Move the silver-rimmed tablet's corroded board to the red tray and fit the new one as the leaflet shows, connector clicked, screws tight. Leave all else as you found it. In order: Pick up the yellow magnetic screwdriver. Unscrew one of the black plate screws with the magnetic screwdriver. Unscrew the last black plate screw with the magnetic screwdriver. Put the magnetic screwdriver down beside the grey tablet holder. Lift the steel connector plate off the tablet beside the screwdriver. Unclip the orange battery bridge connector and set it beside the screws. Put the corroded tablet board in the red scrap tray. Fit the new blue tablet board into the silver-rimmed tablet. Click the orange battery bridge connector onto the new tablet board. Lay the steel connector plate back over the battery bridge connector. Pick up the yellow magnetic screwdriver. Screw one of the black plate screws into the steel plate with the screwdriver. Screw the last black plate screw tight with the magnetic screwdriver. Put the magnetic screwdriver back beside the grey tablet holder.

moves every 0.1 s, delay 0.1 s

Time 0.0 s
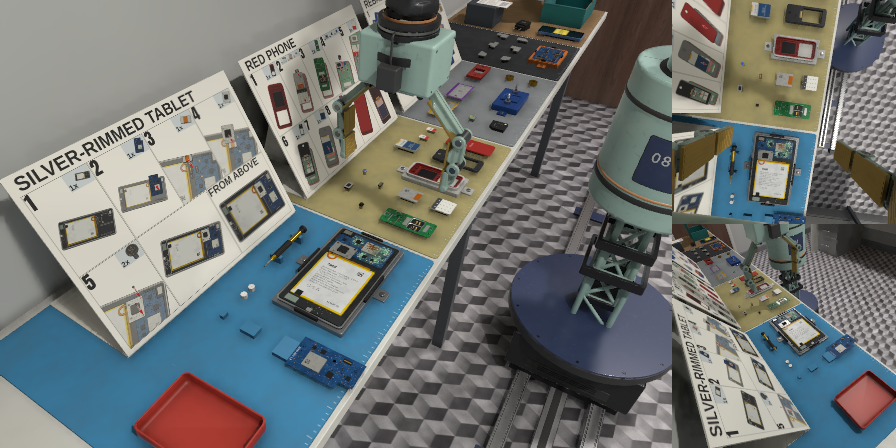C540 R525623439500600500585500448176e591445466

hold
B504500499
B513500497
B526500493
B538500490
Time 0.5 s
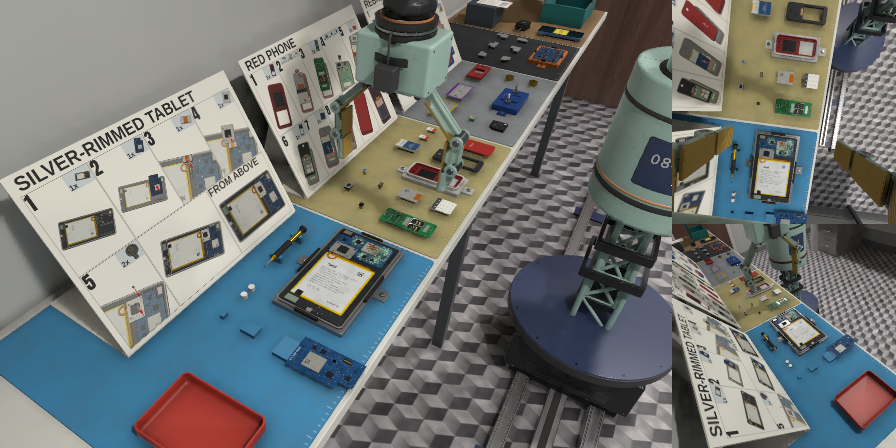C540 R523623437500600500585500447176e590444465

B549501487
B556501485
B560501484
B561503483
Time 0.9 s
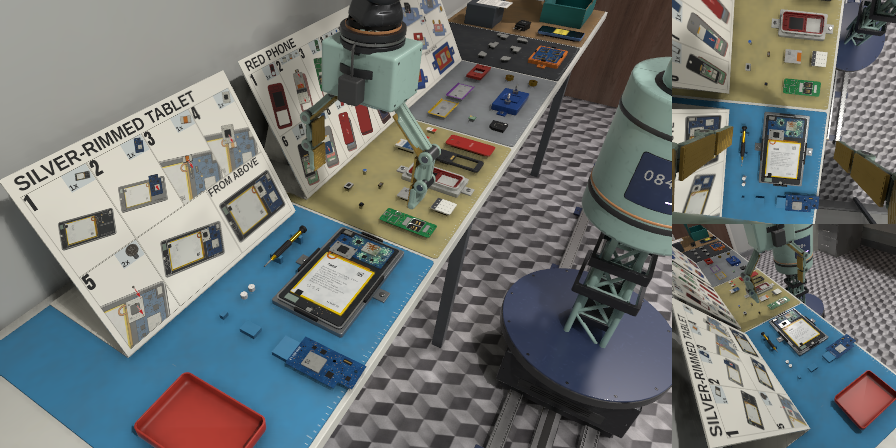C540 R509623426500600500583500444176e578444453

B559504484
B554503486
B545503488
B534503490
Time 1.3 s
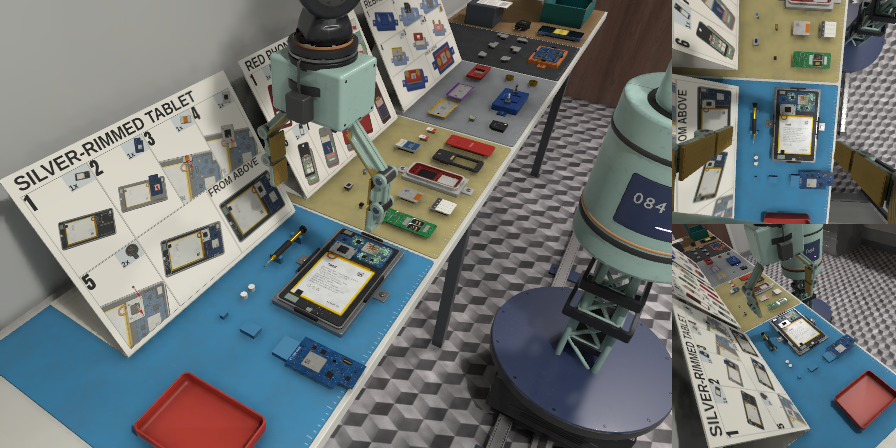C540 R494623413500600500580500441176e564445436

B522502494
hold
hold
hold
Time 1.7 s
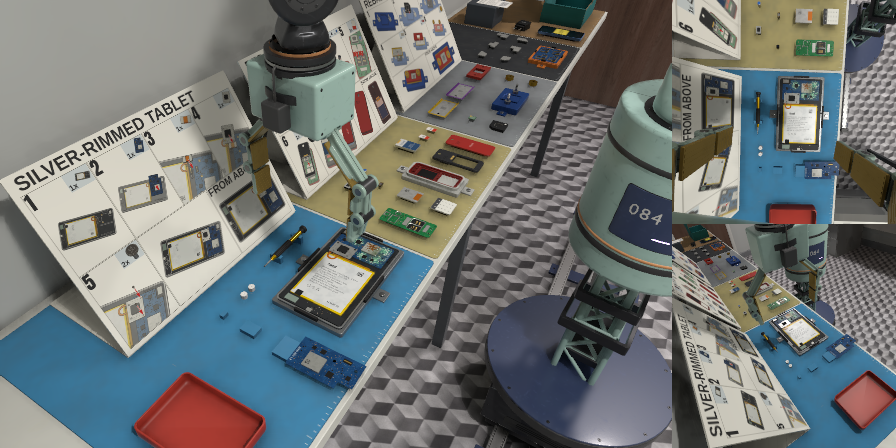C540 R489623409500600500580500439176e557445430

hold
hold
hold
R501501502500517499460
R501502504501533499460
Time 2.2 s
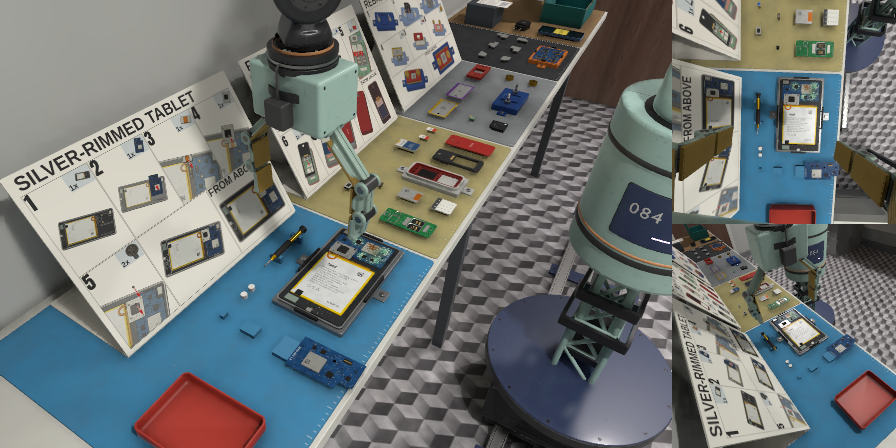C540 R489623410500600500580500439176e558445430

R501503505501541499460
R501503504501542498500
R500503504501542498460
R498503504500544498460
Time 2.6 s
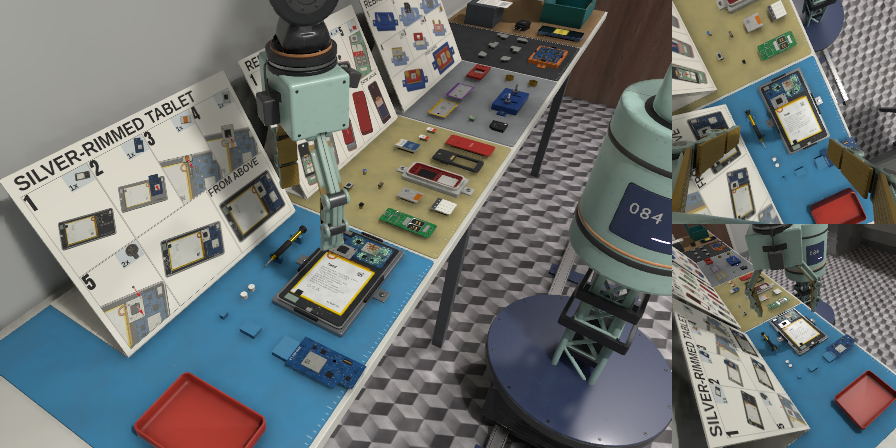C540 R490624411502600501536500407150e556445431

R497503505500546498460
R496503506500547498460
R495504505499548498460
R494503506499548499460
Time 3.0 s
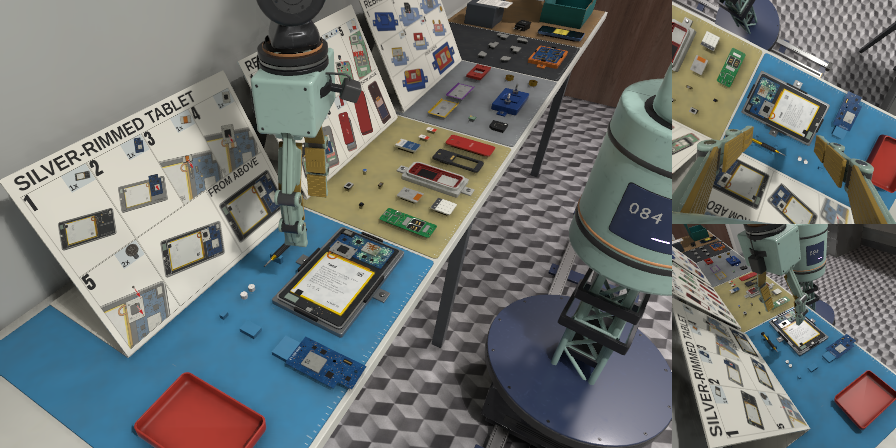C540 R489625413505600499470500405110e554447433

R493503507499548499460
R493503508498549499460
R493503508498548499460
R495502506498534500500
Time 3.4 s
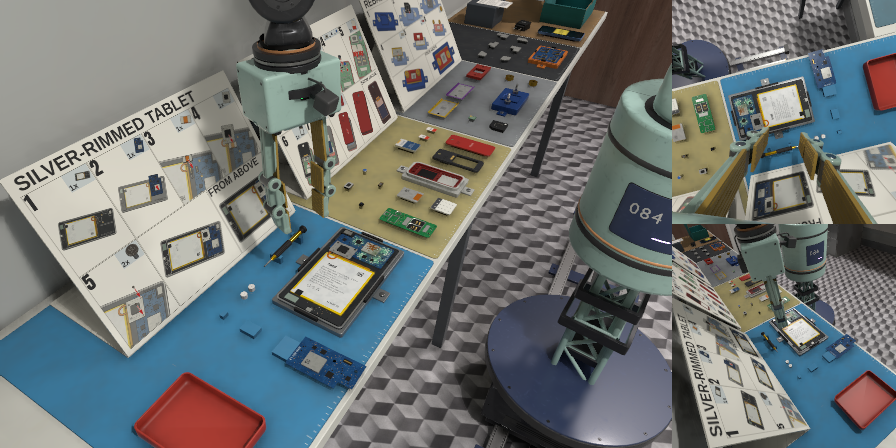C540 R485627416504600493410500456045e551448438

R497500503499515500500
hold
hold
R499502501495503500500
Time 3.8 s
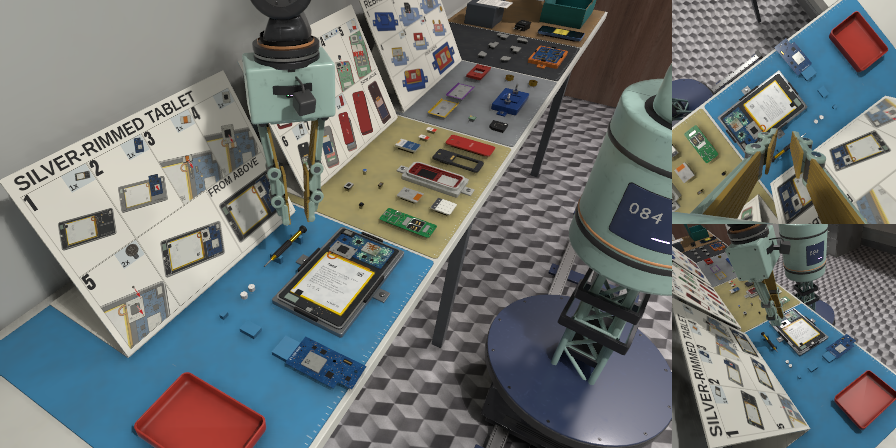C540 R484627418503600491403500477027e551448439

R496504503490508499500
R495505505486510498500
R495505504485510498500
R495506505485510499500
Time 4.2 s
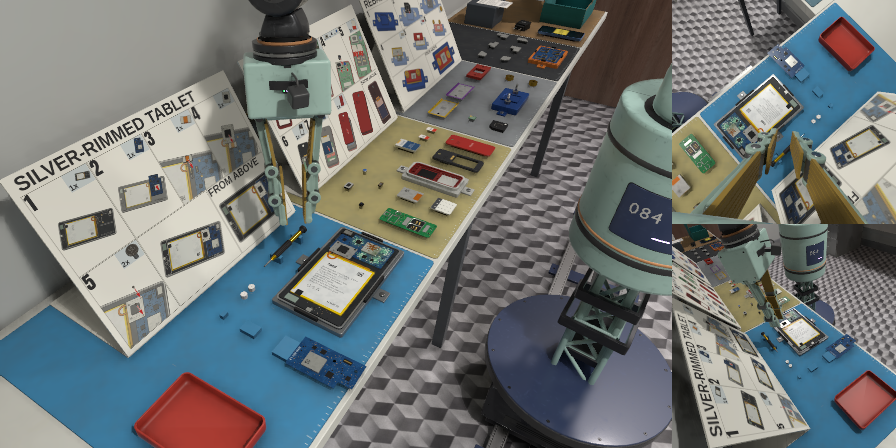C540 R483628418503598480401500486027e549450445

R495506505485511500500
R495506505485511500500
R495505505485510501500
R495507505484510502500
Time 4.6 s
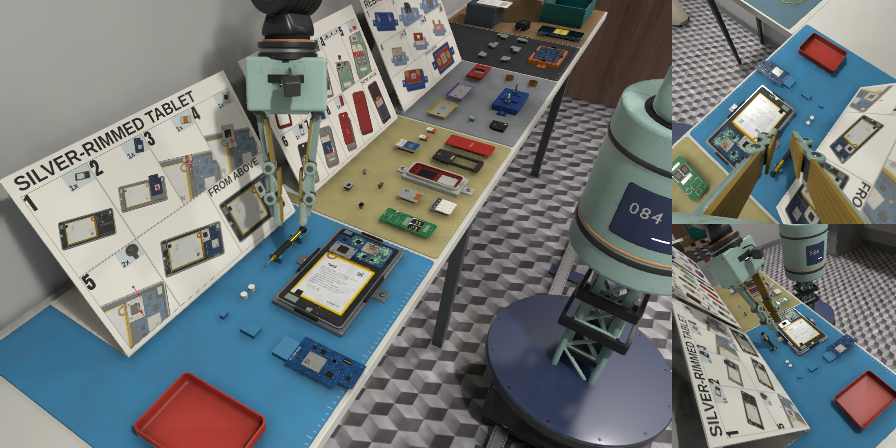C540 R481631420500592461400500501027e545453456

R497507505484510502500
R497507506485511503500
R496507505485511503500
R497509505484511504500
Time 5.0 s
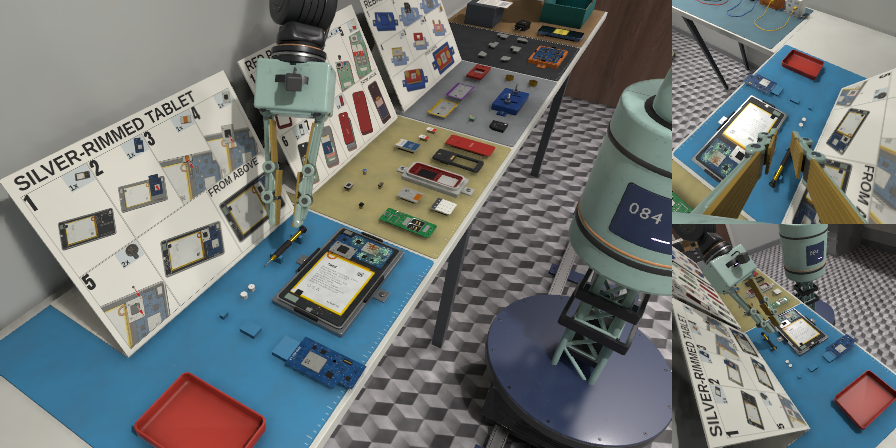C540 R479633422491583444401500516027e540458467

R496511506484511504500
R497511506483512506500
R497512505482513507500
R497515506482514508500
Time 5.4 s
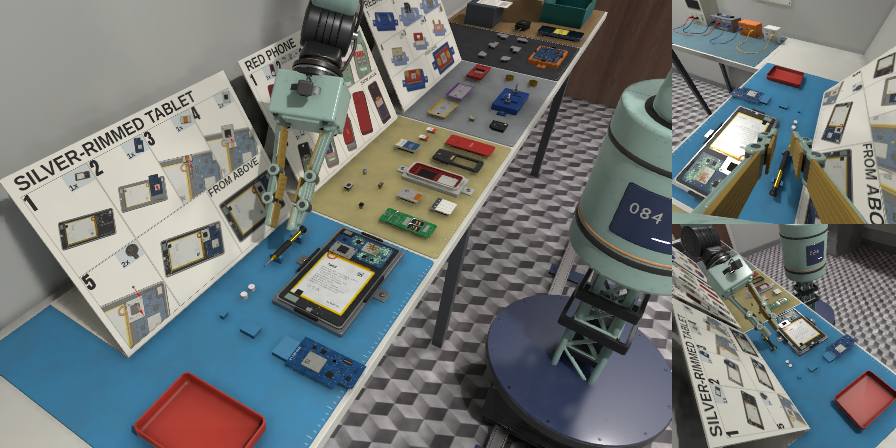C540 R478637424477568431405500531027e534467478

R498516506483513508500
R498519505485512508500
R499520504488510507500
R499514502
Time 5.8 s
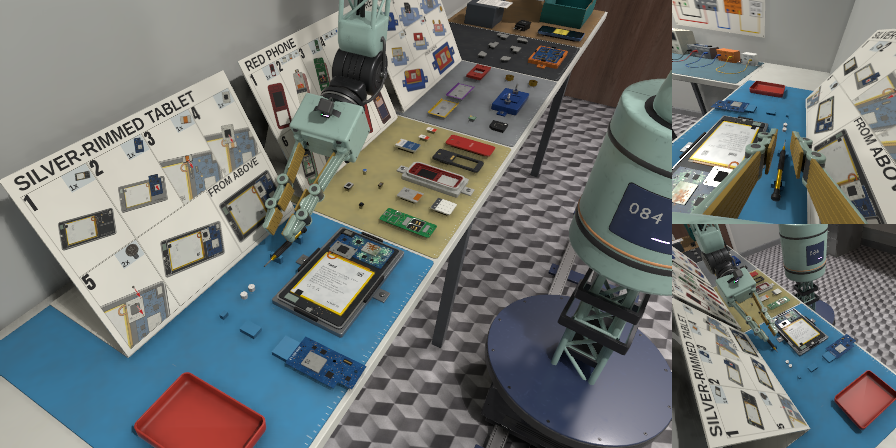C540 R477644426458549423412500548027e524485488

R500506501497502502500
hold
hold
R500508499
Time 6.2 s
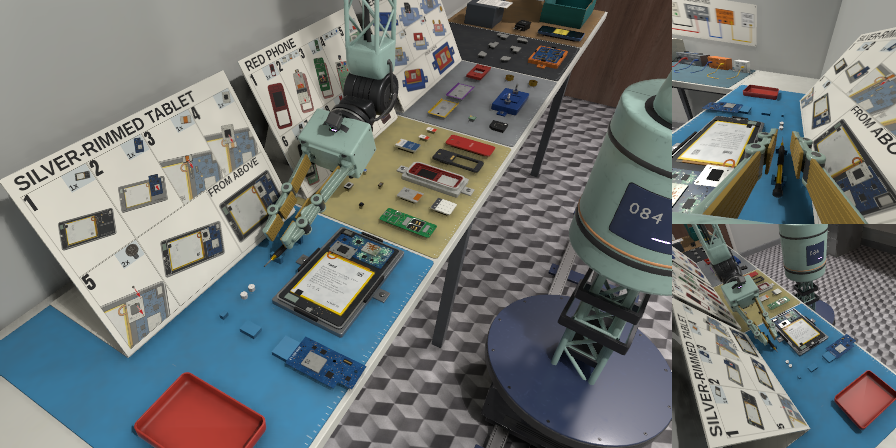C540 R477647426453542423415500552027e520493491

R499515498
R498516498
R500510499
hold
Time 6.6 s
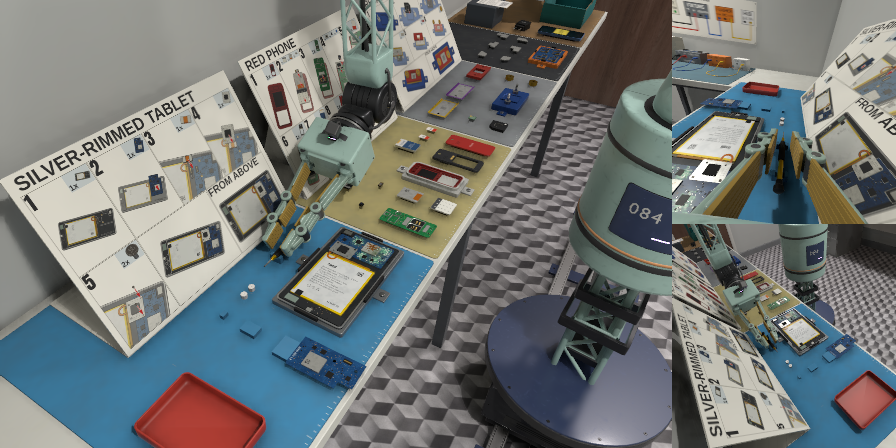C540 R476652426453542423415500552027e518498491

R500502500
R500500500
R500500500500500500473
hold
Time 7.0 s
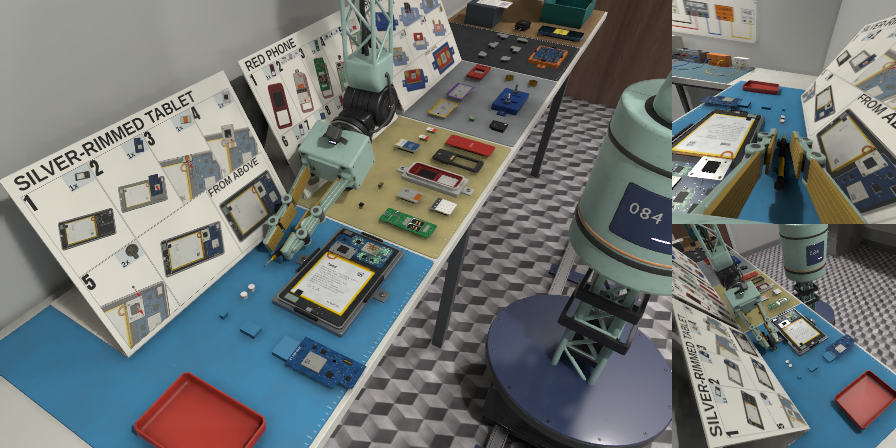C540 R476653426453542423415500552027e518500491

hold
hold
hold
hold
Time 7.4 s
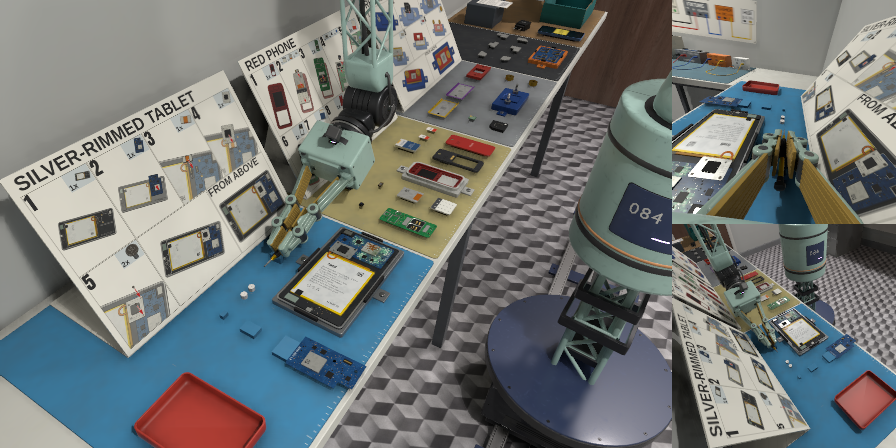C540 R477653426453542423415500552010e518500491

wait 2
R500496500
R500491500501500499500
R500486501506500496500
R501484501511500493500
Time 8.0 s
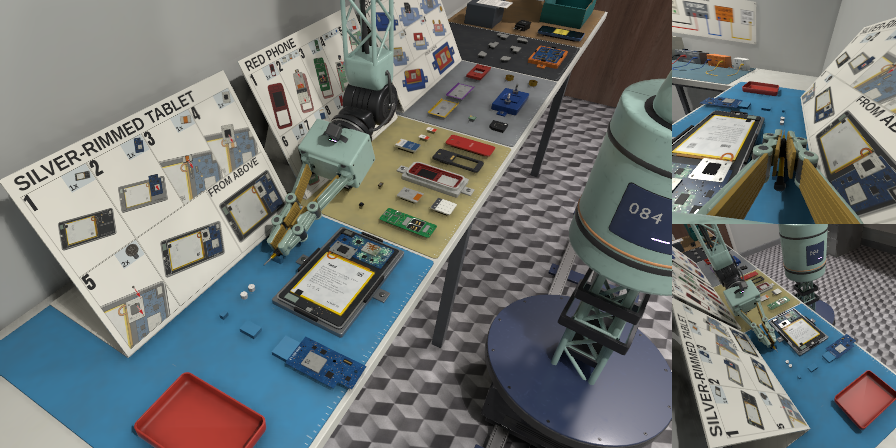C540 R476651426453542423415500552010e518498491

R502485501515500490500
R502488501517500489500
R501490501518500489500
R500491501518500489500
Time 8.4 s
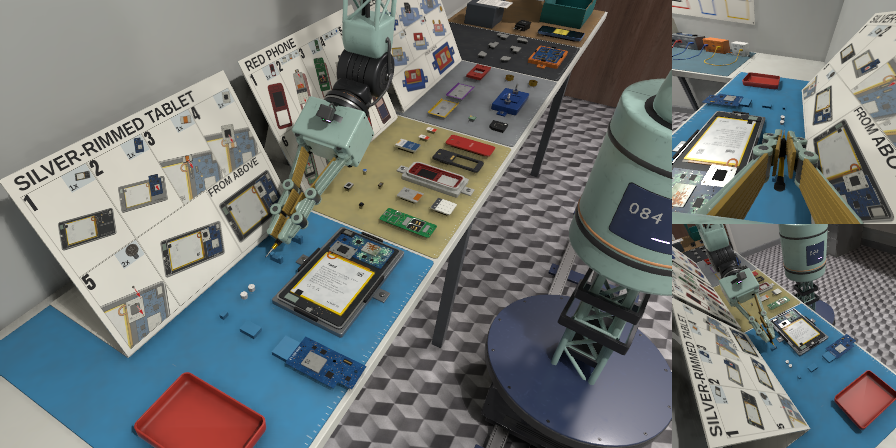C540 R477646426458559431415500552010e527478482

R500491500518500489500
R500492500517500489500
R500494499517500490500
R499495499516500491500
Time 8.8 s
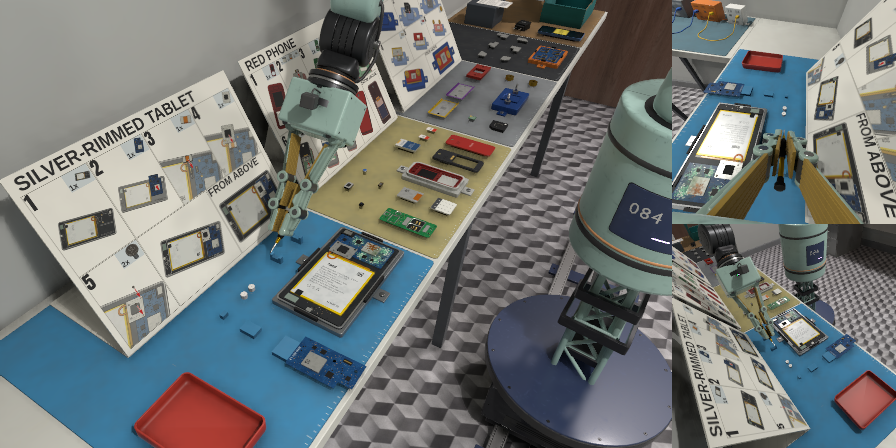C540 R477642427469579447414501552010e537463470

R499496499514500493500
R499496499511500494500
R499498499509500495500
R499499499508501495500
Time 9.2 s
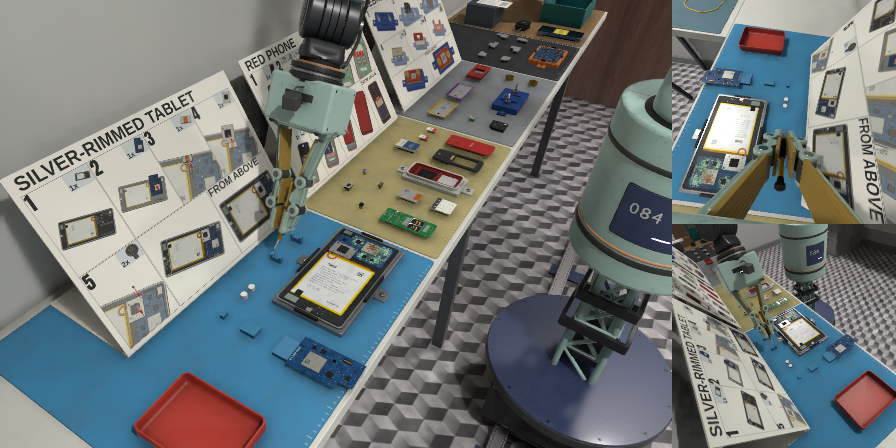C540 R477640427478590462414501552010e542456460

R499499499507500496500
R499499499507500497500
R500499499507500497500
R500500499506500497500
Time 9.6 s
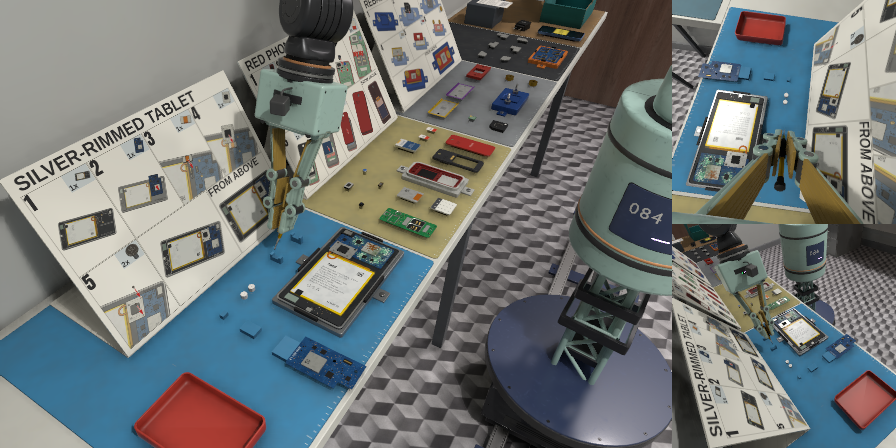C540 R477640426483594471414500552010e544454454

R500500499506500496500
R500500499506500496500
R499500498507500496500
R499501499507500496500
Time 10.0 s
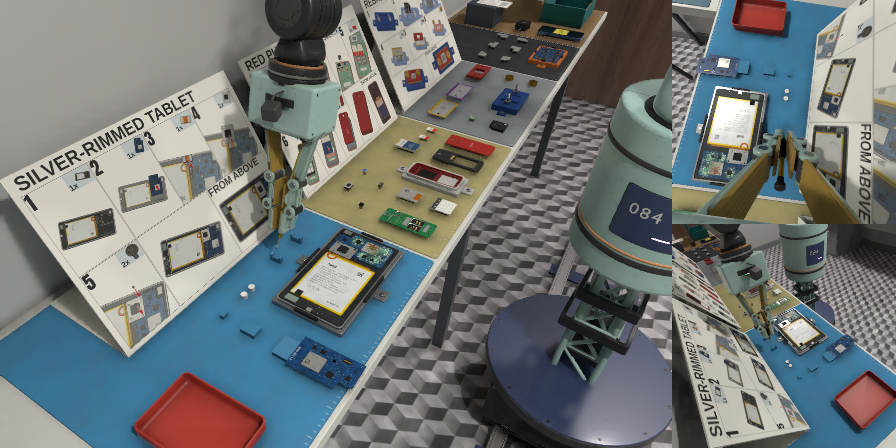C540 R477640426488597479414500552010e544454449

R500501499508501495500
R499501499509501495500
R499503498511500494500
R499506499511500494500
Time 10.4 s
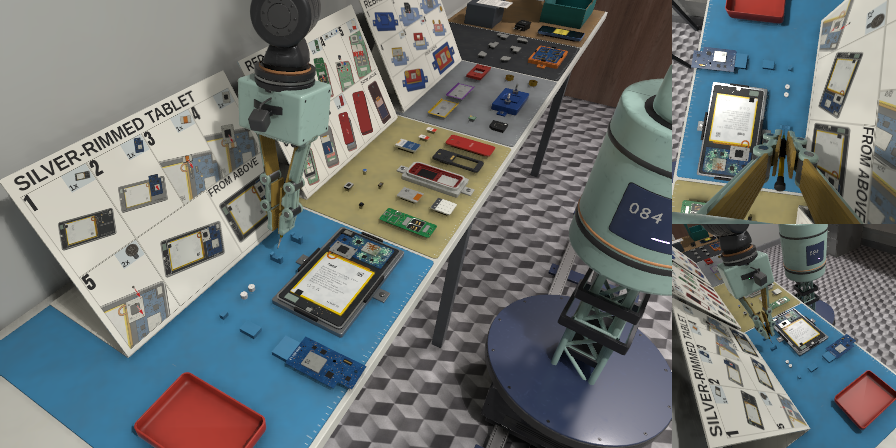C540 R476640425494599489415501552010e543456444

R499510499508500496500
R499513499
R500510499
hold
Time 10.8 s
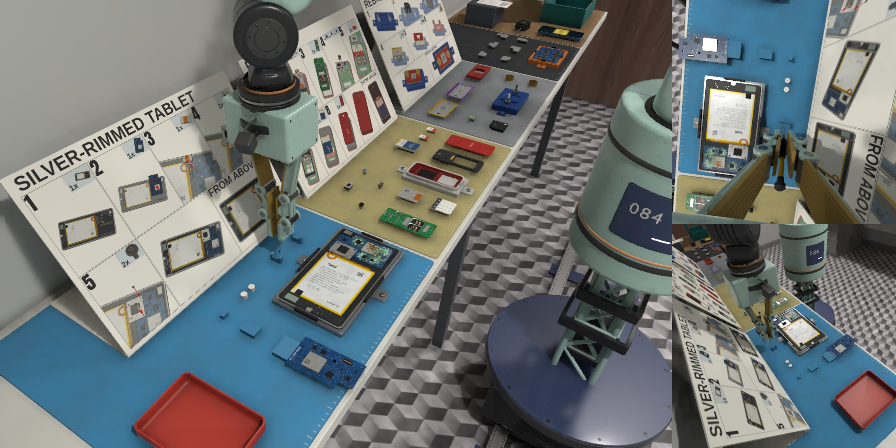C540 R476644425500600500415500552010e540461438

hold
R500500500500500500500
R500500500
R500500499
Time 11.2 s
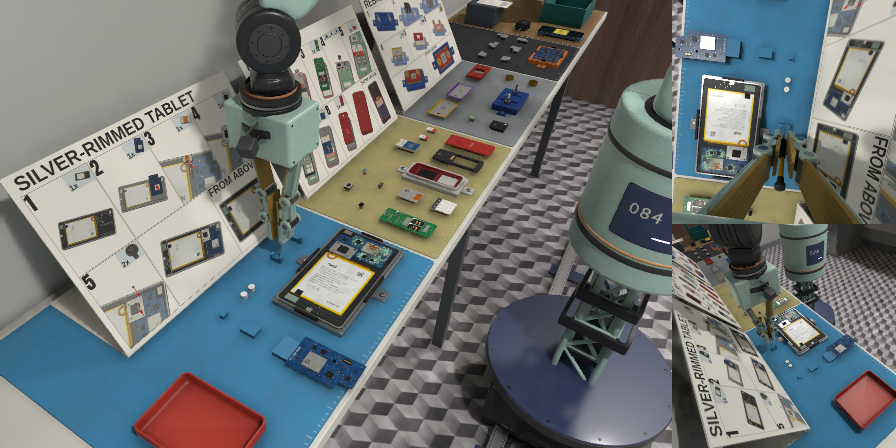C540 R476645425500600500415500552010e540461437

R497499495
R494499490
R493499488
R492499488500500500500
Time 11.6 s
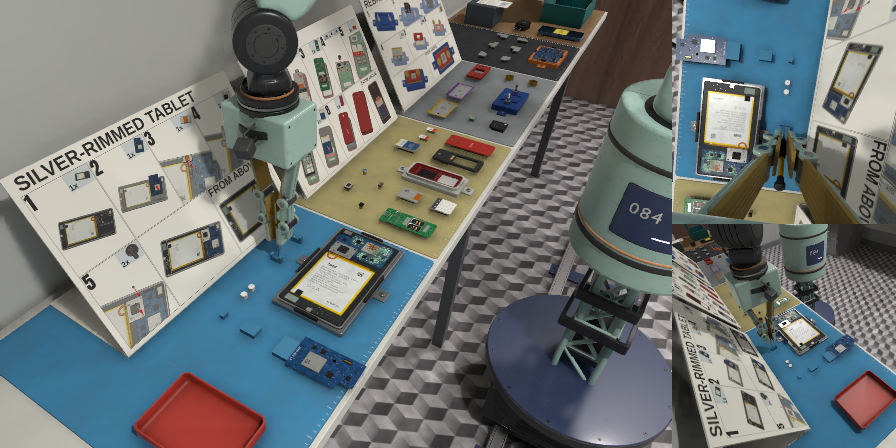C540 R475644423500600500415500552010e540462436

R495499492
hold
hold
R500498501
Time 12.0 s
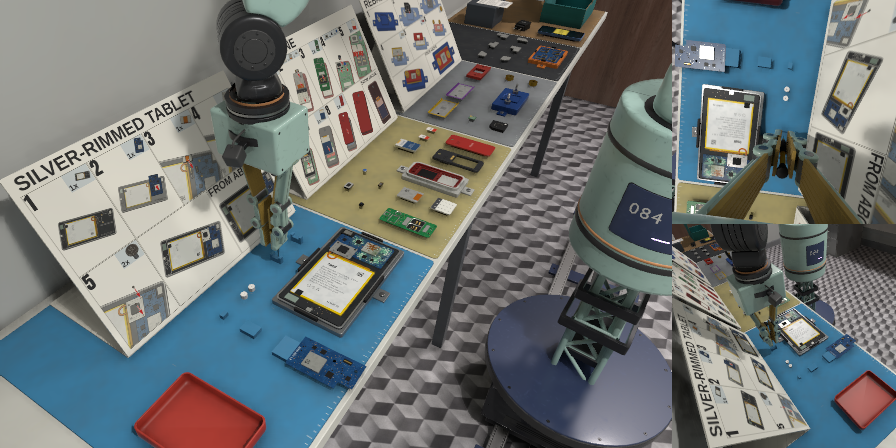C540 R473644420501600502415500552010e539463434

R502494503
R509483505499505500500
R519475506500512500500
R533477509500522500500
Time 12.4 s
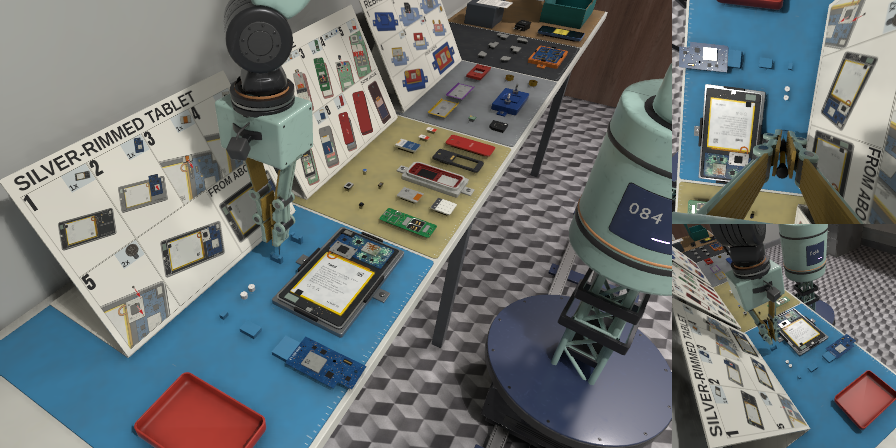C540 R475641421500600500416500554010e541460435

R544485512500529499500
R546494513500529499500
R540501511500526498500
R529508507500519497500
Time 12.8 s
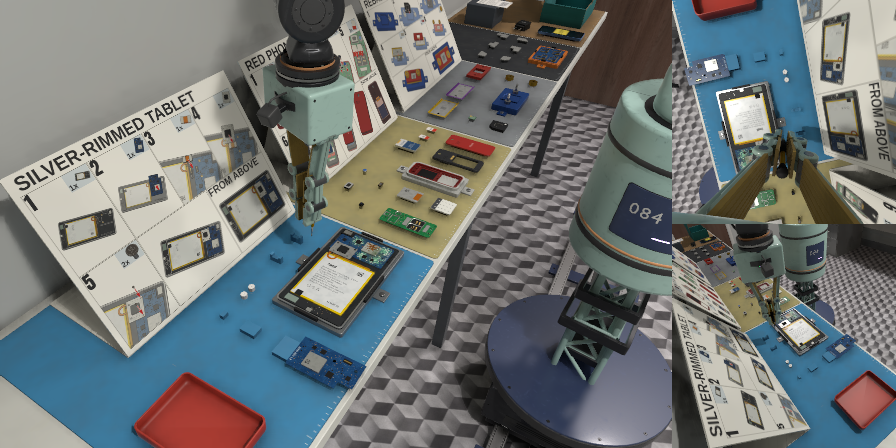C540 R491634426498600499441499581010e552448438

R519511505501512497500
R509508502501506498500
hold
hold
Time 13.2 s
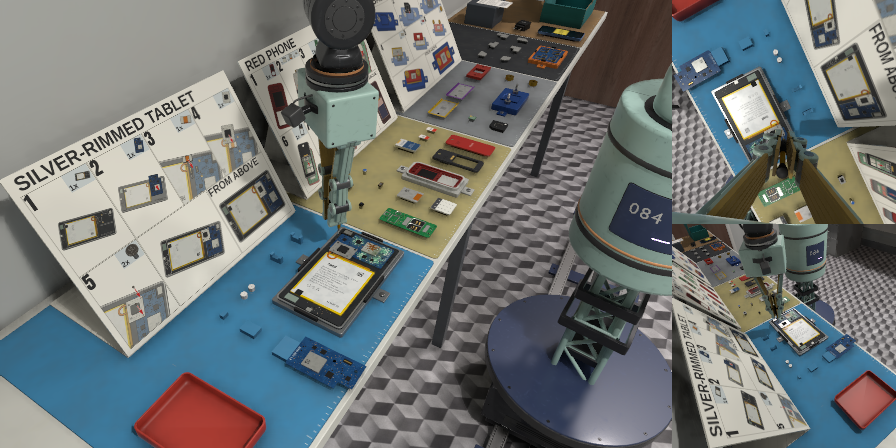C540 R500637428500600500459500591010e552447439

R500500500
hold
hold
hold
R500500501
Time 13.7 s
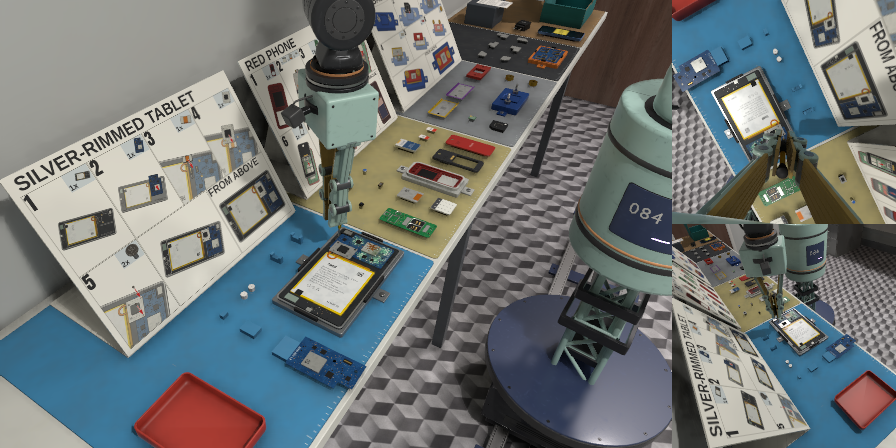C540 R500637428500600500459500591010e552448439

hold
hold
hold
R501504500
R501507500
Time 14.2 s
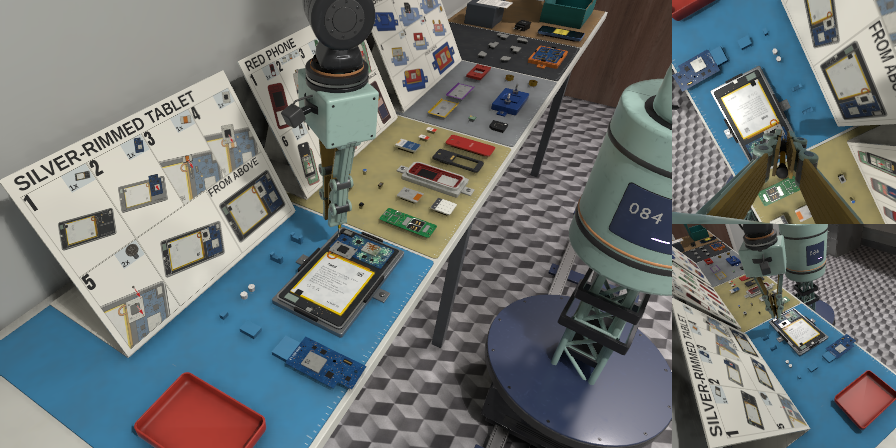C540 R500638429500600500459500591010e552448439

R500509500
R500506500
hold
R500502500
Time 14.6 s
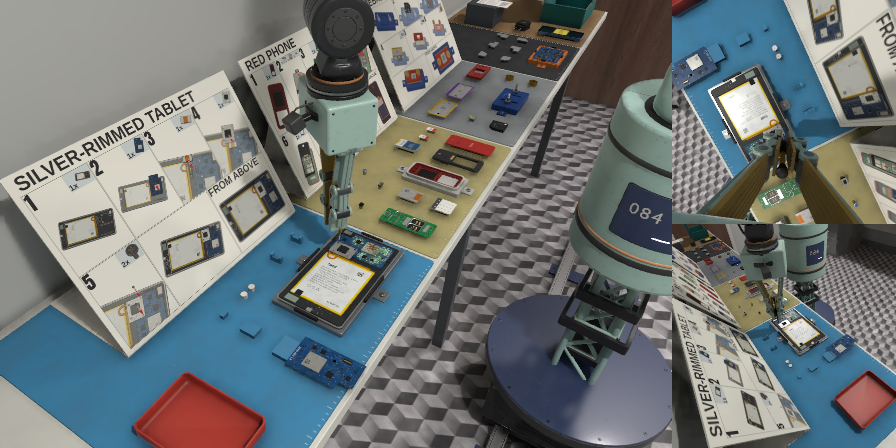C540 R500640429500600500459500591010e550449439

hold
hold
R499500499
R499499499
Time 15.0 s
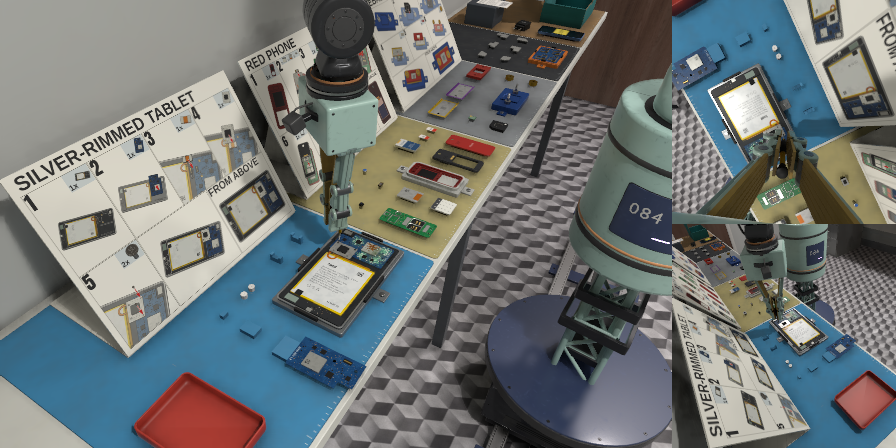C540 R500640429500600500459500591010e550450439

R500500499
R500502500
hold
hold
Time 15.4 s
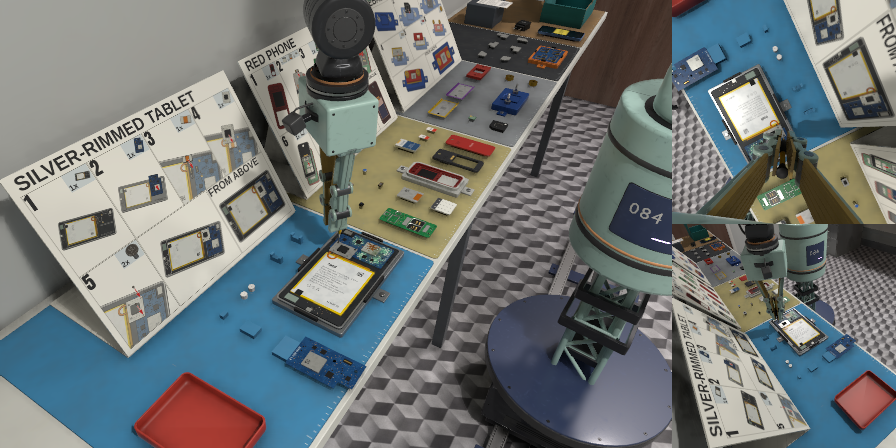C540 R500640428500600500459500591010e550449438

R500502501
R501503501500497500500
R501503500500483500500
R501503499500468500500
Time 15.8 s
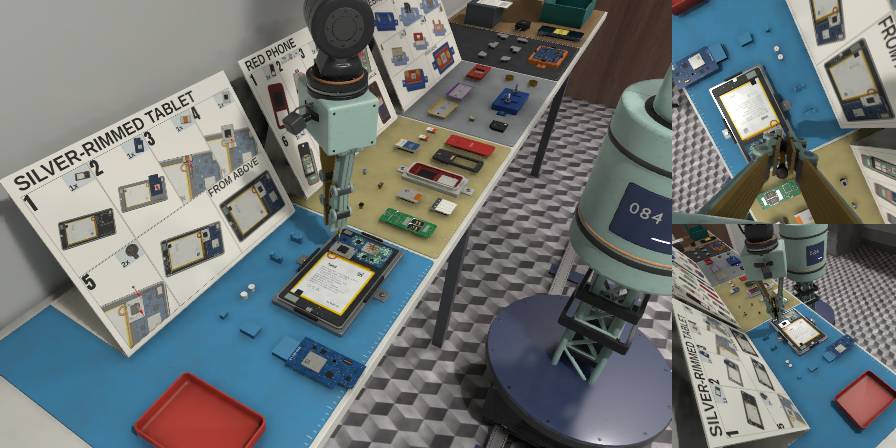C540 R500640428500600500455500590010e550450439

R502503499500459500500
R502503499500458500500
R502503499500457500500
R502503499500458500500
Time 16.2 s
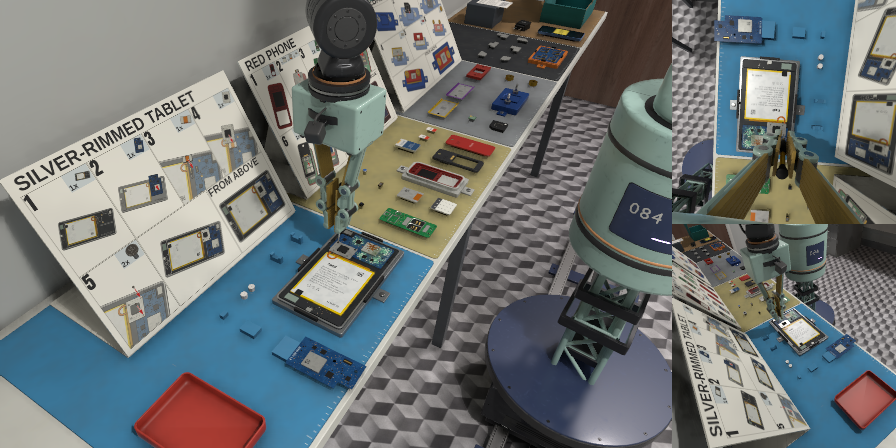C540 R501640428500600500414500551010e550449438

R502503500500458500500
R502503500500458500500
R502502500500457500500
R502502500501457499500
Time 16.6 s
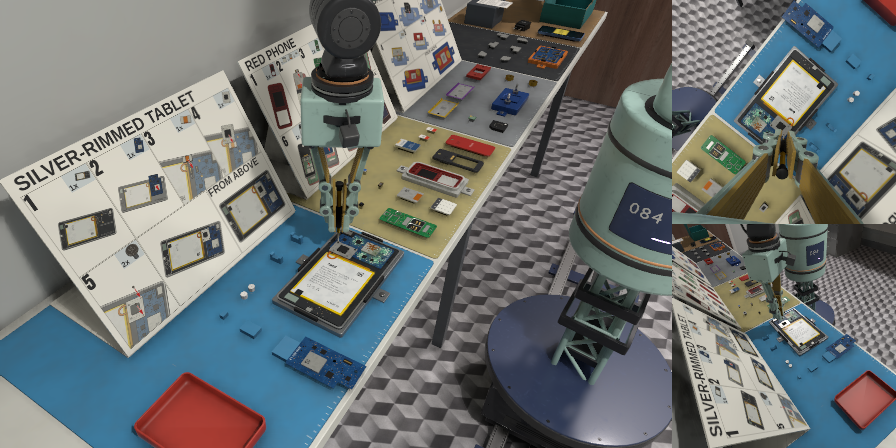C540 R502640428499600500400499491010e551449438

R502501501500458499500
R502501501500458500500
R502501502499458500500
R502501502500458500500
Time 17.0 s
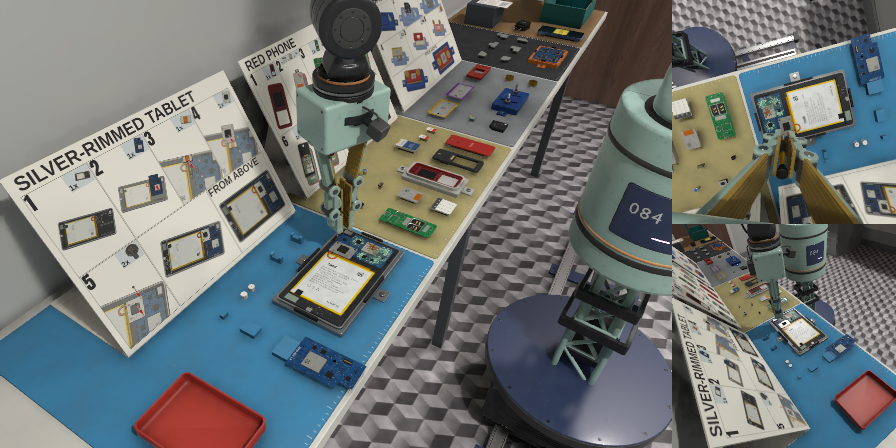C540 R502640428500600500424500435010e551449438

R502501503500458499500
R502501502501458500500
R501501502501458500500
R500501502501458500500
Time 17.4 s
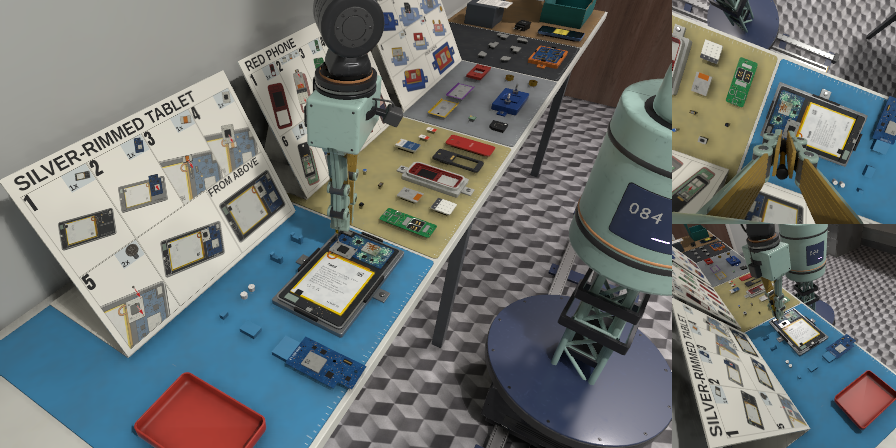C540 R503640429499600500476499403010e551448439

R499501503500458499500
R499501503500458499500
R499501502500458500500
R499501502500458501500
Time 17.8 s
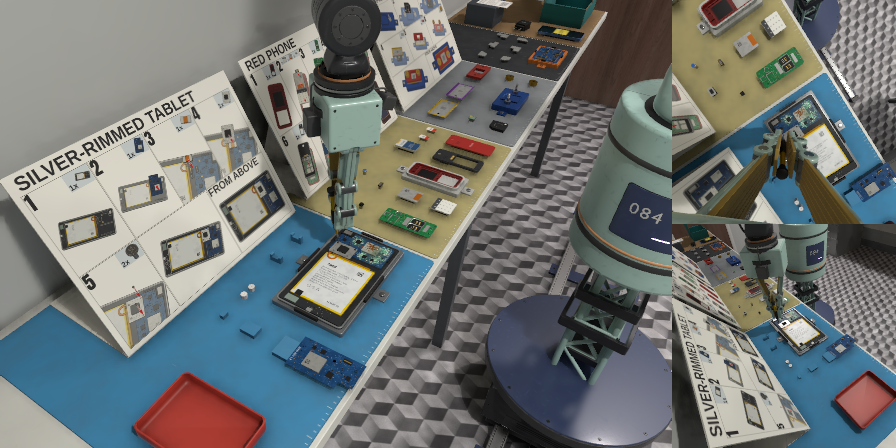C540 R503640430501600499537499407010e551449440

R499501502500458501500
R499501502500459500500
R498501501501458500500
R498501501501458500500
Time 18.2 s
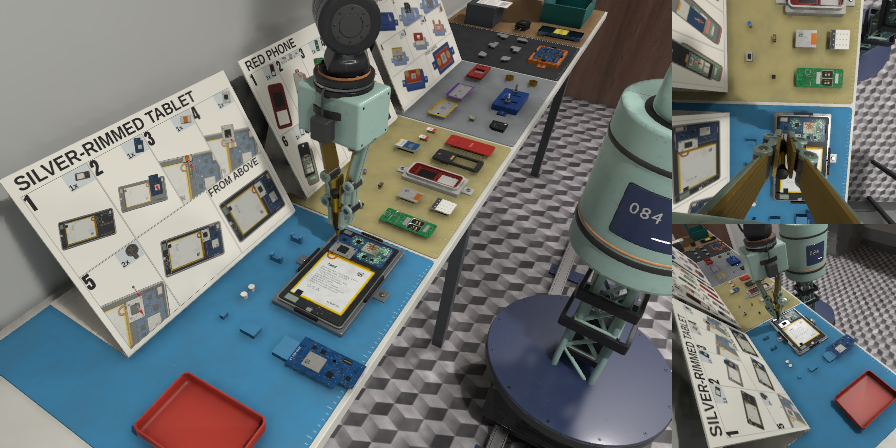C540 R502640431500600499583499445010e551449440

R498501501500458501500
R498501501500459501500
R498501500500459500500
R498501500501458500500
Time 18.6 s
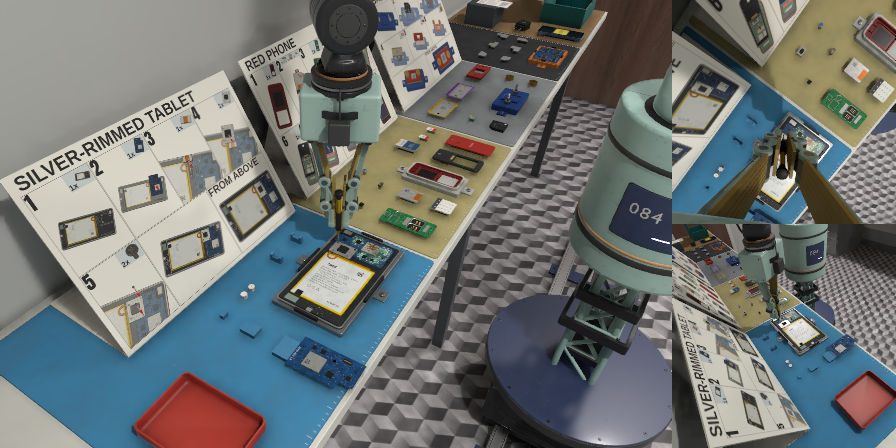C540 R501640431500600499600500503010e551449440

R498501499500458500500
R498502499500459500500
R498502499500469500500
R499501500500486501500
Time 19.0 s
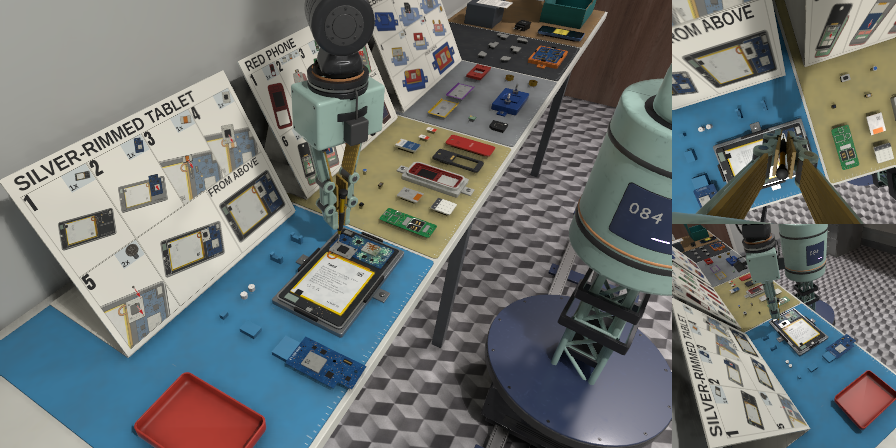C540 R500640430501600500580499560010e550449440

R500501500500497501500
hold
hold
R500500500
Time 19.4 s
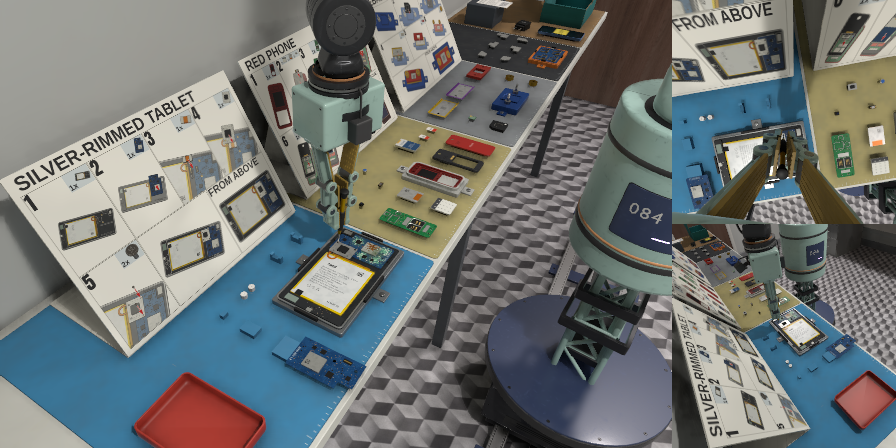C540 R500640430500600500576500565010e550449440

R500497499
R501496499500511500500
R501497500500527500500
R501499501500539500500
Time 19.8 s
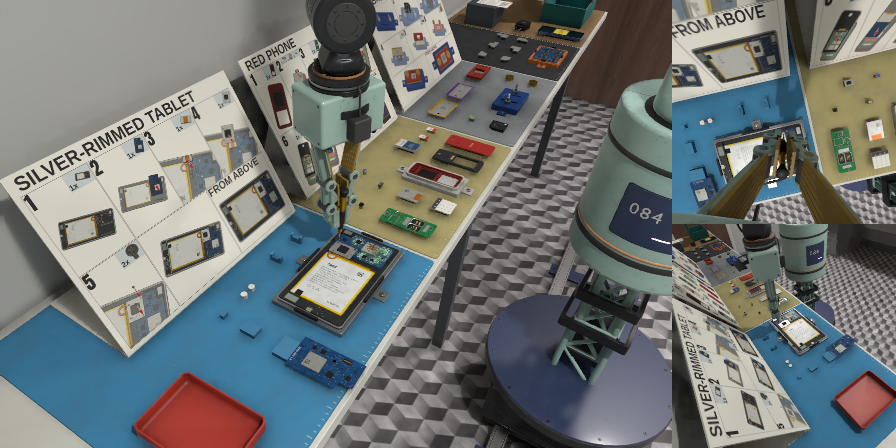C540 R501639430500600500583500556010e551449440

R502500501500542500500
R502500500500541500500
R502500500500541500500
R502500500500542499500
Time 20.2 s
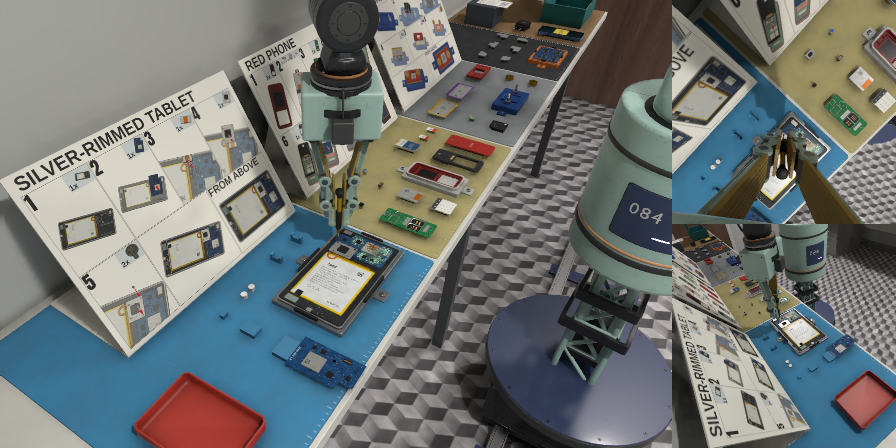C540 R501639430500600500600500499010e551448440

R502500499500541499500
R502500499500541500500
R502500499500541500500
R502500499500542500500
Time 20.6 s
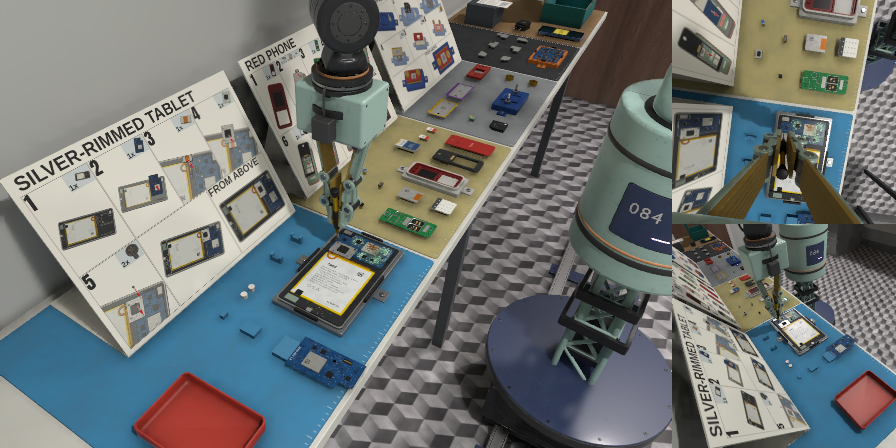C540 R502639430500600500581500441010e551448440

R501500498500542500500
R501500498500542500500
R501500498500541500500
R500500498500541500500
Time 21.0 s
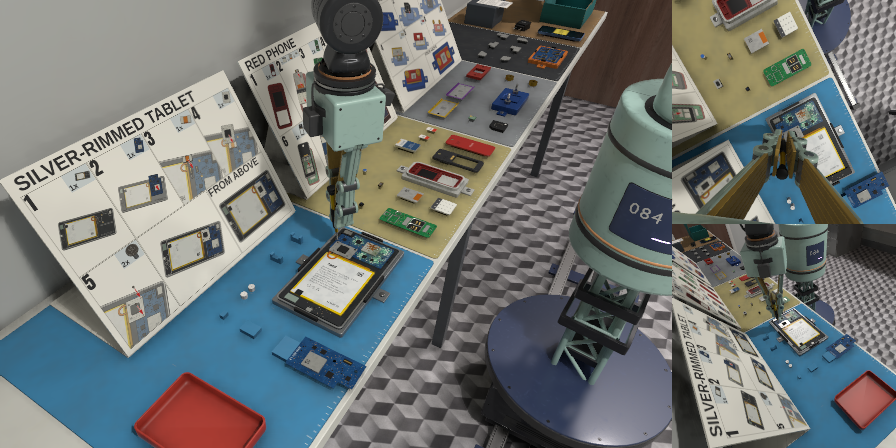C540 R503639430500600500532500405010e552448439

R500499498500542500500
R500500498500542499500
R500500498500542500500
R499500498500541500500
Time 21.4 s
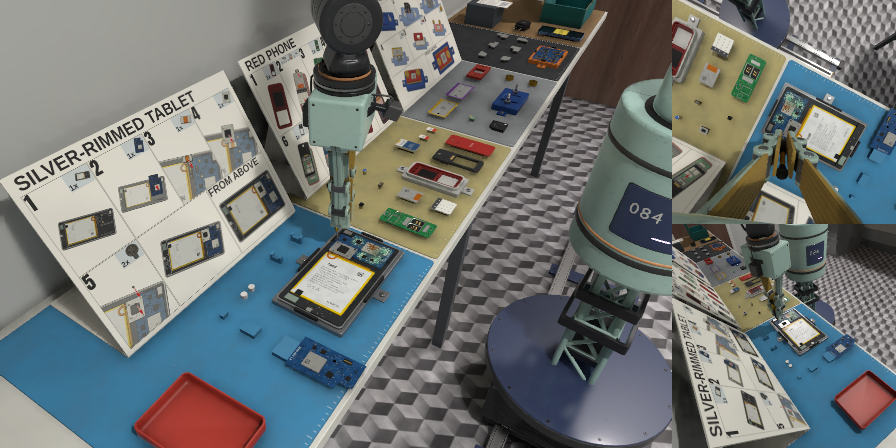C540 R503639429500600500472500404010e552448439

R499499498500542500500
R498500499500542500500
R498501499500542500500
R498500499500541500500
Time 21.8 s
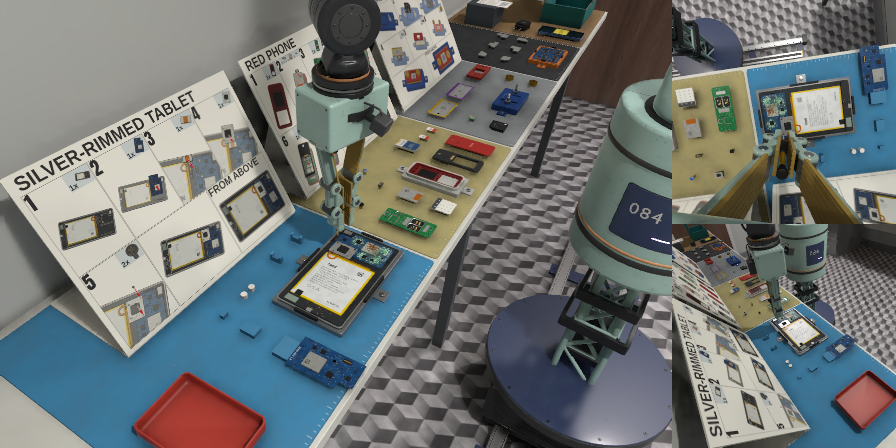C540 R502639428500600500421500438010e552448438

R498500499500541500500
R498500500500541500500
R498500500500542501500
R498500500500542501500
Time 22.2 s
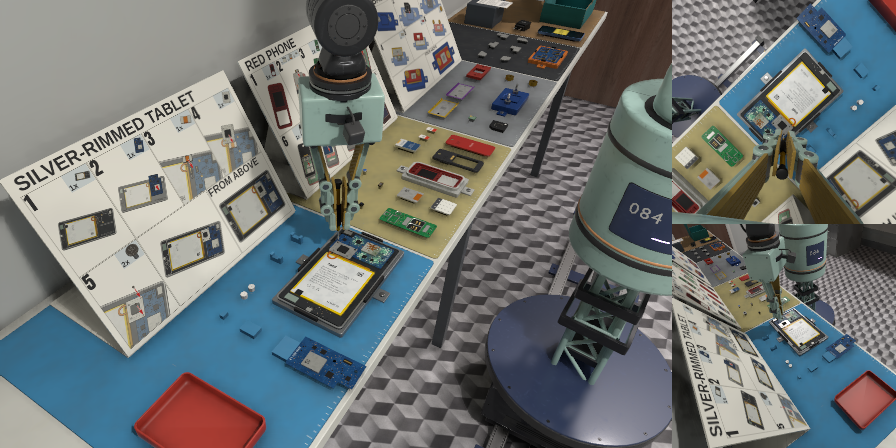C540 R501639428501600500400501495010e551449438

R498499500500542500500
R498500501500542500500
R498500501500541500500
R498500501500541500500
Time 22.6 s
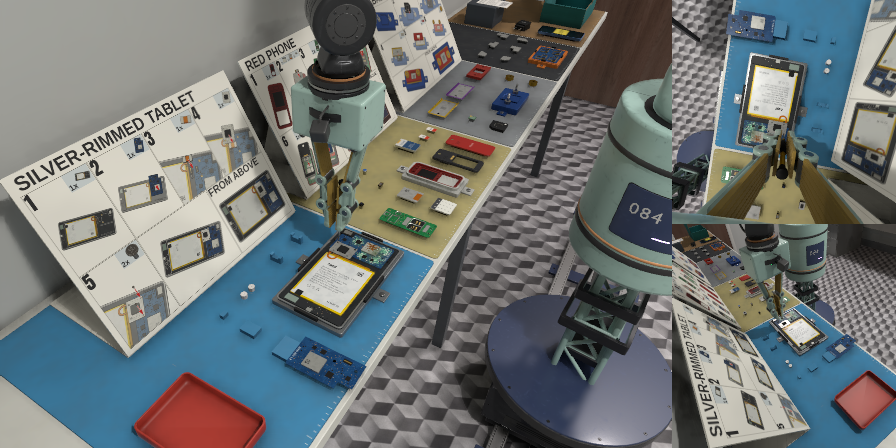C540 R501639428500600500416500554010e551449438

R499500502500542500500
R499501502500537500500
R500503501500521500500
R500505500500501500500
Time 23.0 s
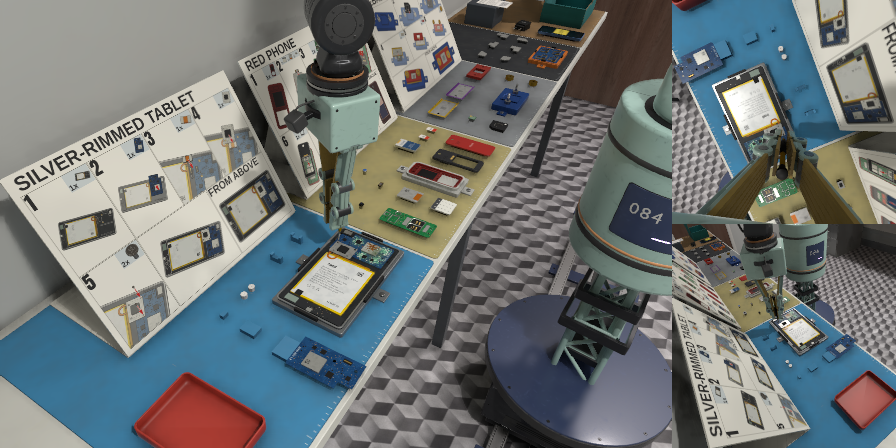C540 R500639429500600500457500590010e551449439

R501503499500480500500
R501501498500465500500
R501501498500459500500
R501501499500458500500
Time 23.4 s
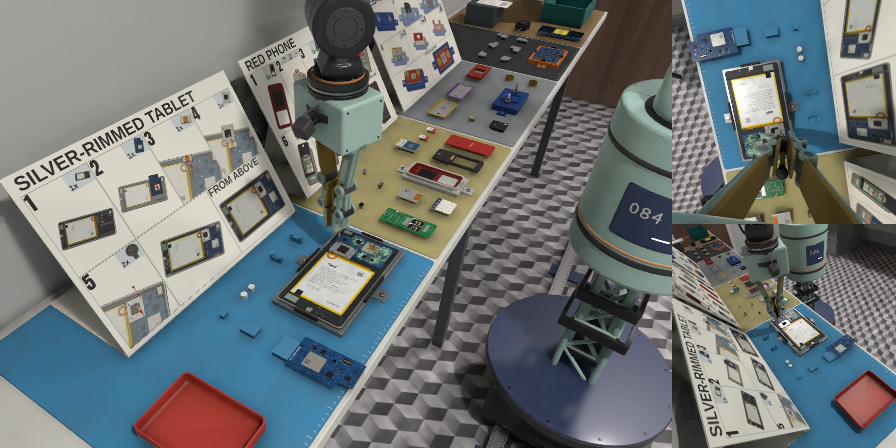C540 R500640428500600500430500571010e550449439

R502501499500458500500
R502501499500458500500
R502501500500458500500
R502501500500458499500
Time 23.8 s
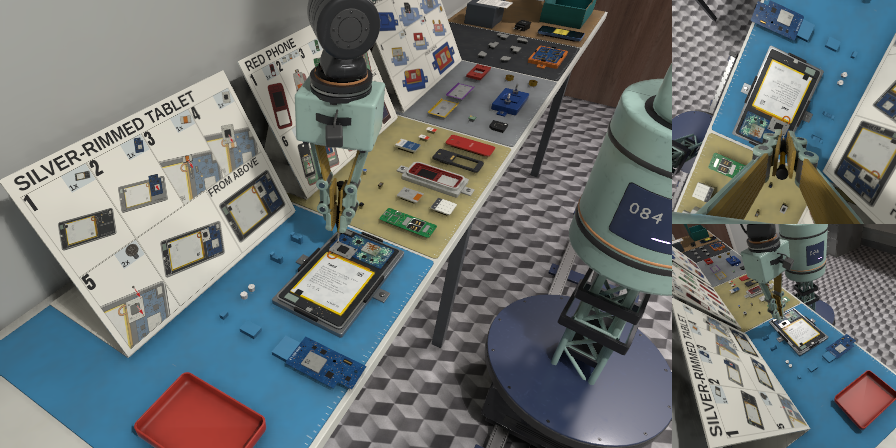C540 R501640428499600500402499518010e551449438

R502501501500458499500
R502501501500458500500
R502501501500458500500
R502501501500458500500
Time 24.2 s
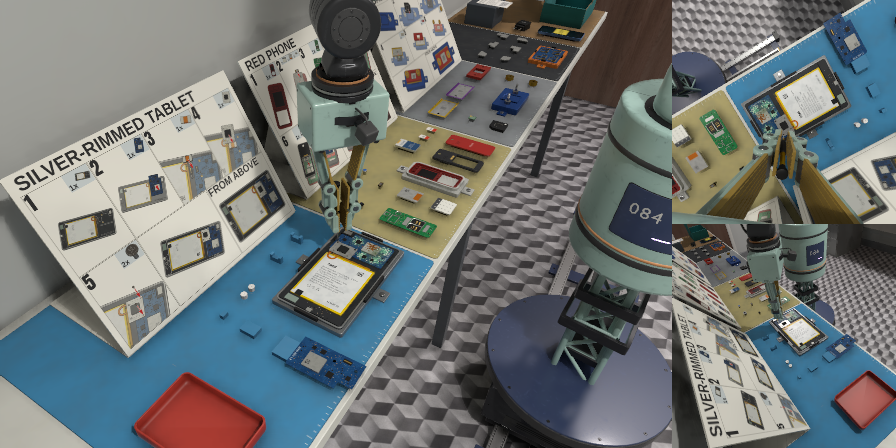C540 R502640428500600500410499457010e551449438

R501501501501459499500
R501501502501459500500
R501501502500458500500
R501501502500458500500
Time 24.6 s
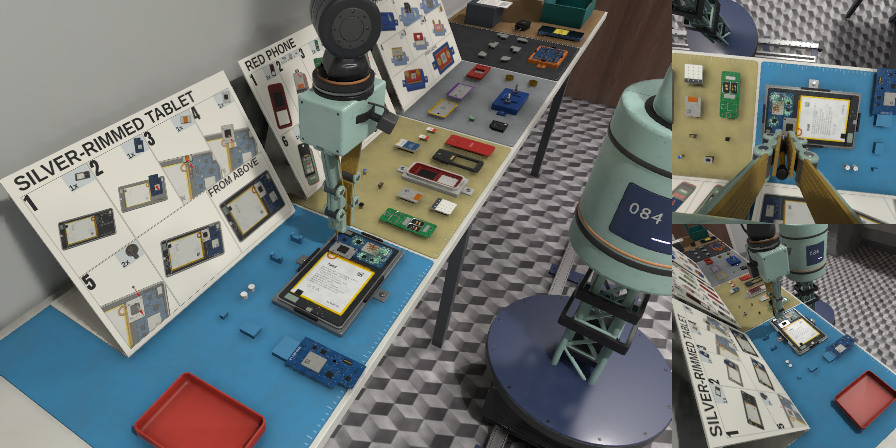C540 R502640428500600500451500413010e551449438

R501501502500458500500
R500501502501458500500
R500501502501458500500
R499501502500459500500
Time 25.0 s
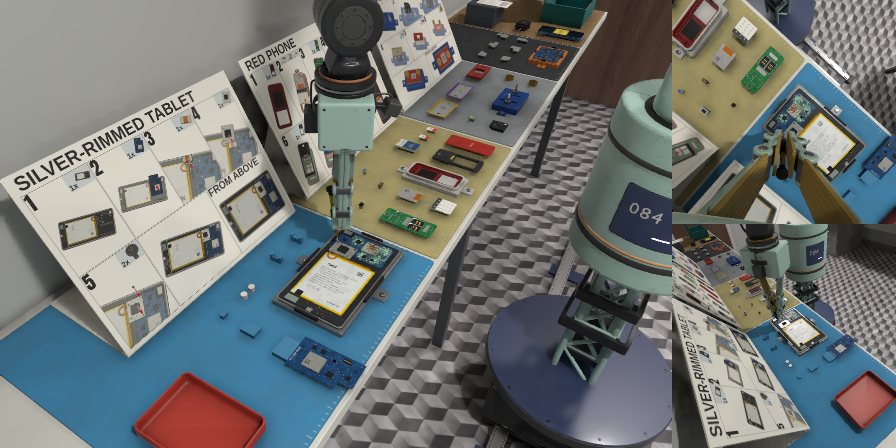C540 R503640429500600500511500401010e551448439

R499501502500459500500
R499501502500458500500
R499501501501458500500
R499501501501459500500
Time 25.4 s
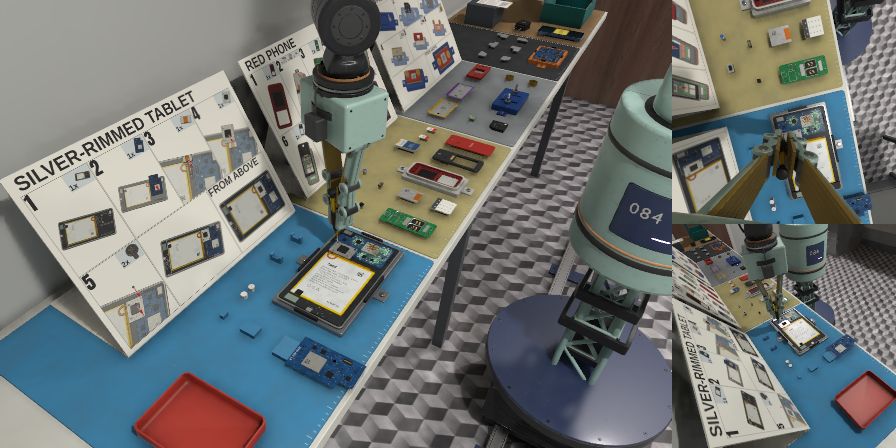C540 R502640430500600500566500425010e551449440

R499501501500458500500
R499501501500458500500
R498501501500458500500
R498501500500458500500
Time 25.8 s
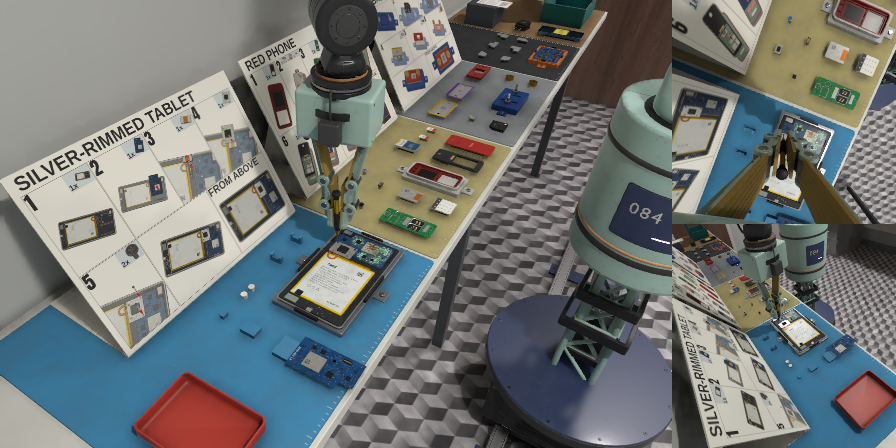C540 R502640430500600500597500477010e551449440

R498501500500458500500
R498501500500459501500
R498501499500459501500
R498501499500458500500
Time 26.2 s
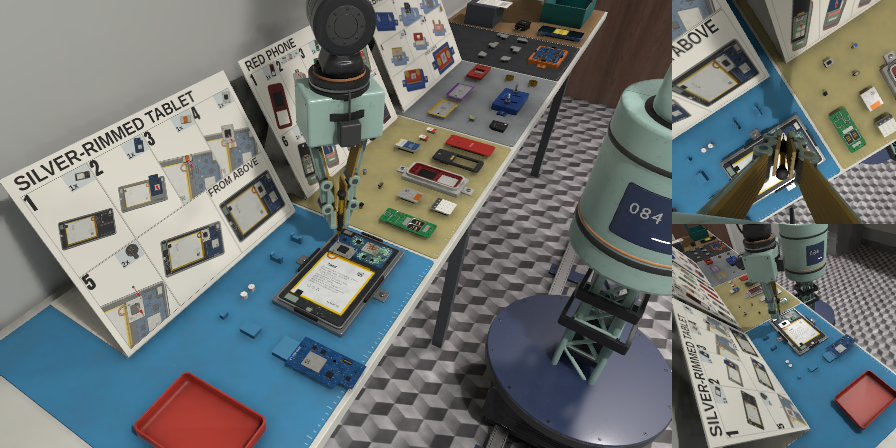C540 R501640430500600500593500537010e550449440

R498501499500458500500
R499501499500458500500
R499501498500459501500
R499501498500459500500
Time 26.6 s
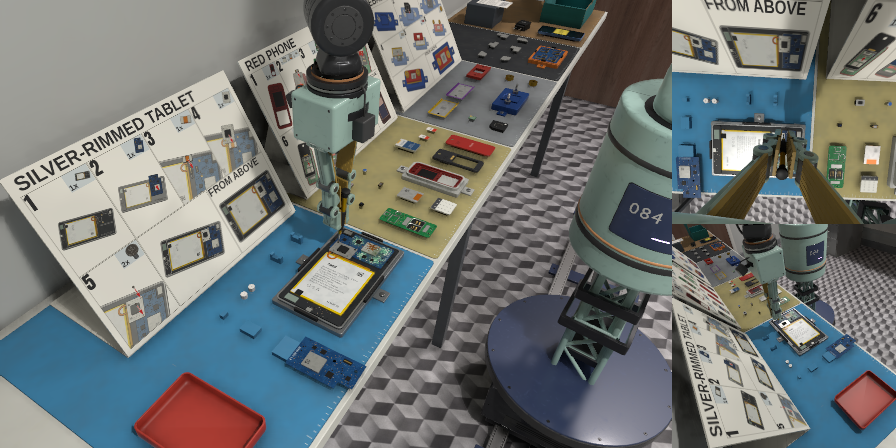C540 R500640430500600500554500584010e550449440

R499501498500458500500
R500502498499466500500
R500501499499482500500
R500501500500495500500
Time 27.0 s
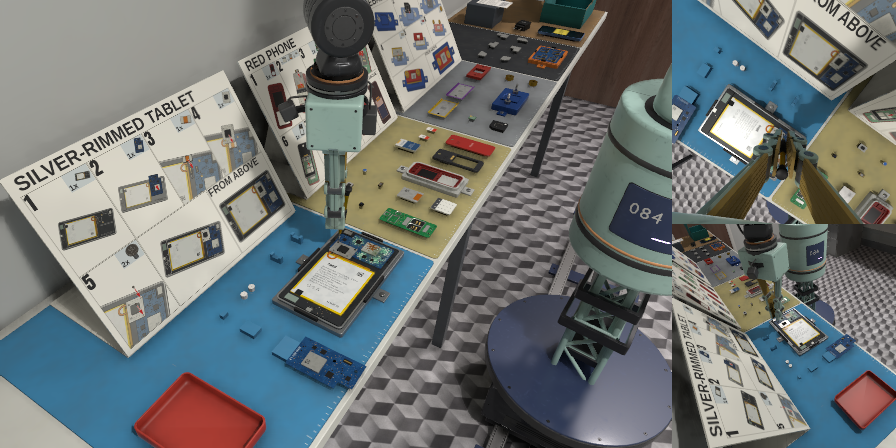C540 R500640429500600500504500600010e550449439

hold
hold
hold
R500499500
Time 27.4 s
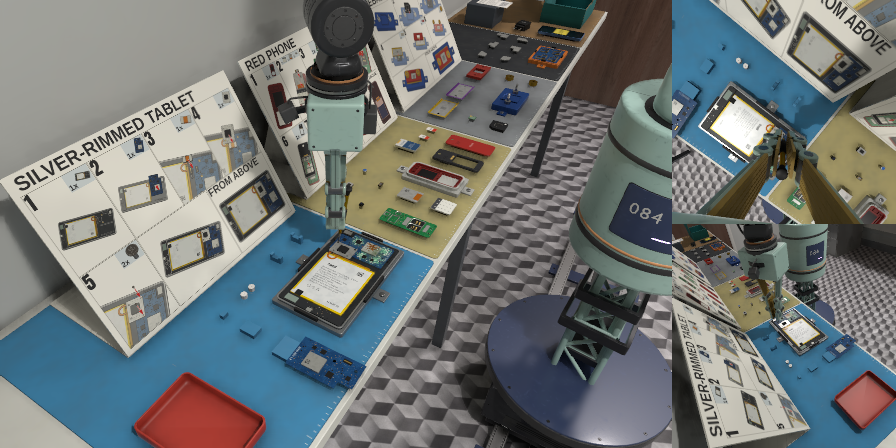C540 R500640429500600500502500600010e550449439

R500496500500503500500
R500496500500518500500
R500498501500533500500
R500500502500541500500
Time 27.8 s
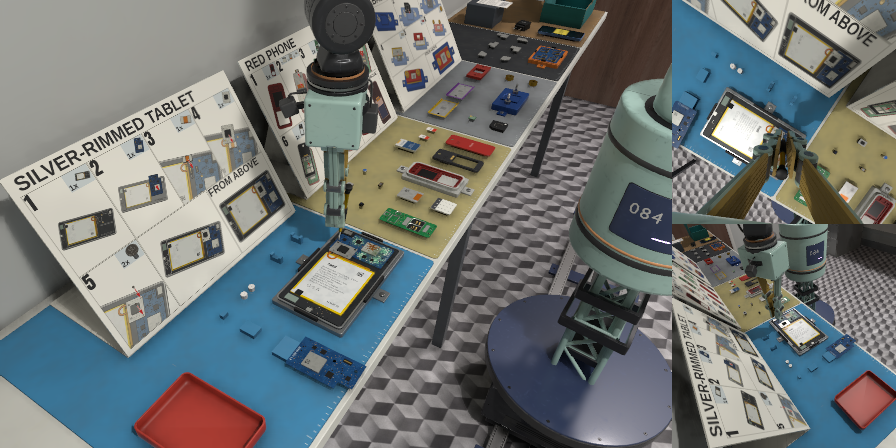C540 R500639429500600500520500598010e551449439

R501500502500542500500
R501499501500541500500
R501500501500541500500
R502500501500542500500
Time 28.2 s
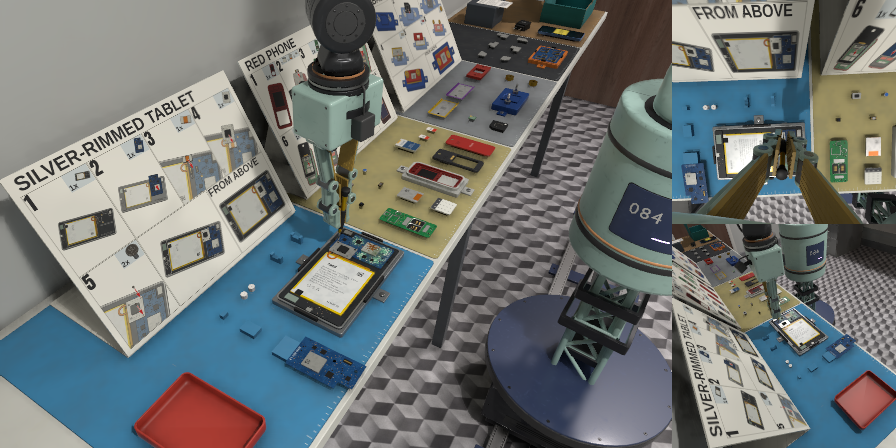C540 R500639430500600500572500569010e551448440

R502500501500542500500
R502500501500541500500
R502500501500541499500
R502500500500542499500
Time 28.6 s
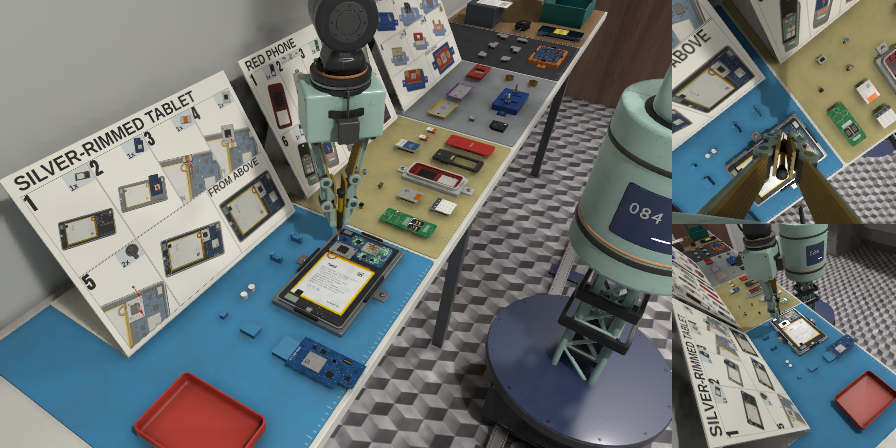C540 R501639430500600500599500515010e551448440

R502500499500542500500
R501500499500541500500
R501500499500541500500
R502500499500542499500
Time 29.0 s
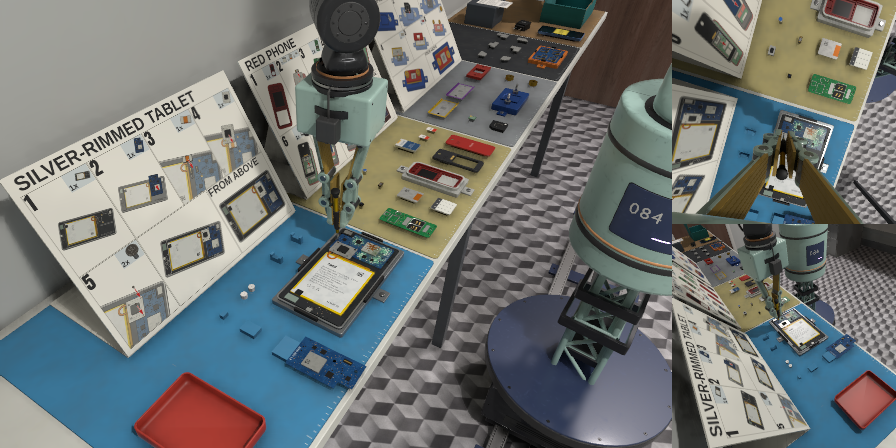C540 R502639430500600500589500455010e551448440

R502500499500542500500
R501500499500542500500
R501500498500541500500
R501500498500541499500
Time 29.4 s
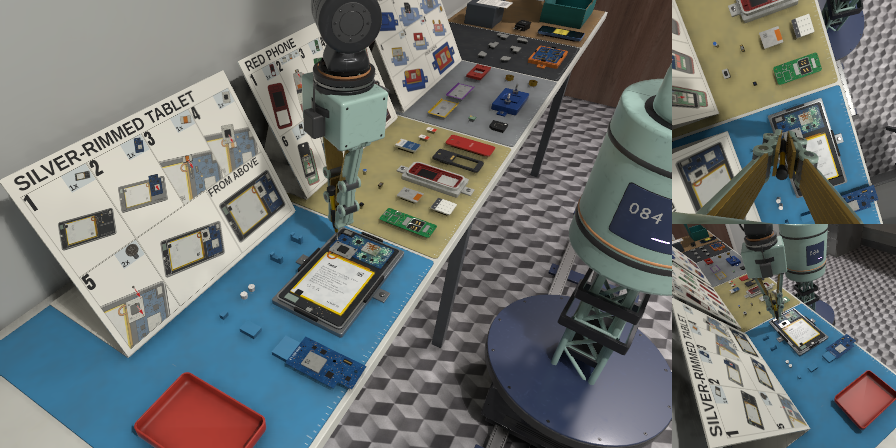C540 R502639430500600500546500411010e552448440

R501500498500541500500
R500500499500542500500
R500500498500542500500
R500500498500542500500
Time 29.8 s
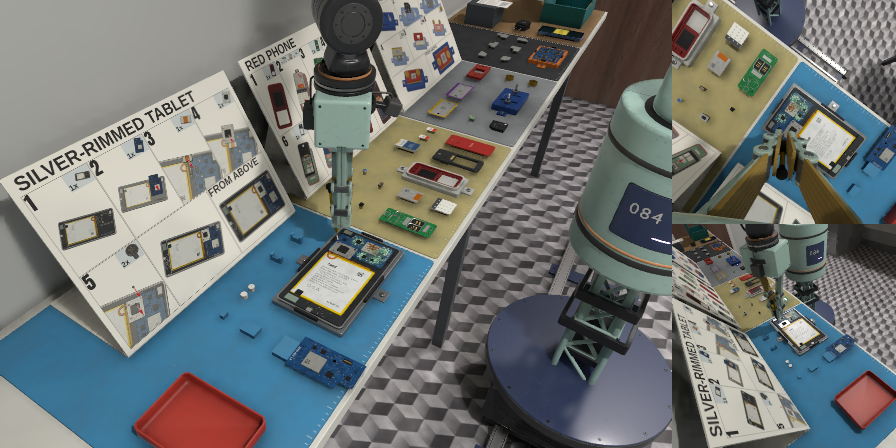C540 R503639429500600500487500401010e552448439

R499500498500542500500
R499499499500542500500
R499500499500542500500
R499500499500542500500
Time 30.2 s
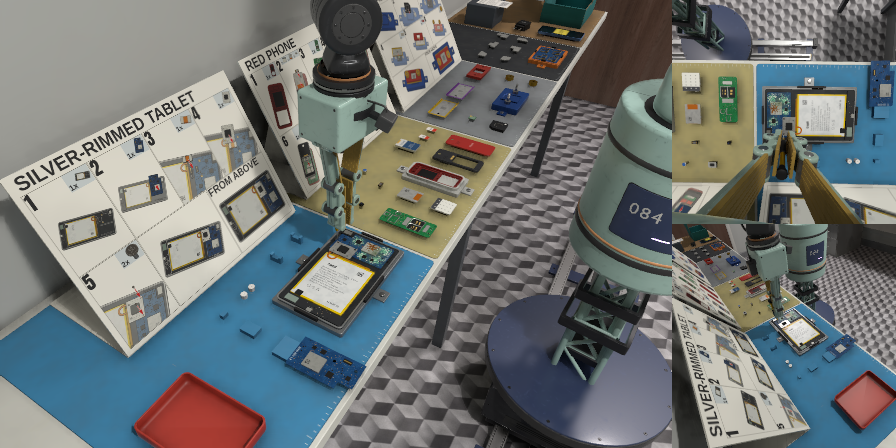C540 R502639428500600500432500427010e552448439

R498500499500541500500
R498500499500541500500
R498500499500542500500
R498500500500542500500
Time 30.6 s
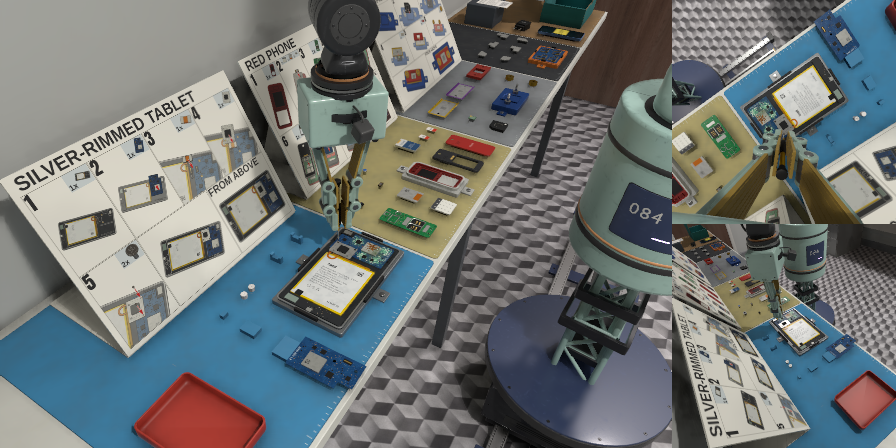C540 R502639428500600500402500480010e552448438

R498499500500542500500
R498500500500541500500
R498500501500542500500
R498500501500542500500
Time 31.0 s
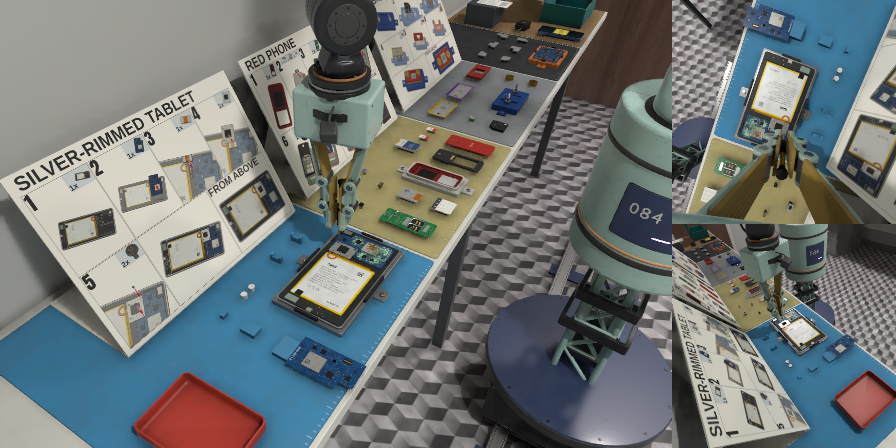C540 R501639428500600500408500540010e551448438

R498499501500542500500
R499500501500541500500
R499501502500536500500
R500503501500521500500
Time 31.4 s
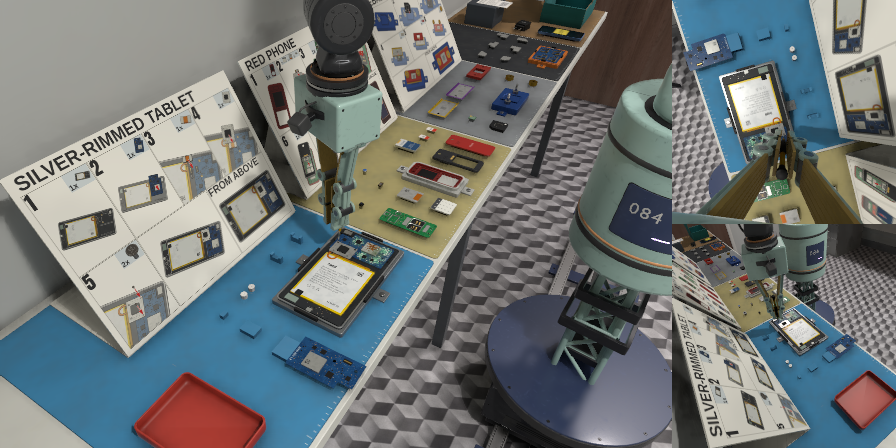C540 R500639428500600500448501585010e551449439

R500505500500502500500
R501504499501480501500
R501501498500465501500
R501501498500459500500
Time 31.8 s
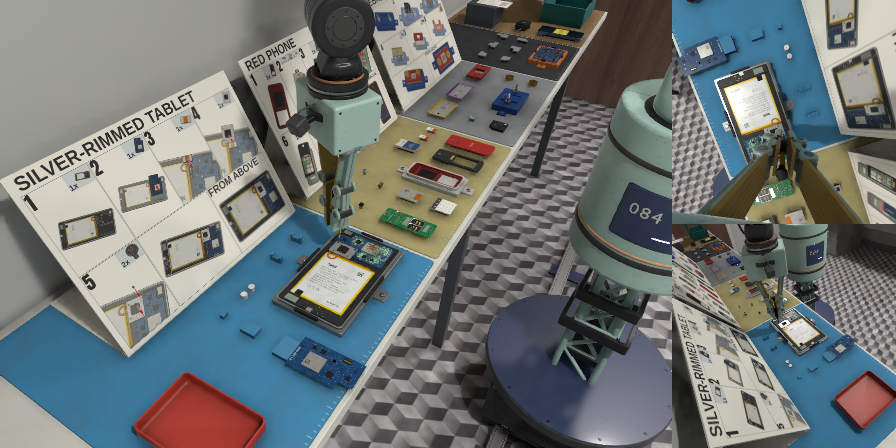C540 R500640428500600500442500581010e550449439

R501501499500458499500
R502501499500458500500
R502501500500458500500
R502501500500458500500
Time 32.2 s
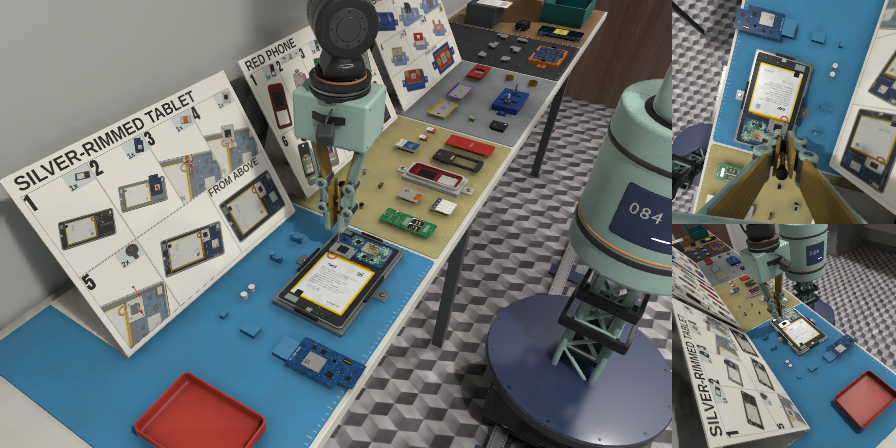C540 R501640428499600500406499533010e551449438

R501501500500458499500
R502501501500459500500
R502501501500459500500
R502501501500458500500
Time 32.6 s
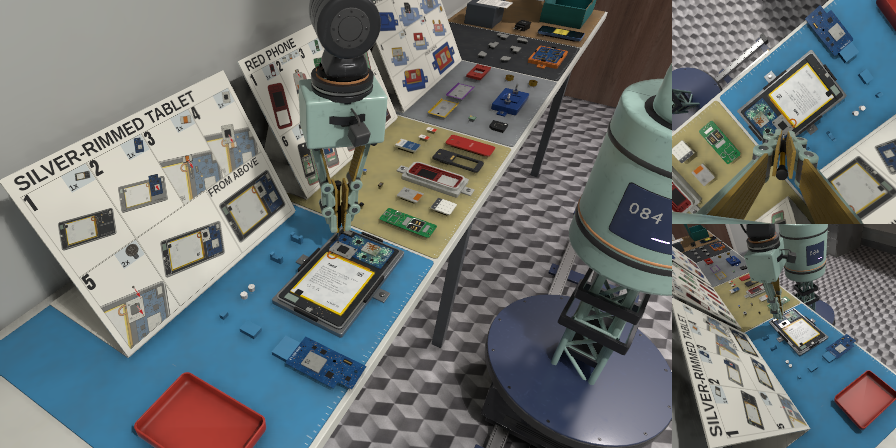C540 R502640428500600500404499472010e551449438

R501501501501458499500
R501501501501458499500
R501501501501458500500
R501501502500459501500
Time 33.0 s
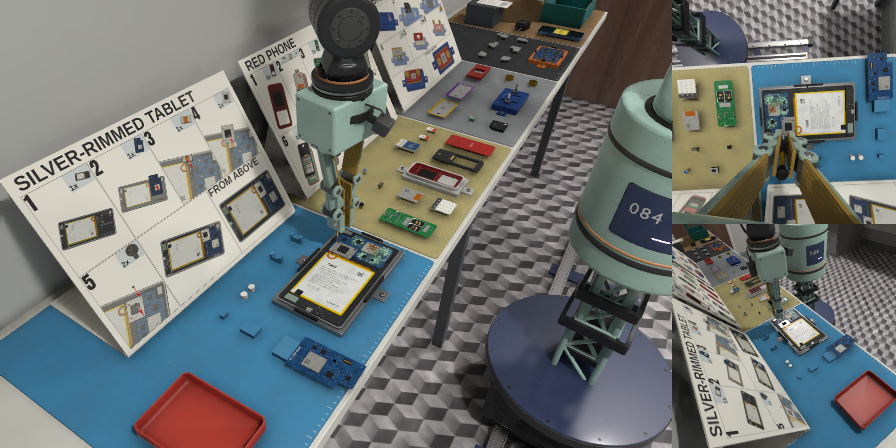C540 R502640428501600500438500421010e551449438

R501501502500458500500
R500501502500458499500
R500501502500458499500
R500501502500459500500
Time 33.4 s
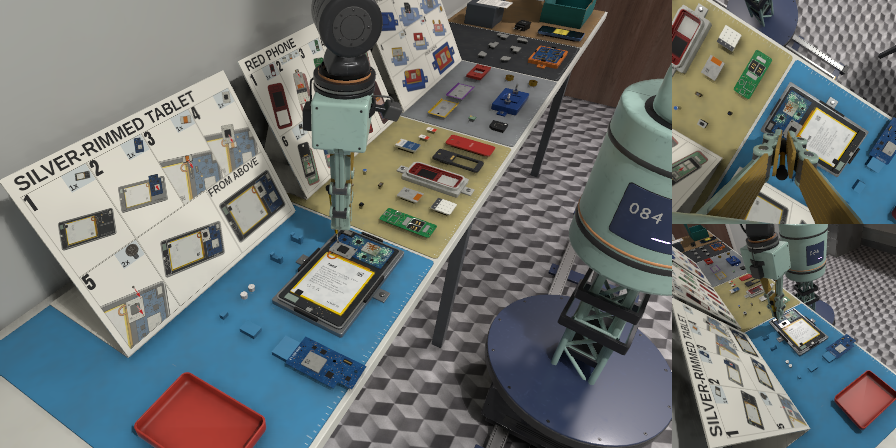C540 R503640429500600500495500400010e551449439

R500501502500459501500
R499501502501458501500
R499501501501458500500
R498501501501458499500
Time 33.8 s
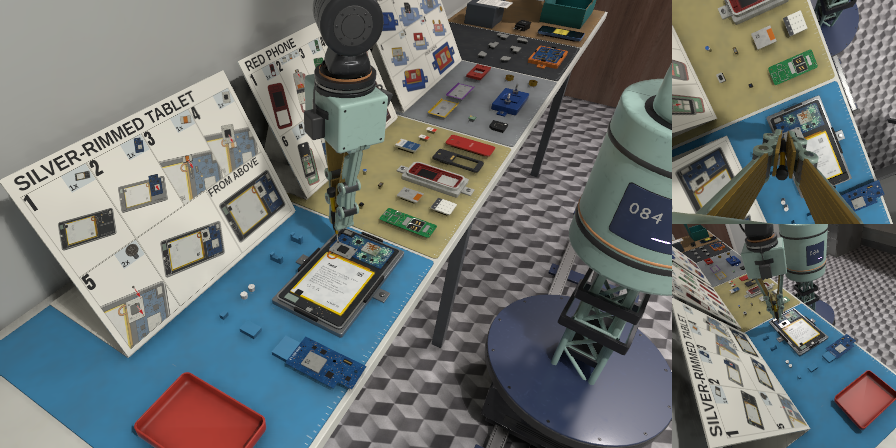C540 R502640430500600500554500416010e551448440

R498501501500458500500
R499501501500459501500
R499501501500459501500
R498501500500458500500
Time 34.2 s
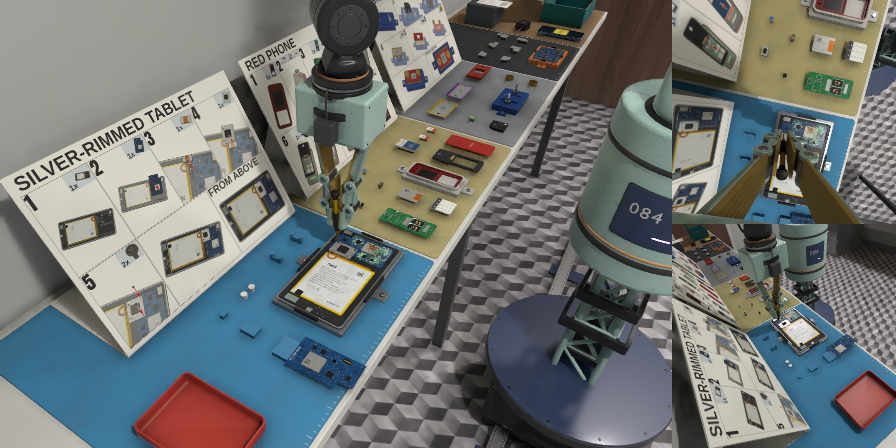C540 R502640430500600500592500462010e551449440

R498501500500458499500
R498501500500458500500
R499501500500458501500
R499501499500459501500
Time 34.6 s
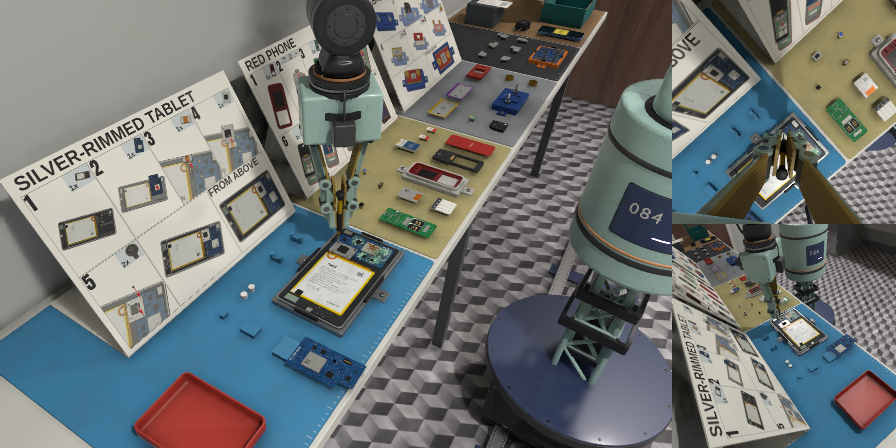C540 R501640430500600500597500523010e550449440

R498501499500459500500
R498501499500458500500
R499501499500458500500
R499501499500458500500
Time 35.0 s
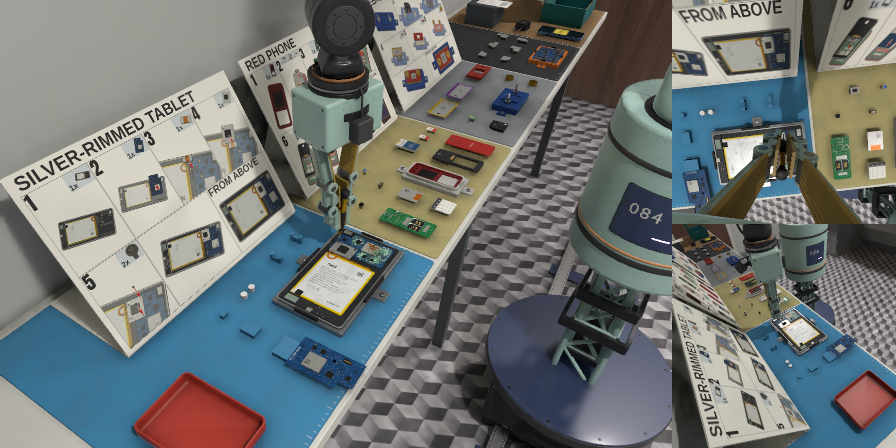C540 R500640430500600500566500575010e550449440

R499501498500458500500
R499501498500459500500
R500501498500466500500
R500501499500482500500
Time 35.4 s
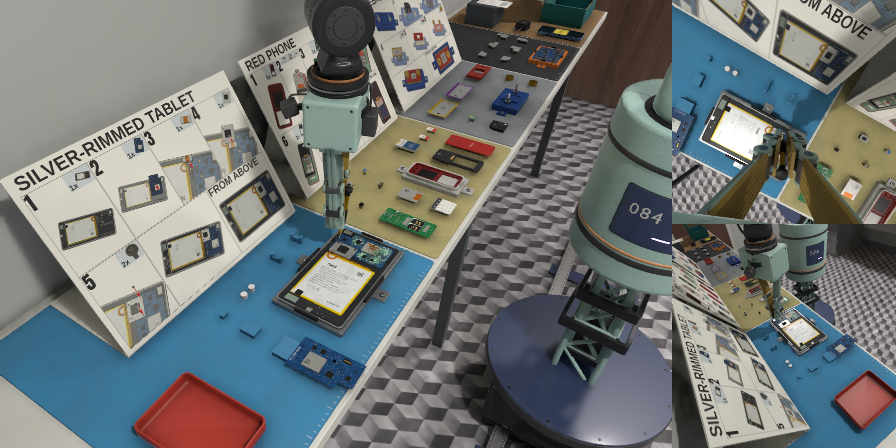C540 R500640429500600500512500599010e550449439

hold
hold
R500499500
R499496500500503500500
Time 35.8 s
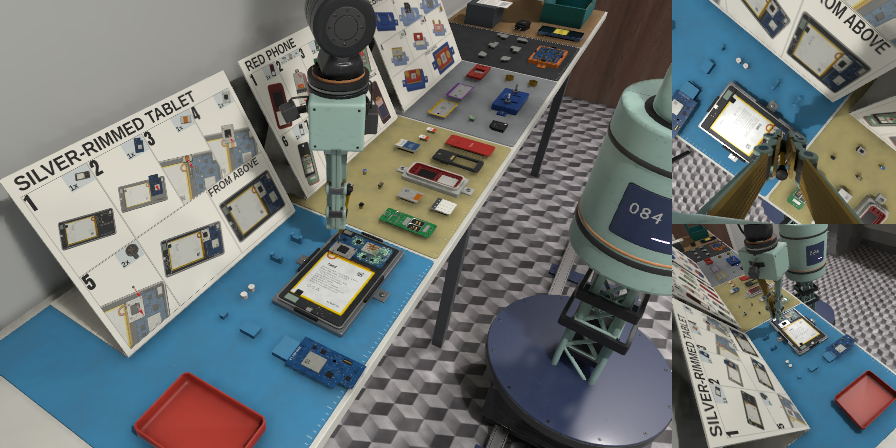C540 R500640429500600500502500600010e550449439

R499496501500518500500
R500498501500533500500
R500500501500541500500
R501500501500542500500
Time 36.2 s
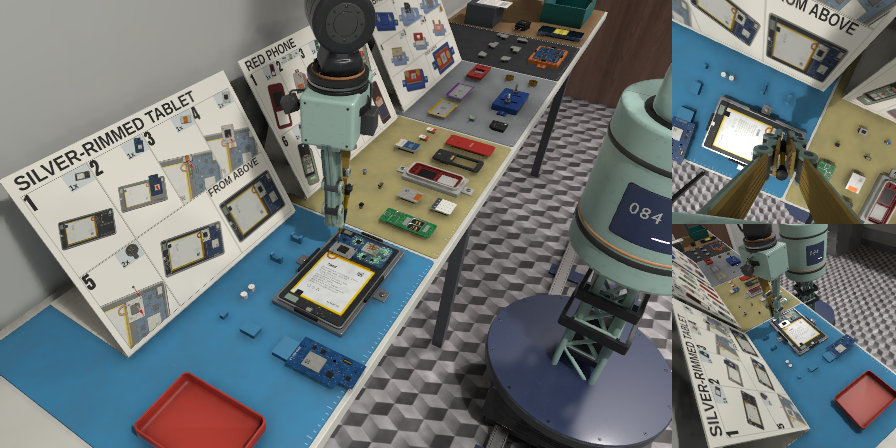C540 R500639430500600500534500594010e551449439

R501500502500541500500
R501500502500541500500
R501499501500542500500
R502499501500542500500
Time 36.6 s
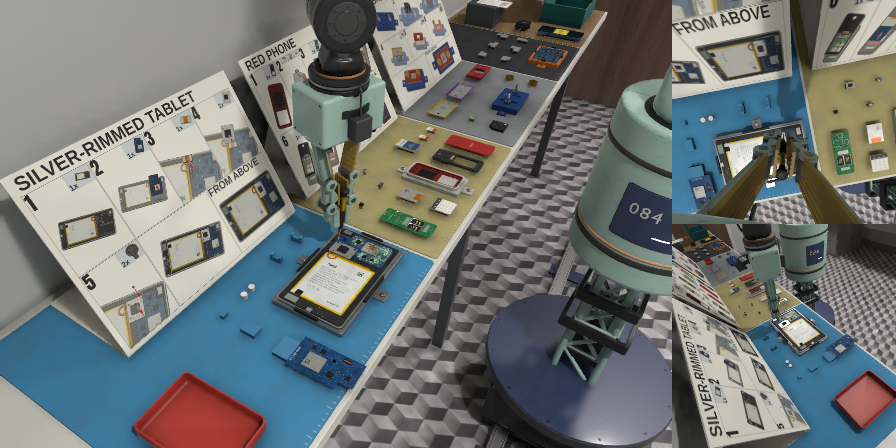C540 R501639430500600500582500557010e551448440

R502500501500541500500
R502500500500541500500
R502500500500542499500
R502500500500542499500
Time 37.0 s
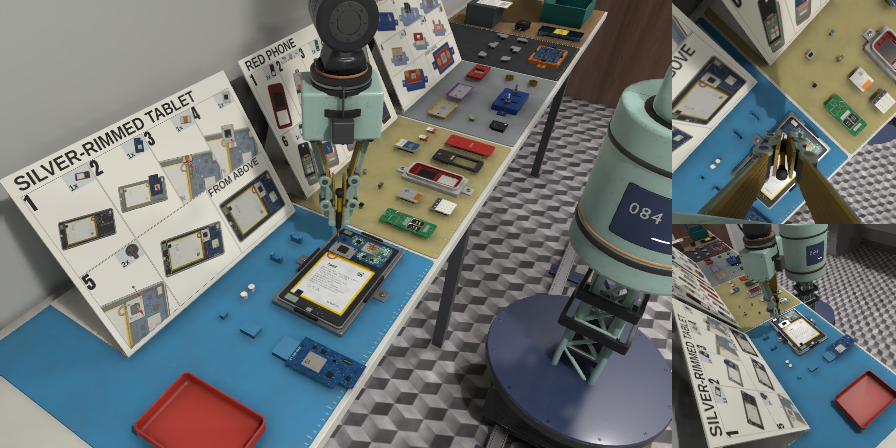C540 R501639430500600500600500499010e551448440

R502501500500542500500
R502500499500542500500
R502500498500542500500
R501500498500541500500
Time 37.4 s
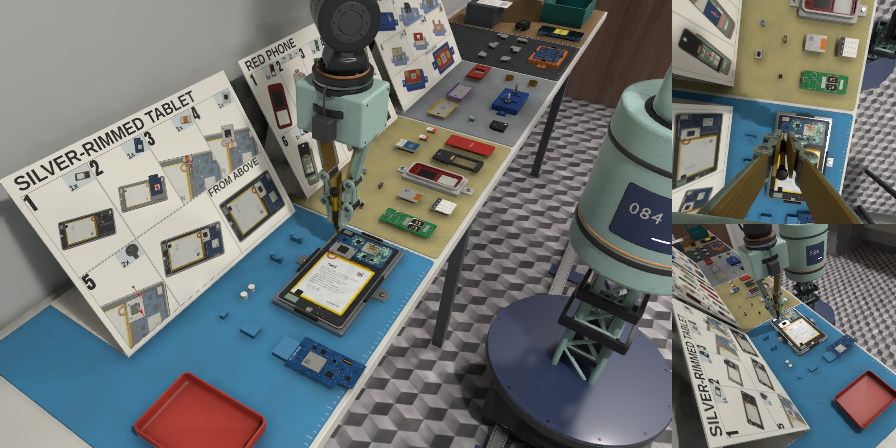C540 R502639430500600500581500441010e552448440

R501500499500541500500
R501500499500542500500
R501500498500542500500
R501500498500542500500
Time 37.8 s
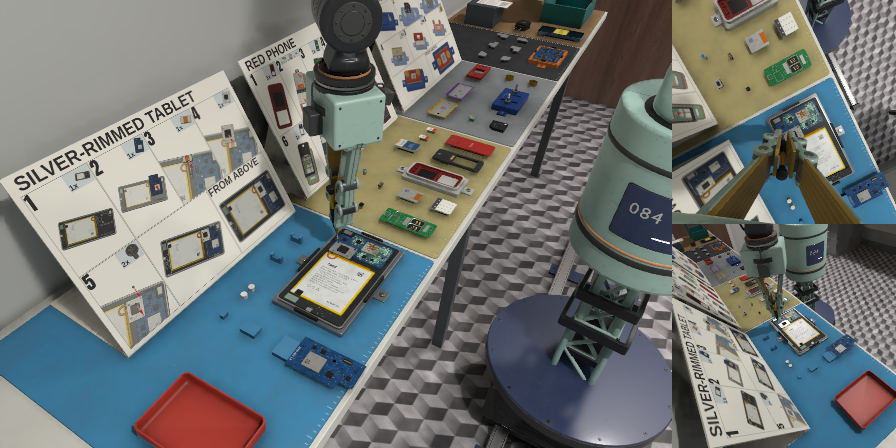C540 R502639430500600500532500405010e552448440

R500500498500542499500
R500500498500541500500
R499500498500541500500
R499499498500542500500
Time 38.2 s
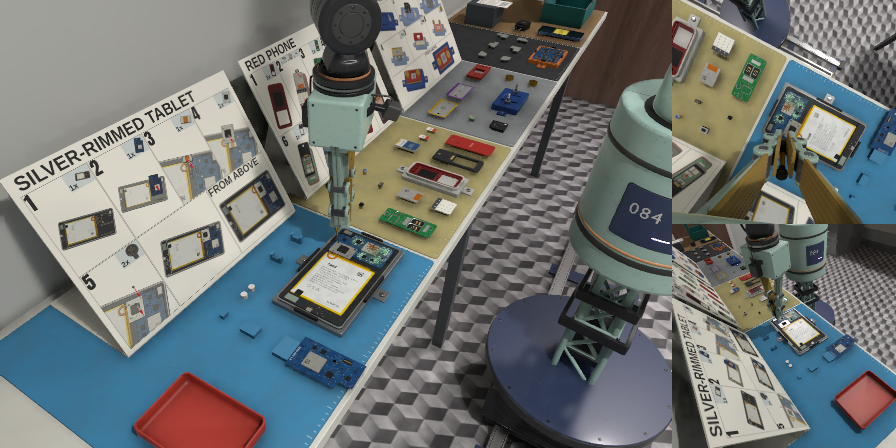C540 R503639429500600500472500404010e552448439

R499500499500542500500
R499500499500542500500
R499500499500541500500
R498500499500541500500
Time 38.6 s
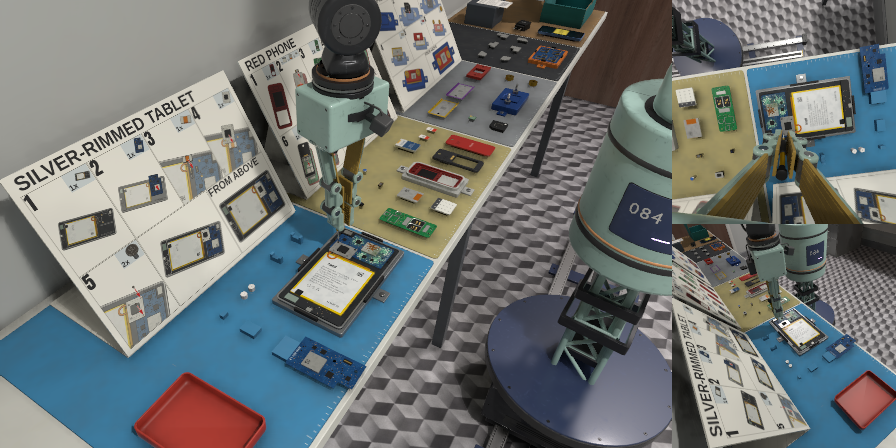C540 R502639428500600500421500438010e552448438

R498500499500542500500
R498500499500542501500
R498500500500542501500
R498500500500542500500
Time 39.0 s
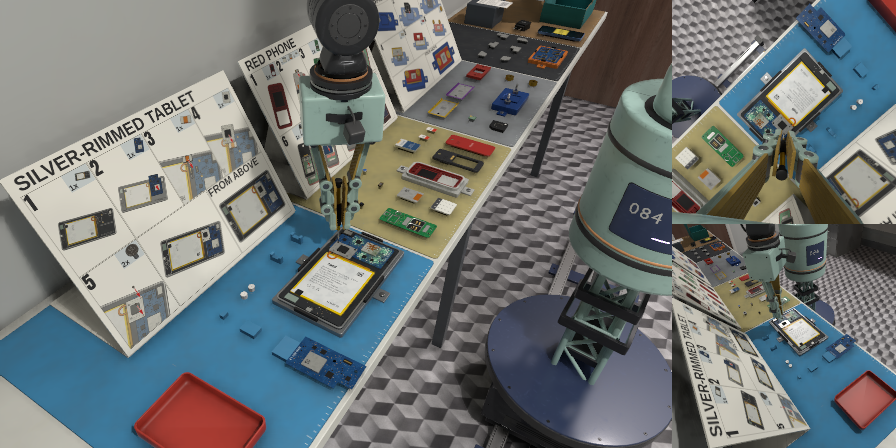C540 R501639428500600500400500495010e552448438

R498500501500541500500
R498500501500541500500
R498500501500542500500
R498499501500542500500
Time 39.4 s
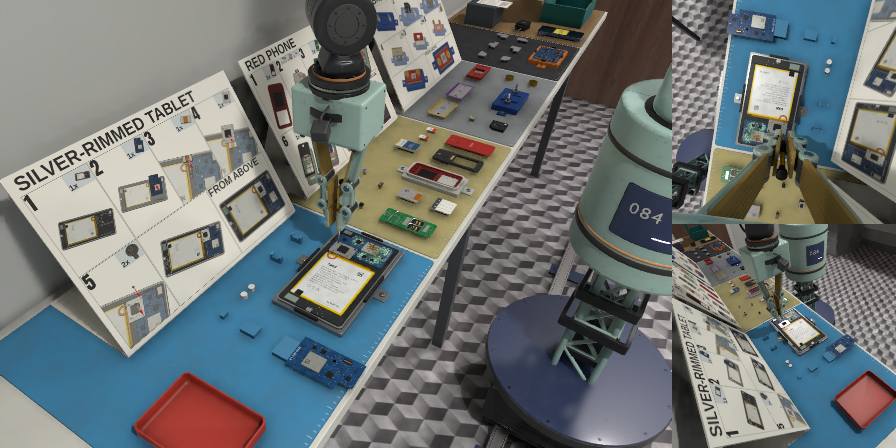C540 R501639428500600500416500554010e551449439

R499499501500542500500
R499501501500536500500
R500504501500521500500
R500505500500502500500
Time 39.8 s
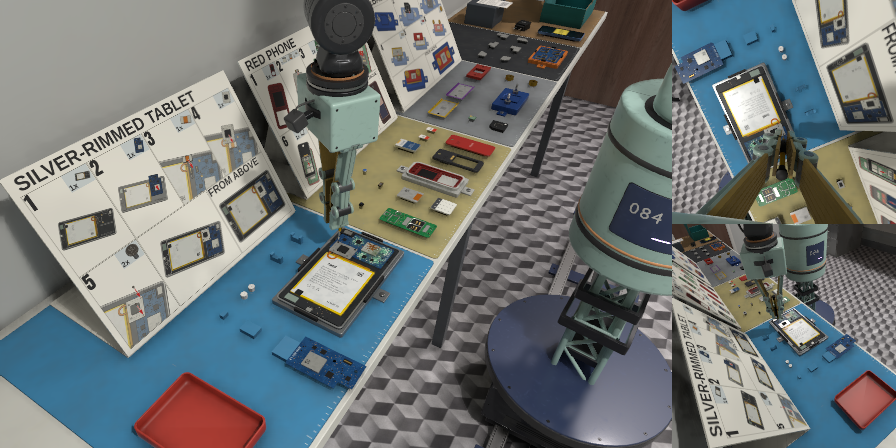C540 R500639429500600500457500590010e551449439

R501503499500480500500
R501501498500465501500
R501501499500459500500
R501501499500458500500
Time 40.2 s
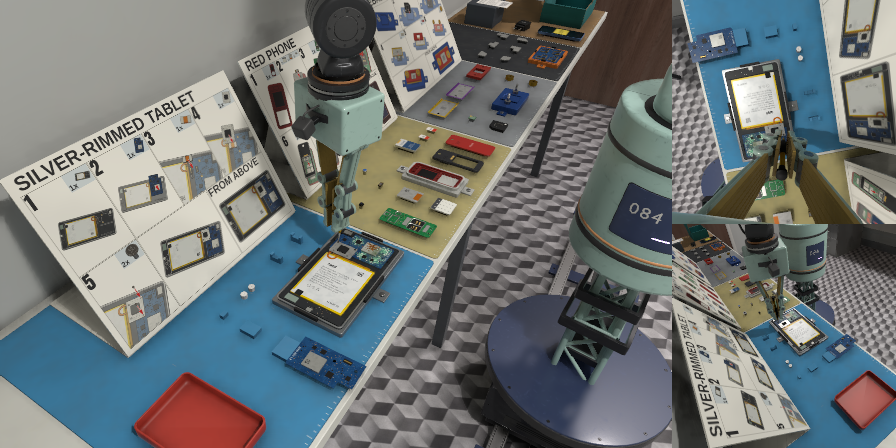C540 R500640428500600500430500572010e550449439

R502501499500458499500
R502501499500458500500
R502501500500458500500
R502501500500458500500
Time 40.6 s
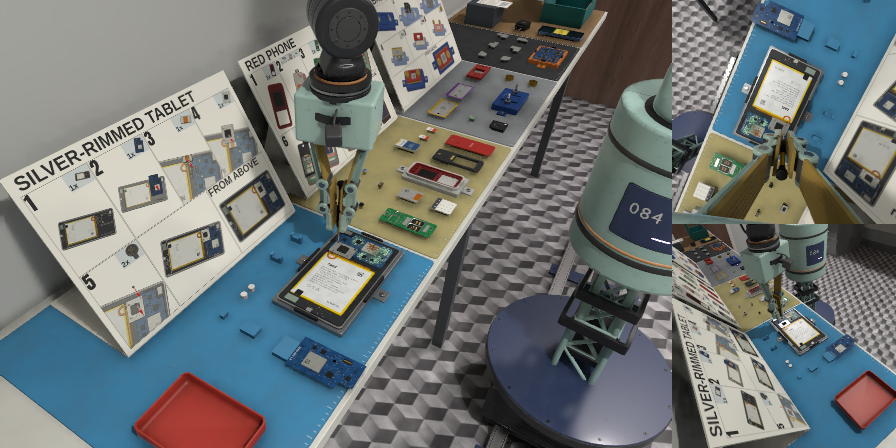C540 R501640428500600500402500518010e551449438

R502501501500458500500
R502501501500458500500
R502501501500458499500
R501501501500459499500
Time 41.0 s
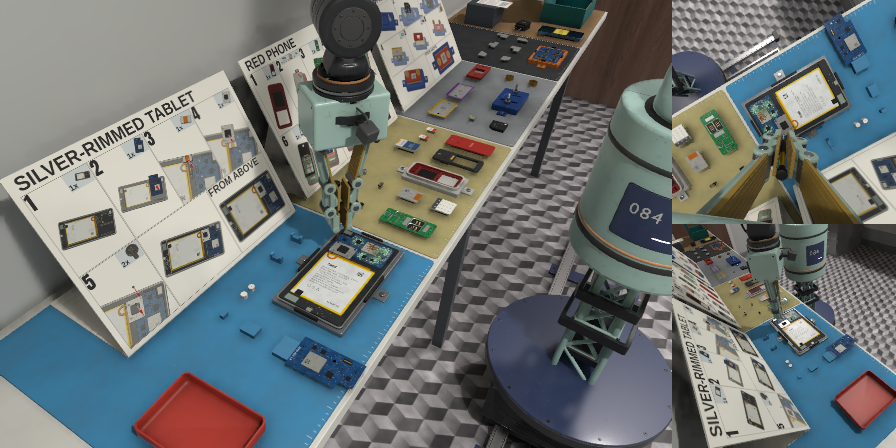C540 R502640428500600499410499457010e551449438

R501501501501459500500
R501501502500458500500
R501501502500458500500
R501501502500458500500
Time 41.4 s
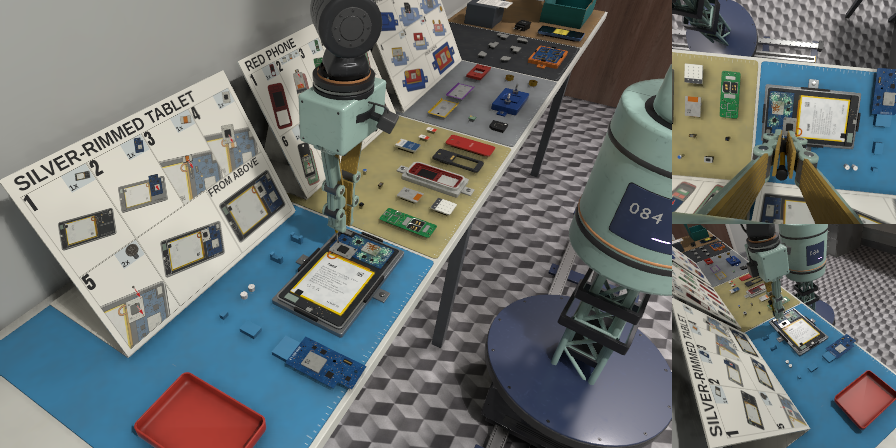C540 R502640428500600500451500413010e551449439

R501501502500458500500
R501501502500458500500
R500501502501459500500
R500501502501459500500
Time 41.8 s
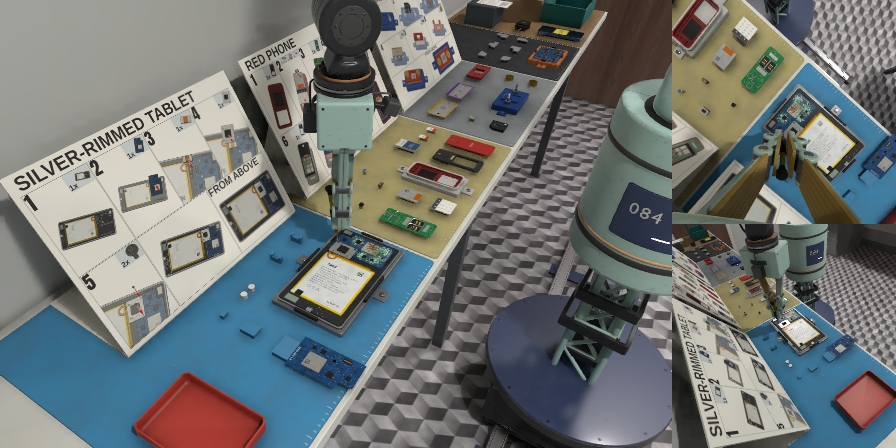C540 R502640429500600499511499401010e551448439

R500501501500458500500
R499501501500458500500
R499501501500458500500
R499501501500459500500
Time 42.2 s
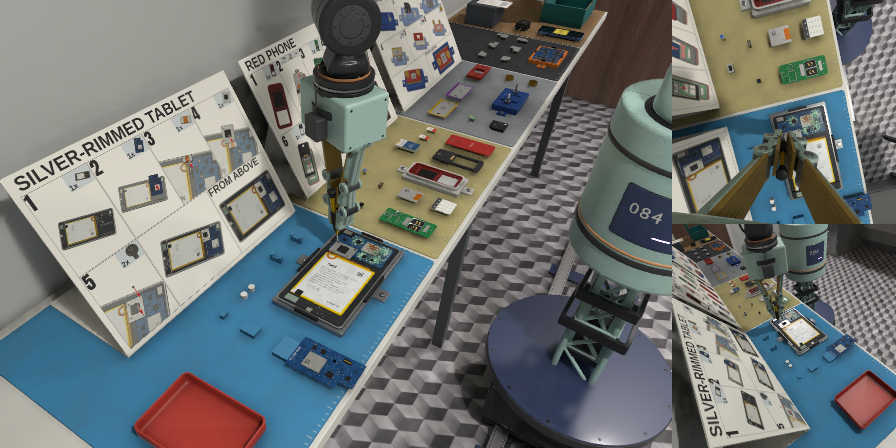C540 R502640430500600500566500425010e551449440

R499501501500459500500
R499501501500459500500
R499501501500458500500
R498501501500458500500
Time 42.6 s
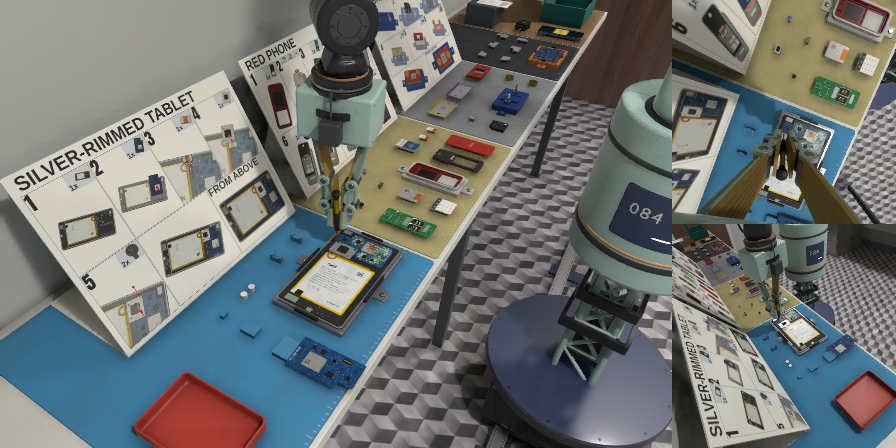C540 R502640430500600500597500477010e551449440

R498501500500458500500
R498501500501458500500
R499501499500458501500
R499501499500459501500
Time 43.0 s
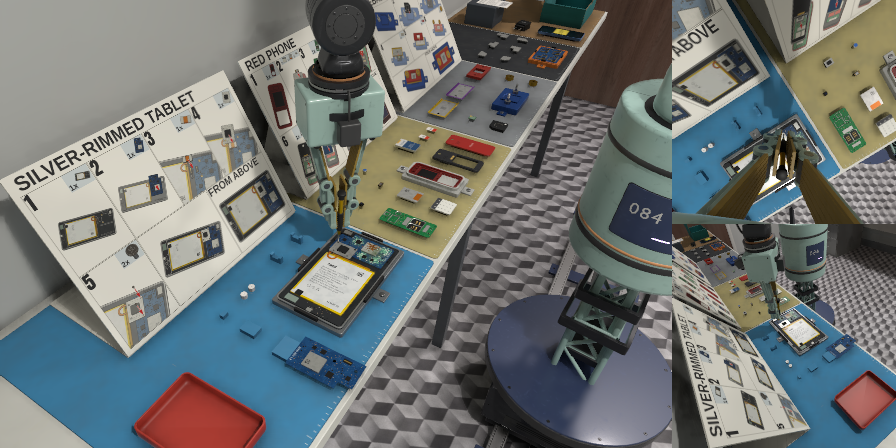C540 R501640430500600500593500538010e550449440

R498501499500459500500
R498501499500459499500
R499501499500458500500
R499501498500458501500
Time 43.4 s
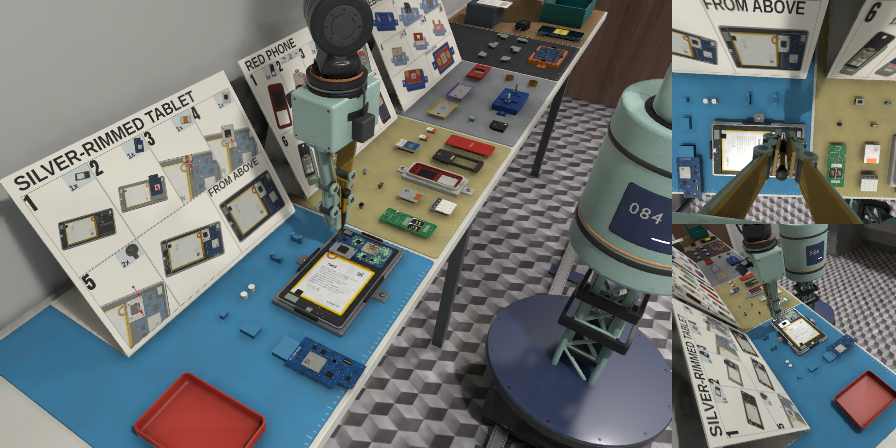C540 R500640430501600500554500584010e550449440

R500501498500458501500
R499501498500466500500
R500501499500482500500
hold
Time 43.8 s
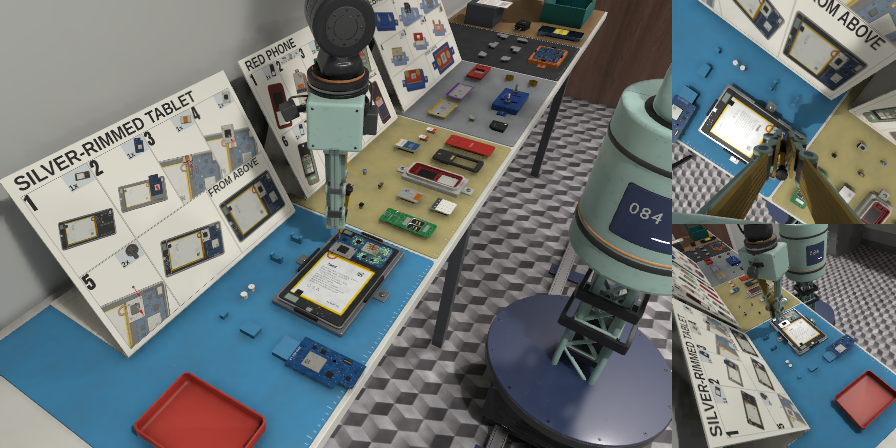C540 R500640429500600500504500600010e550449439

R500501500
hold
R499500500
R499497500
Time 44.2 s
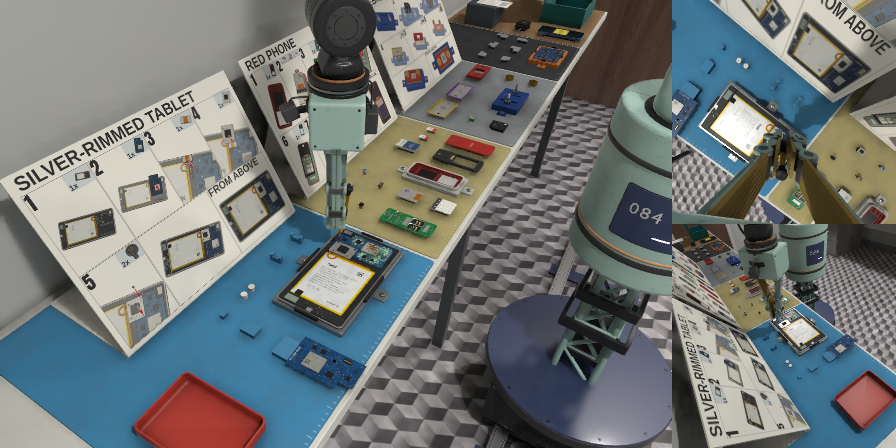C540 R500640429500600500502500600010e550449439

R500493500
R501488500
R502488500
R501493500500501499500
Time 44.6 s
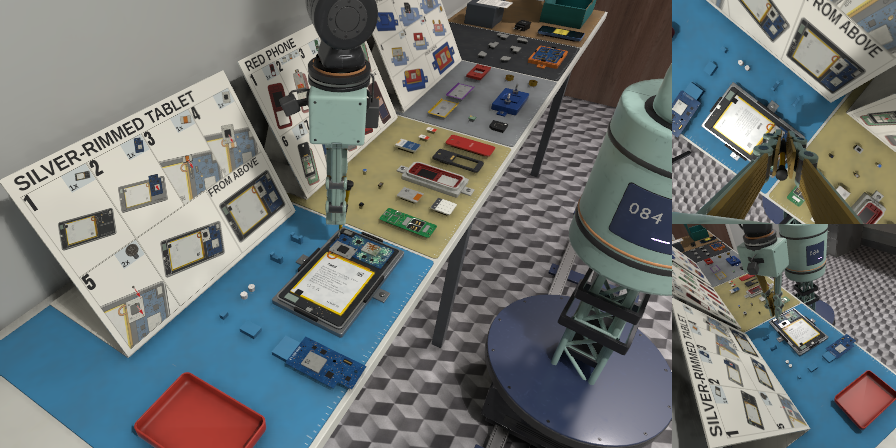C540 R500637429499600500503500600010e552447439

hold
hold
hold
R491498495500517500500
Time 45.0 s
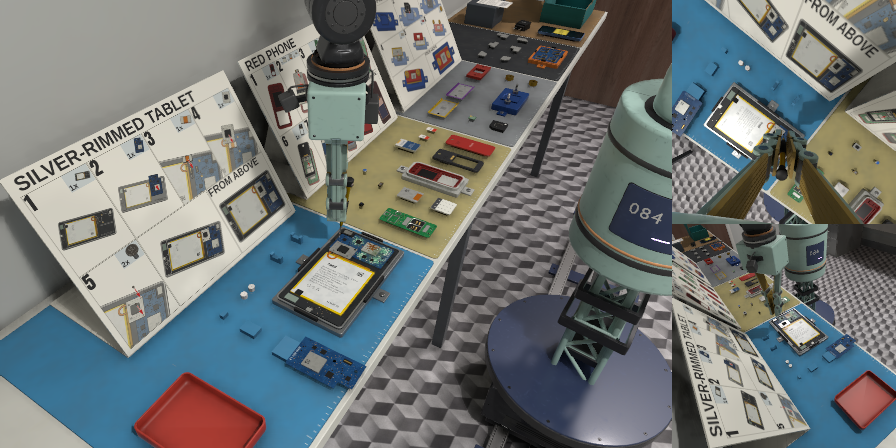C540 R500636429500600500503500600010e553446440

R482497489500533500500
R478497486500540500500
R479499487500540500500
R480499487500541501500
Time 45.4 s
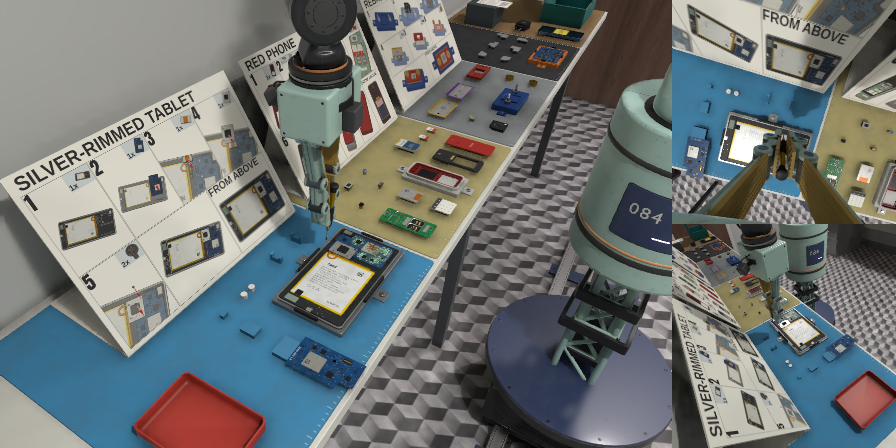C540 R494635425501600500547499588010e552448438

R479499487500540501500
R480500486500540501500
R480501486500540501500
R480501486500540501500
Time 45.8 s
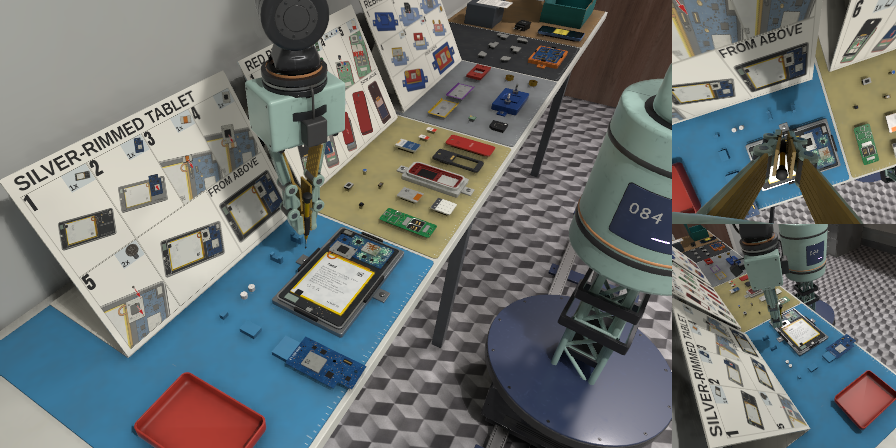C540 R485635419501600500589499546010e549452435

R480501486500540501500
R481501486499540501500
R480502485499540502500
R480502485500540502500
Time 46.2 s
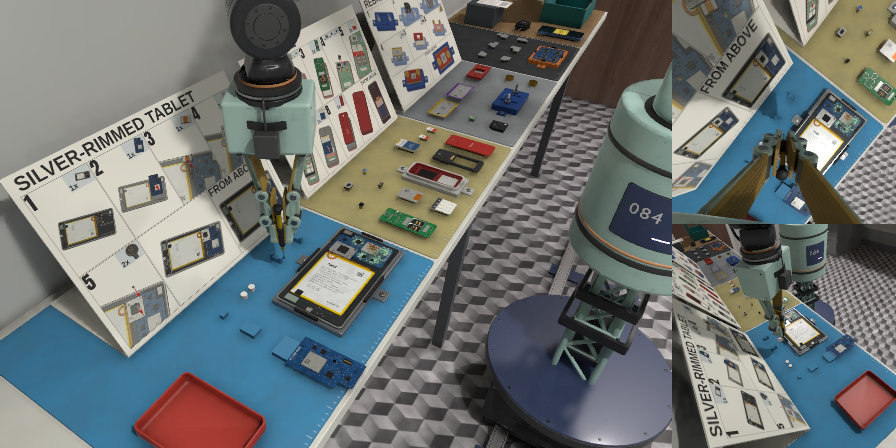C540 R477635413501600500599499489010e546456431

R480503484500540501500
R480504484500540500500
R482506486500536501500
R484509488500531501500
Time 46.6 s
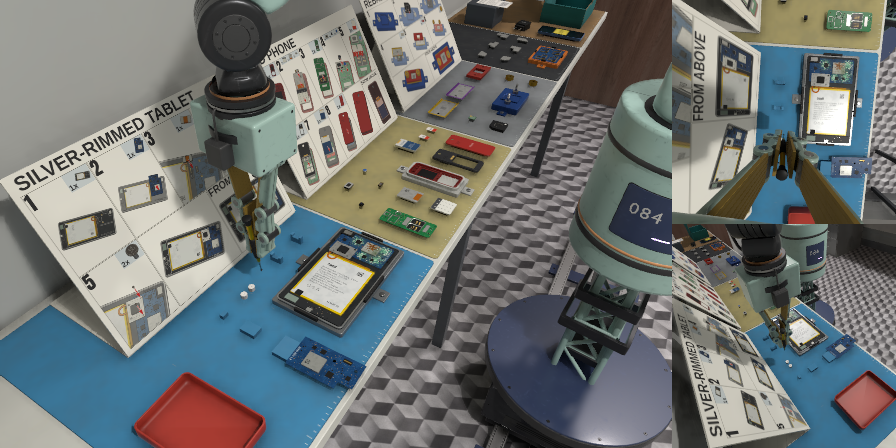C540 R469636406501600501577499436010e542461427

R489508492499521502500
hold
hold
hold
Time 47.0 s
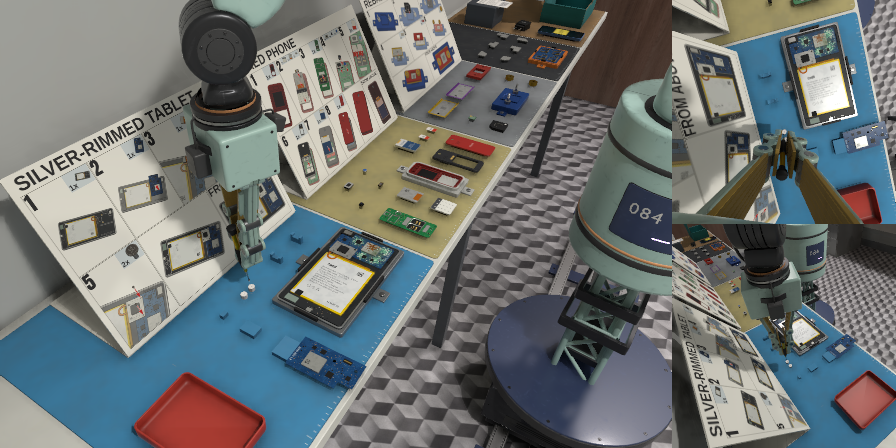C540 R465639404500600500559500419010e539466425

R502505500
R502509500
R501509500
R501505500
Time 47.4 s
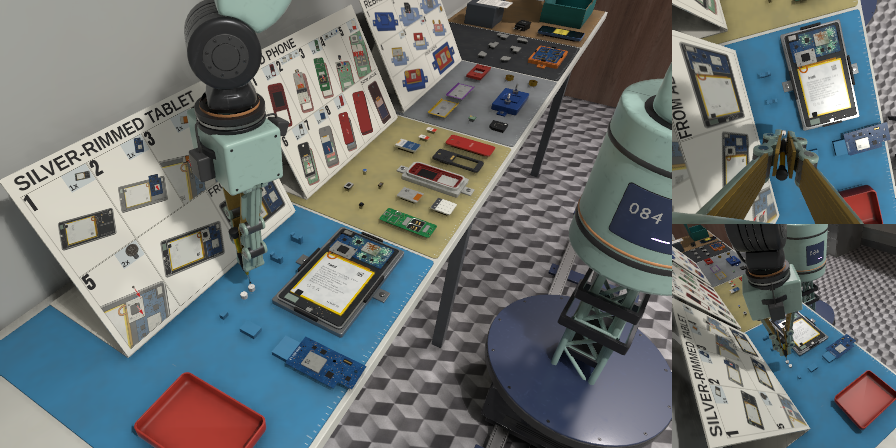C540 R466641404500600500559500419010e539466425

R501503500
R500504500
hold
hold
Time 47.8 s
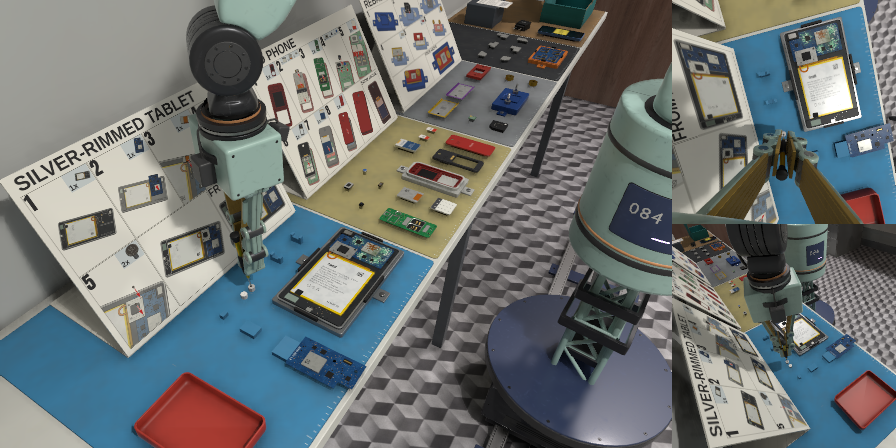C540 R466643404500600500559500419010e538467425

hold
hold
hold
R500501500
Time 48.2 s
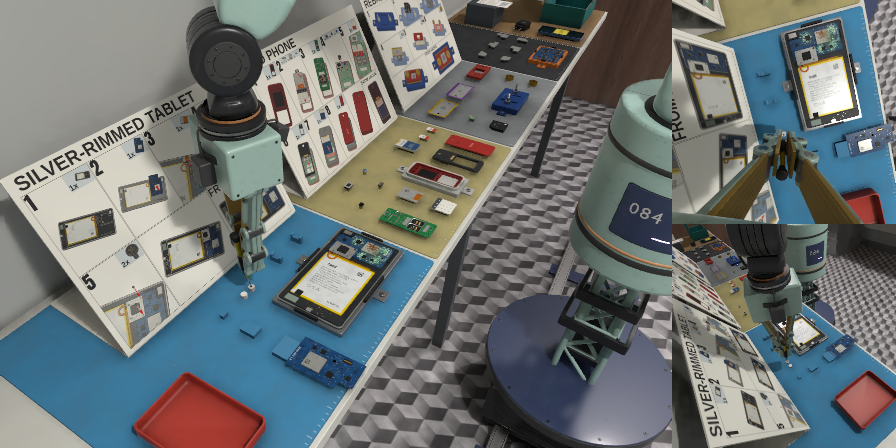C540 R466643404500600500559500419010e538467425

R500501501
R499500501
R497500502
R497499502
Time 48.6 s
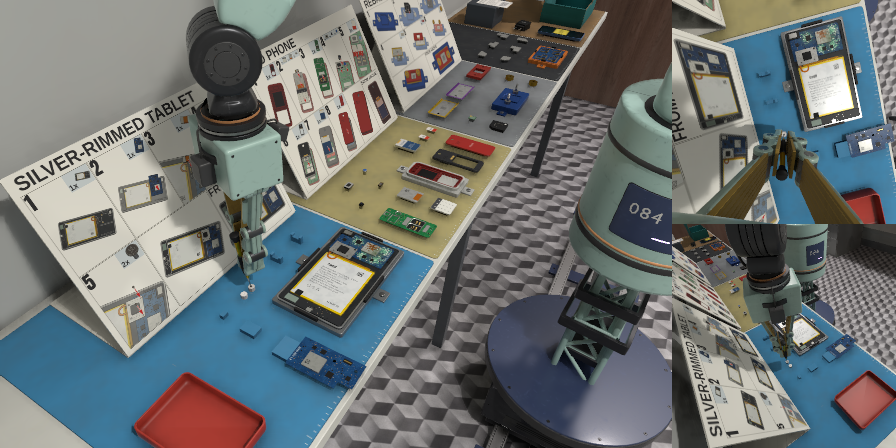C540 R465643404500600500559500419010e538467425

R497495502
R498490501
R499492501
hold
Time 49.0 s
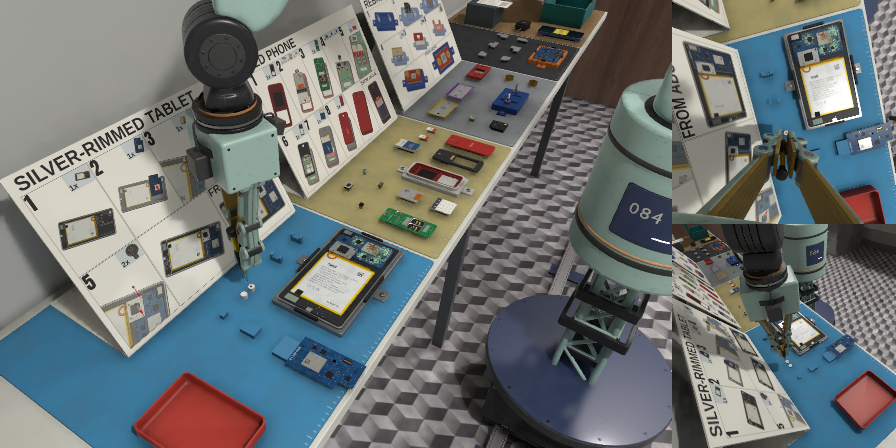C540 R464640405500600500559500419010e538467426

R500501500
hold
R501499500500503500500
R508495503500517500500
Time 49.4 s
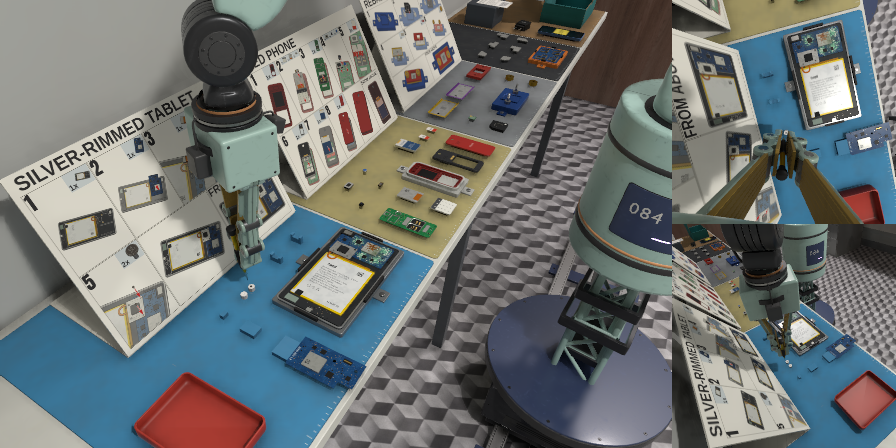C540 R464640405500600500559500419010e539466426

R517490506500533500500
R522490507500541500500
R521493507500542499500
R520497507500542498500
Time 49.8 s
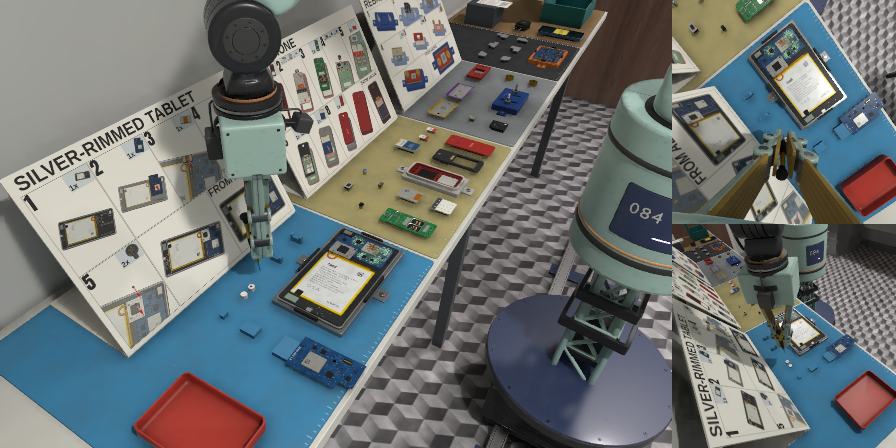C540 R471637407499600499515500401010e543461427

R520496507500542498500
R520497507500542499500
R520498507500542499500
R519498507500541499500
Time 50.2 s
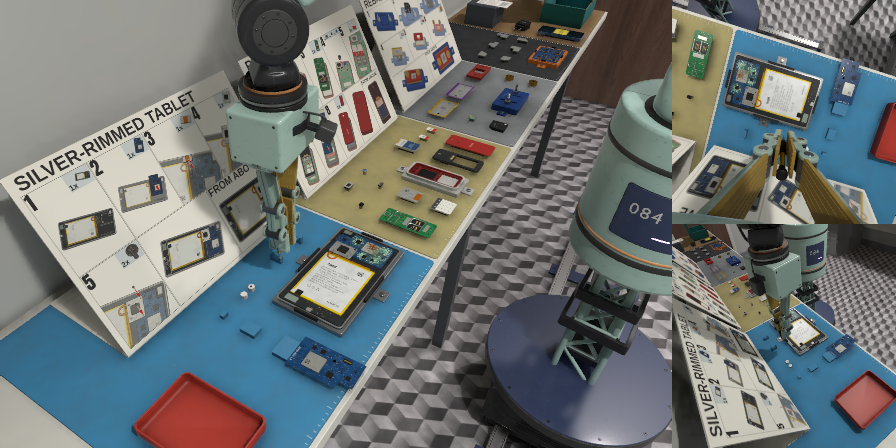C540 R480636410499600499455499411010e546456429

R519498507500542499500
R519498508501542498500
R519498508501542498500
R518498508500542499500
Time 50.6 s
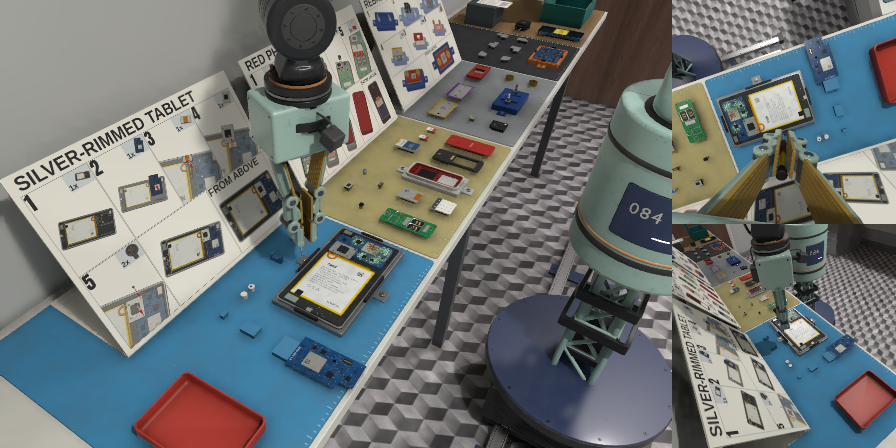C540 R488635413500600500411500454010e550452430

R519500508500542499500
R519500509500542499500
R519500509500542499500
R519500509501542499500
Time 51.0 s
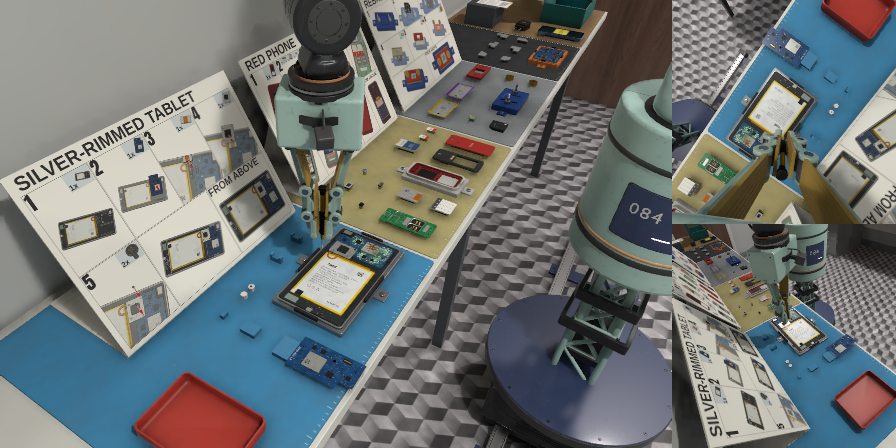C540 R495635417500600499401500514010e553449432

R519501510501542499500
R519502510501543499500
R518503510500541499500
R517506509500538499500
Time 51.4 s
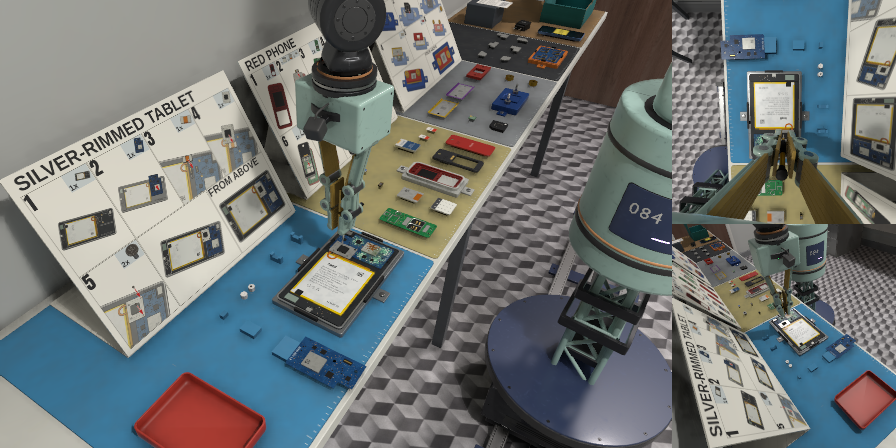C540 R503635421500600500428500569010e555446434

R514507508500529499500
R507504504501515499500
hold
hold
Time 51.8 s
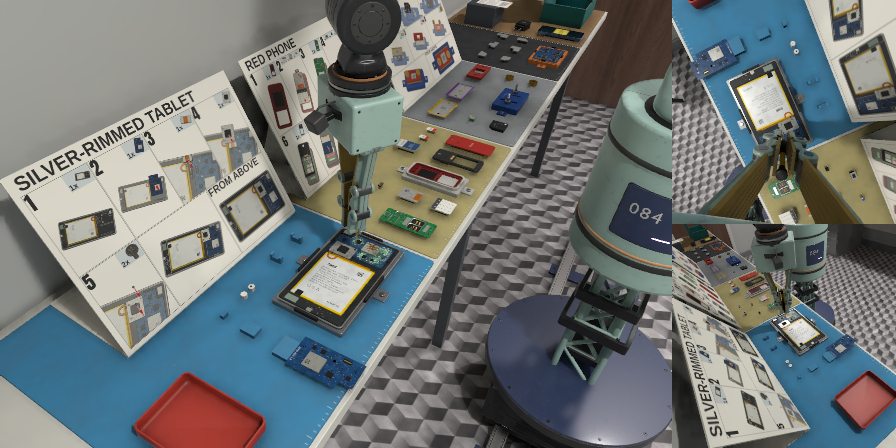C540 R508637424500600500455500589010e555445436

R500500500500500500500
hold
R500500500
R500502500
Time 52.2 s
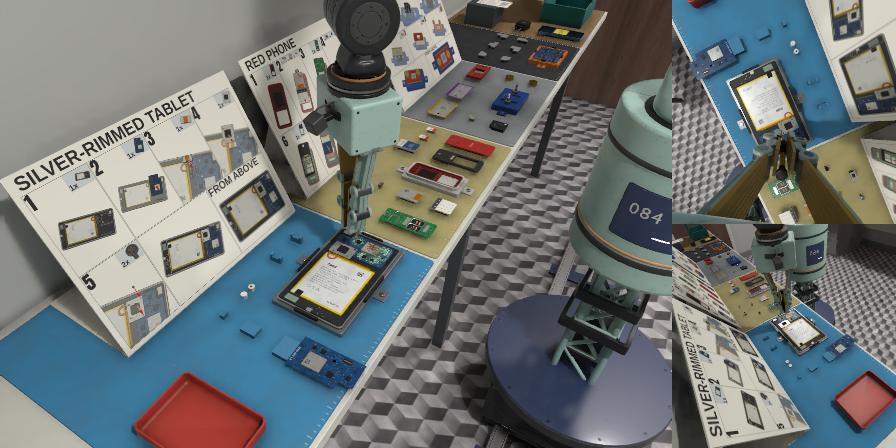C540 R508637424501600500455500589010e555446435

R500506500
R500508500
R500508500500500501500
R500506500
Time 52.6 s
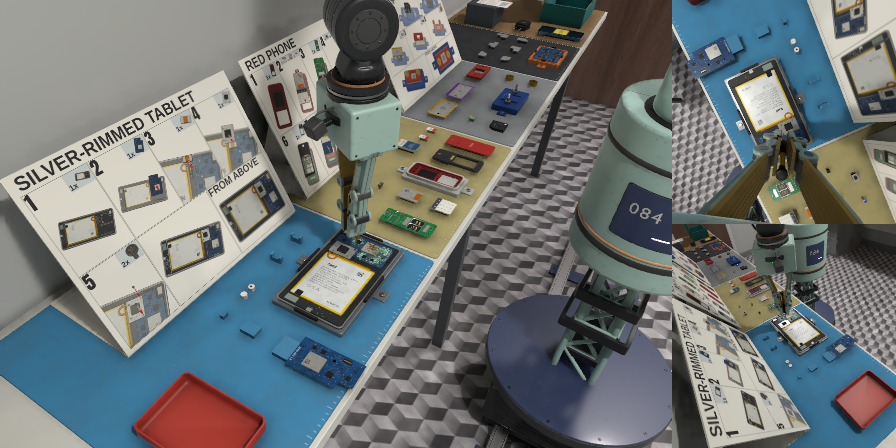C540 R508640424501600500455500589010e554447435

hold
hold
R500502500
R500503500500498500500
R501503499500483500500
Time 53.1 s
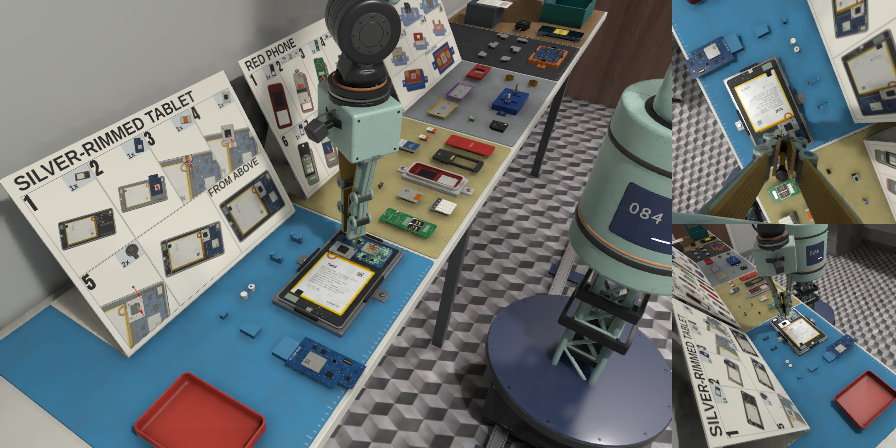C540 R508640424500600500455500589010e553447435

R501503499500467500500
R502503499500459500500
R502503499499458500500
R502503499500457499500
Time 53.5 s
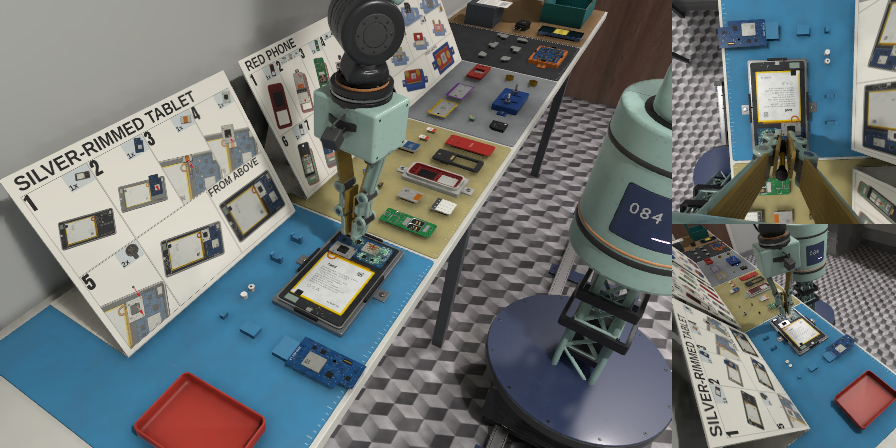C540 R508640423499600500420499560010e553447434

R501503499500457499500
R501503500500458499500
R502503500500458500500
R502502500500458500500
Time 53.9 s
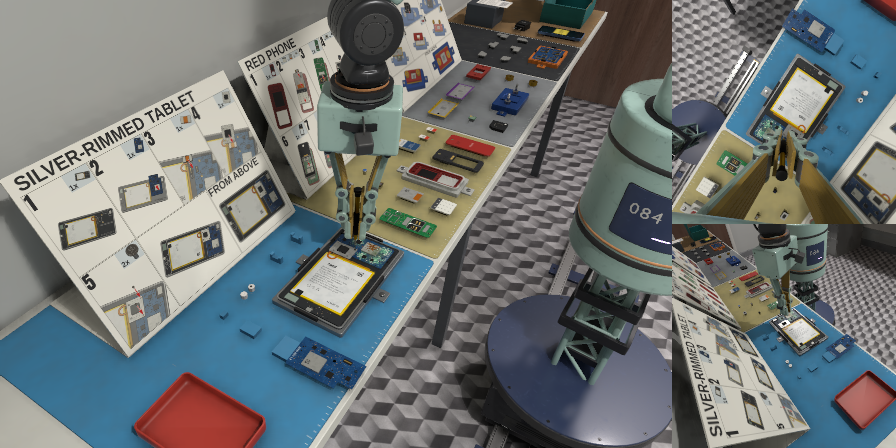C540 R509640423500600499400500503010e553447434

R502502500501457500500
R501502501500457499500
R501501501500458500500
R501501501500458500500
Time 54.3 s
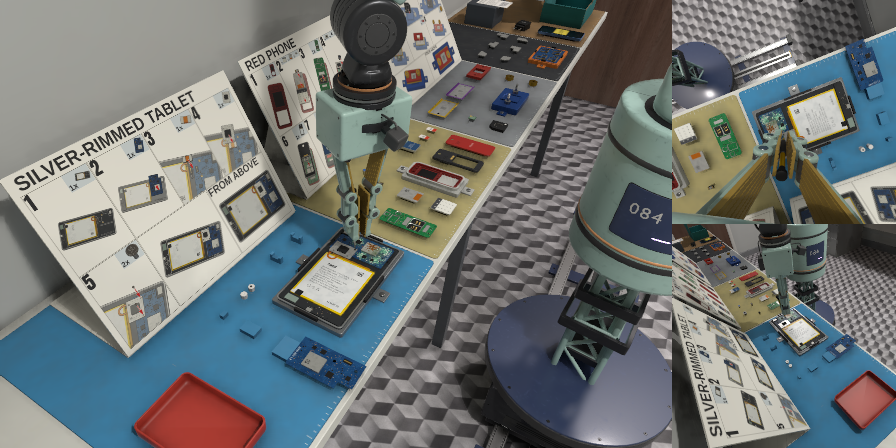C540 R510640423500600500417500444010e554447434

R501502501500458500500
R501501502500458500500
R501501502500458500500
R501502502500458500500
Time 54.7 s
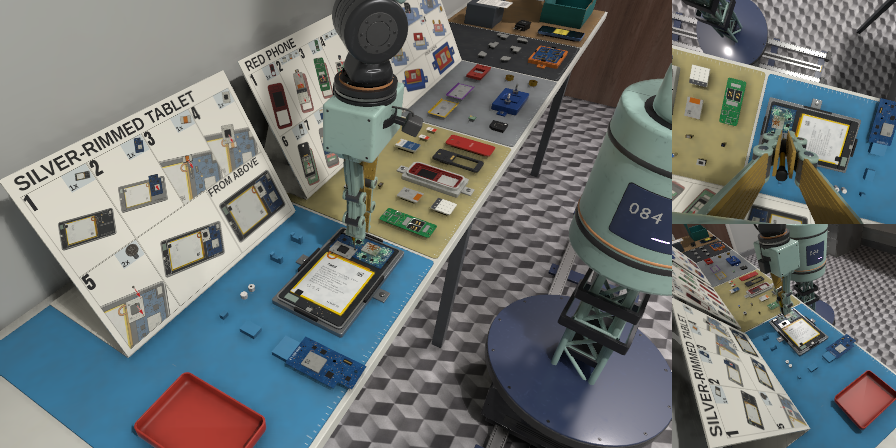C540 R510640424500600499465499406010e554447435

R500501502500458500500
R500501502501458500500
R499502501501458500500
R499502501501458500500
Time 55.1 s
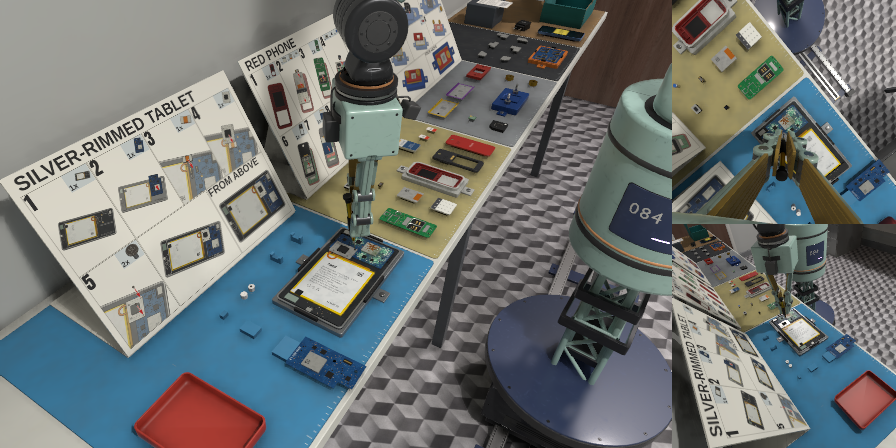C540 R510640425500600500526500403010e554447436

R499502501500459500500
R499502501499459500500
R499502501500459500500
R499502501500458500500
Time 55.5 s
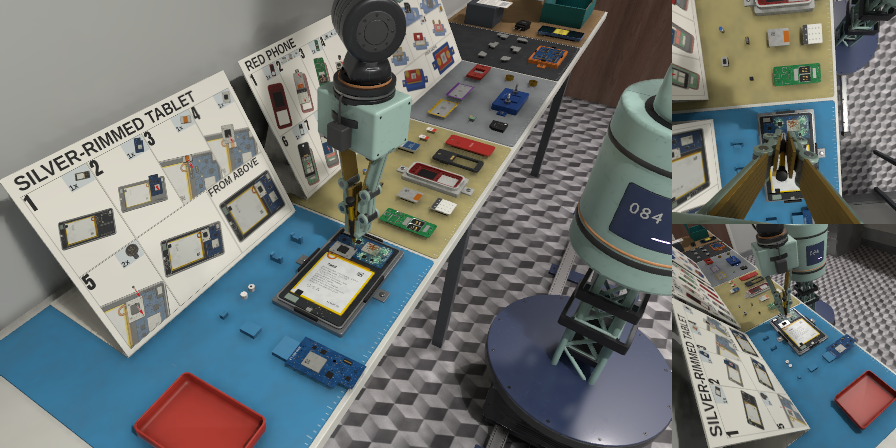C540 R510640425500600499577499436010e553447436

R499502501500458501500
R499502501500458501500
R498502500500459500500
R498501499501459500500
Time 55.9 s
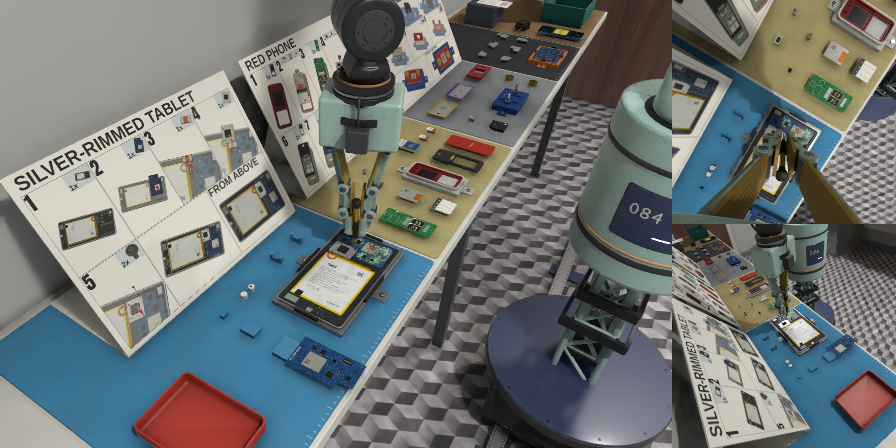C540 R509640426500600499600500493010e553447436

R498502499501458500500
R499502499500458501500
R499502499499459501500
R499502499499469500500
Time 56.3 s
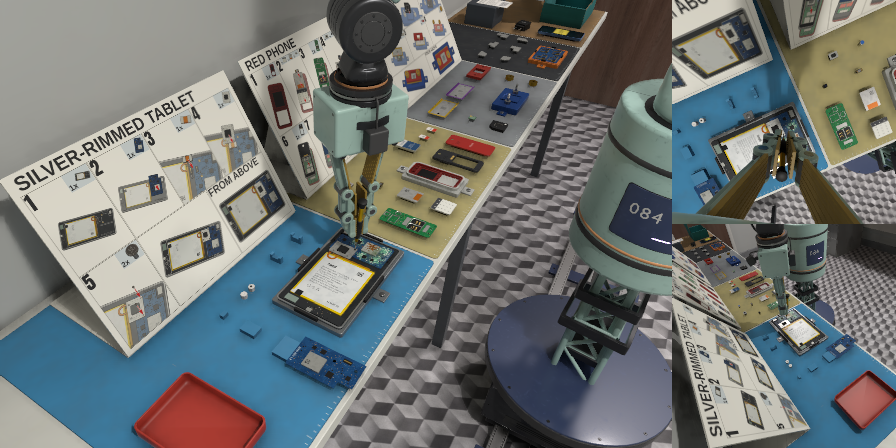C540 R508640425500600500586500552010e553447436

R499501500500486500500
hold
R500501500500500501500
hold
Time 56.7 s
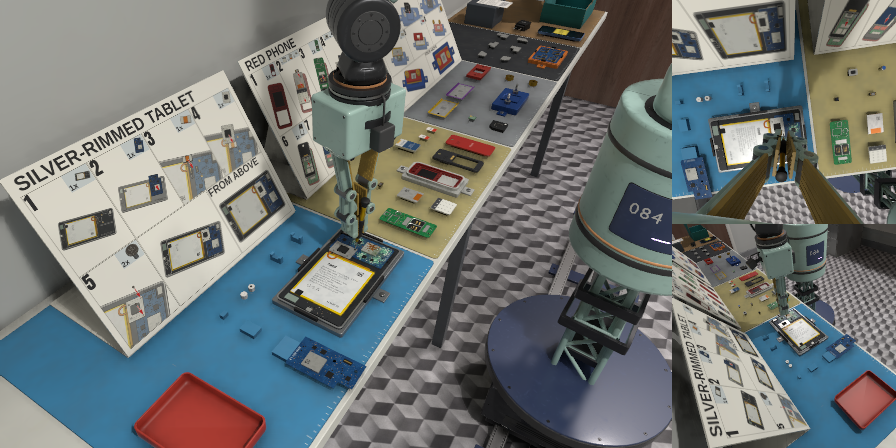C540 R508640425500600500574500568010e553447436

hold
R499500500
R500497499
R500496499500511500500
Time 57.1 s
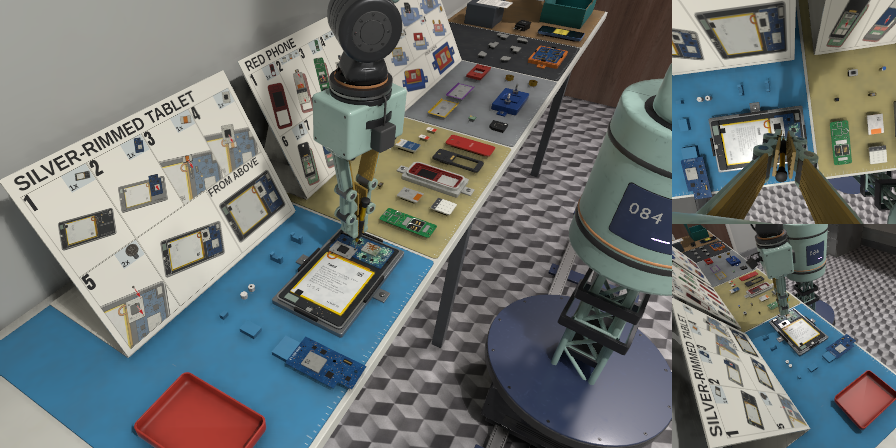C540 R508640425500600500573500568010e553447436

R501497500500528500500
R501500501500539500500
R501500501500541499500
R501499500500541499500
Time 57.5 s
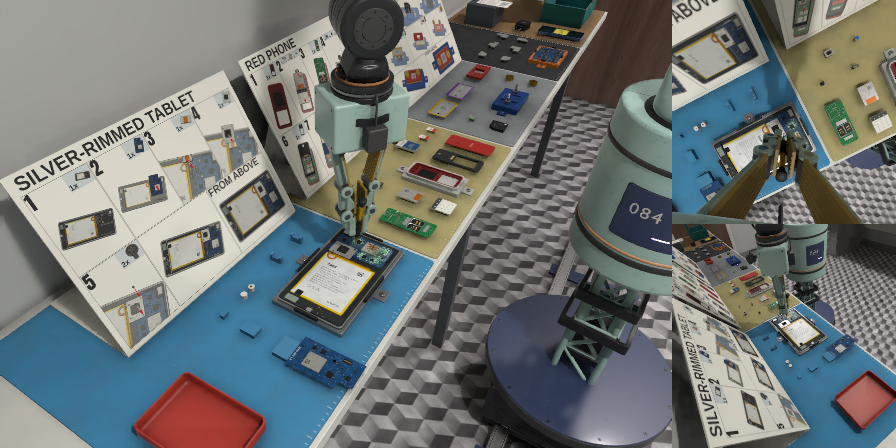C540 R509639425500600500595500532010e554446436

R501500500500541500500
R502500500500541500500
R502500500500541500500
R501500499500541500500
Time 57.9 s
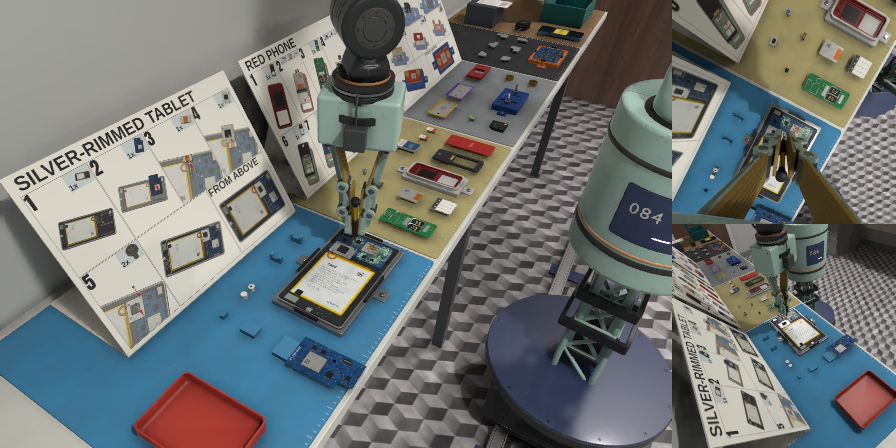C540 R509639425500600500596500473010e554446436

R501500499500542500500
R501500499500542499500
R501500499500542499500
R501500499500542500500
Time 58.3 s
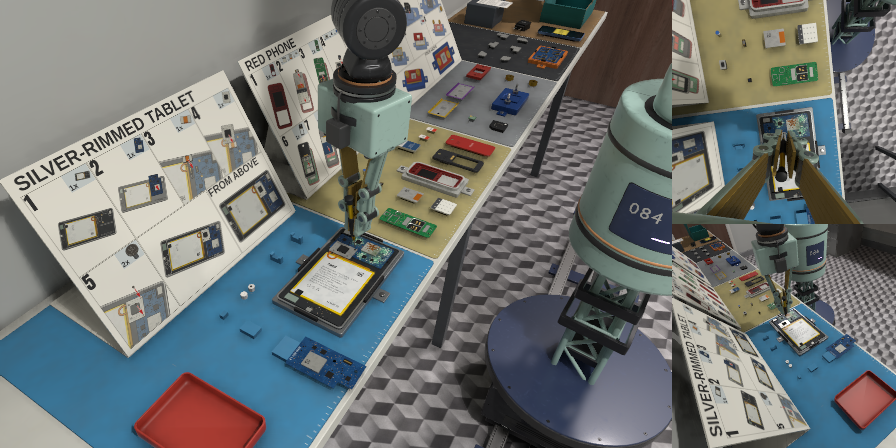C540 R510639425500600500563500422010e554446436

R501500499500541500500
R500500499500542500500
R500500499500542500500
R500500498500542500500
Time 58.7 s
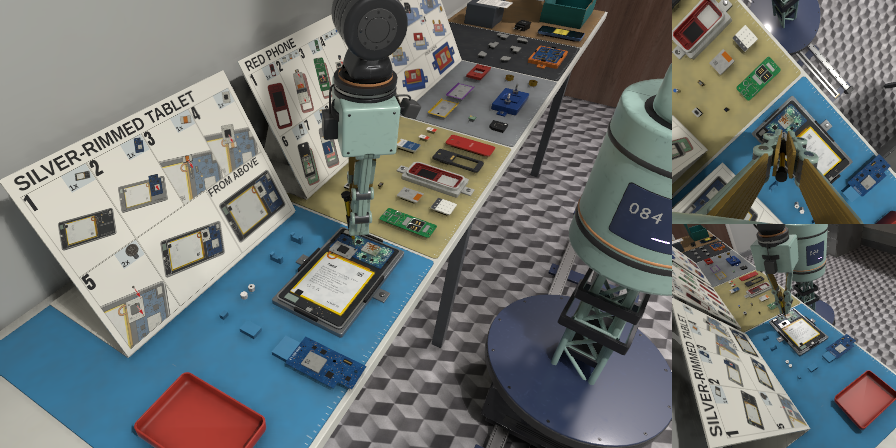C540 R510639424500600500506500400010e554446435

R500500498500541500500
R499500499500541500500
R499500499500542500500
R499500499500542500500
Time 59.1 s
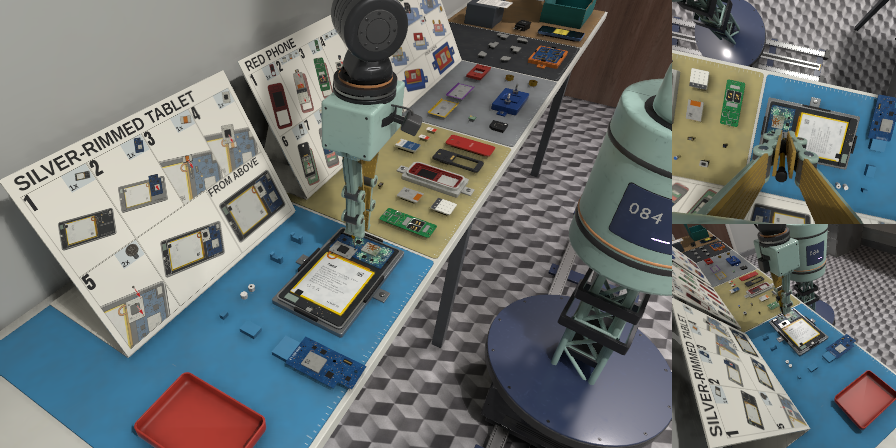C540 R510639424500600500448500415010e554446435

R499500499500542500500
R499500500500541500500
R499500500500542500500
R499500500500542500500
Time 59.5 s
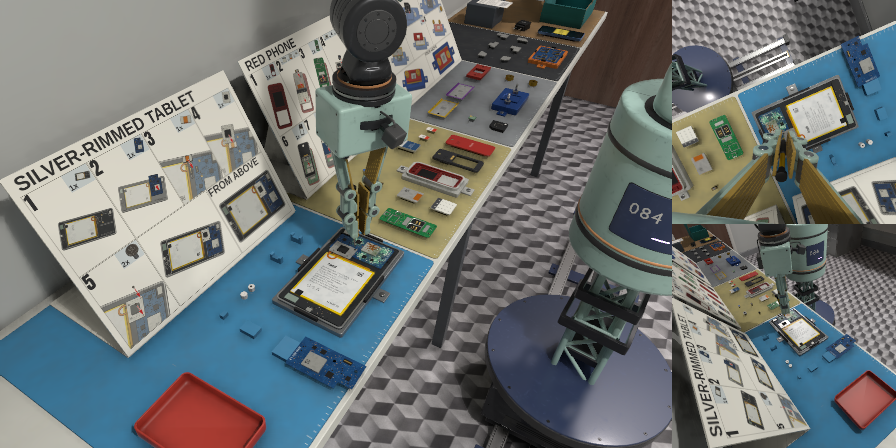C540 R509639424500600500408500461010e554446435

R499500500500542500500
R498500500500542500500
R498500500500541500500
R499500500500541500500
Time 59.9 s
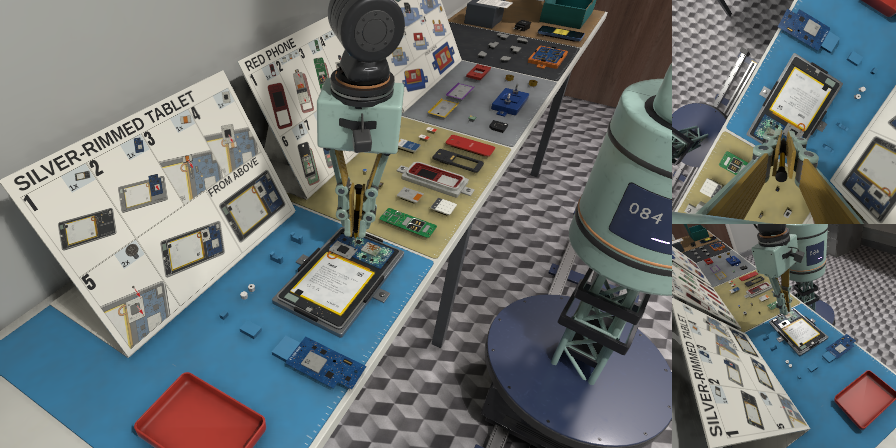C540 R509639424500600500402500522010e554447435

R499500500500541500500
R499500501500542500500
R499500501500542500500
R499500501500537500500
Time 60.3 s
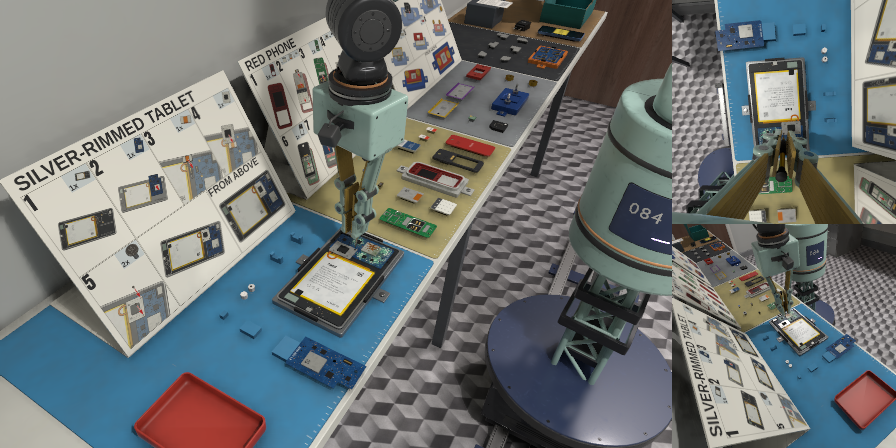C540 R508639424500600500433500574010e554447435

R499503500500521500500
R500505500500501500500
R501504500500480501500
R501501499500465501500
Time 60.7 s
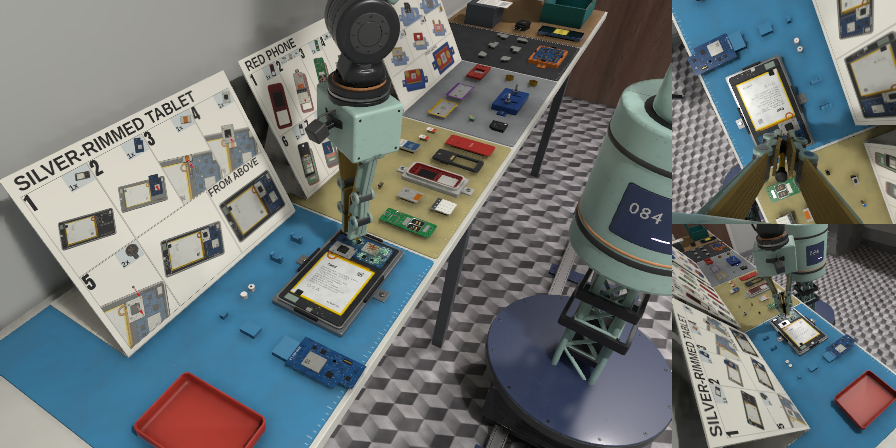C540 R508640424501600500449500586010e553448435

R501501499500459500500
R501501499500458499500
R501501499500458500500
R501501500500458501500
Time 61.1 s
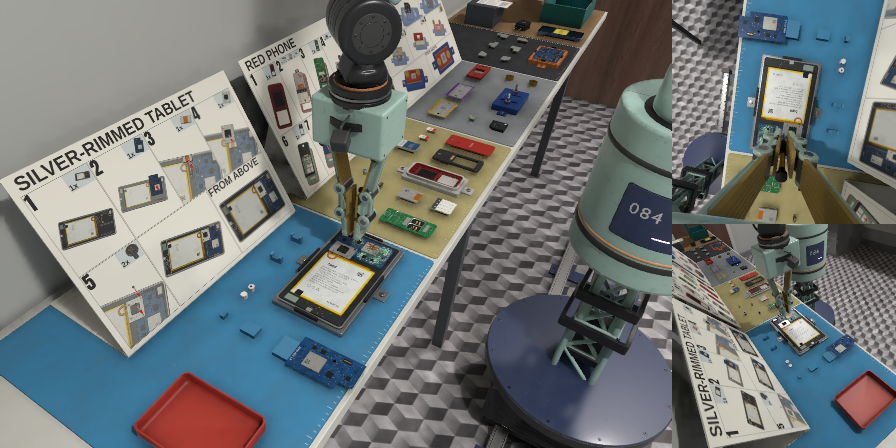C540 R509640424500600500410500543010e553447435

R501501500500458500500
R501501500500458499500
R501501500500458499500
R501501500500458500500
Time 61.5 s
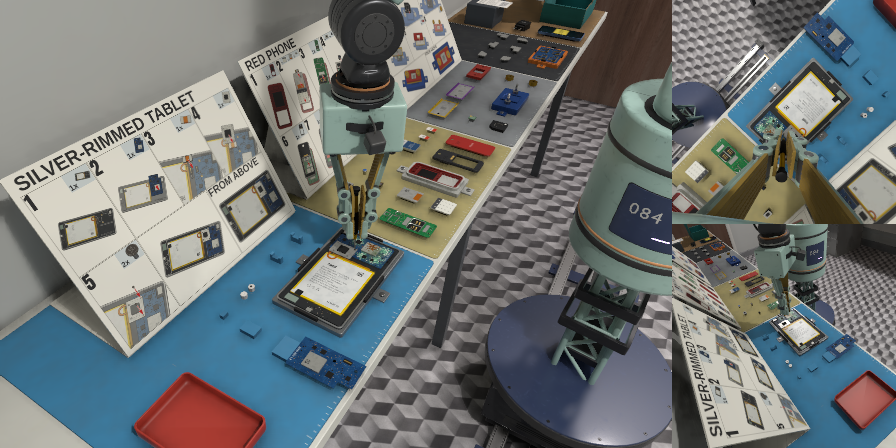C540 R509640423500600500401500483010e554447435

R501501501500458500500
R501501501500458500500
R501501501500459500500
R501501501500458500500
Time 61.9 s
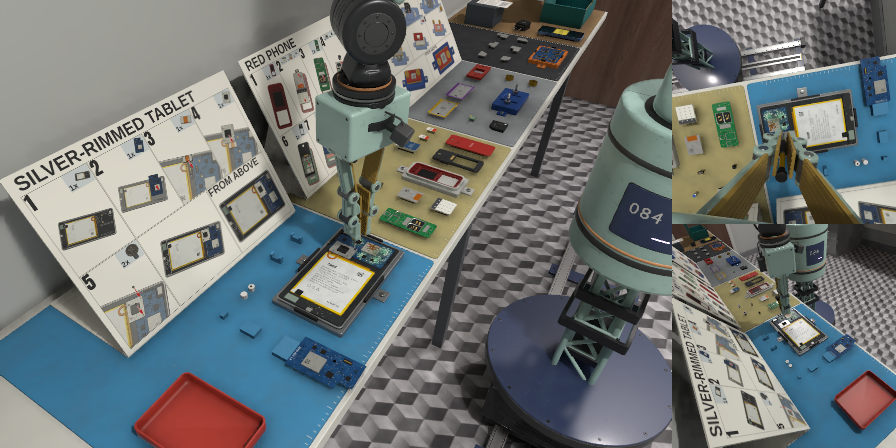C540 R510640424500600500430500429010e554447435

R501502501500458500500
R500502501500458500500
R500502501500459500500
R500502501500458500500
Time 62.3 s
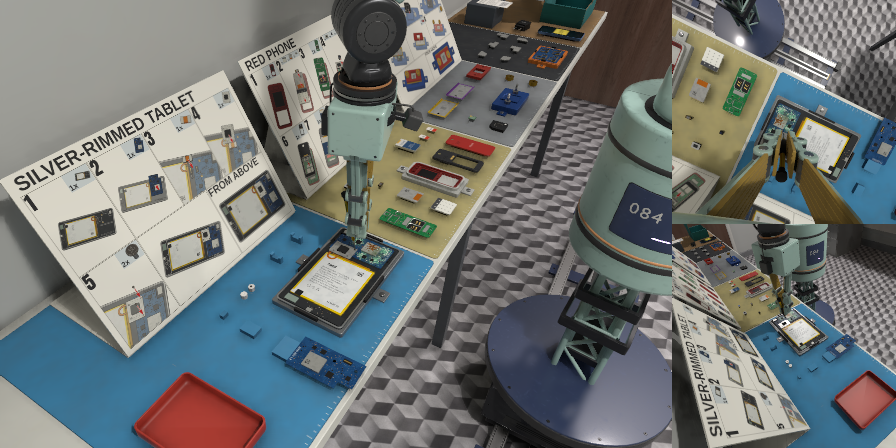C540 R510640424500600499484499401010e554447435

R500502501500458501500
R500502501500458501500
R499502501501459500500
R499501501501459500500
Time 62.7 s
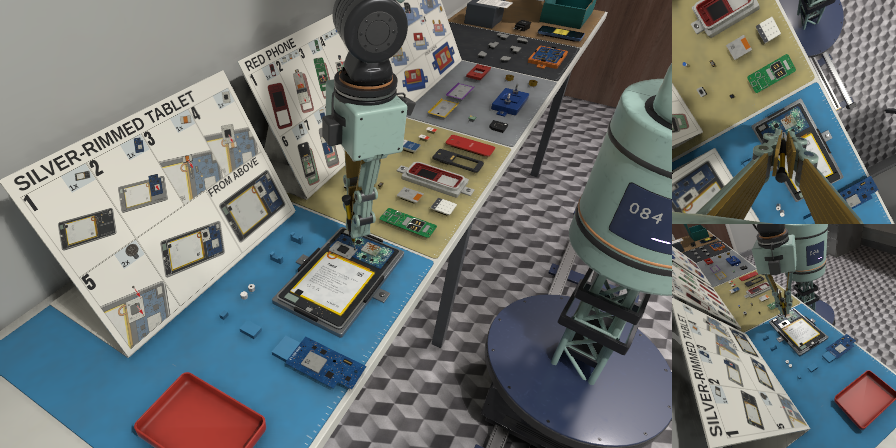C540 R510640425500600499544500410010e554447436

R499502501500458500500
R499502501500458501500
R499502501500458500500
R499501500500458500500
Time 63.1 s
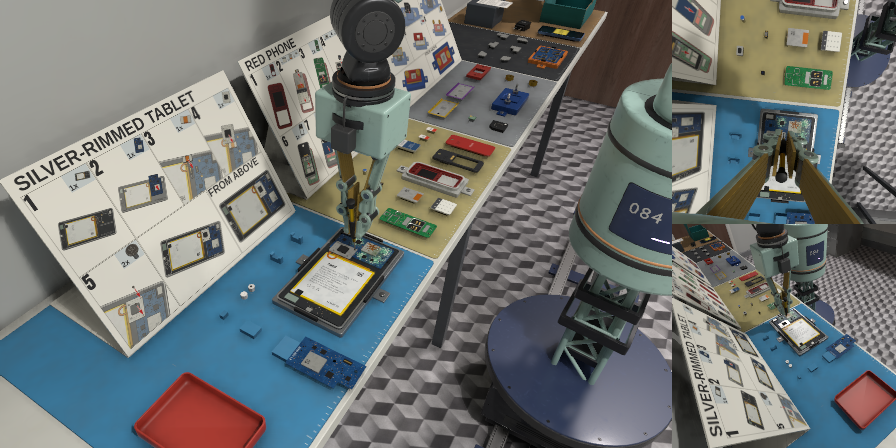C540 R509640425500600500588500452010e553447436

R499501500500459500500
R499502500500459501500
R499501500500458501500
R499501500500458500500
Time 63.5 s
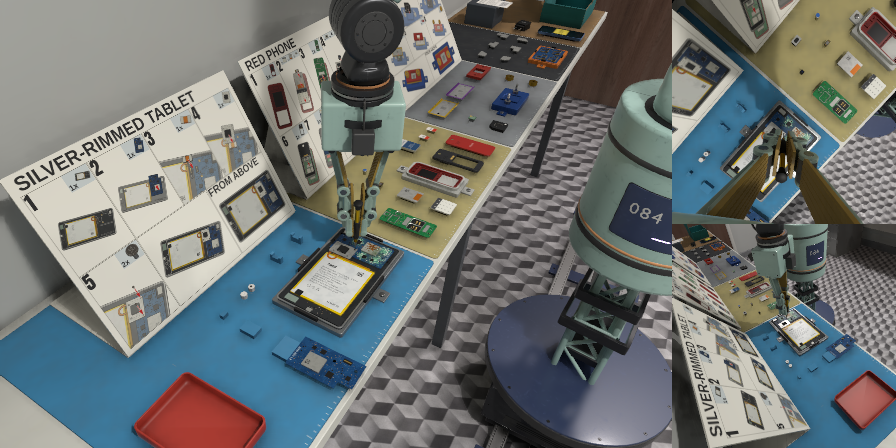C540 R509640425500600500599500512010e553447436

R499502499500459500500
R499502499500459500500
R499501499500458500500
R499501499500458500500
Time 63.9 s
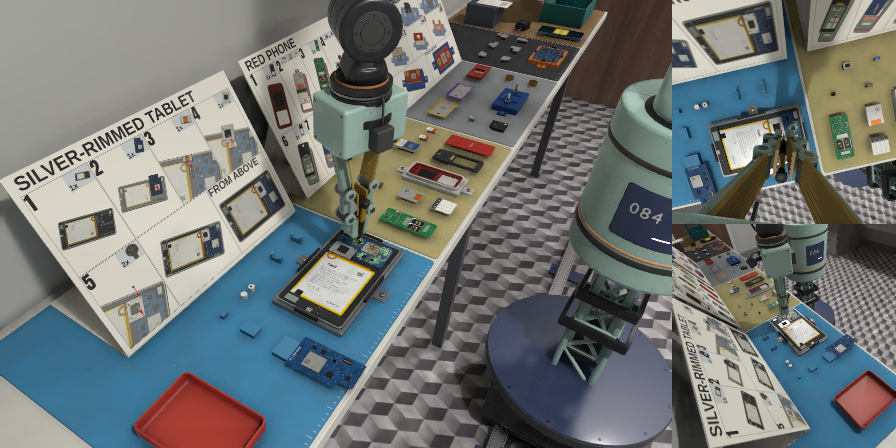C540 R509640425500600500575500567010e553447436

R499502499500458501500
R500502499500458501500
R500502499500458500500
R500502499500467500500
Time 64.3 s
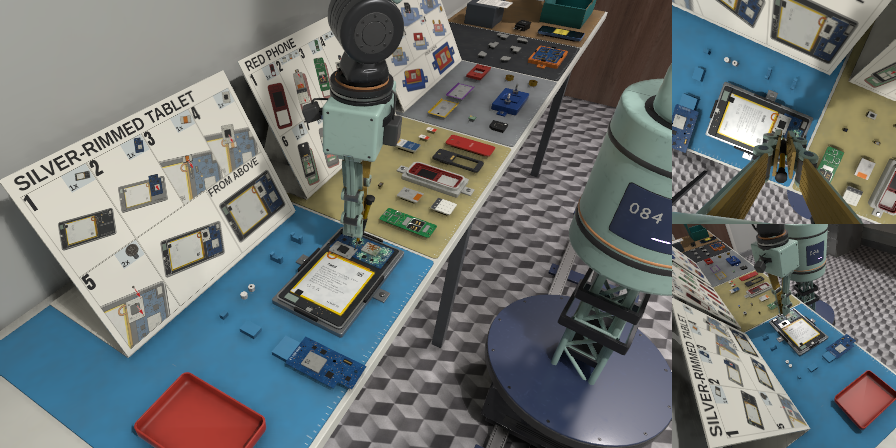C540 R508640425500600500522500598010e553447435

R500502499499482500500
hold
hold
hold
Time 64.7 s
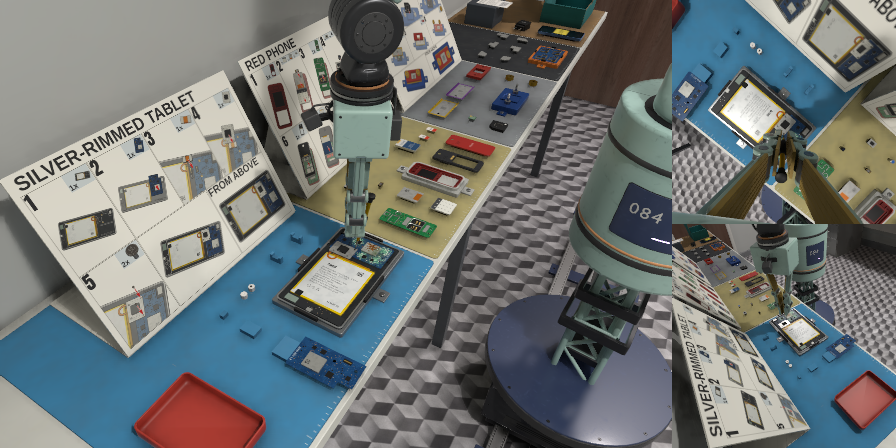C540 R508640424500600500498500600010e553447435

R500499500500501500500
R499496500500504500500
R500496501500518500500
R500498501500533500500
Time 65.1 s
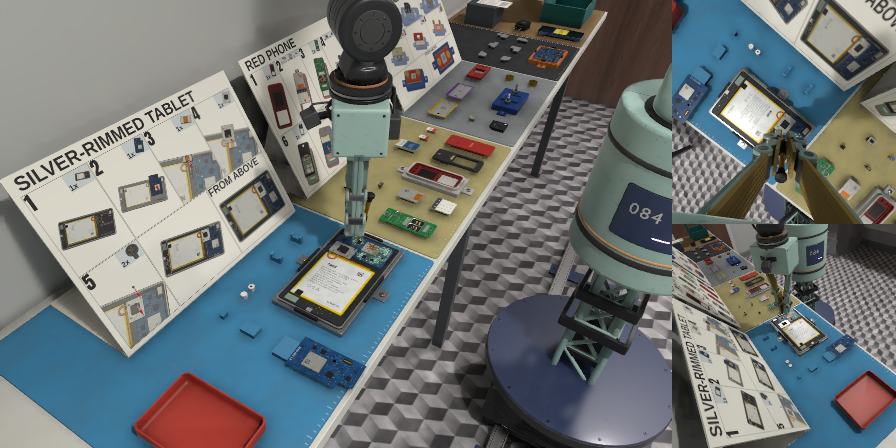C540 R508639424500600500503500600010e554447435

R500500501500541500500
R500500501500542500500
R501500501500541500500
R501500500500541500500
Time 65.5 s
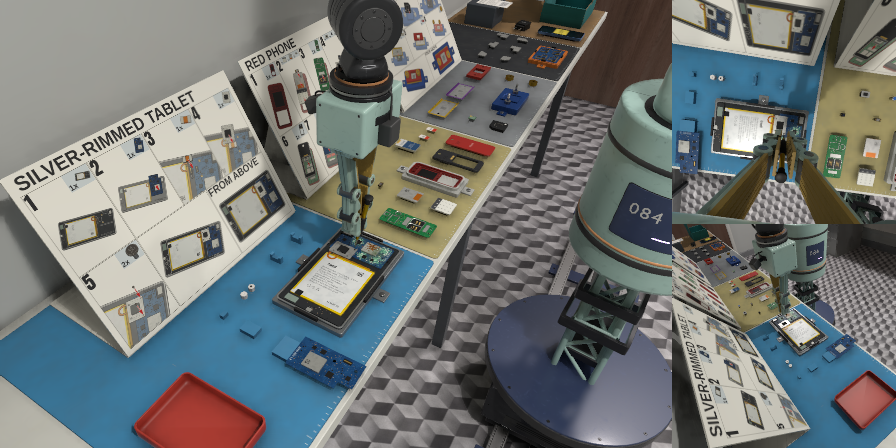C540 R508639425500600500558501581010e554446436

R501500500500541499500
R501500500500542499500
R501500501500542500500
R501499500500542500500
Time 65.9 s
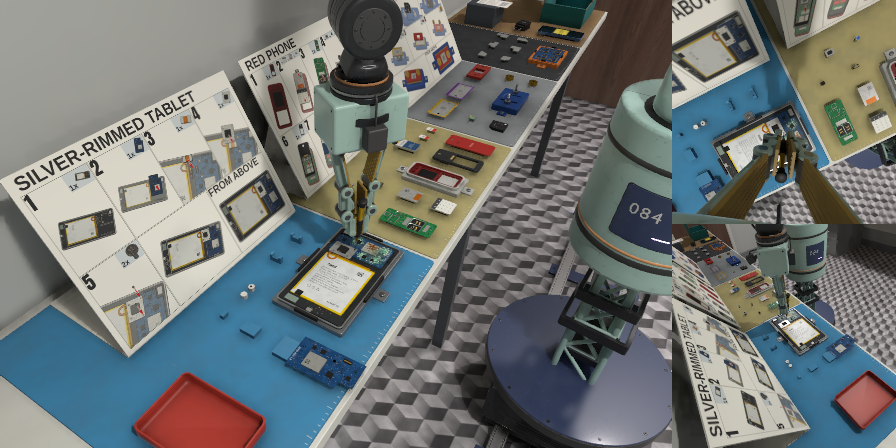C540 R509639425500600500594500533010e554446436

R501500500500541500500
R501500500500541499500
R501500500500542500500
R501500500500542500500
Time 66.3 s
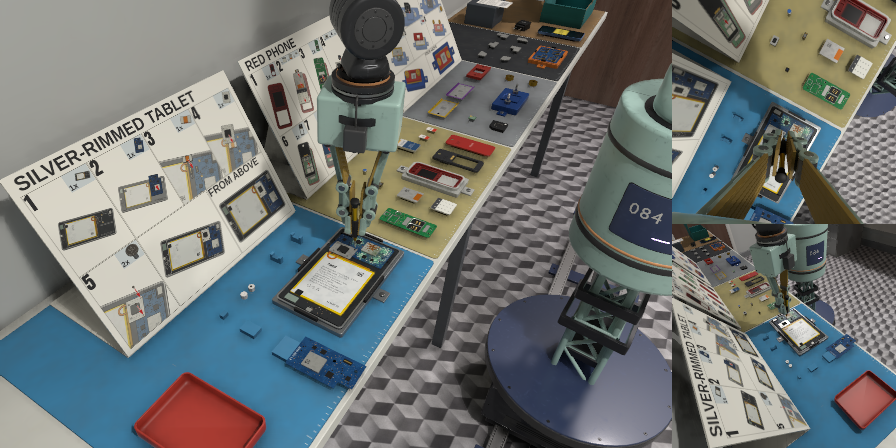C540 R509639425500600500596500473010e554446436

R501500499500542500500
R501500499500542499500
R501500499500542499500
R500500499500541500500
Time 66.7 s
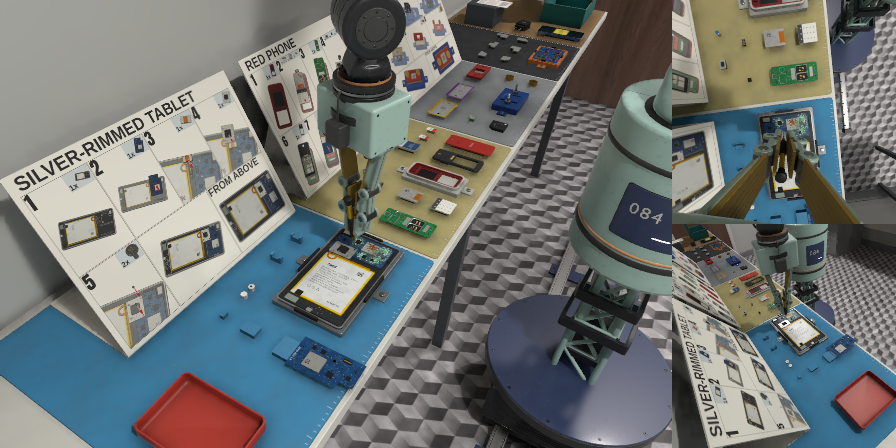C540 R510639425500600500562500422010e554446436

R500500499500541500500
R501500499500542500500
R500500499500542500500
R500500499500542500500
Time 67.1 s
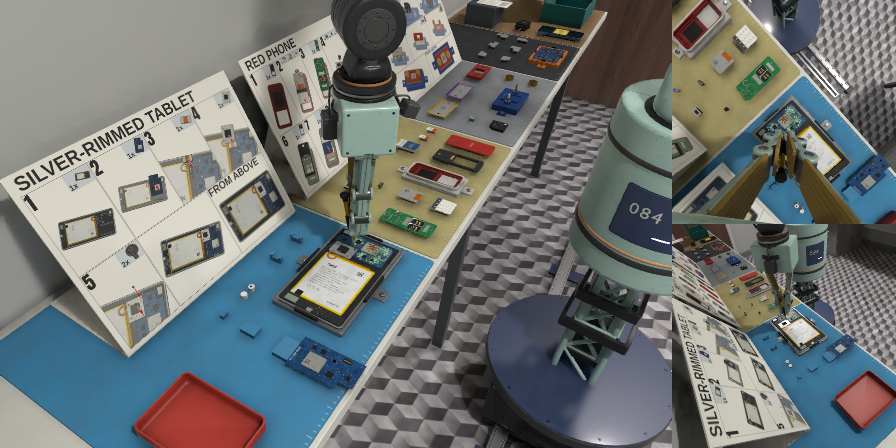C540 R510639424500600500506500400010e554446435

R500500499500542500500
R500500499500541500500
R499500499500541500500
R499500499500542500500
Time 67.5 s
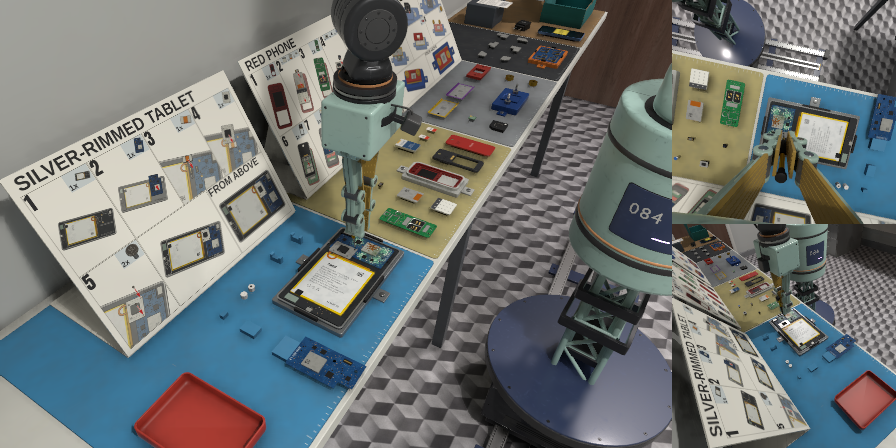C540 R510639424500600500448500415010e554446435

R499500499500542500500
R499500500500542500500
R499500500500542500500
R499500500500542500500
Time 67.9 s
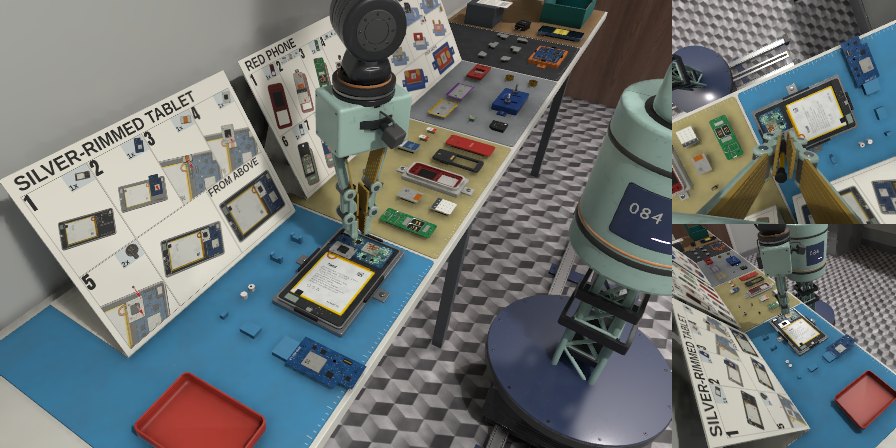C540 R509639424500600500408500462010e554446435

R499499500500541500500
R499500500500541500500
R499500500500541500500
R499500500500542500500
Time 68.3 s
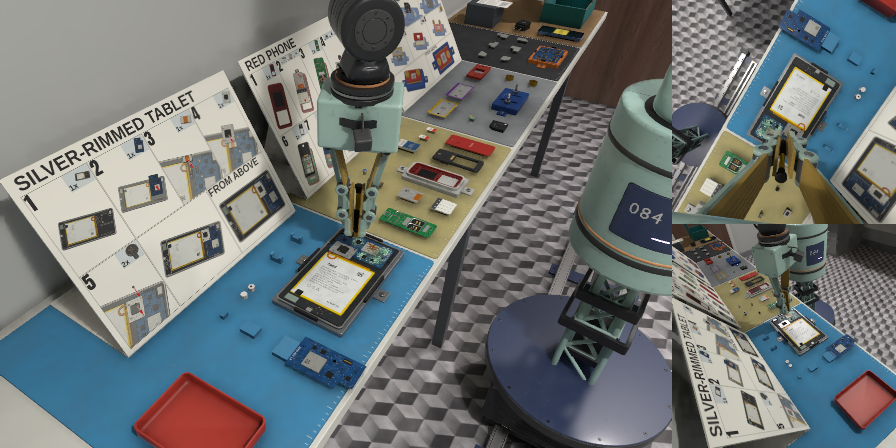C540 R509639424500600500402500521010e554446435

R499500501500542500500
R499500501500542500500
R499500501500542500500
R499500500500536500500
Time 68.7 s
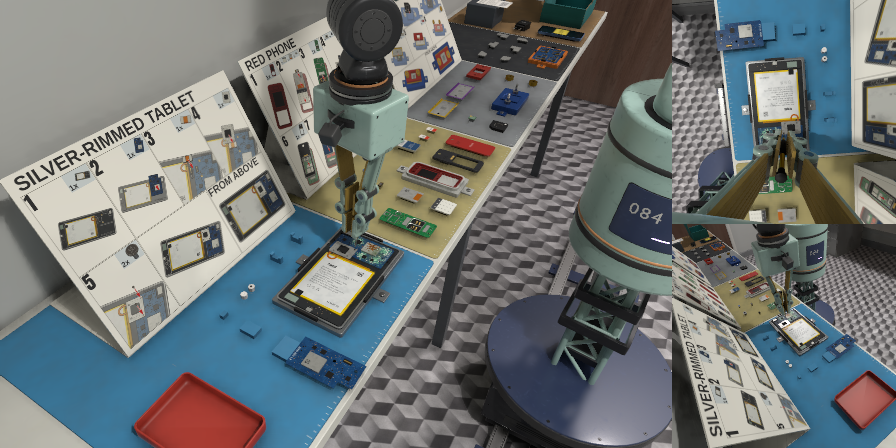C540 R508639424500600500433500574010e554447435

R500503500500521500500
R500505500500502500500
R500504500500480501500
R501501499500465500500
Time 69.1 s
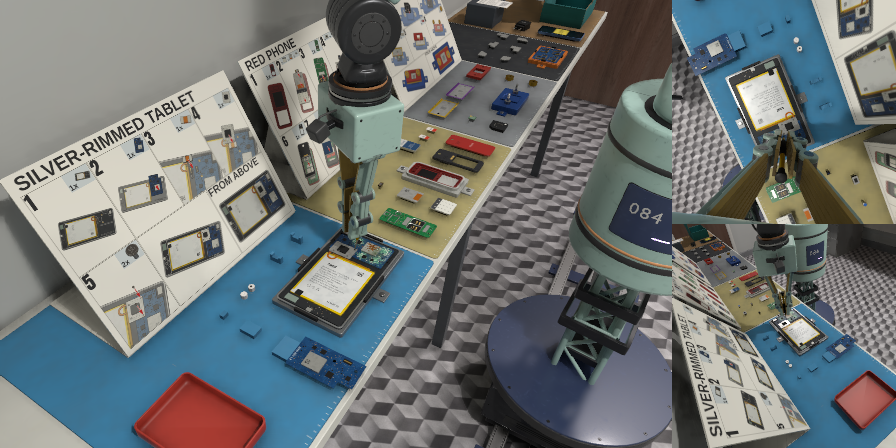C540 R508640424500600500450500586010e553447435

R501501499500459500500
R501501499500458500500
R501501500500458500500
R501501500500457500500
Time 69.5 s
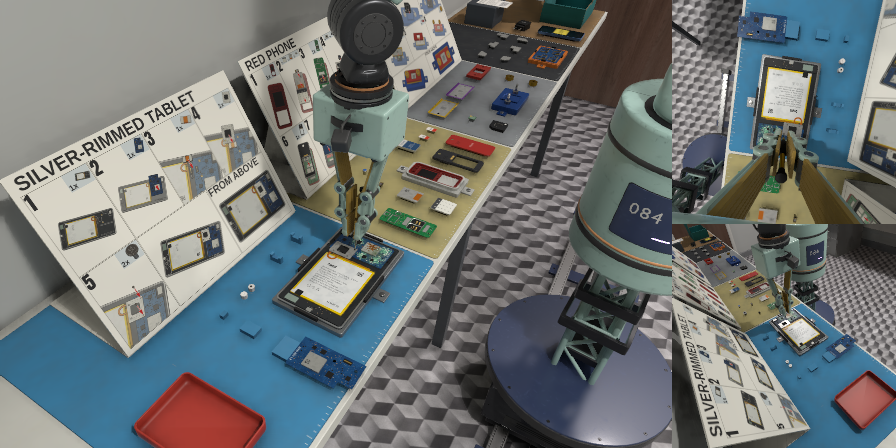C540 R509640424500600500410500544010e553447435

R501501500500457500500
R501501500500458500500
R501501500500458500500
R500501500500458500500
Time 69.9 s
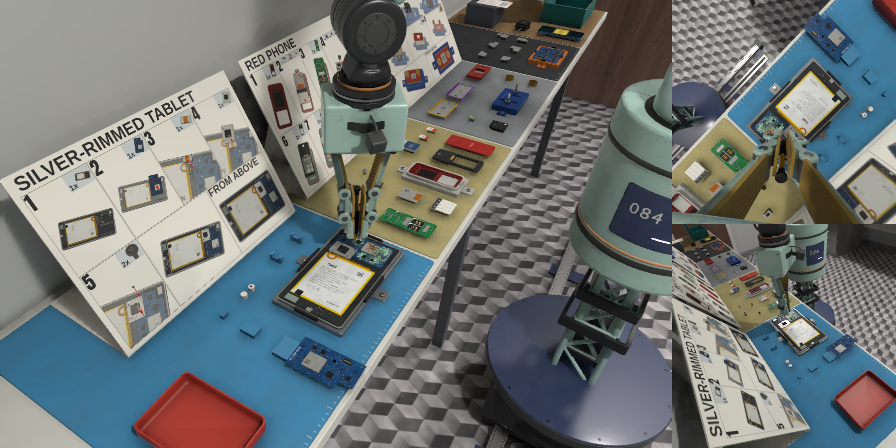C540 R509640424499600500401499483010e554447435

R500501500500458500500
R500501501500458500500
R501501501500458500500
R501501501500458500500
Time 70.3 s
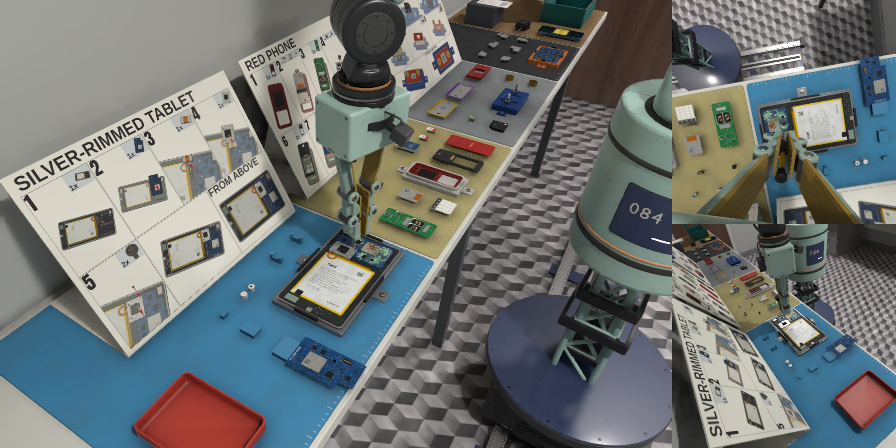C540 R509640424500600500429500429010e554447435

R500501501500458500500
R500501501501458500500
R500501501500458500500
R500501501500459500500
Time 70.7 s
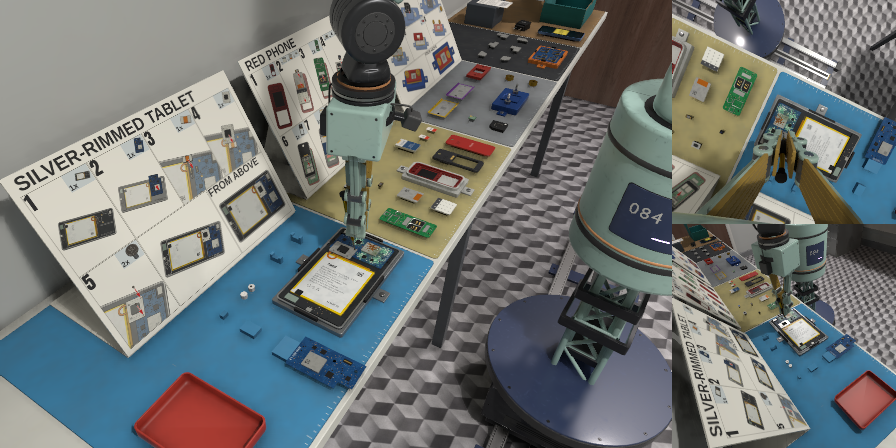C540 R509640424500600500484500401010e554447435

R500501501500459500500
R500501501500458500500
R500501501500458501500
R499501501500458500500
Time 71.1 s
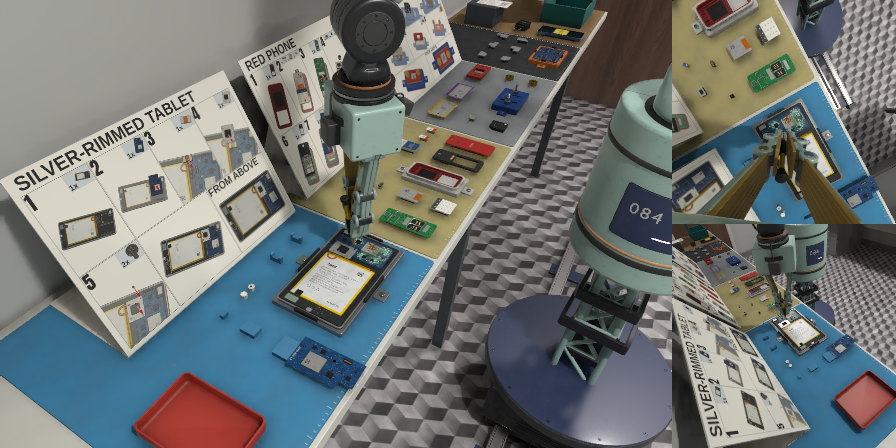C540 R509640425500600499544499410010e553447435

R499501500501459500500
R499501500501459500500
R500501500500458501500
R499501500499458501500
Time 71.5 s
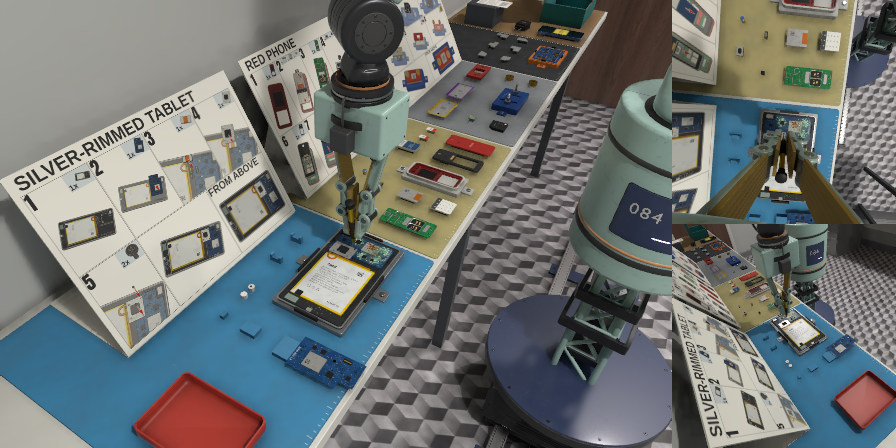C540 R509640425500600501587500452010e553447435

R499501500499458500500
R499501500500459499500
R499501500500459500500
R499501500500458501500
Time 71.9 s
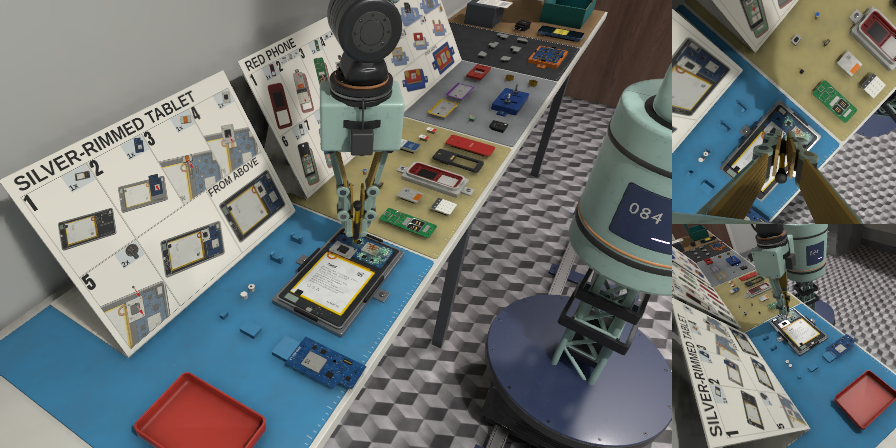C540 R509640425501600500599499511010e553447436

R499501500500458501500
R499501499500458500500
R499501499500458500500
R499501499500458500500
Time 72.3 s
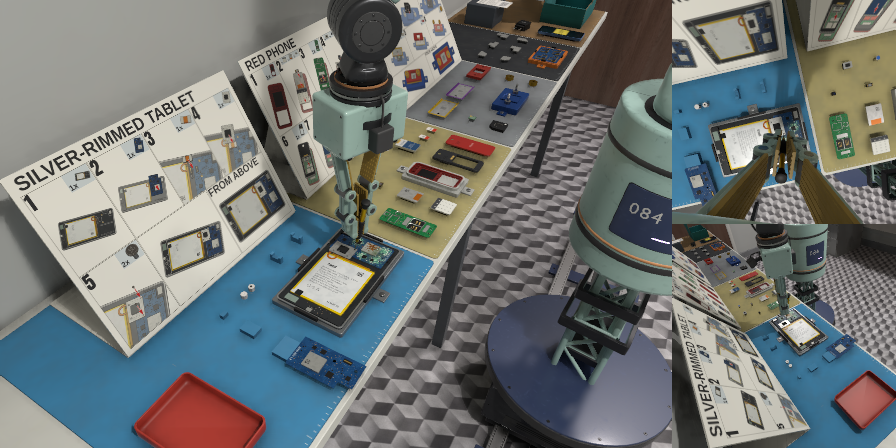C540 R508640425501600500574500567010e553447436

R500501499500459501500
R500501499500459501500
R500501499500458500500
R499501499500466500500
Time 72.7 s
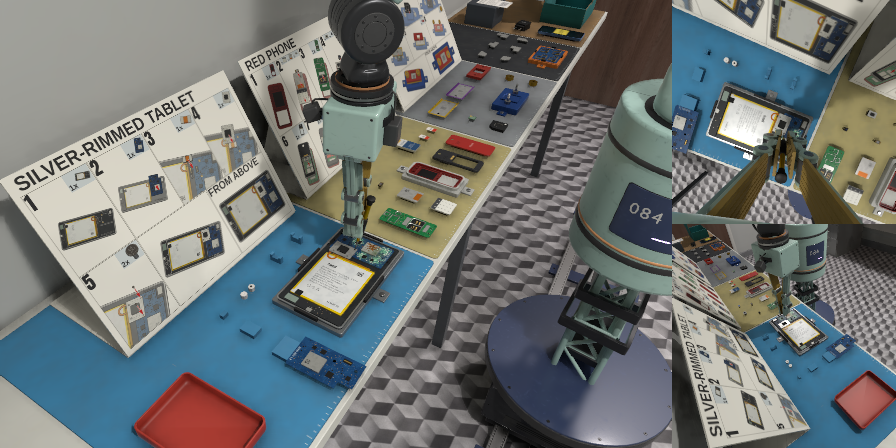C540 R509640424499600500522500597010e553447435

R499501500499482499500
hold
hold
hold
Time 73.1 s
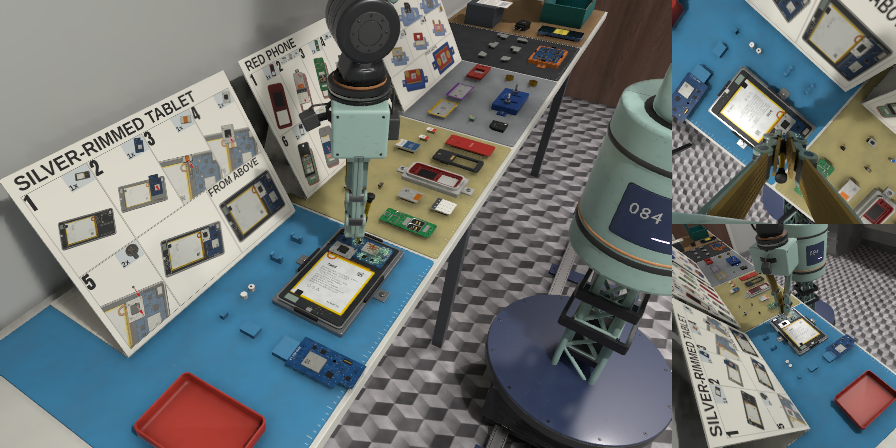C540 R508640424501600499499501600010e553447435

hold
R500499500
R500496500500503500500
R500496500500517501500
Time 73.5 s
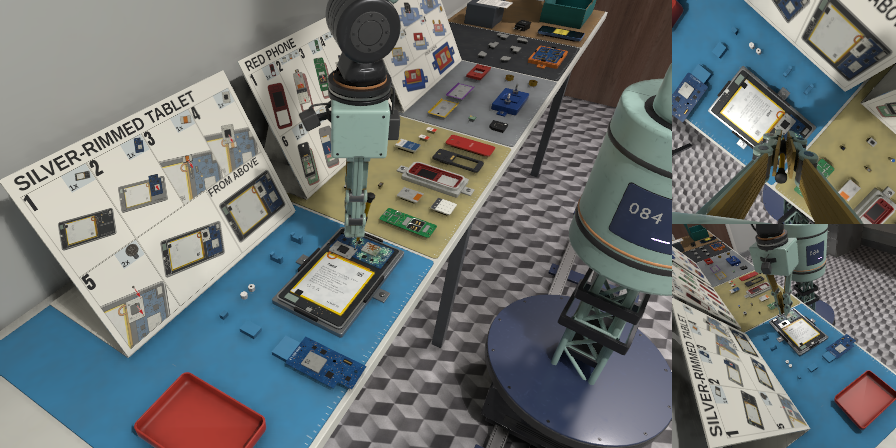C540 R508640424500600499499501600010e553447435

R500498501500533500500
R500500501500541500500
R500500501500542499500
R501500500501541500500
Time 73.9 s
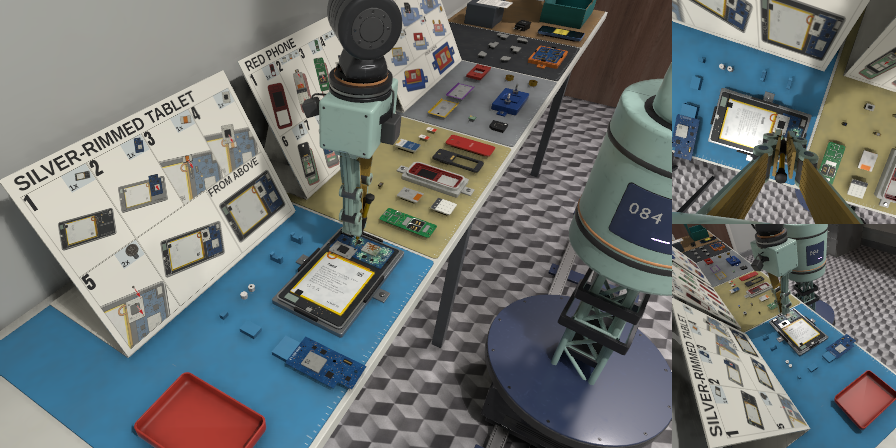C540 R508639425500600499545501589010e554446436

R501500501501541500500
R501500501500542500500
R501500501500542500500
R501500500500542500500
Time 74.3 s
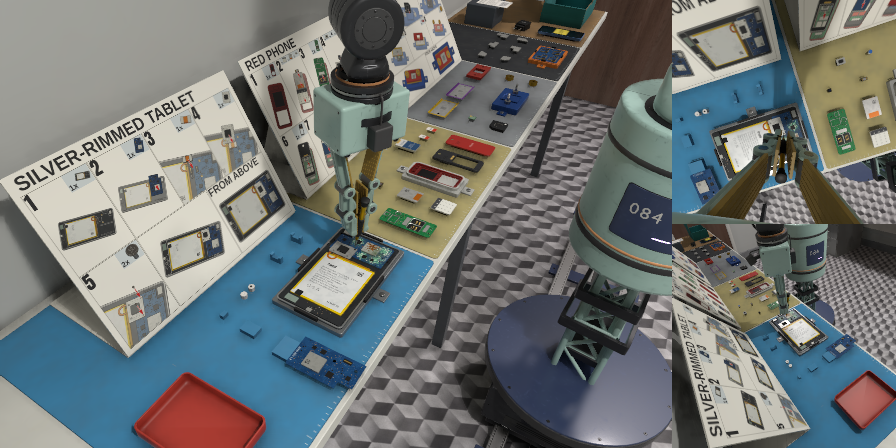C540 R509639425500600500588500547010e554446436

R501500500500541500500
R501500500500541500500
R501500500500542499500
R501500499500542499500
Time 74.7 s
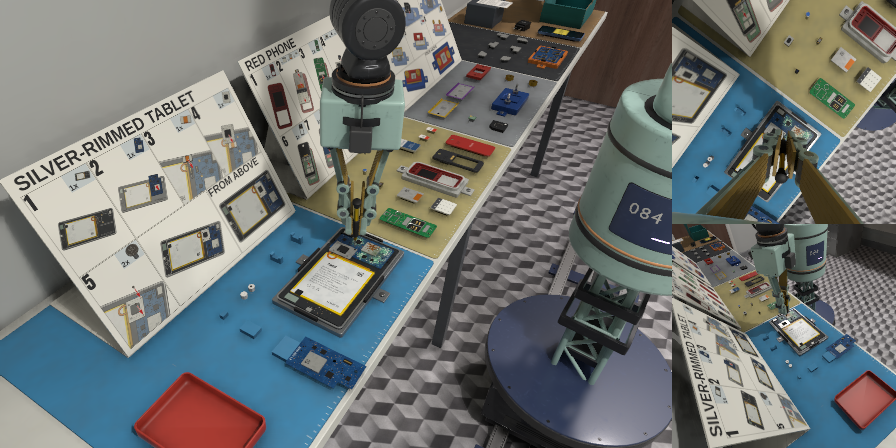C540 R509639425500600500599500488010e554446436

R501500500500542500500
R501500499500541500500
R501499499500541500500
R500500499500542500500
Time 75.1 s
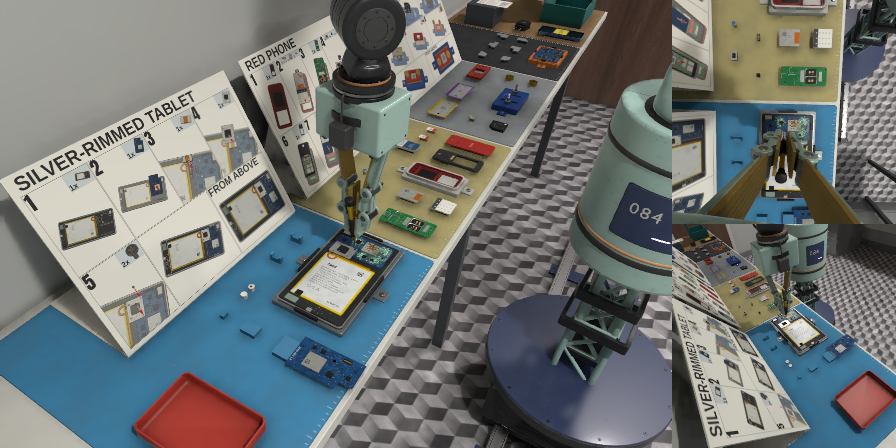C540 R509639425500600500574500433010e554446436

R500500500500542500500
R500500499500542500500
R501500499500542500500
R501500499500542500500
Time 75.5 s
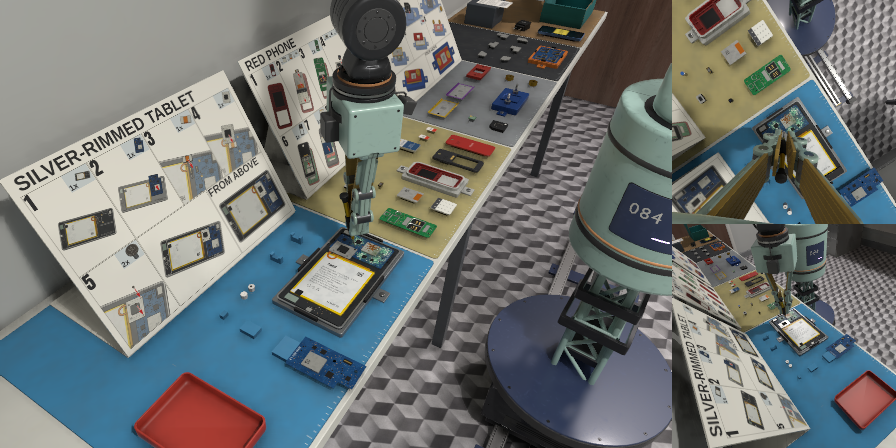C540 R509639424500600500521500402010e554446435

R500500499500542500500
R499500499500542500500
R499500499500541500500
R500500499500541500500
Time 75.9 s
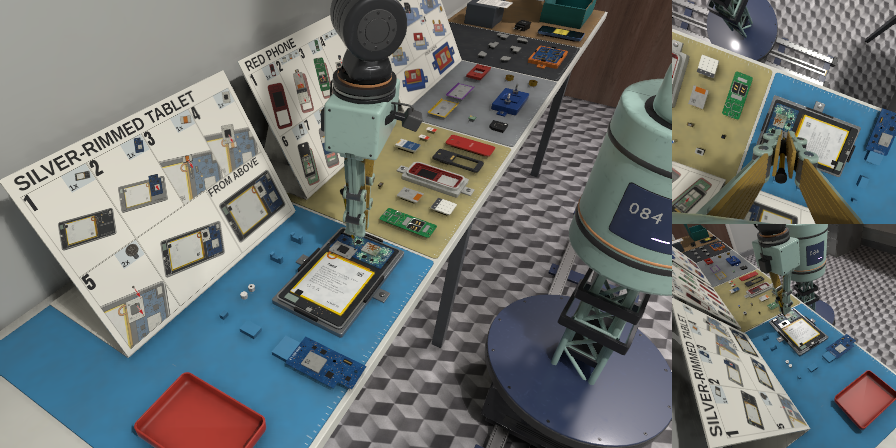C540 R509639424500600500461500408010e554446435

R500500499500542500500
R499500500500542500500
R499500500500542500500
R499500500499542500500
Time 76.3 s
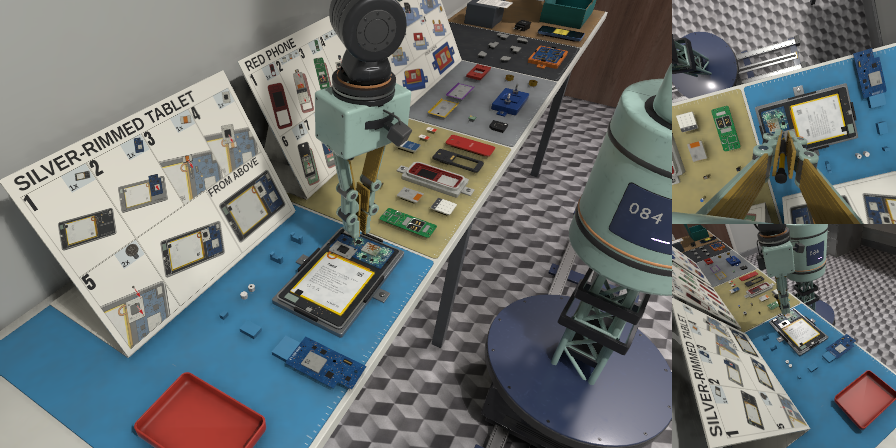C540 R509639424500600500415500447010e554446435

R499500499500542500500
R499500500500541500500
R499500500500541500500
R499500501500542500500
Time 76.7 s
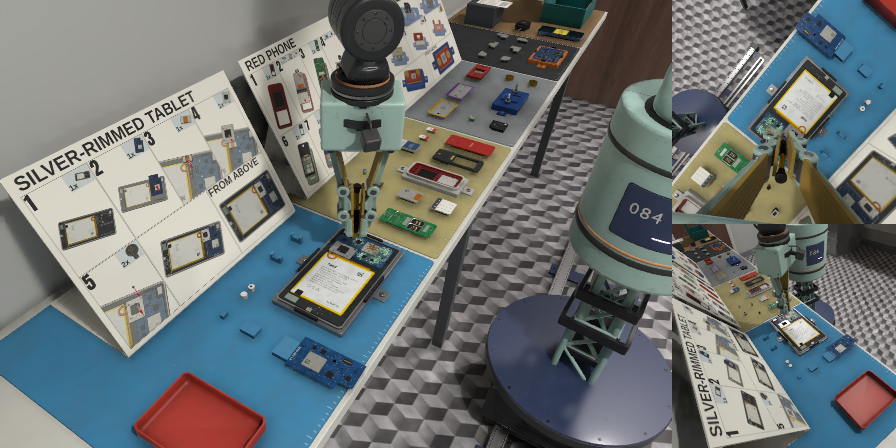C540 R509639424500600500400500506010e554446435

R499500500500542500500
R499500500500542500500
R499500500500541500500
R499500501500541500500
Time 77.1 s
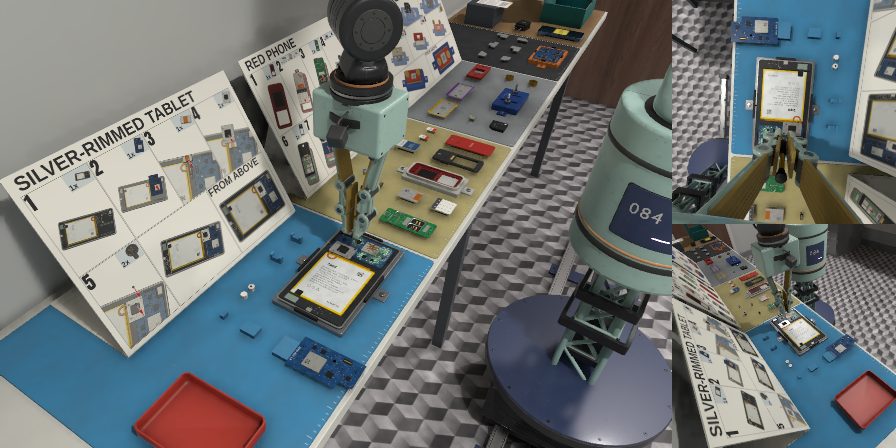C540 R509639424500600500423500563010e554447435

R500500501500537500500
R500503501500521500500
R500505500500502500500
R500504499500480500500
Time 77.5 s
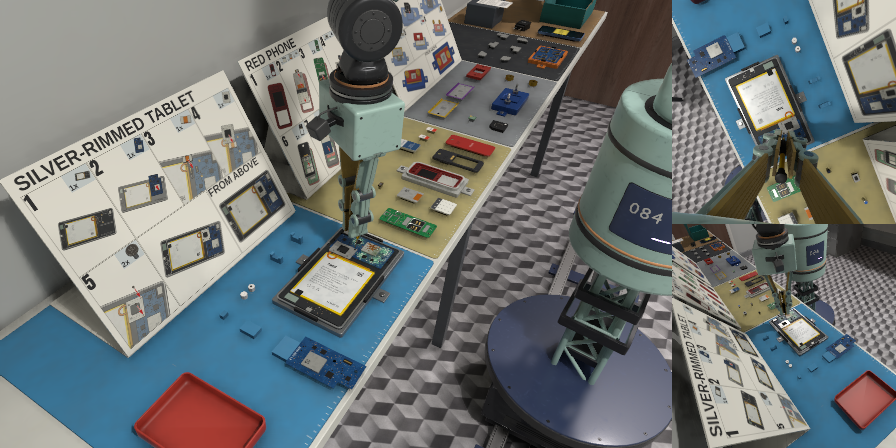C540 R508640424500600499454501589010e554447435

R500501499500465500500
R501501499500459501500
R501501499500458500500
R501501499500457500500
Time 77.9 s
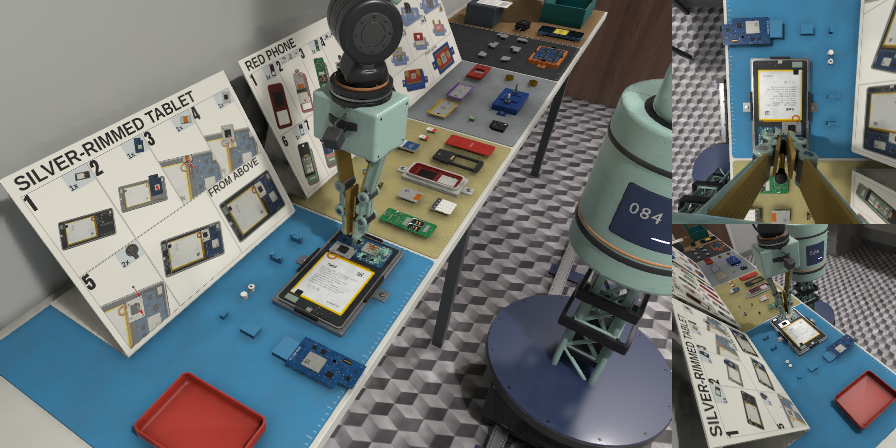C540 R509640424500600500418500557010e553447435

R500501500500457500500
R501501500500458500500
R501501500500458500500
R501501500500458500500
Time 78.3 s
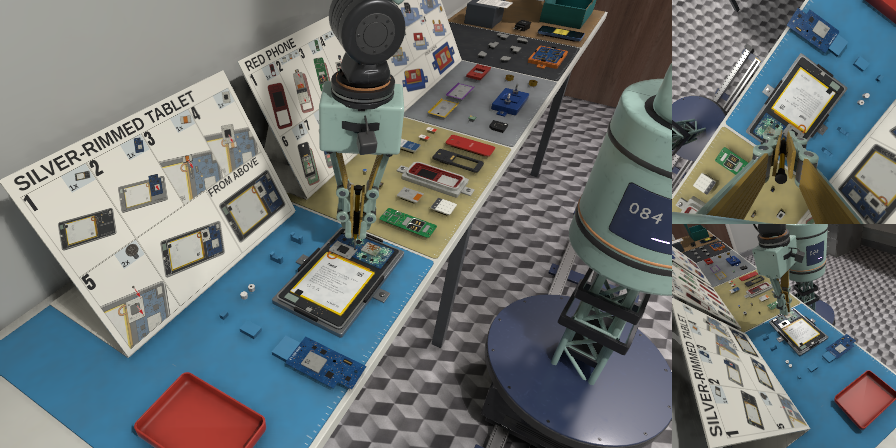C540 R509640424500600500400500498010e554447435

R501501500500458500500
R500501501500458500500
R500501501500459500500
R500501501500458499500
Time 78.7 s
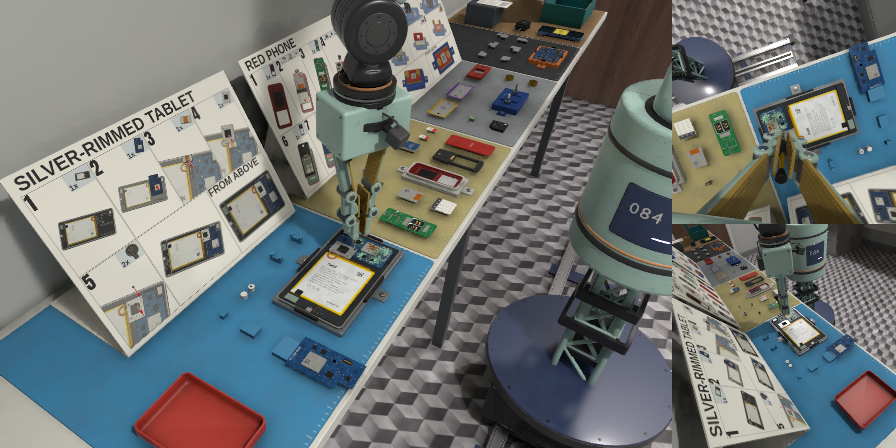C540 R509640424500600500420500441010e554447435

R501501501500458500500
R501501501500458500500
R500501501500459500500
R500501501501459500500
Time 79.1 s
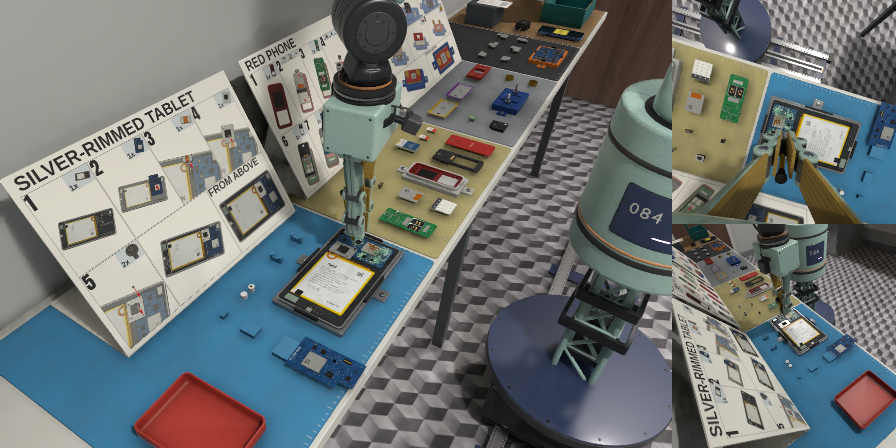C540 R510640424500600499469499405010e554447435

R500501501500458500500
R500501500500458501500
R500501501500458500500
R500501500501459500500
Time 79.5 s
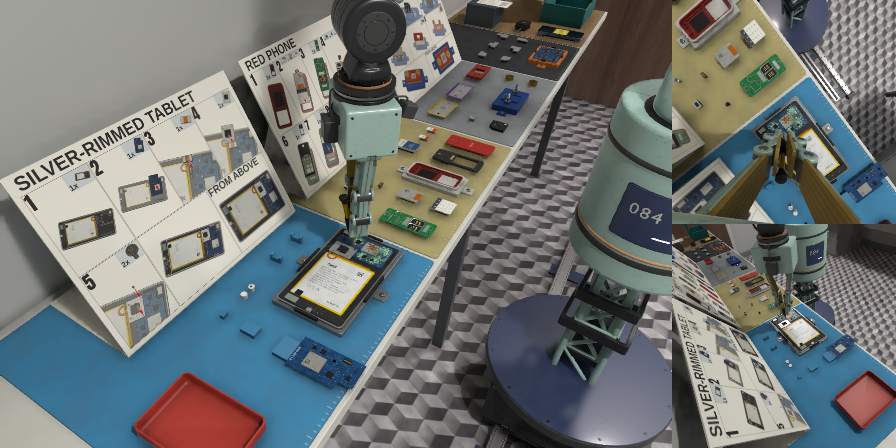C540 R509640425500600499530500404010e554447435

R499501501500459500500
R499501500500458500500
R499501501500458500500
R500501500500458500500
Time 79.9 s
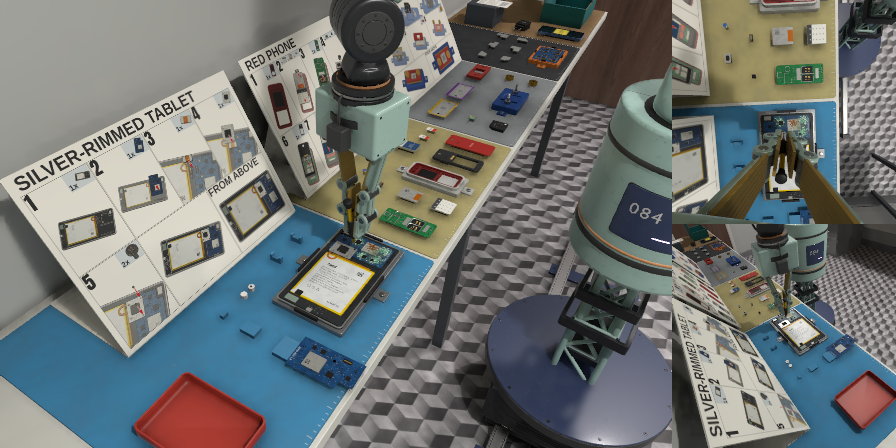C540 R509640425500600500579500439010e553447436

R500501500500458500500
R500501500500459500500
R499501500500459500500
R499501500500458500500
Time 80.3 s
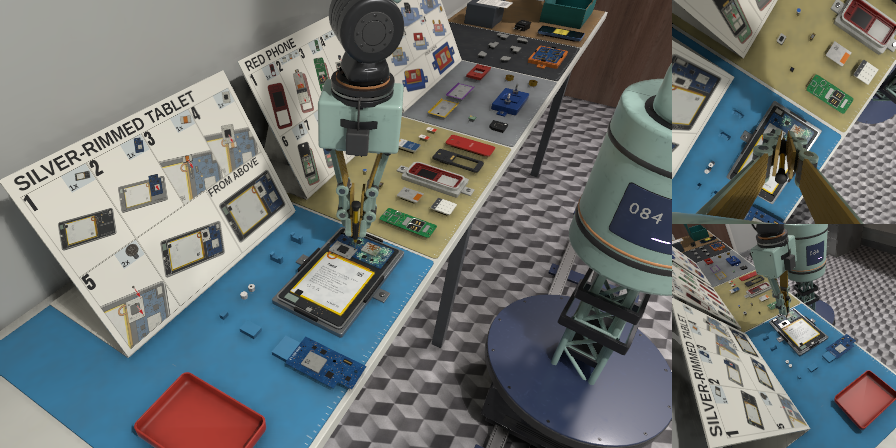C540 R509640425500600500600500496010e553447436

R499501500500458500500
R499501500500459501500
R499501500500458501500
R500501499500458500500
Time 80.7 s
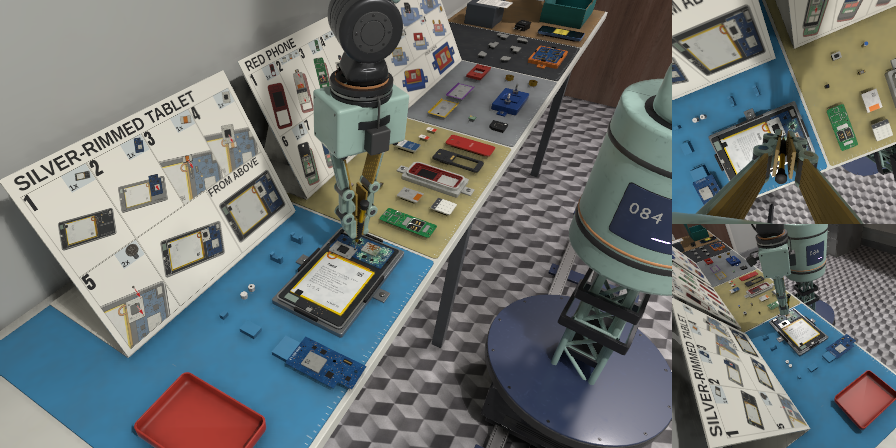C540 R509640425500600500584500554010e553447436

R500501499500458500500
R500501499500459500500
R500501499500458500500
R500501499500459500500
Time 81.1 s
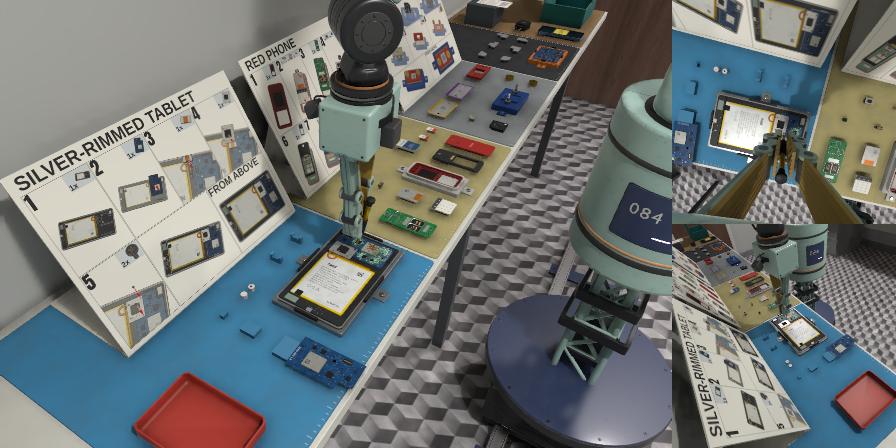C540 R509640425500600500537500593010e553447435

R500501500500466500500
R500501500500482500500
hold
hold
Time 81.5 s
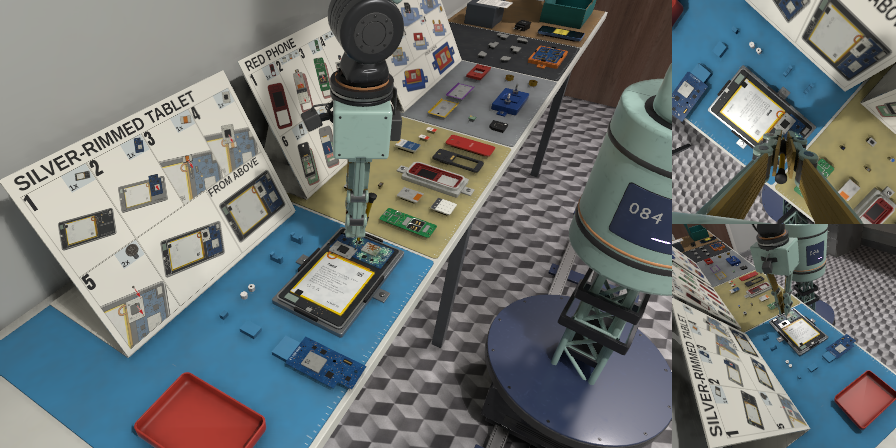C540 R509640424500600500498500600010e553447435

hold
R499498500
R499495500
R500490500
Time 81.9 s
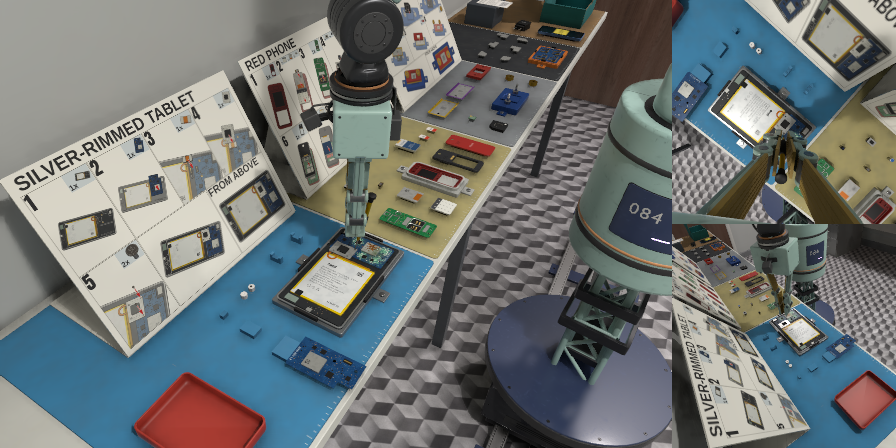C540 R508640424500600500498500600010e553447435

R501487500
R501491500
hold
R500500500
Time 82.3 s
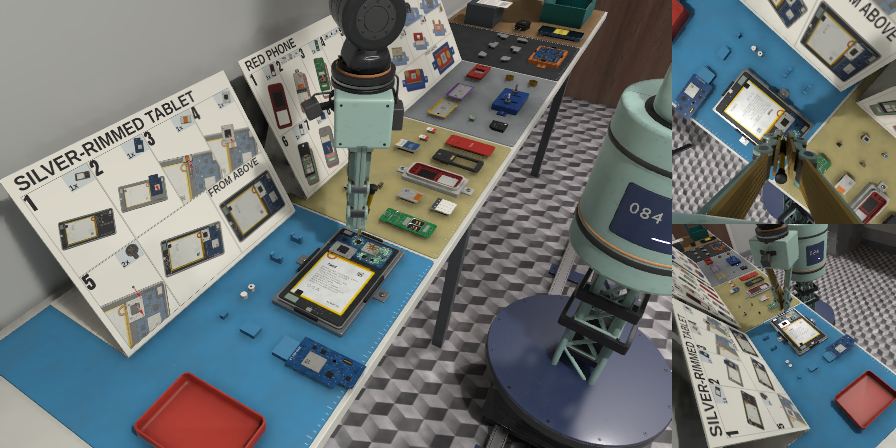C540 R509636424500600500499500600010e556444436

hold
R500499500500501500500
hold
R494499497500509500500
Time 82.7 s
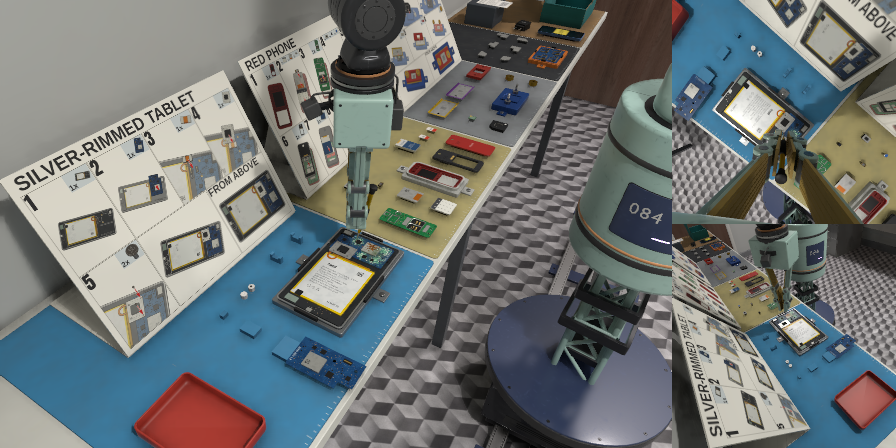C540 R509636424500600500500500600010e557444436

R483498492500525500500
R475497488500537500500
R472498486500540500500
R473498486500540501500
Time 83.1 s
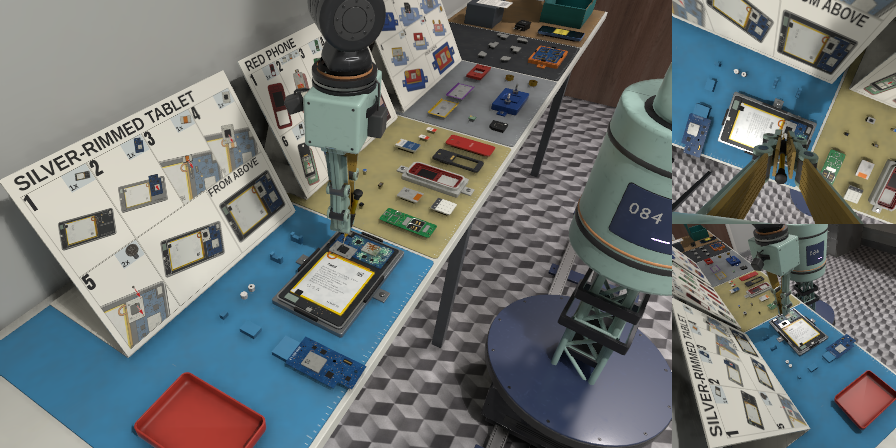C540 R501635421501600500537499593010e555446434

R473500486500541501500
R473500486499541501500
R473500485499540502500
R473501485500540502500
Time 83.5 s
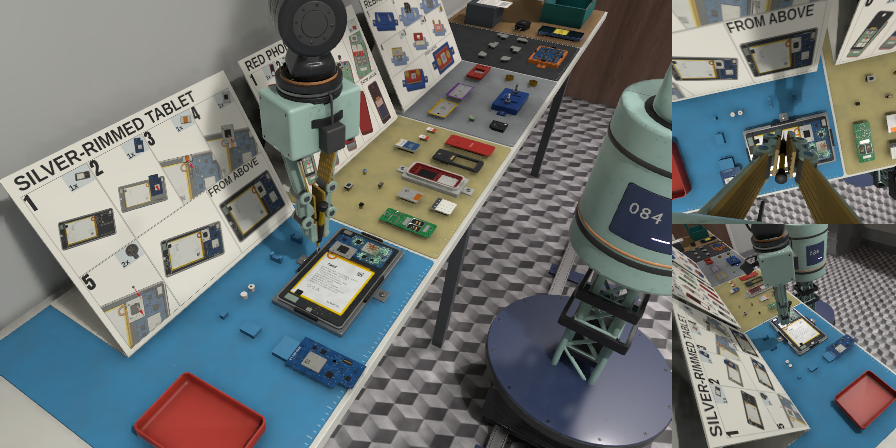C540 R490635415501600500583499555010e551450431

R473502486500541501500
R473501486500541501500
R474502486499541501500
R473502485500541501500
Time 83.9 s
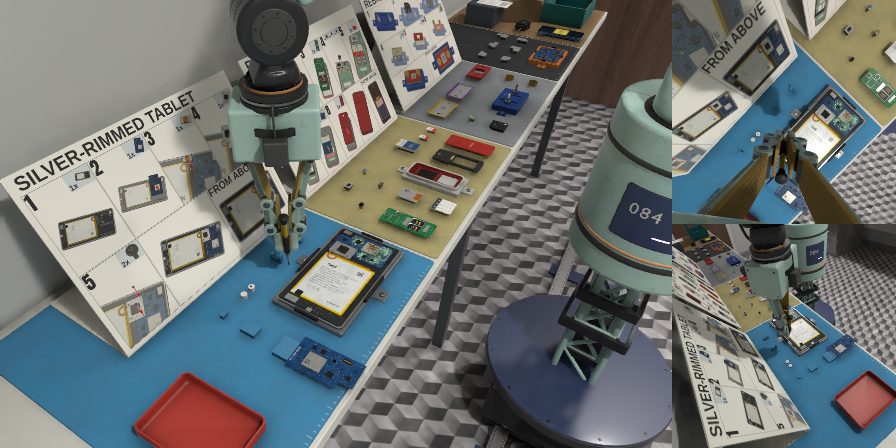C540 R479635408501600500600499499010e547456428

R473503485500541501500
R474504485500541501500
R474505485500539502500
R478508487499533502500
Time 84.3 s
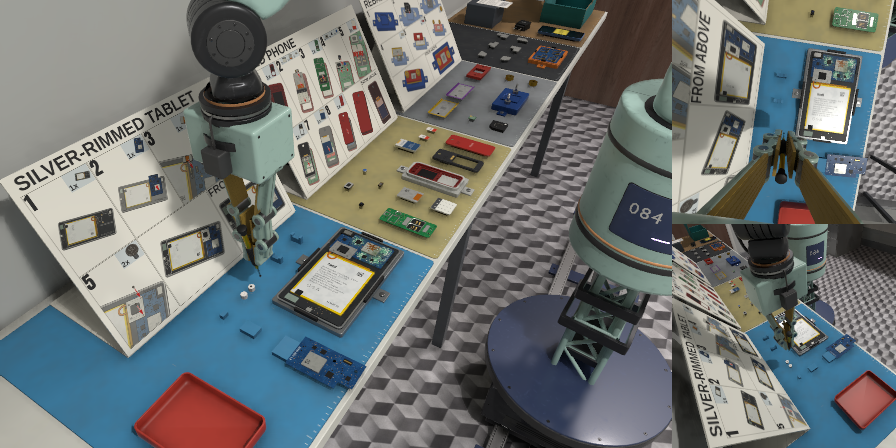C540 R468636402502600501581499442010e542463425

R483508491499525502500
R491505496499513502500
hold
R501500500500501501500
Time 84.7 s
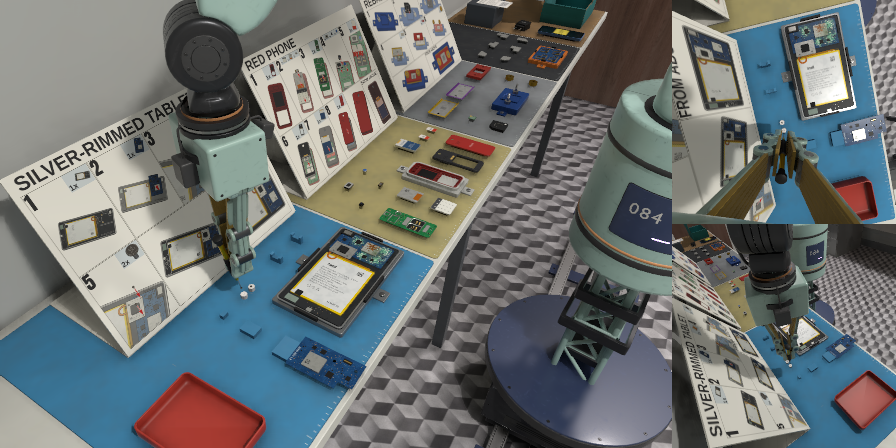C540 R462639399501600500561500421010e538468423

hold
R500500500
hold
R500502501
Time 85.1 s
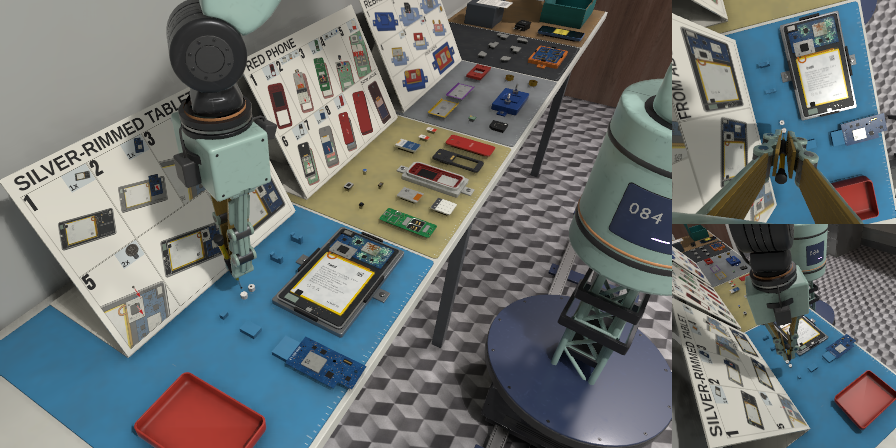C540 R462639399500600500560500420010e539468422

R501507501
R501508501
R501506501
R500504501
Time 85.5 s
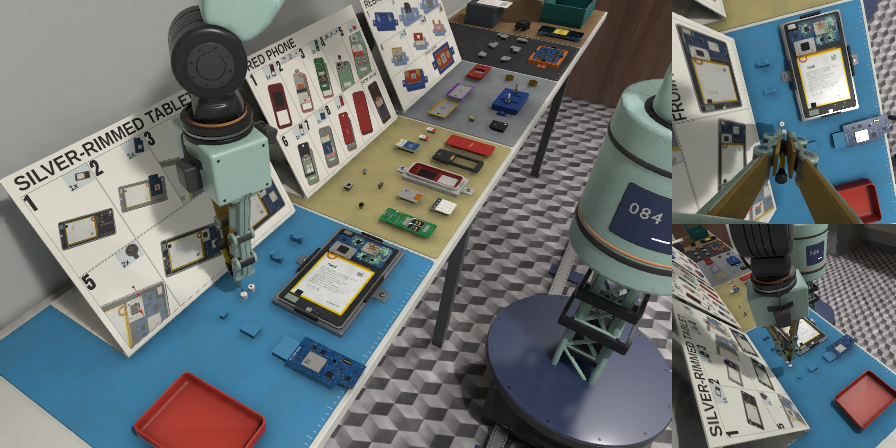C540 R462641399500600500560500420010e538469422

R500504500
R500503500
hold
R500501500
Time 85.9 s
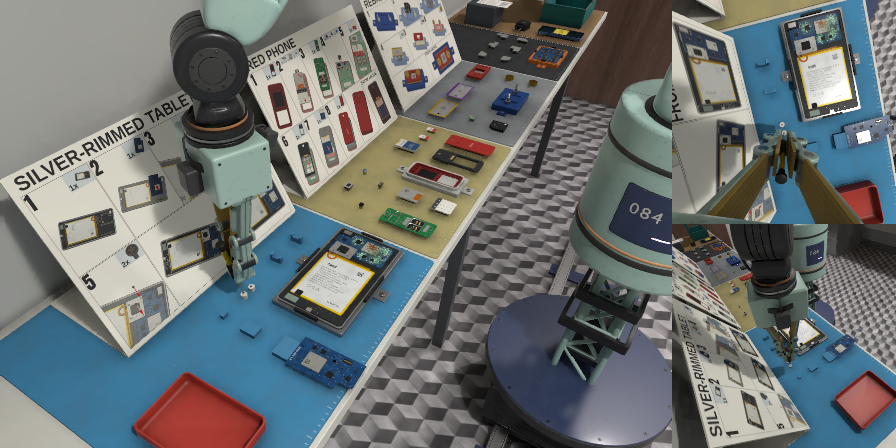C540 R462643399500600500560500420010e537470422

hold
hold
hold
R500501500
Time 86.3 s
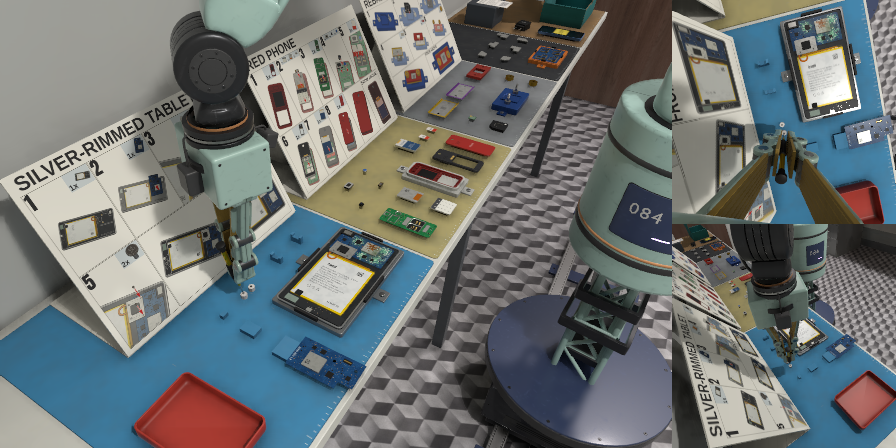C540 R462643399500600500560500420010e537470422

R500501501
R499500502
R498499502
R497499502
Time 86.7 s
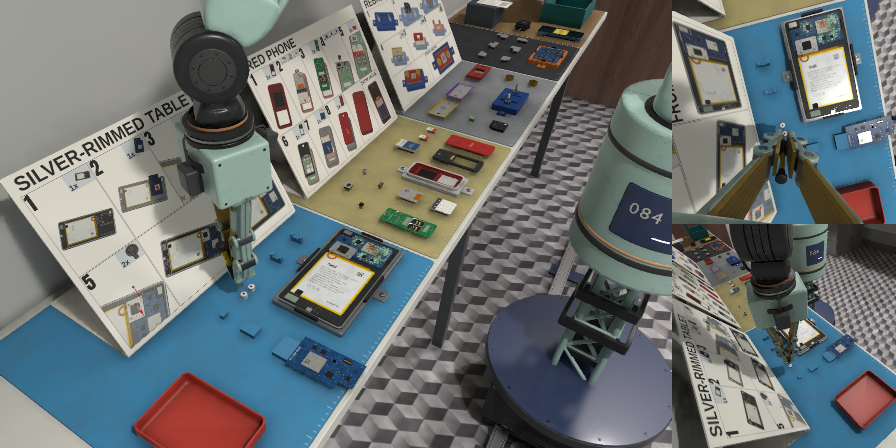C540 R462643400500600500560500420010e537470422

R497495501
R498491501
R499492500
R500497500
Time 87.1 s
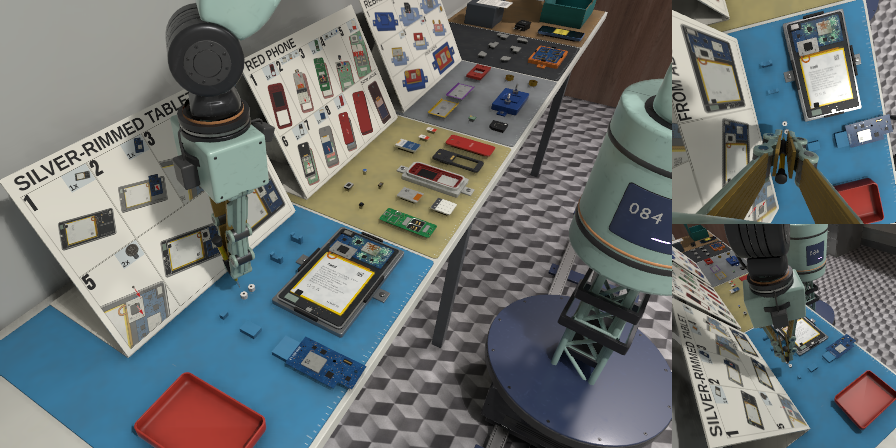C540 R461640400500600500560500420010e537469423

R500500500
hold
R501499501500503500500
R505496507500517500500
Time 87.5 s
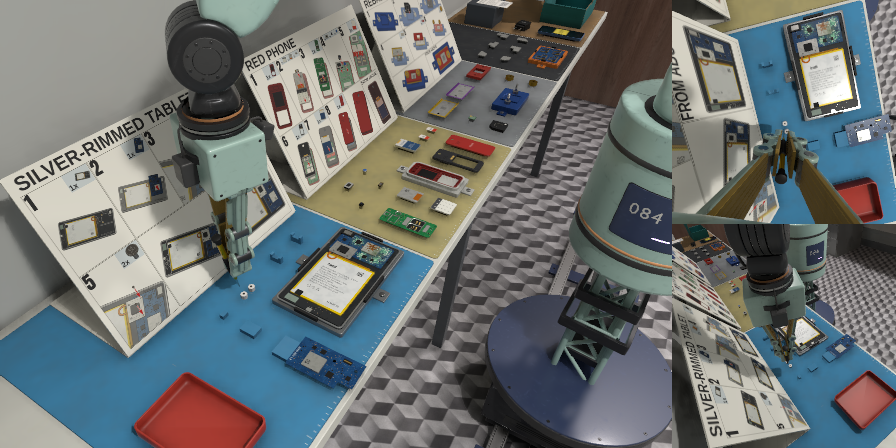C540 R461640400500600500560500420010e538469423

R509492513500533500500
R510492516499541500500
R511495517500543499500
R511499517500543499500
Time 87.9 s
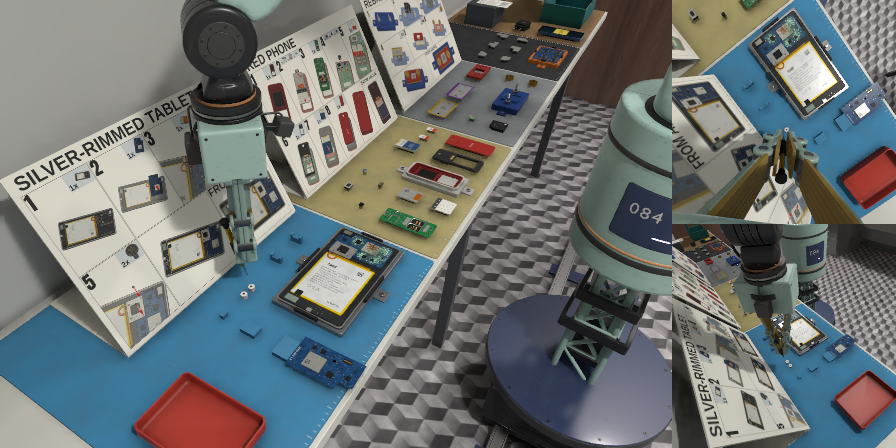C540 R464638405499600499517499401010e540465426

R511498517500543499500
R511499517500543499500
R511500517501543499500
R510501517501544499500
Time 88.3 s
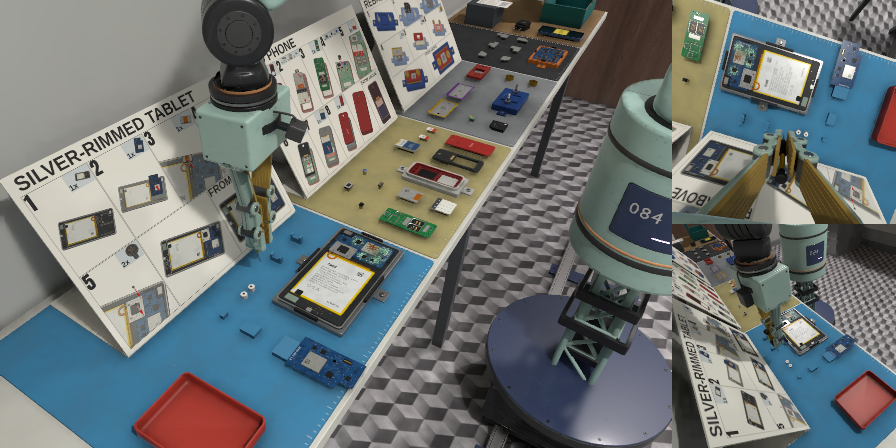C540 R469637413500600499454499411010e541461431

R510500517501544499500
R510501517500544499500
R511501517500543499500
R510501517501543500500
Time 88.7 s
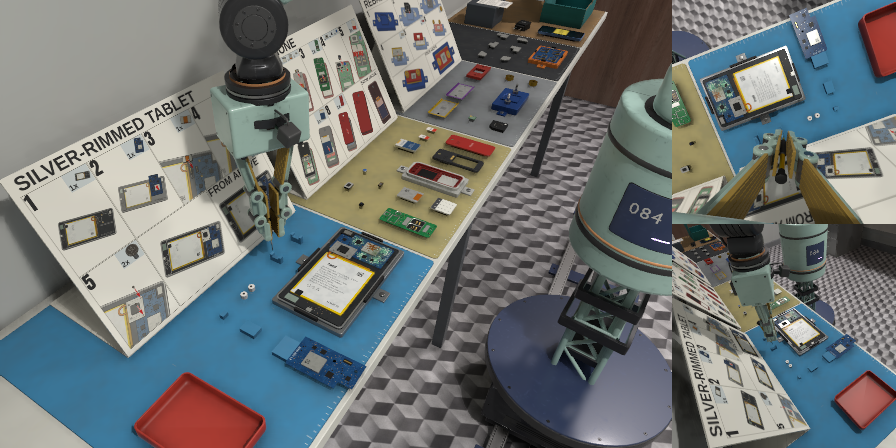C540 R473638420500600499410500457010e542459435

R511502517501543499500
R511503517501543499500
R510505518500543499500
R510507518500543500500
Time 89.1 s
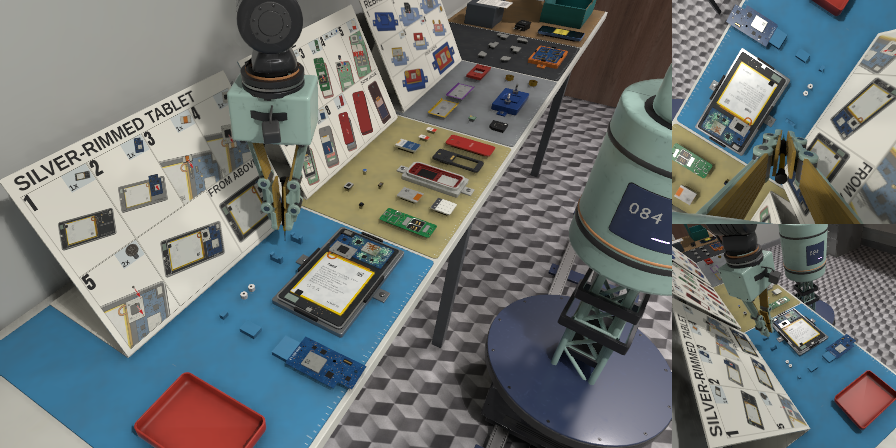C540 R478639427500600500402500519010e543457439

R507510513501530500500
R503513505501512500500
R501510501
R500505500
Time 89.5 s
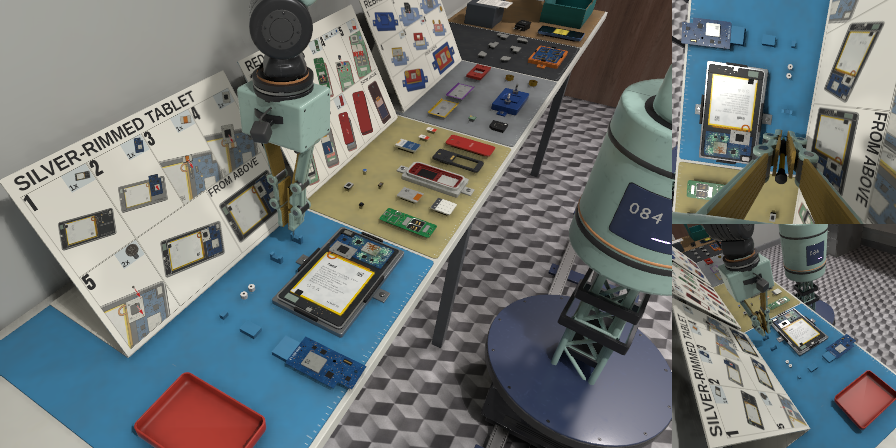C540 R480643432500600500414500551010e542458442

R500499500500500500500
hold
R500500500
R502501503
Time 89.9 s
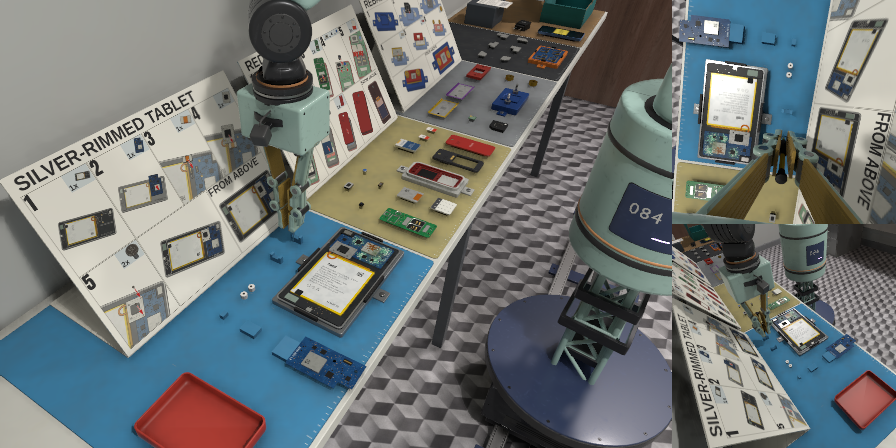C540 R480643432500600500414500551010e541459442

R505501506500501500500
R506501508
R506501509
hold
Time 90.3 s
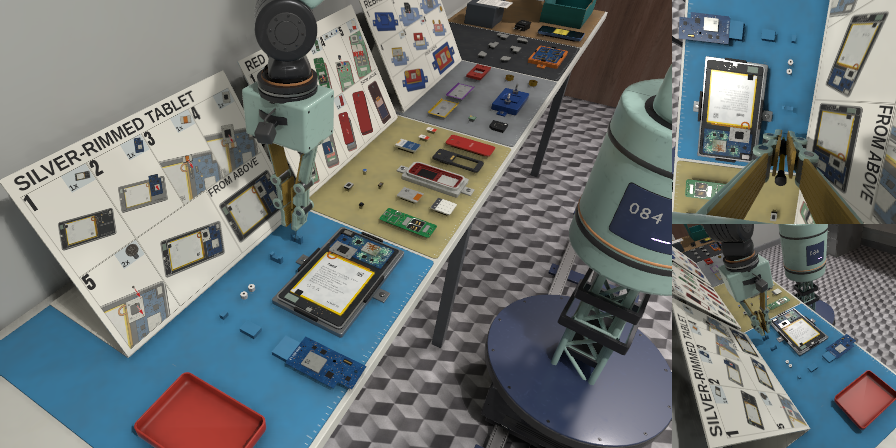C540 R481644434499600499415500552010e542458443

R502500504
hold
hold
R499499498
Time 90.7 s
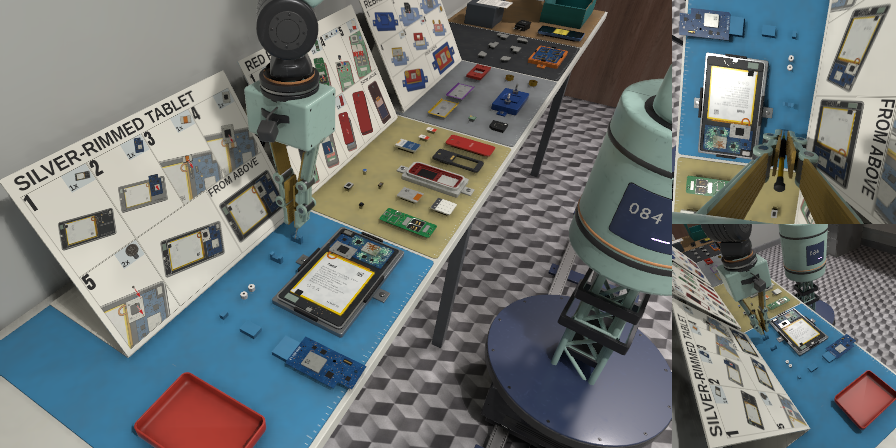C540 R482644435500600499415501552010e542458444

R498496496500500500500
R498491496497500502500
R499488498493500505500
R500490499490500506500
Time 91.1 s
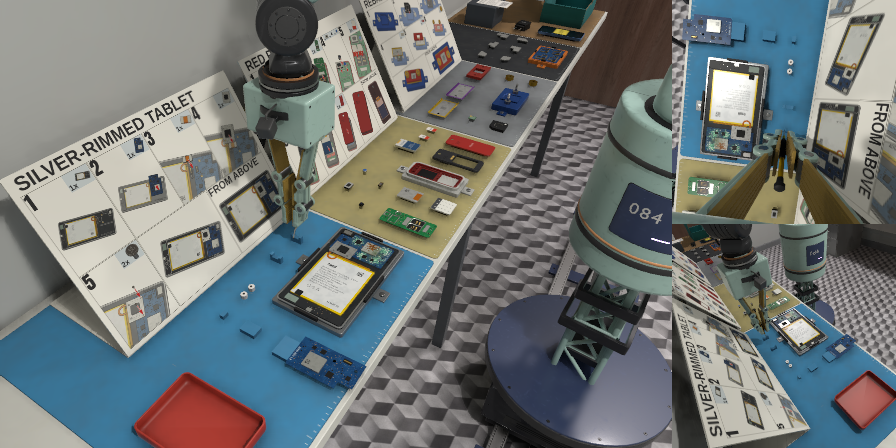C540 R482642434498600497415500552010e543457444

R499494499490500505500
R499498499491500504500
R499498500492500504500
R499498500492500505500
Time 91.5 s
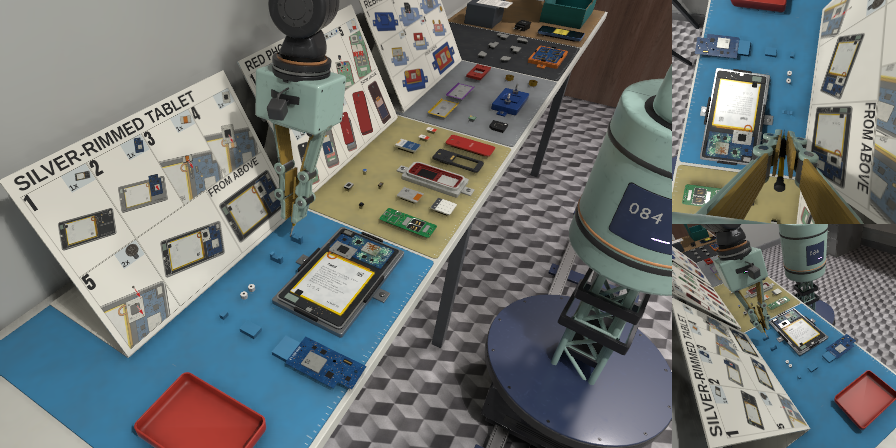C540 R481640433491599485415500552010e545453450

R499499500493500504500
R499499500493500504500
R499499500494500504500
R500500500494500504500
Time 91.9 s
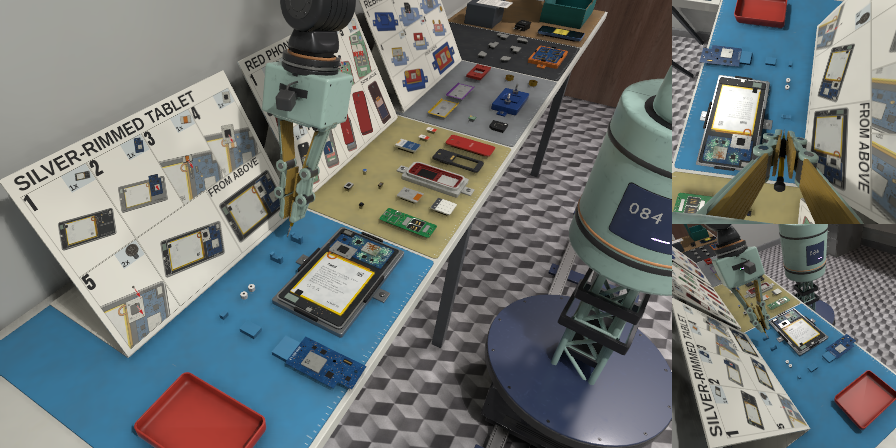C540 R481639433486596476415500552010e546452455

R500500499493500504500
R500501499493500504500
R499500499492500504500
R498501499492500505500
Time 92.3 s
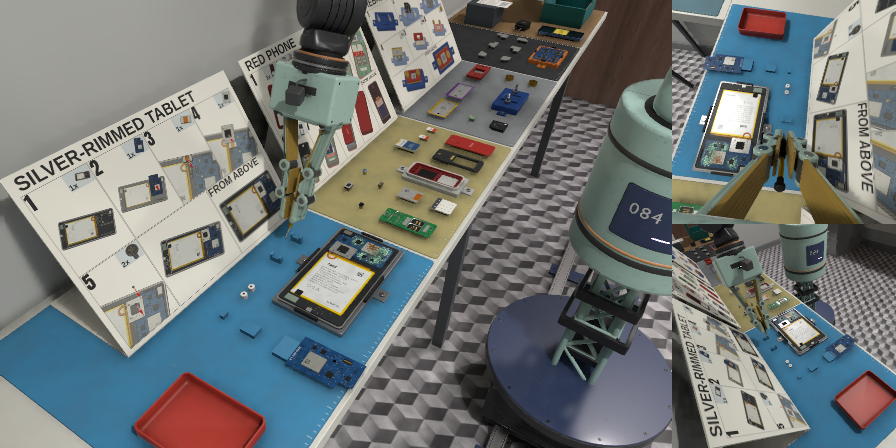C540 R481639433480593468415500552010e545453460

R499502499490499505500
R499503498488499507500
R498504498486500508500
R498505496485500509500
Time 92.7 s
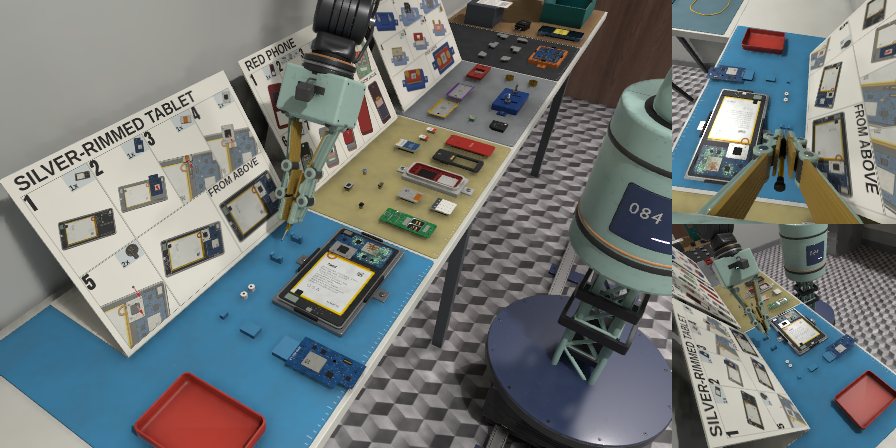C540 R480640432474586456414500552010e542456466

R497507496484500510500
R497508496483500511500
R497509496482500511500
R497510495482500510500
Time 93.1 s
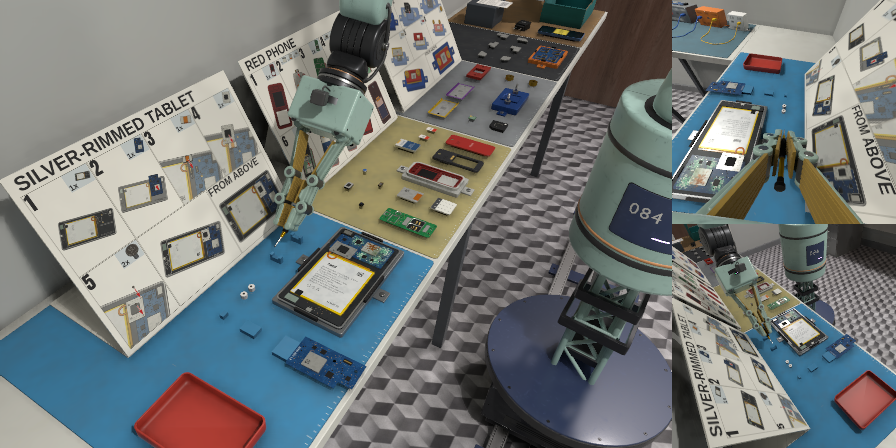C540 R479643430463571440415500552010e535466477

R497512495482500510500
R497514494483499510500
R498515495485500509500
R499511496490500506500
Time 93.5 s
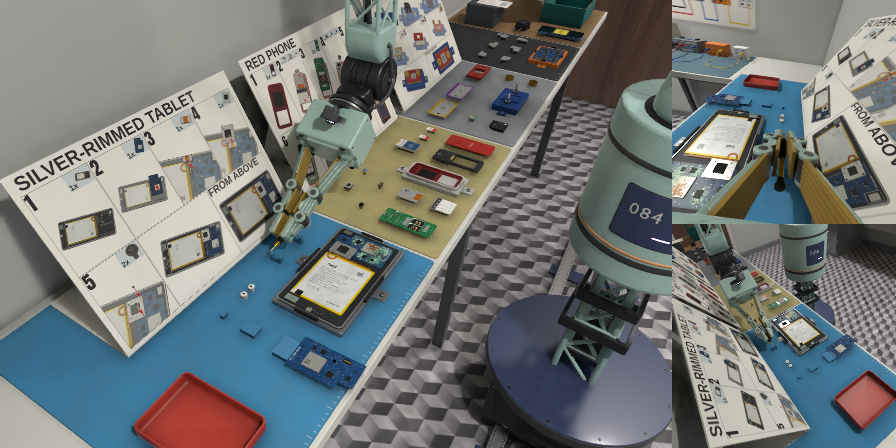C540 R478648428455551426415500552010e524485488

R501505498495500503500
hold
hold
hold
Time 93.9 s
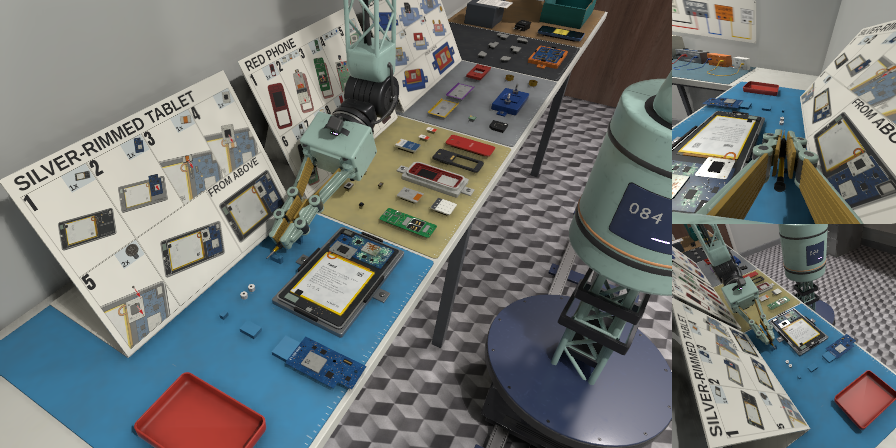C540 R478650428453544423415500552010e520495492

hold
R500505499
R500509499501500499500
R500509500
R500506500
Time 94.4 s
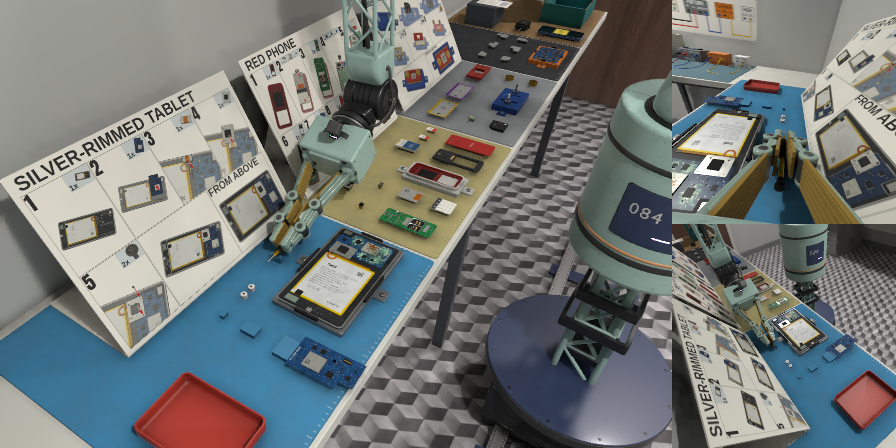C540 R477652427454544423415500552010e519496492

hold
R500501500
hold
hold
R500500500500500500516
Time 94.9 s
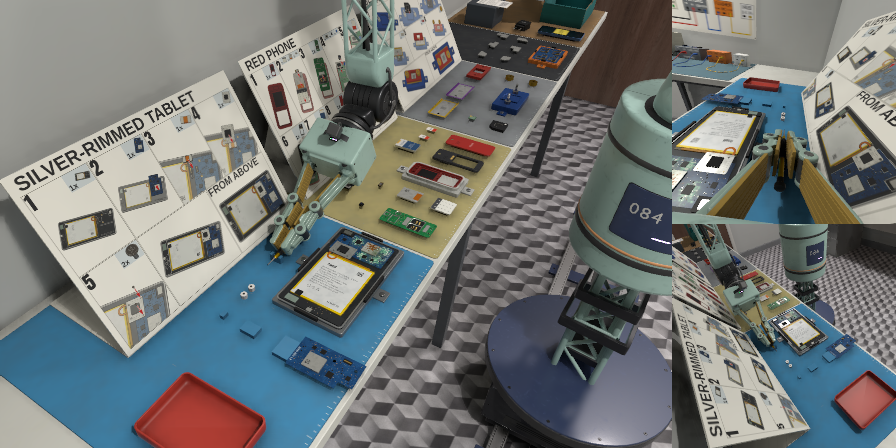C540 R478653427454545424415500552010e519497492

hold
hold
hold
hold
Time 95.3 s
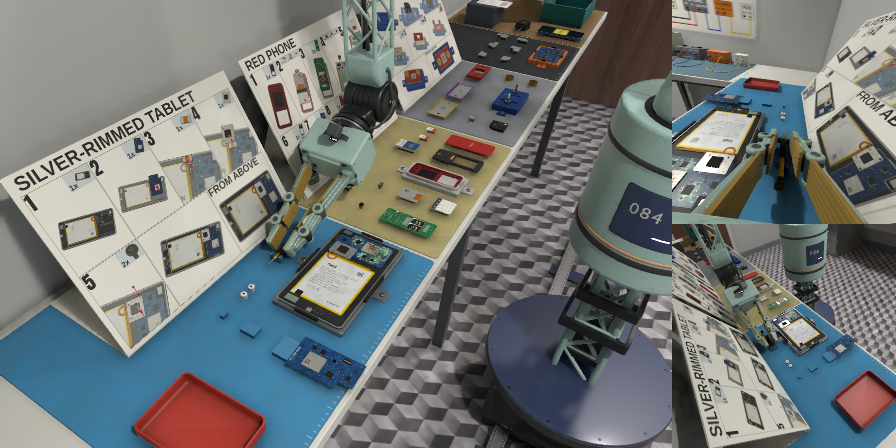C540 R478653427454545424415500552026e519497492

hold
R500494500
R502487500
R511481500499500501497
R522481500
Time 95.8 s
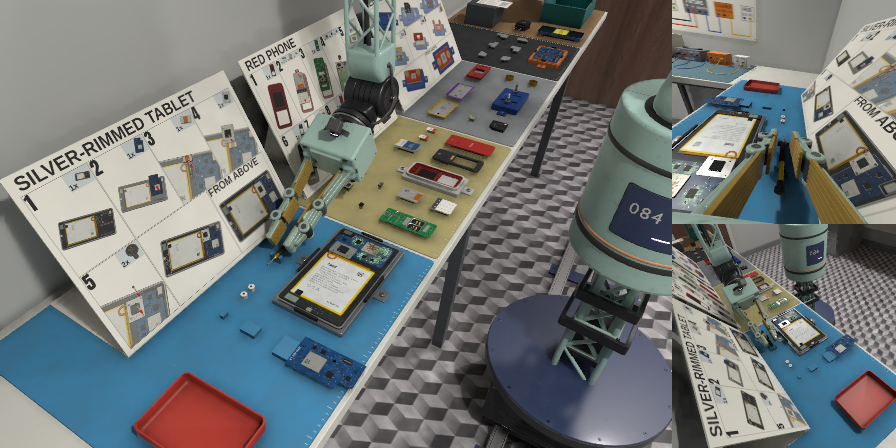C540 R478650427453545424415500552026e520495491

R536485499498500501500
R547491498498499501500
R547497498497499501500
R541502499497499501500
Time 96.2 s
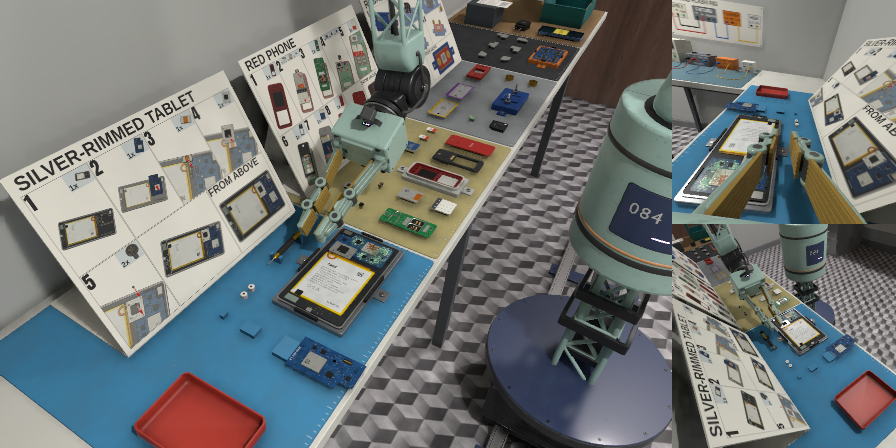C540 R494644428452543424415499553023e523490494

R529508499
R519510499498498500500
R509507498
hold
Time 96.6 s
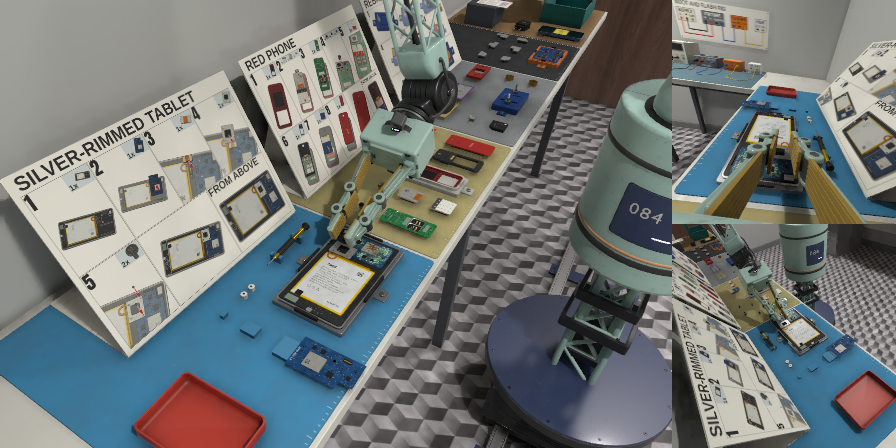C540 R505647427451541423415500553023e521497499

hold
hold
R500506500500499500500
R500511500
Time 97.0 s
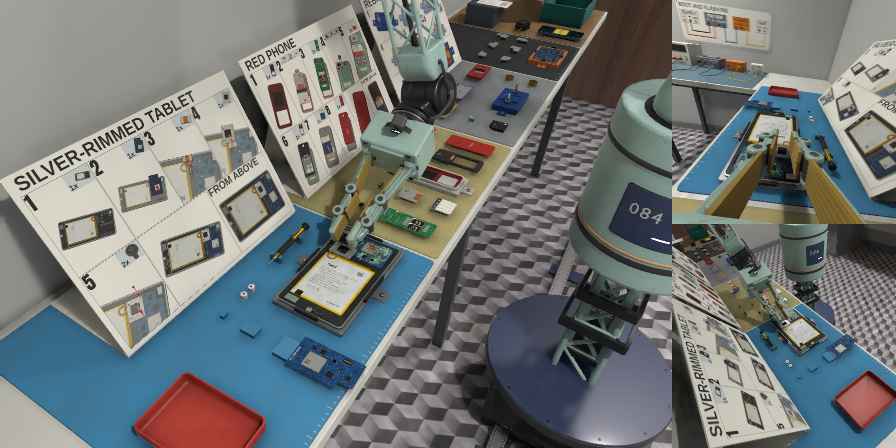C540 R505648427452541422415500552023e520498500

R499510500
R500505500
hold
hold
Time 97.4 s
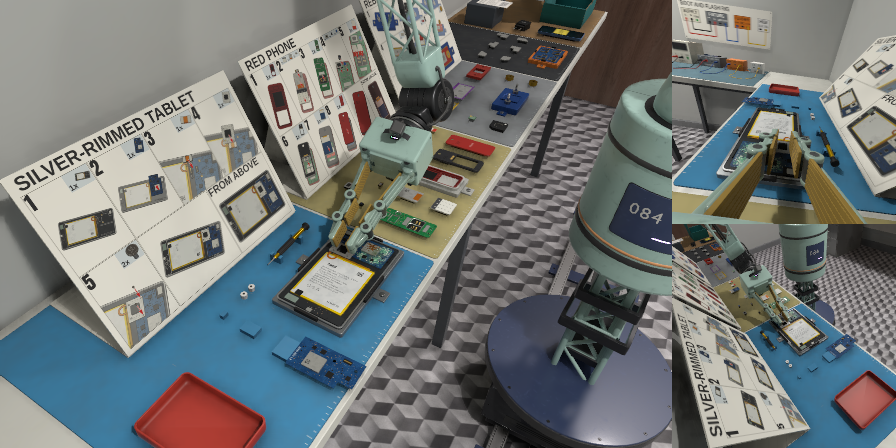C540 R505651427453540422414500552023e519502500

R500501500500500500490
hold
hold
hold
hold
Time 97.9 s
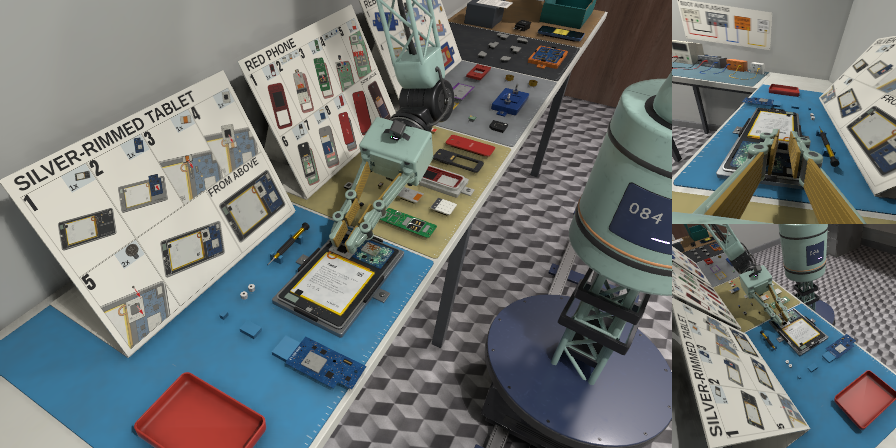C540 R505651427453540422414500552018e519502501

R500501500
hold
R500501500500500499490
hold
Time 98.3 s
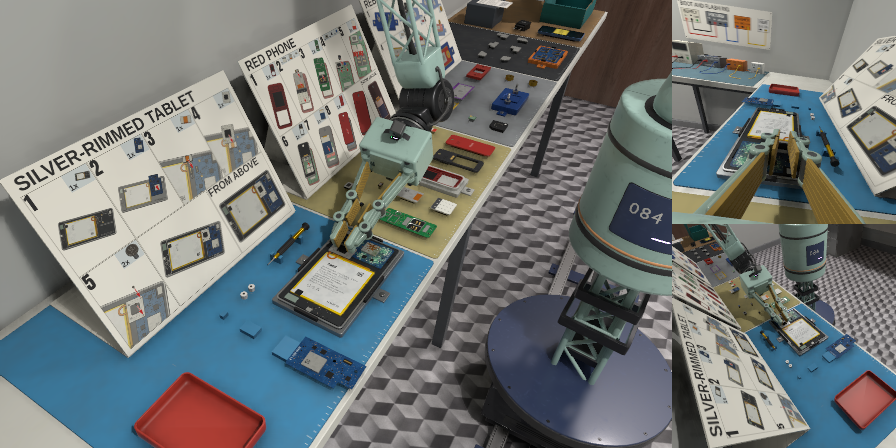C540 R505651427453540422414500552017e519502501

hold
hold
hold
R500498500
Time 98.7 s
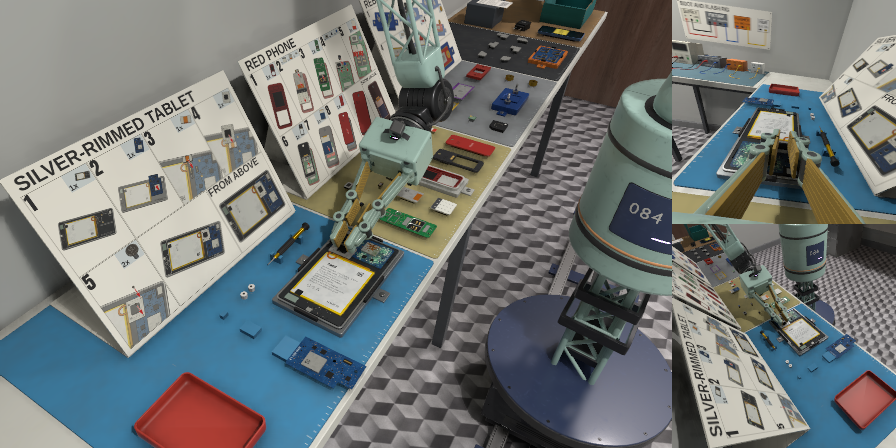C540 R505651427453540422414500552017e519502501

R499494501
R495488510
R489485520
R484488530
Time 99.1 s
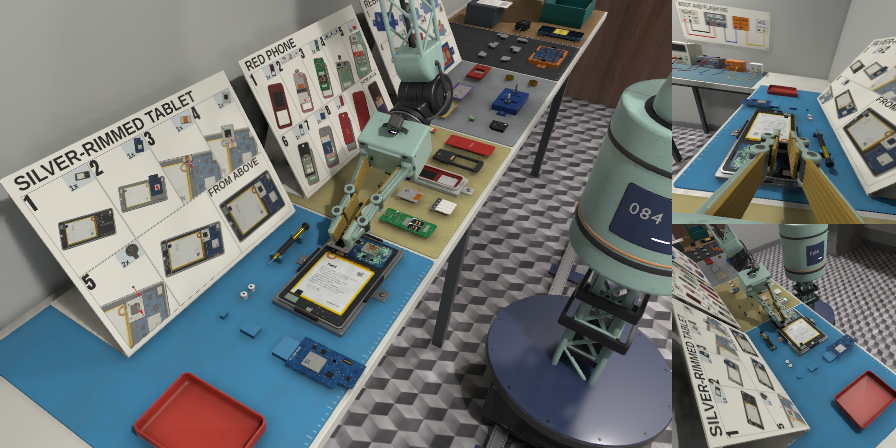C540 R504648430453541422415501552017e520499501

R481497534
R480505536500500501500
R482511532
R487516522
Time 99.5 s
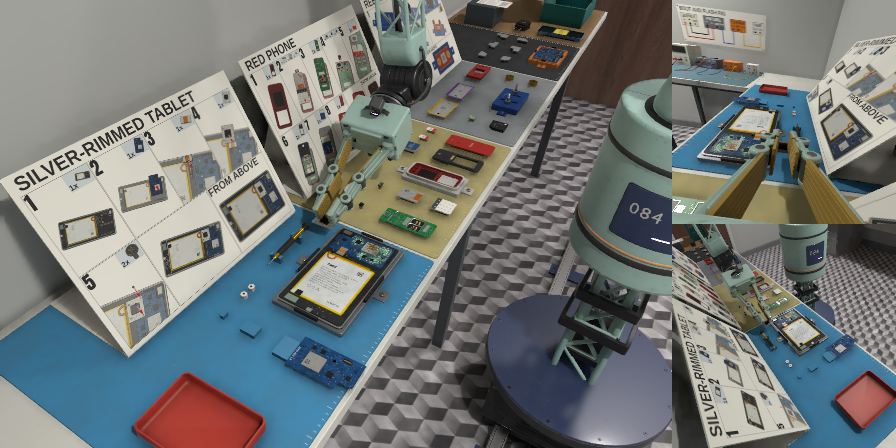C540 R496647444454540421414501551017e526495513

R493517512
R497515504
R500510501
R500507500
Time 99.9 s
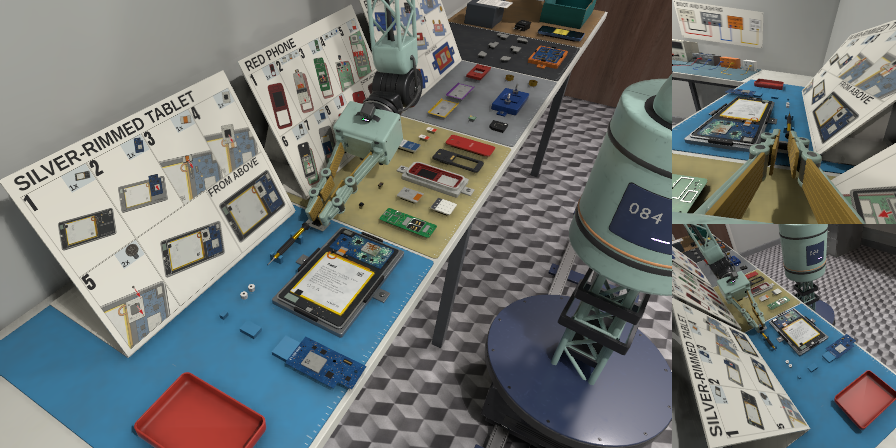C540 R493653448453540421414500551017e525502518

R500505500
hold
hold
R500500500500500499510
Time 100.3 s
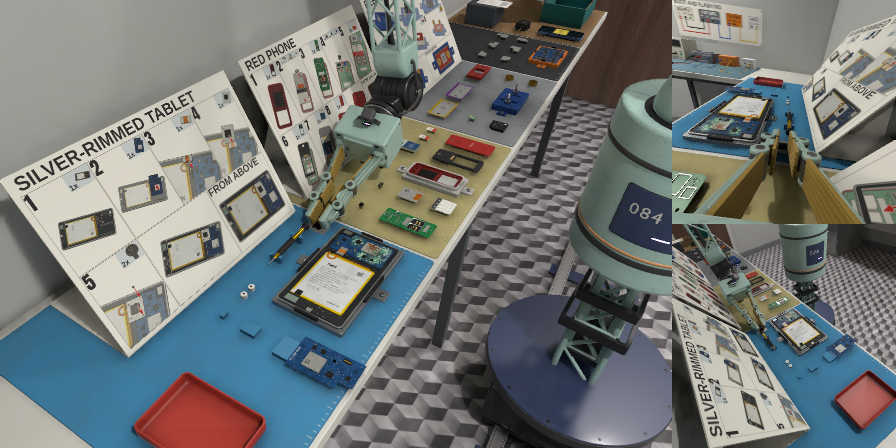C540 R493655448453540422414500552017e524504518

R500500500500500500508
hold
hold
hold
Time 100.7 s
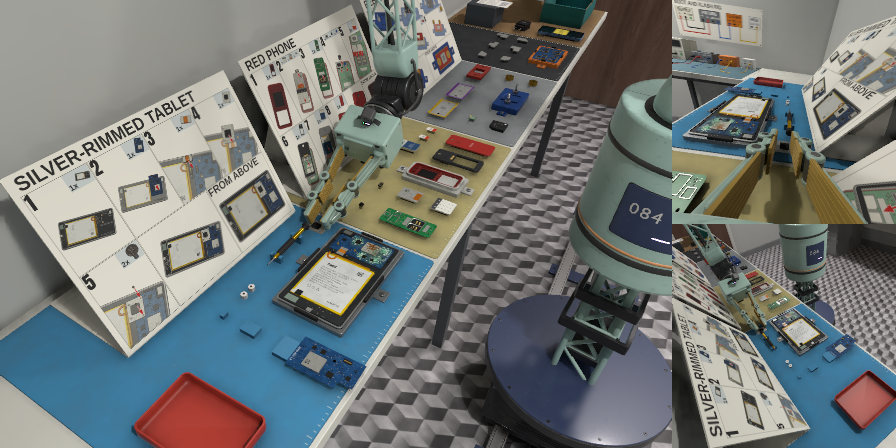C540 R493655448453540422414500552025e524504518

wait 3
R500495500
R500488499500500499492
R504482492501500499495
R508480483502500499500
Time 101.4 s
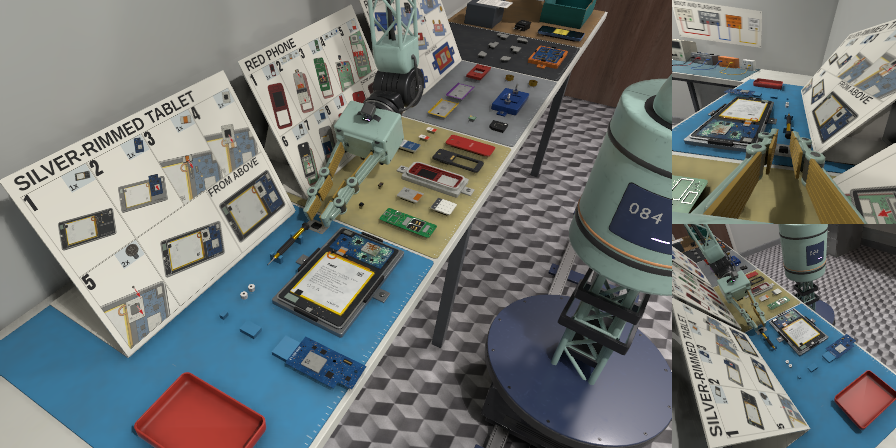C540 R493652448453540422415500552025e525501518

R514482470504500498500
R519487460505500497500
R519494459504500497500
R516500466503499497500
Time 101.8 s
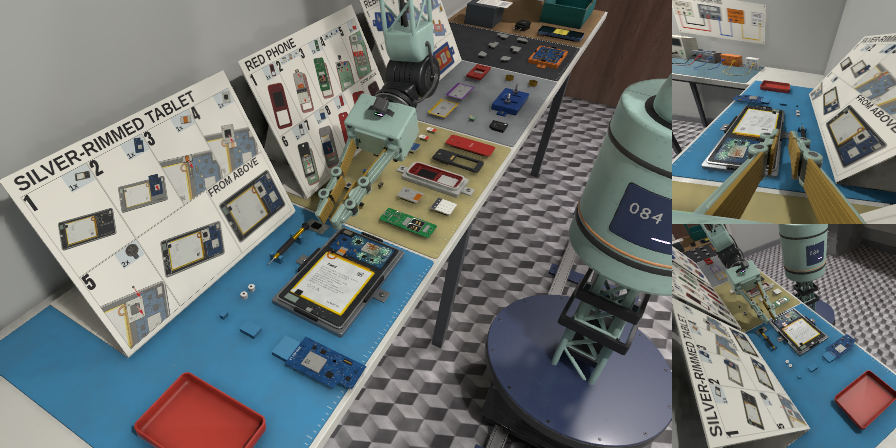C540 R500645435454546424415500552020e526490505

R512506476502499498500
R508508484501499499500
R504507493
R501502498500499500500
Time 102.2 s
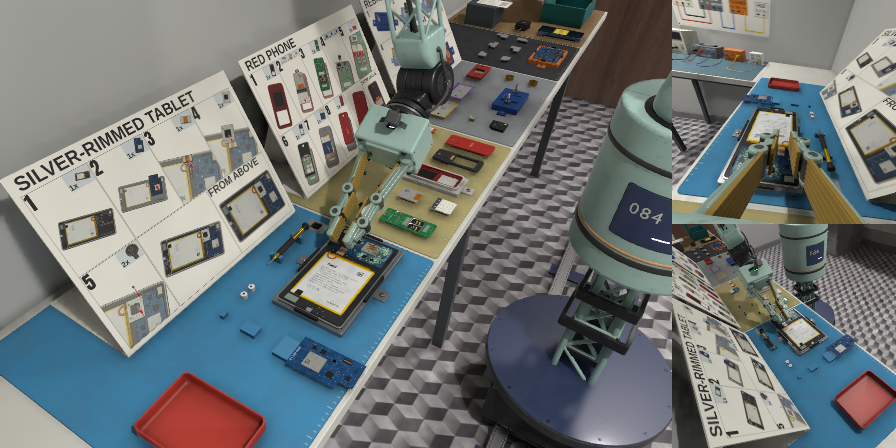C540 R504648426455550426415500552020e523489493

hold
hold
R499506499
R499511499
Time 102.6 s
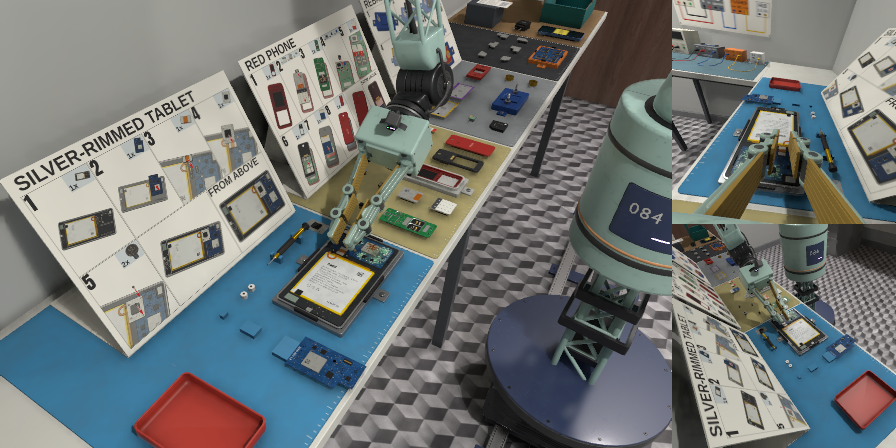C540 R504648426455550426414500552020e523489493

R499511499
R500507500
hold
hold
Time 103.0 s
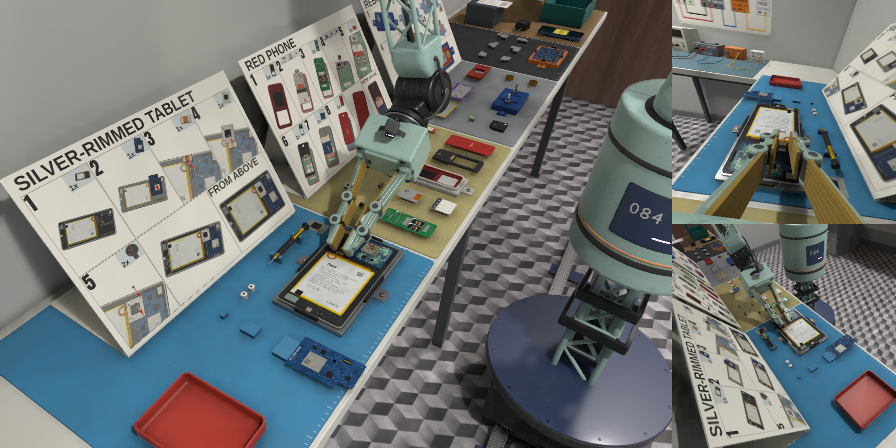C540 R504651426455549425414500552020e521493493

R500501499500500499489
hold
hold
hold
hold
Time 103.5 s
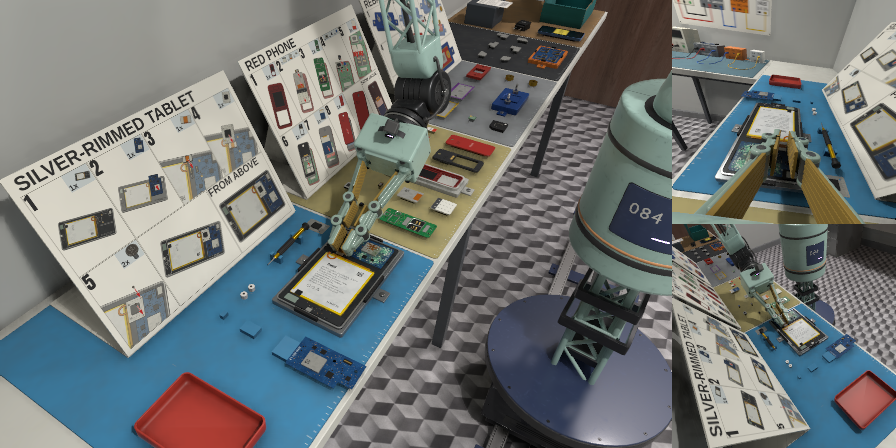C540 R504651426456549425414501551013e521494493

R500501499
hold
R500501499501500500490
hold
hold
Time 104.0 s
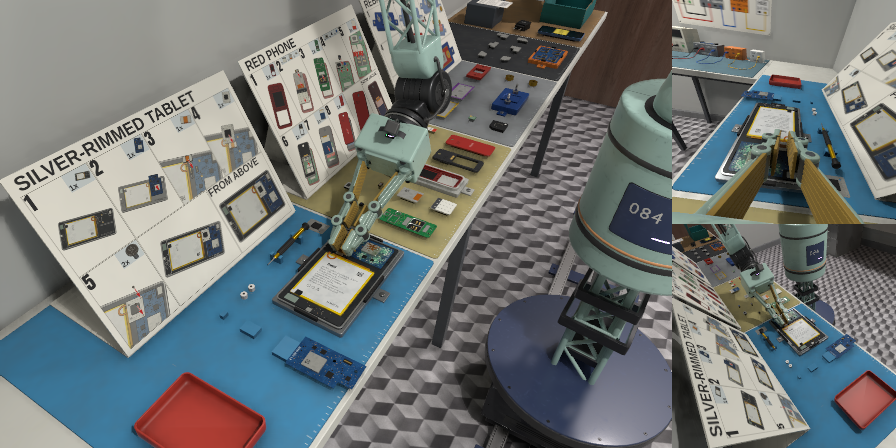C540 R504652426455550426414500552013e521493493

hold
hold
hold
R499500499504500497500
R499500498508500495500
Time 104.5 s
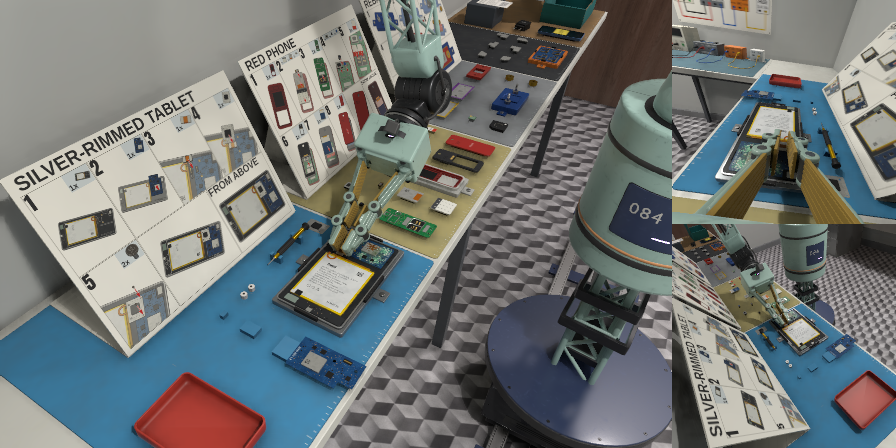C540 R504652426455550426414500552013e521493493

R499500497511500493500
R498500497511500493500
R498500496511500493500
R498500497510500494500
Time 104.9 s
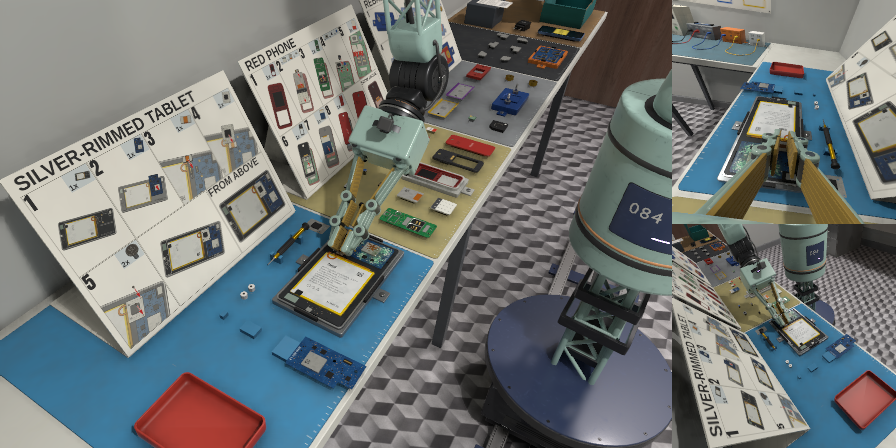C540 R504651425461563434414501551013e526480483

R499501498507501496500
hold
hold
hold
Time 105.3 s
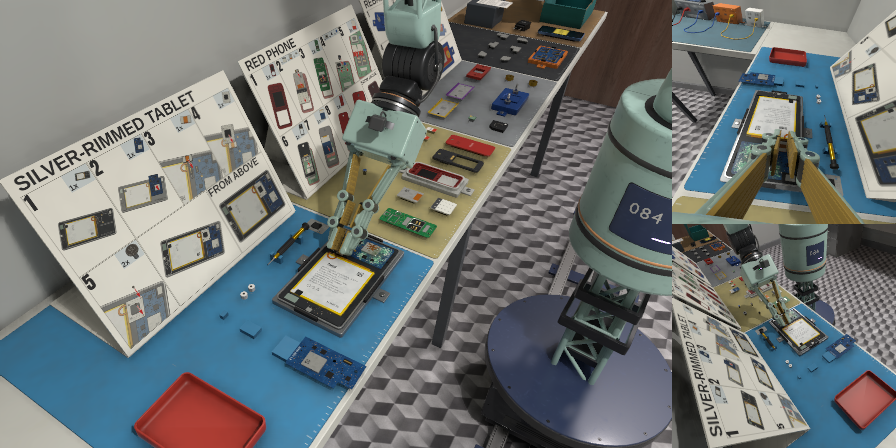C540 R504651424464572441415500552013e531472474

R499501498505499497500
R498501497509500495500
R499501497508500496500
R499501498
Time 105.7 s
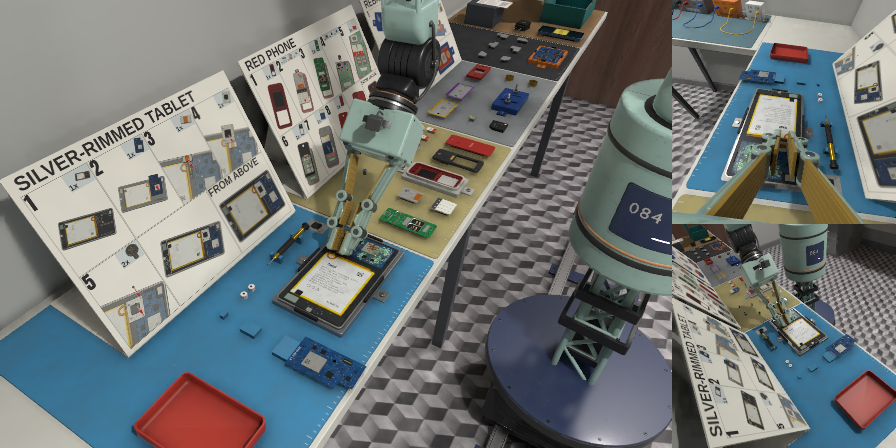C540 R503651424468577445414501551013e533468471

R499502499500500500500
hold
hold
R499500499
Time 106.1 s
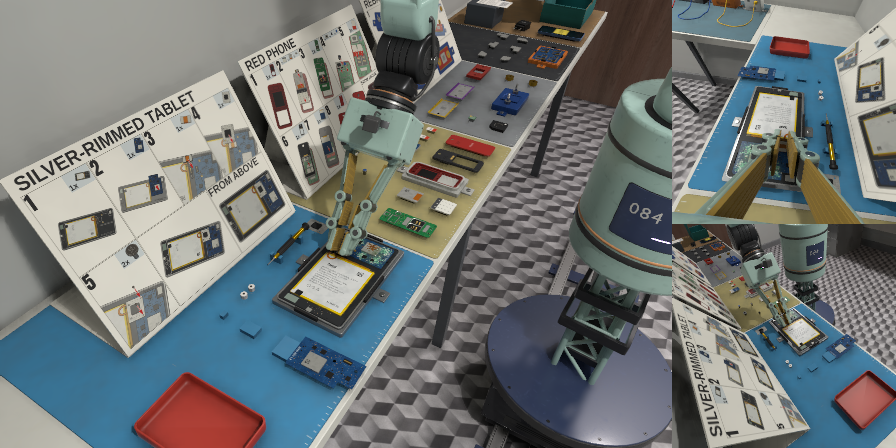C540 R503651424469579447414501551013e534466468

R499499499
R500498499
hold
R499498500
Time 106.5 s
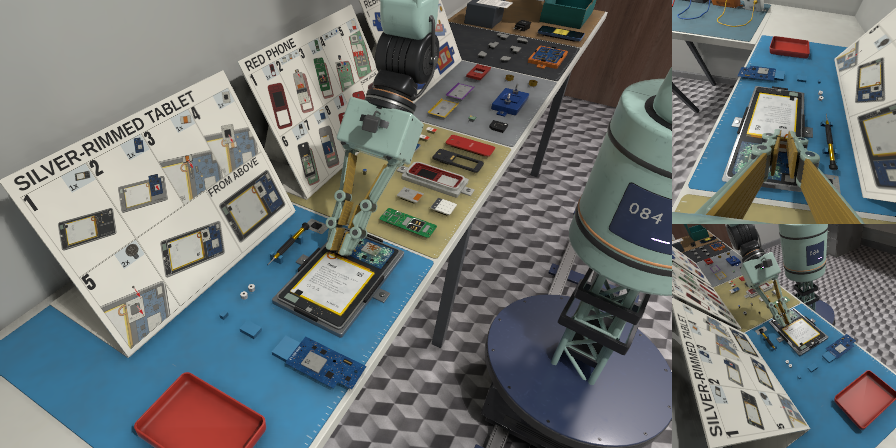C540 R503650423469579447414500552013e534465468

R499499500
hold
hold
R500498500
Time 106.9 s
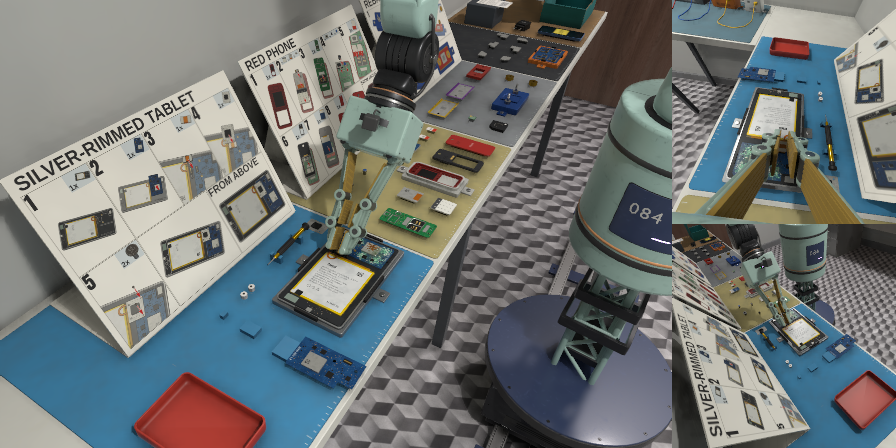C540 R503650423469579447414500552013e535465468

R499495499
R489490492
R477488484499500501500
R464490474498500501500
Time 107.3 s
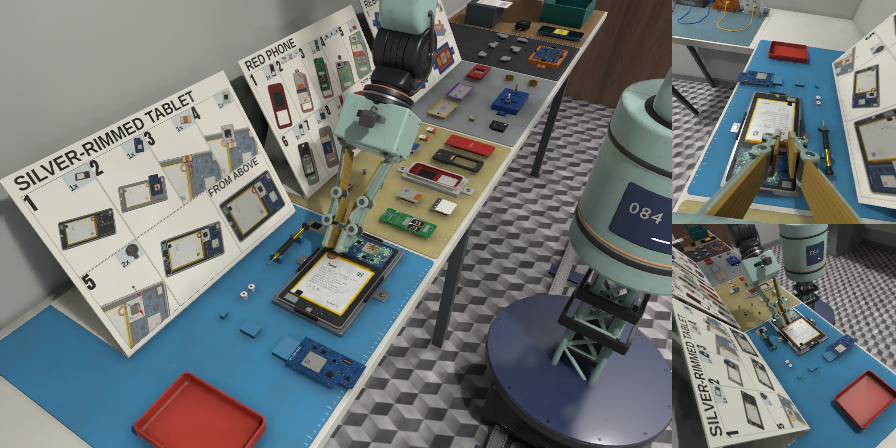C540 R500647421468578447414500552013e536463467

R455494468497500502500
R451498464497501503500
R450500464497501503500
R450501464497501504500
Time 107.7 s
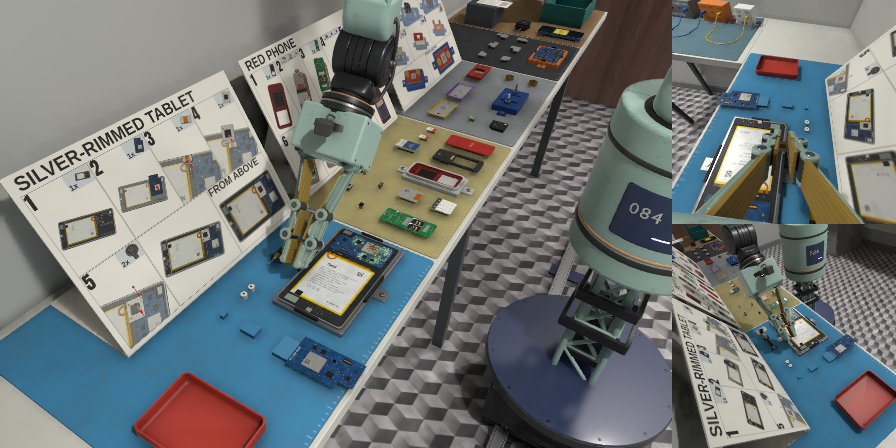C540 R482645408468577444414501551013e535464457

R451504465497501503500
R456506468497501504500
R462508473
R473511481498502503500
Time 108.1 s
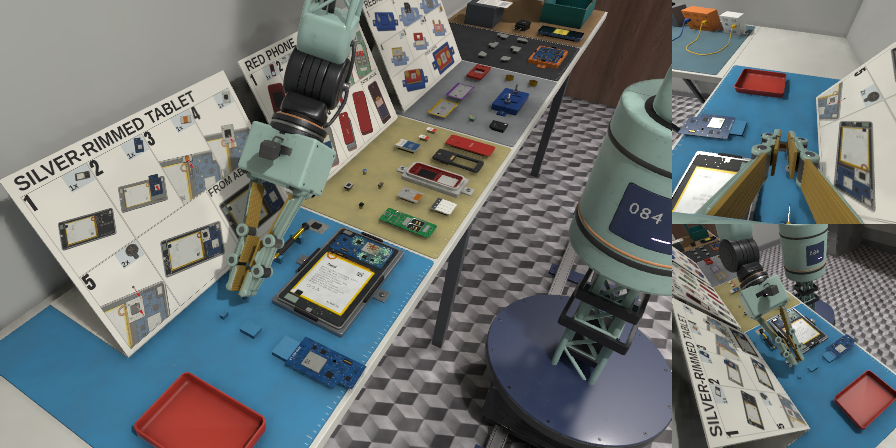C540 R463647393467575442414501550013e531472448

R483511488498502503500
R492508495
hold
hold
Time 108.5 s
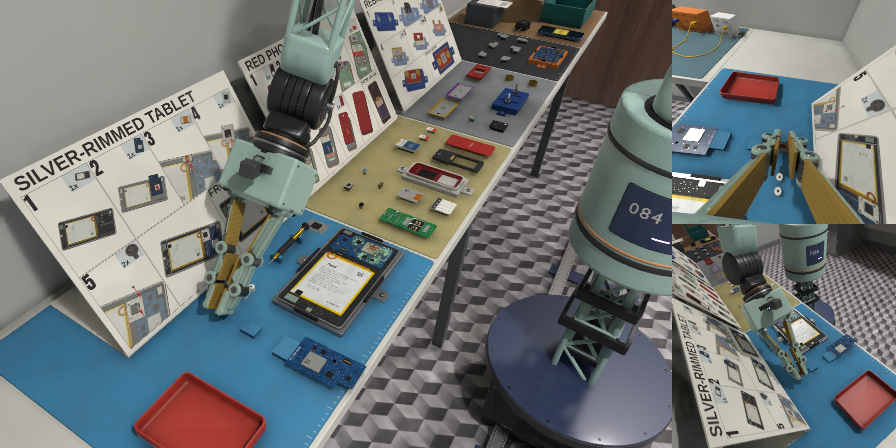C540 R456650389465573441414500552013e527478444

hold
hold
R500503500
R500506500
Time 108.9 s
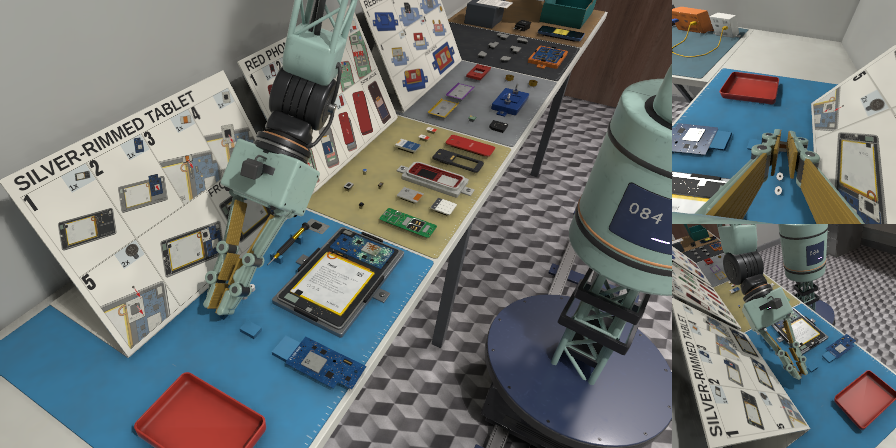C540 R456651389464572441415500552013e527478444

R500507500
R500505500
hold
hold
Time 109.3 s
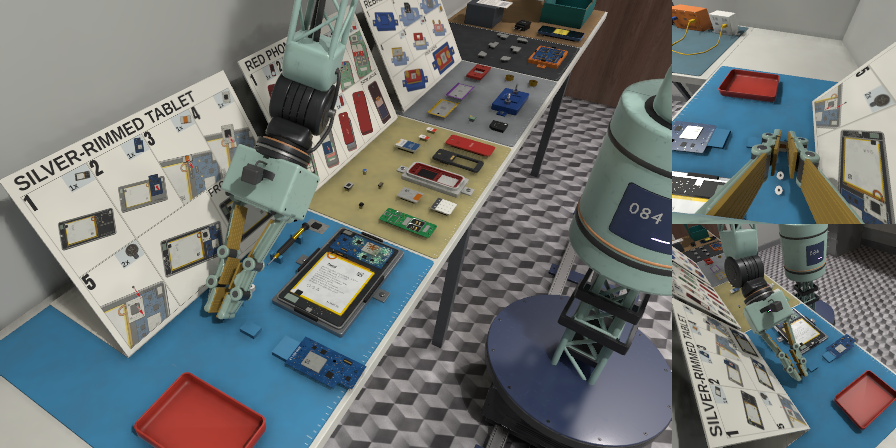C540 R456653389464572441415500552013e526480444

R500500500500500499510
R500500500500500499508
hold
hold
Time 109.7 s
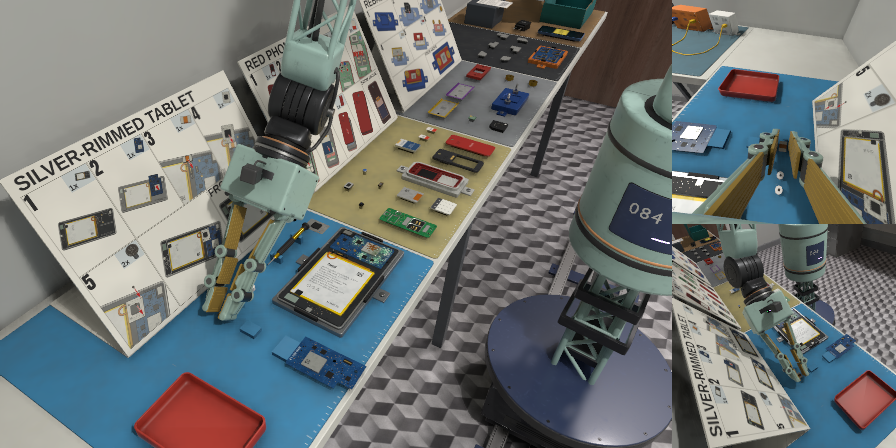C540 R456653389465573441415501552023e526480444

hold
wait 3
R500497500
R502493501500500500516
R512488507
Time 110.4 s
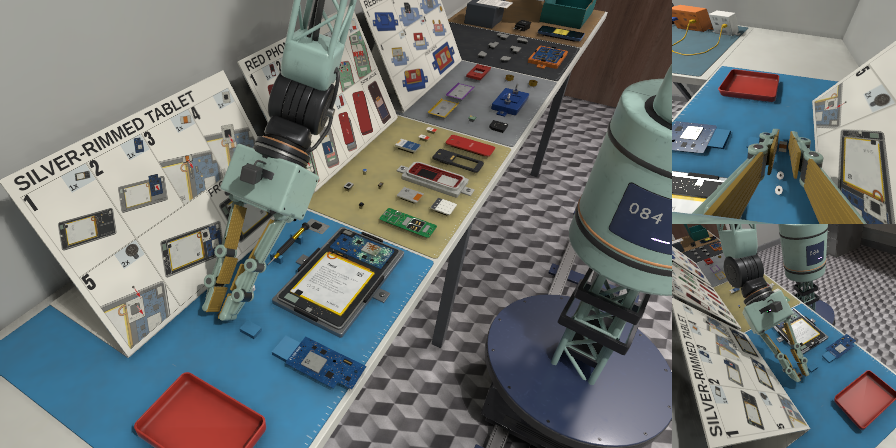C540 R456653389465573441415501552021e526480444

R524486515
R537487523
R546490528499499500500
R552493531
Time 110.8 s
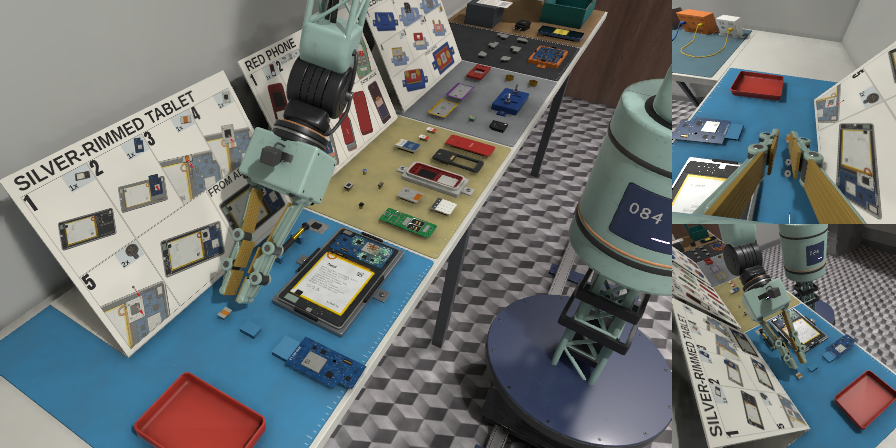C540 R465647395464573441415500553021e530473448

R553495531499499500500
R553497531
R552499531
R553500531499498498500
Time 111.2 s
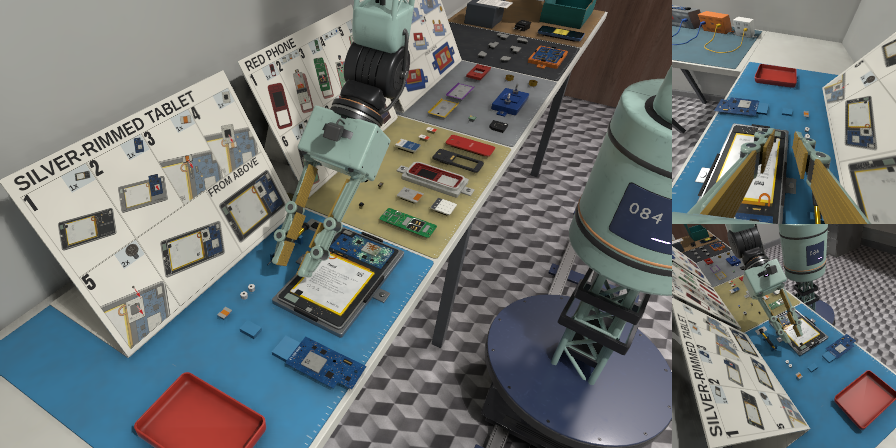C540 R487644408462571441415499553037e533467458

R552501530
R547502528
R541504523499499499500
R530507517
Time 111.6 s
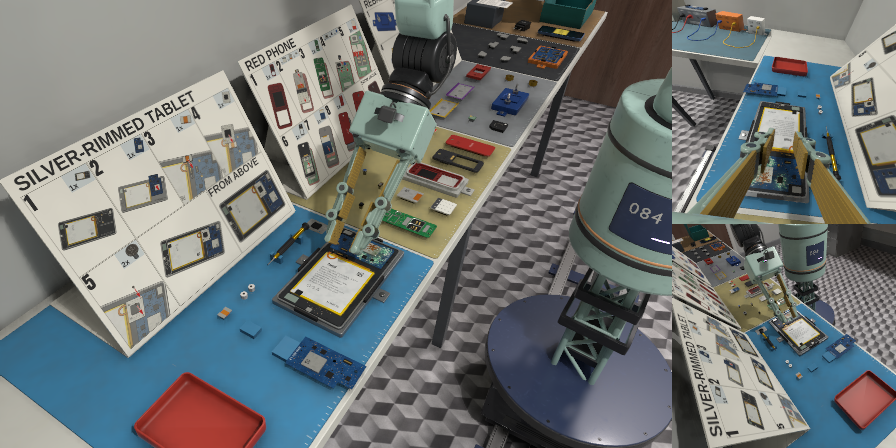C540 R508644421462571441415499553037e534466472

R520508511
R510506505
hold
R501501500
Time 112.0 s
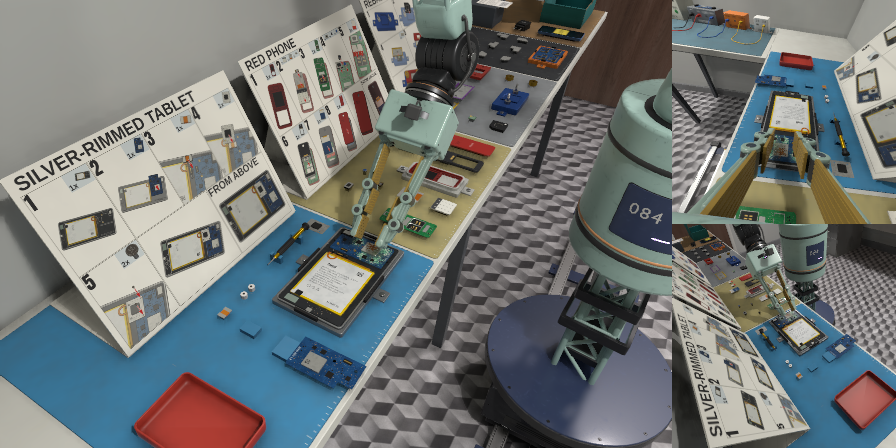C540 R517646426462570440415499552037e532470479

hold
R500501501
R500505500
R500509500
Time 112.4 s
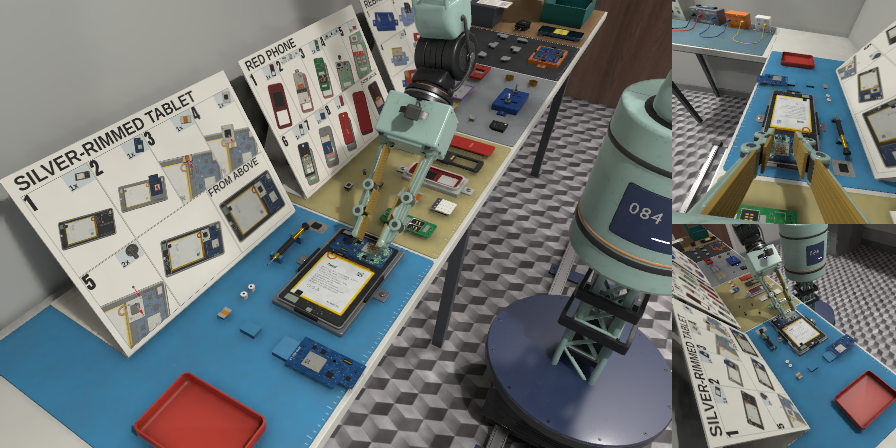C540 R517647426463571440415500552037e532470480

R500510500
R500507500
R500503500
hold
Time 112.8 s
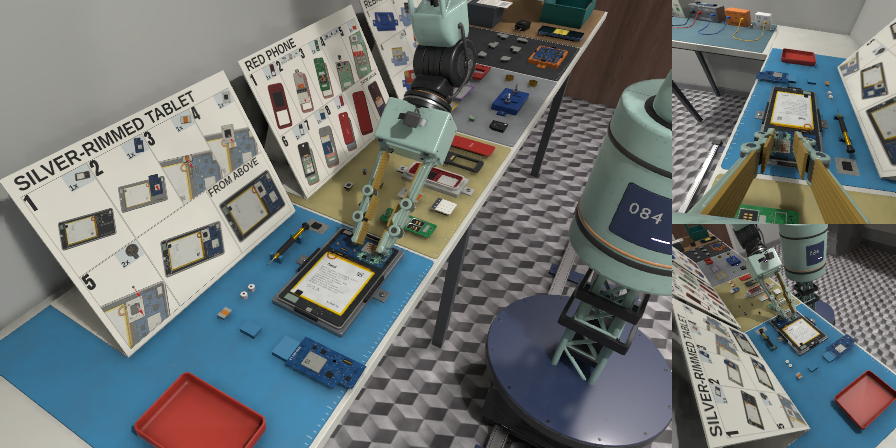C540 R517650426463571440414500552037e530474480

hold
R500500500500499500486
hold
hold
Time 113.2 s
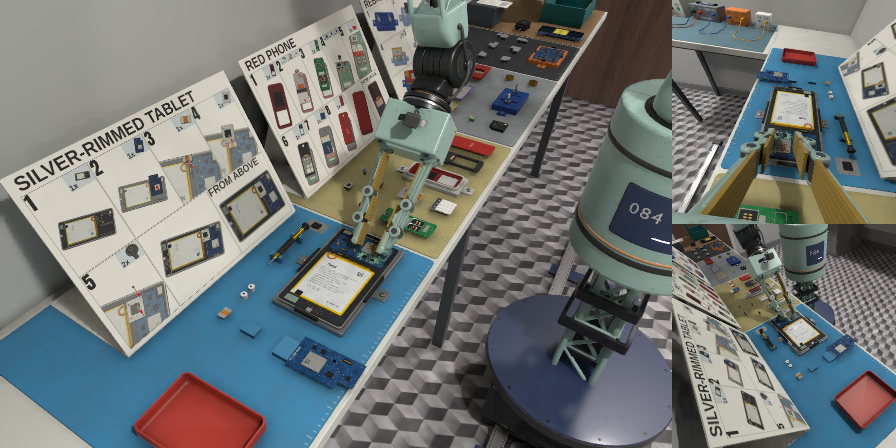C540 R517650426464571439414500551037e530474480

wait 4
R500500500500500500490
hold
hold
hold
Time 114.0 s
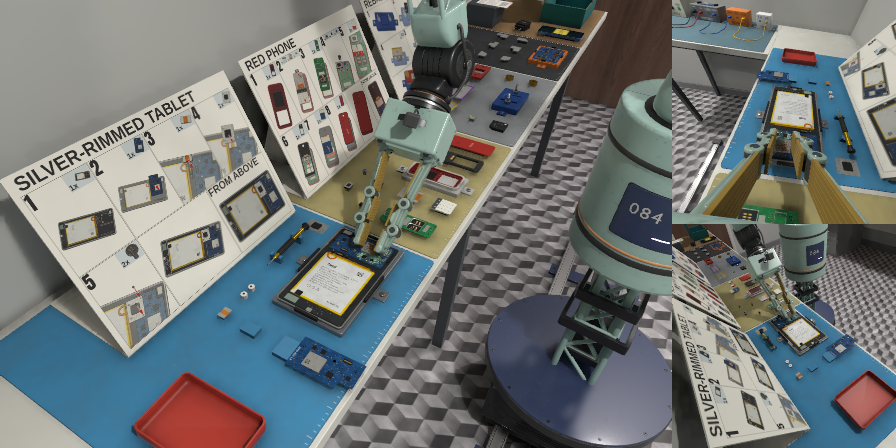C540 R517650426464571439414500551029e530474480

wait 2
R500499500
R500497500
R500494501
R498491499
R491488488
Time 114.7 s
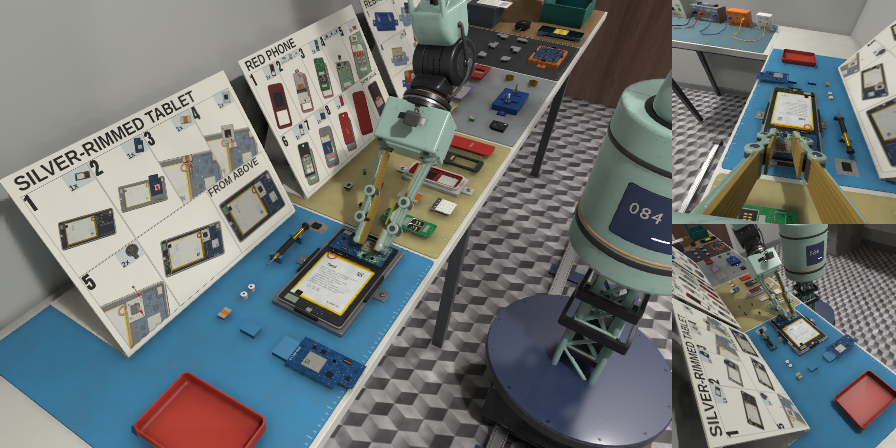C540 R517649427464571439414500551029e531473480

R483485474
R474487460500499500500
R468489452500499500500
R464492447
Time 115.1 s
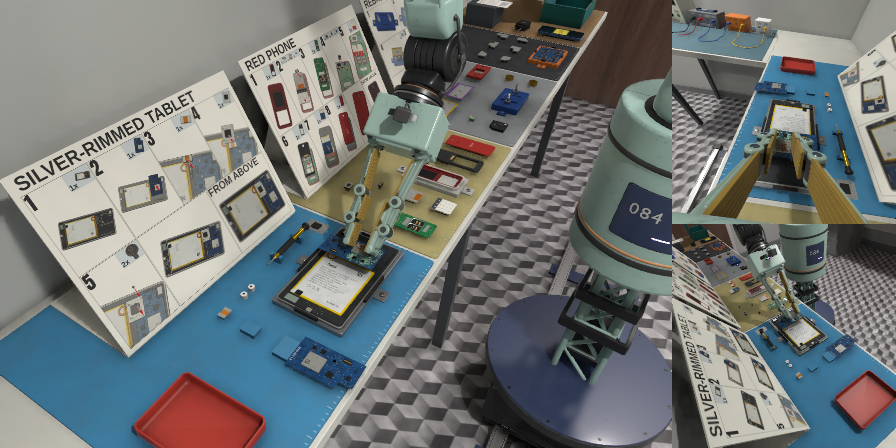C540 R511644417465571439414501550029e534466469

R464493447500499501500
R464495447
R464497447
R464498446499500502500
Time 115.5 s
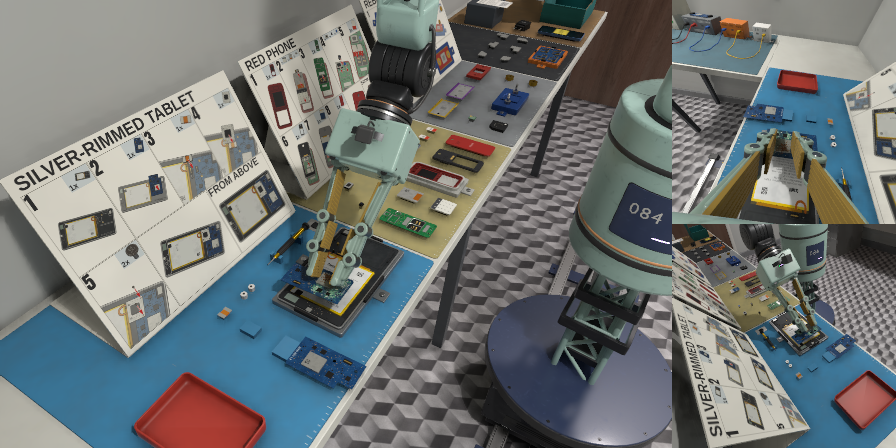C540 R496641395467572438412501548029e537463448

R463498446499499502500
R463499446
R464501447
R464502447499500502500
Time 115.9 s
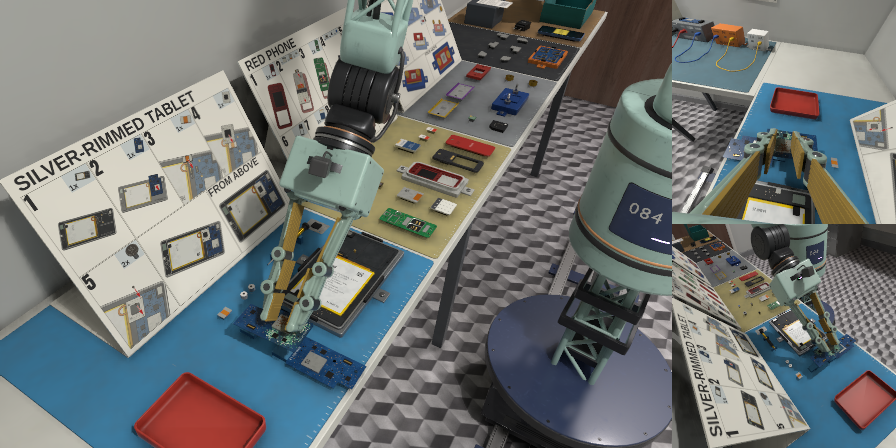C540 R481641372468572438412502547029e537466432

R464503447
R467504451499500502500
R471505458500500502500
R478507469499500502500
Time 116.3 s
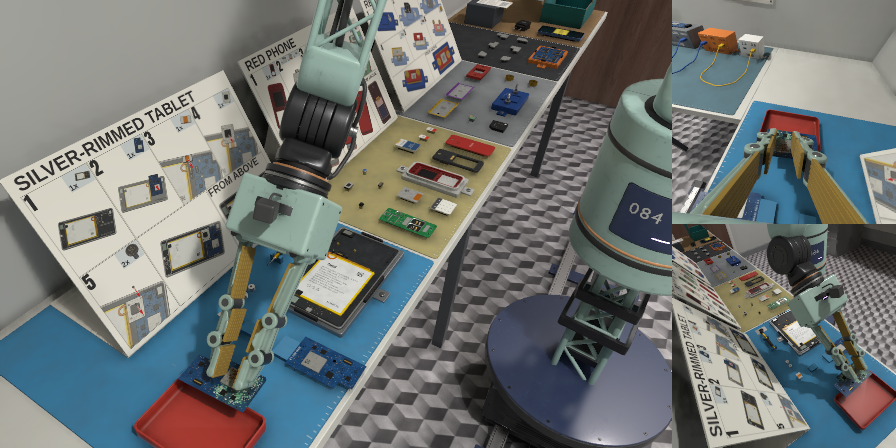C540 R467642350469572437411502545029e536473418

R486508480
R493506490
hold
hold
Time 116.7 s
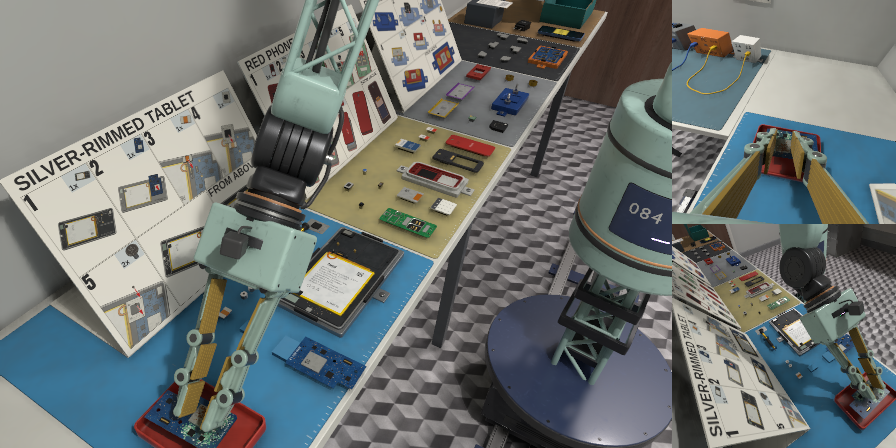C540 R460644340469571437411501545029e535478412

hold
hold
hold
R501508500500504500500
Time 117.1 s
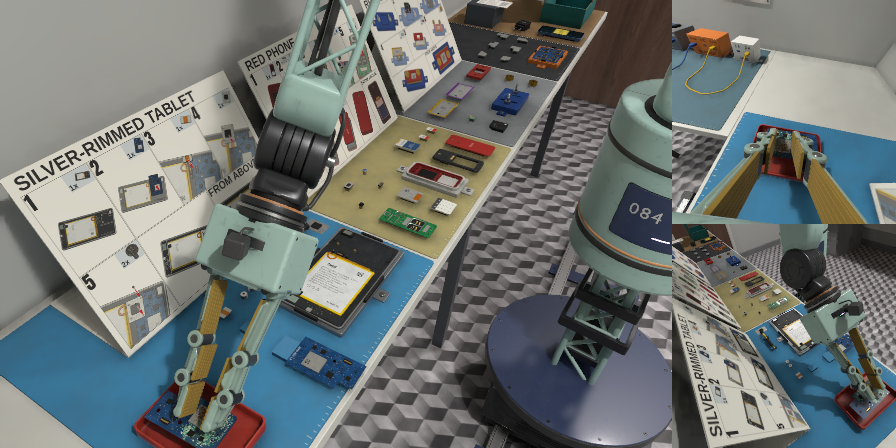C540 R460645340468571437411500545029e535479412

R503516499500508500500
R503519499500507501500
R501515500
R500510500501501500500
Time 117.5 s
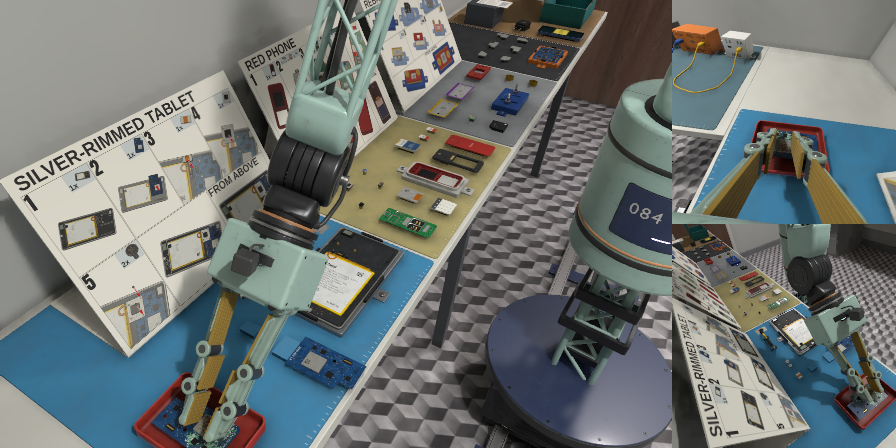C540 R461651340463570439415500552029e534482409

R500506500
R501503500
hold
hold
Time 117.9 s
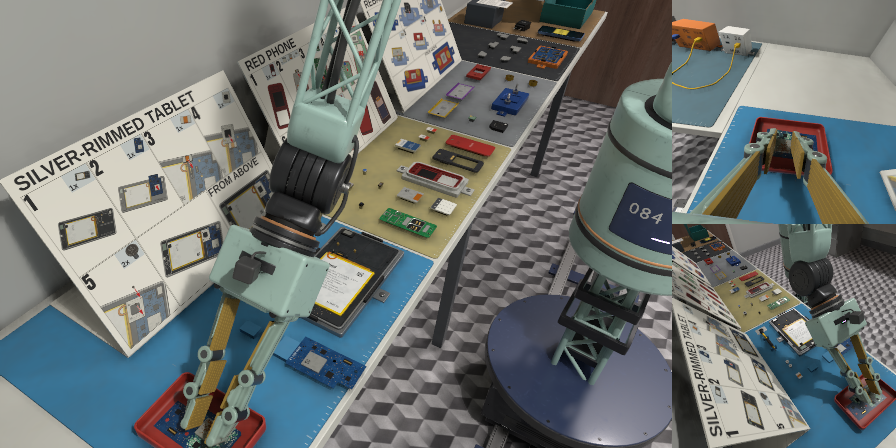C540 R461653340463571440415500552029e533484408

R500501500500500499510
R500501500500500500508
hold
hold
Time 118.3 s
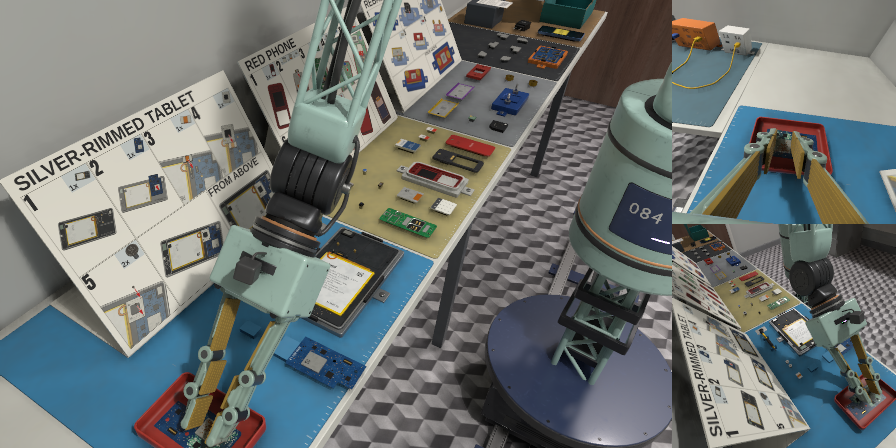C540 R461653340463571440415500552033e533484407

hold
hold
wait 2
R500490500
R500480500500499499500
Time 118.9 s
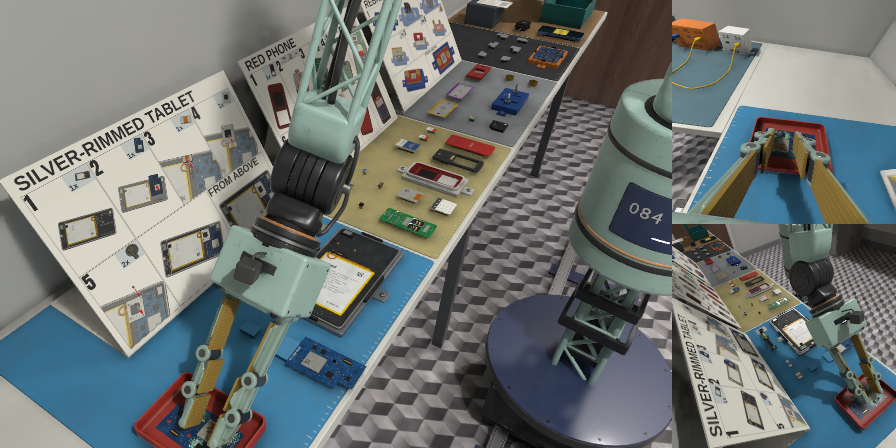C540 R461653340463571440415500553037e533484407

R500479501500498499500
R500487501501495499500
R502493501502492499500
R503494502503490498500
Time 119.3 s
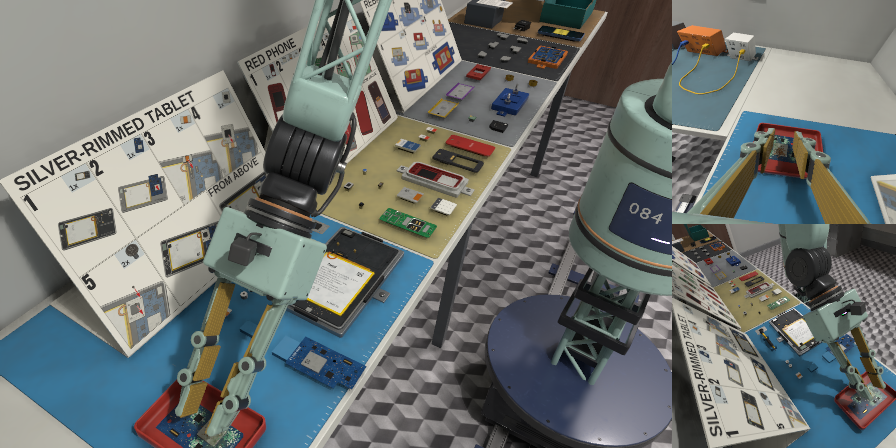C540 R461646340466572439413500548037e536478410

R503495503503488498500
R503496503503487498500
R504496503503487498500
R504496503504487498500
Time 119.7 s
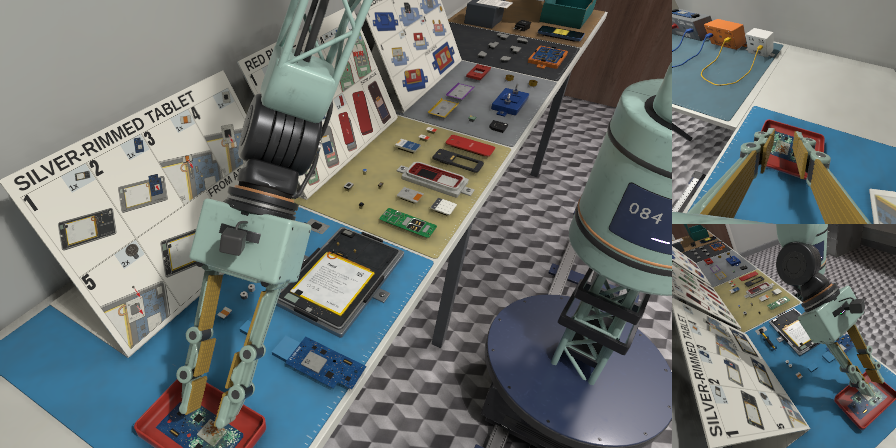C540 R462644341478575438406500533037e535477413

R504497503504486498500
R505498503504485499500
R506498503504483499500
R506497504505482499500
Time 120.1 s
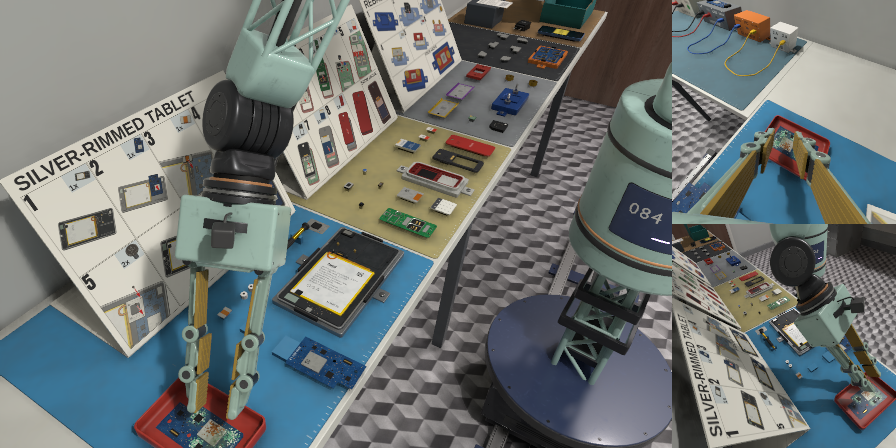C540 R464642342491579439401499513037e534477415

R506498505505480499500
R508499505506477500500
R510499506506472500500
R512498507506468501500
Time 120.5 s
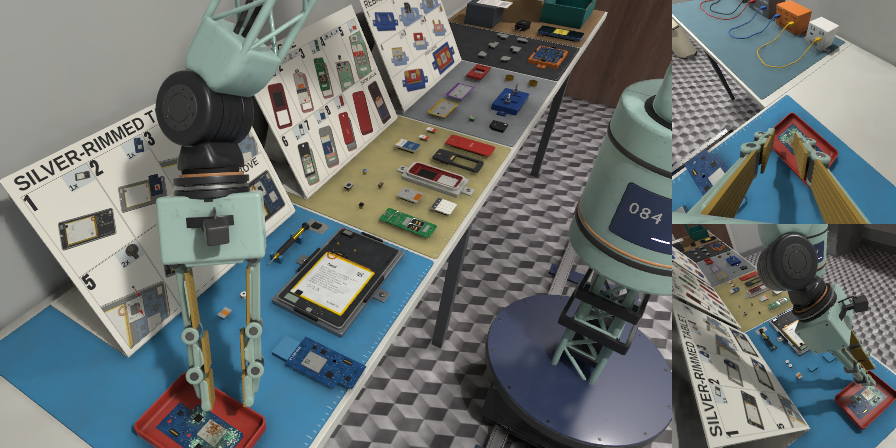C540 R467641345509584446402499482037e532480416

R514499510506462502500
R518499511506457502500
R519500512505454502500
R519500512503453501500
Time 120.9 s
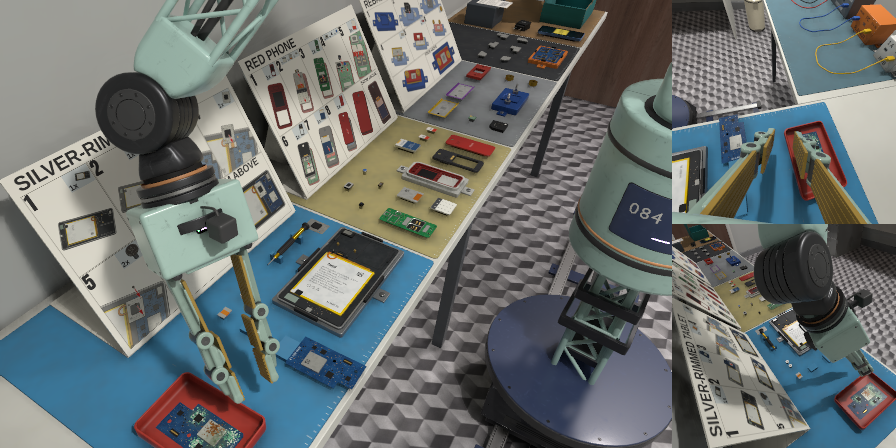C540 R474641349531588465426499433037e530487411

R518501513501453499500
R517502512500453497500
R517503512500453494500
R517503512501453492500
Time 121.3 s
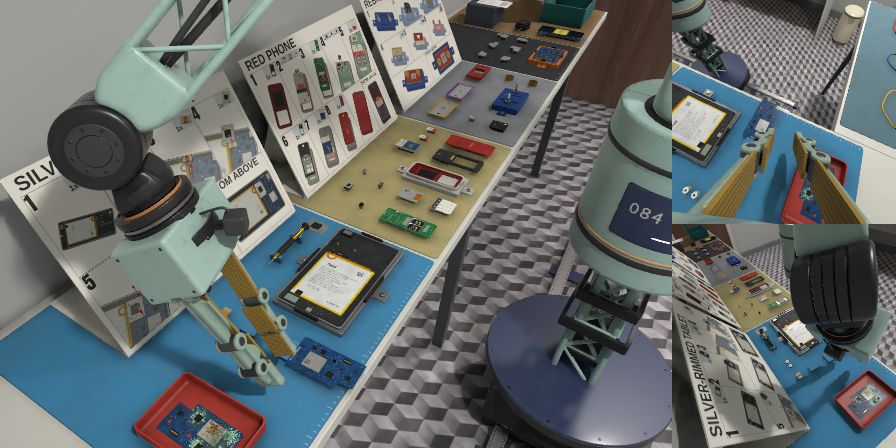C540 R480641355546588491484499401037e529495403

R516504512503453490500
R516505510505454489500
R514507508506457489500
R514507507508461490500
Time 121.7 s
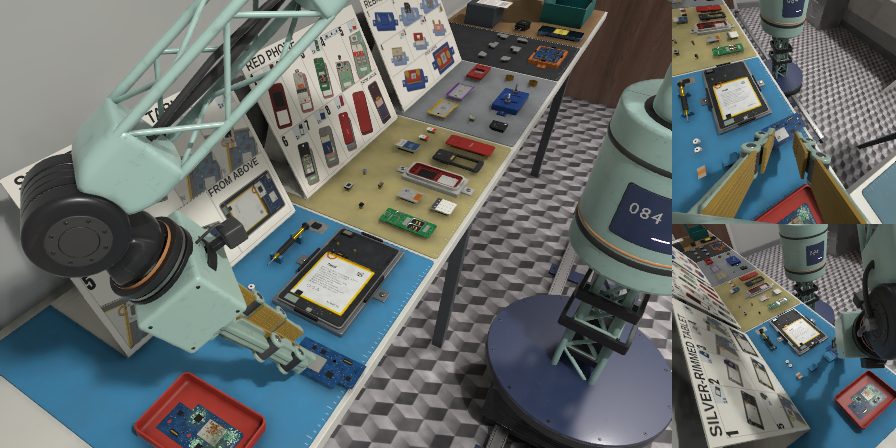C540 R486642361551582526547499412037e530508389

R514507506509464492500
R513510504509468493500
R509510502507476495500
R506509500505486497500
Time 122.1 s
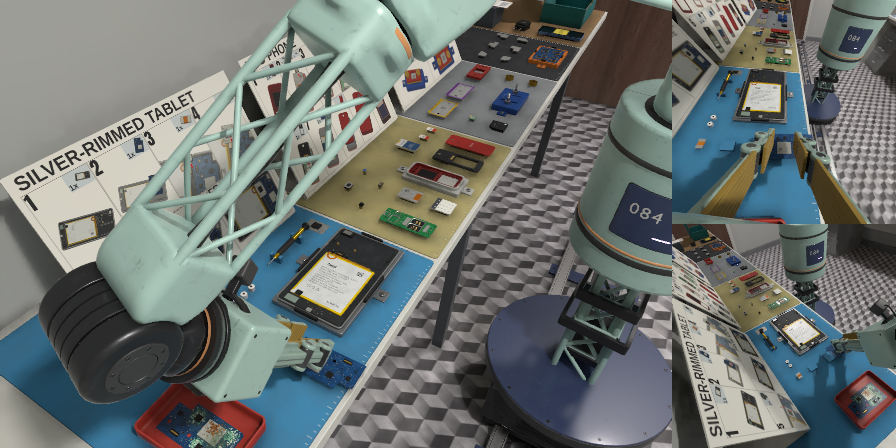C540 R491645364539573556582499443037e536516374

R504505500502494499500
hold
hold
hold
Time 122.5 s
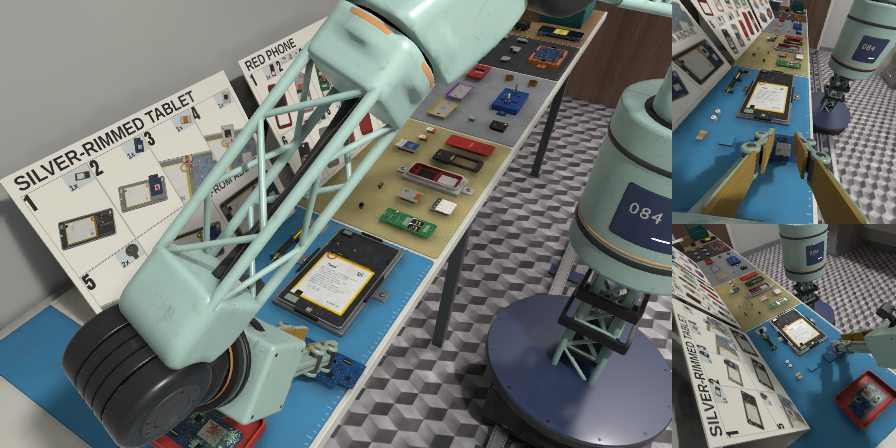C540 R492647364535571561587499450037e539518369

hold
hold
R501507500
R502512501
R502513501
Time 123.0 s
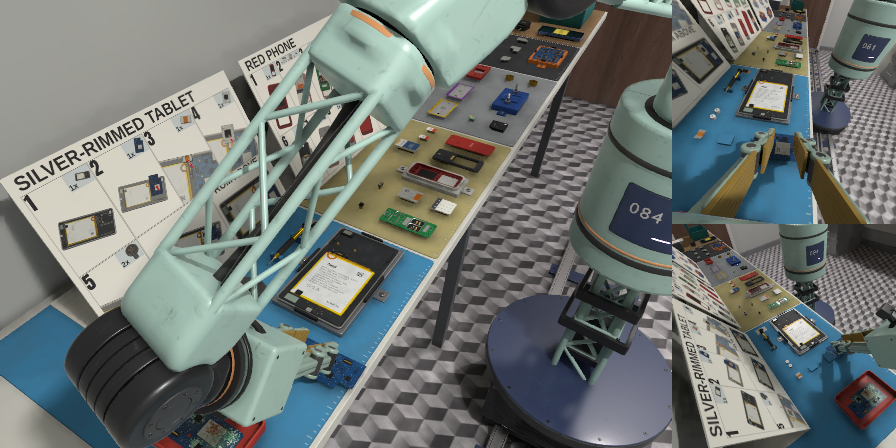C540 R492649364535571561587499450037e539518369

R501508500
hold
hold
R500500500500500500486
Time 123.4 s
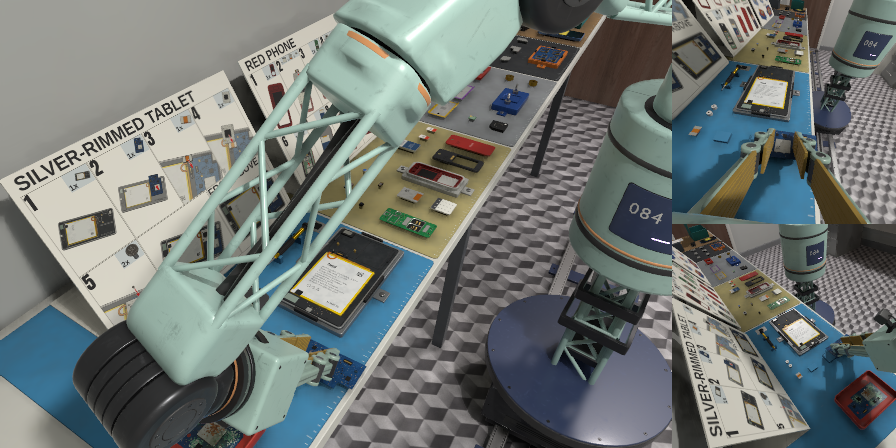C540 R492652364536571561587499450037e538521368

hold
hold
hold
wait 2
R500499500500500500490
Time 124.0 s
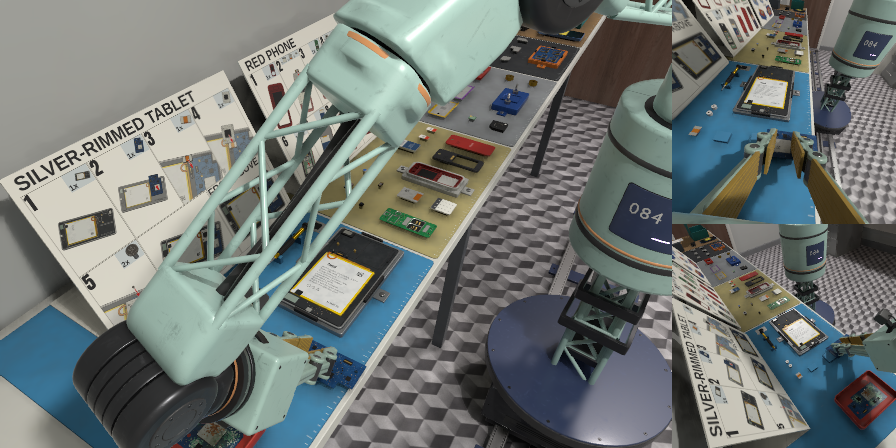C540 R492652364536571561587499450029e538521368

R500496500
R500492500
R500489501500501500500
R500487503500504500500
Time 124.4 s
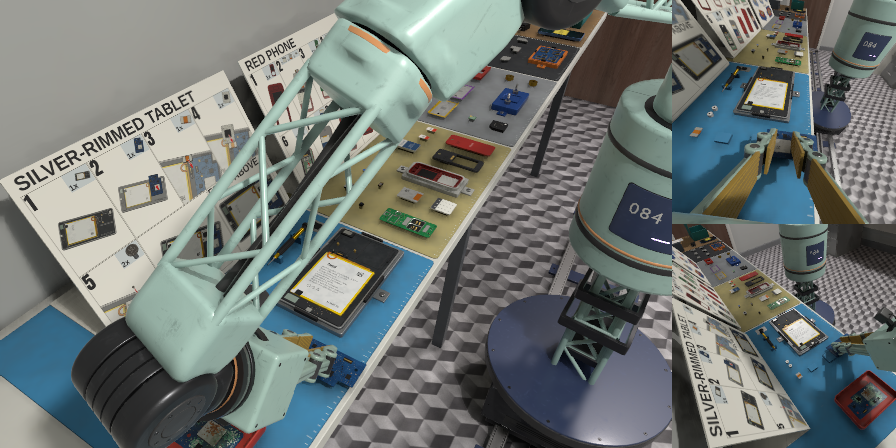C540 R492650364535571561587499450029e538520368

R500487506500509500500
R501487511500517500500
R503488517500525499500
R504490520500530498500
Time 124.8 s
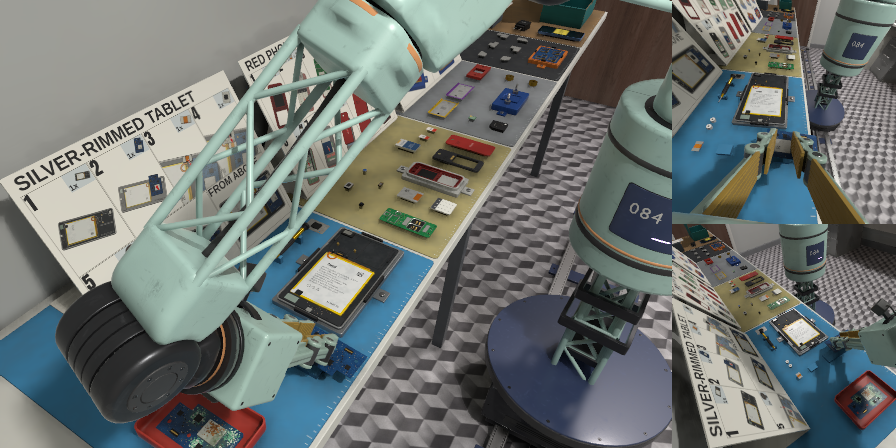C540 R493645366542571557580501440029e536516373

R505493520499531498500
R505495520499530499500
R505496519499529499500
R505496519499529499500
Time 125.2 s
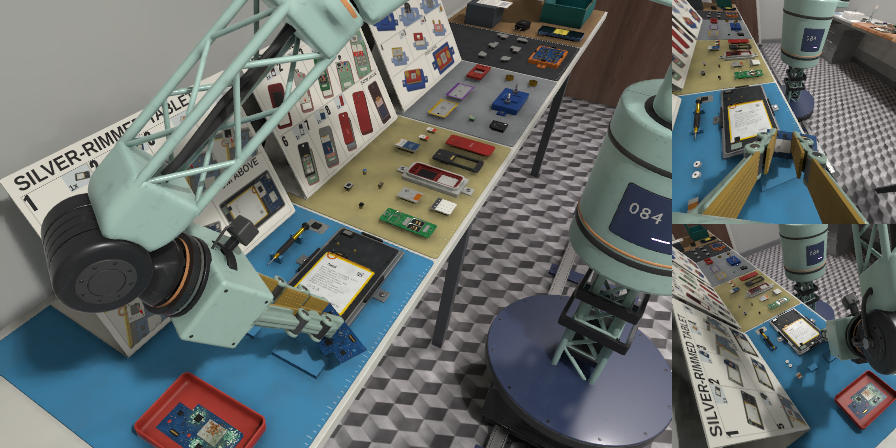C540 R495642374561571535549501413029e528513389

R506497519499528499500
R506497518499528500500
R506497518499528500500
R506497518499528500500
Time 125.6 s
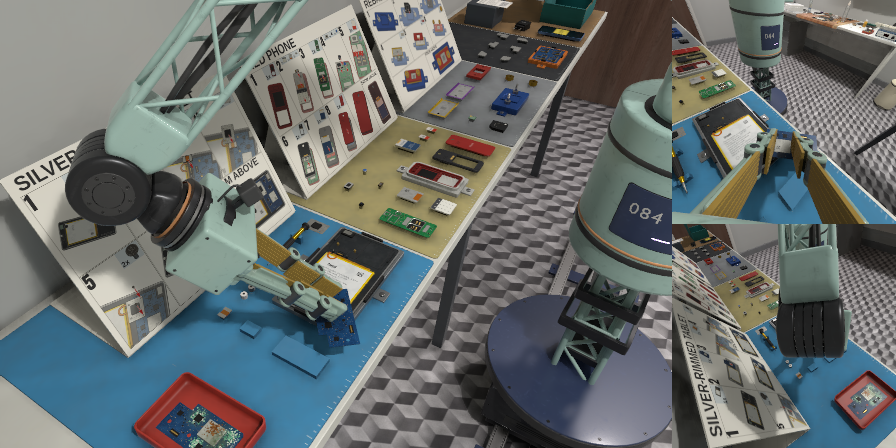C540 R497640382570571509512501401029e523505407

R506498519499527500500
R506498518499527500500
R506498518500527500500
R507498518500527500500
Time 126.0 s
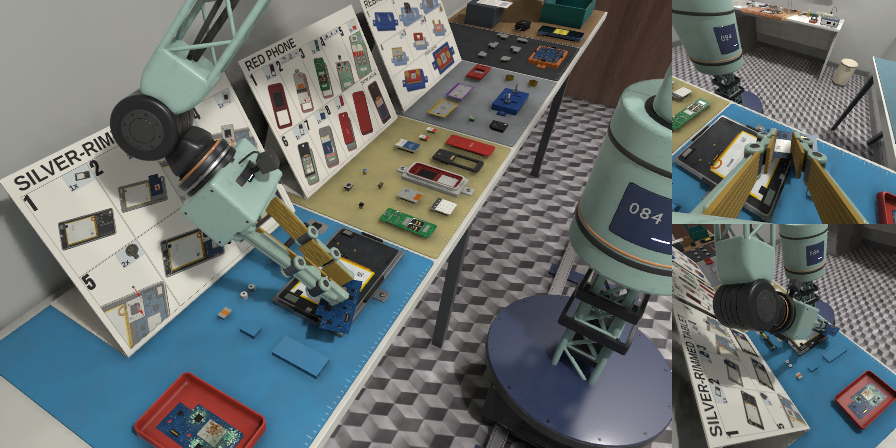C540 R500640389568570481473500404029e521495425

R507499518500527501500
R507499518500526501500
R507499519500526500500
R508499519500527500500
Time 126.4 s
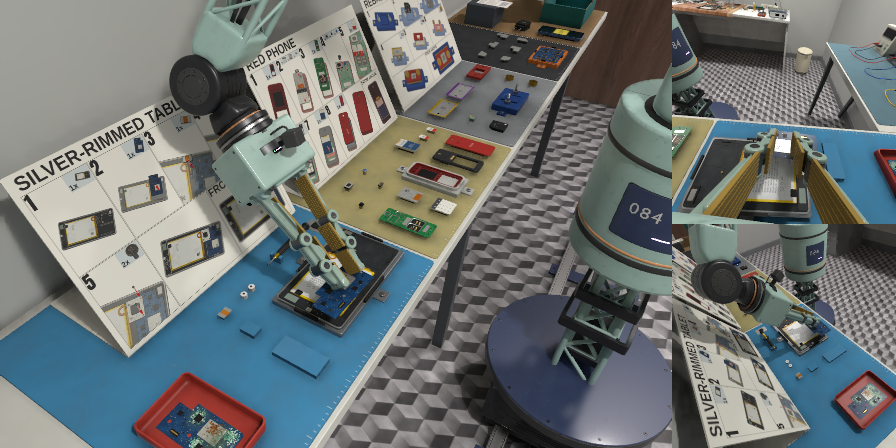C540 R503640396556570457439500421029e524484442

R508500518500527500500
R509500518501527500500
R508501518501526500500
R509501518501526500500
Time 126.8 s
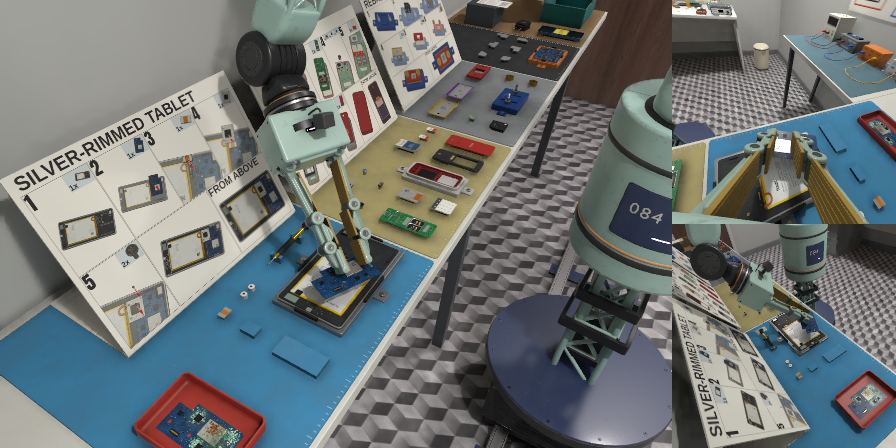C540 R506640404535570438413500451029e528474458

R509501518501526500500
R509501518501525500500
R508501516501523500500
R507502514500521499500
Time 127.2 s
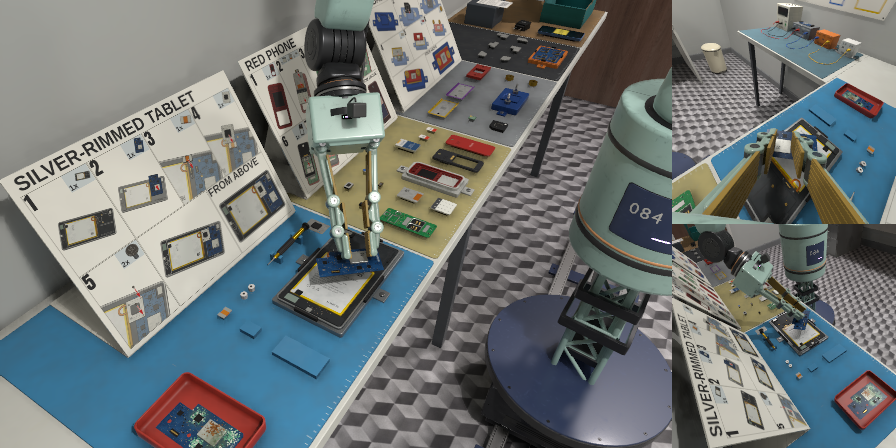C540 R510640411509570430401500487029e533467469

R507503514500520499500
R507504514501519500500
R508504513501519500500
R507505513501519500500
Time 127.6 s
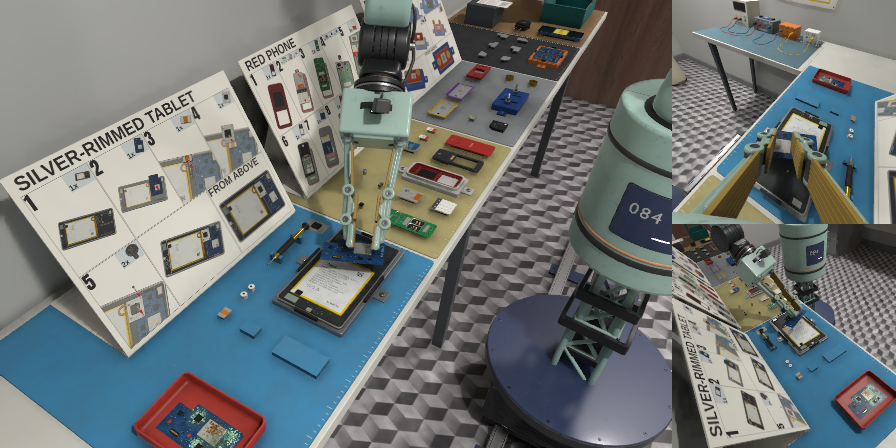C540 R513641417488570430401500517029e536465475

R507505514500519500500
R508508515500518500500
R508512515501517499500
R505512511501510499500
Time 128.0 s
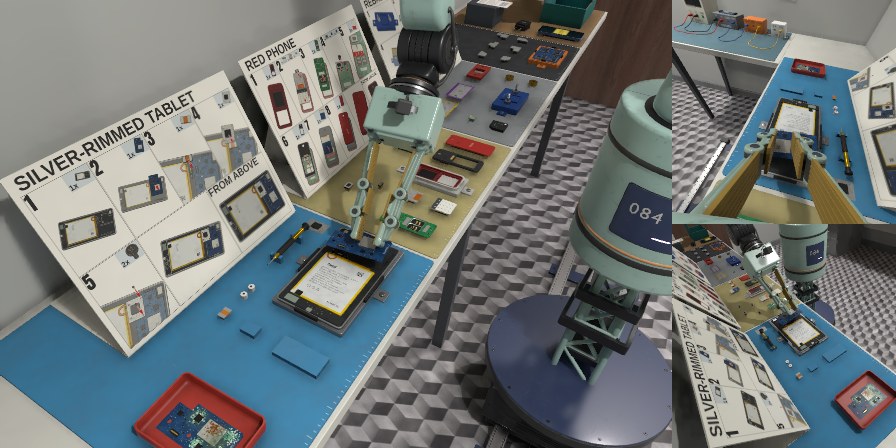C540 R516644423469570436410500544029e535466479

R502509505
R501505501500500500500
R500502500
hold
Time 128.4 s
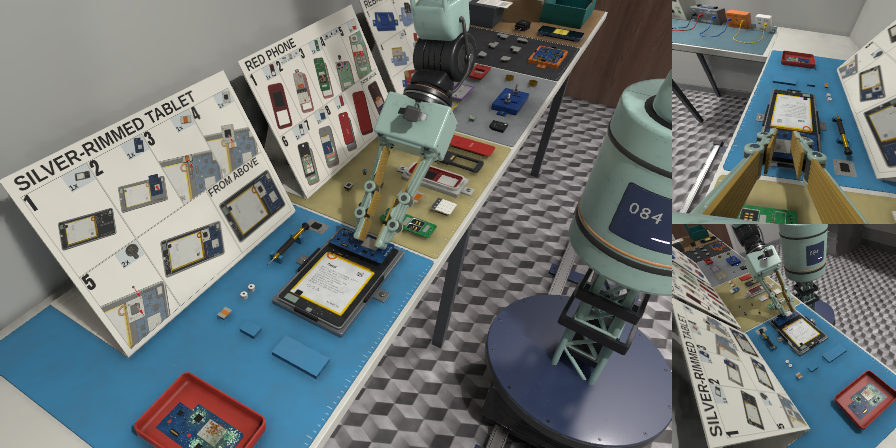C540 R517648426464571439414500552029e532471480

R500500500
R500501500
R500503500
R500505500
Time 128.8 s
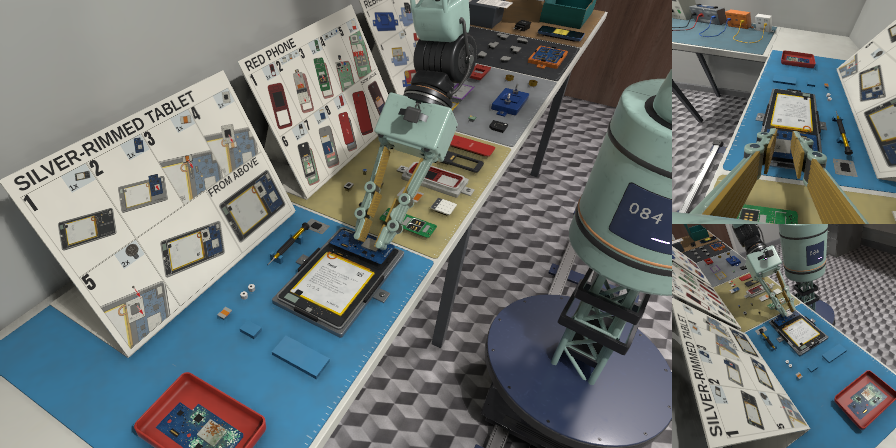C540 R517648427464571439414500552029e531471480

R500507500
R500506500
R500504500
hold
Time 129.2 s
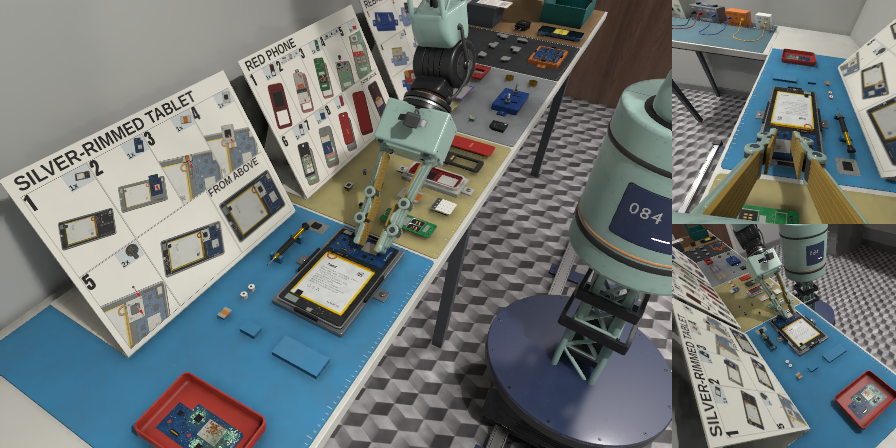C540 R517650426463570439414500552029e530474480

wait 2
R500500500
hold
R500500500500500500510
R500500500500500500508
hold
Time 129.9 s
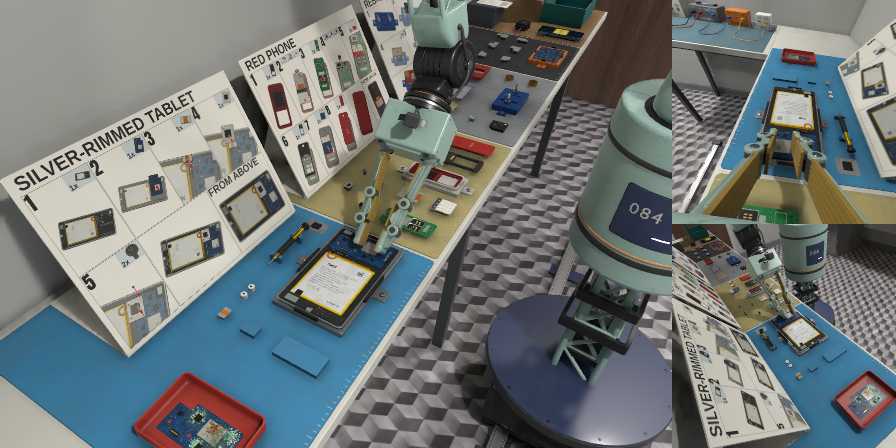C540 R517650426463571439414500552029e530474480

hold
hold
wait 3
R500496500
R498492499500500500484
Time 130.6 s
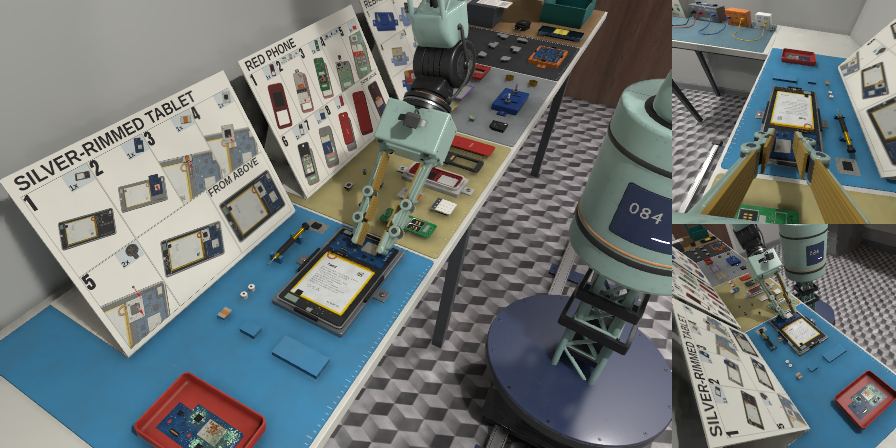C540 R517650426464571439414500552037e530474480

R488489493499500501500
R475488486497500501500
R462491478496500502500
R455494473495500503500
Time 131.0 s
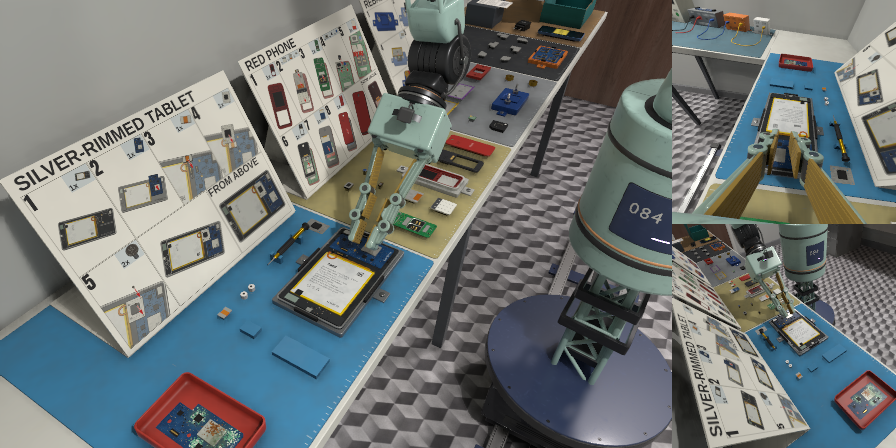C540 R512646424463569438414500552021e532470477

R450498470495500504500
R449499470494501505500
R448500470494501505500
R449502471494501505500
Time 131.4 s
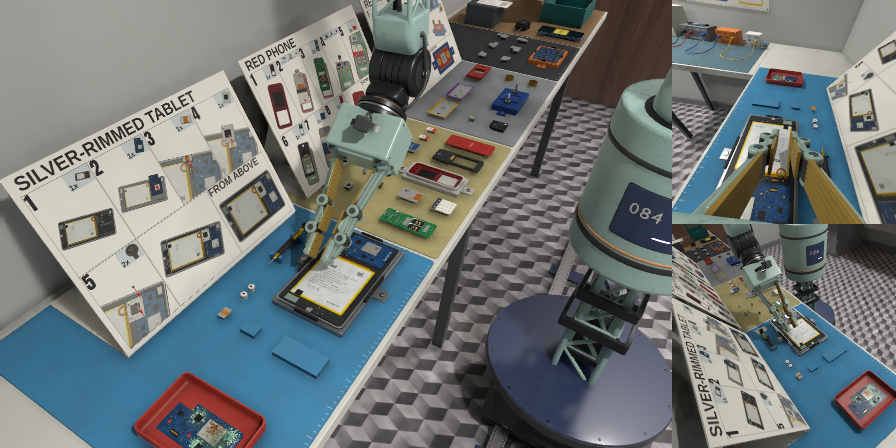C540 R492645411461564433414501551021e529473468

R449503470494501505500
R450504471494502505500
R454506474494502505500
R461507478495502505500
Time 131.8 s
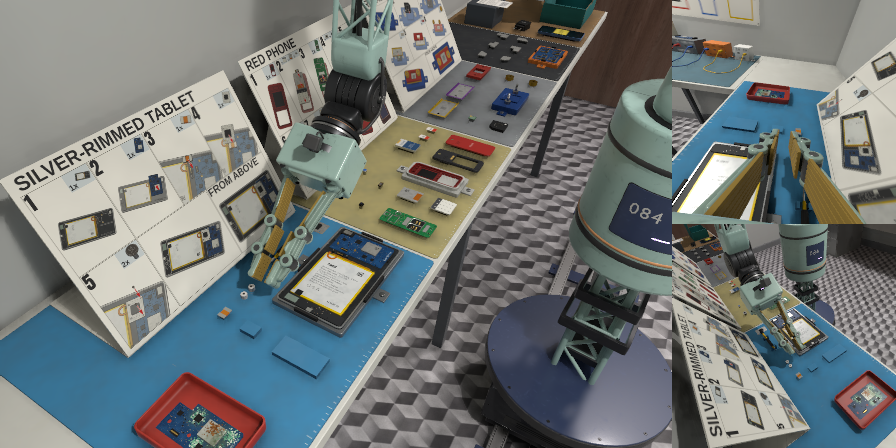C540 R471646399459557428414501551021e524482459

R471509484496502504500
R481508489
R491505495
R497502498
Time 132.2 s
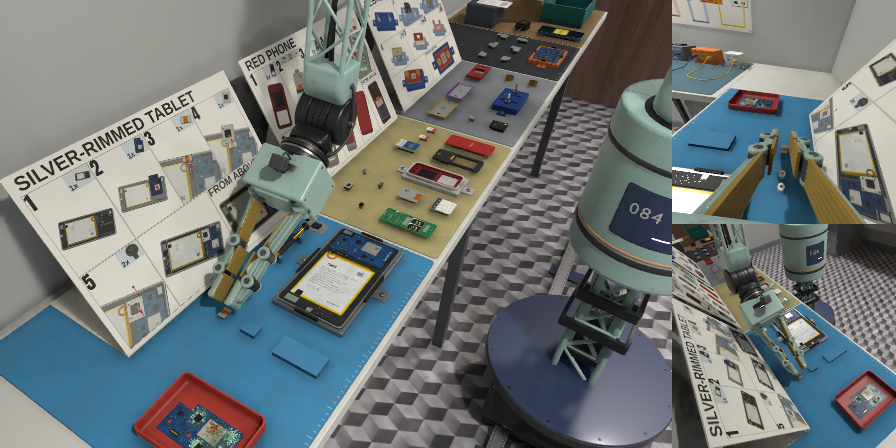C540 R458649391457551426414501551021e519490455

hold
hold
hold
hold
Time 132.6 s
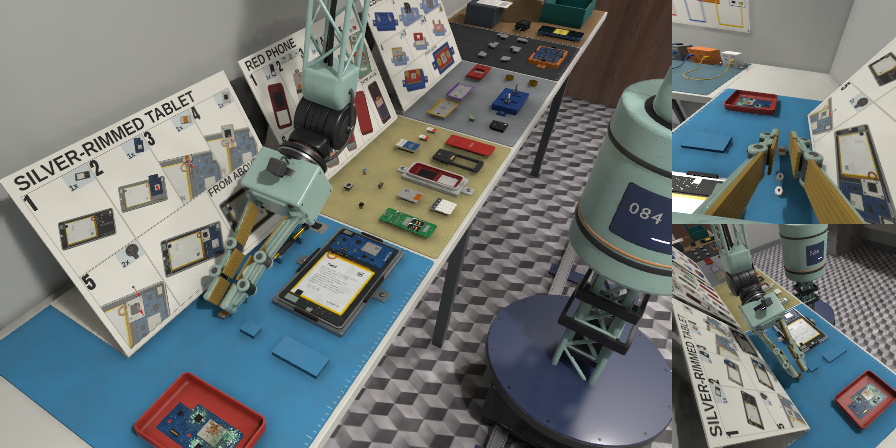C540 R457650390455551426415500552021e519491454

R500505499500499500500
R499509499
R499510499499499500500
R500506500
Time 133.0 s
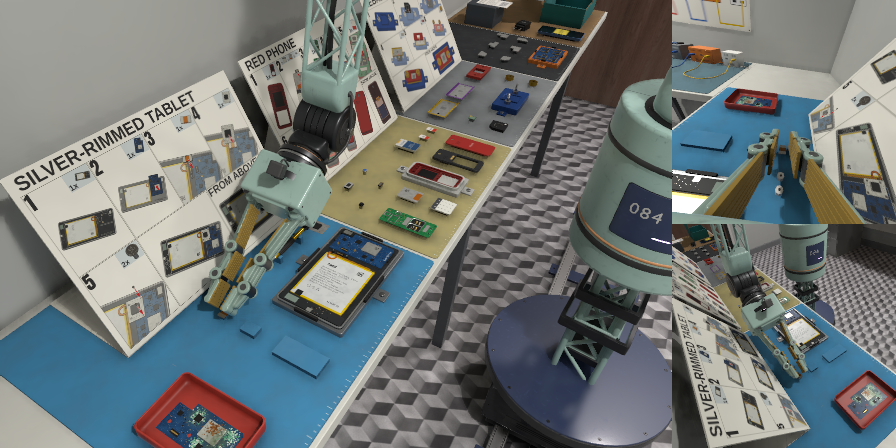C540 R457652390456551426414500551021e518493454

R500503500500500501500
hold
R500500500
hold
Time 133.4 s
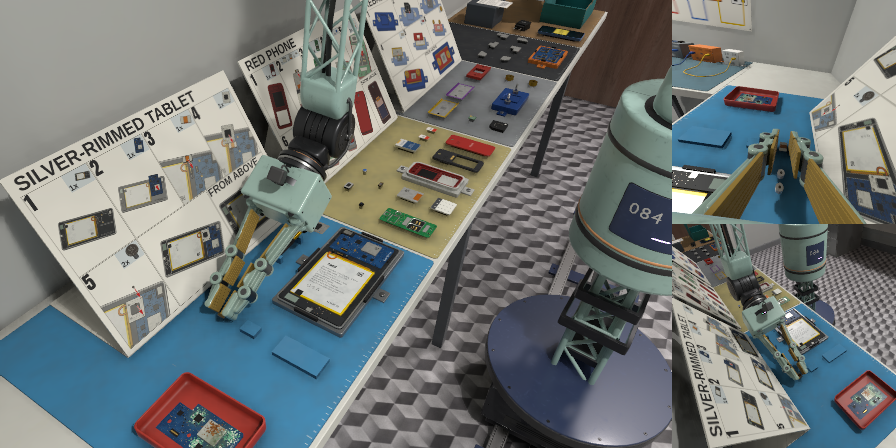C540 R457653390456550425414500551021e517495454

R500500500500500500487
R500500500
hold
hold
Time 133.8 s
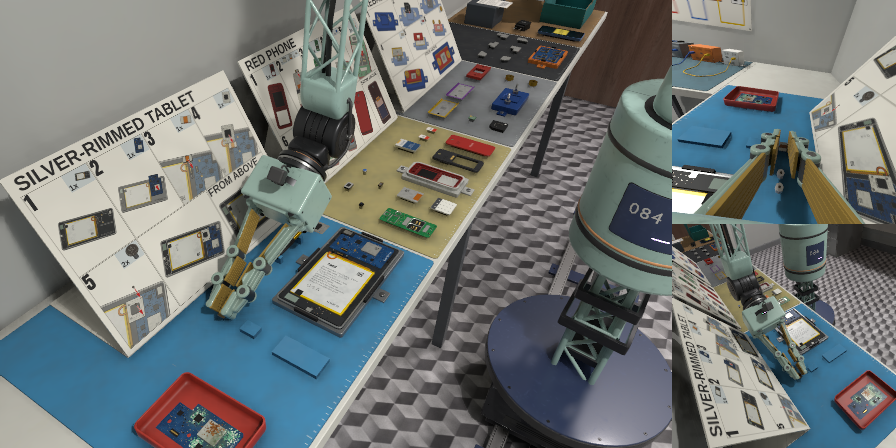C540 R457653390456550425414500551013e517495454

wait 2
R500497500
R502493502
R510486508
R521482516
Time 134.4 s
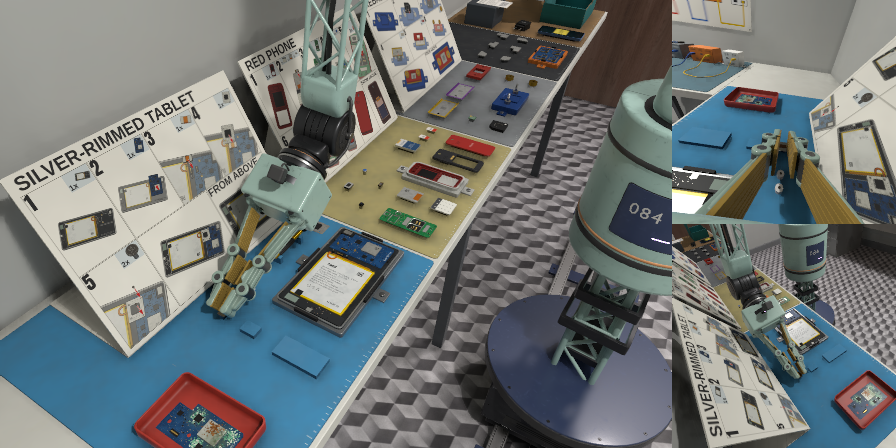C540 R457652390456550425414500551013e517494455

R535484525
R545489532
R550494536499499499500
R551497536
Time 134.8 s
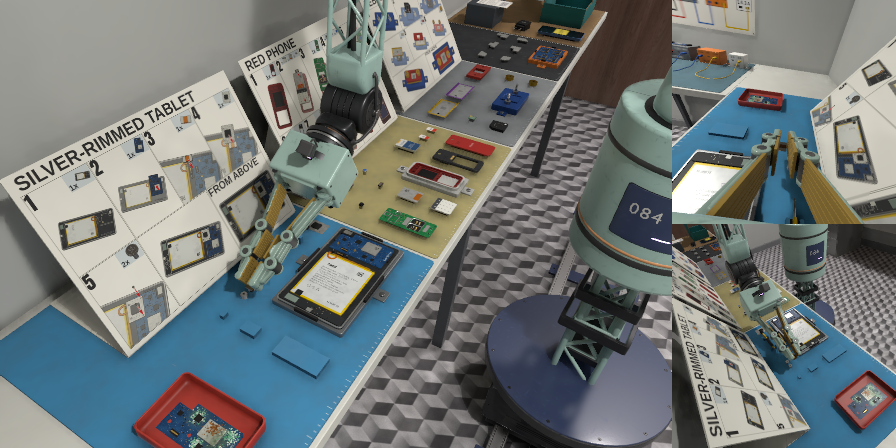C540 R470646400454550427415499553013e521486462

R551500536
R550503535499498499500
R545506532
R539509528
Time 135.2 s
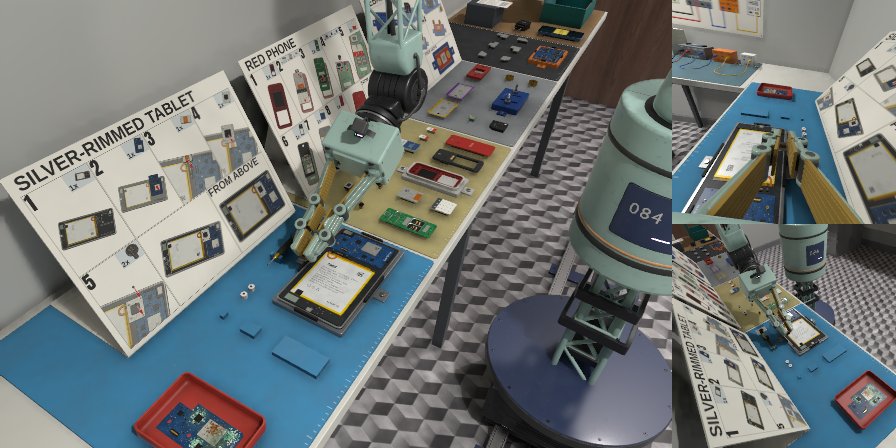C540 R491645416454550427415499553013e523485479

R529511520
R519512513
R509509505
hold
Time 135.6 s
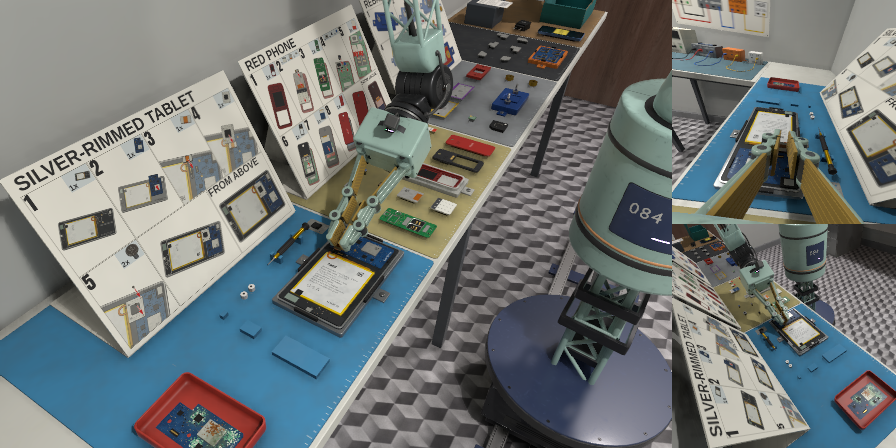C540 R504649425454550426415500552013e522491492

R500501500
R500500500
hold
R500502499
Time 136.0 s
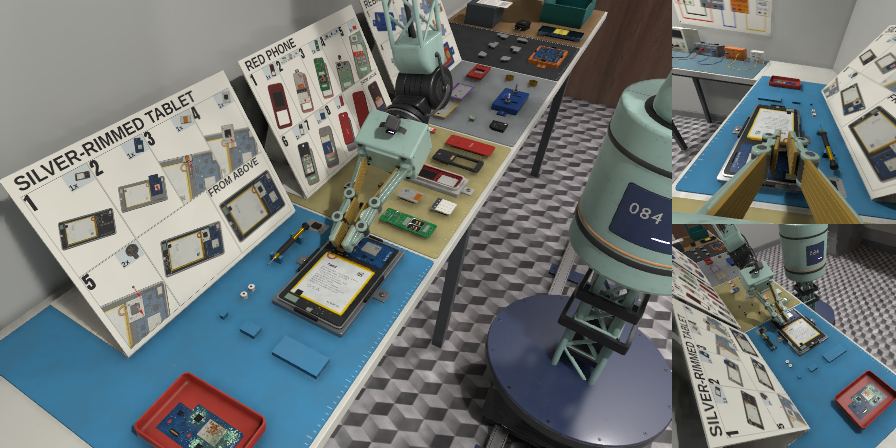C540 R504650426455550426414500552013e522491493

R500505499
R500505500
R500504500
R501503500
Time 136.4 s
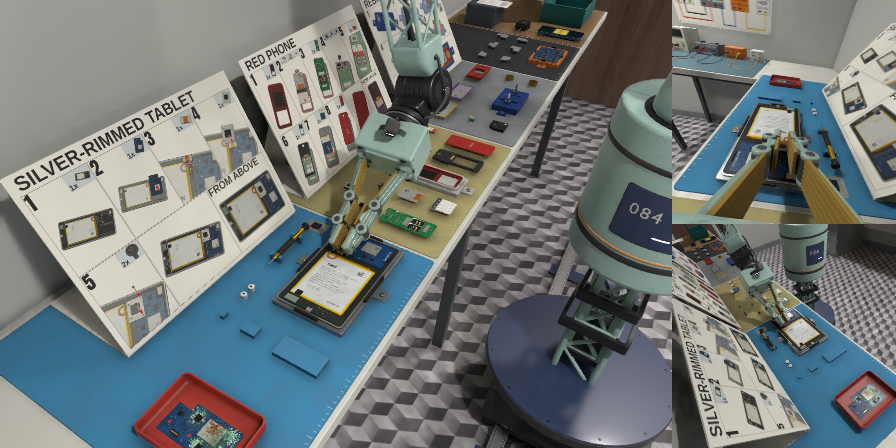C540 R504651426455550426414500552013e521493493

R500504500
hold
hold
hold
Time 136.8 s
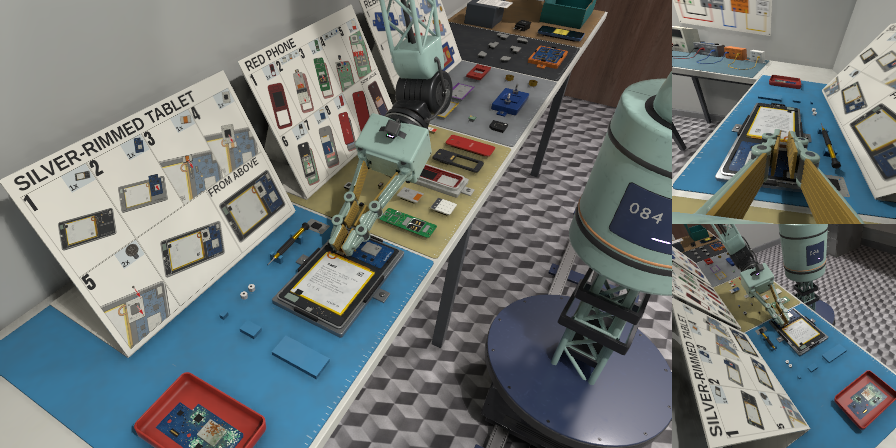C540 R504652426455549425414500552013e521494494

R500502500
R500501500
hold
R500501500501500499510
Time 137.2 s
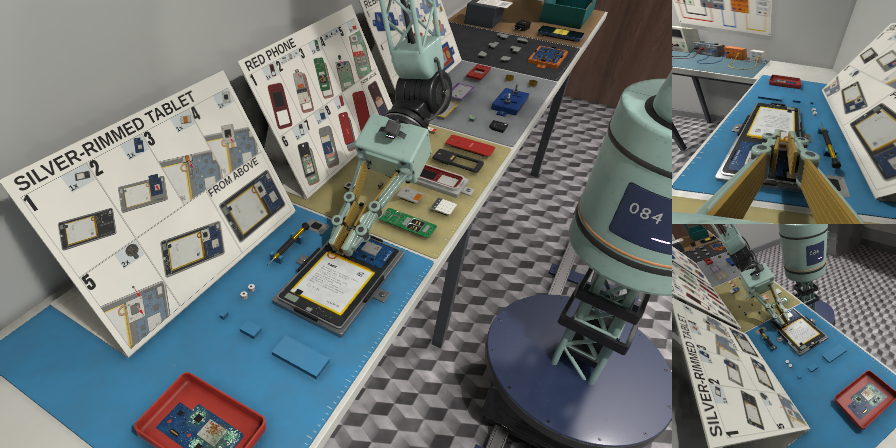C540 R504652426455549426414500552013e521494493

R500501500500500500507
R500501500500500500500
hold
hold
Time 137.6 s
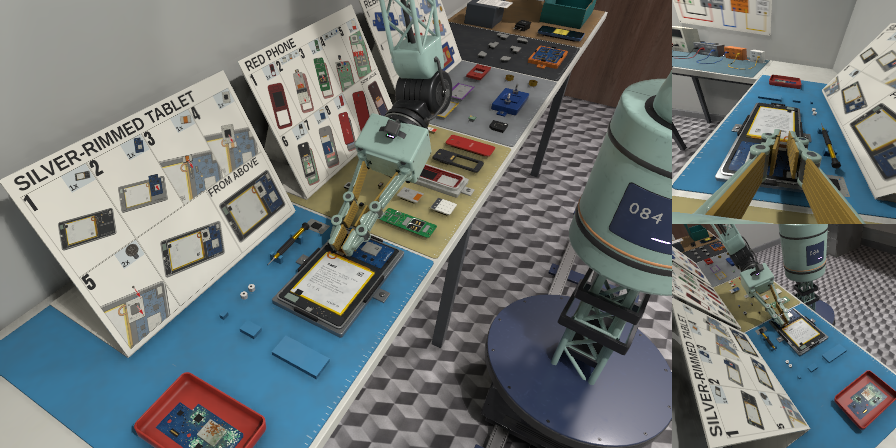C540 R504652426455549426414500552021e521494494

hold
hold
hold
R500497500
R500494501500500500504
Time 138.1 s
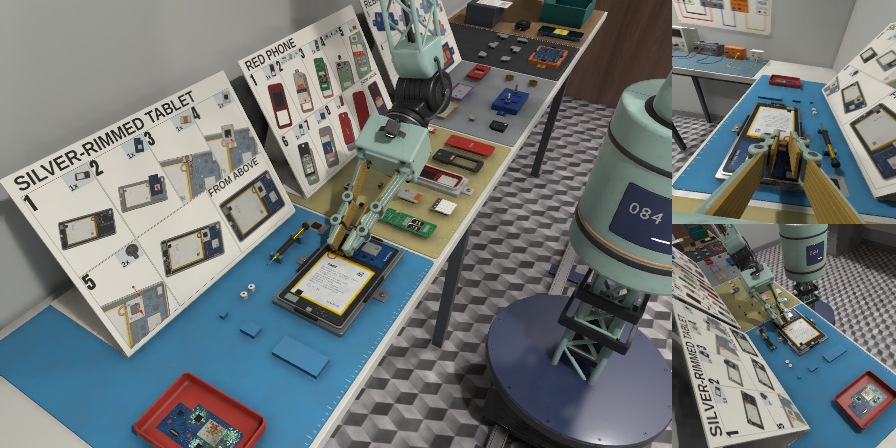C540 R504652426455550426414500552020e521494493

R496489509
R491487519498500501500
R484491533496499502500
R479499541495499503500
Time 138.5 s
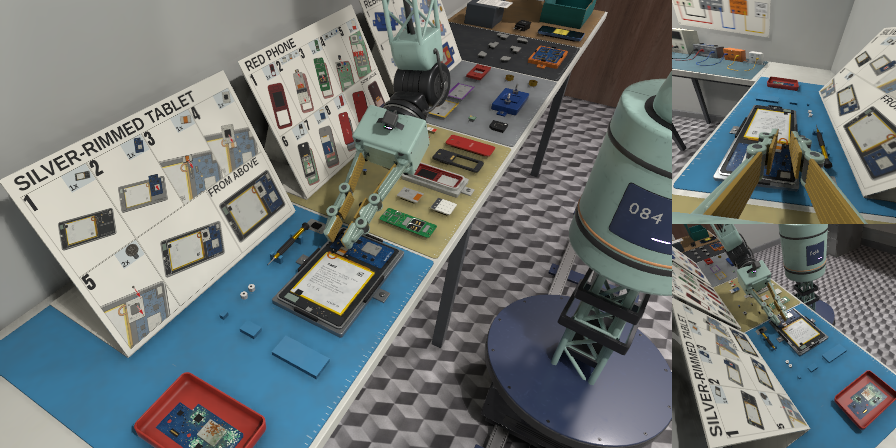C540 R503648429455549425415500552024e524490497

R479505541495499503500
R483508533496499502500
R488511523497500502500
R493512514
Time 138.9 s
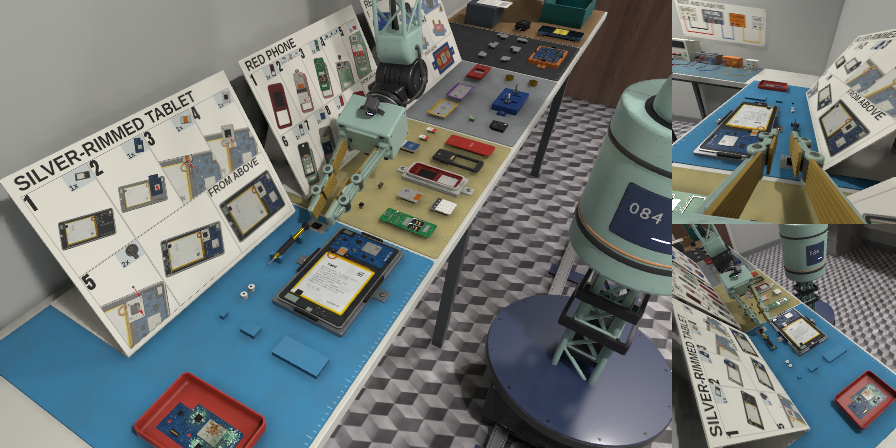C540 R495649445455542421413501550024e526495514

R498508506
hold
hold
hold
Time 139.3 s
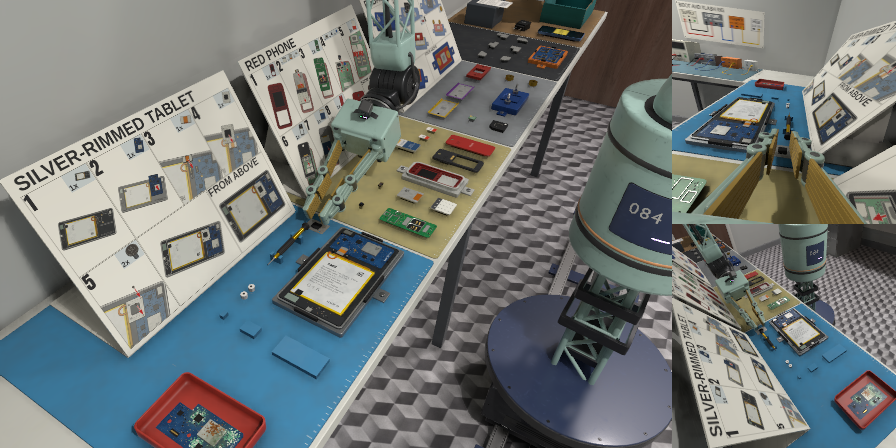C540 R493652449454540421413501550024e526500518

R499506500500501500500
R499511500500503500500
R499511500
R501505499
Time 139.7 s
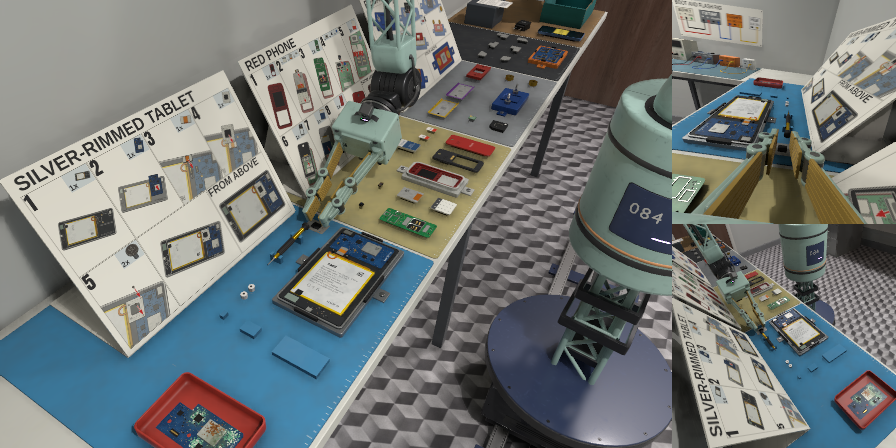C540 R492654449453541422414500552024e525502518

R500502500
hold
R500502500501500500490
R500502500501500500490
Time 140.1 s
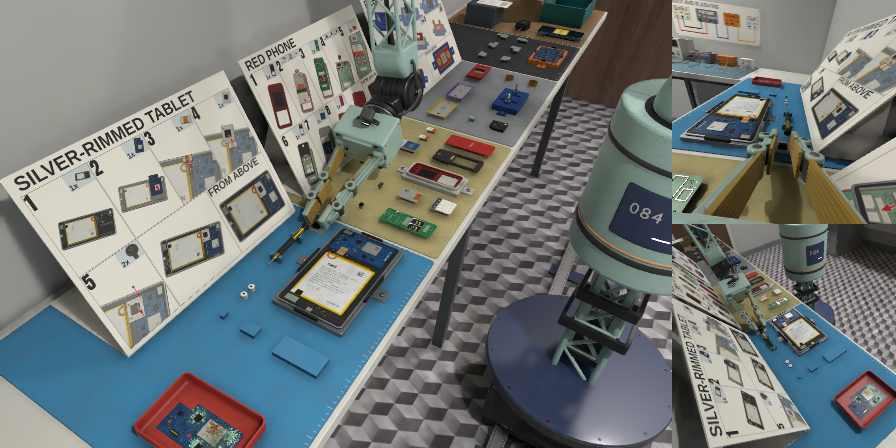C540 R492655449452540422415500553024e524504518

R500502500501500499490
hold
R499503501501500499494
hold
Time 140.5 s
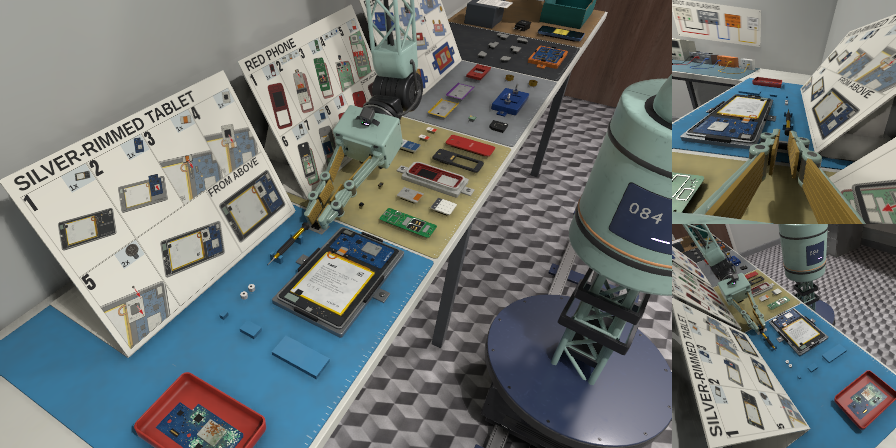C540 R493655449452540422415501552017e524504518

hold
R500502500501501500490
hold
hold
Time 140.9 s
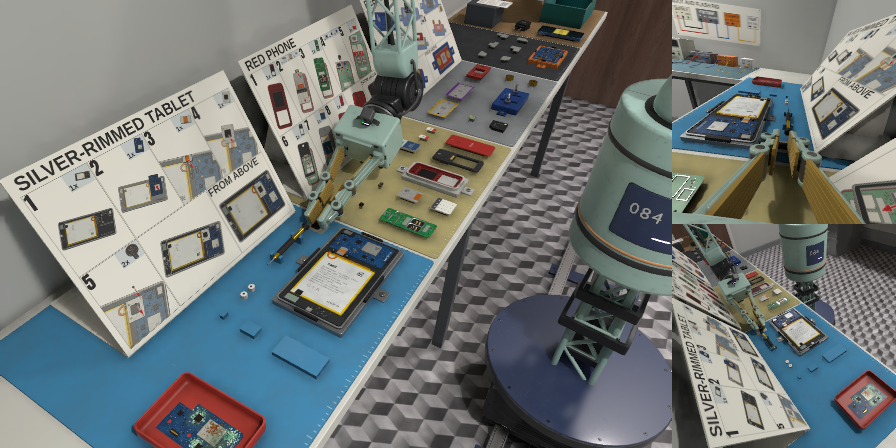C540 R493655449452540422415500553017e524504518

R499499500
R500496501
R500492500
R501489499
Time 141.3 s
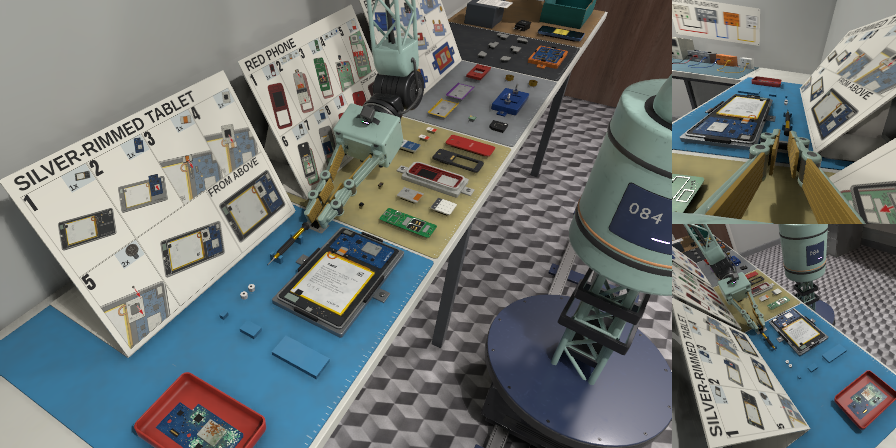C540 R493654449452541422415500553017e524503518

R505484491
R510479483
R515481473500499500500
R520488467
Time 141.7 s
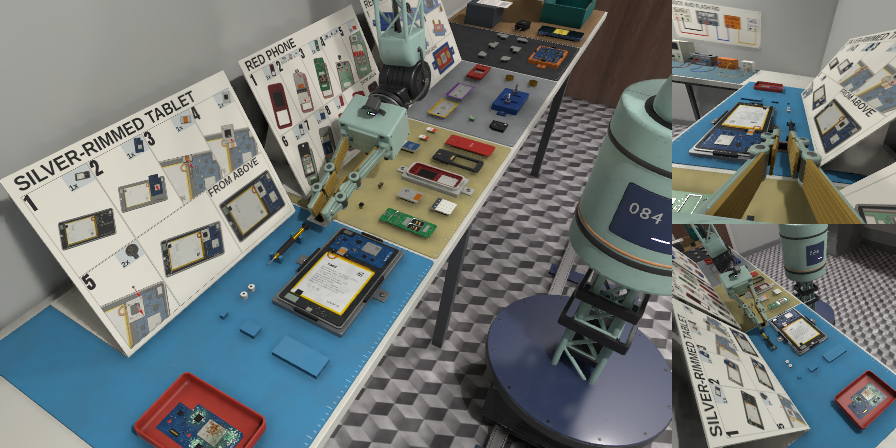C540 R495647444452541423415500553017e526496514

R521496465
R520502467
R514509475
R509512484
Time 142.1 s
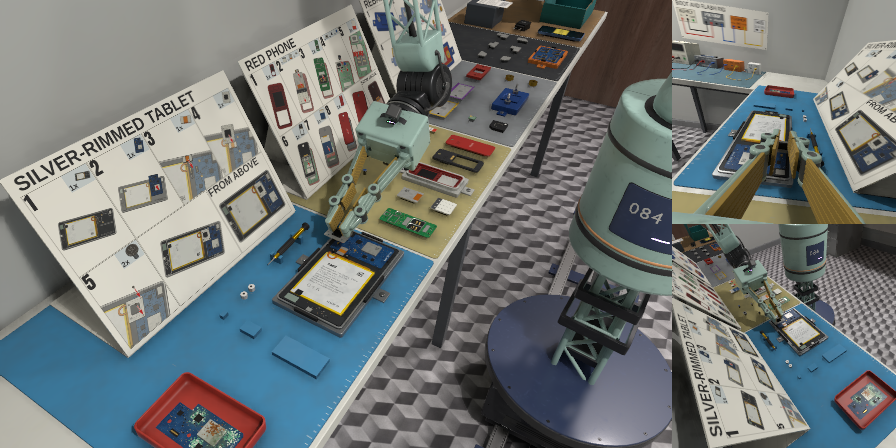C540 R504646430452542423415500553017e523494503

R504509493
hold
R500500501500499500500
hold
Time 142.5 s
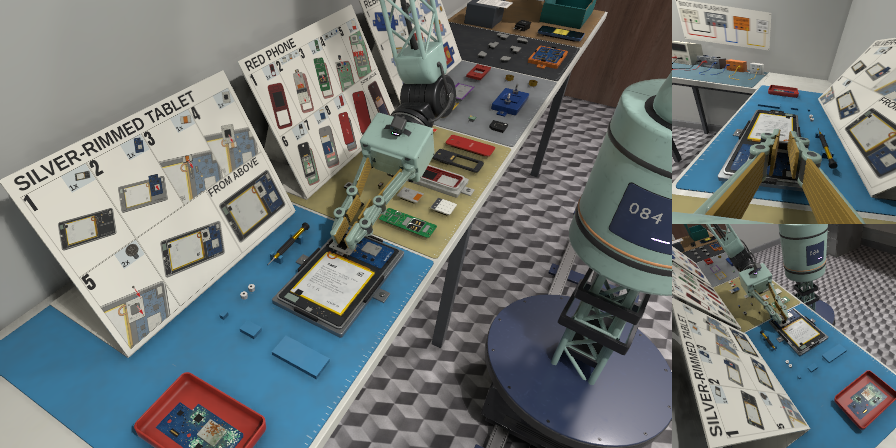C540 R505649428452540422415500552017e520500500

hold
R500502500
R500505499
R500506499
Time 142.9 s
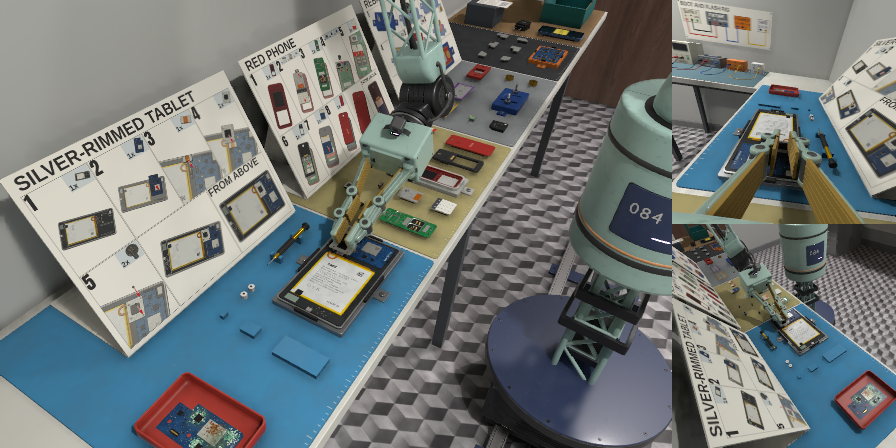C540 R505649428453541422414500552017e520499501

R500505500
R500503500
hold
R500501500
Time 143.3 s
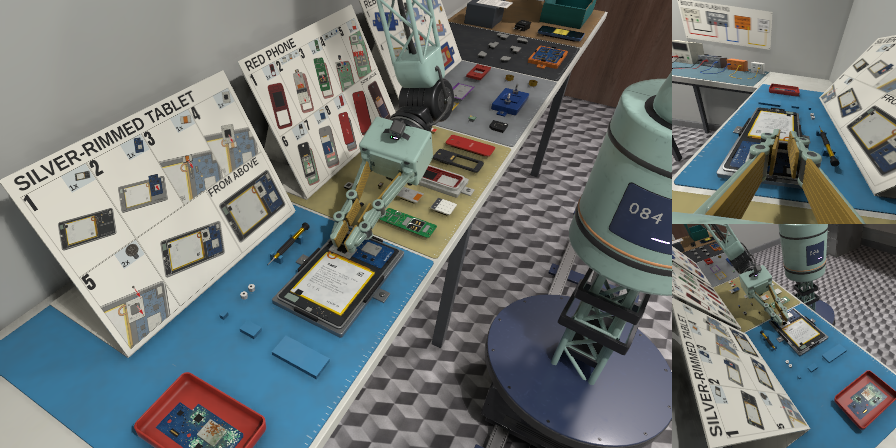C540 R505651427453540422414500552017e519502501

hold
hold
R500500500
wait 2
R500500500500500500510
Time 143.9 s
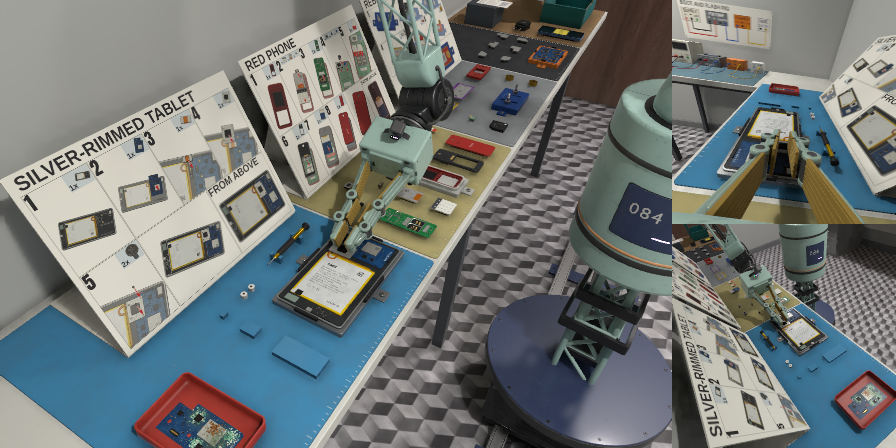C540 R505651427453541422414500552017e519502501

R500500500500500500507
hold
hold
R500500500
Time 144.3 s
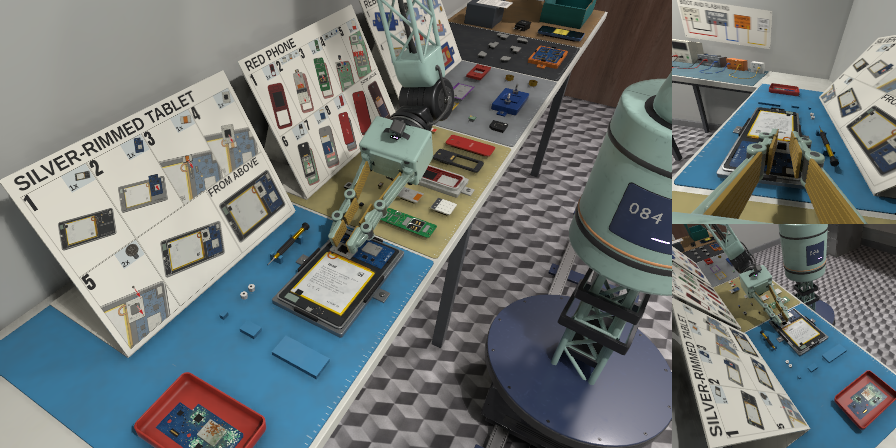C540 R505651427453541422414500552024e519501501

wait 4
R499499501
hold
R499500501
hold
hold
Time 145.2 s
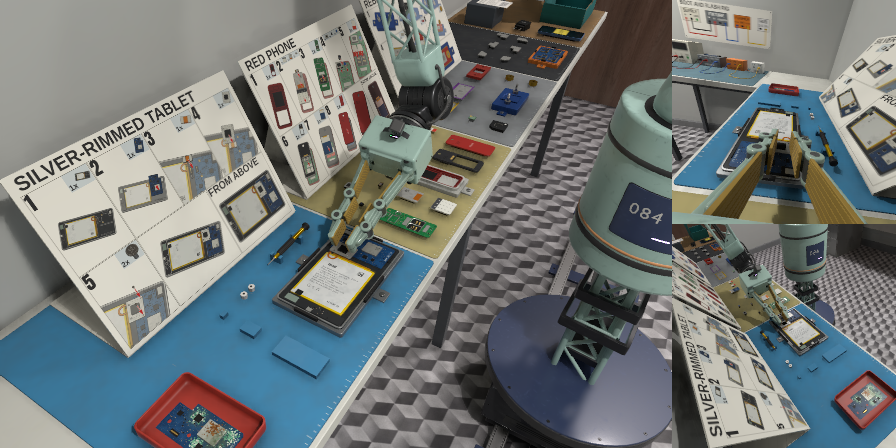C540 R505651428453541422414500552024e519501501

hold
R500499499
R501497499
R501494499
R499491500500500500503
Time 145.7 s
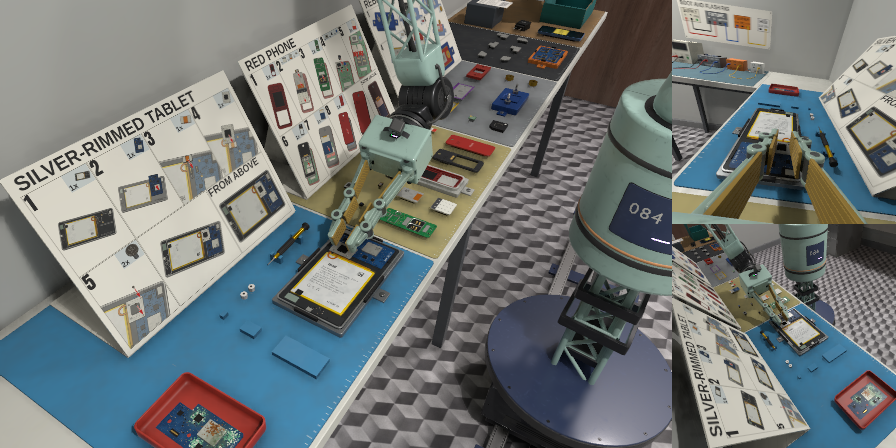C540 R505650427453541422414500552024e519501501

R487485501
R474481501
R460485501
R452493502501500499500
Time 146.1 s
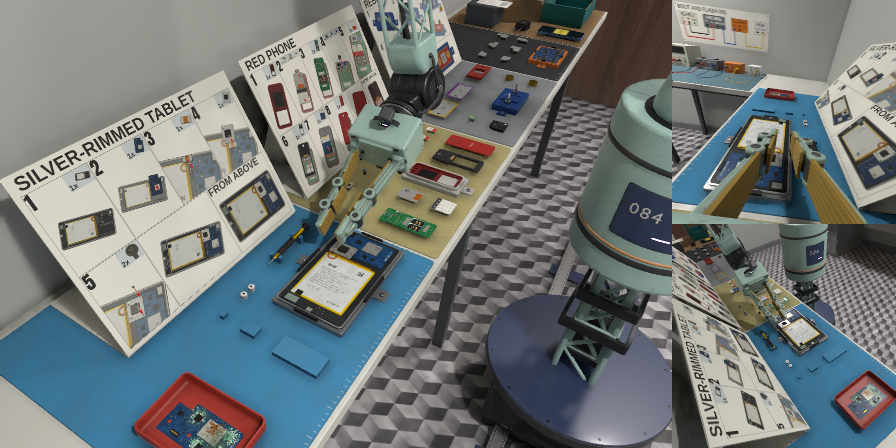C540 R498643428453541422414500551027e522493498

R454501502
R462506501
R474512502501502501500
R485513501
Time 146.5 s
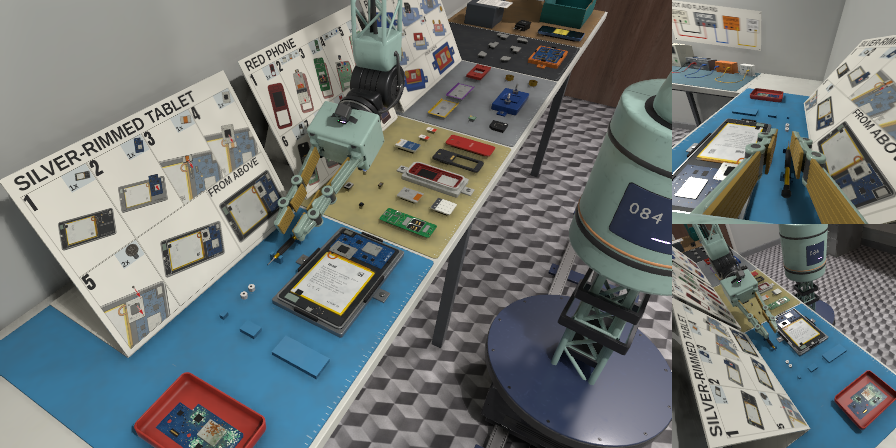C540 R480645428455542421414501550027e522491494

R494509500501502501500
hold
hold
hold
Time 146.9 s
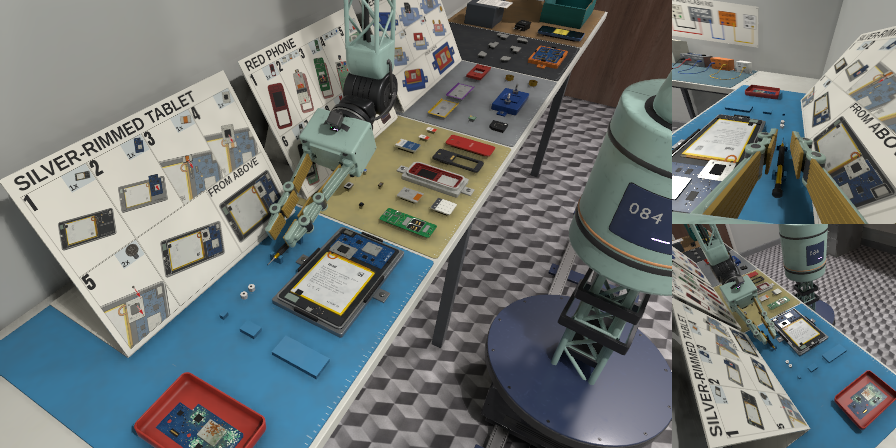C540 R478648428454542422414500551027e521494493

R498508497
R496516494
R496517494
R499511498
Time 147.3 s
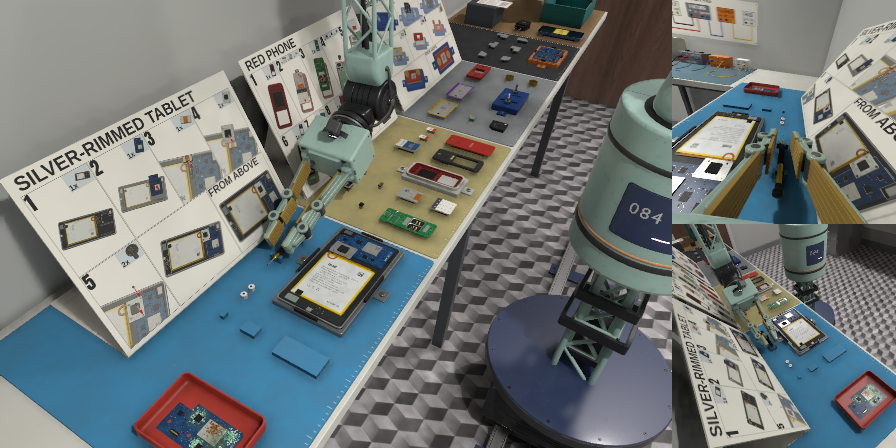C540 R477652426454542422414500551027e519497492

hold
R500502501
hold
R500501500500500500473
R500500500
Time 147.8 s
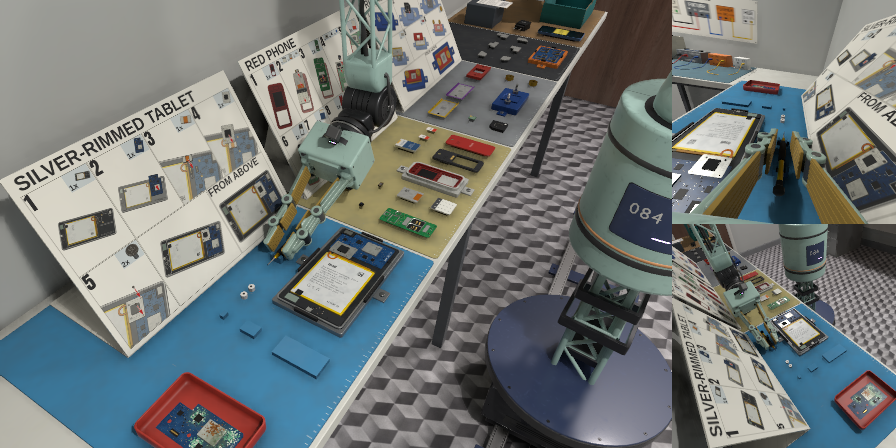C540 R477654426453542422414500552027e518500492

hold
hold
hold
hold
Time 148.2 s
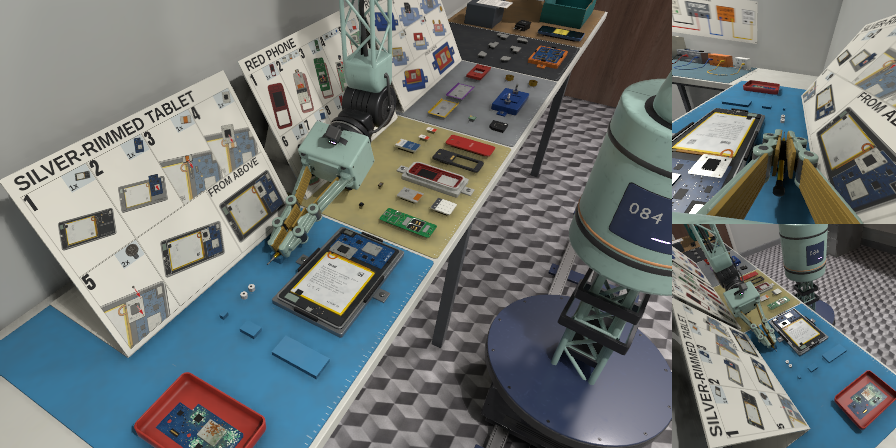C540 R477654426453542422414500551009e517500492

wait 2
R500496500
R500491500501500499500
R500486500506500496500
R500484500512500493500
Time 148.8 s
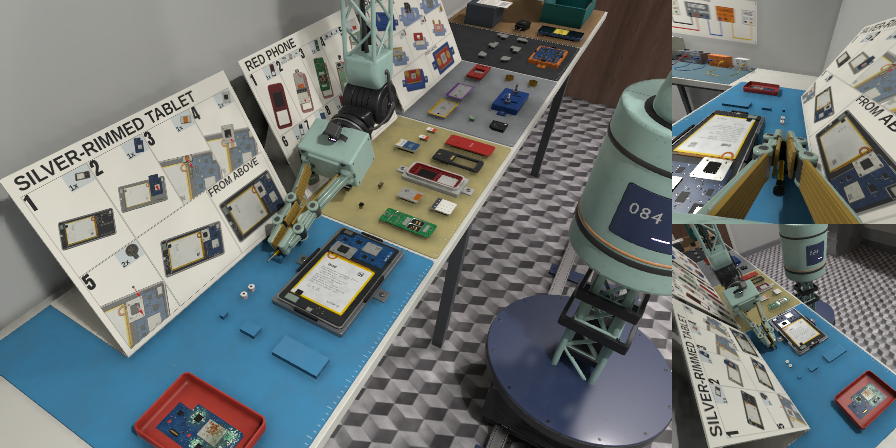C540 R477652426453543423414500552009e518498492

R501486501516500490500
R501488501517500489500
R501490500517500489500
R501491499518500489500
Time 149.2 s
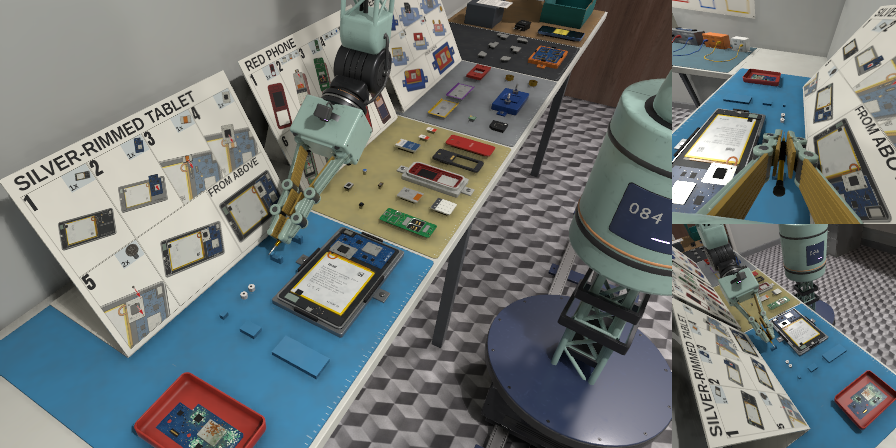C540 R477646427460562433414501552009e527479483

R500492499518500489500
R499493499518500490500
R499494499517500490500
R499495499516500491500
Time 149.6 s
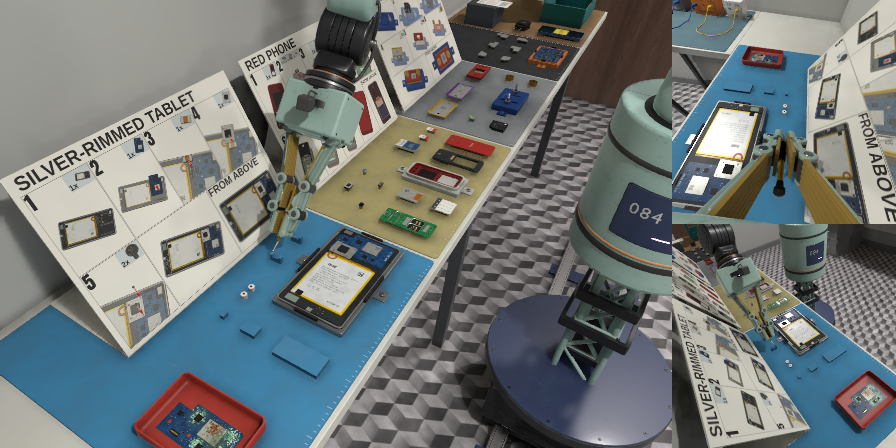C540 R477643427470581449414501551009e536463470

R498496499514500493500
R499497499511500494500
R499499498509500495500
R499499499508501495500
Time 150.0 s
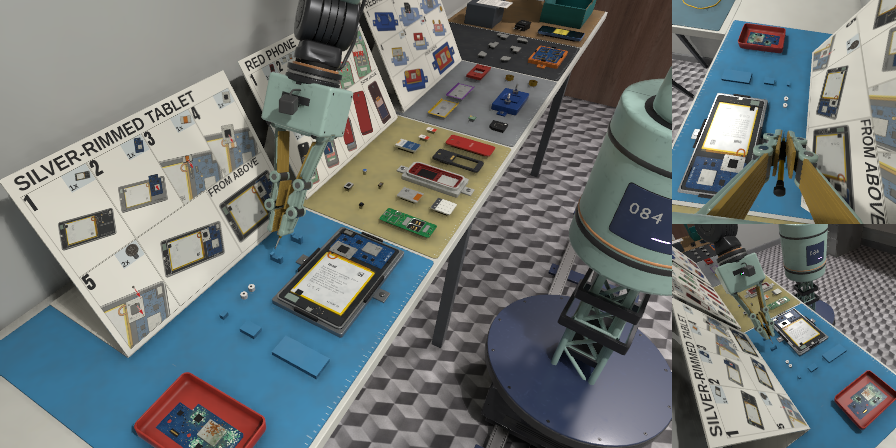C540 R477642426479591463414501551009e541457459

R499499498507500496500
R500499499507500497500
R500500499507500497500
R499499499506500497500
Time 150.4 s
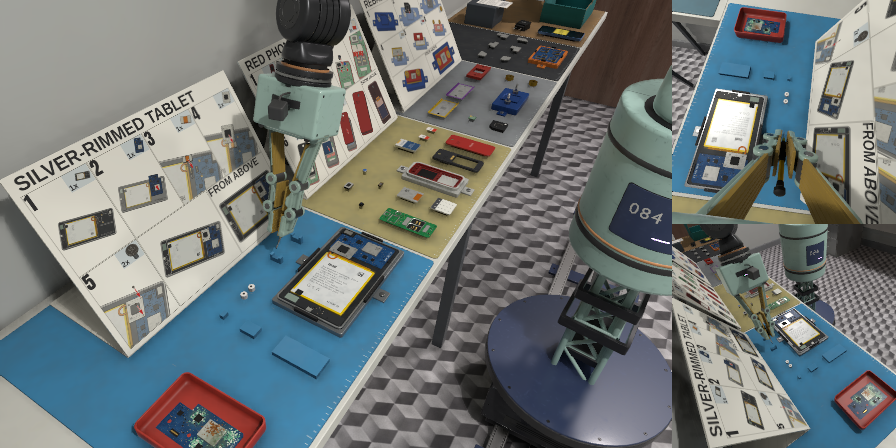C540 R477641426484595472414500552009e543456454

R499500499506500496500
R500500499506500496500
R500500499507500496500
R500500499507500496500
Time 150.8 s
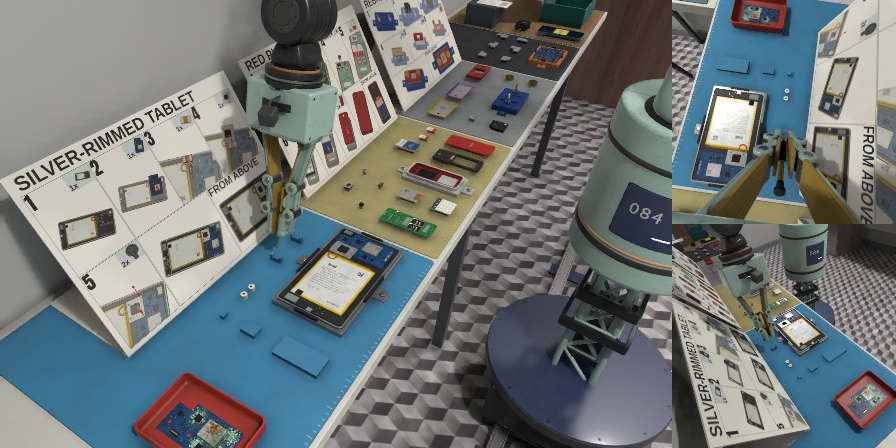C540 R476641425489597480414501551009e543456449

R499501499508500496500
R499502499509500495500
R499504498511500494500
R499506498511501494500
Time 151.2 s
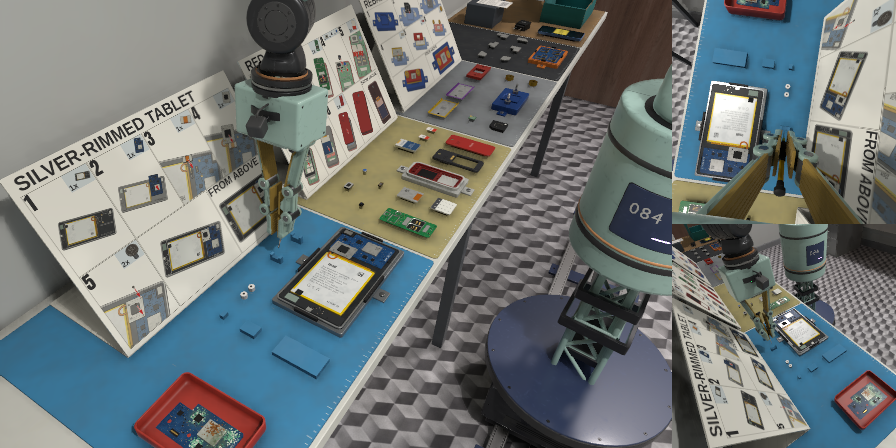C540 R476641425495599491414501551009e542457443

R499510498508500496500
R499513499
R500510499501500500500
hold
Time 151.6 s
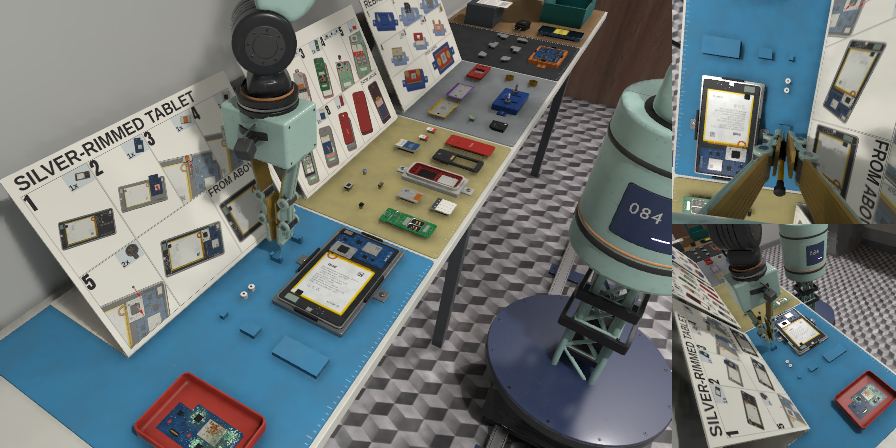C540 R475646424500600500414500551009e539462437

hold
hold
R497499495
R494499490
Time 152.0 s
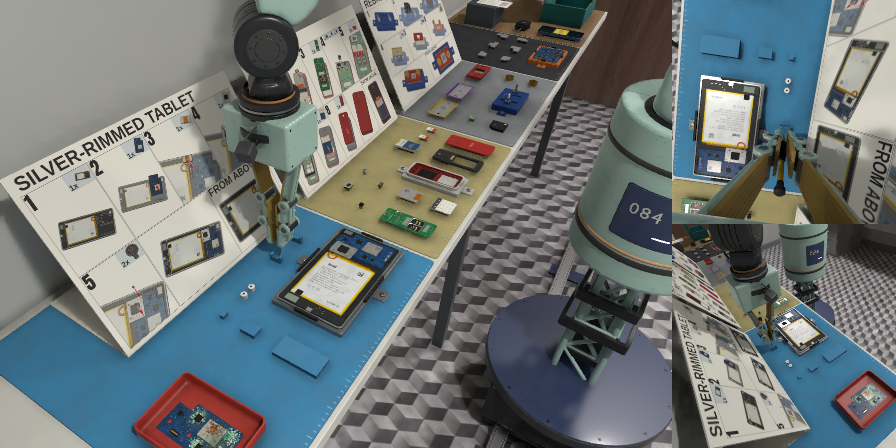C540 R475646424500600500414500552009e539463437

R492499487
R492499487
R495499492
hold
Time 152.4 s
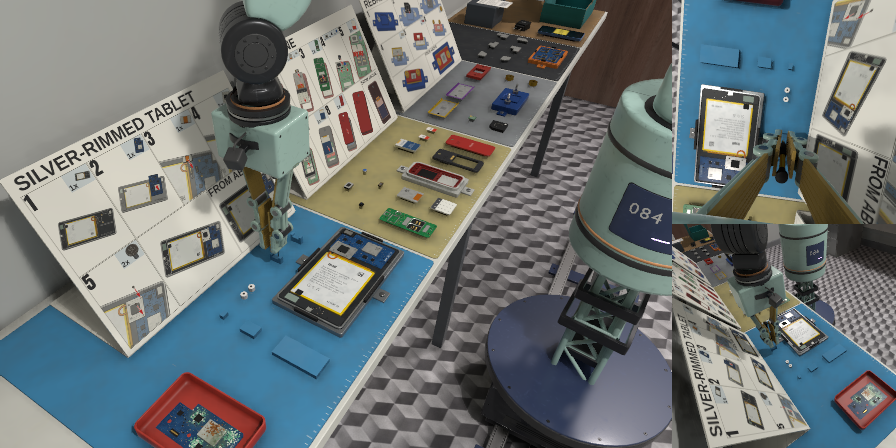C540 R473645420501600501414500552010e538464434

hold
R500497501
R501494502499498501500
R500484497499485501500
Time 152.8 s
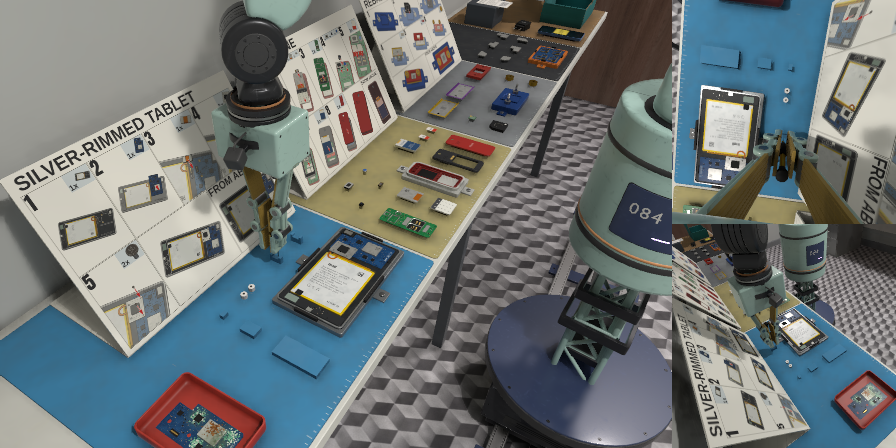C540 R473645420500600500414500551009e538464434

R497477489500470500500
R496481484500461499500
R495490482500458499500
R495497482500457499500
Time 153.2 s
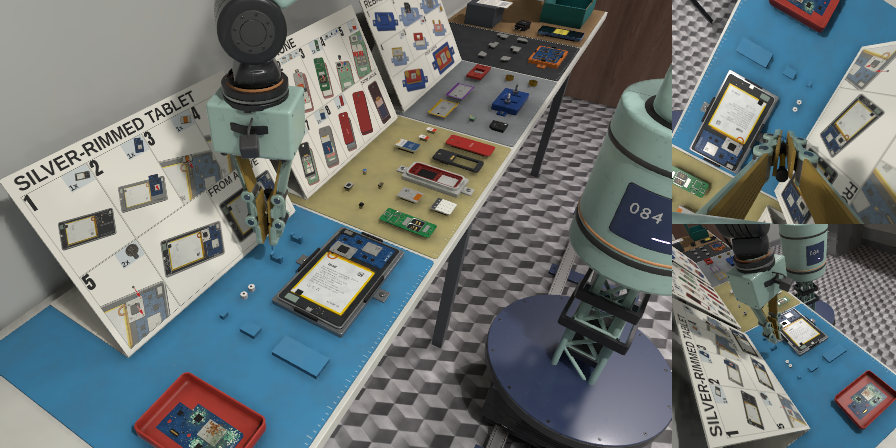C540 R472637415500600500400500509009e542460433

R495498483500456500500
R494500484500456500500
R495503485499457500500
R494505485499457501500
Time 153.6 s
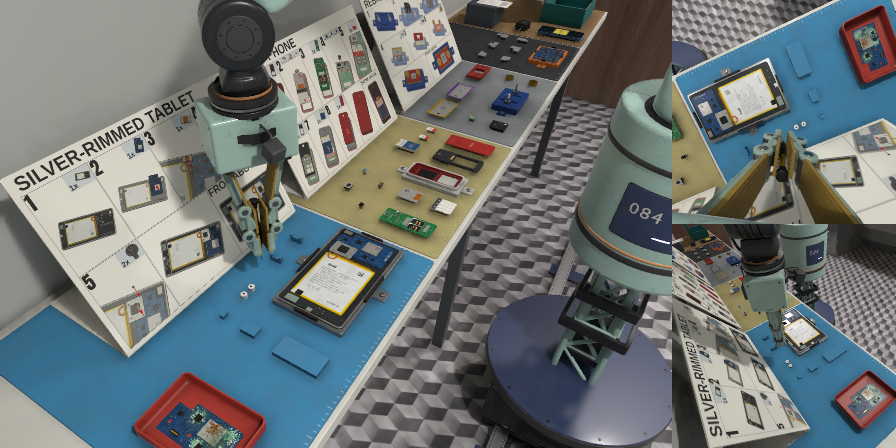C540 R470637408501600501415501448009e542461428

R494509486499459501500
R495512488499463500500
R496510492499476500500
hold
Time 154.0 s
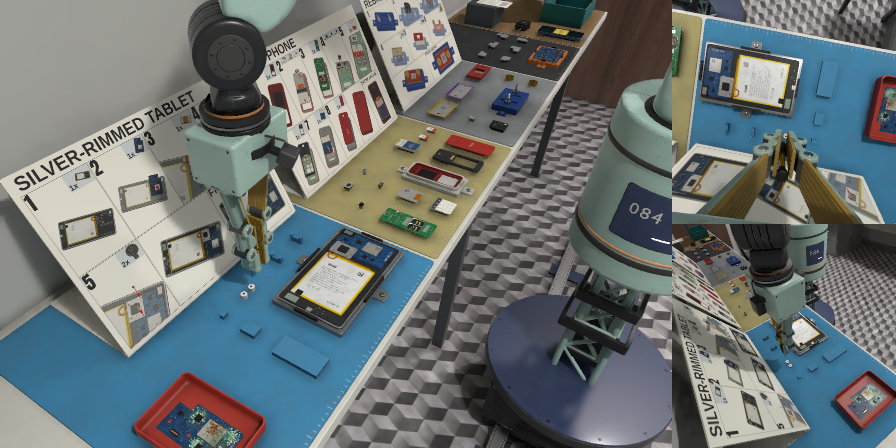C540 R467641402501600500456501410009e540465424

hold
R500500500500500501500
R500500500
hold
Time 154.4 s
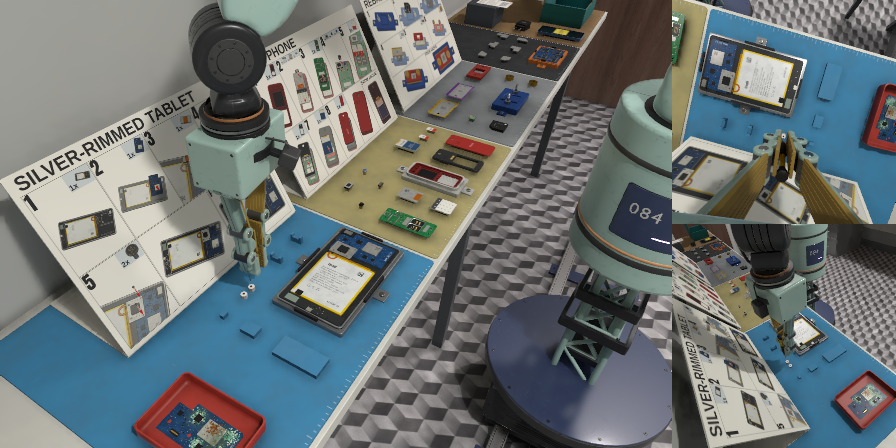C540 R467641402500600500460500409009e539466424

hold
R500504500
R499508500
R499509500
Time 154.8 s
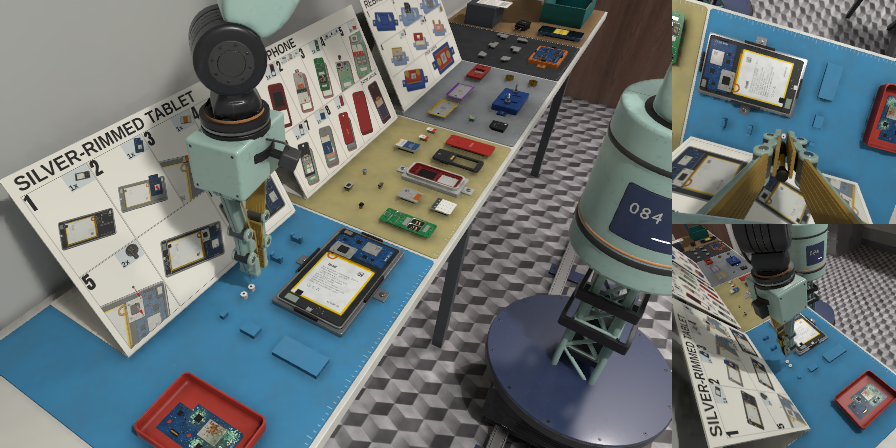C540 R467642402500600500460500409009e539466424

R500506500
hold
R500501500
hold
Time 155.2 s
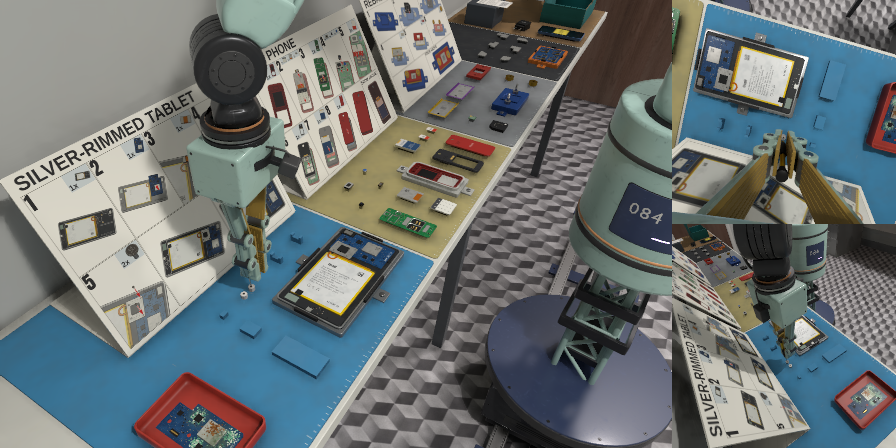C540 R467644402500600500460500409009e538468424

hold
R500497500
R501492501500497500500
R507487506500483500500
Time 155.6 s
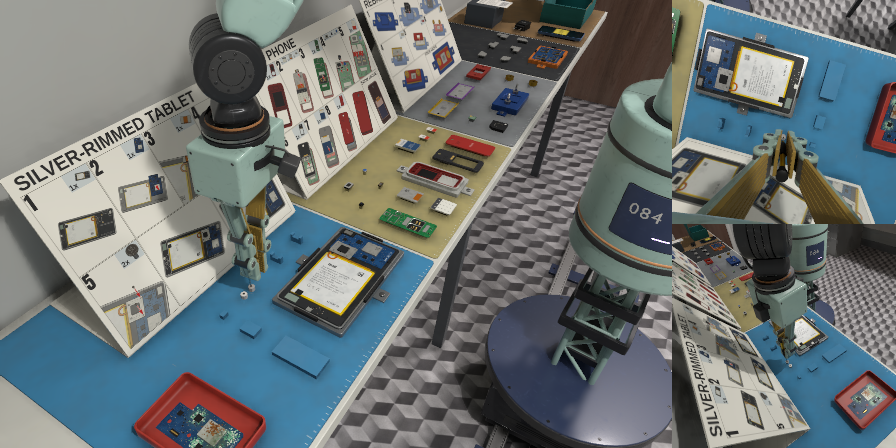C540 R467644402500600500460500408009e538468424

R513485511500469500500
R516488514500462499500
R515492514500460499500
R515496514501460499500
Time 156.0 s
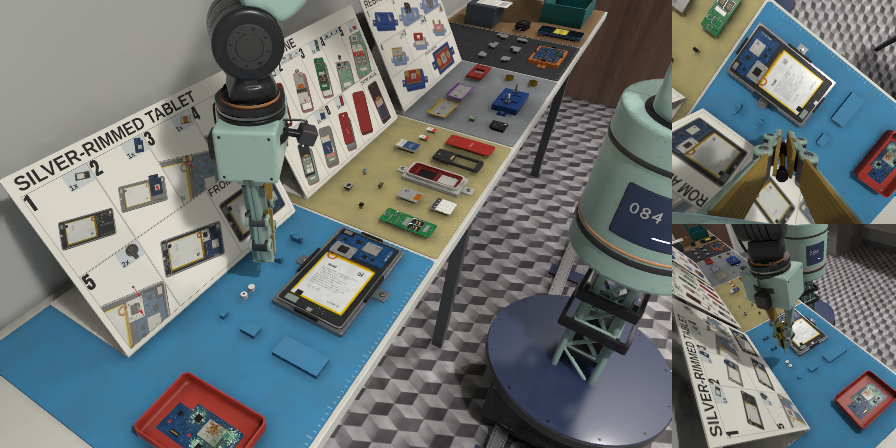C540 R472638407499600499504499400009e542461427

R514496514501460499500
R513495514501460499500
R513497513500460499500
R513498513500460499500
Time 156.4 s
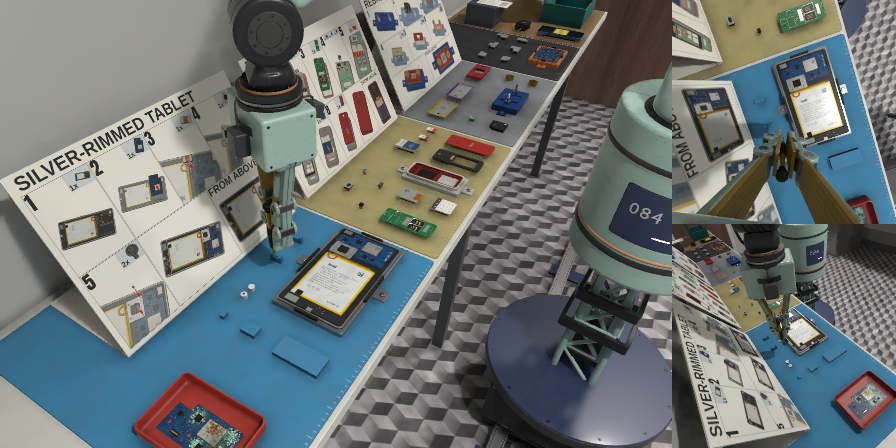C540 R479637413500600500565500424009e546456431

R513498512500460499500
R512498512501459500500
R512498512501459500500
R512498512501460499500
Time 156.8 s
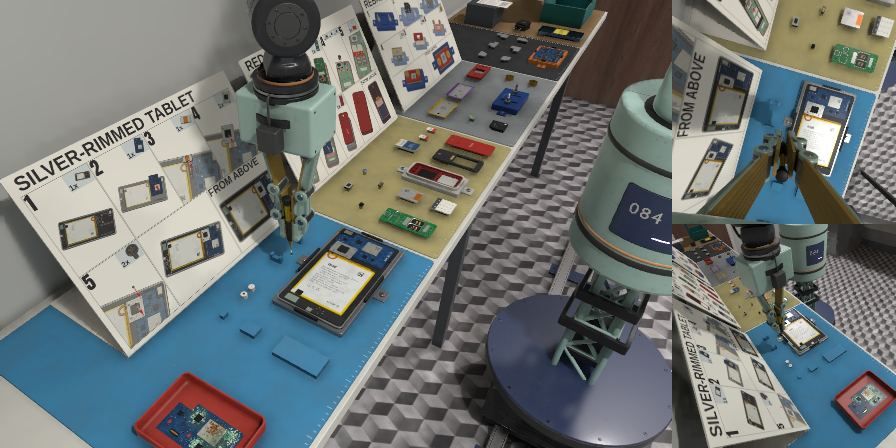C540 R483636418500600500594500467009e547454433

R511499511500460499500
R511499510500460499500
R511499509500460500500
R512500509500460500500
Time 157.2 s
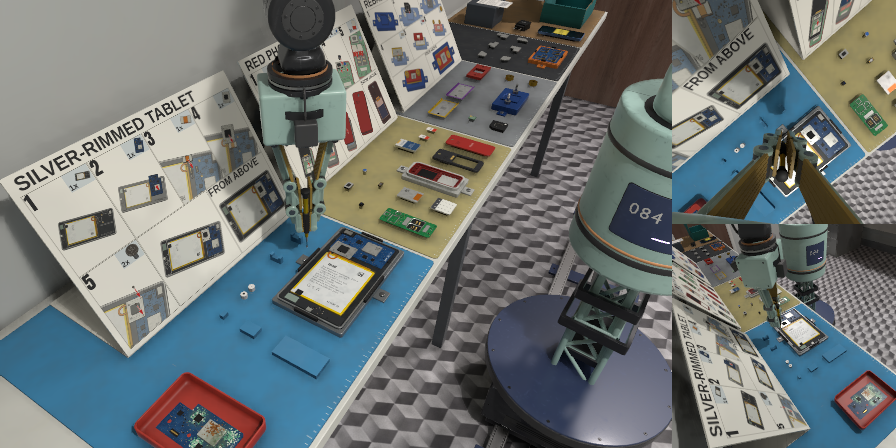C540 R488635422500600500597500525009e549451436

R513501509501459499500
R513501508501459499500
R513501507500460499500
R513501508500459499500
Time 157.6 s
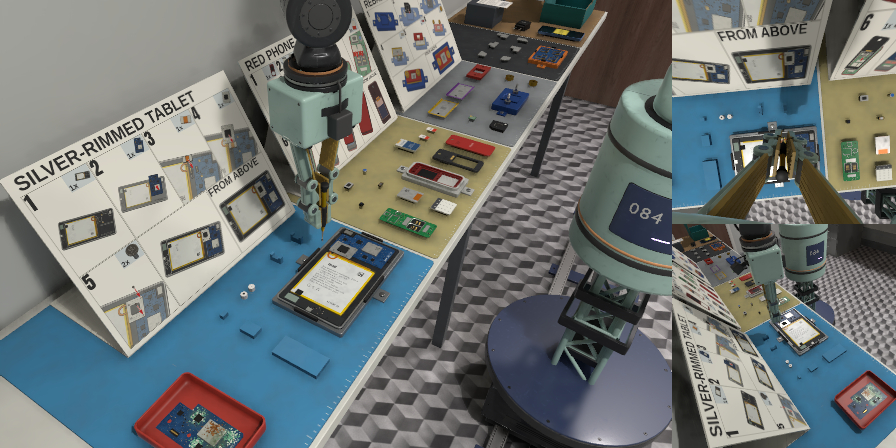C540 R493636426500600500566500575009e551449438

R513503507500460500500
R513505506500462500500
R512507505500467499500
R507505503500481499500
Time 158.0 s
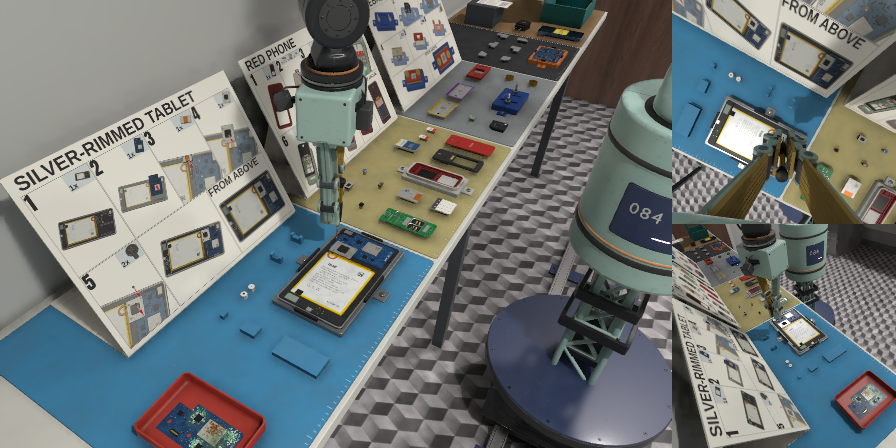C540 R499637429500600500514500599009e552448439

hold
hold
hold
R498503500
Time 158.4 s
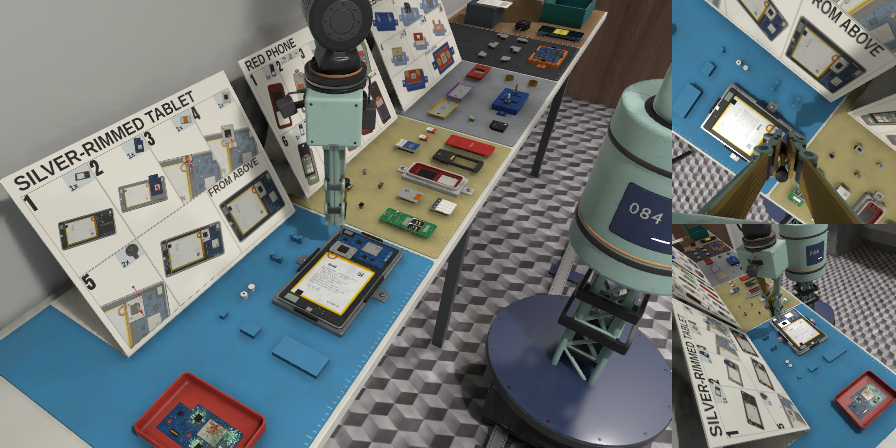C540 R500638429501600500504500600009e551448439

R497506500
R498507500
R500504500500499501500
R500503500
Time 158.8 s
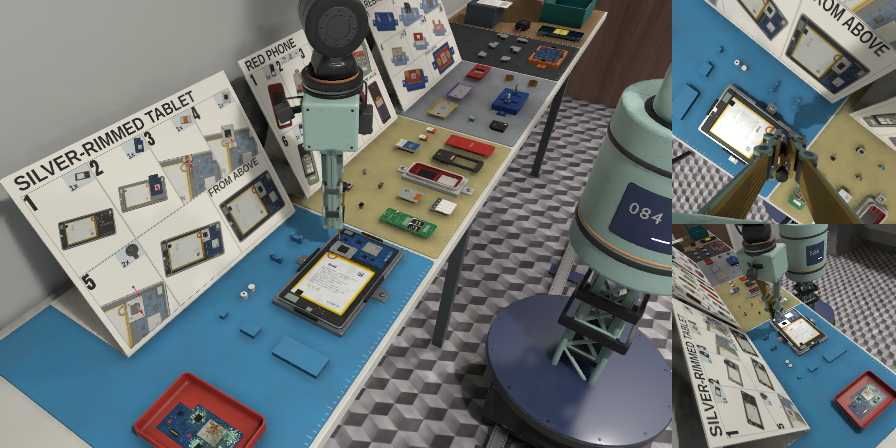C540 R499641429501600500503500600009e550450439

R500504500
hold
hold
hold
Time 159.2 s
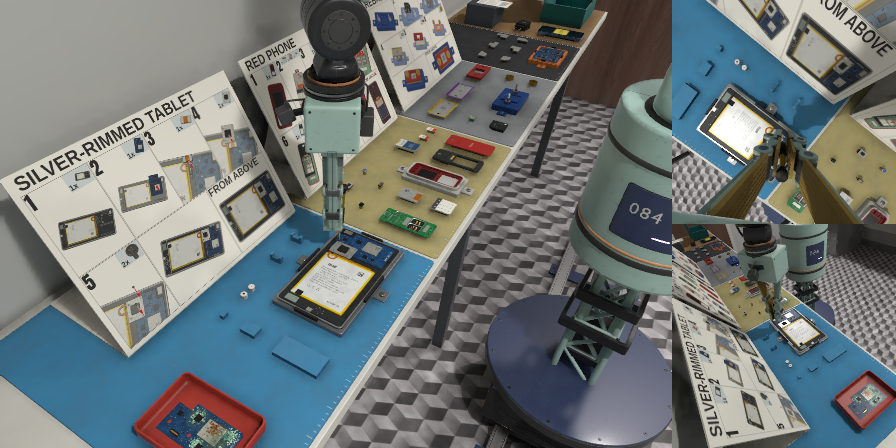C540 R499641429500600500503500600009e549450439

hold
hold
hold
hold
R500502500
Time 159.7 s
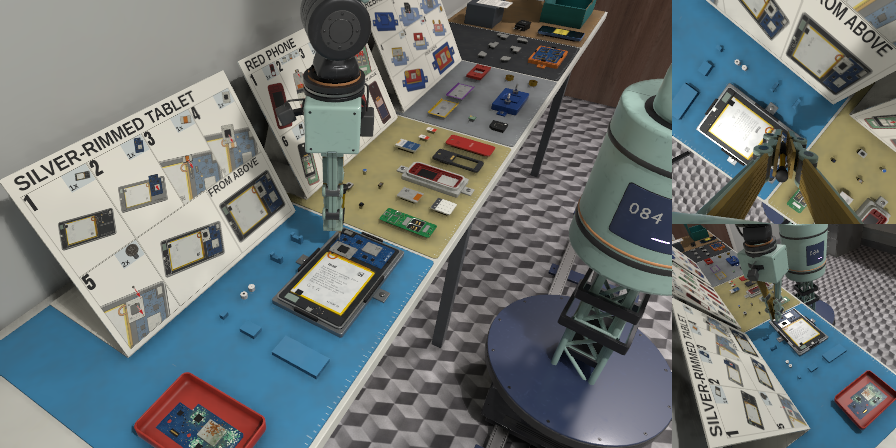C540 R499641429500600500503500600009e549450439

hold
hold
R500501500
R500499500
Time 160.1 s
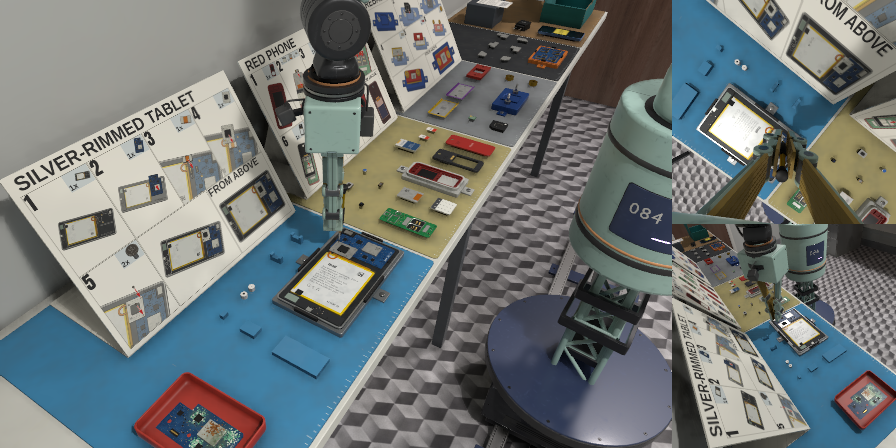C540 R499641429500600500503500600009e549451439

hold
hold
R500502499
hold
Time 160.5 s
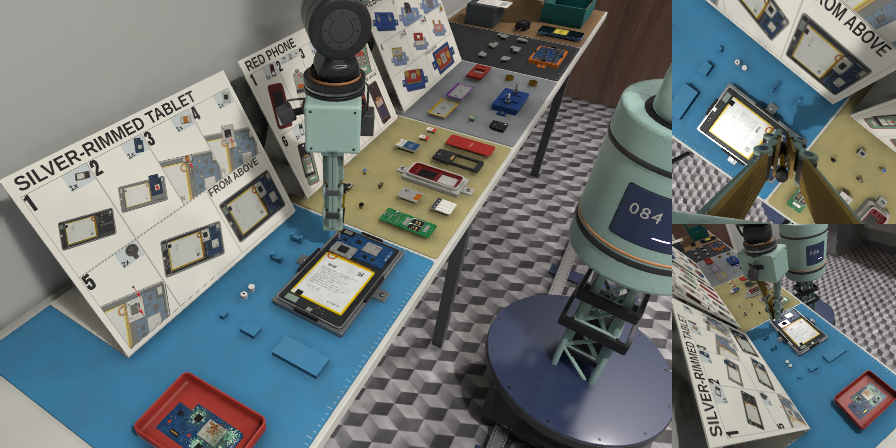C540 R499641429500600500503500600009e549450439

R500502500
hold
hold
R500501500
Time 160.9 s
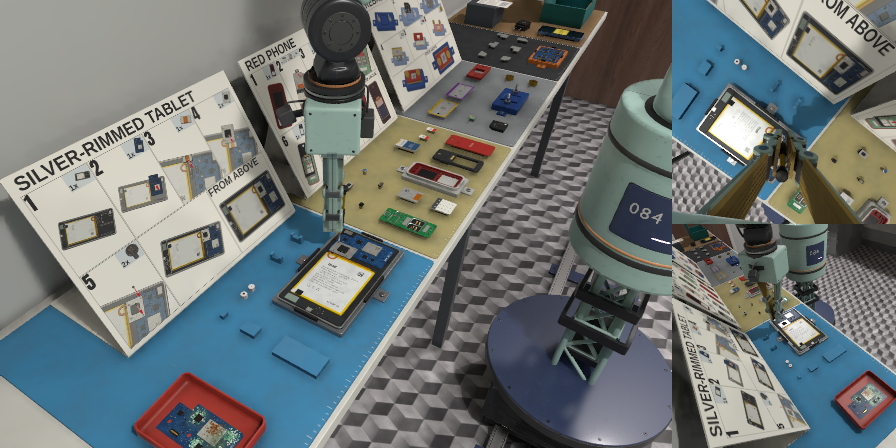C540 R499642429500600500503500600009e549451439

R500501500500503500500
R500501502500517500500
R501501503500533500500
R501501504500541500500
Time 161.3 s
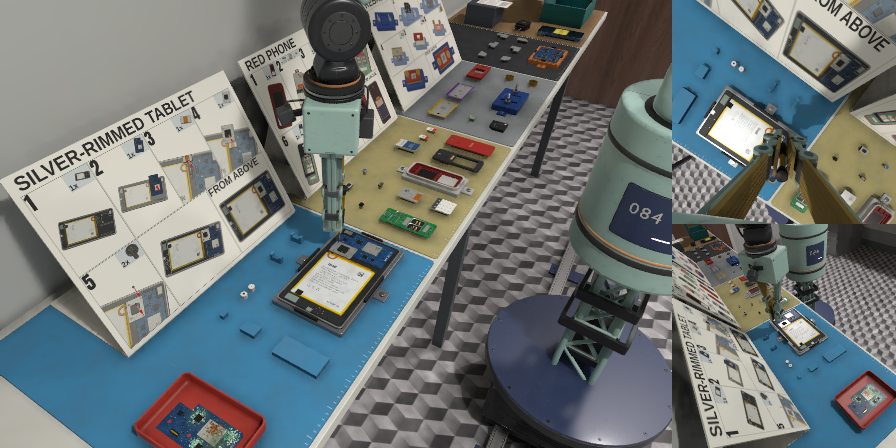C540 R499642429500600500513500599009e549451439

R502501503500542500500
R502501503500542500500
R503501503501542500500
R503501502501542499500
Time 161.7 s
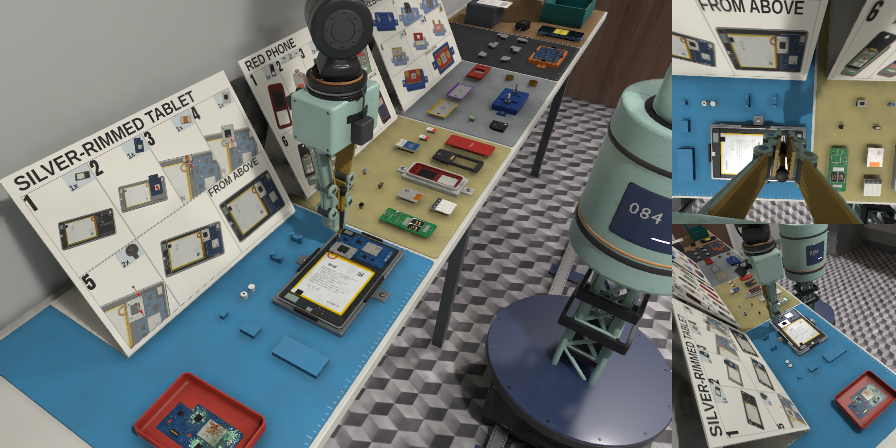C540 R500642431499600499567501574009e549450440

R503501502500542499500
R503501501500542499500
R504501501500542500500
R504501500500542499500
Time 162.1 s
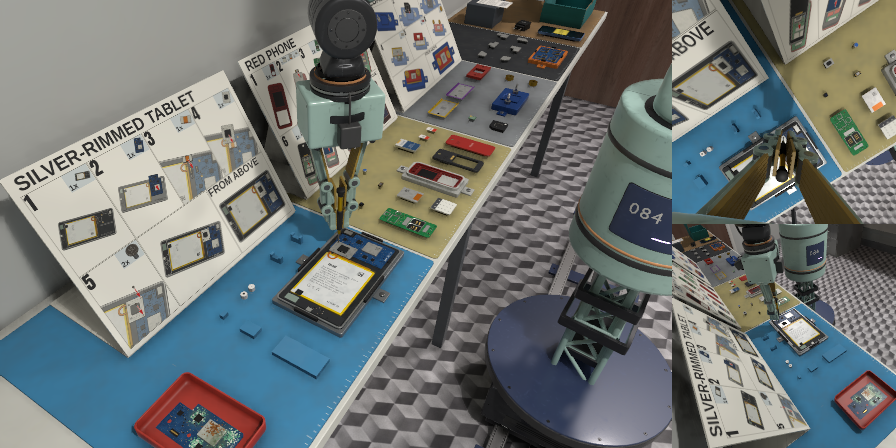C540 R501642432500600500598500522009e549450441

R504501500500542499500
R503501499500542499500
R503501498500541500500
R503501498500541500500
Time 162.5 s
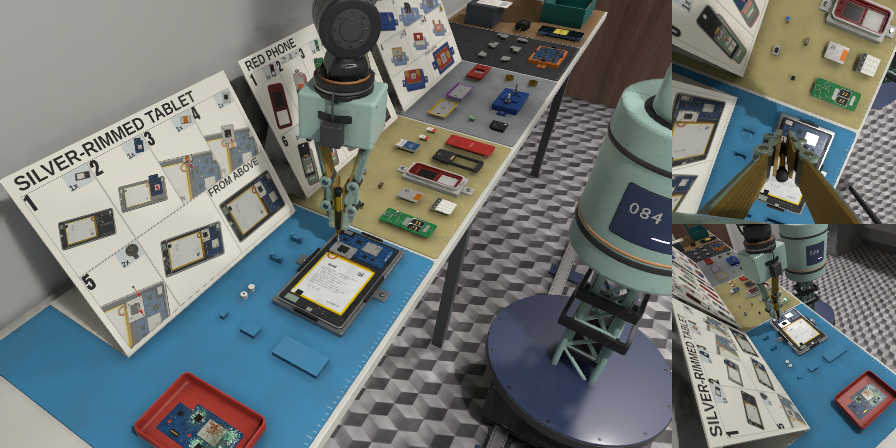C540 R503642431500600500592500461009e550449440

R503501498500542499500
R502501497500542499500
R502501496500541499500
R501501496500540499500
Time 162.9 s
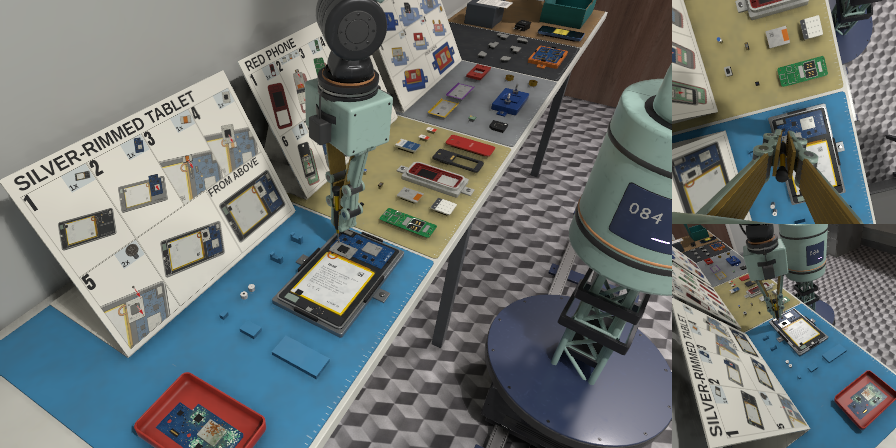C540 R504642431500600500553500415009e550449439

R500501496499540500500
R500501496499540500500
R500501496499540500500
R499501497499540500500
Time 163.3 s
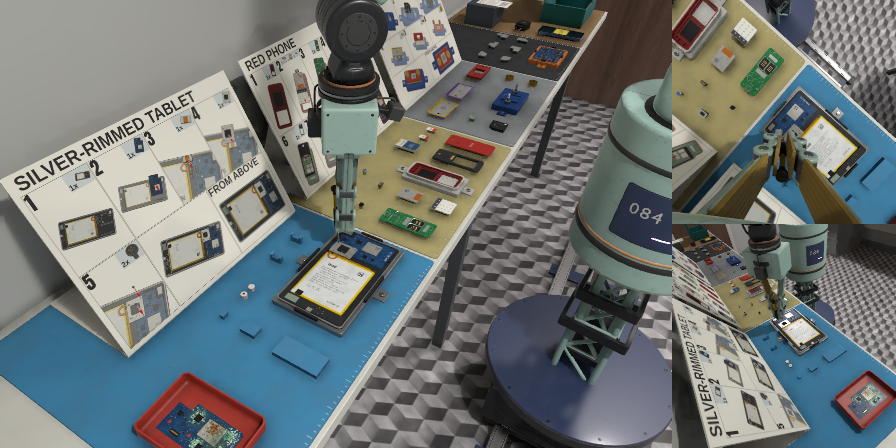C540 R504642429500600500496500400009e551449438

R498501497500541500500
R498501497500542500500
R497501497500542500500
R497501497499541500500
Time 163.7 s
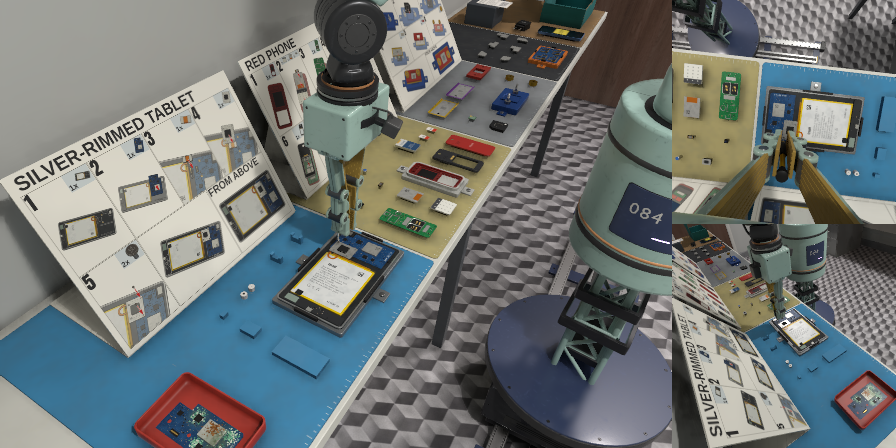C540 R504642428500600501439501420009e550450437

R497501498499542500500
R497501499499542500500
R497501499500542501500
R496501500500541501500
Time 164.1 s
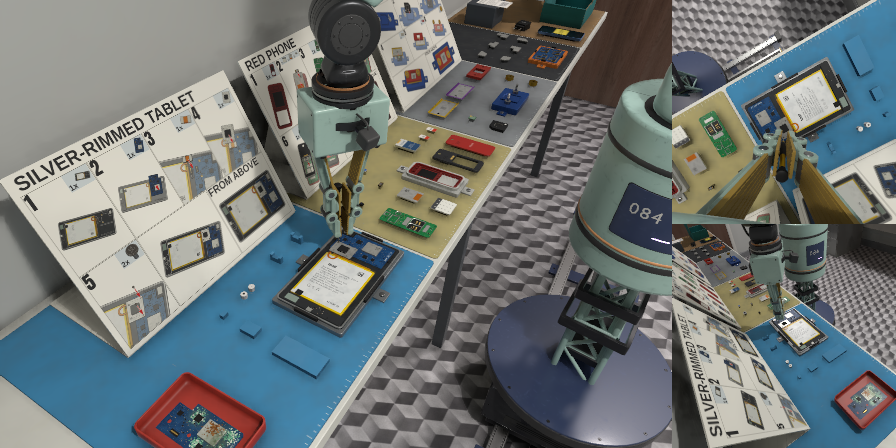C540 R502642427501600500405501470009e550450437

R496501500500541500500
R496501501500542500500
R496501501500542500500
R497501502500542501500
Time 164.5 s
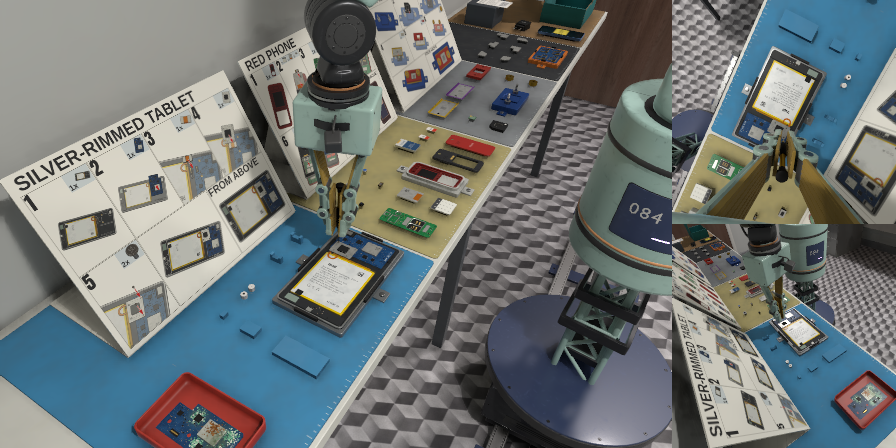C540 R501642427501600500405501530009e549451437

R497501503500542501500
R498501503500541501500
R498501503500539500500
R499498502501524500500
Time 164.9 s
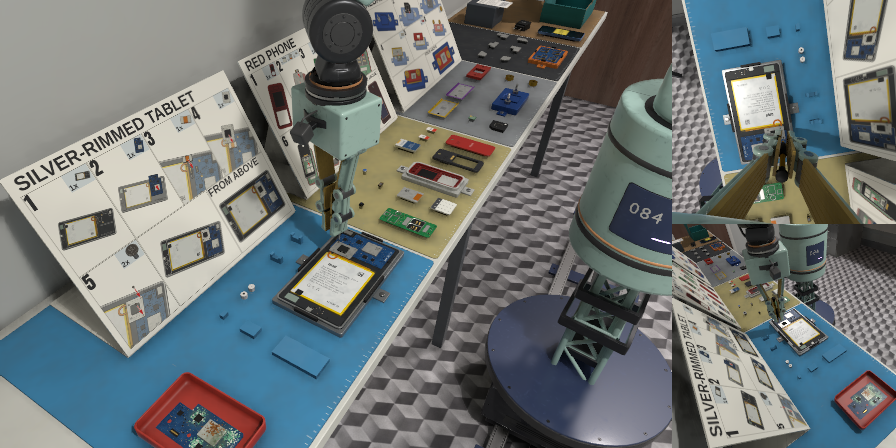C540 R499642428500600499440501580009e549451438

R499496500501506500500
R501496498500484500500
R502498498500467500500
R502499498500459500500
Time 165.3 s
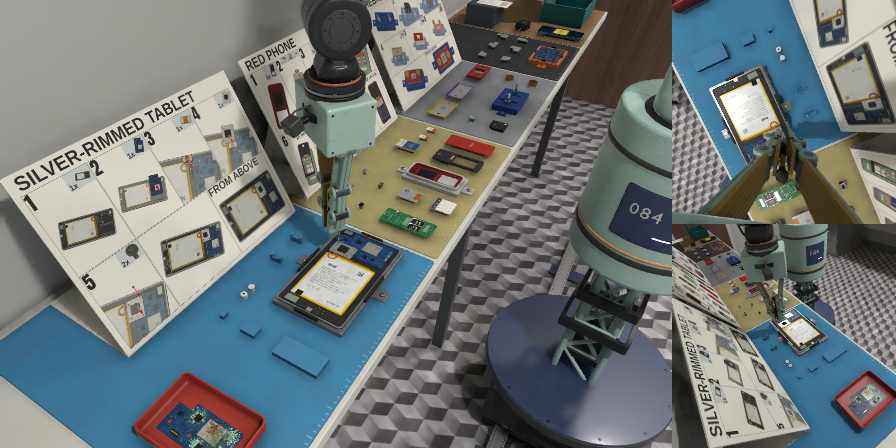C540 R499641428500600500450500587009e550450438

R502499497500459500500
R503500498500459500500
R504500498500459500500
R504499499500459500500
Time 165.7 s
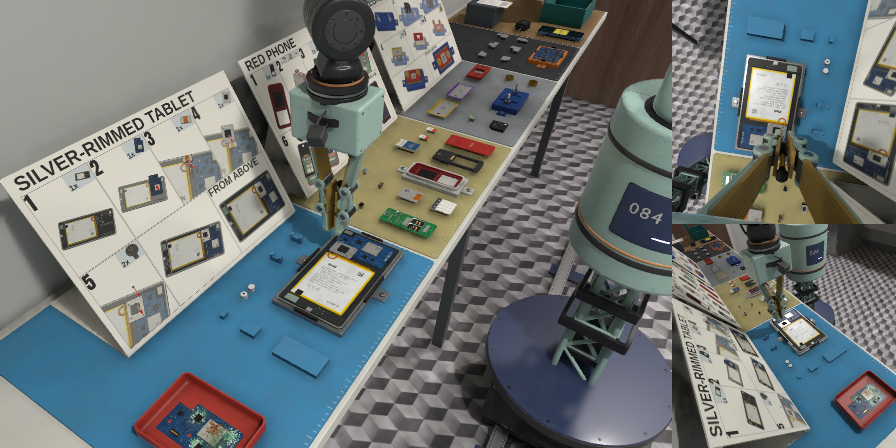C540 R500641427500600500410500543009e550450437

R503499500500459500500
R503499501500458499500
R504499501500458499500
R504499501500459500500
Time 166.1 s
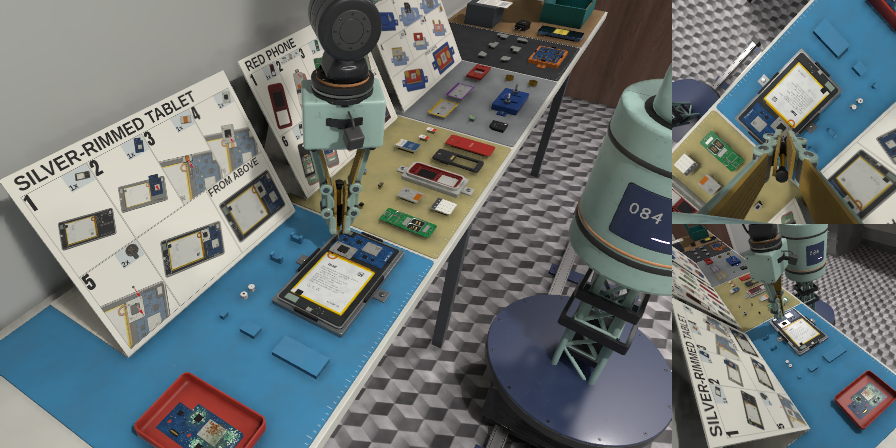C540 R502640427500600500401500483009e551449437

R503499502499459500500
R503499502500458500500
R502500503500458499500
R502500503500458500500
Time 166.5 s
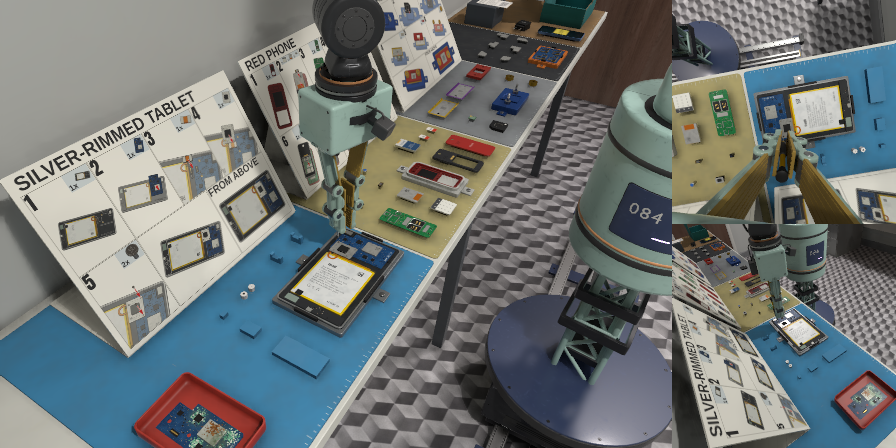C540 R503640427500600500429500429009e552448438

R501500504500459500500
R502499503500459500500
R501499503500459500500
R500499503500460500500
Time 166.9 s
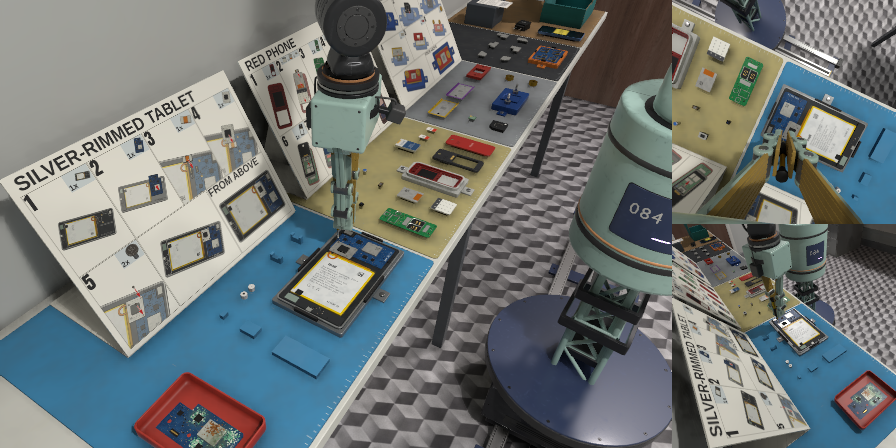C540 R504640429500600500483500402009e552448439

R499499504500460500500
R499500504500460500500
R498500503500460500500
R498500503500459500500
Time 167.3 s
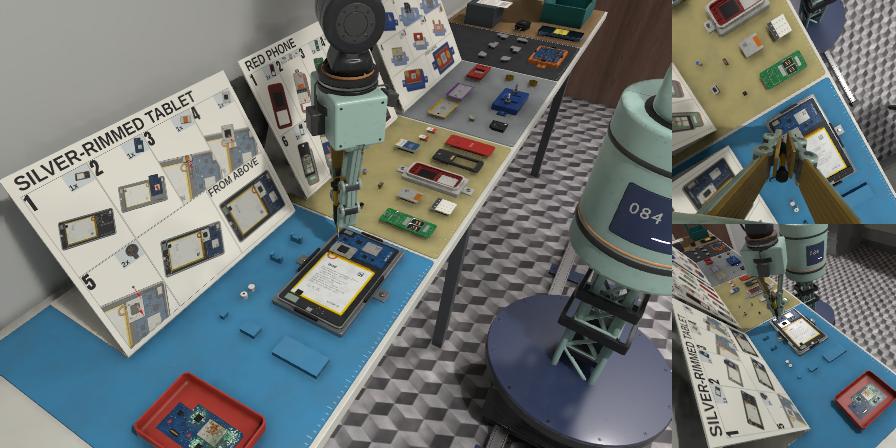C540 R504640430500600500541500409009e552448440

R497499503501458500500
R497499502500458501500
R497499501500459500500
R497500502500459500500
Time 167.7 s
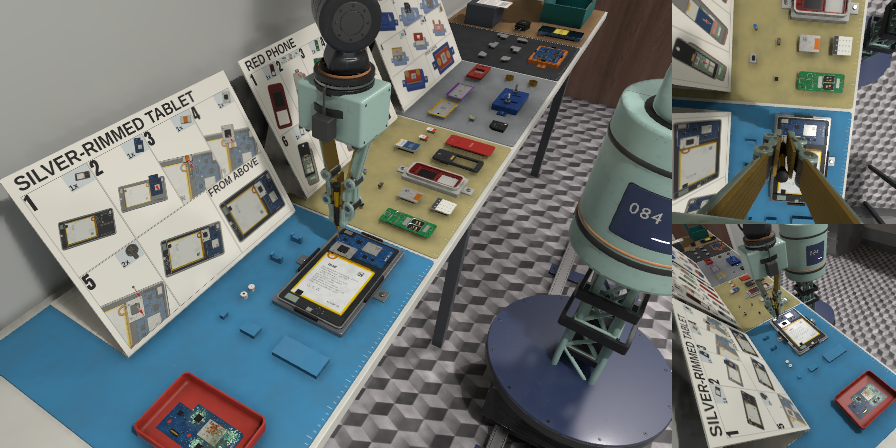C540 R503639431500600500586500449009e551448441

R497500501500458500500
R496499500500458501500
R496499500500459501500
R496499499500458500500
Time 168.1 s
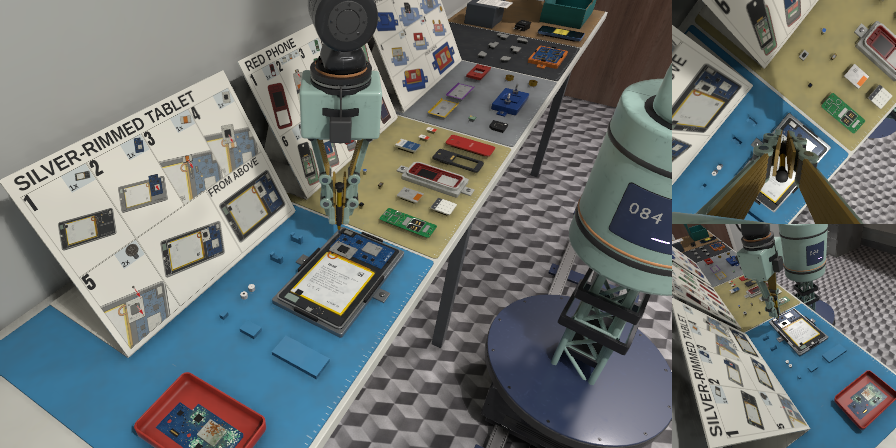C540 R501639432500600500600500508009e551448441

R497500499500458500500
R497499498500458500500
R497499497500458500500
R497499497500459500500
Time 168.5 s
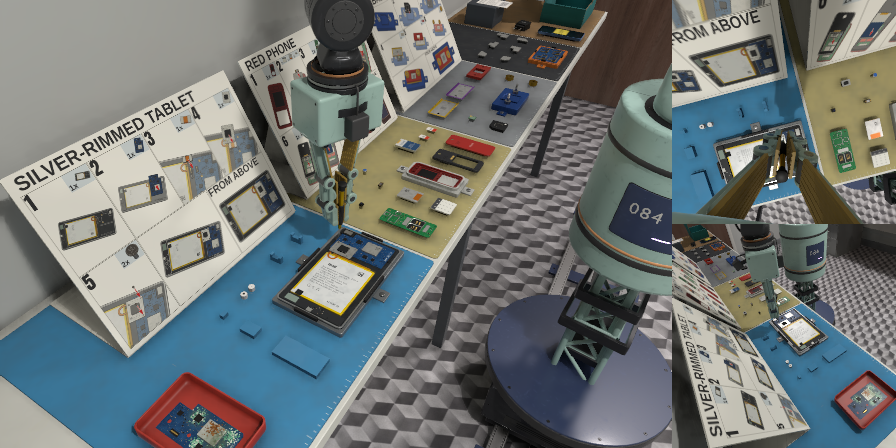C540 R500639431500600500577500564009e551448441

R498500497500459500500
R499500497499458500500
R499499496499461500500
R500499498500475500500
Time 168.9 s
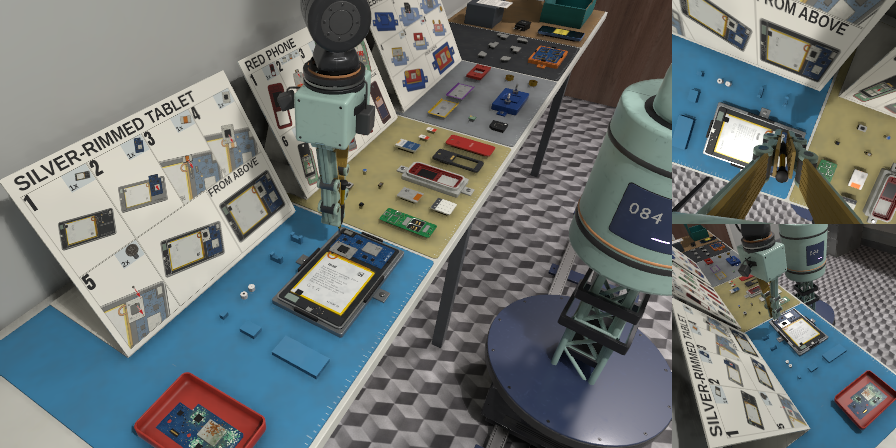C540 R499639430500600500526500597009e551449440

R500500499500491500500
hold
hold
R501504500
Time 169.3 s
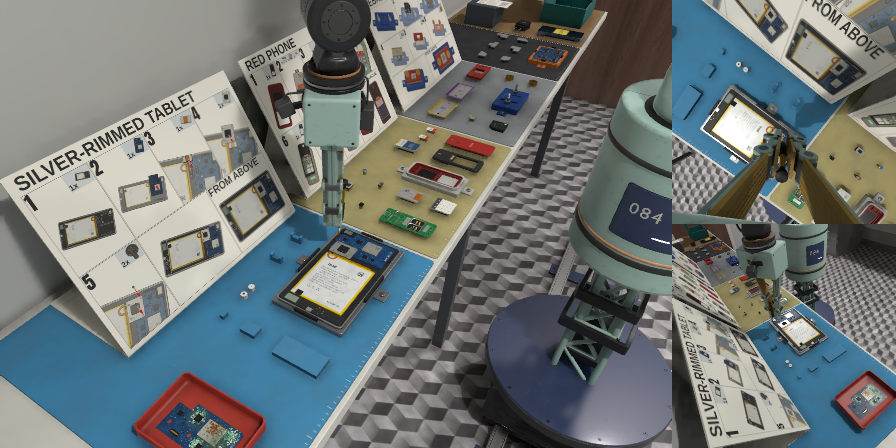C540 R499639429500600500504500600009e551449440

R501509500500499500500
R500510500
R500507500500503500500
R500503502500517500500
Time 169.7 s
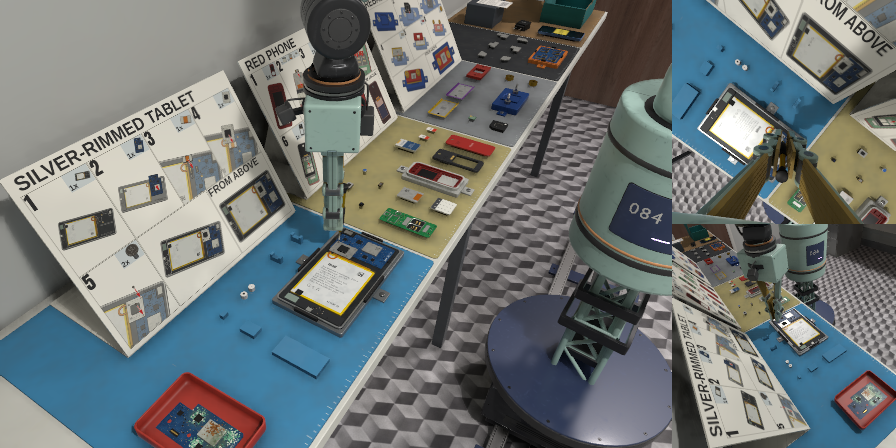C540 R499641429500600500503500600009e549451439

R501501503500532500500
R501501504500541500500
R502501503501542500500
R502501503501542500500
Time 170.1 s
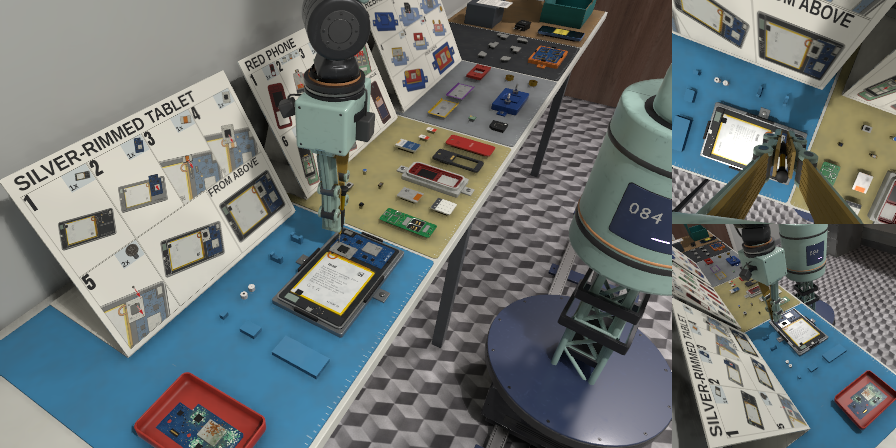C540 R499642430500600499541501591009e549451440

R503501503501542500500
R503501502500542499500
R503501502500542499500
R503501501500542499500
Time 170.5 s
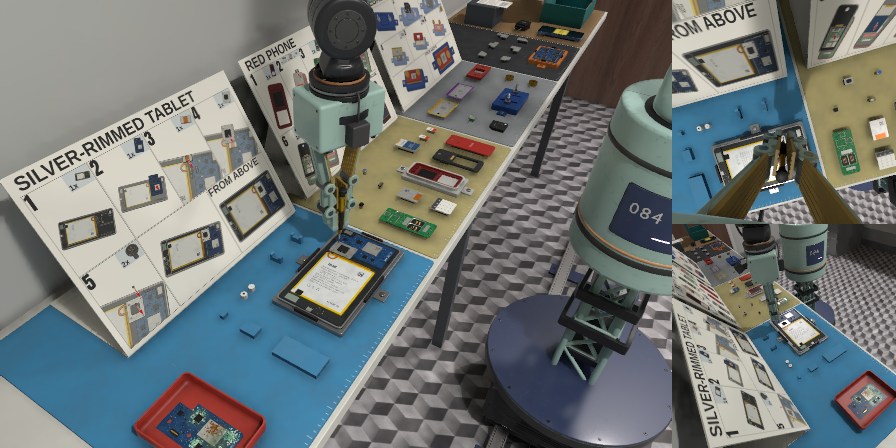C540 R500642431499600500586501550009e549450440

R503501501500542500500
R503501500500542500500
R504501500500542499500
R504501499500542499500
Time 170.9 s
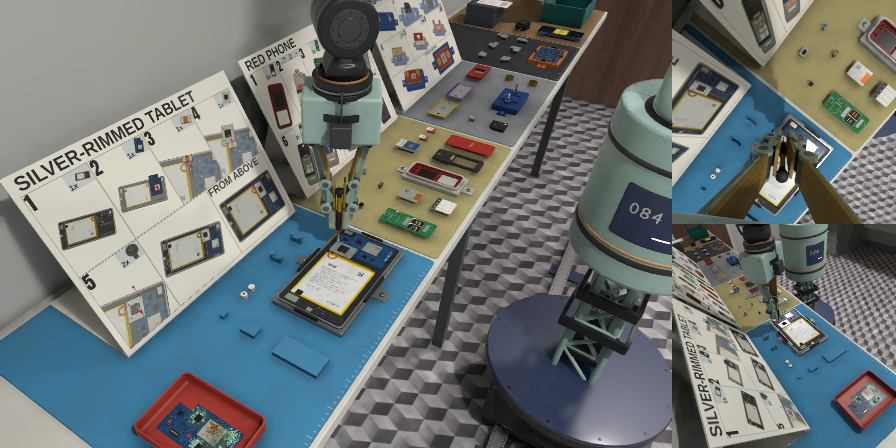C540 R502642432499600500600501491009e550450441

R503501498500541499500
R503501498500541499500
R502501497500542499500
R502501497500541500500
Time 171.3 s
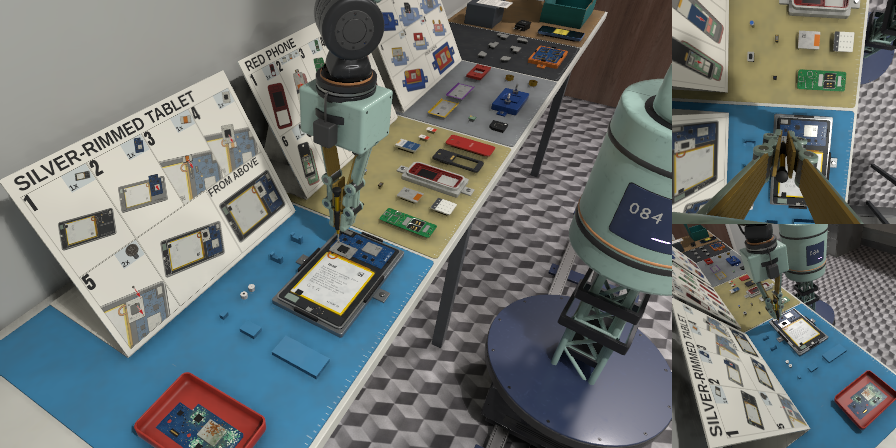C540 R503642431500600500576500435009e550449440

R502501497500540500500
R501501496499540500500
R501501496499540499500
R500501496499540499500
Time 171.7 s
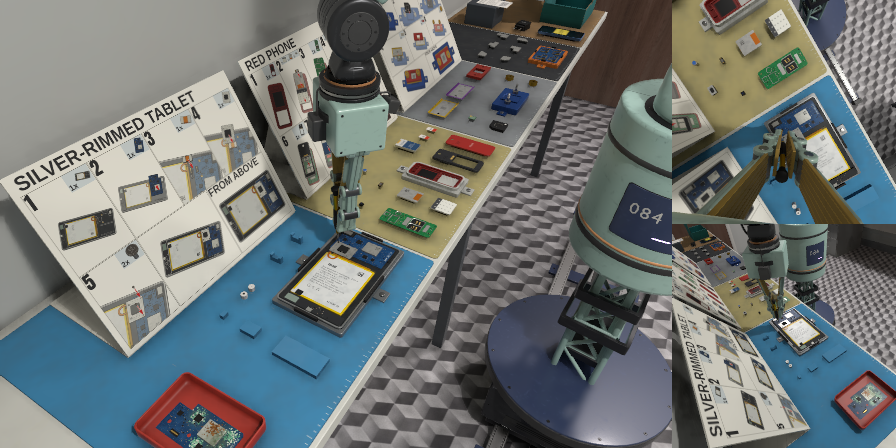C540 R504642430499600500526500403009e551449439

R500501496500541499500
R499501496500541500500
R498501496499541500500
R498501497499541500500
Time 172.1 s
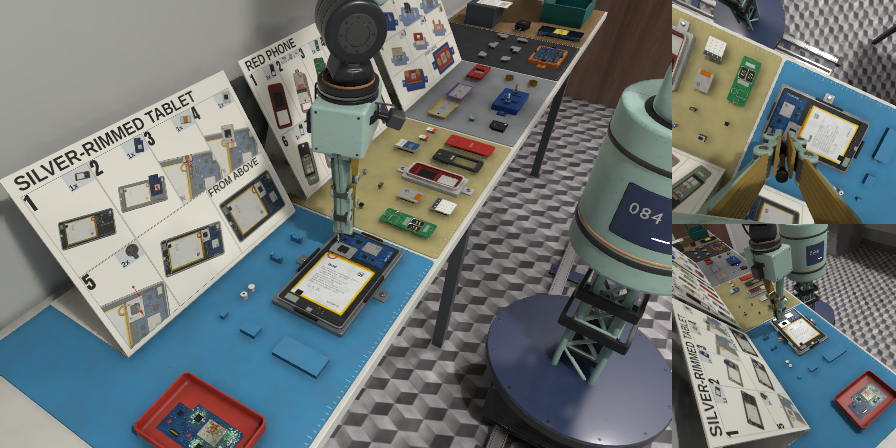C540 R504642428500600501466501406009e551449438

R497501498499542500500
R497501498500542500500
R497501498500541500500
R497501498500541500500
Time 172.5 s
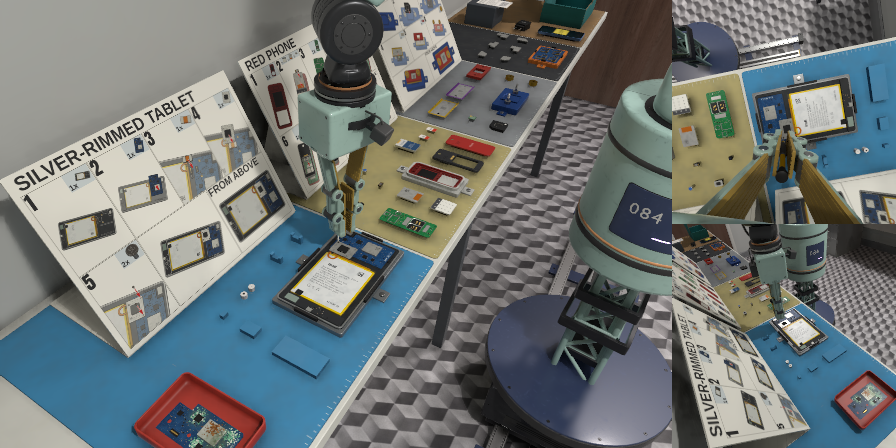C540 R503642427500600500418500443009e550450437

R497501499500542501500
R496501500500542501500
R496501500499542501500
R496501501499542500500
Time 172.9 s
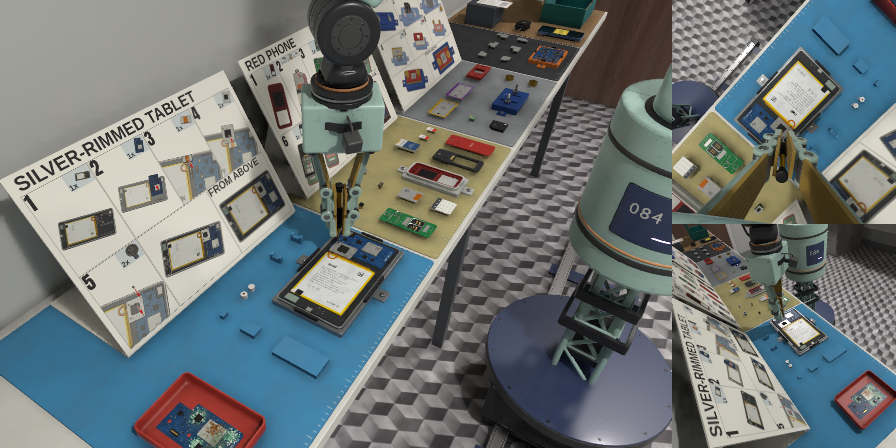C540 R502642427500600500400500500009e550450437

R496501501500541500500
R497501502500541500500
R497501502500541501500
R498501503500542501500
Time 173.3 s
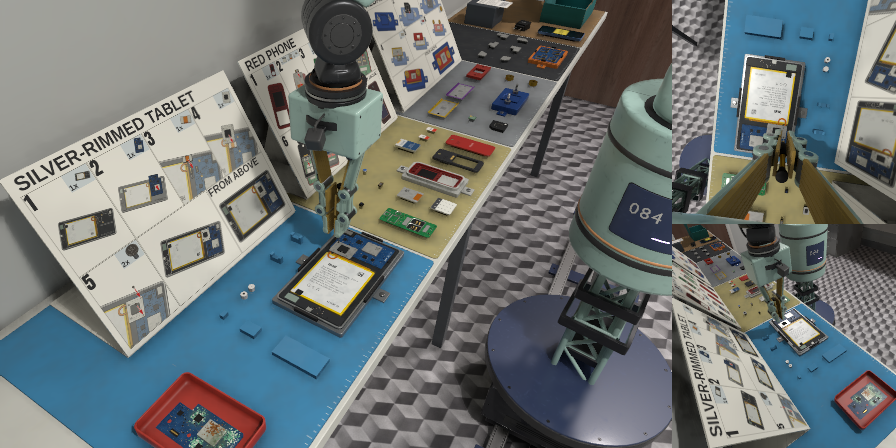C540 R500642427501600500418501558009e549451438

R498501503501539500500
R499501502501525500500
hold
hold
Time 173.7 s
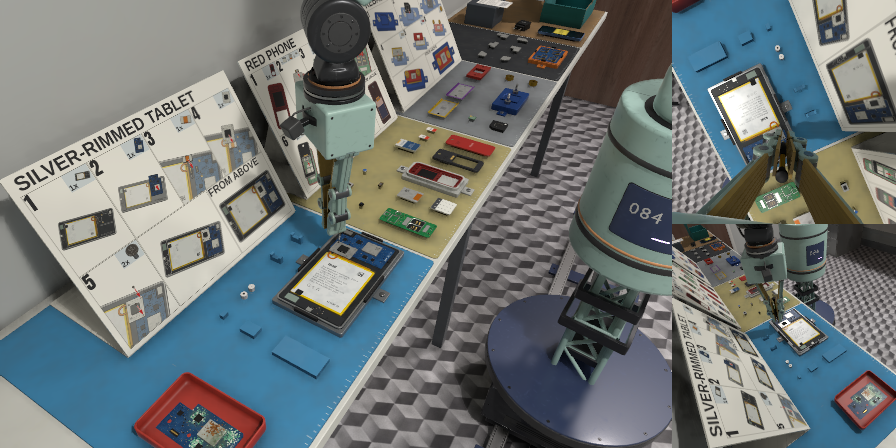C540 R499642428501600500458501591009e549451438

hold
R500498500
R500496500500497500500
R501496499500483500500
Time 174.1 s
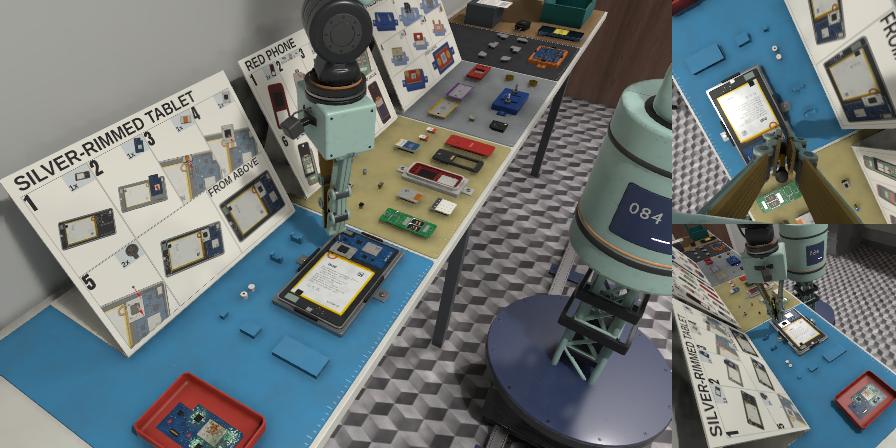C540 R499642428500600500459500591009e549451438

R501499498500467500500
R502500497500459500500
R503500497500459500500
R503500498500459500500
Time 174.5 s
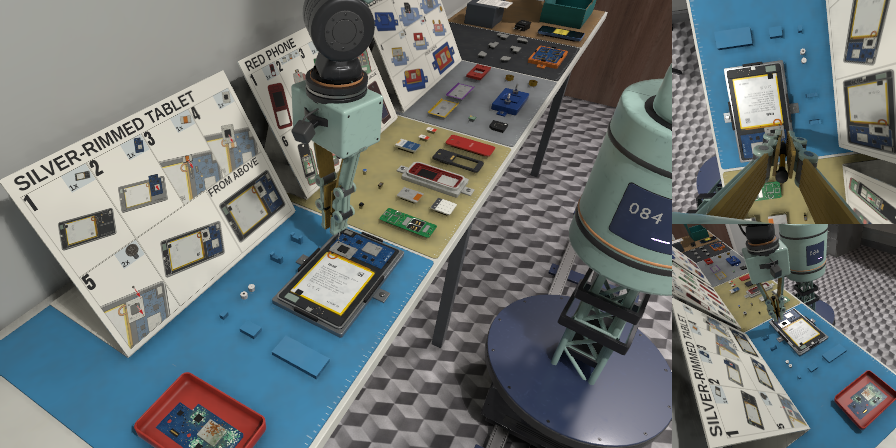C540 R500641427500600500427500568009e550450438

R503500499500459499500
R503499499500459499500
R503499499500459500500
R503500500500458500500
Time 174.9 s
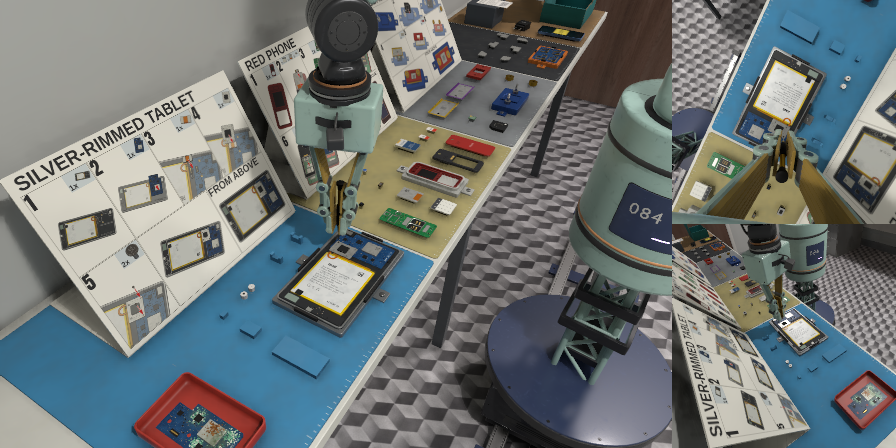C540 R501641427500600500401500514009e550450437

R504500501500458500500
R504500501500459500500
R503500502500459500500
R503500502500458499500
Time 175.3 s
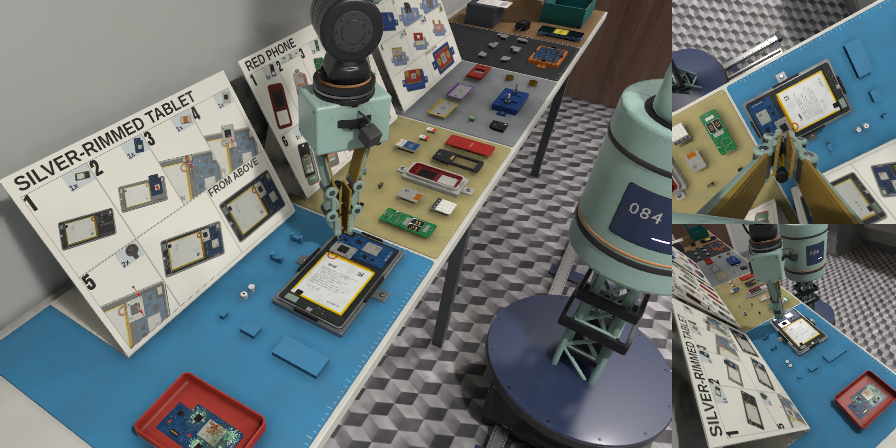C540 R503641427500600500411500454009e551449437

R502500503500458499500
R502500503500458500500
R502500503500459500500
R501500503500459500500
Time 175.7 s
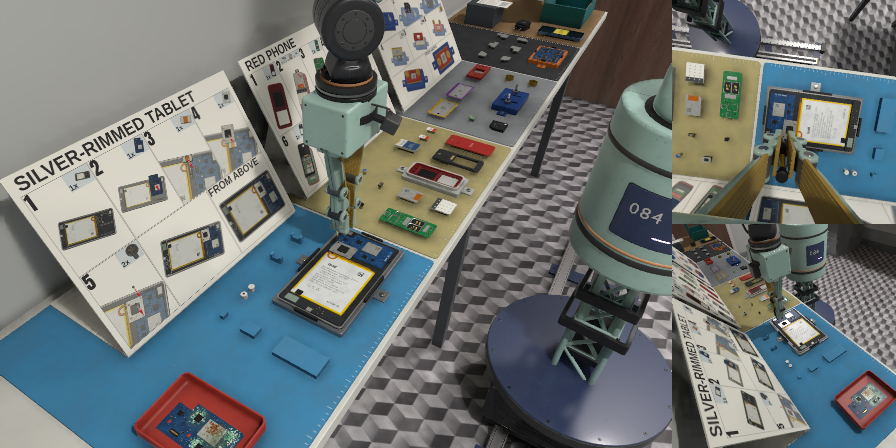C540 R504641428500600500454500411009e551449438

R500500504500458500500
R500500504500458500500
R499500503500458500500
R499500503500458500500
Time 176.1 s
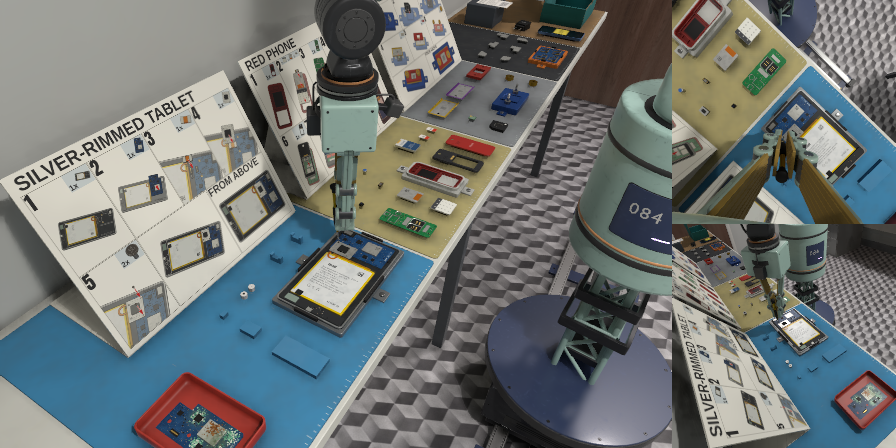C540 R504641430500600500514500401009e551449439

R498500503500458500500
R498499503500459500500
R498500503500459501500
R497500502500458501500
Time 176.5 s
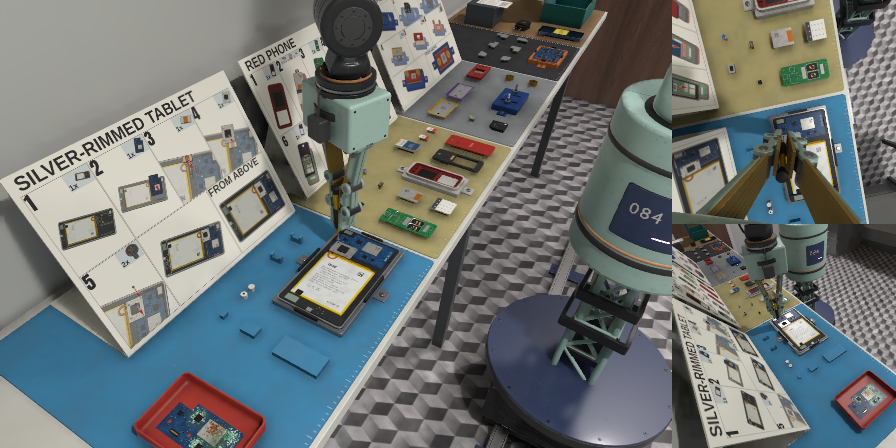C540 R503641431500600500568499427009e551449440

R497500502500458500500
R496500501500458500500
R497500501500459500500
R497500500500459500500
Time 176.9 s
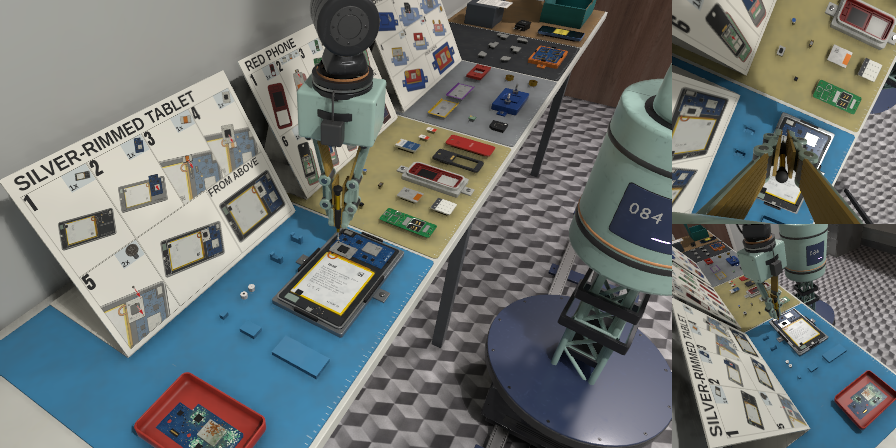C540 R502641431500600500598500481009e550449441

R497500500500458501500
R497500499500458501500
R497500499500459500500
R497500498500459500500
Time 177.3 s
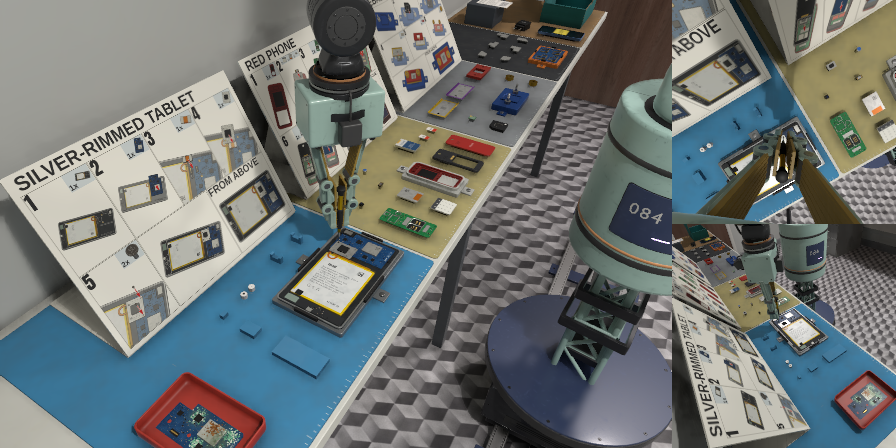C540 R501641431500600500591500541009e550449441

R497500497500458500500
R497500497500458500500
R498500497500458500500
R499500497500458500500
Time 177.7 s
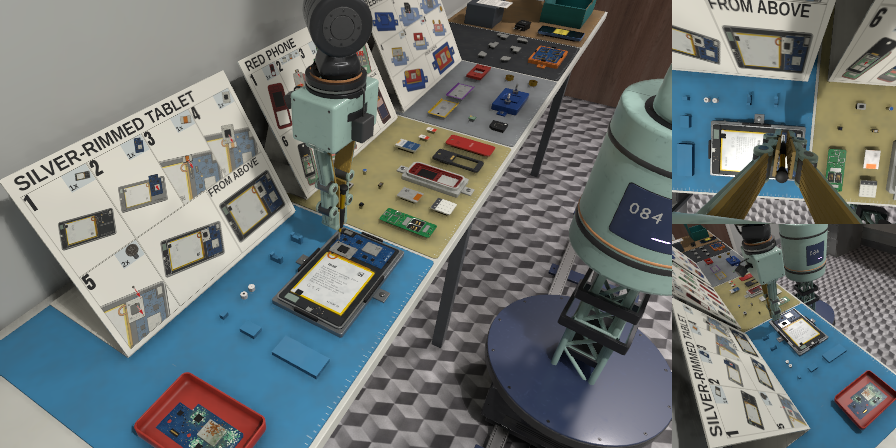C540 R499641430500600500551500586009e550450440

R500500497500463501500
R500503498500479501500
R500506500499499500500
R500504501499520499500
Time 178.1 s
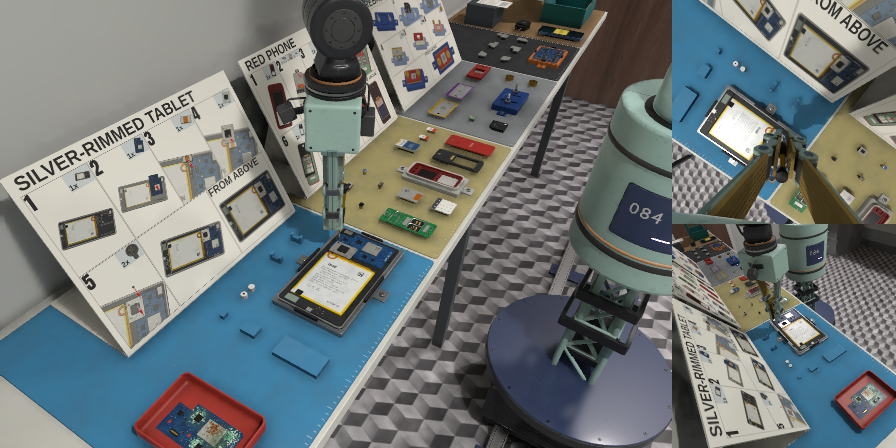C540 R499641429499600500504500600009e549450439

R501501503500534500500
R501501503500541500500
R502501503500542500500
R502501503500542499500
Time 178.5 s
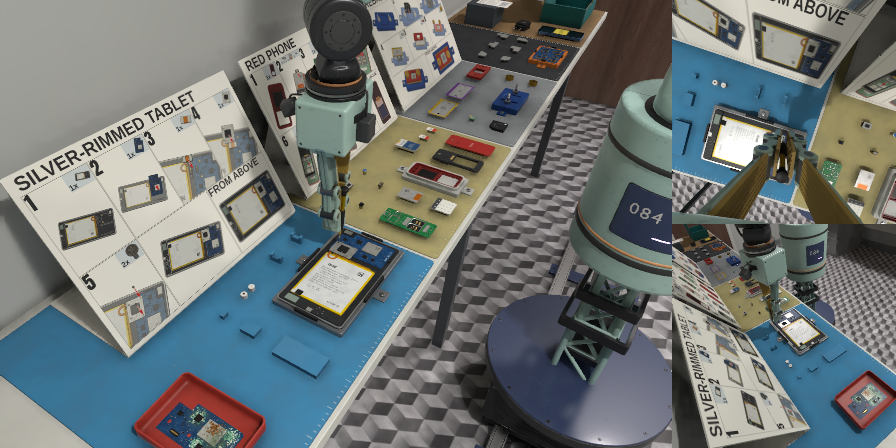C540 R499642430499600499544501590009e549451440

R503501503501542499500
R503501502501542500500
R503501502500542500500
R503501501500542499500
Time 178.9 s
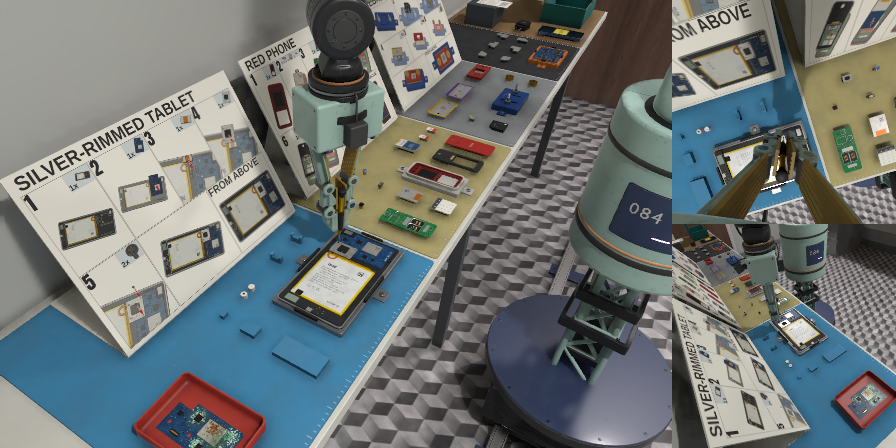C540 R500642431499600500588501547009e549450440

R503501501500542499500
R504501500500542499500
R504501499500541500500
R503501499500542499500
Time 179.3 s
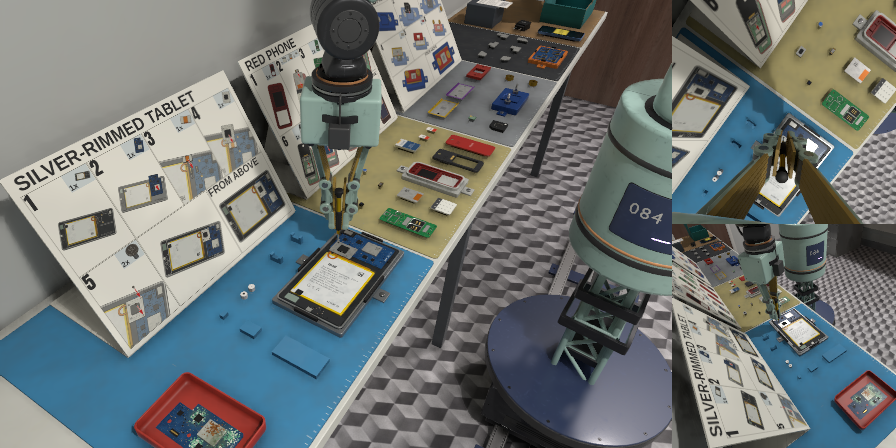C540 R502642432499600500599501487009e550450441

R503501498500542499500
R502501498500541499500
R503501497500542500500
R502501497499542499500
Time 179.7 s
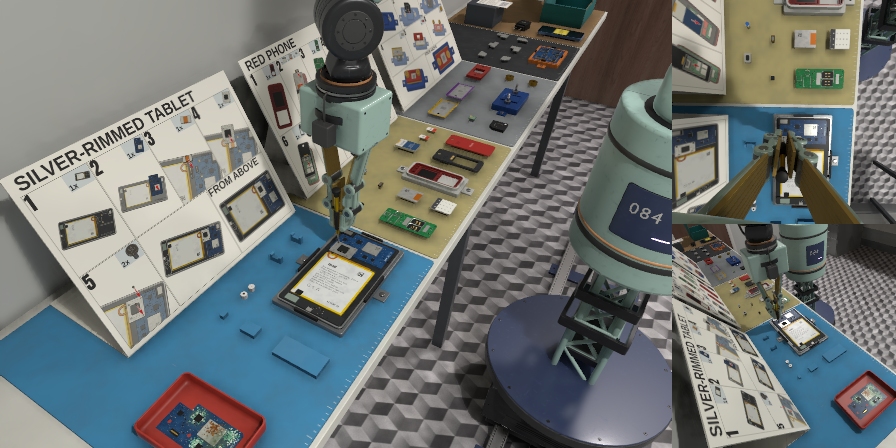C540 R503642431499600500574500432009e550449440

R501501497499541499500
R501501497499541499500
R500501496500542500500
R500501496500542500500
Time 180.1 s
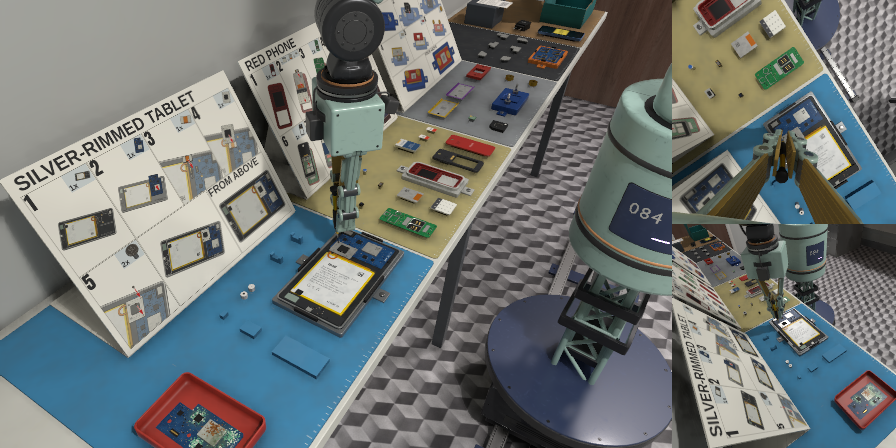C540 R504642430500600499521499402009e550449439

R499501496500542499500
R499501497500542500500
R499501497499542500500
R498501497499542500500
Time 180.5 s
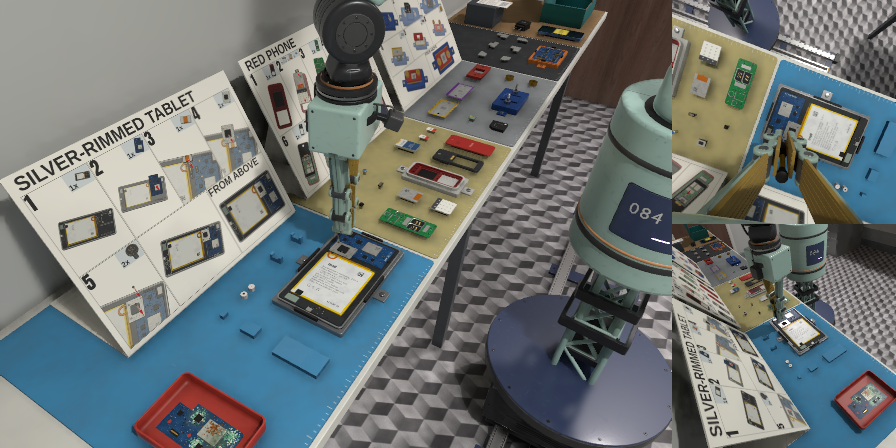C540 R504642428500600500460501408009e550450438

R497501497499541500500
R497501498500541500500
R497501499500542500500
R497501499500542500500
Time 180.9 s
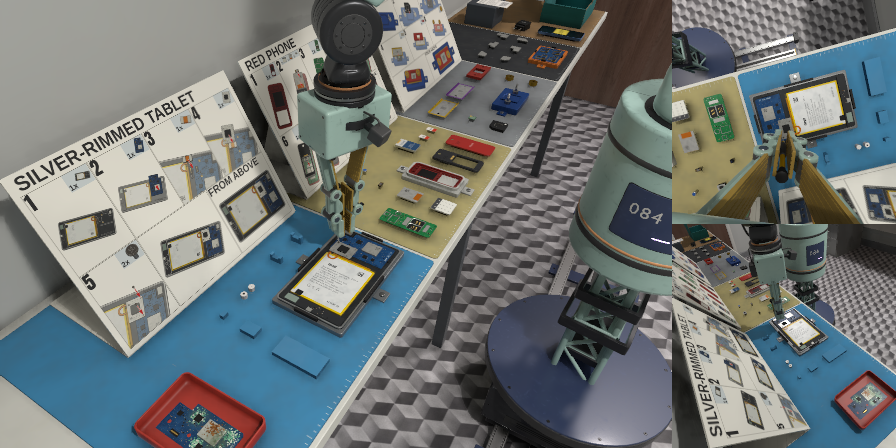C540 R503642427500600500415500448009e550450437

R497501499500542500500
R497501500500541501500
R497501500500542500500
R496501501500542500500
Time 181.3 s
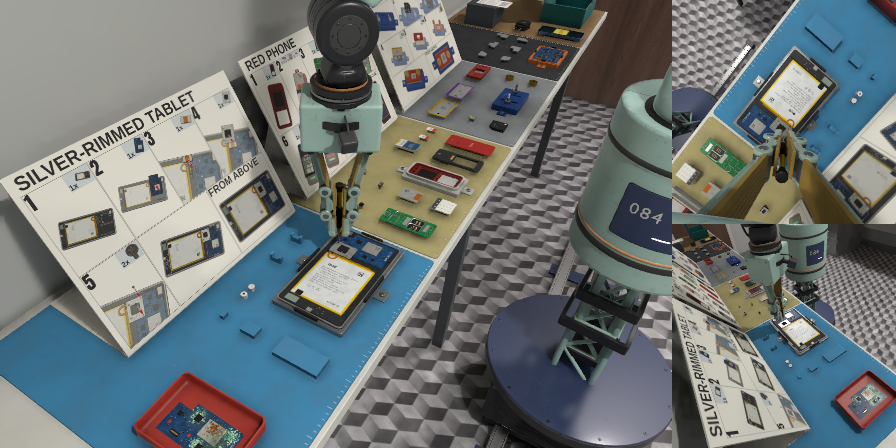C540 R501642427500600500400500507009e550450437

R496501502500542500500
R497501502500541501500
R498501502500541501500
R498501503500542501500
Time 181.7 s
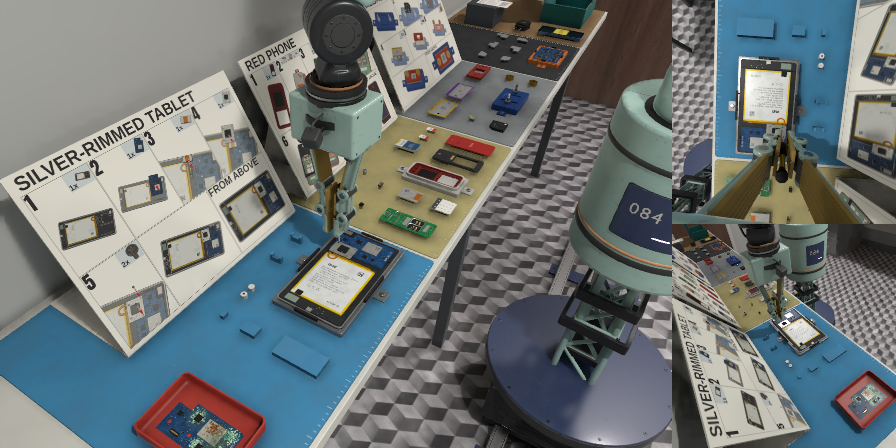C540 R500642427501600500423501563009e549451438

R498501503500534500500
R499501501500518500500
hold
hold
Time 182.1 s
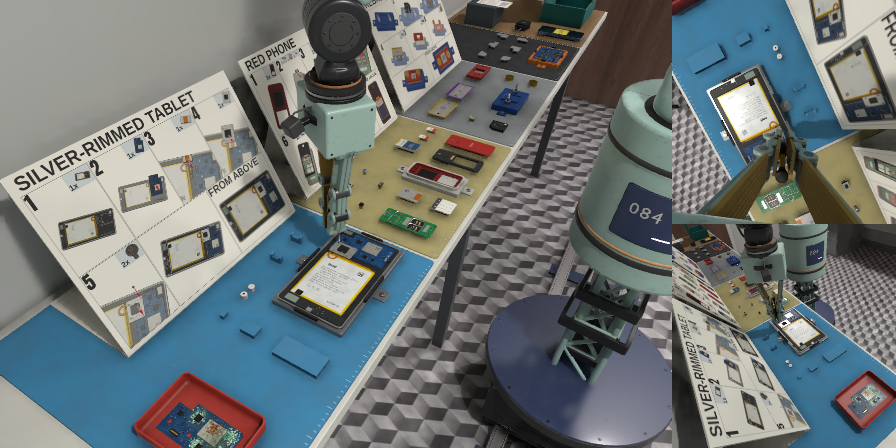C540 R499642428500600499460501591009e549451439

R500498500
R500496500500496500500
R501496499500482499500
R501499497500467500500
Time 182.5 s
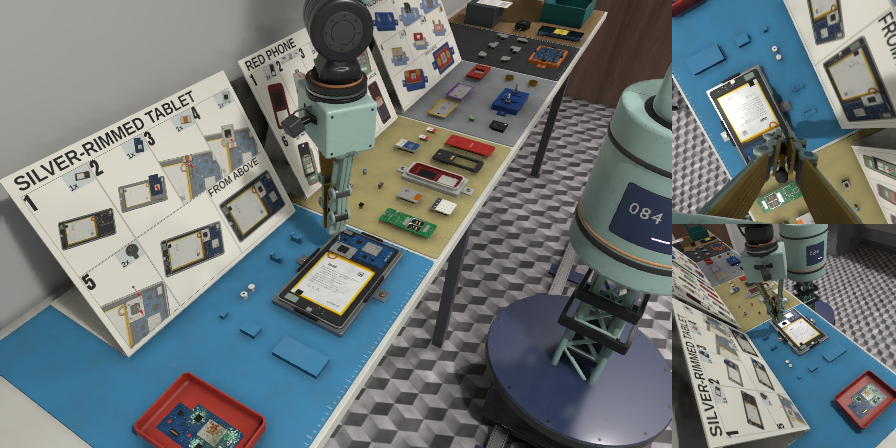C540 R499641428500600500458500591009e549450439

R501500497500459500500
R502500498500458500500
R503500498500459500500
R503500498500459500500
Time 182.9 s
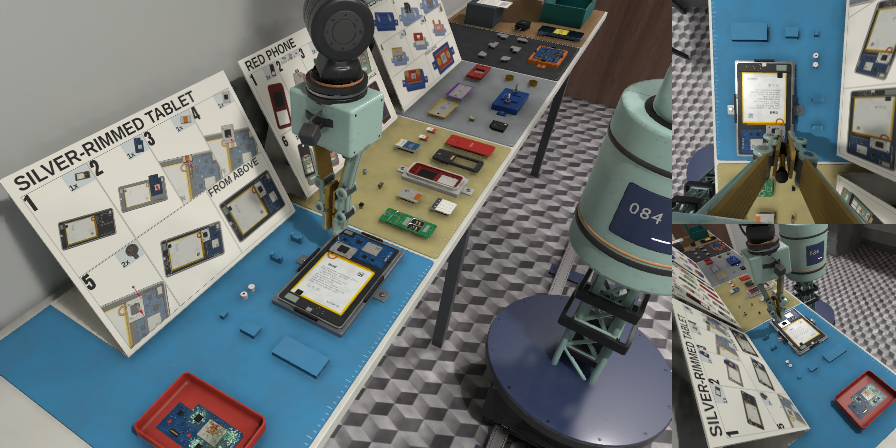C540 R500641427500600500417500556009e550450438

R503499499500459500500
R504499500500458500500
R504500500500458500500
R503500501500458500500
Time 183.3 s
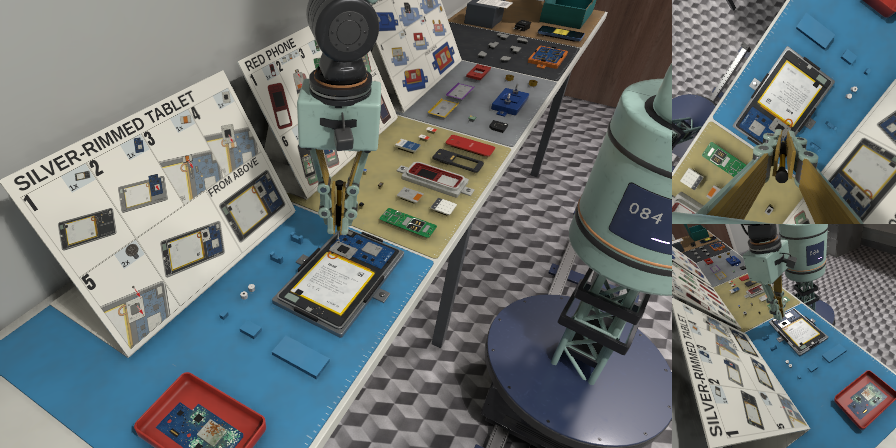C540 R501641427500600500400500499009e551449437

R503500501500459499500
R503500502500459499500
R503500502500459500500
R503500503500458500500
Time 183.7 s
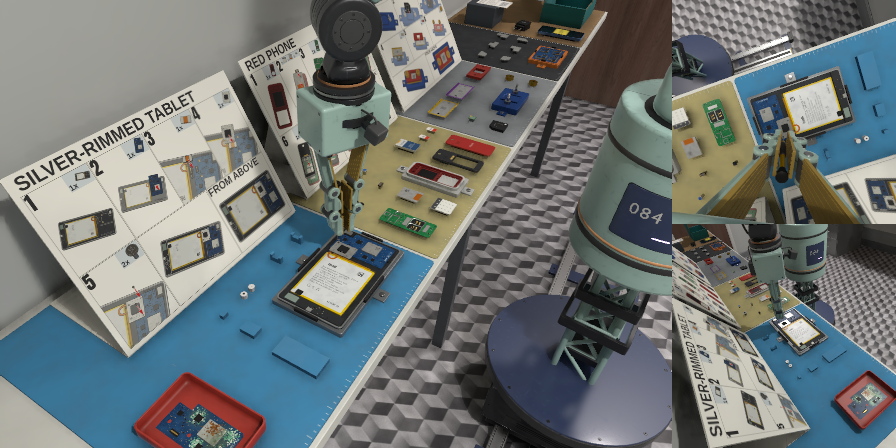C540 R503641427500600500419500441009e551449438

R502500503500458500500
R501500503500459500500
R501500503500459500500
R501500503500458500500
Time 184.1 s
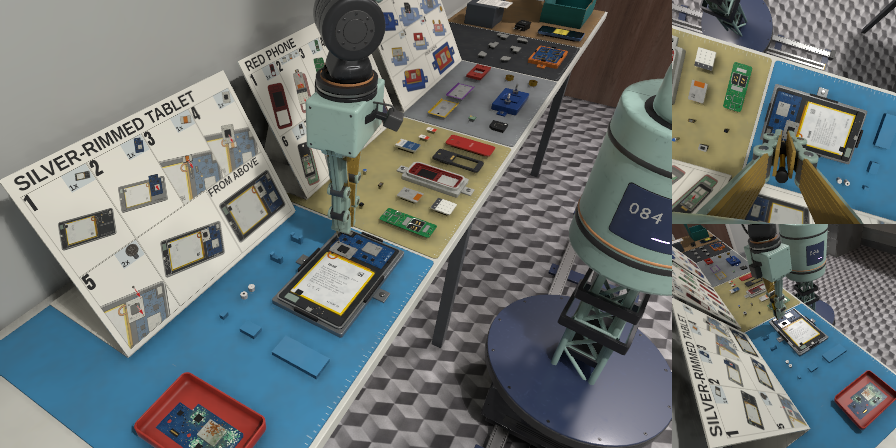C540 R504641428500600500468500405009e551449438

R500500504500458500500
R499500504500459500500
R498500503500459500500
R498500502500458500500
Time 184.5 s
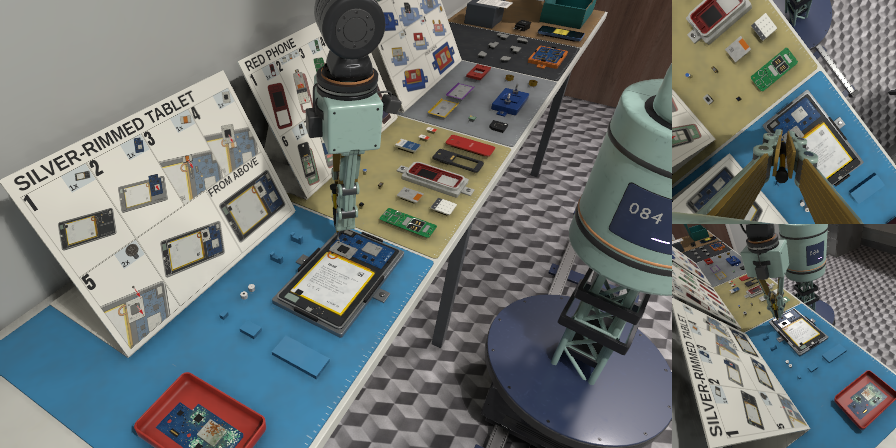C540 R504641430500600500528500404009e551449439

R498500502500458500500
R498500503500458501500
R498500503500458501500
R497499502500458500500
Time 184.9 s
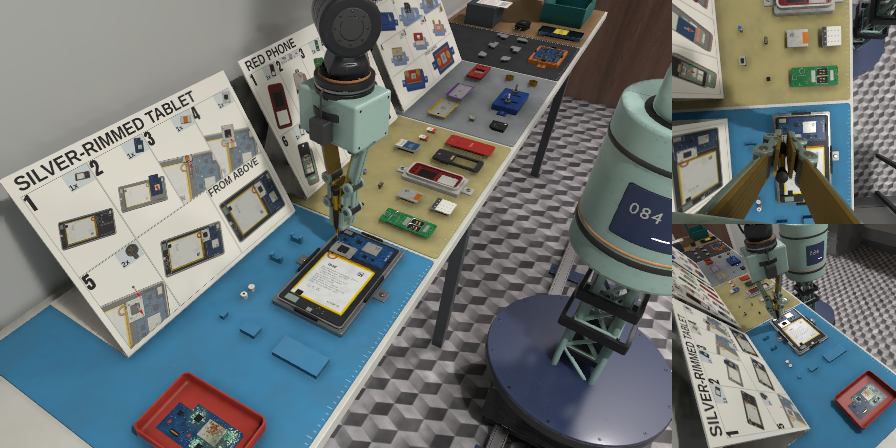C540 R503641431500600500579500438009e550449440

R496499501500458500500
R496500500500458500500
R497501500500459500500
R497500500500459501500
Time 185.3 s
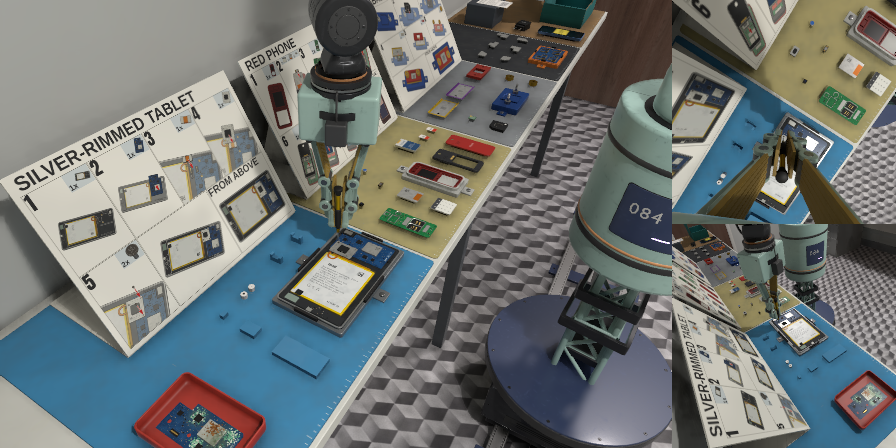C540 R501641431500600500600500496009e550449441

R497500499500459501500
R497500499500458500500
R497500498500458500500
R498500498500458500500
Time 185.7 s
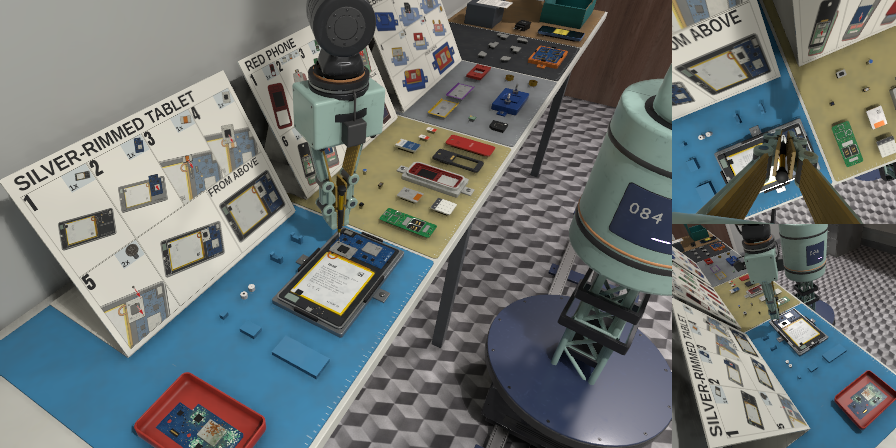C540 R500641431500600500584500554009e550450440

R498500497500458500500
R498500497500459500500
R499500497500459500500
R499501497499463500500
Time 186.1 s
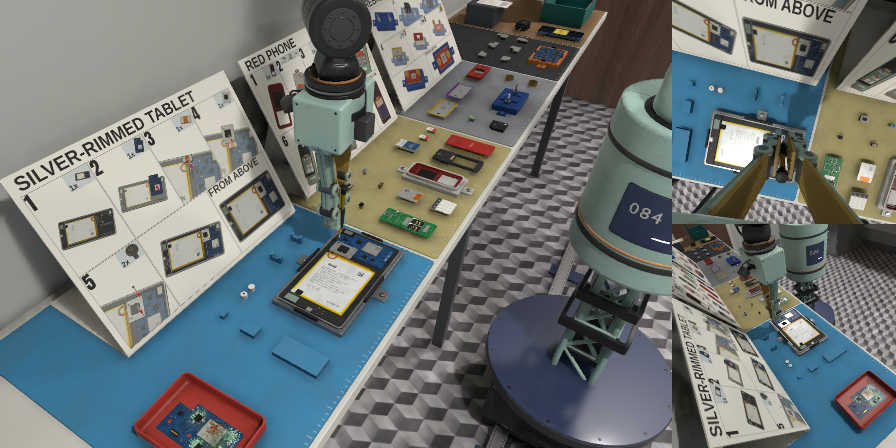C540 R499641430500600500537500593009e549450440

R499504498499479500500
R500505500500498500500
R501503502500520501500
R501501503500535501500
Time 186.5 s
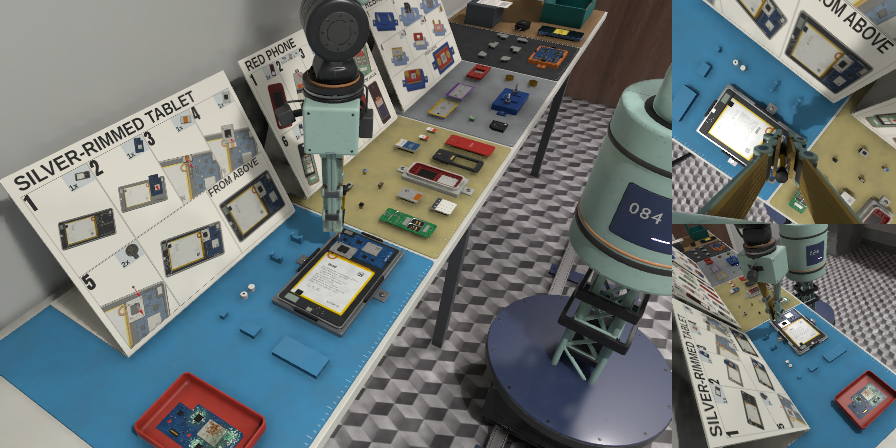C540 R499642429501600500506500600009e549451439

R501501503500541500500
R501501503500542499500
R502501503500543499500
R503501502500543500500
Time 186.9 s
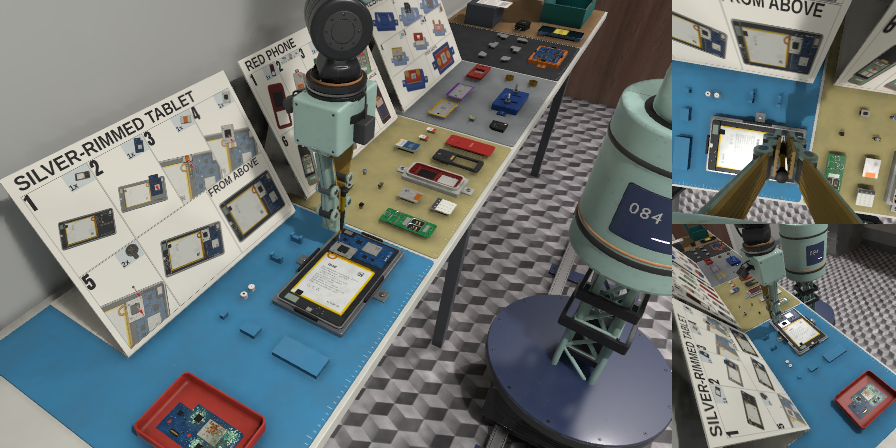C540 R499642431500600500557501582009e549451440

R503501502500542500500
R503501501500542499500
R503501501500542499500
R503501501500542499500
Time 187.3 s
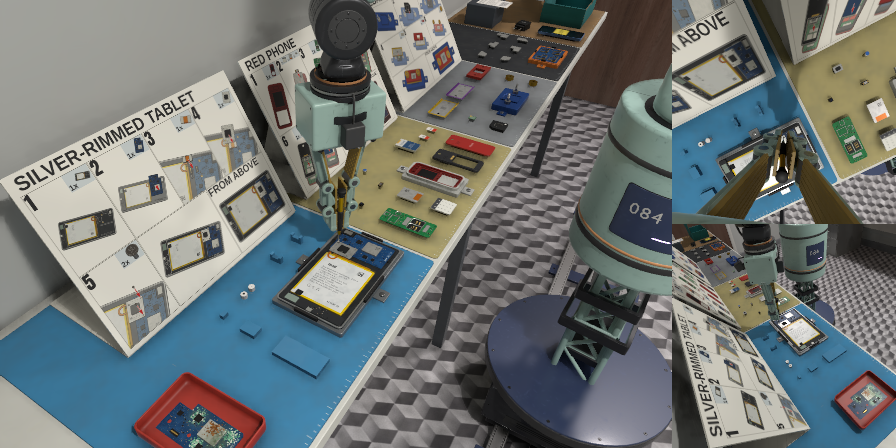C540 R501642431499600499594501533009e549450441

R503501500500542499500
R503501500500542499500
R504501499500542499500
R504501499500542500500
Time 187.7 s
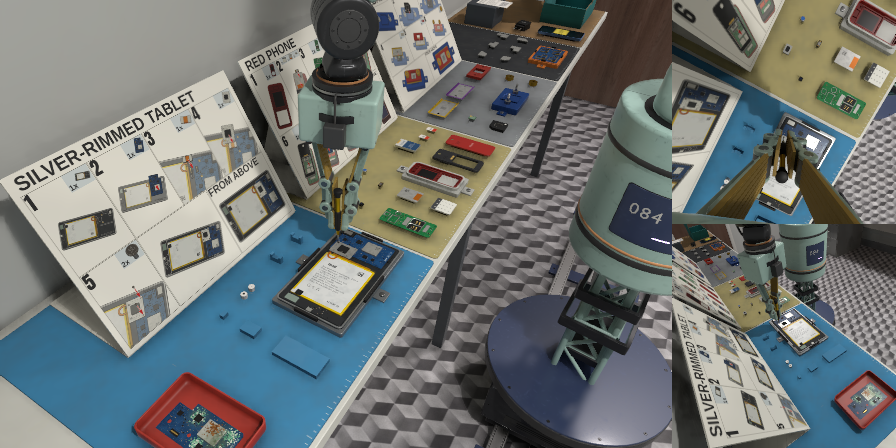C540 R502642431500600499596500472009e549450441

R503501498500541500500
R502501498500542499500
R502501497500542498500
R501501497500542499500
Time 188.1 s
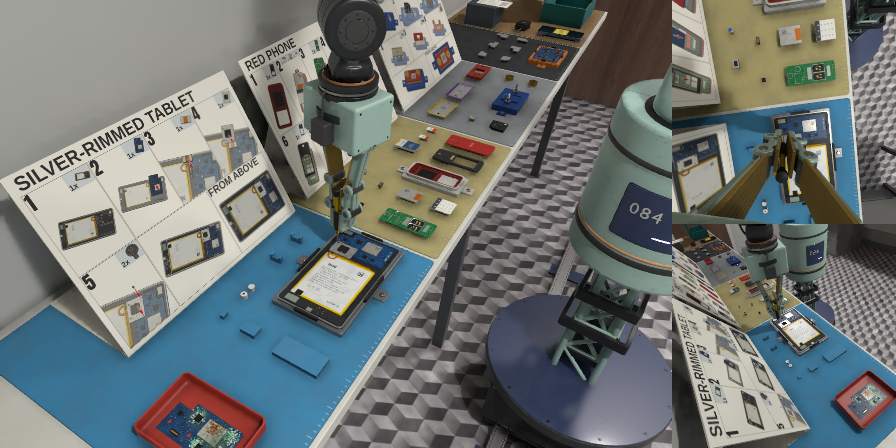C540 R503642431499600499562500422009e550449440

R501501497500541500500
R501501496500541500500
R500501496500542499500
R500501496500542499500
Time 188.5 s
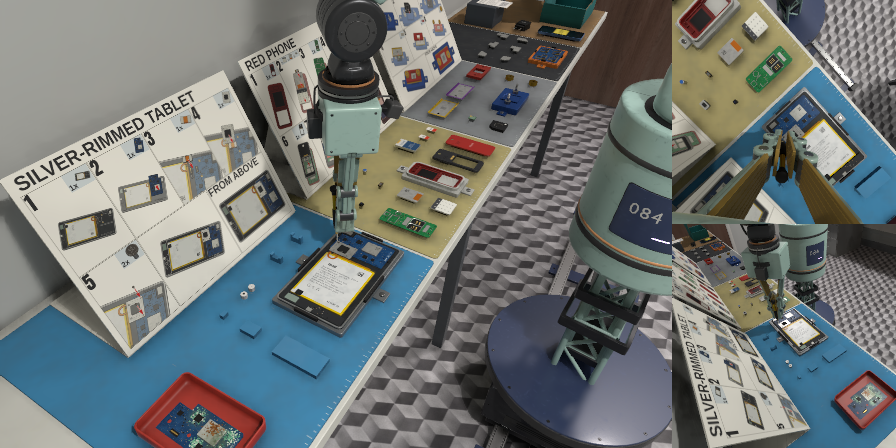C540 R504642429499600500506500400009e550449439

R499501497499542500500
R499501497499542500500
R498501497499541500500
R497501497500541499500
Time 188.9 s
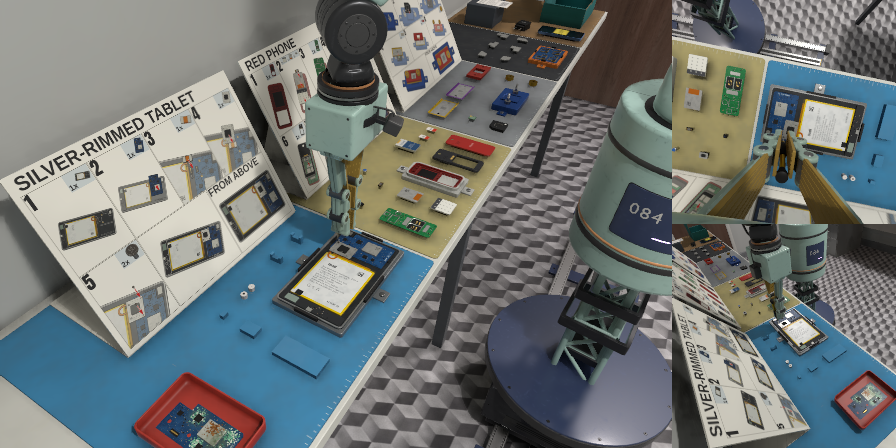C540 R504642428499600500447500415009e550450438

R497501498500542500500
R497501498500542500500
R497501499499542501500
R497501499500542500500
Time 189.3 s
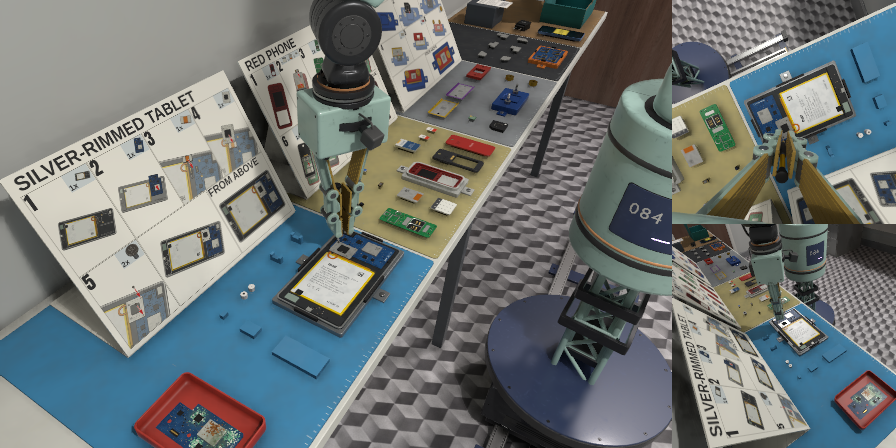C540 R502642427500600500408500462009e550450437

R497501500500542500500
R496501500500542500500
R497501501500542501500
R497501502500542501500
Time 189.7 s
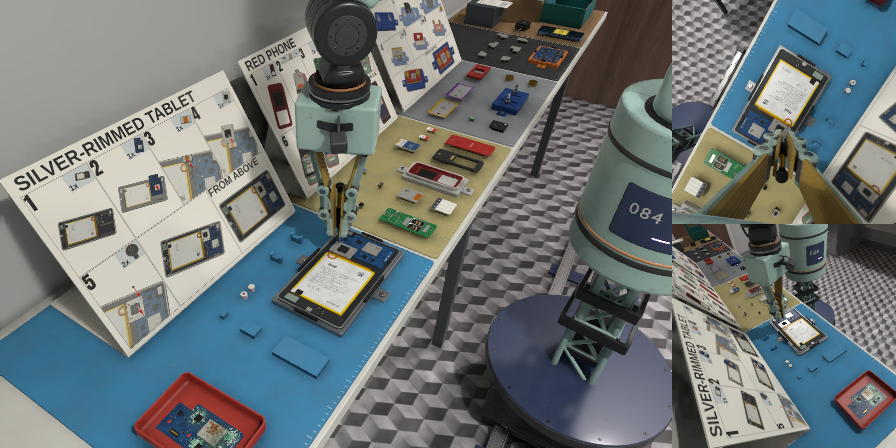C540 R501642427501600500403500522009e549451437

R497501502500541500500
R497501503499541500500
R498501503500541500500
R498501502500534501500
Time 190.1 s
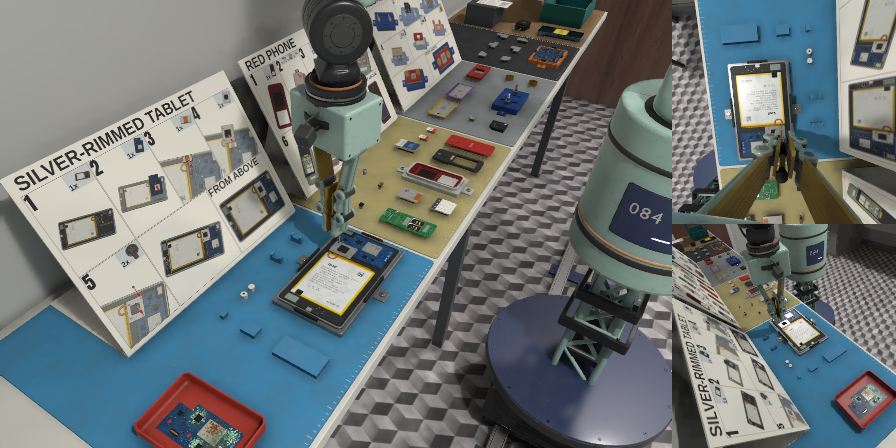C540 R500642428501600500433501574009e549451438

R499501501500518500500
R500501500500505500500
hold
hold
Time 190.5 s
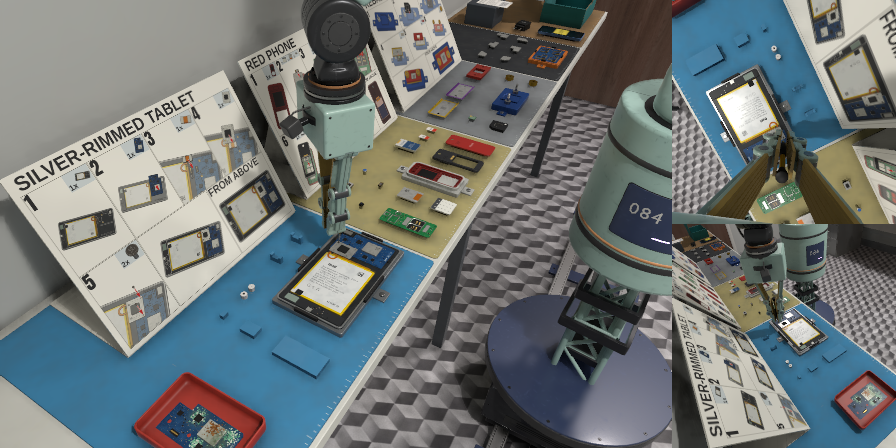C540 R499642428500600499460501592009e549451439

R500498500
R500496499500496500500
R501496498500482500500
R502499497500467500500
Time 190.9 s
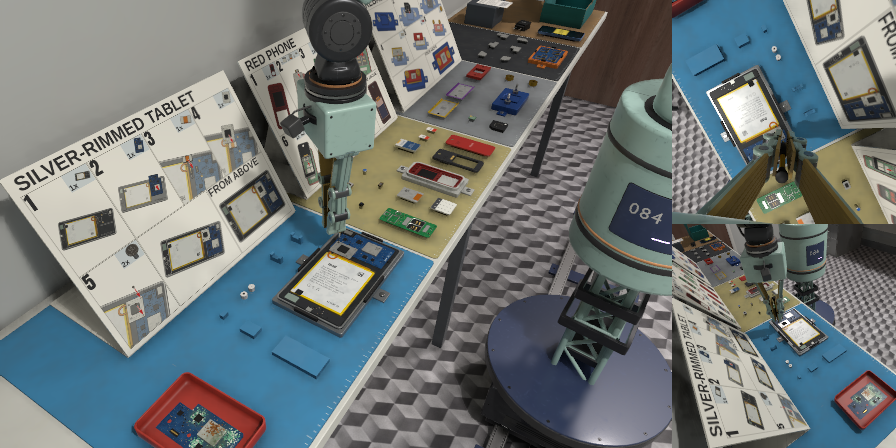C540 R499641428500600499458500591009e549450439

R502500498500459500500
R502500498500458500500
R503499498500458500500
R503500498500458500500
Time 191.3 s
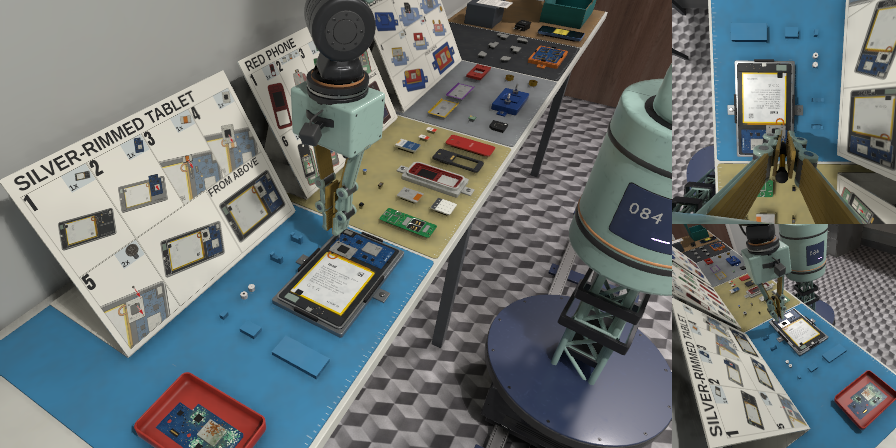C540 R500641427500600499418500557009e550450438

R503500499500459500500
R503500500500459500500
R504500500500459500500
R504500501500458500500
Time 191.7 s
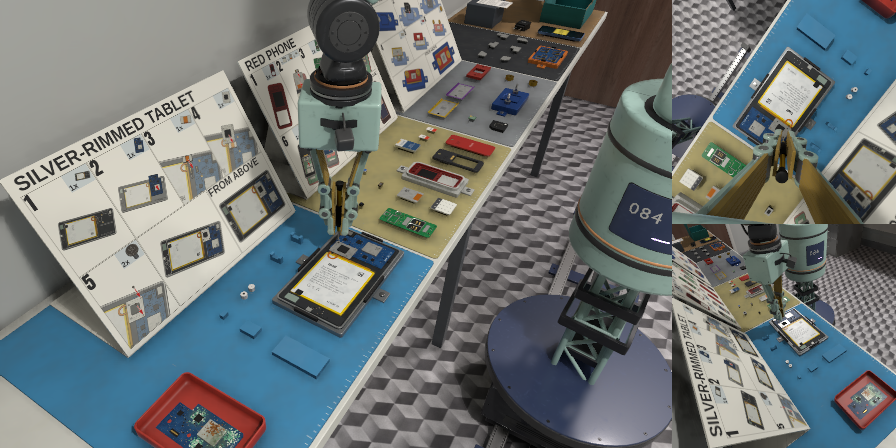C540 R501641427500600500400500499009e550450437

R503500501500458500500
R503500502500459500500
R503500502500459500500
R502500503500458500500
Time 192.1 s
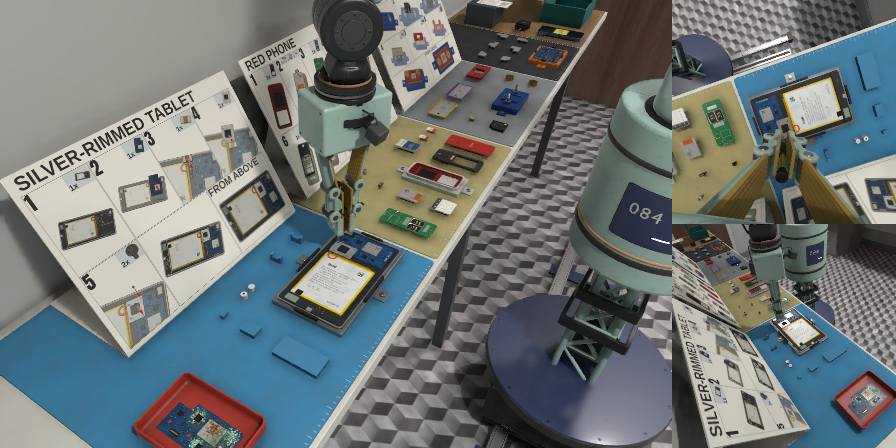C540 R503641427500600499419500441009e551449438

R502499503501458500500
R502499503501458500500
R501500503500459500500
R500500504500458500500
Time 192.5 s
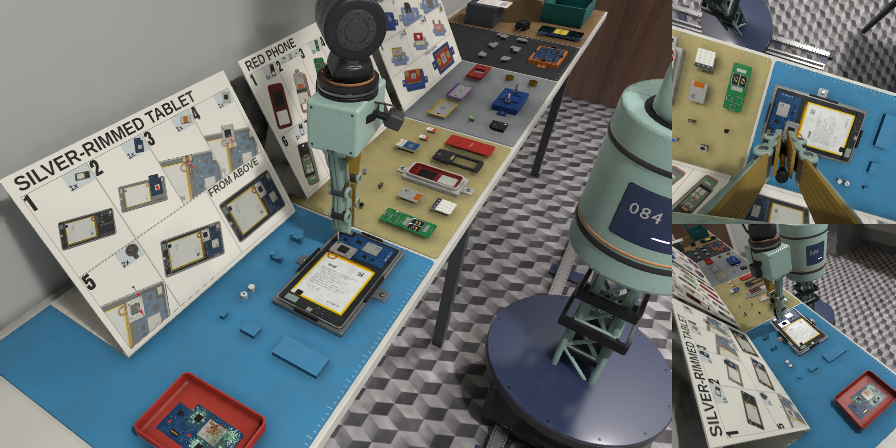C540 R504641428500600500468500405009e551449438

R500500504500458500500
R499500503500459500500
R498500503500459500500
R498500503500458500500
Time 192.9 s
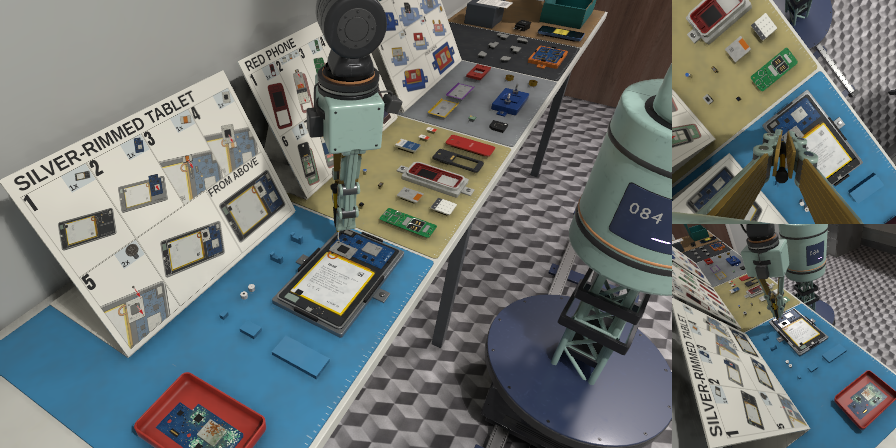C540 R504641430500600500529500404009e551449439

R498500503500458500500
R498500503500458500500
R498500502500458500500
R497500502500458501500
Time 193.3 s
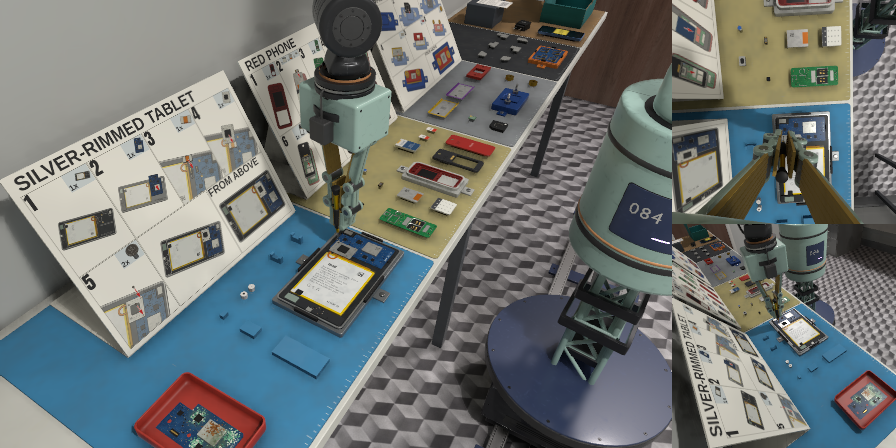C540 R503641431501600500579499438009e550449440

R497501501500461501500
R498503501500476500500
R500504500500494500500
R502504500500516500500
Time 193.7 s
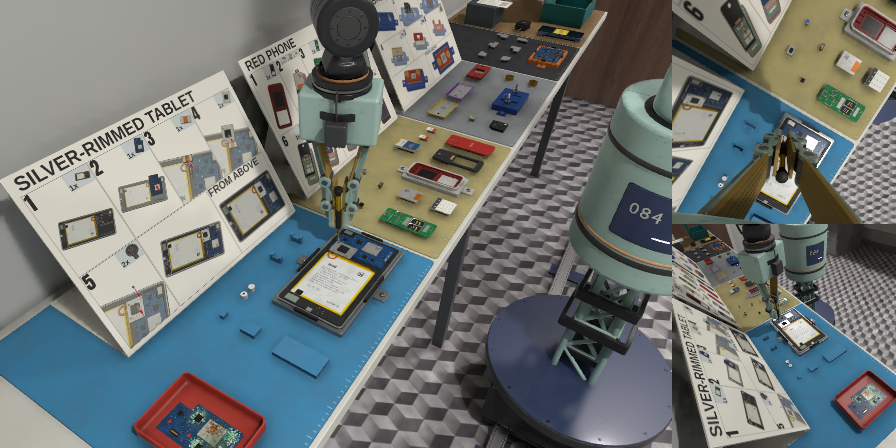C540 R502641431500600500599500486009e550450441

R503502499500532501500
R503501499500540500500
R503501498500542499500
R502501497500543499500
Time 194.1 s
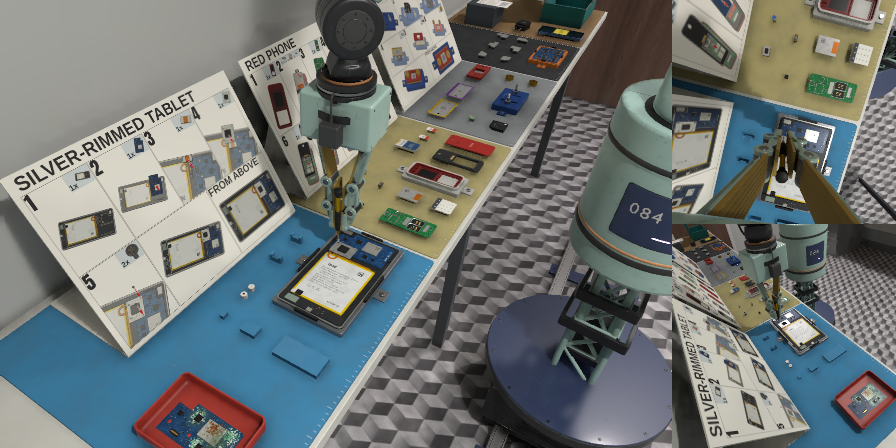C540 R503642431499600500587501451009e550449440

R502501497500542500500
R502501497500542500500
R501501497500542499500
R501501496500542499500
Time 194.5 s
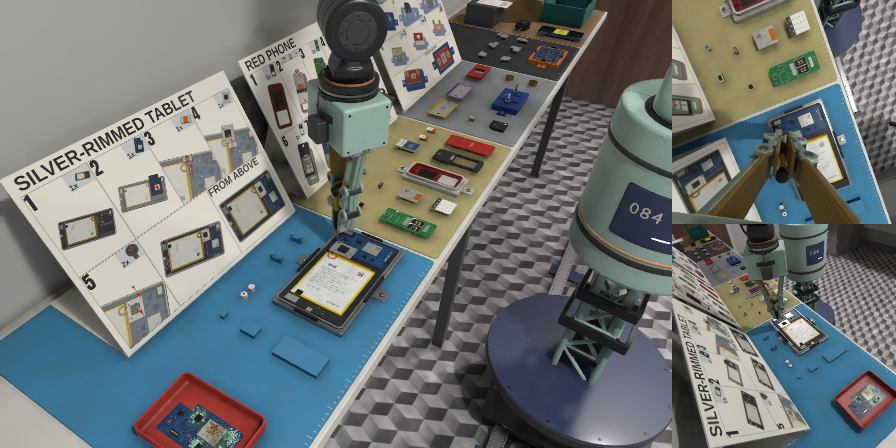C540 R504642430499600500542500409009e550449439

R500501496500542500500
R500501496499542500500
R499502497499541500500
R499502497499541500500
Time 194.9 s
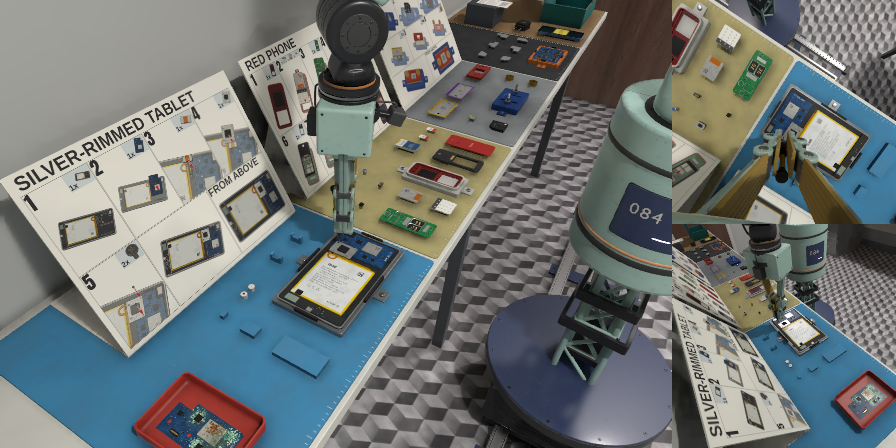C540 R504642429499600500481500402009e550449438

R498503497500542500500
R498503497500542500500
R497503498499542499500
R497503498499542500500
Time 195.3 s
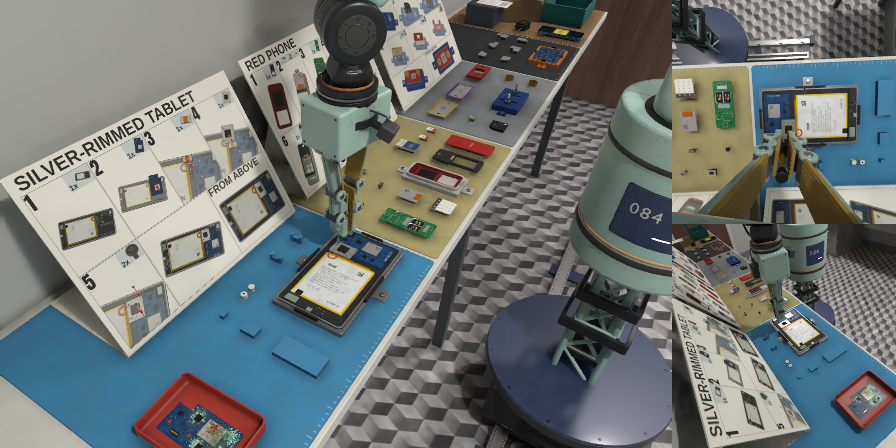C540 R503642427500600501428500431009e550450437

R497503499499542501500
R497504499500542501500
R497504500500542500500
R497503500499542500500
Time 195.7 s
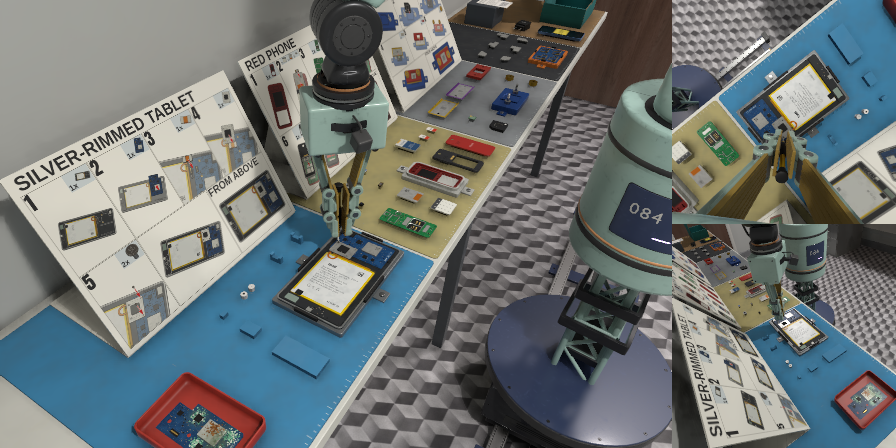C540 R502642427499600500401500485009e550450437

R497503501499542500500
R498503502499542501500
R497503502500542500500
R498504502500542500500
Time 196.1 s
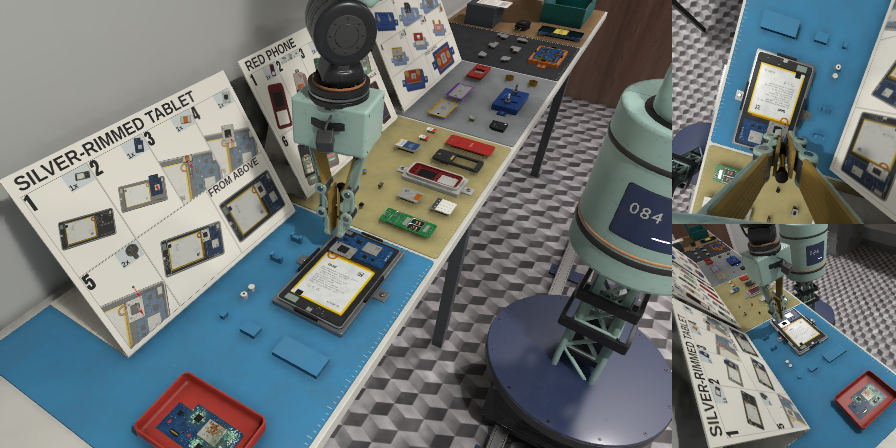C540 R500642427500600500411500545009e549451437

R498504502500542500500
R499503503500539501500
R499503502500524501500
R500503501500509500500
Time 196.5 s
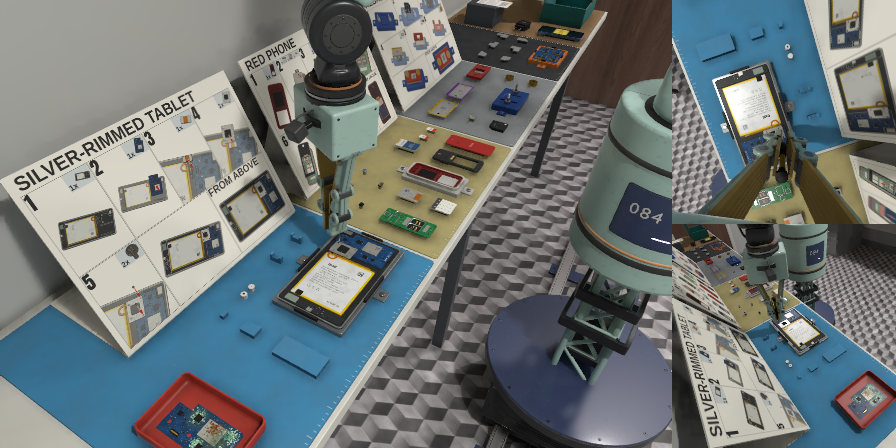C540 R500642428500600500452500588009e549451438

hold
hold
R500499499
R499496499499496500500
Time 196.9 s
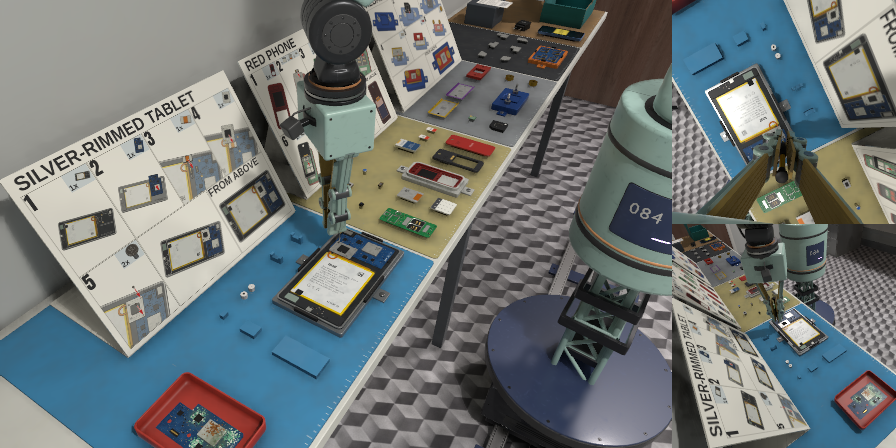C540 R499642428500600500460500592009e549451438

R500496498500482500500
R501498498500467500500
R502500497500459500500
R503500498500458500500
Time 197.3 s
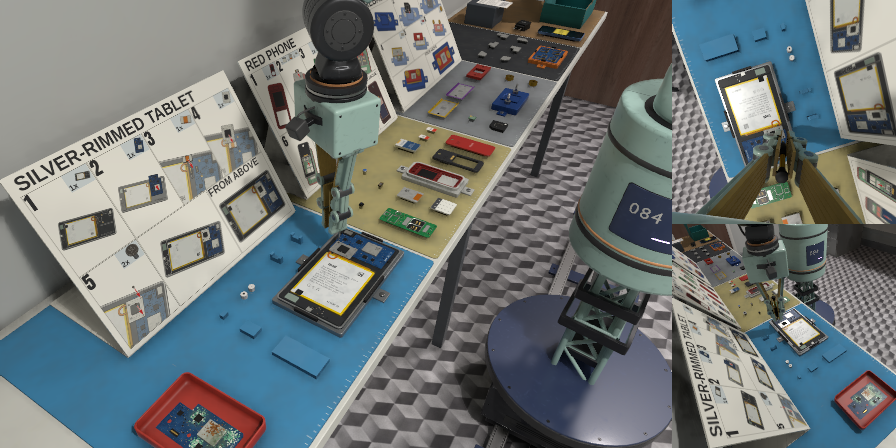C540 R500641428500600500439500579009e550450438

R503499498500459500500
R503500499500459500500
R503500499500459499500
R503500500500459499500
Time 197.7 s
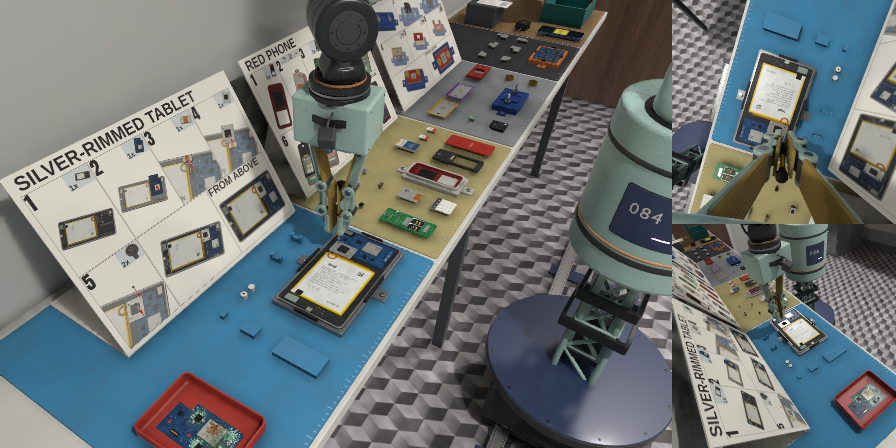C540 R501641427500600500404500529009e550450437

R504500500500458500500
R504500501500458500500
R503500501500458500500
R503500502500459500500
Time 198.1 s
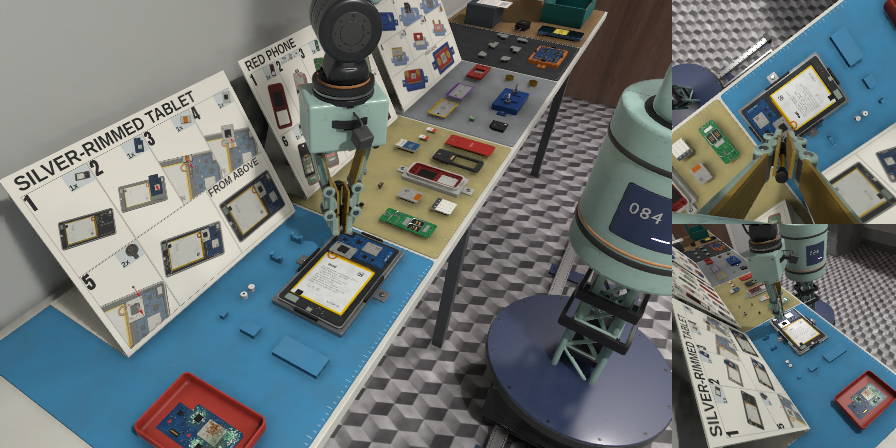C540 R502641427500600500405500468009e551449437

R503500502500459500500
R502501502500467500500
R501505501500483500500
R500507500500505499500
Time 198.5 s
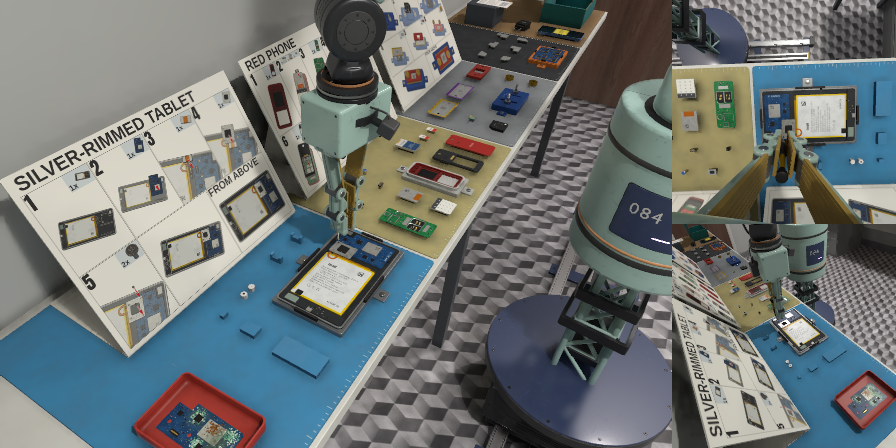C540 R503641428500600500437500422009e551449438

R498504498500526500500
R497504498500538500500
R497504498500542500500
R497504499500542500500
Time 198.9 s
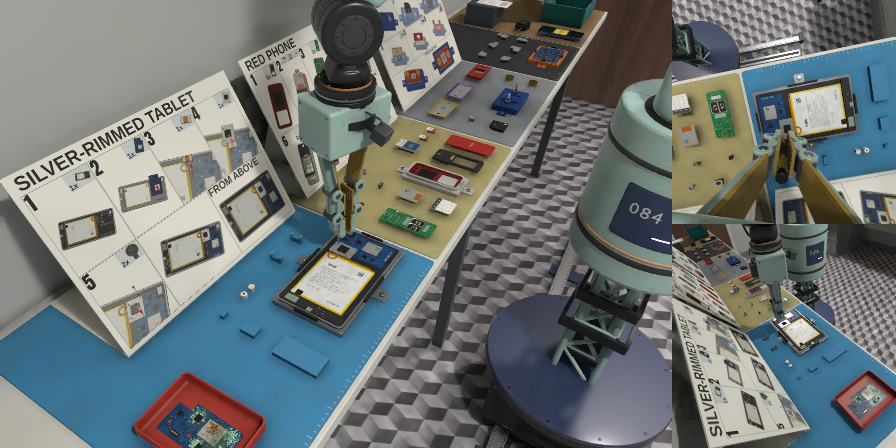C540 R503642427500600500418500442009e550450437

R498504499499543500500
R498504500499543501500
R497504500500543500500
R497504500500543500500
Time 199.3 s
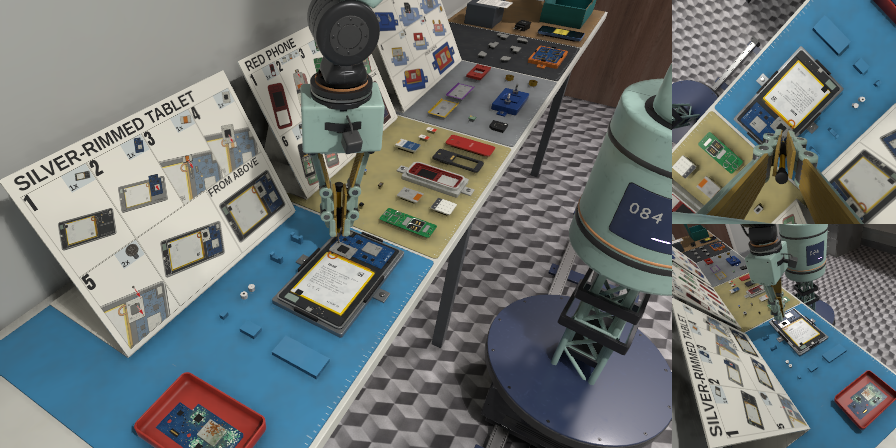C540 R501642427500600500400500500009e550450437

R497504501500542500500
R498503502499542501500
R498504502499543501500
R498504502500543500500
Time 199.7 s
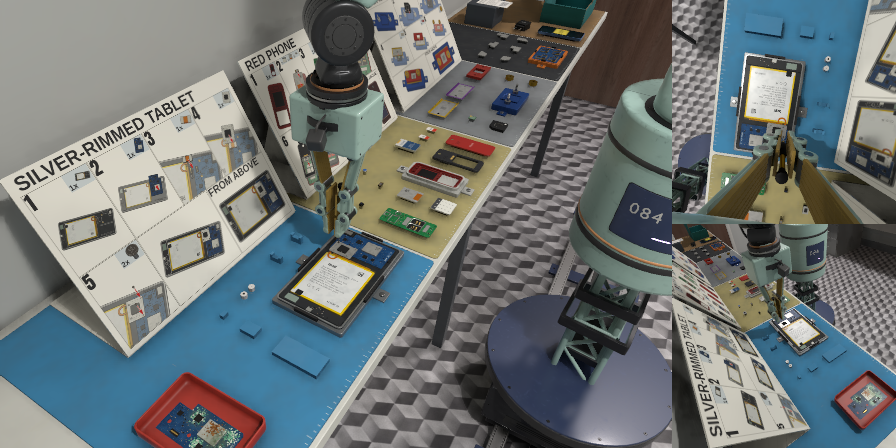C540 R500642427500600500418500557009e549451438

R499504502501540500500
R500504501500525500500
R500503500500510501500
hold
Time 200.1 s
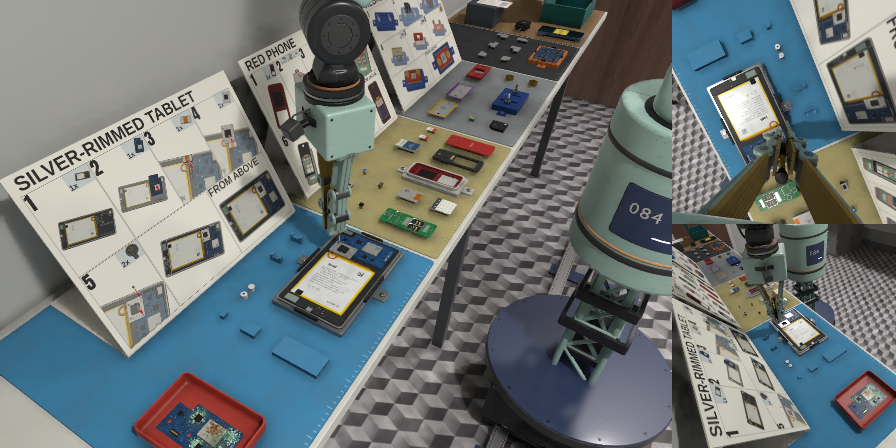C540 R499642428501600500458500591009e549451438

R500504500500501500500
hold
hold
R500499500
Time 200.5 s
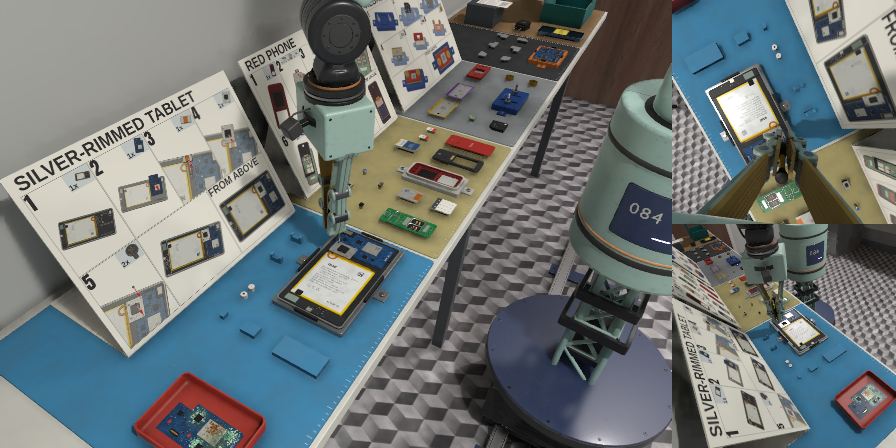C540 R499642428500600500459500591009e549451438

R498494498501497500500
R491489491500482500500
R482487482500466500500
R476491477500458499500
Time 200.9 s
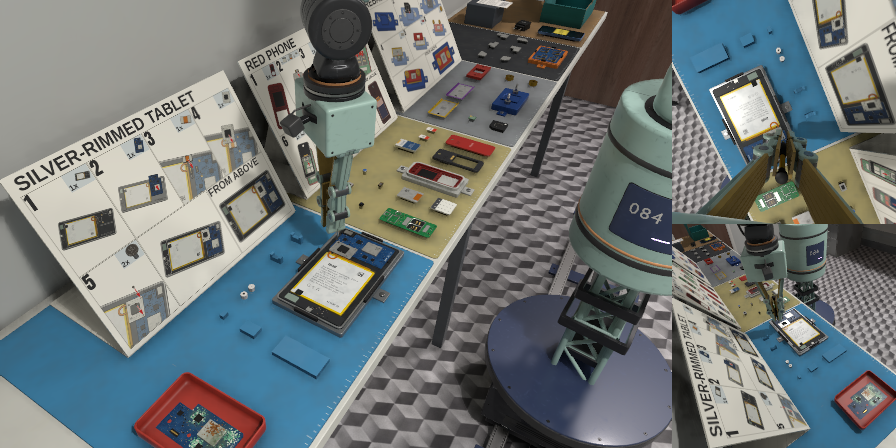C540 R498640427499600500450500587009e550450438

R475496477500456500500
R476499478499455501500
R477499479499455501500
R477499479499456501500
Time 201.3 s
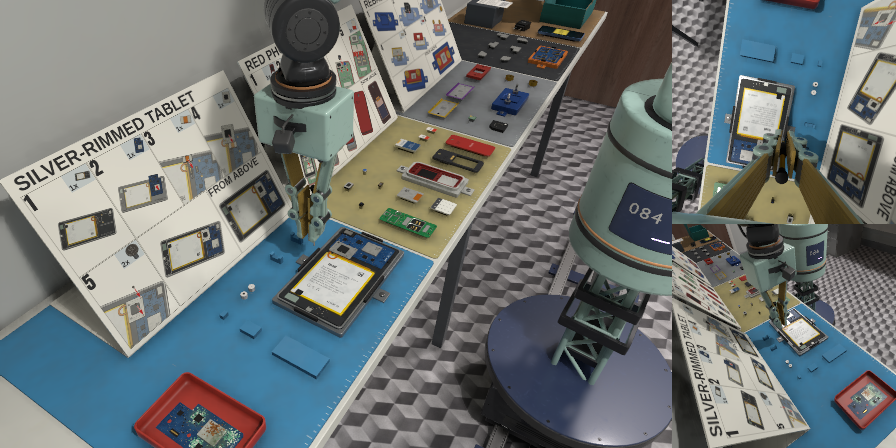C540 R488637417501600501408501539009e548453432

R478501480499457501500
R478502481499457501500
R478501482499458501500
R477502482499458501500
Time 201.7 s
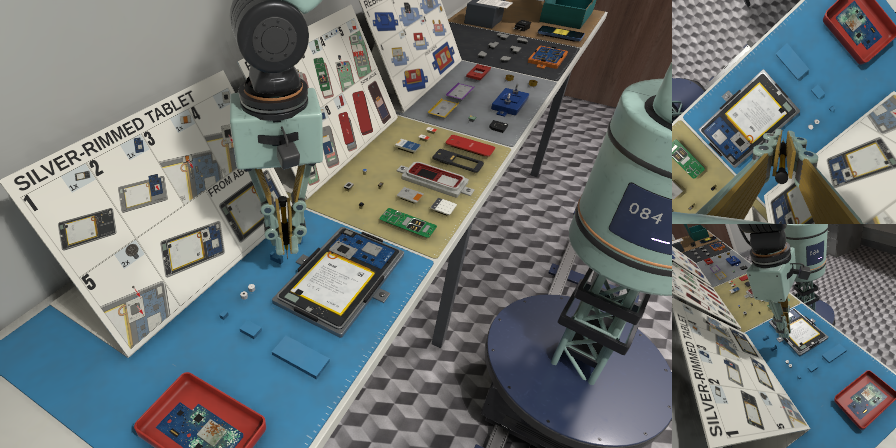C540 R479637409501600501403501476009e545458428

R477504482499457501500
R476505482499457501500
R479508485499462501500
R483509488499469501500
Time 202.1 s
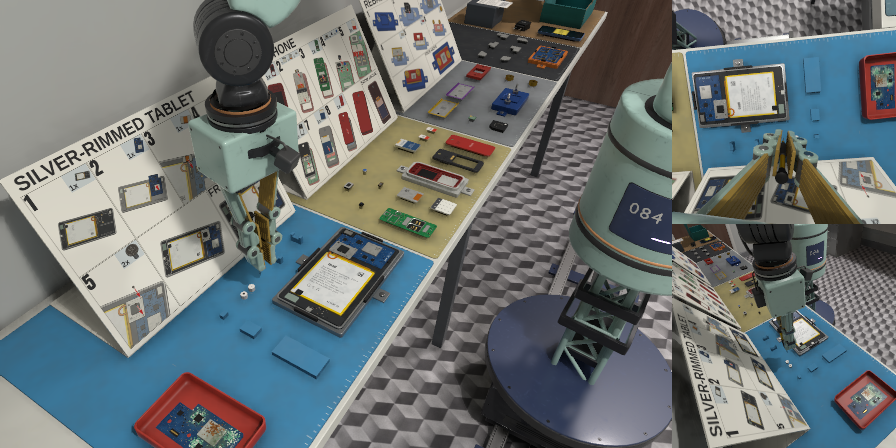C540 R469639401501600501436501423009e541464423

R490507493499482502500
R496503497499493502500
hold
hold
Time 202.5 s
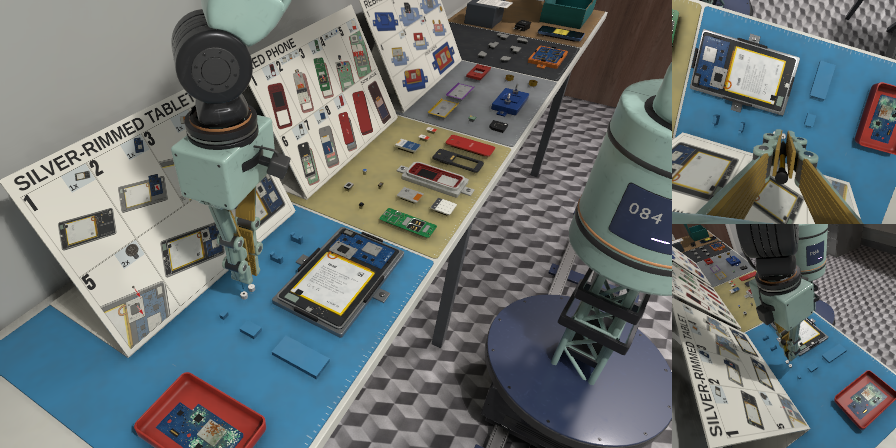C540 R464642397501600500461500408009e538468421

R500505501
R499509502
R499510502
R500506501
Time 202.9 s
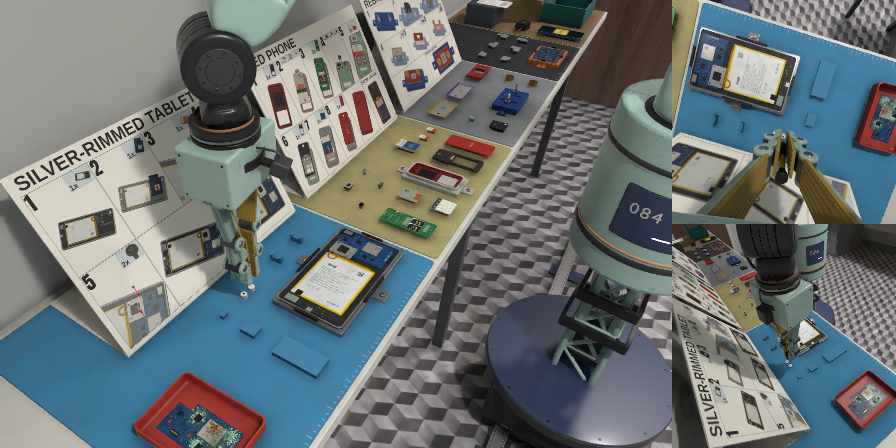C540 R464643398500600500461500408009e538469421

R500503500
hold
hold
R500497500
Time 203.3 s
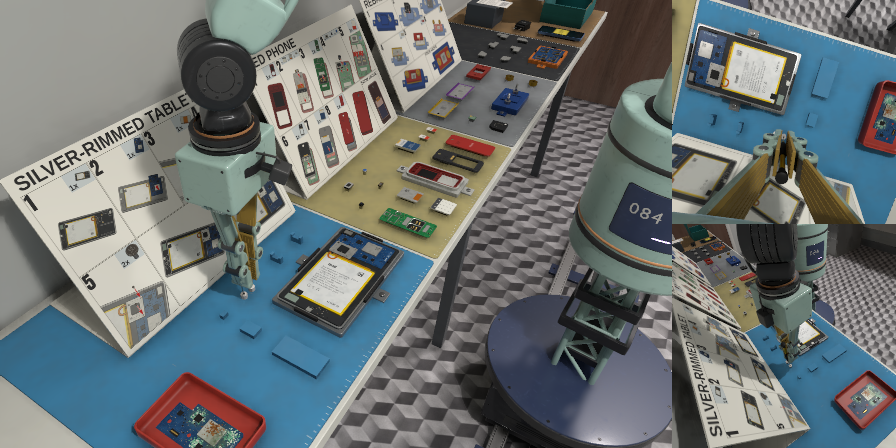C540 R464645398500600500461500408009e537470421

R502492501500498500500
R509487505500484500500
R516485510500469500500
R519487513500461499500
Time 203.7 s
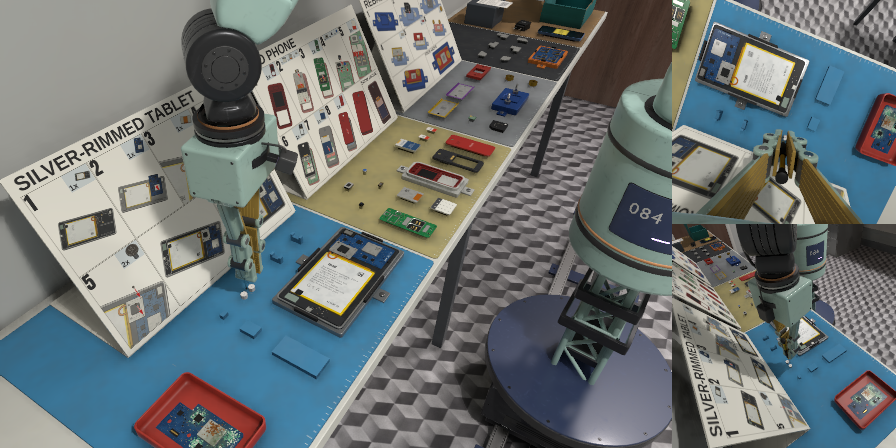C540 R467641399499600500476499403009e539467422

R520492514501459499500
R519495513501459499500
R519496513501460499500
R518496513501459499500
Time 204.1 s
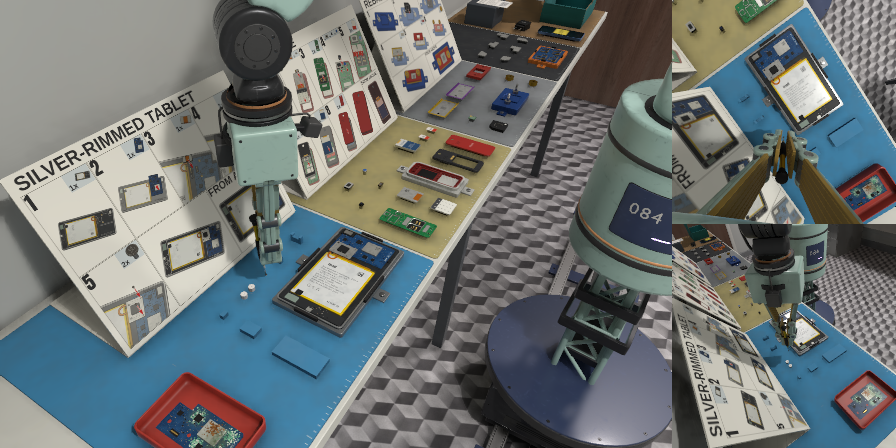C540 R475638405499600500535500406009e544460426

R517497513500459499500
R517497512500459498500
R517497512501459499500
R516498512501459499500
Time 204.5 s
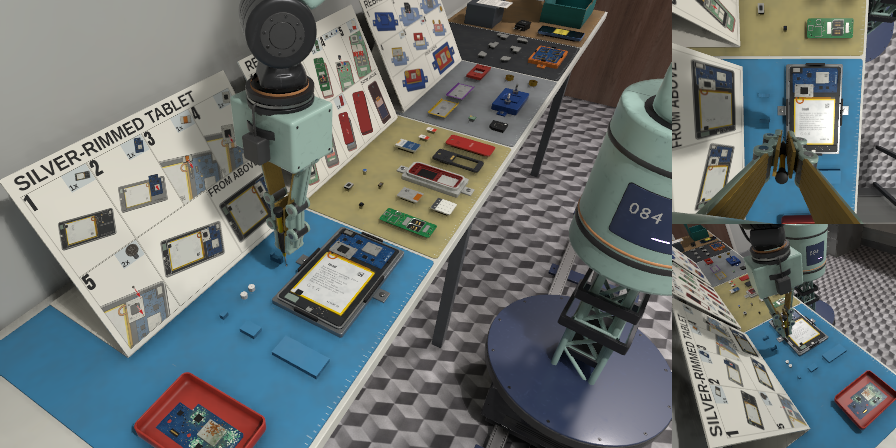C540 R482636411500600499582500443009e547456429

R517499512501459499500
R516499511500459499500
R516498510500460500500
R516498510500460500500
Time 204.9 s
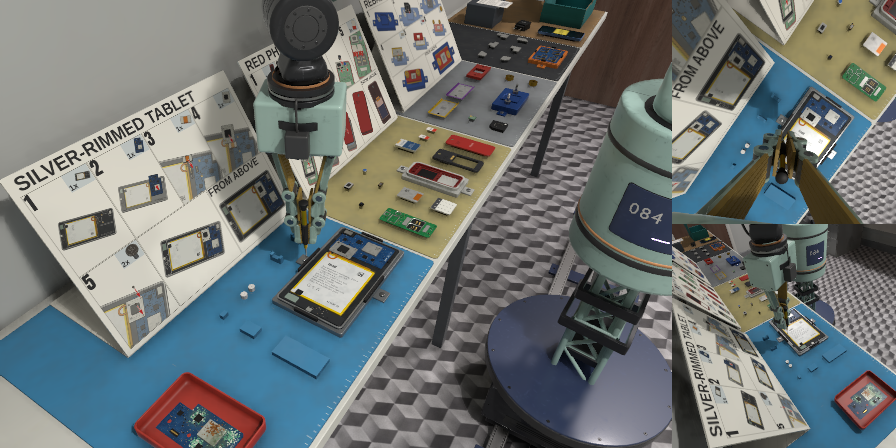C540 R489636415500600500600500499009e549452431

R517500509501459499500
R517500509501459499500
R516500508500459499500
R517500508500459499500
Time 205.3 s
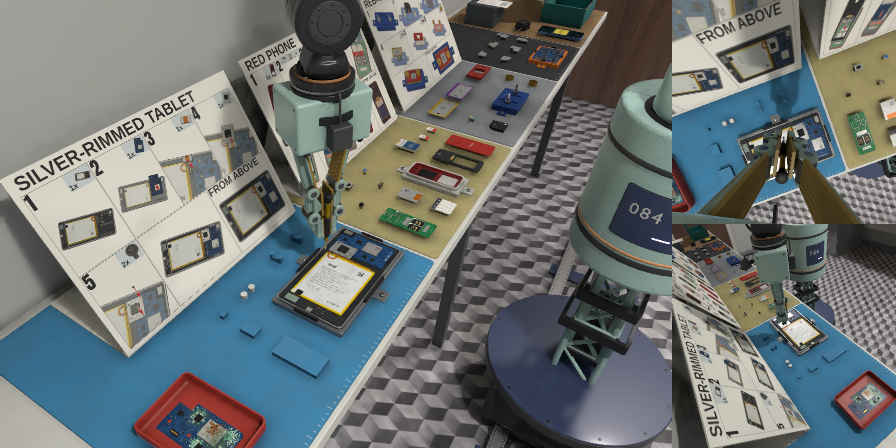C540 R496636419500600500583500556009e552449433

R517501508500459499500
R519502508500459499500
R518503507500460499500
R517506506500462499500
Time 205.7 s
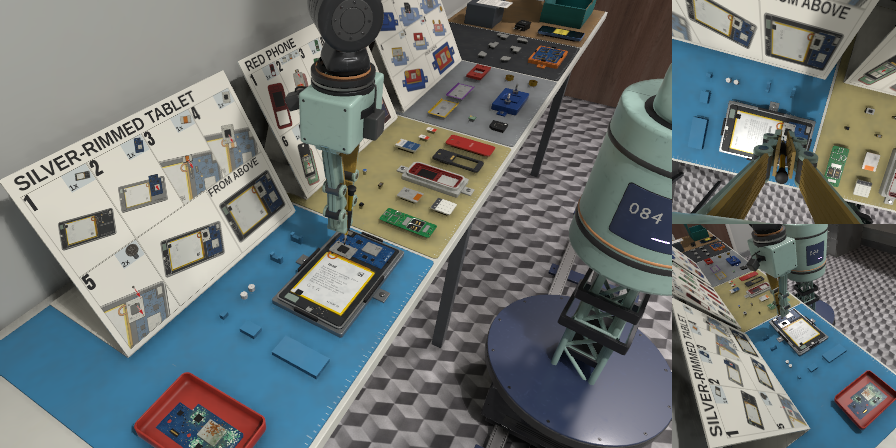C540 R503636423500600500536500593009e554446435

R515507505501468499500
R508505503500483500500
R503501500500495500500
hold
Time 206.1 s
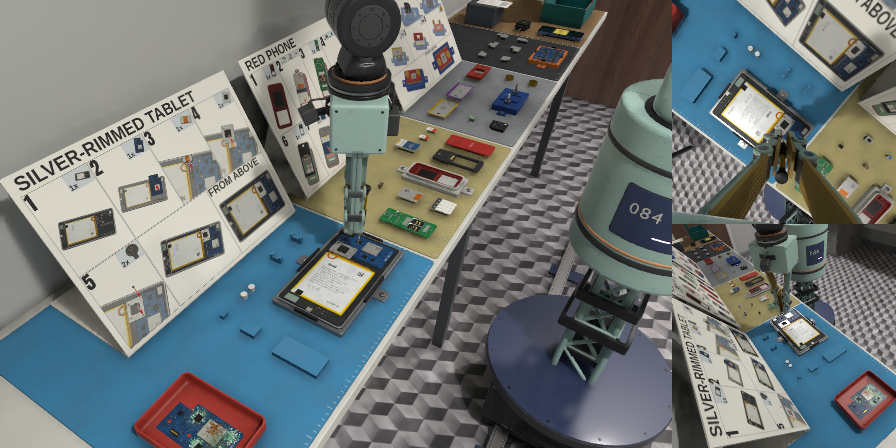C540 R508638425500600500500500600009e554446436

hold
hold
R498504500
R497507500500499500500
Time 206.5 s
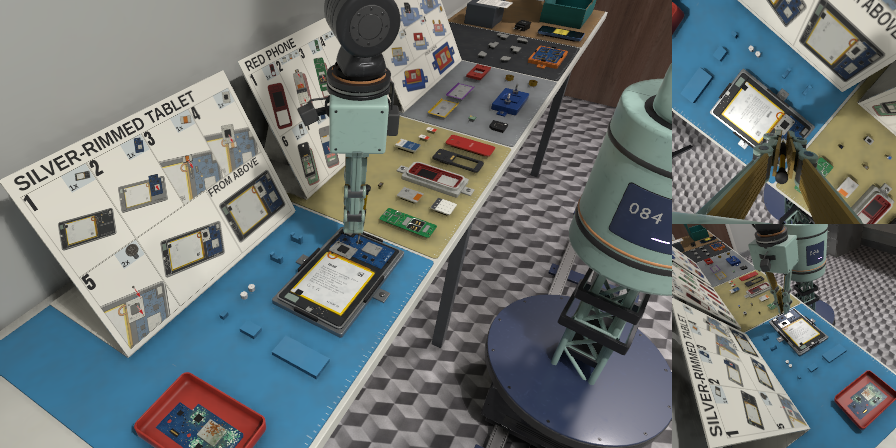C540 R508638424500600500500500600009e554446436

R497508500
R499505500
R500504500
R500504500
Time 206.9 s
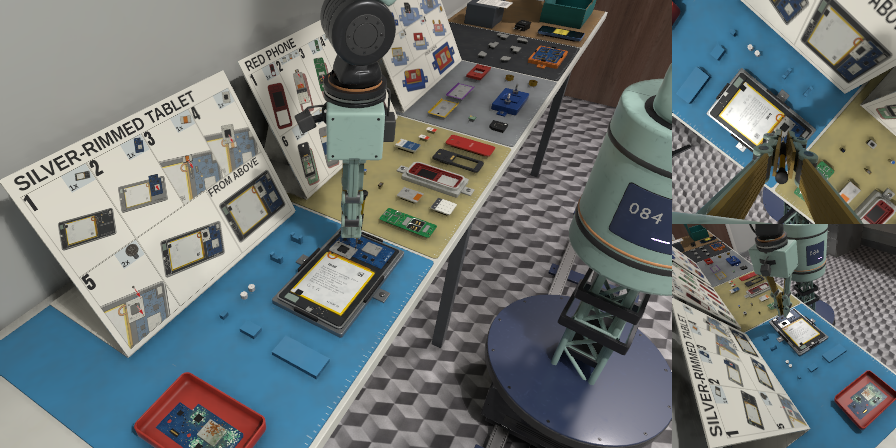C540 R507641424501600500499500600009e552448435

hold
hold
R501501501
R501501501500503500500
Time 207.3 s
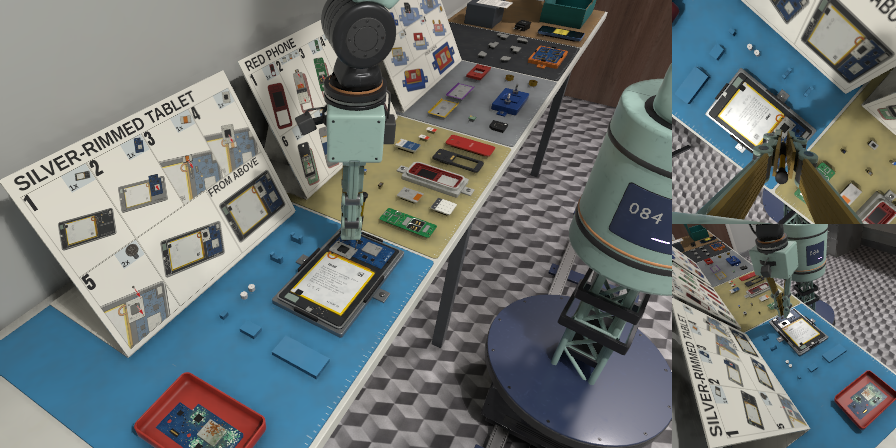C540 R507642424500600500499500600009e552449435

R501502502500517500500
R501502503500533500500
R501502503500541500500
R501502503500542500500
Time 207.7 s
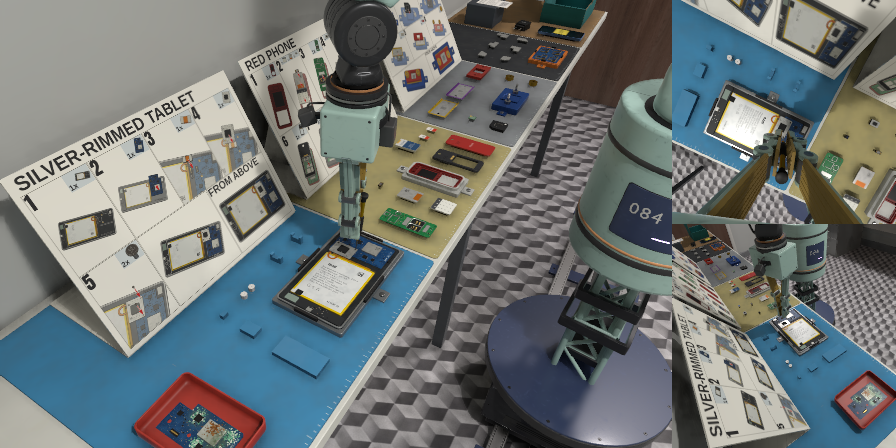C540 R507642425500600499531501595009e552449436

R502502503501542499500
R502502503501542499500
R502501502501542500500
R503501502501542500500
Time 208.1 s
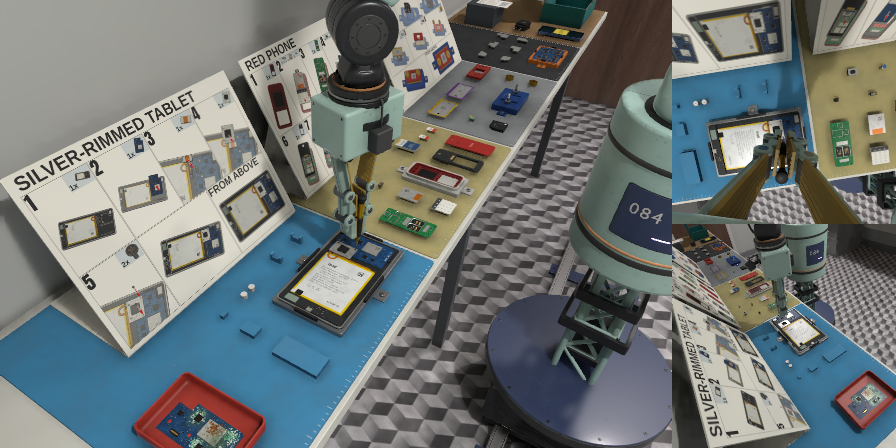C540 R508642426500600499580500560009e552448437

R503502501500542500500
R503501501500542499500
R503501500500542499500
R503501500501542499500
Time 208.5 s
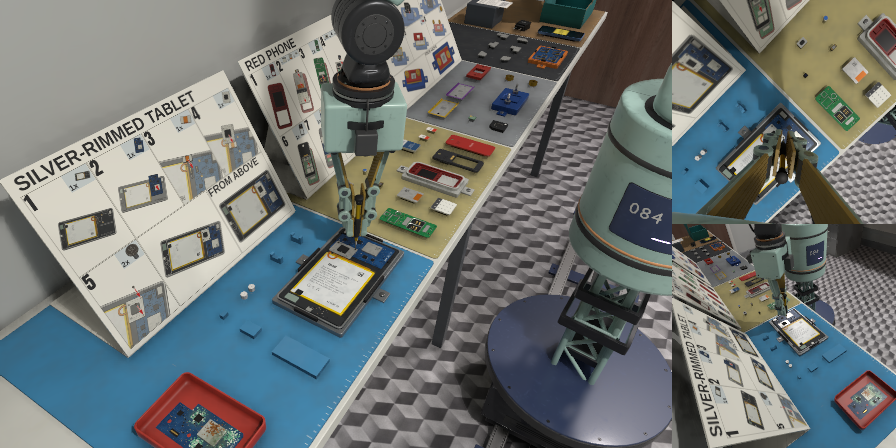C540 R509642427500600499600500502009e552448437

R503501499500542500500
R503501499500541500500
R503501498500541499500
R503501497500542499500
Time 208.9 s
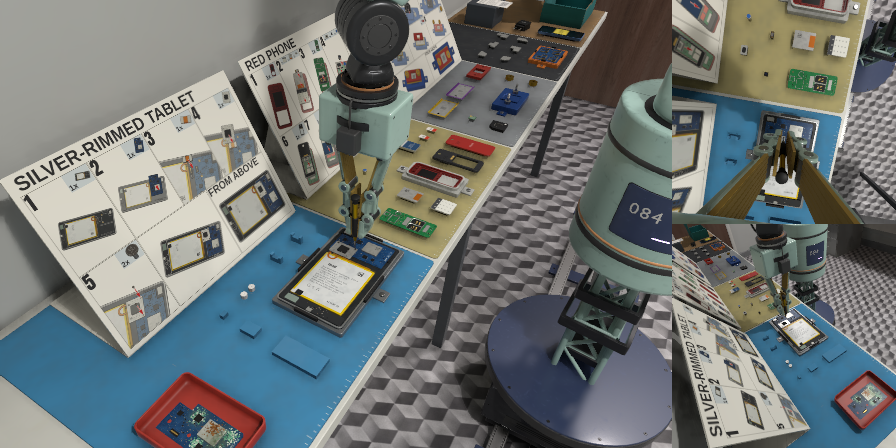C540 R510642427499600500583500444009e553448436

R502501497500542499500
R502501497500542500500
R501501497500542500500
R501501497500542500500
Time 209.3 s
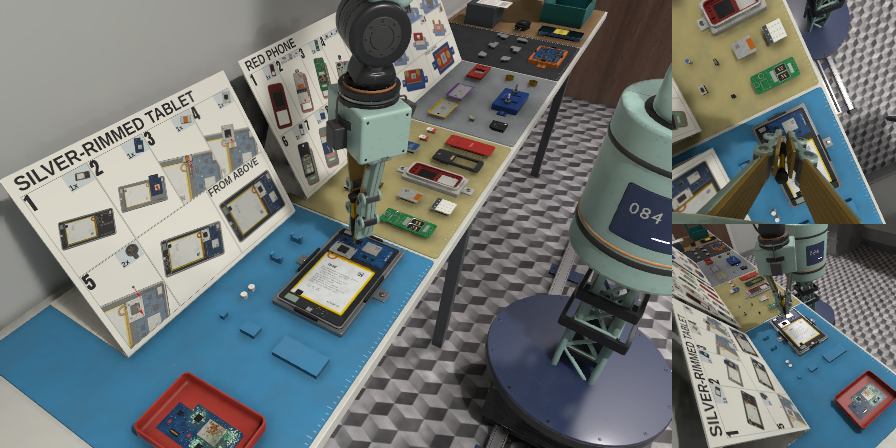C540 R511642425500600500535500406009e553447435

R500501497499542500500
R500501497499541500500
R499501497499541500500
R498501497500542499500
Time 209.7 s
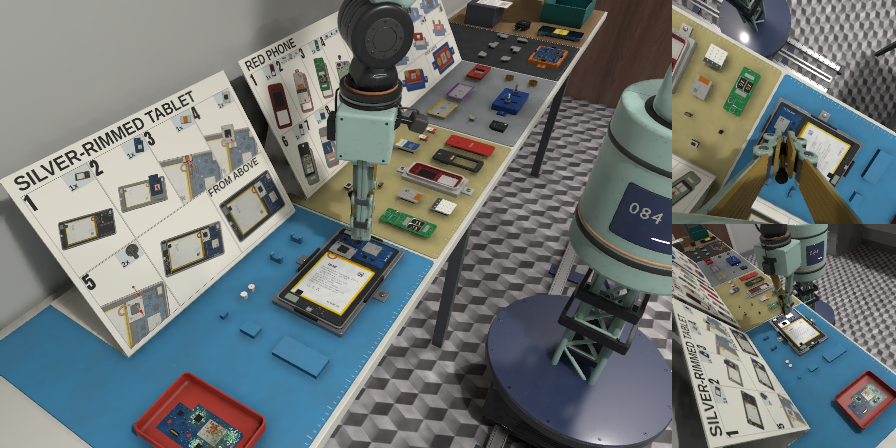C540 R512642424499600500475500403009e553447434

R498501497500542499500
R498501497500542500500
R498501498500542501500
R497501498499541501500
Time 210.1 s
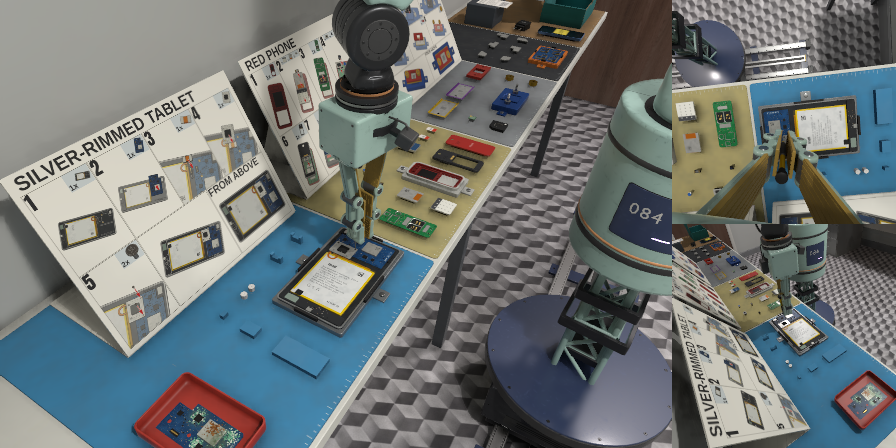C540 R511642423500600500423501436009e553448433

R497501499499541500500
R497501499500542500500
R497501499500542500500
R497501500500542500500
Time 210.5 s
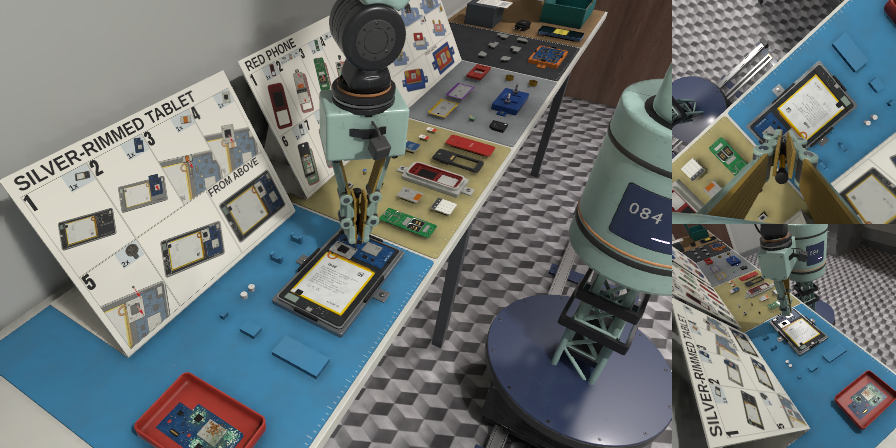C540 R509642422500600500400500492009e553448433

R496501501500541500500
R496501501500541501500
R497501501500542501500
R498501502500542501500
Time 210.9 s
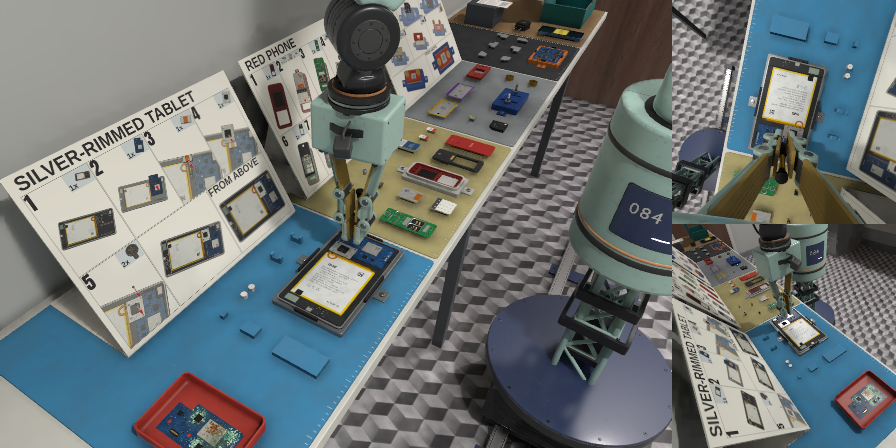C540 R508642423500600500414500551009e552449434

R498501503500542500500
R498501503500537500500
R499498502500521500500
R500496500500502501500
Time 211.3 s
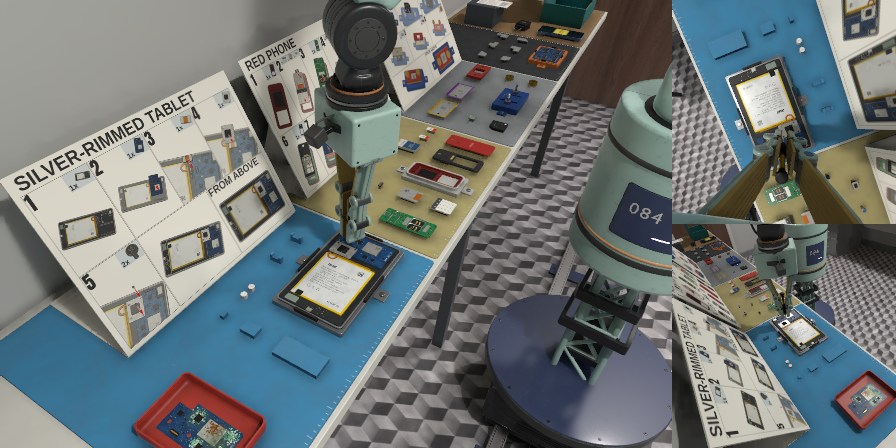C540 R507642424501600500454501589009e552449435

R501496498500480501500
R501498497500465500500
R502499498501458500500
R503499498500458500500
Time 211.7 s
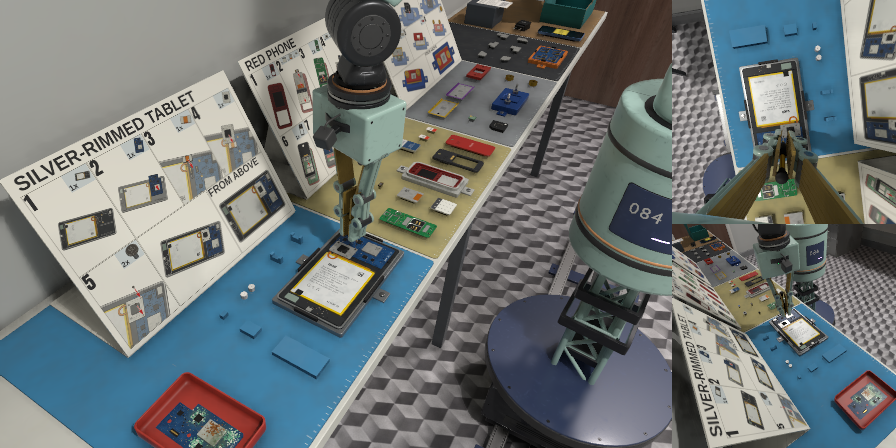C540 R508641423500600500428500569009e553448434

R503499498500459500500
R503500499500459499500
R503500499500459499500
R503500500500459500500
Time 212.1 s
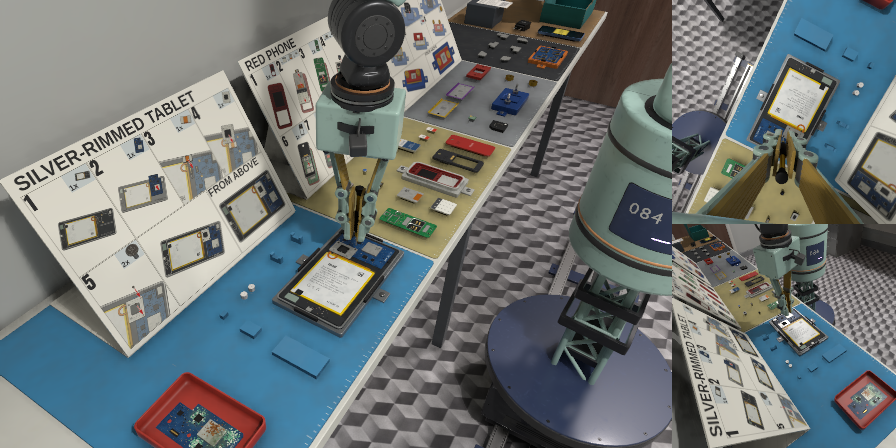C540 R509641422500600500401500515009e554447434

R503499500500459500500
R503499501500458500500
R503499502500458500500
R503500502500459500500
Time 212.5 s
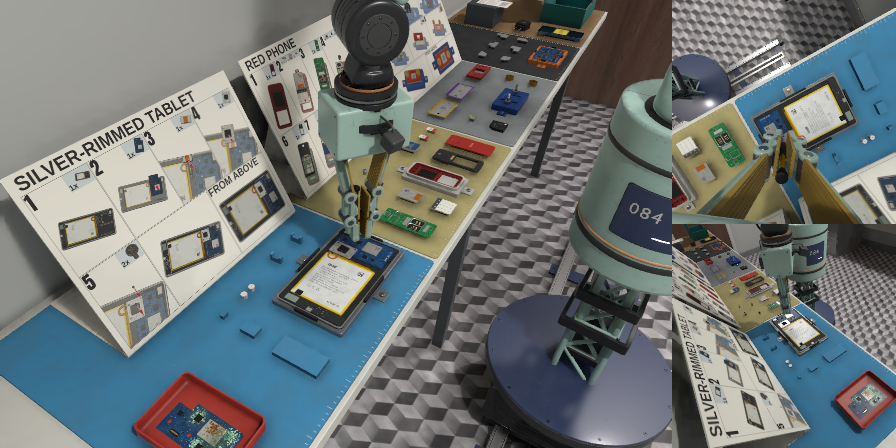C540 R510640422500600500411500455009e554447434

R503500502500458500500
R502500502500458499500
R502499503500458499500
R501499504500458500500
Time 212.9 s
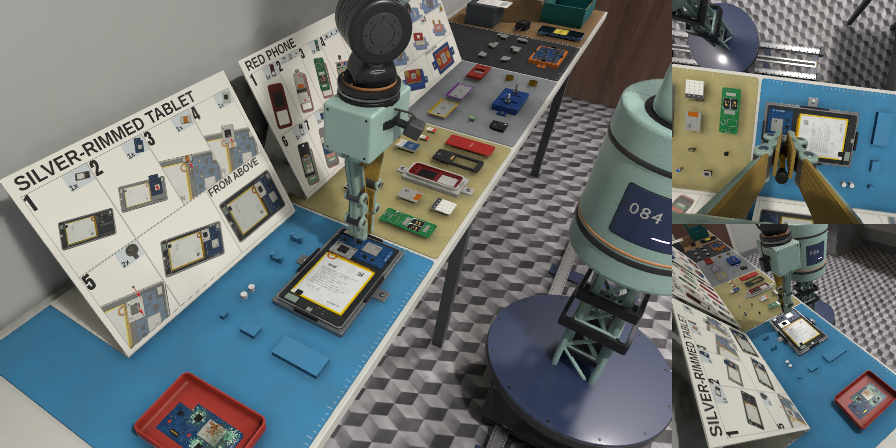C540 R511640423500600500453500412009e554446434

R501499504500459500500
R500500503500459500500
R500500503500459500500
R499500503500458500500
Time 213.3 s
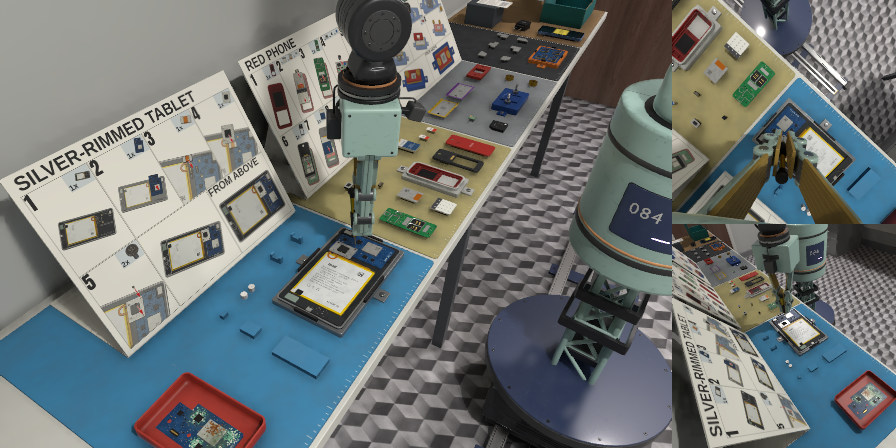C540 R512640425500600500513500401009e554446435

R499499503500458500500
R498499503500458500500
R498499503500458501500
R498499502500458501500
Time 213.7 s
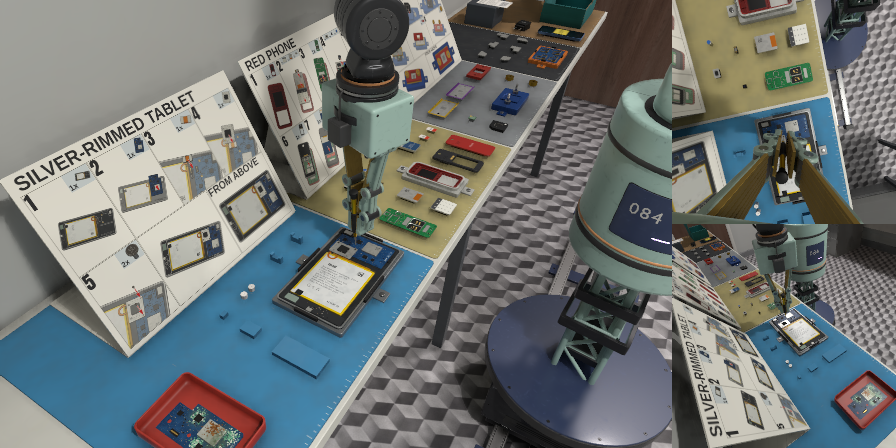C540 R511640426500600500568500427009e554446436

R497500502500459500500
R496500501500459500500
R496500501500458500500
R498499500500458500500
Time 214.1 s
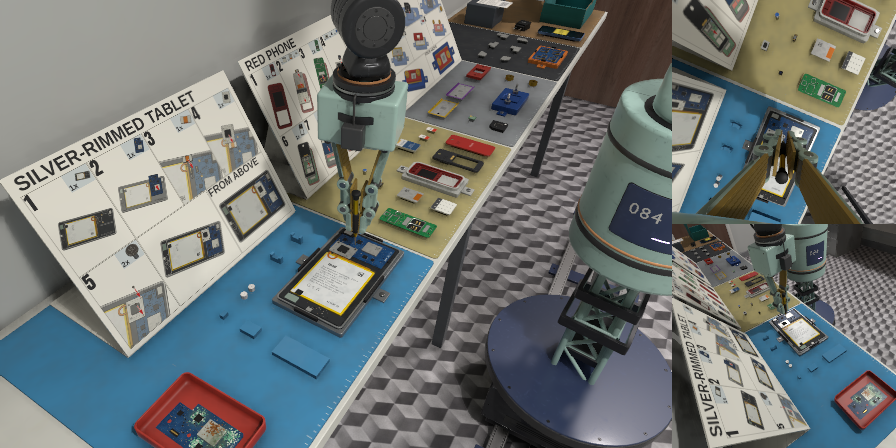C540 R509640427500600500598500479009e554446437

R497499500500458501500
R497499499500458501500
R497499499500458500500
R497500499500459500500
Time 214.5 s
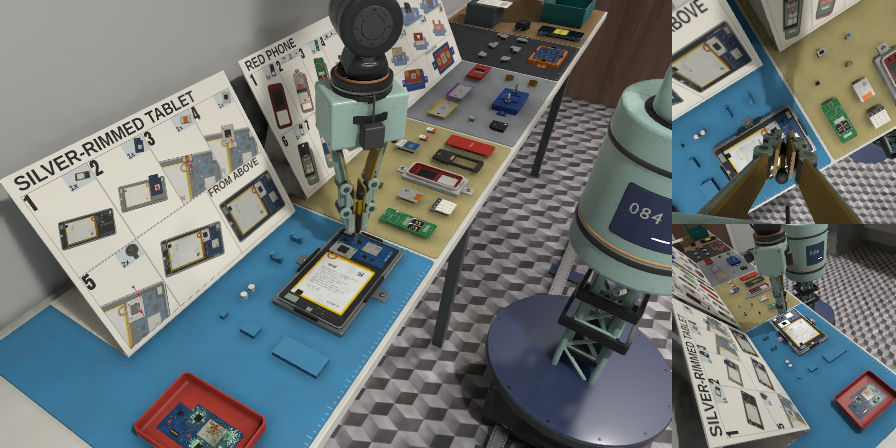C540 R508639427500600500592500540009e554446437

R497500498500459500500
R497499497500459500500
R498499497500458500500
R499500497500458500500
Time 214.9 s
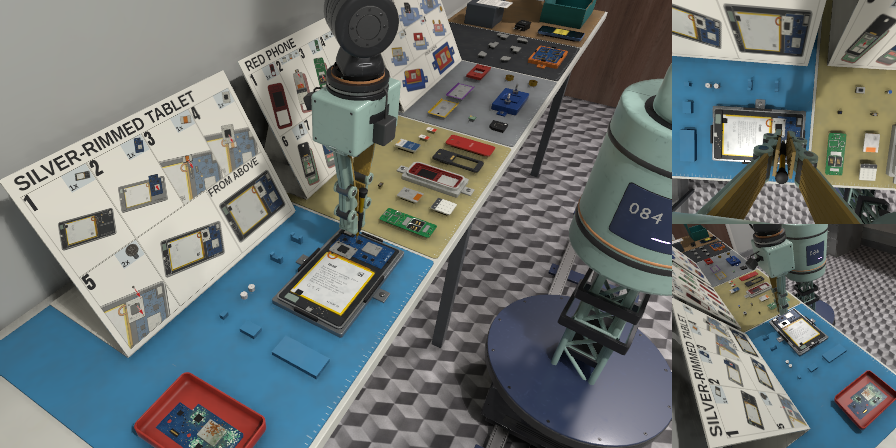C540 R507639426500600500552500585009e554447437

R499500497500458500500
R499499497500466500500
R500500499499482500500
hold
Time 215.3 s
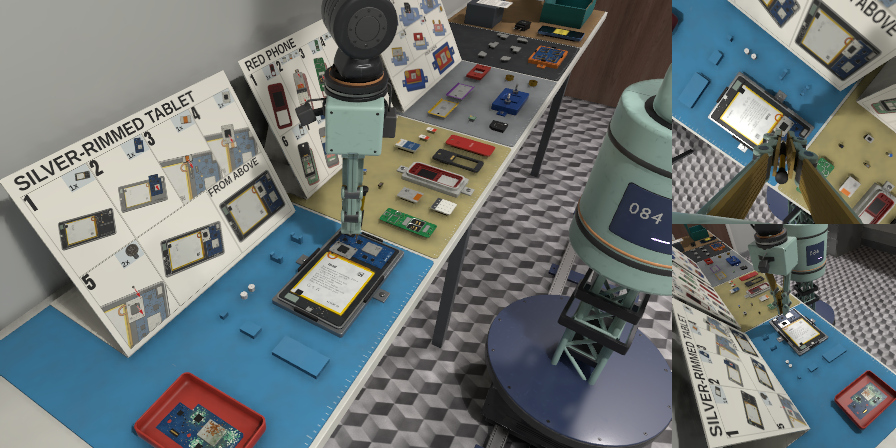C540 R507639424500600500501500600009e554447436

hold
R500499500500500500500
hold
hold
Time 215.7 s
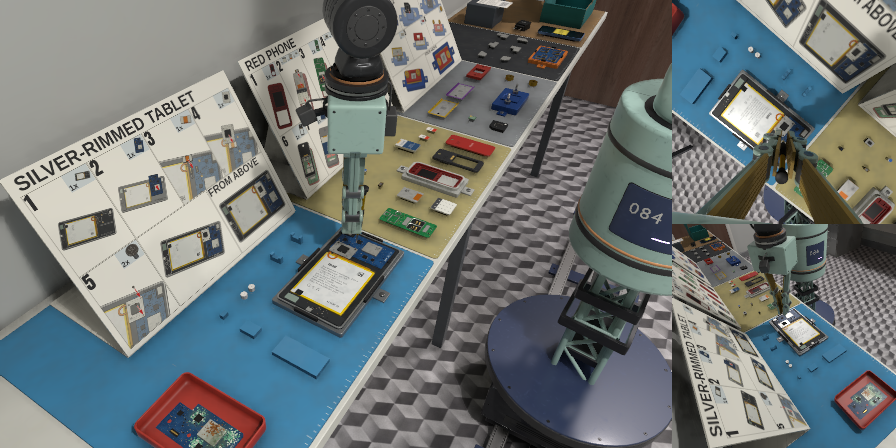C540 R507639425500600499500501600009e554447436

R500505499
R500509499
R499510499
R500506500500502500500
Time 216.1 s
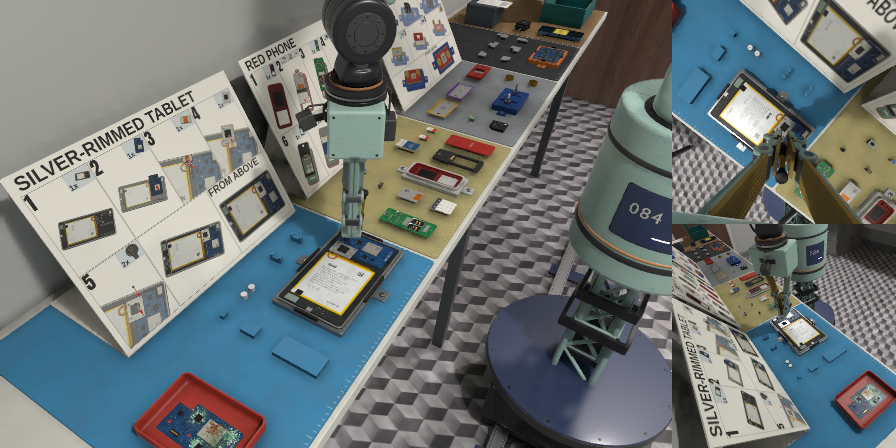C540 R507641424501600500500500600009e552448435

R500503502500517501500
R501502503500533501500
R501502504500541500500
R501502503501542499500
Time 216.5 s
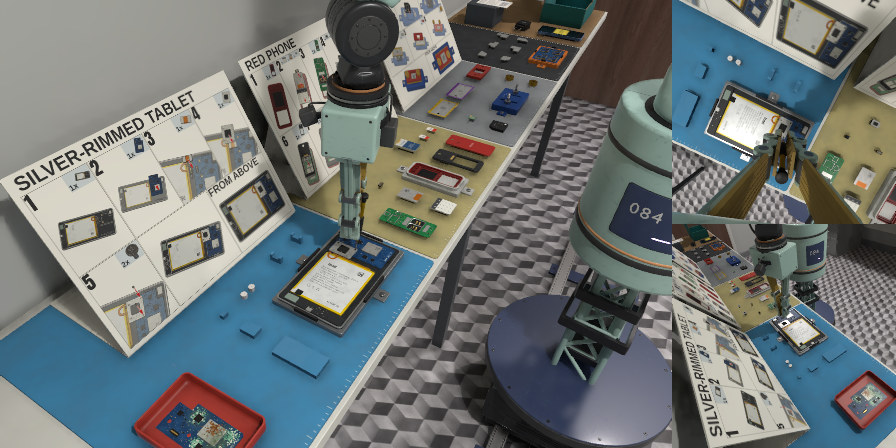C540 R507642425499600499531501595009e552449436

R502502503501542499500
R502502502501542500500
R503502502500542500500
R503502502500542499500
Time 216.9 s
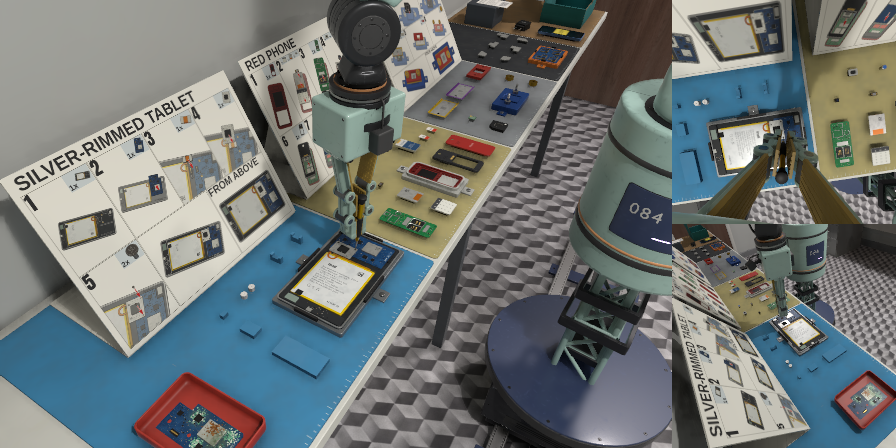C540 R508642426499600500580501560009e552448436

R503502502500542499500
R503502501501543500500
R503501500501543499500
R503502499500542499500
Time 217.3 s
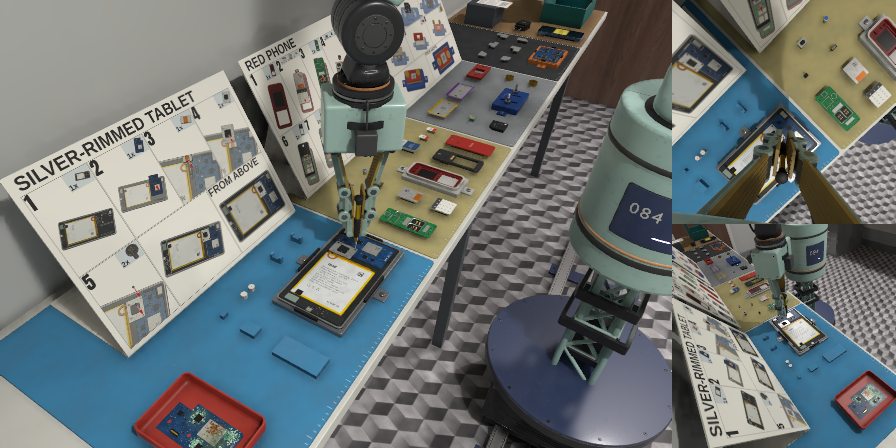C540 R509642427499600500600501502009e552448437

R504502499500541500500
R504502499500542500500
R503501498500542499500
R502501498500542499500
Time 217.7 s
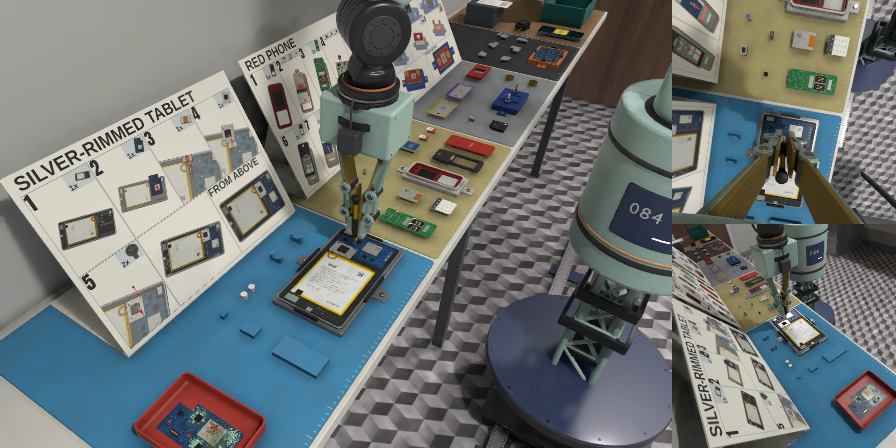C540 R511642426499600500583501444009e553447436

R502501497500542499500
R502502497500542500500
R501502497499541500500
R501501497499541500500
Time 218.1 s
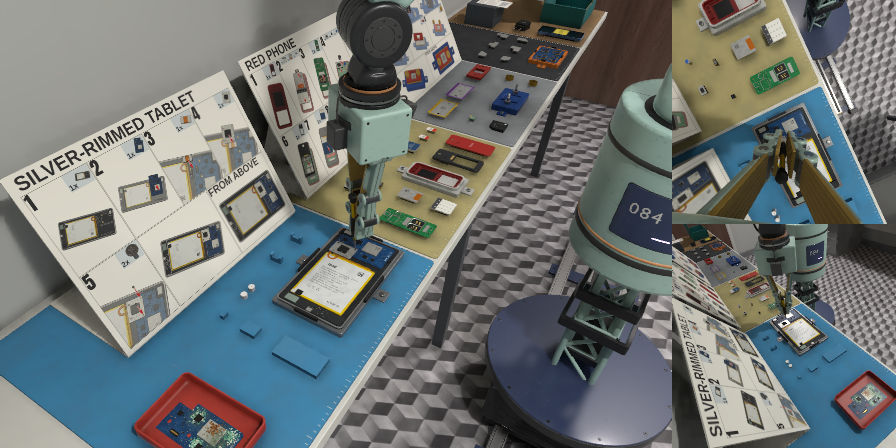C540 R511642425499600500535501406009e553447435

R500501497499542499500
R499501496500542499500
R499501496500542500500
R499502497500541500500
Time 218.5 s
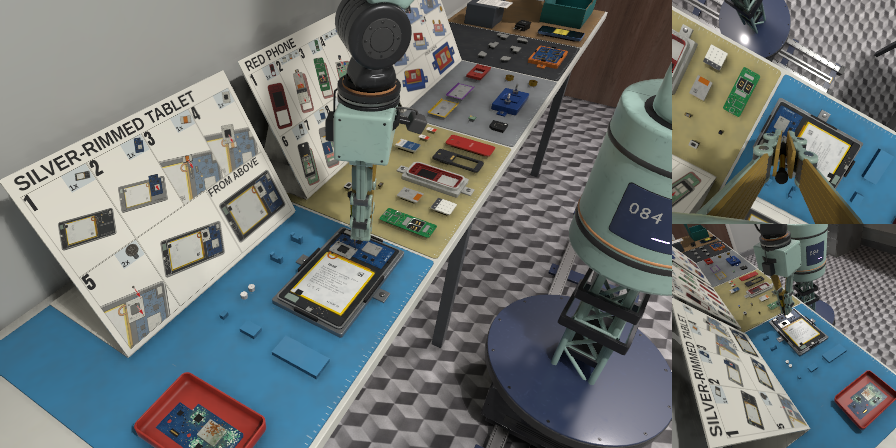C540 R511642424500600500474500403009e553448434

R498501498499541500500
R498501498499542500500
R498501498500542500500
R497502498500541501500
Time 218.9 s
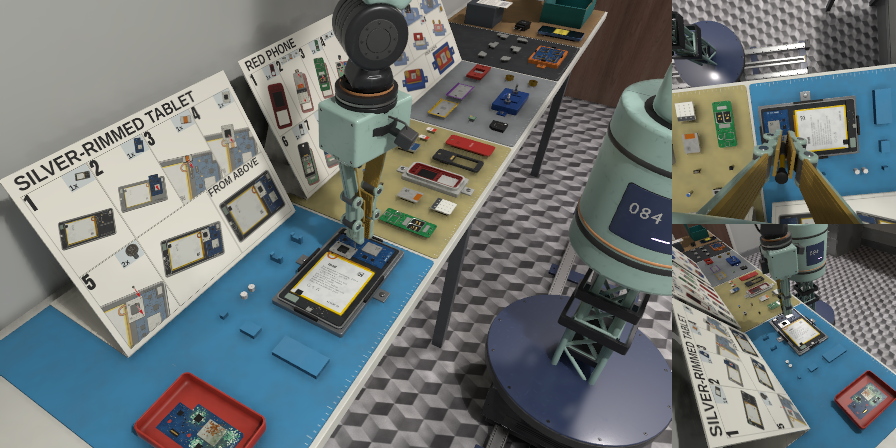C540 R511642423500600500423500436009e553448434

R497501498500542500500
R497501499500542500500
R497501499500542501500
R496501500500541501500
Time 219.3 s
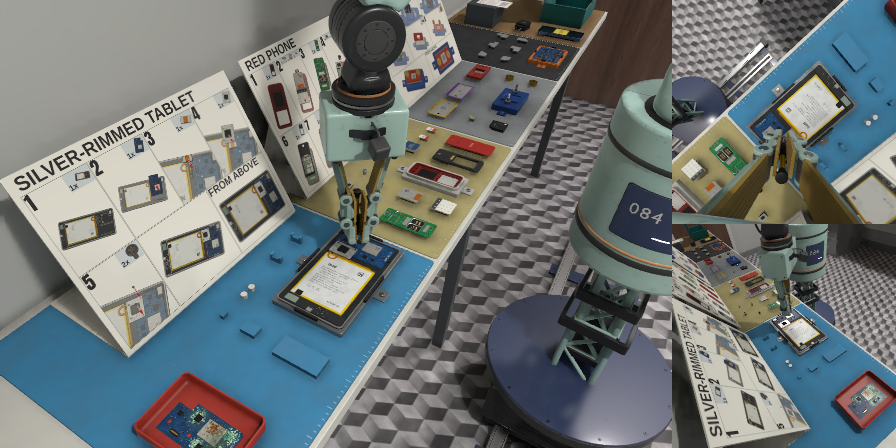C540 R509642422501600500400501492009e553448433

R496501500499541501500
R496501501499542500500
R497501502500542500500
R497501502500542501500
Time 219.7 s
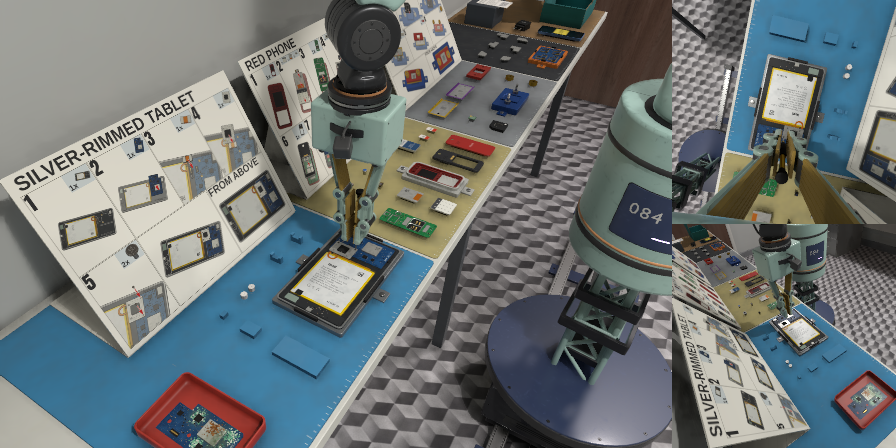C540 R508642422501600500414501551009e552449434

R498501503500541501500
R498501503500536501500
R499501502500521500500
hold
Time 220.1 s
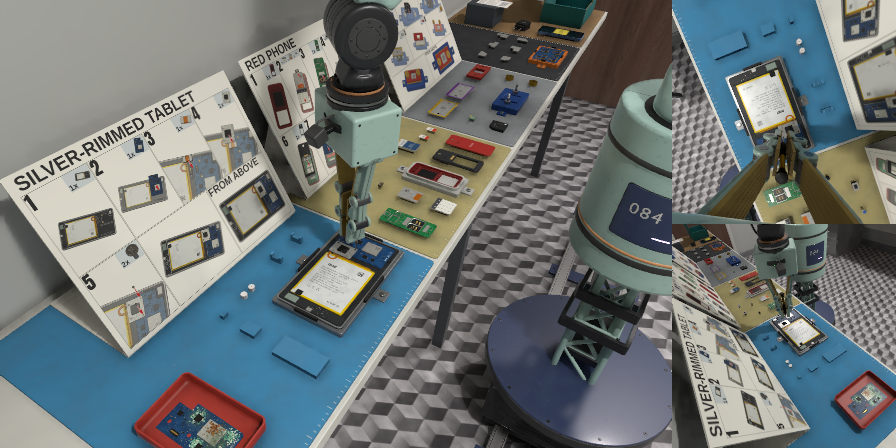C540 R507642423500600499454501589009e552449435

hold
R500499500
R500497500500497500500
R501496499500483500500
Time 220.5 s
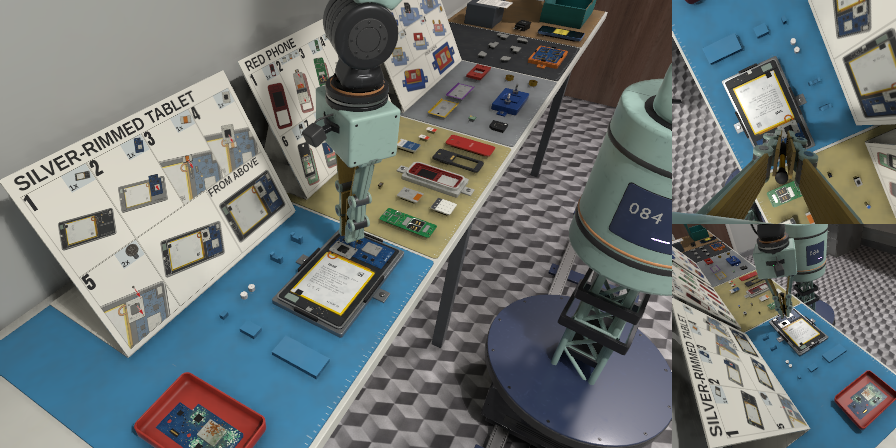C540 R507642423500600500455500589009e552449435

R502498497500467500500
R502500497500459500500
R502500498500459500500
R503499499500459500500
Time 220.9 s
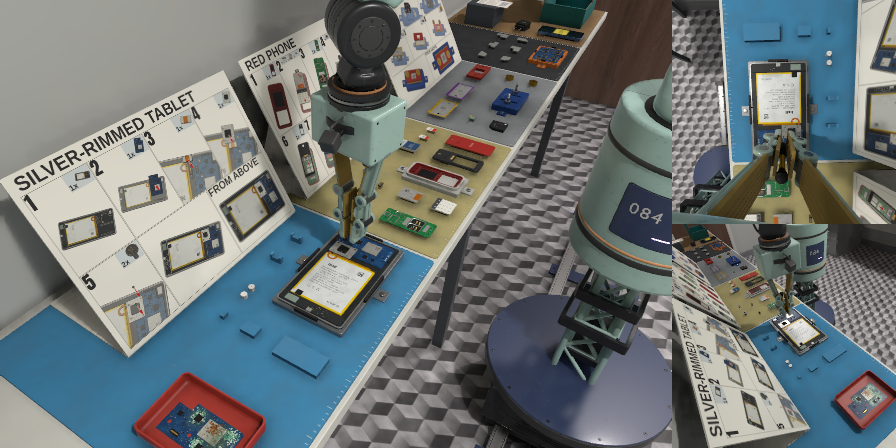C540 R508641423500600500419500559009e553448434

R503500499500459500500
R503500499500459500500
R503500499500459500500
R504500500500458500500
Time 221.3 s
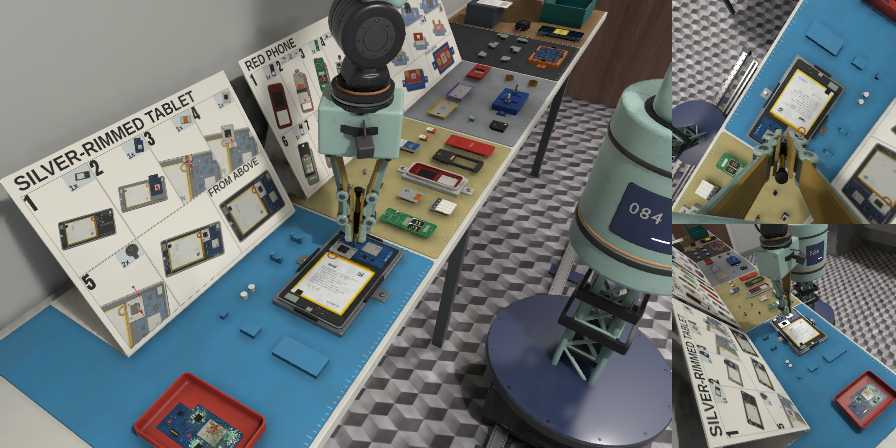C540 R509641422500600500400500503009e553448434

R503500501500458500500
R503500501500459499500
R503500501500459499500
R503500502500458500500
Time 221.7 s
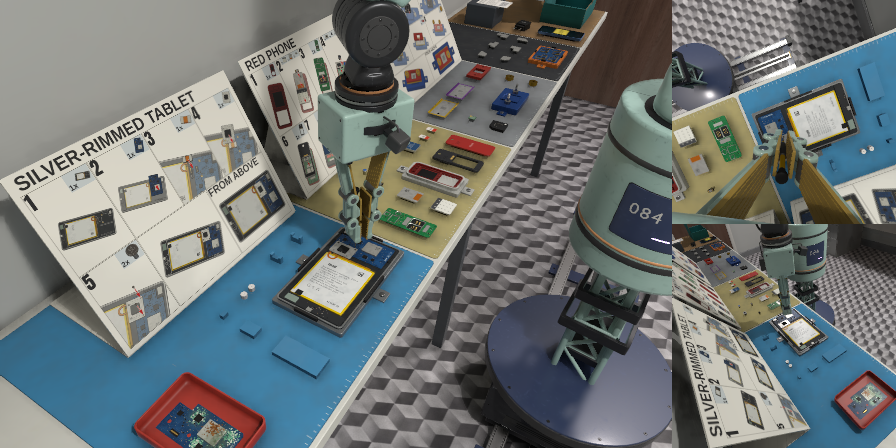C540 R510641422500600500417500445009e554447434

R503500503500458500500
R502500503500458500500
R501500503500458500500
R501500504500459500500
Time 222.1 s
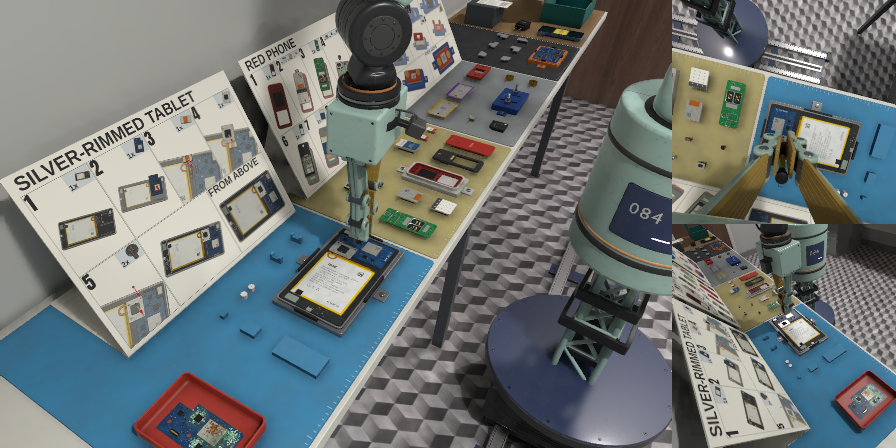C540 R511641423500600500465500406009e554447434

R501500504500459500500
R500500504500458500500
R499500503500458500500
R498500503500458500500
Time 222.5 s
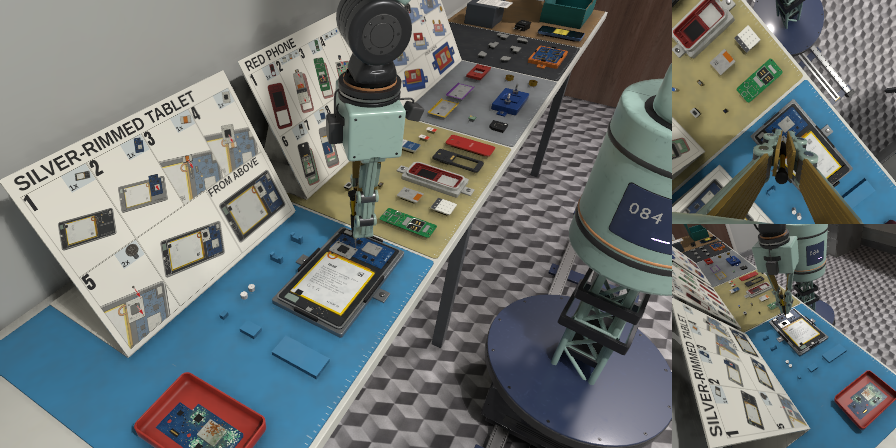C540 R512641425500600500525500403009e554447435

R498500503501458500500
R498500503501459500500
R498500502500459501500
R497500502500458500500
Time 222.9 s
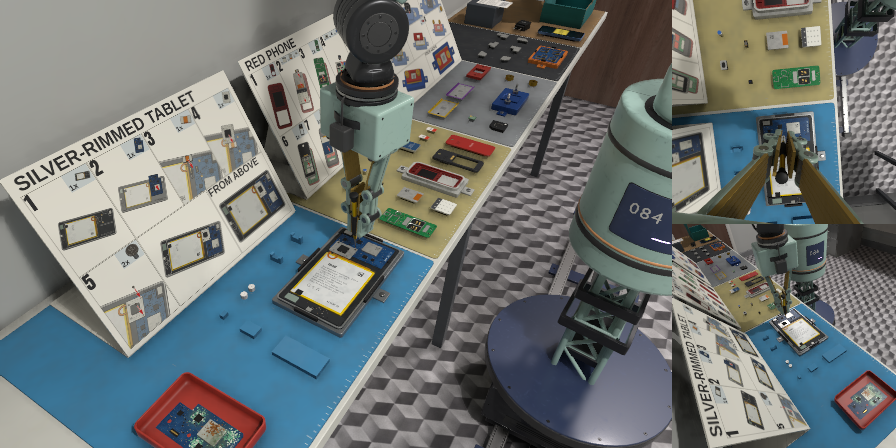C540 R511641426500600500576500435009e553447436

R497500501500458500500
R497500501500458500500
R497500501500459500500
R497499500500458500500
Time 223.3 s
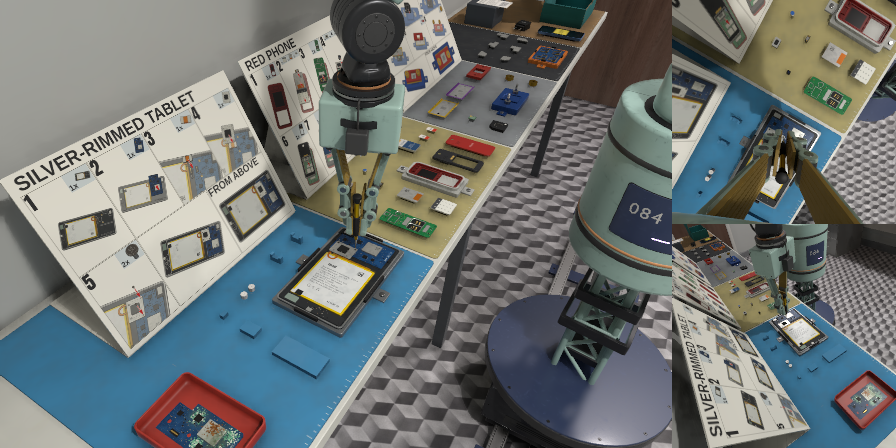C540 R509641427500600500600500492009e553447436

R496500499500458500500
R496500499500459500500
R497500499500459500500
R497500498499458500500
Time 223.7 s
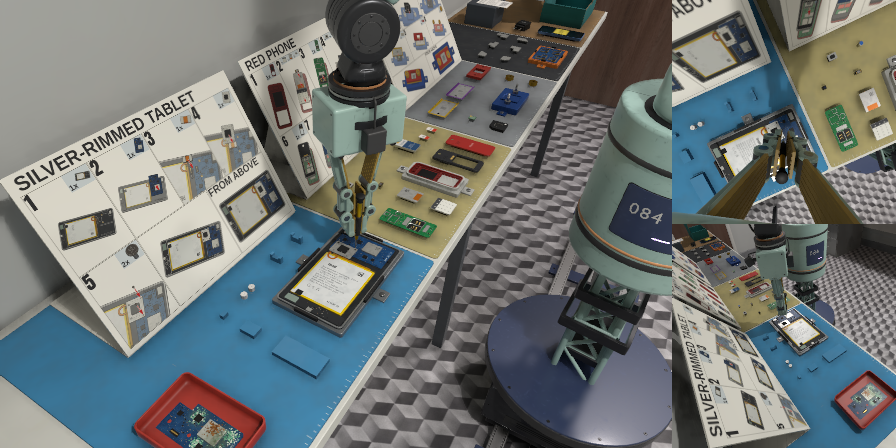C540 R508641427500600500586499550009e552448436

R498500497499458501500
R498500497500459500500
R499499497500459500500
R499500497500458500500
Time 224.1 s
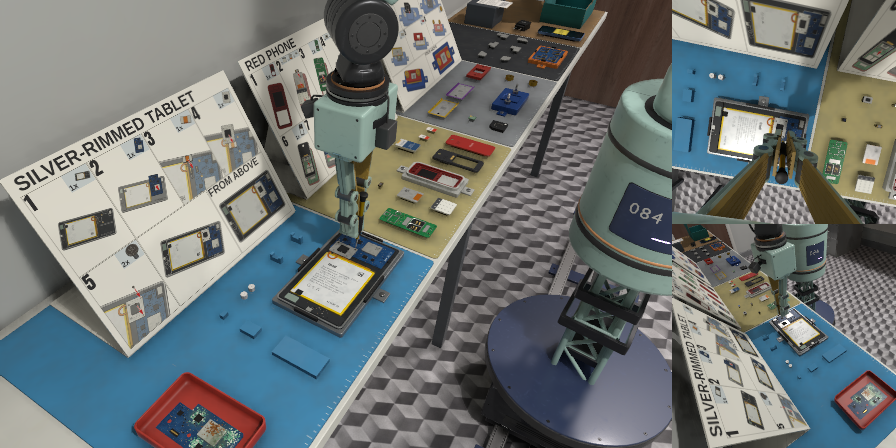C540 R507641425500600500541500591009e552448436

R499501497499463500500
R499503498500479500500
R500505500500498500500
R501503502500520500500
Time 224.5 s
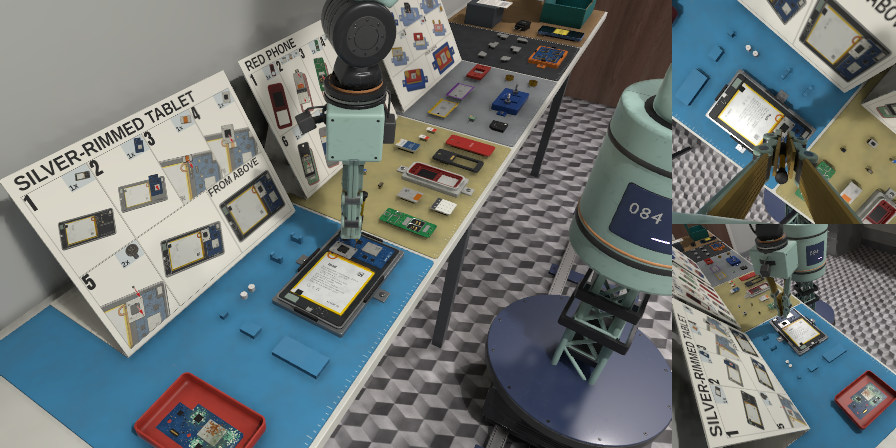C540 R507642424500600500501500600009e552449435

R501502503500535501500
R501502503500541500500
R502502503500542500500
R502502503500543499500
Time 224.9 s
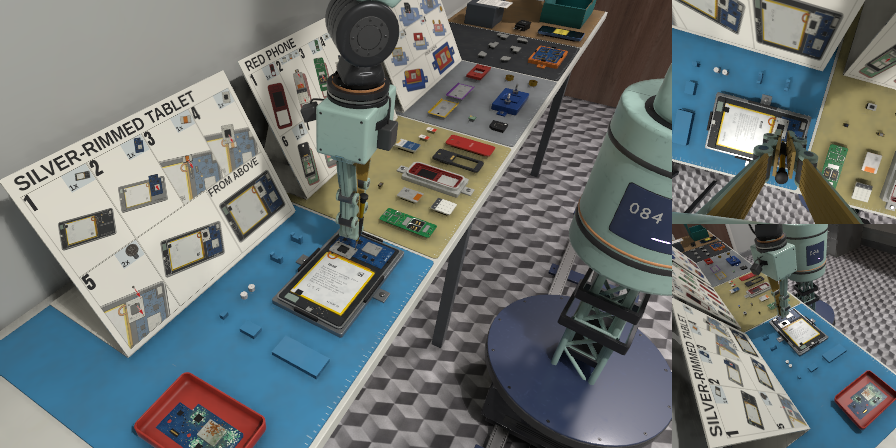C540 R507642426500600499548501588009e552449436

R502502503500543500500
R502502502501542500500
R503502502501542499500
R503502501500542499500
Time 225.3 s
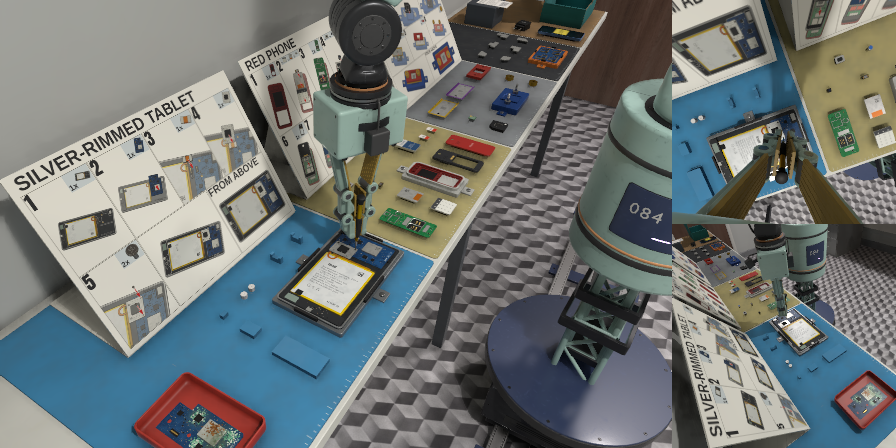C540 R508642427499600500590501544009e552448437

R503502501500542499500
R503502500500542500500
R504501500501542499500
R504502499500542500500
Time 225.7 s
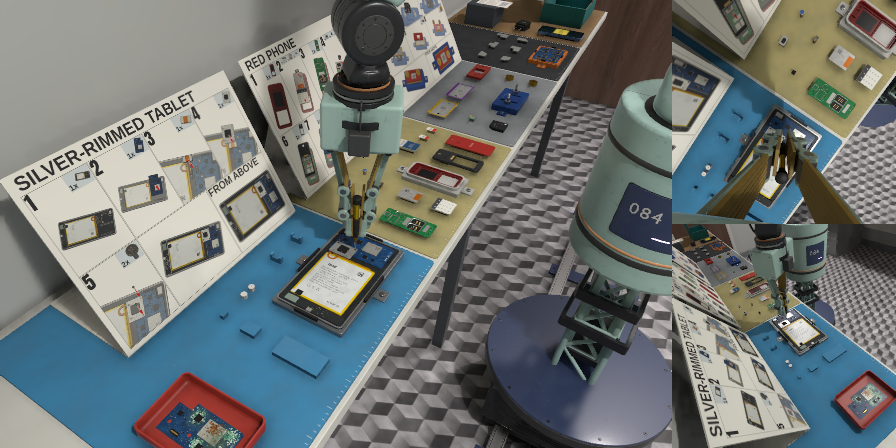C540 R509642427500600500599500483009e552448437

R503502498500542499500
R503501498500542499500
R502501497500542499500
R502502497500542500500
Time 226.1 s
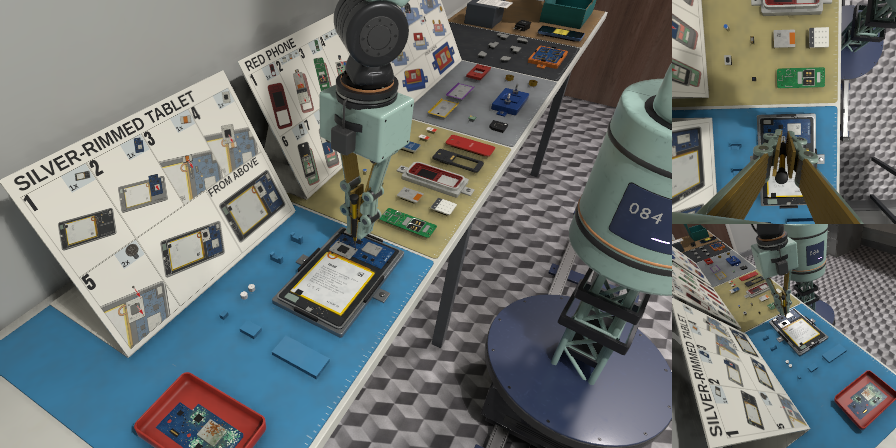C540 R511642426500600500570500429009e553448436

R502502497500541500500
R501501497499541500500
R501501497499542499500
R500501497499542499500
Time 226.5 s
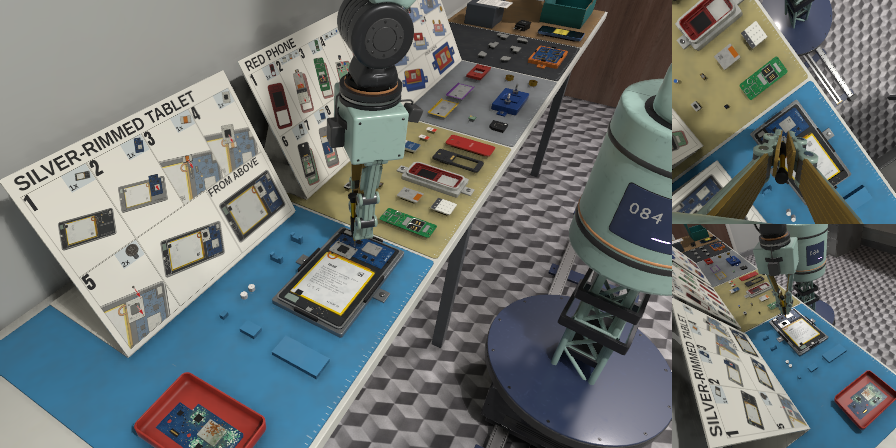C540 R512642425499600500517500401009e553447435

R499501497500542499500
R499501497500542500500
R499502497500541501500
R498502497500541501500
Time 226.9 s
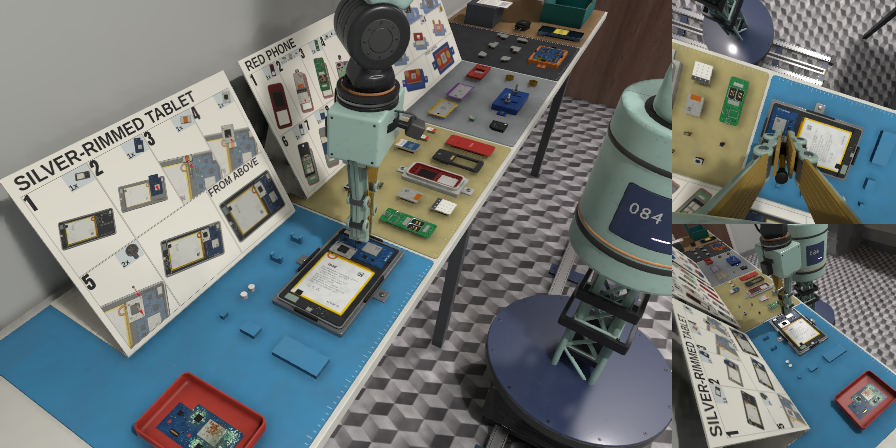C540 R511642424500600500456500410009e553448434

R498501497500542500500
R497501498499542500500
R497501498499541500500
R497501499499541501500
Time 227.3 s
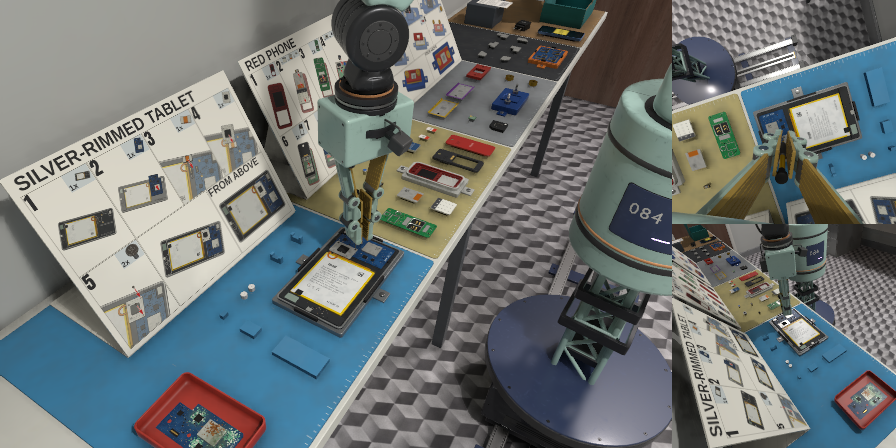C540 R510642423500600500412500452009e553448433

R497501499500542500500
R496501499500542501500
R496501500500541500500
R496501500500541500500
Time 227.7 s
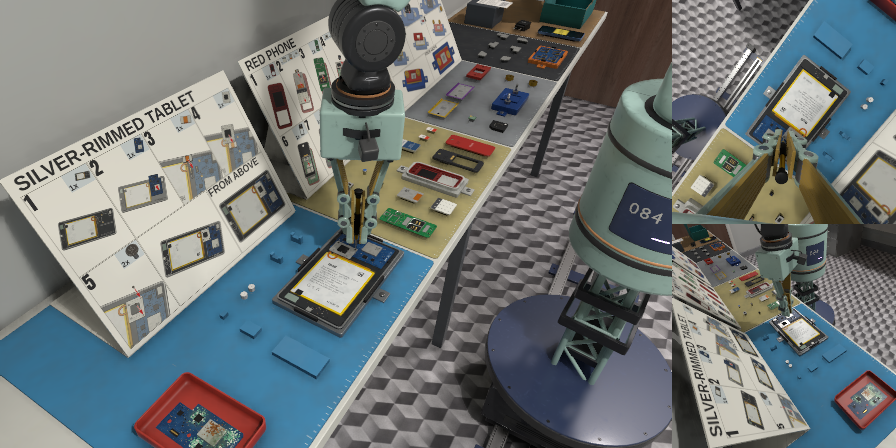C540 R509642422500600500401500511009e552448433

R497501501500542501500
R497501502500542501500
R497501502499541501500
R497501503499541500500
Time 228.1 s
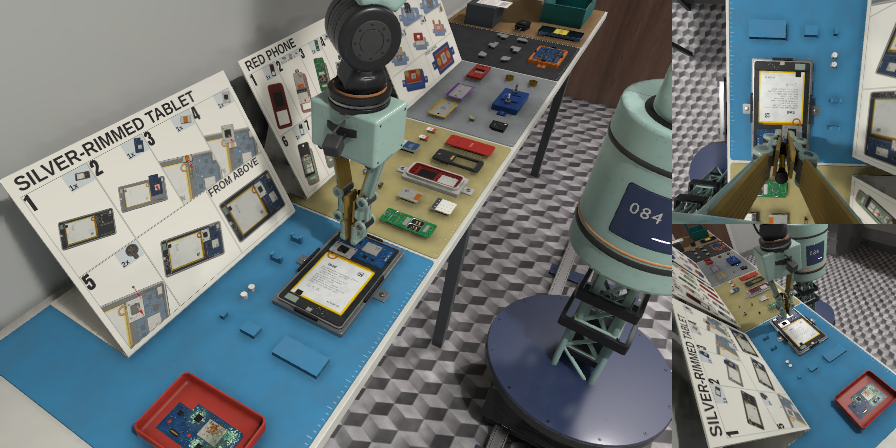C540 R508642423500600500425500567009e552449434

R498501502500534500500
R500501501501518501500
hold
R500501500
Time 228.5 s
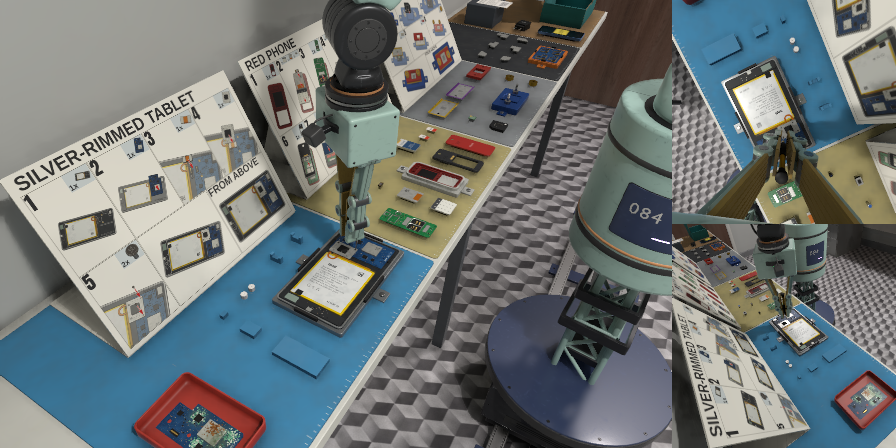C540 R507642423500600500457500590009e552449434

hold
hold
R500498501
R500496500500496500500
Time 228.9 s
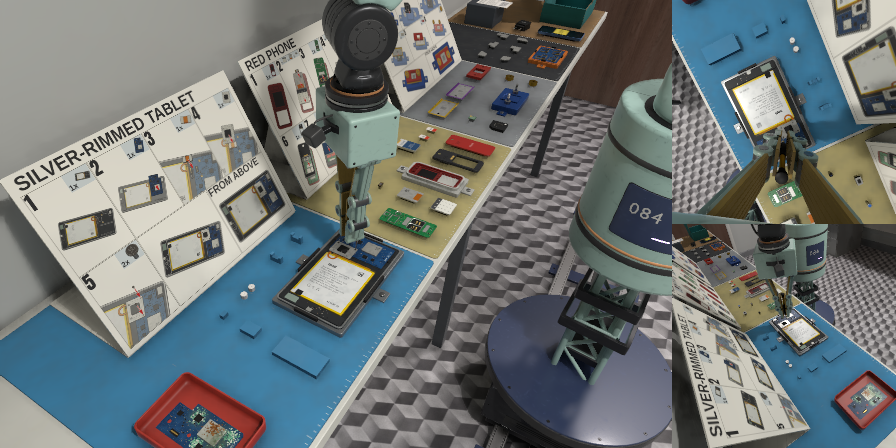C540 R507642423500600500456500590009e552449434

R501497499500481500500
R501499498500466500500
R502500498500458500500
R503499498500458500500
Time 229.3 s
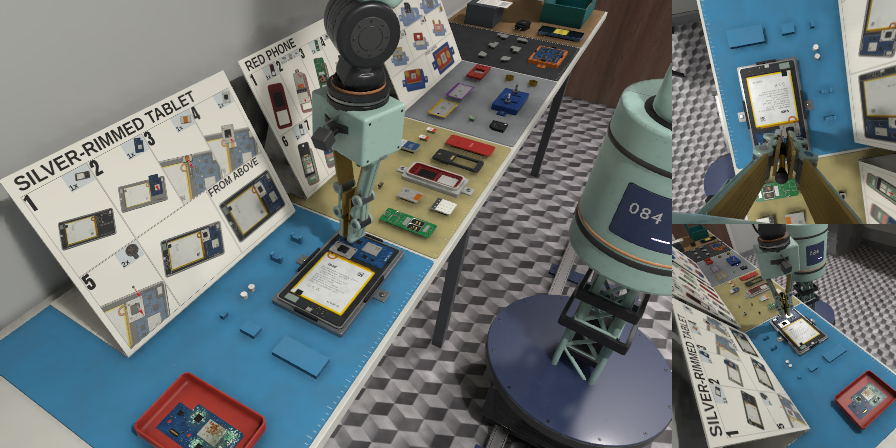C540 R507641423500600500429500570009e553448434

R503500498500459500500
R503500499500459500500
R503500499500458499500
R503500499500458499500
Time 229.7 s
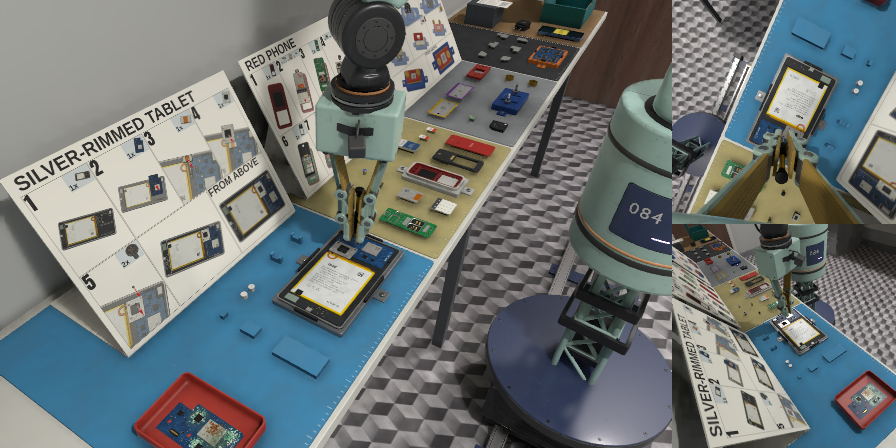C540 R509641422500600500401500516009e553448433

R503500500500459500500
R503500501500459500500
R503499502500459500500
R503500502500458500500
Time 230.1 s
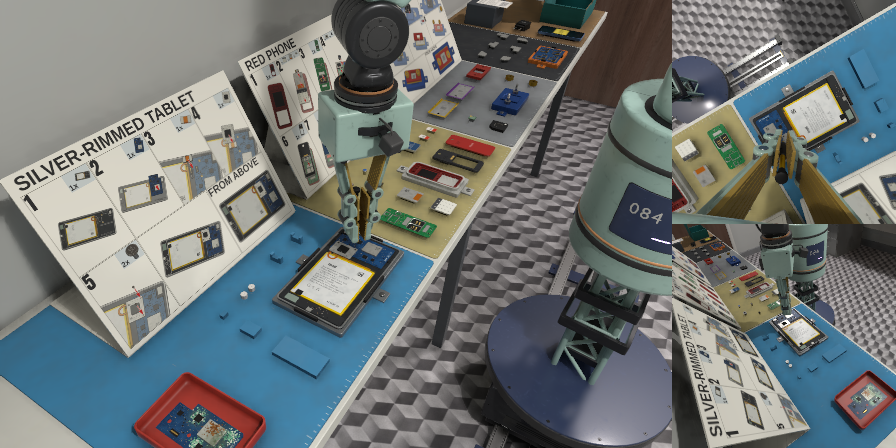C540 R510641422500600500410500457009e553447433

R503500502500458500500
R503500502500458500500
R502500503500458499500
R501500503500459499500
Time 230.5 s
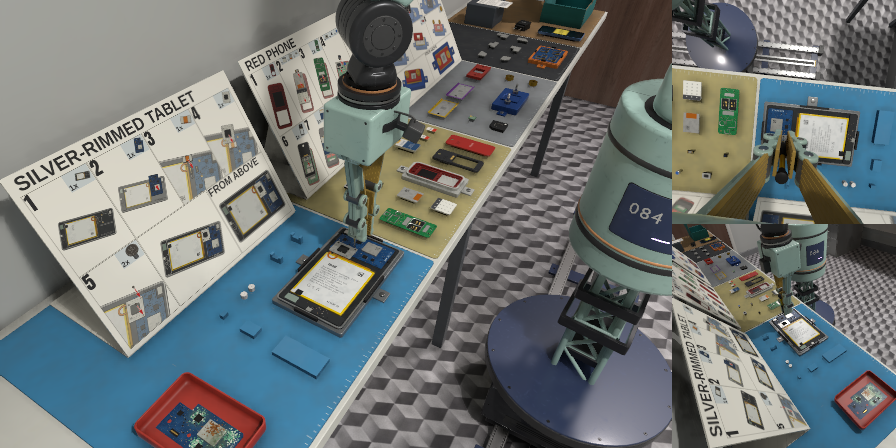C540 R511641423500600500452500412009e554447434

R501500504500459500500
R500500504500458500500
R500500504500458500500
R499500503500458500500
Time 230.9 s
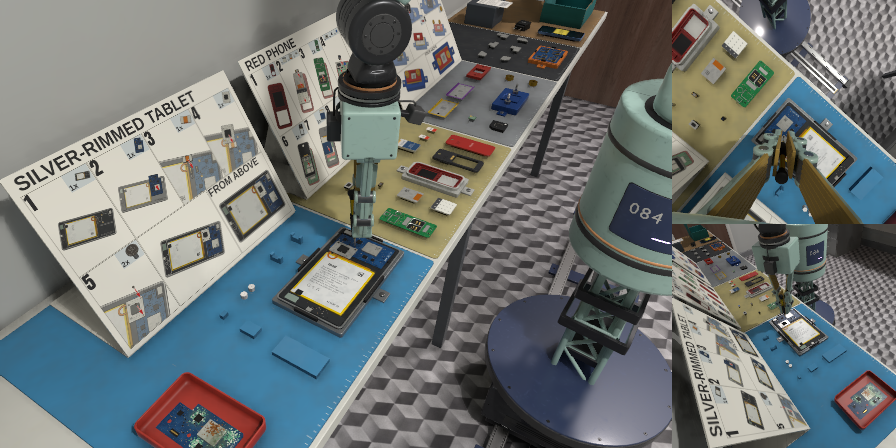C540 R511641425500600500511500401009e554447435

R499500503500458500500
R498500503500458500500
R498501502500459500500
R498500502500459501500
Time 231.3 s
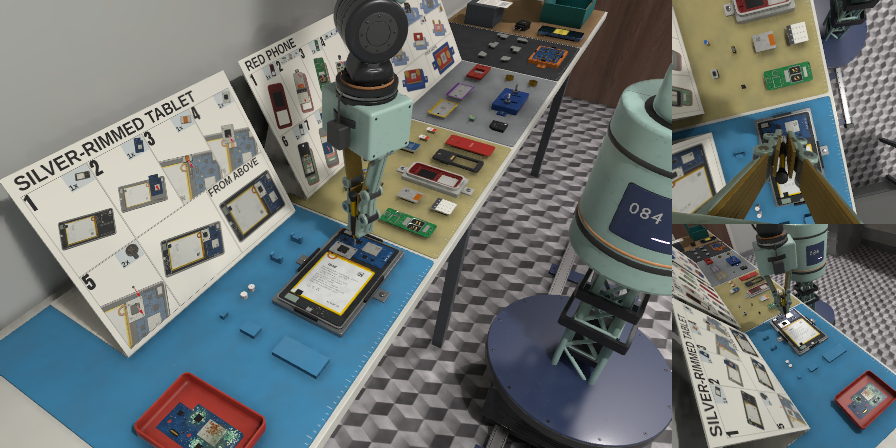C540 R511641426501600500567499426009e553447436

R497500502500458501500
R497500502500458501500
R497500501500459500500
R497500500500458500500
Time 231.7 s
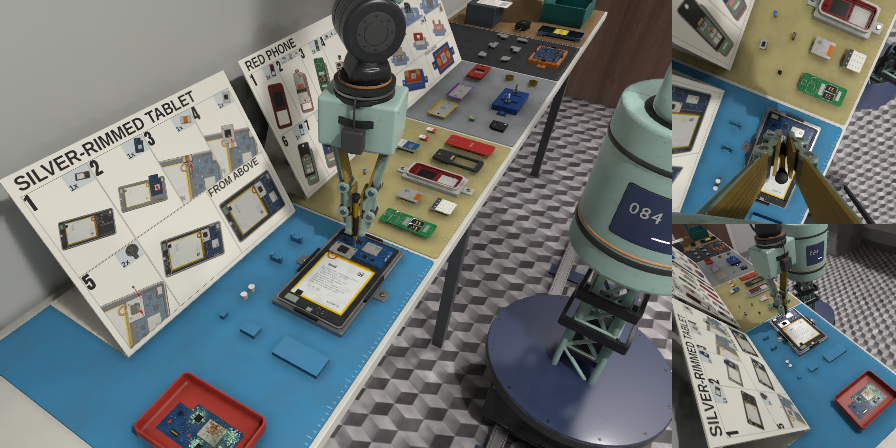C540 R510641427500600500597500478009e553447437

R497500500500458500500
R496500499500458500500
R496499499500459501500
R497499498500459501500
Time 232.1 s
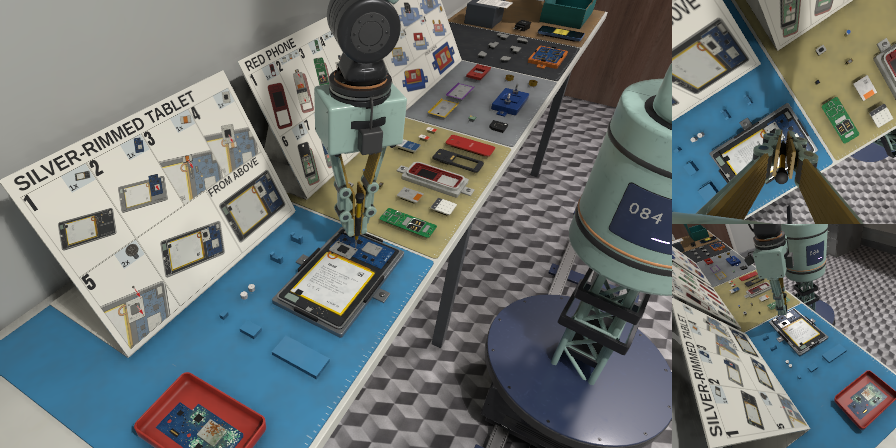C540 R508641427500600500592500538009e552448437

R498500498500458500500
R498500498500458500500
R497500497500459500500
R498500497500459500500
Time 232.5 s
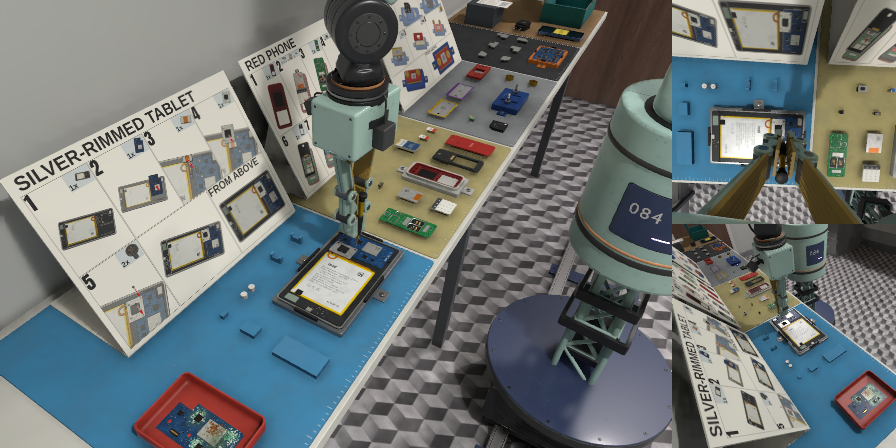C540 R507641426500600500553500585009e552448436

R499500497500458500500
R500501497500464500500
R500503498500480500500
R500505500500501500500
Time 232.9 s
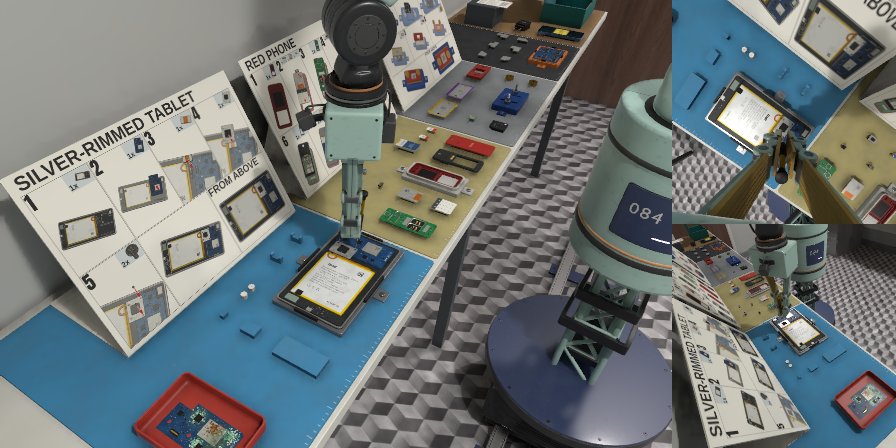C540 R507641425500600500502500600009e552448435

R500504502499522500500
R501501503499536501500
R501501503500542500500
R502501503501543500500
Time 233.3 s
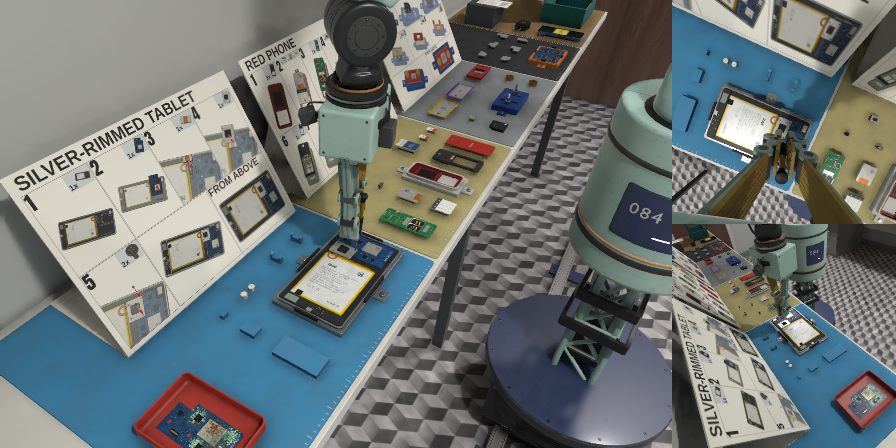C540 R507642425499600499535501593009e551449436

R502501503501542499500
R502501503500542500500
R502501502500542500500
R502501502500542499500
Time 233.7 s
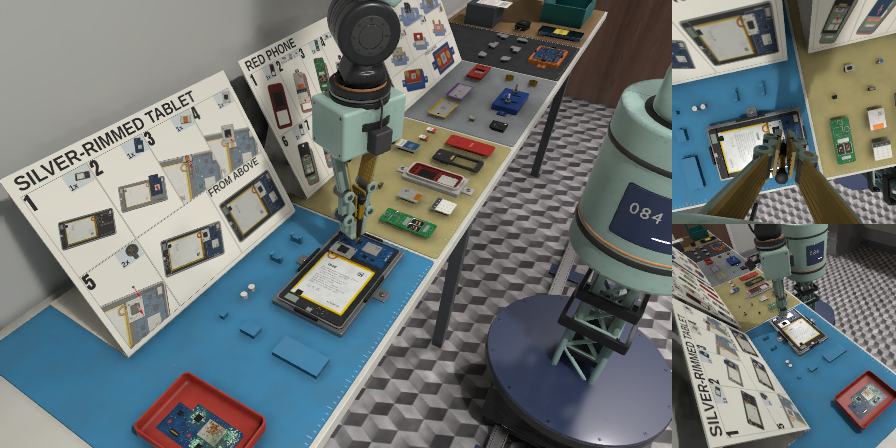C540 R508642427499600499583501555009e552448437

R503501501501542499500
R503501501500542500500
R504501500500541500500
R504501499500541499500
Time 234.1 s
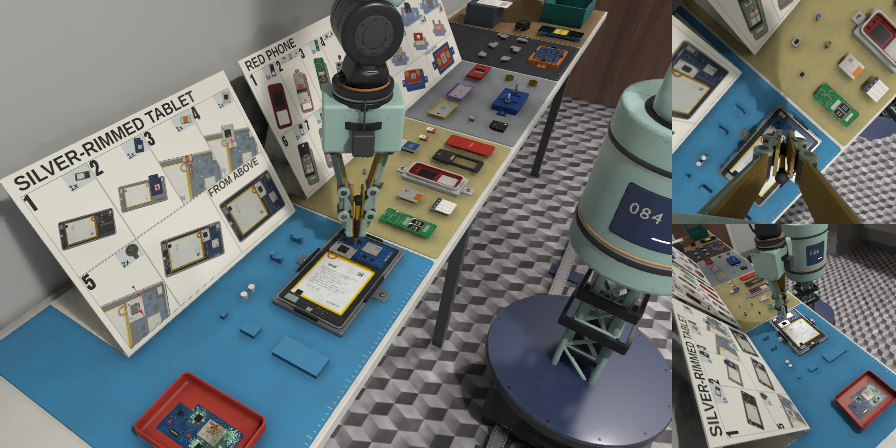C540 R509642427499600500600501496009e552448437

R503501499500542499500
R503501498500542499500
R503501498500541500500
R503501498500542500500
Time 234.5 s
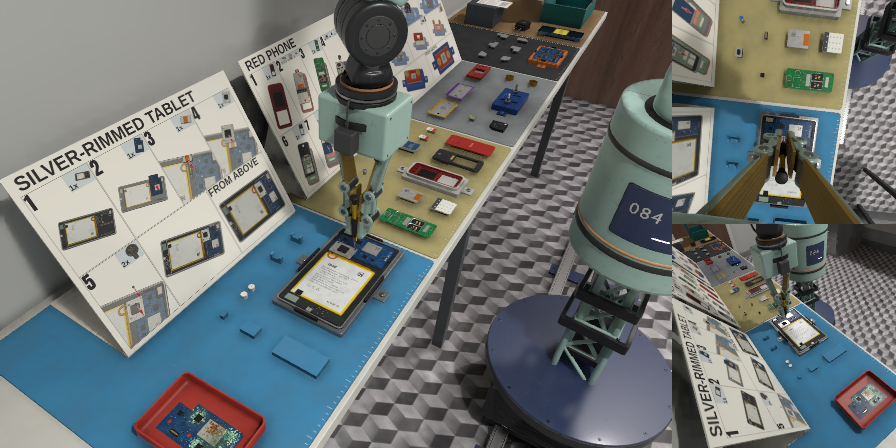C540 R510642426500600499580500440009e552448436

R502501497500542499500
R501501497500542499500
R501501497500541499500
R500501497500541500500
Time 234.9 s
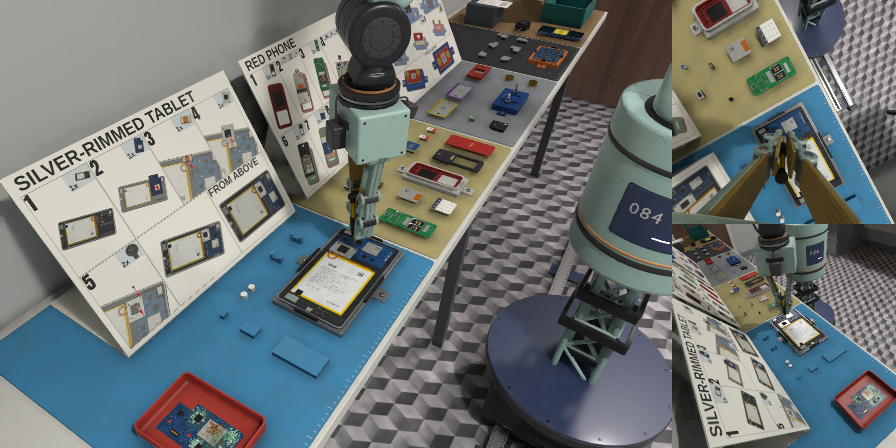C540 R511642425500600500530500405009e553448435

R500501496500542500500
R499501496500542500500
R499501497499541500500
R499501497499542500500
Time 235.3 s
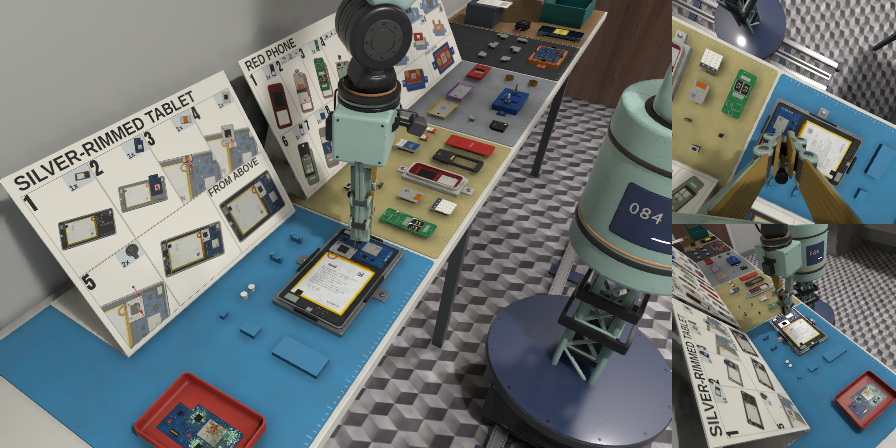C540 R511642424500600501469501405009e553448434

R498501498499542500500
R498501498500542500500
R497501498500541500500
R497501498500541501500
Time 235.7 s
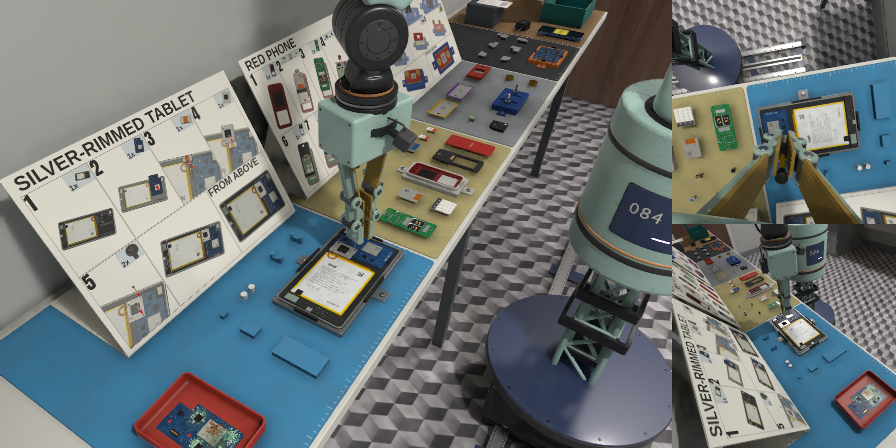C540 R511642423501600500420500440009e553448434

R497501498500542501500
R497501499500542501500
R496501500499541500500
R496501500499542500500
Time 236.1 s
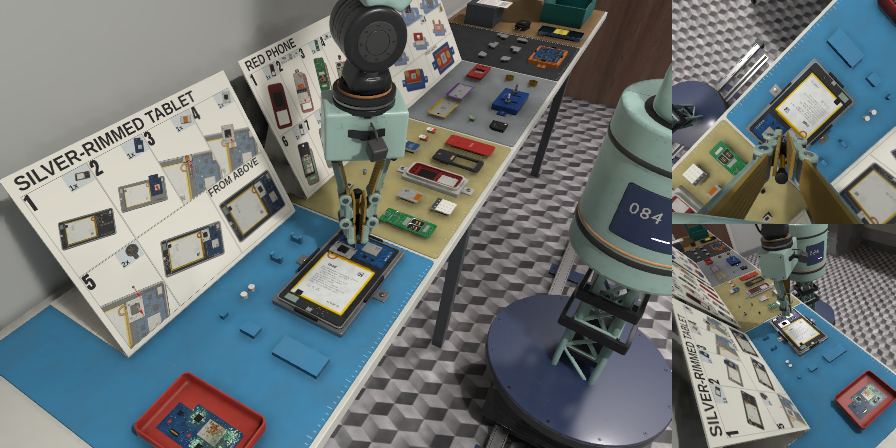C540 R509642422500600500400500497009e553448433

R496501501500542500500
R497501501500541501500
R497501502500542501500
R498501502500542501500
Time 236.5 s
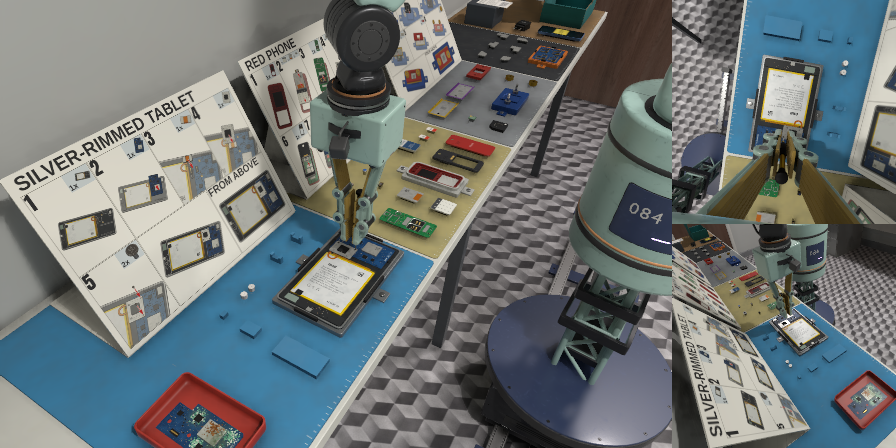C540 R508642423500600500417500555009e552449434

R498501503500542500500
R499501502500532500500
R499501501500516500500
hold
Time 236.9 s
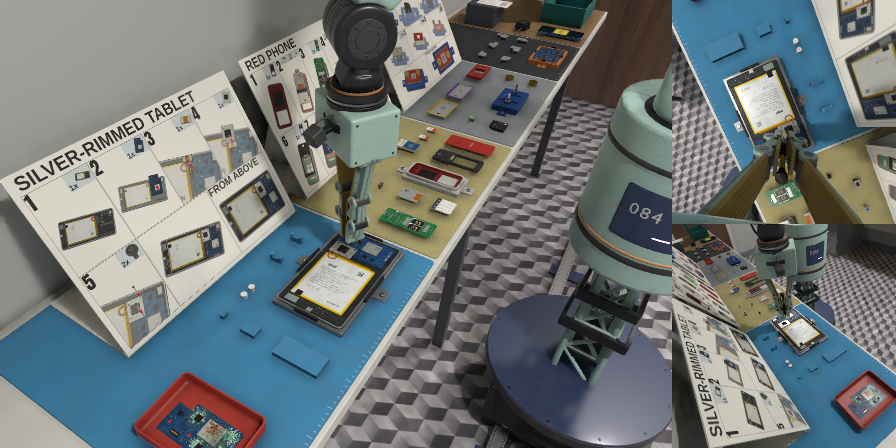C540 R507642423500600500456501590009e552449434

hold
hold
R500499500
R501496500500497500500
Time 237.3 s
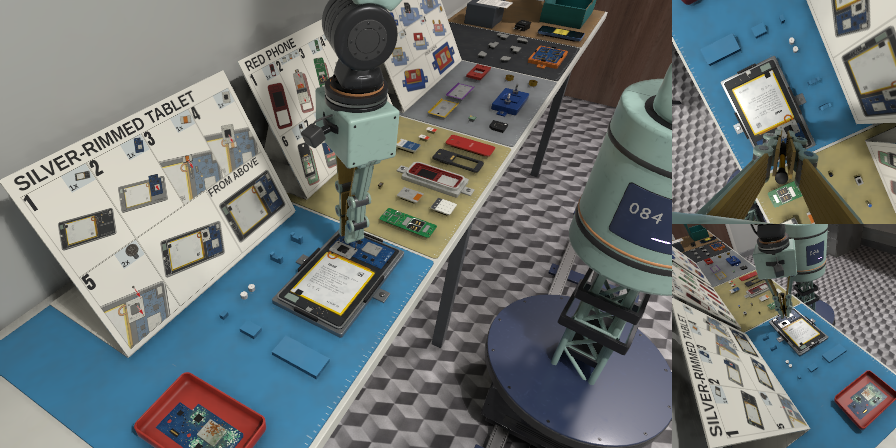C540 R507642423500600500457500590009e552449434

R502496499500482500500
R502498498500467500500
R502500498500459500500
R502500498500458500500
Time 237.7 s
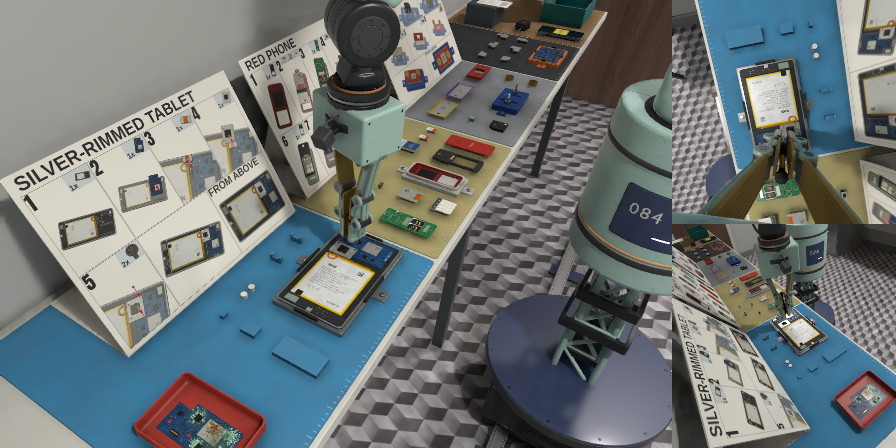C540 R508641423500600500430500572009e553448434

R503500498500458500500
R503500499500458500500
R503500499500458500500
R503499500500459500500
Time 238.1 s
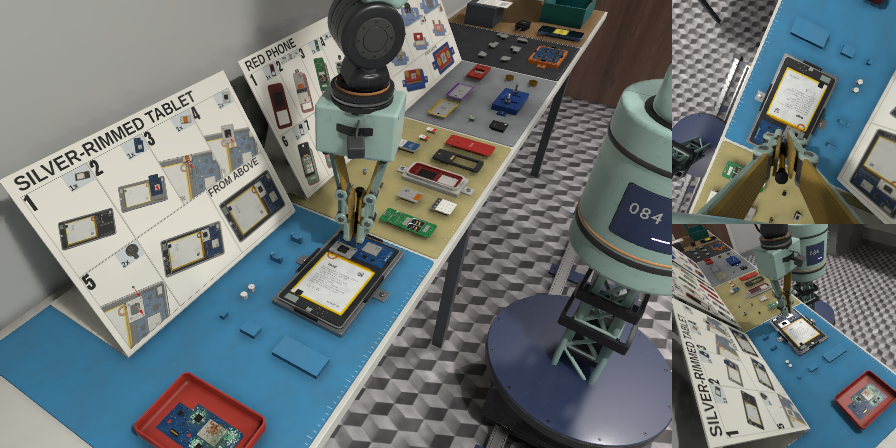C540 R509641422500600500402500518009e553448433

R503500500500459500500
R503500501500458499500
R503500501500458499500
R503500502500458499500
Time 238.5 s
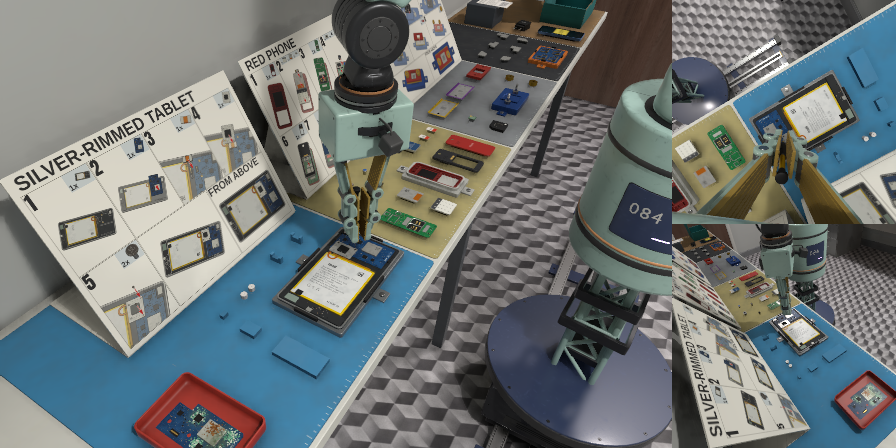C540 R510641423500600500409500458009e554447433

R503500502500459500500
R502500502500459500500
R502500503500458500500
R502500504500458500500
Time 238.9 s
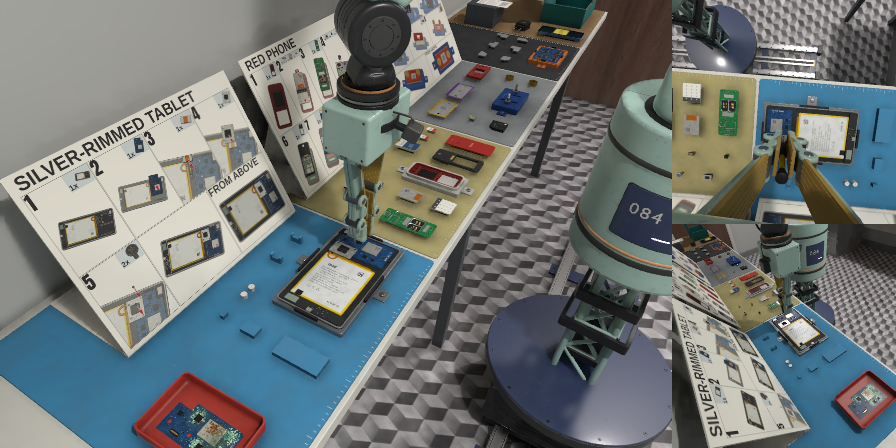C540 R511641423500600500450500413009e554447434

R501500504500458500500
R500500503500458500500
R500500503500459500500
R499500503500458500500
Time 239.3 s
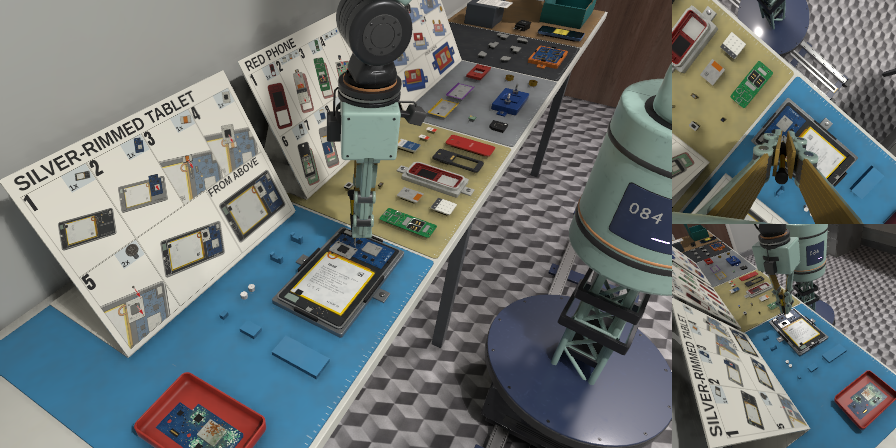C540 R511641425500600500510500400009e554447435

R499500503500458500500
R498500503500458500500
R498500503500459500500
R498500502500459500500
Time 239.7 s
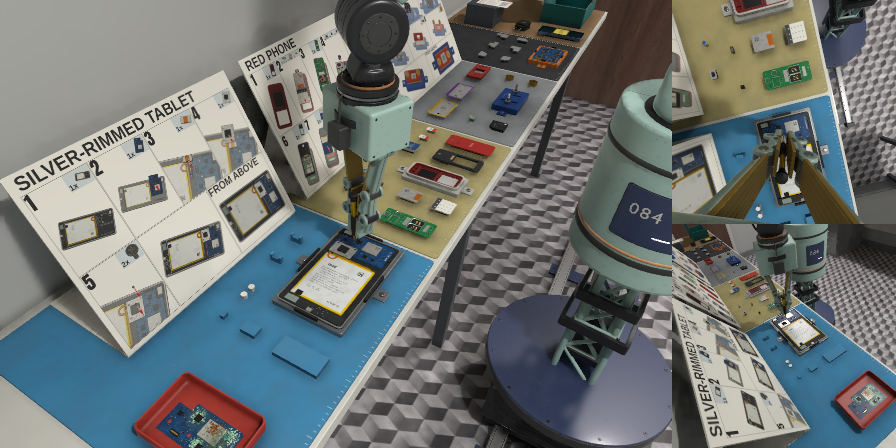C540 R511641426500600500566500425009e553447436

R497500502500459500500
R497500501500458501500
R497500501500461501500
R498503501500476501500
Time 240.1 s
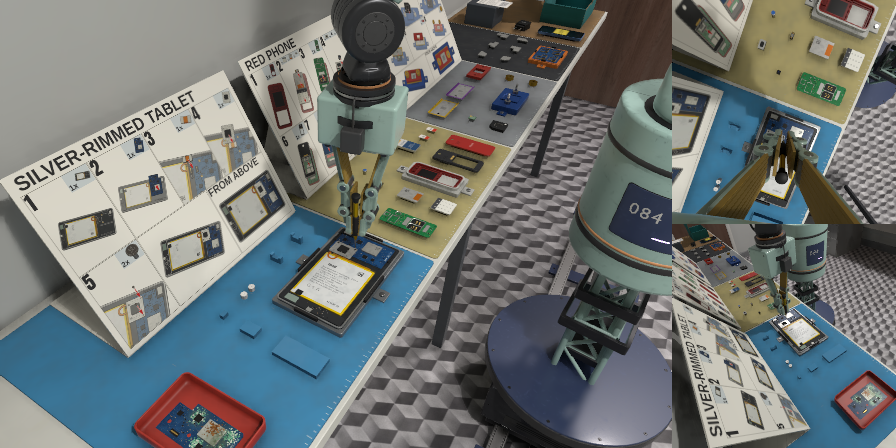C540 R510641427500600500597500476009e553447437

R500505501500494500500
R501504500500516500500
R503501499500532500500
R503501498500540500500
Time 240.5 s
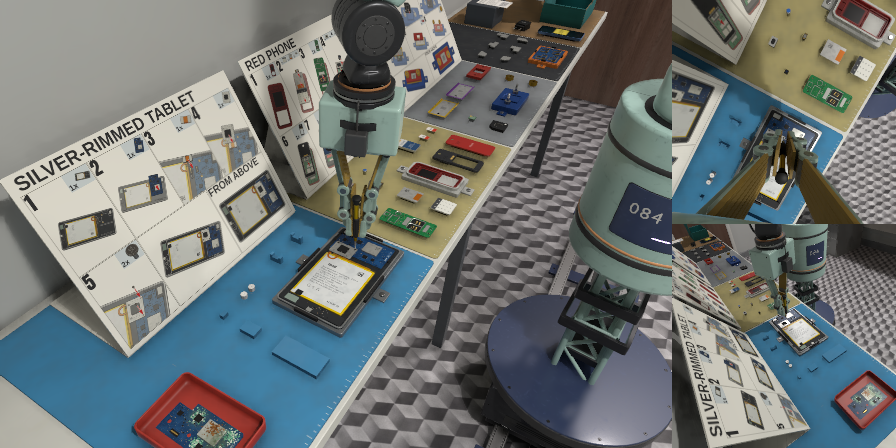C540 R510642427500600500597500474009e552448437

R503501498500542500500
R502501498500543499500
R502501497500542499500
R501501497500542499500
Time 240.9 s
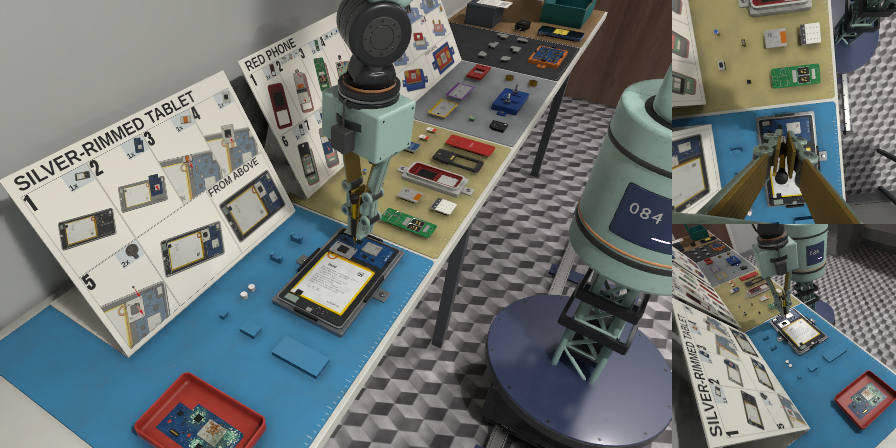C540 R511642426500600500564500423009e553448436

R501501497500542500500
R501501497500542500500
R501501497500542500500
R500501497500542500500
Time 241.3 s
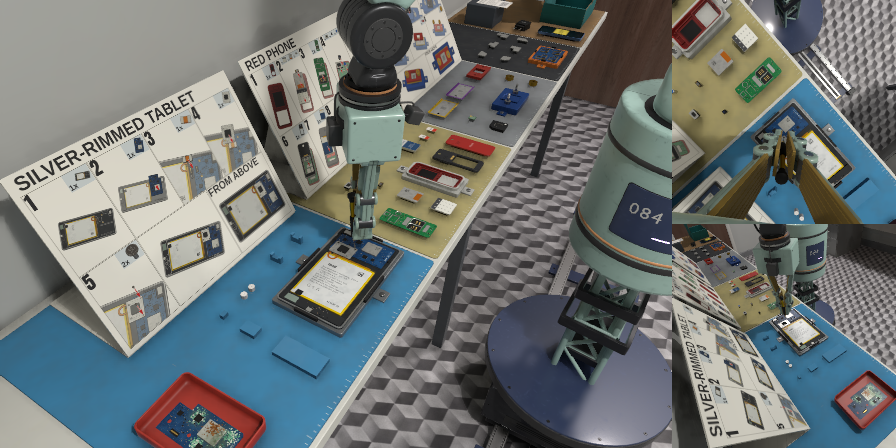C540 R511642425500600500508500400009e553448435

R499502497499542500500
R499502497499542500500
R498503497499541500500
R498503497500541500500
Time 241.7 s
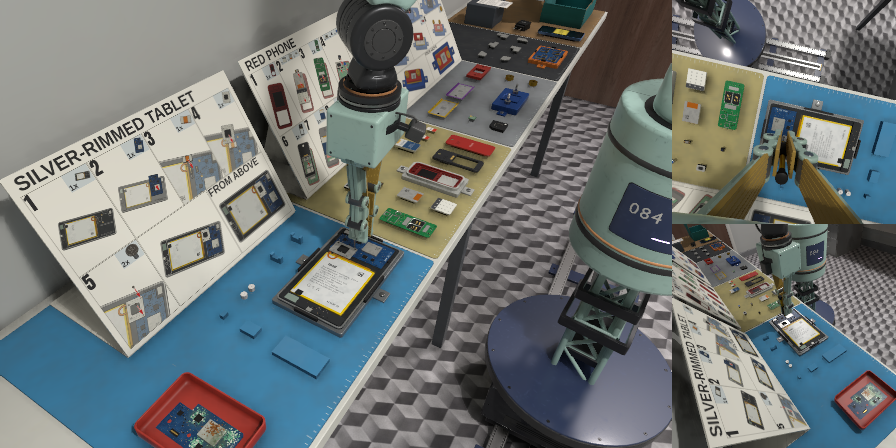C540 R511642424499600500448500414009e553448434

R498503498500542500500
R498504498499542500500
R498503499499542500500
R497504499499542500500
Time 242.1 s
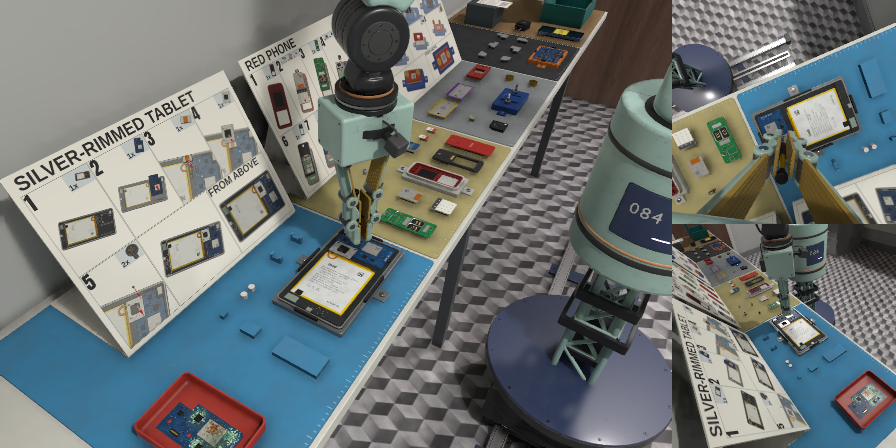C540 R510642423500600500408500460009e553448433

R497504499500542500500
R497504500500541500500
R497503500500541501500
R497503501499542501500
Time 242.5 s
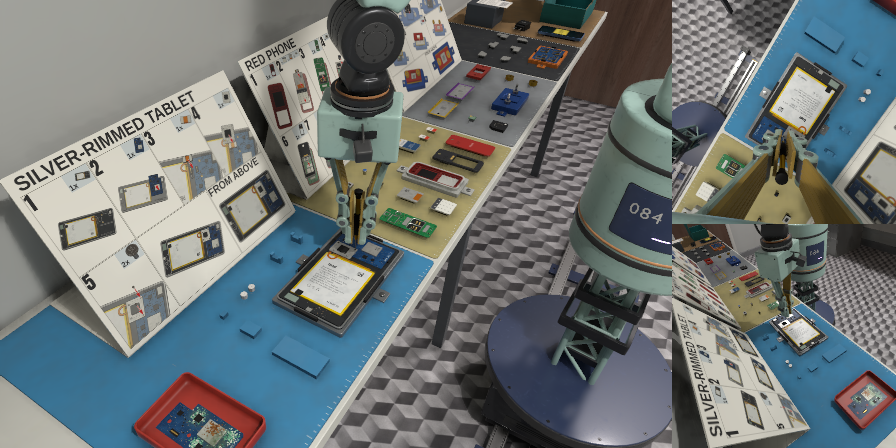C540 R509643423500600501402500520009e552449433

R497503501499542501500
R497503502499542500500
R498503502500542500500
R498503502500539501500
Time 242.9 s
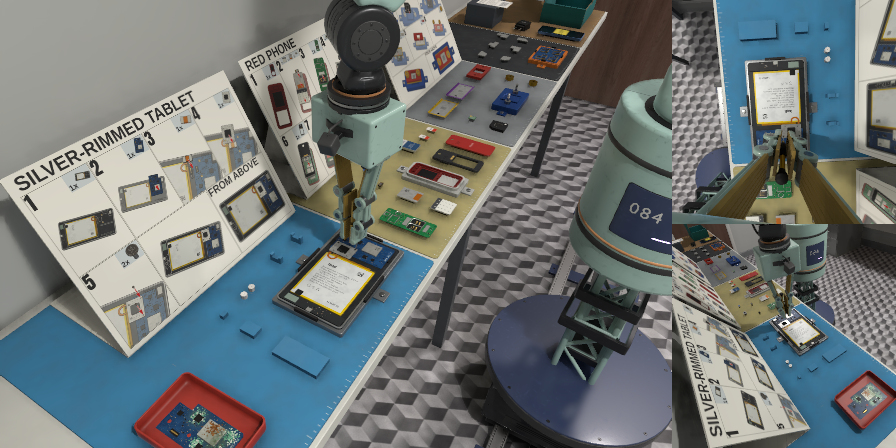C540 R508643423501600500432500573009e552449434

R499503501500525501500
hold
hold
hold
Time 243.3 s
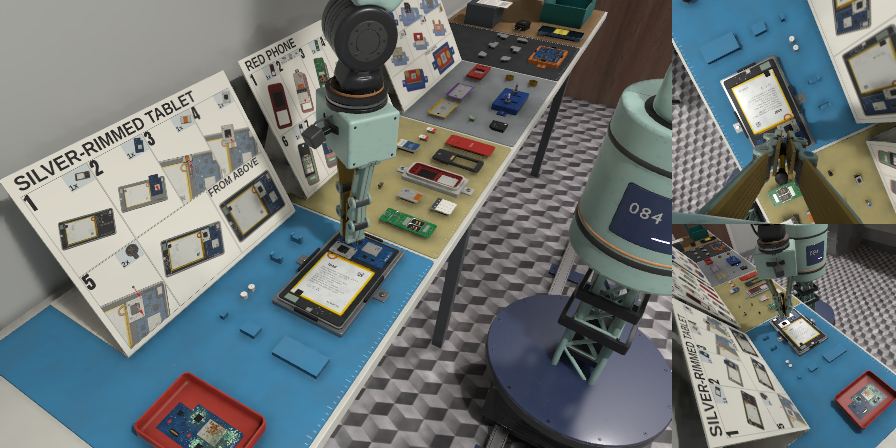C540 R507643424501600501457500590009e551449434

R500499500
R500496500499496501500
R500496499499482500500
R501497498500467500500
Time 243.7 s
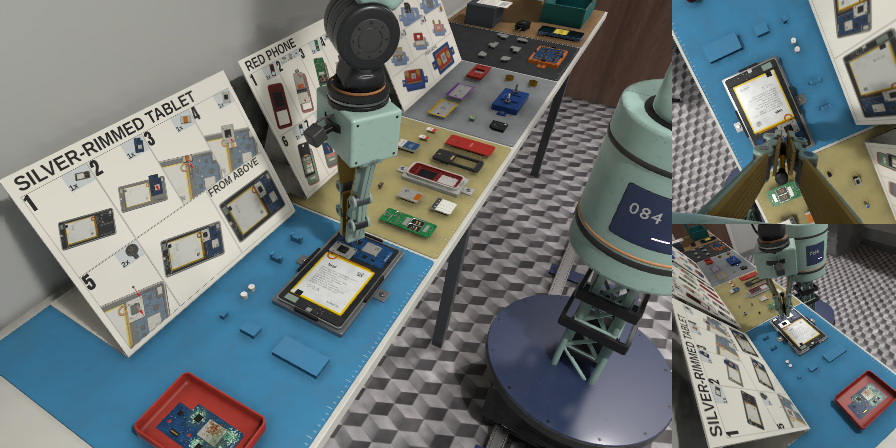C540 R507642424500600500452500588009e552449434

R502499497500459500500
R503500498500458500500
R503500498500459500500
R502500498500459499500
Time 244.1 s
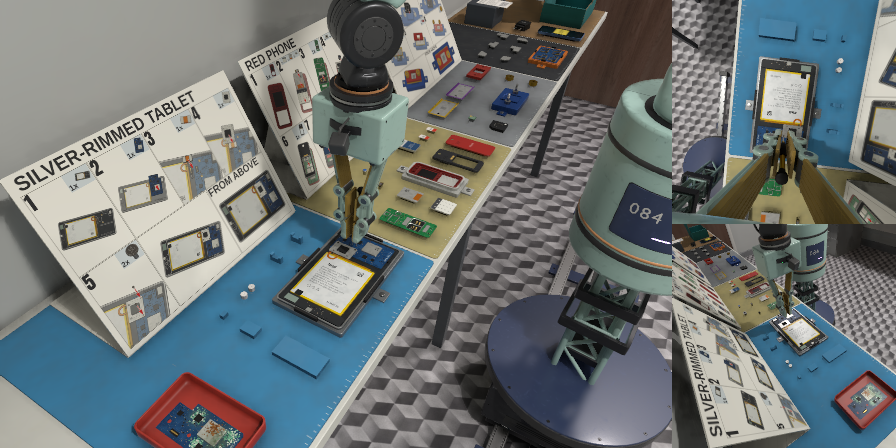C540 R508641423500600500412500547009e553448434

R503499499500458500500
R503500500500458500500
R503500501500459500500
R503500501500459500500
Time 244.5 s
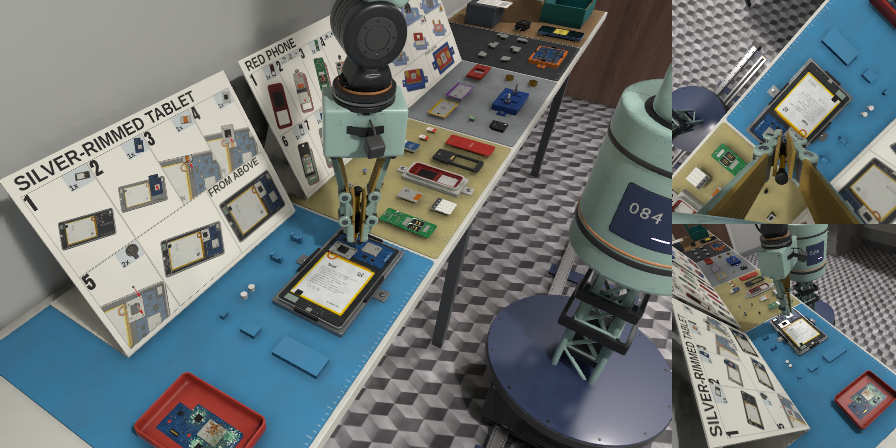C540 R510641422500600500401500487009e553448434

R503500501500458499500
R503500501500458500500
R503500502500458500500
R502502502500468500500
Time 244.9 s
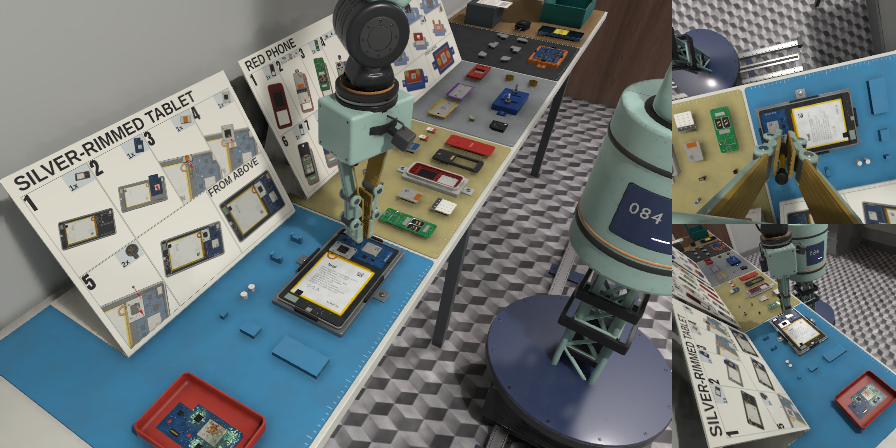C540 R511641423500600500426500432009e554447434

R501506501500484500500
R500507500500505500500
R499504499500525500500
R498504498500538500500
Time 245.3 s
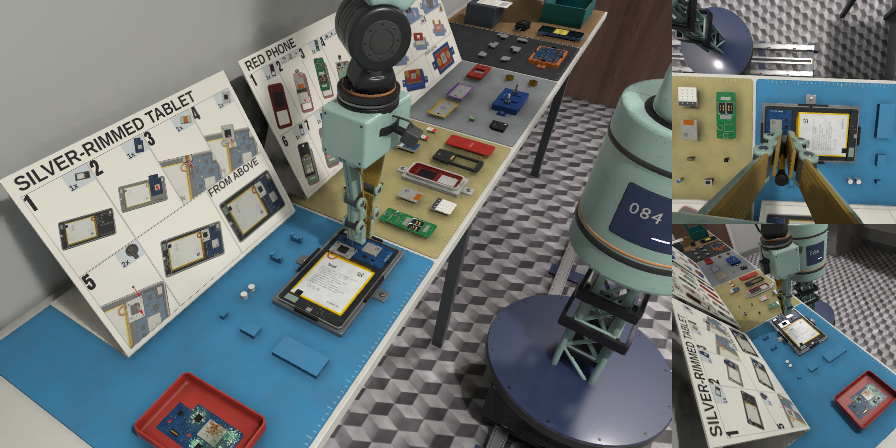C540 R511642423499600500436499423009e553448434

R498504498500542499500
R498504499500543500500
R498504499499543500500
R497504500499543500500
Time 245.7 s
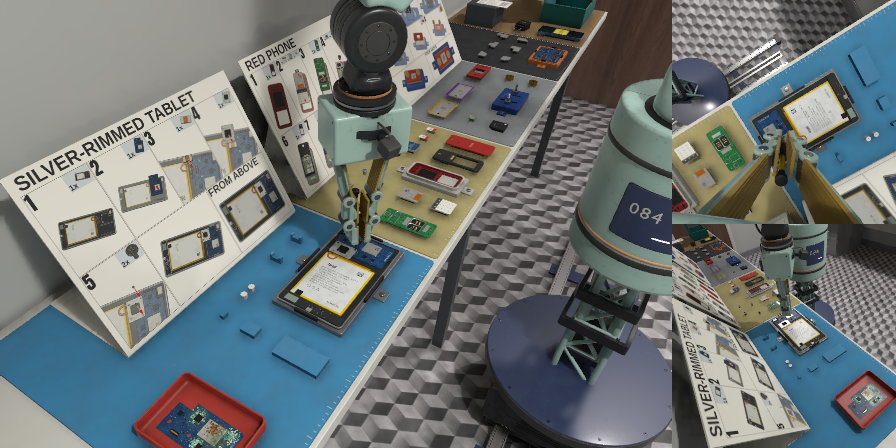C540 R510642422500600500404500473009e552448433

R497504500500543500500
R497504501500542500500
R497504501500543501500
R497504502500543501500
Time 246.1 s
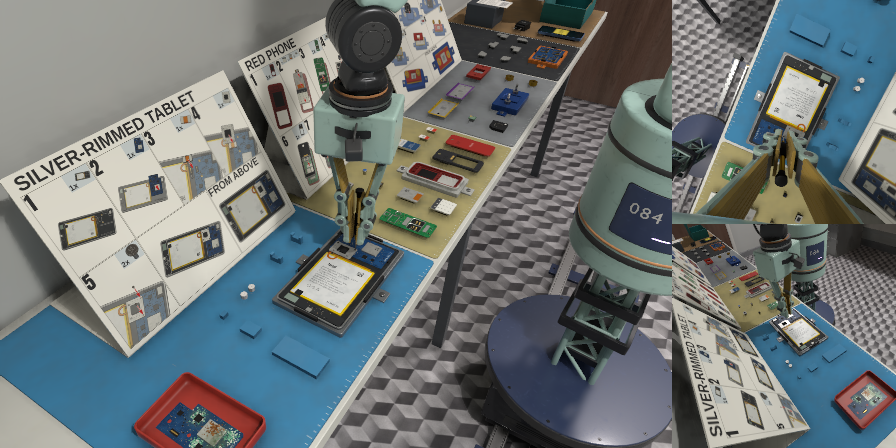C540 R509642423501600500406501534009e552449433

R498504502500543500500
R498504502500543500500
R498504502500540501500
R499504502501526501500
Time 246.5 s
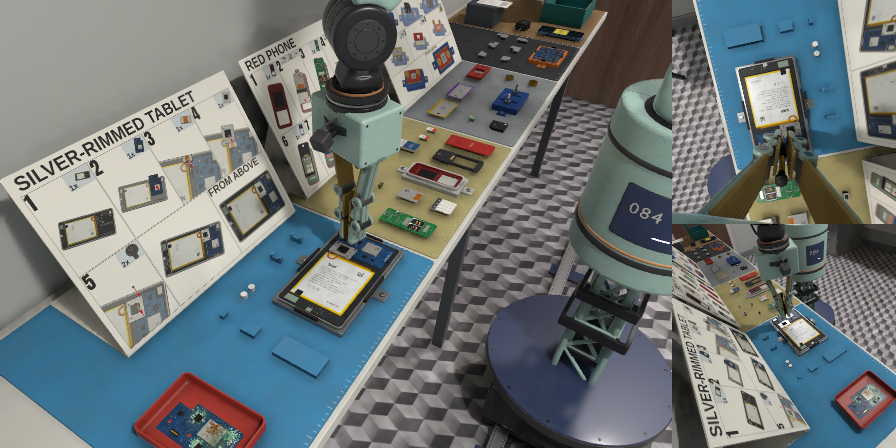C540 R507643423501600499443501582009e551449434

hold
hold
hold
R501499500
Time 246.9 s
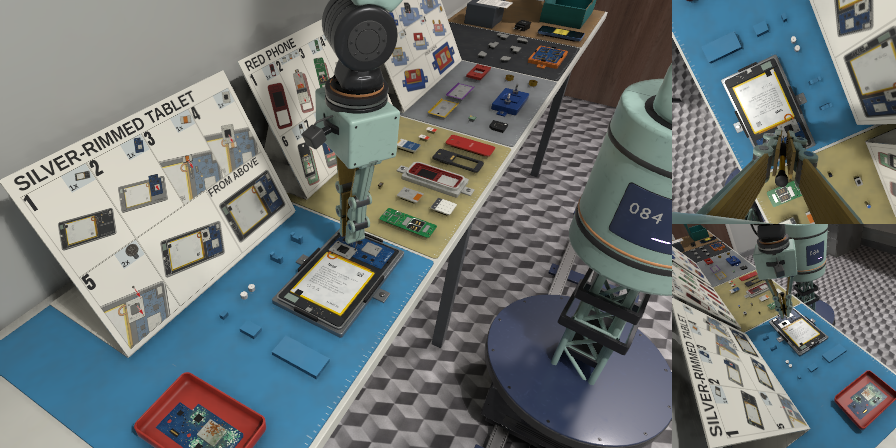C540 R507643424501600500455500589009e551449434

R499494501
R491489503500495500500
R480488505500489500500
R468493508500482499500
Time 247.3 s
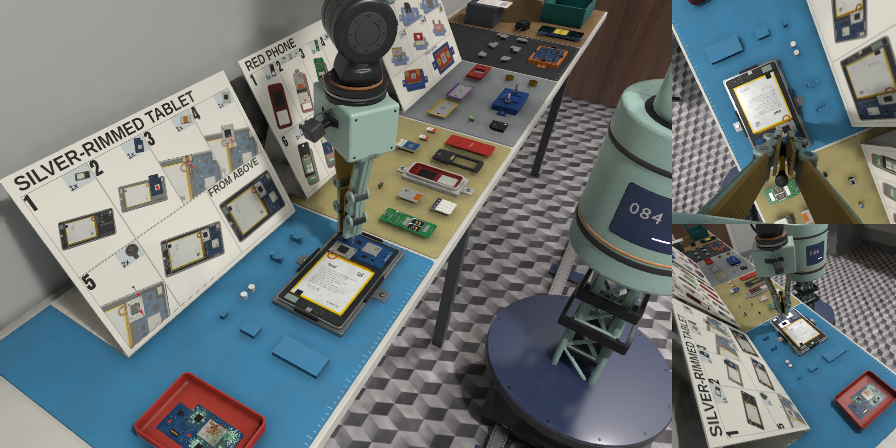C540 R505639424500600500451500587009e553448435

R459499509500477500500
R455503511500475500500
R458506511500476501500
R465509509500480502500
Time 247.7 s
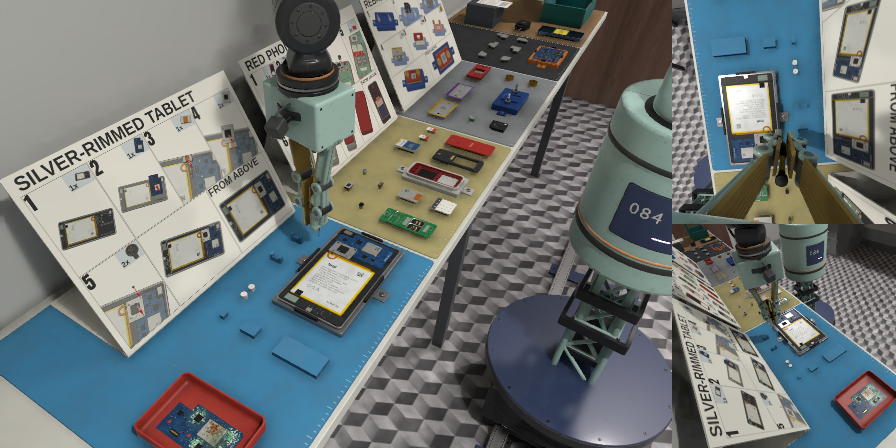C540 R488639428502600500425502566009e547452439

R475511507500486503500
R486513504500492503500
R496513502
R501509500
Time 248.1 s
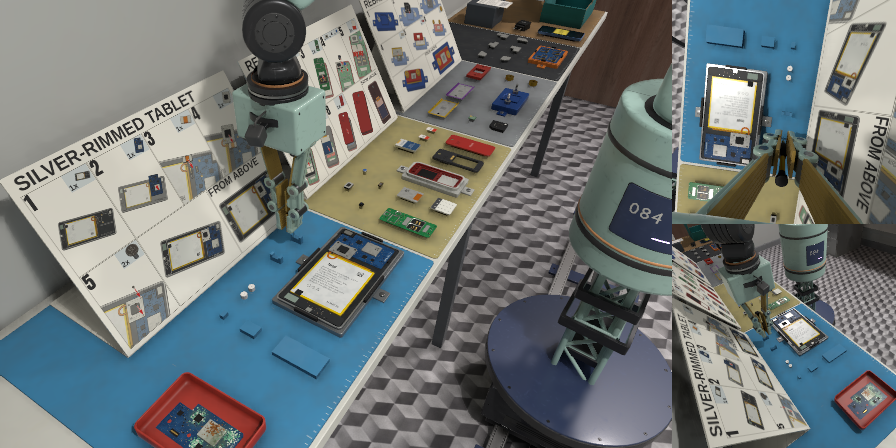C540 R479644430501600500414501552009e541459441

hold
hold
hold
R502501504
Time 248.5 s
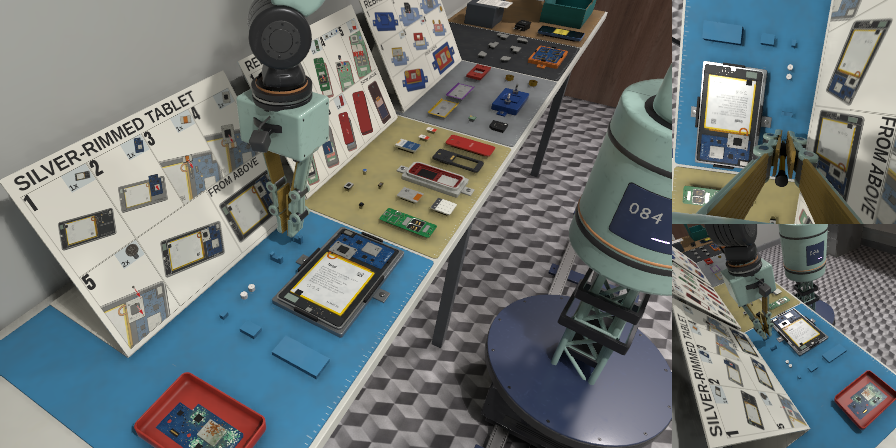C540 R479645430500600500414500552009e540460441

R505501508
R507502511
R507501511
R505501508
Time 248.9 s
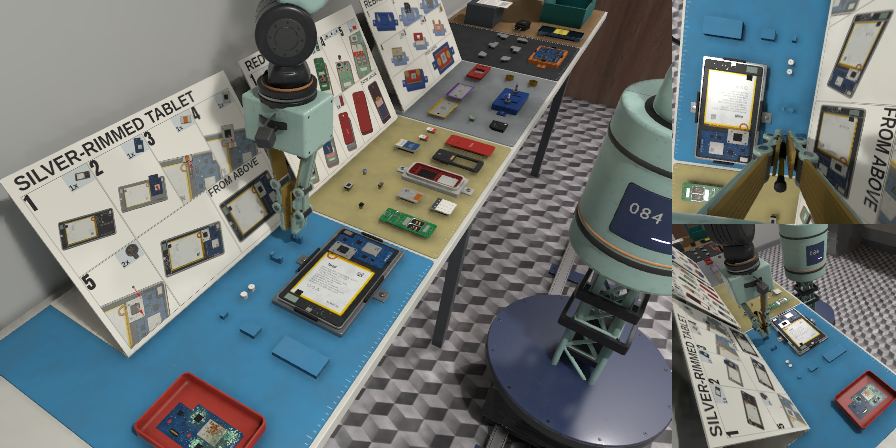C540 R481646434499600499414500552010e540459443

hold
hold
hold
R499499498
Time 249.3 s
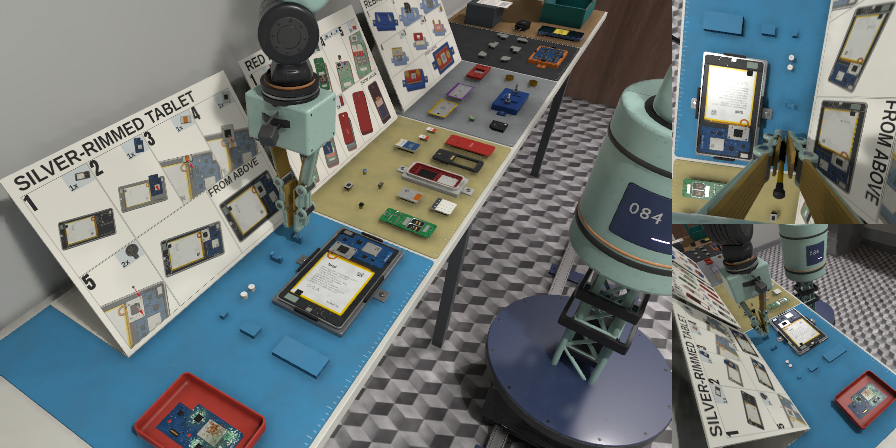C540 R482646435500600499415500552009e541459444

R498497496500500500500
R497492496497500502500
R498489497493500504500
R500490498490499505500
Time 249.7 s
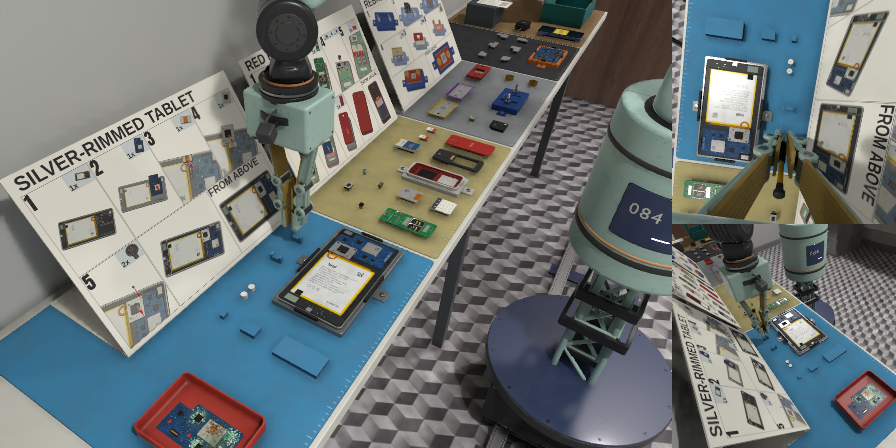C540 R481644433498600497414500552009e541458444

R499494499490500505500
R499496499491500505500
R499497499492500504500
R499499499493500504500
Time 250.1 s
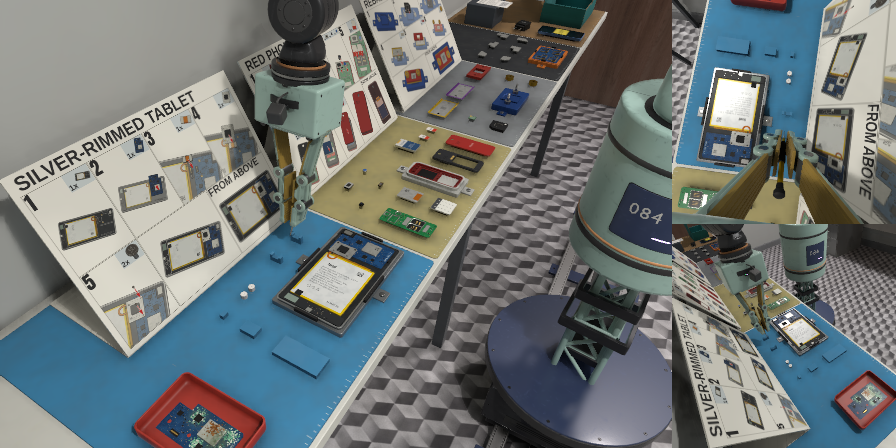C540 R481641433491599485414500551009e544454450

R499500499493500504500
R499500500493500504500
R499499499494500504500
R499499499494500503500
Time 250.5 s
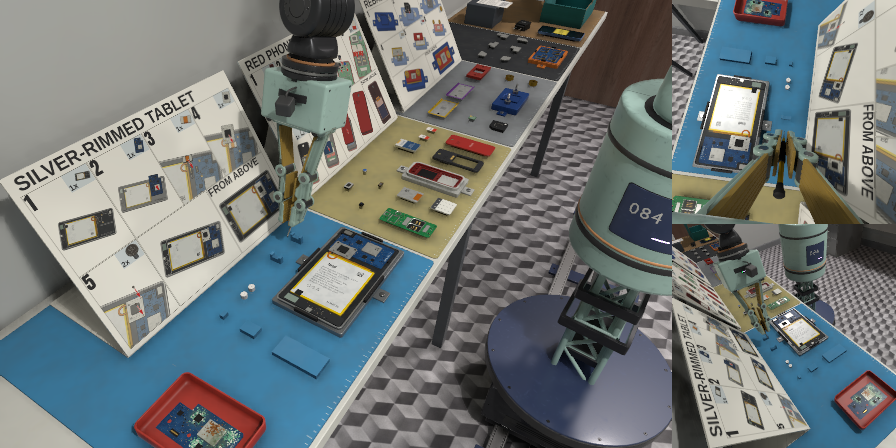C540 R480641432486596477414500552009e544454454

R499500499494500503500
R499500499493500504500
R499501498492500504500
R499500499491500505500
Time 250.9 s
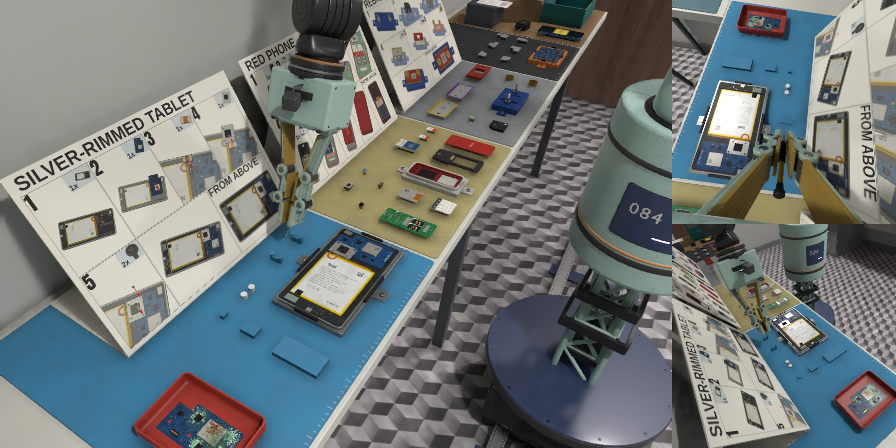C540 R480641432481593469414500552009e544454458

R498501498490500506500
R498502497488500507500
R498503497487500508500
R497504497485499509500
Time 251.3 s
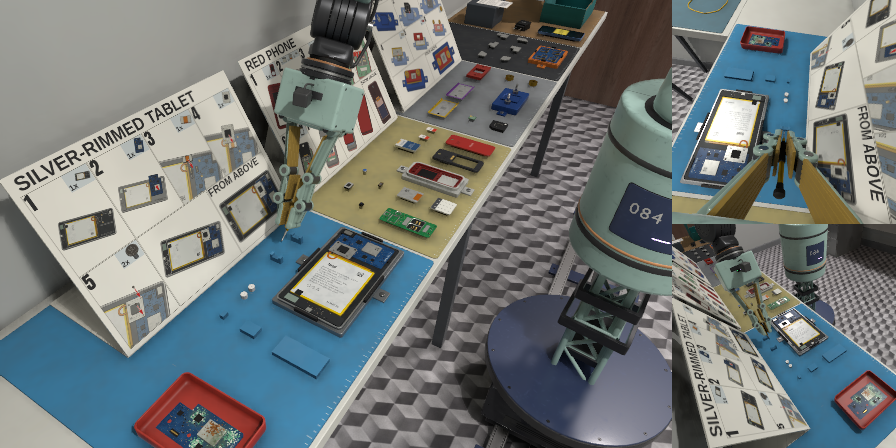C540 R480642431474586457415500552009e541457465

R497506496484499510500
R496507495483500510500
R497507495482500510500
R498508494482500510500
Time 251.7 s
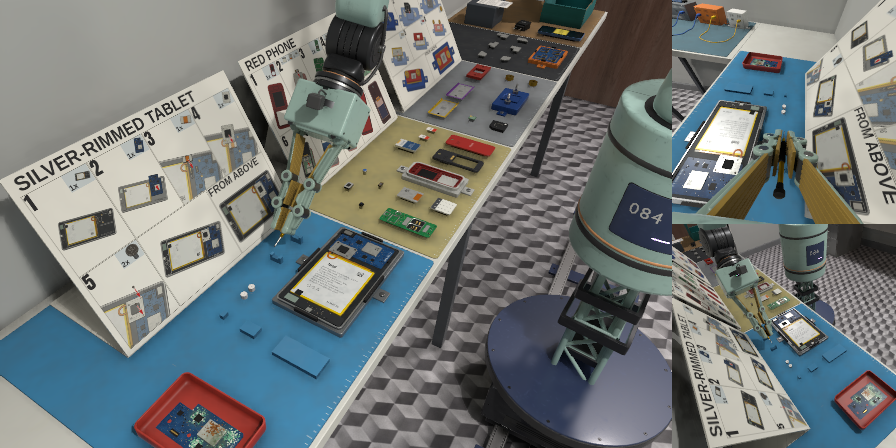C540 R478644429464572440414500552009e534466475

R497510494482500510500
R496513493483500510500
R497515494485499509500
R499510496490500506500
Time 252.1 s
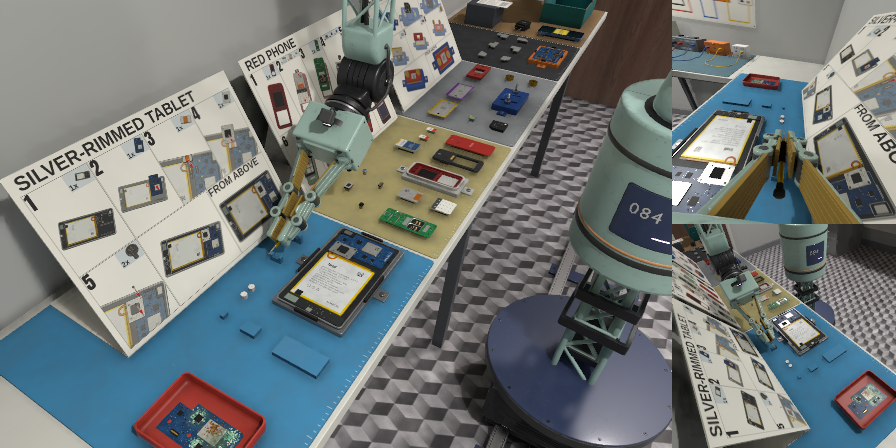C540 R476649426456552427414500552009e524484486

R501504499495500503500
hold
hold
hold
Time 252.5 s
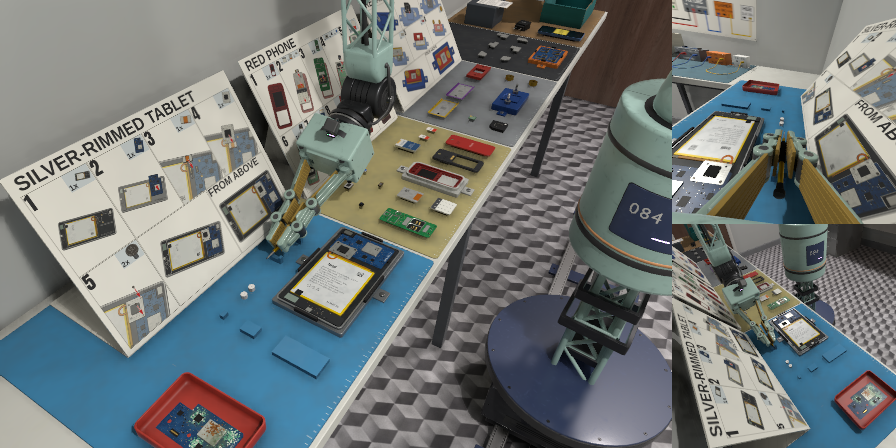C540 R476651426454545424414500552009e520494490

hold
R501505500
R501509500
R500509500
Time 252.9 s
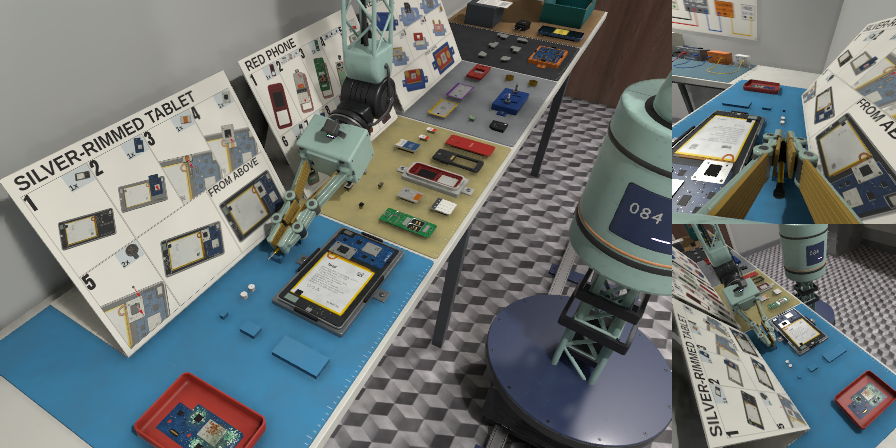C540 R477652426454545424414500551009e519495490

R500506500
hold
hold
hold
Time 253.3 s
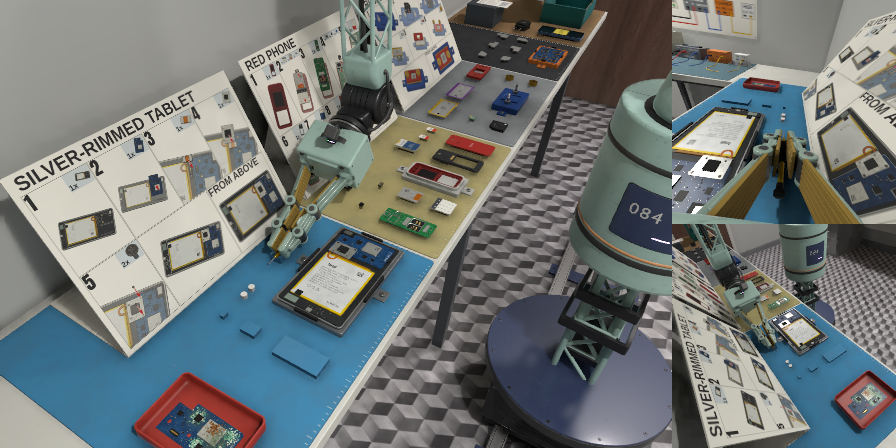C540 R477654426454545424414500552009e518498490

R500501500500500500516
hold
hold
hold
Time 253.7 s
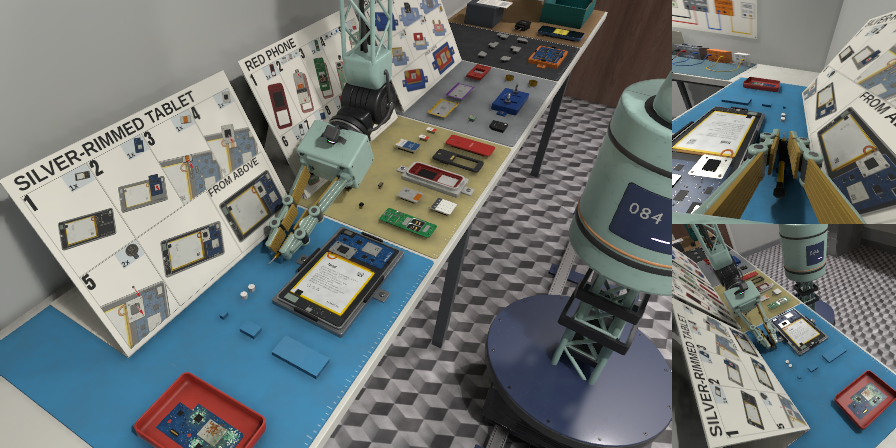C540 R477654426454545424414500552025e518498490

hold
hold
R500493500
R501484500
R504471498
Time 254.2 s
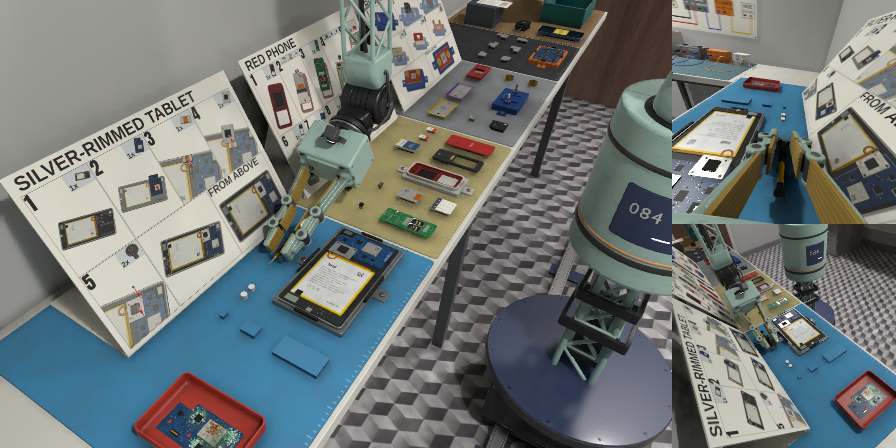C540 R477653426454545424414500552026e518497490

R507462495501500499500
R510459491504499497500
R512463488509499494540
R512469486512499492540
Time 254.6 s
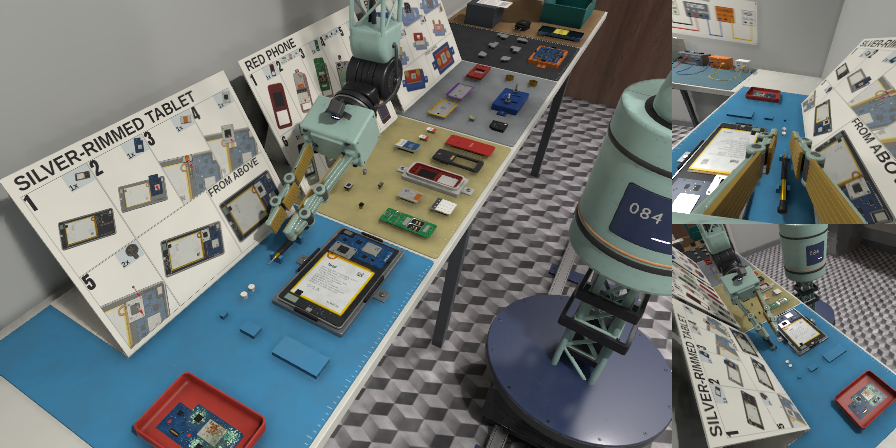C540 R479639424454547425415500552026e526481486

R512474486515499490540
R510479487516499489540
R510481487517500489534
R509484488517500490500
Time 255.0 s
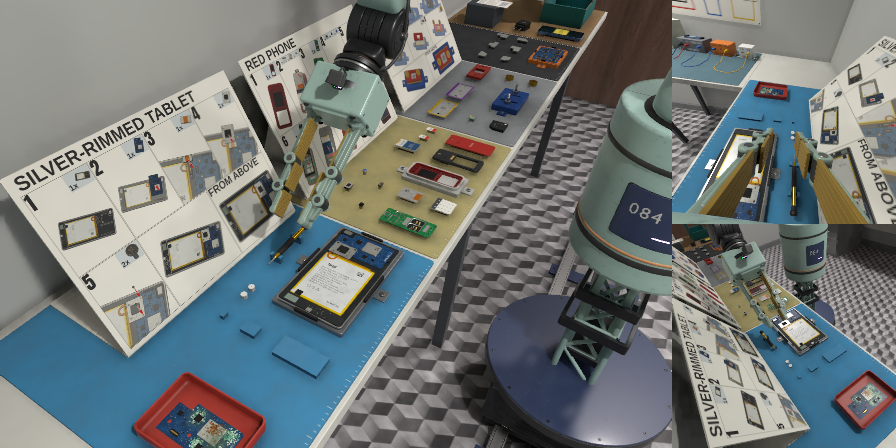C540 R484628419462566435414501551050e542457472

R508486489517499490500
R506489491516499490500
R505491492514500492500
R504494493512500493500
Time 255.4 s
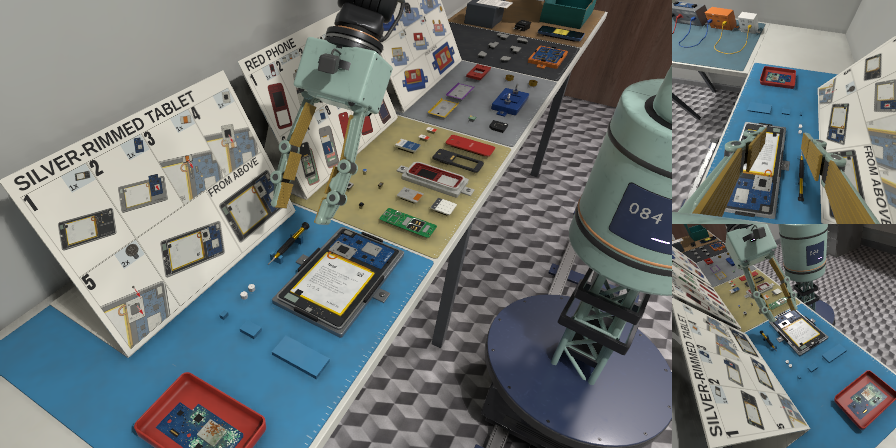C540 R488622414472583451414501551070e555442457

R503495494510500495500
R501497497507500497500
hold
hold
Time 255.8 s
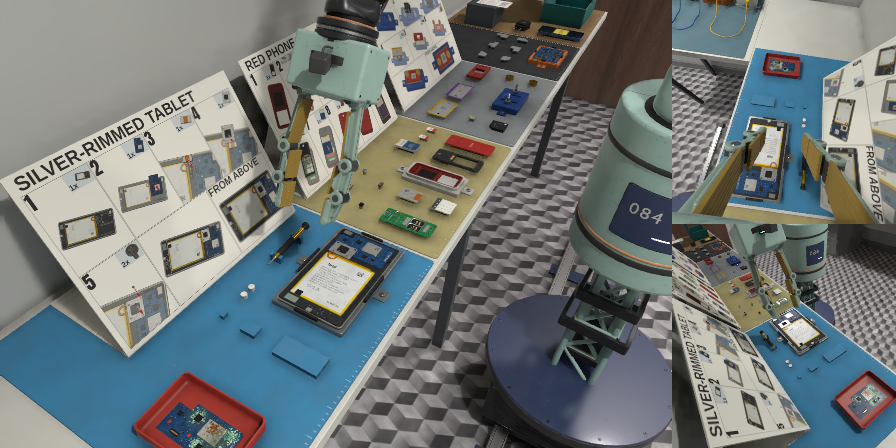C540 R489619412478590463414500551070e561438449

hold
hold
hold
hold
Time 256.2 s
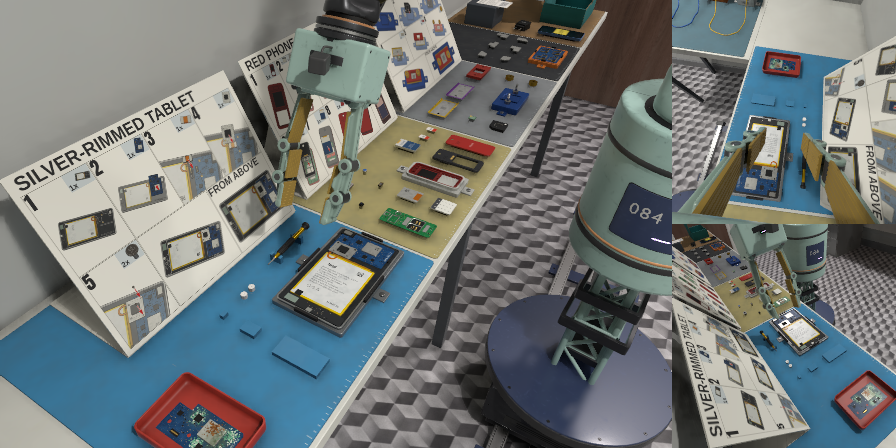C540 R489619412478591464414500551070e561438449

hold
hold
hold
hold
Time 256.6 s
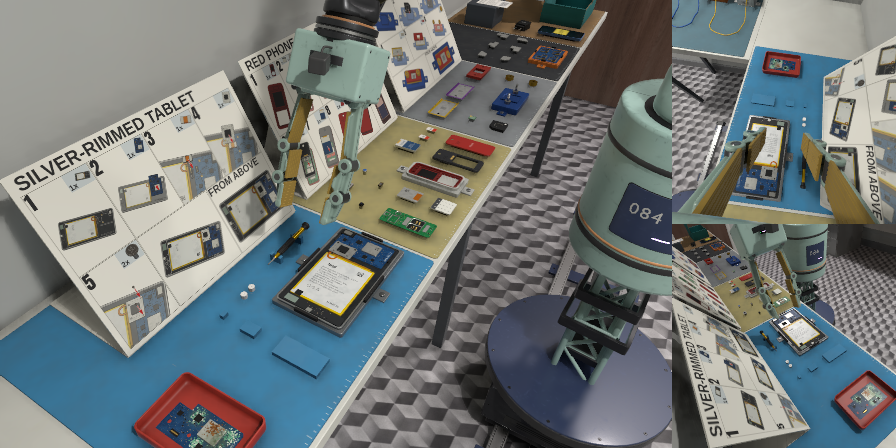C540 R489619412478591464414500551070e561438449

done
